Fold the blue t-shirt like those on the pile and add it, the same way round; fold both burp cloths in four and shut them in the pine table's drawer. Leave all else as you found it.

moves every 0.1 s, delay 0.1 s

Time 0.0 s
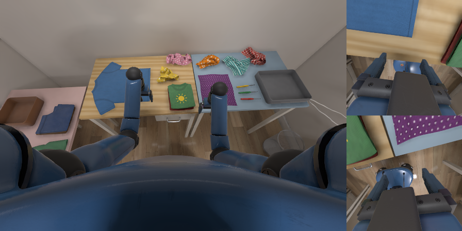C564 R556683345500600500600500501094e556649269 L453679363500600500600500501094e449642287 E500564

hold
E508498
E530494
E561488
E594481
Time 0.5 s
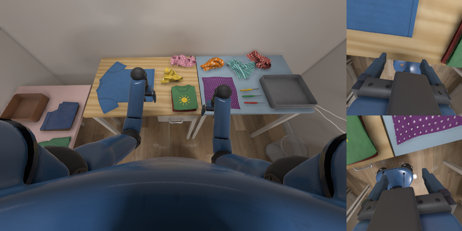C563 R564683340500600500600500494094e558649265 L462679366500600500600500494094e453642290 E504563

E621475
E640471
E647470
E643471
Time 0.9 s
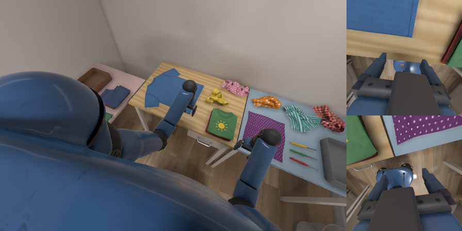C557 R608685293500600500583500444094e565651230 L534681367500600500583500444094e488644305 E534557

E628474
E603479
E569486
hold
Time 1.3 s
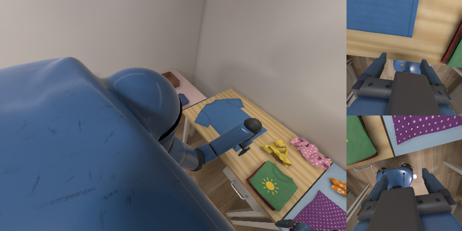C551 R624687228500600500542500409094e555653196 L598683329500600500542500409094e527646300 E565551

hold
hold
hold
hold
hold
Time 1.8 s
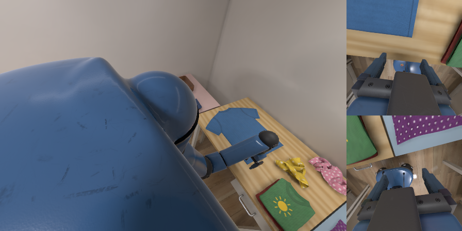C550 R623687217500600500535500406094e552653192 L606683321500600500535500406094e533647298 E570550

hold
E492496
E470484
E438466
E405448
E380434
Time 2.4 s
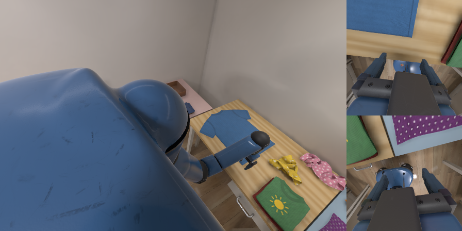C547 R624688230500600500545500411094e556654197 L595684331500600500545500411094e525648300 E564547

E367428
E369429
E385437
E414453
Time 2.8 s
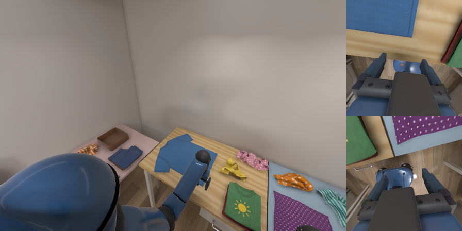C530 R607695291500600500585500447094e565661227 L530690362500600500585500447094e486654299 E533530

E449472
hold
hold
hold
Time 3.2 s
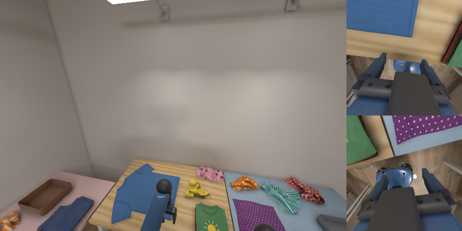C520 R584698318500600500596500474094e563664245 L489694364500600500596500474094e465658291 E515520

hold
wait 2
B500500501
B500500506
B500500516
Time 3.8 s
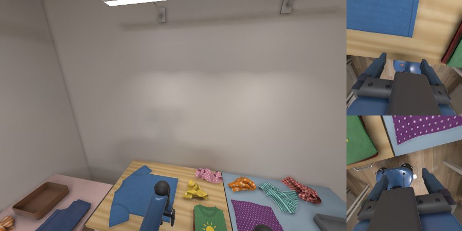C520 R583699319500600500597500474094e563664246 L488694364500600500597500475094e465658291 E515520

B500500527
B500500537
B500500546
B500500554
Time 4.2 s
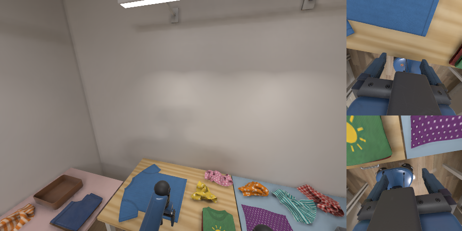C520 R583699319500600500597500474094e563664244 L488694364500600500597500475094e466658291 E515520

B500500561
B500500568
B500500572
B500500575
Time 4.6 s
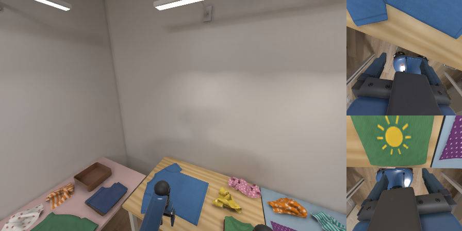C520 R583699319500600500597500474094e563664244 L488694364500600500597500475094e467658292 E515520

B500500577
B500500578
B500500577
B500500573
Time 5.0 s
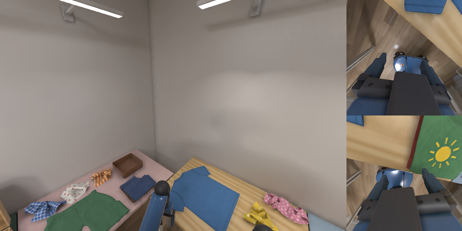C520 R583699319500600500597500474094e563664244 L488694364500600500597500475094e467658292 E515520

B500500569
B500500564
B500500557
B500500549
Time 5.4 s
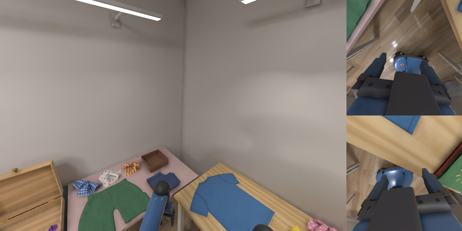C520 R583699319500600500597500474094e563664244 L488694364500600500597500475094e466658291 E515520

B500500540
B500500530
B500500520
B500500510
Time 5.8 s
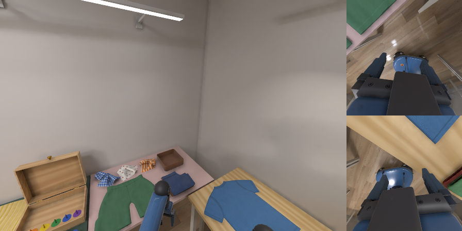C520 R583698319500600500597500474094e563664245 L488694364500600500597500475094e465658291 E515520

hold
hold
hold
hold
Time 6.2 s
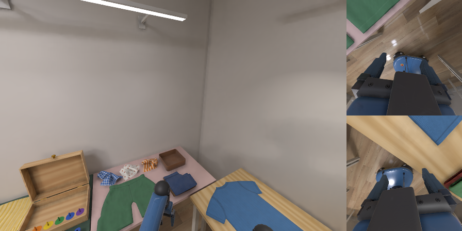C520 R583699319500600500597500474094e562664246 L488694364500600500597500475094e465658291 E515520

hold
E500512
E500538
E500569
E500590
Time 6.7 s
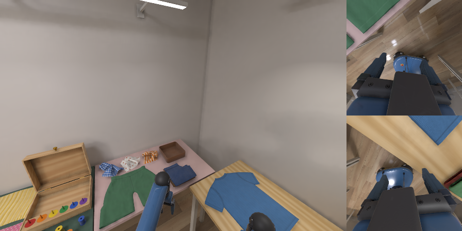C525 R583697319500600500597500475094e563662246 L488692364500600500597500475094e465656291 E515525

E500592
E500572
hold
hold
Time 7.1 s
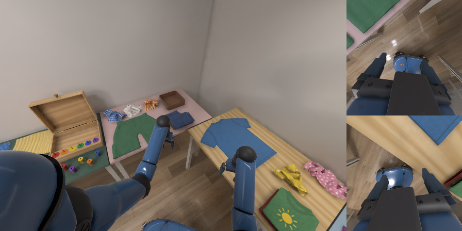C546 R583689322500600500597500475094e563655249 L488684367500600500597500475094e465648294 E515546

hold
hold
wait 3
B500500501
B500500506
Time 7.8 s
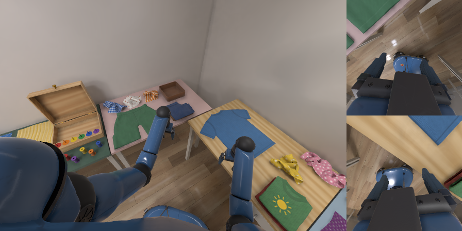C548 R583688322500600500597500475094e563654249 L488684367500600500597500475094e465647294 E515548

B500500513
B500500521
B500500528
B500500535
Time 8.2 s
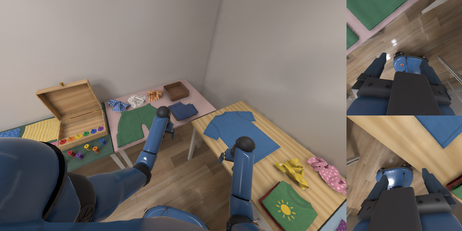C548 R583688323500600500597500475094e563654249 L488684367500600500597500475094e465647295 E515548

B500500541
B500500547
B500500553
B500500559
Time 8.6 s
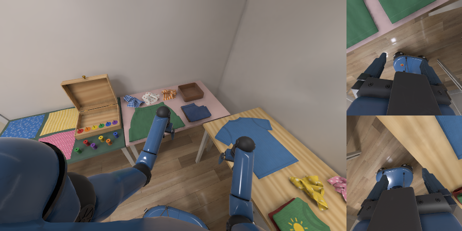C548 R583688322500600500597500475094e563654248 L488684367500600500597500475094e466647295 E515548

B500500564
B500500568
B500500572
B500500575
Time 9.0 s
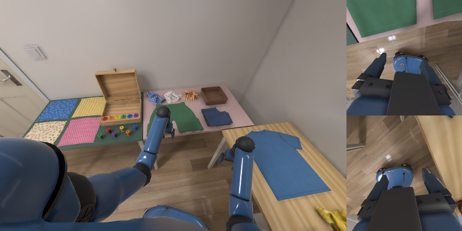C548 R583688322500600500597500475094e563654247 L488684367500600500597500475094e467647295 E515548

B500500578
B500500579
B500500581
B500500582
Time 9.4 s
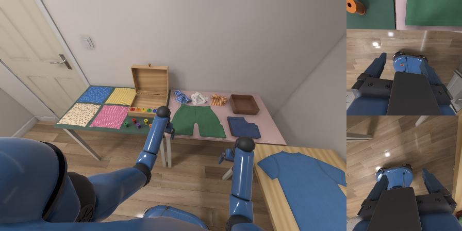C548 R583688322500600500597500475094e563654247 L488684367500600500597500475094e467647295 E515548

B500500582
B500500581
B500500579
B500500578
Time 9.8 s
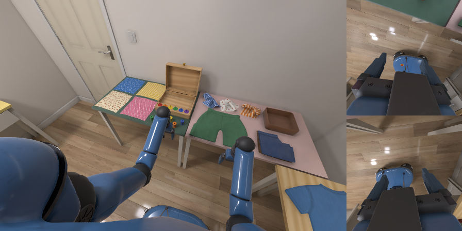C548 R583688322500600500597500475094e563654247 L488684367500600500597500475094e467647295 E515548

B500500575
B500500572
B500500568
B500500564
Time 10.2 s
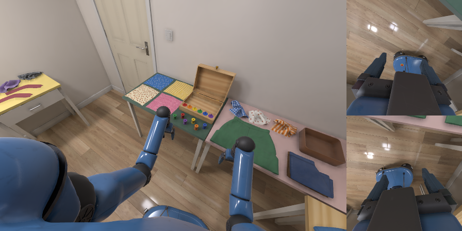C548 R583688322500600500597500475094e563654249 L488684367500600500597500475094e465647294 E515548

B500500559
B500500553
B500500548
B500500542
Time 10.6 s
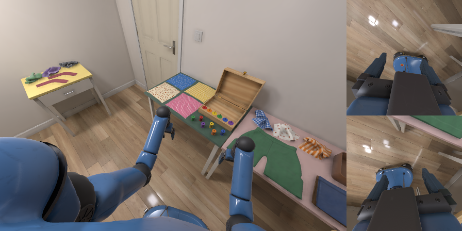C548 R583688322500600500597500475094e563654248 L488684367500600500597500475094e466647295 E515548

B500500535
B500500528
B500500521
B500500514
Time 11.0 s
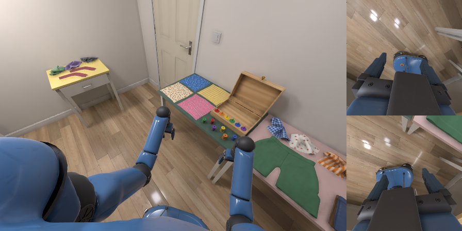C548 R583688322500600500597500475094e563654249 L488684367500600500597500475094e465647294 E515548

hold
hold
hold
hold
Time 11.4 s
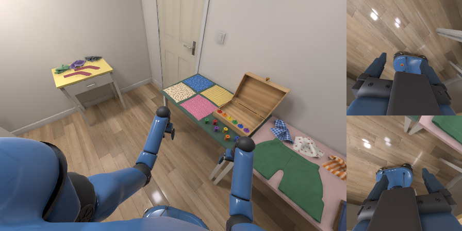C548 R583688322500600500597500475094e563654249 L488684367500600500597500475094e465647294 E515548

hold
E504498
E520489
E549473
E582455
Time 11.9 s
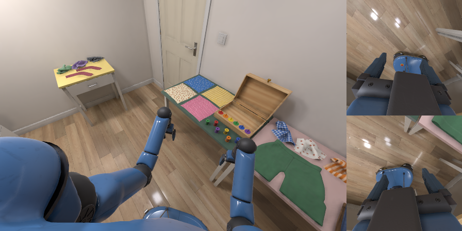C547 R585688320500600500596500472094e563654248 L491684367500600500596500472094e466647295 E516547

E611438
E632427
E642421
E640423
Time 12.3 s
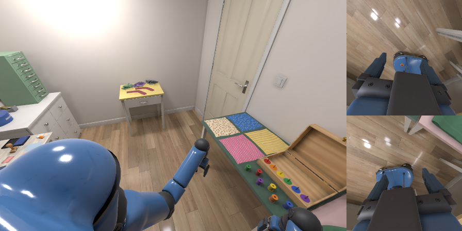C534 R615693275500600500576500435094e565659218 L549689357500600500576500435094e496652301 E541534

E625431
E599445
E565464
hold
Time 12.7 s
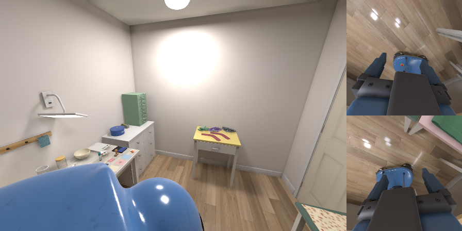C516 R622700206500600500529500404094e549666185 L611696311500600500529500404094e536660292 E573516

hold
hold
hold
hold
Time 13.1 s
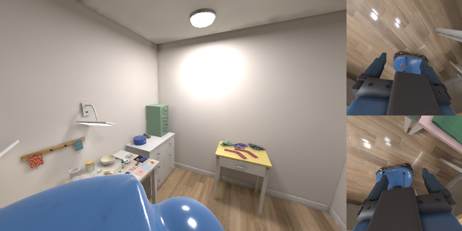C512 R619702192500600500518500402094e544668180 L620697297500600500518500402094e544661287 E580512

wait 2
E492504
E471515
E441532
E408549
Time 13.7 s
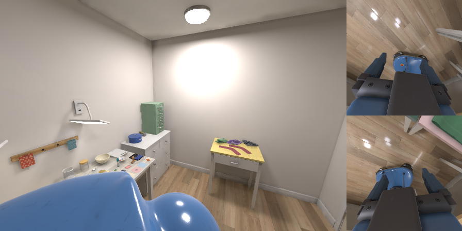C514 R621701200500600500524500403094e547667183 L615697305500600500524500403094e540660290 E576514

E381564
E361574
E350580
E351580
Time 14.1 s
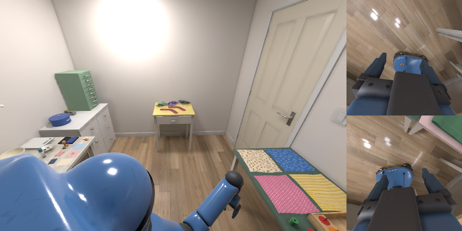C530 R619695264500600500569500428094e563661212 L561690352500600500569500428094e503654301 E546530

E362574
E383562
E412546
E447528
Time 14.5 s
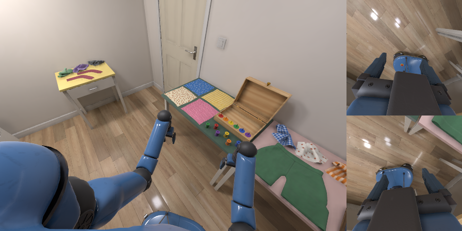C548 R579688326500600500598500479094e562654252 L482684367500600500598500479094e462647292 E513548

hold
hold
hold
hold
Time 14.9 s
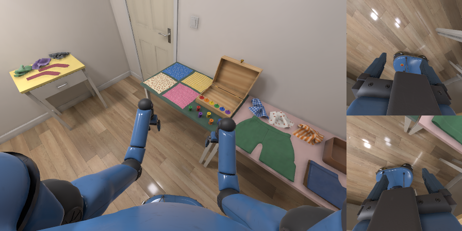C552 R566687336500600500600500492094e558653260 L464682364500600500600500492094e454646288 E505552

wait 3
B500500498
B500500494
B500500488
B500500483
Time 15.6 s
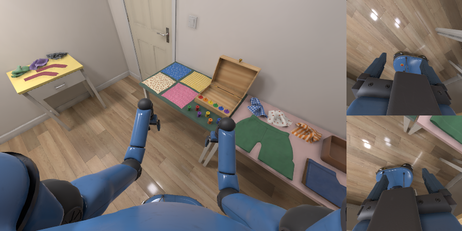C552 R566687336500600500600500492094e558653261 L464682364500600500600500492094e454646287 E505552

B500500479
B500500474
B500500469
B500500465
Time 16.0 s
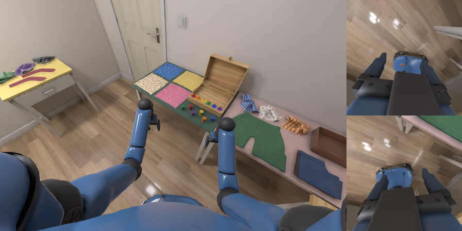C552 R566687336500600500600500492094e558653261 L464682364500600500600500492094e453646287 E505552

B500500461
B500500456
B500500451
B500500448
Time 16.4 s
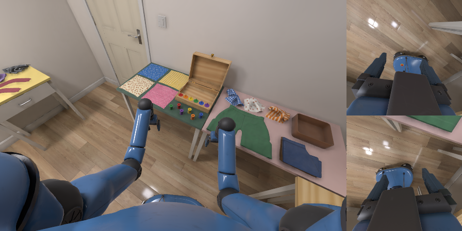C552 R566687336500600500600500492094e559653260 L464682364500600500600500492094e454646288 E505552

B500500444
B500500440
B500500437
B500500434
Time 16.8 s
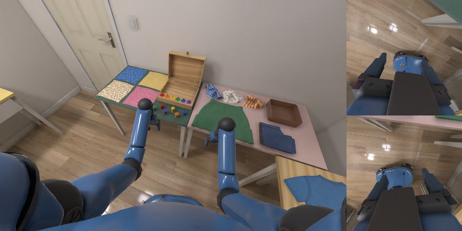C552 R566687336500600500600500492094e558653260 L464682364500600500600500492094e454646288 E505552

B500500431
B500500428
B500500426
B500500423
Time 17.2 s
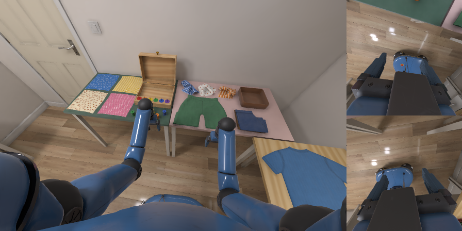C552 R566687336500600500600500492094e557653262 L464682364500600500600500492094e452646286 E505552

B500500421
B500500420
B500500418
B500500417
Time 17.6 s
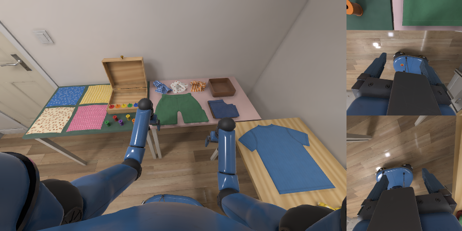C552 R566687336500600500600500492094e557653262 L464682364500600500600500492094e452646286 E505552

B500500416
B500500416
B500500415
B500500416
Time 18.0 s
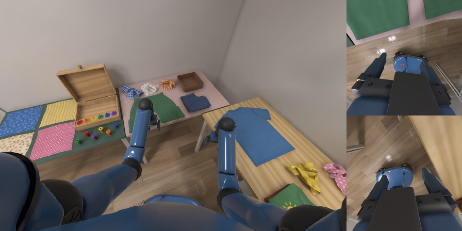C552 R566687336500600500600500492094e557653262 L464682364500600500600500492094e452646286 E505552

B500500416
B500500416
B500500416
B500500418
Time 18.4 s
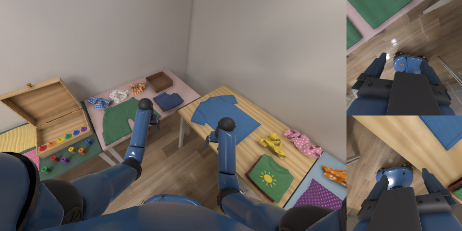C552 R566687336500600500600500492094e558653260 L464682364500600500600500492094e454646288 E505552

B500500420
B500500422
B500500424
B500500425
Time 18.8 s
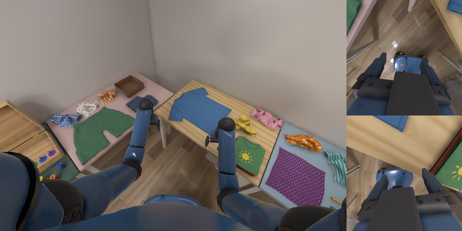C552 R565687336500600500600500492094e558653260 L464682364500600500600500492094e454646288 E505552

B500500428
B500500431
B500500434
B500500437
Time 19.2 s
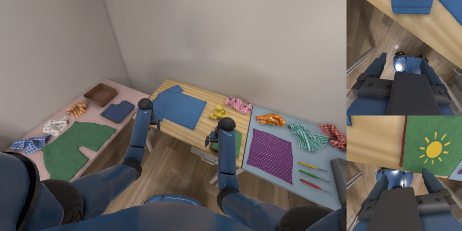C552 R565687336500600500600500492094e557653262 L464682364500600500600500492094e452646286 E505552

B500500441
B500500444
B500500448
B500500452
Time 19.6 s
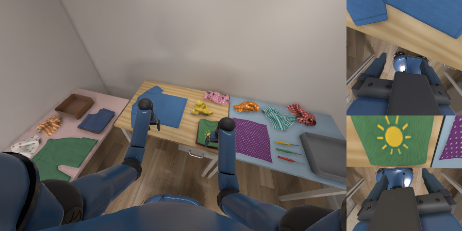C552 R566687336500600500600500492094e558653262 L464682364500600500600500492094e453646287 E505552

B500500456
B500500460
B500500465
B500500470
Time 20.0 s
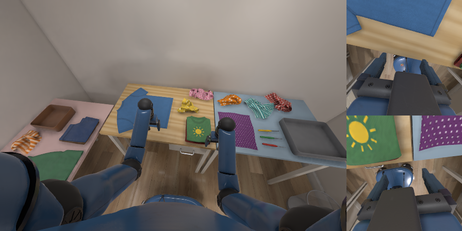C552 R565687336500600500600500492094e558653261 L464682364500600500600500492094e453646287 E505552

B500500475
B500500479
B500500484
B500500489
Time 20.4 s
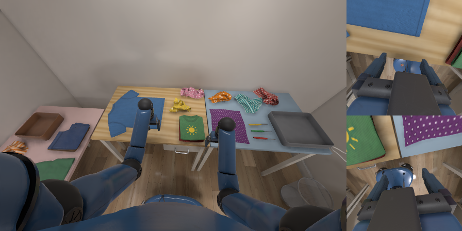C552 R566687336500600500600500492094e558653261 L464682364500600500600500492094e454646287 E505552

B500500494
B501501497
B504506500
B509513500
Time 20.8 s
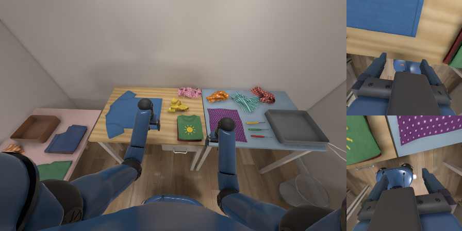C552 R565687336500600500600500492094e558653261 L464682364500600500600500492094e454646288 E505552

B515522500
B520529500
B524536501
B528541500
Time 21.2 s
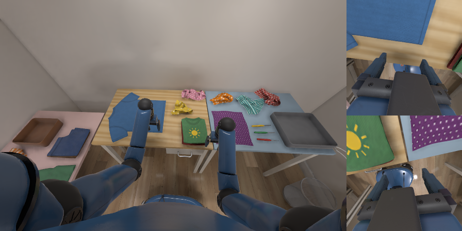C552 R565687336500600500600500492094e560653259 L464682364500600500600500492094e455646287 E505552

B531545500
B533547500
B534549500
B534550500
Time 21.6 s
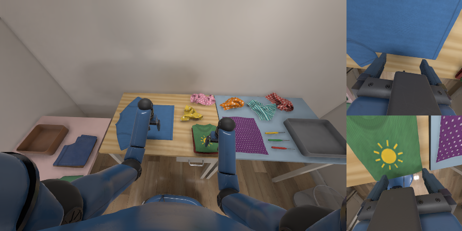C552 R565687336500600500600500492094e561653259 L464682364500600500600500492094e457646286 E505552

B534550500
B533548500
B531545500
B527540500
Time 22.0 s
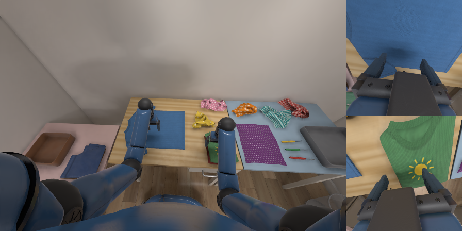C552 R566687336500600500600500492094e559653260 L464682364500600500600500492094e455646287 E505552

B524535500
B520529500
B515522500
B510515500
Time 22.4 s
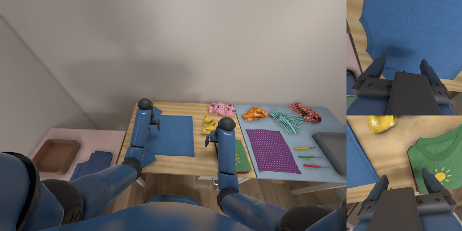C552 R566687336500600499600500492094e560653259 L464683363500600500600500492094e456646286 E505552

B505507500
hold
hold
R501500499500499500460 L501499498500501500460 B500500500
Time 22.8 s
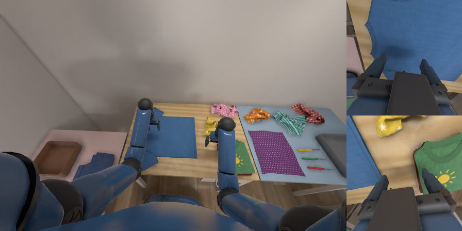C552 R566687336500600499600500492094e559653260 L464683364500600500600500492094e455646287 E505552

R498500499500497500460 L500501497500502500460
R495500500500495500460 L498503495500503500460
R494501499500493500500 L498503492500504500500
R493501498500490500500 L500503488500506500460
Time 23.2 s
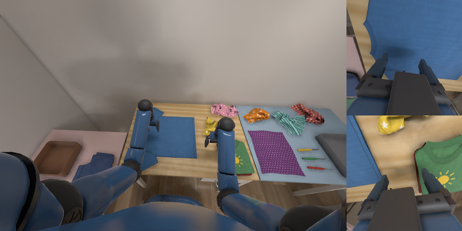C552 R565687336500600500600500497086e559653260 L464683362500600500599500488079e454646286 E505552

R493502497500488500466 L501504485500508500473
R492502497500486500500 L500505483500509500500
R490502497500484500500 L499506482500510500500
R489503497500483500500 L498506482500510500500
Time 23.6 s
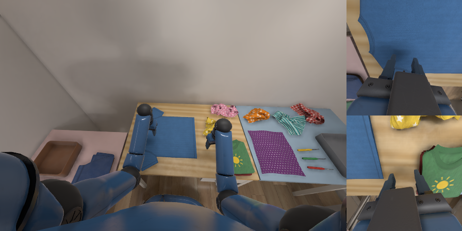C552 R561688335500600500598500517046e557653259 L464685355500600500597500476044e453649281 E505552

R489503497500483501500 L499506482500510500500
R489503497501483501500 L499506481500510500500
R489503497501483500500 L499506481500510500500
R490503497500483500500 L499505481500510500500
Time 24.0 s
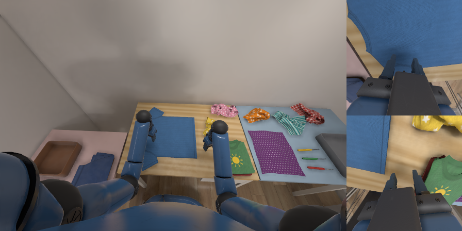C552 R556689333500600500590500543045e557653257 L463688347500600500592500461044e452652272 E505552

R490503497500484500500 L499505481500510500500
R489504497500484500500 L499506481500510500500
R489504497500483500500 L499506482500510500500
R489504497500483500500 L499506482500510500500
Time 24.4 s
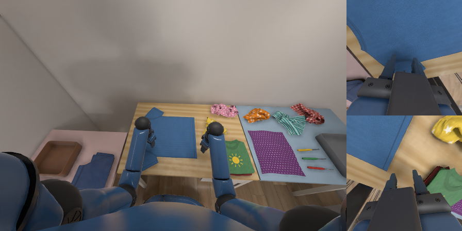C552 R551691332500600500577500564045e556654255 L463690339500600501585500447044e451654263 E505552

R490504497500484500500 L500506481500510500500
R490504497500484500500 L500505481500510500500
R490504497500483501500 L499505482500510500500
R489505497500483501500 L499505482499510500500
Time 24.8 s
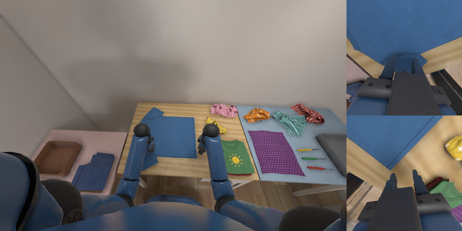C552 R547693331500600500558500582045e555654254 L463693331500600501576500435044e450655255 E505552

R489505497500484500500 L499505481499510500500
R490505498500484500500 L499506481500510500500
R490505498500483500500 L499505482500510500500
R490505497500484500500 L500505483500510500500
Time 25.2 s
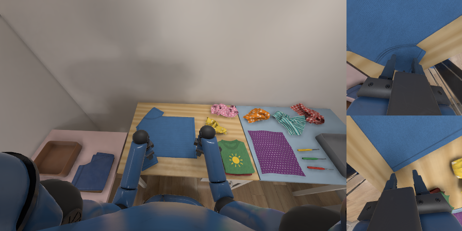C552 R542695330499600500535501594045e554654253 L463696322500600500564500424044e449655247 E505552

R491505497500486500500 L500504484500509500500
R492505498500487500500 L499504485500508500500
R493504498500489500500 L499503488500506500500
R494503498500491500500 L500502491500505500500
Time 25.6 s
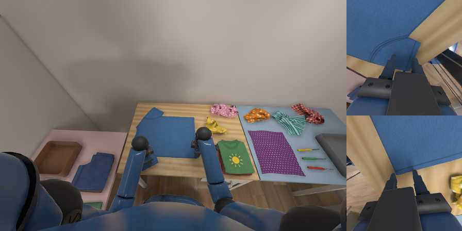C552 R538698329500600499514501599045e554654252 L462697315500600500554500416044e447655239 E505552

R496502499500493500500 L500502493500504500500
R498501499500496500500 L500501495500503500500
R499501499500498500500 L500501497
hold
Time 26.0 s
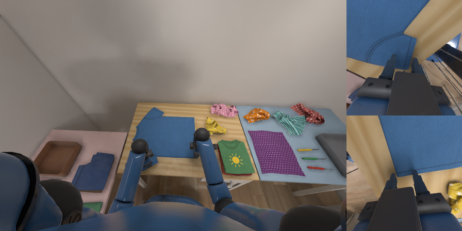C552 R537698328500600499505501600045e554654252 L462698313500600500549500413044e446654236 E505552

hold
hold
R499501501 L499501500
R499503501 L499503501
R499505502 L498506501
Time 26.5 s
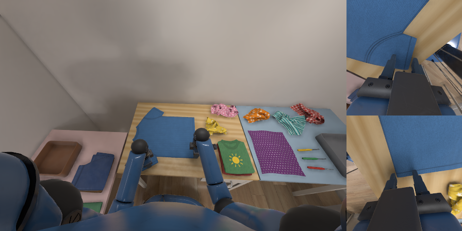C552 R536699328500600499504501600045e554654252 L462699313500600500549500413044e446654235 E505552

R499507502501500500500 L498508502
R499507501 L499508501
R500506500 L500506501500499500500
R500505500 L500505500
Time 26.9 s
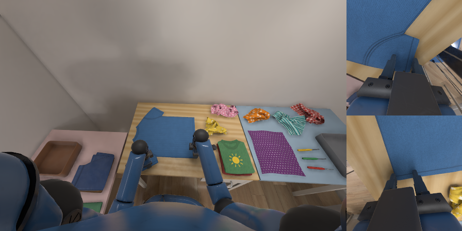C552 R536702329500600500504500600045e554654251 L461702313500600500549500413044e447654235 E505552

R500505500 L500505500
hold
R500501500 L500501500
R500501500
L499501500
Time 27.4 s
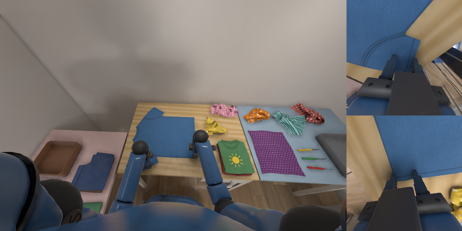C552 R536704329500600500504500600045e554654251 L461704313500600500550500413044e446654235 E505552

hold
L500501500
R500501500500500500491 L500501500500500500491
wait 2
L500502500
hold
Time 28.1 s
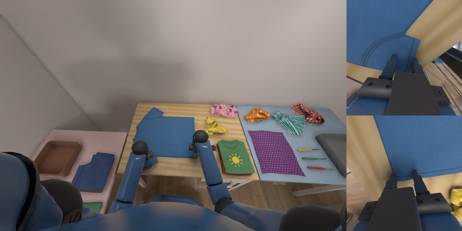C552 R536704329500600501504499600045e554654251 L461704313500600500550500413041e447654235 E505552

R500502500500500500491 L500501500500500501491
hold
R500501499499500500491 L500502500500500500491
hold
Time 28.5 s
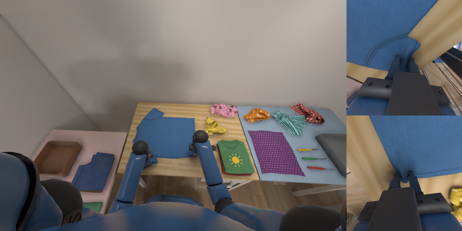C552 R536704329500600501504499600027e554654251 L461704313500600500550500413027e446654236 E505552

R500502500500500500492 L500501500500500500492
hold
R500501499499500500495 L500502500500500500495
hold
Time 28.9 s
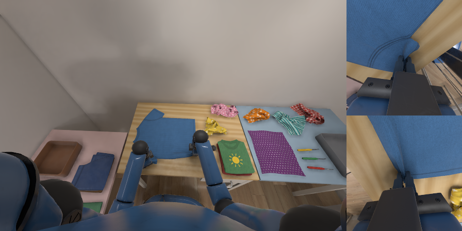C552 R536704329500600501504499600011e554654251 L461704313500600500550500413011e446654235 E505552

R500502501500500501497 L500502500499500500497
hold
hold
hold
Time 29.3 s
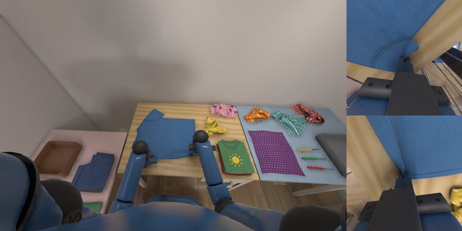C552 R536704329500600500504500600003e554654252 L461704314500600500550500413004e447654236 E505552

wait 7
R500500499 L500500499
R500499498 L499499497
R499496496 L499496495
R499493493 L500492493
R500492489 L500491489
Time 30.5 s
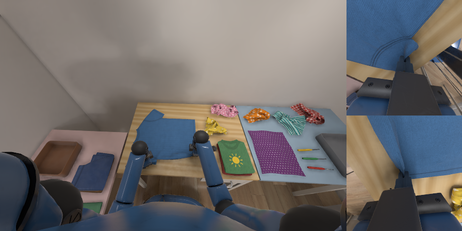C552 R536703327499600500504500600003e554654250 L461702312500600500550500413004e446654234 E505552

R500493485 L499492485
R499495480 L499493480
R498496475 L499495475
R499497473 L499496473
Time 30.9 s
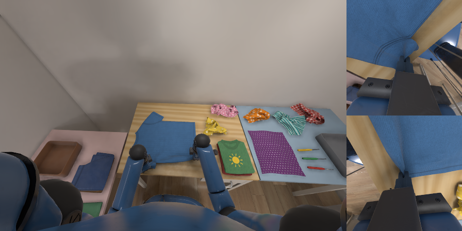C552 R536700321499600501504499600003e555655244 L461699306500600500550500413004e445653229 E505552

R499497474 L499497474
R499497479 L499496479
R499497485 L499495485500501500500
R500497493 L500493494502504500500
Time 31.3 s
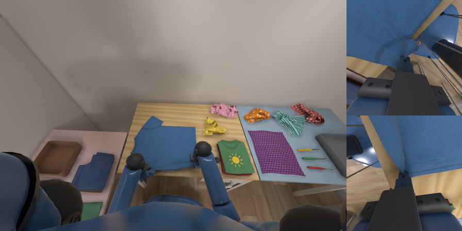C552 R535698310499600501504499600003e558655235 L461697294500600500550500413004e441650219 E505552

R500496499 L500490503504507500500
R500495503 L500485510505508500500
R500494506 L501482514505509500500
R500494507 L501481516506509500500
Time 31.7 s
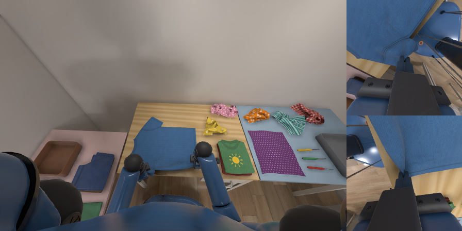C552 R535697309499600500504500600003e558655234 L461693295500600505542504409004e441649216 E505552

R500494506 L501482517506509500500
R501495506 L501484518505510501500
R501496506 L500487518505511501500
R500496506 L501489518506511501500
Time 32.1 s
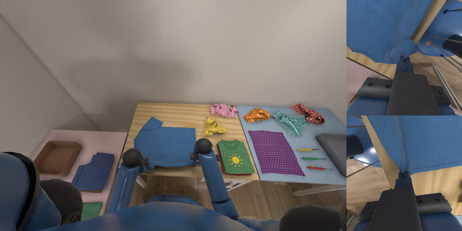C552 R535694312499600500504500600003e557655237 L461684304501599514526513404004e442651221 E505552

R500496506 L501489518506510502500
R501497505 L501490519505510502500
R501497505 L501492518505510502500
R500497505 L501494517504509502500
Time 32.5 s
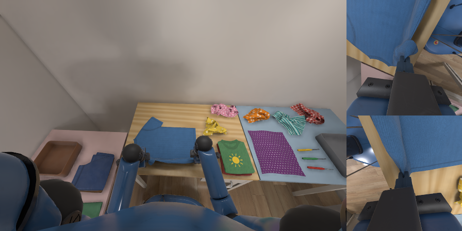C552 R536693315499600500504500600003e556655240 L461680312502598522510521403004e444652226 E505552

R500498505 L501495515503508501500
R500499504 L500496512503506501500
R500499503 L500497509503505501500
L500498506
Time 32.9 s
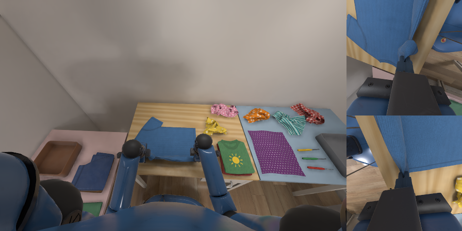C552 R535692317499600500504500600003e556655242 L461678318502596526499526404004e445653230 E505552

L500499504501502500500
hold
hold
hold
L501500502500501500500
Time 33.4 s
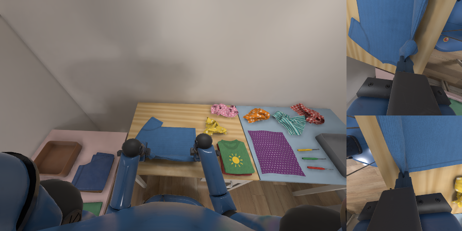C552 R536692317499600500504500600003e556655242 L461678319503596527496528404004e446653232 E505552

R500500501 L501501504499503501500
R500501502 L500504508497505501500
R500502502 L500507512496507502500
R500503502 L501508516496509503500
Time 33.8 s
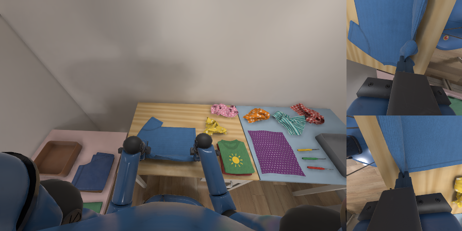C552 R535692318499600500504500600003e556655243 L462679322503597525491525404004e446654235 E505552

R500504503 L501509517496510503500
R500504503 L500510516496510502500
R500503503 L500511516495510502500
R500504503 L501511515495510503500
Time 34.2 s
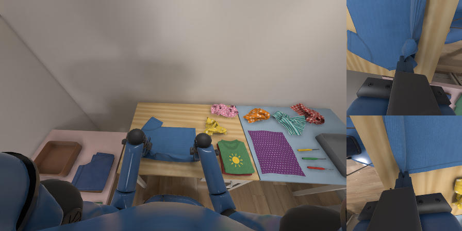C552 R535694319499600500504500600003e555655243 L462683329502598517476518405004e448655244 E505552

R500504503 L501511515496510503500
R501504503 L501513515496509502500
R501504503 L501513514495509501500
R500505503 L500514513495509501500
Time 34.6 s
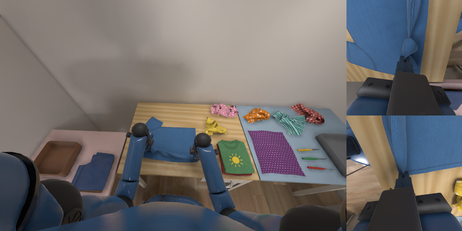C552 R536696320499600500504500600003e555655244 L462689336501600510461510408004e450655254 E505552

R500505503 L500515512496509501500
R500506503 L500516511496508501500
R500506503 L501515510497507501500
R500505502 L501513507498506501500
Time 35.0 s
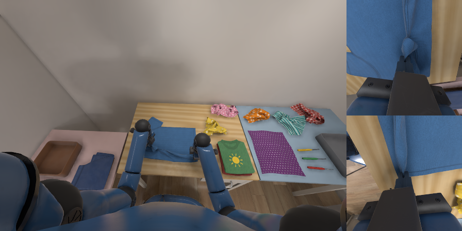C552 R536699321499600500504500600003e555655245 L462696341500600503450503414004e451654262 E505552

R500505502 L500511505498505500500
R500504501 L500508503499503500500
L500504502499502500500
R500500500 L500502501
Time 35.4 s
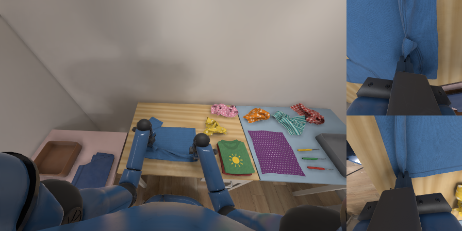C552 R536700322499600500504500600003e555655245 L463701343500600500444500417004e451653265 E505552

hold
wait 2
R500500501 L501500501
R501500503 L501500503
R501500505 L501499505
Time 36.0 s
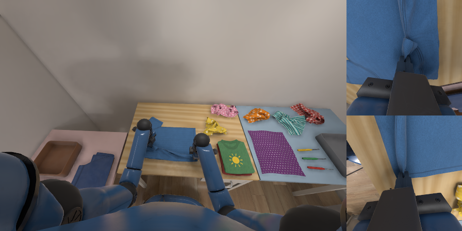C552 R536701323499600500504500600003e555655246 L463701344500600500444500417004e451653266 E505552

R500501505 L501500506
R500501504 L501500506
R500500503 L501499505
R500499502
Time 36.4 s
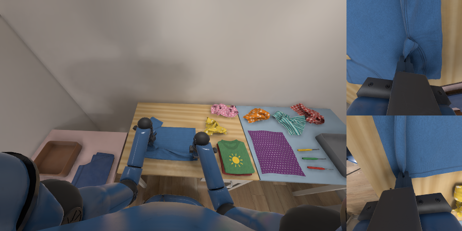C552 R536701324499600500504500600003e555655247 L463701346500600500444500417004e452653268 E505552

L500500500
R500500500
hold
R500500500500499500536 L500500500500500500536
hold
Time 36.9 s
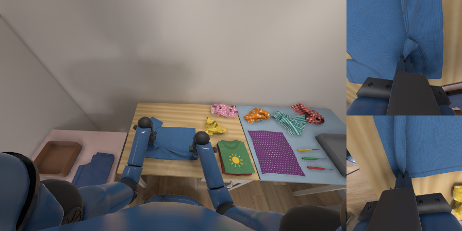C552 R536701325499600500504500600003e554655248 L463701347500600500444500417004e452653269 E505552

R500500501
hold
hold
hold
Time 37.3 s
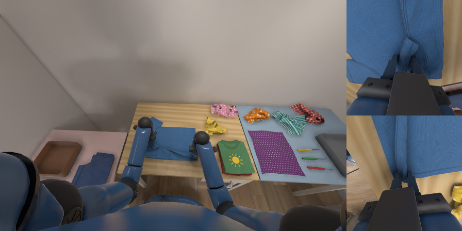C552 R536701325499600500503500600026e554655248 L463701347500600500444500417040e452653269 E505552

hold
hold
L500499501
hold
R500499501 L500500501
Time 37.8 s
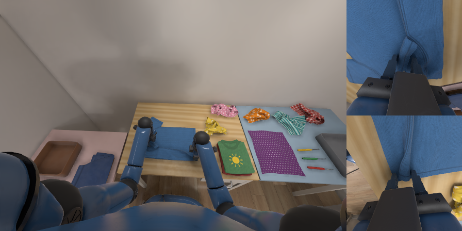C552 R536701325499600500503500600039e554655248 L463701347500600500444500417040e452653269 E505552

L500500501
R500499501 L500499501
R500500504 L501499503
R500500508 L503499507
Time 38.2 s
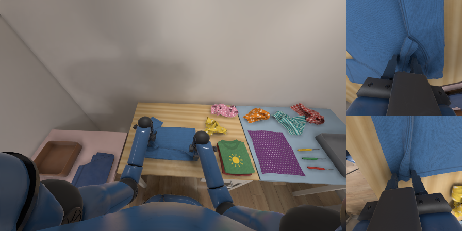C552 R536701326499600500503500600039e554655249 L463701348500600500444500417040e452653269 E505552

R501499514 L504499513
R501498521 L505498518
R501497526 L505497522
R501495529 L503495524
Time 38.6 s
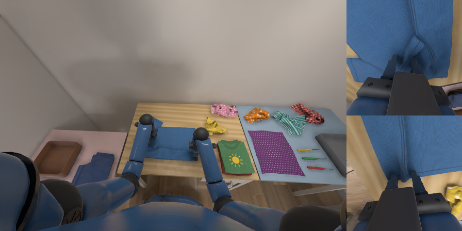C552 R536700332499600500503500600039e553654255 L465700353500600500444500417040e453651275 E505552

R502493530 L501491523
R502490529 L499489523
R501491528 L498491524
R501494528 L498494524
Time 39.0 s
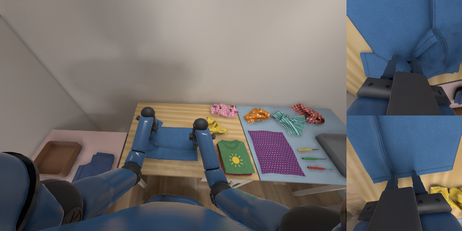C552 R537697345499600500503500600039e551651267 L465697363500600500444500417040e454647285 E505552

R502497528 L499497525
R502499527 L500499527
R501500526 L500500529
R501501525 L499501529
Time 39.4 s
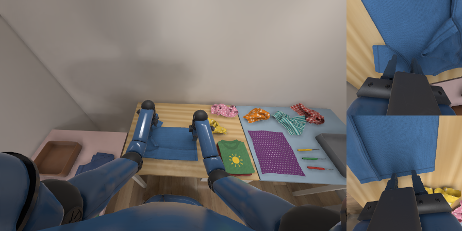C552 R537696357499600500503500600039e550646279 L465696375500600500444500417040e455641296 E505552

R502503524 L499503529
R502504523 L500504529501499500500
R502504520 L500505526
R501503515 L500505521
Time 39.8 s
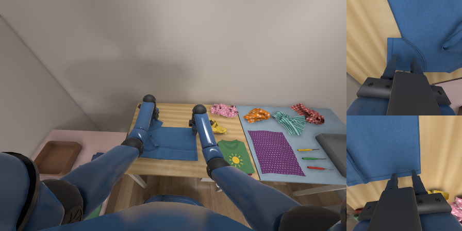C552 R538697368499600500503500600039e550640289 L465697388500600500444500417040e456632309 E505552

R501502509 L500503514
R500501505 L500501508
R500501502
hold
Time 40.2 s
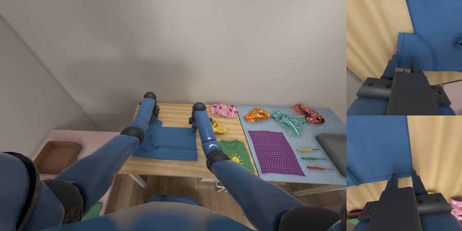C552 R538699373499600500503500600039e549637293 L464699395500600500445500417040e456623317 E505552

hold
hold
R500501500 L501502499
R500503499 L502504499
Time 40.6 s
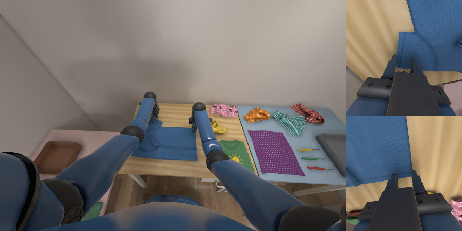C552 R538699373499600500503500600039e549637294 L464699395500600500445500417040e456623317 E505552

R501505499 L502505498
R501507499 L501506498
R501507500 L501507498500499500500
R500507500 L501507499
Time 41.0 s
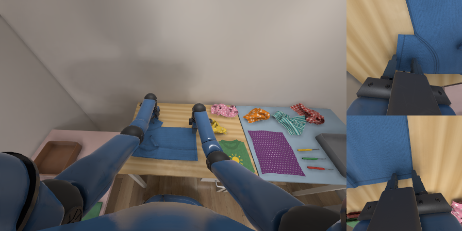C552 R538702373499600500503500600039e549637294 L465702394500600500445500417040e457623317 E505552

R500505500 L500505499
R500504499 L500504500
R500502500 L500502500
R500502500 L500502499
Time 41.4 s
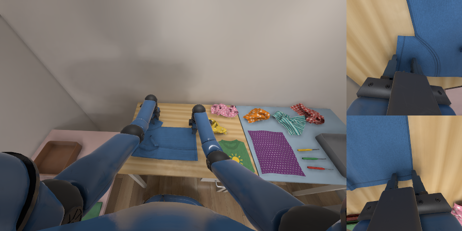C552 R539704373499600500503500600039e549637294 L465704394500600500445500416040e457622318 E505552

hold
hold
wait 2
R500502500500500500491 L500502500499500500491
hold
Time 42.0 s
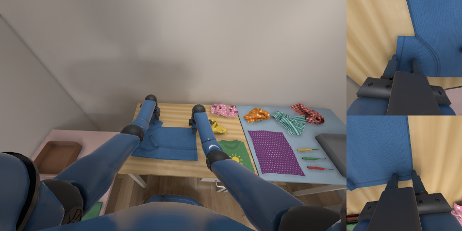C552 R539704373499600500503500600039e549636295 L465704394500600501445501416040e457622318 E505552

hold
R500502500500501500491 L500502499500500500491
L500502499500500500491
R500502500500500500491 L500502499500500500491
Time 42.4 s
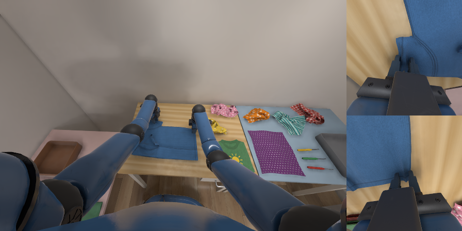C552 R539704373500600500504500600024e549636295 L465704395500600500445500416026e457622319 E505552

L499502499500500500491
R500502500500500500493 L499502500499500500492
L500502500499500500494
R500502500500500500497 L500502500500500500496
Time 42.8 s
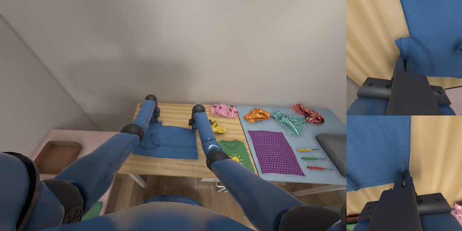C552 R539704373500600500504500600008e549636295 L465704395500600500445500416006e457622319 E505552

hold
R500502500500500500497 L500502499500500500497
hold
L500502500
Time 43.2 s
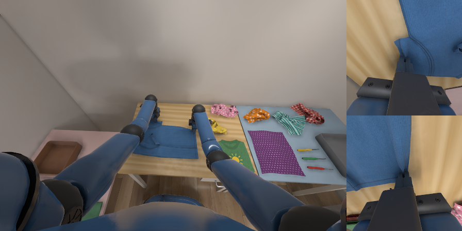C552 R539704373500600500504500600004e549636295 L465704394500600500445500416003e457622318 E505552

hold
hold
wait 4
R500501500 L500500499
R500500500 L500498499
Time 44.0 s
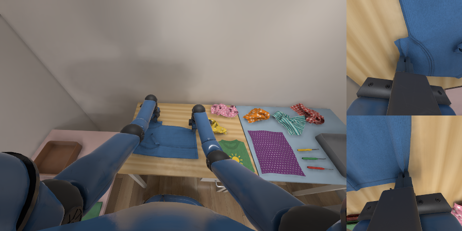C552 R539704373500600500504500600004e549636295 L465704394500600500445500416003e457622319 E505552

R500498499 L500495499500499500500
R500496499 L500491499500498500500
R499493499 L500487496500498500500
R499491498 L500483495500497500500
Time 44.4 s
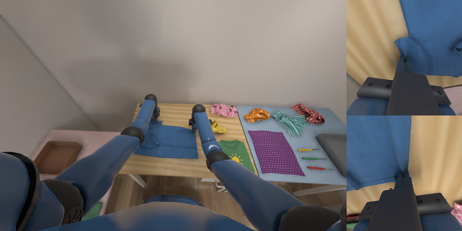C552 R539703373500600500504500600004e549637294 L465702394500600500447500416003e457624316 E505552

R500491497 L500481493501495500500
R500492497 L499481491502494500500
R500492496 L499481488502492500500
R500493495 L499481486502491499500
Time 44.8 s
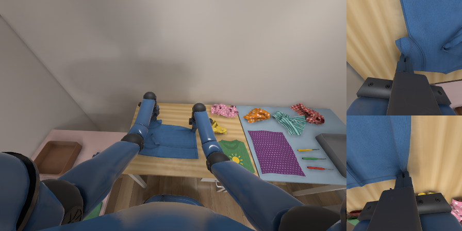C552 R538699372500600500504500600004e549638293 L465694391500600502452502412003e456630310 E505552

R500494494 L499483484503491499500
R499494494 L499486482503490499500
R499495494 L499489481504489499500
R500497495 L499491481505489498500
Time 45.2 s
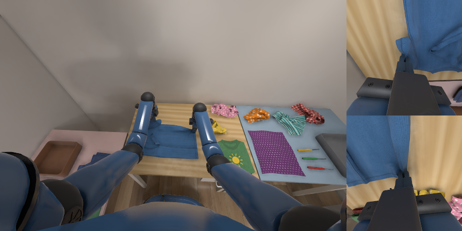C552 R538696370500600500504500600004e549639290 L465686384501600507466507406003e455638301 E505552

R500498495 L499492480505488497500
R500497494 L499493478505488497500
R500498494 L499495478506488498500
R500499494 L499497478506488498500
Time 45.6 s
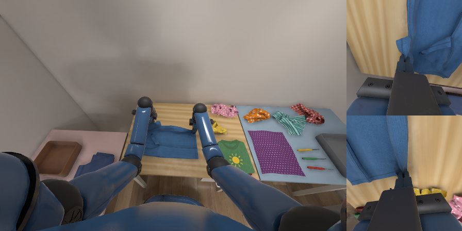C552 R538695367500600500504500600004e550641288 L464682375502599516483516403003e454645289 E505552

R500499494501500500500 L499499479504488498500
R500500494502500500500 L499502479501488498500
R500502494502500500500 L499507479499488497500
R499502494503500500500 L499510479499488497500
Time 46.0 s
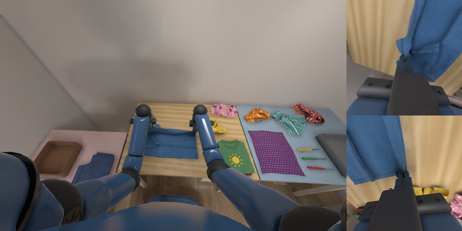C552 R538695365500600502504498600004e550643285 L464682365502598522502522402003e453650277 E505552

R499502495503500499500 L499512479499488497500
R500504494503500499500 L499514480499488498500
R500504494504500500500 L499515481498488498500
R500504494504501500500 L500514482497488498500
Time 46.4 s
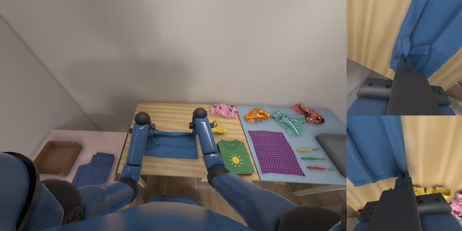C552 R538696362501600506504494600004e550645280 L464687356502598521521520404003e452653268 E505552

R500503496503501500500 L500514485497489498500
R500504496503500500500 L499514487497490498500
R500504496 L499513489497491499500
R500503497502500499500 L499511491498493499500
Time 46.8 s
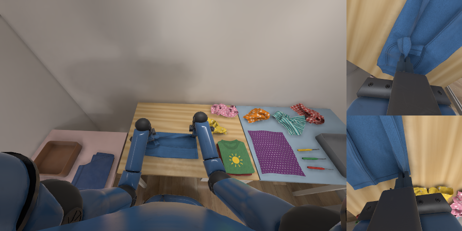C552 R538698360500599511504489599004e551648275 L463694349502599517537515409003e451654262 E505552

R500502498 L500509493498494499500
R499502498501500500500 L500508495498495499500
R499502499501500500500 L500505497
R500501499 L500503498500499500500
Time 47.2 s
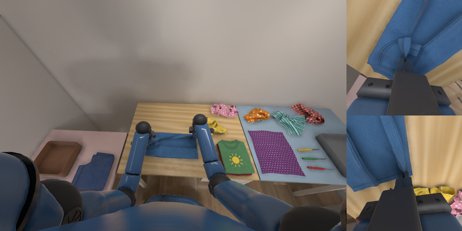C552 R538699359501599513504487599004e551649273 L463698346502599514546512412003e451654260 E505552

L500501499500499500500
hold
hold
R500500499500500500540 L500500499500500500540
R500500499500500500540 L500500498500500500540
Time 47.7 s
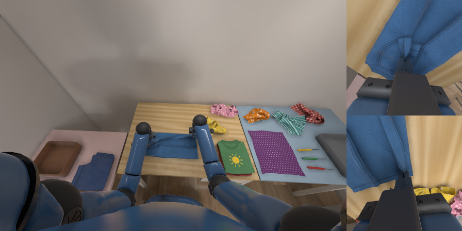C552 R538700359501599514504486599004e551649272 L463699346501599514547511413003e451654260 E505552

R500500498500500500540 L500499497500500500540
R500499498501500500533 L500499497500500500540
L499500497500500500530
R500500499500500500500 L499500497
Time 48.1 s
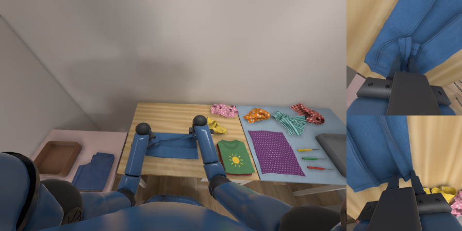C552 R538700358501599514504486599034e551649271 L463699345501599514547511413023e451654259 E505552

hold
hold
hold
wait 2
R500498498500501500491 L501498499500499500491
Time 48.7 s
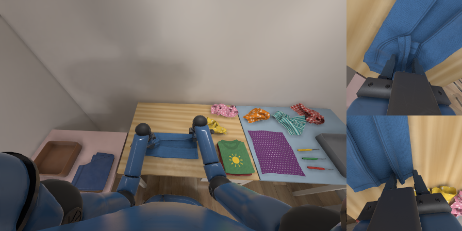C552 R538700358501599514504486599046e551649271 L463699344501599514547511413046e450655258 E505552

R500496497500502500500 L501496498
R499493495501505501500 L502492495500498500500
R499490492501507501492 L503489494500496500500
R500490489501510502500 L505489494500495499500
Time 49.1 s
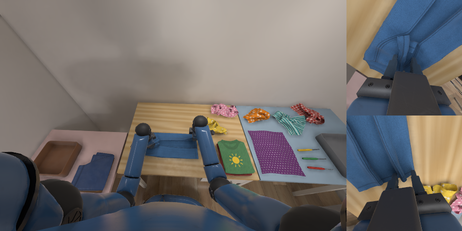C552 R538697356501599515510485598036e551650270 L464696342501599514550511414037e450655257 E505552

R500492488502512502500 L507490496500494499500
R500494485502514502500 L511492500499492499500
R500495483502516503500 L514495505499491499500
R501497482502516504500 L516496508499490499500
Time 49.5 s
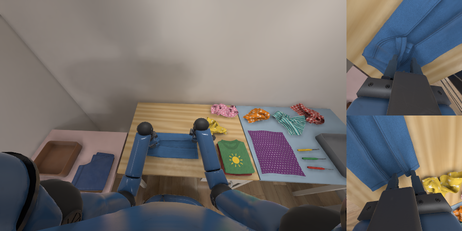C552 R538694350501598518529483594036e552652264 L468692342501599514559510420037e451655258 E505552

R501497482502516504500 L518496510499490499500
R501497482502516503500 L521497513499490498500
R501498482502516503500 L522497515499490498500
R501498482502516503500 L523497516499491499500
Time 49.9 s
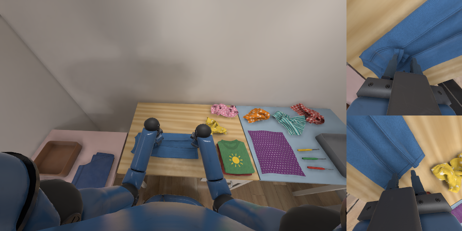C552 R538693342501598521553482583036e553654255 L476691347501599512571508430037e453653264 E505552

R501498483502516503500 L524498516500491499500
R501499484502516503500 L526498516500490499500
R500499485502516504500 L527498515499490498500
R500499487502516504500 L527499513499490498500
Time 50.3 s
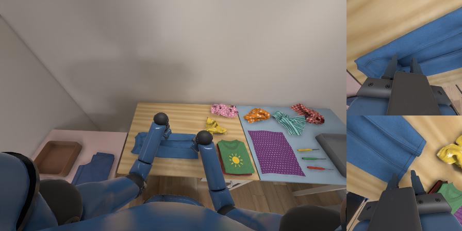C552 R539692335502597524572482567036e555655246 L487690354501599511581506441037e458651274 E505552

R500500488502516503500 L527499512499490499500
R500500490501516503500 L528499509499490499500
R500500492501515504500 L529500507499489499500
R499502493501514505500 L531502506498487499500
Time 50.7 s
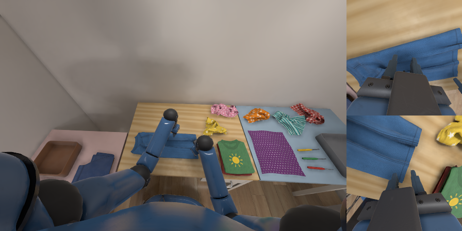C552 R539692330503597526587485546036e556655240 L500690359501600509589504455037e465647282 E505552

R498503493501514505500 L533503505498486499500
R498503494502514505500 L535505503497486499500
R499505494502514505500 L536507503497486499500
R498506495501513504500 L537508502497487499500
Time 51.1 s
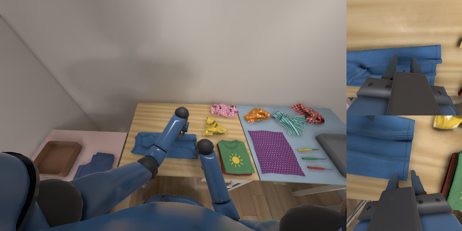C552 R538693327501596528596491526036e557655236 L515692361500600505597502475037e473642289 E505552

R498506496501512504500 L536508501498488499500
R498506497501510504500 L532507501498490500500
R499505498500509503500 L527506500498491500500
R499503499500507502500 L522505500499493499500
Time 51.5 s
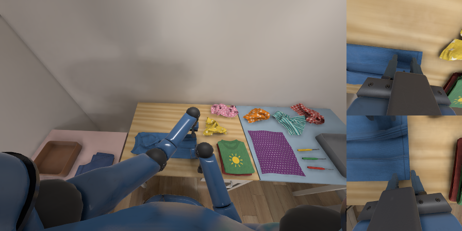C552 R537696325500596529600497508036e558655233 L530696362499600501600501492037e482634295 E505552

R499503500501505502500 L517504500499495499500
R499502500501504502500 L511503500499496499500
R499501500500503501500 L507501500
L503501500500499500500
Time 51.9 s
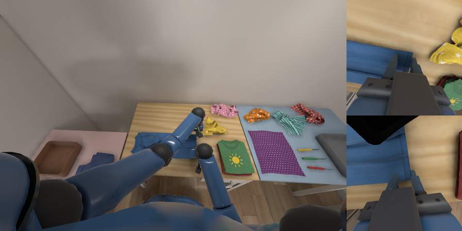C552 R537697325500596530600500501036e558655232 L536698362500600500600500499037e488629299 E505552

hold
hold
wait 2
R499501500 L500501500
R498503501 L499504500500501500500
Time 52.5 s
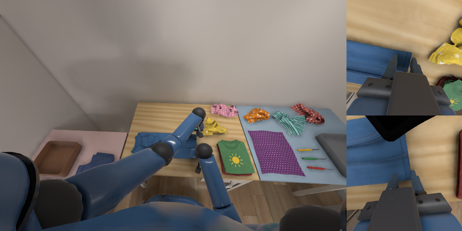C552 R537697325500596529600500500036e558655232 L537698362500600500600500500037e488628299 E505552

R498506501500501500500 L499506501500502500500
R498508501500502500500 L499508502
R498508501 L500508501500501500500
R498507501 L500508500500501500497
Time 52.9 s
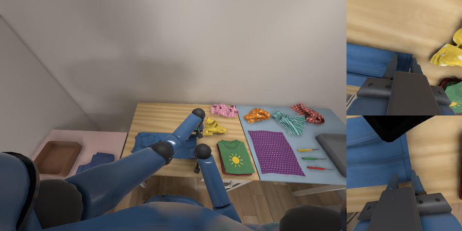C552 R536700326501596529600500498036e558655233 L536701362500600500600500499037e489628300 E505552

R499506500 L500506500
R500505500 L500504500
L500503500500500500496
R500503500
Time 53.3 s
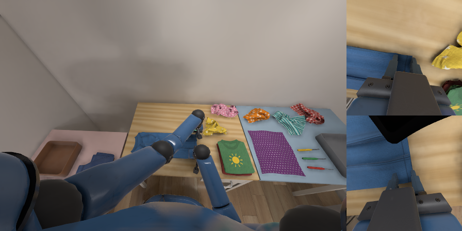C552 R536703326501596529600500498036e558655233 L537703362500600500600500498034e489627301 E505552

L500503500
hold
hold
R500503500500501500491 L500503500500500499491
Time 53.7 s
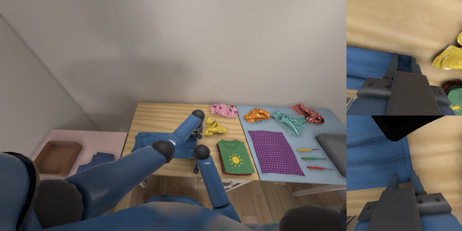C552 R536703327501596530600500498036e559655233 L537703363499600500600501498033e490626301 E505552

hold
L500503500500500500491
hold
L501503499500500500492
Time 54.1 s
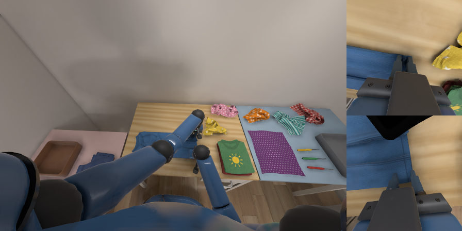C552 R536703327501595530600500497028e559655233 L537703363500600500600500497017e489626302 E505552

R501503500499500500491
L500503499500500500497
R501502500500500500491
L500503500500500499497
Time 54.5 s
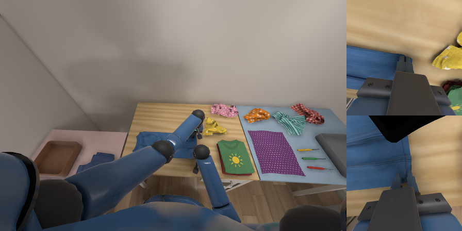C552 R536703326501596530600500497012e559655233 L537703363500600500600500497003e490626301 E505552

R500503500500500500496
hold
R501502500499499500497
hold
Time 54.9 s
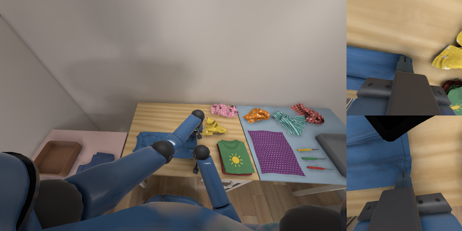C552 R536703326501595530600500497002e559655233 L537703363500600500600500497002e489627301 E505552

hold
R500502500
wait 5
R501498500501500501500 L500499499501500501500
R502494500503501502500 L501494499502500502500
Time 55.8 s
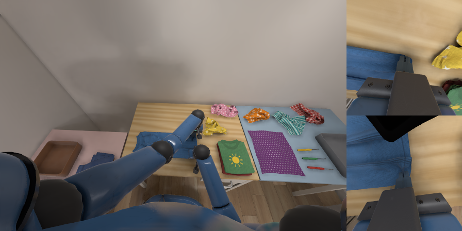C552 R536703326501596529600500498002e559655233 L537703363500600500600500497002e489627301 E505552

R503489500504501503500 L502488500502500503500
R503485499505500503500 L503484500502500504500
R503484500506500503500 L504483499503500504500
R503485500505500504500 L503484499503500503500
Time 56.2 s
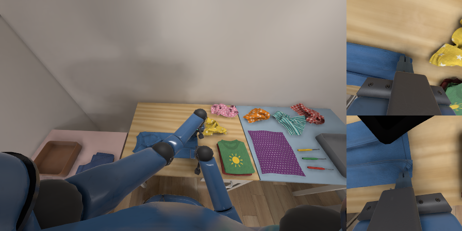C552 R537698326497594535600504497002e559654229 L537699362496600503600504497002e490627299 E505552

R502487500504500503500 L502487499502500503500
R501491500503500502500 L501491500502500502500
R501496500 L501495500
L500499500
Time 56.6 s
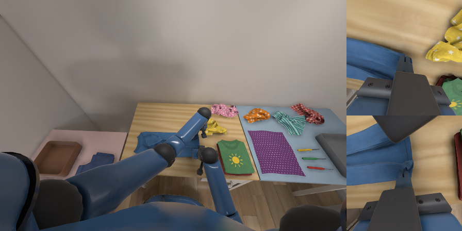C552 R537693326493591541600508498002e560654226 L538693362492599507600508498002e491628298 E505552

hold
hold
R501497500501500501500 L502497500500500501500
R503493499501500502500 L504493500501500503500
R507487499502501504500 L506487500501500504500
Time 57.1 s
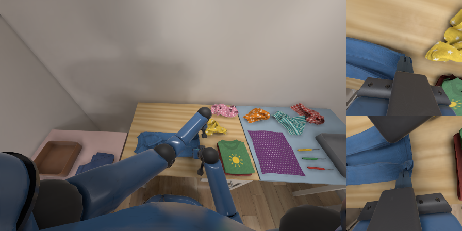C552 R538692326493591541600509498002e560654225 L539692362492599507600508498002e492627298 E505552

R509482499503501505500 L509482500501500505500
R510479499503500506500 L510479500502500507500
R509478499503500506500 L509478499502500507500
R507477499503501506500 L507477500502500506500
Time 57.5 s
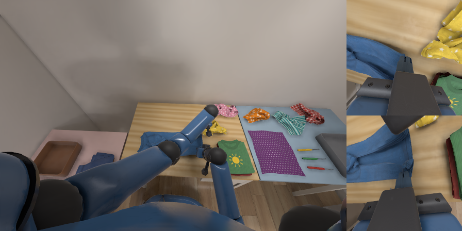C552 R541685326486588545599517498002e558653223 L542685362483598509599517498002e497622299 E505552

R505477500503501505500 L505476500502501505500
R504477500504501503500 L504476500503501503500
R503476500505501501500 L503477500503501501500
R502476499505501500500 L502476500504501501500
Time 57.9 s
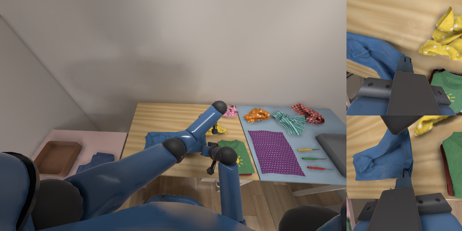C552 R544675325481585549597524498002e557653222 L545675362477596513597524498002e501619299 E505552

R502476499505501500500 L502476500504501500500
R502478499504501500500 L501478500504501500500
R501481499503501500500 L500481501
R500486500503501500500 L501486501502500500500
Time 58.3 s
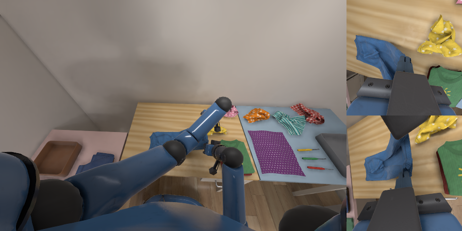C552 R545664325481581556597524498002e557653221 L546664363477595519597524497002e501620297 E505552

R500492500 L501491501
R500497500
L500499500
hold
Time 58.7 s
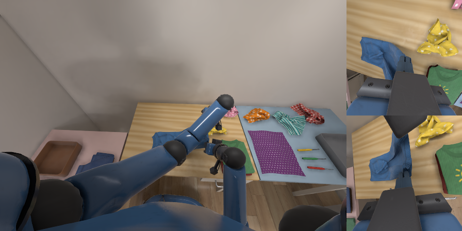C552 R545660325482579558597524498002e557653222 L546660363477595521597524498002e502619297 E505552

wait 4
R499499500 L499499500
R497499501 L497499501501500498500
R495498502501500501500 L494499502501500496500
R492498503501500502500 L492498503501500494500
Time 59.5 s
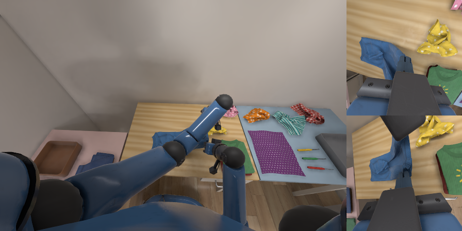C552 R544660325482579558597524498002e557653222 L545660363479595522598522498002e501621297 E505552

R489498503501500502500 L489497504500500492500
R486498504501500502500 L487498505501500490500
R483498504501500503500 L484499506501500488500
R481498504502501504500 L481499505501500486500
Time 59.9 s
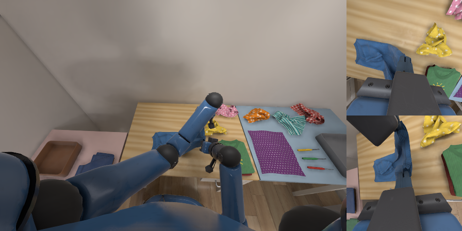C552 R539659327479578559596527498002e558654223 L540659365492597523600508498002e494627296 E505552

R479499503501501502500 L478499504500500486500
R476500502500500499500 L476501503500500487500
R475502502499499497500 L475502502499501489500
R475504501498499496500 L475504501499501490500
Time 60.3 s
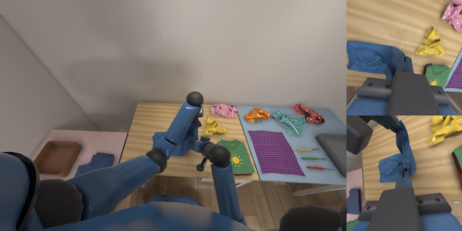C552 R529659329479577560596528497002e560654226 L530659367512596523599488498002e483635294 E505552

R474505500498499496500 L475505500499500491500
R474506500498499496500 L474507500498500491500
R474507499498500496500 L474508500498500490500
R475509499498500496500 L475508500498500491500
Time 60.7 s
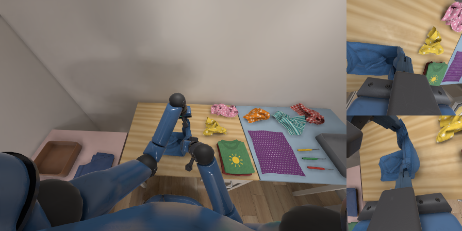C552 R518662329484580558598521498002e560655233 L519662367526594521596473498002e472641291 E505552

R476509500497499496500 L476509500498500492500
R478510501496499496500 L477511500497501493500
R479513501495499496500 L478513500497501494500
R479515501495499496500 L479515500497501495500
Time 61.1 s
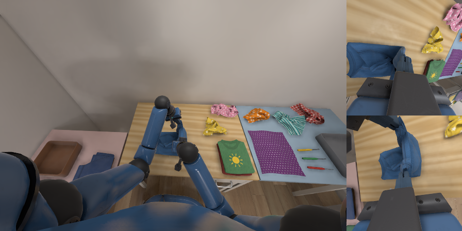C552 R507666329489584554599514497002e556655240 L508666367538591517592462498002e463645288 E505552

R479517500495499496500 L480517500497501495500
R480518500495499496500 L479519500496502495500
R480519501495499496500 L479519500496502495500
R480519501496499496500 L480519500497501495500
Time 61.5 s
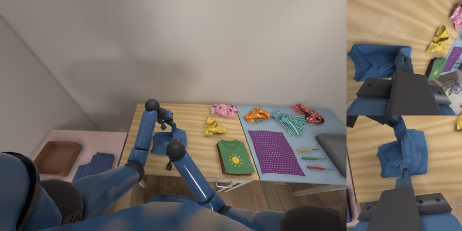C552 R498674329494588547600508498002e551655246 L499674367545588511589455498002e457647286 E505552

R480518500496499497500 L480519500497501496500
R480517500495499497500 L480518500497501496500
R479517500495499497500 L480517500497501496500
R480518500496500497500 L479518500498501497500
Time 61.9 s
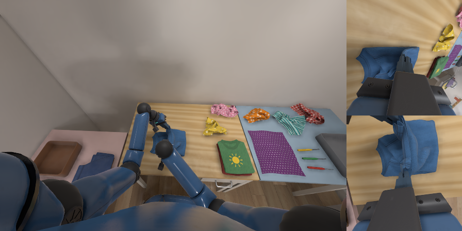C552 R489683329499591541600502499002e545654251 L490683367551586506586449499002e453647285 E505552

R480518500496500498500 L480518500498501497500
R481517500496500498500 L481517500498501497500
R484516500496500498500 L483516500498501497500
R486515500497500498500 L486515500498501498500
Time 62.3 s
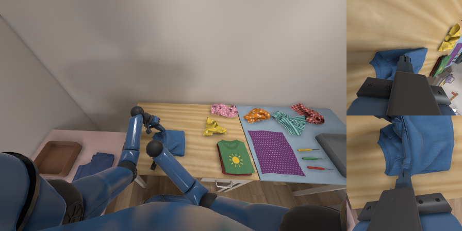C552 R482690329502593536600498498002e538652256 L482690367555583503583445499002e449647285 E505552

R489513500498500499500 L489513500499501498500
R491511500498500499500 L491511500499501499500
R493509499 L493509500499501499500
R495507499 L495507500
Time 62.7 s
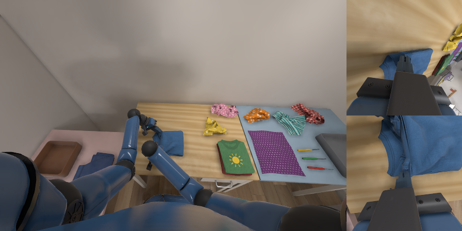C552 R476696329505595532600495498002e534650259 L476696367558581500581442499002e447647287 E505552

R497505500499500499500 L497505500
L498503500
R499501500 L499501500499500500500
hold
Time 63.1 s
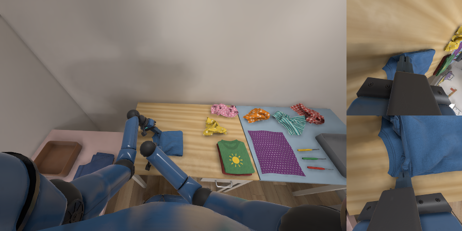C552 R475698329506595531600495499002e532649260 L475698367558581499581442499002e446646287 E505552

hold
hold
R499499500500500500524 L498499500500500500524
R497499500 L496499500
R495499500500500501500 L495499500
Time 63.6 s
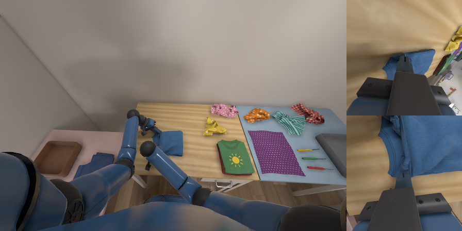C552 R474698329506595531600495499002e532649260 L475698367558581499581442499002e446646288 E505552

R494499500 L494499500
R494499500500500501500 L495499500
R495499500 L496499500
hold
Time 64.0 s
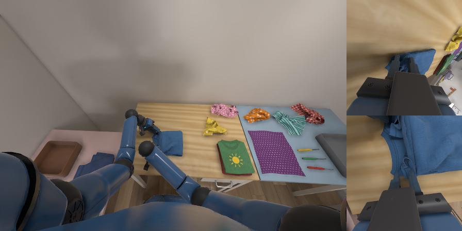C552 R472698329504595531600496499026e531649261 L473698367559581499581441499026e445646288 E505552

hold
hold
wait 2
R497495500500500501524 L497496500500500500524
R495490500500500503500 L494491500500500501500
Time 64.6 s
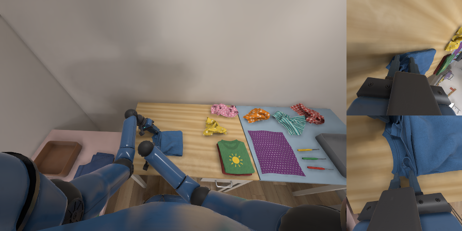C552 R471698329504595531600496499026e531649261 L472698367558581499581442499026e445646288 E505552

R493485500501500506500 L493484500501500503500
R494481500501500507500 L494480500501500506500
R504479500501500506500 L505479500501500509500
R517480499501500504500 L517481499501499512500
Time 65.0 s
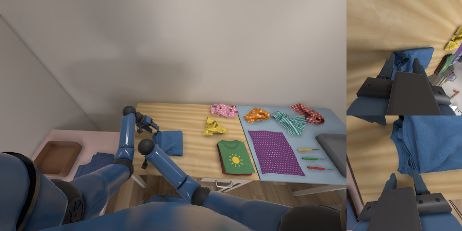C552 R469690329496595532600505499050e532649260 L469691367553585500585447499050e445646288 E505552

R529485499501500503500 L528485499502499513500
R534489500501500503500 L535489499502499513500
R534495500500500502500 L536494499501500514500
R532500501500500501500 L533499500500501514500
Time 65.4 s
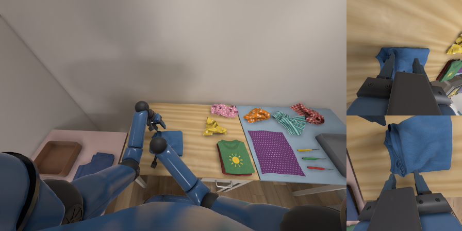C552 R481684329491594533599510499050e539652256 L482685367535594503594465499050e452646287 E505552

R531503501499501501500 L531503501499501514500
R531505502 L531504501499500514500
R531506502 L532505501499500514500
R531507501499500501500 L532507500499501514500
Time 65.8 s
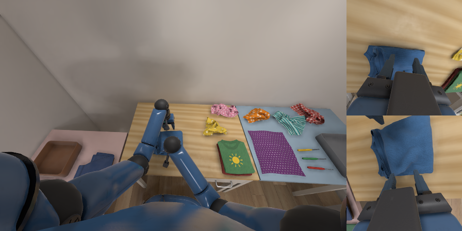C552 R496686330490594532599511498050e547654251 L496686367513599501599487499050e462643291 E505552

R530509500 L530509499499501513500
R527511500499500500500 L527511499500500511500
R522512500 L522512500501500509500
R517512499 L517511500500500507500
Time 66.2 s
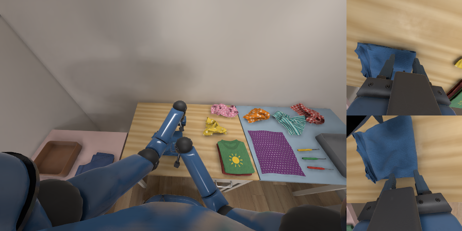C552 R507690330489595530599512498050e552655246 L508690367496600500600504498050e473637296 E505552

R512509499 L512508499500500504500
R507505500 L507504499500500502500
R503502500 L503502500500500501500
R501500500499500500500
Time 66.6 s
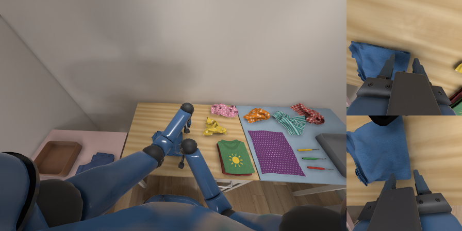C552 R513694330489595530599512498050e555655243 L514694367488599500599512498050e479634299 E505552

hold
hold
R499501500 L499501499
R499503500 L499503499
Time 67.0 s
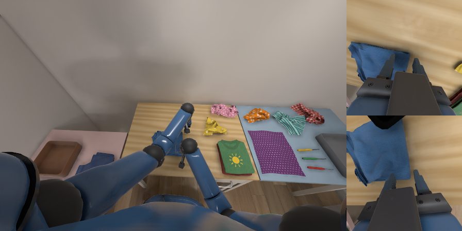C552 R513694330489595529599512498050e555655243 L514694367488599500599512498050e480633299 E505552

R498505500 L499506500
R497507499500501500500 L499509500500501500500
R498509499 L499510500
R498509500 L499510500
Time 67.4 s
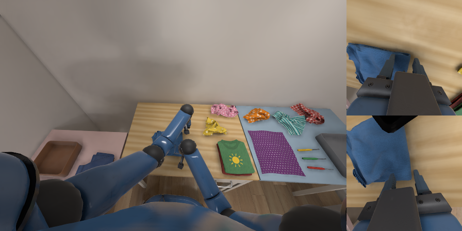C552 R512697330489595529599512497050e555655243 L513697367488599500599512497050e479633299 E505552

R499508500 L499509500
R500508500500501500500 L499508500500501500500
R500508500 L500507500
R499506500 L500506500
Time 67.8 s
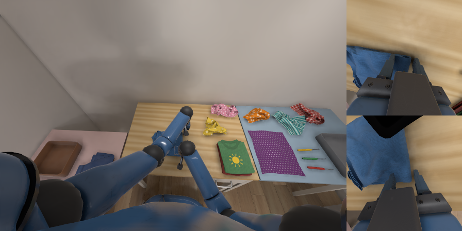C552 R512701330490595530599512496050e555655243 L513701367488599500599512496050e479633299 E505552

R500505499 L500505500
R500504500 L500504500
R500503500 L500503500
hold
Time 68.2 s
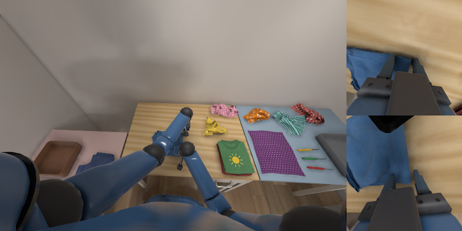C552 R512703330490595530599512496050e555655243 L513703367488599500599512496050e480633299 E505552

L500502500
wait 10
R500502500500500500491 L500502500500500499491
hold
hold
L499502500500500500500
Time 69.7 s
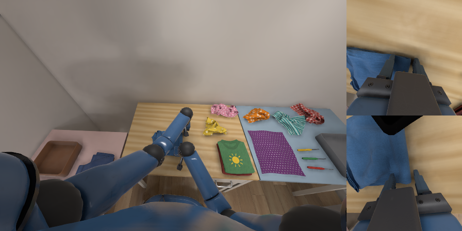C552 R512703331490595530599512496050e555655243 L513703367488599500599512496050e480633300 E505552

L500502500500500500491
R500501500500500500491
L501502500500500499491
R501501500500500500491
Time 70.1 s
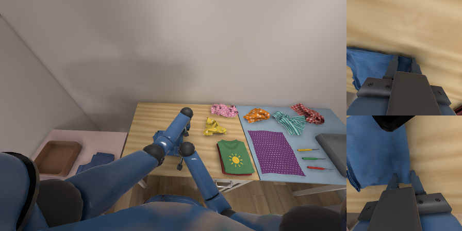C552 R511703331489595530599512496033e555655243 L513703367487599500599513496034e480633300 E505552

L500503500500500499491
R501502500500500499491
L501503499500500500492
R501502500499500500493
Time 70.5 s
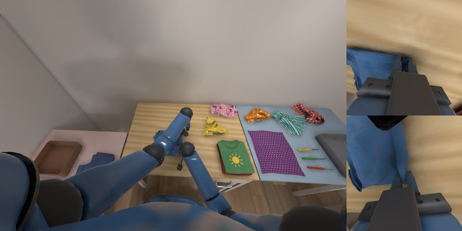C552 R511702331489595531599512496016e555655243 L513703368488599500599512496018e480633300 E505552

L500504500500500499494
R501502500500500499495
R501502500 L500504500500500500496
hold
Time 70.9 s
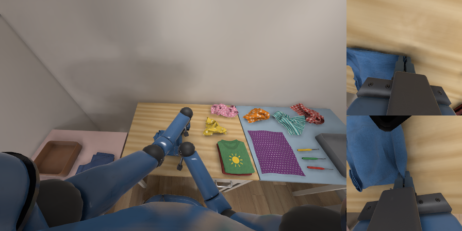C552 R511702331489595530599512496008e555655243 L513703368488599501599512496009e479633300 E505552

R501502501499500500500
R501502501499500500497
L500504500500500499497
R501502500500500500497
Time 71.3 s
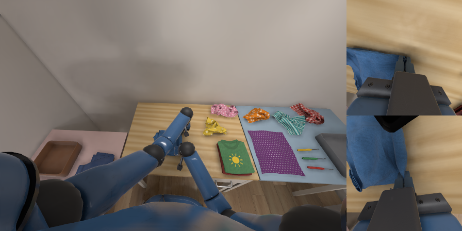C552 R512702331489595530599512496007e555655243 L513703368487599501599513496008e480633300 E505552

hold
hold
R500502501499500499500
hold
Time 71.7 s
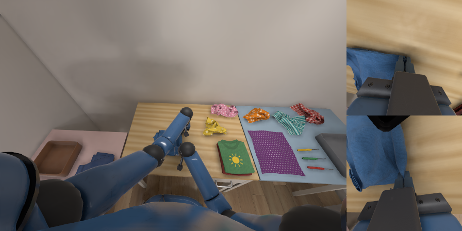C552 R512702331489595530599513496007e555655243 L513703368488599501599512496008e480633300 E505552

hold
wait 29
L499503500
R500499500500500500500 L499500500
R499495500501500500500 L498496500500500498497
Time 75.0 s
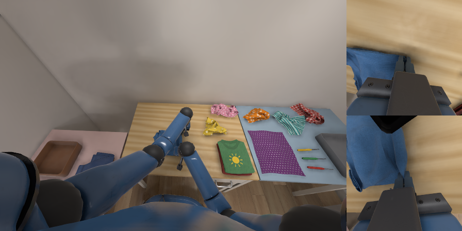C552 R511702331490595530599512496007e555655243 L513703368488599501599512496007e479633299 E505552

R498488500502500500500 L497488500500500496500
R497481500503501501500 L497481499501500494497
R496478500504501502500 L497476500502500494500
R496477499504501502500 L496476500502500494500
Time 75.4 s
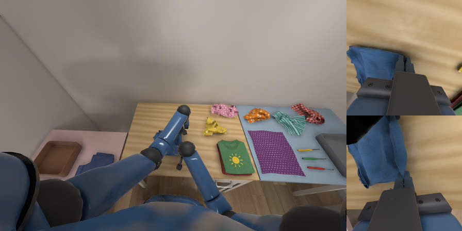C552 R510696330489594534599514496007e555655242 L512696367494600502600506496007e476636296 E505552

R496476500505501502500 L496476500503500493500
R496476500505500503500 L495476500503500493500
R496477500505501503500 L496476501503500493500
R496477500505501503500 L496476501503500493500
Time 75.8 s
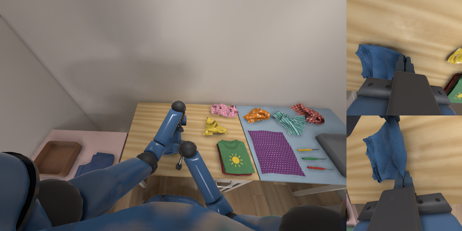C552 R509686330485590540598518496007e556655240 L510685367505600506600495496007e472640293 E505552

R496476499505501503500 L495476500503499494500
R495476499505501503500 L496477500504499494500
R496479500504501502500 L497480501503500494500
R497483500503501502500 L497484501502500495500
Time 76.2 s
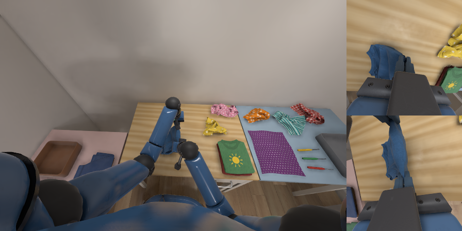C552 R507675330482586547597522496007e556655239 L508675367514598512599486496007e469642291 E505552

R498491500502500501500 L498491500
L499498500
hold
hold
R500499499
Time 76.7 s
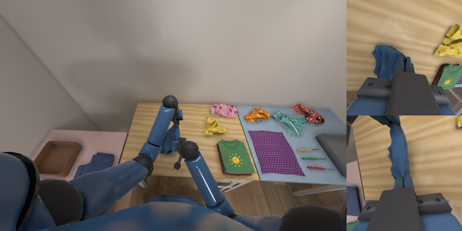C552 R506672330481585549597524496007e556655240 L507672367517598513598483496007e467642291 E505552

R500498499 L500498500
R500493500e500494499 L500493500e500494499
R500486500e501486499 L500487500e499486499
R500480499e501480499 L500481500e499481499
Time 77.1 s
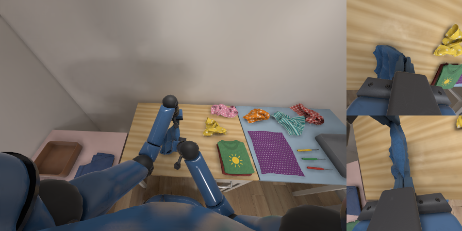C552 R506672330481585549597524496007e556655240 L507671367517598513598483496007e468642291 E505552

R500476499e500479500 L500476500e500479500
R500473499e499479502 L500473500e500478501
R500476500e500479501 L500476500e500479500
R500478500e500479500 L500479500e500480500
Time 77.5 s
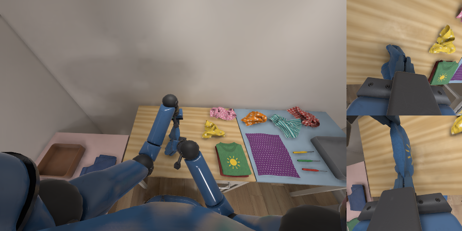C552 R506670330481585549597524496007e556656240 L507670367517598513598483496007e468643292 E505552

R500479500e500480500 L500480500e500480500
R500480500e500480499 L500480500e500481499
R500481499e501480499 L500481500e499481499
R500481499e501480499 L500480500e499481499
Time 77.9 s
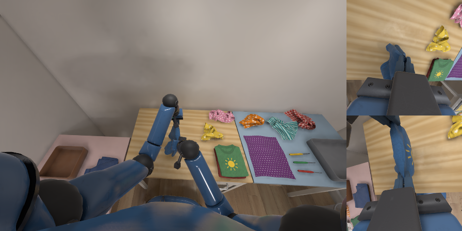C552 R506670330481585549597524496007e556656240 L507670367517598513598483496007e468643291 E505552

R500481499e501480499 L500481500e499481499
R500480500e500480499 L500480500e500480499
R500481500e501480499 L500481500e499480499
R500485500e502480497 L500485500e499481498
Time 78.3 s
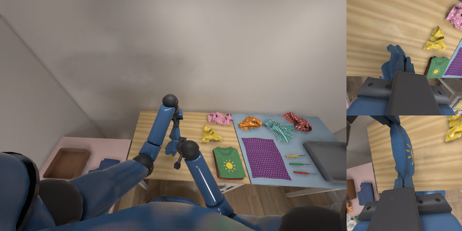C552 R506670330481585549597524496007e556656240 L507670367517598513598483496007e468643291 E505552

R500492499e502487497 L500493500e499488498
hold
hold
hold
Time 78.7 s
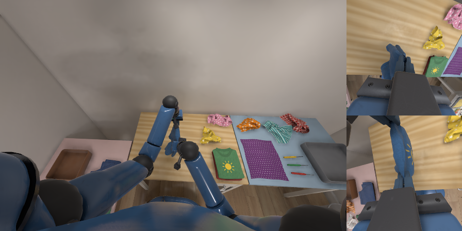C552 R506672330481585549597524496007e556655240 L507672367517598513598483496007e467642291 E505552

hold
hold
hold
hold
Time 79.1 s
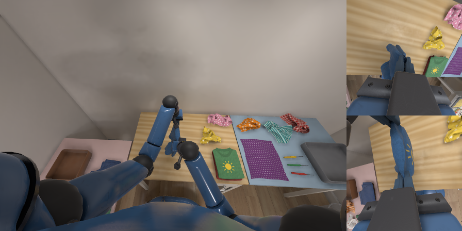C552 R506672330481585549597524496007e556655240 L507672367517598513598483496007e467642291 E505552

L500499500
hold
hold
hold
hold
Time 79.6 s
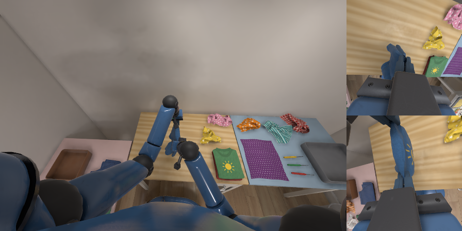C552 R506672330481585549597524496007e556655240 L507672367517598513598483496007e467642291 E505552

R501499500500499500500 L499499500500498499500
R503499501500497500500 L498499500500497499500
R505499501500495499500 L498499501500496500500
R506499501500494498500 L497499501500494500500
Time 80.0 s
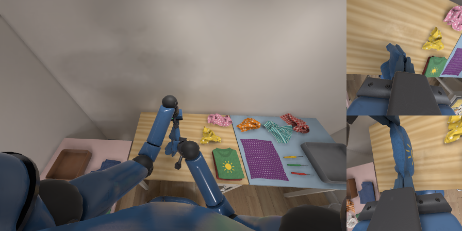C552 R507672330480585549597523498007e556655240 L507672367518598513598482499007e467642291 E505552

R507499502500493498500 L497499501500493500500
R508499503500491498500 L496500501500491500500
R510499503500490497500 L495499502499490499500
R511499504500488496500 L495499502499489499500
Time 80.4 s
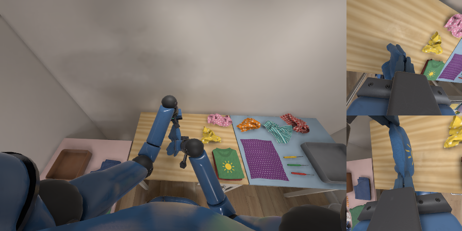C552 R510672331477586546597521510007e556655240 L506672368516598515598483509007e467643290 E505552

R511499505500487496500 L495499501499488499500
R512499506500487496497 L495499501499487500500
R512498506500487496500 L496499501499487500500
R512498506500488496500 L497499501499487499500
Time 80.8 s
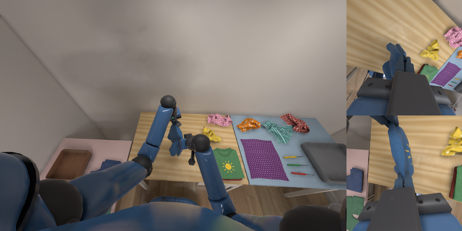C552 R515671334474587542595515528007e556655242 L503671369514598516594482528007e466643290 E505552

R512499506500488496500 L497499500499487499500
R511499506500487496500 L497499500500488500500
R511499507499487496500 L497499500500488500500
R511499507499487496500 L498499500499487500500
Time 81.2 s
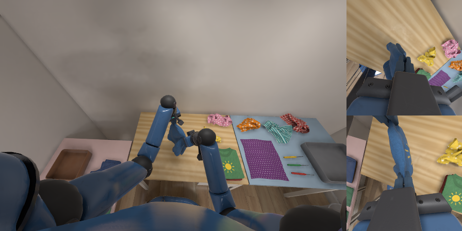C552 R520671337471589536588510546007e555655246 L502671369512598517587482545007e466643290 E505552

R511499508500487496500 L498499500499487500500
R511500508500487496500 L499499501499487499500
R511499508501487496500 L499499500499487499497
R510499508502487496500 L500499500500488499500
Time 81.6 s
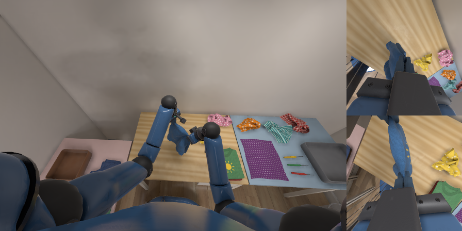C552 R525671340470591530578505563007e554654253 L501671369509598518576482562007e467643290 E505552

R510499508503488496500 L500499499501488499500
R510499508504488496500 L500499499501487499500
R511499509504488496500 L501500498501487498500
R511499510504488496500 L502500498501487498500
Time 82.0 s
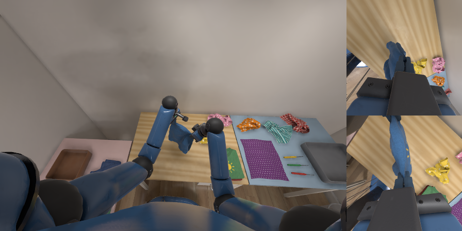C552 R529671344470591528564498577007e555653257 L501671369507598520563480575007e467643289 E505552

R510499511504487496500 L502499498501488498500
R510499511504487496500 L502499498501488498500
R510500511503488496500 L502500498501487499500
R510499512504488496500 L502499497501487499500
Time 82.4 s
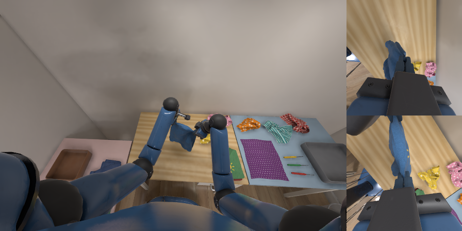C552 R534671349470591527548490587007e555652261 L502671368506597522547477585007e467644288 E505552

R510499512504488496500 L503499496501488498500
R510499512504488496500 L504499496501488498500
R509499512504488496500 L504499496501487499500
R509499512504488496500 L504500496501488499500
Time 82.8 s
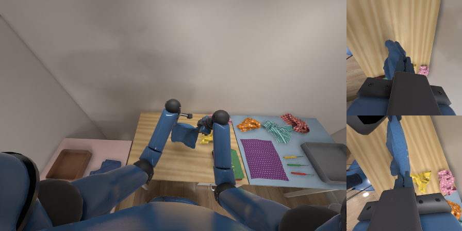C552 R538671354470592527530483594007e556651266 L504670367504597525529475592007e468645286 E505552

R509499512503489496500 L504500496501489498500
R507499511503490497500 L504499497501490499500
R506499509503492498500 L503499497501491499500
R505500508502493498500 L503500497501493499500
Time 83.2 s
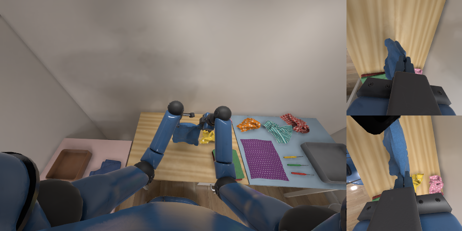C552 R542670360470592526513477596006e557649271 L505670365501596527512473596007e469645285 E505552

R505499507502494498500 L503500497501494499500
R504499505502495498500 L502499498500495499500
R503500504502496498500 L502499499500496499500
R502500503 L501500499500497500500
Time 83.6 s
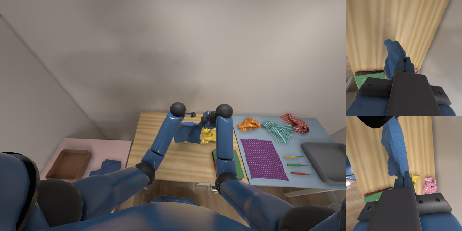C552 R544670363470592526503474596006e558648274 L507670364500596528503472596007e470645284 E505552

R501499502500499500500 L500500499
R500499501500499500500
hold
hold
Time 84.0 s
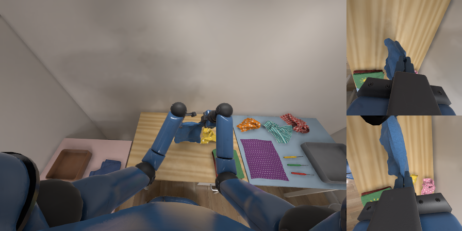C552 R545670364470592526500473596006e558648275 L507670364499596528500472596007e470645284 E505552

hold
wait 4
B500497500
B498490500
B496482500
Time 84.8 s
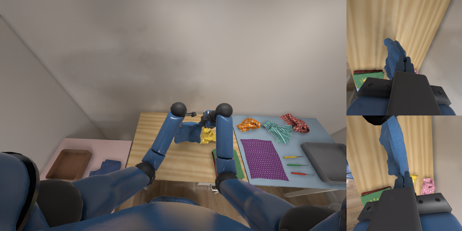C552 R545670364471592526500473596006e559648275 L507670364499596528500472596007e470645284 E505552

B494475500
B493468500
R504499498 B492462500
B491457500
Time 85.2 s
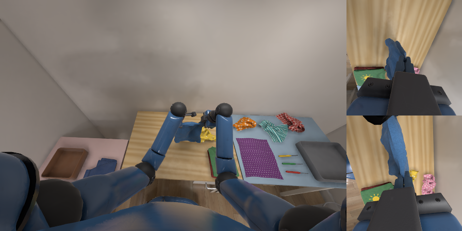C552 R545670364471592526500473596006e559648275 L507670364500596528500472596007e471645284 E505552

B490454500
B490452500
L500499499 B490450500
B489449500
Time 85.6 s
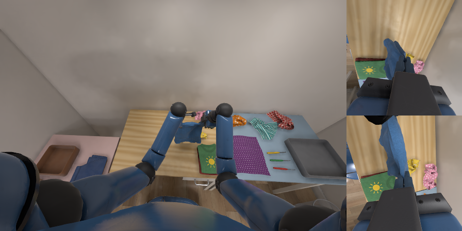C552 R545670364471592526500473596006e558648275 L507670364499596528500472596007e470645284 E505552

B489450500
B490453500
B491456500
B492460500
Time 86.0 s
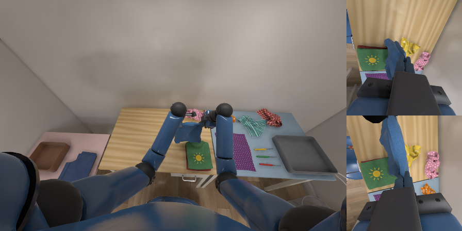C552 R544670364470592526500473596006e557648275 L507670364499596528500472596007e469645284 E505552

B493466500
B494472500
B495479500
B497486500
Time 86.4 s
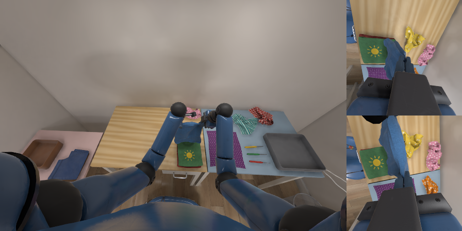C552 R544670364470592526500473596006e557648275 L507670364499596528500472596007e469645284 E505552

B499493500
hold
hold
hold
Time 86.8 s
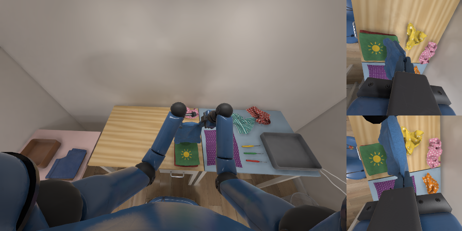C552 R544670364470592526500473596006e557648276 L507670364499596528500472596007e469645284 E505552

hold
hold
hold
hold
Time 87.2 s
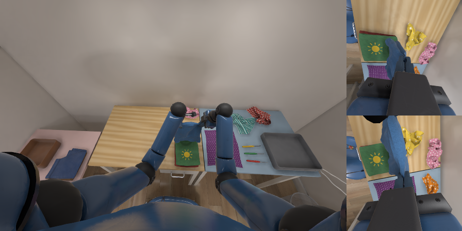C552 R545670364471592526500473596006e558648275 L507670364499596528500472596007e470645284 E505552

hold
hold
hold
hold
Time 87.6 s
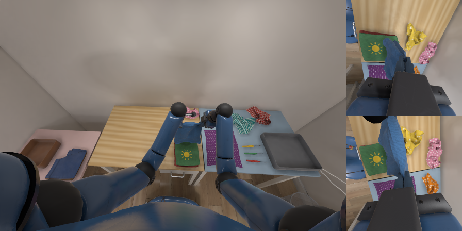C552 R545670364471592526500473596006e558648275 L507670364499596528500472596007e470645284 E505552

hold
hold
R500500502 L500500502
R500500506 L500500506
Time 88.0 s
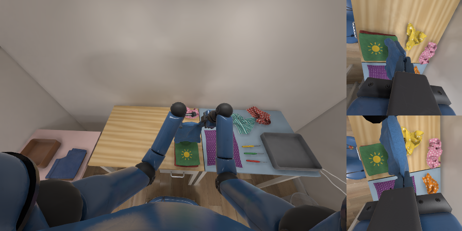C552 R544670364470592526500473596006e558648275 L507670364499596528500472596007e470645284 E505552

R500500511 L500499511
R501500515499500500500 L500500516499500500500
R501500520 L500501520
R501501522499500500500 L501501522499499500500
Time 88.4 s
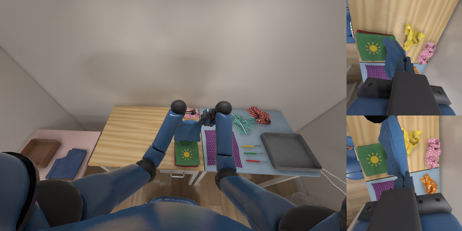C552 R545670368470592525500473596006e558646279 L507670368499596527500473596007e471643288 E505552

R501502521 L501502521499499500500
R501503518 L500503518499500499500
R500504514499499499500 L500504513499500499500
R500506510 L500506510
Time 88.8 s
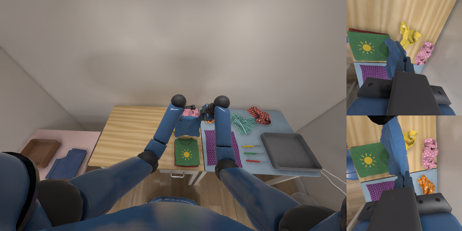C552 R545671376470592524500475597006e559642287 L507671376499597526500474597007e473639294 E505552

R500512507501500499500 L500512507
R500518505502501499500 L500518505501500499500
R500520502502501499500 L500521501502500498500
R501519498503500498500 L499520498503500498500
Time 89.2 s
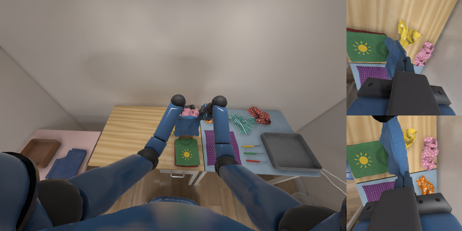C552 R545677381472593524500475597006e558640289 L508677381500597525500475597007e473637296 E505552

R501517491504500498500 L499517492504500499500
R500514485504500499500 L500514485504500499500
R500513482504500499500 L500512482504500499500
R500512482505501499500 L500511482504500499500
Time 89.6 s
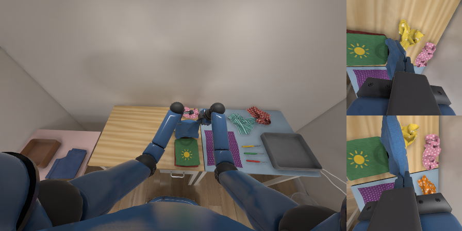C552 R545685378474592529500470595006e558644282 L508685378503595530499470595007e470642290 E505552

R500511482505501499500 L500511482504500499500
R500510483504500499500 L500510483504500499500
R500509483504500499500 L499510482504500500500
R500509482504500499500 L500509482504500500500
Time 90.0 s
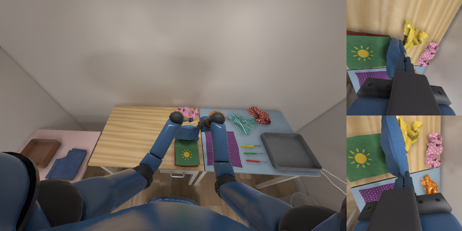C552 R545690370475590535500464593006e557650271 L508690370504593536499464593007e467647280 E505552

R500507482503500499500 L500507483504501499500
R500505484503500499500 L499505484504500499500
R500503489503500500500 L500503489
R500502494 L500502494501500500500
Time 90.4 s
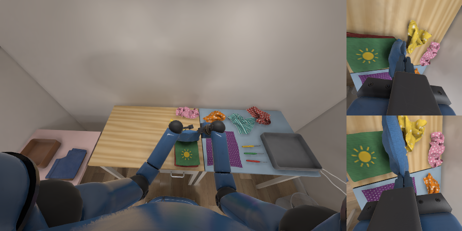C552 R545694363476589540500459591006e557653260 L507694363505591541499459591006e463651271 E505552

R500501498 L500501497
hold
R500500500
hold
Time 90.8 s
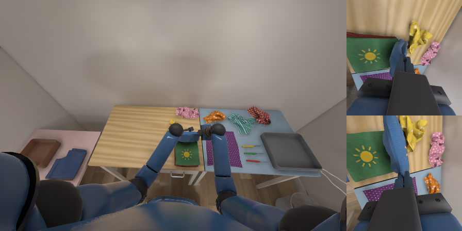C552 R545694361476588541500458591006e557653258 L508694361505591542500458591006e462652269 E505552

hold
hold
hold
R499499500
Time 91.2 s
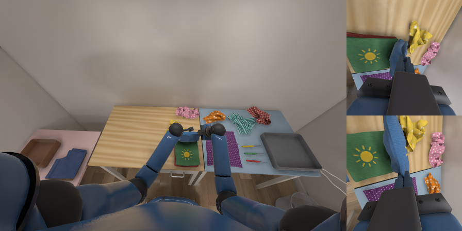C552 R545694361476588541500458591006e557653258 L508694361505591542500458591006e462652269 E505552

hold
hold
R500500499
hold
hold
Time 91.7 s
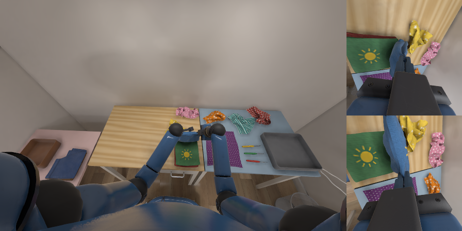C552 R545694361476588541500458591006e557653258 L508694361505591542500458591006e462652269 E505552

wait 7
R500500499 L500501499
R500501498501500499500 L500502498501500500500
R500503495502500499500 L499503495502500500500
R500505493502500500500 L499504493502500499500
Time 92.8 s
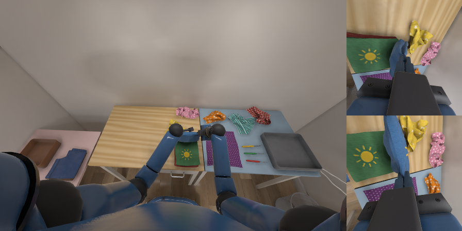C552 R545694361476588541500458591006e557653257 L508695361505591542500458591006e462652269 E505552

R500507490502500500500 L499507490502500499500
R500508488503500500500 L499509488503500500500
R499510487504500499500 L499510487504500500500
R499511486504500499500 L499510486504500499500
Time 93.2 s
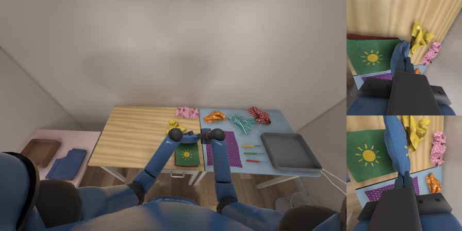C552 R545698357477587544500455589006e557654251 L507698357505589546500454589006e460653264 E505552

R500511485504500500500 L499511485504500499500
R500511485504500500500 L499511485504501499500
R500511485504500499500 L500511485504501499500
R500511485504500499500 L500511485503500499500
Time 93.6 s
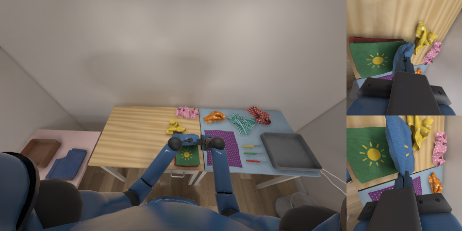C552 R545703350477584549500449586006e556655241 L507703350507586551500449586006e455654256 E505552

R500511485503501499500 L499511485503500500500
R500511486503501499500 L499511485504500500500
R500511486504501499500 L500511485503500499500
R500511485 L500511485503500499500
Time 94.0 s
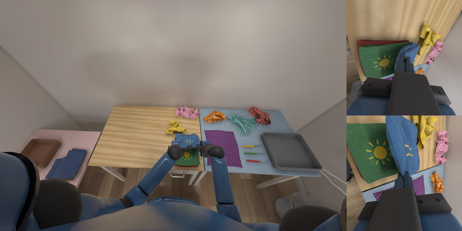C552 R544708344479582553500445584006e556655232 L507708344507583555500445583006e451655250 E505552

R500510484503500499500 L500511485504500500500
R500511485504500499500 L500511485503501500500
R500511485504500500500 L500511485503501499500
R500511485503501500500 L500511485503500499500
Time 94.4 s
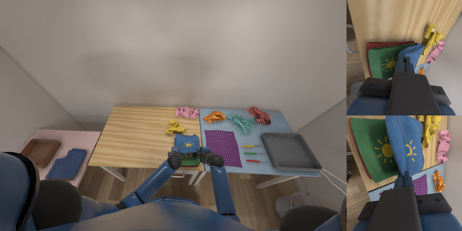C552 R545713337480579558499441581006e556654224 L507713337508580559500441581006e447655246 E505552

R501511485503501499500 L500511485503500499500
R500510485504500499500 L499510485503500499500
R500510485503500499500 L499510486503500500500
R500510486503501499500 L500510486503501500500
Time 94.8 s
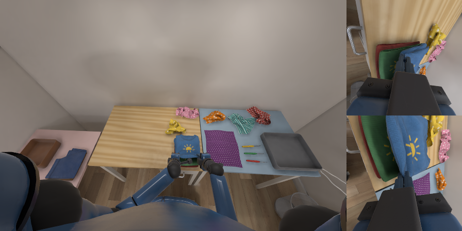C552 R545718330481576562500437578006e557652217 L507718330509577563499437578006e442655243 E505552

R500509488503501499500 L500509488503501499500
R500508490 L499508490503500499500
R500506492502500500500 L500506492
R501505493 L500504493501500500500
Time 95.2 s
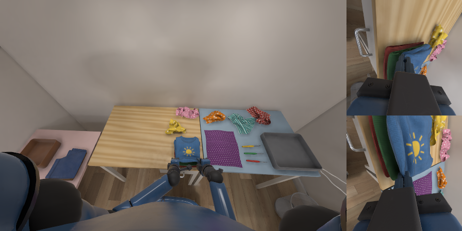C552 R545722325482574565500434575006e557651212 L507722325510574566499434575006e439654241 E505552

R501503496501500499500 L500503495
R500501498
hold
hold
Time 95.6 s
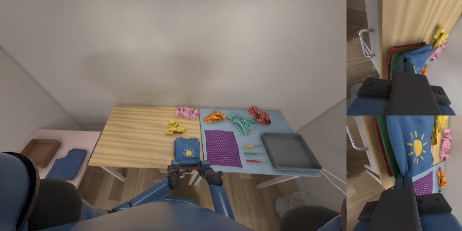C552 R545723323483573566499433574006e557650210 L507723323510574567500433574006e439654241 E505552

hold
hold
L500500499
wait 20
R500500498501501500500 L500500498501500500500
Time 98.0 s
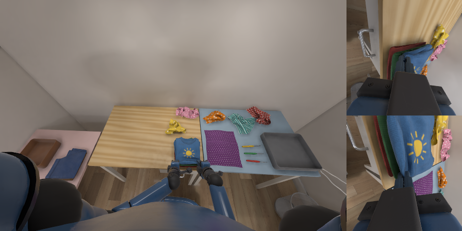C552 R545723323483573566499433574006e558650210 L507723323510574567500433574006e438654241 E505552

R500501495 L500501496
R500502494501500500500 L499502494501500500500
R500502495 L499502494501500500500
R501501497501500500500 L500501497501500500500
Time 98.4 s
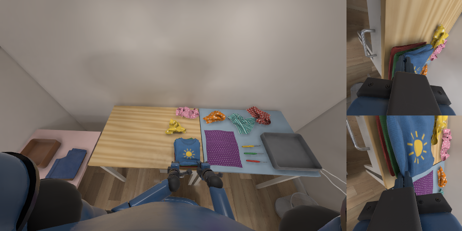C552 R545724321483572567500432573006e558650209 L507724321510573568500432573006e438654241 E505552

hold
hold
hold
hold
hold
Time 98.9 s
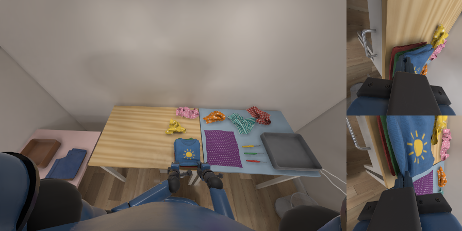C552 R545724321483572567500432573006e558649208 L507724321510573568500432573006e437654241 E505552

hold
R500499499500500500527 L499499499500500500527
R500499498 L499499498
R500499497 L500499497
R500498497 L500498497
R499497495 L500497494
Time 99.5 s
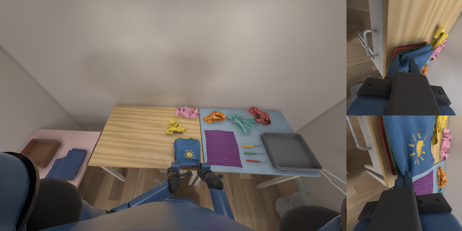C552 R545724320483572567500432573012e558649207 L507724320510573568500432573034e437654241 E505552

R499496491 L501495491
R500493486499500500500 L501492487499500500500
R500489484498500500500 L499490484498500500500
R502487484497501500500 L499488486497501500500
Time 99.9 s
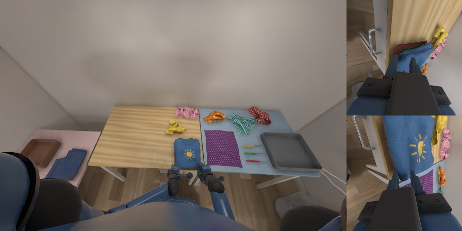C552 R545721315483573566500433574033e558648203 L507721315510573567500432574033e434654240 E505552

R503486487496503499500 L498485490496502500500
R504484489495504499500 L496484493495503500500
R506482490494503499500 L494483496494503500500
R508481492494503499500 L492481498494503501500
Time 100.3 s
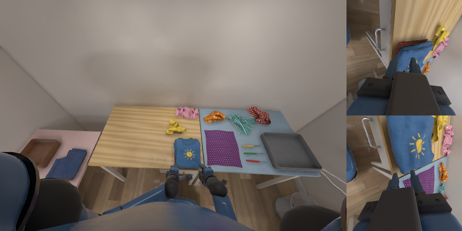C552 R546714309486577562502438578033e559645198 L506714311513578562502438578033e430652238 E505552

R508482494494504499500 L491481498495503501500
R506486496496503500500 L493486499496502500500
R504491498498501500500 L495491500
R502496500 L498495501499500500500
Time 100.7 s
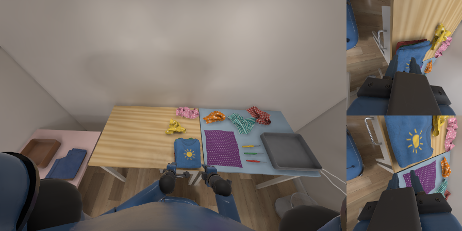C552 R549707307490582557505443582033e558644195 L503707310515582556505443582033e427651234 E505552

hold
hold
hold
hold
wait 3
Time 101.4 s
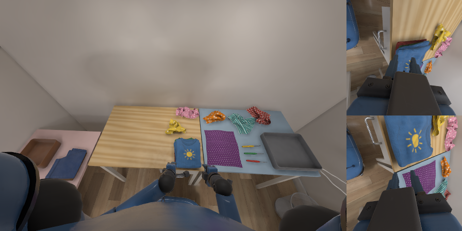C552 R550707307490582557505444582033e558644195 L502707310514582555505444583033e427651234 E505552

hold
B501503500
B503511500
B506523500
B509534500
B511544500
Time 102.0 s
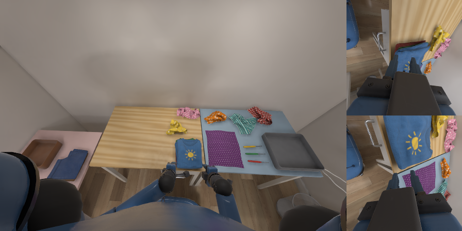C552 R548707307489582557505444582033e555644196 L501707311514582555506444582033e425651235 E505552

B513552499
B515557499
B515559500
B515560500
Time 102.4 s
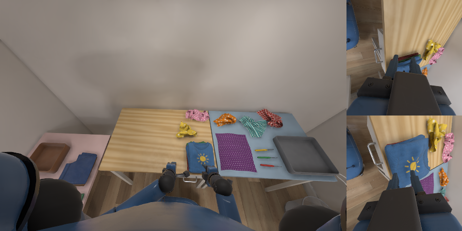C552 R550707307490582557505444582033e558644195 L502707310514582555505444583033e428651234 E505552

B515559499
B514555499
B513548500
R501500500 B511540500
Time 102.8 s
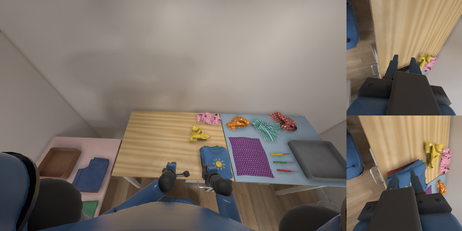C552 R550707307490582556505444583033e558644195 L502707310515582555505444583033e428651234 E505552

B508531500
B505521500
B502509500
hold
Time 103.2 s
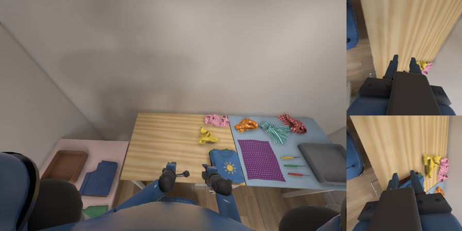C552 R550707307490582556505444583033e559644195 L503707310515582555505444583033e429651233 E505552

hold
hold
hold
hold
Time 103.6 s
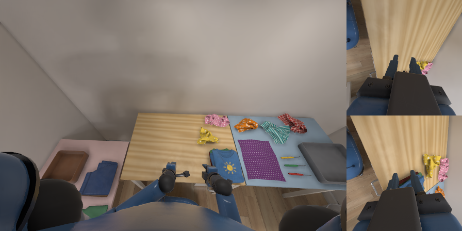C552 R549707307490582557505444582033e556644196 L502707310514582555506444582033e426651234 E505552

hold
hold
hold
hold
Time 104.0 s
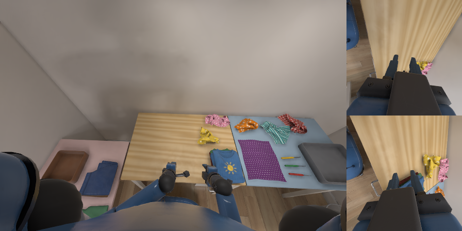C552 R550707307490582556505444583033e558644195 L503707310515582555505444583033e428651234 E505552

R501498503500501501526 L499498501501502501526
R501495507499503501500 L497495503501504503500
R501492512498507502500 L494490505502506505500
R502489518497510504500 L493486507504509507500
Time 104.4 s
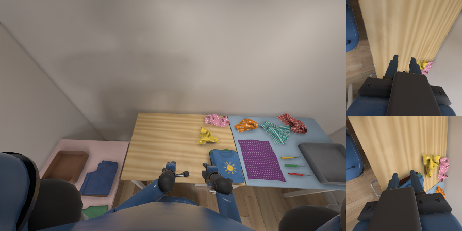C552 R550706309490582556507444583033e557644197 L501706311514582555509443582033e427651234 E505552

R503486523497511505500 L491484509505512509500
R504485525496512505500 L490483509506514510500
R504485526496513505500 L490481510506514510500
R504485526496513505500 L491481510506514510500
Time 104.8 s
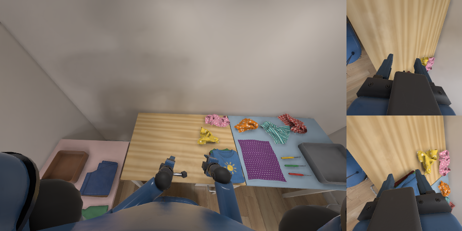C552 R551700318494584553525449583059e558649207 L498699314514580559530440574059e426650231 E505552

R504486526496513505500 L490482510506514510500
R504487526496513505500 L489482510506514511500
R504488527496513505500 L490482510506514511500
R505488527497513505500 L490482511506514510500
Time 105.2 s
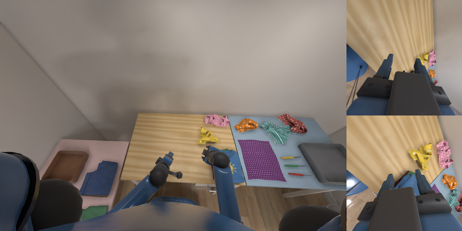C552 R553694329498587549545457578059e557653221 L493691319515577562555441560059e427650227 E505552

R505489527497513505500 L490483511505514510500
R504490527496513505500 L490483510505514510500
R504490527496513505500 L490483510506514510500
R505491527496513504500 L490483511506514511500
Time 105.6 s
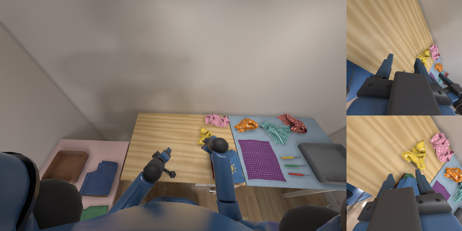C552 R555689342500590544563465569059e556655238 L489683323517574565574447541059e429649224 E505552

R505493528496514504500 L489484511507514510500
R504493528497514505500 L489483511508514509500
R504493528497514505500 L489484511508514509500
R504493528496514505500 L490484511508514509500
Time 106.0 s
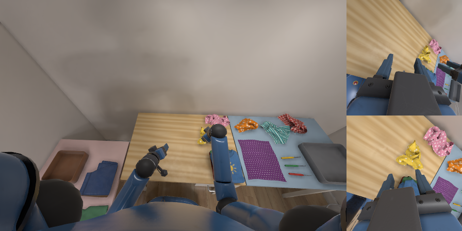C552 R557686354503592539579474556059e556654254 L484676328521570569588456518059e432649220 E505552

R504493528496515505500 L490484511507514509500
R505494529497515505500 L490484511508514509500
R505494529497514505500 L489485511508515509500
R505494529497514505500 L489485511508515509500
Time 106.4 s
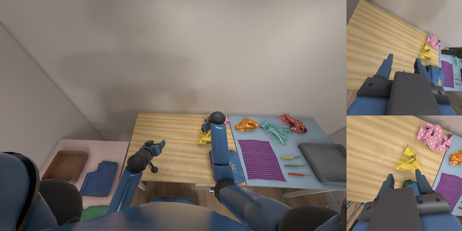C552 R559683367504594533591483537059e556650271 L480668333527565571595468493059e438649218 E505552

R505495529496514505500 L489484512508514509500
R505496529496514505500 L489485512508514509500
R505496529497514505500 L489486511508514509500
R504496528497514504500 L490486511507513508500
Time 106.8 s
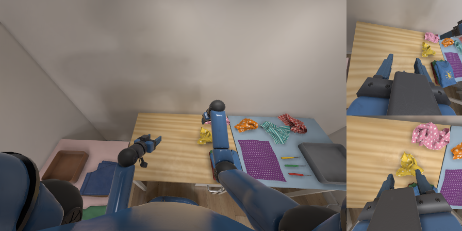C552 R560681378503596527598491520059e557642287 L475662338533561572594481472059e446651220 E505552

R504497524497512504500 L491488509506512507500
R503498520498510503500 L493491508505510506500
R502499513499507502500 L495494505504506504500
R501499507500503501500 L497496502502503503500
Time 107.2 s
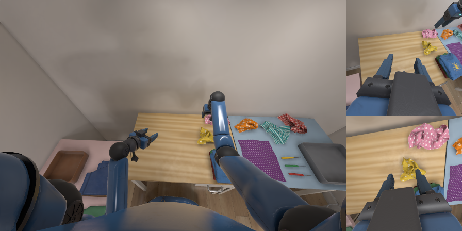C552 R562680390502598522600498500059e559633299 L471657342541558571588496453059e450652227 E505552

R501499503500501501500 L499498500
hold
hold
hold
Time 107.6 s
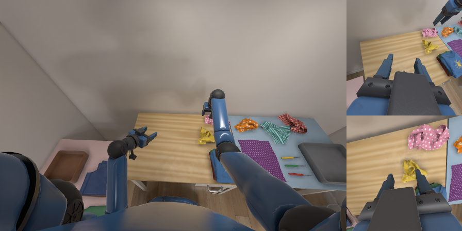C552 R563680393501598521600500495059e559631301 L470656343542558570586500449059e450653228 E505552

R500501500 L500501500
R500506500e500507499 L500506500e500506500
R500512499e500514500 L500512500e500514501
R500518499e500519500 L500518500e500519500
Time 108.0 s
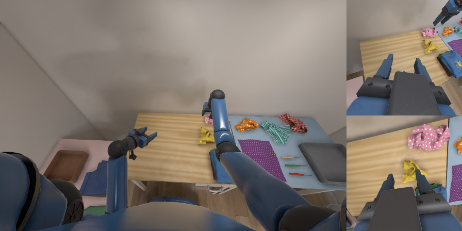C552 R563680393501598521600500496059e559630301 L470656343541558570586500449059e450652228 E505552

R500523500e500520500 L500522500e500520499
R500526500e500521499 L500526500e501520497
R500523500e500521500 L500523500e500520499
R500519500e500520500 L500519500e500520500
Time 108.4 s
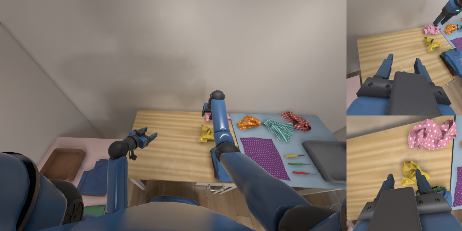C552 R563682393501598521600500496059e559630301 L470658343541558570586500449059e450651227 E505552

R500518500e500520500 L500519499e500520500
R500519500e500520500 L500520499e500520500
R500520500e500520500 L500519500e500520500
R500519500e500520500 L500519500e500520501
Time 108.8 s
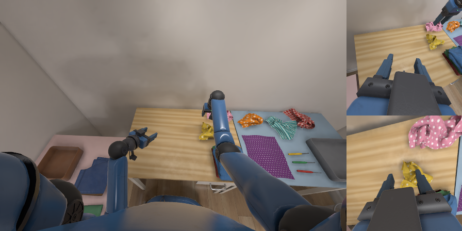C552 R563682393501598521600500496059e559630301 L470657343541558570586500449059e450651227 E505552

R500520500e500521500 L500520500e500520500
R500520500e500521500 L500520500e500520500
R500519500e500520500 L500519500e500520500
R500519500e500520500 L500519500e500520500
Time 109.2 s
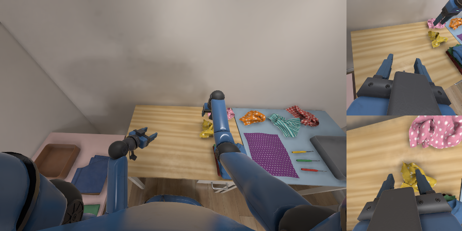C552 R563682393501598521600500496059e559630301 L470657343541558571586500449059e450651227 E505552

R500517500e500520500 L500517500e500520501
R500513499e500520500 L500513500e500521503
R500507500e500513500 L500507500e500513502
R500502500
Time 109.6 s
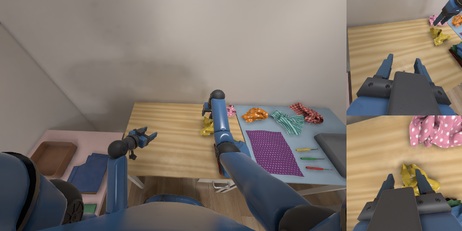C552 R563680393501598521600500496059e559630301 L470656343541558570586500449059e450652228 E505552

hold
hold
L500500499
R500500500500500500491
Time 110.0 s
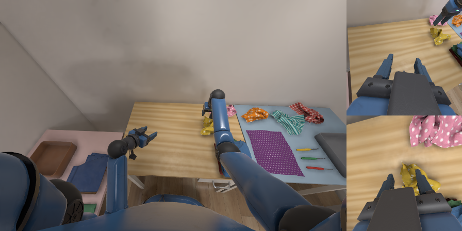C552 R563680393501598521600500496059e559631301 L470655343541558571586500449059e450653228 E505552

R500500499500499499500
R500499497500497499500
R499499494499493499500
R500498491498488498491
R500498488498485498500
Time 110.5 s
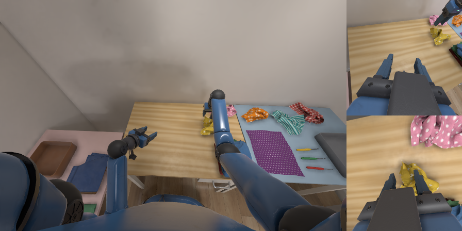C552 R563680392501598520600499501050e559632300 L470655343541558570586500449059e450653228 E505552

R500498487498484498500
R500499487498484497500
R500499487497484497500
R499499488497483497500
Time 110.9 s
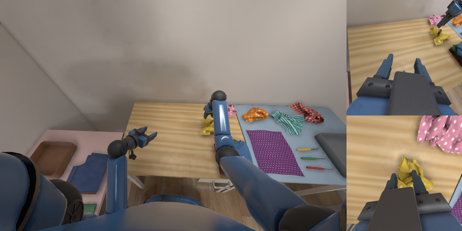C552 R563679386500598518597495525041e559634297 L470655343541558570586500449059e450653228 E505552

R500499488498483497500
R500500488498483498500
R500500488497483498500
R500500488497484497500
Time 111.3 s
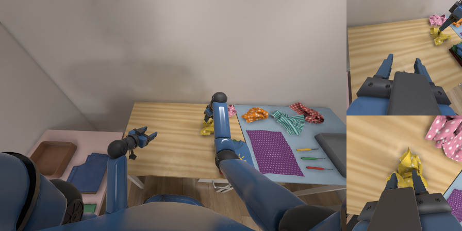C552 R563679381500599514587493550041e559637294 L470655343541558570586500449059e450653228 E505552

R500500489498484497500
R500500489498483498500
R500500489498483499500
R500502488497483499500
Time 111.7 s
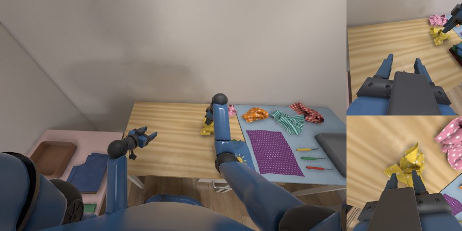C552 R563679376501599511571492570041e559638292 L470655343541558570586500449059e450653228 E505552

R501503489497483499500
R501503489498483499500
R500504489498483499500
R500505490498484499500
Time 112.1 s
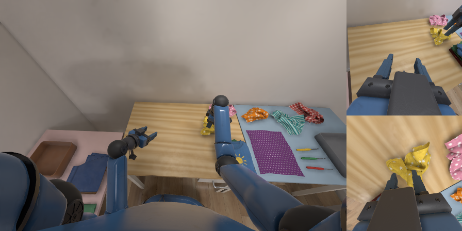C552 R563680371500600507549494587041e559640289 L470655343541558570586500449059e450653228 E505552

R500505490497484500500
R501505490497484500500
R501505490498484499500
R501505492499486499500
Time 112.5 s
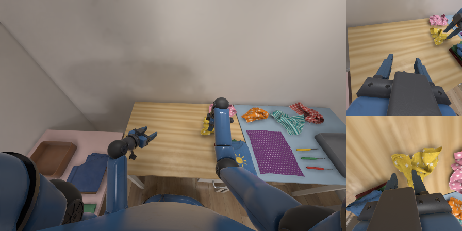C552 R563682367499600503529497596041e559642287 L470655343541558570586500449059e450653228 E505552

R500504494499489499500
R500503495499493499500
R500502497499495500500
hold
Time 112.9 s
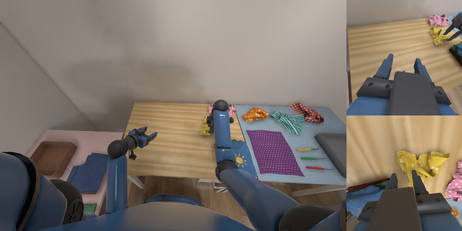C552 R563684363500600501509499600041e559643285 L470655343541558570586500449059e450653228 E505552

L500500500
hold
hold
R500501498500500500491
R500503497
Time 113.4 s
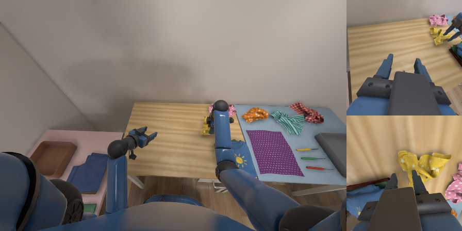C552 R563684363500600500507500600041e559643285 L470655343541558570586500449059e450653228 E505552

R500507495
R499510493
R499511493
R500512494
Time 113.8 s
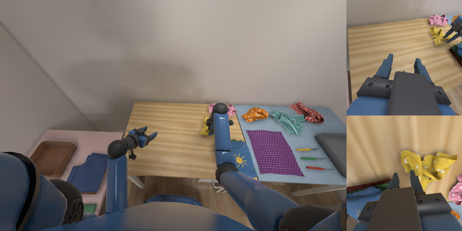C552 R563688361500600500507500600032e559644283 L470655343541558570586500449059e450653228 E505552

R500513496
R500513498
R500513500
R500513500
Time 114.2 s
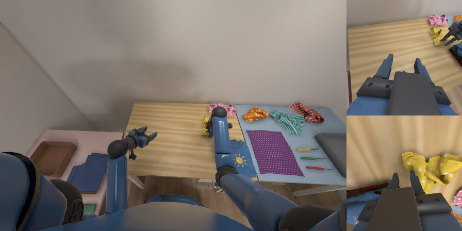C552 R563693359500600500507500600032e559645280 L470655343541558570586500449059e450653228 E505552

R500511500
R500509500
R500508500
R500507500
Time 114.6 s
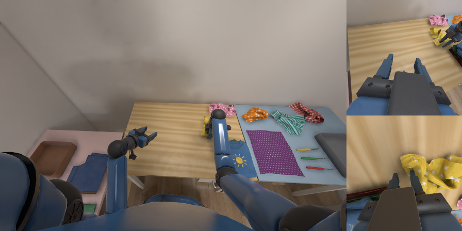C552 R563698359500600500507500600032e559646280 L470655343541558570586500449059e450653228 E505552

R500504500
R500503499
hold
hold
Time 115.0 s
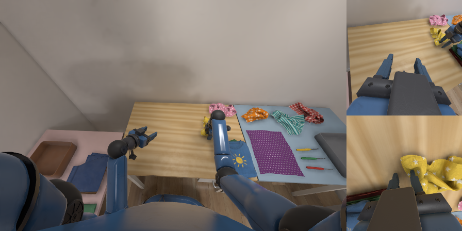C552 R563700360500600501507499600032e559646280 L470655343541557571586500449059e450653228 E505552

hold
R500502499499500500491
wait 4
R500501500500500500491
hold
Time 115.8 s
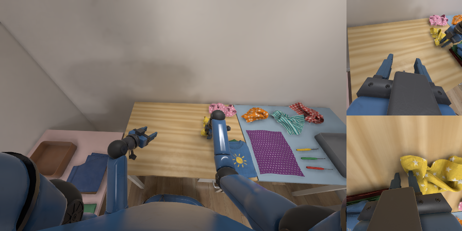C552 R563700359500600500507500600023e559646280 L470655343541558570586500449059e450653228 E505552

R500501499500500500493
hold
R500501499499500500497
hold
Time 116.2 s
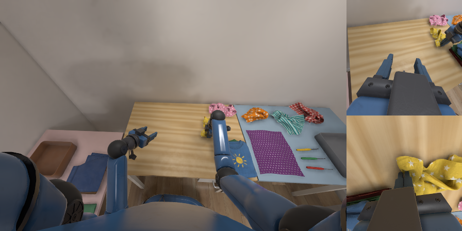C552 R563700360500600501507499600006e559646279 L470655343541558571586500449059e450653228 E505552

hold
hold
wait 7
R500494499
R500486500500500500500
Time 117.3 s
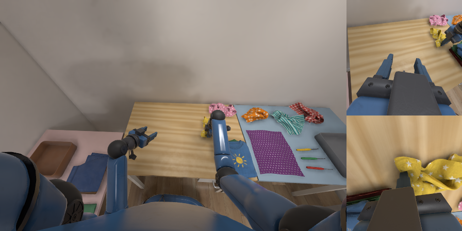C552 R563700359500600500507500600000e559646280 L470655343541558571586500449059e450653228 E505552

R500478501501500500500
R500475501502500500500
R500484500
hold
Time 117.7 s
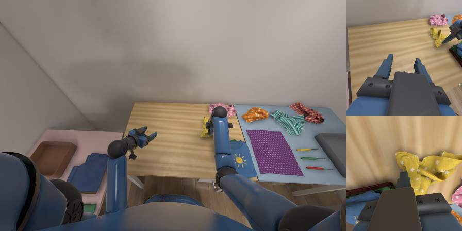C552 R563691360500600502507498600000e559646280 L470655343541558570586500449059e450653228 E505552

hold
hold
hold
R500488502501500500540
R500477503502500500540
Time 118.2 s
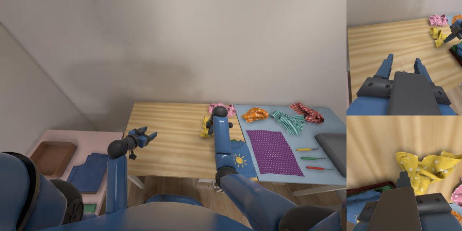C552 R563690359500600502507498600000e559646280 L470655343541558570586500449059e450653228 E505552

R500477503503500500540
R499484503502500500540
R500492502501500500540
R500498500500500500533
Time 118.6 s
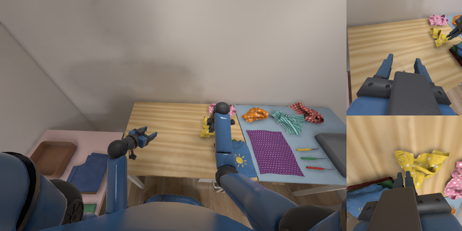C552 R563682361500600506507494600017e559645281 L470655343541558571586500449059e450653228 E505552

hold
hold
R500500500
hold
hold
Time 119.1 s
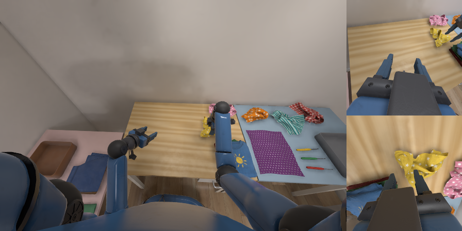C552 R563681361500600506507494600050e559645281 L470655343541558570586500449059e450653228 E505552

R503500500500497499491
R508500501500494499500
R513499502500490500500
R518499501500486500500
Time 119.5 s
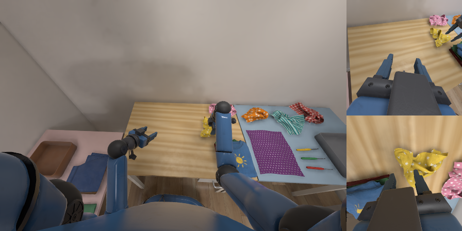C552 R566681361501600506500494600050e559645281 L470655343541558570586500449059e450653228 E505552

R520500501500484499491
R521500501500484498491
R521499501500483499500
R521500500500483499500
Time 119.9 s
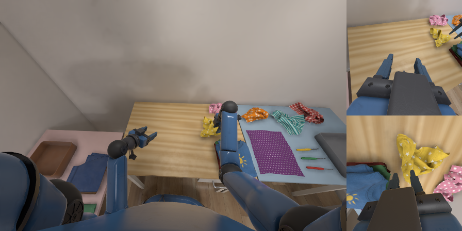C552 R574681362500600505476495597032e562644282 L470655343541558570586500449059e450653228 E505552

R520501499499484499500
R520502499499484499500
R520504499499483499500
R519507499498483500500
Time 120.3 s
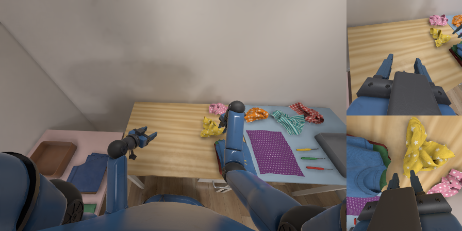C552 R583682362500600504452496587032e566643284 L470655343541558570586500449059e450653228 E505552

R520509499498484500500
R519510498499485499500
R516510498499486499500
R513509499499488500500
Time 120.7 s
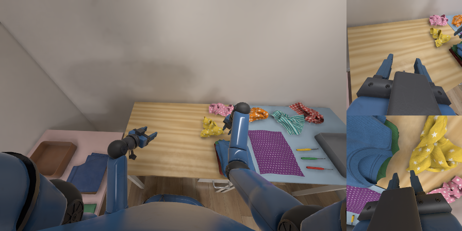C552 R591686361499600502434498575032e570642285 L470655343541558570586500449059e450653228 E505552

R510506499499492500500
R506503499499496500500
hold
hold
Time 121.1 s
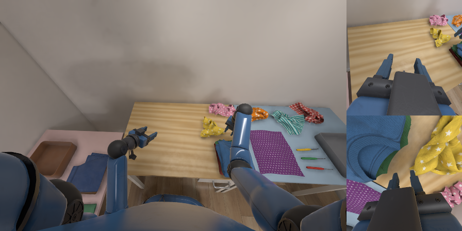C552 R596689361499600500424499565032e571641286 L470655343541558570586500449059e450653228 E505552

hold
R500502500
R501504500
R501507500
R502510500
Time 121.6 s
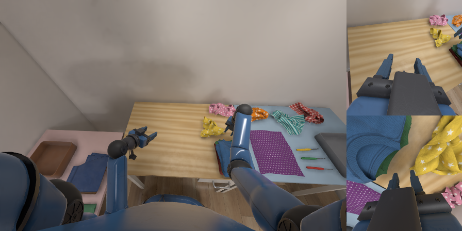C552 R596690361499600500425499566032e572641286 L470655343541558570586500449059e450653228 E505552

R501511499
R501512500
R500512501
R499512501
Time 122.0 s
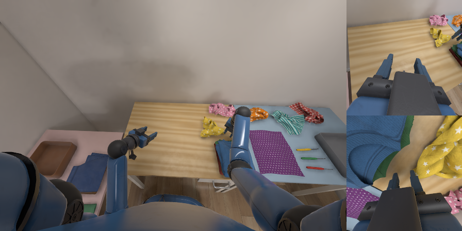C552 R596695361499600500425500566032e572641285 L470655343541558570586500449059e450653228 E505552

R497510503
R495507504
R493503506
R492501507
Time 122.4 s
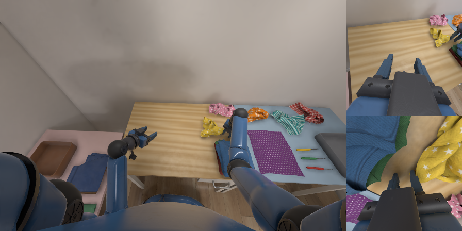C552 R595699362499600500425500566032e571641286 L470655343541558570586500449059e450653228 E505552

R491500508
R490500508
R490499508
R491499507
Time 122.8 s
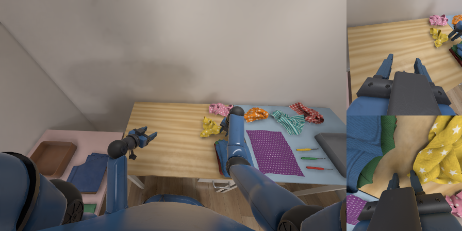C552 R591699366499600500425500566032e570639289 L470655343541558570586500449059e450653228 E505552

R494499505
R497500504
R498500502
hold
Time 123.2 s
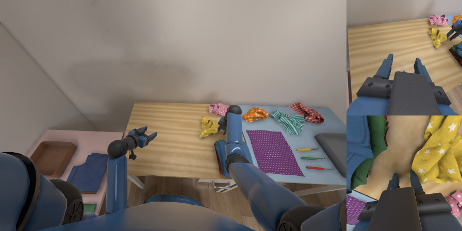C552 R588699368499600500425500566032e569638291 L470655343541558570586500449059e450653228 E505552

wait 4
R501500499
hold
hold
hold
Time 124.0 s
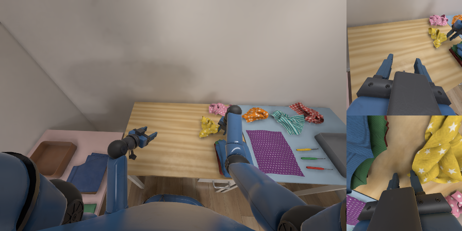C552 R588699368499600500425499566032e569638290 L470655343541558570586500449059e450653228 E505552

R501497499500499500504
R501494499
R502491499500499500500
R501490499
R498491501501498500500
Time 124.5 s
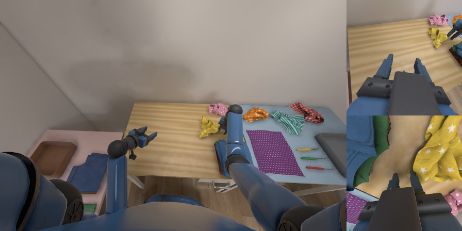C552 R589697368499600500424499565034e569639290 L470655343541558570586500449059e450653228 E505552

R495494505501496501500
R491496508501496502500
R488497511502497502500
R489499510502497501500
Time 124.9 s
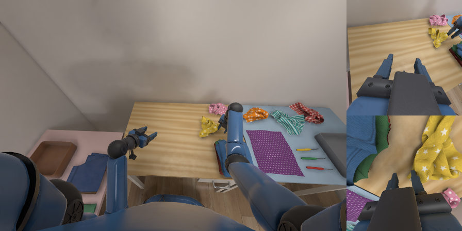C552 R587694369498600501421498561036e569638291 L470655343541558571586500449059e450653228 E505552

R491503507501498501500
R494508504500499501500
R497512502
R499512501
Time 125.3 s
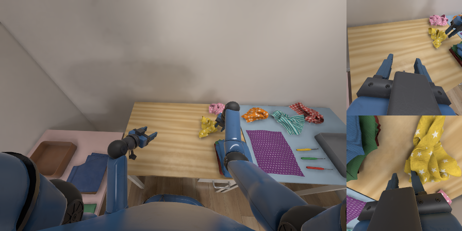C552 R583695373496600503419495559036e568637293 L470655343541558570586500449059e450653228 E505552

R500509500
R500506500
R500504500
hold
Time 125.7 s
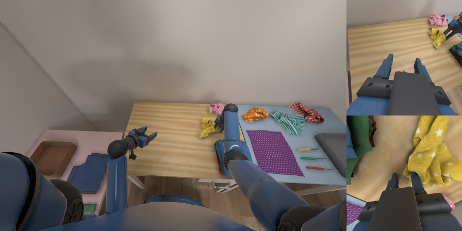C552 R582700373496600503419495559036e568636294 L470655343541558570586500449059e450653228 E505552

hold
hold
R500502500500500500491
hold
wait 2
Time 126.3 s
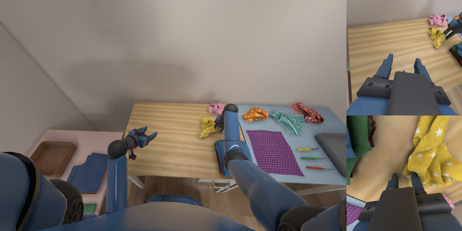C552 R582700373495600503419494558036e568636294 L470655343541558571586500449059e450653228 E505552

R500502499499500499491
hold
R501502499500500499491
hold
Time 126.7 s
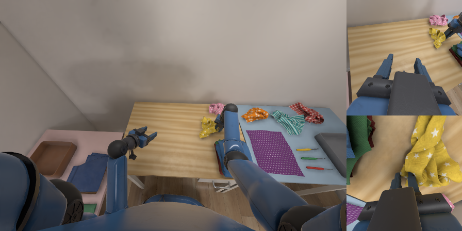C552 R582700373496600503419495558021e568636294 L470655343541558571586500449059e450653228 E505552

R501503499500500500494
hold
R501503499499500500497
hold
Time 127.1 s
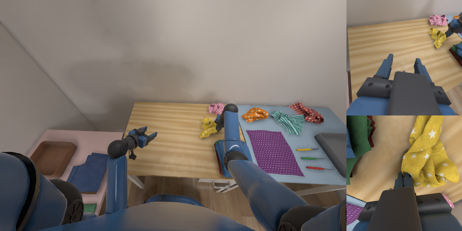C552 R582700374496600504419494558006e568636294 L470655343542557571586500449059e450653228 E505552

hold
hold
R501503499500500499497
hold
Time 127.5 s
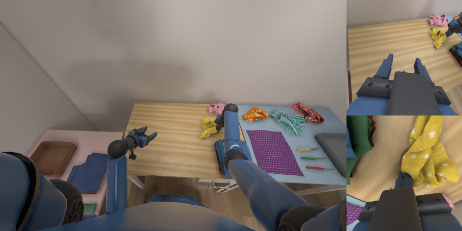C552 R582700374496600503419495558003e568636294 L470655343542557571586500449059e450653228 E505552

hold
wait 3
R500499499
R499495499500501500500
R497488500502502500500
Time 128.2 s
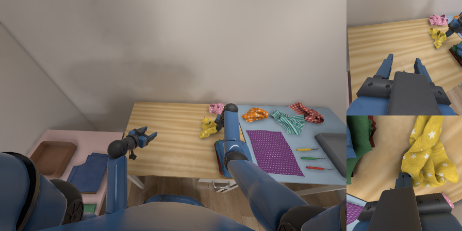C552 R582699373496600503419495559003e568636293 L470655343541558570586500449059e450653228 E505552

R495479501503502500500
R492471501504503500500
R489464502504504501500
R487461502505505501500
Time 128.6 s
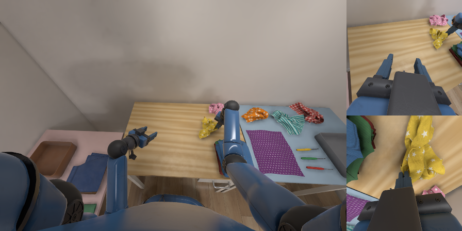C552 R579689374496600509422492562003e567638291 L470655343541558570586500449059e450653228 E505552

R484460502507505502500
R481461501509506504500
R479462501511507506500
R477464500512507506500
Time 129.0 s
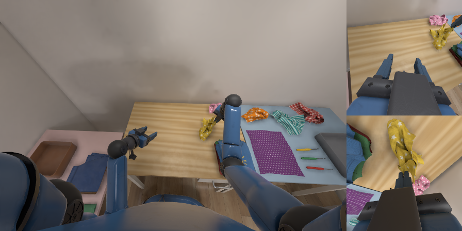C552 R572671374494598521428481567003e564641288 L470655343541558570586500449059e450653228 E505552

R475465500512507506500
R473466500512506506500
R472467499512506506500
R471467499512507507500
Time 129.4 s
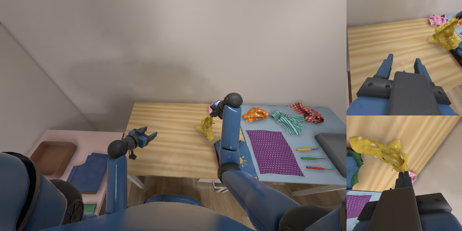C552 R560656374488591540437462568003e561644284 L470655343541558570586500449059e450653228 E505552

R471467499512507507500
R471467498511506506500
R471466497511506507500
R472464497512505509500
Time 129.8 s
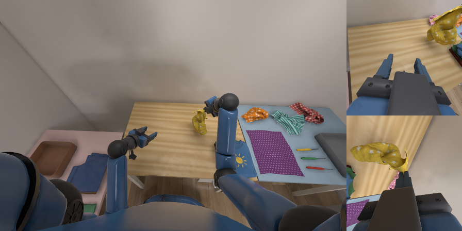C552 R549643374485582555448447566003e557646280 L470655343541558570586500449059e450653228 E505552

R472464495511503510500
R472464493511503510500
R472464492511503510500
R472464491511502510500
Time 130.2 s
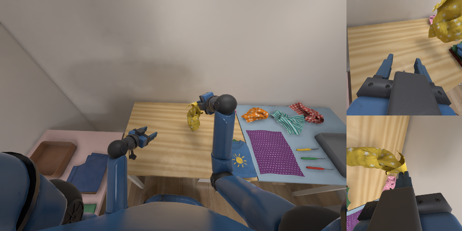C552 R535625371478567571463427557003e553646278 L470655343541558570586500449059e450653228 E505552

R471464490511502510500
R472465489510502510500
R474467489510502509500
R477471490509502508500
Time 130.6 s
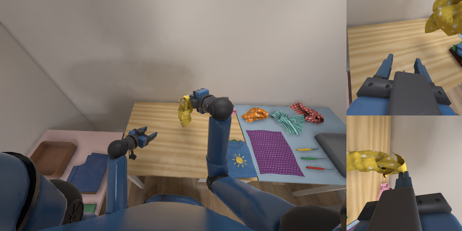C552 R523609366471551581476414546003e549647277 L470655343541558570586500449059e450653228 E505552

R481476491507502507500
R485481492506501505500
R488485494505501504500
R492490496503501503500
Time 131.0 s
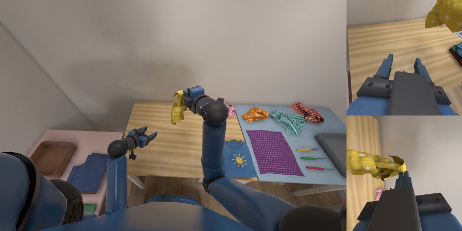C552 R515599362469540586485408537003e545646276 L470655343541558570586500449059e450653228 E505552

R495494498
R498497499501500501500
hold
hold
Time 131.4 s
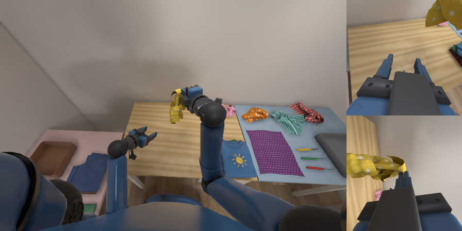C552 R513597361469537588488407535003e543646276 L470655343541558570586500449059e450653228 E505552

hold
hold
hold
hold
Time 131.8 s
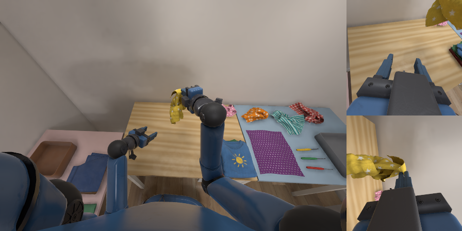C552 R513597361469537588488407535003e543646276 L470655343541558570586500449059e450653228 E505552

hold
hold
hold
hold
hold
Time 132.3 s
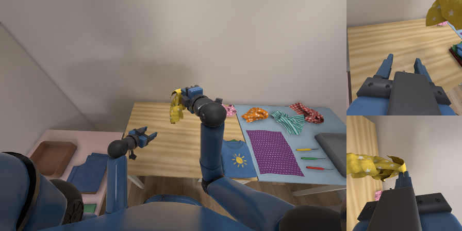C552 R513597361469537588488407535003e543646276 L470655343541558570586500449059e450653228 E505552

hold
hold
R500485500
R500479500
R500516500
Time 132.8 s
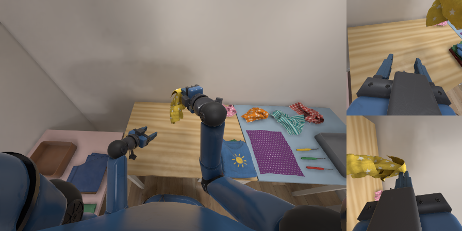C552 R513594361469537588488407535003e542645278 L470655343541558570586500449059e450653228 E505552

R500561501
R501581499
R501545497
R500478498
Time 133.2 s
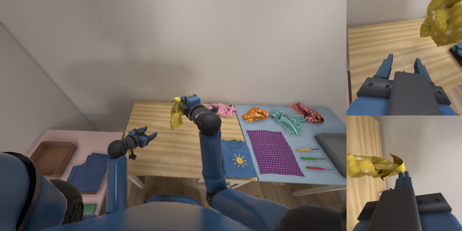C552 R513609362469537587488407535003e549652261 L470656343542558570586500449059e451653228 E505552

R499431501
R499420502
R499468501
R500536500
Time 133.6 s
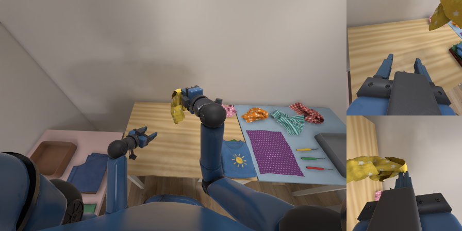C552 R513593361469537588488407535003e542644280 L470656343541558571586500449059e450653228 E505552

R502575498
R503576497
R501520498
R499455500
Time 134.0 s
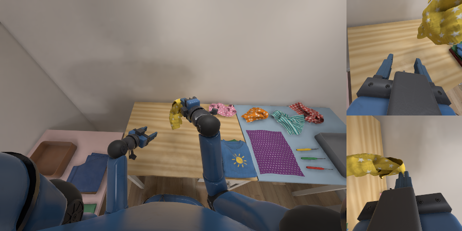C552 R513616362469537588488407535003e549653259 L470655343541558571586500449059e450653229 E505552

R498423502
R498434501
R500495500
R501555499
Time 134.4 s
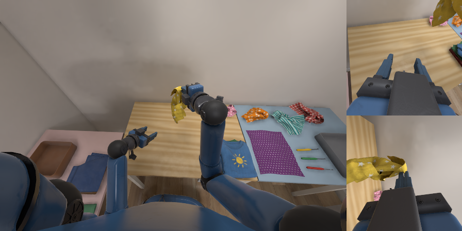C552 R513592361469537587488407535003e542644281 L470656343541558570586500449059e451653228 E505552

R502581498
R502557497
R500490499
R499434501
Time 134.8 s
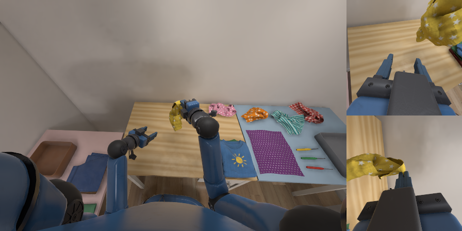C552 R513616362469536588488407535003e549653259 L470655343541558571586500449059e450653229 E505552

R499437501
R499476500
R501500499
R502503498
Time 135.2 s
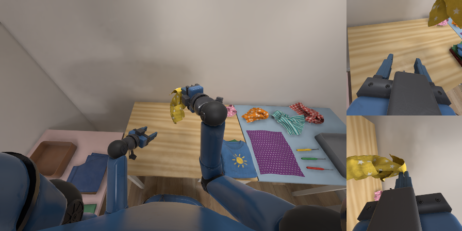C552 R513596361469537587488407535003e544646276 L470656343542558570586500449059e451653227 E505552

hold
hold
hold
hold
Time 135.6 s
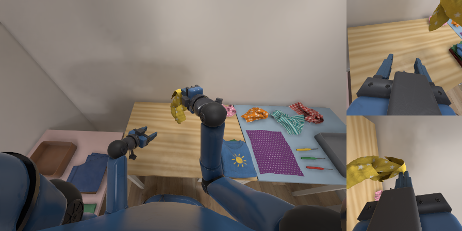C552 R513597361469537588488407535003e543646276 L470655343541558571586500449059e450653228 E505552

hold
hold
hold
hold
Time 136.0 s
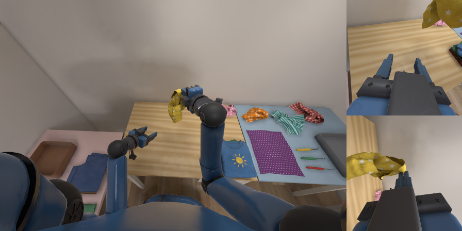C552 R513597361469537588488407535003e543646276 L470655343541558570586500449059e450653228 E505552

hold
hold
hold
hold
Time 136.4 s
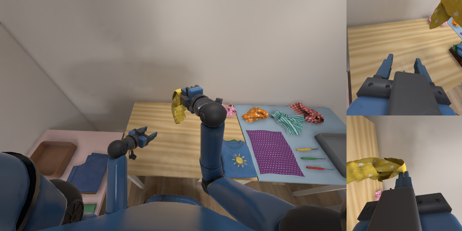C552 R513597361469537588488407535003e543646276 L470656343541558570586500449059e450653228 E505552

hold
hold
hold
hold
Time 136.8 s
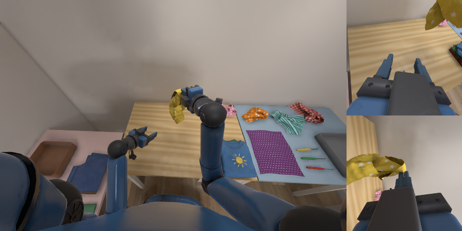C552 R513597361469537588488407535003e543646276 L470655343541558570586500449059e450653228 E505552

hold
hold
hold
hold
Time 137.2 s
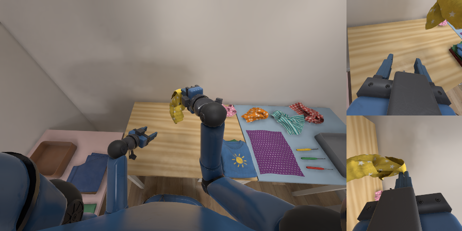C552 R513597361469537588488407535003e543646276 L470655343541558570586500449059e450653228 E505552

hold
hold
hold
hold
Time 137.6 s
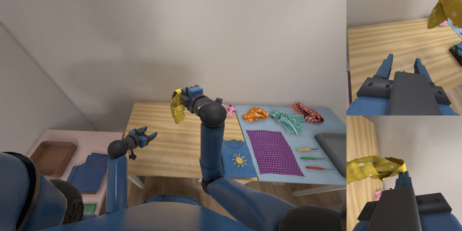C552 R513597361469537588488407535003e543646276 L470655343541558570586500449059e450653228 E505552

hold
hold
hold
L502500499502501499491
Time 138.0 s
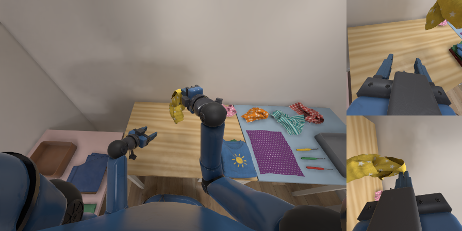C552 R513597361469537588488407535003e543646276 L470655343541558570586500449059e450653228 E505552

L504499499504501497500
L506499499507501496500
L509499498509501494500
L511499497511501493500
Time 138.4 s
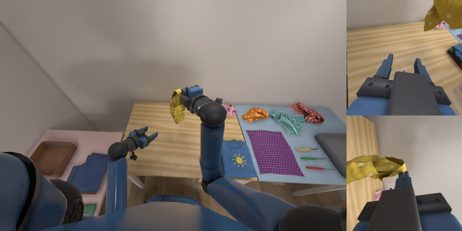C552 R513597361469537588488407535003e543646276 L472655343544552573586500448053e451652225 E505552

L511499497511501493500
L511499497511502493500
L511499497511502493500
L511498498511501493500
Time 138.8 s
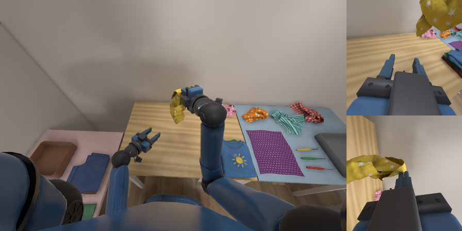C552 R513597361469537588488407535003e543646276 L476655342551534579584500446050e451649217 E505552

L511499498511501493500
L510499498511501493500
L509499498509501494500
L506499498506501496500
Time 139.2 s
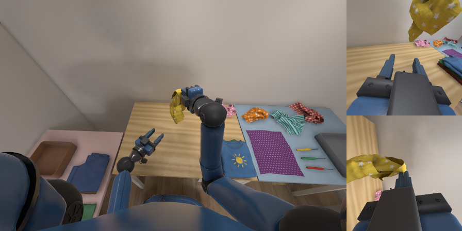C552 R513597361469537588488407535003e543646276 L481655341554515583584500445050e449648213 E505552

R500500500 L504499499504501498500
L502499500502500499500
hold
L500500499
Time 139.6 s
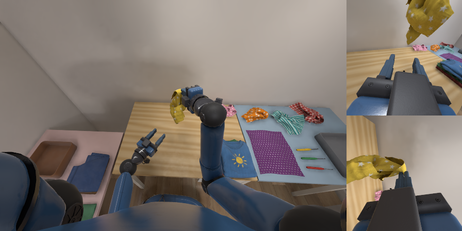C552 R513597361469537588488407535003e543646276 L483654341556507583583500444050e448648212 E505552

hold
hold
hold
hold
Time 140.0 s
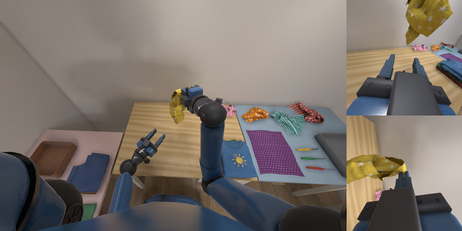C552 R513597361469537588488407535003e543646276 L483654340555507583583500444050e448647212 E505552

hold
hold
hold
hold
hold
L500500500
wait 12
L504501504500501500519
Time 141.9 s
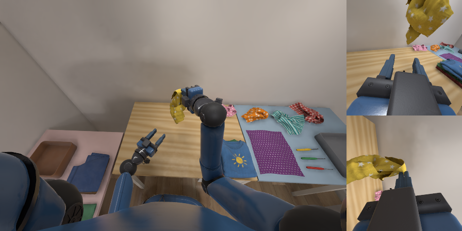C552 R513597361469537588488407535003e543646276 L483654340555507583583500444050e448647212 E505552

L509502509
L513502513500501500500
L515503515
L516504516500501500500
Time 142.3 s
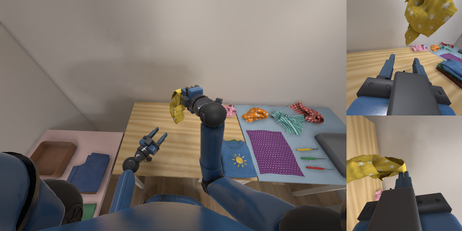C552 R513597361469537588488407535003e543646276 L487655344557507582582500443052e446649216 E505552

L516503516500502500500
L513502513
L509502509500501500500
L504501504
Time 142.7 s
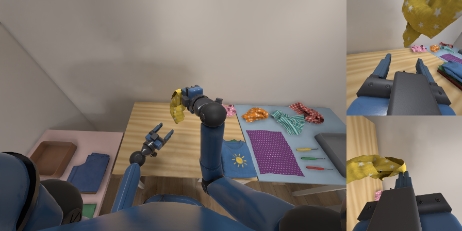C552 R513597361469537588488407535003e543646276 L493657351558507581581500442069e445652224 E505552

hold
hold
L503498503500500500491
L505497507
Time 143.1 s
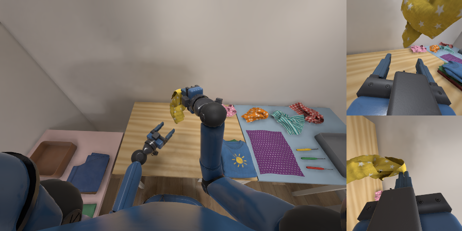C552 R513597361469537588488407535003e543646276 L494657352558507581581500441069e445652226 E505552

L508496510
L511496513
L512495515
L511495515
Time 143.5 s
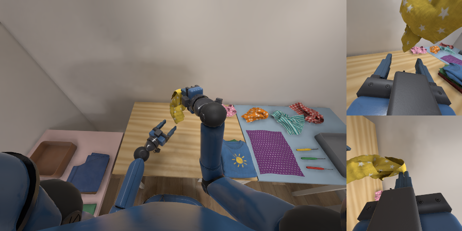C552 R513597361469537588488407535003e543646276 L498655356558507581581500441060e445653231 E505552

L511495514
L511495513
L508496510
L505497507
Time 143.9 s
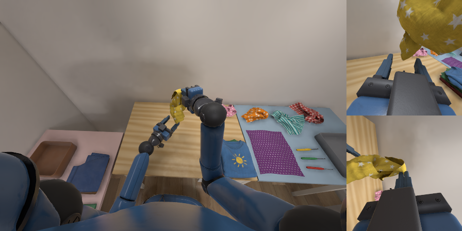C552 R513597361469537588488407535003e543646276 L503653363558507581581500441060e446654239 E505552

hold
hold
hold
hold
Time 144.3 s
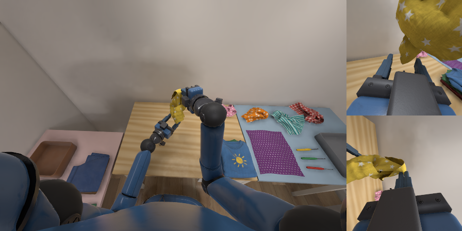C552 R513597361469537588488407535003e543646276 L504653365558507581581500441060e447655241 E505552

L500500500500500500491
hold
hold
hold
L500500500500500500491
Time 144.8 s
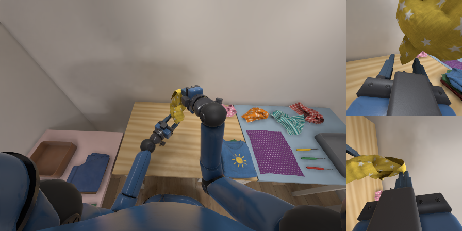C552 R513597361469537588488407535003e543646276 L504653365558507581581500441051e447655241 E505552

hold
L500499500500500500491
hold
L500500499500500500491
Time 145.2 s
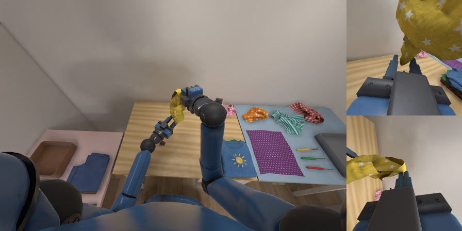C552 R513597361469537588488407535003e543646276 L504653365558507581581500441033e447655241 E505552

hold
L500500500500500500491
hold
L500499500500500500493
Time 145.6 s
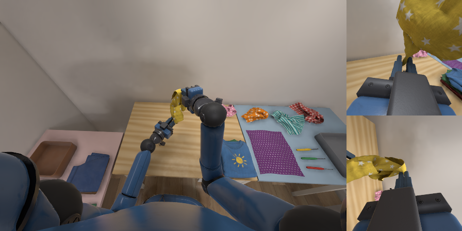C552 R513597361469537588488407535003e543646276 L504653365558507581581500441015e447655241 E505552

hold
L500500500500500500497
hold
L500500500500500500497
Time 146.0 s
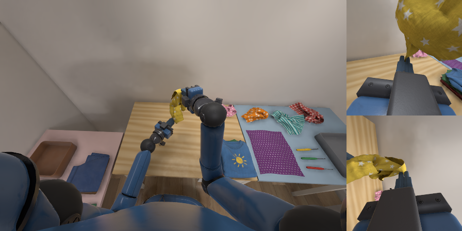C552 R513597361469537588488407535003e543646276 L504653365558507581581500441002e447655241 E505552

hold
hold
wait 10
L499499499500500501500
R501500500 L498499500501500502500
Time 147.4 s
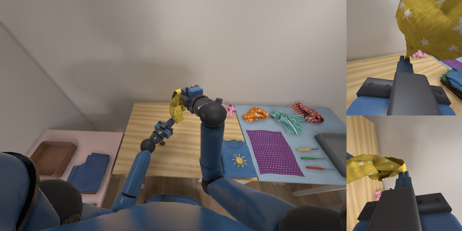C552 R513597361469537588488407535003e543646276 L504653365558507581581500441002e447655241 E505552

R503500500500501500500 L497499500501500503500
R505501500499502500500 L495499500500500505500
R506501500499502500500 L493498500500500507500
R507501500499502500500 L492498500501500508500
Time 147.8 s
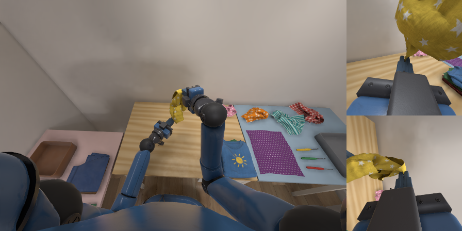C552 R514597361470538588488407536003e544646276 L503652365558509581581504441002e447655241 E505552

R509503500499503499500 L490497501501500510500
R510504500499504499500 L488497501501501512500
R510504499499504500500 L488496501502501512500
R510504499499504500500 L488495500502500513500
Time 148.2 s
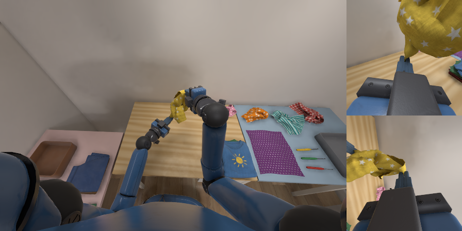C552 R518599362474539588489408538003e544647276 L498651365557517581579517441002e447655241 E505552

R510505500498504500500 L488494500501500513500
R510506500498504500500 L489494500501500513500
R509506500499504499500 L490495501502501513500
R509506500499503499500 L490494501502501513500
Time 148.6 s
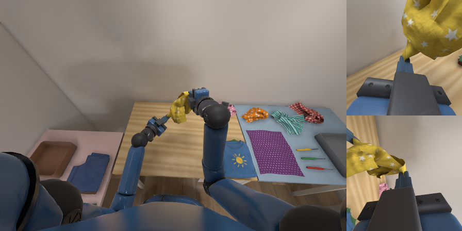C552 R522601361480542589491409541003e545647274 L493649365553526581573534441002e448655242 E505552

R509506499498503500500 L490493500501500513500
R508506499498504500500 L491493500501500513500
R507507499499504499500 L492493500502500514500
R507507499499504499500 L492493500502501514500
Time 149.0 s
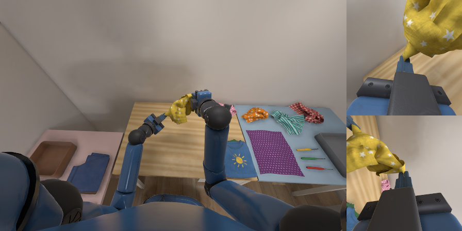C552 R526604361485544589493410543003e546648273 L489646365548534581565549441002e448655244 E505552

R507507499498504500500 L492492500501501513500
R506508499498504500500 L492492500501500513500
R506509500499504500500 L494492500501500513500
R506509499499504500500 L494491500502501513500
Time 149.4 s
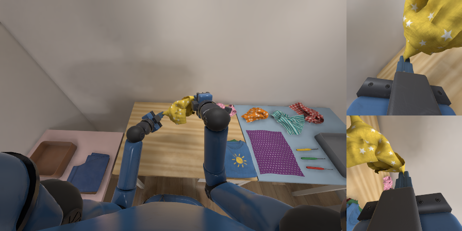C552 R529607361490546588494411546003e547649271 L485643365540542581552562442002e449655247 E505552

R506509499499504500500 L493491500502501513500
R506510499498503499500 L493490500501500513500
R505510498498503499500 L494489500501500513500
R505511498499504500500 L495489500502501513500
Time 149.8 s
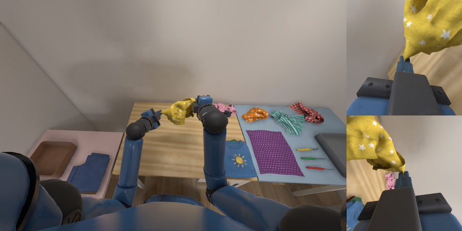C552 R532612361496548588496412548003e548650268 L482639365532547582538573443002e450655252 E505552

R505512499499504500500 L495488500502501513500
R505512499498504500500 L495487499501500513500
R504513498498504499500 L495488499501500513500
R503513498499503499500 L495488500501501513500
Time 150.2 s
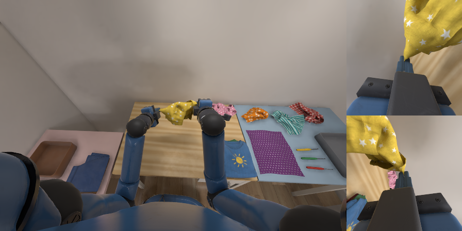C552 R534617360501550587499413550003e548651264 L480634365523551583522580444002e451655257 E505552

R503511498499503500500 L496489500501501511500
R503510499499503500500 L497489500501500510500
R502509499499503500500 L498491500501500509500
R502508499499502500500 L499492499501500507500
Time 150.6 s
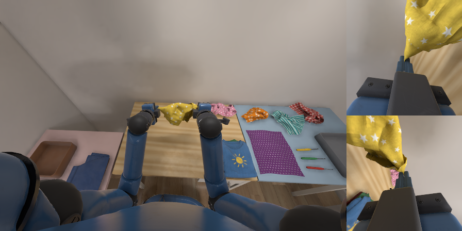C552 R535622360506552586500414552003e549652260 L478629365514553583507583445002e453654262 E505552

R501506499 L499494499501500506500
R501504499500501500500 L499495500501500505500
R501503499 L499496500
R500502500499501500500 L500497500500501501500
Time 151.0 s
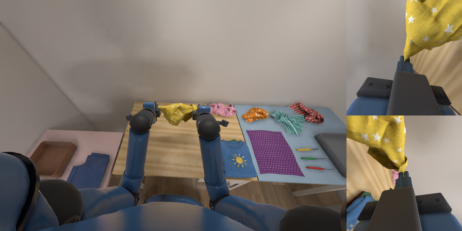C552 R536625359507552585501415552003e550653258 L477626365509553584499585447002e454654264 E505552

hold
hold
hold
hold
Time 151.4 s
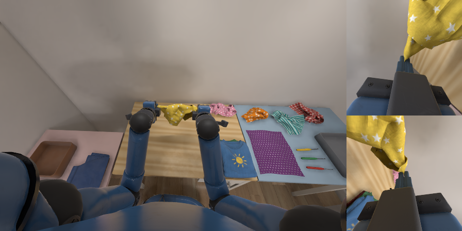C552 R536626359508553584502415553003e550653258 L477626365509553584498585447002e455653265 E505552

hold
hold
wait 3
L500500499
R501500499 L499500499
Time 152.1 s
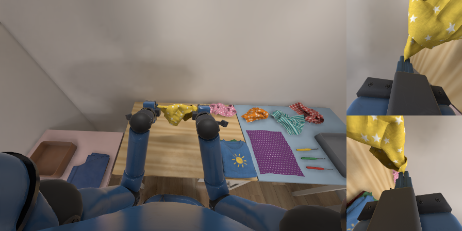C552 R536626359508553584502415553003e550653258 L477626365509553584498584447002e455653265 E505552

R503500499 L498500500
R505499499 L496500501
R506499499 L494500501
R506500500 L494499500
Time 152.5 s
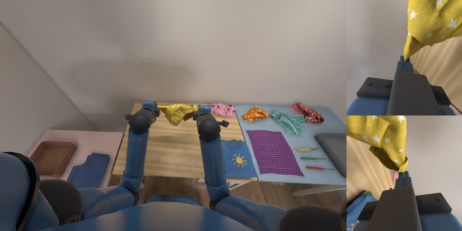C552 R537626359508553584502415553003e550653258 L476626365509553584498584447002e454653264 E505552

R505500500 L495499500
L497500500
hold
R501500500
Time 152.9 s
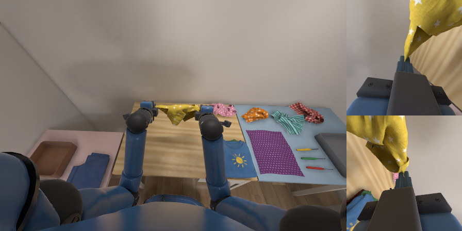C552 R539626359508553584502415553003e551653257 L474626365509553584498584447002e454654264 E505552

hold
hold
hold
hold
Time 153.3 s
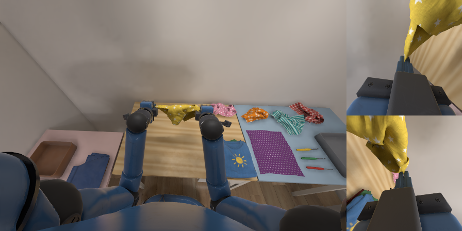C552 R539626359508553584502415553003e551653257 L474626365509553584498584447002e454654264 E505552

hold
hold
hold
hold
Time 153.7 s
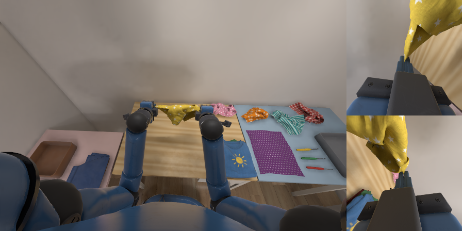C552 R539626359508553584502415553003e551653257 L474626365509553584498584447002e454654264 E505552

hold
hold
R500501500501500501500 L500497500
R500503500501501502500 L501495500501501501500
R499507500501501505500 L502491501501502501500
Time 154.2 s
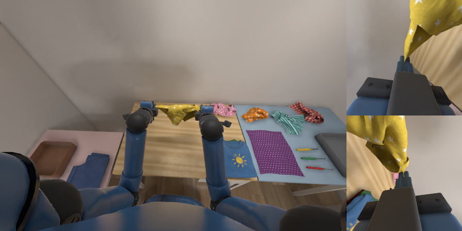C552 R539626359508553585502415553003e551653257 L474625365509553584498585447002e454653264 E505552

R498510501501500507500 L503486501501503500500
R497513502502500509500 L505482501502503499500
R496515502503501511500 L507479501502504500500
R495517502502501512500 L508478501502505500500
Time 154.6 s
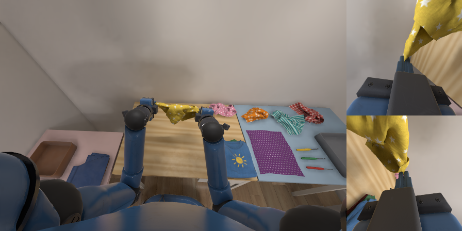C552 R538630360503552586511415551003e553654253 L476620366512552585496586448002e455653269 E505552

R494517502502501512500 L508479501502505500500
R494516503503501512500 L509480501503506500500
R493515503503500513500 L510481501503506499500
R492514502503500513500 L510482501502505499500
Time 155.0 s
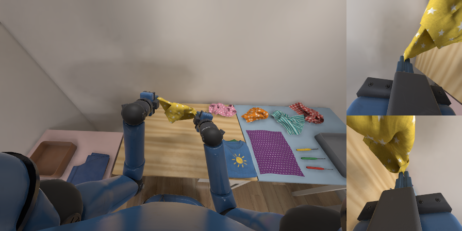C552 R536637360496549587525416548003e555655246 L479612366518549585492587451002e457650276 E505552

R492513502503501512500 L510484501502505500500
R492513503502501512500 L511486501502505500500
R491512503502500512500 L512487501503505500500
R490511503503500512500 L512488500503505500500
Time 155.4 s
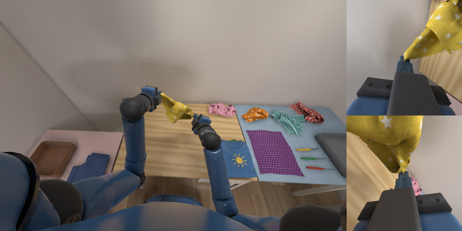C552 R532643362488543589542421544003e556655240 L483604367525546585489589455002e459648282 E505552

R488511503503501513500 L513488500502505499500
R487511503502501513500 L514489500502506499500
R487511502502501512500 L514489500503506500500
R485510503503501512500 L514490500503505500500
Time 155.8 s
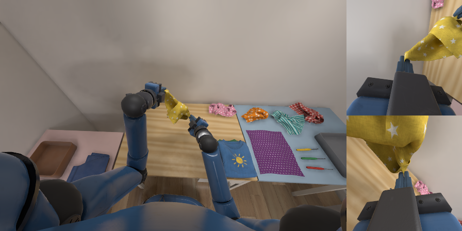C552 R527649364480536591559430540003e557655237 L490599367533543584486590460002e461646286 E505552

R484509503502500512500 L515492500502505499500
R486507503502500511500 L515493499502505499500
R487506503502501510500 L513494499502504500500
R489505502501501508500 L511496499501503500500
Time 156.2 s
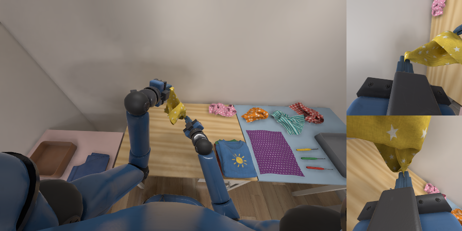C552 R520652365475528593571440537003e557655236 L497595367539540583483592464002e463645287 E505552

R491504501501500506500 L508497500501503499500
R494503501 L505497500
R496502501500500502500 L503498499
L502499499500501500500
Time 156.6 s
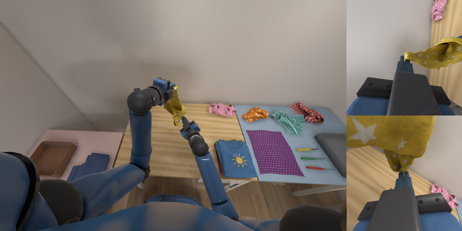C552 R516654365473524593576446536003e557655236 L500594367543538582482592466002e464645288 E505552

hold
hold
hold
R501501500499500499540
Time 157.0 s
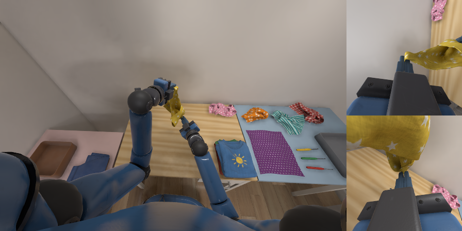C552 R516654366473523593577448536003e557655237 L501594367543538582482592467002e464644288 E505552

R501501500499500499540
R500500500500500500540
R500500500500500500540
R500499500500500500537
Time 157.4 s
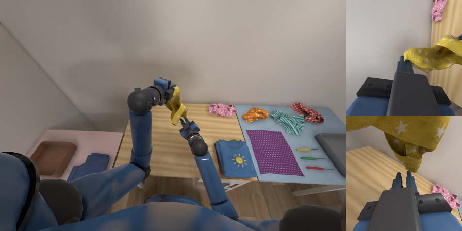C552 R516655366473524593577447536022e557655236 L501594367543538582482593467002e464644288 E505552

hold
hold
hold
hold
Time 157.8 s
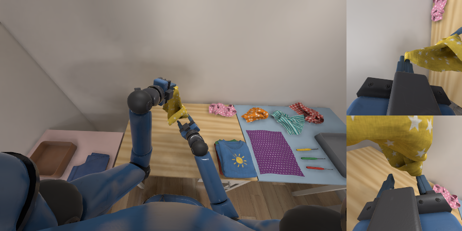C552 R516655366473524593577448536059e557655237 L501594367543538582482592467002e464644288 E505552

hold
hold
hold
hold
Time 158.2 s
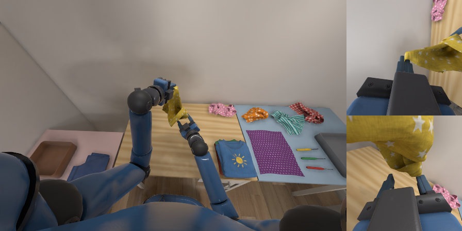C552 R516654366473524593577448536059e557655237 L501594367543538582482592466002e464644288 E505552

R502500496500500500511
R504501492
R507501487
R509502482
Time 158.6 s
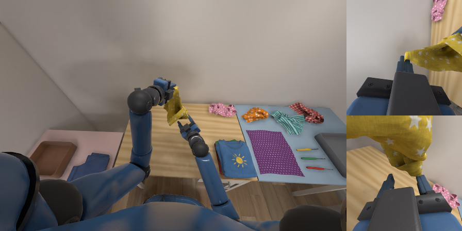C552 R517655364473524593577448536063e558655235 L501594367544538582482592466002e464644288 E505552

R510503479500499506500
R510504480499498512500
R511504481499498514500
R510503482499498515500
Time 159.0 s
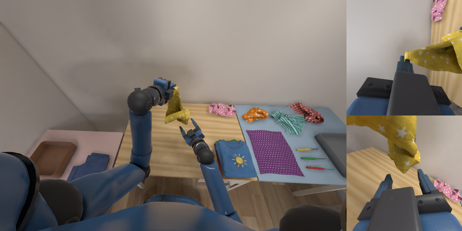C552 R521656356469522593581455538070e560654225 L501594367544538582482592466002e464644288 E505552

R510504482499498516500
R510504482499498516500
R509503484498498516500
R508503485498498515500
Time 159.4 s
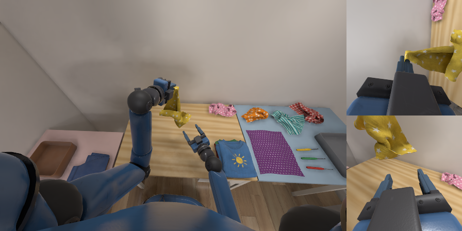C552 R526658348462516591588476541070e560652215 L501594367544538582482592466002e464644288 E505552

R507503487499498514500
R506502490500499512500
R504501494500499509500
R503501496500499505500
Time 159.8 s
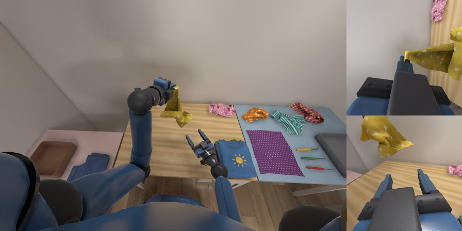C552 R529659342457509590590495543070e558650209 L501594367543538582482592466002e464644288 E505552

R501500498
R500500500500500501500
hold
R500499500
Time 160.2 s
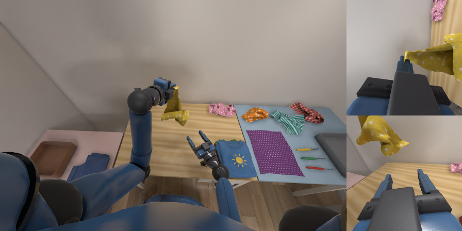C552 R530659341456507590590500544070e557650209 L501594367543538582482592466002e464644288 E505552

hold
hold
hold
hold
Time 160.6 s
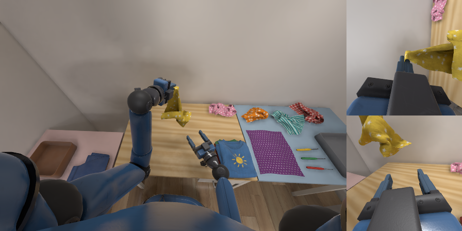C552 R530659341456507590590500544070e557650209 L501594367543538582482592466002e464644288 E505552

hold
hold
hold
hold
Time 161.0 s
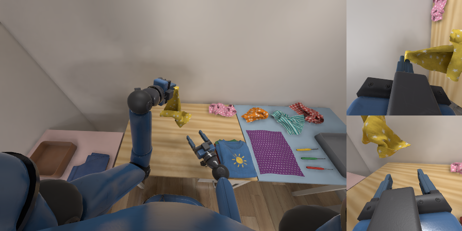C552 R530659341456507590590500544070e557650209 L501594367543538582482592466002e464644288 E505552

hold
hold
hold
hold
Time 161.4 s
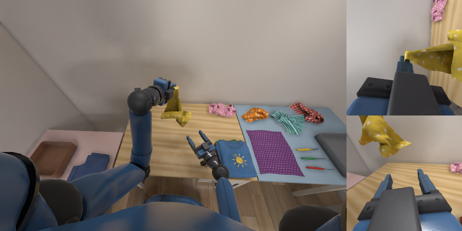C552 R530659341456507590590500544070e557650209 L501594367543538582482592466002e464644288 E505552

hold
hold
hold
hold
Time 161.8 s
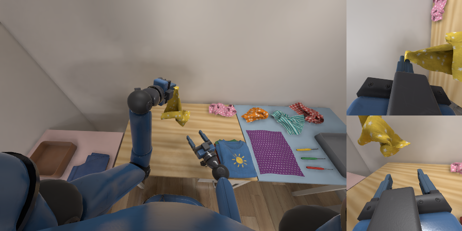C552 R530659341456507590590500544070e557650209 L501594367543538582482592466002e464644288 E505552

hold
hold
hold
hold
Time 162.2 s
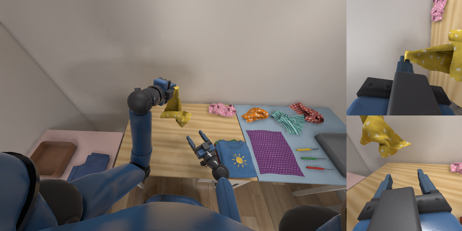C552 R530659341456507590590500544070e557650209 L501594367543538582482592466002e464644288 E505552

hold
hold
hold
hold
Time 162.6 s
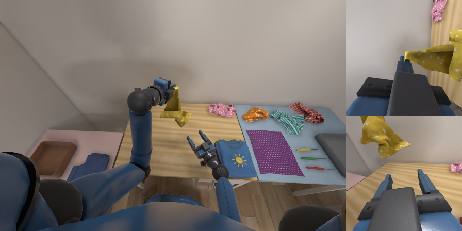C552 R530659341456507590590500544070e557650209 L501594367543538582482592466002e464644288 E505552

hold
hold
hold
hold
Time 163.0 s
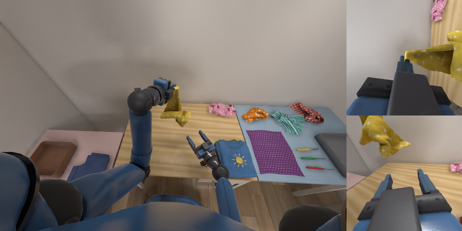C552 R530659341456507590590500544070e557650209 L501594367543538582482592466002e464644288 E505552

hold
hold
R500500499500500499491
R501499499501499498500
R502497498502499497500
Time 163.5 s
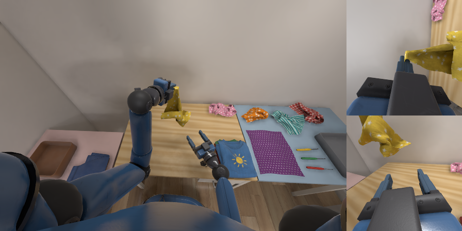C552 R530659341456507590590500544070e557650208 L501594367543538582482592466002e464644288 E505552

R502495498503498496500
R503494497505498494491
R504493496506497492500
R503492495507497490492
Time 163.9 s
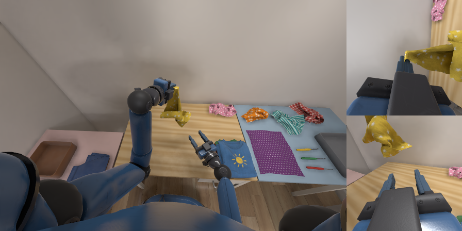C552 R531658340454505589588491546052e556649208 L501594367543538582482592466002e464644288 E505552

R504490496508497489500
R504489496509496489500
R503489495509495489500
R503489496509496488500
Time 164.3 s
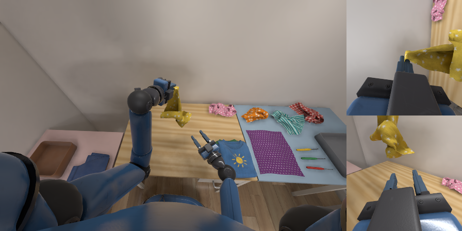C552 R532654338450502587583472549044e553649208 L501594367543538582482592466002e464644288 E505552

R503490497508496488500
R502490497508496489500
R501489497509496489500
R501489498509496488500
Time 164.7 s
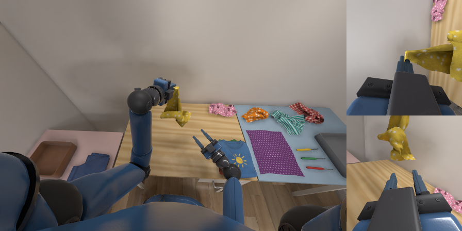C552 R534649336445501583573451549044e550650209 L501594367543538582482592466002e464644288 E505552

R501489498509496488500
R501489499509496488500
R500489500508496488500
R500489500508496488500
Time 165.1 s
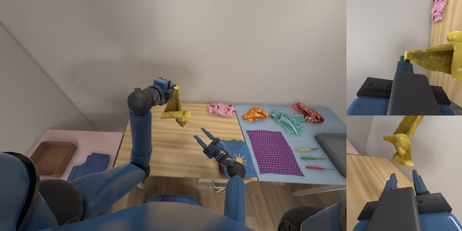C552 R534644335440500580559433545044e549650212 L501594367543538582482592466002e464644288 E505552

R499489500509495489500
R498489500509495489500
R498489500509496488500
R497489500508496488500
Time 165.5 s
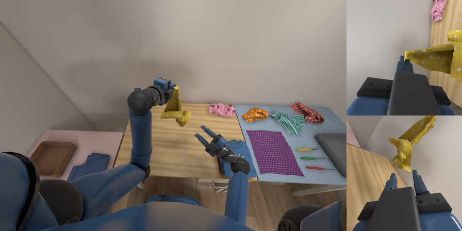C552 R534639336434501575543418538044e549652216 L501594367543538582482592466002e464644288 E505552

R496488501508496489500
R496489501509496489500
R495489501509496488500
R494489502509496488500
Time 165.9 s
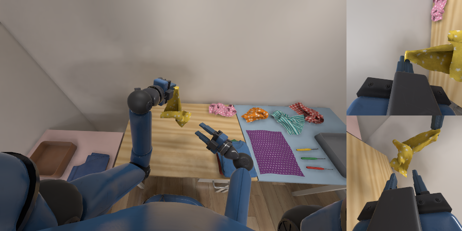C552 R532635336430503571525407528044e550653220 L501594367543538582482592466002e464644288 E505552

R494489502508496489500
R495490502507496490500
R495491502507496491500
R495492502506497492500
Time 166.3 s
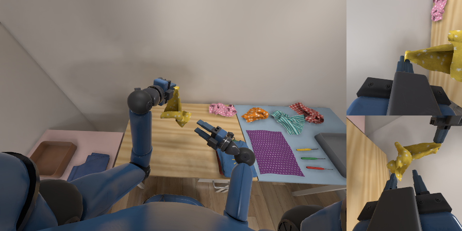C552 R530630337427507568507402517044e552654225 L501594367543538582482592466002e464644288 E505552

R496493502505498493500
R497494501504498495500
R497495501503498496500
R498497501502499497500
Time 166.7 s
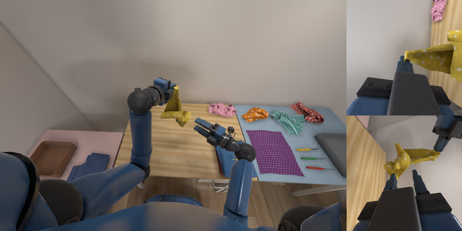C552 R528627337425509566496401510044e554654229 L501594367543538582482592466002e464644288 E505552

hold
R499500500501500499500
hold
hold
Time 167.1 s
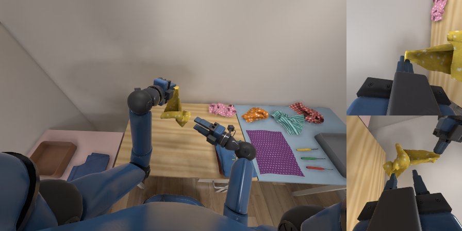C552 R527626338425510565492401507044e554654230 L501594367543538582482592466002e464644288 E505552

hold
R501499500499500501516
hold
R502500500499499500500
R503500501498499501500 L500500499500501500500
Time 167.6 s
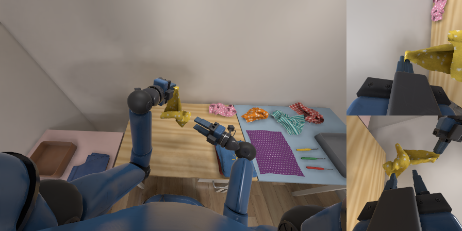C552 R527626338424510565493401507046e554654230 L501594367543538582482592466002e464644288 E505552

R504500501497500501500 L500500499500502500500
R504501501497500501500 L499500500500503500500
R504501502496499502500 L499499500500503500500
R505501502496498502500 L499499499500503500500
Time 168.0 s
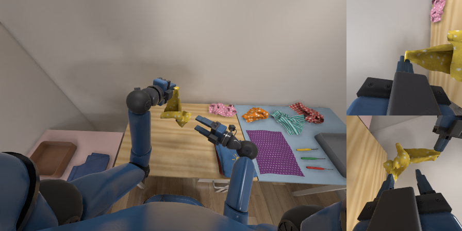C552 R529626338424512564494401511060e554655232 L501594367546538580481592467002e463644288 E505552

R507501503495499502500 L500500499500503500500
R508501503494499503500 L500500499501504500500
R507501503493498503500 L499500499501505500500
R508501504493498503500 L499500499500505500500
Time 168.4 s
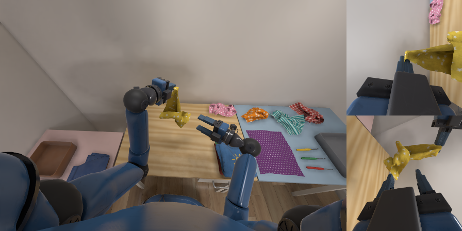C552 R531627339422513562497402518060e555655236 L501594367549538578480592468002e462644289 E505552

R508502504492498504500 L499500499500505500500
R509502504491498504500 L499500499500506500500
R509502505491498504500 L500500498500507500500
R509502506490498504500 L499499498500507500500
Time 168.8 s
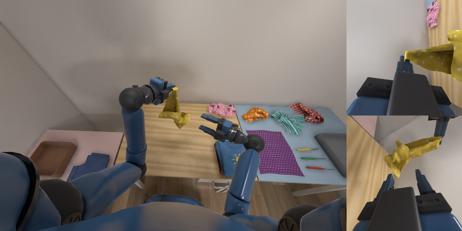C552 R536628341419516557502405531060e557655242 L500594366556538574477593470002e459644290 E505552

R509503506489497505500 L499499499500507500500
R509503506489497505500 L499500499500507500500
R508503507489497505500 L500500498500508500500
R507503507488497505500 L499500498500508500500
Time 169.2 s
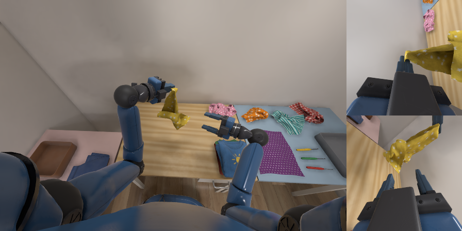C552 R540629344416519550508412546060e561654249 L500594366564538567474593473002e456644291 E505552

R506504507488497505500 L499500498500508500500
R505504507488498505500 L499500498500508500500
R503503507488498505500 L499500498500508500500
R502503507488497505500 L499500498500508500500
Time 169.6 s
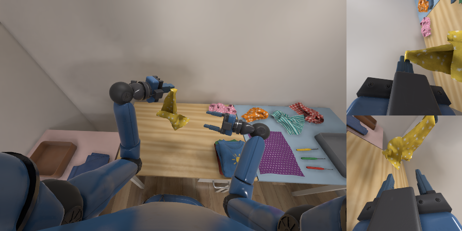C552 R542631347412521543512422562060e564653256 L500594365572538559471593476002e454643293 E505552

R502503508489497506500 L499500499500508500500
R501504508489497506500 L499499499500508500500
R500504508488497505500 L499499498500508500500
R499504508488497505500 L499500498500508500500
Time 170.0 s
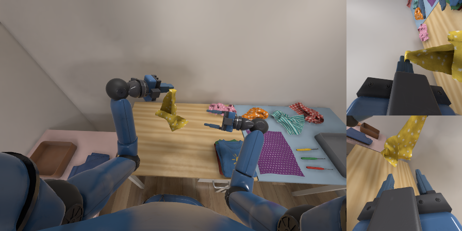C552 R543633351409520535515436575060e567651263 L499594364578538549468593480002e451642296 E505552

R499504508488497505500 L499500498500508500500
R499504509489498505500 L499500498500508500500
R498504508489498505500 L499500498500508500500
R497505508489497505500 L499500498500508500500
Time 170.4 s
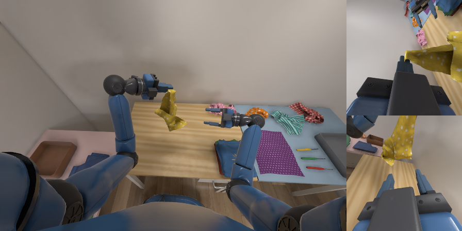C552 R543634354406519528516450585060e569649269 L499594363583538541466593483002e449640298 E505552

R497505508489497505500 L499499498500507500500
R497504508490498504500 L499499499500506500500
R497503507491498504500 L499500499500506500500
R496504506491498504500 L499500498500506500500
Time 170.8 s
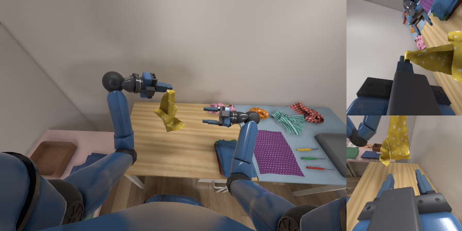C552 R541637358403516521515468594060e570647274 L498594363588537530465593488002e448639300 E505552

R496504506492498504500 L500499498500506500500
R496503506492498503500 L500500499500506501500
R496503506493498503500 L499500499501505501500
R496502506494499503500 L499500499500504500500
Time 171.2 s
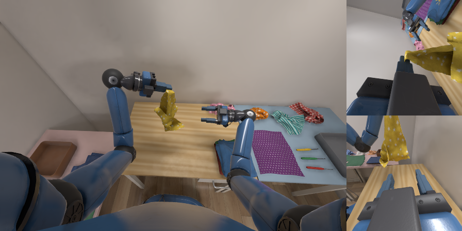C552 R540638361402512516513482597060e570645278 L498594362590538522463593491002e447637303 E505552

R496502504494499503500 L499500499500504500500
R496502504494499502500 L500499499500504500500
R496502504495499502500 L500499499500503500500
R496502504496499502500 L500500499500503500500
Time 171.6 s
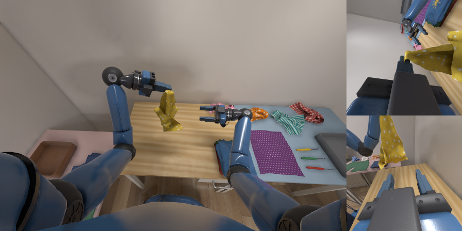C552 R538639363401509513512492599060e570644281 L498594362591538516463593493002e447636304 E505552

R497502503497499501500
R498501502497499501500 L500500499500502500500
R498501501
R498500501498500501500 L499499499500501500500
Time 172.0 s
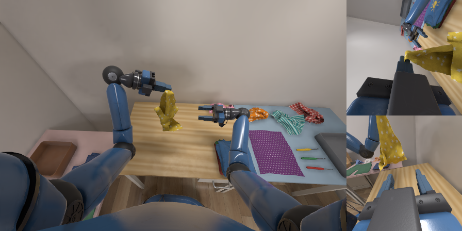C552 R536640365401508511511498599060e570643283 L498595362592538513462593495002e446635305 E505552

R499500501 L499499499500501500500
L500500500
hold
hold
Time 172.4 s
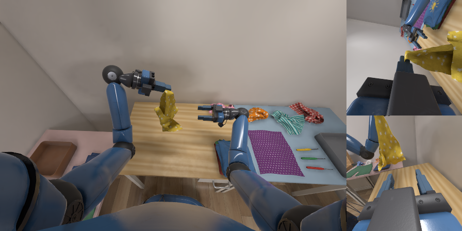C552 R536641365401507510510500599060e570643283 L498595362592538512462593495002e446635305 E505552

hold
hold
hold
hold
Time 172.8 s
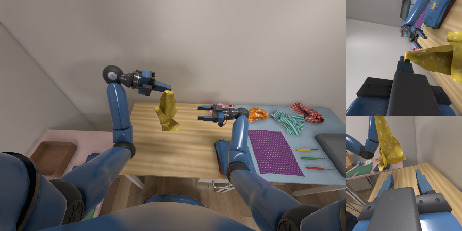C552 R536641365401507510511500599060e570643283 L498595362592538512462593495002e446635305 E505552

hold
hold
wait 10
R500500500499500500510
R500500500498501500500
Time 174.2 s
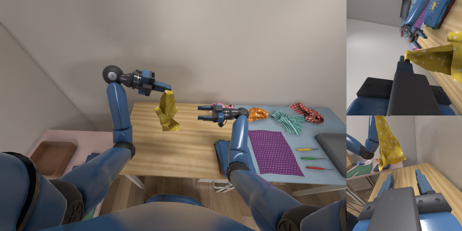C552 R536641365401507510511500599060e570643283 L498595362592538512462593495002e446635305 E505552

R500499501496501499500
R500499501494502499500
R499499501492503498500
R499500502490504497500
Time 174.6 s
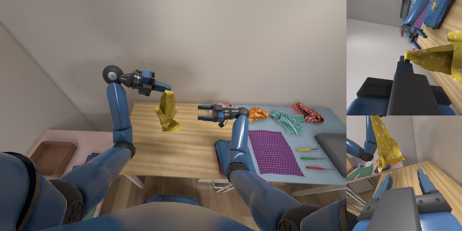C552 R536641366401509512513507599070e570643283 L498595362592538512462593495002e446635305 E505552

R498500503488505497500
R497500503487506497500
R497500503486506497500
R496500503485506497500
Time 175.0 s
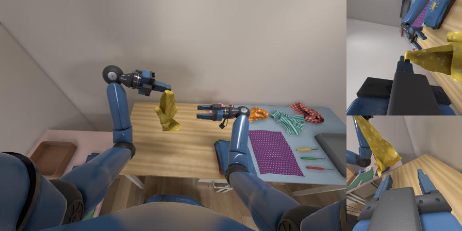C552 R535641367403517518522525594070e569644281 L498595362592538512462593495002e446635305 E505552

R495500504484507496500
R495499504484507496500
R494499504485506496500
R493500505485506496500
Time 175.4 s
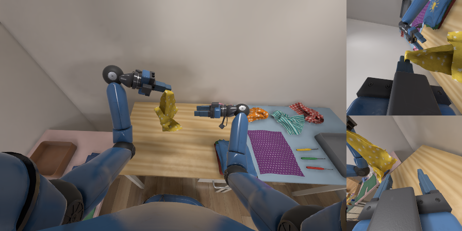C552 R533641369406528522533545583070e568644281 L498595362592538512462593495002e446635305 E505552

R493499505485506496500
R492499504484506497500
R492500504484507497500
R492500505485507496500
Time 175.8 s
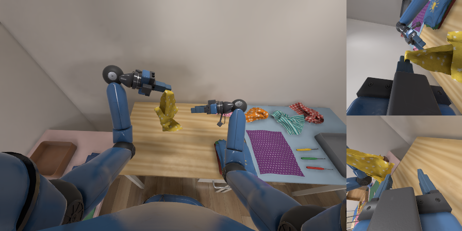C552 R529641371410538523543561566070e566643283 L498595362592538512462593495002e446635305 E505552

R491499505485506496500
R491499505484506496500
R490500505484506496500
R489500506485506496500
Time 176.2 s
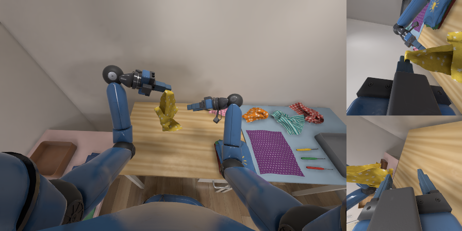C552 R525641373416549521553572545070e564641287 L498595362592538512462593495002e446635305 E505552

R486501507485506497500
R483501507485507497500
R479502508484507496500
R478502508484506496500
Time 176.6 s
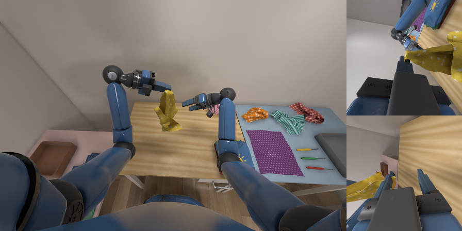C552 R519641377420558517561576522070e561638292 L498595362592538512462593495002e446635305 E505552

R479502507485506496500
R481502506486506496500
R484501501489505497500
R487501494492503498500
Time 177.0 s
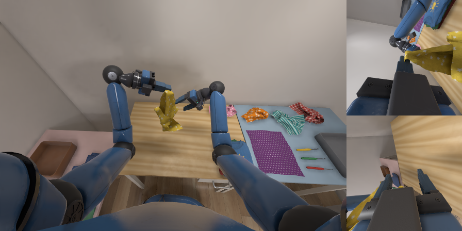C552 R510642379425565510566575501070e556633299 L498595362592538512462593495002e446635305 E505552

R491501487496502499500
R494500483
R497499483
R498499486
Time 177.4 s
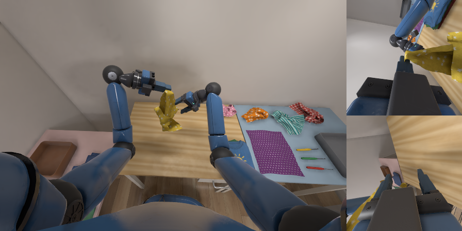C552 R506643374427568508567574493070e553635297 L498595362592538512462593495002e446635305 E505552

R499500489
R499500492
R499500495
R499500497
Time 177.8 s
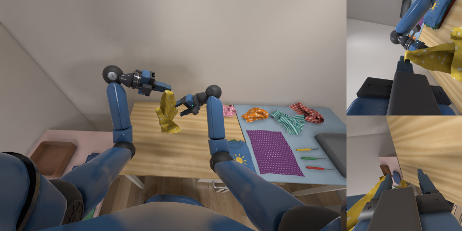C552 R505643369427568508567574493070e553637293 L498595362592538512462593495002e446635305 E505552

hold
hold
hold
hold
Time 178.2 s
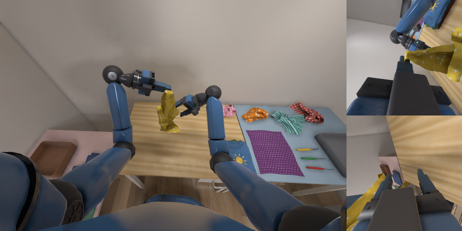C552 R505643369427567508567574493070e553638293 L498595362592538512462593495002e446635305 E505552

hold
hold
hold
hold
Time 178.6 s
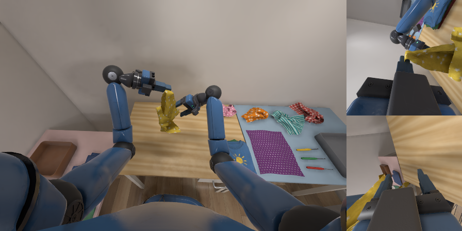C552 R505643369427567508567574493070e553638293 L498595362592538512462593495002e446635305 E505552

hold
hold
R501500499500500499514
R501500499500500497500
R500500499499500495500
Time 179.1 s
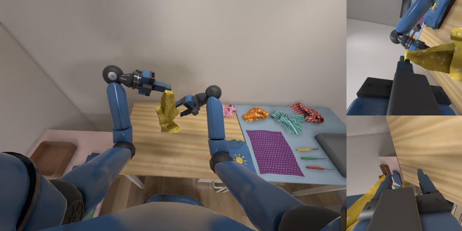C552 R505643369427568508568573493070e553638293 L498595362592538512462593495002e446635305 E505552

R500500500499500494500
R500500500499500493500
R500501500499500493500
R500500500500500495500
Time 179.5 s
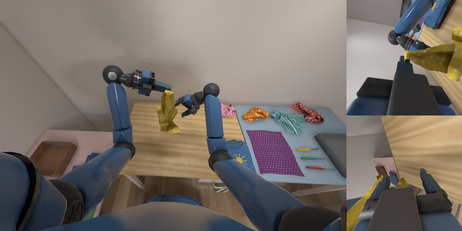C552 R506643369433574507574567492084e551636294 L498595362592538512462593495002e446635305 E505552

R500500499500500497500
R500500499500500498500
hold
hold
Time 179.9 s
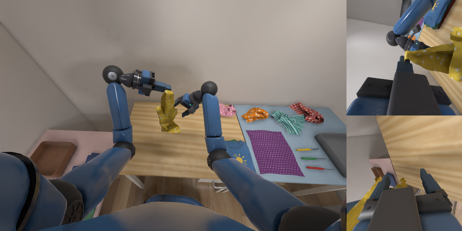C552 R505643369438578507577563492084e550636295 L498595362592538512462593495002e446635305 E505552

hold
hold
hold
hold
hold
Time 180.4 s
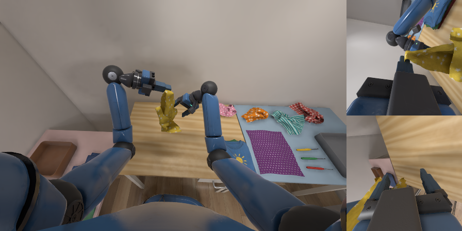C552 R505643369438578507578563492084e550636295 L498595362592538512462593495002e446635305 E505552

hold
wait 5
R501500500499500500491
R502500500 L500500499501501500500
R503500500498501501500 L500501498
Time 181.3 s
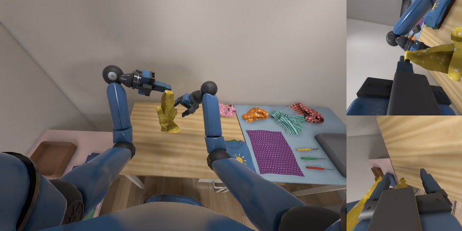C552 R506643369438578506578563492084e550636295 L498595362592538512462593495002e446635305 E505552

R504500500496502502491 L500502498500501500500
R506500501495503502491 L500503498
R508500501495503502492 L500504498500501500500
R510501500494504502500 L500505497500502500500
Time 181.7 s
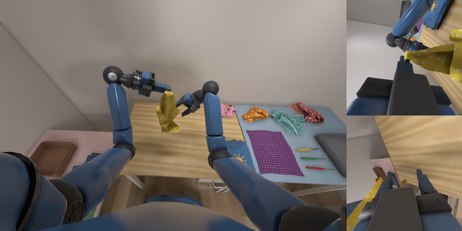C552 R507643369436577504576564486066e551635296 L498596361592538510463593496002e446635305 E505552

R510501500492505503500 L499505496500503500500
R511501501490505504500 L499505496500503500500
R513502501490506504500 L500506496500503500500
R513502500489507504500 L500507495500503500500
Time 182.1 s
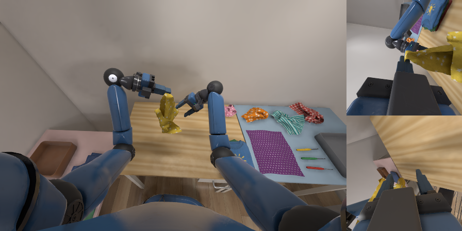C552 R512644370433574499572565473062e554634298 L498598360592538507463593497002e446636303 E505552

R512503500487507505500 L500508495500503500500
R509503500487507505500 L499507495500503500500
R508503499487507505500 L499507495500503500500
R506503499486506506500 L499507495500503501500
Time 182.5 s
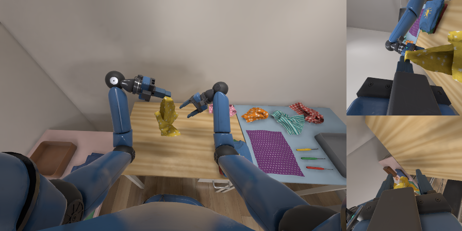C552 R517645370427569493563562454062e558633299 L497601358593537503463593499002e446638301 E505552

R505503499485505506500 L500507495500503501500
R504504498485505505500 L500507496500503500500
R504504497486505505500 L500506496
R504504497486505506500 L499506496500502500500
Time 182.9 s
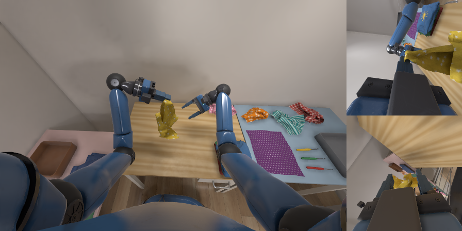C552 R519647369421560485553555435062e561632300 L497605356593538499462593500002e446639300 E505552

R503504497486505506500 L499506495501503500500
R503505496486505505500 L500506496500503500500
R503505496486505505500 L500506496500502500500
R502505496486505506500 L500506496500502500500
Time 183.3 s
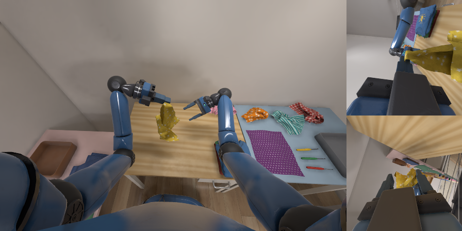C552 R521649368415549480544543421062e563631301 L497607354592538495462593502002e446640298 E505552

R502505495486505506500 L499505496500503500500
R502505494486504505500 L499505496
R501505494487504505500 L500505497500502500500
R501505495489504504500 L500504497500502500500
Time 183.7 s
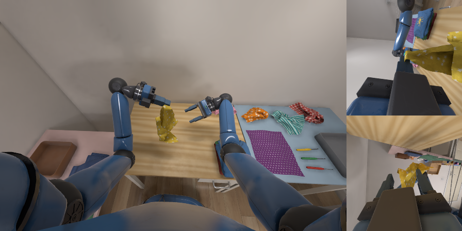C552 R522652366410537477534527410062e564631300 L497610352592538492462593503002e446641297 E505552

R501505495490504504500 L500503497500502500500
R500504495490503504500 L500503498
R500504495491503503500 L500503498501502500500
R500503496492503503500 L499502498
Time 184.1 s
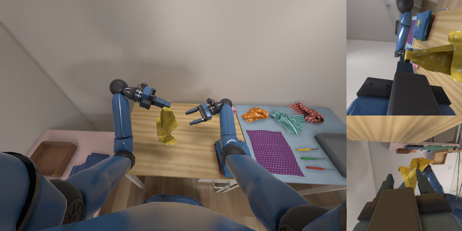C552 R522654364407527477528514405062e565633298 L497612351592538490463593504002e446641296 E505552

R500503496493502503500 L499501498500501500500
R500503496495502502500 L500501499
R500502497495502502500 L500501499500501500500
R500501498496501502500 L500501499
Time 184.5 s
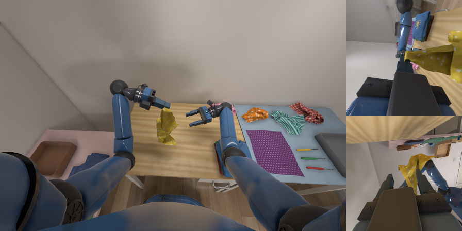C552 R522655362405521478524505403062e566634296 L497613351592538488463593505002e446642296 E505552

R500501498497501501500 L500501499
hold
R500500499499501500500
hold
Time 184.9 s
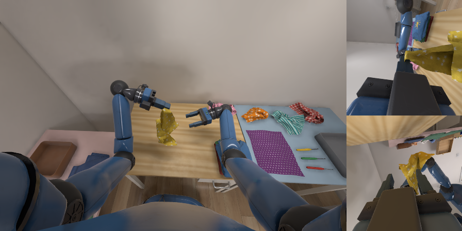C552 R522656361404518478522500402062e566635296 L497613350592538488463593505002e446642296 E505552

hold
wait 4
R497500498500499501494
R493501497500498501500
R487501495500497500500
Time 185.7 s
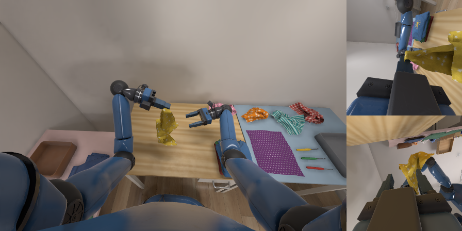C552 R522656361404517478522500402062e566635295 L497613350592538488463593505002e446642296 E505552

R482501493500496500500
R479501491500496501500
R478501490500496502500
R478502490499495501500
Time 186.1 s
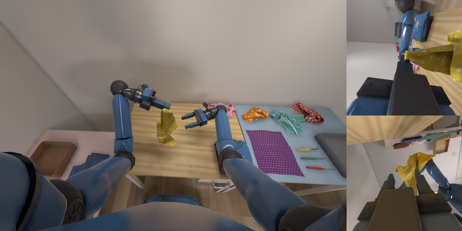C552 R515657358405516473527500404056e562636295 L497613350592538488463593505002e446642296 E505552

R480502491499495501500
R484501493500497501500
R488500495500498501500
R492500497500498500500
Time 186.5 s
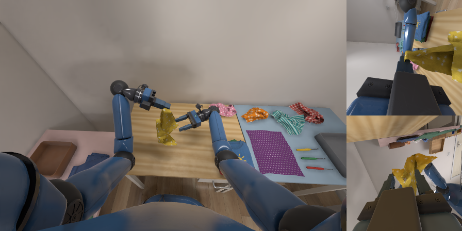C552 R506658354407514467533500406056e558637294 L497613350592538488463593505002e446642296 E505552

R495500498
hold
hold
hold
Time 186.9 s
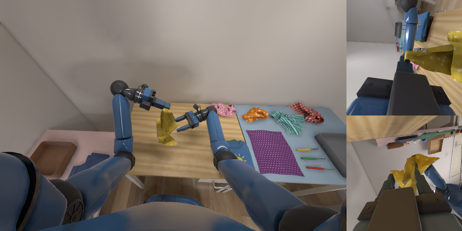C552 R503658353407514465535500406056e557637294 L497613350592538488463593505002e446642296 E505552

R500500499500500501491
hold
R500500500500500500500
hold
R500499500500500500491
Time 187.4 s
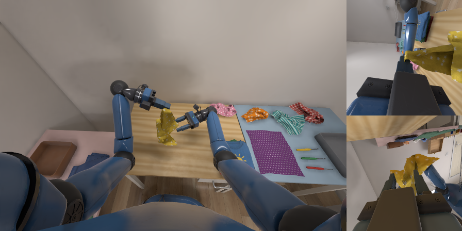C552 R503658353407514465535500406047e557637294 L497613350592538488463593505002e446642296 E505552

hold
R500499500500500500491
hold
R500500500500500500491
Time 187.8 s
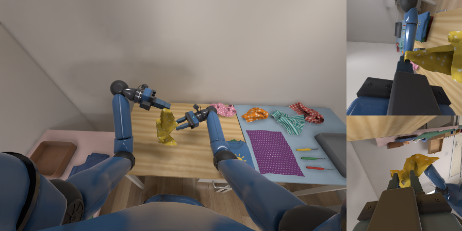C552 R503658353407514465535500406029e557637295 L497613350592538488463593505002e446642296 E505552

hold
R500500499500500500491
hold
R500499500500500500495
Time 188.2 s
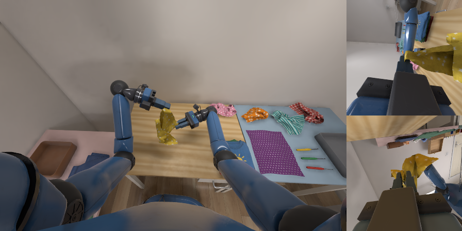C552 R503658353407514465535500406011e557637294 L497613350592538488463593505002e446642296 E505552

R500499500
R500500500500500500497
hold
hold
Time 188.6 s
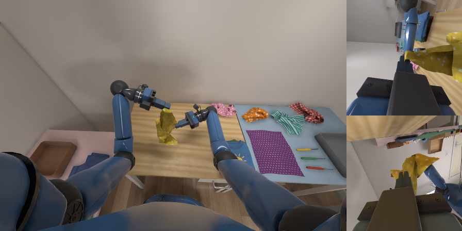C552 R503658353407514465535500406002e557637295 L497613350592538488463593505002e446642296 E505552

hold
hold
hold
hold
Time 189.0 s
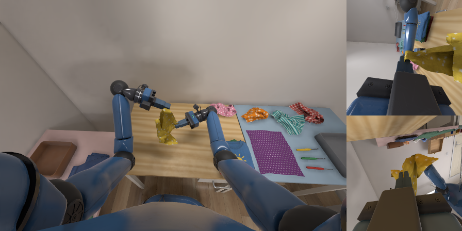C552 R503658353407514465535500406002e557636295 L497613350592538488463593505002e446642296 E505552

hold
hold
hold
hold
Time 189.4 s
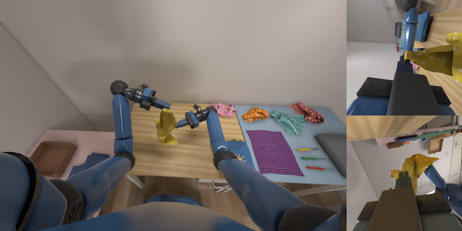C552 R503658353407514465535500406002e557636295 L497613350592538488463593505002e446642296 E505552

hold
R501499499
R502499499501501499500 L499500499
R504500499502502498500 L498501499500499501500
R506500499502503498500 L498502499501497501500
R508499498503504498500 L497502499501496501500
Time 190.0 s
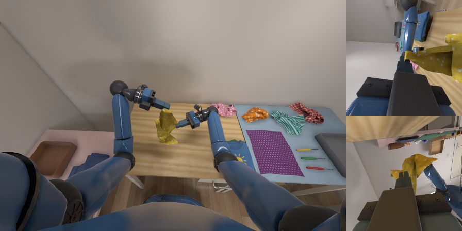C552 R505658353407516467533501406002e558638293 L496614350592538489462592505002e446642295 E505552

R510499498504505497500 L496502499501496501500
R512499497504506496500 L495503499501495502500
R513498496505507495500 L495504498501494502500
R514497496506508495500 L494504498502493502500
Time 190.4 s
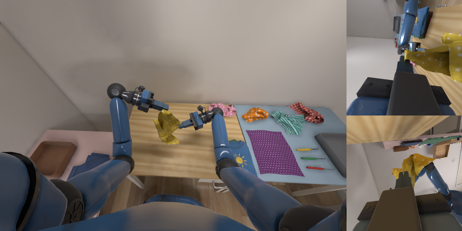C552 R509657352406523477525505403002e559642287 L494615350591540496460591503002e446643292 E505552

R516496496506508495500 L493504498502493502500
R516495495506509494500 L493505498501493502500
R516493495507509494500 L493505498501492502500
R515490495507509494500 L493505498502492502500
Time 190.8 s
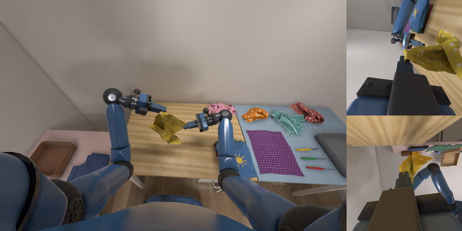C552 R516655350406533492513513402002e561647277 L491617349590543507457590501002e445646287 E505552

R514488495506509494500 L493505498502492502500
R512488494507509494500 L493505498502493503500
R512487494507509494500 L493505498502492503500
R511485494507509494500 L493506498501492502500
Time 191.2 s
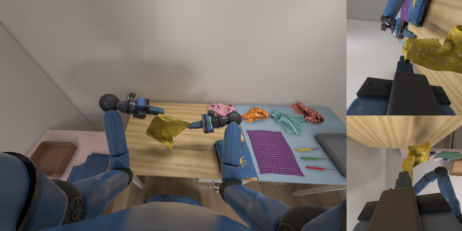C552 R523650348410542509501523403002e562650269 L488620348587546520454589498002e445649281 E505552

R510484494506509494500 L493506498501492502500
R507483494506509494500 L494505498502492502500
R505483495507509494500 L494505498502493502500
R504483495507509494500 L493504498501493502500
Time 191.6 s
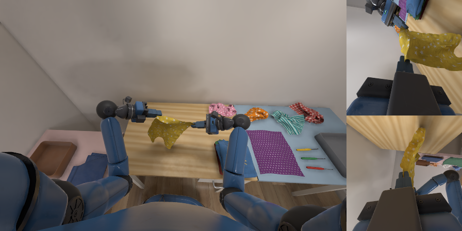C552 R527643345417549526490533406002e561652262 L485622348582548531452587494002e445651275 E505552

R502483495506508495500 L493504498501493502500
R501485495505507495500 L495504498501494502500
R501486496504506496500 L496504499501495502500
R501488496504505497500 L496503499501495502500
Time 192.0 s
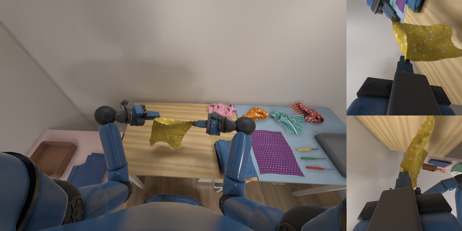C552 R528637343424552539482541411002e560653257 L483624347578549539450586491002e446653269 E505552

R501489497504505497500 L497502499501496501500
R500491497503504498500 L498502499501497501500
R499493498502503498500 L498502499501498501500
R500495499 L498501499
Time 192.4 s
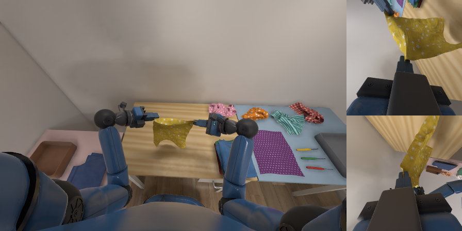C552 R528632342430553548478547415002e559654255 L481625346574550545449585489002e446653266 E505552

R500497500501501499500 L499500500500499500500
R500499500
L500500500
hold
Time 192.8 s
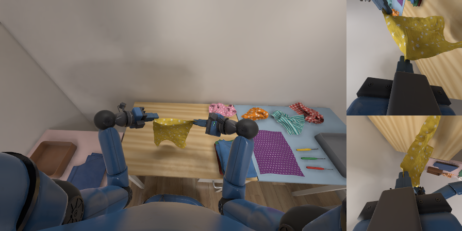C552 R528631342431553549477548416002e559654255 L481626346573550546449585488002e446654264 E505552

hold
hold
hold
hold
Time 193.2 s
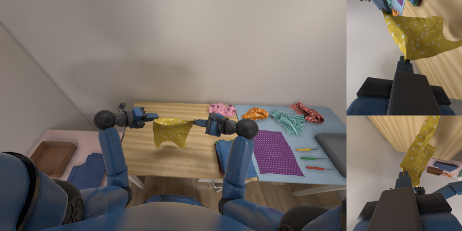C552 R528631342431553549477548416002e559654255 L481626346573550546449585488002e446654264 E505552

hold
hold
hold
hold
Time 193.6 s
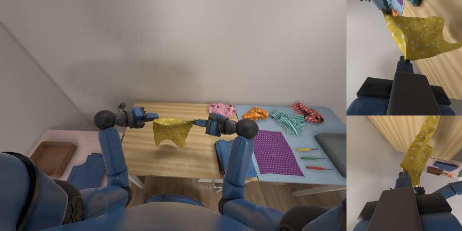C552 R528631342431553549477548416002e559654255 L481626346573550546449585488002e446654264 E505552

hold
hold
hold
hold
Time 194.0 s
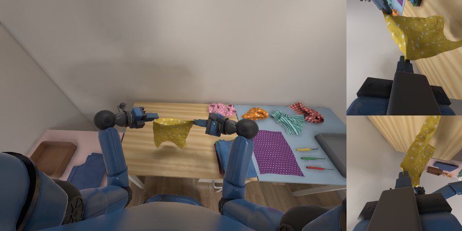C552 R528631342431553549477548416002e559654255 L481626346573550546449585488002e446654264 E505552

hold
hold
hold
hold
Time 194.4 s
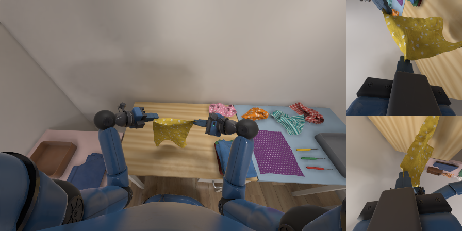C552 R528631342431553549477548416002e559654255 L481626346573550546449585488002e446654265 E505552

hold
R500499502 L500499501
R501499504 L500499504
R501499508 L501500508
R501499512 L501499512
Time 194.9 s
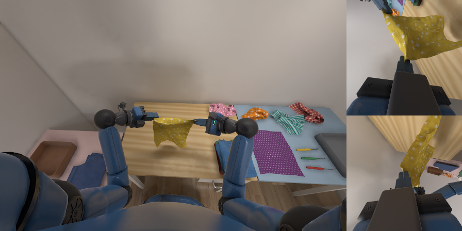C552 R528631343431553549477548415002e559654256 L481625348573550546449585488002e446653265 E505552

R502499516 L501499516
R503499519 L502499520
R503500523 L502500524
R503500527 L502499527
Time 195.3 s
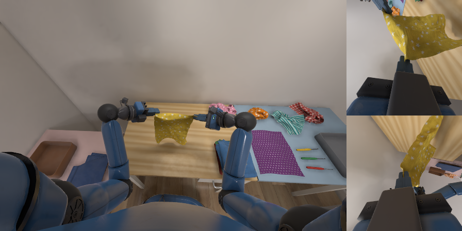C552 R529630351431553549477548415002e560652262 L482625355573550546449585488002e446652271 E505552

R504499530 L503499529
R504499531 L503500530
R504501532 L503501532
R504502533 L503502533
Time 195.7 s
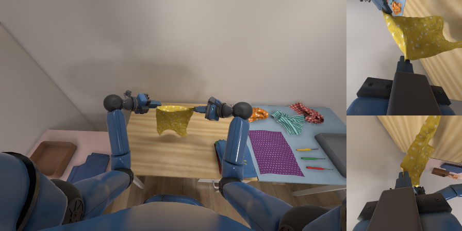C552 R530630364431553549477548415002e561649272 L483625369574550545449585488002e446649281 E505552

R504505533 L503505533
R503509530 L503509530
R502514517 L501514517
R500518501 L500518501
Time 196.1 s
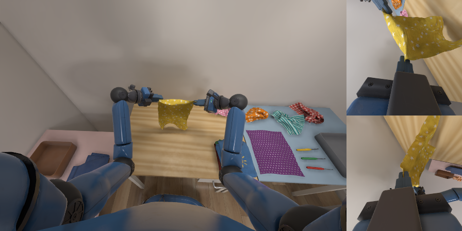C552 R532633377431553549477548415002e563645281 L484628381574550545449585488002e446645290 E505552

R499522488 L498522488
R498524480 L498524480
R498523477 L497523477
R498520477 L497520476
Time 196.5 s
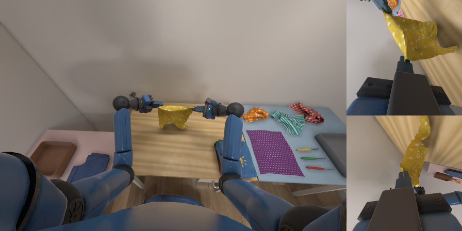C552 R531644372431553549477548416002e562648275 L484639377573550546449585488002e446648283 E505552

R497519476 L498519476
R497518474 L498518475
R497517473 L497517473
R497517473 L497517473
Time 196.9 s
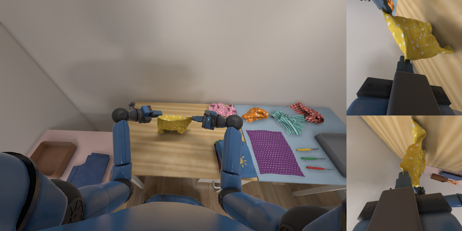C552 R530652361431553549477548416002e560652261 L483647366573550546449585488002e447652269 E505552

R497517473 L497517473
R498517474 L498517474
R498517475 L498518475
R497518475 L497518475
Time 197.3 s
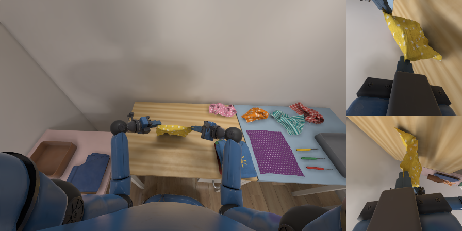C552 R529660350431553549477548416002e558655248 L482655354573550546449585488002e448655255 E505552

R497518475 L497517474
R498517474 L498517474
R498516475 L498517475
R497515477 L497516477
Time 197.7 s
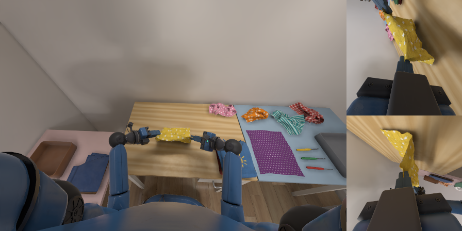C552 R528668338431553549477549416002e556655234 L481663343573550546449585488002e450655242 E505552

R498514479 L498514480
R498512482 L498512483
R498509486 L498509486
R499507490 L499507489
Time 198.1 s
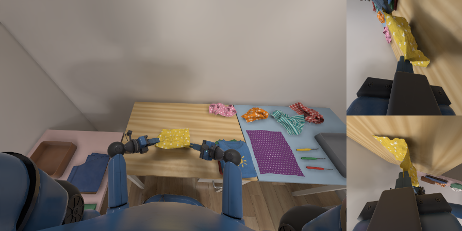C552 R527674330431553549477548416002e554654224 L479669334573550546449585488002e453653231 E505552

R500505493 L500505492
R499503496 L500503496
R499501498
hold
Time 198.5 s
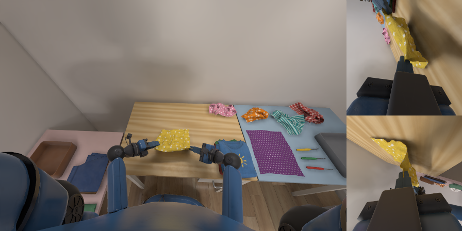C552 R527676327431553549477548416002e553653220 L479670332573550546449585488002e454652227 E505552

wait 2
R500499501 L500499500
R500497503 L499497502
R500495505 L499495505
R500492507 L500492508
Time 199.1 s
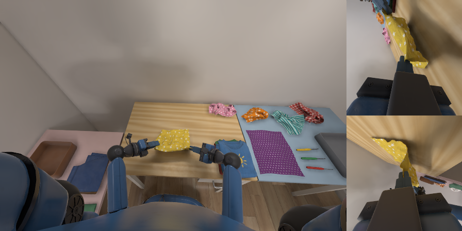C552 R527675327431553549477548416002e553653220 L479670332573550546449585488002e454653228 E505552

R499490510 L500490511
R499488514 L499488513
R499485517 L498485516
R498483519 L498483518
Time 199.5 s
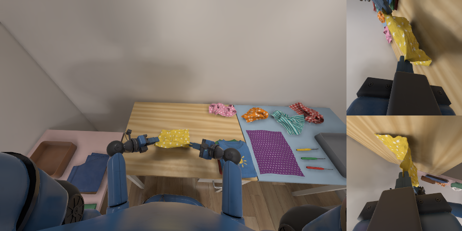C552 R526671332431553549477548415002e554654225 L479666337573550546449585488002e452654233 E505552

R497482520 L497482521
R497481522 L497481522
R497481523 L497481523
R496481522 L496481523
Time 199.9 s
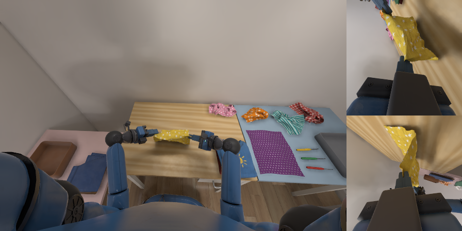C552 R525663341431553549477548415002e556655236 L478658345573550546449585488002e450655245 E505552

R496481522 L495482523
R496482523 L495482523
R495482524 L495482523
R494483524 L494483523
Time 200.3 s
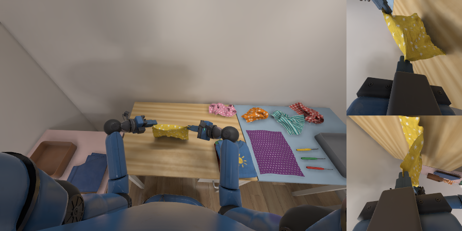C552 R523655351431553549477548415002e557655249 L476650356573550546449585488002e447654258 E505552

R493483523 L493483523
R493483523 L492483524
R493484524 L492484524
R492484524 L492484524
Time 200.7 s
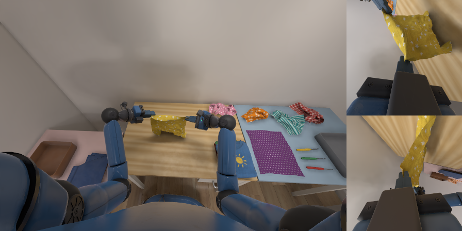C552 R520648362431553549477548415002e557652262 L473642366573550546449585488002e444652271 E505552

R491485523 L491485523
R491486523 L491486522
R492487521 L491487521
R492488519 L491489520
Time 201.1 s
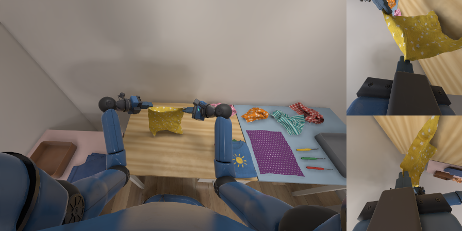C552 R517642371431553549477548415002e557648273 L469637375573550546449585488002e441648283 E505552

R492489517 L491490517
R492491515 L492491515
R493493513 L493493513
R494494510 L494494511
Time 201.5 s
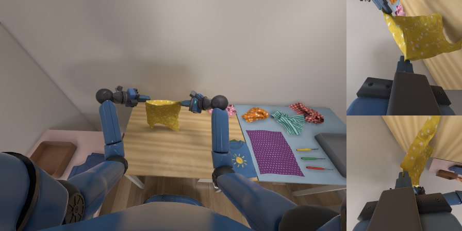C552 R512637380431553549477548415002e555645282 L465631385573550546449585488002e438643291 E505552

R495495508 L495495508
R497496506 L496496506
R498497504 L497497504
R499498503 L499498502
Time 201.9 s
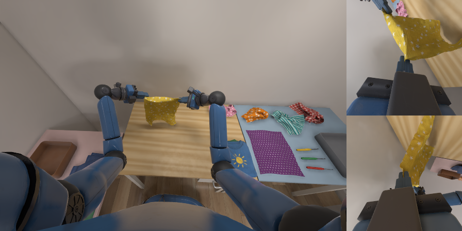C552 R510635384431553549477548415002e554642286 L463629389573550546449585488002e437641295 E505552

hold
L500500500
hold
hold
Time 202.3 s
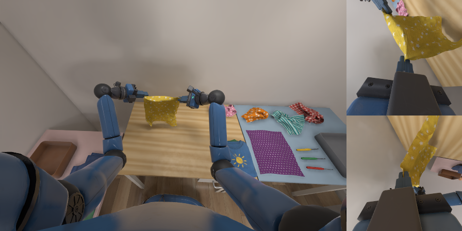C552 R510634385431553549477548415002e554642286 L462629390573550546449585488002e437640296 E505552

hold
hold
hold
hold
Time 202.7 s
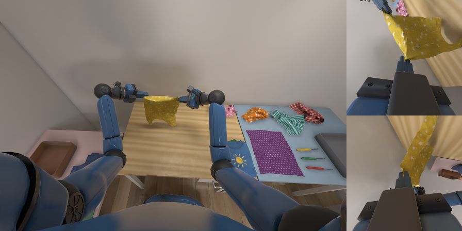C552 R510634385431553549477548416002e554642286 L462629390573550546449585488002e437640296 E505552

hold
hold
hold
hold
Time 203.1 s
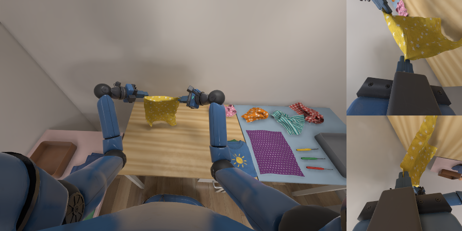C552 R510634385431553549477548416002e554642286 L462629390573550546449585488002e437640296 E505552

hold
hold
hold
hold
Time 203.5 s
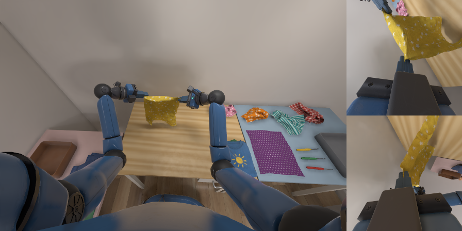C552 R510634385431553549477548416002e554642286 L462629390573550546449585488002e437640296 E505552

hold
hold
hold
hold
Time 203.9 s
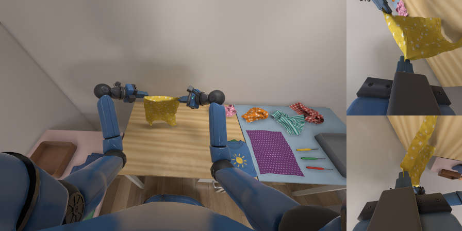C552 R510634385431553549477548416002e554642286 L462629390573550546449585488002e437640296 E505552

hold
hold
hold
hold
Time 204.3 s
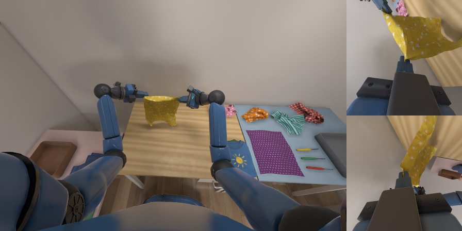C552 R510634385431553549477548416002e554642286 L462629390573550546449585488002e437640296 E505552

hold
hold
hold
hold
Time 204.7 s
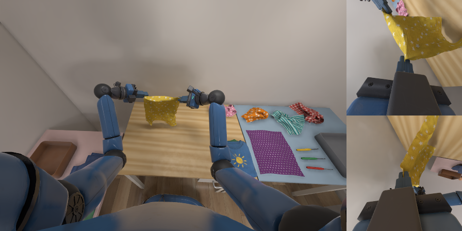C552 R510634385431553549477548416002e554642286 L462629390573550546449585488002e437640296 E505552

hold
R500502499 L500502500
R501505499 L501505499
R502509499 L502509498
R504512498 L504512498
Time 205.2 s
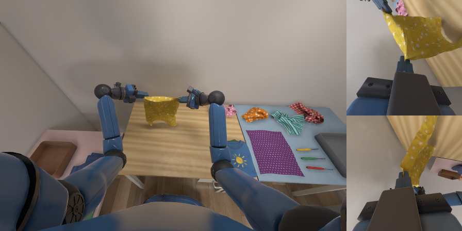C552 R510635385431553549477548415002e554642286 L463630389573550546449585488002e437641295 E505552

R507514496 L507513496
R510513494 L510513494
R514511492 L514511492
R517508491 L517509490
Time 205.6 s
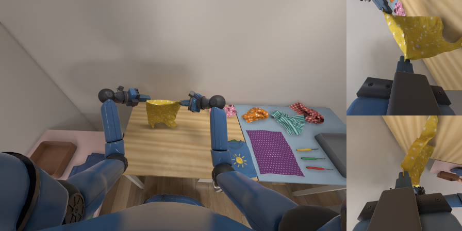C552 R513641383431553549477548415002e555644282 L466636388573550546449585488002e439643292 E505552

R518508489 L518508489
R517508488 L517508489
R516509487 L515508488
R515508487 L515508486
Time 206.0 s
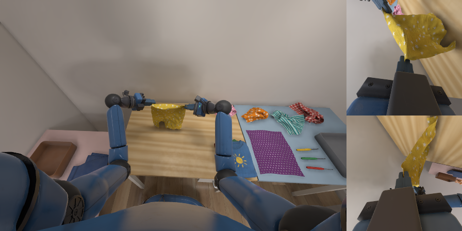C552 R520645379431553549477548416002e558647277 L473640383573550546449585488002e442646286 E505552

R513509486 L514508485
R513509486 L513509485
R511509485 L511509485
R510509484 L509509485
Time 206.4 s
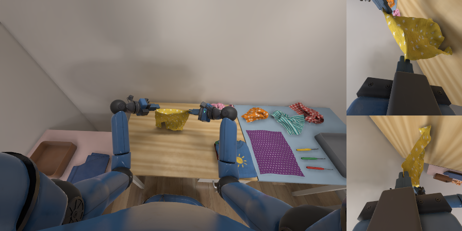C552 R527649373431553549477548416002e560649271 L479644377573550546449585488002e445650279 E505552

R508509484 L508510484
R507510484 L507510483
R506509485 L506509485
R504507487 L505507487
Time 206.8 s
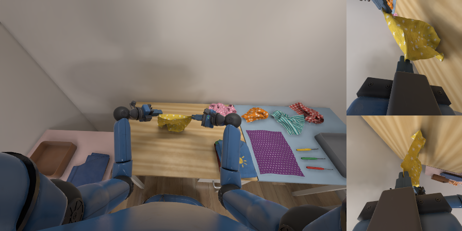C552 R531654366431553549477548416002e560652263 L483648370573550546449585488002e447652271 E505552

R502505491 L503505491
R501503495 L501503495
R501502498
hold
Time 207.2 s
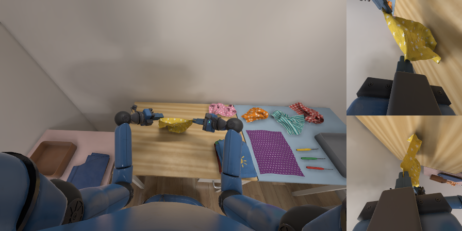C552 R532656361431553549477548416002e560653259 L485651366573550546449585488002e447653266 E505552

L500500500
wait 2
L500499499
R499498498 L499498497
R498496495 L498497495
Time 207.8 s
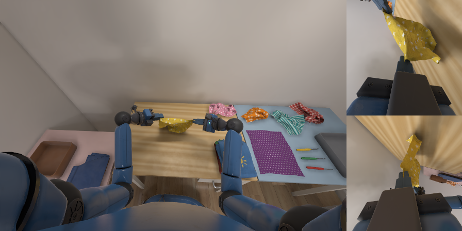C552 R532656361431553549477548415002e560653259 L485651366573550546449585488002e448653266 E505552

R497494490 L497494490
R495492485 L495492486
R494492481 L494492482
R493493479 L493493478
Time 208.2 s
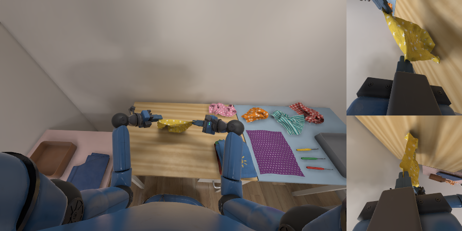C552 R530654356431553549477548415002e559654255 L483648361573550546449585488002e447654263 E505552

R492497477 L493496477
R492500477 L493500477
R493503477 L492504476
R493506476 L492507476
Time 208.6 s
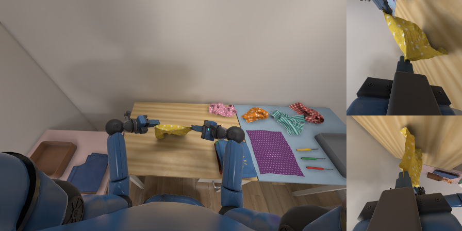C552 R527653346431553549477548416002e558655247 L480647351573550546449585488002e448655255 E505552

R493509477 L493509478
R493510478 L494510479
R494511480 L495512480
R495513482 L495513481
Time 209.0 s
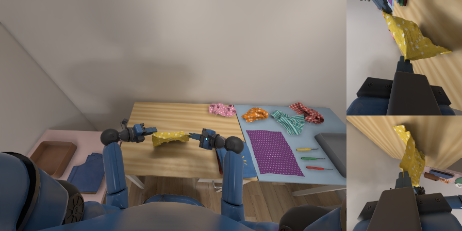C552 R524657336431553549477548416002e556655235 L477652341573550546449585488002e450655244 E505552

R496515483 L495515483
R496517483 L496517484
R496519485 L497519485
R497519487 L497519487
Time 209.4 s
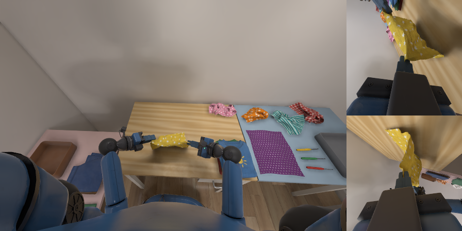C552 R522664329431553549477548416002e555654224 L475659333573550546449585488002e453654235 E505552

R498517490 L498517490
R499514493 L499514492
R500510495 L499510495
R500506497 L499506498
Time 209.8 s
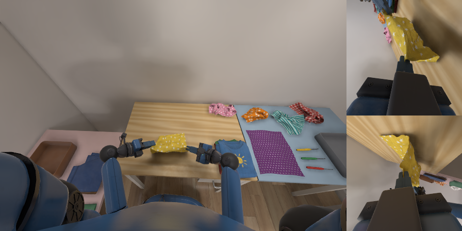C552 R521671325431553549477548416002e554652218 L474666329573550546449585488002e456653228 E505552

hold
hold
R500500500
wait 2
R500498500 L500499499
R499496500 L499497500
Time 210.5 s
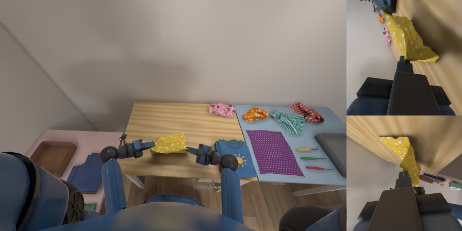C552 R521672324431553549477548415002e554652216 L474667329573550546449585488002e456652227 E505552

R498494500500500501500 L498494500500501500500
R498491500500499501500 L498491500
R497487500500499502500 L498487500500502499500
R497484499500499502500 L498484500500502499500
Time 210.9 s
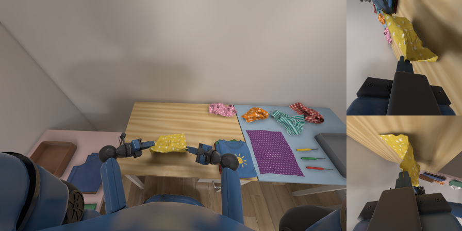C552 R521670324430553549477548415002e554652217 L473664329574550545449585489002e456653229 E505552

R496481499500498502500 L497481500500502499500
R496478499499498503500 L497479499500503499500
R496476500499498503500 L497476499500504498500
R497475500500498503500 L498474500500504498500
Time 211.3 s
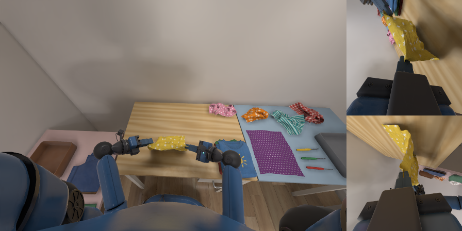C552 R519661324427551547478547414002e555653219 L472656328576549543450586490002e455654233 E505552

R498473500500498503500 L499473501500503498500
R499471500500498503500 L500472500500503499500
R499470499500498503500 L501470500500503499500
R499469499499499503500 L501469500500503498500
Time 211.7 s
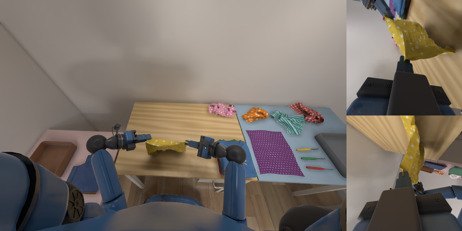C552 R518649324424548544478545414002e555654225 L472644328579547539452587493002e452655241 E505552

R499472500499499503500 L500472500500504498500
R500476501500498503500 L500477501501504498500
R501483507 L501483507
R501490513500499501500 L502489514500501499500
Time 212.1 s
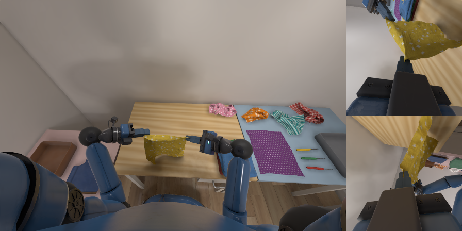C552 R518637324421545542478544413002e556655233 L472632329582545535454589495002e448655250 E505552

R502502517 L502502517
R502512519 L502513519
R502517519499502501500 L502518519500499501500
R502519518497503501500 L501519518499499502500
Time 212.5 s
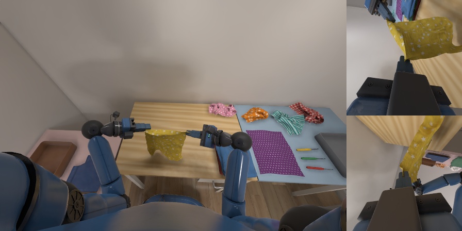C552 R518637330420544541479543412002e556655240 L473632336583544534455589496002e446655256 E505552

R503519518495503501500 L501518518499499502500
R503518519494504501500 L502517520499498503500
R503517520493505501500 L502517521498497503500
R503517519493505500500 L502516520498497503500
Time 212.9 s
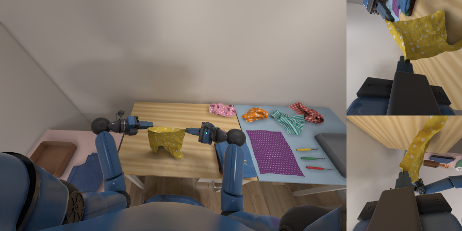C552 R519646339421545542474537411002e557655244 L474641344581547534452588493002e446654259 E505552

R502516519494505501500 L501516519498498503500
R502517518494505501500 L501516519499498502500
R503517518493505501500 L501516520499498502500
R503517518492505501500 L502517519498498503500
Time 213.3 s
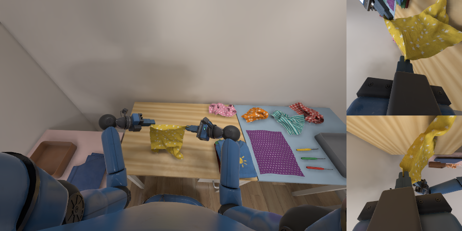C552 R520653348424549542467527410002e557655249 L474648353578551535449586489002e445654263 E505552

R502517518492505501500 L502517519498498503500
R502517518493505501500 L501518519499497503500
R502517518493505502500 L501518519499498503500
R502517517492505502500 L502517518498498502500
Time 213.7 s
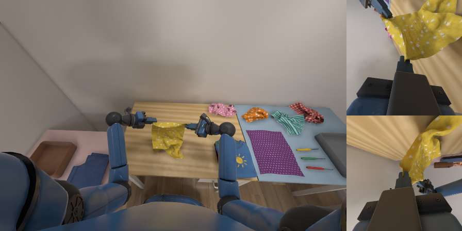C552 R521661356426552542460516410002e558654255 L475656362575555536446583485002e445653267 E505552

R503517518492506501500 L502517518498498502500
R503518517492506501500 L501518519499498503500
R502517517492505501500 L501519518499498503500
R502517517492505501500 L501518518498497503500
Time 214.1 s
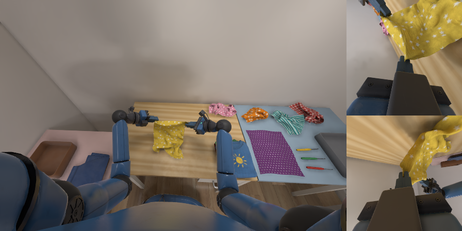C552 R522669364428556541453504412002e558652261 L476664370572558537444581482002e445652273 E505552

R502518516492505501500 L501518518498497503500
R502517516492506502500 L502518517498498502500
R502517516492506502500 L501519517499498502500
R502518516492506501500 L501519517499498503500
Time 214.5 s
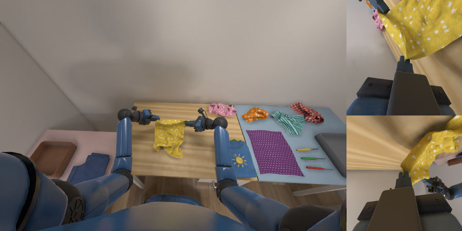C552 R523677371430559539446491416002e559650269 L477673378569562537442578478002e445650278 E505552

R502518516492506501500 L501519516498498503500
R502517515492505501500 L501519516498498503500
R502516514492505501500 L501518515499498503500
R502515513493505501500 L501516514499498502500
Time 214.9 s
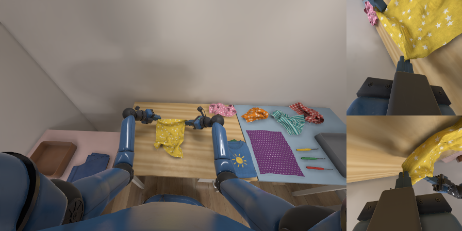C552 R523685378432563537440480423002e559647276 L477681386566565537440575474002e446648284 E505552

R502513511494504501500 L501515512498498502500
R501511509495504501500 L501512511499498502500
R501510508495504501500 L500511509499499502500
R501508507496503501500 L500509507499499502500
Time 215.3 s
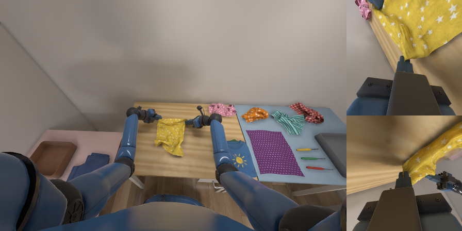C552 R524692383433565536435472429002e559644283 L478688392563568538438573471002e446645289 E505552

R501506505497502500500 L500508505
R501504504497502500500 L500506505
R500503502 L500503503
R500502502 L500502501500499501500
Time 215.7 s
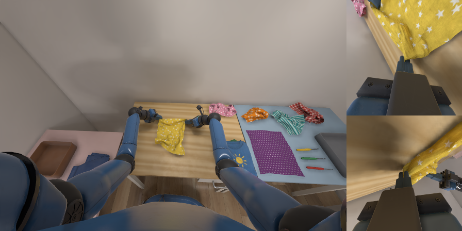C552 R524695386434567534433468433002e559641287 L478692395561569538438572470002e446643293 E505552

hold
hold
hold
hold
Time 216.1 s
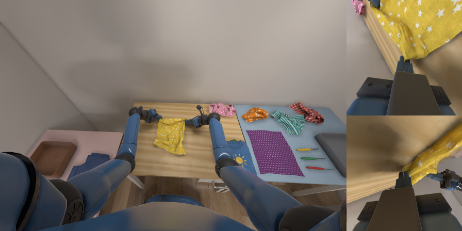C552 R524695387434567534433467434002e559641288 L478692395561570538437571469002e447643293 E505552

hold
R501500502 L500500503
R501500504 L500501506
R501499507 L500501510
R502500510 L500502513
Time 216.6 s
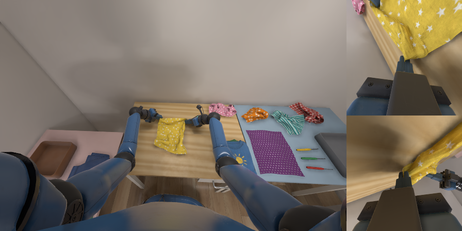C552 R524696388434567534433467434002e559640289 L478693397561570538437572469002e447642295 E505552

R502500511 L501502513
R502500509 L501502513
R502499506 L500501509
R502500504 L499500505
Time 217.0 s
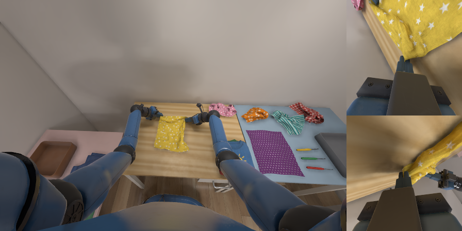C552 R525696392434567534433467434002e560637294 L479694402561570538437572469002e446638301 E505552

R501499502500501500500
hold
L499500500
hold
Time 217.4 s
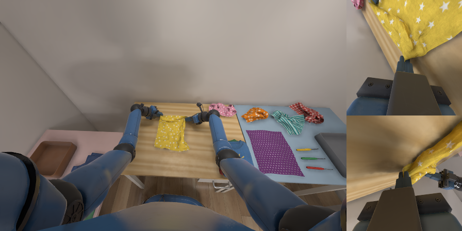C552 R525695393434567534432467434002e560636296 L479694403561570538437572469002e446637303 E505552

R501500500500500500520 L500500500500500500520
hold
hold
hold
hold
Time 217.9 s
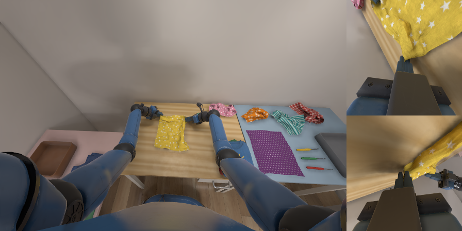C552 R525696393434567534432467434013e560635296 L479694404561569538437572469002e446637303 E505552

hold
hold
hold
L499499500
R502498499 L497499502
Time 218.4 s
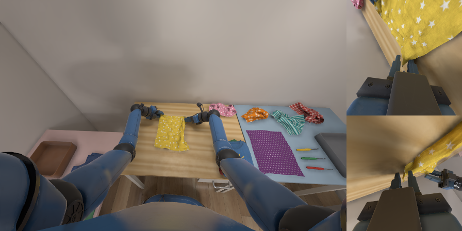C552 R525696393434567534432467434022e560636296 L478694404561570538437572469022e446637303 E505552

R506496498 L495499505
R510493498 L492498509
R513490497 L489497511
R514487497 L488495508
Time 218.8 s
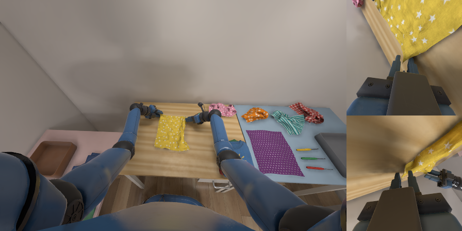C552 R527694393434567534432467434022e561636295 L477694405561570538437572469022e445635306 E505552

R512485496 L488491504
R511484496 L489486502
R509484496 L490482501
R506485497 L493482500
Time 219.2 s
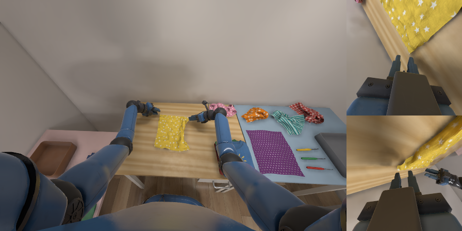C552 R533689391434567534432467434022e563638292 L472691408561570538437572469022e443633308 E505552

R504489497 L496486500
R502495498 L498492500
R501499499
hold
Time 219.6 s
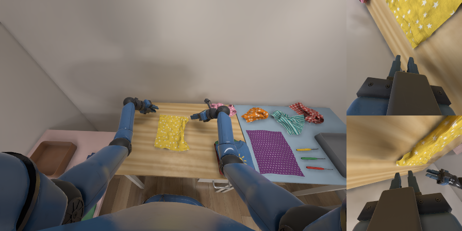C552 R535683390434567534432467434022e563639291 L469684408561570538437572469022e442633307 E505552

hold
R500499500500499500540 L500499499499499500518
R499499499500499499540 L500498497499499501500
R499499498500498497540 L500498494498498502500
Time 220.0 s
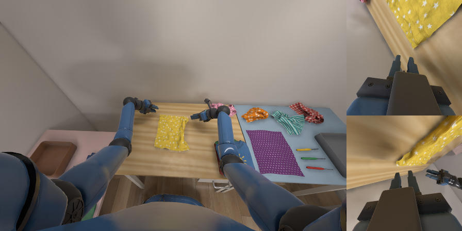C552 R536683390434567534433467433022e564639291 L469684408560570538438571468022e442633307 E505552

R499499496499496496539 L500497491497496502500
R499498495499495495500 L499495488495494502500
R498498495500494493500 L499495484494492503500
R497498493500492492500 L499495481493491504500
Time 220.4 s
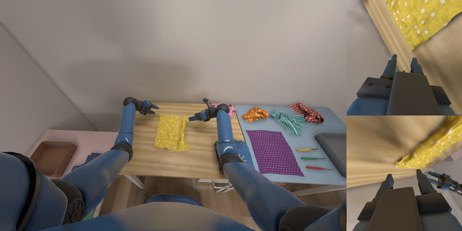C552 R535683388437572529435471430064e563639291 L468682404555574538438567459040e444637303 E505552

R496498492499491491500 L499495478492490504500
R496498492499491490500 L499495476492490505500
R496499492499491489500 L499497475491489505500
R496499491499490489500 L500498474491489505500
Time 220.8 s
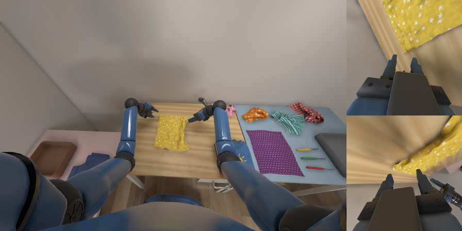C552 R533682385445581521441480422064e561638293 L468680394543582537441557442040e446643294 E505552

R496499491499490489500 L500498473491489505500
R495500490499490490500 L500498472491489505500
R495500490499490490500 L501499472491489505500
R495500490499491489500 L500501472491489505500
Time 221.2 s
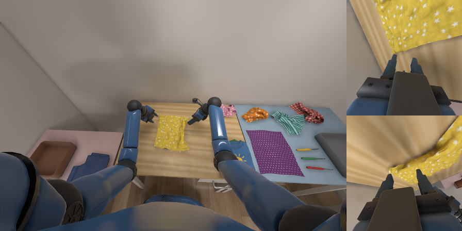C552 R532682381456589512451488413064e557637294 L468679381531590531449543426040e449647287 E505552

R495501491500491489500 L500502471490489505500
R494502491500490490500 L501503470490489505500
R494503490499490489500 L502505469491489505500
R494505490499491489500 L501506469491489505500
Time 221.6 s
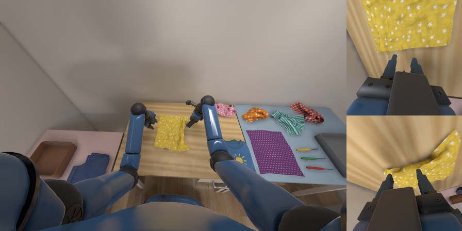C552 R529683377470595506463495407064e553637294 L468680368519596522461528413040e451649280 E505552

R493506490499491490500 L502507469491489505500
R493506490499491490500 L502508469491490505500
R494507490499491491500 L502509471492490505500
R495507492499492492500 L502509474493491504500
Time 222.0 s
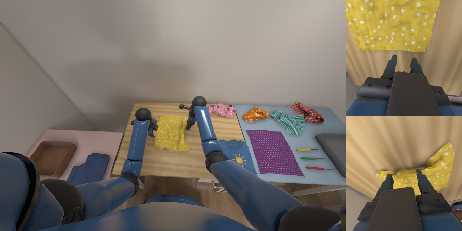C552 R526685372485599502476498403064e548637293 L469684355508599512474514404040e453651274 E505552

R495506493499494493500 L502508477494493503500
R495505494500495494500 L502507479494494503500
R496504494500495494500 L501506483495494502500
R497503496500496495500 L501505486496495502500
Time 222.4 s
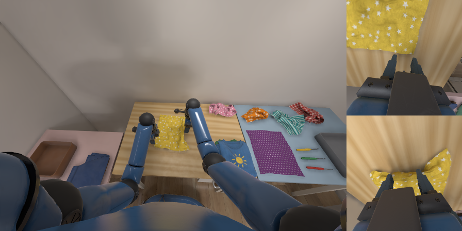C552 R524688369495600500485499401064e545638292 L470687345503600503485504401040e453653269 E505552

R498502497500497497500 L501504489497497502500
R499502498500498498500 L501503493498498501500
R499501498 L501502496
R499500499 L500501498
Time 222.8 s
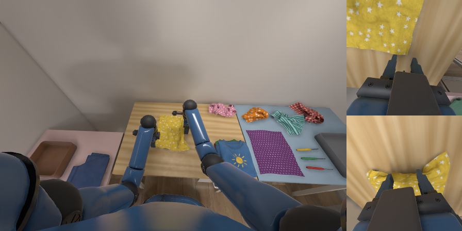C552 R523689368500600500490500401064e543638291 L470689341500600500490500401040e453653266 E505552

L500500499
hold
hold
L500500502500500500540
L501500505500500500540
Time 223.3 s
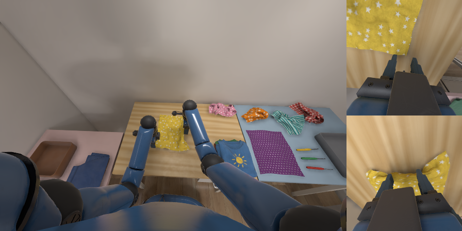C552 R523689368500600500490500401064e543638291 L470689340501600500490500401040e453653266 E505552

R499500500 L502500510500500500540
L503500515500500500536
R498501501 L504501520
R497502501 L505501524
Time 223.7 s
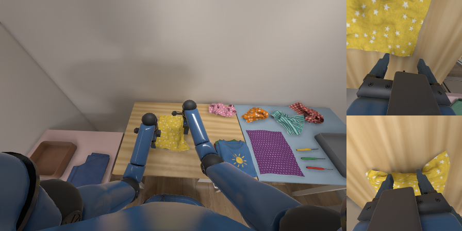C552 R523689368500600500490500401064e543638291 L471690346501600500490500401085e454652270 E505552

R497503501 L505502527
R497504501 L505504528
R496505501 L505504527
R496505501 L505504527
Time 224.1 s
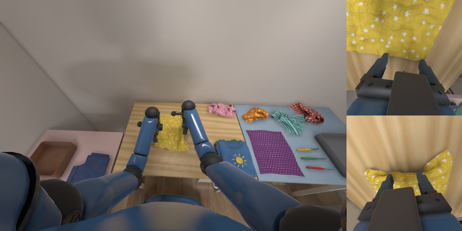C552 R522691368500600500490500401064e543637291 L474691358500600499490499401086e456649280 E505552

R495506500 L506506529
R495507501 L506508530
R496508501 L505509524
R497509500 L503510515
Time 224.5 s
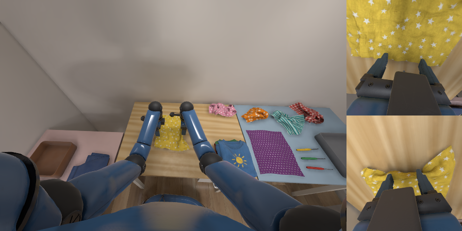C552 R519694369500600500490500401064e542637292 L476694370500600499490499401086e459643292 E505552

R498511500 L501511506
R500512500 L500511501
R500509500 L500508500
R500507499 L500506500
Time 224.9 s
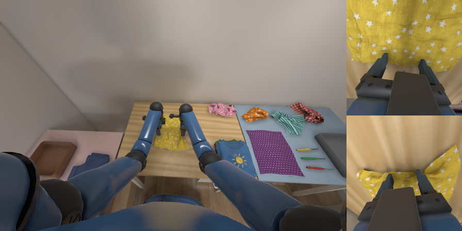C552 R519699369500600500490500401064e541636293 L477699373500600499490499401086e459641296 E505552

R498504500 L499503500
R496501500 L496501500
R493501501 L492501501
R489501501 L489501501
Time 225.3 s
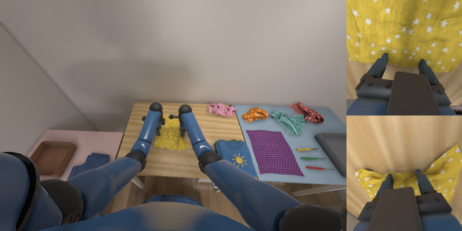C552 R518700369500600500490500401064e541636293 L476700374501600500490500401086e459641296 E505552

R487501501 L487501501
R486501501 L486501501
R486501502 L486501500
R486501502 L486501500
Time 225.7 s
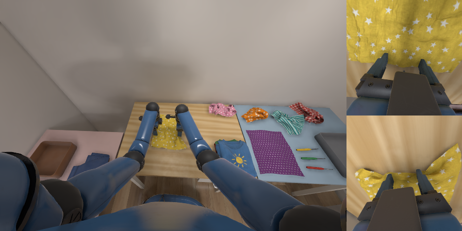C552 R512700370500600500490500401064e538635294 L470700374501600500490500401086e457642296 E505552

R487501501 L486501501
R487501501 L486501501
R486501502 L487501501
R486501502 L487501501
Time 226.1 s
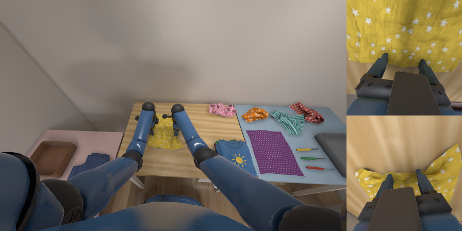C552 R506700370500600500490500401064e535632296 L464700375501600500490500401086e455642295 E505552

R487501501 L487501501
R488501501 L488501501
R491502501 L491501501
R494501501 L495501501
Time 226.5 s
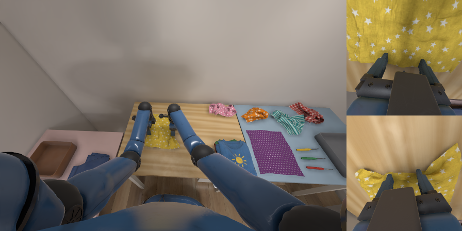C552 R502700371500600500490500401064e532630298 L459700375501600500490500401086e453642295 E505552

L498501501
L499501500
hold
L500501500
hold
R502502500
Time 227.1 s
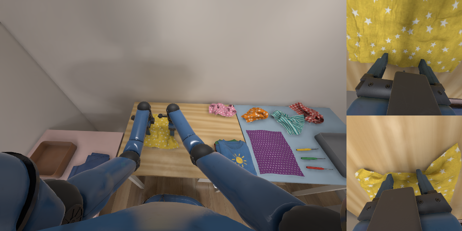C552 R500700371500600500490500401064e531629299 L458700375501600500490500401086e452642296 E505552

R505501500
R509501499
R511502499
R512501499
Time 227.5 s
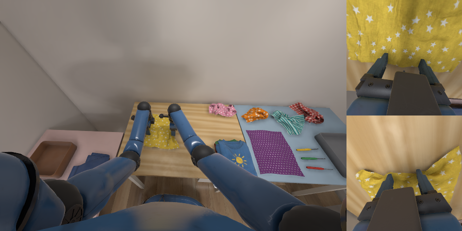C552 R503700371500600500490500401064e533630298 L458700375501600500490500401085e452642296 E505552

R512501498
R512501499
R512501499
R510501499
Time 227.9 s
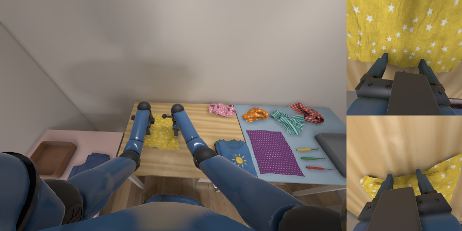C552 R507700370500600500490500401064e535632296 L458700375501600500490500401085e452642296 E505552

R508501499 L500500500
R506498499 L500497500
R504494499 L500493500
R504489499 L500488500
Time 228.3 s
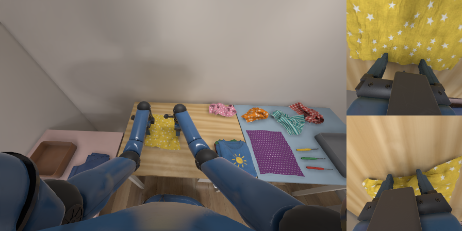C552 R510699370500600500490500401064e537634295 L458699375501600500490500401086e452642295 E505552

R504485498 L500485498
R503484494 L499485492
R502486489 L498487486
R501489484 L497490480
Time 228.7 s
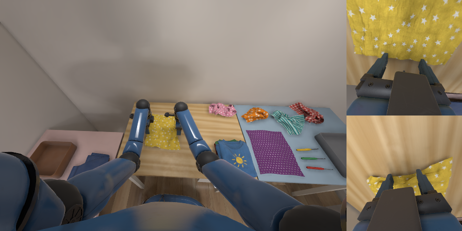C552 R511693368500600500490500401064e538635293 L458693372501600500490500401086e452643294 E505552

R500492481 L496493477
R499495484 L497496481
R499498489 L498499487
L499500493
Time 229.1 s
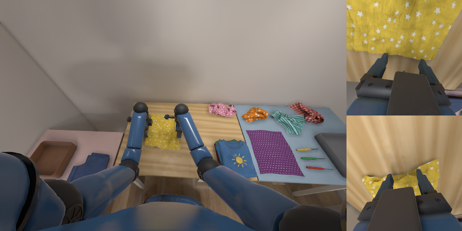C552 R512690361500600500490500401064e539640287 L456691364501600500490500401086e451647287 E505552

hold
R500500500
hold
R500500500500500500516
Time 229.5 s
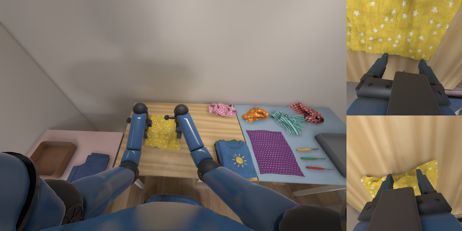C552 R512690360500600500490500401064e539640286 L456691363501600500490500401086e451647285 E505552

R499500502 L500500503
R499500506 L501500507
R497500512 L502501513
R496501517 L502501518
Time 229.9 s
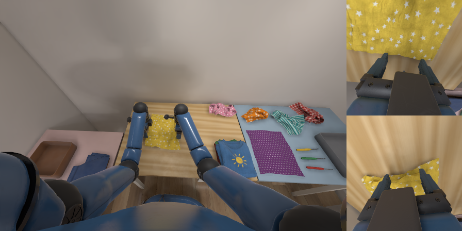C552 R511690362500600500490500401080e539640287 L456691365501600500490500401086e451647287 E505552

R495502520 L503502522
R493502522 L503504524
R492503523 L503505523
R492505523 L503506521
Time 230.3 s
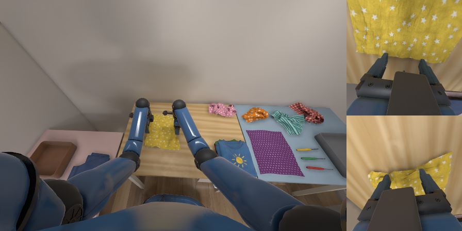C552 R508691371500600500490500401080e536633295 L458693375501600499490499401086e452642295 E505552

R492509521 L503509518
R493513518 L503512515
R496514511 L502513509
R498513503 L501511503
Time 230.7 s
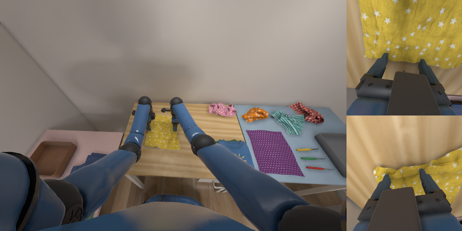C552 R505696380500600500490500401080e532622306 L459697383501600499490499401086e453637303 E505552

R500510499 L500507500
R501507499 L500504500
R503503500
R505501500
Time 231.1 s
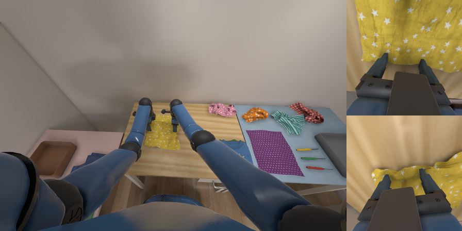C552 R505700380500600500490500401080e531618309 L459700383501600500490500401085e453636304 E505552

R509501500
R513501500
R514501500 L500501499
R513501501
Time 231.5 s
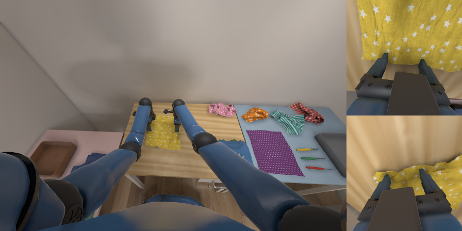C552 R510700380500600500490500401080e534620307 L459700383501600500490500401085e453636304 E505552

R513501501
R514501500
R512501500
R508500500 L500500500
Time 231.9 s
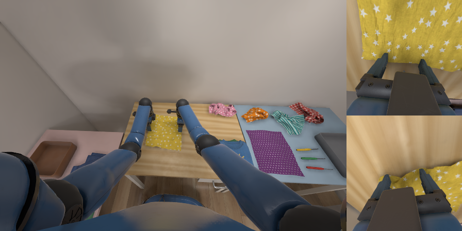C552 R515700381500600500489500401080e537623306 L459700383501600500490500401085e453636304 E505552

R505497500 L500497500
R503493500 L499493500
R502488500 L499488500
R502485498 L500486498
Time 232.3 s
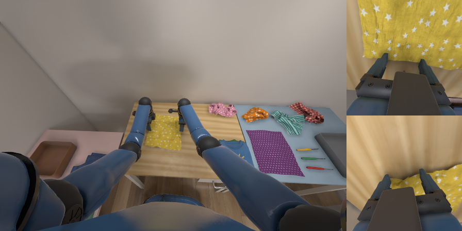C552 R517698380500600500490500401080e538625305 L459698383501600500490500401086e453636303 E505552

R501486494 L500487494
R499489489 L499489489
R497491482 L498491481
R496492475 L497493474
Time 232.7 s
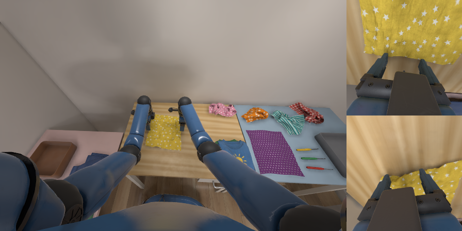C552 R517693378500600500490500401080e539629301 L458693380501600500490500401086e453638301 E505552

R494494467 L496495467
R492495463 L496495463
R492497463 L496497462
R493498466 L496499465
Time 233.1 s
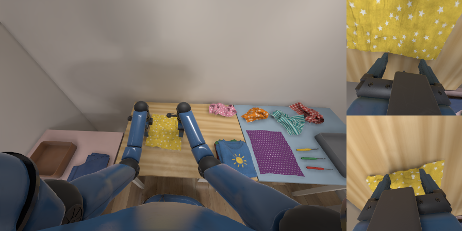C552 R514690363500600501490501401080e540639289 L457690365501600500490500401086e452646288 E505552

R494500474 L497500474
R496500484 L498500484
R498500493 L499500493
hold
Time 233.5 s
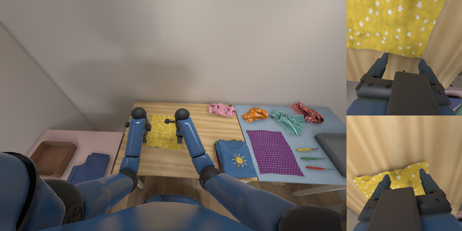C552 R512689353500600500490500401080e541644280 L456690355501600500490500401086e451650278 E505552

L500500500
hold
R500500499500499500491 L500500499500500500491
R500500497 L500500498
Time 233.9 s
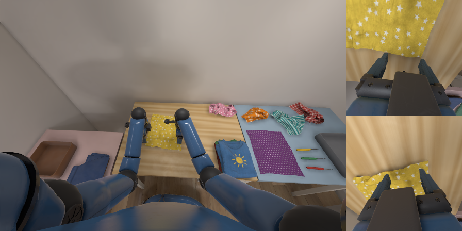C552 R512690353500600500490500401080e541644279 L456690354501600500490500401086e451650277 E505552

R500500495500500500500 L501500497
R499500490 L502500494
R499501486 L502501491501500500491
R498503482501500500491 L502502489502500500491
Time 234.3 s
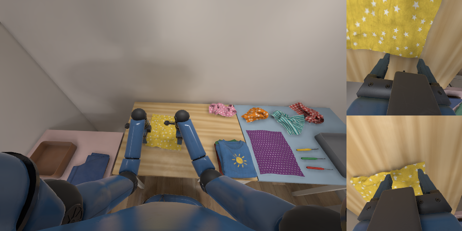C552 R512690349500600500490500400071e541645277 L456691352501600500490500401071e451651275 E505552

R498505480502500500500 L502504488502500500491
R498507481502500500491 L503506488501500500491
R499508484 L503507489501500500491
R499509487501500499491 L502508491501500500491
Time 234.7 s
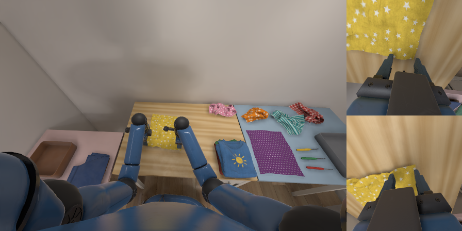C552 R511692341500600503490503401053e543649269 L457693348500600502490502401054e451653270 E505552

R499510489 L501509492501500500491
R499510491501500500500 L501510494501500500492
R499511493 L501511495
R500510496 L501510497
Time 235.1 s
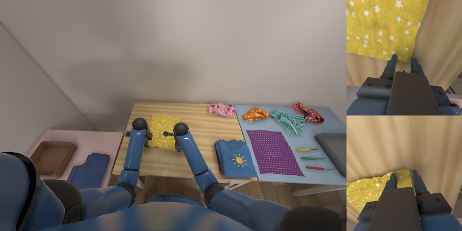C552 R511696337501600504490504401044e545651264 L458696344500600504490504401042e450654264 E505552

R500509497 L500509498
R500507499500500500497 L500506499
R500504499 L500504499
hold
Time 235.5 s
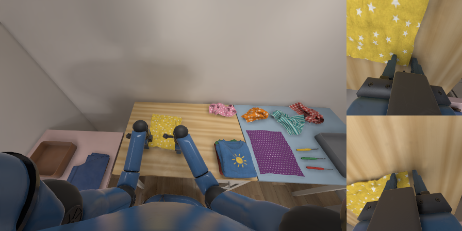C552 R511700336501600504490504401043e545652262 L458700343500600504490504401042e450654263 E505552

R500501500
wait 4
R500501500500500500491 L500502499500500499491
hold
L500502500500500500500
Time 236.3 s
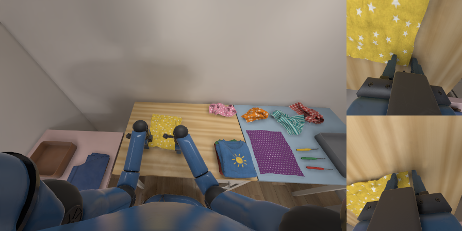C552 R511700336501600504490504401041e545651262 L458700344501600504490504401041e450654263 E505552

R500501501500500500491
L500501501500500500491
R500501500500500500491
L500501500500500500491
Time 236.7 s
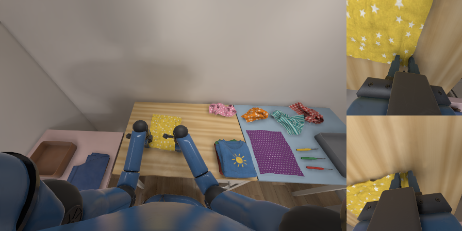C552 R511700336501600504490504401023e545651263 L458700344501600504490504401024e450654263 E505552

R500501499500500500494
L500501499500500500493
R500501500500500500497
L500502500500500500497
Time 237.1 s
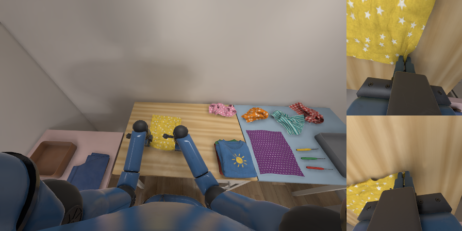C552 R511700336501600504490504401007e545652262 L458700344501600504490504401006e450654263 E505552

R500501500500500500497
hold
hold
L500502499499500500497
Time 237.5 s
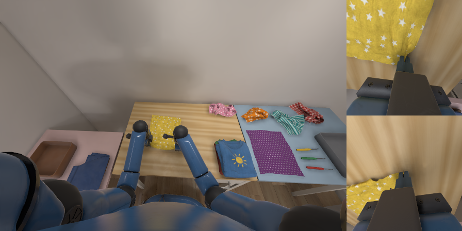C552 R511700336501600505490505401002e545652262 L458700344501600505490505401003e450654263 E505552

hold
hold
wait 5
R500499499 L500500498501500500500
R500497498501500500500 L499498496502500499500
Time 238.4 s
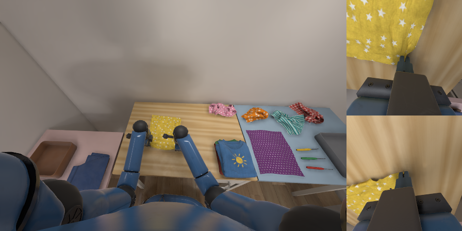C552 R511700336501600505490505401002e545652262 L458700344500600504490504401002e450654263 E505552

R500494495504500500500 L498495494504500499500
R499492491506500500500 L497492491505500500500
R498491487505500499500 L496491486505500500500
R497492484504500499500 L495492482504500499500
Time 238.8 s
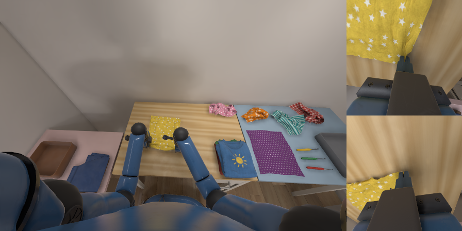C552 R511698333501600510490510401002e547653257 L457698341501600510490510401002e450655257 E505552

R496495481 L494494480
R495497480 L494496479
R496496483 L495497481
R497495488501500500500 L496495486501500500500
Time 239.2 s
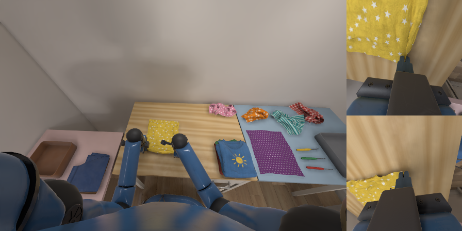C552 R509695326501599513490514401002e549654251 L455696332502599513490513401002e449655247 E505552

R498491495504500500500 L498491494504500500500
R499488500507500499500 L499488500507500500500
R500486504508500499500 L500486504508500500500
R500486505507500499500 L500486505507500499500
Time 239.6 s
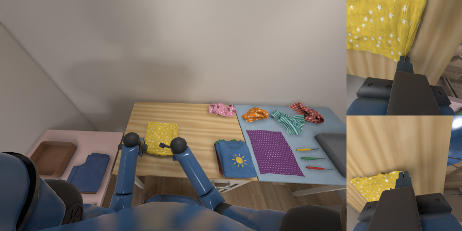C552 R508692323502598519490519402002e551654248 L454692329502598519490519402002e449655241 E505552

R501490504505500500500 L501490505505500499500
R501494503503500500500 L501494504503500500500
R501497502 L500497502
R500499501
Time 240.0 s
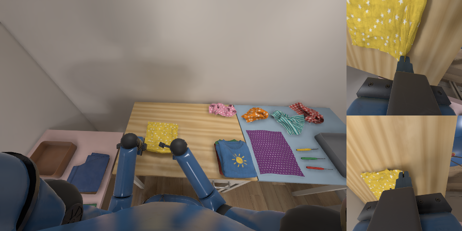C552 R508687324502596527490527404002e551655247 L454687331503596527490527404002e449655239 E505552

hold
hold
R500498501 L500498501501500500500
R500496503 L500496503
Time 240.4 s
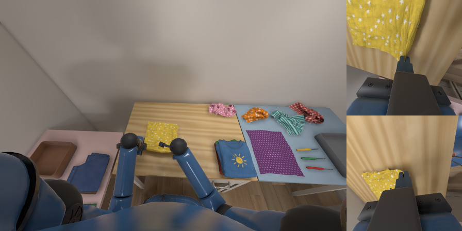C552 R508687325503596527490527404002e551655247 L454687331503596527490527404002e449655239 E505552

R500494506501500500500 L501494505501500500500
R501491508502500500500 L501491508502500500500
R501488512503500499500 L500488511502500499500
R500486516503500499500 L500486514503500499500
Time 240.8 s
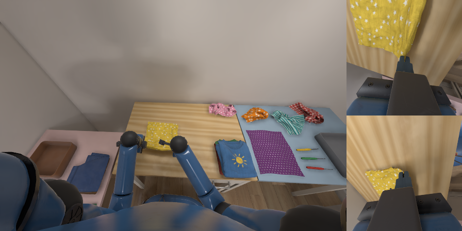C552 R509684328503596529491529405002e550654249 L454684334503596529490529405002e449655241 E505552

R500486519503500500500 L500486518503500500500
R501487521503500500500 L501487521503500500500
R501489523503500500500 L501489523
R501490525 L501490524501500500500
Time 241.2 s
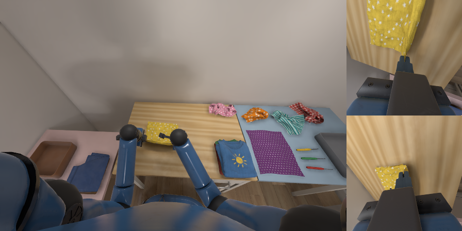C552 R509678336503594533491533406002e547653254 L454678342504594533490533406002e449655249 E505552

R501491526 L501492526501500500500
R501493526 L501493527
R501496525499500500500 L501495526500500500500
R501499525498500500500 L501499525498500500500
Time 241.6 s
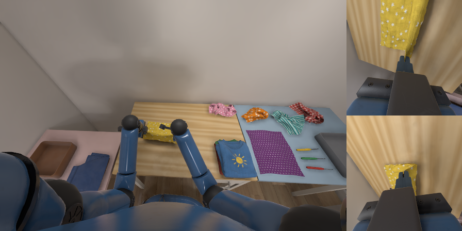C552 R509675348503594533491533406002e543651263 L455675354504594533490534406002e450654261 E505552

R501503525497500500500 L501504524496500500500
R501508524495500500500 L501507524495500501500
R501511523495500501500 L501510523495500501500
R500513522495500501500 L501513522495500501500
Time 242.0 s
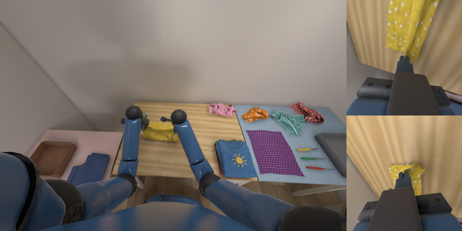C552 R509677359503596527491527404002e540647273 L455677365503596527490527404002e450651274 E505552

R501514521494500501500 L501514521494500501500
R501514520494500501500 L501514520494500500500
R501516519494500501500 L501515519494500500500
R500517517493500501500 L500517517494500501500
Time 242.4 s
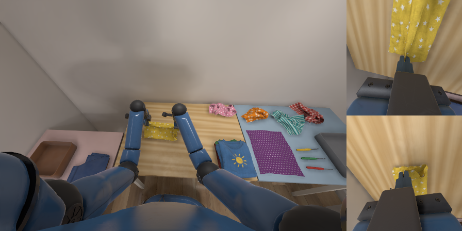C552 R510684368502598518490518402002e538641284 L456684374503598518490518402002e451647285 E505552

R500516515494500500500 L501517515494500501500
R501515513495500500500 L501516513494500501500
R501514510495500501500 L501514511495500501500
R501513508495500501500 L501512509496500500500
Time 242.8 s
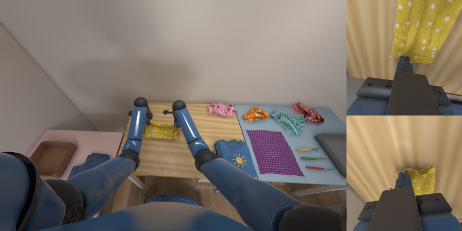C552 R510691375501600508490508401002e537634294 L456691380501600508490508401002e451642295 E505552

R501512507496500501500 L501511507496500500500
R501510506497500500500 L500510505496500500500
R500508504497500500500 L500508503497500501500
R500505502 L500506503498500501500
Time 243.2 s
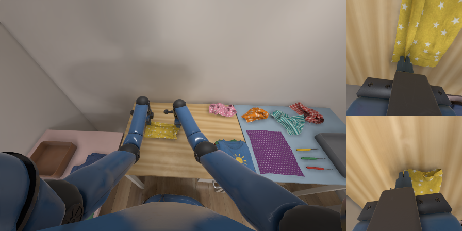C552 R510696378501600502490502401002e536628301 L456696383501600502490502401002e452637302 E505552

R500503501498500500500 L500504501
R500502501 L500501501499500500500
hold
L500500500
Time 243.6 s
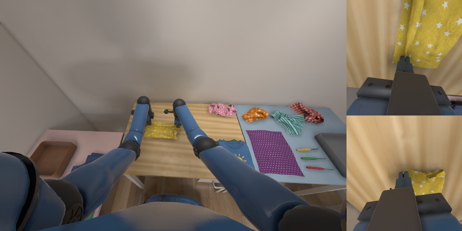C552 R510698379501600500490500400002e535624304 L456698384500600500490500401002e452635305 E505552

hold
R500500499
R500500499500500501526 L500500499500500500525
hold
hold
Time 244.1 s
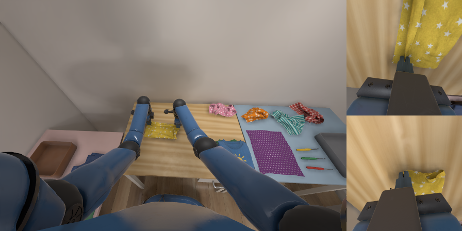C552 R510698378500600500490500400002e535625304 L456698384500600500490500401002e452635305 E505552

hold
hold
hold
hold
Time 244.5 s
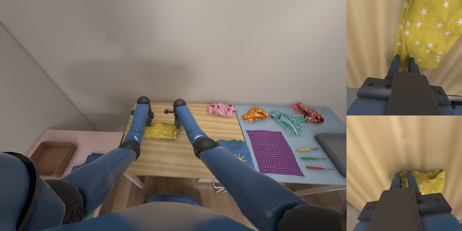C552 R510698378500600500490500400027e535625304 L456698384500600500490500401027e452635304 E505552

hold
hold
R500500502 L500499502
R500500503 L500500504
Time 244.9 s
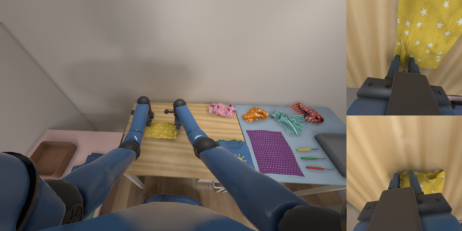C552 R510698378500600500490500400028e535625304 L456698384500600500490500401027e452635305 E505552

R501499505501500499500 L501500506
R501500507502500499500 L501500508
R501500508502500500500 L501500509
R501500508502500500500 L501500508
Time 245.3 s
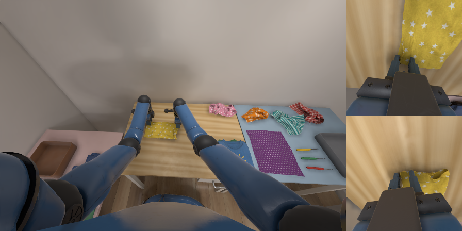C552 R510698381500600502490502401028e535623306 L456698387500600500490500401027e452633307 E505552

R501500508502500500500 L501499509
R501501507502500500500 L501500508
R501500507 L501500507
R501500504 L501500504
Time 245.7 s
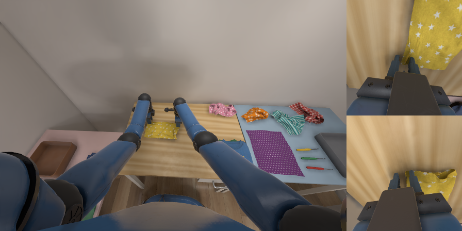C552 R511698384500600504490504401028e534620308 L457699391500600500490500401027e452629312 E505552

L500499502
R500499500
L500500500
hold
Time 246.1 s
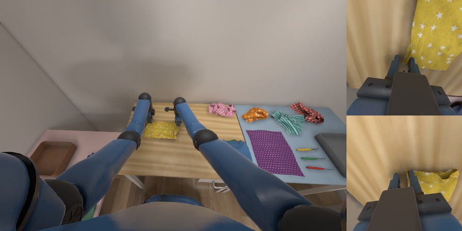C552 R511698385500600504490504401028e534618309 L457698392500600500490500401027e452628313 E505552

R500500500
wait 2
R500497500502500500512 L500497500500500500518
R501493501503500500500 L500493501
R503488501505500499500 L501488502
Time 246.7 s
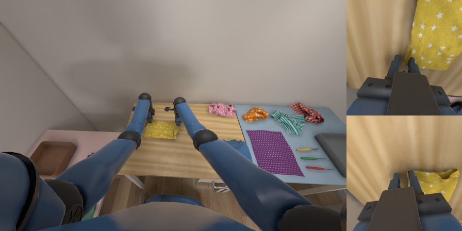C552 R511698385500600506490506401028e534619308 L457698392500600500490500401027e453628313 E505552

R505483501507500499500 L502485502500499500500
R507483500507500499500 L504485500500494500500
R511484502506500499500 L506486498500489500500
R517486503506500499500 L510487495501485500500
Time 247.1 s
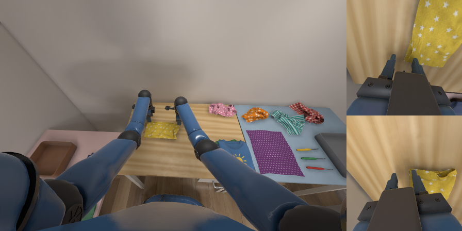C552 R513691386502599515490515402040e536628302 L458692393500600500494500400045e453628313 E505552

R521486502506500499500 L513487493501483501500
R524487502506500500500 L516488491500482501500
R525489502507500500500 L518490489500482500500
R525491502507500499500 L519493489501482500500
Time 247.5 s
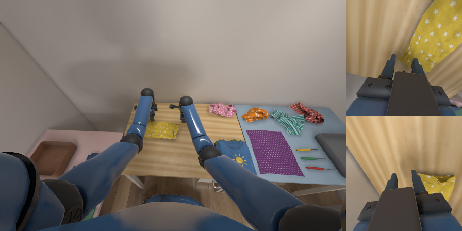C552 R522685387502597524490524403040e541633296 L463687390499600501519501402045e455631310 E505552

R525492502507500499500 L519495489501482501500
R523493502506500499500 L519497489500483501500
R521494502505500499500 L519499491500483500500
R520494503504500499500 L519500491500482500500
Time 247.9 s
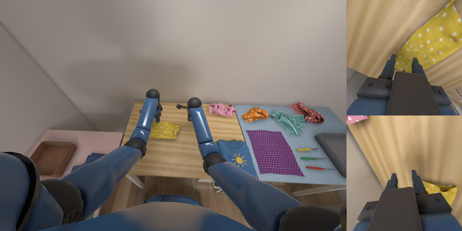C552 R532682388503594534491534406040e546638291 L472684385498600502545502411045e459634306 E505552

R521495503503501500500 L519500490501482501500
R521494502503500500500 L520500490501482501500
R520494502504500499500 L521501490501482500500
R519495502504500499500 L521501490500482500500
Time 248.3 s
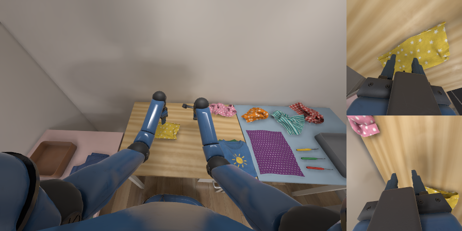C552 R542679389504592539491539408040e550640289 L481685381496600502568504426045e463635303 E505552

R520495502504500499500 L522501489500482500500
R520495503504500500500 L522501490501483500500
R519496503504500500500 L523502490501483501500
R518497502503500499500 L523501490500483501500
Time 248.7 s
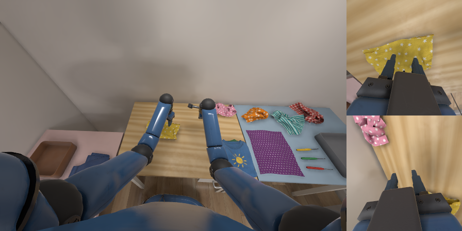C552 R549677391504590544491544411040e553642287 L489685377496600502583504445045e467636300 E505552

R518498502503500499500 L522502490500483500500
R515498502503500500500 L521503490501484500500
R513498502503500500500 L519503491501487500500
R511498501503500499500 L516502493500489500500
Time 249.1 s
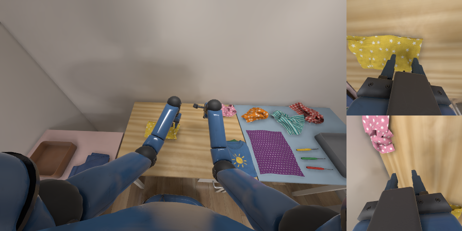C552 R558676392505587549491549413040e556643285 L500686372494600502596506471045e471636299 E505552

R510499501 L514502494500490500500
R508499501501500500500 L512501495500492500500
R506499501501500500500 L509501496500494500500
R504500500501500500500 L505501498
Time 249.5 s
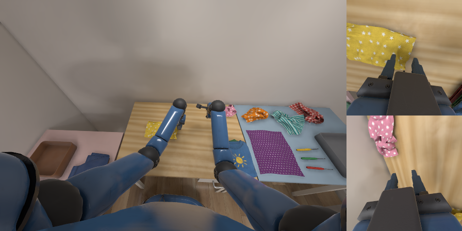C552 R562676393505586551492552415040e558643285 L507687370493600501599507486045e474636298 E505552

R502500500 L503501498500498500500
hold
hold
hold
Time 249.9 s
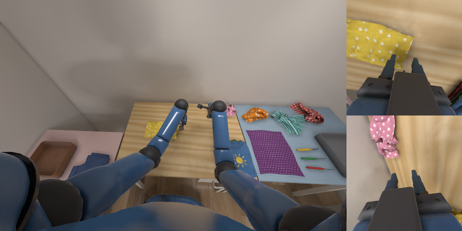C552 R564676393505585552492552415040e558643284 L508688369493600501599507490045e475636298 E505552

L499502500
L499506501
L498511502
L497514502
L496516501
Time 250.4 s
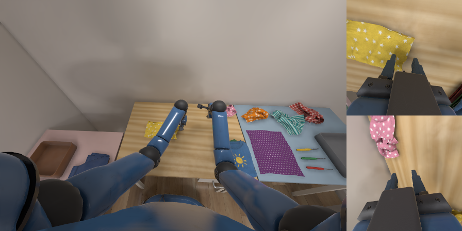C552 R564676393505585552492552415040e558643284 L508691369493600501599507490045e475636298 E505552

L497517500
L498515500
L498512501
L498508500
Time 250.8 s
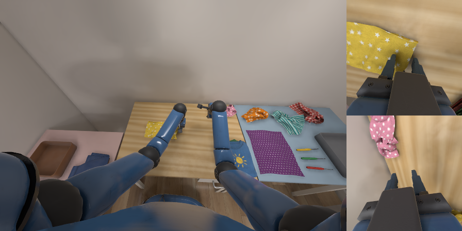C552 R564676393505585552492552415040e558643284 L507698370493600500599507490045e474636298 E505552

L499505500
hold
hold
hold
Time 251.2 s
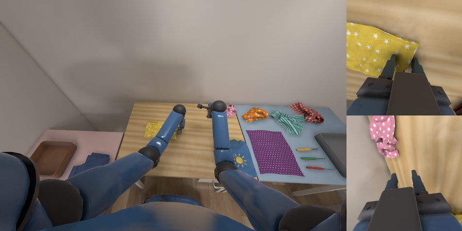C552 R564676393505585552492552415040e558643284 L506700370494600501599506490045e474636299 E505552

L500502500500500500491
hold
hold
L499501500500500501491
hold
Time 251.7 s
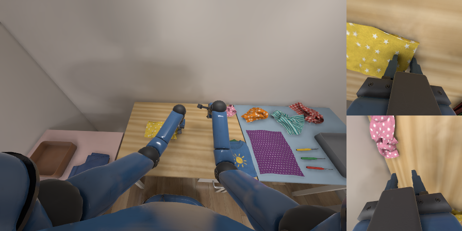C552 R564676393505585552492552415040e558643284 L506700370494600501599506490036e474636298 E505552

L499501500501500501491
hold
L499501500500500500491
hold
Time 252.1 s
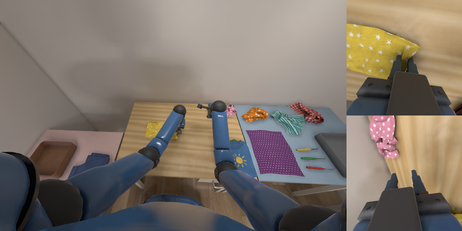C552 R564676393505585552492552415040e558643284 L506700370493600501599507490020e474636298 E505552

L500501500500500500495
hold
L500501499500500500497
hold
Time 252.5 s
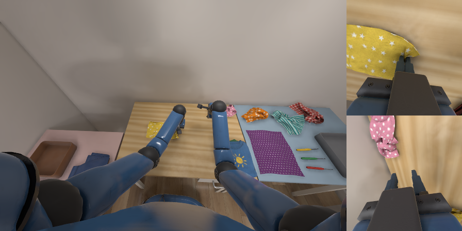C552 R564676393505585552492552415040e558643284 L506700370493600501599507490005e474636298 E505552

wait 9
L500500500
L499498500
L498494500
L497490500500500499500
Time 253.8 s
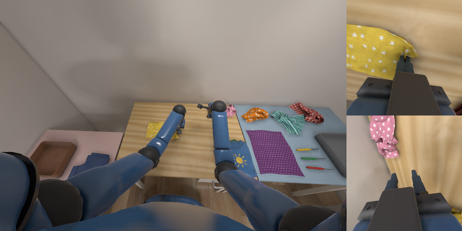C552 R564676393505585552492552415040e558643284 L506700370493600501599507490004e474636298 E505552

L495486500500500498500
L493484500499500498500
L492483499499500498500
L490482500500500497500
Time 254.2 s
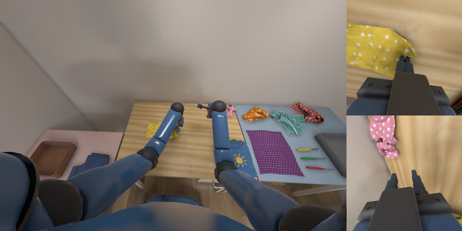C552 R564676393505585552492552415040e558643284 L504694370496600501599504490004e472637297 E505552

L487481501499500495500
L485480502499500494500
L483483502499500494500
L483486501499500493500
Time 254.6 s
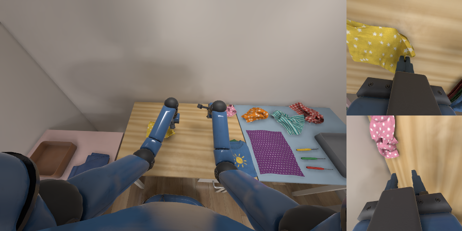C552 R564676393505585552492552415040e558643284 L498686370503600500599497490004e468639297 E505552

L482489501499500493500
L481492502499500493500
L480495502499500492500
L479496502499500491500
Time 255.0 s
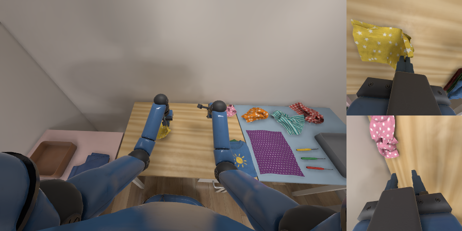C552 R564676393505585552492552415040e558643284 L490681371513599499599487490004e462640296 E505552

L478498502499500491500
L478499502499500491500
L480502502499500491500
L481505502499500491500
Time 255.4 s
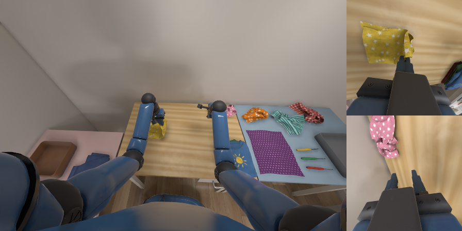C552 R564676393505585552492552415040e558643284 L482680372525597498596475490004e455641296 E505552

L482509502499500491500
L482513502499500491500
L483514502500500492500
L485513502500500492500
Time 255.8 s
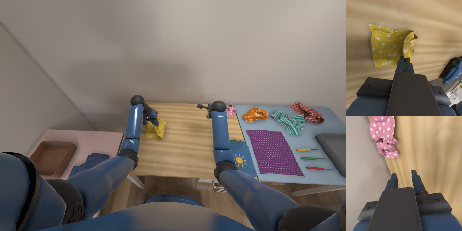C552 R564676393505585552492552415040e558643284 L473683373538592496592461491004e449641296 E505552

L487512501499500493500
L488511501499499495500
L489510501500499496500
L491510501500500496500
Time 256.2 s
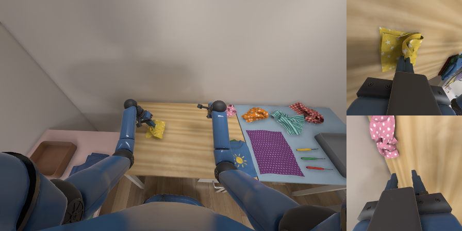C552 R564676393505585552492552415040e558643284 L466690373549587495586450492004e445641297 E505552

L493509500500500496500
L494507500500500497500
L495506500500500498500
L497504500500500498500
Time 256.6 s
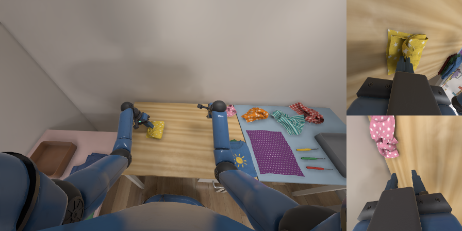C552 R564676393505585552492552415040e558643284 L463694374554584495584446491004e442640297 E505552

L498503500
hold
hold
L500500500
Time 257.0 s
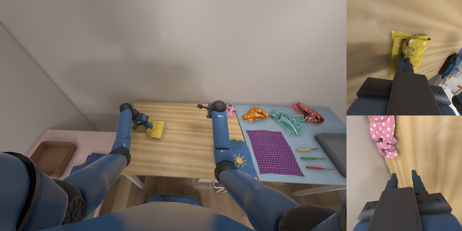C552 R564676393505585552492552415040e558643284 L462695374556583495583444491004e441640298 E505552

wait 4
L500500500499500499524
hold
L499499500500500500500
hold
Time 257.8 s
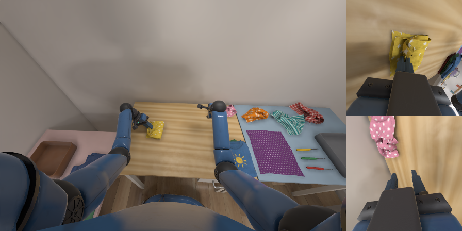C552 R564676393505585552492552415040e558643284 L462695374556583495582444492009e441639299 E505552

hold
hold
hold
L500500500500500502500
L498500500501500504500
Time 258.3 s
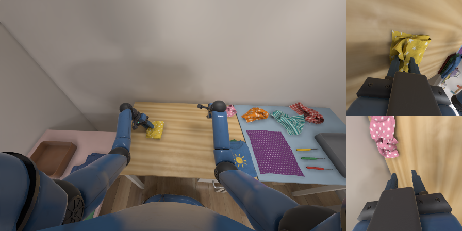C552 R564676393505585552492552415040e558643284 L462695374556583495582444492028e441640298 E505552

L497500499501500506500
L495501499501500508500
L494501500501500509500
L493502499501500510500
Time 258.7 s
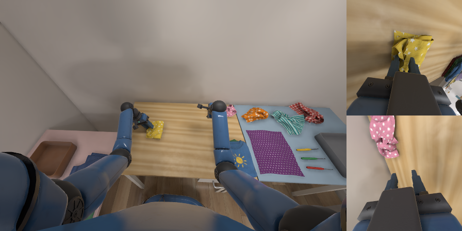C552 R564676393505585552492552415040e558643284 L460696374548587496587452491028e442640297 E505552

L493502499501500511500
L493501500501500511500
L492501500501500511500
L492501499501500510500
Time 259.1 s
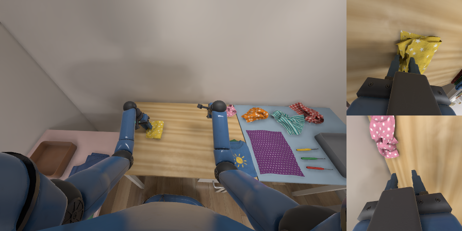C552 R564676393505585552492552415040e558643284 L457696374534594497594466491028e445641296 E505552

L492502499501500510500
L491502499501500510500
L491502499501500510500
L492501500501500508500
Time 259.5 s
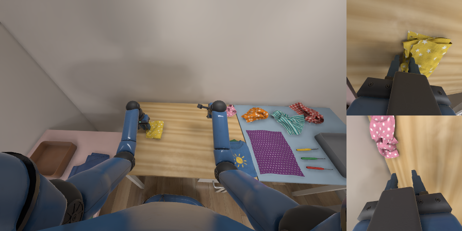C552 R564676393505585552492552415040e558643284 L454697374520598499597480490028e446642295 E505552

L495500500501500506500
L497498500
L497495500
L497489500
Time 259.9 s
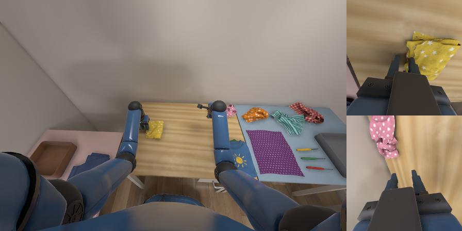C552 R564676393505585552492552415040e558643284 L451697374509600500599491490028e448643294 E505552

L498483500501500501500
L502480499502500501500
L507479498504500501500
L511480497504500501500
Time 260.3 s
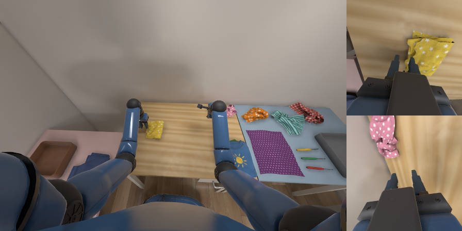C552 R564676393505585552492552415040e558643284 L450691373509600502599492490028e448643293 E505552

L514483496504500501500
L514487497503500501500
L511491498502500501500
L507495498
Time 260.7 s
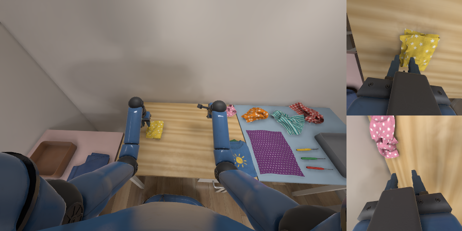C552 R564676393505585552492552415040e558643284 L456683372507599508599494490028e450645290 E505552

hold
hold
hold
L501500500500502500522
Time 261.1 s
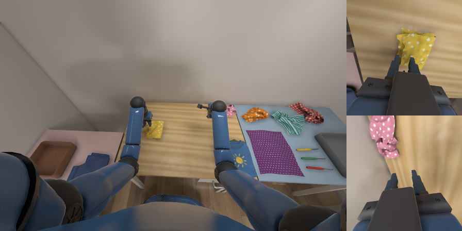C552 R564676393505585552492552415040e558643284 L457682372506599508599495490028e451645290 E505552

L502500500500505500500
L504500499500509501500
L506500499500512501500
L506501498500515501500
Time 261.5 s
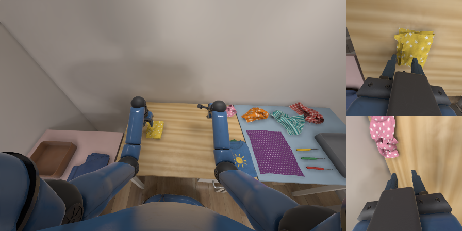C552 R564676393505585552492552415040e558643284 L459682372506600508598495480049e451645290 E505552

L506502498500518501500
L507503498499519502500
L507503499499518502500
L506503499500518501500
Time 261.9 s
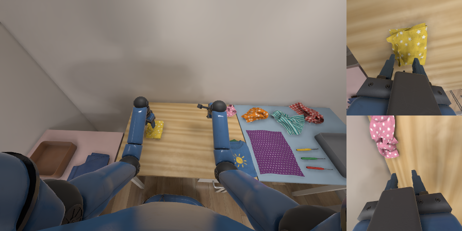C552 R564676393505585552492552415040e558643284 L462683371506600505589497454050e452645291 E505552

L505503499500518501500
L505504498499518502500
L505505498499518502500
L504505499500518502500
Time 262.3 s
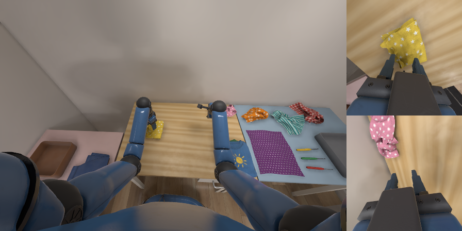C552 R564676393505585552492552415040e558643284 L464685370505600503573498431050e453644291 E505552

L504505499500518501500
L504506498499518501500
L503506498499518502500
L503506499500518502500
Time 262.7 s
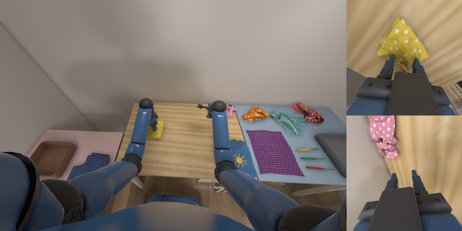C552 R564676393505585552492552415040e558643284 L466688370503600501551499414050e454644291 E505552

L502506499500518501500
L502507499500519501500
L502508499500519501500
L501509498500518501500
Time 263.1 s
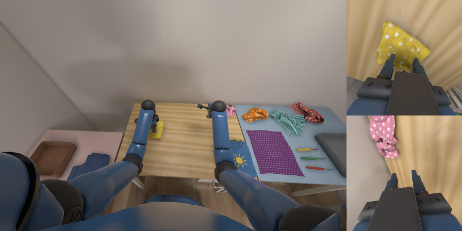C552 R564676393505585552492552415040e558643284 L467691370501600500524500403050e455644291 E505552

L501510498500517500500
L501510499500516500500
L500510499500514500500
L500508499500510500500
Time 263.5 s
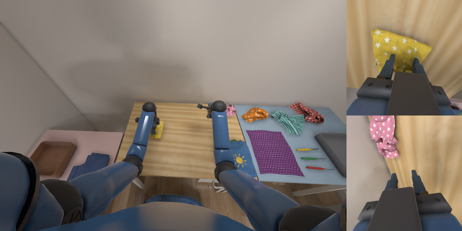C552 R564676393505585552492552415040e558643284 L467695369500600500498500400050e455644291 E505552

L500504500500506500500
L498501500500503500500
L495500500
L492500500
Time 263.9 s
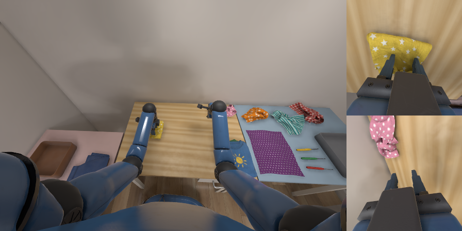C552 R564676393505585552492552415040e558643284 L467697369500600499490499401050e455644290 E505552

L490500501
L489501501
L489501501
L489501501
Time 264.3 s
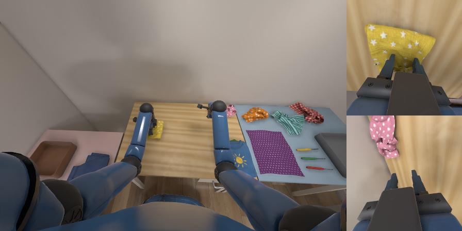C552 R564676393505585552492552415040e558643284 L462698369500600499490499401050e454645290 E505552

L489501501
L489501501
L491502501
L494501501
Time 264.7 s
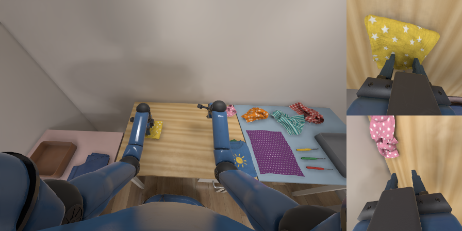C552 R564676393505585552492552415040e558643284 L457698370500600499490499401050e452645290 E505552

L496500500
hold
hold
L500500500
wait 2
L499496500
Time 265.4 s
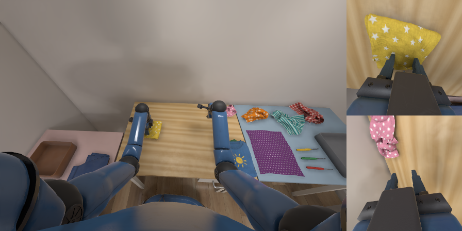C552 R564676393505585552492552415040e558643284 L456699370500600499490499401050e451645291 E505552

L498492500
L498486500501500499500
L500481499503500499500
L503480497506500498500
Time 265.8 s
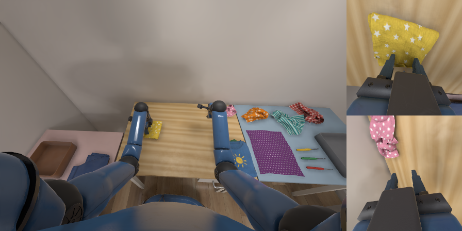C552 R564676393505585552492552415040e558643284 L455695370501600500490500401050e451645290 E505552

L507480495508500496500
L511481494509500495500
L513484493509500495500
L511490493506500497500
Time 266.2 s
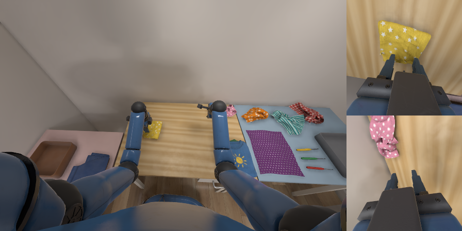C552 R564676393505585552492552415040e558643284 L458686368506599512490512401050e451648284 E505552

L508494495503500498500
L504497499502500499500
L501500500
hold
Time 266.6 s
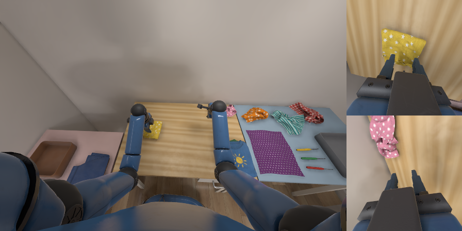C552 R564676393505585552492552415040e558643284 L462683366509598518491519402050e451650279 E505552

hold
R503500500501501500500
R507501500502502500500
R512502501503503499500
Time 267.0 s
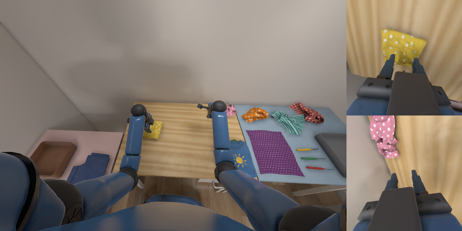C552 R564676393505585553491553416040e558643284 L462683366509598519491519402050e451650279 E505552

R517503501504505499500
R522504501505506499500
R526505502506507498500
R527505502507508498500
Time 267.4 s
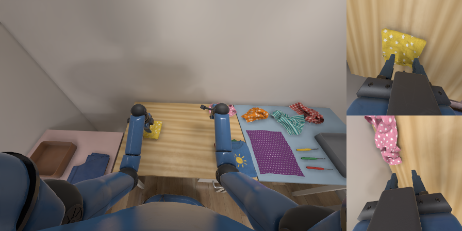C552 R571677393510582557486558420040e560645282 L462683366509598518491519402050e451650279 E505552

R526505502506508499500
R525505502506507499500
R523504502506506498500
R520504501505505498500
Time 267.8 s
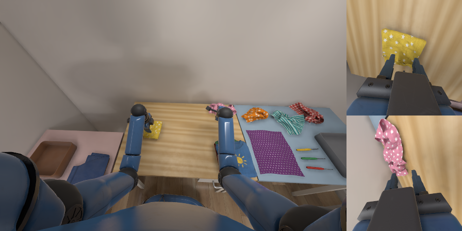C552 R582679395518576562479564426040e562646279 L462683366509598519491519402050e451650279 E505552

R515503500504505499500
R510501500
R506500500501502500500
R503500500
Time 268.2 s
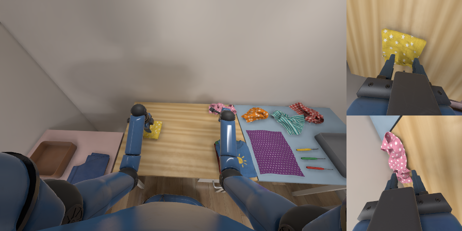C552 R590681395524572566475570433040e563646278 L462683366509598519491519402050e451650279 E505552

hold
hold
hold
B502500500
B507499500
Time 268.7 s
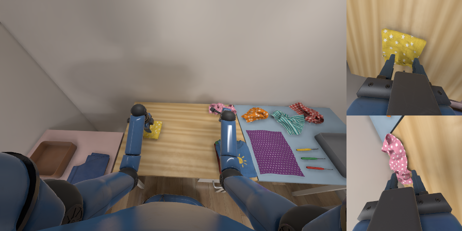C552 R591681395525571566474570433040e563646278 L462683366509598519491519402050e451650279 E505552

B515497500
B522496500
B527495500
B529494500
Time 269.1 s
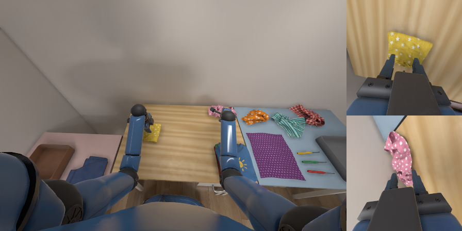C552 R591681395525571566474570434040e563646277 L462683367509598519491520402050e451650279 E505552

B529494500
B527495500
B522496500
B515497500
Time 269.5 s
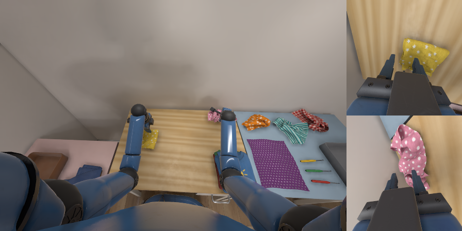C552 R591681395525571566474570433040e563646277 L462683366509598518491519402050e451649279 E505552

B508499500
hold
hold
hold
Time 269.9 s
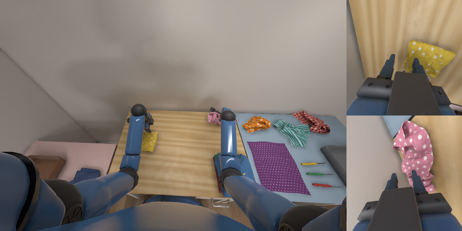C552 R591681395525571565474570433040e563646277 L462684366509598518491519402050e451649279 E505552

hold
hold
hold
hold
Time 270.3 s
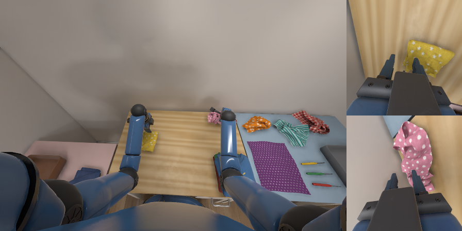C552 R591681395525571566474570433040e563646278 L462683366509598518491519402050e451650279 E505552

hold
hold
R499500499499500500500
R497501499497499501500
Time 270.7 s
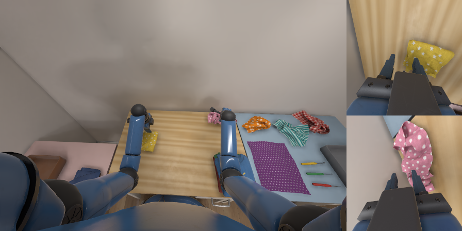C552 R591681395525571565474570433040e563646278 L462683366509598519491519402050e451650279 E505552

R494502499495498501500
R492502498493497502500
R489503497490497502500
R486503497488496503500
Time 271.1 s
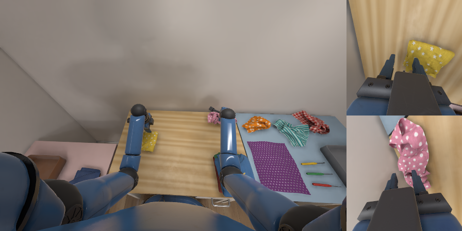C552 R588682394521578560475563426040e563645280 L462683366509598519491519402050e451650279 E505552

R484504497488495503500
R485504497487495503500
R485504496487495503500
R485504496487495503500
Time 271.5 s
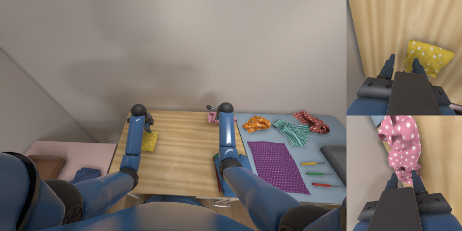C552 R581684393514588545479547414040e563642287 L462683366509598519491519402050e451650279 E505552

R485505496487496503500
R485504497487496504500
R485504496487495504500
R486504496487495503500
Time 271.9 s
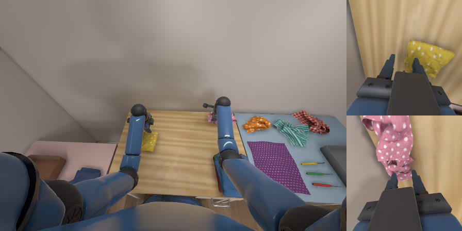C552 R574686391507596527483528405040e562636295 L462683366509598519491519402050e451650279 E505552

R487503497489496502500
R488502498490497502500
R491502498492497502500
R493502498494498502500
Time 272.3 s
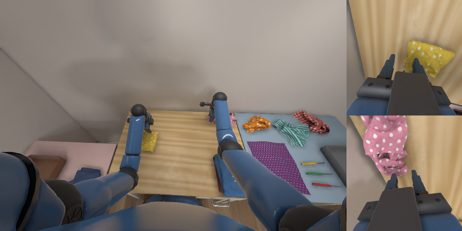C552 R569688390502599511488511401040e562629303 L462683366509598519491519402050e451650279 E505552

R495502498496499501500
R497500499498499501500
hold
R500499500500500500500
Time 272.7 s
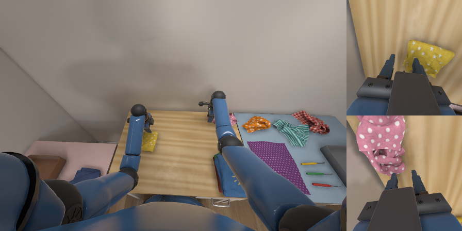C552 R567688389500600505490505401040e561626306 L462683366509598519491519402050e451650279 E505552

hold
R500500500
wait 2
R501501500
R501503500
R501507500
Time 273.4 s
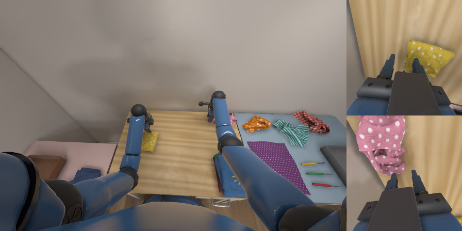C552 R567689389500600505490505401040e561625307 L462683366509598519491519402050e451650279 E505552

R501510501
R502512501
R502513501
R501514500
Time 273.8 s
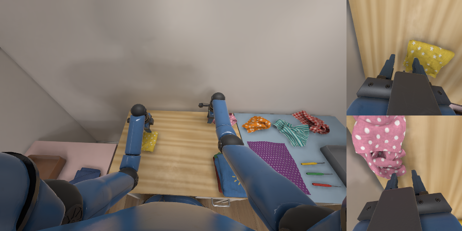C552 R568693390500600505490505401040e562624307 L462683366509598519491519402050e451650279 E505552

R500513499
R500510499
R500508500
R500505500
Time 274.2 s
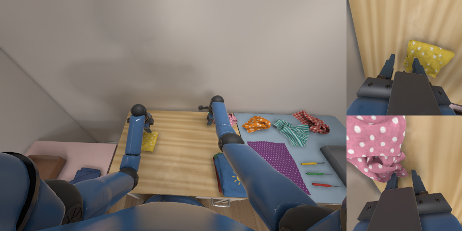C552 R568699390500600505490505401040e562623309 L462683366509598519491519402050e451650279 E505552

R500503500
hold
hold
hold
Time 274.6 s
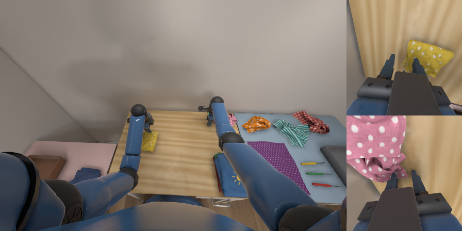C552 R568700390501600506490506401040e562623309 L462683366509598519491519402050e451650280 E505552

R500502500502500500491
R500502499504500500500
hold
hold
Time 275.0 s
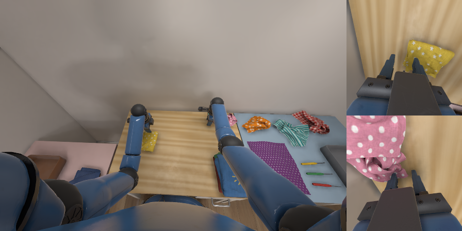C552 R568700390501600509490509401040e562626306 L462683366509598519491519402050e451650279 E505552

R500501499500500500500
hold
hold
hold
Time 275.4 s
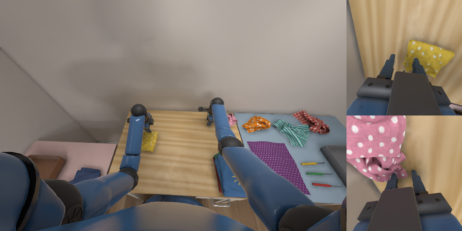C552 R568700390501600510490510401034e562626306 L462683366509598519491519402050e451650279 E505552

R500501499500500500491
hold
R500502499499500500491
hold
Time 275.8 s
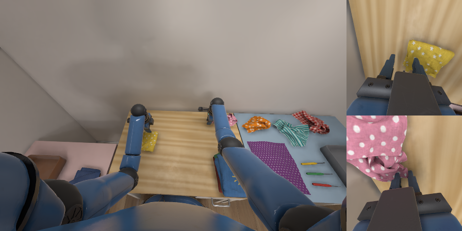C552 R568700390501599510490510401016e562627306 L462683366509598519491519402050e451650279 E505552

R500502498499500500494
hold
R500502499500500501497
hold
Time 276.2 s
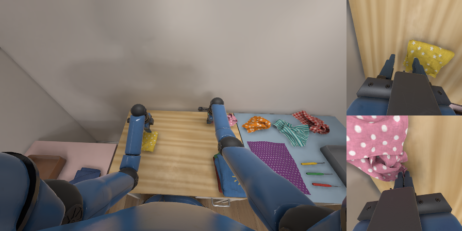C552 R568700390501600510490510401002e562626306 L462683366509598519491519402050e451650279 E505552

R500502499499500500497
hold
hold
hold
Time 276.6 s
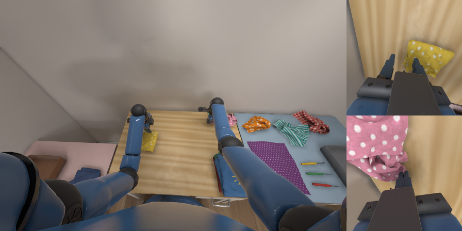C552 R568700390501600510490510401002e562626306 L462683366509598519491519402050e451650279 E505552

R500500499500500501500 L500499500500500500506
R499499499 L500499500500500499500
R499496498501500502500 L500498500500500498500
R498491498502500503500 L500497500499500497500
R497487499502500503500 L501496500499501495500
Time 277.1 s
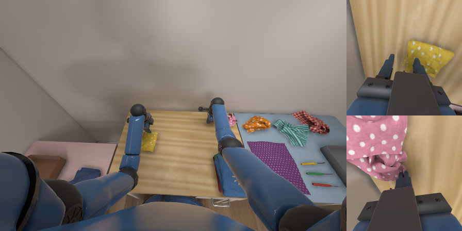C552 R568699389499599510490510401002e562627305 L462683366511598519491520402056e451650279 E505552

R496485498502499504500 L500496499499501494500
R495482498503499505500 L500495499499501494500
R493480497504500506500 L501493500499501493500
R492477496504500507500 L501492500499501491500
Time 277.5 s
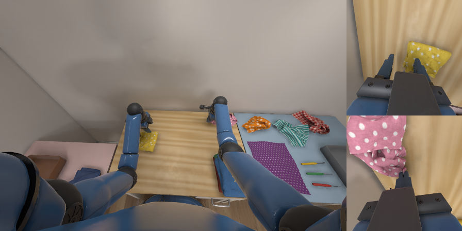C552 R566693389493599514490514401002e562631301 L462681366519597517491519402056e450649280 E505552

R491476496504499508500 L501492499499501490500
R488473496505499509500 L501491500498501489500
R485471494505499509500 L501490501498501489500
R484470494505499509500 L502490500498501488500
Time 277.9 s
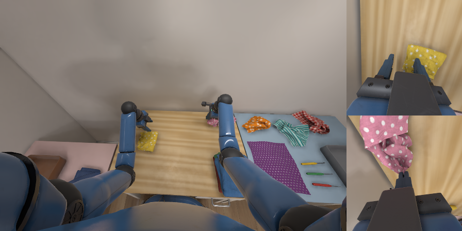C552 R562682387481596521489519403002e563635296 L462678366534593514493518402056e447648282 E505552

R483470494506499510500 L502490500498501488500
R482469493506499510500 L502489501498501488500
R482470492506499510500 L502489501498501487500
R482470493506499510500 L502490500498501487500
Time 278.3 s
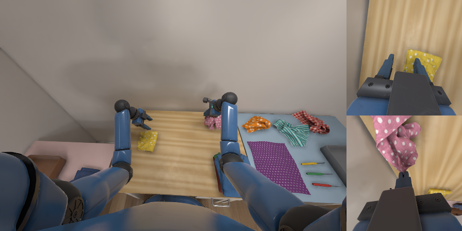C552 R554668384468590529487526404002e563639291 L463673367550586511494516401056e444647285 E505552

R481470492505499510500 L502490500498501488500
R482469492505499510500 L502490500499501489500
R482470492505499509500 L502490500499501489500
R483470492505499509500 L502490500498501489500
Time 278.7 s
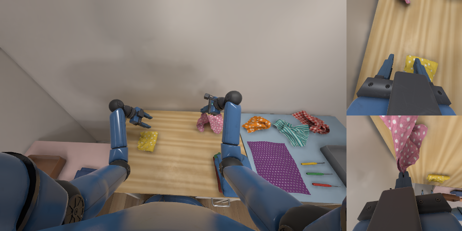C552 R546655381454581536484532407002e563641288 L464669367565575508496515401056e441646286 E505552

R482470492505499509500 L502490501498501490500
R482470491505499508500 L502491501499501490500
R482470491505499508500 L502491500499501490500
R483470491505500509500 L503491500498501490500
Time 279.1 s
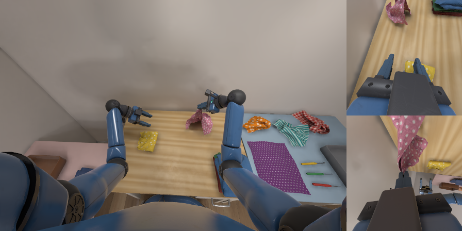C552 R538641377444572541481537409002e562642286 L465664367577564505496513401056e439645288 E505552

R483470490505500509500 L503491500498501489500
R483471490505499508500 L502492500499501490500
R484472491505499508500 L501493500499501491500
R486473492504499507500 L502494500499501492500
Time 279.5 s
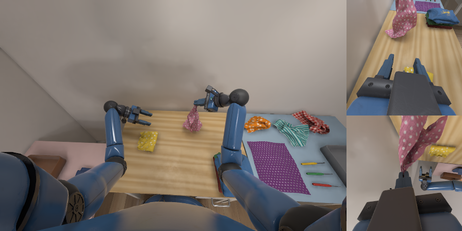C552 R531628373435561546476541412002e562643284 L466661367586551503497511401056e437644290 E505552

R488474492503499506500 L502495500499501493500
R489476493503499505500 L501495501499500494500
R489477493503500504500 L501495501499500495500
R490478493503500503500 L501496500499501495500
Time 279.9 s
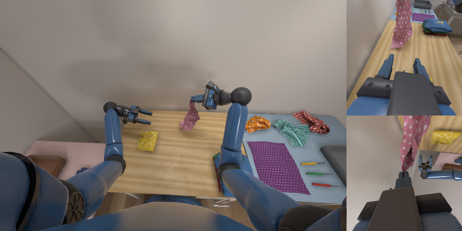C552 R525617369430552548473543414002e561643285 L467658367591541501497510401056e436643291 E505552

R491479494502500503500 L501497499500501496500
R492481494502499503500 L501497500500500496500
R493483494502499503500 L501498500499500496500
R494485495501500503500 L501497500499500497500
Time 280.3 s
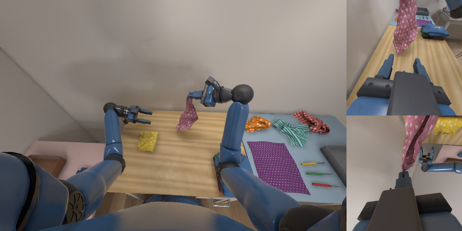C552 R521608366427547549471545415002e560642287 L467657368594535500497510401056e436643291 E505552

R494485496501500503500 L501498500500500498500
R495487496502500502500 L501498500500500498500
R496489496502500502500 L501498500499501497500
R496490497501500502500
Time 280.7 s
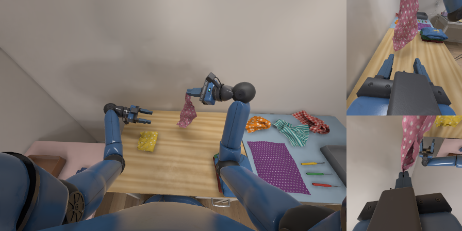C552 R518601364425544550470545416002e559641288 L468656368595531500497509400056e436643292 E505552

R496491498 L500499500500500499500
R497494498501500501500 L500499500500500499500
R498495498 L500499500500500499500
R499496498 L500499500500500499500
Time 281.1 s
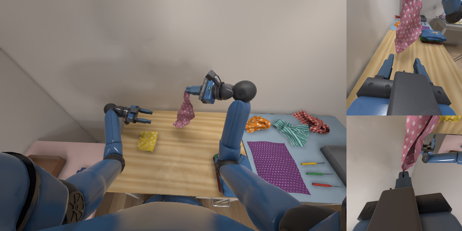C552 R517598363424541551469546417002e559640289 L468656368596528499496508400056e435643292 E505552

hold
R500499500
R500499500
hold
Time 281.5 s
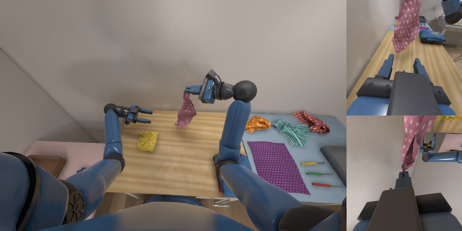C552 R517597363424541551469546417002e559640290 L468655368596528499496508400056e435642292 E505552

hold
hold
hold
hold
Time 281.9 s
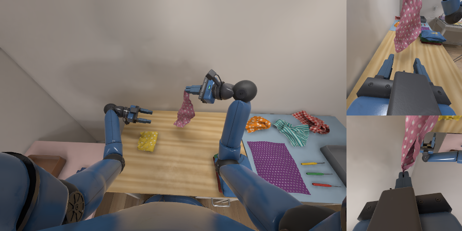C552 R517597363424541551469546417002e559640290 L468655368596528499496508400056e435642292 E505552

hold
hold
hold
hold
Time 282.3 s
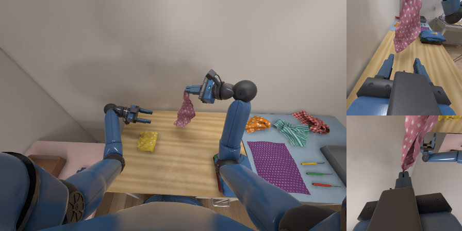C552 R517597363424541551469546417002e559640290 L468655368596528499496508400056e435642292 E505552

hold
hold
hold
hold
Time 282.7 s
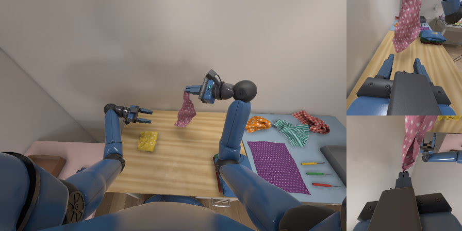C552 R517597363424541551469546417002e559640290 L468655368596528499496508400056e435642292 E505552

hold
hold
hold
hold
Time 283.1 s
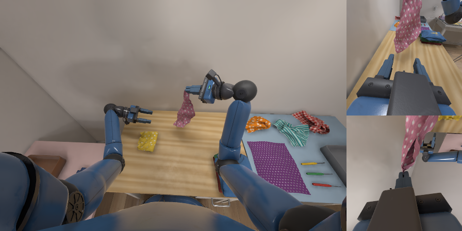C552 R517597363424541551469546417002e559640290 L468655368596528499496508400056e435642292 E505552

hold
hold
hold
hold
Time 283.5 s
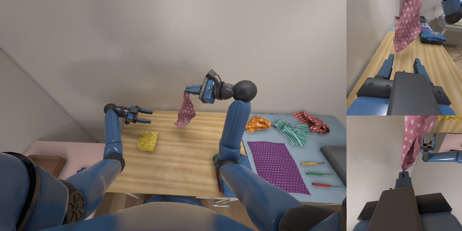C552 R517597363424541551469546417002e559640290 L468655368596528499496508400056e435642292 E505552

hold
hold
hold
hold
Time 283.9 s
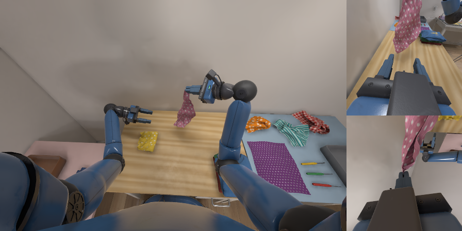C552 R517597363424541551469546417002e559640290 L468655368596528499496508400056e435642292 E505552

hold
hold
hold
hold
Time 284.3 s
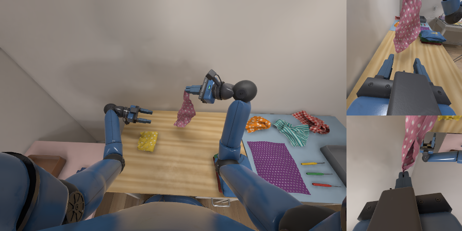C552 R517597363424541551469546417002e559640290 L468655368596528499496508400056e435642292 E505552

hold
hold
hold
hold
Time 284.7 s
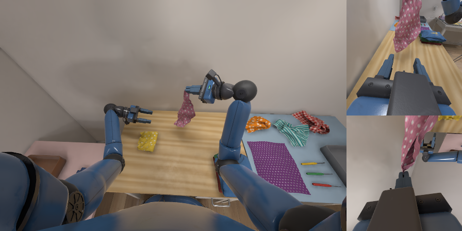C552 R517597363424541551469546417002e559640290 L468655368596528499496508400056e435642292 E505552

hold
hold
hold
hold
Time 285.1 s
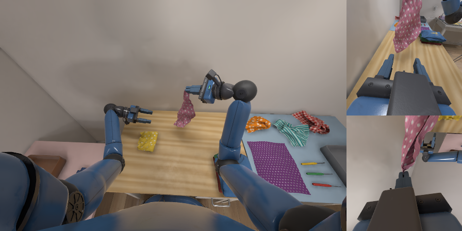C552 R517597363424541551469546417002e559640290 L468655368596528499496508400056e435642292 E505552

hold
hold
hold
hold
L501499498500499500500
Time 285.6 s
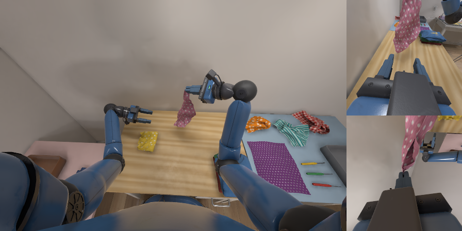C552 R517597363424541551469546417002e559640290 L468655368596528499496508400056e435642292 E505552

L502499496500498500500
L503499494500497500500
L504499492500496500500
L506499489499494500500
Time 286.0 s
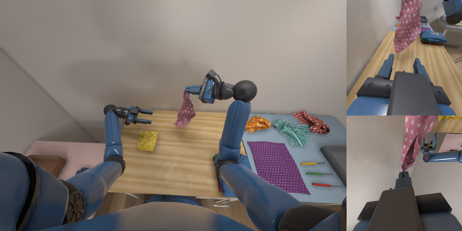C552 R517597363424541551469546417002e559640290 L469655367596528501499508400056e436644289 E505552

L508498486499492500500
L510498484499490499500
L512498482499489499500
L514498481499488500500
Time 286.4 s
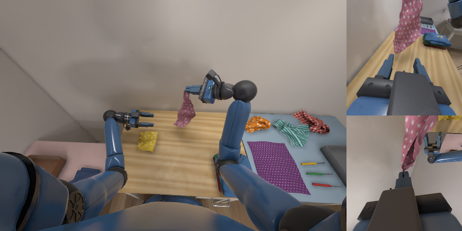C552 R517597363424541551469546417002e559640290 L472655361595528513511507401056e440650278 E505552

L515497481498488500500
L515497482498488500500
L516498483499487500500
L517497484499487499500
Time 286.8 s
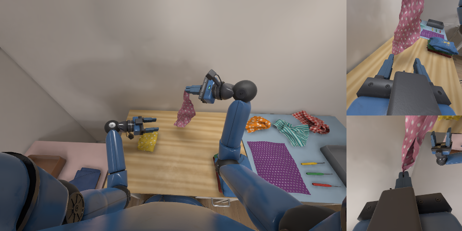C552 R517597363424541551469546417002e559640290 L479654353591529530530504405056e446654260 E505552

L517497484499487499500
L517498485499487500500
L518498486499488500500
L518497487499488500500
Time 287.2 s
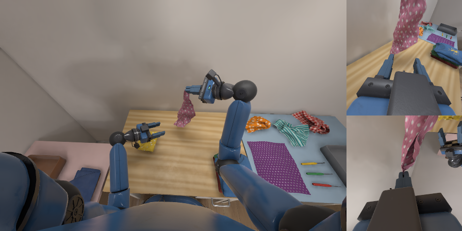C552 R517597363424541551469546417002e559640290 L486653346583529547549503413056e450655242 E505552

L517497488499489500500
L516498490499490499500
L514499491499491499500
L512499493499492500500
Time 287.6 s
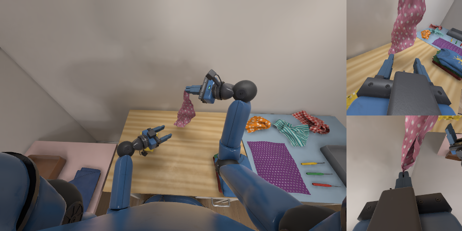C552 R517597363424541551469546417002e559640290 L493652341575530559561502421056e448653228 E505552

L510498494499494500500
L509499495499495500500
L507499497500496500500
L505499498500498500500
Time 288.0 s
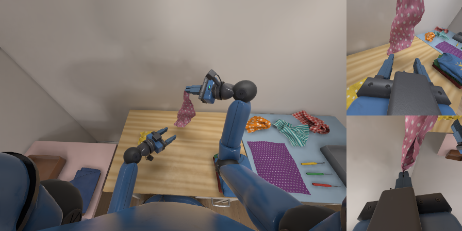C552 R517597363424541551469546417002e559640290 L499651338567531567571500429056e444651222 E505552

L503499498500499500500
L501500499
hold
hold
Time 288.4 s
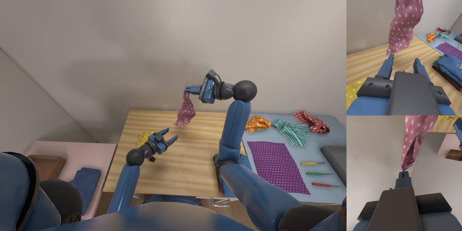C552 R517597363424541551469546417002e559640290 L500651337566531569572500431056e442651222 E505552

hold
L500500500500499500500
R499499500
R497499500500502501500 L501500500501499499500
R496499501500503501500 L501501500501498499500
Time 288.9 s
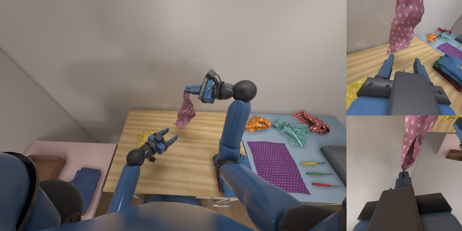C552 R516596363424541551468546417002e559640290 L500651337565530570573500432056e442651221 E505552

R496499501500504500500 L501502500501497499500
R495499501500504500500 L501502501501497499500
R493499502500505500500 L502502501502496499500
R492499503500506500500 L502503501502495499500
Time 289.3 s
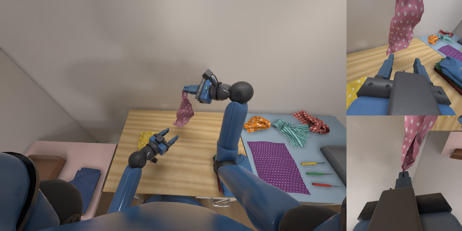C552 R514596364427540555463545419002e557640289 L501652338562528573576500435056e440650220 E505552

R490499503500508500500 L502504501502494499500
R489499503500508500500 L502504501503494498500
R489498502501509500500 L502504502503493498500
R489497503501510500500 L503504502503493498500
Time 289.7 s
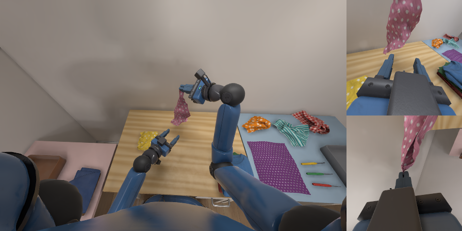C552 R510596365434541563454545423002e553641288 L502654338556524579582501442056e436650220 E505552

R488498503500509500500 L503505502503493498500
R488498503500509500500 L503504501503493498500
R488498504500509500500 L504504501503493498500
R489498503500508500500 L504503501503494498500
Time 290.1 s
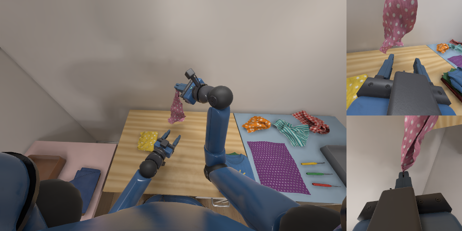C552 R504595366444541572444545431002e547641287 L503656339548519586587501451056e432649221 E505552

R491499503500507500500 L503503501503494499500
R492499502500507500500 L502503501503495499500
R492498502500506500500 L501503501502496498500
R493498501500505500500 L501502501501496498500
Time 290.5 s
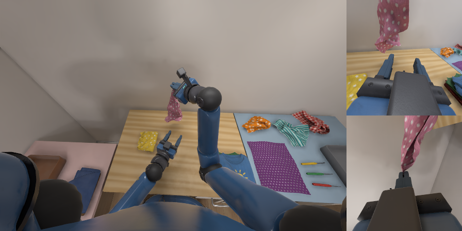C552 R500595368452541578437545438002e541641286 L505657340541514590591501458056e430650225 E505552

R494499501500505500500 L501502501501496499500
R495500501500504500500 L502501501502497500500
R497499501500503500500 L501500501502498499500
R497499501500502500500 L501500500501498499500
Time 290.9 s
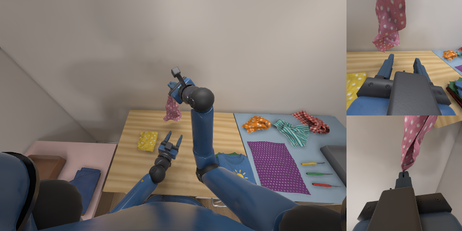C552 R498594368458541581433545442002e538640285 L505658340537511592593500463056e430650227 E505552

R498500501500502500500
L500500500500499500500
hold
hold
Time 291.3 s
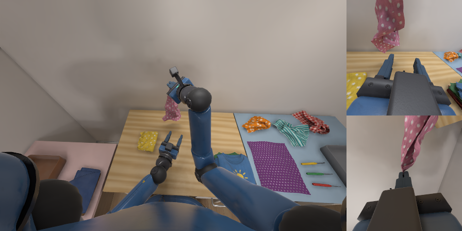C552 R497594369459541582431545443002e536640285 L505658340535510593594500465056e429651228 E505552

hold
L500500500
hold
hold
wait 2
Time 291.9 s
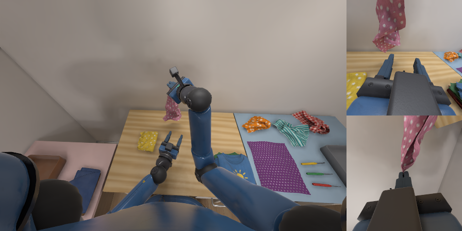C552 R497594369459541582431545443002e536640285 L505658340535510593594500465056e429651228 E505552

hold
hold
hold
R500499500501500499500
R500499500501499498500
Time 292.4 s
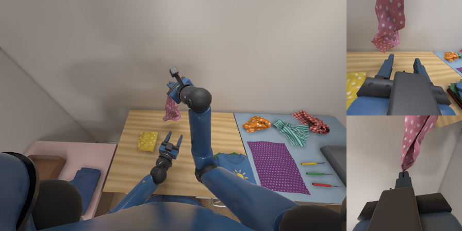C552 R497594369459541582431545443002e536640285 L505658340535510593594500465056e429651228 E505552

R501500499501498497500 L498500499499501501500
R501501500502498496500 L497499499498502501500
R502501500502497494500 L497499499497502501500
R502500499503496492500 L496500499497502502500
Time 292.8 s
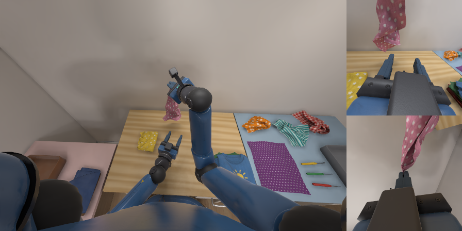C552 R497594369459541582435550443002e537640285 L505658340536512592593500463056e429650227 E505552

R503500499503495490500 L494500498497502502500
R504501499504495488500 L493500498496503502500
R504501499505494486500 L493499499495503502500
R504501499505493485500 L492498499495503502500
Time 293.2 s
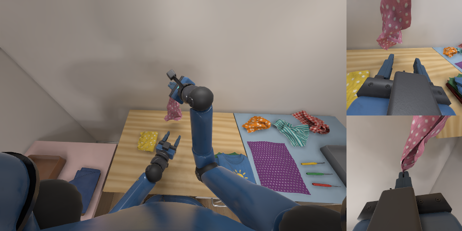C552 R499595368460543581448561441002e537640286 L502658339539518590592501460056e429649224 E505552

R504501500505492484500 L491498499495504503500
R504502499505492484500 L492499499495504503500
R504502499505492484500 L492499499495504503500
R504501499505492484500 L492498499495504502500
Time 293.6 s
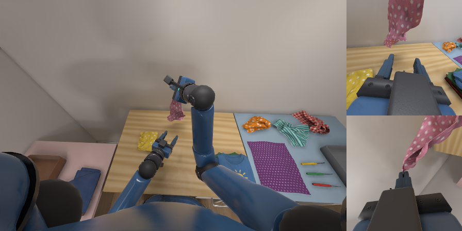C552 R500595368461546580471576442002e537639287 L499658339543527586589501455056e432649220 E505552

R504501499505492484500 L492498500494504502500
R505502499505492484500 L492498500495505503500
R505502499505492484500 L491499500496506503500
R505501499505491484500 L491498501497506501500
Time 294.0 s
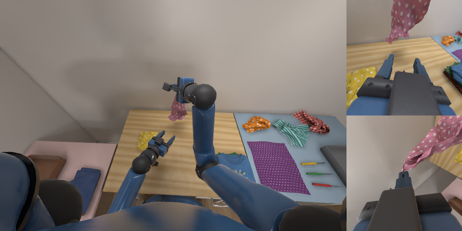C552 R502596368463549579498584446002e537639288 L495657339548535581586500449056e437649219 E505552

R505501499505491484500 L491498502499507500500
R504501499504491485500 L491497502500508500500
R504501499504490485500 L491497502500508500500
R504501500504490485500 L491497502500508500500
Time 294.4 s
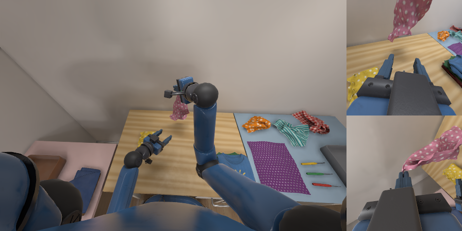C552 R504597367464552577526585454002e538638289 L491656339556537574580500440056e443650219 E505552

R504501500504491485500 L491498503500509500500
R505502499504491484500 L491497503500509500500
R505502499505490484500 L491497503500508500500
R504501499505490485500 L491497503500508500500
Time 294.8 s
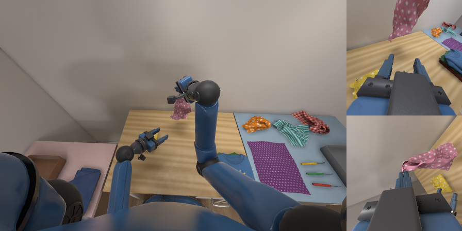C552 R506598367466556576551579465002e538637290 L487655340565537566571500430056e449652224 E505552

R504502499504491485500 L492497504500508500500
R505502499504491485500 L492498504500508500500
R504501499505490485500 L492498504500508500500
R504501499505490485500 L492497505500508500500
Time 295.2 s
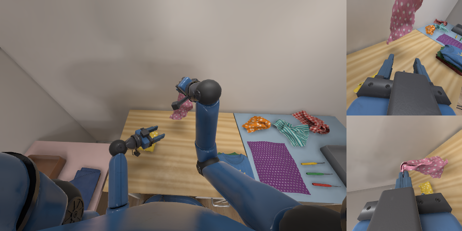C552 R508598367467558575570568478002e538637291 L483654342572537559563500423056e451654232 E505552

R505501499505490485500 L492497506501507499500
R505501499506490486500 L491497507501507498500
R505502499506489486500 L491497507501508498500
R505502499506489485500 L492497509501508499500
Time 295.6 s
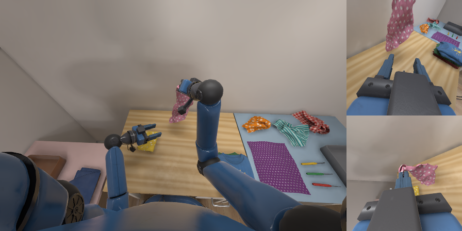C552 R510599366469559575587549498002e539637291 L479653345580535549552500415056e451655241 E505552

R505502499506490486500 L493497510500507499500
R505501499505490486500 L493497510500507498500
R505501499505489485500 L493497510501508498500
R504501499506489486500 L495497511501508498500
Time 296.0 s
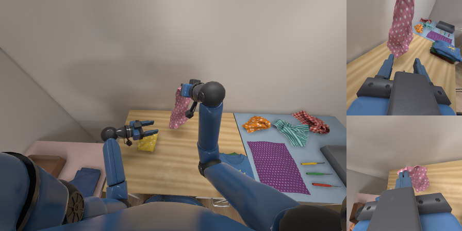C552 R513600366470559575595528516002e540638290 L476651349586533540542499409056e448655252 E505552

R504501499506490486500 L497497511501507499500
R504501499506490486500 L498497510501507499500
R503501499506489486500 L499498509501507498500
R502501499505489485500 L500498509500507498500
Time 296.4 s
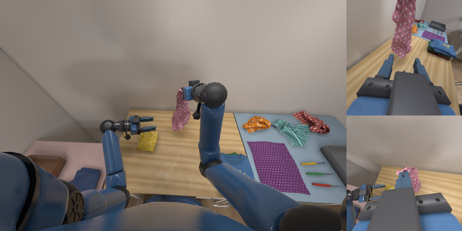C552 R515601366471559575594505533002e542639289 L474650353591530530531500405056e444654263 E505552

R502501500505490485500 L500497510500506499500
R502500500505490486500 L501497510500506498500
R502500499505490486500 L501498509500506498500
R502500499505490487500 L501498509501506499500
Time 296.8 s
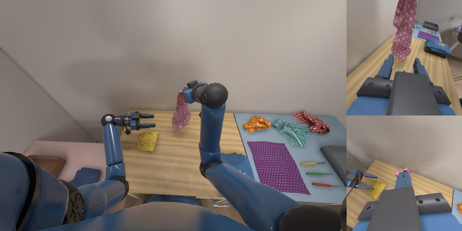C552 R515601366471559575586481548002e542639289 L474649358594527520521499402056e442652271 E505552

R502501499505491488500 L501497508501506499500
R502500500505492488500 L501497508500505498500
R501500500504492489500 L501498508500504498500
R500500499503492490500 L501499507500504499500
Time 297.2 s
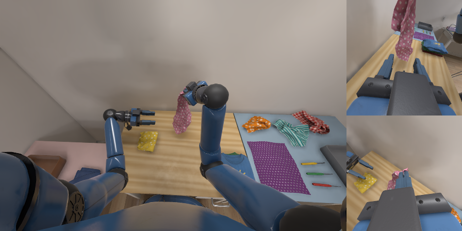C552 R516601366472559576573461557002e542639289 L474648362596524512512500401056e440649279 E505552

R501500499503493490500 L501499506500504499500
R501499500504494491500 L502499506500504499500
R500499500503495493500 L501499506500504499500
R500500499503495493500 L501499505500503499500
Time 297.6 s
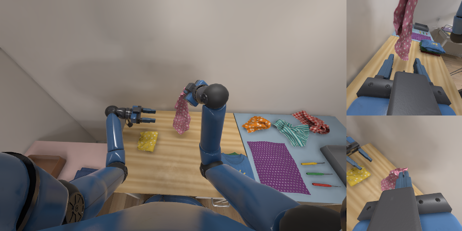C552 R517602365473559576561450561002e542639289 L475648364597523507507500400056e439647285 E505552

R501500500502495493500 L501499504500502500500
R501500500502496494500 L501499504501502500500
R500500500502497495500 L500499504501502499500
R500500499502497496500 L500499503500502499500
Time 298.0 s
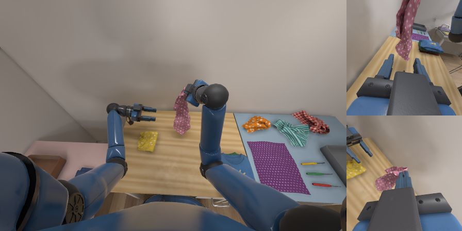C552 R517602365473559576549441564002e542639289 L475648367598522502502500400056e438645289 E505552

R500499499501497497500 L500499502
R500499500501498498500 L501499502500501500500
hold
R500500500500499499500
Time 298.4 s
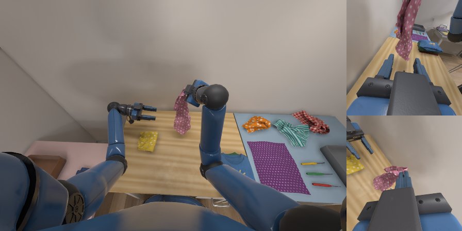C552 R517602365473559576544437564002e542639288 L476647368598521499499500400056e438643291 E505552

hold
hold
L502500501500501500491
L505499502
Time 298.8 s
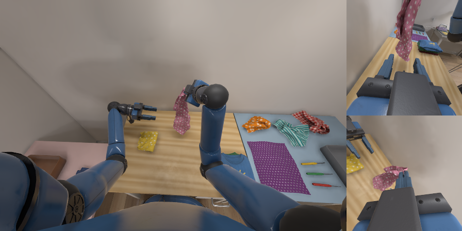C552 R517602365473559576543437564002e542639288 L476647368598521499499500400056e438643291 E505552

L510498503
L515497504500501499500
L519496506
L521495507500501499494
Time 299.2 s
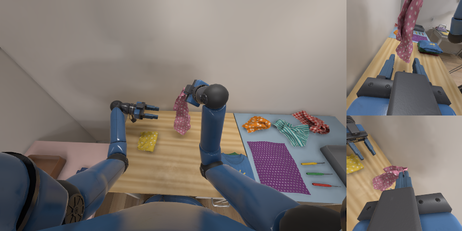C552 R517602365473559576543437564002e542639288 L480647370598520498498500400046e439643293 E505552

L522495506500502499500
L521496506500502499500
L518496506500501499500
L516496505
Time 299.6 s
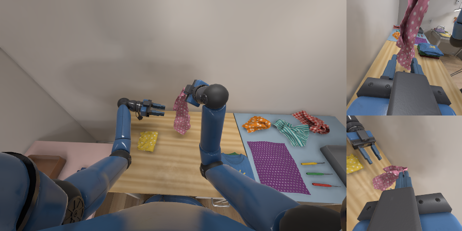C552 R517602365473559576543437564002e542639288 L489645373598519495495500400040e442641296 E505552

L513497504500501499500
L510498503
L507499502
L504499501
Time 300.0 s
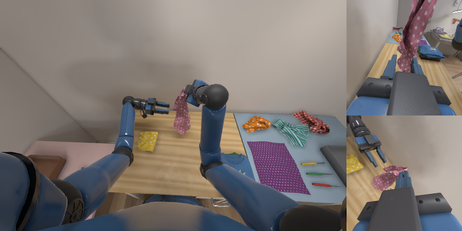C552 R517602365473559576543437564002e542639288 L495644375598517494494500400040e444640299 E505552

hold
hold
hold
L501499499500499500497
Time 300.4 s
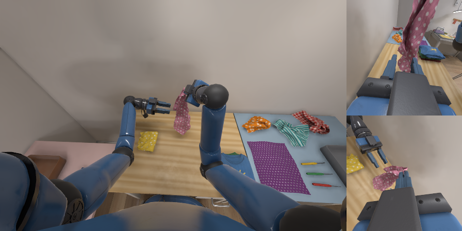C552 R517602365473559576543437564002e542639288 L496644375598517494494500400040e445639299 E505552

L501498499500498499500
L502496499500496498500
L504494499500494498500
L506495498500492497500
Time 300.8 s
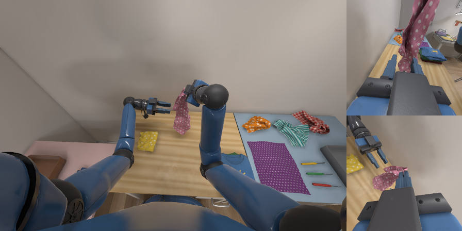C552 R517602365473559576543437564002e542639288 L497642375599516498498500400039e445641297 E505552

L507495498500491497500
L509497498500493498500
L510499499500495498500
L511500500500497498500
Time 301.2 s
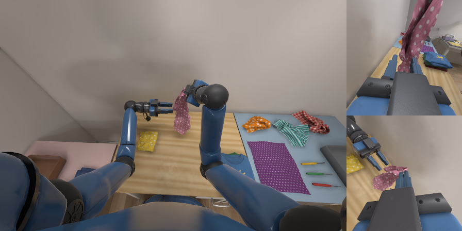C552 R517602366473559576543437564002e542639289 L501641374599512510510500400037e447645290 E505552

L512500501500498499500
L510500501500498499500
L508500501500498499500
L506499500
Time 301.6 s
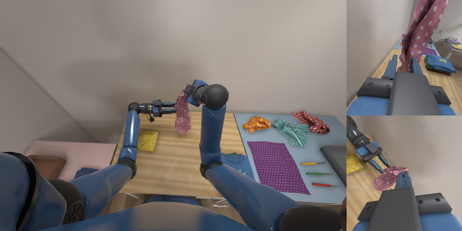C552 R517602365473559576543437564002e542639288 L505641374599510513513500401037e448646288 E505552

L503499500500499500500
L501500500
hold
hold
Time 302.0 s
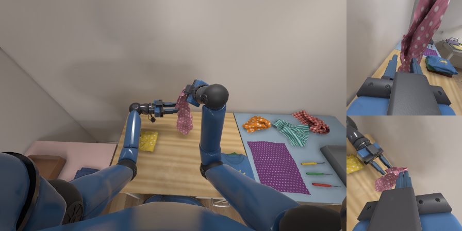C552 R517602365473559576543437564002e542639288 L507641375598510514515500401037e449646287 E505552

hold
hold
hold
hold
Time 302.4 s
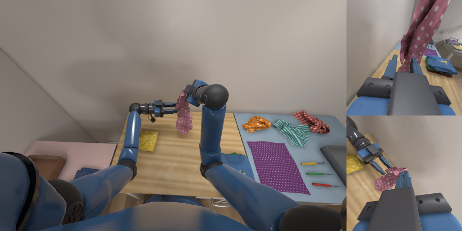C552 R517602365473559576543437564002e542639288 L507641375598510514515500401037e449646287 E505552

hold
hold
hold
hold
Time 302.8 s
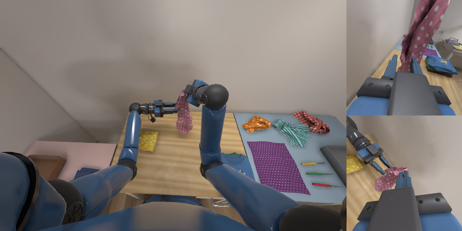C552 R517602365473559576543437564002e542639288 L507641375598510514515500401037e449646287 E505552

hold
hold
hold
hold
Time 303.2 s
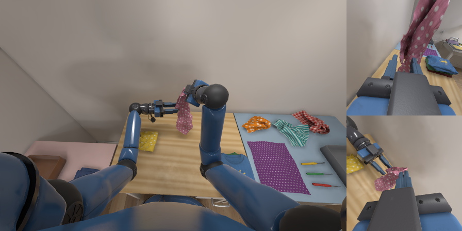C552 R517602365473559576543437564002e542639288 L507641375598510514515500401037e449646287 E505552

hold
hold
hold
hold
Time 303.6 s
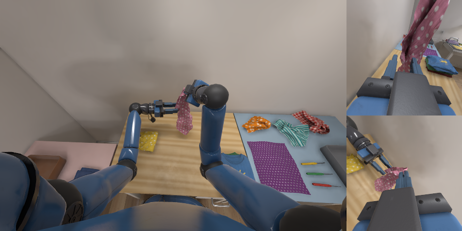C552 R517602365473559576543437564002e542639288 L507641375598510514515500401037e449646287 E505552

hold
hold
hold
hold
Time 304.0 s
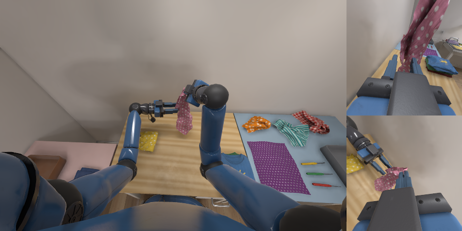C552 R517602365473559576543437564002e542639288 L507641375598510514515500401037e449646287 E505552

hold
L501499500500500500491
L502499501
L504499501
L505499502
L504499502500500500491
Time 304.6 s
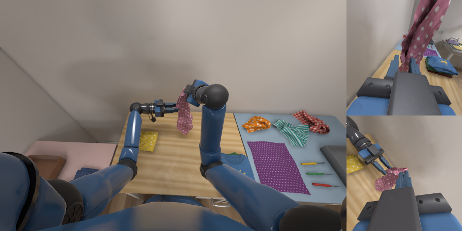C552 R517602365473559576543437564002e542639288 L508641375598510514514500401028e449646287 E505552

L503499501
L502499500500500500497
hold
hold
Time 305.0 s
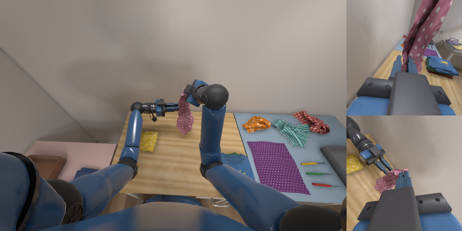C552 R517602365473559576543437564002e542639288 L509640376598510514514500401017e450646288 E505552

hold
hold
hold
hold
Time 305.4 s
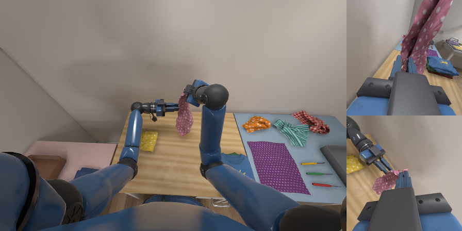C552 R517602365473559576543437564002e542639288 L509640376598510514514500401017e450646288 E505552

hold
hold
hold
L498500500500500500518
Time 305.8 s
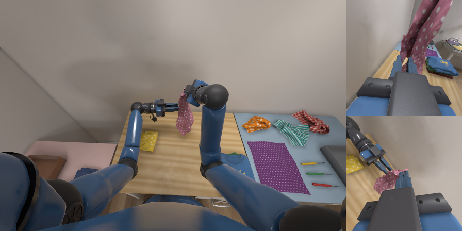C552 R517602365473559576543437564002e542639288 L509640376598510514514500401017e450646288 E505552

L495500499
L490499499
L486499498
L484499498
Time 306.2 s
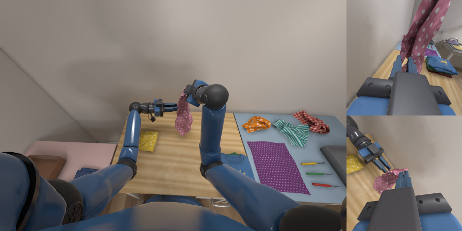C552 R517602365473559576543437564002e542639288 L507640375598510514514500401017e449646288 E505552

L484499498
L485499498
L487499498
L491499499
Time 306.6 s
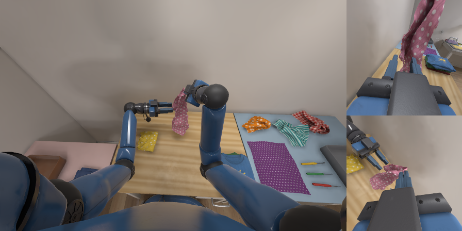C552 R517602365473559576543437564002e542639288 L500640375598510514515500401035e447646287 E505552

L495499500
L498499500
hold
hold
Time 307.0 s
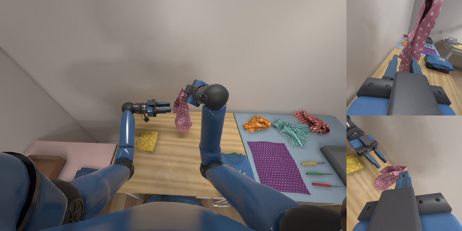C552 R517602365473559576543437564002e542639288 L497640374598510514514500401035e446646287 E505552

hold
hold
hold
hold
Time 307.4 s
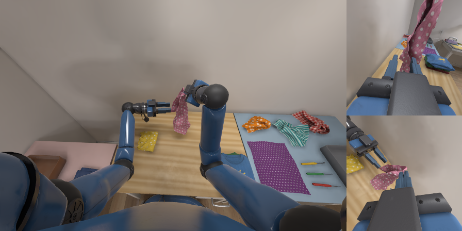C552 R517602365473559576543437564002e542639288 L497640374598510514514500401035e446646287 E505552

hold
hold
hold
hold
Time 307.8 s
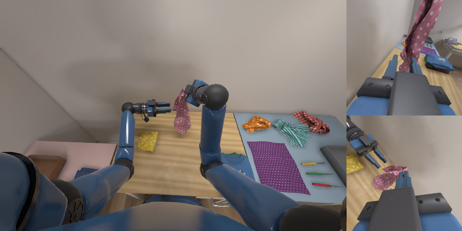C552 R517602365473559576543437564002e542639288 L497640374598510514514500401035e446646287 E505552

hold
hold
hold
hold
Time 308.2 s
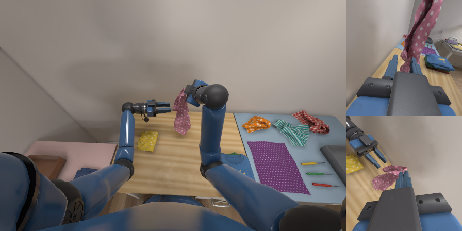C552 R517602365473559576543437564002e542639288 L497640374598510514514500401035e446646287 E505552

hold
hold
hold
hold
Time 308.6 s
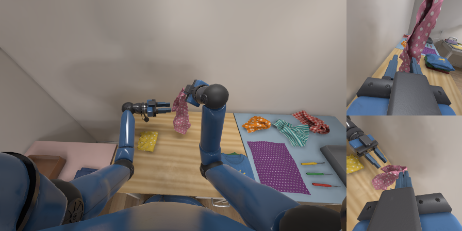C552 R517602365473559576543437564002e542639288 L497640374598510514514500401035e446646287 E505552

hold
hold
hold
hold
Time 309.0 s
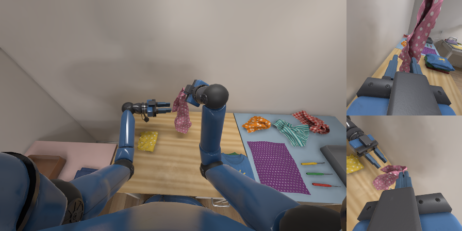C552 R517602365473559576543437564002e542639288 L497640374598510514514500401035e446646287 E505552

hold
hold
hold
hold
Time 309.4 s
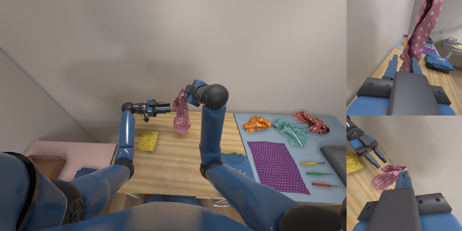C552 R517602365473559576543437564002e542639288 L497640374598510514514500401035e446646287 E505552

hold
hold
hold
hold
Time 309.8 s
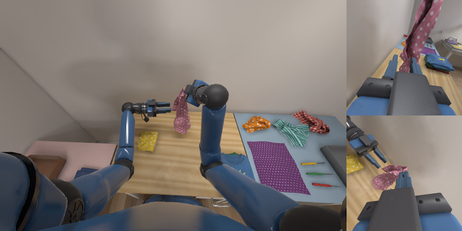C552 R517602365473559576543437564002e542639288 L497640374598510514514500401035e446646287 E505552

hold
hold
hold
L500500500501501500508
L501501500501502500500
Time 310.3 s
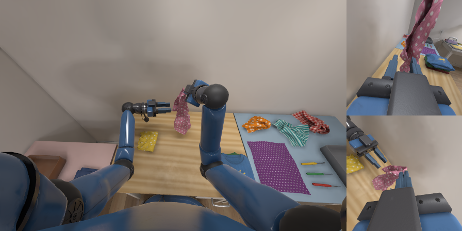C552 R517602365473559576543437564002e542639288 L497640374598510514514500401035e446646287 E505552

L502501501500505500500
L503501501500507500500
L504500501500509499500
L506501500500510499500
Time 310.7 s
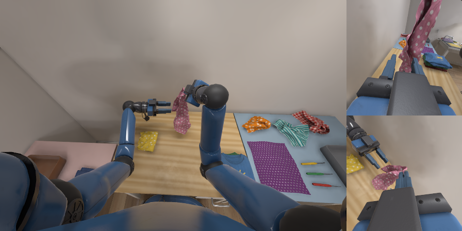C552 R517602366473559576543437564002e542639289 L498640375599510508508500400043e446644291 E505552

L507500499500508500500
L509500499500505500500
L510500499500504500500
L510501498500503500500
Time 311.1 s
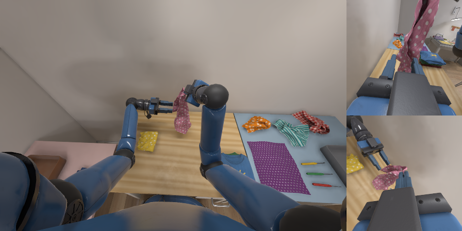C552 R517602365473559576543437564002e542639288 L501641375600509496496500400043e446640297 E505552

L509500499
L508500499500501500500
L505500499
L503500499
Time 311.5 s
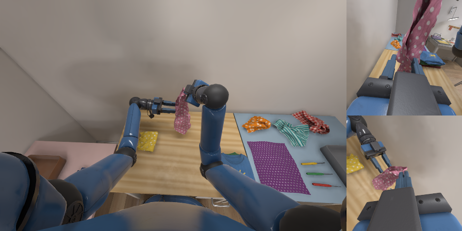C552 R517602365473559576543437564002e542639288 L504641374599509493493500400043e448640299 E505552

L502499500
hold
hold
hold
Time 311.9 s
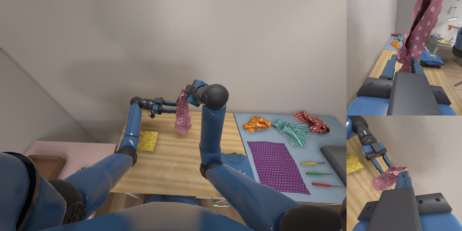C552 R517602366473559576543437564002e542639288 L506641374599509492492500400043e448640299 E505552

hold
hold
hold
hold
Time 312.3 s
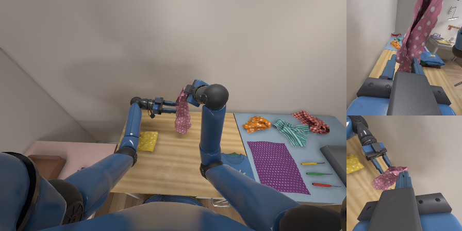C552 R517602365473559576543437564002e542639288 L506641374599509492492500400043e448640299 E505552

hold
hold
hold
hold
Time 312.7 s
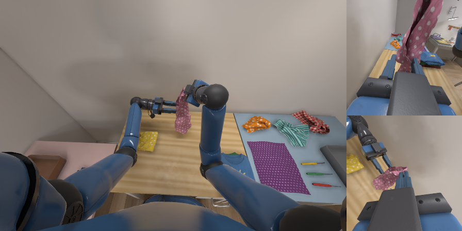C552 R517602365473559576543437564002e542639288 L506641374599509492492500400043e448640299 E505552

hold
hold
L500499499
L499498499
L499496499
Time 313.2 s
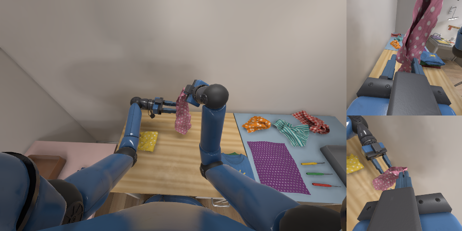C552 R517602365473559576543437564002e542639288 L506641374599509492492500400043e448640299 E505552

L499495499
L499496499
L499497499
hold
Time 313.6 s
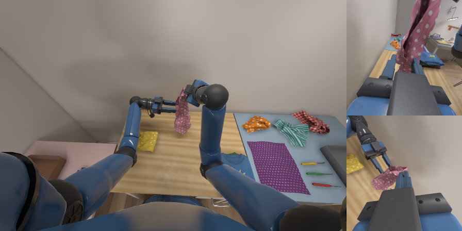C552 R517602365473559576543437564002e542639288 L505639374599509492492500400043e448640299 E505552

hold
hold
hold
hold
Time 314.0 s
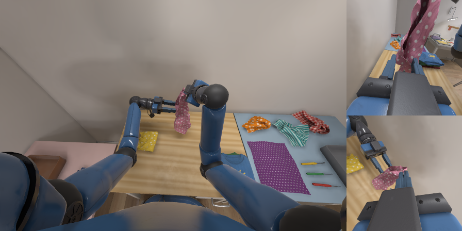C552 R517602365473559576543437564002e542639288 L505639374599509492492500400043e448640299 E505552

hold
hold
hold
hold
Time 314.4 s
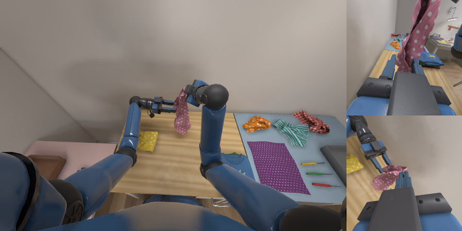C552 R517602365473559576543437564002e542639288 L505639374599509492492500400043e448640299 E505552

hold
hold
hold
hold
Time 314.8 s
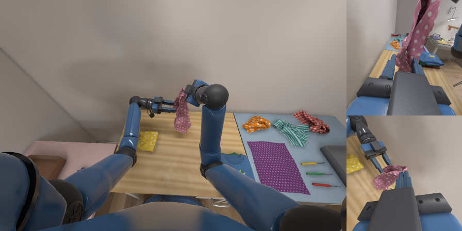C552 R517602365473559576543437564002e542639288 L505639374599509492492500400043e448640299 E505552

hold
hold
hold
hold
hold
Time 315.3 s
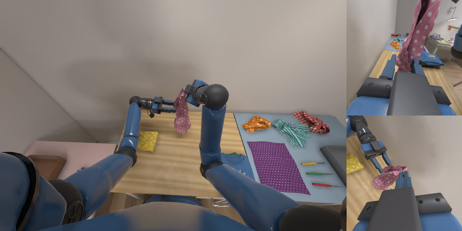C552 R517602365473559576543437564002e542639288 L505639374599509492492500400043e448640299 E505552

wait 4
L500500500500500500491
hold
hold
hold
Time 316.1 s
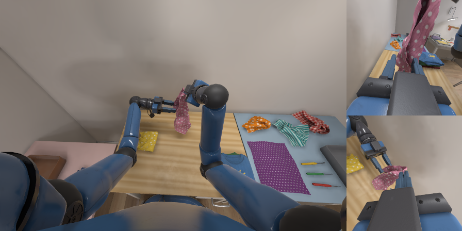C552 R517602365473559576543437564002e542639288 L505639374599509492492500400043e448640299 E505552

hold
L500499499500500500491
hold
L500500500500500500491
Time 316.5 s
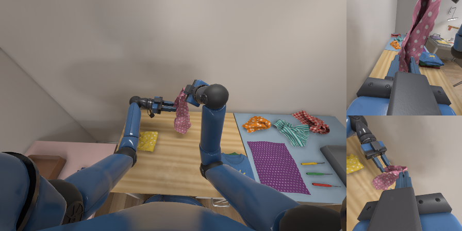C552 R517602365473559576543437564002e542639288 L505639374599509492492500400025e448640299 E505552

hold
L500500500500500500493
hold
L500499499500500500496
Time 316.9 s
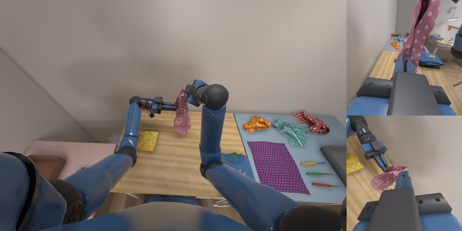C552 R517602365473559576543437564002e542639288 L505639374599509492492500400009e448640299 E505552

hold
L500500500500500500497
hold
hold
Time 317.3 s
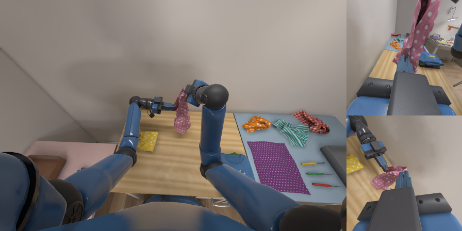C552 R517602366473559576543437564002e542639289 L505639374599509492492500400002e448640299 E505552

hold
hold
hold
L501500500
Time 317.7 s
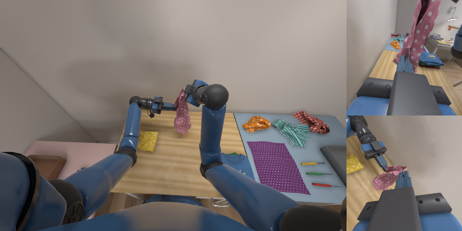C552 R517602365473559576543437564002e542639288 L505639374599509492492500400002e448640299 E505552

L502500500
L502501500
L502501500
L502501500
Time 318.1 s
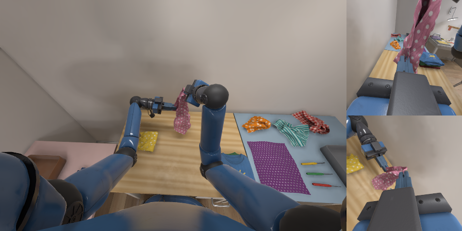C552 R517602365473559576543437564002e542639288 L506639374599509492492500400002e448640299 E505552

hold
hold
hold
hold
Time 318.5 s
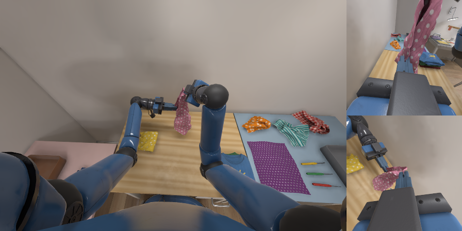C552 R517602365473559576543437564002e542639288 L506640374599509492492500400002e449640299 E505552

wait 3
R500500499
R501500499 L500500499501500501500
R502500499500500499500 L499500499501499502500
R503500498 L498499499502499502500
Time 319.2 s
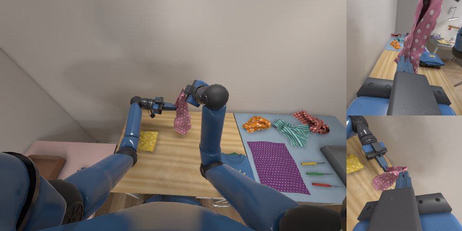C552 R517602365473559576543437564002e542640288 L506640374599509492492501400002e449640299 E505552

R504500497501500499500 L498499498502498503500
R504501497501500498500 L497499498503498504500
R505501497 L497499498504497505500
R506501497500500498500 L497499498504497505500
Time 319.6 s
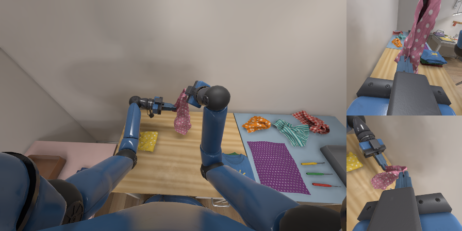C552 R518602364474559577542435564002e543640287 L505640373599514495495504400002e448641297 E505552

R507502496500500497500 L496499497505496506500
R508502496501500497500 L495499496505496508500
R509503495501500497500 L495498496506495508500
R509503495500500497500 L495498496507495509500
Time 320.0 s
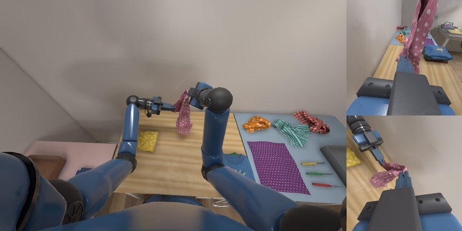C552 R522603363476559577539433563002e544641286 L503639372597524502500510401002e448643293 E505552

R509503495501500496500 L495497495507495510500
R510504494501500496500 L494497495507494510500
R511505494500500496500 L494497495508494510500
R510505495501500496500 L495496495508494510500
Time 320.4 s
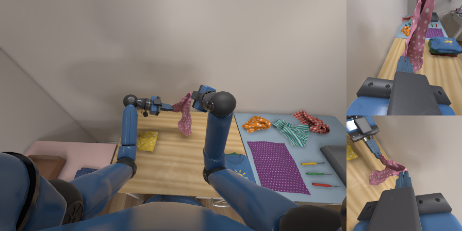C552 R526605361479560578536431563002e546643284 L501638370592537514506521402002e448646288 E505552

R510505495501499496500 L495495495508494510500
R510505495501500496500 L494495495508494511500
R509505495501500496500 L494494494508494511500
R509506495500500496500 L495494494508494511500
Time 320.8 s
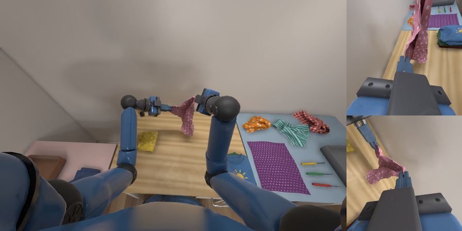C552 R530607359482560578531428562002e547645281 L499637368584548526510533406002e449648283 E505552

R509507495500500496500 L496494494508494510500
R509507495501500496500 L496493494508494510500
R508507495501500496500 L496493494507494511500
R508506496501500496500 L496493494507494511500
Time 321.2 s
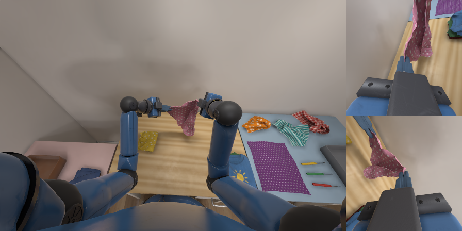C552 R534610357486560578527426562002e549647276 L496634366572557540512546412002e451650279 E505552

R508507496501500497500 L496493494508494510500
R507507496501500497500 L497493494508494510500
R507507495501500496500 L498492493508494511500
R507507495500499496500 L498491493508494511500
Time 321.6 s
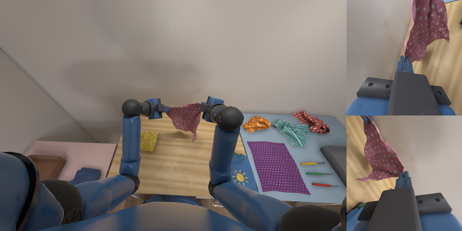C552 R538613355489560579523424560002e551649272 L494630363556562554512559420002e453651276 E505552

R506508496500500496500 L498491493507495510500
R505507497501500496500 L499492493507495509500
R504506497501500497500 L499493494507495509500
R504506497501500497500 L500493494506495508500
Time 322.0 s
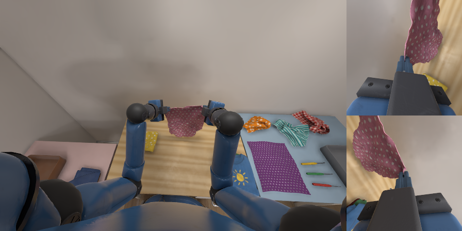C552 R540617353493560580518422560002e552651267 L494627360541563565508569428002e456651273 E505552

R504506497501500497500 L500494495505496507500
R503505497500500498500 L500494496505496507500
R503504498500500498500 L499495496504497506500
R503504498500500498500 L499495496504497505500
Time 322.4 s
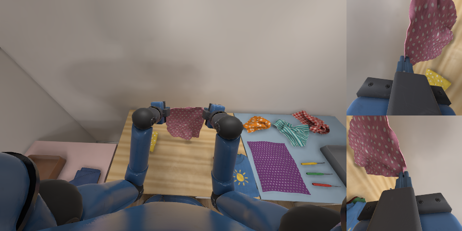C552 R542619352495559580515421559002e552652263 L494624358531562572504575434002e458652271 E505552

R502504498500500498500 L499496496504497504500
R501503499 L500496497503498504500
R501502499501500499500 L500497498502499503500
R501502499 L500498499501499502500
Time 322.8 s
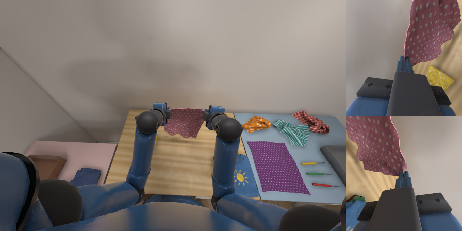C552 R543621351496559580513420559002e553653260 L493622356522560577501579439002e459652269 E505552

R501501499500500499500 L500499499501499502500
L500499499
R500500500
R500500500
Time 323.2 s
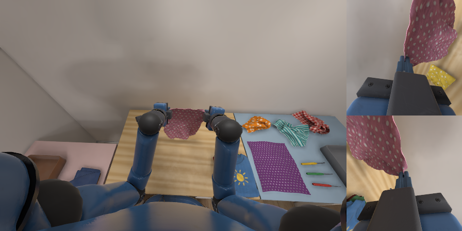C552 R543622351497559581512420559002e553653259 L494622355520559578500580440002e460652269 E505552

hold
hold
hold
hold
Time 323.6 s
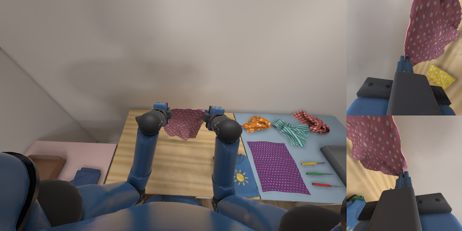C552 R543622351497559581512420559002e553653259 L494622355520559578500580440002e460652269 E505552

R501500500
hold
hold
hold
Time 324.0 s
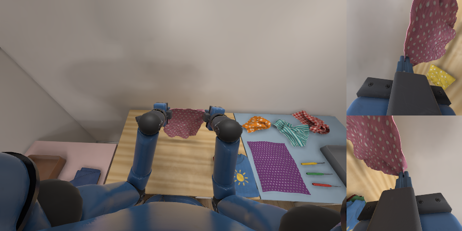C552 R543622351497559581512420559002e553653259 L494622355520559578500580440002e460652269 E505552

hold
hold
hold
hold
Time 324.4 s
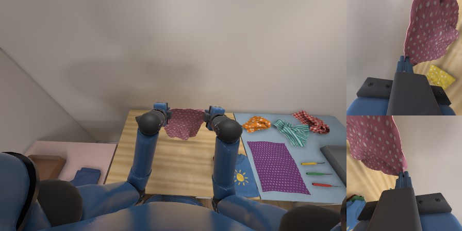C552 R543622351497559581512420559002e553653259 L494622355520559578500580440002e460652269 E505552

hold
hold
hold
hold
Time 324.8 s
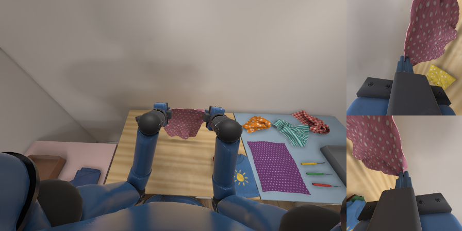C552 R543622351497559581512420559002e553653259 L494622355520559578500580440002e460652269 E505552

hold
hold
hold
hold
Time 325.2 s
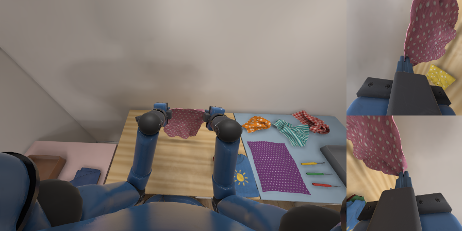C552 R543622351497559581512420559002e553653259 L494622355520559578500580440002e460652269 E505552

hold
hold
hold
hold
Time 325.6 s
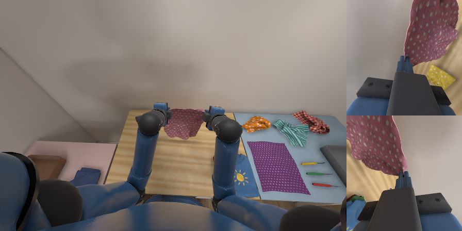C552 R543622351497559581512420559002e553653259 L494622355520559578500580440002e460652269 E505552

hold
hold
hold
hold
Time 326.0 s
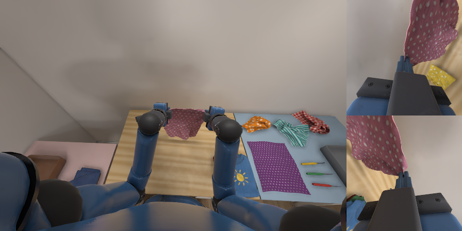C552 R543622351497559581512420559002e553653259 L494622355520559578500580440002e460652269 E505552

hold
hold
hold
hold
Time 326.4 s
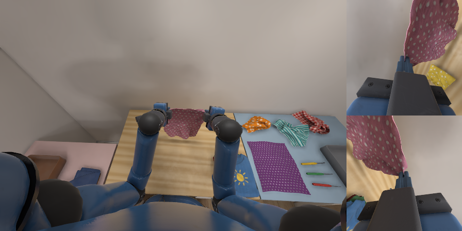C552 R543622351497559581512420559002e553653259 L494622355520559578500580440002e460652269 E505552

hold
hold
hold
hold
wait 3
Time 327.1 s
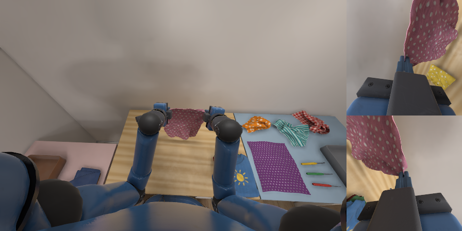C552 R543622351497559581512420559002e553653259 L494622355520559578500580440002e460652269 E505552

hold
R501499501 L499499501
R501499503 L499499503500499501500
R501500506 L499500507
R501500509499500499500 L500500510
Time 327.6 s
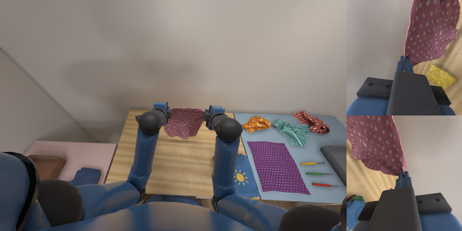C552 R544622352497559581512420559002e553653260 L493621357519559578500580440002e460652270 E505552

R501500513499501498500 L499500513500499501500
R501500517 L499499516500499502500
R502500520499501498500 L499500520500499502500
R503499522499501498500 L499500523500499502500
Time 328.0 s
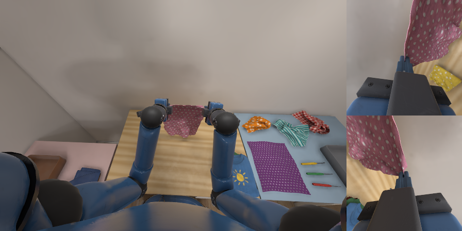C552 R544622358498560580511421560002e552652264 L493621363517560578499580439002e462651273 E505552

R503500524499501498500 L499500525499499503500
R503500527499501497500 L499499527499499503500
R504501529499502497500 L499501529499498503500
R504503530498502497500 L499504531499498503500
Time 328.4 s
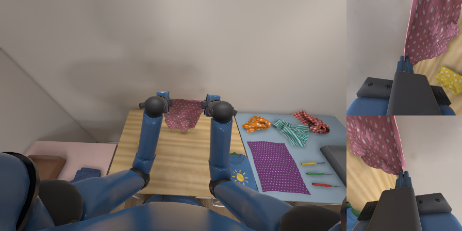C552 R544622368501561579509421561002e551649273 L493622373515561578497579438002e464648281 E505552

R505507529498502496500 L499507530499498504500
R505511525498502496500 L499511526499498504500
R504515513498502497500 L498515514499498503500
R503518500498502498500 L497518501498498502500
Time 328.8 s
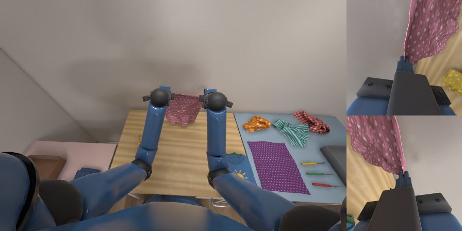C552 R545626381506564576506423564002e550645280 L494626386510564576494577436002e466644288 E505552

R501521488498502499500 L496520489498499502500
R500523481497501500500 L495522481498499502500
R500522479 L495521479498499501500
R501519479498501499500 L496520479498499501500
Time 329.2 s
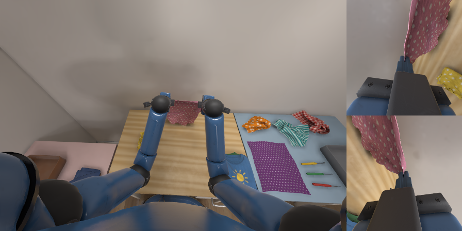C552 R545636376506567574507426567002e551648275 L493635381508567574493574434002e464647283 E505552

R501518477497501499500 L496518478498499501500
R500517476 L495516477498499501500
R499516475498501500500 L495515475498499501500
R500515474497501500500 L495515474498499501500
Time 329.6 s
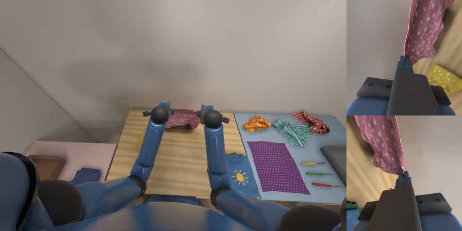C552 R544642368506569572507427568002e552652264 L492642373508569572493573432002e461651273 E505552

R500514473 L495515474497500501500
R500515474498501499500 L495515475
R500516475497501499500 L495516476498499501500
R500516475497501500500 L495516476497499501500
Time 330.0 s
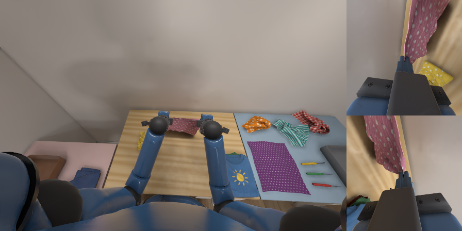C552 R543650356506571570507430571002e553654253 L491649360508571570493570429002e457653263 E505552

R500516475496501500500 L495516476496499501500
R500516475496500500500 L495516476496499501500
R500517475496500500500 L495516476497499501500
R499516476496501499500 L495516476497500501500
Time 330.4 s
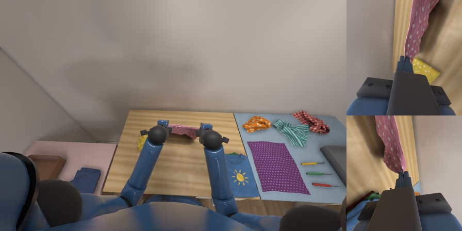C552 R542657345505575566507434575002e556655242 L490656350507575566493567426002e452655254 E505552

R499516476496501499500 L495516476496500501500
R500516477497501500500 L496516477496499501500
R500514479497501500500 L496515479497499501500
R501512480497500499500 L496513481497499501500
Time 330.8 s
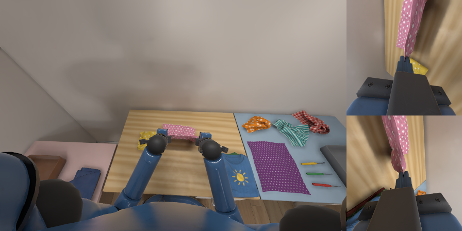C552 R541664335505578562508437578002e559655232 L489663340507578562492563423002e447655245 E505552

R501511483497500499500 L497511484497500501500
R501510486497501500500 L497509486498500501500
R501508489 L497507489498499501500
R501506491 L497506491
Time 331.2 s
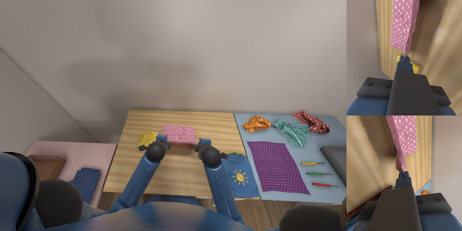C552 R540668329505580560508440580002e561654226 L488667334507580560492560421002e443654240 E505552

R501504493499500499500 L497504494
L497502497
R502501498
L498501499
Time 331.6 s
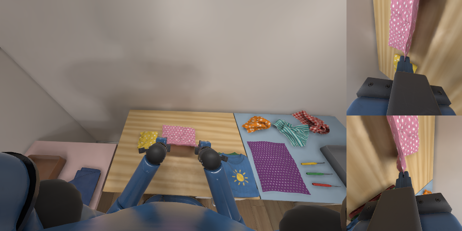C552 R540670327505581559507441580002e562653223 L488669332507580559492559420002e441654238 E505552

hold
hold
R501500500499501500500 L497501501498500501500
R500501502498501500500 L497501503
R499503506496501499500 L497503507497499501500
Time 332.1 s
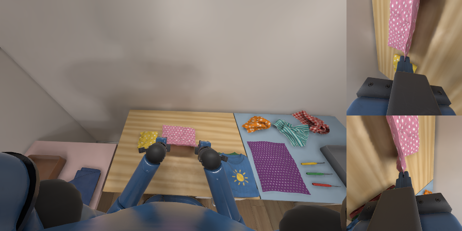C552 R540670327505581558508442581002e562653223 L488669332507581558492558419002e442654238 E505552

R497504510494501499500 L496504511495499501500
R496505514493500500500 L496505515492499502500
R496506517491500501500 L496505518491500502500
R496506518490500501500 L496505520490500501500
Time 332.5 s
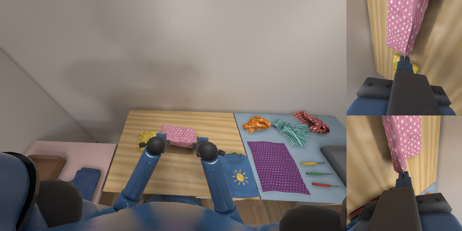C552 R538672332505586551508449586002e559655232 L487671337505586551492551414002e446655244 E505552

R496505519489500501500 L496505521489500501500
R497505520489500501500 L496505521489500502500
R498505520489500501500 L497506521490500502500
R499506520491500500500 L498506521491500501500
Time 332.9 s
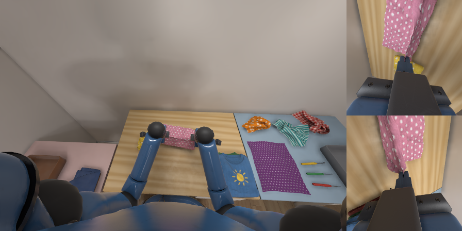C552 R536674339503592538509462592002e554655248 L485673345504592538491538408002e453654258 E505552

R500507520492500500500 L499506521492500501500
R500508520492501501500 L500507521492500501500
R500509520492501501500 L499509521492499501500
R501510520493500501500 L500510521493499501500
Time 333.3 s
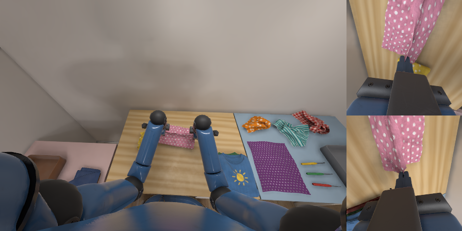C552 R536678350502597524510476597002e551652262 L485677356503597524490524403002e458652271 E505552

R501511519493500501500 L500511520493500501500
R501512518494500500500 L500513519494500501500
R501514517494500500500 L501514518495500501500
R501516515494500500500 L501515517495500501500
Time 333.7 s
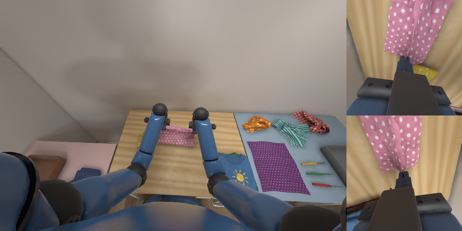C552 R536683358501599513510487599002e550648274 L485683365501599513490513401002e460647283 E505552

R502516515495500500500 L500516516495500501500
R502517514495500501500 L501517516495500500500
R502517513496500501500 L501517515496500500500
R501515512497500500500 L501516513497500501500
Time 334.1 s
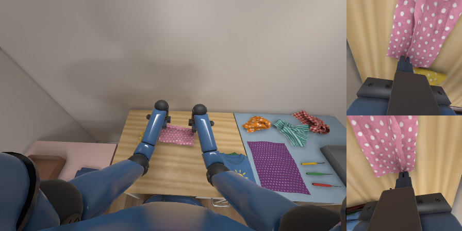C552 R536690364500600505510495599002e549644283 L486690372501600505490505401002e462643292 E505552

R501513509497500500500 L501514510497500501500
R501511506498500500500 L500511508
R501509505499500500500 L500509506499500500500
R501507503 L500506504
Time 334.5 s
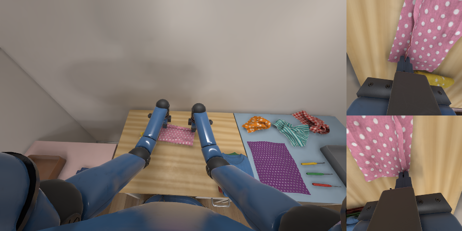C552 R537695368500600501510499600002e549640288 L486695376500600501490501400002e463638298 E505552

R501504501 L500503502
L500502501
R501500500 L500501500
hold
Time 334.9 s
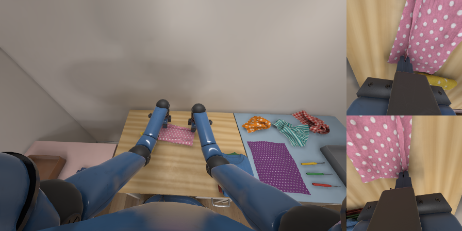C552 R537697369500600501510499600002e549640290 L486697377501600500490500400002e464637300 E505552

R501500500499500500500
hold
hold
R500497497500501499500 L500497500500501501500
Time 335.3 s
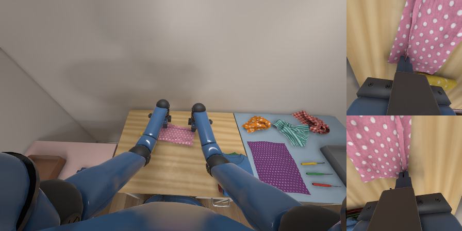C552 R537697369499600500510500600002e549639290 L486697377501600500490500400002e464637300 E505552

R500493495500502499500 L500494500
R500489494500503500500 L501491501500503500500
R499488493500504500500 L501491502500504500500
R499490493500505499500 L501493504500505500500
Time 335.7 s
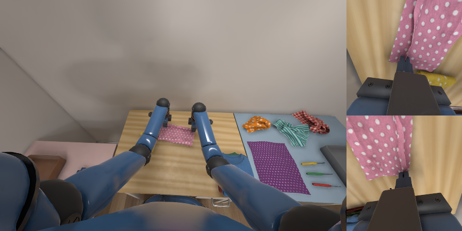C552 R537693368500600500513500599002e549640289 L486695378500600500487500401002e464637301 E505552

R499495493500505499500 L502495505500505500500
R499500494500505500500 L502499505500505501500
R499504496500505500500 L502503506500505501500
R498509496500505500500 L502507508500505500500
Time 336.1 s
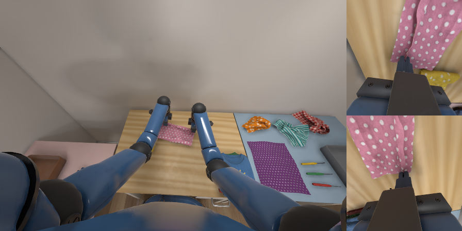C552 R536692365500600500521500598002e549642286 L487694380500600500479500402002e465635303 E505552

R498512496499504500500 L502508509501504500500
R499511498499503500500 L501508507501503500500
R499508499500502500500 L501506504500502500500
L500503502500501500500
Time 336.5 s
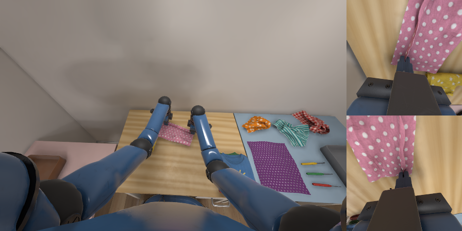C552 R535697364500600500526500596002e549642285 L488697383500600500474500403002e466632306 E505552

R500501499
hold
hold
R500501500 L500499500
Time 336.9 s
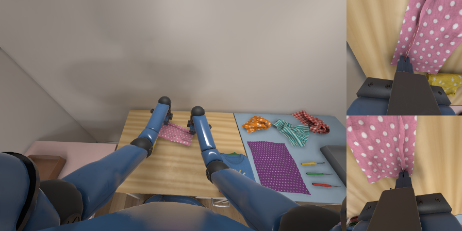C552 R535697364500600500527500596002e549642285 L488697384500600500473500404002e466631307 E505552

R501503500
R501505500
R500506500
L500499501500502500500
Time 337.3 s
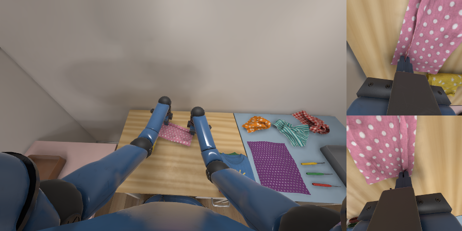C552 R535699364500600500527500596002e549642285 L488697384500600500473500404002e466631307 E505552

L500499502500503500500
L501500503500503500500
L502500505500503500500
L503500506500504501500
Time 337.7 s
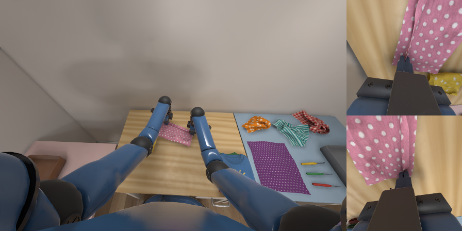C552 R535699364500600500527500596002e549642285 L489697385501600500470500405002e466631308 E505552

L503500507500504501500
L503500506
L502500504500501500500
hold
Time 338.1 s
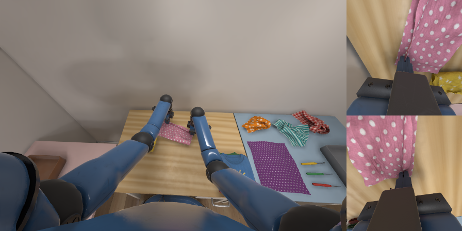C552 R535699364500600500527500596002e549642285 L490697387500600500466500406002e468627311 E505552

hold
hold
R500498499500500500526 L499501500501500500526
R501496499 L500502500
R501497499 L500502500500501500500
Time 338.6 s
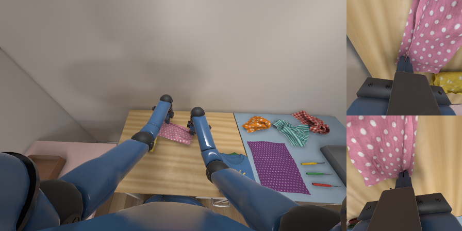C552 R535699364500600500527500596002e549642285 L490698387500600500465500406002e468627311 E505552

hold
R500499502 L500499501500500500500
R501499504 L501499503
R502499506 L503500506501500499500
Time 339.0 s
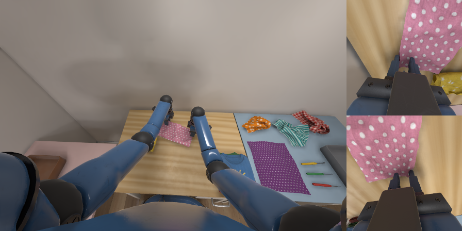C552 R536698364500600500527500596028e549642285 L490698387500600500465500406028e468627312 E505552

R504500508 L504500508502500499500
R505500510 L504500510503500499500
R505499512 L505499511503500499500
R504499511 L504499509503500499500
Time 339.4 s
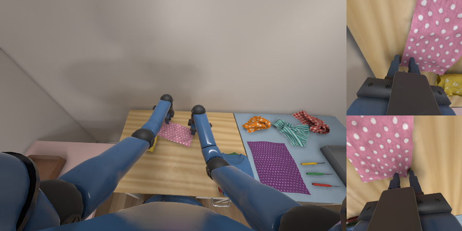C552 R537698367500600500527500596028e549640289 L492698391501600503465503406028e468624314 E505552

R504498509 L504499508503500498500
R503495507 L503495507505500498500
R503490507 L502490505506500498500
R502488504 L501488502505500498500
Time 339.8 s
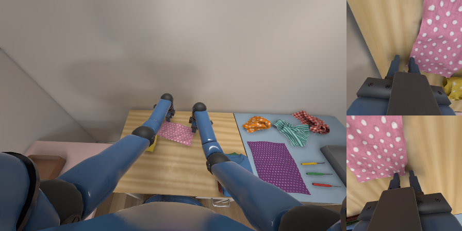C552 R539697372500600500527500596028e549638292 L493697395504600508465509407028e469623315 E505552

R501488501501500499500 L500488500504500498500
R500488500503500499500 L500488499503500498500
R499488499503500499500 L499488499503500499500
R499488498502500499500 L499488498503500499500
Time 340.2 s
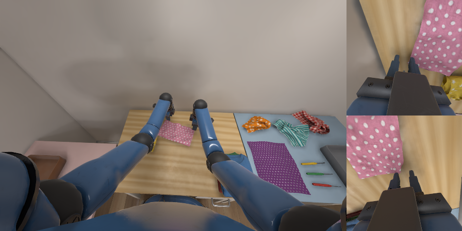C552 R539693373501600501527499596028e549638293 L494693395506599514465516408028e467628310 E505552

R499488498502500499500 L499488496503500499500
R499488497502500499500 L498489495503500499500
R499489496502500499500 L498489495502500499500
R499491496502500499500 L498491495502500499500
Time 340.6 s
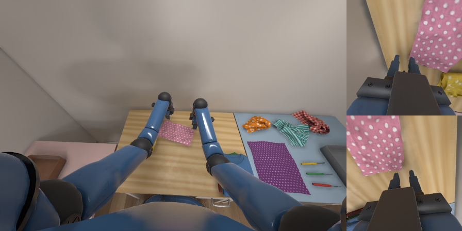C552 R539687372502600505527494596028e549639291 L493687394508598520466521409028e466633306 E505552

R499493497 L498492495
R499495498501500500500 L498495496501500499500
R499497499 L499497499
L499499499
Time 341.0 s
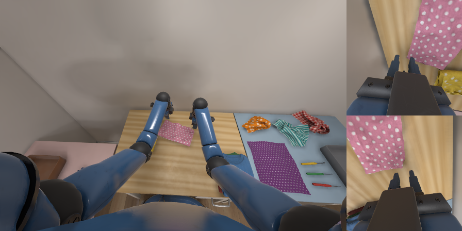C552 R538683371503600508527492596028e549640289 L492683392510597522466524409028e465635303 E505552

R500499500
hold
hold
R500500499500501500518 L499499499500499500518
R500500498500503500500 L497498498501498500500
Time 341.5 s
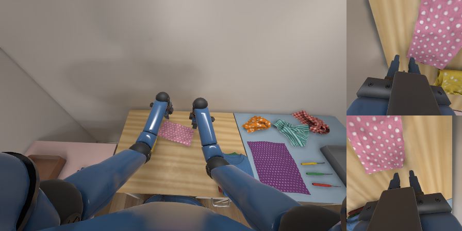C552 R538683371503600508527492596028e549640289 L492683392510597522466524409028e464635303 E505552

R499500498500505500500 L494497495501496499500
R499499497499507501500 L492496493501494499500
R499500496499510502500 L488494491501492498500
R499500495499512502500 L485493488501491498500
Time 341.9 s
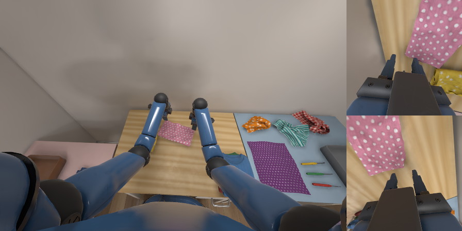C552 R538683370503600507536493593046e549640288 L489682390509597524473526407046e463638300 E505552

R499501494499514502500 L483492485501489497500
R498501494499515502500 L481492484501488497500
R498501494499516502500 L480492483501487497500
R498501494499516502500 L480492482501487497500
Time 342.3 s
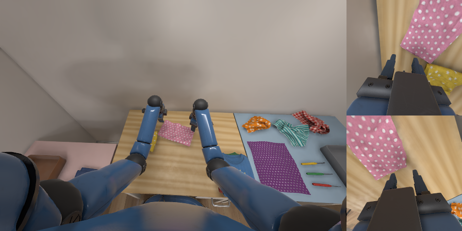C552 R537684367501600505555495583046e549641287 L481678383509596528491529405046e459643293 E505552

R498502494499516503500 L479493482502487497500
R498502494499516503500 L479494482502487497500
R498502494499516503500 L480494482501487497500
R498502495499516502500 L480495481501487497500
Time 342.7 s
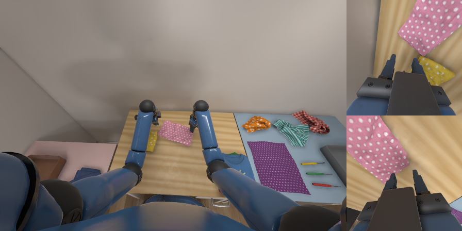C552 R536685365498600504574499567046e549642285 L472675375508594532512531406046e455648283 E505552

R498502495499516502500 L479496480501487497500
R497502494499516503500 L478497480501487497500
R497503494499516503500 L479497480502488497500
R498503495499517502500 L479498480502487497500
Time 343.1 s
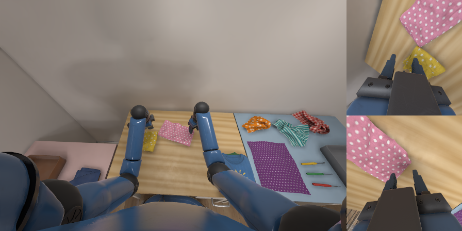C552 R535686362495600503589503546046e550643283 L462673366506593536532532411046e452651274 E505552

R498503495499517502500 L479499480501486496500
R497503495499516501500 L478500479500486495500
R497504495498516501500 L478500478500486495500
R496505495498516501500 L478500478500486494500
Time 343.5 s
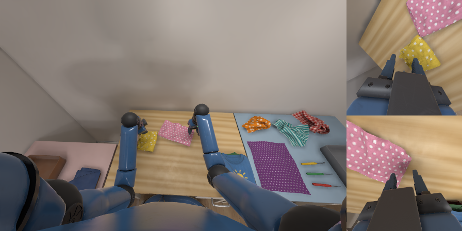C552 R534687360494600503597506522046e550645281 L453673357504592538552531420046e449654264 E505552

R496505495499516500500 L478500478500485494500
R496505495499516500500 L478500477500485494500
R496506495499516501500 L478500476500485494500
R496506495499516501500 L477500476500485494500
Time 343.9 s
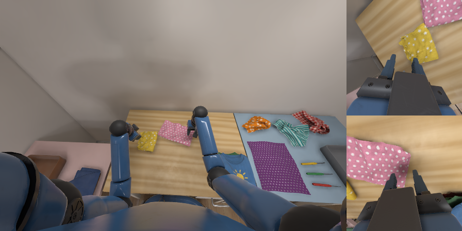C552 R533690358494600502600507497046e550646279 L443673347504592539571525435046e449655254 E505552

R496506495499516500500 L478500475499486494500
R496507496499516500500 L478500476499486494500
R497506496499513501500 L481500480500488495500
R497504497499510501500 L485500483500490496500
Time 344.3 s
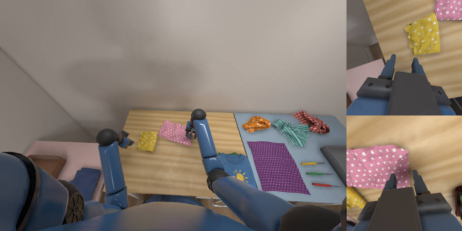C552 R531693356494600502596507472046e549647277 L433673336504592540586517452046e450655245 E505552

R498503498500507500500 L490500488500493498500
R499503499500505500500 L494500493500496499500
R500504500 L496500496
R500507500 L496500497
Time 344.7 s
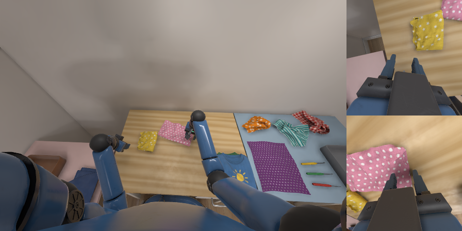C552 R530694355493600502593507463046e549647276 L429673331504591541591514460046e452655240 E505552

R500509500 L497500497
R500509499 L498500496
R500507500 L498500496
R500506500 L498499497
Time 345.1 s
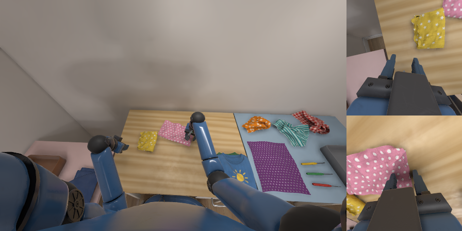C552 R530698355493600502593507463046e549647276 L428673330504591541590514460046e453655239 E505552

R500505500
R500503500 L499500499
R500501500
hold
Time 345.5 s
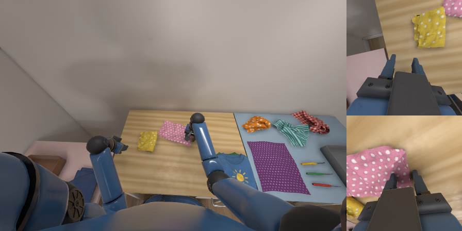C552 R530700355493600502593507463046e549647276 L427673329504591541590514460046e453654239 E505552

hold
R500500500500500500491
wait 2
R500500500500500500491
hold
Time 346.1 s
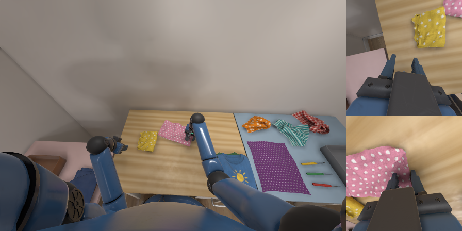C552 R530700355493600502593507463037e549647276 L427673329504591541590514460046e453654239 E505552

R500500499500500500491
hold
R500499500500500500491
hold
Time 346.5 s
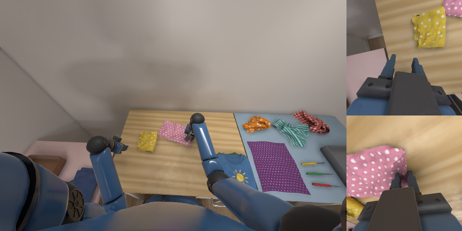C552 R530700355493600502593507463021e549647275 L427673329504591541590514460046e453654239 E505552

R500501500500500500495
hold
R500501499500500500497
hold
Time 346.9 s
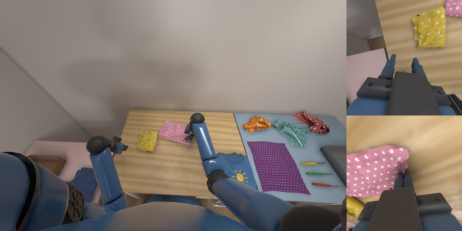C552 R530700355493600503593507463006e549647276 L427673329504591541590514460046e453654239 E505552

hold
hold
R500501500499500500497
hold
R500501499500500500500
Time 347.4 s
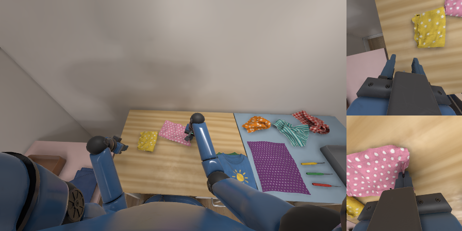C552 R530700355493600503593507463004e549647276 L427673329504591541590514460046e453654239 E505552

hold
hold
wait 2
R500499500
R499496500500500501500
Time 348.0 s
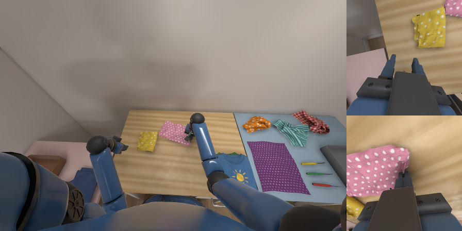C552 R530700355493600503593507463004e549647275 L427673329504591541590514460046e453654239 E505552

R497491501501500503500
R496487502502500505500
R494484503502500505500
R492482503502500505500
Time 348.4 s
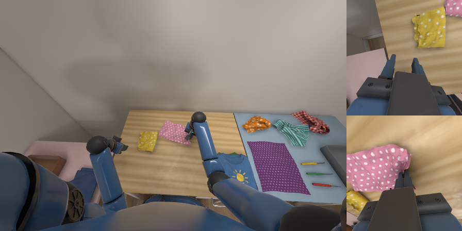C552 R529695356488599505592513463004e550648275 L427673329504591541590514460046e453654239 E505552

R490482504
R489484505
R488485506
R486486506
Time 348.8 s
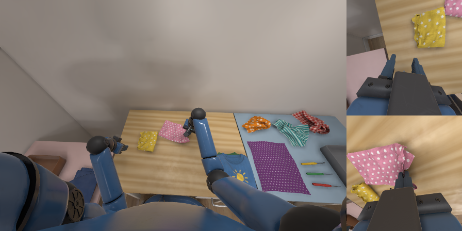C552 R524688358485599506592516463004e549647277 L427673329504591541590514460046e453654239 E505552

R485487506
R486488507499499499500
R485490507498500496500
R485492507498500494500
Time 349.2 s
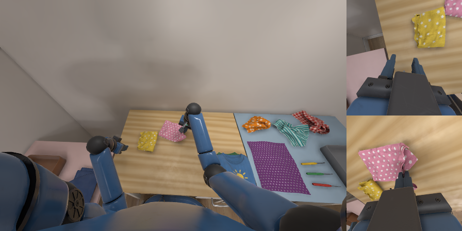C552 R518682361486599505592515464004e546644282 L427673329504591541590514460046e453654239 E505552

R485493507498500494500
R485493507498500494500
R487495506498500495500
R490497504498500496500
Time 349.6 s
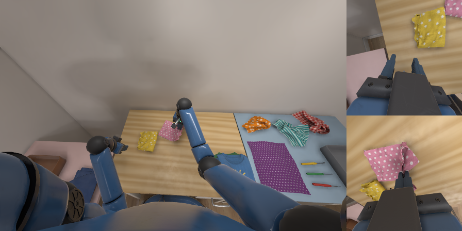C552 R511679364496600502593505463004e540639288 L427673329504591541590514460046e453654239 E505552

R493498503499500497500
R496499502
R498499501500500499500
hold
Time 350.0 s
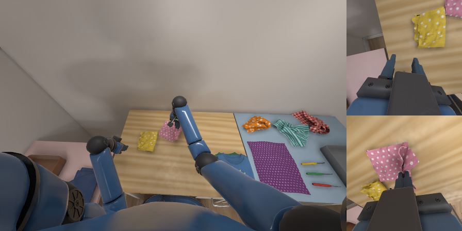C552 R508679365499600500593501463004e537636291 L427673329504591541590514460046e453654239 E505552

hold
hold
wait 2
R498500500499500499500
R496500502498500497500
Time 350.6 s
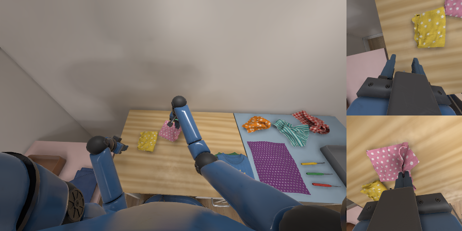C552 R508679365500600500593500463004e536636292 L427673329504591541590514460046e453654239 E505552

R492501504498500494500
R488503505497500492500
R485504506496499491500
R485505507496500490500
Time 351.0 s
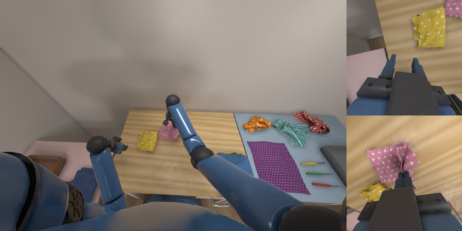C552 R504680367510599496592489463004e532631296 L427673329504591541590514460046e453654239 E505552

R485506507497500490500
R486507506497500490500
R488507505497500491500
R491505504497500494500
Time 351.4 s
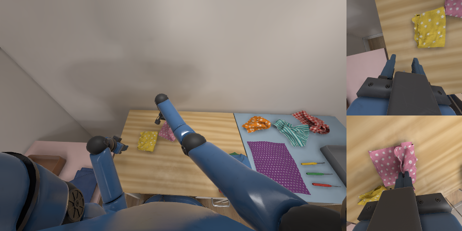C552 R497683370525596490589473464004e522617305 L427673329504591541590514460046e453654239 E505552

R496503501498500497500
R499501499
R501501499500500499500
R501500499
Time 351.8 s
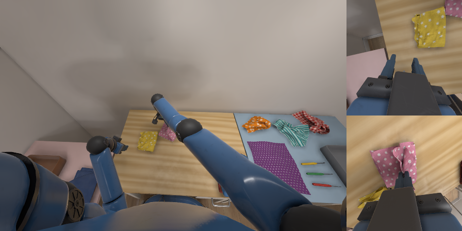C552 R496684371529595488588469465004e516602311 L428673329504591541590514460046e453654239 E505552

hold
hold
hold
hold
R498501501501500501500
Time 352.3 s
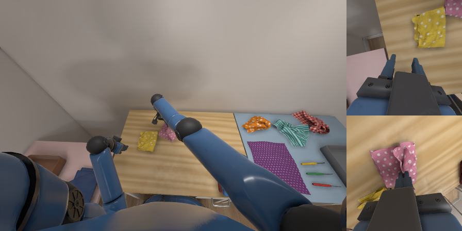C552 R496684370530595489588468465004e516601312 L428673329504591541590514460046e453654239 E505552

R496502502503500503500
R493505502505500504500
R491508503507499505500
R490509504508499506500
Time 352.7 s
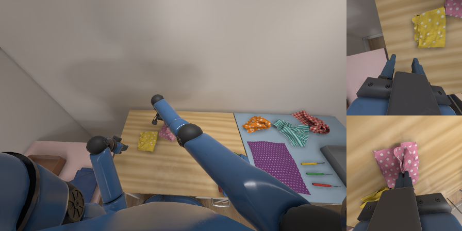C552 R494685371526596493589473464004e517609308 L427673329504591541590514460046e453654239 E505552

R490511504507500505500
R490511505506500503500
R491511504505499502500
R492511504505499502500
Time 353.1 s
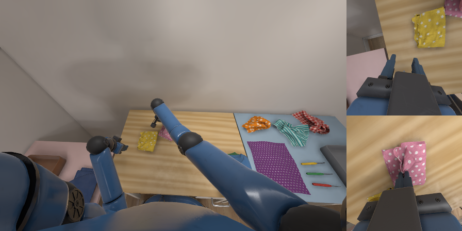C552 R489690373519598503591483462004e518615305 L427673329504591541590514460046e453654239 E505552

R492512503504500501500
R494509503503500501500
R496505502502500501500
hold
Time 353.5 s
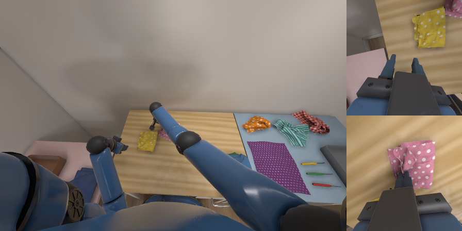C552 R486695375517598509592487462004e516613305 L427673329504591541590514460046e453654239 E505552

hold
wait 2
R500500500500500500524
hold
hold
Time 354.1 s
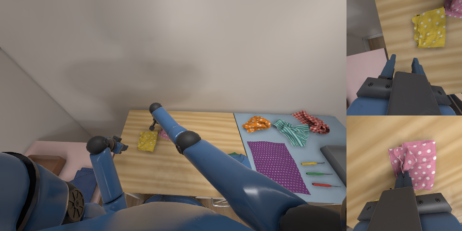C552 R486696375517598509592488462004e516613305 L427673329504591541590514460046e453654239 E505552

hold
hold
hold
hold
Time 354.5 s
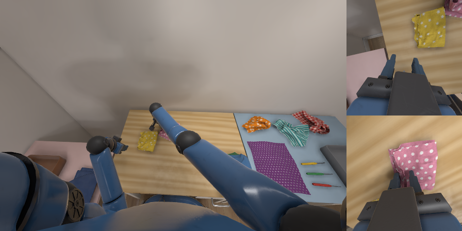C552 R486695375517598510592488462028e516613305 L427673329504591541590514460046e453654239 E505552

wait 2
R500500500500500501500
R498500500500500502500
R497501500500499504500
R495502501500499506500
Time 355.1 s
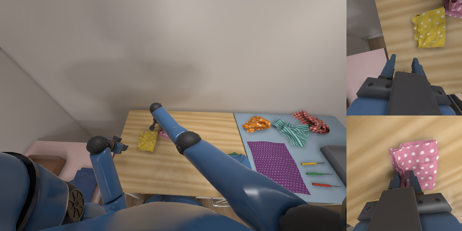C552 R485696375515598510592490462028e516614304 L427673329504591541590514460046e453654239 E505552

R493502501500499507500
R491501501500499507500
R489501501500500508500
R487501501500500508500
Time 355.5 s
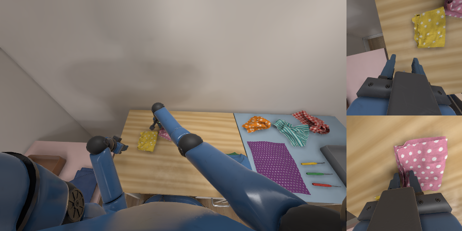C552 R482696375504599509593499463028e518616304 L427673329504591541590514460046e453654239 E505552

R486501501500499507500
R486500501500499507500
R487500501500500508500
R490497502501500507500
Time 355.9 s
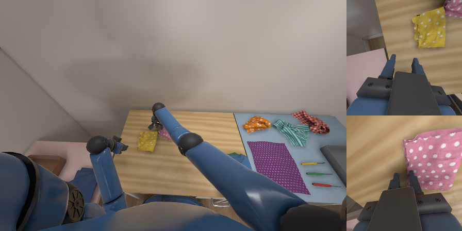C552 R476697376493599509593510464028e519616304 L427673329504591541590514460046e453654239 E505552

R494493501501499505500
R496489500501499503500
R497486499502500503500
R498485499
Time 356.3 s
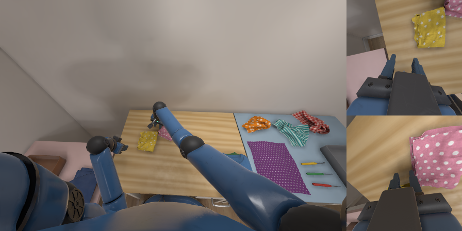C552 R473693376486598511592517465028e520619302 L427673329504591541590514460046e453654239 E505552

R500487499501500501500
R501487499502500500500
R503488498
R503487498501500500500
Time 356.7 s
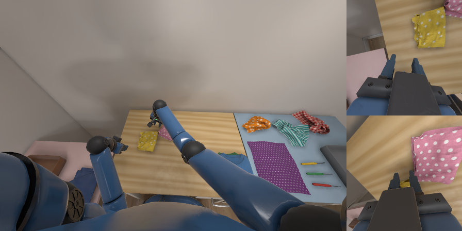C552 R473687376484598514592519465028e522624299 L427673329504591541590514460046e453654239 E505552

R504487498502500500500
R504489497
R505491496501500500500
R505491497
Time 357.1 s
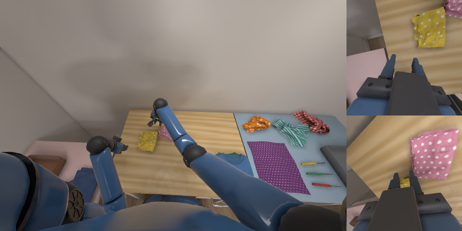C552 R475682375484598516592520466028e524627296 L427673329504591541590514460046e453654239 E505552

R504493498
R503495499
R502497499501500500500
hold
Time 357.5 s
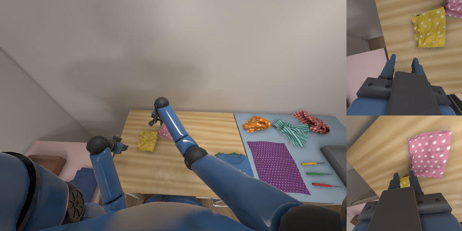C552 R476679374484597516592521466028e525629295 L427673329504591541590514460046e453654239 E505552

hold
hold
R503499499500500500506 L501500500500500500506
R508498497500501500500 L502500501
R514498493500502500500 L503500503499500500500
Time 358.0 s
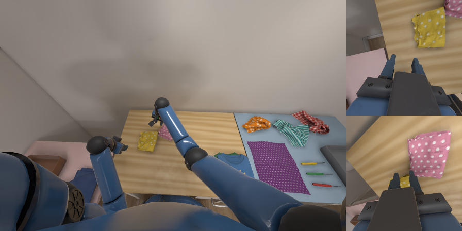C552 R477679374484597517592521466028e526630294 L428673329504591541590514460046e453654239 E505552

R520497490500503500500 L505499504
R528495487500505500500 L509500506499500500500
R534494485500506500500 L512500508498500500500
R538494482500506500500 L515500510498500500500
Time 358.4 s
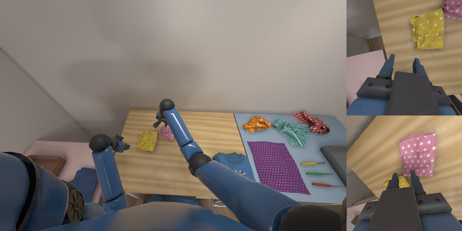C552 R486678369485597518590521462034e531636289 L430673331504592539590513459052e452655240 E505552

R540495481500507501500 L518501512498500500500
R539496480500507501500 L521501513497500501500
R539496479501507500500 L523501514496500501500
R539496479503508500500 L527502516496499502500
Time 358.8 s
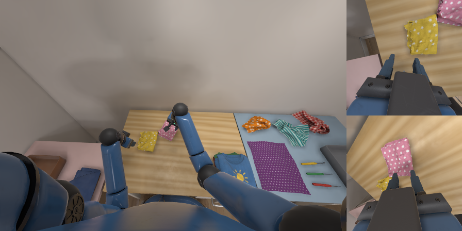C552 R501675362485597520586522454034e540644280 L437674335504593536590512459052e450655245 E505552

R539496478503508501500 L532503518495499502500
R538496477503507501500 L537504519494499502500
R538497478504507500500 L540505520494499502500
R538498478504508500500 L543506521494500502500
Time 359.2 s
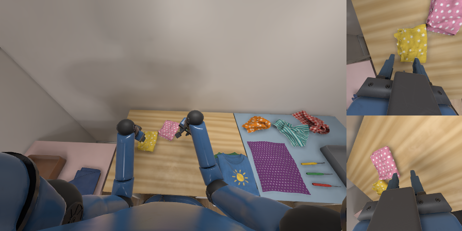C552 R520673352487596526579526444034e549651267 L452675344500596528591512459052e449655256 E505552

R537497477504508501500 L544506522495500502500
R537497476504508501500 L542507521495499502500
R537498476503508501500 L540508520494499502500
R537498476504508502500 L539508519495500502500
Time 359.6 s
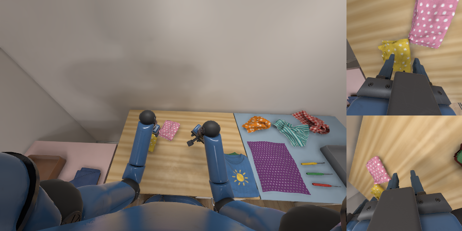C552 R535672343489594533572531438034e555654251 L468678353496598521591512459052e455652271 E505552

R536498476505507503500 L537510518496500502500
R536498476504507503500 L535512517496500502500
R535498477504508503500 L534513516496500502500
R531499479504507503500 L530514515496500501500
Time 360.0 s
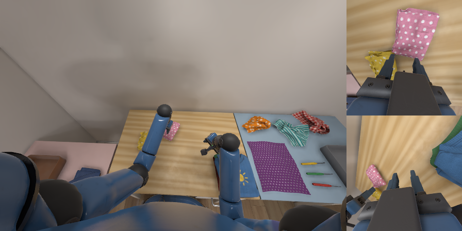C552 R553671331489590541562538432034e556655236 L487683362492599512590513459052e463647284 E505552

R526499481504506503500 L525513512497499501500
R520499485503505502500 L520510509498500501500
R516499488502504502500 L515508508498500500500
R511499492 L510505505
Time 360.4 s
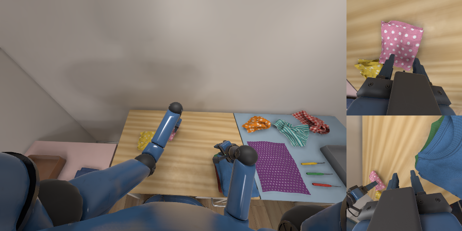C552 R565671322489587547553545429034e552654225 L499689368489599506590513459052e470641293 E505552

R506500496500501500500 L506503503500500500500
R503500498500501500500
hold
L500500500
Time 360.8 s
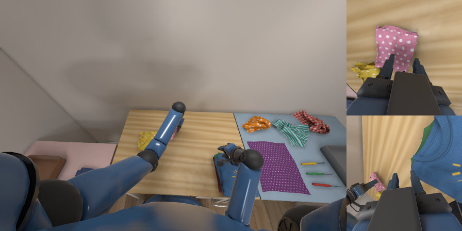C552 R569670320489587548551547428034e551653223 L502691369489599505590512459052e473638295 E505552

hold
hold
L501502500
L502504500
L503506500500501500500
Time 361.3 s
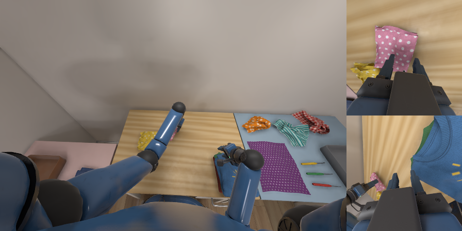C552 R569670320489587548551547428034e551653224 L502691369489599505590512459052e473638295 E505552

L504508499
L503509499500501500500
L501509500
L501509500
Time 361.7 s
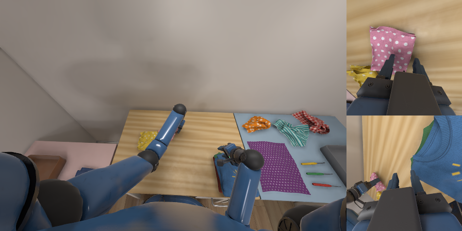C552 R569670320489587548551547428034e551653224 L504695369489599505590512457052e473638295 E505552

L500509500
L500508500
L500506500
L500504500
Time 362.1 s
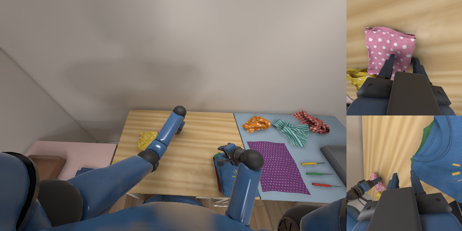C552 R569670320489587548551547428034e551653224 L504699369489599505590512457052e473638295 E505552

L500502500
hold
hold
L500502500500500500491
hold
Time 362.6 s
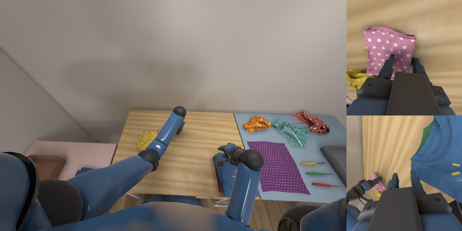C552 R569670320489587549551547428034e551653224 L504700369489599505590512457052e473638295 E505552

hold
L499501500500500501491
L499501500500500500491
L500501500500500500491
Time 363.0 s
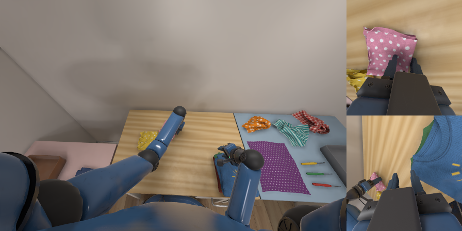C552 R569670320489587548551547428034e551653224 L504700369489599505590512457033e473638295 E505552

L500500500500500500491
L500500500500500500491
L500500500500500500491
L500500500500500500491
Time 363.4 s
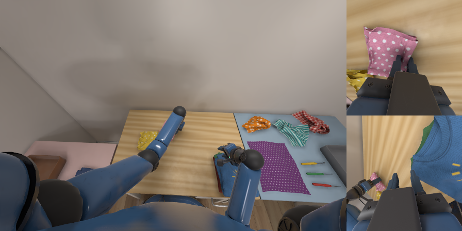C552 R569670320489587548551547428034e551653224 L504700369489599505590512457016e473638295 E505552

L500500500500500500493
L500501500500500500495
hold
hold
L499501500500500500496
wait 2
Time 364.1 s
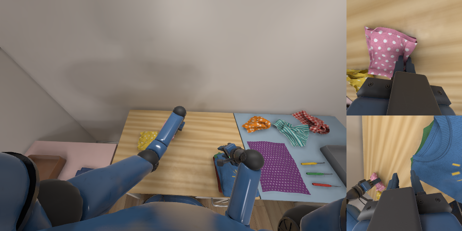C552 R569670320489587548551547428034e551653224 L504700369489599505590512457010e473638295 E505552

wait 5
L500499500
L499497500
L498493500
L497488501
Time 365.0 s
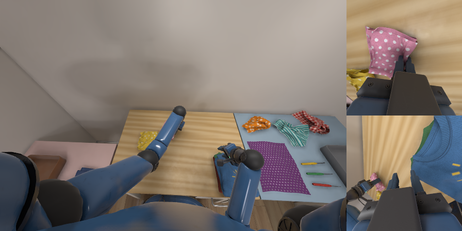C552 R569670320489587548551547428034e551653224 L503699369489599505590512457010e473638295 E505552

L497483502
L496479502
L496477502501500499500
L495476503503500498500
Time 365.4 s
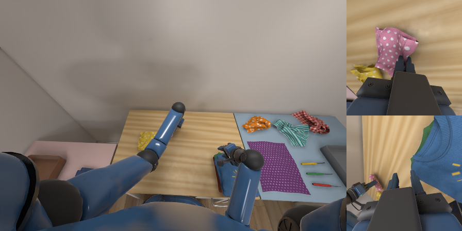C552 R569670320489587548551547428034e551653224 L502691370490599506590512457009e473638295 E505552

L495476503504500497500
L495476502504500497500
L494477502504501497500
L493478502504500497500
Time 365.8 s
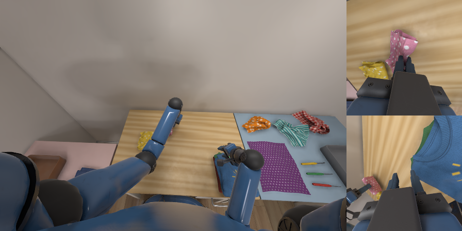C552 R569670320489587548551547428034e551653224 L500680371494599512590510458009e471640294 E505552

L490480500504499497500
L488481498504499497500
L486481495504499497500
L483482494504499497500
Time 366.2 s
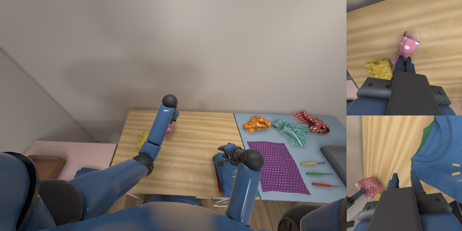C552 R569670320489587548551547428034e551653223 L495671371499598518591508459009e467642292 E505552

L481486493504499498500
L480490492504499498500
L480493492504498498500
L480496492503498499500
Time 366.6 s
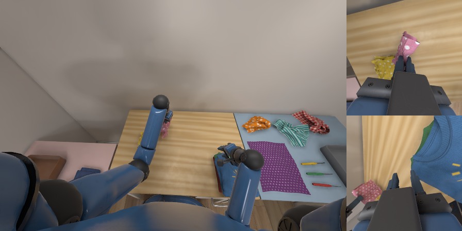C552 R569670320489587548551547428034e551653224 L487665368503597524592507461009e463645287 E505552

L480497492502498500500
R500500500 L479497492502498500500
L481498492502499499500
L483498493502499499500
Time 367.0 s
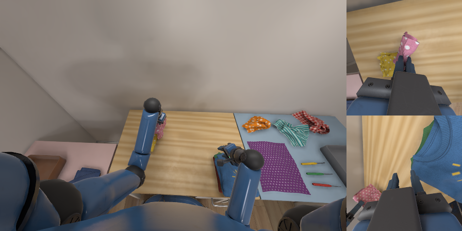C552 R569670320489587548551547428034e551653224 L478664364503596528593508464009e458648282 E505552

L486499494502499500500
L489499495501499500500
L493500497501499500500
L495500499
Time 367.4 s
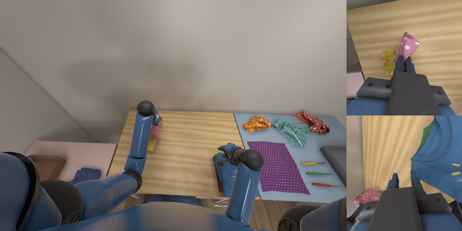C552 R569670320489587548551547428034e551653224 L472663361503595530594508466009e456650278 E505552

hold
hold
hold
hold
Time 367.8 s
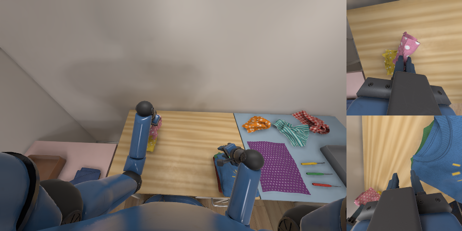C552 R569670320489587548551547428034e551653224 L471664361503595531594508466009e455650277 E505552

hold
hold
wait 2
B495499496
B485497487
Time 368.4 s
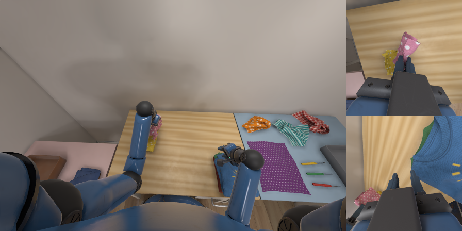C552 R569670320489587548551547428034e551653224 L471664361503595531594508466009e455650277 E505552

B472495475
B461494466
B451493458
B444492452
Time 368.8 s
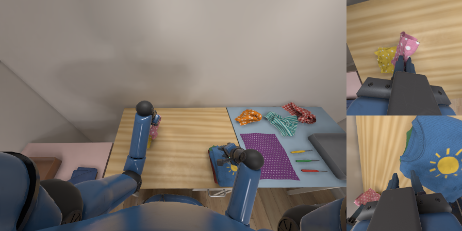C552 R569671319489587548551546427034e551653218 L471664360503595530594508466009e457650273 E505552

B440491447
B439491446
B440492447
B443493450
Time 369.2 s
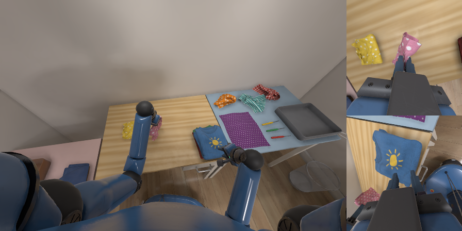C552 R569671320489587548551547428034e550653224 L471664361503595531594508466009e455650277 E505552

B449493455
B458493462
B468495471
L499502503499500500492 B480497481
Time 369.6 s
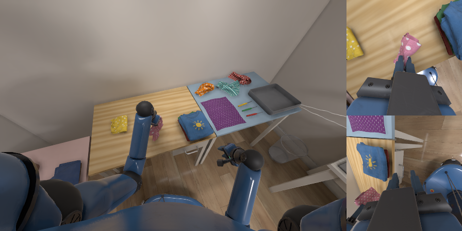C552 R569670321489587549551547428034e550654225 L471663362503595531594508466009e455650278 E505552

L499502503 B492498492
hold
hold
hold
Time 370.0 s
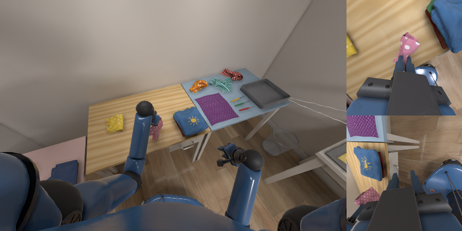C552 R569670320489587549551547428034e551653224 L471663361503595531594508466009e455650278 E505552

hold
hold
hold
hold
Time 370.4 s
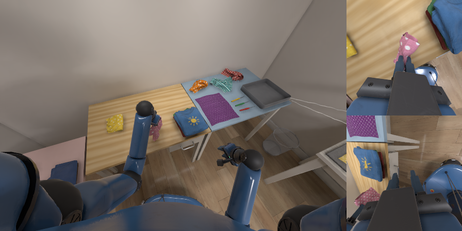C552 R569670320489587549551547428034e551653224 L471663361503595531594508466009e455650277 E505552

hold
hold
hold
hold
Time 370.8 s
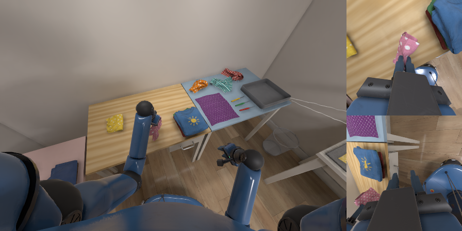C552 R569671320489587548551547428034e551653223 L471664361503595530594508466009e455650277 E505552

hold
hold
hold
hold
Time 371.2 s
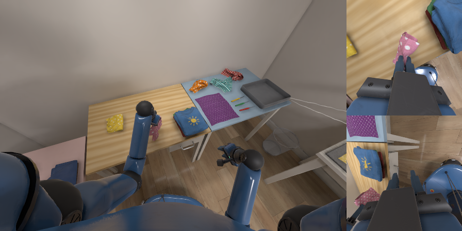C552 R569670320489587548551547428034e551653224 L471663361503595531594508466009e455650277 E505552

hold
R497502500500500501495
R492505500501501501500
R485510501502502502500
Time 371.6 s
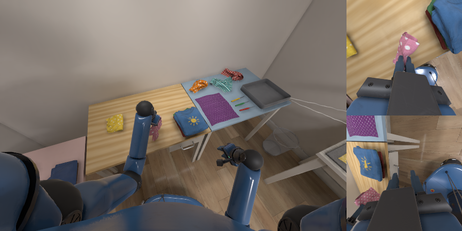C552 R568671320489587549550547428034e551653223 L471664361503595531594508466009e455650277 E505552

R479515502503502504500
R474520504504502505500
R472522505504503506500
R472523507504503506500
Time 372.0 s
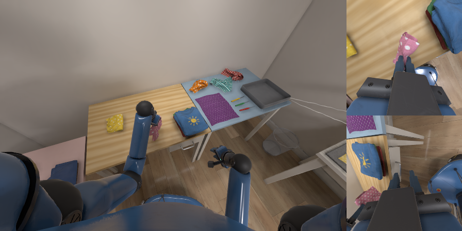C552 R558679322486584553545553428029e551652216 L471664361503595530594508466009e455650277 E505552

R473524509504503506500
R474524510504503506500
R476524511503502506500
R476525513502502505500
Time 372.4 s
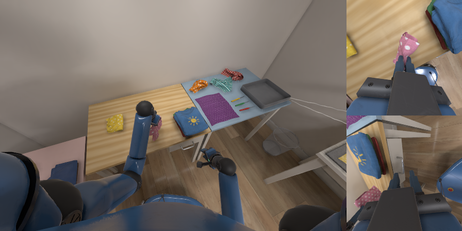C552 R546690326481579558536561429029e555651212 L471664361503595530594508466009e455650277 E505552

R477526515502502505500
R478526516502502505500
R481526518502502504500
R485526520502502503500
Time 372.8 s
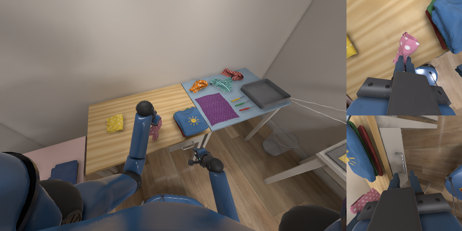C552 R536701332477576561530565430029e559652216 L471664361503595531594508466009e455650277 E505552

R489525519501501503500
R492521517
R495516515
R497511510
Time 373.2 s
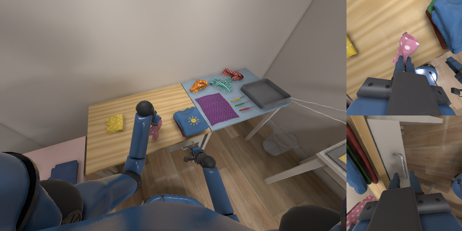C552 R532712341476574562527567431029e559654225 L471664361503595530594508466009e455650277 E505552

R498507506
hold
hold
hold
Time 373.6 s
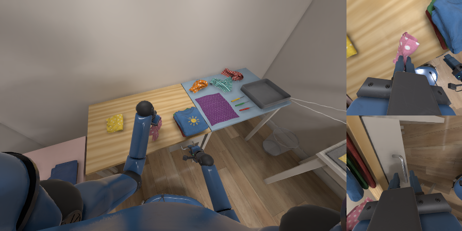C552 R531714343476574562527567431029e558654229 L471664361503595530594508466009e455650277 E505552

R499502502
R498505504
R497507506
R497508508
R497509508
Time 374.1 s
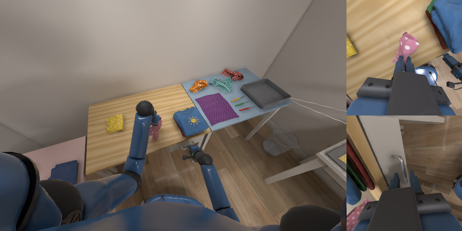C552 R530716345476574562527567431029e558655231 L471664361503595531594508466009e455650277 E505552

R497509508
R497507507
R497506505
R498504504
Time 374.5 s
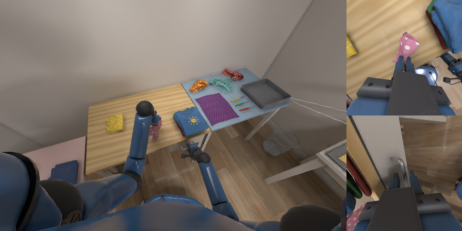C552 R529720348476574562527567431029e557655236 L471664361503595530594508466009e455650277 E505552

R499503503
hold
hold
hold
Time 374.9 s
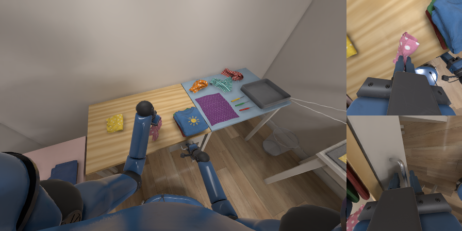C552 R528722349476574562527567431029e557655238 L471664361503595530594508466009e455650277 E505552

R500499500500500500471
hold
R500500500
hold
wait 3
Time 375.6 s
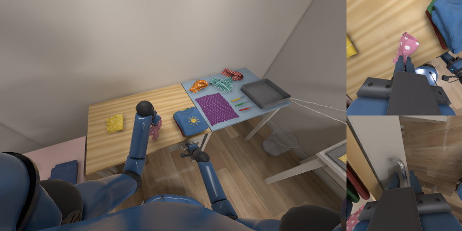C552 R528722349476574562527567431029e557655238 L471664361503595530594508466009e455650277 E505552

hold
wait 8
R500499500
R501499499
R501499496
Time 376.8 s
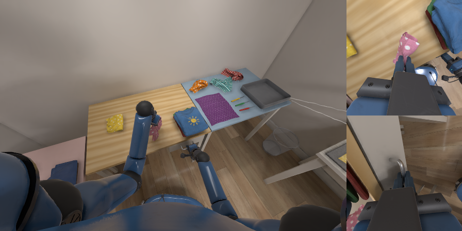C552 R528722349476575562527567431010e557655238 L471664361503595530594508466009e455650277 E505552

R502499494
R504499490500501500500
R505499486
R506499482
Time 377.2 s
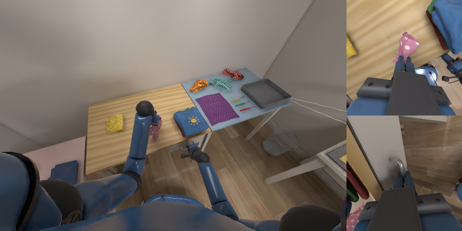C552 R529722348476574562527567431010e557655235 L471664361503595530594508466009e455650276 E505552

R507499480
R508500479499501500500
R508500479497501499500
R508500478496501499500
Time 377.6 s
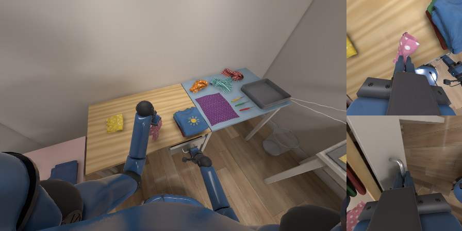C552 R531722342476574563527567431009e558655230 L471664361503595530594508466009e455650277 E505552

R508500478496501499500
R508500478496501499500
R508500477496501499500
R509500477496501499500
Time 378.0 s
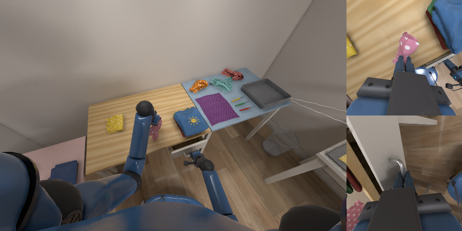C552 R533722335477577559528564428010e559654224 L471664361503595530594508466009e455650277 E505552

R508500477496501499500
R508500478496501499500
R508500478496501499500
R509500478496501499500
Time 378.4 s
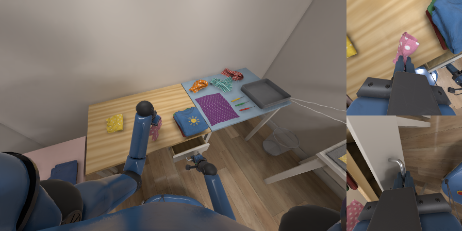C552 R536722328478580556529560426010e559653219 L471664361503595530594508466009e455650277 E505552

R508500478496501499500
R507500480496501499500
R506500483496501499500
R505500486
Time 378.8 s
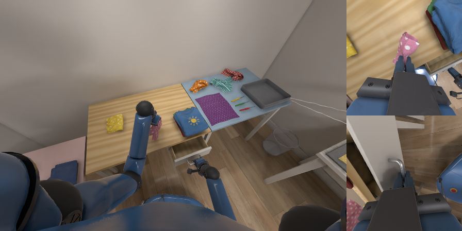C552 R539722322480582553530557423010e559651214 L471664361503595530594508466009e455650277 E505552

R504500489
hold
hold
hold
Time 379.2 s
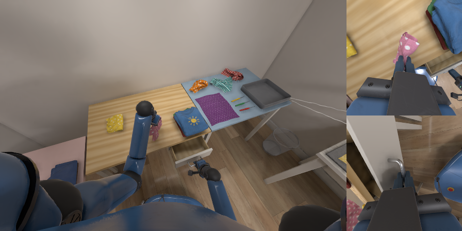C552 R540722319480583552531556423010e559651212 L471664361503595530594508466009e455650277 E505552

R503500493498501500500
R504500491
R505500488497501500500
R505500486496501499500
R506500483496501499500
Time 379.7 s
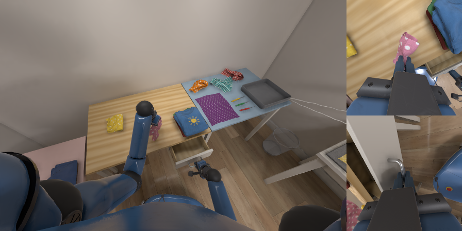C552 R540722318481584551531554422010e560651211 L471664361503595530594508466009e456650277 E505552

R507500481496501499500
R507500480495501499500
R508500480495501499500
R508501480495501499500
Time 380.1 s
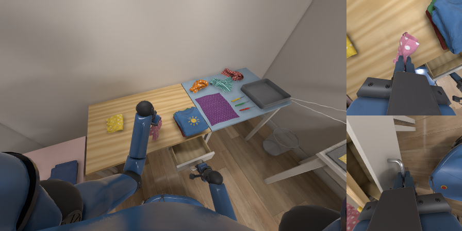C552 R542722312483587547532550419010e559650208 L471664361503595530594508466009e455650277 E505552

R507501481496501499500
R507501481495501499500
R507501480495501499500
R507501482496501499500
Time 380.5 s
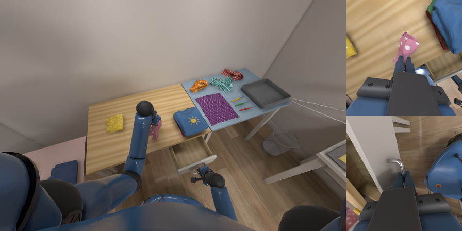C552 R544722307484589543533546418010e559648205 L471664361503595530594508466009e455650277 E505552

R506501484496501499500
R506501486496501499500
R505501487
R504501490497501500500
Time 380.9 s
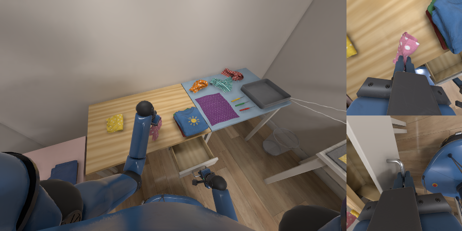C552 R546722302485590540533543416010e558647202 L471664361503595530594508466009e456650277 E505552

R503501491
R503501493
hold
hold
R503501492
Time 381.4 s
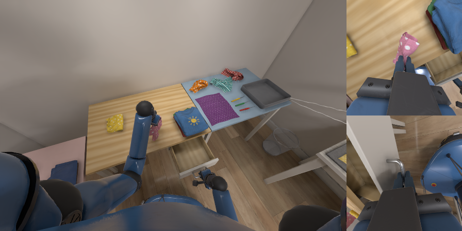C552 R547722302485591539533542416010e558647201 L471664361503595530594508466009e456650277 E505552

R504501491497501500500
R504501489
R505501487497501499500
R505501487497501499500
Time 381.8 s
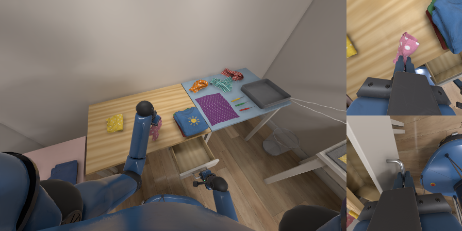C552 R547722300486591538534541415010e558647201 L471664361503595530594508466009e456650277 E505552

R505501488497501499500
R504501489497501500500
R504501491
hold
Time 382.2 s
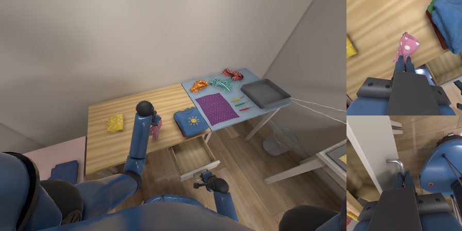C552 R548722298486592537534539415010e557646199 L471664361503595530594508466009e456650277 E505552

hold
R502501494498501500500
hold
hold
hold
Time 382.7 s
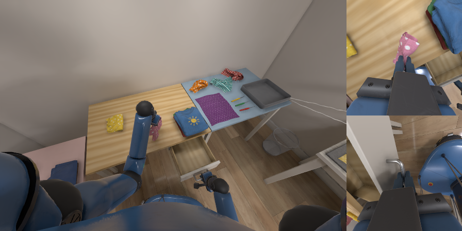C552 R548722297486592537534539414009e557646199 L471664361503595530594508466009e455650277 E505552

L501499498
L502499496500499500500
L504500494500498499500
L506500491500498499500
L508500489500497499500
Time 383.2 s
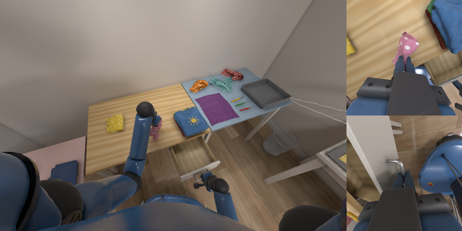C552 R548722297486592536534539414009e557646199 L472664359503595530594507468009e456650276 E505552

L510500487500496498500
L512501484500495497500
R502501495 L514502482500495497500
R502501495499501500500 L516502481500494497500
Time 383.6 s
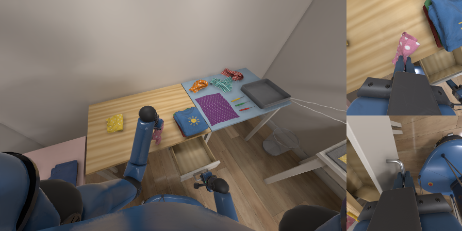C552 R548722297486592536534539414009e557646199 L477665353505595531596504474009e456652271 E505552

L517503480500493497500
L518504480500493496500
R502501496 L519504481500494496500
R502501496500501500500 L519504482500494496500
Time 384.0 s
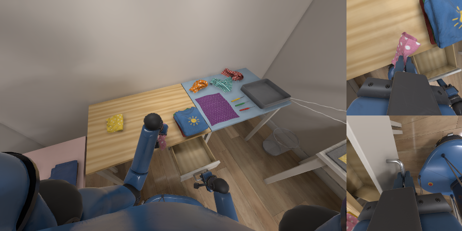C552 R548722298486592536534539414009e557646199 L483666346506595531599499483009e456653265 E505552

L520504483500493496500
L520505484499492497500
R502501496500501501500 L521505484498492498500
L524506484497492498500
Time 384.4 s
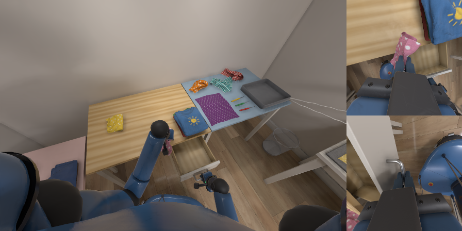C552 R548722298486592537534540415010e557646199 L493668338507595531600494496009e455654260 E505552

R502501497500501500500 L526506484496491497500
R502501497500501500500 L528506485497491497500
R501501497501501500500 L528506485497491498500
L527507486496491498500
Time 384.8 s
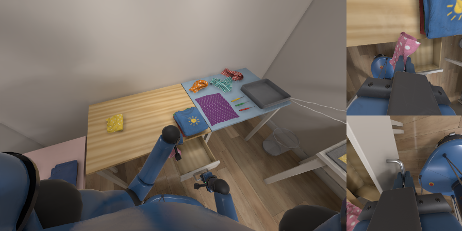C552 R548722298485591538534541415010e556645199 L505671331507596528599490510008e458654259 E505552

R501501497501501501500 L526508488496491497500
L524509490497491497500
R501501498 L521509492497491498500
R501501498500501500500 L517510496496492498500
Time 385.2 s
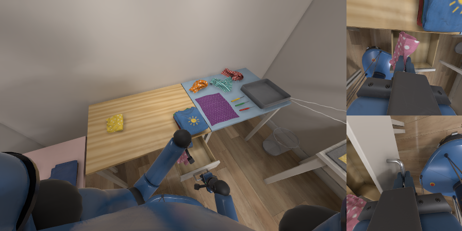C552 R548722298484590540533543416010e556645198 L516675326506597524596488524008e461653261 E505552

R501501498501501500500 L513511499496493498500
R501501498501501501500 L510513501494495501500
R501501499501501501500 L507516502492497505500
R501501499502501501500 L505519503491499506500
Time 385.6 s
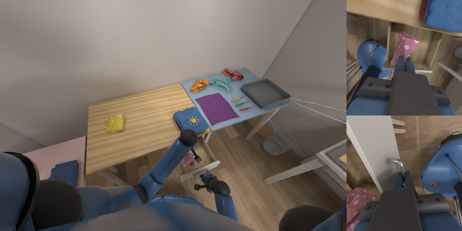C552 R548722298484589542533545417010e556645198 L521681326504599516593491534008e465652264 E505552

L504520503491499506500
R501501499501501500500 L503519503492499507500
R501501499501501500500 L501518502492500508500
L500516501493500508500
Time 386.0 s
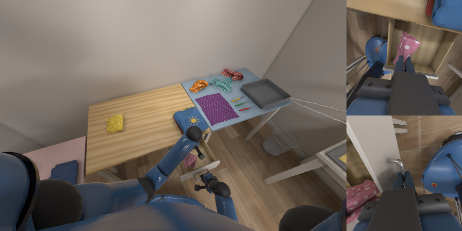C552 R548722298483588544533547418010e555644197 L523690327493600503593505536008e471650270 E505552

L499514501494500507500
R501501500501501501500 L500512501495500506500
L500510501496500506500
L500508500497500506500
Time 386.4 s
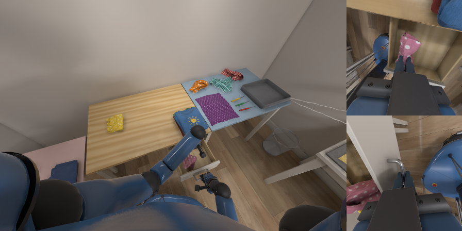C552 R548722298482588545532548419010e554644197 L522696328483598494592519535008e476647275 E505552

L500507500497500504500
L500506500497500503500
L500504501498500503500
L500503501499500502500
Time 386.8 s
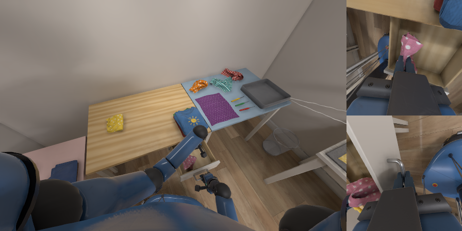C552 R548722298482588545532548419009e554644197 L522699328476597489590526534008e479645278 E505552

hold
R501501499500501500500
L501500500
hold
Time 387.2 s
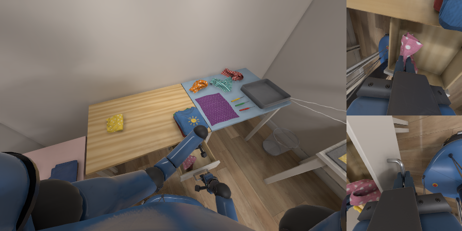C552 R548722298482587545532548419009e554644196 L522700328475596489590527534009e480644279 E505552

hold
hold
hold
hold
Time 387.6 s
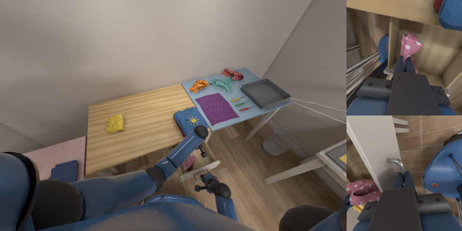C552 R548722298482587545532549419009e554644196 L522700328475596489590527534009e480644279 E505552

hold
hold
L499500500499500501500
L498501499499500502500
L497501499499500503500
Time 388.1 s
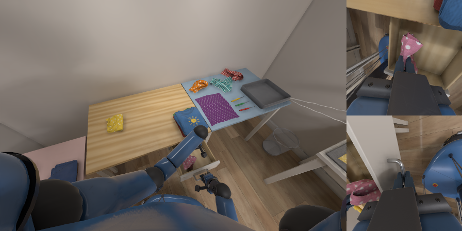C552 R548722298482587545532549419009e554644196 L522700328475596488590528534009e480644279 E505552

L496502498499500504500
L496503498498500505500
L497504498498500505500
L500506500498500503500
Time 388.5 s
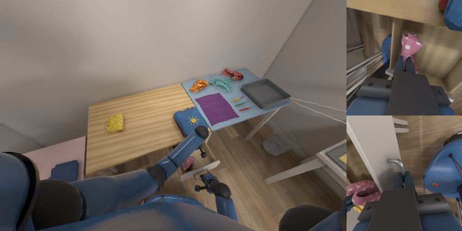C552 R548722298482587545532549419009e554644196 L521701328469594486588533533009e481643280 E505552

L505507502
L510507504
L513507504499500499500
L513507505500500497500
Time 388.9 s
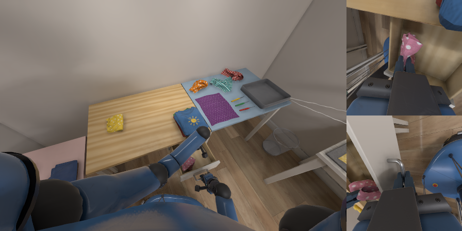C552 R548722298482587545532549419010e554644196 L523704328467593485587537533009e485641282 E505552

L512507505501500496500
L511507504501500496500
L511508504501500496500
L511508504501500496500
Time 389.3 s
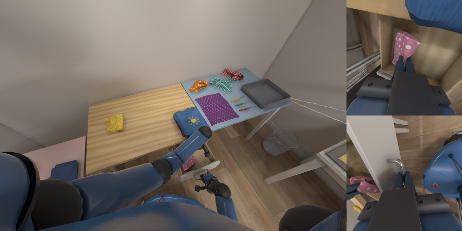C552 R548722298483587545532549419009e554644196 L528707330471595485589532533009e488638285 E505552

L511508504501500496500
L511508504501500496500
L511508504501500495500
L511508504501500495500
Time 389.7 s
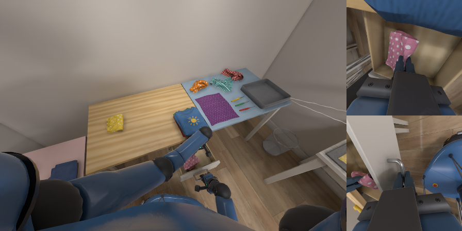C552 R548722298483587545532549419009e554644196 L533711332477596486590527533009e490636287 E505552

L510509504502500495500
L510509504502500495500
L510509503502500495500
L510509504502499495500
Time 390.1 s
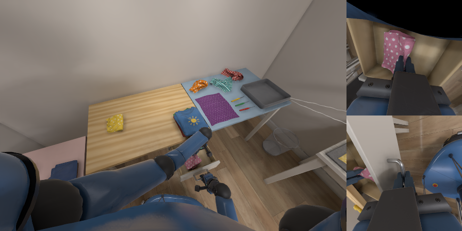C552 R548722298483587545532549419009e554644196 L537715334483598488592520534008e491634288 E505552

L510509504502499496500
L510509503502500496500
L510509503502500495500
L509509503501500495500
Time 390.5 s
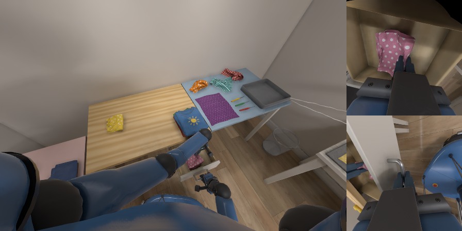C552 R548722298483587545532549419009e554644196 L542719335491599491593512535008e493633289 E505552

L508508503501500496500
L507507503502500497500
L506506502501500497500
L505504502501500498500
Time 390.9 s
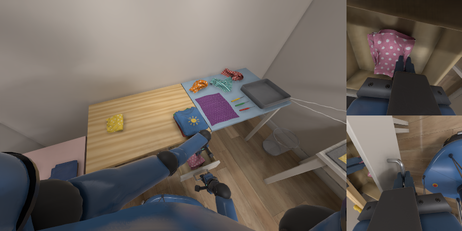C552 R548722298483587545532549419009e554644196 L545723337497600493593505535008e494630291 E505552

L504503502501500498500
L503503501
hold
hold
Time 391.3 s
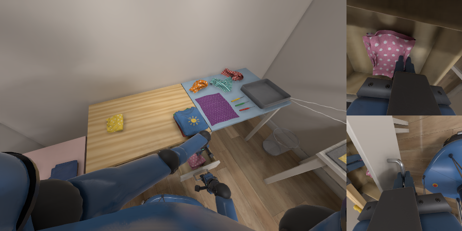C552 R548722298483587545532549419009e554644196 L547725338500600494593502536008e496629292 E505552

hold
L500500500500500500515
hold
hold
hold
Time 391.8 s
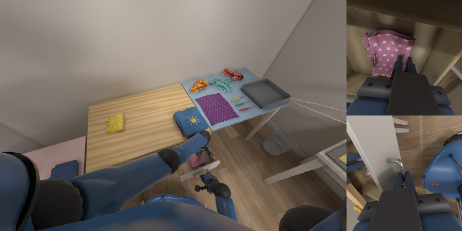C552 R548722298483587545532549419009e554644196 L547725338500600494593502536014e496628293 E505552

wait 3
L501500500
L502501500501500499500
L503501501501500498500
L504501501501499497500
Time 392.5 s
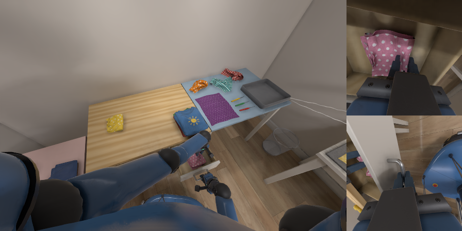C552 R548722298483587545532549419009e554644196 L547725338501600495593501536023e496629292 E505552

L506500503501499496500
L507501503502500495500
L511500504502500494500
L512499504502500494500
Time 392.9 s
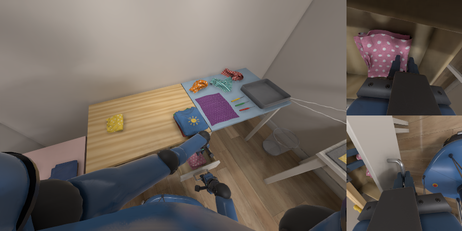C552 R548722298483587545532549419009e554644196 L550726339507600497593495536023e495630292 E505552

L510497504503500495500
L505495501502500496500
L502490500502500497500
L500485500
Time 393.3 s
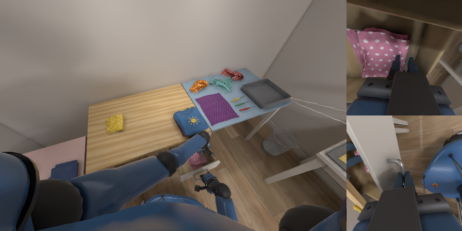C552 R548722298483587545532549419009e554644196 L554724340514599500592486536023e493632290 E505552

L500485500501500500500
L500486500501500500500
L498487498501500500500
L497487498
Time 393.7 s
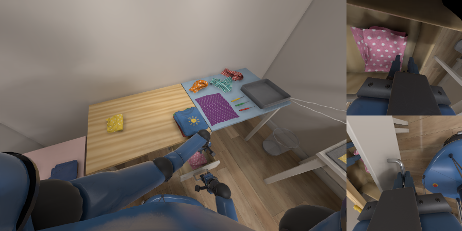C552 R548722298482587545532549419009e554644196 L553718340516599502592485536023e489637286 E505552

L495488498501500500500
L495487498
L494488497501500501500
L494488497
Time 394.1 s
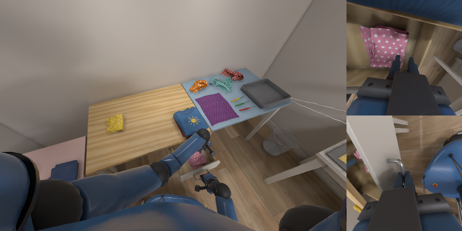C552 R548722298482587545532549419010e554644196 L552712339516599504592484535023e485640283 E505552

L494488496
L494487497
L493488497501500501500
L493489497
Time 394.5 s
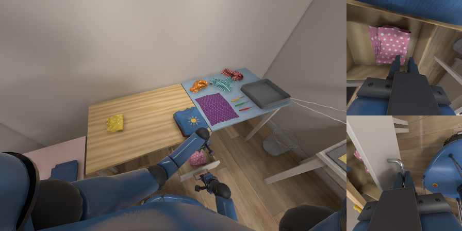C552 R548722298482587545532549419010e554644196 L549707338515599505592484535023e482643280 E505552

L493489496501500500500
L493489497502500500500
L493489497502500501500
L494489496502500501500
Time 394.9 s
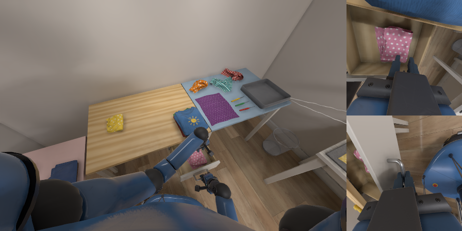C552 R548722298482587545532549419010e554644196 L545701336515599507592484535023e479645277 E505552

L494489497502500500500
L492490497502500500500
L492490497502500501500
L492490496
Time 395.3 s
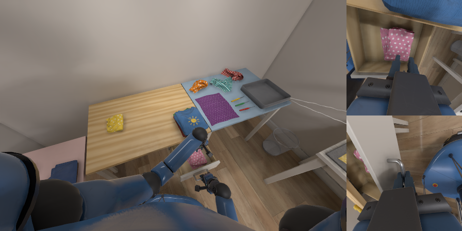C552 R548722298482587545532549419009e554644196 L542697335514598510592483534023e476647274 E505552

L492490496502500500500
L492491497502500500500
L494493497501500501500
L496494498
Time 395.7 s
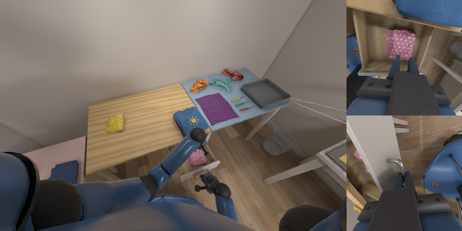C552 R548722298482587545532549419009e554644196 L538692333514598513592482534023e473649271 E505552

L497496499501500500500
L498498500
hold
hold
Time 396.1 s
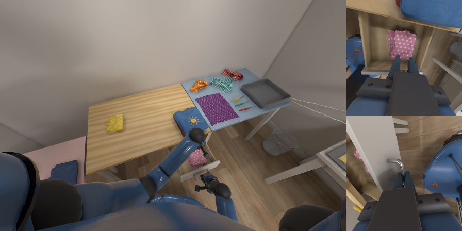C552 R548722298482587545532549419009e554644196 L537690332513598514593482534023e472649270 E505552

L501502501
L502504502499500501500
L504508504
L506512507499500502500
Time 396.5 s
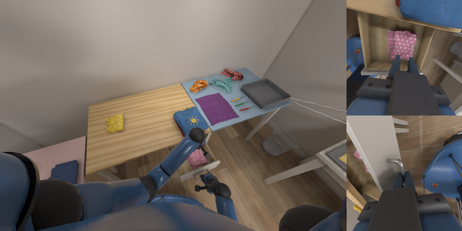C552 R548722298482587545532549419009e554644196 L537692333513598513593483534023e473649271 E505552

L508516508498499502500
L508518509497499502500
L507519509497500502500
L507520508498500502500
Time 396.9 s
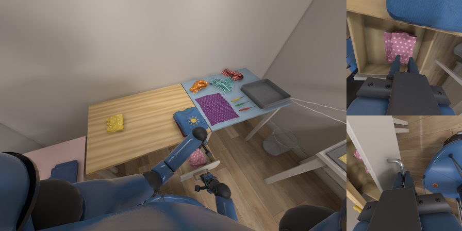C552 R548722298483587545532549419009e554644196 L541699337509599510593488535023e477646275 E505552

L506521507498500502500
L505521506498500502500
L504521505498500503500
L503521505498500503500
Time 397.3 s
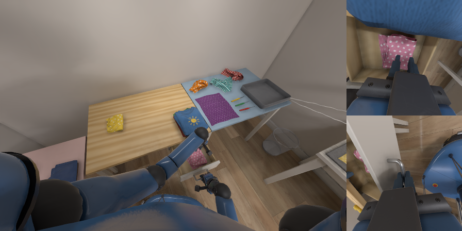C552 R548722298483587545532549419009e554644196 L543709340506600506593492536023e482643280 E505552

L502521505498500503500
L501520504498500503500
L501518502498500502500
L501516502498500502500
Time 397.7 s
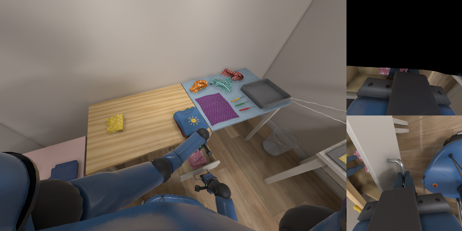C552 R548722298483587545532549419010e554644196 L544718342501600503593498536023e488637286 E505552

L501514501
L501512500
L500510499
L500507500
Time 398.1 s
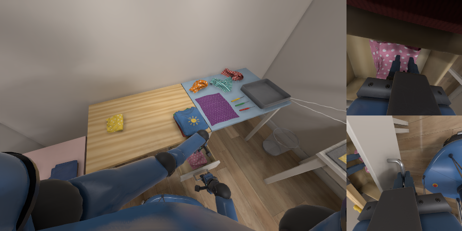C552 R548722298483587545532549419009e554644196 L544725342500600501593500536023e492632290 E505552

L500505500
hold
L501501500
L500501500
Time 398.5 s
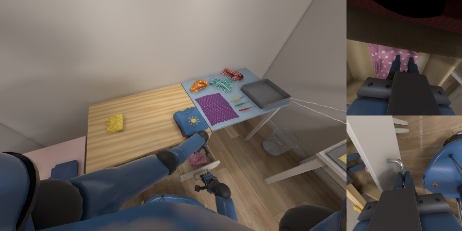C552 R548722298483587545532549419009e554644196 L544726342500600501593500536023e493631292 E505552

hold
hold
L500502500
L500503500
L499502499
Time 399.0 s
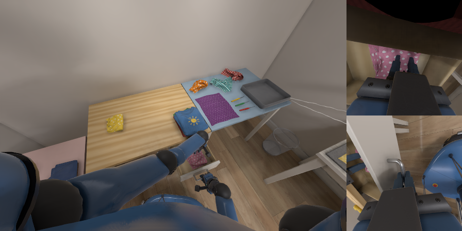C552 R548722298483587545532549419009e554644196 L544727342500600501593500536023e494630292 E505552

L497502498
L496502498
L496500498
L496500497
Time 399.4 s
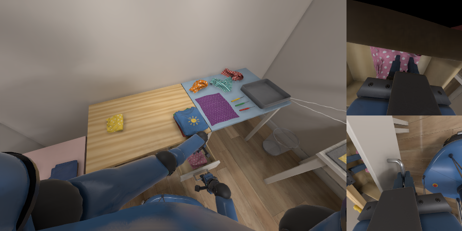C552 R548722298483587545532549419009e554644196 L543727342500600502593500536023e493632291 E505552

L495500496
L494500496
L494500496
L495500497
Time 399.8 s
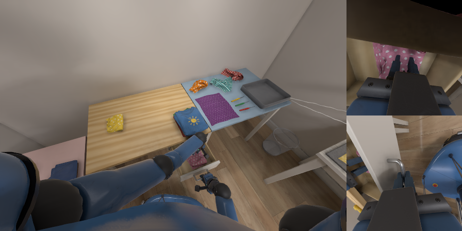C552 R548722298483587545532549419009e554644196 L541727340500600502593500536023e489635288 E505552

L497500498
hold
hold
hold
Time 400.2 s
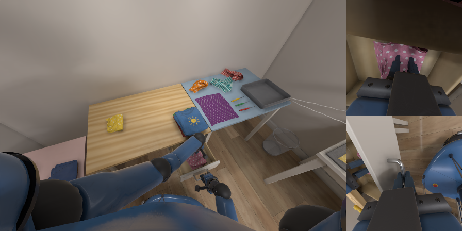C552 R548722298483587545532549419010e554644196 L539727339500600502593500536023e487637286 E505552

L499500500
L498501499
L496501498
L496500498
L495500497
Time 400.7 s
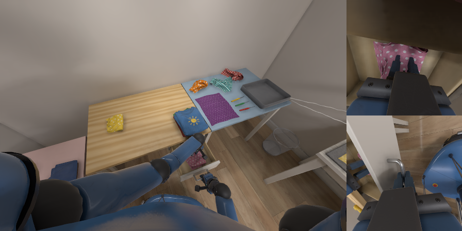C552 R548722298483587545532549419009e554644196 L538728339500600501593500536023e486638286 E505552

L495500497
L495501497
L496501497
L497500497
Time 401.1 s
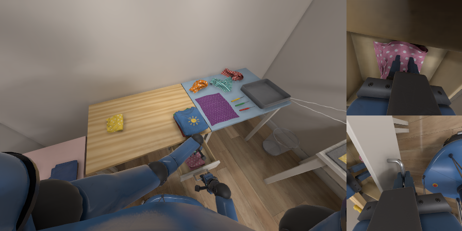C552 R548722298483587545532549419009e554644196 L536728338500600502593500536023e484640284 E505552

L498500497
hold
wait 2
L499500500
L498499499
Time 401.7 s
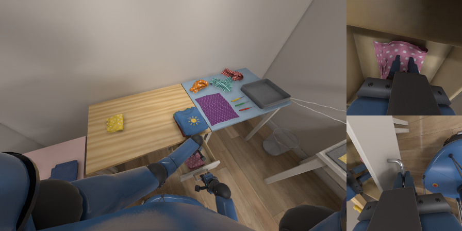C552 R548722298483587545532549419010e554644196 L535728337500600502593500536023e482642282 E505552

L497498499
L496497499
L495498498
L493499497
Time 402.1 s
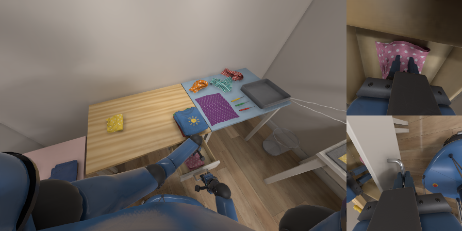C552 R548722298483587545532549419010e554644196 L534727336500600501593500536023e481643281 E505552

L490500497
L488500497
L487500497
L486501497
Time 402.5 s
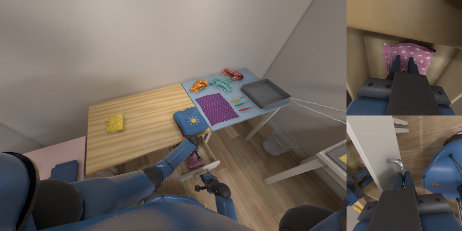C552 R548722298483587545532549419010e554644196 L529727335500600502593500536023e477645278 E505552

L486501496500500501500
L486500496
L485500495499500502500
L485500495
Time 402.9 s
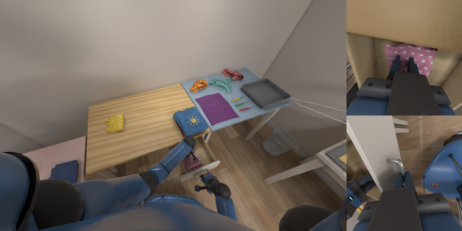C552 R548722298482587545532549419009e554644196 L523727333499600502593500536023e472648274 E505552

L488500496500500502500
L491499497500500502500
L495495497
L497490498
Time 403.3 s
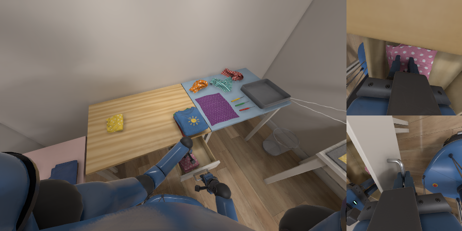C552 R548722298482587545532549419009e554644196 L518727331496600501593503536023e469650272 E505552

L499486498501500501500
L500485497
L501485497501500500500
L501486498502500499500
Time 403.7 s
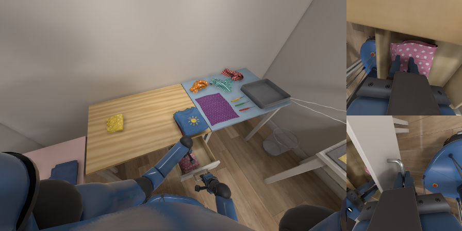C552 R548722298482587545532549419009e554644196 L517721330496600502593504536023e468650270 E505552

L501486498502500499500
L501487498502500499500
L502487498502500498500
L502486499502500498500
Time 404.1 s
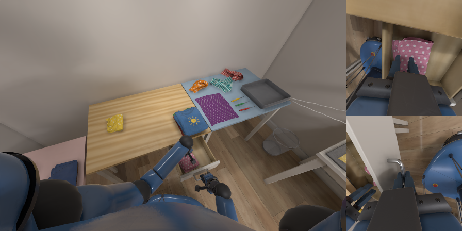C552 R548722298482587545532549419010e554644196 L517715330497600505593501536023e466651267 E505552

L503486499502500499500
L503487499502500499500
L503487499502500499500
L504487499502500499500
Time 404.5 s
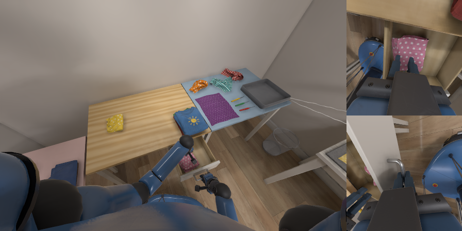C552 R548722298482587545532549419010e554644196 L518709329499600508593498536023e465652265 E505552

L504487499502500498500
L504488499
L504490500501500499500
L504492501
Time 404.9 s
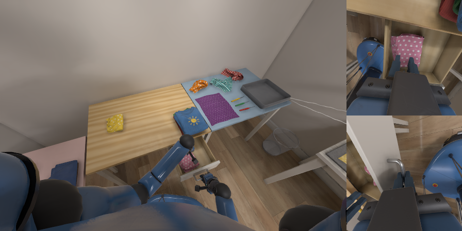C552 R548722298482587545532549419009e554644196 L520703328502599511593494536023e464652264 E505552

L503495500501501500500
L502496500
L500498500500500500500
hold
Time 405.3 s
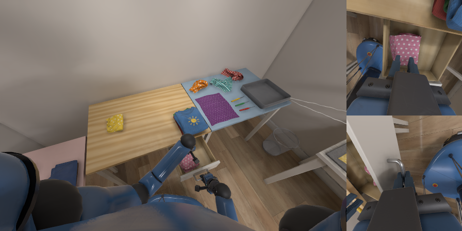C552 R548722298483587545532549419010e554644196 L521701329502599512594493535023e465652264 E505552

hold
hold
L498497499500500500529
L494494499501500500500
L488489499502501499500
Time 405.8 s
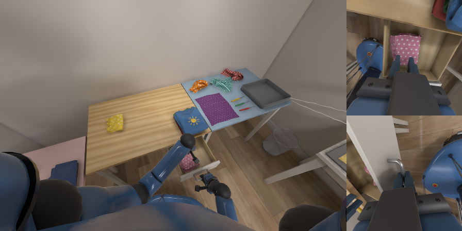C552 R548722298483587545532549419010e554644196 L521700329503599512593493535023e464652264 E505552

L482484499502501499500
L475479499502501500500
L469477500503501500500
L465481502503501500500
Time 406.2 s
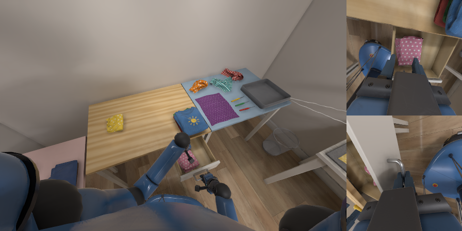C552 R548722298482587545532549419009e554644196 L513693328504599515594491533053e460654260 E505552

L463487504502502500500
L461492506501501502500
L460495509500500503500
L459496512500500503500
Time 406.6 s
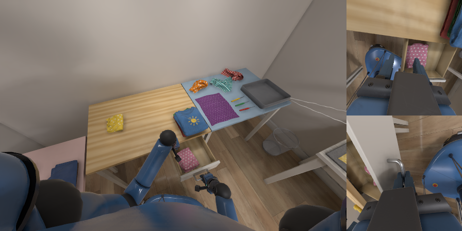C552 R548722298482587545532549419009e554644196 L496686330504598518595490531052e453655255 E505552

L458496514500501503500
L458497516499501503500
L457497518499500503500
L457498520500500503500
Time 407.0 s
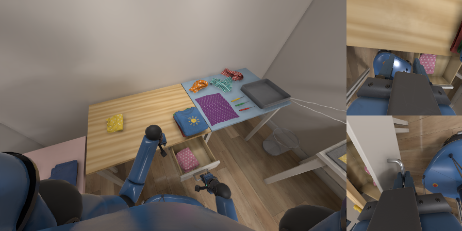C552 R548722298482587545532549419009e554644196 L477685336501598517595494530052e452655255 E505552

L458498521500500504500
L459498522500500504500
L460499522499500503500
L461499522499500502500
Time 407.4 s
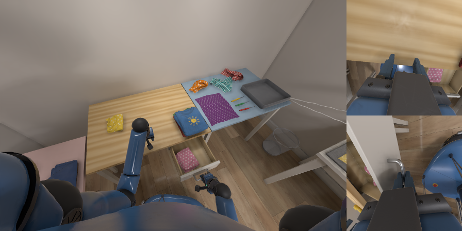C552 R548722298482587545532549419009e554644196 L458684344496599517595498530052e451654260 E505552

L462500522498501502500
L462500523497501503500
L462500524497500502500
L462501525497500502500
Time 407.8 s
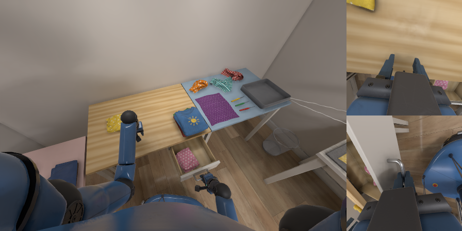C552 R548722298482587545532549419009e554644196 L441684354494599513596502529052e448652271 E505552

L463501526497501502500
L464501527497501502500
L466501527497500502500
L468502528498500502500
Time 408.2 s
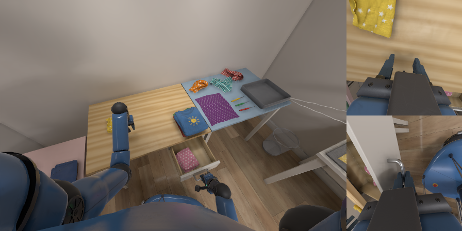C552 R548722298482587545532549419009e554644196 L424685366492599508596506528052e442647285 E505552

L470502528498501502500
L474503527497501502500
L478504525496500501500
L482505522496500501500
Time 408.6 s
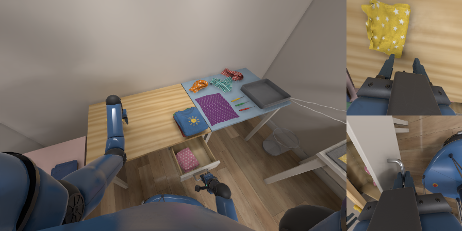C552 R548722298482587545532549419009e554644196 L410686378490599503596509527052e436638299 E505552

L485505520497500501500
L489505516498500501500
L493504512499500501500
L496502508
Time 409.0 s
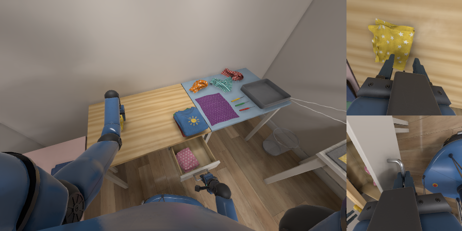C552 R548722298482587545532549419009e554644196 L403689387489599498596512526052e432627311 E505552

L497501505499500500500
hold
hold
hold
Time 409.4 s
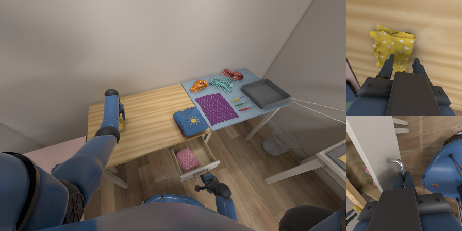C552 R548722298482587545532549419009e554644196 L402690389488599496596512526052e430623315 E505552

hold
hold
L501502500500500500495
L501505500
L501507499
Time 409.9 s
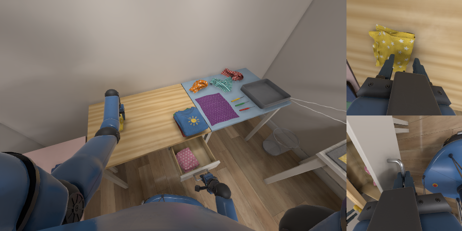C552 R548722298483587545532549419009e554644196 L402691389488599496596512526052e430623315 E505552

L500508499500500501500
L500509499500501501500
L501509500
L501509500
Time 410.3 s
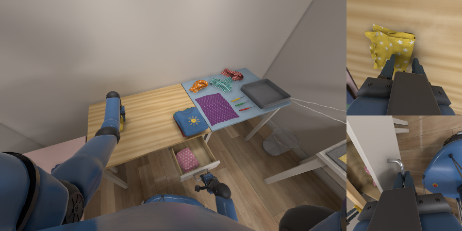C552 R548722298483587545532549419009e554644196 L402694389488599496596513525047e430623315 E505552

L501509500500500501500
L501508499
L500506500
L500504499
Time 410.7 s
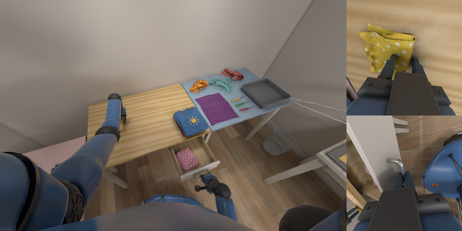C552 R548722298483587545532549419009e554644196 L402699389487599496596514525047e431622316 E505552

L500502500
L500501499500501500500
L500501500
hold
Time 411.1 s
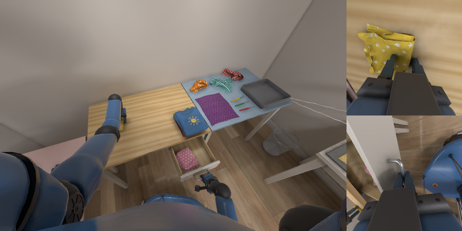C552 R548722298483587545532549419009e554644196 L402699389487599497596514524047e430622316 E505552

hold
L500501500500500501491
hold
hold
hold
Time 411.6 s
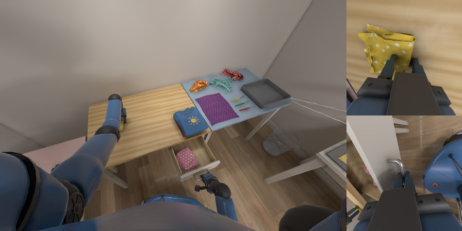C552 R548722298483587545532549419009e554644196 L402699389486599497596514524047e431622316 E505552

L500500499500499500491
hold
L500500500500500500491
hold
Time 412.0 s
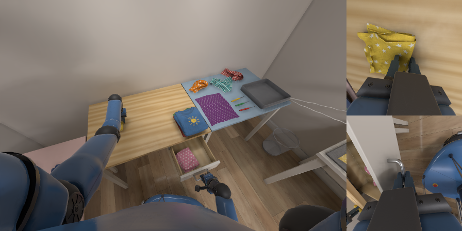C552 R548722298482587545532549419009e554644196 L402700389486599496596514525029e431622316 E505552

L500499500500500500491
hold
L501500500500500500495
hold
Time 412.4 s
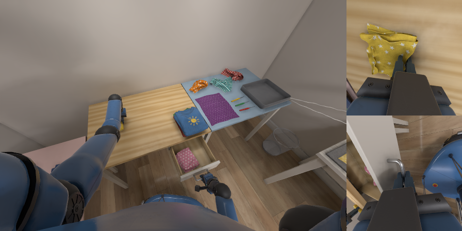C552 R548722298483587545532549419009e554644196 L402700389486599496596514525011e431622316 E505552

L500501499500500500497
hold
L501503499
hold
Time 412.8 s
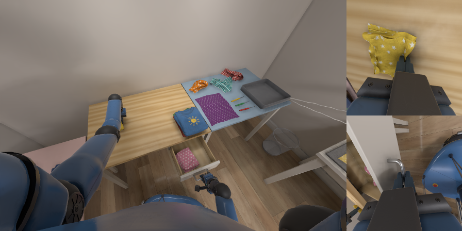C552 R548722298483587545532549419009e554644196 L402699389486599497596514525005e430622316 E505552

L501502499500500500497
hold
hold
L501503500
hold
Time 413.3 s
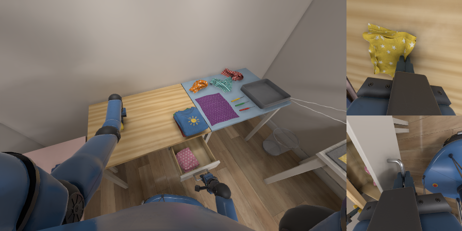C552 R548722298483587545532549419010e554644196 L402699389486599497596515525004e431622316 E505552

hold
hold
L501501499500500499540
L500500499500500498540
L500499499500500498540
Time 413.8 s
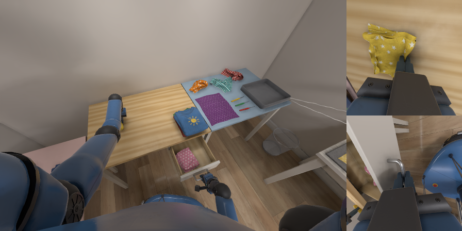C552 R548722298483587545532549419010e554644196 L402699389486599497596514525004e431622316 E505552

L500497499500500499540
L499498499500500499540
L498497500501500498540
L498497500
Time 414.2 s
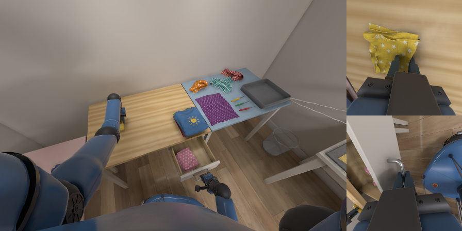C552 R548722298483587545532549419009e554644196 L402698389488599497596512525034e430622315 E505552

L498499499
L498500499
hold
L500499500
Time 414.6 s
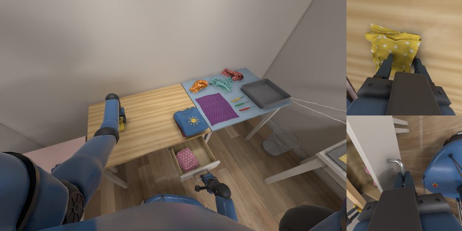C552 R548722298483587545532549419009e554644196 L401698388490599497596511525060e429623315 E505552

hold
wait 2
L501501500
L501502500
L501502500
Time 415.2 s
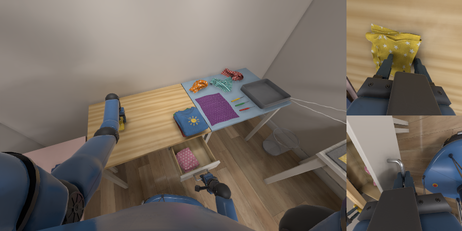C552 R548722298483587545532549419009e554644196 L401698388489599497596511525060e429623315 E505552

L501503500
L501503500
L501503500
L501502500
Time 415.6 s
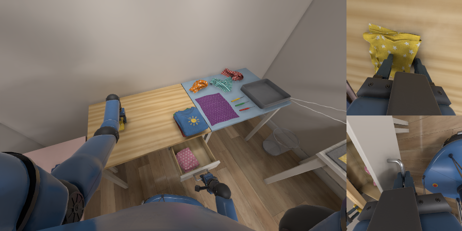C552 R548722298483587545532549419009e554644196 L401699388489599497596511525060e429622315 E505552

L501502501
hold
hold
L501502500500500500491
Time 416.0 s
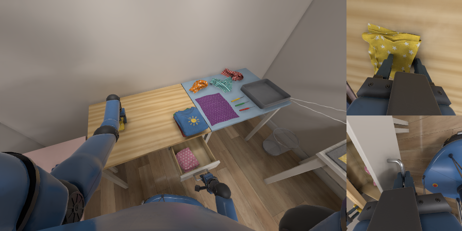C552 R548722298483587545532549419009e554644197 L401700389490599497596511525059e429622316 E505552

hold
L501502500500500501500
L499501500499500503491
L499501500499500503500
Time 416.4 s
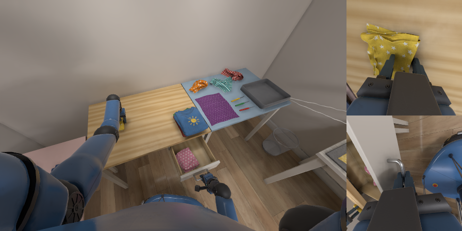C552 R548722298483587545532549419009e554644196 L402700389490599497596511525050e429622316 E505552

L499501499499500503491
L500502499499500504500
L500501499499499505491
L500502499499499505500
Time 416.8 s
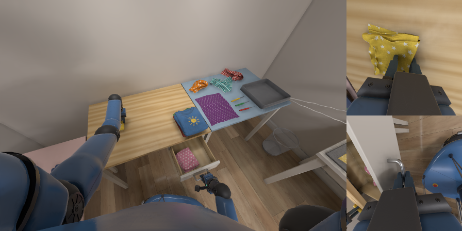C552 R548722298483587545532549419009e554644196 L402700389485599496596516524033e431621317 E505552

L499501500499500505491
L499502500499500504500
L499501500499500503493
hold
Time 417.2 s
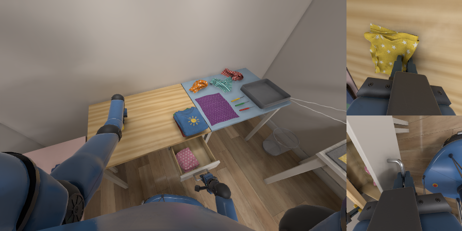C552 R548722298483587545532549419009e554644196 L402700389479598495594522524016e432621317 E505552

L500501500500500501496
hold
L500502499500500500497
hold
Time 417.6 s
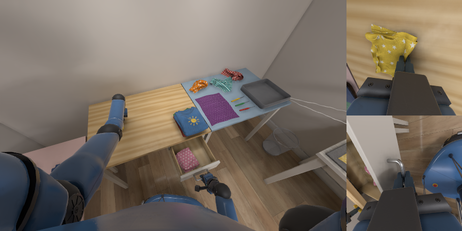C552 R548722298483587545532549419009e554644196 L401699389477597494594524524006e433621318 E505552

hold
L501502498
L500500498
L500496498
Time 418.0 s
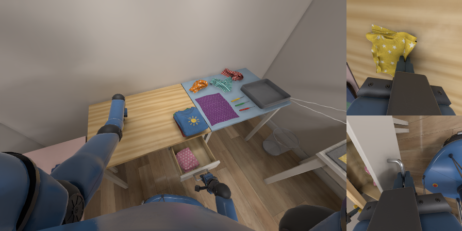C552 R548722298483587545532549419009e554644196 L401699389477597495594524524004e433621317 E505552

L499492498
L499489499
L499488500
L499488499
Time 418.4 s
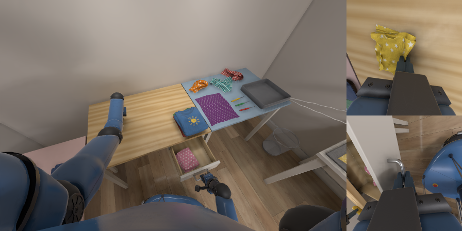C552 R548722298483587545532549419009e554644196 L401695388477597494594524524004e433623315 E505552

L498489499
L499492500
L500495500
L500497500
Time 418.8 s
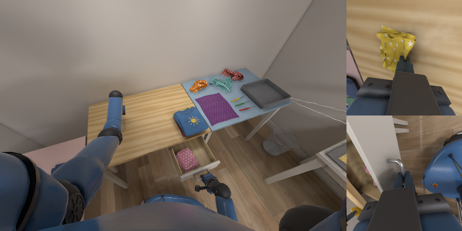C552 R548722298483587545532549419010e554644196 L400691388477597494594524524004e433624315 E505552

hold
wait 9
L501502500500500499500
L502504500500500498500
L503507501501500497500
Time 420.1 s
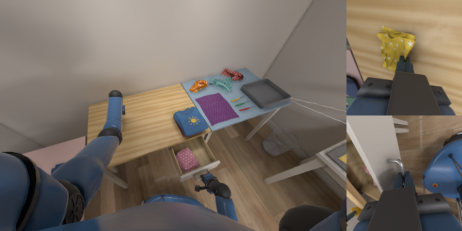C552 R548722298483587545532549419010e554644196 L400692388478597494594523524004e433624315 E505552

L504510501501500496500
L504511501501500496500
L504510501501500496500
L504508501501500497500
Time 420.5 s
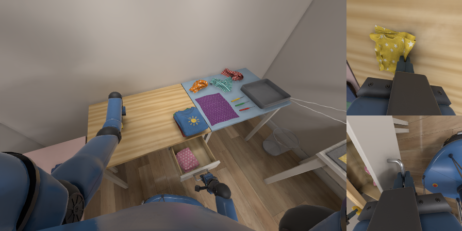C552 R548722298483587545532549419010e554644196 L402696389483598495595518524004e432623315 E505552

L502505500501500498500
L501502500
hold
hold
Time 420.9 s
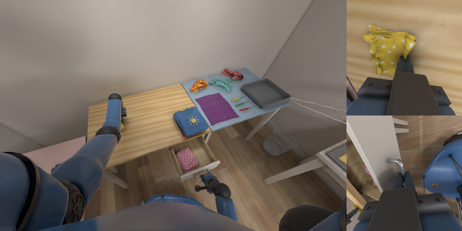C552 R548722298483587545532549419009e554644196 L403698389486599497596514525004e431622316 E505552

L500500500500500499540
L500500500500500499540
L500499499500500499540
L499498499500500498540
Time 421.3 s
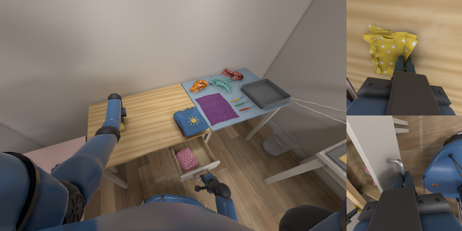C552 R548722298483587545532549419009e554644196 L403698389487599497596513525017e431622316 E505552

L498498500501500498540
L498498500501500499527
L499499499500500499500
L499499500500500499500
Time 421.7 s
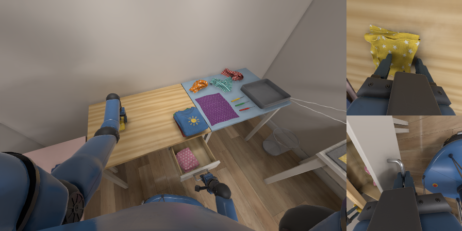C552 R548722298483587545532549419009e554644196 L402698389490599497596511525065e430623315 E505552

L499499500
hold
hold
L500500500
L500501500
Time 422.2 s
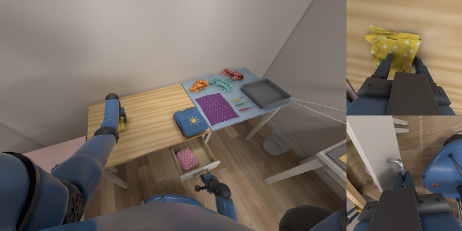C552 R548722298483587545532549419009e554644196 L401698389491600497596510525065e429622315 E505552

L500502500500500499500
L500503500
L500504499
L500504499
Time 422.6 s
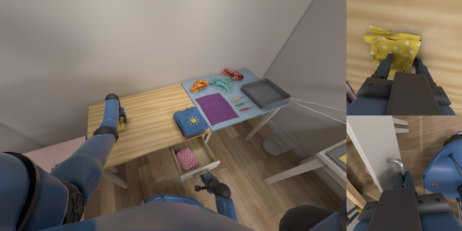C552 R548722298483587545532549419009e554644196 L401698389491600497596509525065e429622316 E505552

L500503500
hold
hold
L500501500500500500491
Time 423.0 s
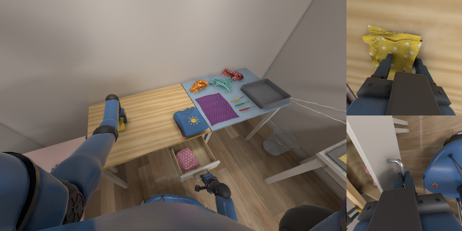C552 R548722298483587545532549419009e554644197 L401700389492600497597509525065e428621316 E505552

L499501499
L498501499500500502500
L497501499
L496501499499499503491
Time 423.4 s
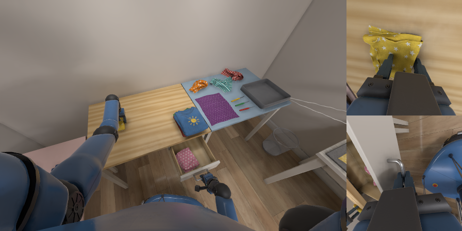C552 R548722298483587545532549419009e554644196 L401700389491600498597510524057e429622316 E505552

L495501498499499504500
L495501498499500505491
L496502498498500505500
L496502499498500505491
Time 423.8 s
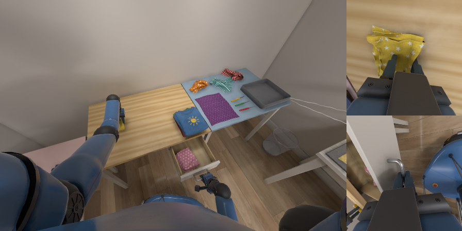C552 R548722298482587545532549419009e554644196 L399699388486599496596515525042e429622316 E505552

L496502499499500505500
L497502499499500504491
hold
L499502499500500502491
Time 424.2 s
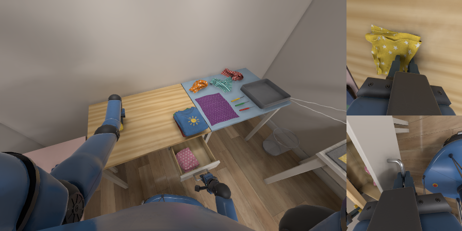C552 R548722298482587545532549419009e554644196 L399699388481598495595520524024e430621317 E505552

hold
L499501500500500501493
hold
L500501499500500500496
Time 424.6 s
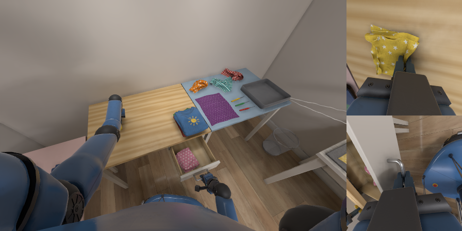C552 R548722298483587545532549419009e554644196 L398700388480598495595521524009e430622316 E505552

hold
R500501500 L502503499499500499497
hold
L502504499
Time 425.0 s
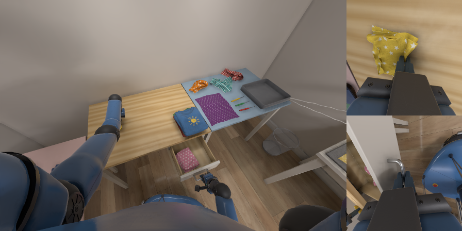C552 R548722298483587545532549419009e554644197 L398699388479598495595521524005e430621317 E505552

hold
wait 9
L502502499500500498540
L503500500501500496540
L503499500501500495540
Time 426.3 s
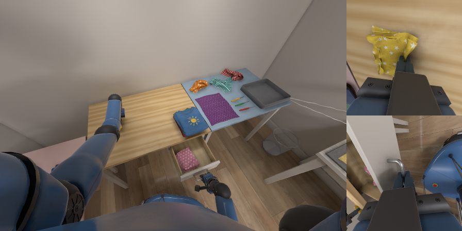C552 R548722298483587545532549419009e554644197 L398699388481598495595520525005e430621317 E505552

L502498500501500494540
L502498500502500494540
L500497500502500494539
L500497500501500495500
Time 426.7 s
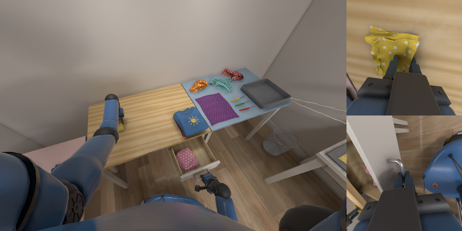C552 R548722298483587545532549419009e554644196 L399698388489599497596511525040e429623315 E505552

L500497501501500497500
hold
L500500500
hold
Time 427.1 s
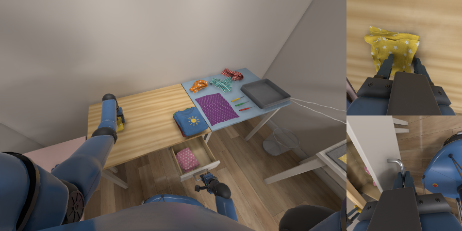C552 R548722298483587545532548419009e554644196 L399697388493600498597507525058e427623315 E505552

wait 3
L500501500
L500502500
L500503500
L500503500
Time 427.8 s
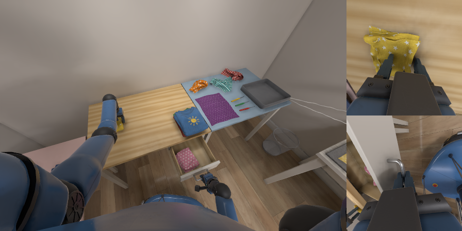C552 R548722298483587545532548419009e554644196 L399698388493600498597507525058e427622315 E505552

L500503500
L500503500
L500503500
L500502500
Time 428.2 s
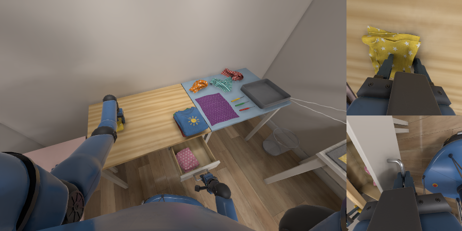C552 R548722298483587545532548419009e554644196 L399700388493600498597507525058e427622315 E505552

hold
hold
L500501500500500500491
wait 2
L500500499500500500491
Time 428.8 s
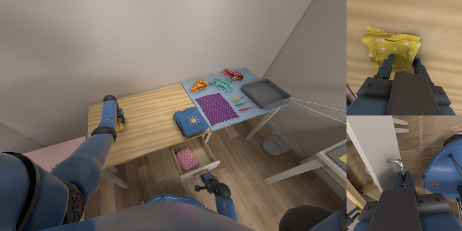C552 R548722298483587545532548419009e554644196 L399700388493600499597507525053e427621316 E505552

L500500500500500500491
L500500500500500500491
L501500500
L501501500500500500497
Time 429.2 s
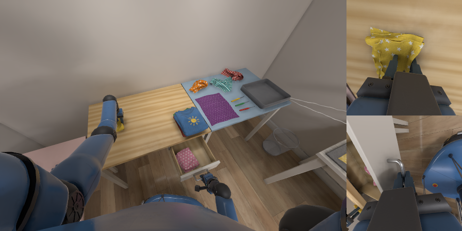C552 R548722298483587545532548419010e554644196 L398700388493600499597507525035e427622315 E505552

hold
hold
hold
L500500500499500500500
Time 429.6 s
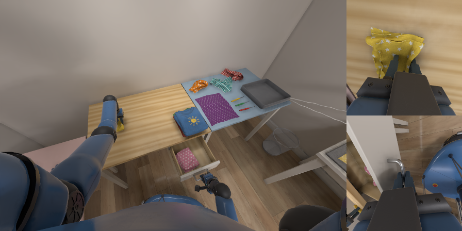C552 R548722298483587545532548419009e554644196 L399700388493600499597507525032e427622315 E505552

L500500500499500501500
L500500500500500502503
hold
hold
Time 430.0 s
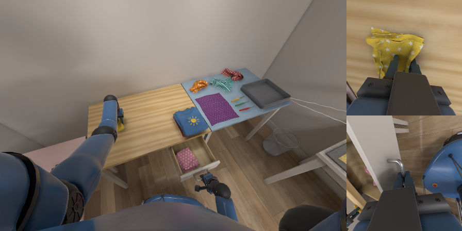C552 R548722298483587545532548419009e554644196 L399700388491600498596509525032e427621316 E505552

hold
L500500500500500500497
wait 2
L501500500500500500509
hold
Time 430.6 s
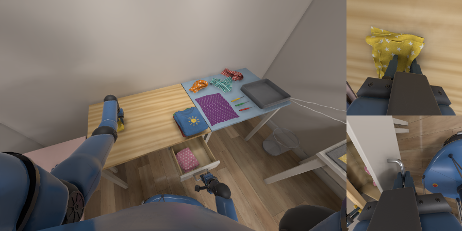C552 R548722298483587545532548419009e554644196 L399700388491600498596509525035e427622315 E505552

hold
L500500500
hold
hold
hold
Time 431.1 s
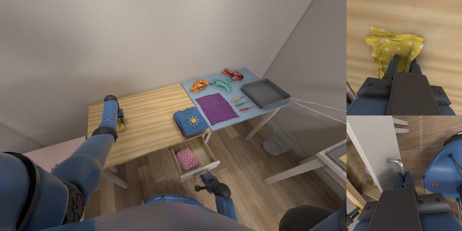C552 R548722298483587545532548419009e554644196 L399700388491600498596509525034e428622315 E505552

hold
hold
L500501500500500500491
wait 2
L500501500500500500491
hold
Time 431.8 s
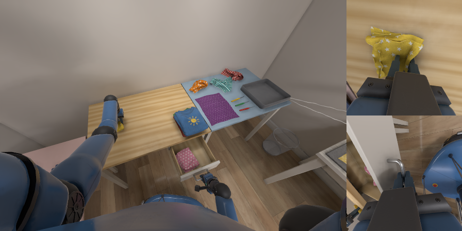C552 R548722298483587545532548419009e554644196 L399700388491600498596509525025e427622316 E505552

L500501500499500500492
hold
L500502500500500500495
hold
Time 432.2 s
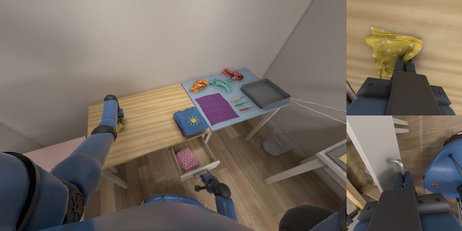C552 R548722298483587545532549419009e554644196 L399700388491600497596509525011e427621316 E505552

hold
hold
L500502499500500500496
L500501499500500501500
hold
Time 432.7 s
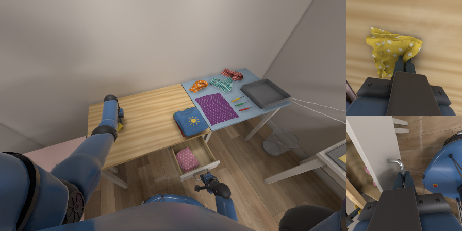C552 R548722298483587545532549419010e554644196 L399700388491600498596509525010e427621316 E505552

L500502500499500501500
hold
L500501499500500501500
L500502500500500502500
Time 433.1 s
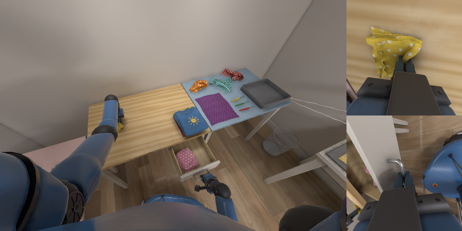C552 R548722298483587545532549419010e554644196 L398700388490599497596511525010e428621316 E505552

L500502500
L500501499499500501500
hold
L500502500500500501500
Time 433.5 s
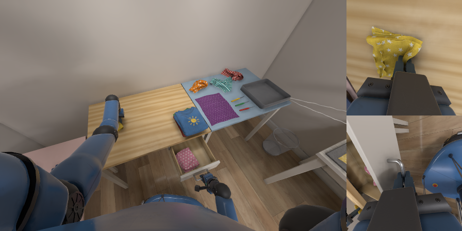C552 R548722298483587545532549419010e554644196 L398700388488599497596513525010e428621316 E505552

hold
hold
L500501499
L500500499
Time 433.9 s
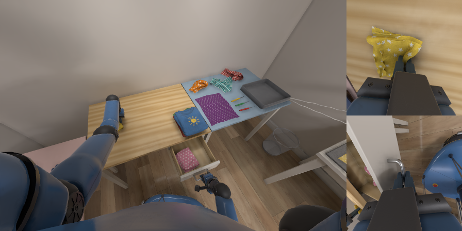C552 R548722298483587545532549419010e554644197 L399700388487599497596514525010e429621316 E505552

L499498500
L499495500
L499492499
L499491499
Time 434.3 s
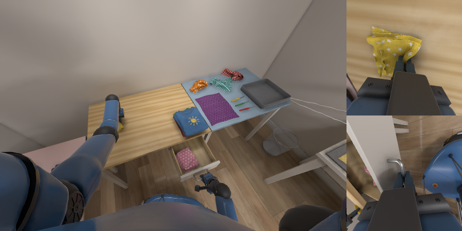C552 R548722298483587545532548419010e554644196 L398699388487599497596514525010e429622315 E505552

L498489500
L498487500
L498486499
L497484499
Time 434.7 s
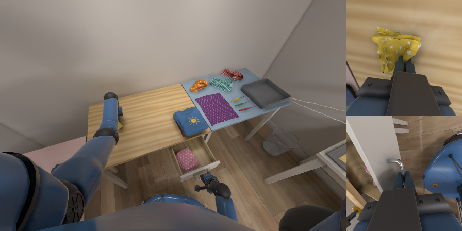C552 R548722298483587545532548419010e554644196 L398694388487599497596514525010e429624314 E505552

L496481498502500499500
L496479498504500498500
L496478497505500498500
L496477496506500498500
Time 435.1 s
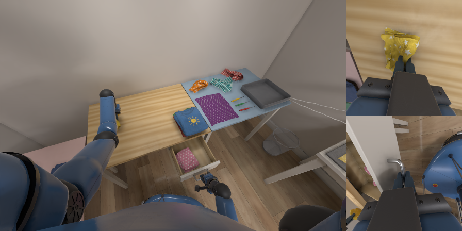C552 R548722298483587545532548419009e554644196 L396687387488599499596512525010e428627311 E505552

L499477495506501497500
L502477494506500497500
L509479489507499498500
L517481484507499498500
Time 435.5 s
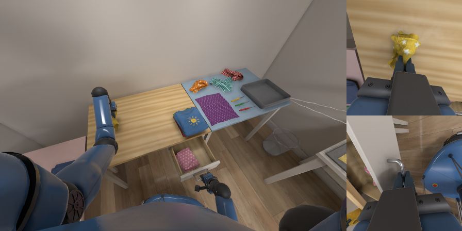C552 R548722298483588545532548419009e554644196 L396676385492599510596505526010e428632305 E505552

L522487482506500498500
L523493482504500498500
L525498483503499498500
L527499484503499498500
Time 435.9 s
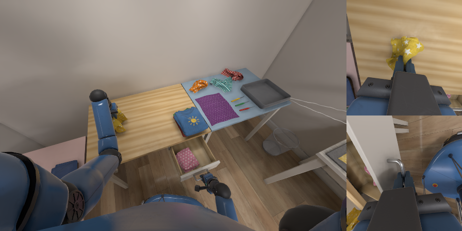C552 R548722298483588545532548419009e554644196 L404670377494598519596500527010e432640296 E505552

L528499484502500499500
L529499483502500499500
L531500484502500499500
L531500485502500499500
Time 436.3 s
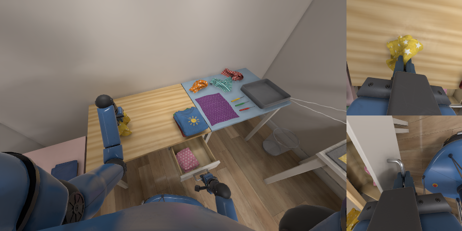C552 R548722298483588545532548419009e554644196 L417669370496597523596498527010e438646287 E505552

L531499485502499499500
L531500484503499498500
L531500484
L531500485502500499500
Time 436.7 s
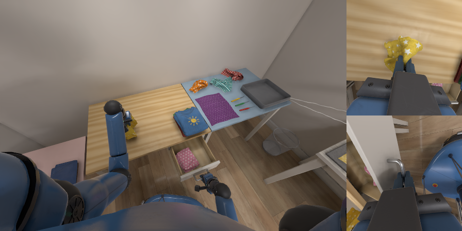C552 R548722298483588545532548419009e554644196 L429669364497596526596496528010e444650278 E505552

L530500485501500498500
L530500485500500497500
L530500485
L529500485500500498500
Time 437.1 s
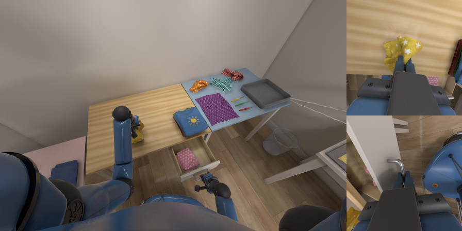C552 R548722298483587545532548419009e554644196 L444669356499596529596492528010e448652270 E505552

L530501485500500497500
L530501485
L530501485500500498500
L530500485500500497500
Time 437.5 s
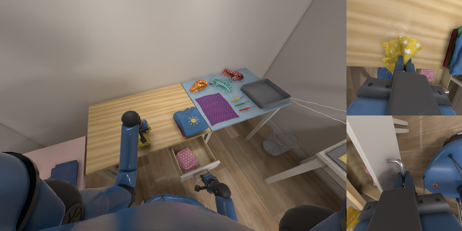C552 R548722298483587545532548419009e554644196 L457669349502596529595490528010e450654264 E505552

L530500485
L530500486500500498500
L530501486500500497500
L530501486
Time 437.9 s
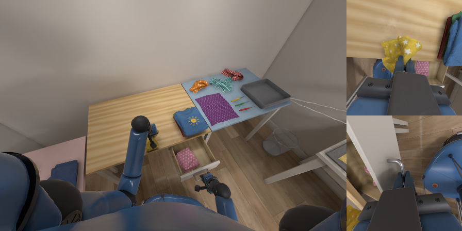C552 R548722298483587545532548419009e555644196 L471669343505596529595487529010e452654259 E505552

L530501487500500498500
L531501487499500498500
L531502487499500498500
L532503487499500499500
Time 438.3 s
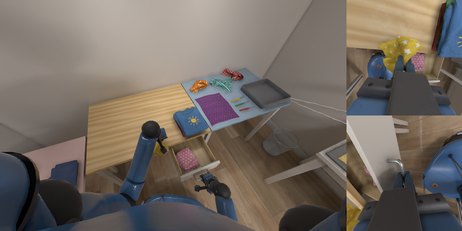C552 R548722298483587545532548419009e554644196 L484670337507595529594484529010e453655257 E505552

L534505486498499499500
L536506485497499500500
L536508485497499500500
L536510486497499500500
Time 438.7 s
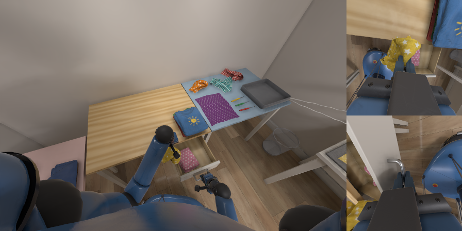C552 R548722298483587545532548419009e555644196 L499672331508596526594484530010e455654257 E505552

L533511488
L529512490498500500500
L522512494497499500500
L516513497496499500500
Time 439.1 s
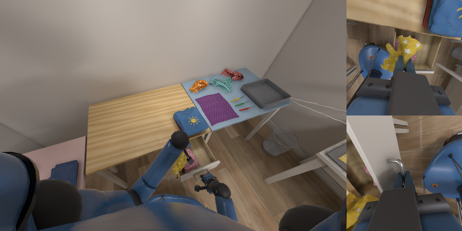C552 R548722298483587545532548419009e555644196 L514677325507597523594486532010e460654259 E505552

L511513500494499502500
L506514502493499505500
L504514503492499506500
L503515503492499505500
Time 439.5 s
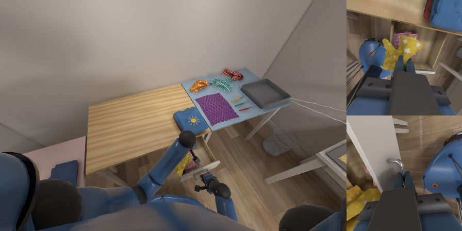C552 R548722298483587545532548419009e555644196 L519682325504599516593491535010e464652263 E505552

L502513502493499505500
L501512502494500505500
L501510502495500505500
L501509501496500505500
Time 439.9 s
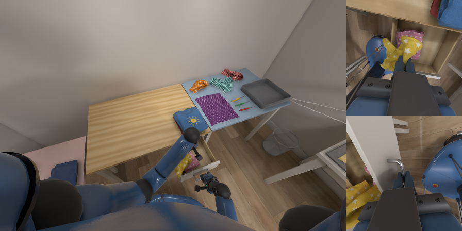C552 R548722298483587545532548419009e555644196 L520689326494600504593504536010e469650268 E505552

L500508500496500505500
L500506501496500504500
L500506501497500504500
L501505501498500503500
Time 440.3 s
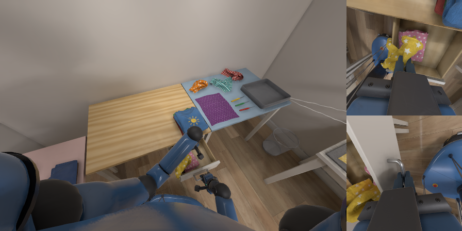C552 R548722298483587545532548419009e555644196 L520693326487599497593513535010e472649272 E505552

L500504500498499503500
L500504500498499503500
L500503501498500502500
L501502501
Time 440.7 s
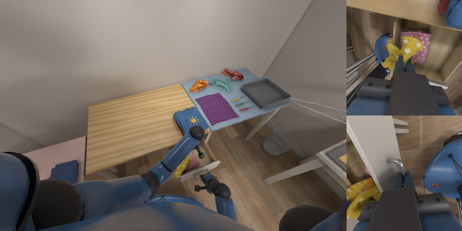C552 R548722298483587545532548419009e555644196 L520695327482598494591519536010e475647274 E505552

L500502500499500501500
hold
hold
hold
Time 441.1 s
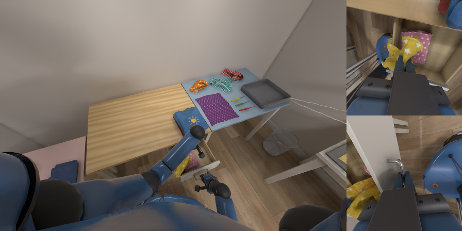C552 R548722298483587545532548419009e555644196 L520696327481598492591521535010e476647275 E505552

hold
hold
L502500501
L504501502500500501500
L507503503499500502500
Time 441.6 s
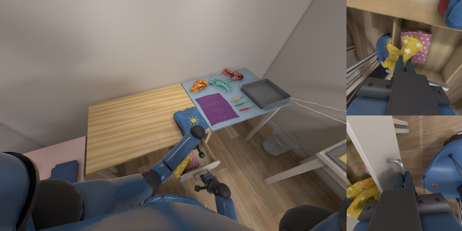C552 R548722298483587545532548419009e555644196 L521696327480598492591521535010e476647275 E505552

L510504505498500502500
L511505505498500502500
L510506504498500502500
L509507503
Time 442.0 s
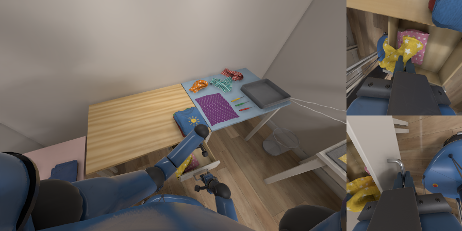C552 R548722298483587545532548419009e555644196 L525698329477597489590525535010e480644279 E505552

L509507503
L508508504499500500500
L508510504
L507510503499500500500
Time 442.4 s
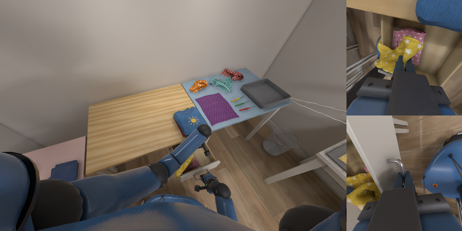C552 R548722298483587545532548419009e555644196 L528702331476596488590527534010e484641282 E505552

L506509501
L504506501500500500500
L502504501
L501502501
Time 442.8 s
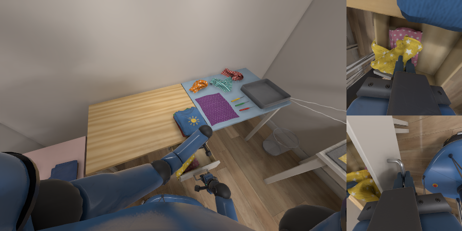C552 R548722298483587545532548419009e555644196 L530706331476596487590527534010e487638284 E505552

hold
L500500500
hold
R500500500500501501514
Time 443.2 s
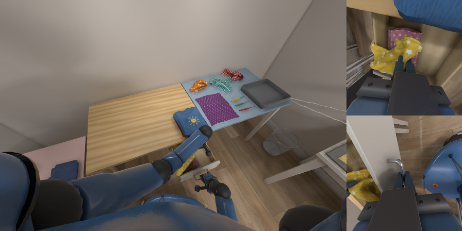C552 R548722298483587545532548419009e555644196 L531706331476596487590527534010e487638285 E505552

L500499500
L499497499
L498495499502500499500
L497493499503500497500
R500500500 L496491497503500496500
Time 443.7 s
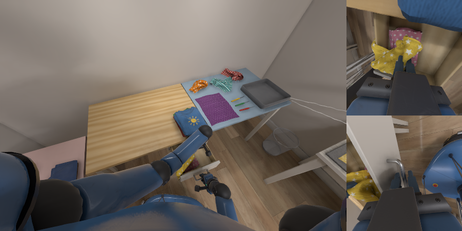C552 R548723298483587545532549419024e554644196 L530705331477597488590526534010e486639283 E505552

L494488497504500496500
L493486498505500495500
L492484497505500495500
L491481496506501494500
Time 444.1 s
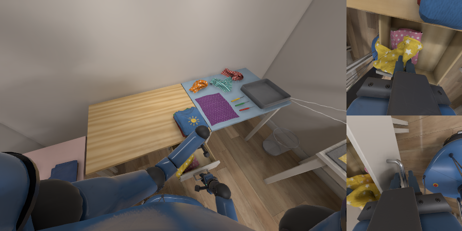C552 R548723298483587546531549418023e554644196 L528700330484599495592517535010e480644278 E505552

L490478497507501493500
R500499500499500499500 L489477496507500493500
R500498500 L488477496508501493500
R501493499497500499500 L487476497508502493500
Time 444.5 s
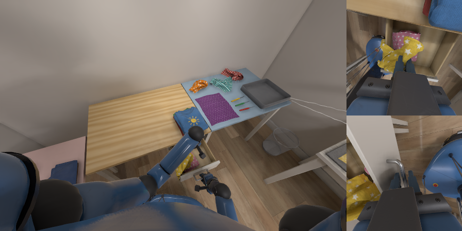C552 R548723298483588545531548418023e555644196 L524690329494600505593504536010e472649271 E505552

R501486497494500498500 L486476498508503494500
R502478496493500498500 L485475499508504495500
R502472495494500498500 L484474499508504495500
R502469495494500497500 L484474500508504494500
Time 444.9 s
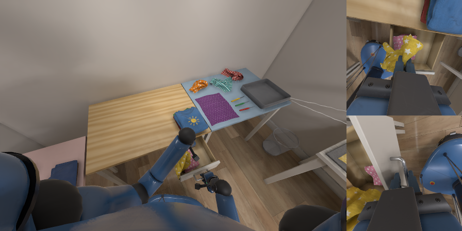C552 R548717297485591539532541415023e555644197 L517679327504598518595490531010e464652264 E505552

R502468495493500497500 L484475501508504494500
R502471497494500498500 L485475502508504495500
R502476500496499498500 L487475503509504496500
R503480504 L487475504509504499500
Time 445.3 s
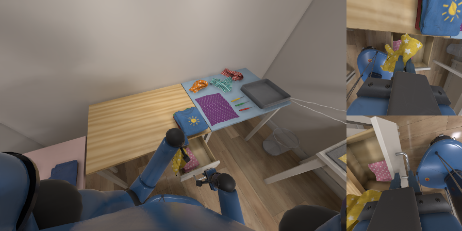C552 R549703295489595530534532411023e557645197 L510668328514595529595478523010e458654259 E505552

R505482507501499499500 L487475505509504501500
R506484511503499499500 L488475507510504501500
R507485515503499499500 L488475509510504501500
R508485518503500499500 L488475510510504501500
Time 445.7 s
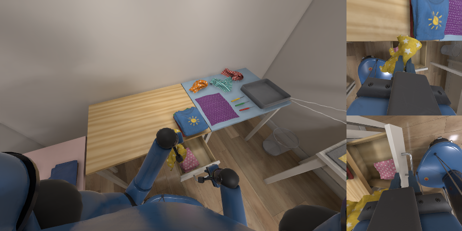C552 R551695298490595531536532412023e556646200 L505657330517589542596475513010e456654257 E505552

R509485520503500499500 L488476511510504501500
R509486521502499498500 L487477512510504501500
R509486521502499498500 L487478513510503501500
R509485520503499499500 L486480513509503502500
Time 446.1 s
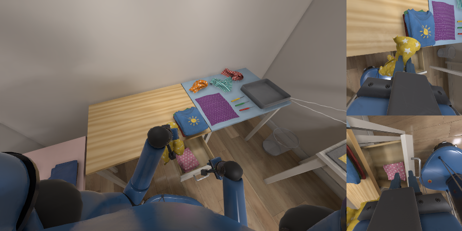C552 R555688306492594534537535414023e554649208 L499646335519582554597475503010e455654257 E505552

R509484518504498499500 L486482513508503503500
R509484518504497498500 L485483515506502503500
R508484519504496498500 L484484517505502504500
R508484519504496498500 L484485518504501505500
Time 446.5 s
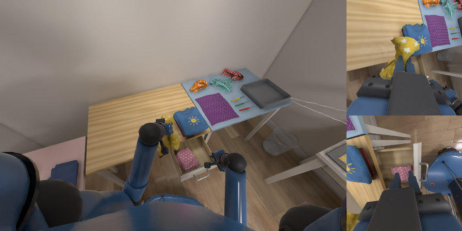C552 R559681315492592539541538417023e553652217 L493637341519576562598479496010e456654260 E505552

R508484519504497497500 L484486519503501505500
R508485519504497497500 L484488519503501505500
R508486517504497498500 L485490518503501505500
R507487515504497499500 L486491517503501504500
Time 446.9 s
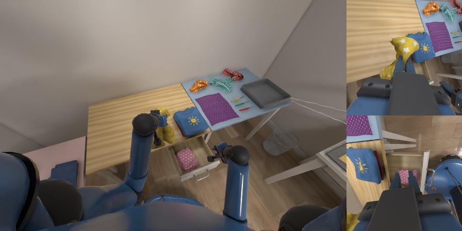C552 R562674323493590544546542422023e554654225 L485631349515574566599487493010e457653267 E505552

R505488513503498499500 L487492515503501503500
R505490512502498498500 L489494513503501503500
R505492510502498498500 L491495512502501503500
R503494508 L493496510501500502500
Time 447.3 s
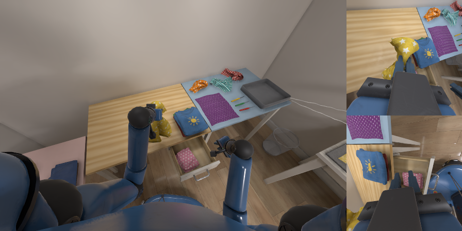C552 R565669330494588548550544426023e555655232 L480628356512572569599492491010e457651272 E505552

R502495506501499500500 L495497507501500501500
R502496504 L496498504
R501498502501500500500 L497498502501500501500
R500499501 L499499501
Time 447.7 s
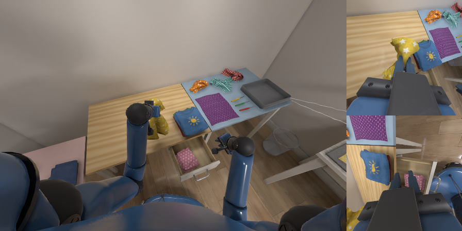C552 R566667332493587549552545427023e556655235 L477627359511571570599495490009e457651275 E505552

hold
hold
hold
hold
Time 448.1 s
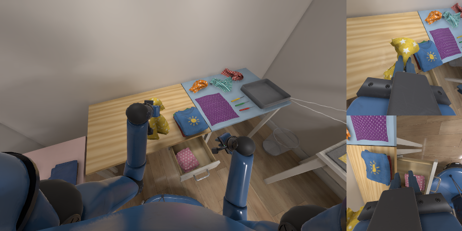C552 R566667333493587550552545428023e556655236 L477627360510571570599496490009e457651275 E505552

hold
hold
hold
hold
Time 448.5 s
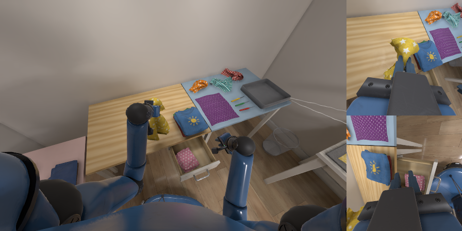C552 R566667333493587550552545428023e556655236 L477627360510571570599496490009e457651275 E505552

hold
hold
hold
hold
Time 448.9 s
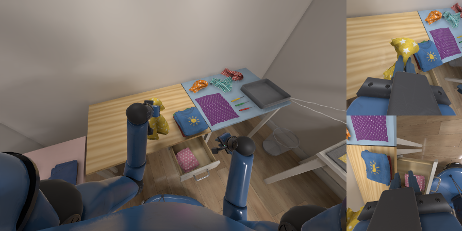C552 R566667333493587550552545428023e556655235 L477627360510571570599496490009e457651275 E505552

hold
B503503503
B509507510
B517513518
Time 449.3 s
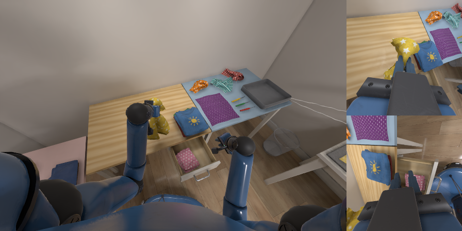C552 R566667333493586550552546428023e555655236 L476626360510571570599496490009e457651275 E505552

B523519524
B528524530
B532527534
B535529537
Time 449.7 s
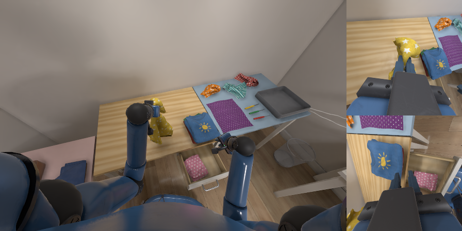C552 R566667333493587550552546428023e557655233 L477627360510571570599496490010e459651273 E505552

B535530539
B534529539
R500499500 B533528537
B531526533
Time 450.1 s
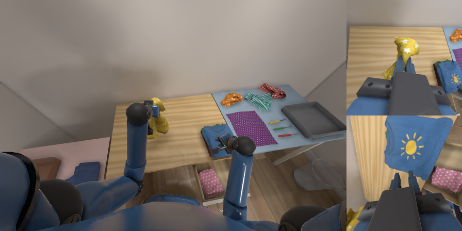C552 R566667333493587549552545427023e557655232 L477627360510571570599495490010e459651273 E505552

B526522529
B521517523
B515512517
B508507509
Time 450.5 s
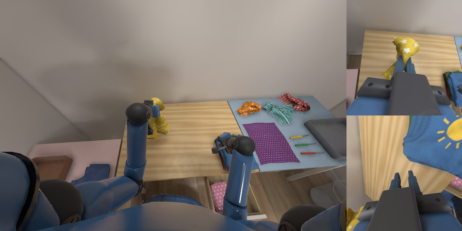C552 R567667333494587549552545427023e557655234 L477627359510571570599495490010e459651273 E505552

hold
hold
hold
hold
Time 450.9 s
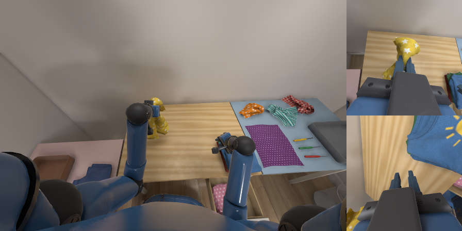C552 R566667333493587550552545428023e555655236 L477627360510571570599496490010e457651275 E505552

hold
hold
hold
hold
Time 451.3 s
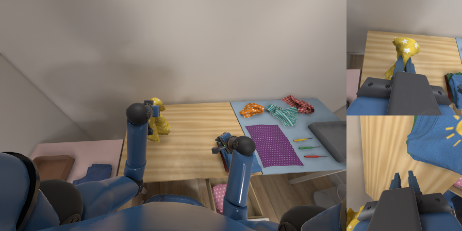C552 R567667333493587550552545427023e556655235 L477627360510571570599495490010e457651274 E505552

hold
hold
hold
hold
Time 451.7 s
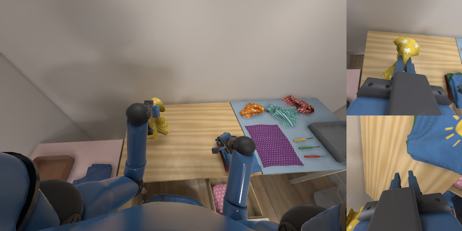C552 R566667333493587550552545428023e556655236 L477627360510571570599496490010e457651275 E505552

hold
hold
hold
hold
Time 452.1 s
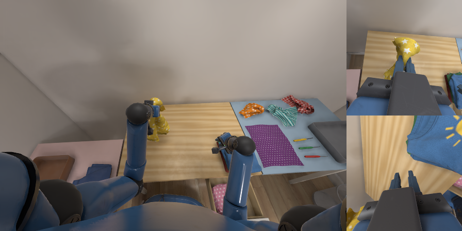C552 R566667333493587550552545428023e556655236 L477627360510571570599495490010e457651275 E505552

hold
hold
hold
hold
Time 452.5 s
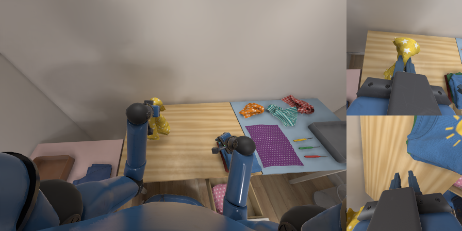C552 R567667333493587550552545428023e556655236 L477627360510571570599495490010e457651275 E505552

hold
hold
hold
hold
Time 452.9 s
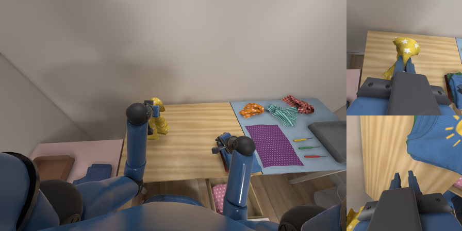C552 R566667333493587550552545428023e556655236 L477627360510571570599496490010e457651275 E505552

hold
hold
hold
hold
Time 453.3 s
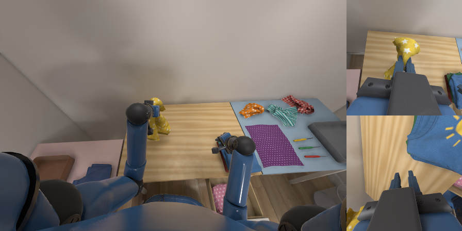C552 R566667333493587550552545428023e556655236 L477627360510571570599495490010e457651275 E505552

hold
hold
hold
hold
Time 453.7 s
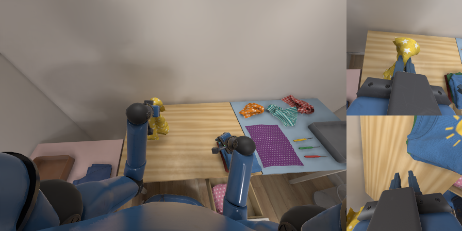C552 R567667333493587550552545428023e556655236 L477627360510571570599495490010e457651275 E505552

hold
hold
hold
hold
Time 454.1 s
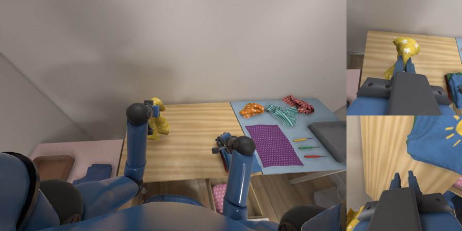C552 R566667333493587550552545428023e556655236 L477627360510571570599495490010e457651275 E505552

hold
hold
hold
hold
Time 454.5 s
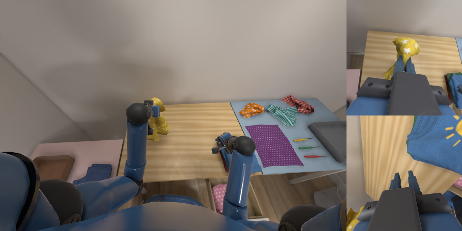C552 R566667333493587550552545428023e556655236 L477627360510571570599496490010e457651275 E505552

hold
hold
hold
hold
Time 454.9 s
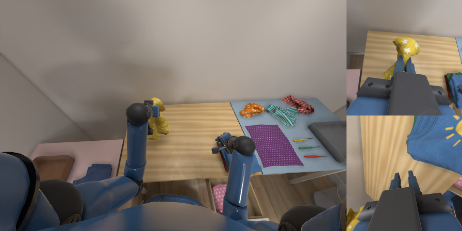C552 R566667333493587550552545428023e556655236 L477627360510571570599495490010e457651275 E505552

hold
hold
hold
hold
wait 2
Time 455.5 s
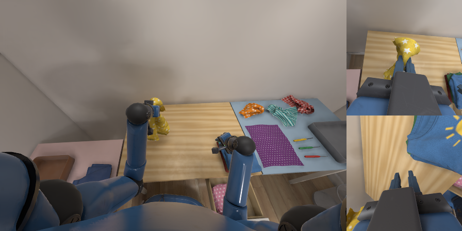C552 R566667333493587550552545428023e556655236 L477627360510571570599495490010e457651275 E505552

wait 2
R500500500500500500520 L500500501
L501500503
R499500500500499499500 L502500506
R498499501500498499500 L503500508
R498499501500497499500 L503500511
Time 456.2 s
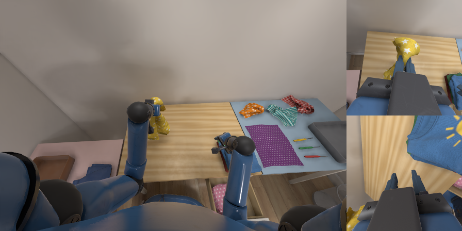C552 R566667333494587549553545428044e556655236 L477627362510571570599496490010e458650276 E505552

R498500501500497498500 L504500514500499500500
R497500501500496498500 L505501516
R496500502500496498500 L505502518500499500500
R496500502500495498500 L505502521
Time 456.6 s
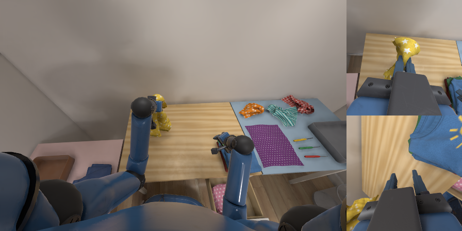C552 R565667334493587549558544431043e556655236 L479628368509571570600496491010e459649280 E505552

R495500503500495497500 L506503522499499501500
R494500503500494497500 L507504522
R493499503500494497500 L507505522500499500500
R493499503500493496500 L506505520500499500500
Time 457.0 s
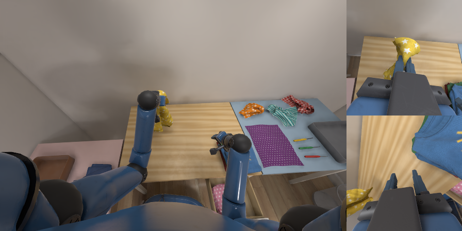C552 R563667335493587548565541436043e556655237 L482629378508572569600496493010e461646285 E505552

R493500504500491495500 L505505519499498500500
R493501504500489495500 L505505519
R492501504500487495500 L506507519499498500500
R492501505501486494500 L505508518499498500500
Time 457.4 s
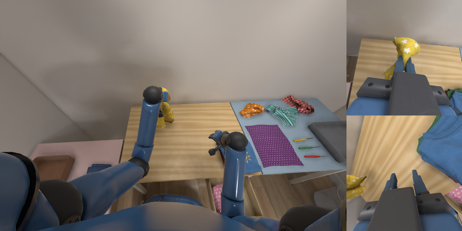C552 R560667337493588548575536445043e556655240 L484632386506573569600496495010e463644290 E505552

R492502505501486494500 L505510515499498500500
R491502505500486494500 L504510511499498500500
R490501506500486494500 L503511506499498500500
R489501506501485494500 L502513498499499500500
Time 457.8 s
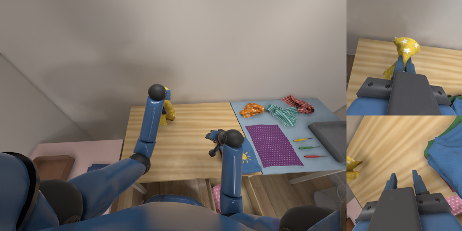C552 R555668339490588546590528466043e557655242 L486637393504574567600496499010e464642293 E505552

R489502506501485494500 L501515490498500500500
R488502507500486494500 L501516483498500500500
R488502507500486495500 L501517479498500500500
R489502506501487495500 L500517478498500500500
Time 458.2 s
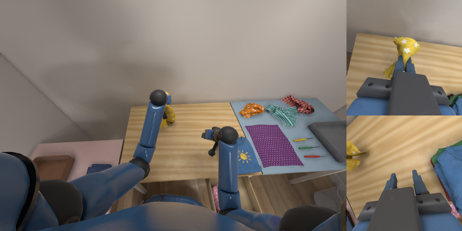C552 R550669342488589544597519487043e557655245 L487644388503576565600496499010e463644289 E505552

R491502505501488496500 L500516479498500500500
R491502504501489497500 L500515479
R491502504501489497500 L500515478499500500500
R492502504501489496500 L500515478498500500500
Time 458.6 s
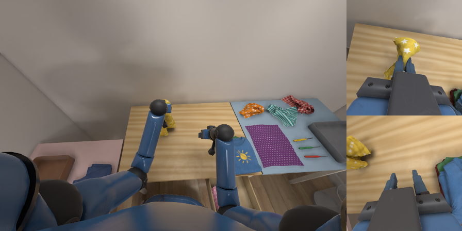C552 R546670344485589543599514505043e556655248 L487651379503577564600496499010e461648280 E505552

R493502504500490496500 L500514478498500500500
R494502503500490497500 L500514477498500500500
R494502503501490497500 L500514477
R493502503501490497500 L500514478498500500500
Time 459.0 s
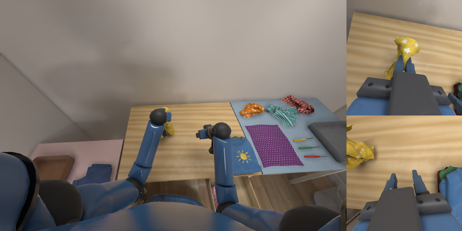C552 R543671346483590541597508522043e556654250 L487657369503579561600496499010e459652271 E505552

R493502502501489497500 L500514478
R494502502501490497500 L500515477498501499500
R494502503501491497500 L500515478498501499500
R494502503501491498500 L500514478497500500500
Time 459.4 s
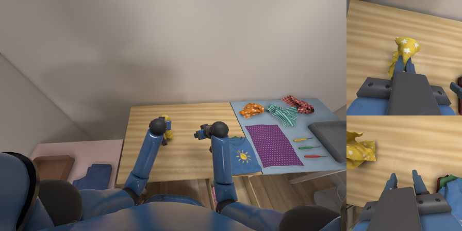C552 R540672347481590540593503537043e556654252 L487664359504580559600496499010e455654261 E505552

R494502502501491498500 L500514478497500500500
R495502502502491498500 L500514480498500500500
R495501502502491498500 L500513481498500500500
R495501502501492498500 L500512482498500499500
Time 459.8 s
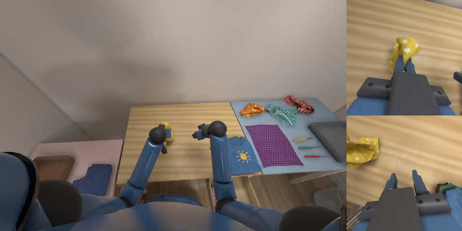C552 R538673348479590539587499549043e555654253 L487670349504582556600496499010e451655253 E505552

R495501502501493498500 L500511484498500499500
R496501501501494498500 L500510486
R497501501501495499500 L500508487499500500500
R498501501500496499500 L500507489498500500500
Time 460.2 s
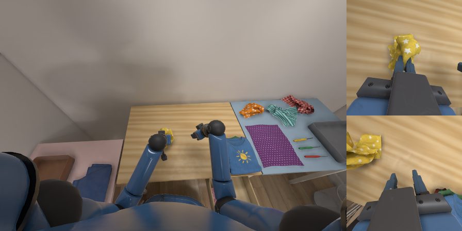C552 R536674349477590538581496558043e555654254 L487675342505584555600495499010e448655246 E505552

R499501500500496499500 L500506491
R499501500501497499500 L500505493
R499501500501498499500 L499504495
R499500500500498499500 L500502496
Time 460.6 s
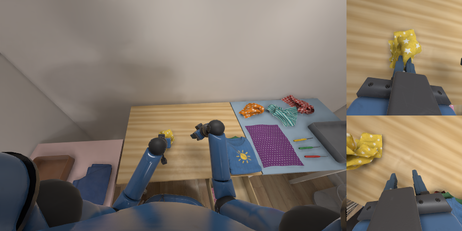C552 R535674349477590537578494562043e555654255 L487677339505585553600495499010e446655243 E505552

L500501498
L500500499
L500500500499500500500
hold
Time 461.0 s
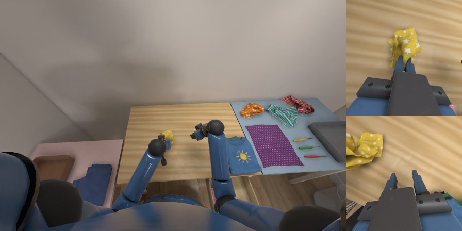C552 R535674349477590537577494564043e555654255 L487678338505585553600495499010e445655242 E505552

hold
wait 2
R498499501 L500500499
R496499502 L500500498
R493498504499501500500 L501501497500499500500
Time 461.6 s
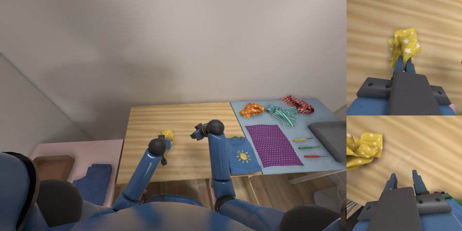C552 R534674350477590537577494563043e555654255 L487678338505585553600495499010e446655243 E505552

R490497506 L501502496
R486496509498501499500 L501503495499499500500
R483496510498502499500 L502503493499498500500
R481496511498502499500 L502504492499497500500
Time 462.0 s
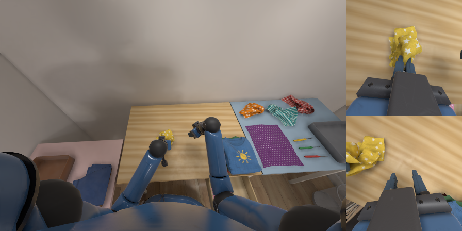C552 R530673352478591535578495562043e554653259 L488679336504585552600495501010e445655242 E505552

R480496511498502500500 L502504492498497500500
R480496510498502500500 L502504491498498500500
R479496510497501499500 L503504491499498500500
R479497509497501499500 L503504491499498500500
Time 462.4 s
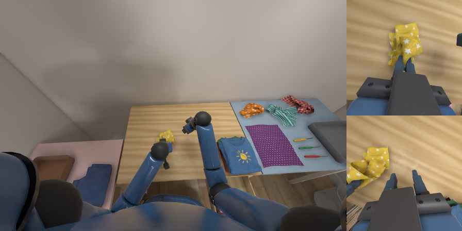C552 R522672357480592533580496560043e550651267 L489681333502586550600495505010e444655241 E505552

R479498509498502499500 L503504491499498500500
R479498508498502499500 L503504490498497500500
R478498507498502500500 L502504490498497500500
R479499507498502500500 L503503490499498500500
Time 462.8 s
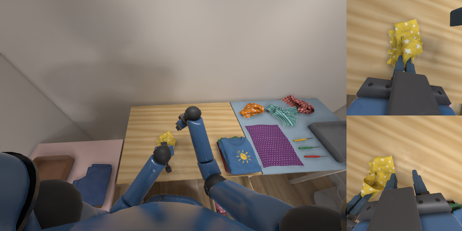C552 R512671361482594530581497558043e545648274 L490683329500587549599495509010e442654240 E505552

R479500506497502499500 L503503489499498499500
R478500506497502499500 L503503489499497499500
R477500506497502499500 L503504489499497500500
R477500506497502499500 L503504489498498500500
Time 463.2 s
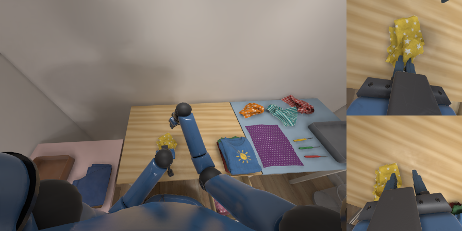C552 R502671364484595527583498556043e540644280 L491684324499588548599494513010e440654239 E505552

R478500505497502499500 L503504489498498499500
R478500505498502499500 L504503488499498499500
R478500504498502500500 L503503488499498500500
R480501503498502500500 L503503489499498500500
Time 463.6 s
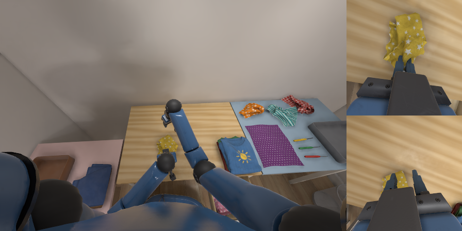C552 R492671366487596523585499553043e534639285 L493686319498589546599494516010e439654238 E505552

R483501503498501499500 L503502491499498499500
R486501502498501499500 L502502493499499499500
R489501501 L502502494499499500500
R493501501 L502501495
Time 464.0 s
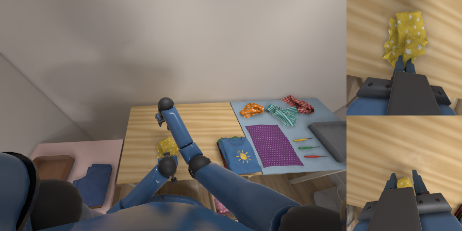C552 R484671368489597520586500551043e529635289 L494687315497590544598494519010e437654238 E505552

R496500501
L500500499
hold
hold
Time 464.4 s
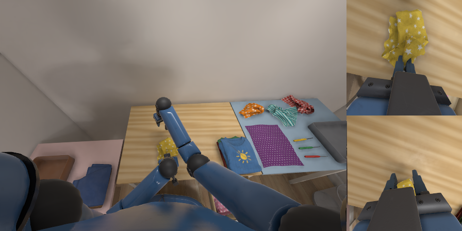C552 R482672368489597520586500551043e528634289 L494687313497590544598494519010e437654238 E505552

L500500500500500500534
hold
hold
hold
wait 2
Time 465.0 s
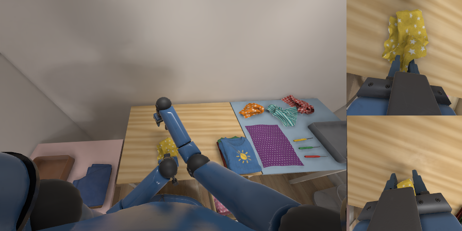C552 R482672368489597520586500551043e528635289 L494688314497590544598494520031e437654238 E505552

hold
hold
hold
hold
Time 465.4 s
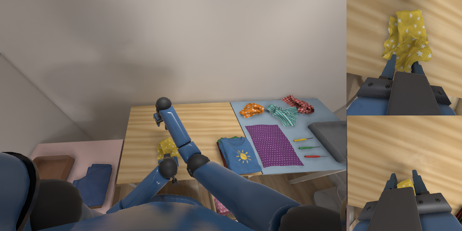C552 R482672368489597520586500551043e528635289 L494688314497590544598494520044e437654238 E505552

L500499499
R500500500500499500500 L499499498
R501500500500496499500 L498498497500502500500
R502499500500494499500 L497497496500504500500
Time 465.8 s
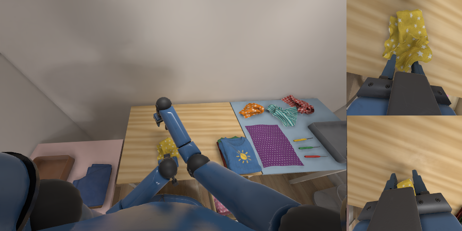C552 R482672368488597520586500551043e528635289 L494687313497590544598494520044e436654238 E505552

R502499499500492498500 L494495496500506501500
R503500499500490498500 L491491497499509502500
R503501499500489497500 L487486497499513503500
R504502498500487496500 L483481497499516504500
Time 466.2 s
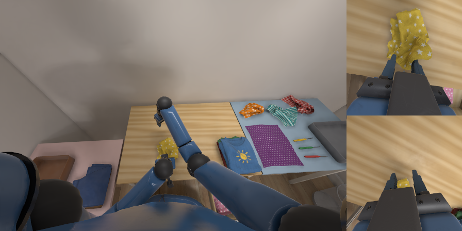C552 R483672368489598518578497563043e528634290 L491684311500590543600496507044e434653235 E505552

R504502498500486496500 L480480498499517504500
R505503498500485497500 L479482498499517504500
R505503497499485497500 L479487499499517504500
R505503497499484496500 L481493501499517504500
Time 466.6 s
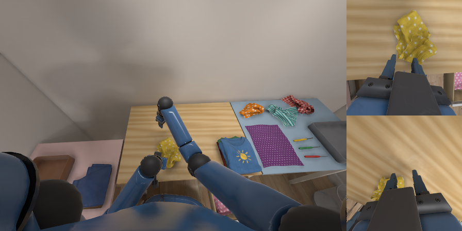C552 R485673367490598516562494579043e529634290 L482676310506591541598502481044e433651228 E505552

R504503497499483496500 L481498503499517503500
R504504496499483497500 L480500506499517503500
R504504495499483497500 L480500509499517503500
R505505495499483497500 L481501511499517503500
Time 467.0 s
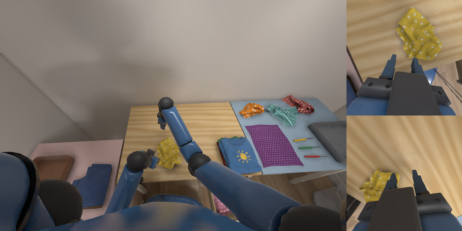C552 R487675365492599512539492592043e529634290 L473675312512592537590505456044e437650222 E505552

R505505495499483497500 L482502513499517503500
R504505494499483497500 L483502513499517503500
R503505493499483497500 L484501514499517503500
R503506493499483497500 L486502514498517503500
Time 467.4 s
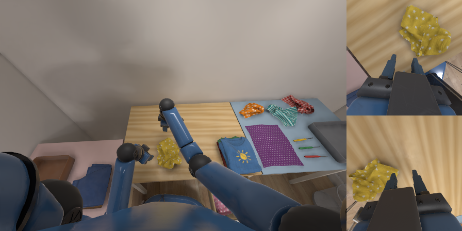C552 R489677363494599508513493599043e530635289 L465676318518593531575508434044e446652225 E505552

R503506493499483497500 L489502514498517503500
R503506493498483497500 L491503513499517503500
R503506494498483497500 L493503512499516503500
R502507494498483498500 L494504512499515503500
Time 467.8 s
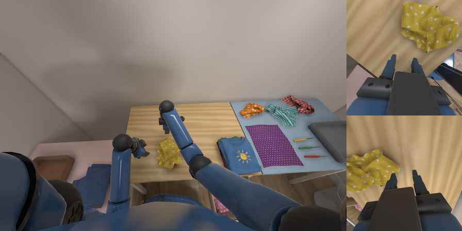C552 R490680360497600505486495599043e530636288 L461677324521595524555508417044e449654236 E505552

R502507493498483498500 L495505512499515503500
R502508492498483498500 L495506512499515502500
R502508493498483498500 L496506512499514502500
R502508493498484498500 L497506511500513502500
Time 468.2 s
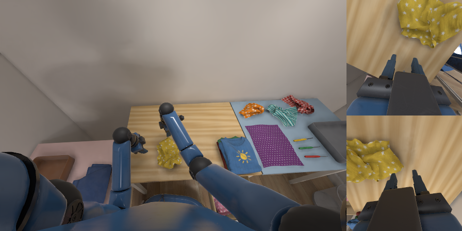C552 R491683357499600501460499592043e530637287 L458680329523596517534508406044e449655245 E505552

R502507493498487499500 L498506510500512502500
R501506494498489499500 L499506509499510502500
R501504496499490499500 L499505507499508502500
R500503497499492499500 L499503505500507501500
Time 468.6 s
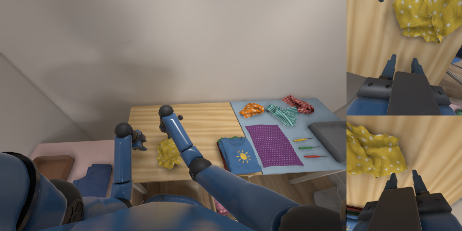C552 R492686354501600498443502582043e530638286 L457682334522597512517508402044e449655252 E505552

R500503497499495499500 L500502504500505501500
R500502498500497500500 L500502503500503501500
R500501499500498500500
hold
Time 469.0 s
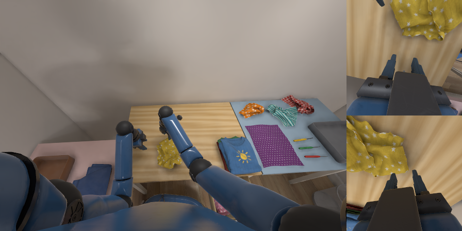C552 R492688353502600497437503577043e530638286 L457684335522597510510508401044e449655255 E505552

R500499500
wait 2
R500502499
R500504499
R500507499500499500500
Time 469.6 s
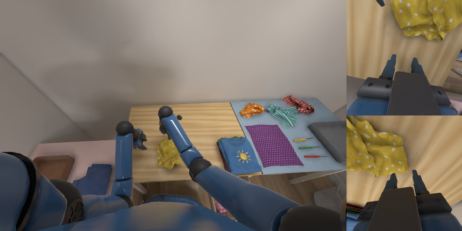C552 R492688353502600497437504577043e530638286 L457684335522597510510508401044e449655255 E505552

R499510499
R499512499500498500500
R500512499
R500512499500499500500
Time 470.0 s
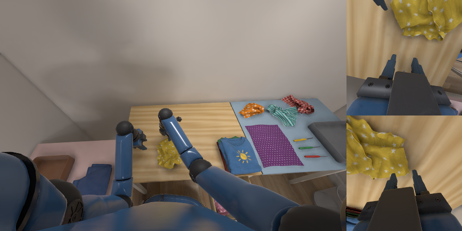C552 R492691353502600497436504576043e530638285 L457684335522597510510508401044e449655254 E505552

R500511500500499500500
R500510500
R500509500
R500508500
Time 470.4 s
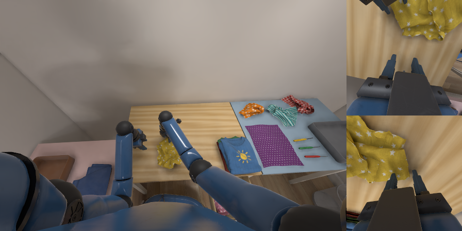C552 R492697353503600497434504575043e530638285 L457684335522597510510508401044e449655254 E505552

R500506500
R500504500
R500502500
hold
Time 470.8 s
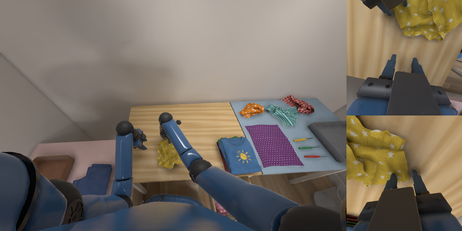C552 R492700353503600497434504575044e530638285 L457684335522597510510508401044e449655255 E505552

R500501500500500500497
hold
hold
hold
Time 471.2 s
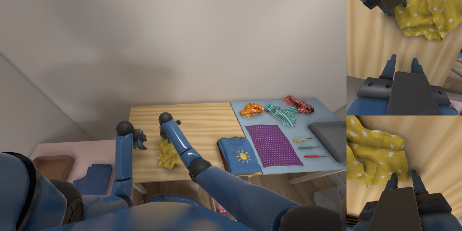C552 R492700353503600497434504575041e530638285 L457684335522597510510508401044e449655255 E505552

hold
R500501500500500499491
R500501500499500499500
R500501500499500500491
hold
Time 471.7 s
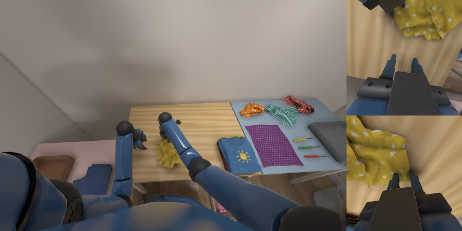C552 R492700353504600496434506575025e530638286 L457684335522597510510508401044e449655255 E505552

R500501500500500500491
hold
R500501499501500500494
hold
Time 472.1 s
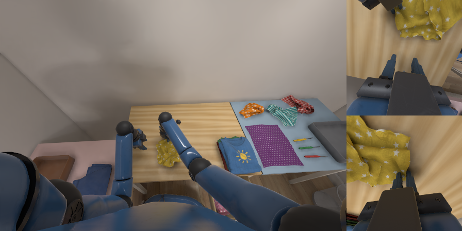C552 R492700353503600496434506575009e530637286 L457683335522597510510508401044e449655255 E505552

R501502500500500500497
hold
R500503500500500500497
hold
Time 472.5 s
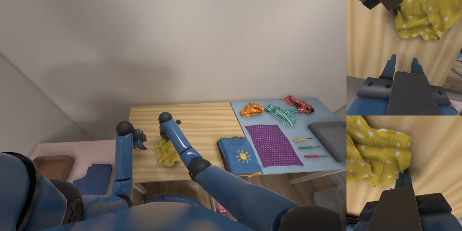C552 R492700353503600496434505575002e530638286 L457683335522597510510508401044e449655255 E505552

hold
R502500500499501500500 L502500501
R504499501499502500500 L504501502500500501500
R508496504498504500500 L507502503499500502500
R511493505498506501500 L510502504498500503500
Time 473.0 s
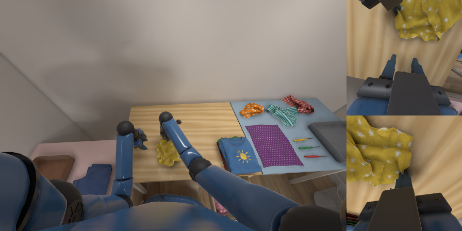C552 R493700353503600495435506576002e530638286 L458684336521597510510508401044e449655255 E505552

R512493505498507502500 L512503504498500503500
R514496504497508502500 L512504505498500504500
R514497504498508502500 L512503505498501504500
R514497504498508503500 L511503504497501505500
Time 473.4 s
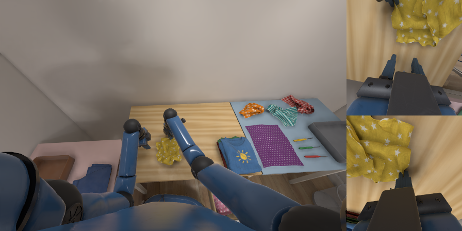C552 R498698355500600491443507582002e533637288 L463685338516598507510506401044e449655258 E505552

R515498503499508503500 L511504504497500505500
R515499503499508504500 L512504505497500505500
R516499502499508504500 L511504505496501505500
R516498502499508503500 L511503504496501505500
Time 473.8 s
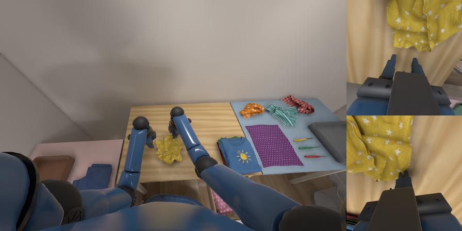C552 R504697357494599489453507588002e537638288 L468687340509600503509502400044e451654263 E505552

R515500502499507503500 L510503504497501504500
R512500501499506503500 L508503503498500504500
R508500500499504502500 L506502502499500503500
R505499500499502501500 L504501501499500501500
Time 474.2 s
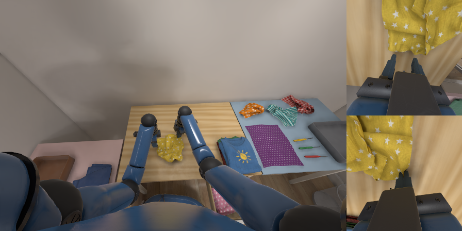C552 R511697357488599489463506593002e542640288 L472689342502600498508498400044e454653268 E505552

R502499500500501500500
hold
R500500500
hold
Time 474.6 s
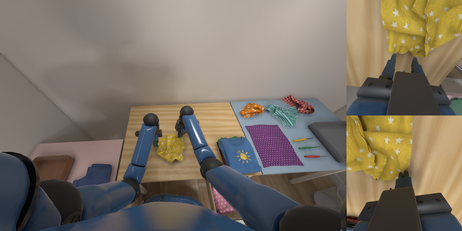C552 R512696358487598489465506593002e542640287 L473689342501600497508497400044e454652269 E505552

hold
L501500502
L502500505
L504501509500501500500
L505503512
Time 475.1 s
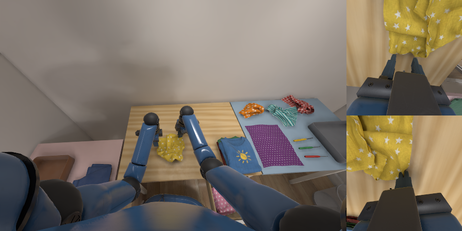C552 R512696358487599489465506593002e542640288 L474689344501600497508497400044e455652270 E505552

L505505512
L505506512500501500500
L504507510
L504508508
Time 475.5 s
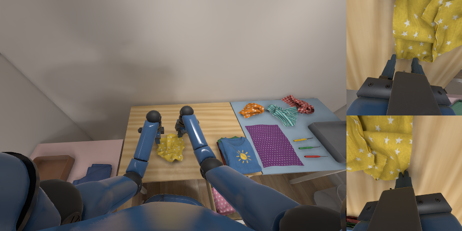C552 R512696358487599489465506593002e542640287 L476692349501600496506496400044e456651275 E505552

L503510506
L502511505
L502511503
L501510501
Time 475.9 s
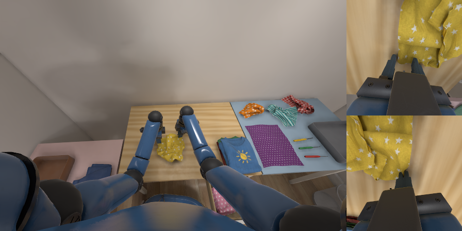C552 R512696358487599489465506593002e542640288 L477696352501600496506496400044e457650277 E505552

L500509500
L500507500
L500504500
L500502500
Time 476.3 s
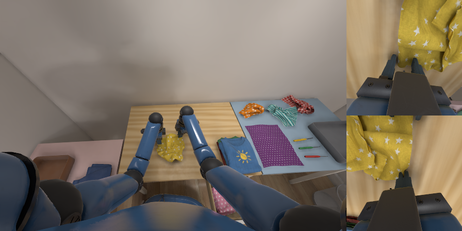C552 R512696358487599489465506593002e542640288 L477700352501600496506496400044e457650277 E505552

L500501500
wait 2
L500501500499500500491
L500501500498500500500
hold
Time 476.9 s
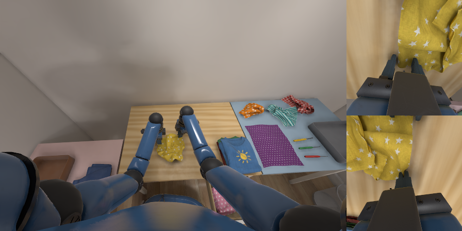C552 R512696358487599489465506593002e542640288 L477700352501600496506496400044e457650277 E505552

L500501499499501500491
hold
L500501499500500500491
hold
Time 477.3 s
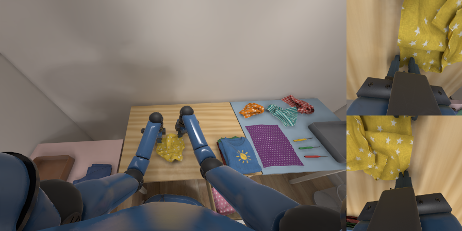C552 R512697358487599489465506593002e542640288 L477700352500600495505495400027e457650278 E505552

L500501499500500500492
hold
L500501500500500500495
hold
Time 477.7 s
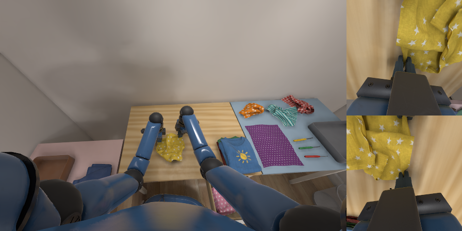C552 R512696358487599489465506593002e542640288 L477700352500600495505495400011e457650278 E505552

L500501500500500500497
hold
hold
R500499500500501500500
L500500500
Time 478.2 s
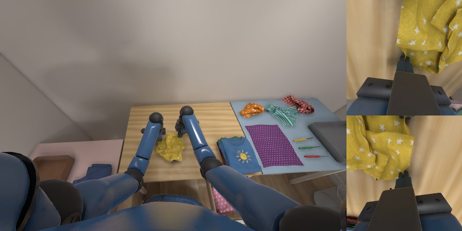C552 R512696358487599489465506593002e542640288 L477700352500600495505495400002e457650278 E505552

R501499499501502500500 L499498500501500500500
R501497499502503500500 L499496500
R502496499503503499500 L498494500502500500500
R502495499503504499500 L498492501503500500500
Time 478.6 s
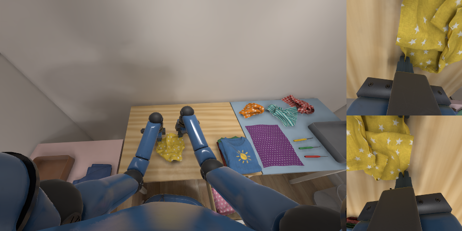C552 R512696357487599491467505594002e543641286 L477700352500600496505496400002e457650277 E505552

R502494499504505499500 L497490501504501500500
R503492499504505498500 L497489501504501500500
R503490499505506498500 L497488501504500500500
R503489499506507498500 L496485502505500500500
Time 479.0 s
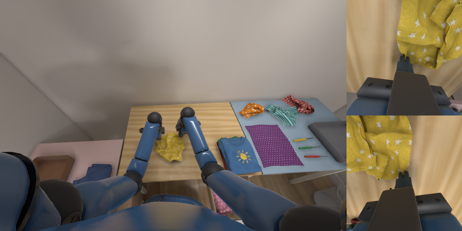C552 R514693357488599497474500597002e543643283 L476695352500600501504501400002e456651275 E505552

R504488498507508498500 L495483502506501500500
R504485499507508498500 L495482502507501500500
R505483499507507498500 L495481503507501501500
R505481499508506498500 L495479504508501501500
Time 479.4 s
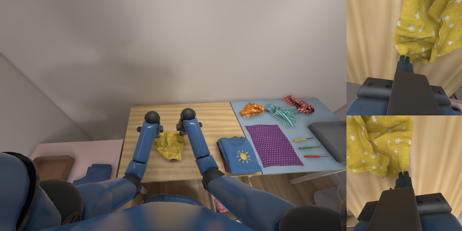C552 R515687357492599509485490598002e544646277 L474688353500599510504510401002e455652272 E505552

R505481498509506497500 L495479504508501500500
R505479499508507497500 L495478504508501500500
R504478499508507498500 L496477504508502500500
R504477500508506498500 L497477503508502500500
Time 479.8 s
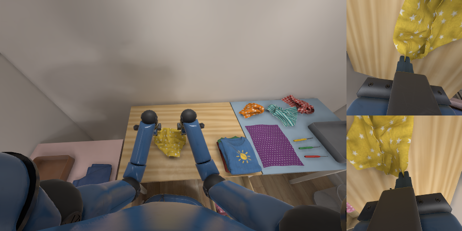C552 R517679356497598522494478597002e545648273 L472679355500597522502522403002e454652270 E505552

R503477500509504499500 L497476503509501500500
R502475501509501500500 L498474504510500500500
R502473502509500500500 L498473503509500500500
R502472503510500500500 L499472503509500500500
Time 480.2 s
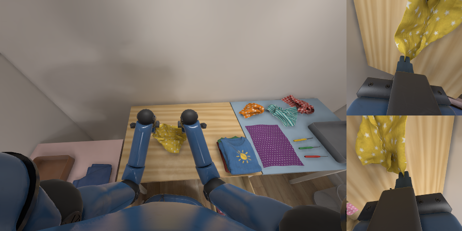C552 R519670356500594533500467594002e545649269 L471669356500594533500533406002e454653268 E505552

R502472504510500500500 L499472503510500500500
R501472504509500500500 L499472503510500500500
R501471503509500500500 L499471503509500500500
R501471503509500500500 L499471503509500500500
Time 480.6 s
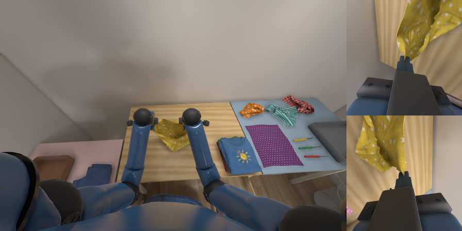C552 R520656358499588548500452588002e545649269 L470656358500587548500548413002e454653268 E505552

R500473503509500500500 L499473502509499500500
R500474503509500499500 L499474502509499500500
R501476502508500500500 L500476502508500500500
R501478502507500500500 L500478502507500500500
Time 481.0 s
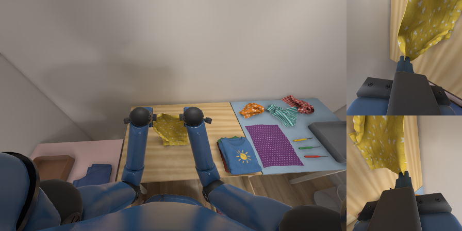C552 R520643359500580559499441580002e544649269 L469643359500580560501560420002e455652269 E505552

R500480502506500500500 L500480502506500500500
R500481502506500500500 L500481502506500500500
R500483501506500500500 L499484502505500500500
R500486501505500500500 L499486501504500500500
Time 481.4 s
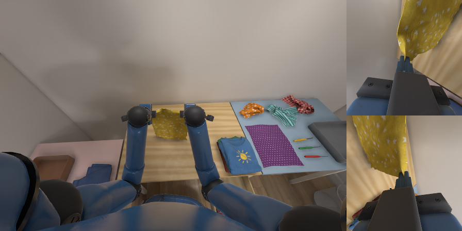C552 R520634360500574567500433574002e543649270 L470634360500574567501567426002e455652271 E505552

R500488501504500500500 L500488501504500501500
R500490501503500500500 L500489501504500500500
R500492501502500500500 L500491500503500500500
R500493500502500500500 L500493500502500500500
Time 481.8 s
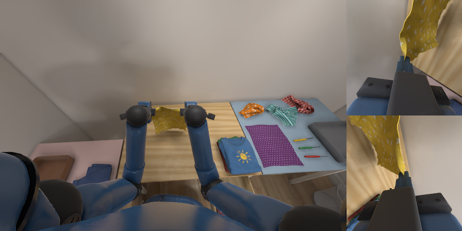C552 R520629360499570571500429570002e542648271 L469629360500570572500572430002e456652272 E505552

R500495500 L500495501
R500497500501500500500 L500497500501500500500
hold
hold
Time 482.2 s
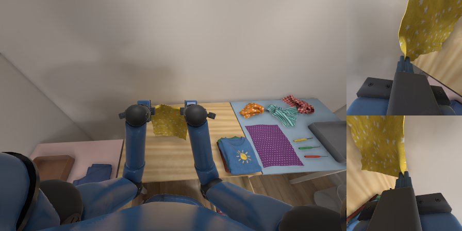C552 R520627361499569573500427569002e542648272 L469626360500568573500573432002e456651273 E505552

hold
hold
hold
hold
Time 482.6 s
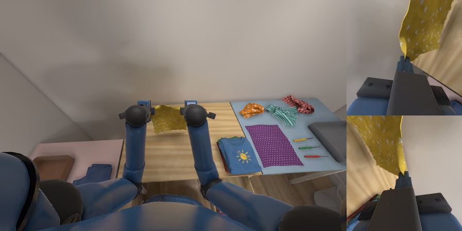C552 R520627361499568573500427568002e542648272 L469626360500568573500573432002e456651273 E505552

hold
hold
hold
hold
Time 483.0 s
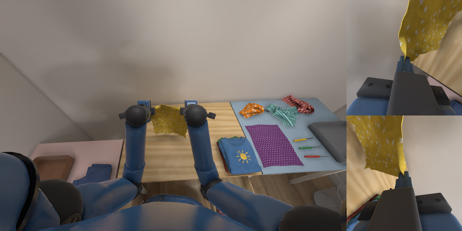C552 R520627361499569573500427569002e542648272 L469626360500568573500573432002e456651273 E505552

hold
hold
hold
hold
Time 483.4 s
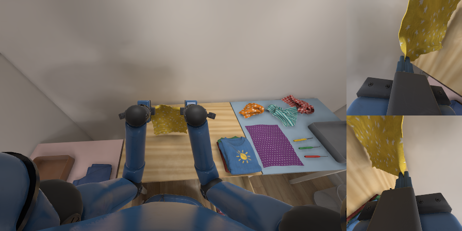C552 R520627361499569573500427569002e542648272 L469626360500568573500573432002e456651273 E505552

hold
hold
hold
hold
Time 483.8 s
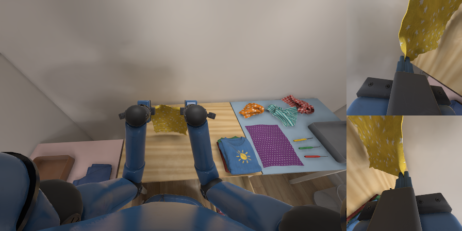C552 R520627361499569573500427569002e542648272 L469626360500568573500573432002e456651273 E505552

hold
hold
hold
hold
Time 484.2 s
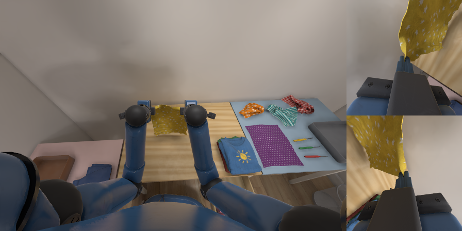C552 R520627361499569573500427569002e542648272 L469626360500568573500573432002e456651273 E505552

hold
hold
hold
hold
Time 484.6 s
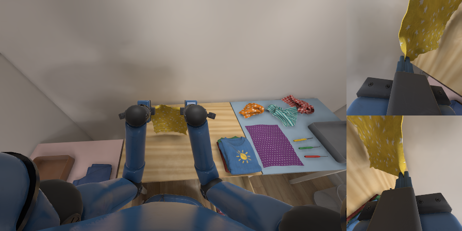C552 R520627361499569573500427569002e542648272 L469626360500568573500573432002e456651273 E505552

hold
hold
hold
hold
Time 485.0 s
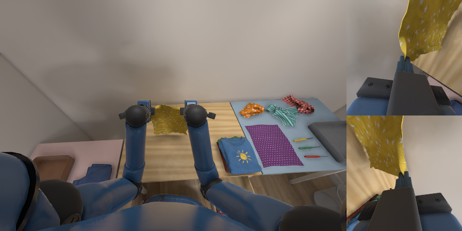C552 R520627361499569573500427569002e542648272 L469626360500568573500573432002e456651273 E505552

hold
hold
hold
hold
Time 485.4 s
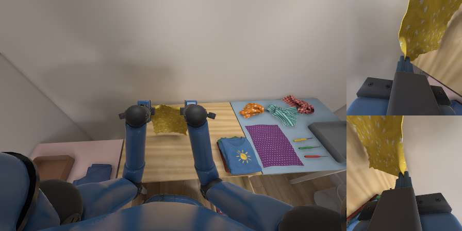C552 R520627361499569573500427569002e542648272 L469626360500568573500573432002e456651273 E505552

hold
hold
hold
hold
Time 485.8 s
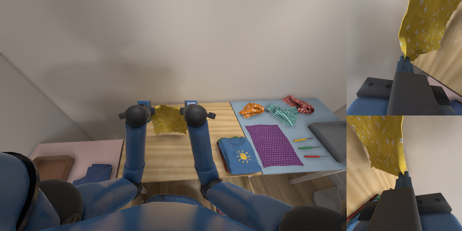C552 R520627361499569573500427569002e542648272 L469626360500568573500573432002e456651273 E505552

hold
hold
hold
hold
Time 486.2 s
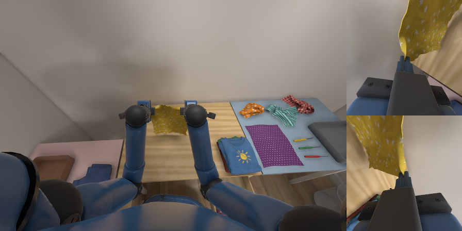C552 R520627361499569573500427569002e542648272 L469626360500568573500573432002e456651273 E505552

B497499500
B488496500
B475492500
L501497496 B462488501
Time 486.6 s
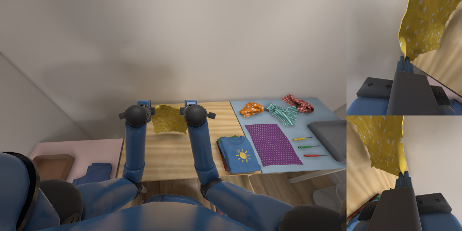C552 R520627360499569572499428569002e542648271 L469627360500569573500573431002e456651272 E505552

B452484501
B445482501
B443482501
B444482501
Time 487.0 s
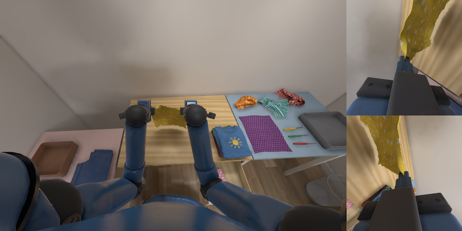C552 R520626361499568573500427568002e541648275 L469626361500568573500573432002e455651277 E505552

B449483500
B456486500
B466489501
B477492501
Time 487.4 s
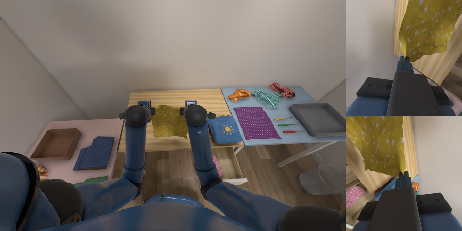C552 R520626361499568573500427568002e541648275 L469626361500568573500573432002e455651276 E505552

B490496500
hold
hold
hold
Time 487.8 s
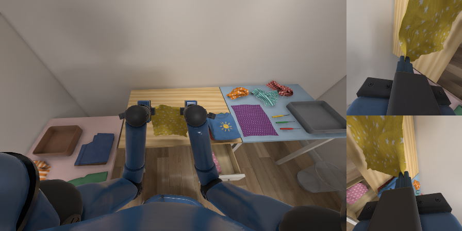C552 R520626361499568573500427568002e542648272 L469626360500568573500573432002e456651273 E505552

hold
hold
hold
hold
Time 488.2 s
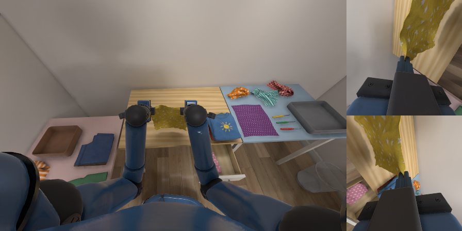C552 R520626361499568573500427568002e542648272 L469626361500568573500573432002e456651273 E505552

hold
hold
hold
hold
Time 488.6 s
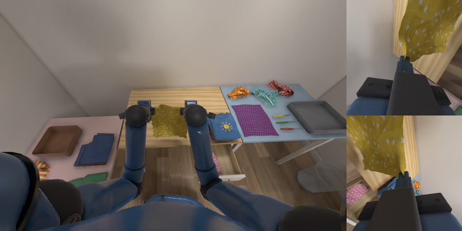C552 R520627360499569573500427569002e542648271 L469627360500568573500573432002e456651272 E505552

hold
hold
hold
hold
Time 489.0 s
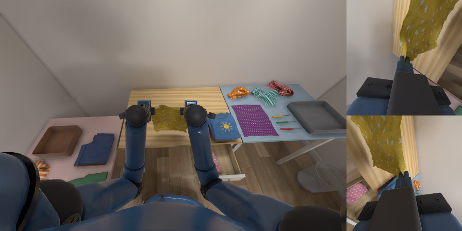C552 R520627361499569573500427569002e542648272 L469626360500568573500573432002e456651273 E505552

hold
hold
hold
hold
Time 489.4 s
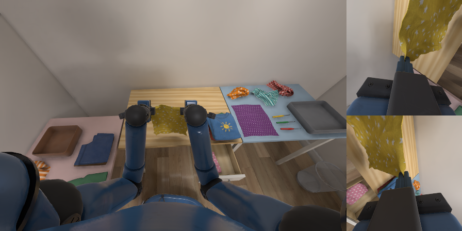C552 R520627361499569573500427569002e542648272 L469626360500568573500573432002e456651273 E505552

hold
hold
hold
hold
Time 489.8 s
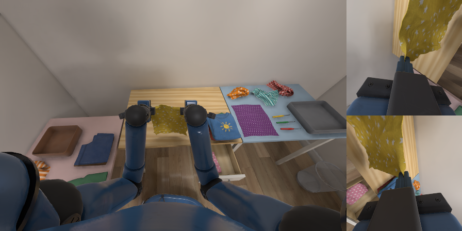C552 R520627361499569573500427569002e542648272 L469626360500568573500573432002e456651273 E505552

hold
hold
hold
hold
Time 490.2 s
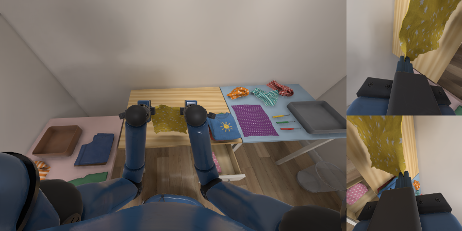C552 R520627361499569573500427569002e542648272 L469626360500568573500573432002e456651273 E505552

hold
hold
hold
hold
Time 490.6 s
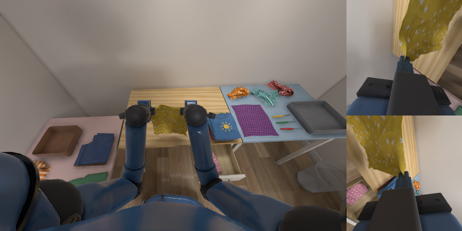C552 R520627361499569573500427569002e542648272 L469626360500568573500573432002e456651273 E505552

hold
hold
hold
hold
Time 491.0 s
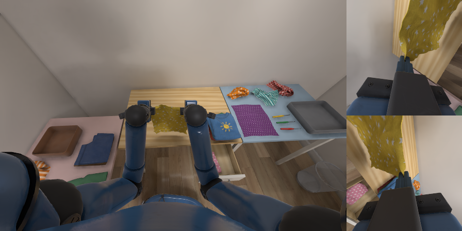C552 R520627361499569573500427569002e542648272 L469626360500568573500573432002e456651273 E505552

hold
hold
hold
hold
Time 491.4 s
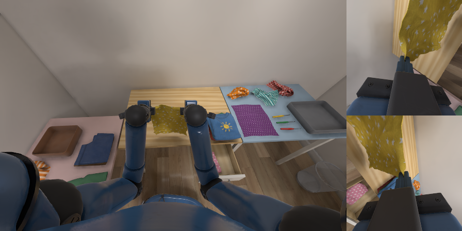C552 R520627361499569573500427569002e542648272 L469626360500568573500573432002e456651273 E505552

hold
hold
hold
hold
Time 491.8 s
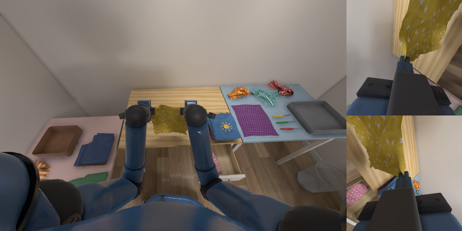C552 R520627361499569573500427569002e542648272 L469626360500568573500573432002e456651273 E505552

hold
hold
hold
R500501500 L500501500
R500503500 L500503500
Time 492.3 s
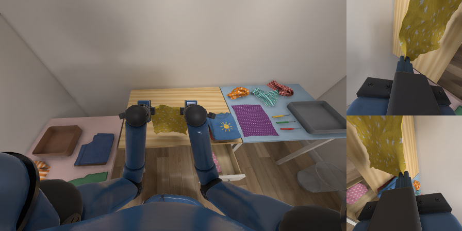C552 R520627361499569573500427569002e542648272 L469626360500568573500573432002e456651273 E505552

R501506501499500500500 L499506501499500500500
R501509502 L499509503498500500500
R501511504498501500500 L499511505498500500500
R501512506497501500500 L499513506497500500500
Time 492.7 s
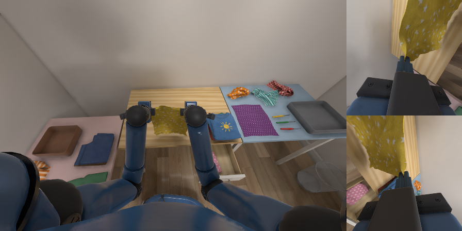C552 R520630361500570572500428570002e542648271 L469630361500570572500572430002e456652272 E505552

R501512510497500500500 L498513510496500500500
R501513515496500500500 L498512515496500500500
R501512518496500500500 L500511518496500500500
R501511519496500500500 L500512519496500500500
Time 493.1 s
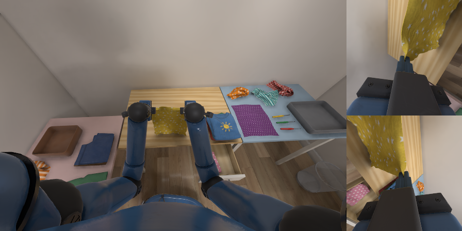C552 R521636367500574568500432574002e543648273 L468636367500574568500568426002e455651274 E505552

R501512518495500500500 L500512519496500500500
R501512518495500500500 L500512517495500500500
R500512517495500500500 L500512517495500500500
R500513517495500500500 L500513517495500500500
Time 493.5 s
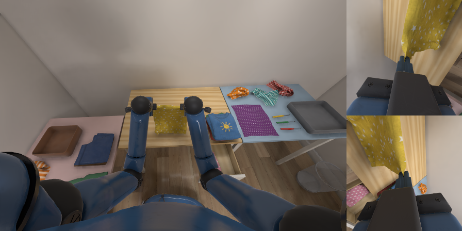C552 R521641375500579562500438579002e542645279 L468641375500579562500562421002e456649280 E505552

R500513517495500500500 L500513517495500500500
R500513517496500500500 L500513517496500500500
R500512517496500500500 L500513516496500500500
R500512516496500500500 L500512516495500500500
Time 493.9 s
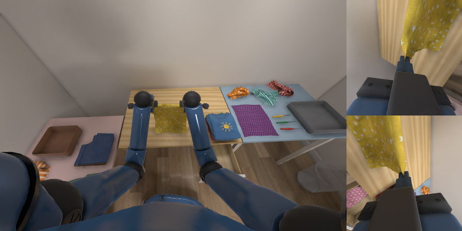C552 R521647383500583556500444583002e542642285 L468647383500583556500556417002e456646286 E505552

R500512516496500500500 L500512517495500500500
R500513516495500500500 L500513517496500500500
R500514517495500500500 L500513516496500500500
R500513517496500500500 L500513516496500500500
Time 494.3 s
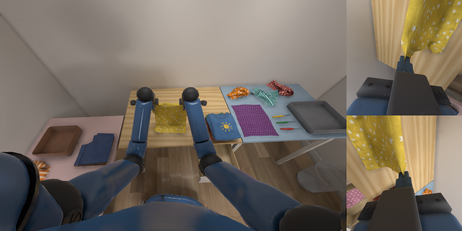C552 R521653390500587550500450587002e541637291 L468653390500587550500550413002e457643292 E505552

R501513516497500500500 L500513516496501500500
R501513516497500501500 L500514516496501500500
R500513516496500501500 L500513516497500500500
R500513515496500500500 L500513516497499500500
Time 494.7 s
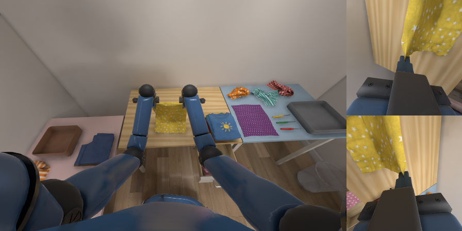C552 R521660398500589545500455589002e541633297 L468660398500590544500544410002e457639299 E505552

R500513514497500500500 L500513515497500500500
R500512513497500500500 L500511513497500500500
R500510511497500500500 L500510511497500500500
R500508509498500500500 L500508509498500500500
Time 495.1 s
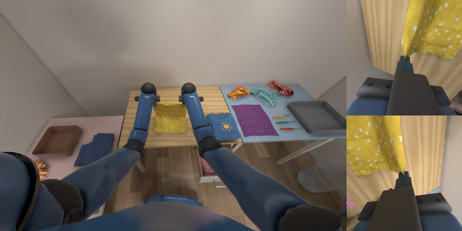C552 R521665404500592540500460592002e540626304 L468665404500592540500540408002e457635304 E505552

R500506507 L500506507499500500500
R500504506499500500500 L500505505499500500500
R500503503 L501503503499500500500
R500502502 L501501502
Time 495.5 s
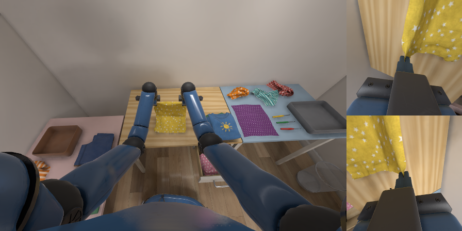C552 R521668407500593538500462593002e540622308 L468668407500592538500538408002e457632308 E505552

hold
L500500500
hold
R500499500499500500500
hold
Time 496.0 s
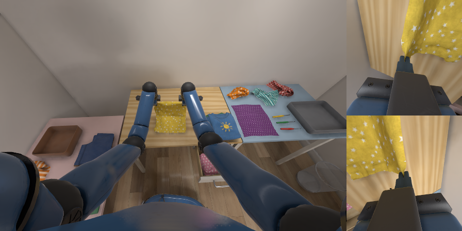C552 R521669408500593538500462593002e540621308 L468669408500593538500538407002e458632308 E505552

hold
R500500499
L500500499
R500500498 L500500498
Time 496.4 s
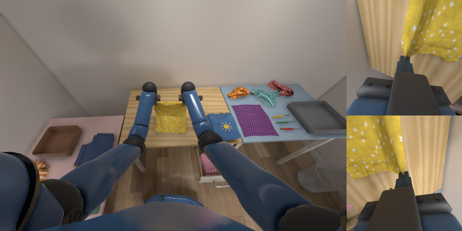C552 R521669408500593537500463593002e540621308 L468669408500593538500538407002e458632308 E505552

R500500497 L500500496
R500501494 L500501493
R500501490 L500501490
R500502486 L500502487
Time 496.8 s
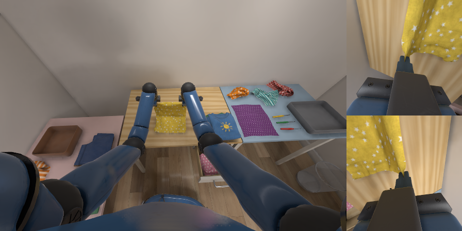C552 R521669406500593537500463593002e540623307 L468669406500593538500538407002e457633307 E505552

R500504483 L500504484
R500505481 L500505481
R500506480 L500506480
R500507480 L500507480
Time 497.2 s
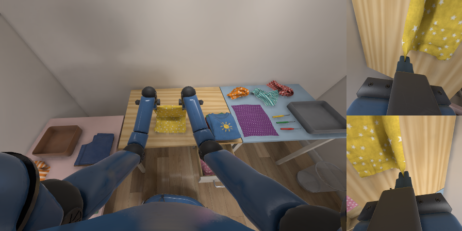C552 R521671399500593537500463593002e541629301 L468671399500593538500538407002e457638301 E505552

R500508481 L500508481499500500500
R500510482499500500500 L500509481
R500511482498500500500 L500510482498500500500
R500512482497500500500 L500512483497500500500
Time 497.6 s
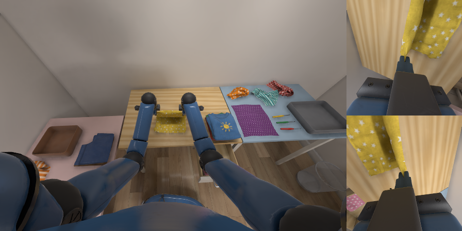C552 R521674391500593537500463593002e542636294 L468674391500593537500537407002e456643293 E505552

R500513483497500500500 L500513483497500500500
R500514484497500500500 L500514484497500500500
R500514485496500500500 L500515485496500500500
R500515486495500500500 L501515486495500500500
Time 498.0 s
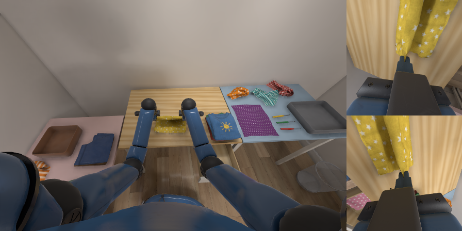C552 R521680383500594533500467594002e543640288 L468680383500594533500533406002e456646288 E505552

R500516487494500500500 L500516486494500500500
R500516488494500500500 L500516488494500500500
R500516489495500500500 L500516490494500500500
R500515491495500500500 L500515492494500500500
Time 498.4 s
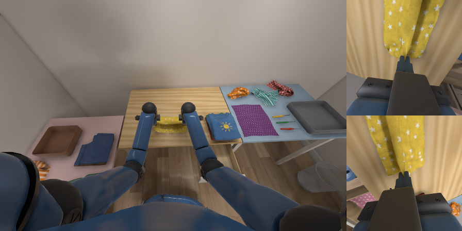C552 R521687378500597525500475597002e543641286 L469687377500597526500526403002e455647285 E505552

R500514493494500500500 L500514493494500500500
R500512495494500500500 L500512494495500500500
R500510496495500500500 L500510496496500500500
R500508497496500500500 L500508497496500500500
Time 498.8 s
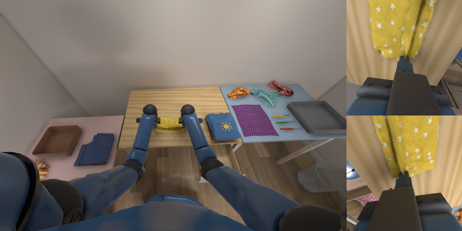C552 R521694374500599517500483599002e543640287 L469694374500598517500517402002e455647286 E505552

R500506498497500500500 L500506498497500500500
R500504499 L500504498498500500500
R500503499499500500500 L500503499
L500501499499500500500
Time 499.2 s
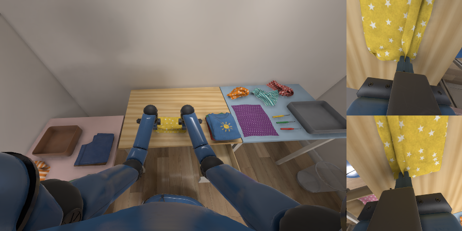C552 R521697373500599513500487599002e543639289 L469697373500599513500513401002e456646287 E505552

L500500500
hold
hold
hold
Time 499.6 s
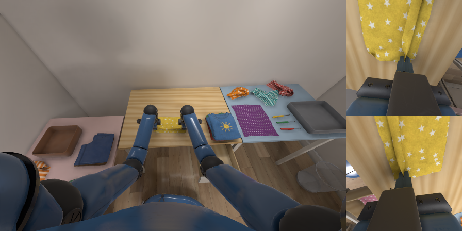C552 R521697373500599512500488599002e543639289 L469697373500599512500512401002e456646288 E505552

R500500500500500500525 L500499499500500500525
hold
L500500500
hold
hold
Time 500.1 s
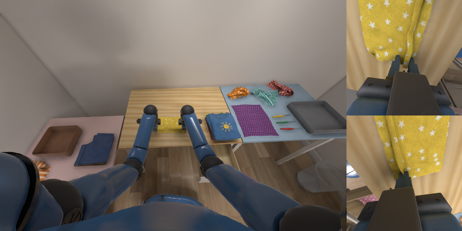C552 R521697373500599512500488599007e543639289 L469697373500599512500512401027e456646288 E505552

hold
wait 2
L500500499
R500500498498500500500 L500500498499500500500
R500501496496500500500 L500501496497500500500
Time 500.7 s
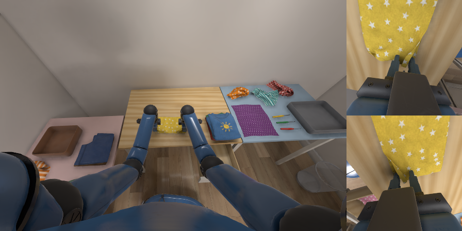C552 R521697373500599512500488599027e542639289 L469697373500599512500512401027e456646288 E505552

R500501493495500500500 L500501494495500500500
R500501491495500500500 L500501492494500500500
R500501491496500500500 L500501490496500500500
R500501491 L500501490498500500500
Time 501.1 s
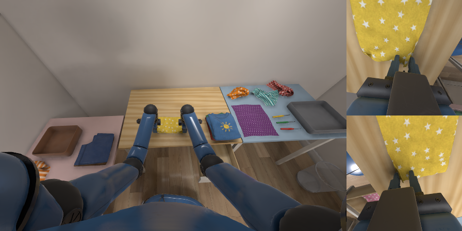C552 R521698370500600505500495600027e542638290 L469698371500600505500505400027e456645289 E505552

R500500490499500500500 L500501490498500500500
R500500490498500500500 L500500491
R500501493 L500500493499500500500
R500500496 L500500495
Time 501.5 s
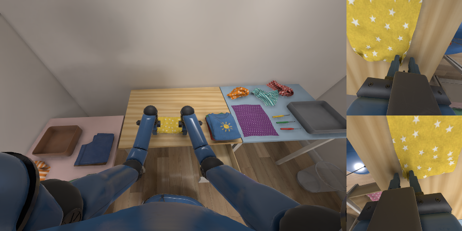C552 R521698366501600502500498600027e543640288 L469698367500600503500503400027e455646287 E505552

hold
hold
R500499499500500500540 L500499500500500500518
R500497499500500500540 L500497499
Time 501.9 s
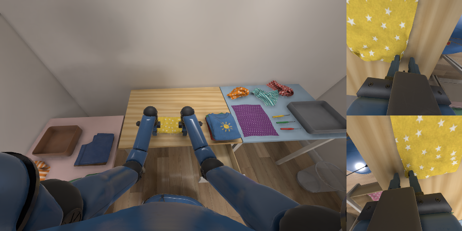C552 R521698365501600502500498600027e543640287 L469698365500600502500502400027e455647286 E505552

R501494499501500500540 L500493499501500500500
R501488498503500500540 L500488498502500500500
R501484496505500500540 L500484497503499500500
R502482493507500500536 L502483498502494500500
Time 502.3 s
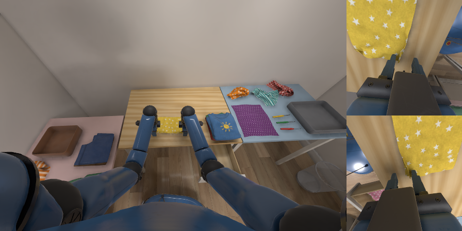C552 R521694364500600505500495600047e543641285 L469694365500600504500504400045e455647284 E505552

R502483490507500500500 L504483501502489499500
R502484486508500500500 L507482505502485499500
R503484483510500500500 L509483508502483499500
R504486480510500500500 L512485509501482498500
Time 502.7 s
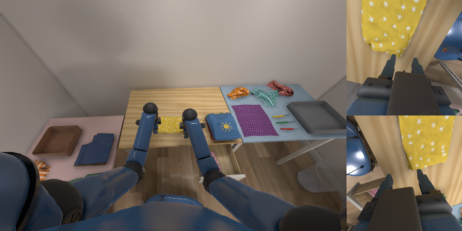C552 R522687360500598517500483598071e545646277 L471687366500600508519507402045e456647285 E505552

R503488478510500500500 L514487510502482498500
R503489479510500500500 L515490510502482499500
R502490480510500500500 L515492509501482499500
R502492481509500500500 L517493509500483498500
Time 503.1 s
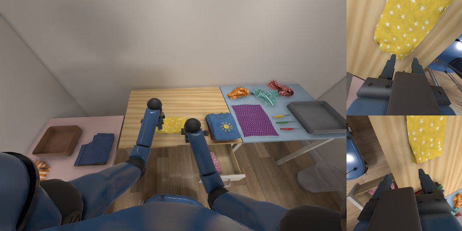C552 R524681350500594533500467594076e549652262 L477681370500599510545509411045e459645289 E505552

R502493481509500500500 L518494509500483498500
R501493481508500501500 L519495509500482498500
R502493481508500501500 L521495508500482498500
R501494482509500501500 L522496508500482498500
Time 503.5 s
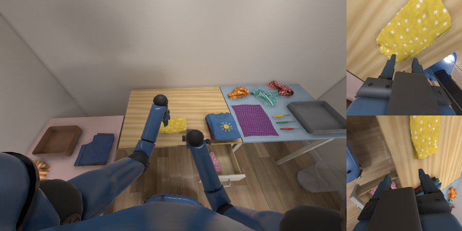C552 R525678343500590544501456590076e553655248 L484679374500600510565508424045e463641294 E505552

R501495482509500500500 L523496508500482498500
R501495482509500500500 L524497508499482498500
R501495483509499501500 L525498508499482498500
R500497483509499501500 L525498508499483499500
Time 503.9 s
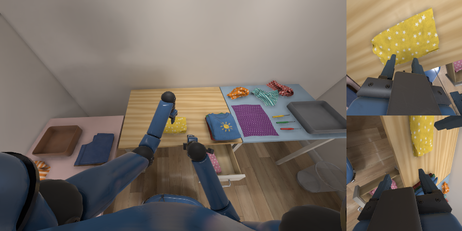C552 R525676335499583556501444583076e559655235 L494678378500600509584505445045e468637299 E505552

R500497483509500501500 L526499507499483500500
R500497484509500501500 L526500506498483501500
R500498485509500501500 L526500506498483502500
R500499487508500501500 L525499505498485502500
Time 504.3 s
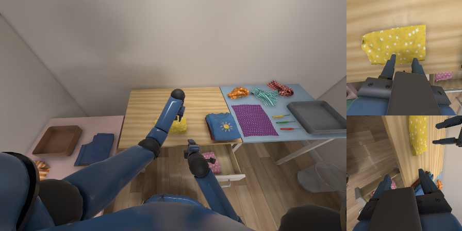C552 R525674327497574567501433574076e567653222 L506678381497600506595504469045e475630305 E505552

R500498488507500501500 L522499504498487501500
R499499490506499501500 L519500504498489501500
R499499491505499501500 L517500503499491501500
R500499493504500501500 L514500502499492500500
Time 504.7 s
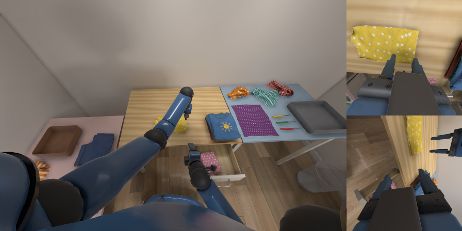C552 R525674322496565575502425566076e575650215 L517678383493600502599507491045e482621311 E505552

R500499495504500500500 L510500502499494500500
R500500497 L507500502500496500500
R500500498501500500500 L504500501500498500500
L502500500
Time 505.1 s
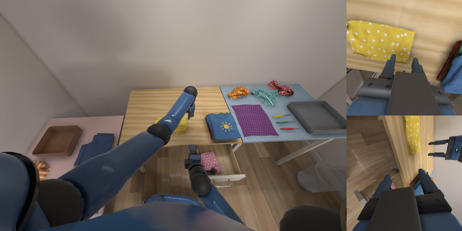C552 R525673320495562578502422562076e578648213 L521678384493600500600507500045e486615314 E505552

hold
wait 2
R500502500 L500502500
R500509500e500509500 L500508500e500508500
R500517500e500518500 L500516500e500518500
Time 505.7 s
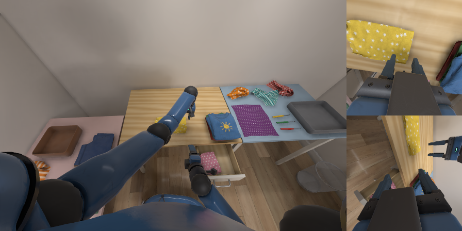C552 R525674320495562579502421562076e579648213 L521679384493600500600507500045e486614315 E505552

R500523500e500522500 L500523500e500522500
R500525500e501521499 L500525500e500520501
R500524500e501520499 L500524500e500519500
R500520500e500520500 L500520500e500519500
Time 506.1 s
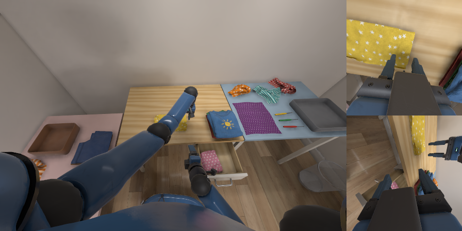C552 R525675319495562578502422562076e579648212 L521680384493600500600507500045e486614315 E505552

R500514500e500520500 L500514500e500520500
R499506500e500515501 L500506500e500515499
hold
hold
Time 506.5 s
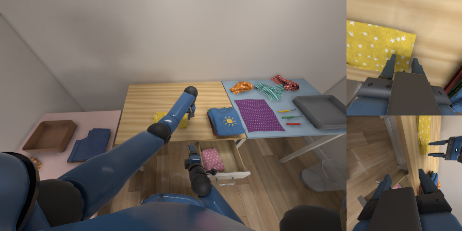C552 R525674320495562579502421562076e579648213 L521678384493600500600507500045e486614314 E505552

hold
hold
L500503500
L500506500
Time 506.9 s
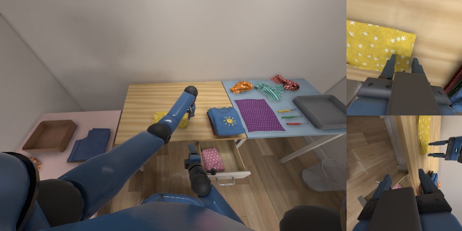C552 R525673320495562579502421562076e579648213 L521678384493600500600507500045e486614315 E505552

L499508500
L499509500
L499508500
L500507500
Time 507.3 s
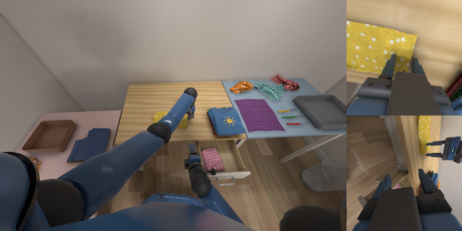C552 R525674320495562578502422562076e579648213 L521681384493600500600507500045e486614315 E505552

L500505500
L500503500
hold
hold
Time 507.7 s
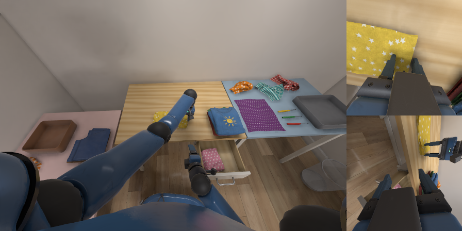C552 R525674320495562578502422562076e579648213 L521684384493600500600507500045e486613315 E505552

hold
L500502500500500500491
hold
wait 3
L499501500500499501491
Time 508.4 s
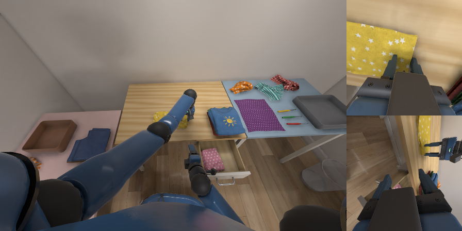C552 R525674320495562579502421562076e579648213 L521684384494600500600506500036e486613315 E505552

R500500500
L498501500500500500491
hold
L499501500500500500491
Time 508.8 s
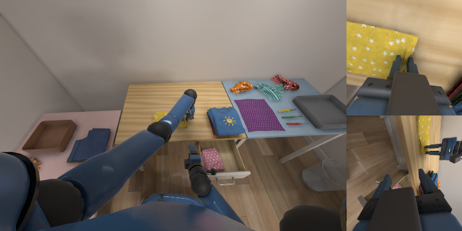C552 R525674320495562578502422562076e579648213 L521684384493600500600507500019e486613315 E505552

L500501500
L500501499500500501495
hold
L499502500500500500497
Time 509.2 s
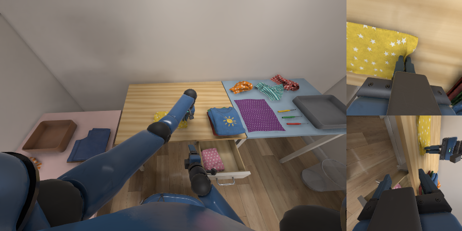C552 R525674320495562579502421562076e579648213 L521683384493600500600507500008e486613315 E505552

R500500500
hold
hold
L500503500499500500497
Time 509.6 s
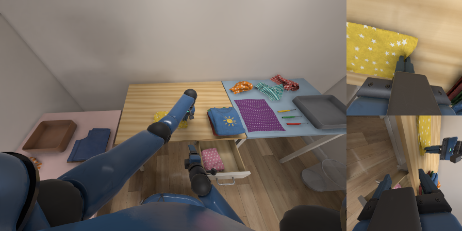C552 R525674320495562579502421562076e579648213 L521683384493600500600507500006e486613315 E505552

hold
hold
hold
L500504500500500500497
hold
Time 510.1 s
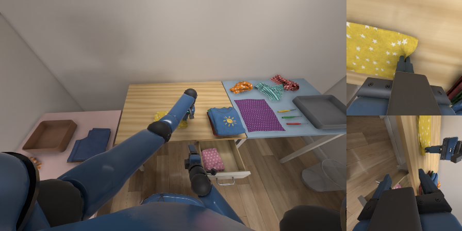C552 R525674320495562579502421562076e579648213 L521683385493600500600507500004e487612316 E505552

hold
L499502499
L499499499
L498495500
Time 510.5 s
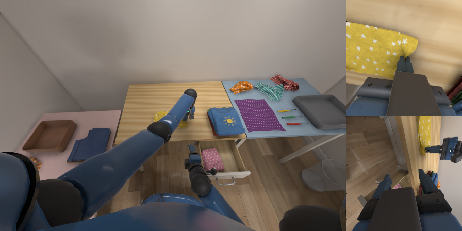C552 R525674320495562579502421562076e579648213 L521683384493600500600507501003e486613315 E505552

L496490500
L495486499500500499500
L494486499500500498500
L493487500500500498500
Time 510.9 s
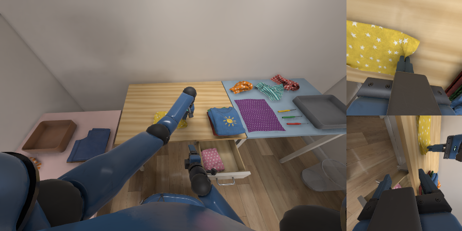C552 R525674319495562578502422562076e579648213 L519679384493600500600507500003e485616314 E505552

L493488500
L495491500500500499500
L497495500
L498498500
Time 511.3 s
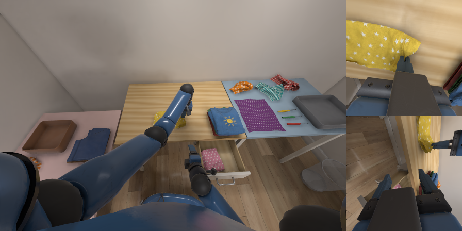C552 R525674320495562578502422562076e579648213 L517674384496600500600504500003e482619313 E505552

hold
hold
L499498500500500499500
L498496500
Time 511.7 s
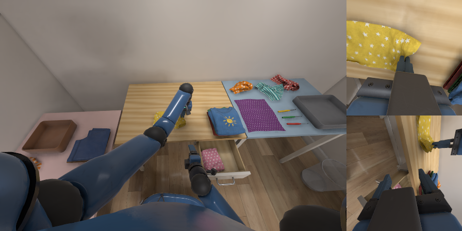C552 R525674320495562578502422562076e579648213 L516673384496600500600504500003e482619313 E505552

L496494500500500498500
L493491499500500496500
L490488499499500495500
L488487500499500495500
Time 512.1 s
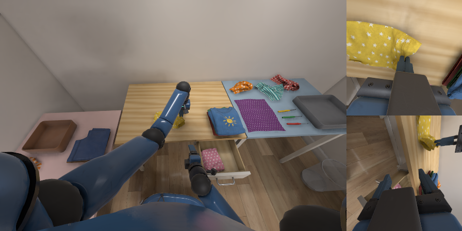C552 R525674320495562578502422562076e579648213 L514670384501600500600499500003e480621312 E505552

L485488500500500495500
L484489500500500494500
L483491500500500493500
L483494500500500492500
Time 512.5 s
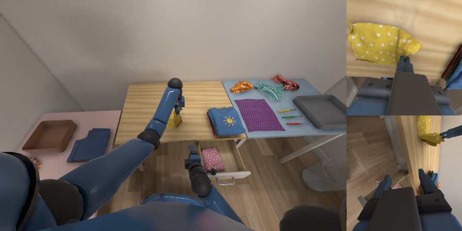C552 R525674320495562578502422562076e579648213 L507665384510600500600490500003e474624312 E505552

L482496500500500492500
L480497500500500492500
L480498500500500492500
L480499500499500492500
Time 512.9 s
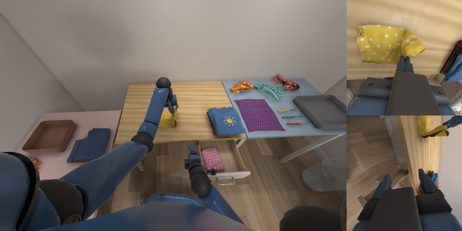C552 R525674320495562578502422562076e579648213 L499663384522598500598478500003e467628310 E505552

L481500500499500492500
L482504500500500492500
L483508500500500492500
L483510500500500493500
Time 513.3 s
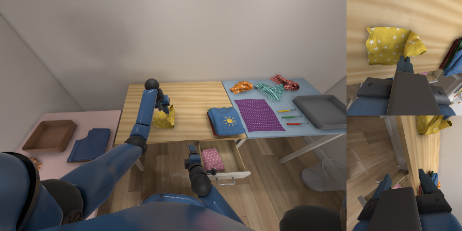C552 R525674320495562578502422562076e579648213 L492664384532595500595468500003e460631309 E505552

L484512500500500493500
L485512501500500492500
L486512500500500493500
L487511500500500495500
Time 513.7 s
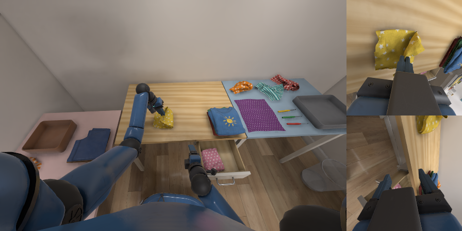C552 R525674320495562578502422562076e579648213 L483669384544590500590456500003e453634307 E505552

L489510500500500496500
L492508500501500496500
L493507500500500497500
L495506499500500498500
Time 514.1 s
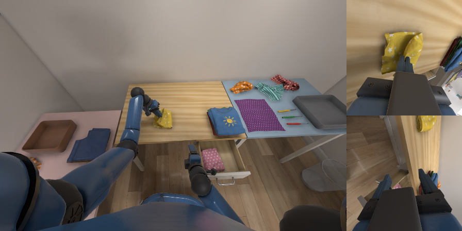C552 R525674320495562578502422562076e579648213 L479674384550587500587450500003e450635305 E505552

L497504500500500498500
L498502500
hold
hold
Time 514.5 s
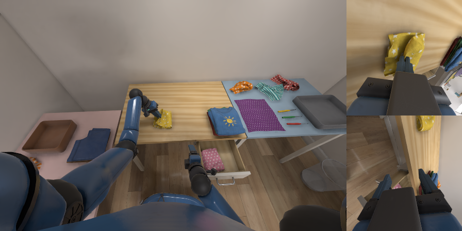C552 R525674320495562578502422562076e579648213 L478675384551586500586449500003e448635305 E505552

L499500500500499499500
L497501500
L495502499500498498500
L494503499500497497500
L493503499500496497500
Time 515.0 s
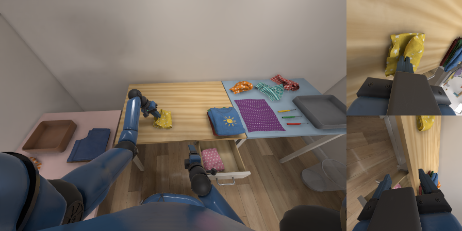C552 R525674320495562578502422562076e579648213 L476676384553585501585447502003e447636304 E505552

L492503500500496497500
L493503500501496497500
L493504499501496498500
L493504499500497498500
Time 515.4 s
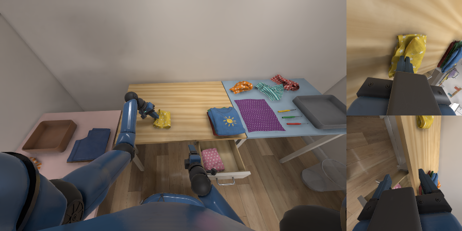C552 R525674320495562578502422562076e579648213 L473677384557582504582443506003e445637302 E505552

L495503500500498498500
L497502500500498499500
L498501500
hold
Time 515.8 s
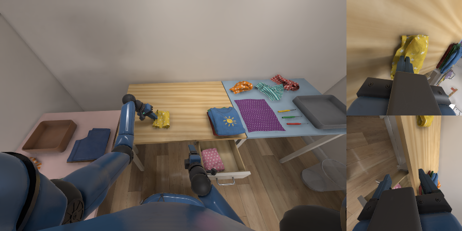C552 R525674320495562578502422562076e579648213 L471679384558581507581442510003e444638300 E505552

hold
L500500500500500500525
hold
hold
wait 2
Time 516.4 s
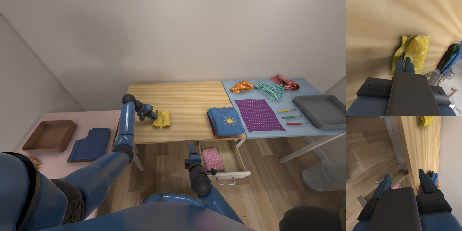C552 R525674320495562578502422562076e579648213 L471679384558581507581442510014e444638300 E505552

hold
hold
hold
L499499499500500502500
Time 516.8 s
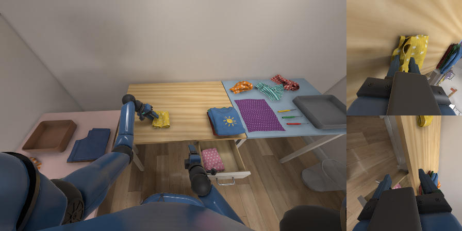C552 R525674320495562578502422562076e579648213 L471679384558581507581442510028e444638300 E505552

L499499499499500504500
L498499500499501506500
L497499500499501509500
L497500500499501510500
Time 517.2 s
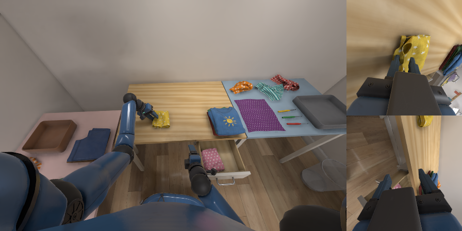C552 R525674320495562578502422562076e579648213 L470679384552585506585448510028e445638301 E505552

L496500500499501510500
L495500500499501510500
L495501500499501510500
L494503499499501511500
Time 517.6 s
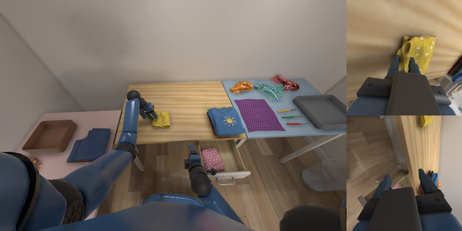C552 R525674320495562578502422562076e579648213 L468679384538592503592462509028e447637302 E505552

L494503499499501511500
L494501499499501510500
L493501500499501510500
L492501500500501510500
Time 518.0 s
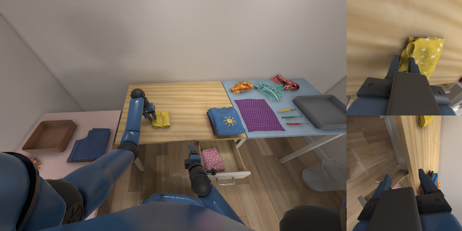C552 R525674320495562578502422562076e579648213 L465680383523597501597477508028e450636303 E505552

L491501499500501510500
L492501499499501509500
L495500500499500506500
L497500500500500504500
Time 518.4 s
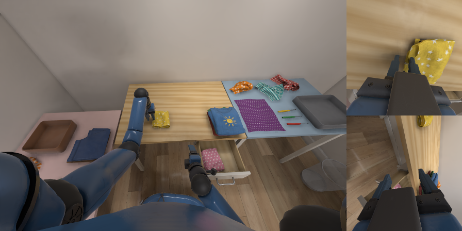C552 R525674320495562578502422562076e579648213 L462681383509600500599491507028e452636304 E505552

L497498500
L497494500500501501500
L498488500500501501500
L500483500500502502500
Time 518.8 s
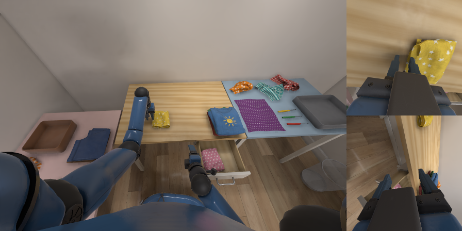C552 R525674320495562578502422562076e579648213 L461679383506600500600494506028e452636304 E505552

L506480500500503502500
L512478499500503502500
L518480499500503502500
L521485500500503502500
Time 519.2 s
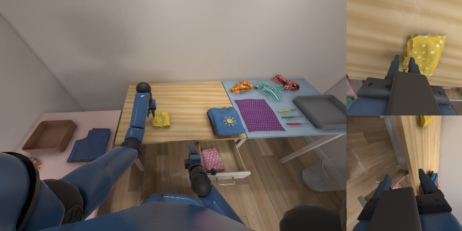C552 R525674320495562578502422562076e579648213 L463671383504600500600496503028e454634306 E505552

L523490500499502502500
L522493500
L520496500500500501500
L518498499
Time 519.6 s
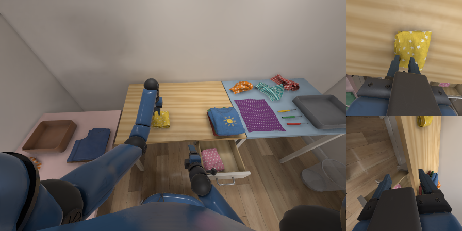C552 R525674320495562578502422562076e579648213 L474666383501600500600499500028e459632308 E505552

L513499500
L508500500500500500500
L503500500
hold
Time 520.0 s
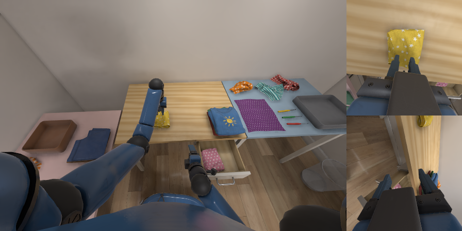C552 R525674320495562578502422562076e579648213 L479666383500600500600500500028e462631309 E505552

hold
L500501500
L500503500
L500507500500499500500
L499510501500498500500
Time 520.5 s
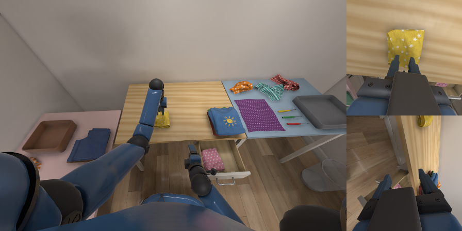C552 R525674320495562578502422562076e579648213 L479666383500600500600500500028e462631309 E505552

L498512502500498500500
L497513501500498500500
L497513501500498500500
L497512501500498500500
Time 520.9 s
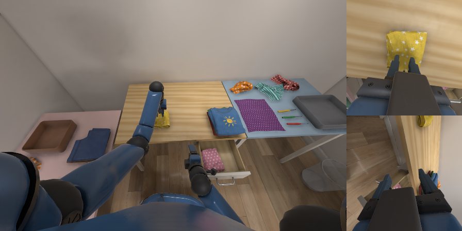C552 R525674320495562578502422562076e579648213 L478672384500600500600500503028e462632308 E505552

L496512501500498500500
L495512501500498500500
L495511501501498500500
L495510500500498500500
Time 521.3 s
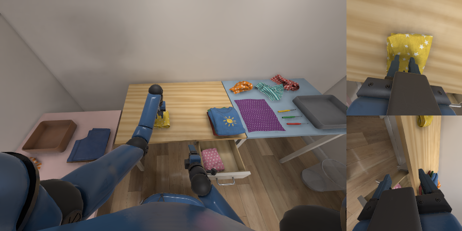C552 R525674320495562578502422562076e579648213 L476677384500600499600500506028e461632307 E505552

L496508500500498500500
L497507501
L498506500
L499505500
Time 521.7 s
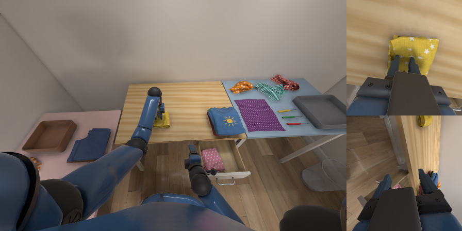C552 R525674320495562578502422562076e579648213 L475681384500600500600500509028e460633307 E505552

hold
L500502500
hold
hold
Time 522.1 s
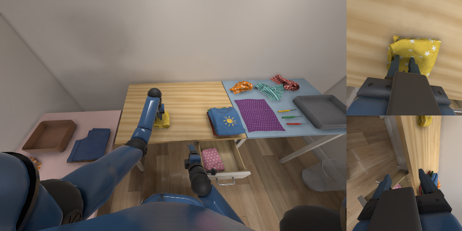C552 R525674320495562578502422562076e579648213 L474683385500600500600500509028e460633307 E505552

hold
L500501500
L500502500
L500502499
L500502499500501500500
L500502498500503500500
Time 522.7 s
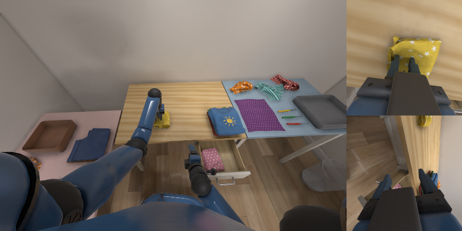C552 R525674320495562579502421562076e579648213 L474683385500600500600500509028e460633307 E505552

L500502496500506500500
L501502494500508500500
L501502493499509500500
L502502491499509500500
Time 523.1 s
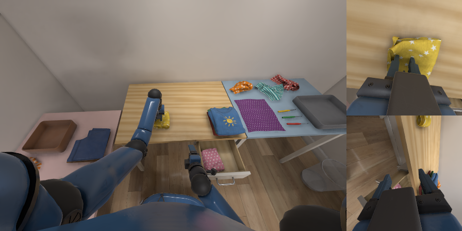C552 R525674320495562578502422562076e579648213 L475683383500600501600500501028e460634305 E505552

L503502490500509499500
L502502491500507499500
L502502492499505500500
hold
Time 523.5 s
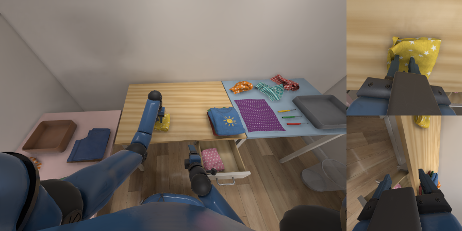C552 R525674320495562578502422562076e579648213 L475683380500600501599500489028e460637302 E505552

hold
hold
R500500500500500500491 L501502498500501500500
R499500500501500500500 L501502497500503499500
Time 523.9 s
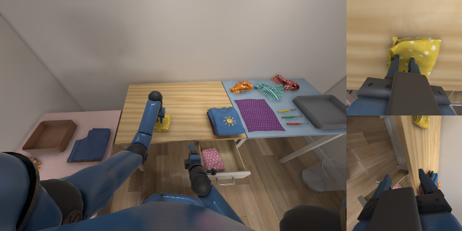C552 R525674320495562578502422562076e579648213 L476683379499600500599501486028e460637302 E505552

L502502495499505499500
R498501500502500500500 L503502494499507500500
R498502501503500500500 L504502492500509500500
R498502501503499500497 L505502491500511500500
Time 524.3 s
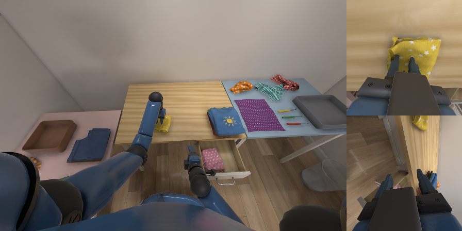C552 R525674320495560580502420560067e580648213 L477683377500600500598500478028e460638300 E505552

R497501500503499500500 L506502490499513500500
R496501500504500500500 L507502490499513500500
R496502501504500500500 L507502490499513499500
R496502501503500500500 L507502490499513499500
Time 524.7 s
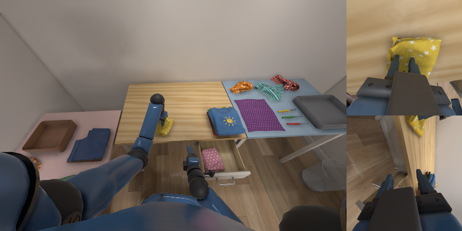C552 R523675320495555583502417555064e581648214 L479683373499600500592501460028e461640297 E505552

R496502501503499500500 L508502490500513500500
R496502501504499500500 L509502490500514500500
R496502500504500500500 L509501490499514500500
R495502500503500499500 L509502491499513500500
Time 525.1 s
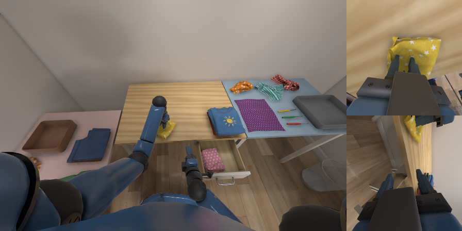C552 R521676320494551586501414551064e583647214 L483683369500600501582501443028e462642294 E505552

R495502501503500499500 L510502491499513500500
R494502501504499500500 L511501491499514499500
R494503501504499500500 L511502491500514499500
R495503501503500499500 L511502492500513500500
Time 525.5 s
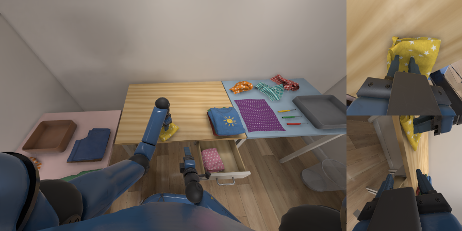C552 R519677320494546588501411547064e583648216 L486683366500600500571500429028e463643292 E505552

R495503501503500499500 L512502492499513500500
R494502501503500499500 L513502491499514500500
R494502501503499500500 L512502491499514500500
R495503501504499500500 L512502491499513500500
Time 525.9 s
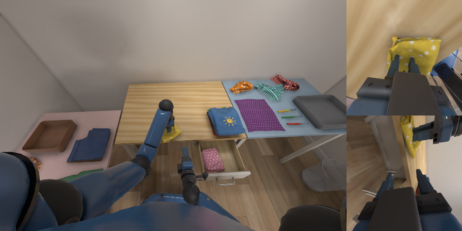C552 R516678321494542591499409542064e583649219 L492683362499600500553501415028e464644290 E505552

R495503501504500499500 L513502491499512499500
R495502502503500500500 L513502491500512499500
R495502503503500500500 L513502492500512500500
R495502503503500500500 L513501492499511500500
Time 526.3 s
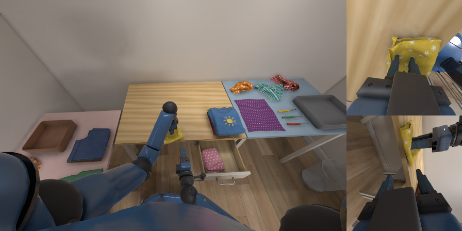C552 R514679322494536593499407536064e583649221 L497683359500600501537501407028e466644288 E505552

R495502503503500500500 L513501492499511500500
R495502503503500500500 L513502492499511500500
R496502502503500500500 L513502492499510500500
R496502502503500500500 L512501493500509500500
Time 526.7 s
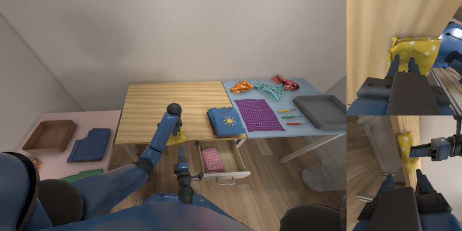C552 R512680323494532595499405532064e581650223 L503683356500600500521500402028e468644287 E505552

R497501503502500500500 L510502494500508500500
R497501503502499500500 L509502495499507500500
L507501496499505500500
R499501501501500500500 L505502497499504500500
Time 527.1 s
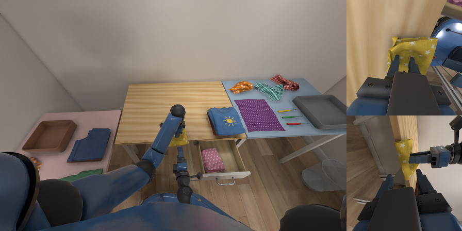C552 R511681324493528596499404528064e580651224 L507683354499600500510501401028e470644286 E505552

R499500501 L504502497499503500500
R499500501 L503501498500502499500
hold
hold
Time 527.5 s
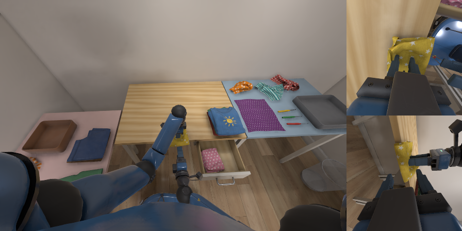C552 R510681324494528596499404528064e580651224 L508683353500600501507501400028e470644285 E505552

L500502499
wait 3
R500501501501500500497
R500502502501500500497
R500503504501500500500
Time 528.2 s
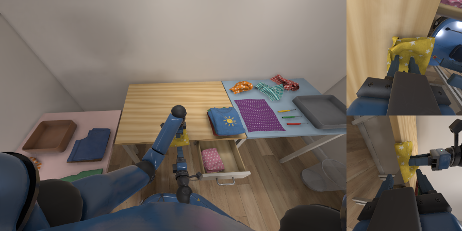C552 R510681324494527596499404527064e579651224 L508683353500600501507501400028e470645285 E505552

R499504507502500500500
R499506509502500500500
R500506510502500500500 L500502498
R499505510502499500500
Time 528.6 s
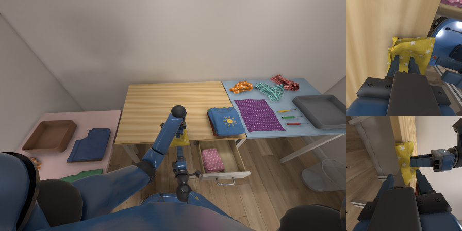C552 R510683328494525597499403525061e577651225 L508683353500600501507501400028e470645285 E505552

R499504510502499500500
R500502510502500500500
R500501510502500500500 L500502498
R499501511502500500500
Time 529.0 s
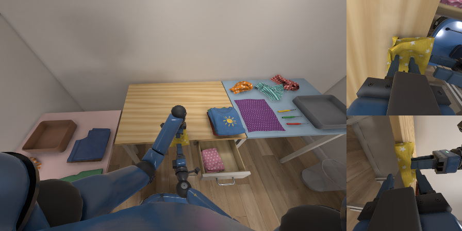C552 R510685332493522597499402522061e574652225 L508683353500600501507501400028e470645285 E505552

R499501511
R499500510 L500501498
R500500510
R500500509501499500500
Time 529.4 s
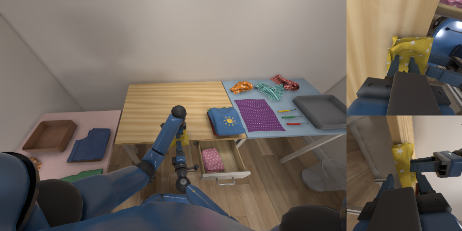C552 R509685337493520598499402520061e571653227 L508683352500600501507501400028e470645285 E505552

R499499507
R500499506
R500500504
R500500503
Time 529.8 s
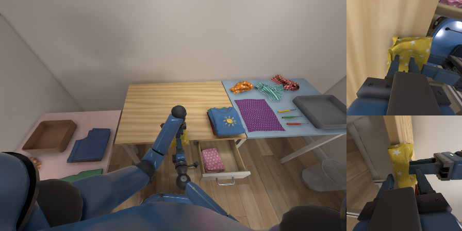C552 R509685340492519598498402519061e568653228 L508683352500600501507501400028e470645285 E505552

R500500502
hold
hold
R500499499500500500491
R500498498
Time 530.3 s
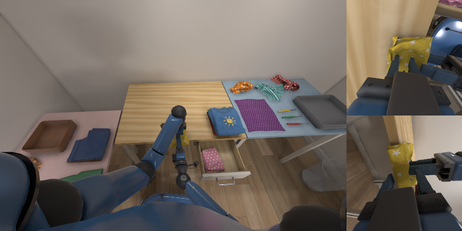C552 R509685341492519598498402519061e568654228 L508683352500600501507501400028e470645285 E505552

R500497497
R500497498500500500491
R500497499500500500491
R500498500500500500491
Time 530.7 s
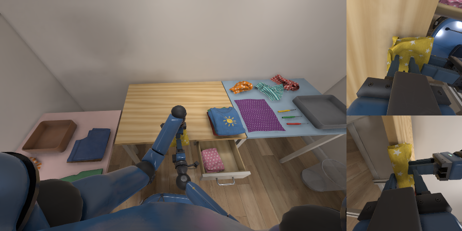C552 R509684340492519598498402519043e569653227 L508683352500600501507501400028e470645285 E505552

R500498501500500500491
R500498501500500500491
R500499502500500500491
R500499502500500500491
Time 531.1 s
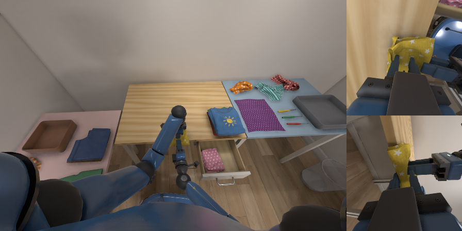C552 R509683340492519598498402519025e569653227 L508683352500600501507501400028e470645285 E505552

R500499501500500500491
R500500501500500500491
R500500500500500500493
R500500500500500500495 L500502498
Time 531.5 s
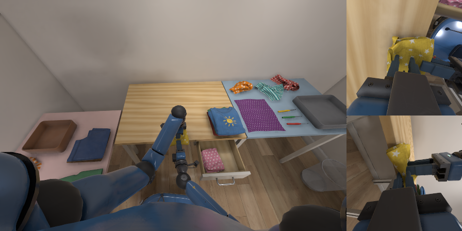C552 R509683341492519598499402519010e568653227 L508683352500600501507501400028e470645285 E505552

hold
hold
L500500499
R500500500500500500496 L500497500
L500493500501500501500
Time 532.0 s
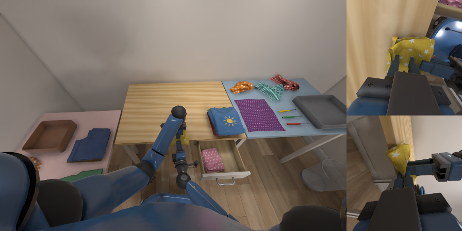C552 R509683341492519598499402519009e568653227 L508683352500600501507501400028e470645285 E505552

L500489501502500500500
L499486502503500500500
R500499500500500500497 L498484504503500500500
L495485505504501498500
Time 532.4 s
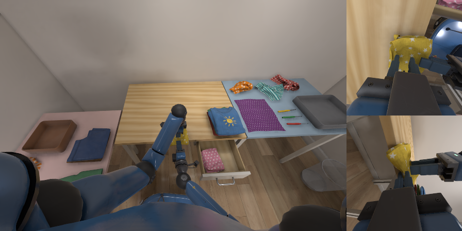C552 R509683340492519598499402519006e568653227 L508679353500600504507504400028e470645285 E505552

R500498500498500500500 L490486507505501497500
R499498500497500500500 L483488508505501496500
R499497499498500500500 L478489509505502496500
R500496500498500500500 L476491509505502496500
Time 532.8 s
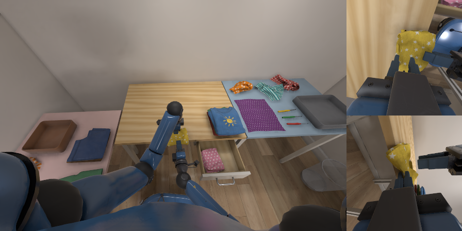C552 R509683341492521597499402521006e568653227 L504672355504599510506510401028e467646284 E505552

R500496500497500500500 L476493509505501496500
R500495500494500499500 L477494508504501495500
R500494501491500499500 L477495506503502495500
R500491502490501500500 L477496505503502495500
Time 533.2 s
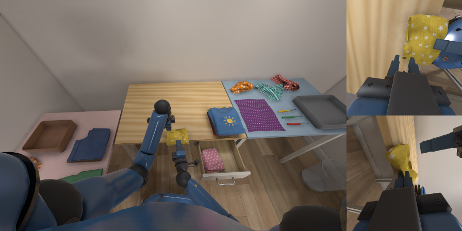C552 R509681340492527596498404527006e568653227 L493669359512598517504517402028e462647282 E505552

R500489501490501500500 L477497505503502495500
R500489501490500499500 L477498505503501495500
R500488502490500499500 L478497504503501495500
R500487503489500499500 L479498503502502495500
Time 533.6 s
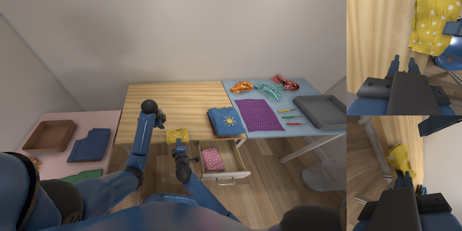C552 R509677341493541591497409541006e567654228 L483668361520596521503521402028e456649280 E505552

R501486503489500499500 L479498502502502496500
R501485503488500499500 L478499502502501497500
R500484503487500499500 L479499502502501497500
R500483504487500499500 L482499502502502497500
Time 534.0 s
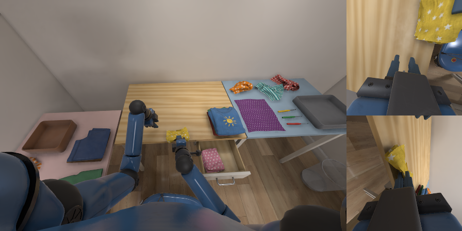C552 R509670342494556582496417556006e562655233 L473667363526593524502524403028e452650278 E505552

R501483503488500499500 L485499501502502498500
R501483502489500499500 L489499500502501498500
R501484500489500499500 L494499500
R502485499490500499500 L496500500
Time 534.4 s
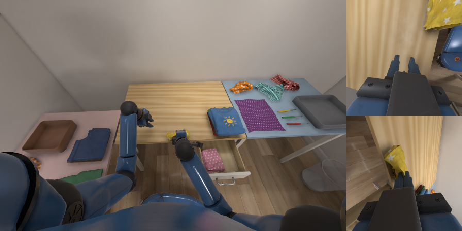C552 R510663344494571571494429570006e554655242 L467666363531591526501527404028e449650277 E505552

R502486500491500500500 L497500500
R502488500492501500500 L498500500
R502490500493500499500 L499500500
R502492499495500499500
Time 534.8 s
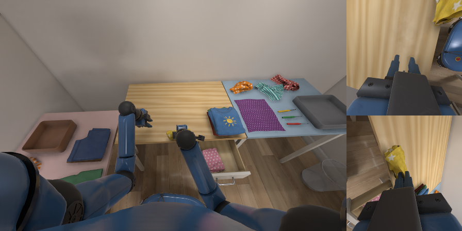C552 R510657343495580560494440580006e549654251 L465666363531591526501527404028e448650277 E505552

R502494499496500500500
R501496499497500500500
R500497500
L499499500
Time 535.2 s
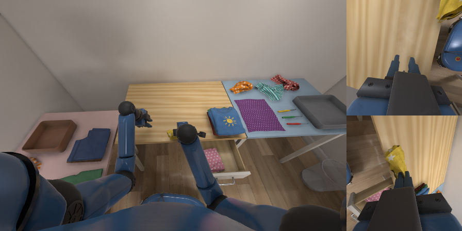C552 R511654343495583555494445583006e547653256 L465666363531591526501527404028e448650277 E505552

hold
L500500500
hold
hold
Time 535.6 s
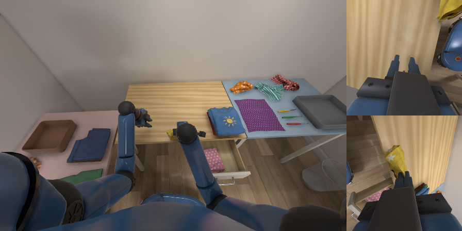C552 R511654343495584555494445583006e546653256 L465666363531591526501527404028e448650277 E505552

hold
hold
hold
hold
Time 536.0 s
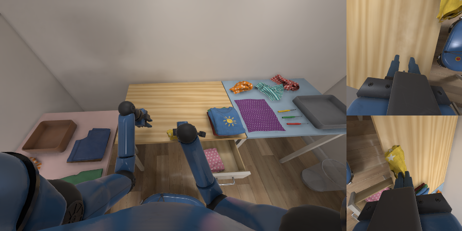C552 R511654343495584555494445583006e546653256 L465666363531591526501527404028e448650277 E505552

hold
hold
hold
hold
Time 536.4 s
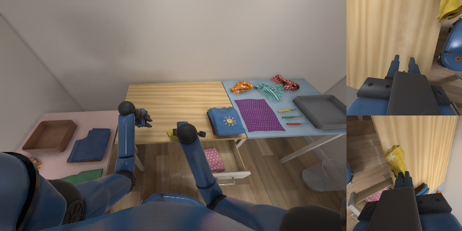C552 R511654343495584555494445583006e546653256 L465666363531591526501527404028e448650277 E505552

hold
hold
hold
hold
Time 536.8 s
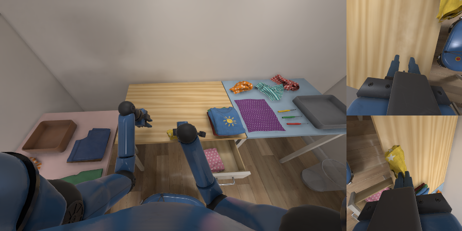C552 R511654343495584555494445583006e546653256 L465666363531591526501527404028e448650277 E505552

R501500499
R502500498
R502500496
R503500494
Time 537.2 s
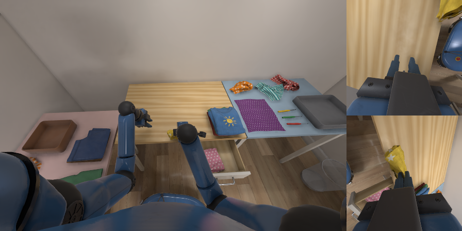C552 R511654343495584555494445583006e547653256 L465666363531591526501527404028e448650277 E505552

R505500491
R507501489499501500500
R509501488
R510501488
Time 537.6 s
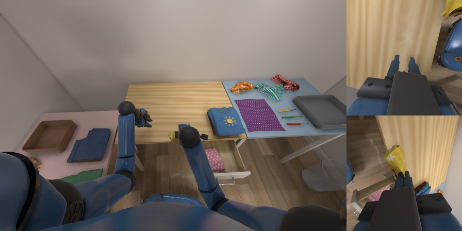C552 R514654339496584554494445584006e549654253 L465666363531591526501527404028e448650277 E505552

R512502488
R514503489500501500500
R517503491
R519504492
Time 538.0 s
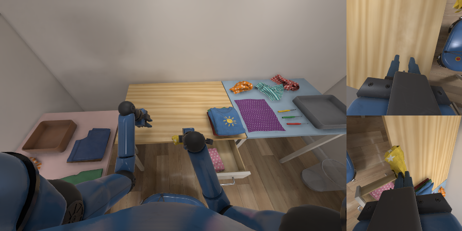C552 R519655334496584554495445584006e552655247 L465666363531591526501527404028e448650277 E505552

R521504493
R521505494
R523506495
R523506496
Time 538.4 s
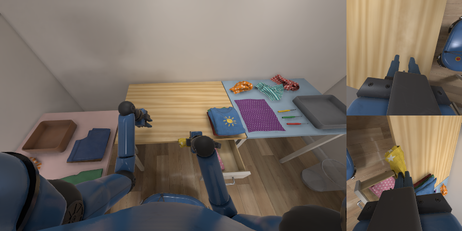C552 R528657331496584554495445584006e556655240 L465666363531591526501527404028e448650277 E505552

R523506496
R524507497
R524507498
R523506499
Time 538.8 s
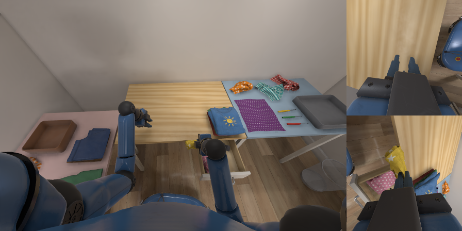C552 R537660330496584554495445584006e558655233 L465666363531591526501527404028e448650277 E505552

R523506500
R524506501
R525506501
R525506501
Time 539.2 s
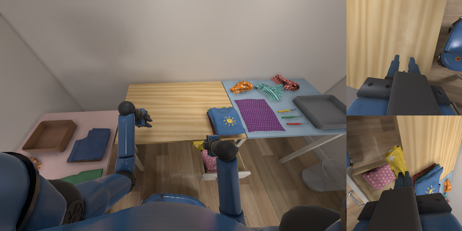C552 R549663330496584554495445584006e557654229 L465666363531591526501527404028e448650277 E505552

R524506502
R521507502
R518508502
R515510503
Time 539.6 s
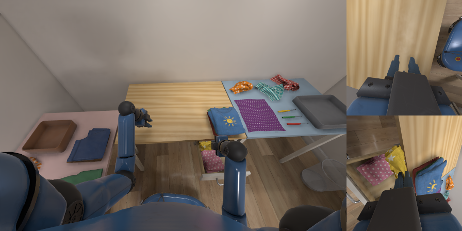C552 R559666331496584554495445584006e555654228 L465666363531591526501527404028e448650277 E505552

R513511504
R511513506
R508514506
R505514506
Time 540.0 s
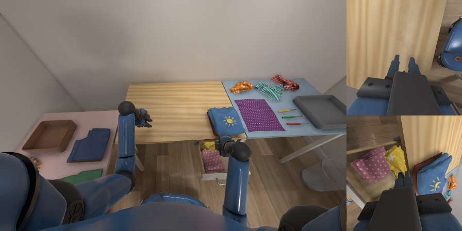C552 R565670332496584554495445584006e554654229 L465666363531591526501527404028e448650277 E505552

R503513505500500499500
R501511504
R500510504501501500500
R500509503
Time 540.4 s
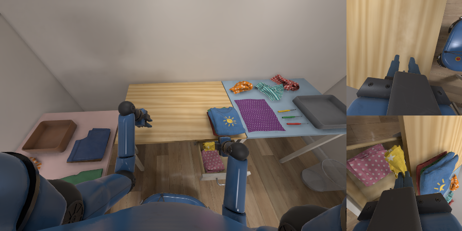C552 R567677335497584555495445584006e554654229 L465666363531591526501527404028e448650277 E505552

R500507502501500500500
R500506502
R500505502
R499504502
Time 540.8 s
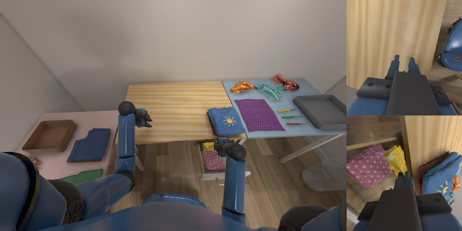C552 R567681336497583556495444583006e554654228 L465666363531591526501527404028e448650277 E505552

hold
R500501500
R500501500
hold
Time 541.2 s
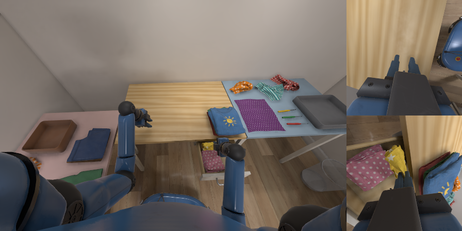C552 R566682337497583556495444583006e554654228 L465666363531591526501527404028e448650277 E505552

hold
hold
hold
R500500500
R500502500
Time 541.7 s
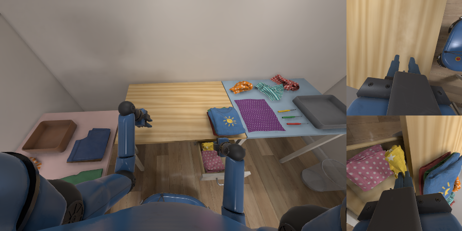C552 R566682337497583556495444583006e554654228 L465666363531591526501527404028e448650277 E505552

R500504499501500500500
R500506498
R501506497501500500500
R501507495
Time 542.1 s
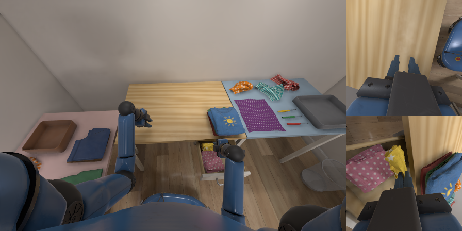C552 R566684336497582557495443582006e554654227 L465666363531591526501527404028e448650277 E505552

R500507492
R500506489499500500500
R501506488498500500500
R501507488497500500500
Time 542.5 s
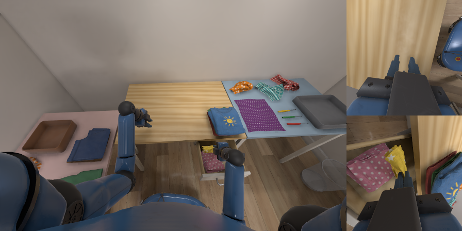C552 R567687333497583556495444582006e553653223 L465666363531591526501527404028e448650277 E505552

R500507489496500500500
R500507490496500500500
R501507490495500500500
R501507489495500499500
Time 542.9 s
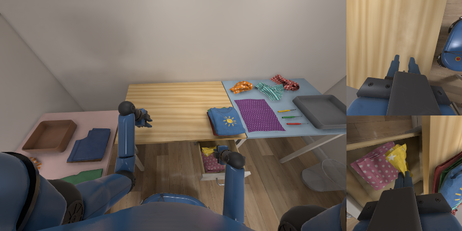C552 R567690328497585552495447585006e552653220 L465666363531591526501527404028e448650277 E505552

R501508490495500499500
R500509490494500500500
R500509491494500500500
R501509491494500500500
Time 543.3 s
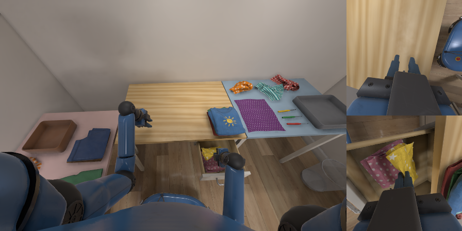C552 R567694323497589545495455589006e552653220 L465666363531591526501527404028e448650277 E505552

R501509492494500500500
R500509492493500499500
R500510492493500499500
R500510492493500500500
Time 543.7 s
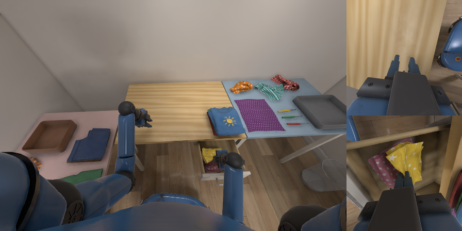C552 R568698320498593536494464593006e552653221 L465666363531591526501527404028e448650277 E505552

R500509494493500500500
R501508495493500500500
R501508495494500500500
R500506496496500499500
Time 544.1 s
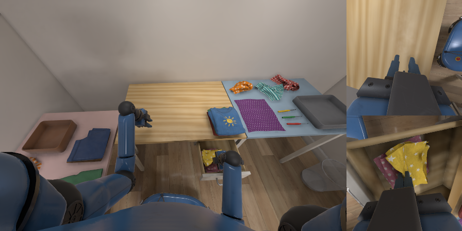C552 R568703317498596526494474596006e553654223 L465666363531591526501527404028e448650277 E505552

R500505497497500499500
R500504498497500500500
R500502498
R500501499499500500500
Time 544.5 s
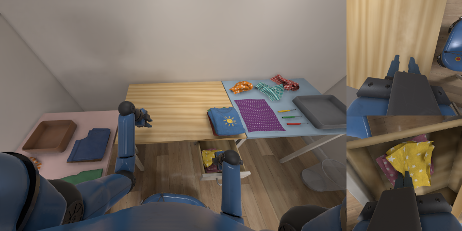C552 R568705316499598522494478597006e554654225 L465666363531591526501527404028e448650277 E505552

hold
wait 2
R500500500500500500518
hold
hold
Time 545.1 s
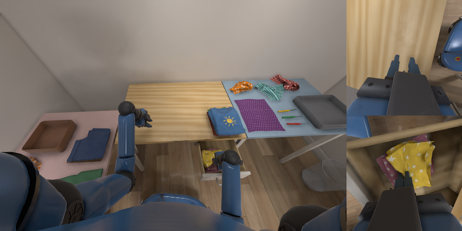C552 R568705316499598521494479598006e554654225 L465666363531591526501527404028e448650277 E505552

hold
hold
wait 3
R500500499499500500500
R500500499498500500500
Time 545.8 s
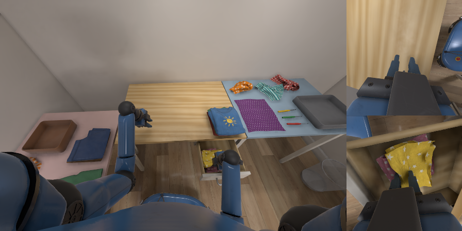C552 R568705316499598521494479598024e554654225 L465666363531591526501527404028e448650277 E505552

R500500497497500500500
R500499495495500500500
R501499493493500499500
R501500492492500499500
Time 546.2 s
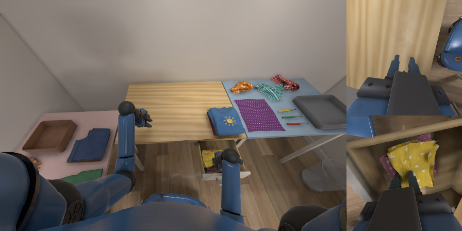C552 R568705314499599515494485599024e554654226 L465666363531591526501527404028e448650277 E505552

R500500492492500500500
R500500493492500500500
R500497495494500500500
R500491497
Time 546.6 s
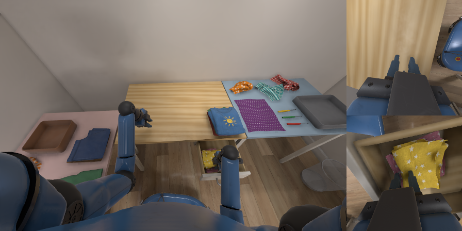C552 R568705311500600503494497600024e555655230 L465666363531591526501527404028e448650277 E505552

R500486499
R500485499
R501486500501500500500
R501487501502500500500
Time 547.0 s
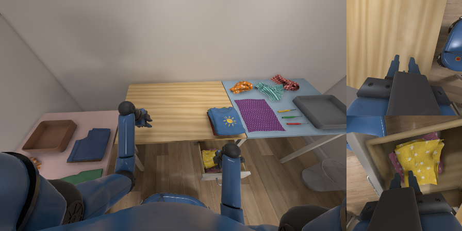C552 R568699310500600502494498600024e555655231 L465666363531591526501527404028e448650277 E505552

R500487502
R500487503501500500500
R500487503502500500500
R501487502
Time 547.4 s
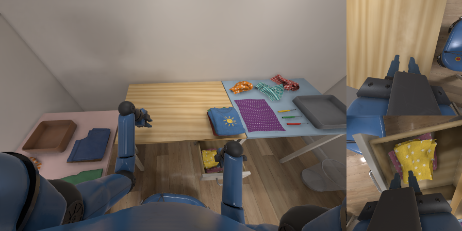C552 R568693311500600505494495600024e555655232 L465666363531591526501527404028e448650277 E505552

R501487501501500500500
R501487501502500500500
R501487501502500500500
R500488500502500500500
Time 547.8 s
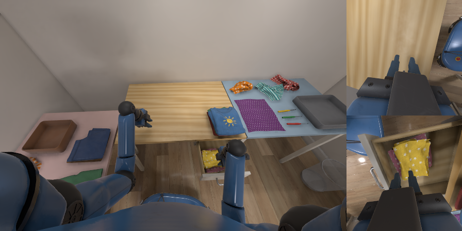C552 R569688312500600508494492600024e555655233 L465666363531591526501527404028e448650277 E505552

R500489500502500500500
R501491500
R501493501501500500500
R501495500
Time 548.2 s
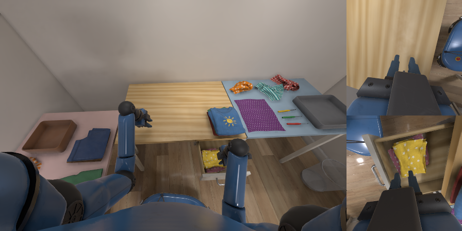C552 R569683312500600510494490599024e555655233 L465666363531591526501527404028e448650277 E505552

hold
R500499500
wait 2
R500501500500500500491
R500503500
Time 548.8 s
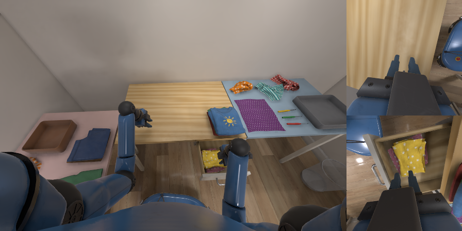C552 R569682312500599510494490599024e555655234 L465666363531591526501527404028e448650277 E505552

R499506501
R499509501499500500493
R499512501498500500500
R499514502498500500497
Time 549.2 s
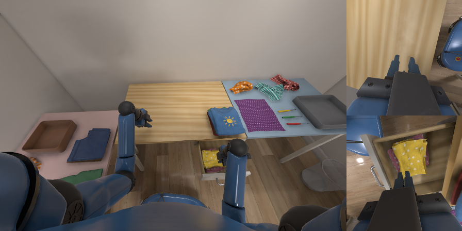C552 R569686312500600509494491599008e555655233 L465666363531591526501527404028e448650277 E505552

R499515502498500500500
R499515501
R499515501498500500500
R499515500
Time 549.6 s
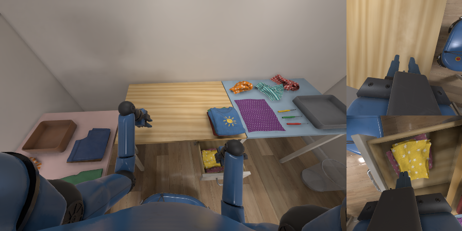C552 R568692313500600507494493600000e555655233 L465666363531591526501527404028e448650277 E505552

R499515501498500500500
R499515500497500500500
R500514500
R500514499499500500500
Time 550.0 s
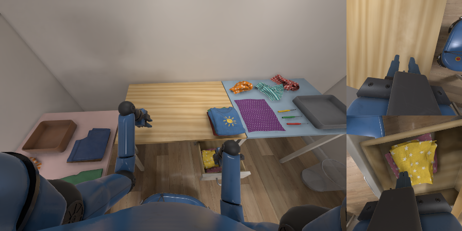C552 R568699313500600503494497600000e556655234 L465666363531591526501527404028e448650277 E505552

R500514497498500500500
R500513497
R500511498
R500510498
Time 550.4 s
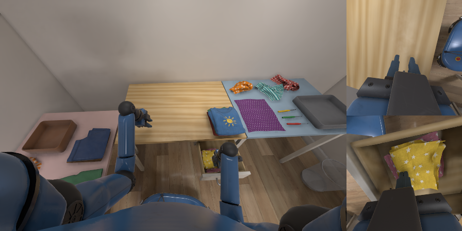C552 R568705312500600501494499600000e555655234 L465666363531591526501527404028e448650277 E505552

R500508498
R500507499
R500506500
R500505500
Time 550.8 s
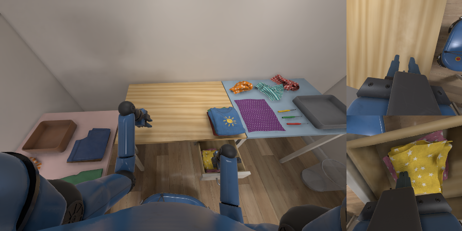C552 R568709312500600501494499600000e555655233 L465666363531591526501527404028e448650277 E505552

hold
R500501500
hold
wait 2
R500498500
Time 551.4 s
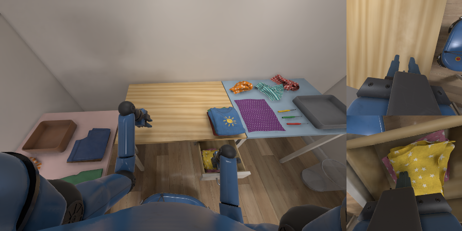C552 R568710312500600501494499600000e555655233 L465666363531591526501527404028e448650277 E505552

R500496500
R500492500
R500487500
R500482500501500500500
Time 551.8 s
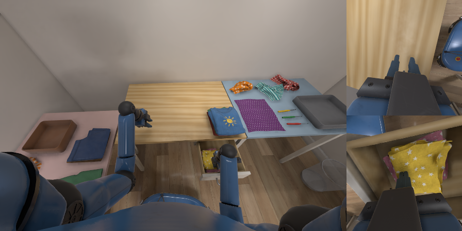C552 R568707312500600501494499600000e555655233 L465666363531591526501527404028e448650277 E505552

R500480500
R501479499502500500500
R501478498503500500500
R501478497502500500500
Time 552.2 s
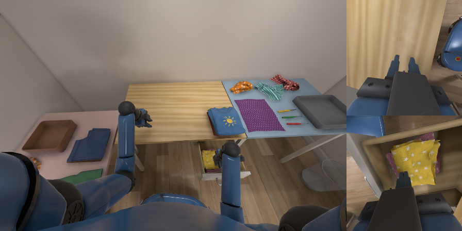C552 R568698312500600504494496600000e555655232 L465666363531591526501527404028e448650277 E505552

R501478497502500500500
R501479496503500500500
R501482494503500500500
R502485493503500500500
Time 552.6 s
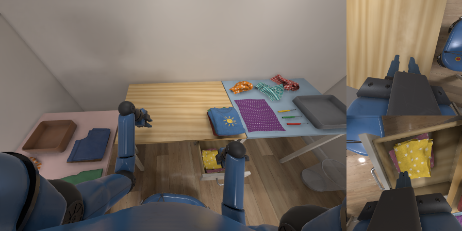C552 R569689310500600508494492600000e555655231 L465666363531591526501527404028e448650277 E505552

R502488493503500500500
R501492493503500500500
R500496495
hold
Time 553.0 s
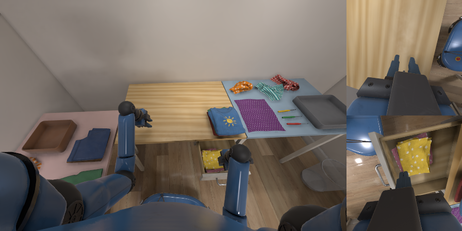C552 R569684307500599512494488599000e554654227 L465666363531591526501527404028e448650277 E505552

hold
hold
R501499498
R501499496500500499500
R501499492501500498500
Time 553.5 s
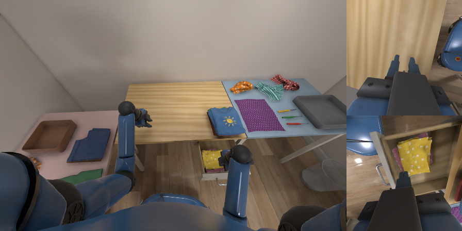C552 R569684306500599512494488599000e553654226 L465666363531591526501527404028e448650277 E505552

R501498487501500497500
R502498483501500496500
R503499480501500495500
R504499478501500494500
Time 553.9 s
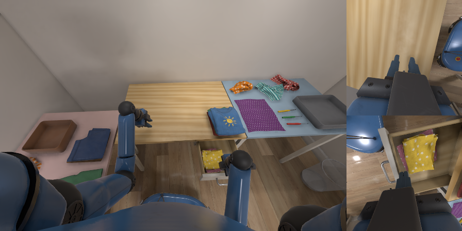C552 R570684300505599514494487599000e552653220 L465666363531591526501527404028e448650277 E505552

R504500476500500494500
R505501475500500495500
R506502474500500495500
R506503475500500495500
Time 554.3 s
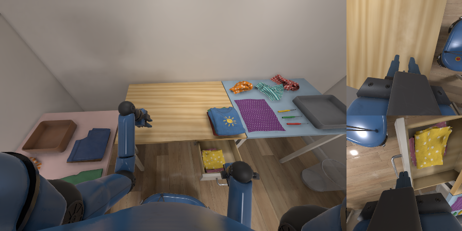C552 R572684290513598514492486599000e550649207 L465666363531591526501527404028e448650277 E505552

R505504477499500495500
R503506482499500495500
R502509487499500496500
R501516491
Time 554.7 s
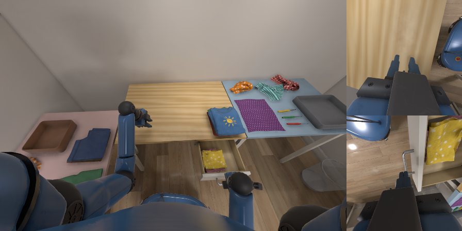C552 R574686281520597514491488599000e548643196 L465666363531591526501527404028e448650277 E505552

R501523494499500499500
R500524497
R500522500
R500520501
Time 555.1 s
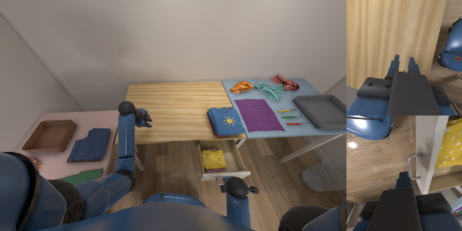C552 R575696278522597513491489599000e548641192 L465666363531591526501527404028e448650277 E505552

R500518501
R500515501
R500513501
R500510501
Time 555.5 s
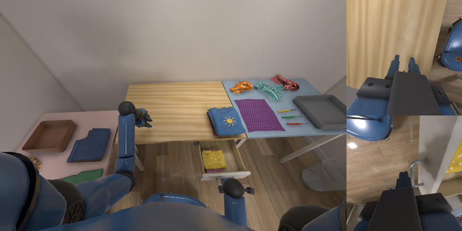C552 R575703279522597513491489599000e549642193 L465666363531591526501527404028e448650277 E505552

R500507501
R500505501
R499503501
hold
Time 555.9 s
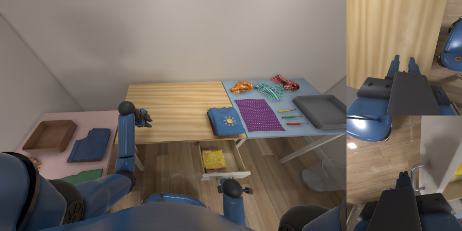C552 R575707279522597512491489599000e549642193 L465666363531591526501527404028e448650277 E505552

R500500500
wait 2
R500500501
hold
R500500502
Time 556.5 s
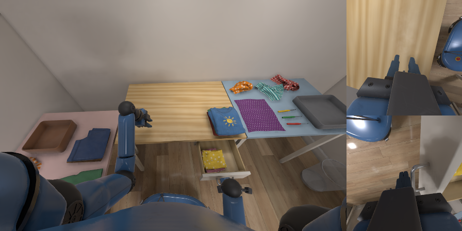C552 R574707280522597513491489599000e549642194 L465666363531591526501527404028e448650277 E505552

R500499504
R500499506
R499500507
R499500509501500500500
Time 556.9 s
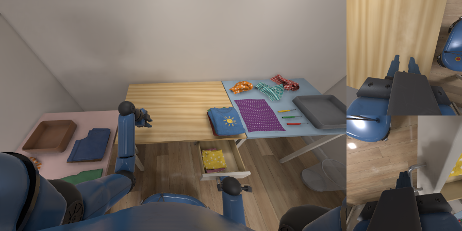C552 R574707281522597512491489599000e550643195 L465666363531591526501527404028e448650277 E505552

R499500512
R499500516502499501500
R499500518503499501500
R499500520504499502500
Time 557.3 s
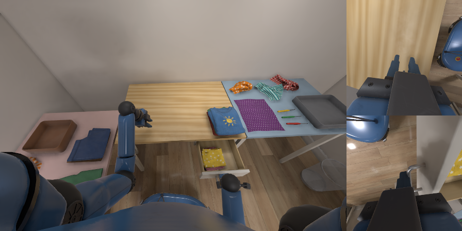C552 R574707285521597513491488599000e551645198 L465666363531591527501528404028e448650278 E505552

R499500521504499502500
R498500522504499502500
R498500522505499502500
R498500522505499502500 L500500501
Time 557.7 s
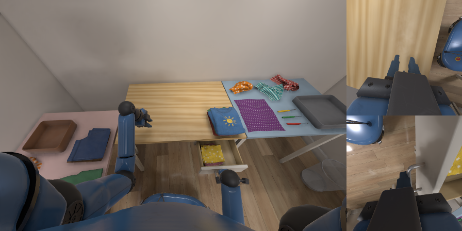C552 R574707292519597518491484598000e551647203 L465666363531591526501528404028e448650278 E505552

R498500522504499502500
R498500523504499502500
R498500522505499503500
R498501522505499503500
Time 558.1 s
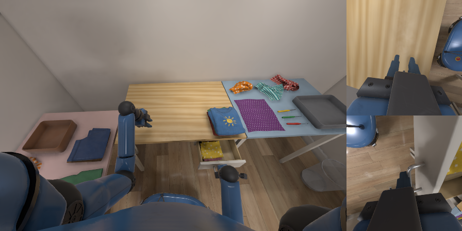C552 R573707300517596522491479597000e552649207 L465666363531591526501528404028e448650278 E505552

R499500522504499502500
R499500522504499502500
R499501522505499502500
R498501523505499502500
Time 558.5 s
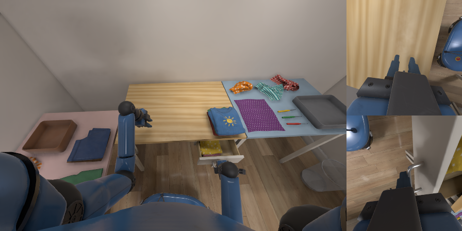C552 R573707306514595527491475596000e552650212 L465666363531591527501528404028e448650278 E505552

R498501522504499503500
R498501522504499503500
R499500522505499503500
R499500522505499503500
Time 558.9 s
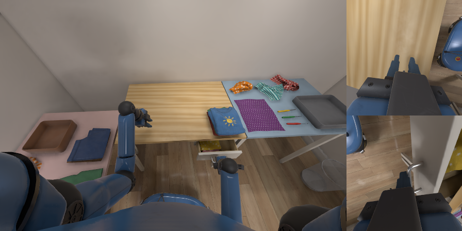C552 R572707315510594532491468594000e552652216 L465666363531591527501528404028e448650278 E505552

R499500522505499502500
R498500522505499502500
R498500522504499503500
R498500522504499503500
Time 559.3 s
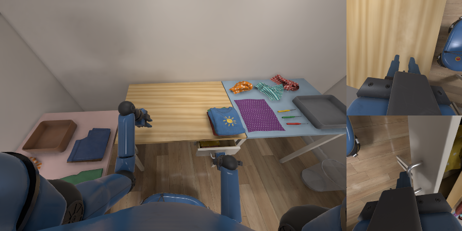C552 R571708322507592538491463592000e553653221 L465666363531591526501528404028e448650278 E505552

R499500521505499502500
R499500520504499502500
R499500518503500502500
R499500518503500501500
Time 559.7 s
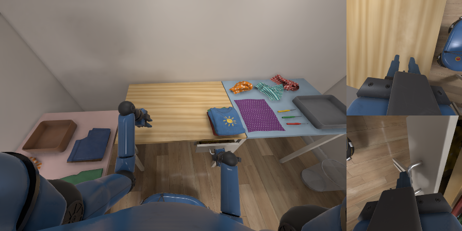C552 R571708329504591542492459591000e554654225 L465666363531591526501528404028e448650278 E505552

R499500517
R499500515502499501500
R499500515
R499500514502500501500
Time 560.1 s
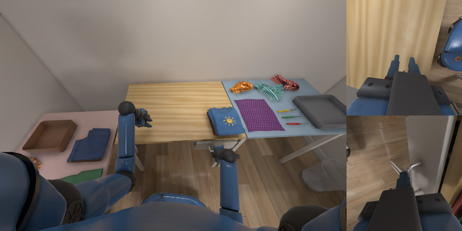C552 R570708334503590544492457590000e554654229 L465666363531591526501528404028e448650278 E505552

R499500513
R499500511
R499500510
R499500509
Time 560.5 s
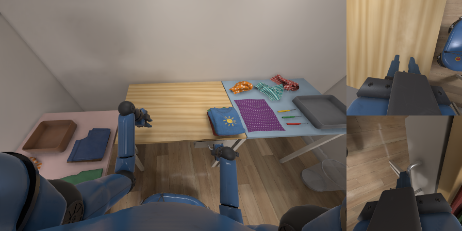C552 R570708337502590544492456589000e555655232 L465666363531591526501528404028e448650278 E505552

R499500508
R500500507502500501500
R500500508
hold
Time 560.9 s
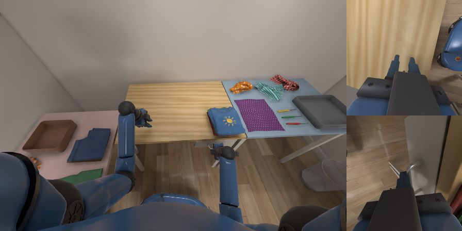C552 R570708338502589545493455589000e555655233 L465666363531591527501528404028e448650278 E505552

hold
R500500509
R499500511
hold
R500500511
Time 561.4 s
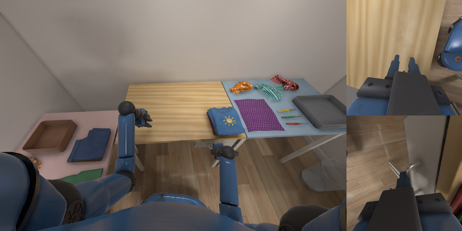C552 R570708338502589545493456589000e555655234 L465666364531591527501528404028e448650278 E505552

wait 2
R500500508
R500499505
R500498499501499499500
R500497492
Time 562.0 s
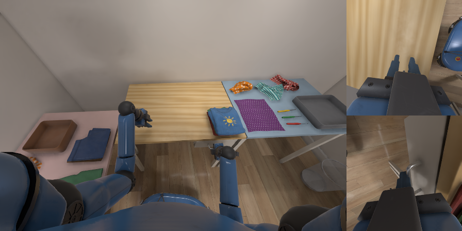C552 R570708338502589545493455589000e555655233 L465666363531591526501528404028e448650278 E505552

R501496485
R501496480500500499500
R501497479
R501498481
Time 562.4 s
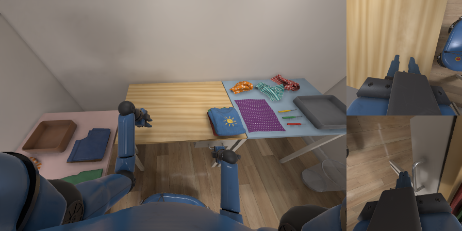C552 R571707331503589545492455589000e554654226 L465666363531591526501527404028e448650277 E505552

R501499484499500500500
R501499487
R501499492
hold
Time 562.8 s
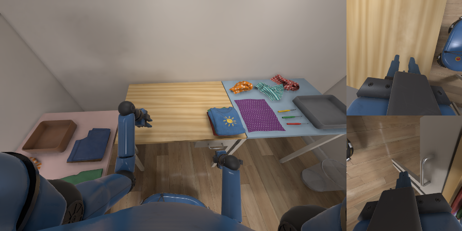C552 R571706324503590544491456589000e552653220 L465666363531591526501527404028e448650277 E505552

hold
hold
R497494495500500499540 L497497493502499502540
R494488490500500499540 L493494485504499503540
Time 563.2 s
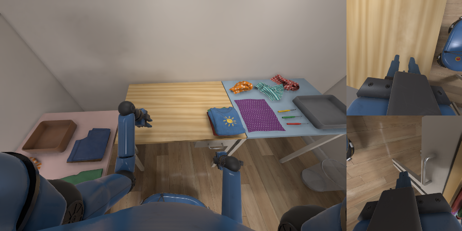C552 R571705323503590544491456589000e552653219 L465666363531591527501528404028e448650277 E505552

R492483486500500499540 L491491480505499504540
R491479485500500499540 L489490477506498505540
R492477486500500499540 L489491476507498506540
R492477488500500500540 L490492477506498506540
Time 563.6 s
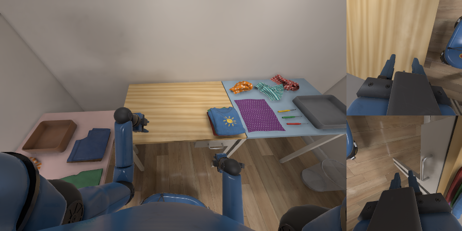C552 R568697317505589544490456589031e552651213 L460662354524591535501536407054e448653268 E505552

R493476490500500500540 L491493478505498506528
R494475491500500500538 L491493479505499506500
R494475492 L491494480504499506500
R494476493 L492495481504498506500
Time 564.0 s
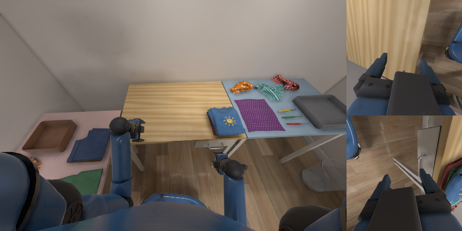C552 R565686313505589545490456589088e553650209 L456659344514589543500544410090e449655256 E505552

R496480495 L494496485503498504500
R498484497 L495497489502499503500
R498489499 L496498493501500503500
R499493500 L498499496501500502500
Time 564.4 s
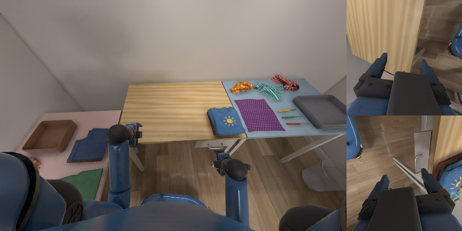C552 R563678311505589545491456589090e554650209 L454657338508588547499548412090e449655247 E505552

hold
R500499500 L500500499
hold
hold
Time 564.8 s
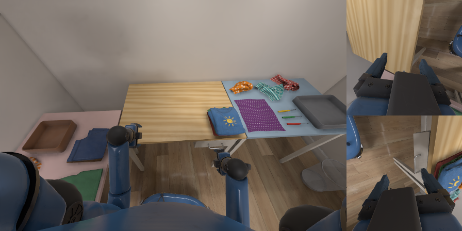C552 R563677311505589545491456589090e554650209 L453657337507587548498548412090e449655246 E505552

hold
hold
hold
hold
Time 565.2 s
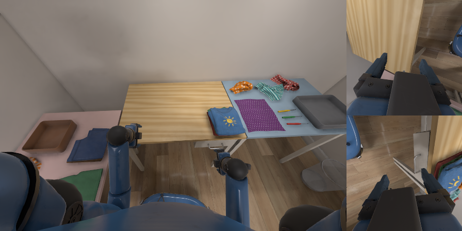C552 R563677311505589545491456589090e554650209 L453657337507587548498548412090e449655246 E505552

hold
hold
hold
hold
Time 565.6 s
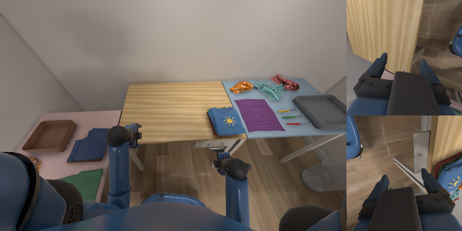C552 R563677311505589545491456589090e554650209 L453657337507587548498548412090e449655246 E505552

done
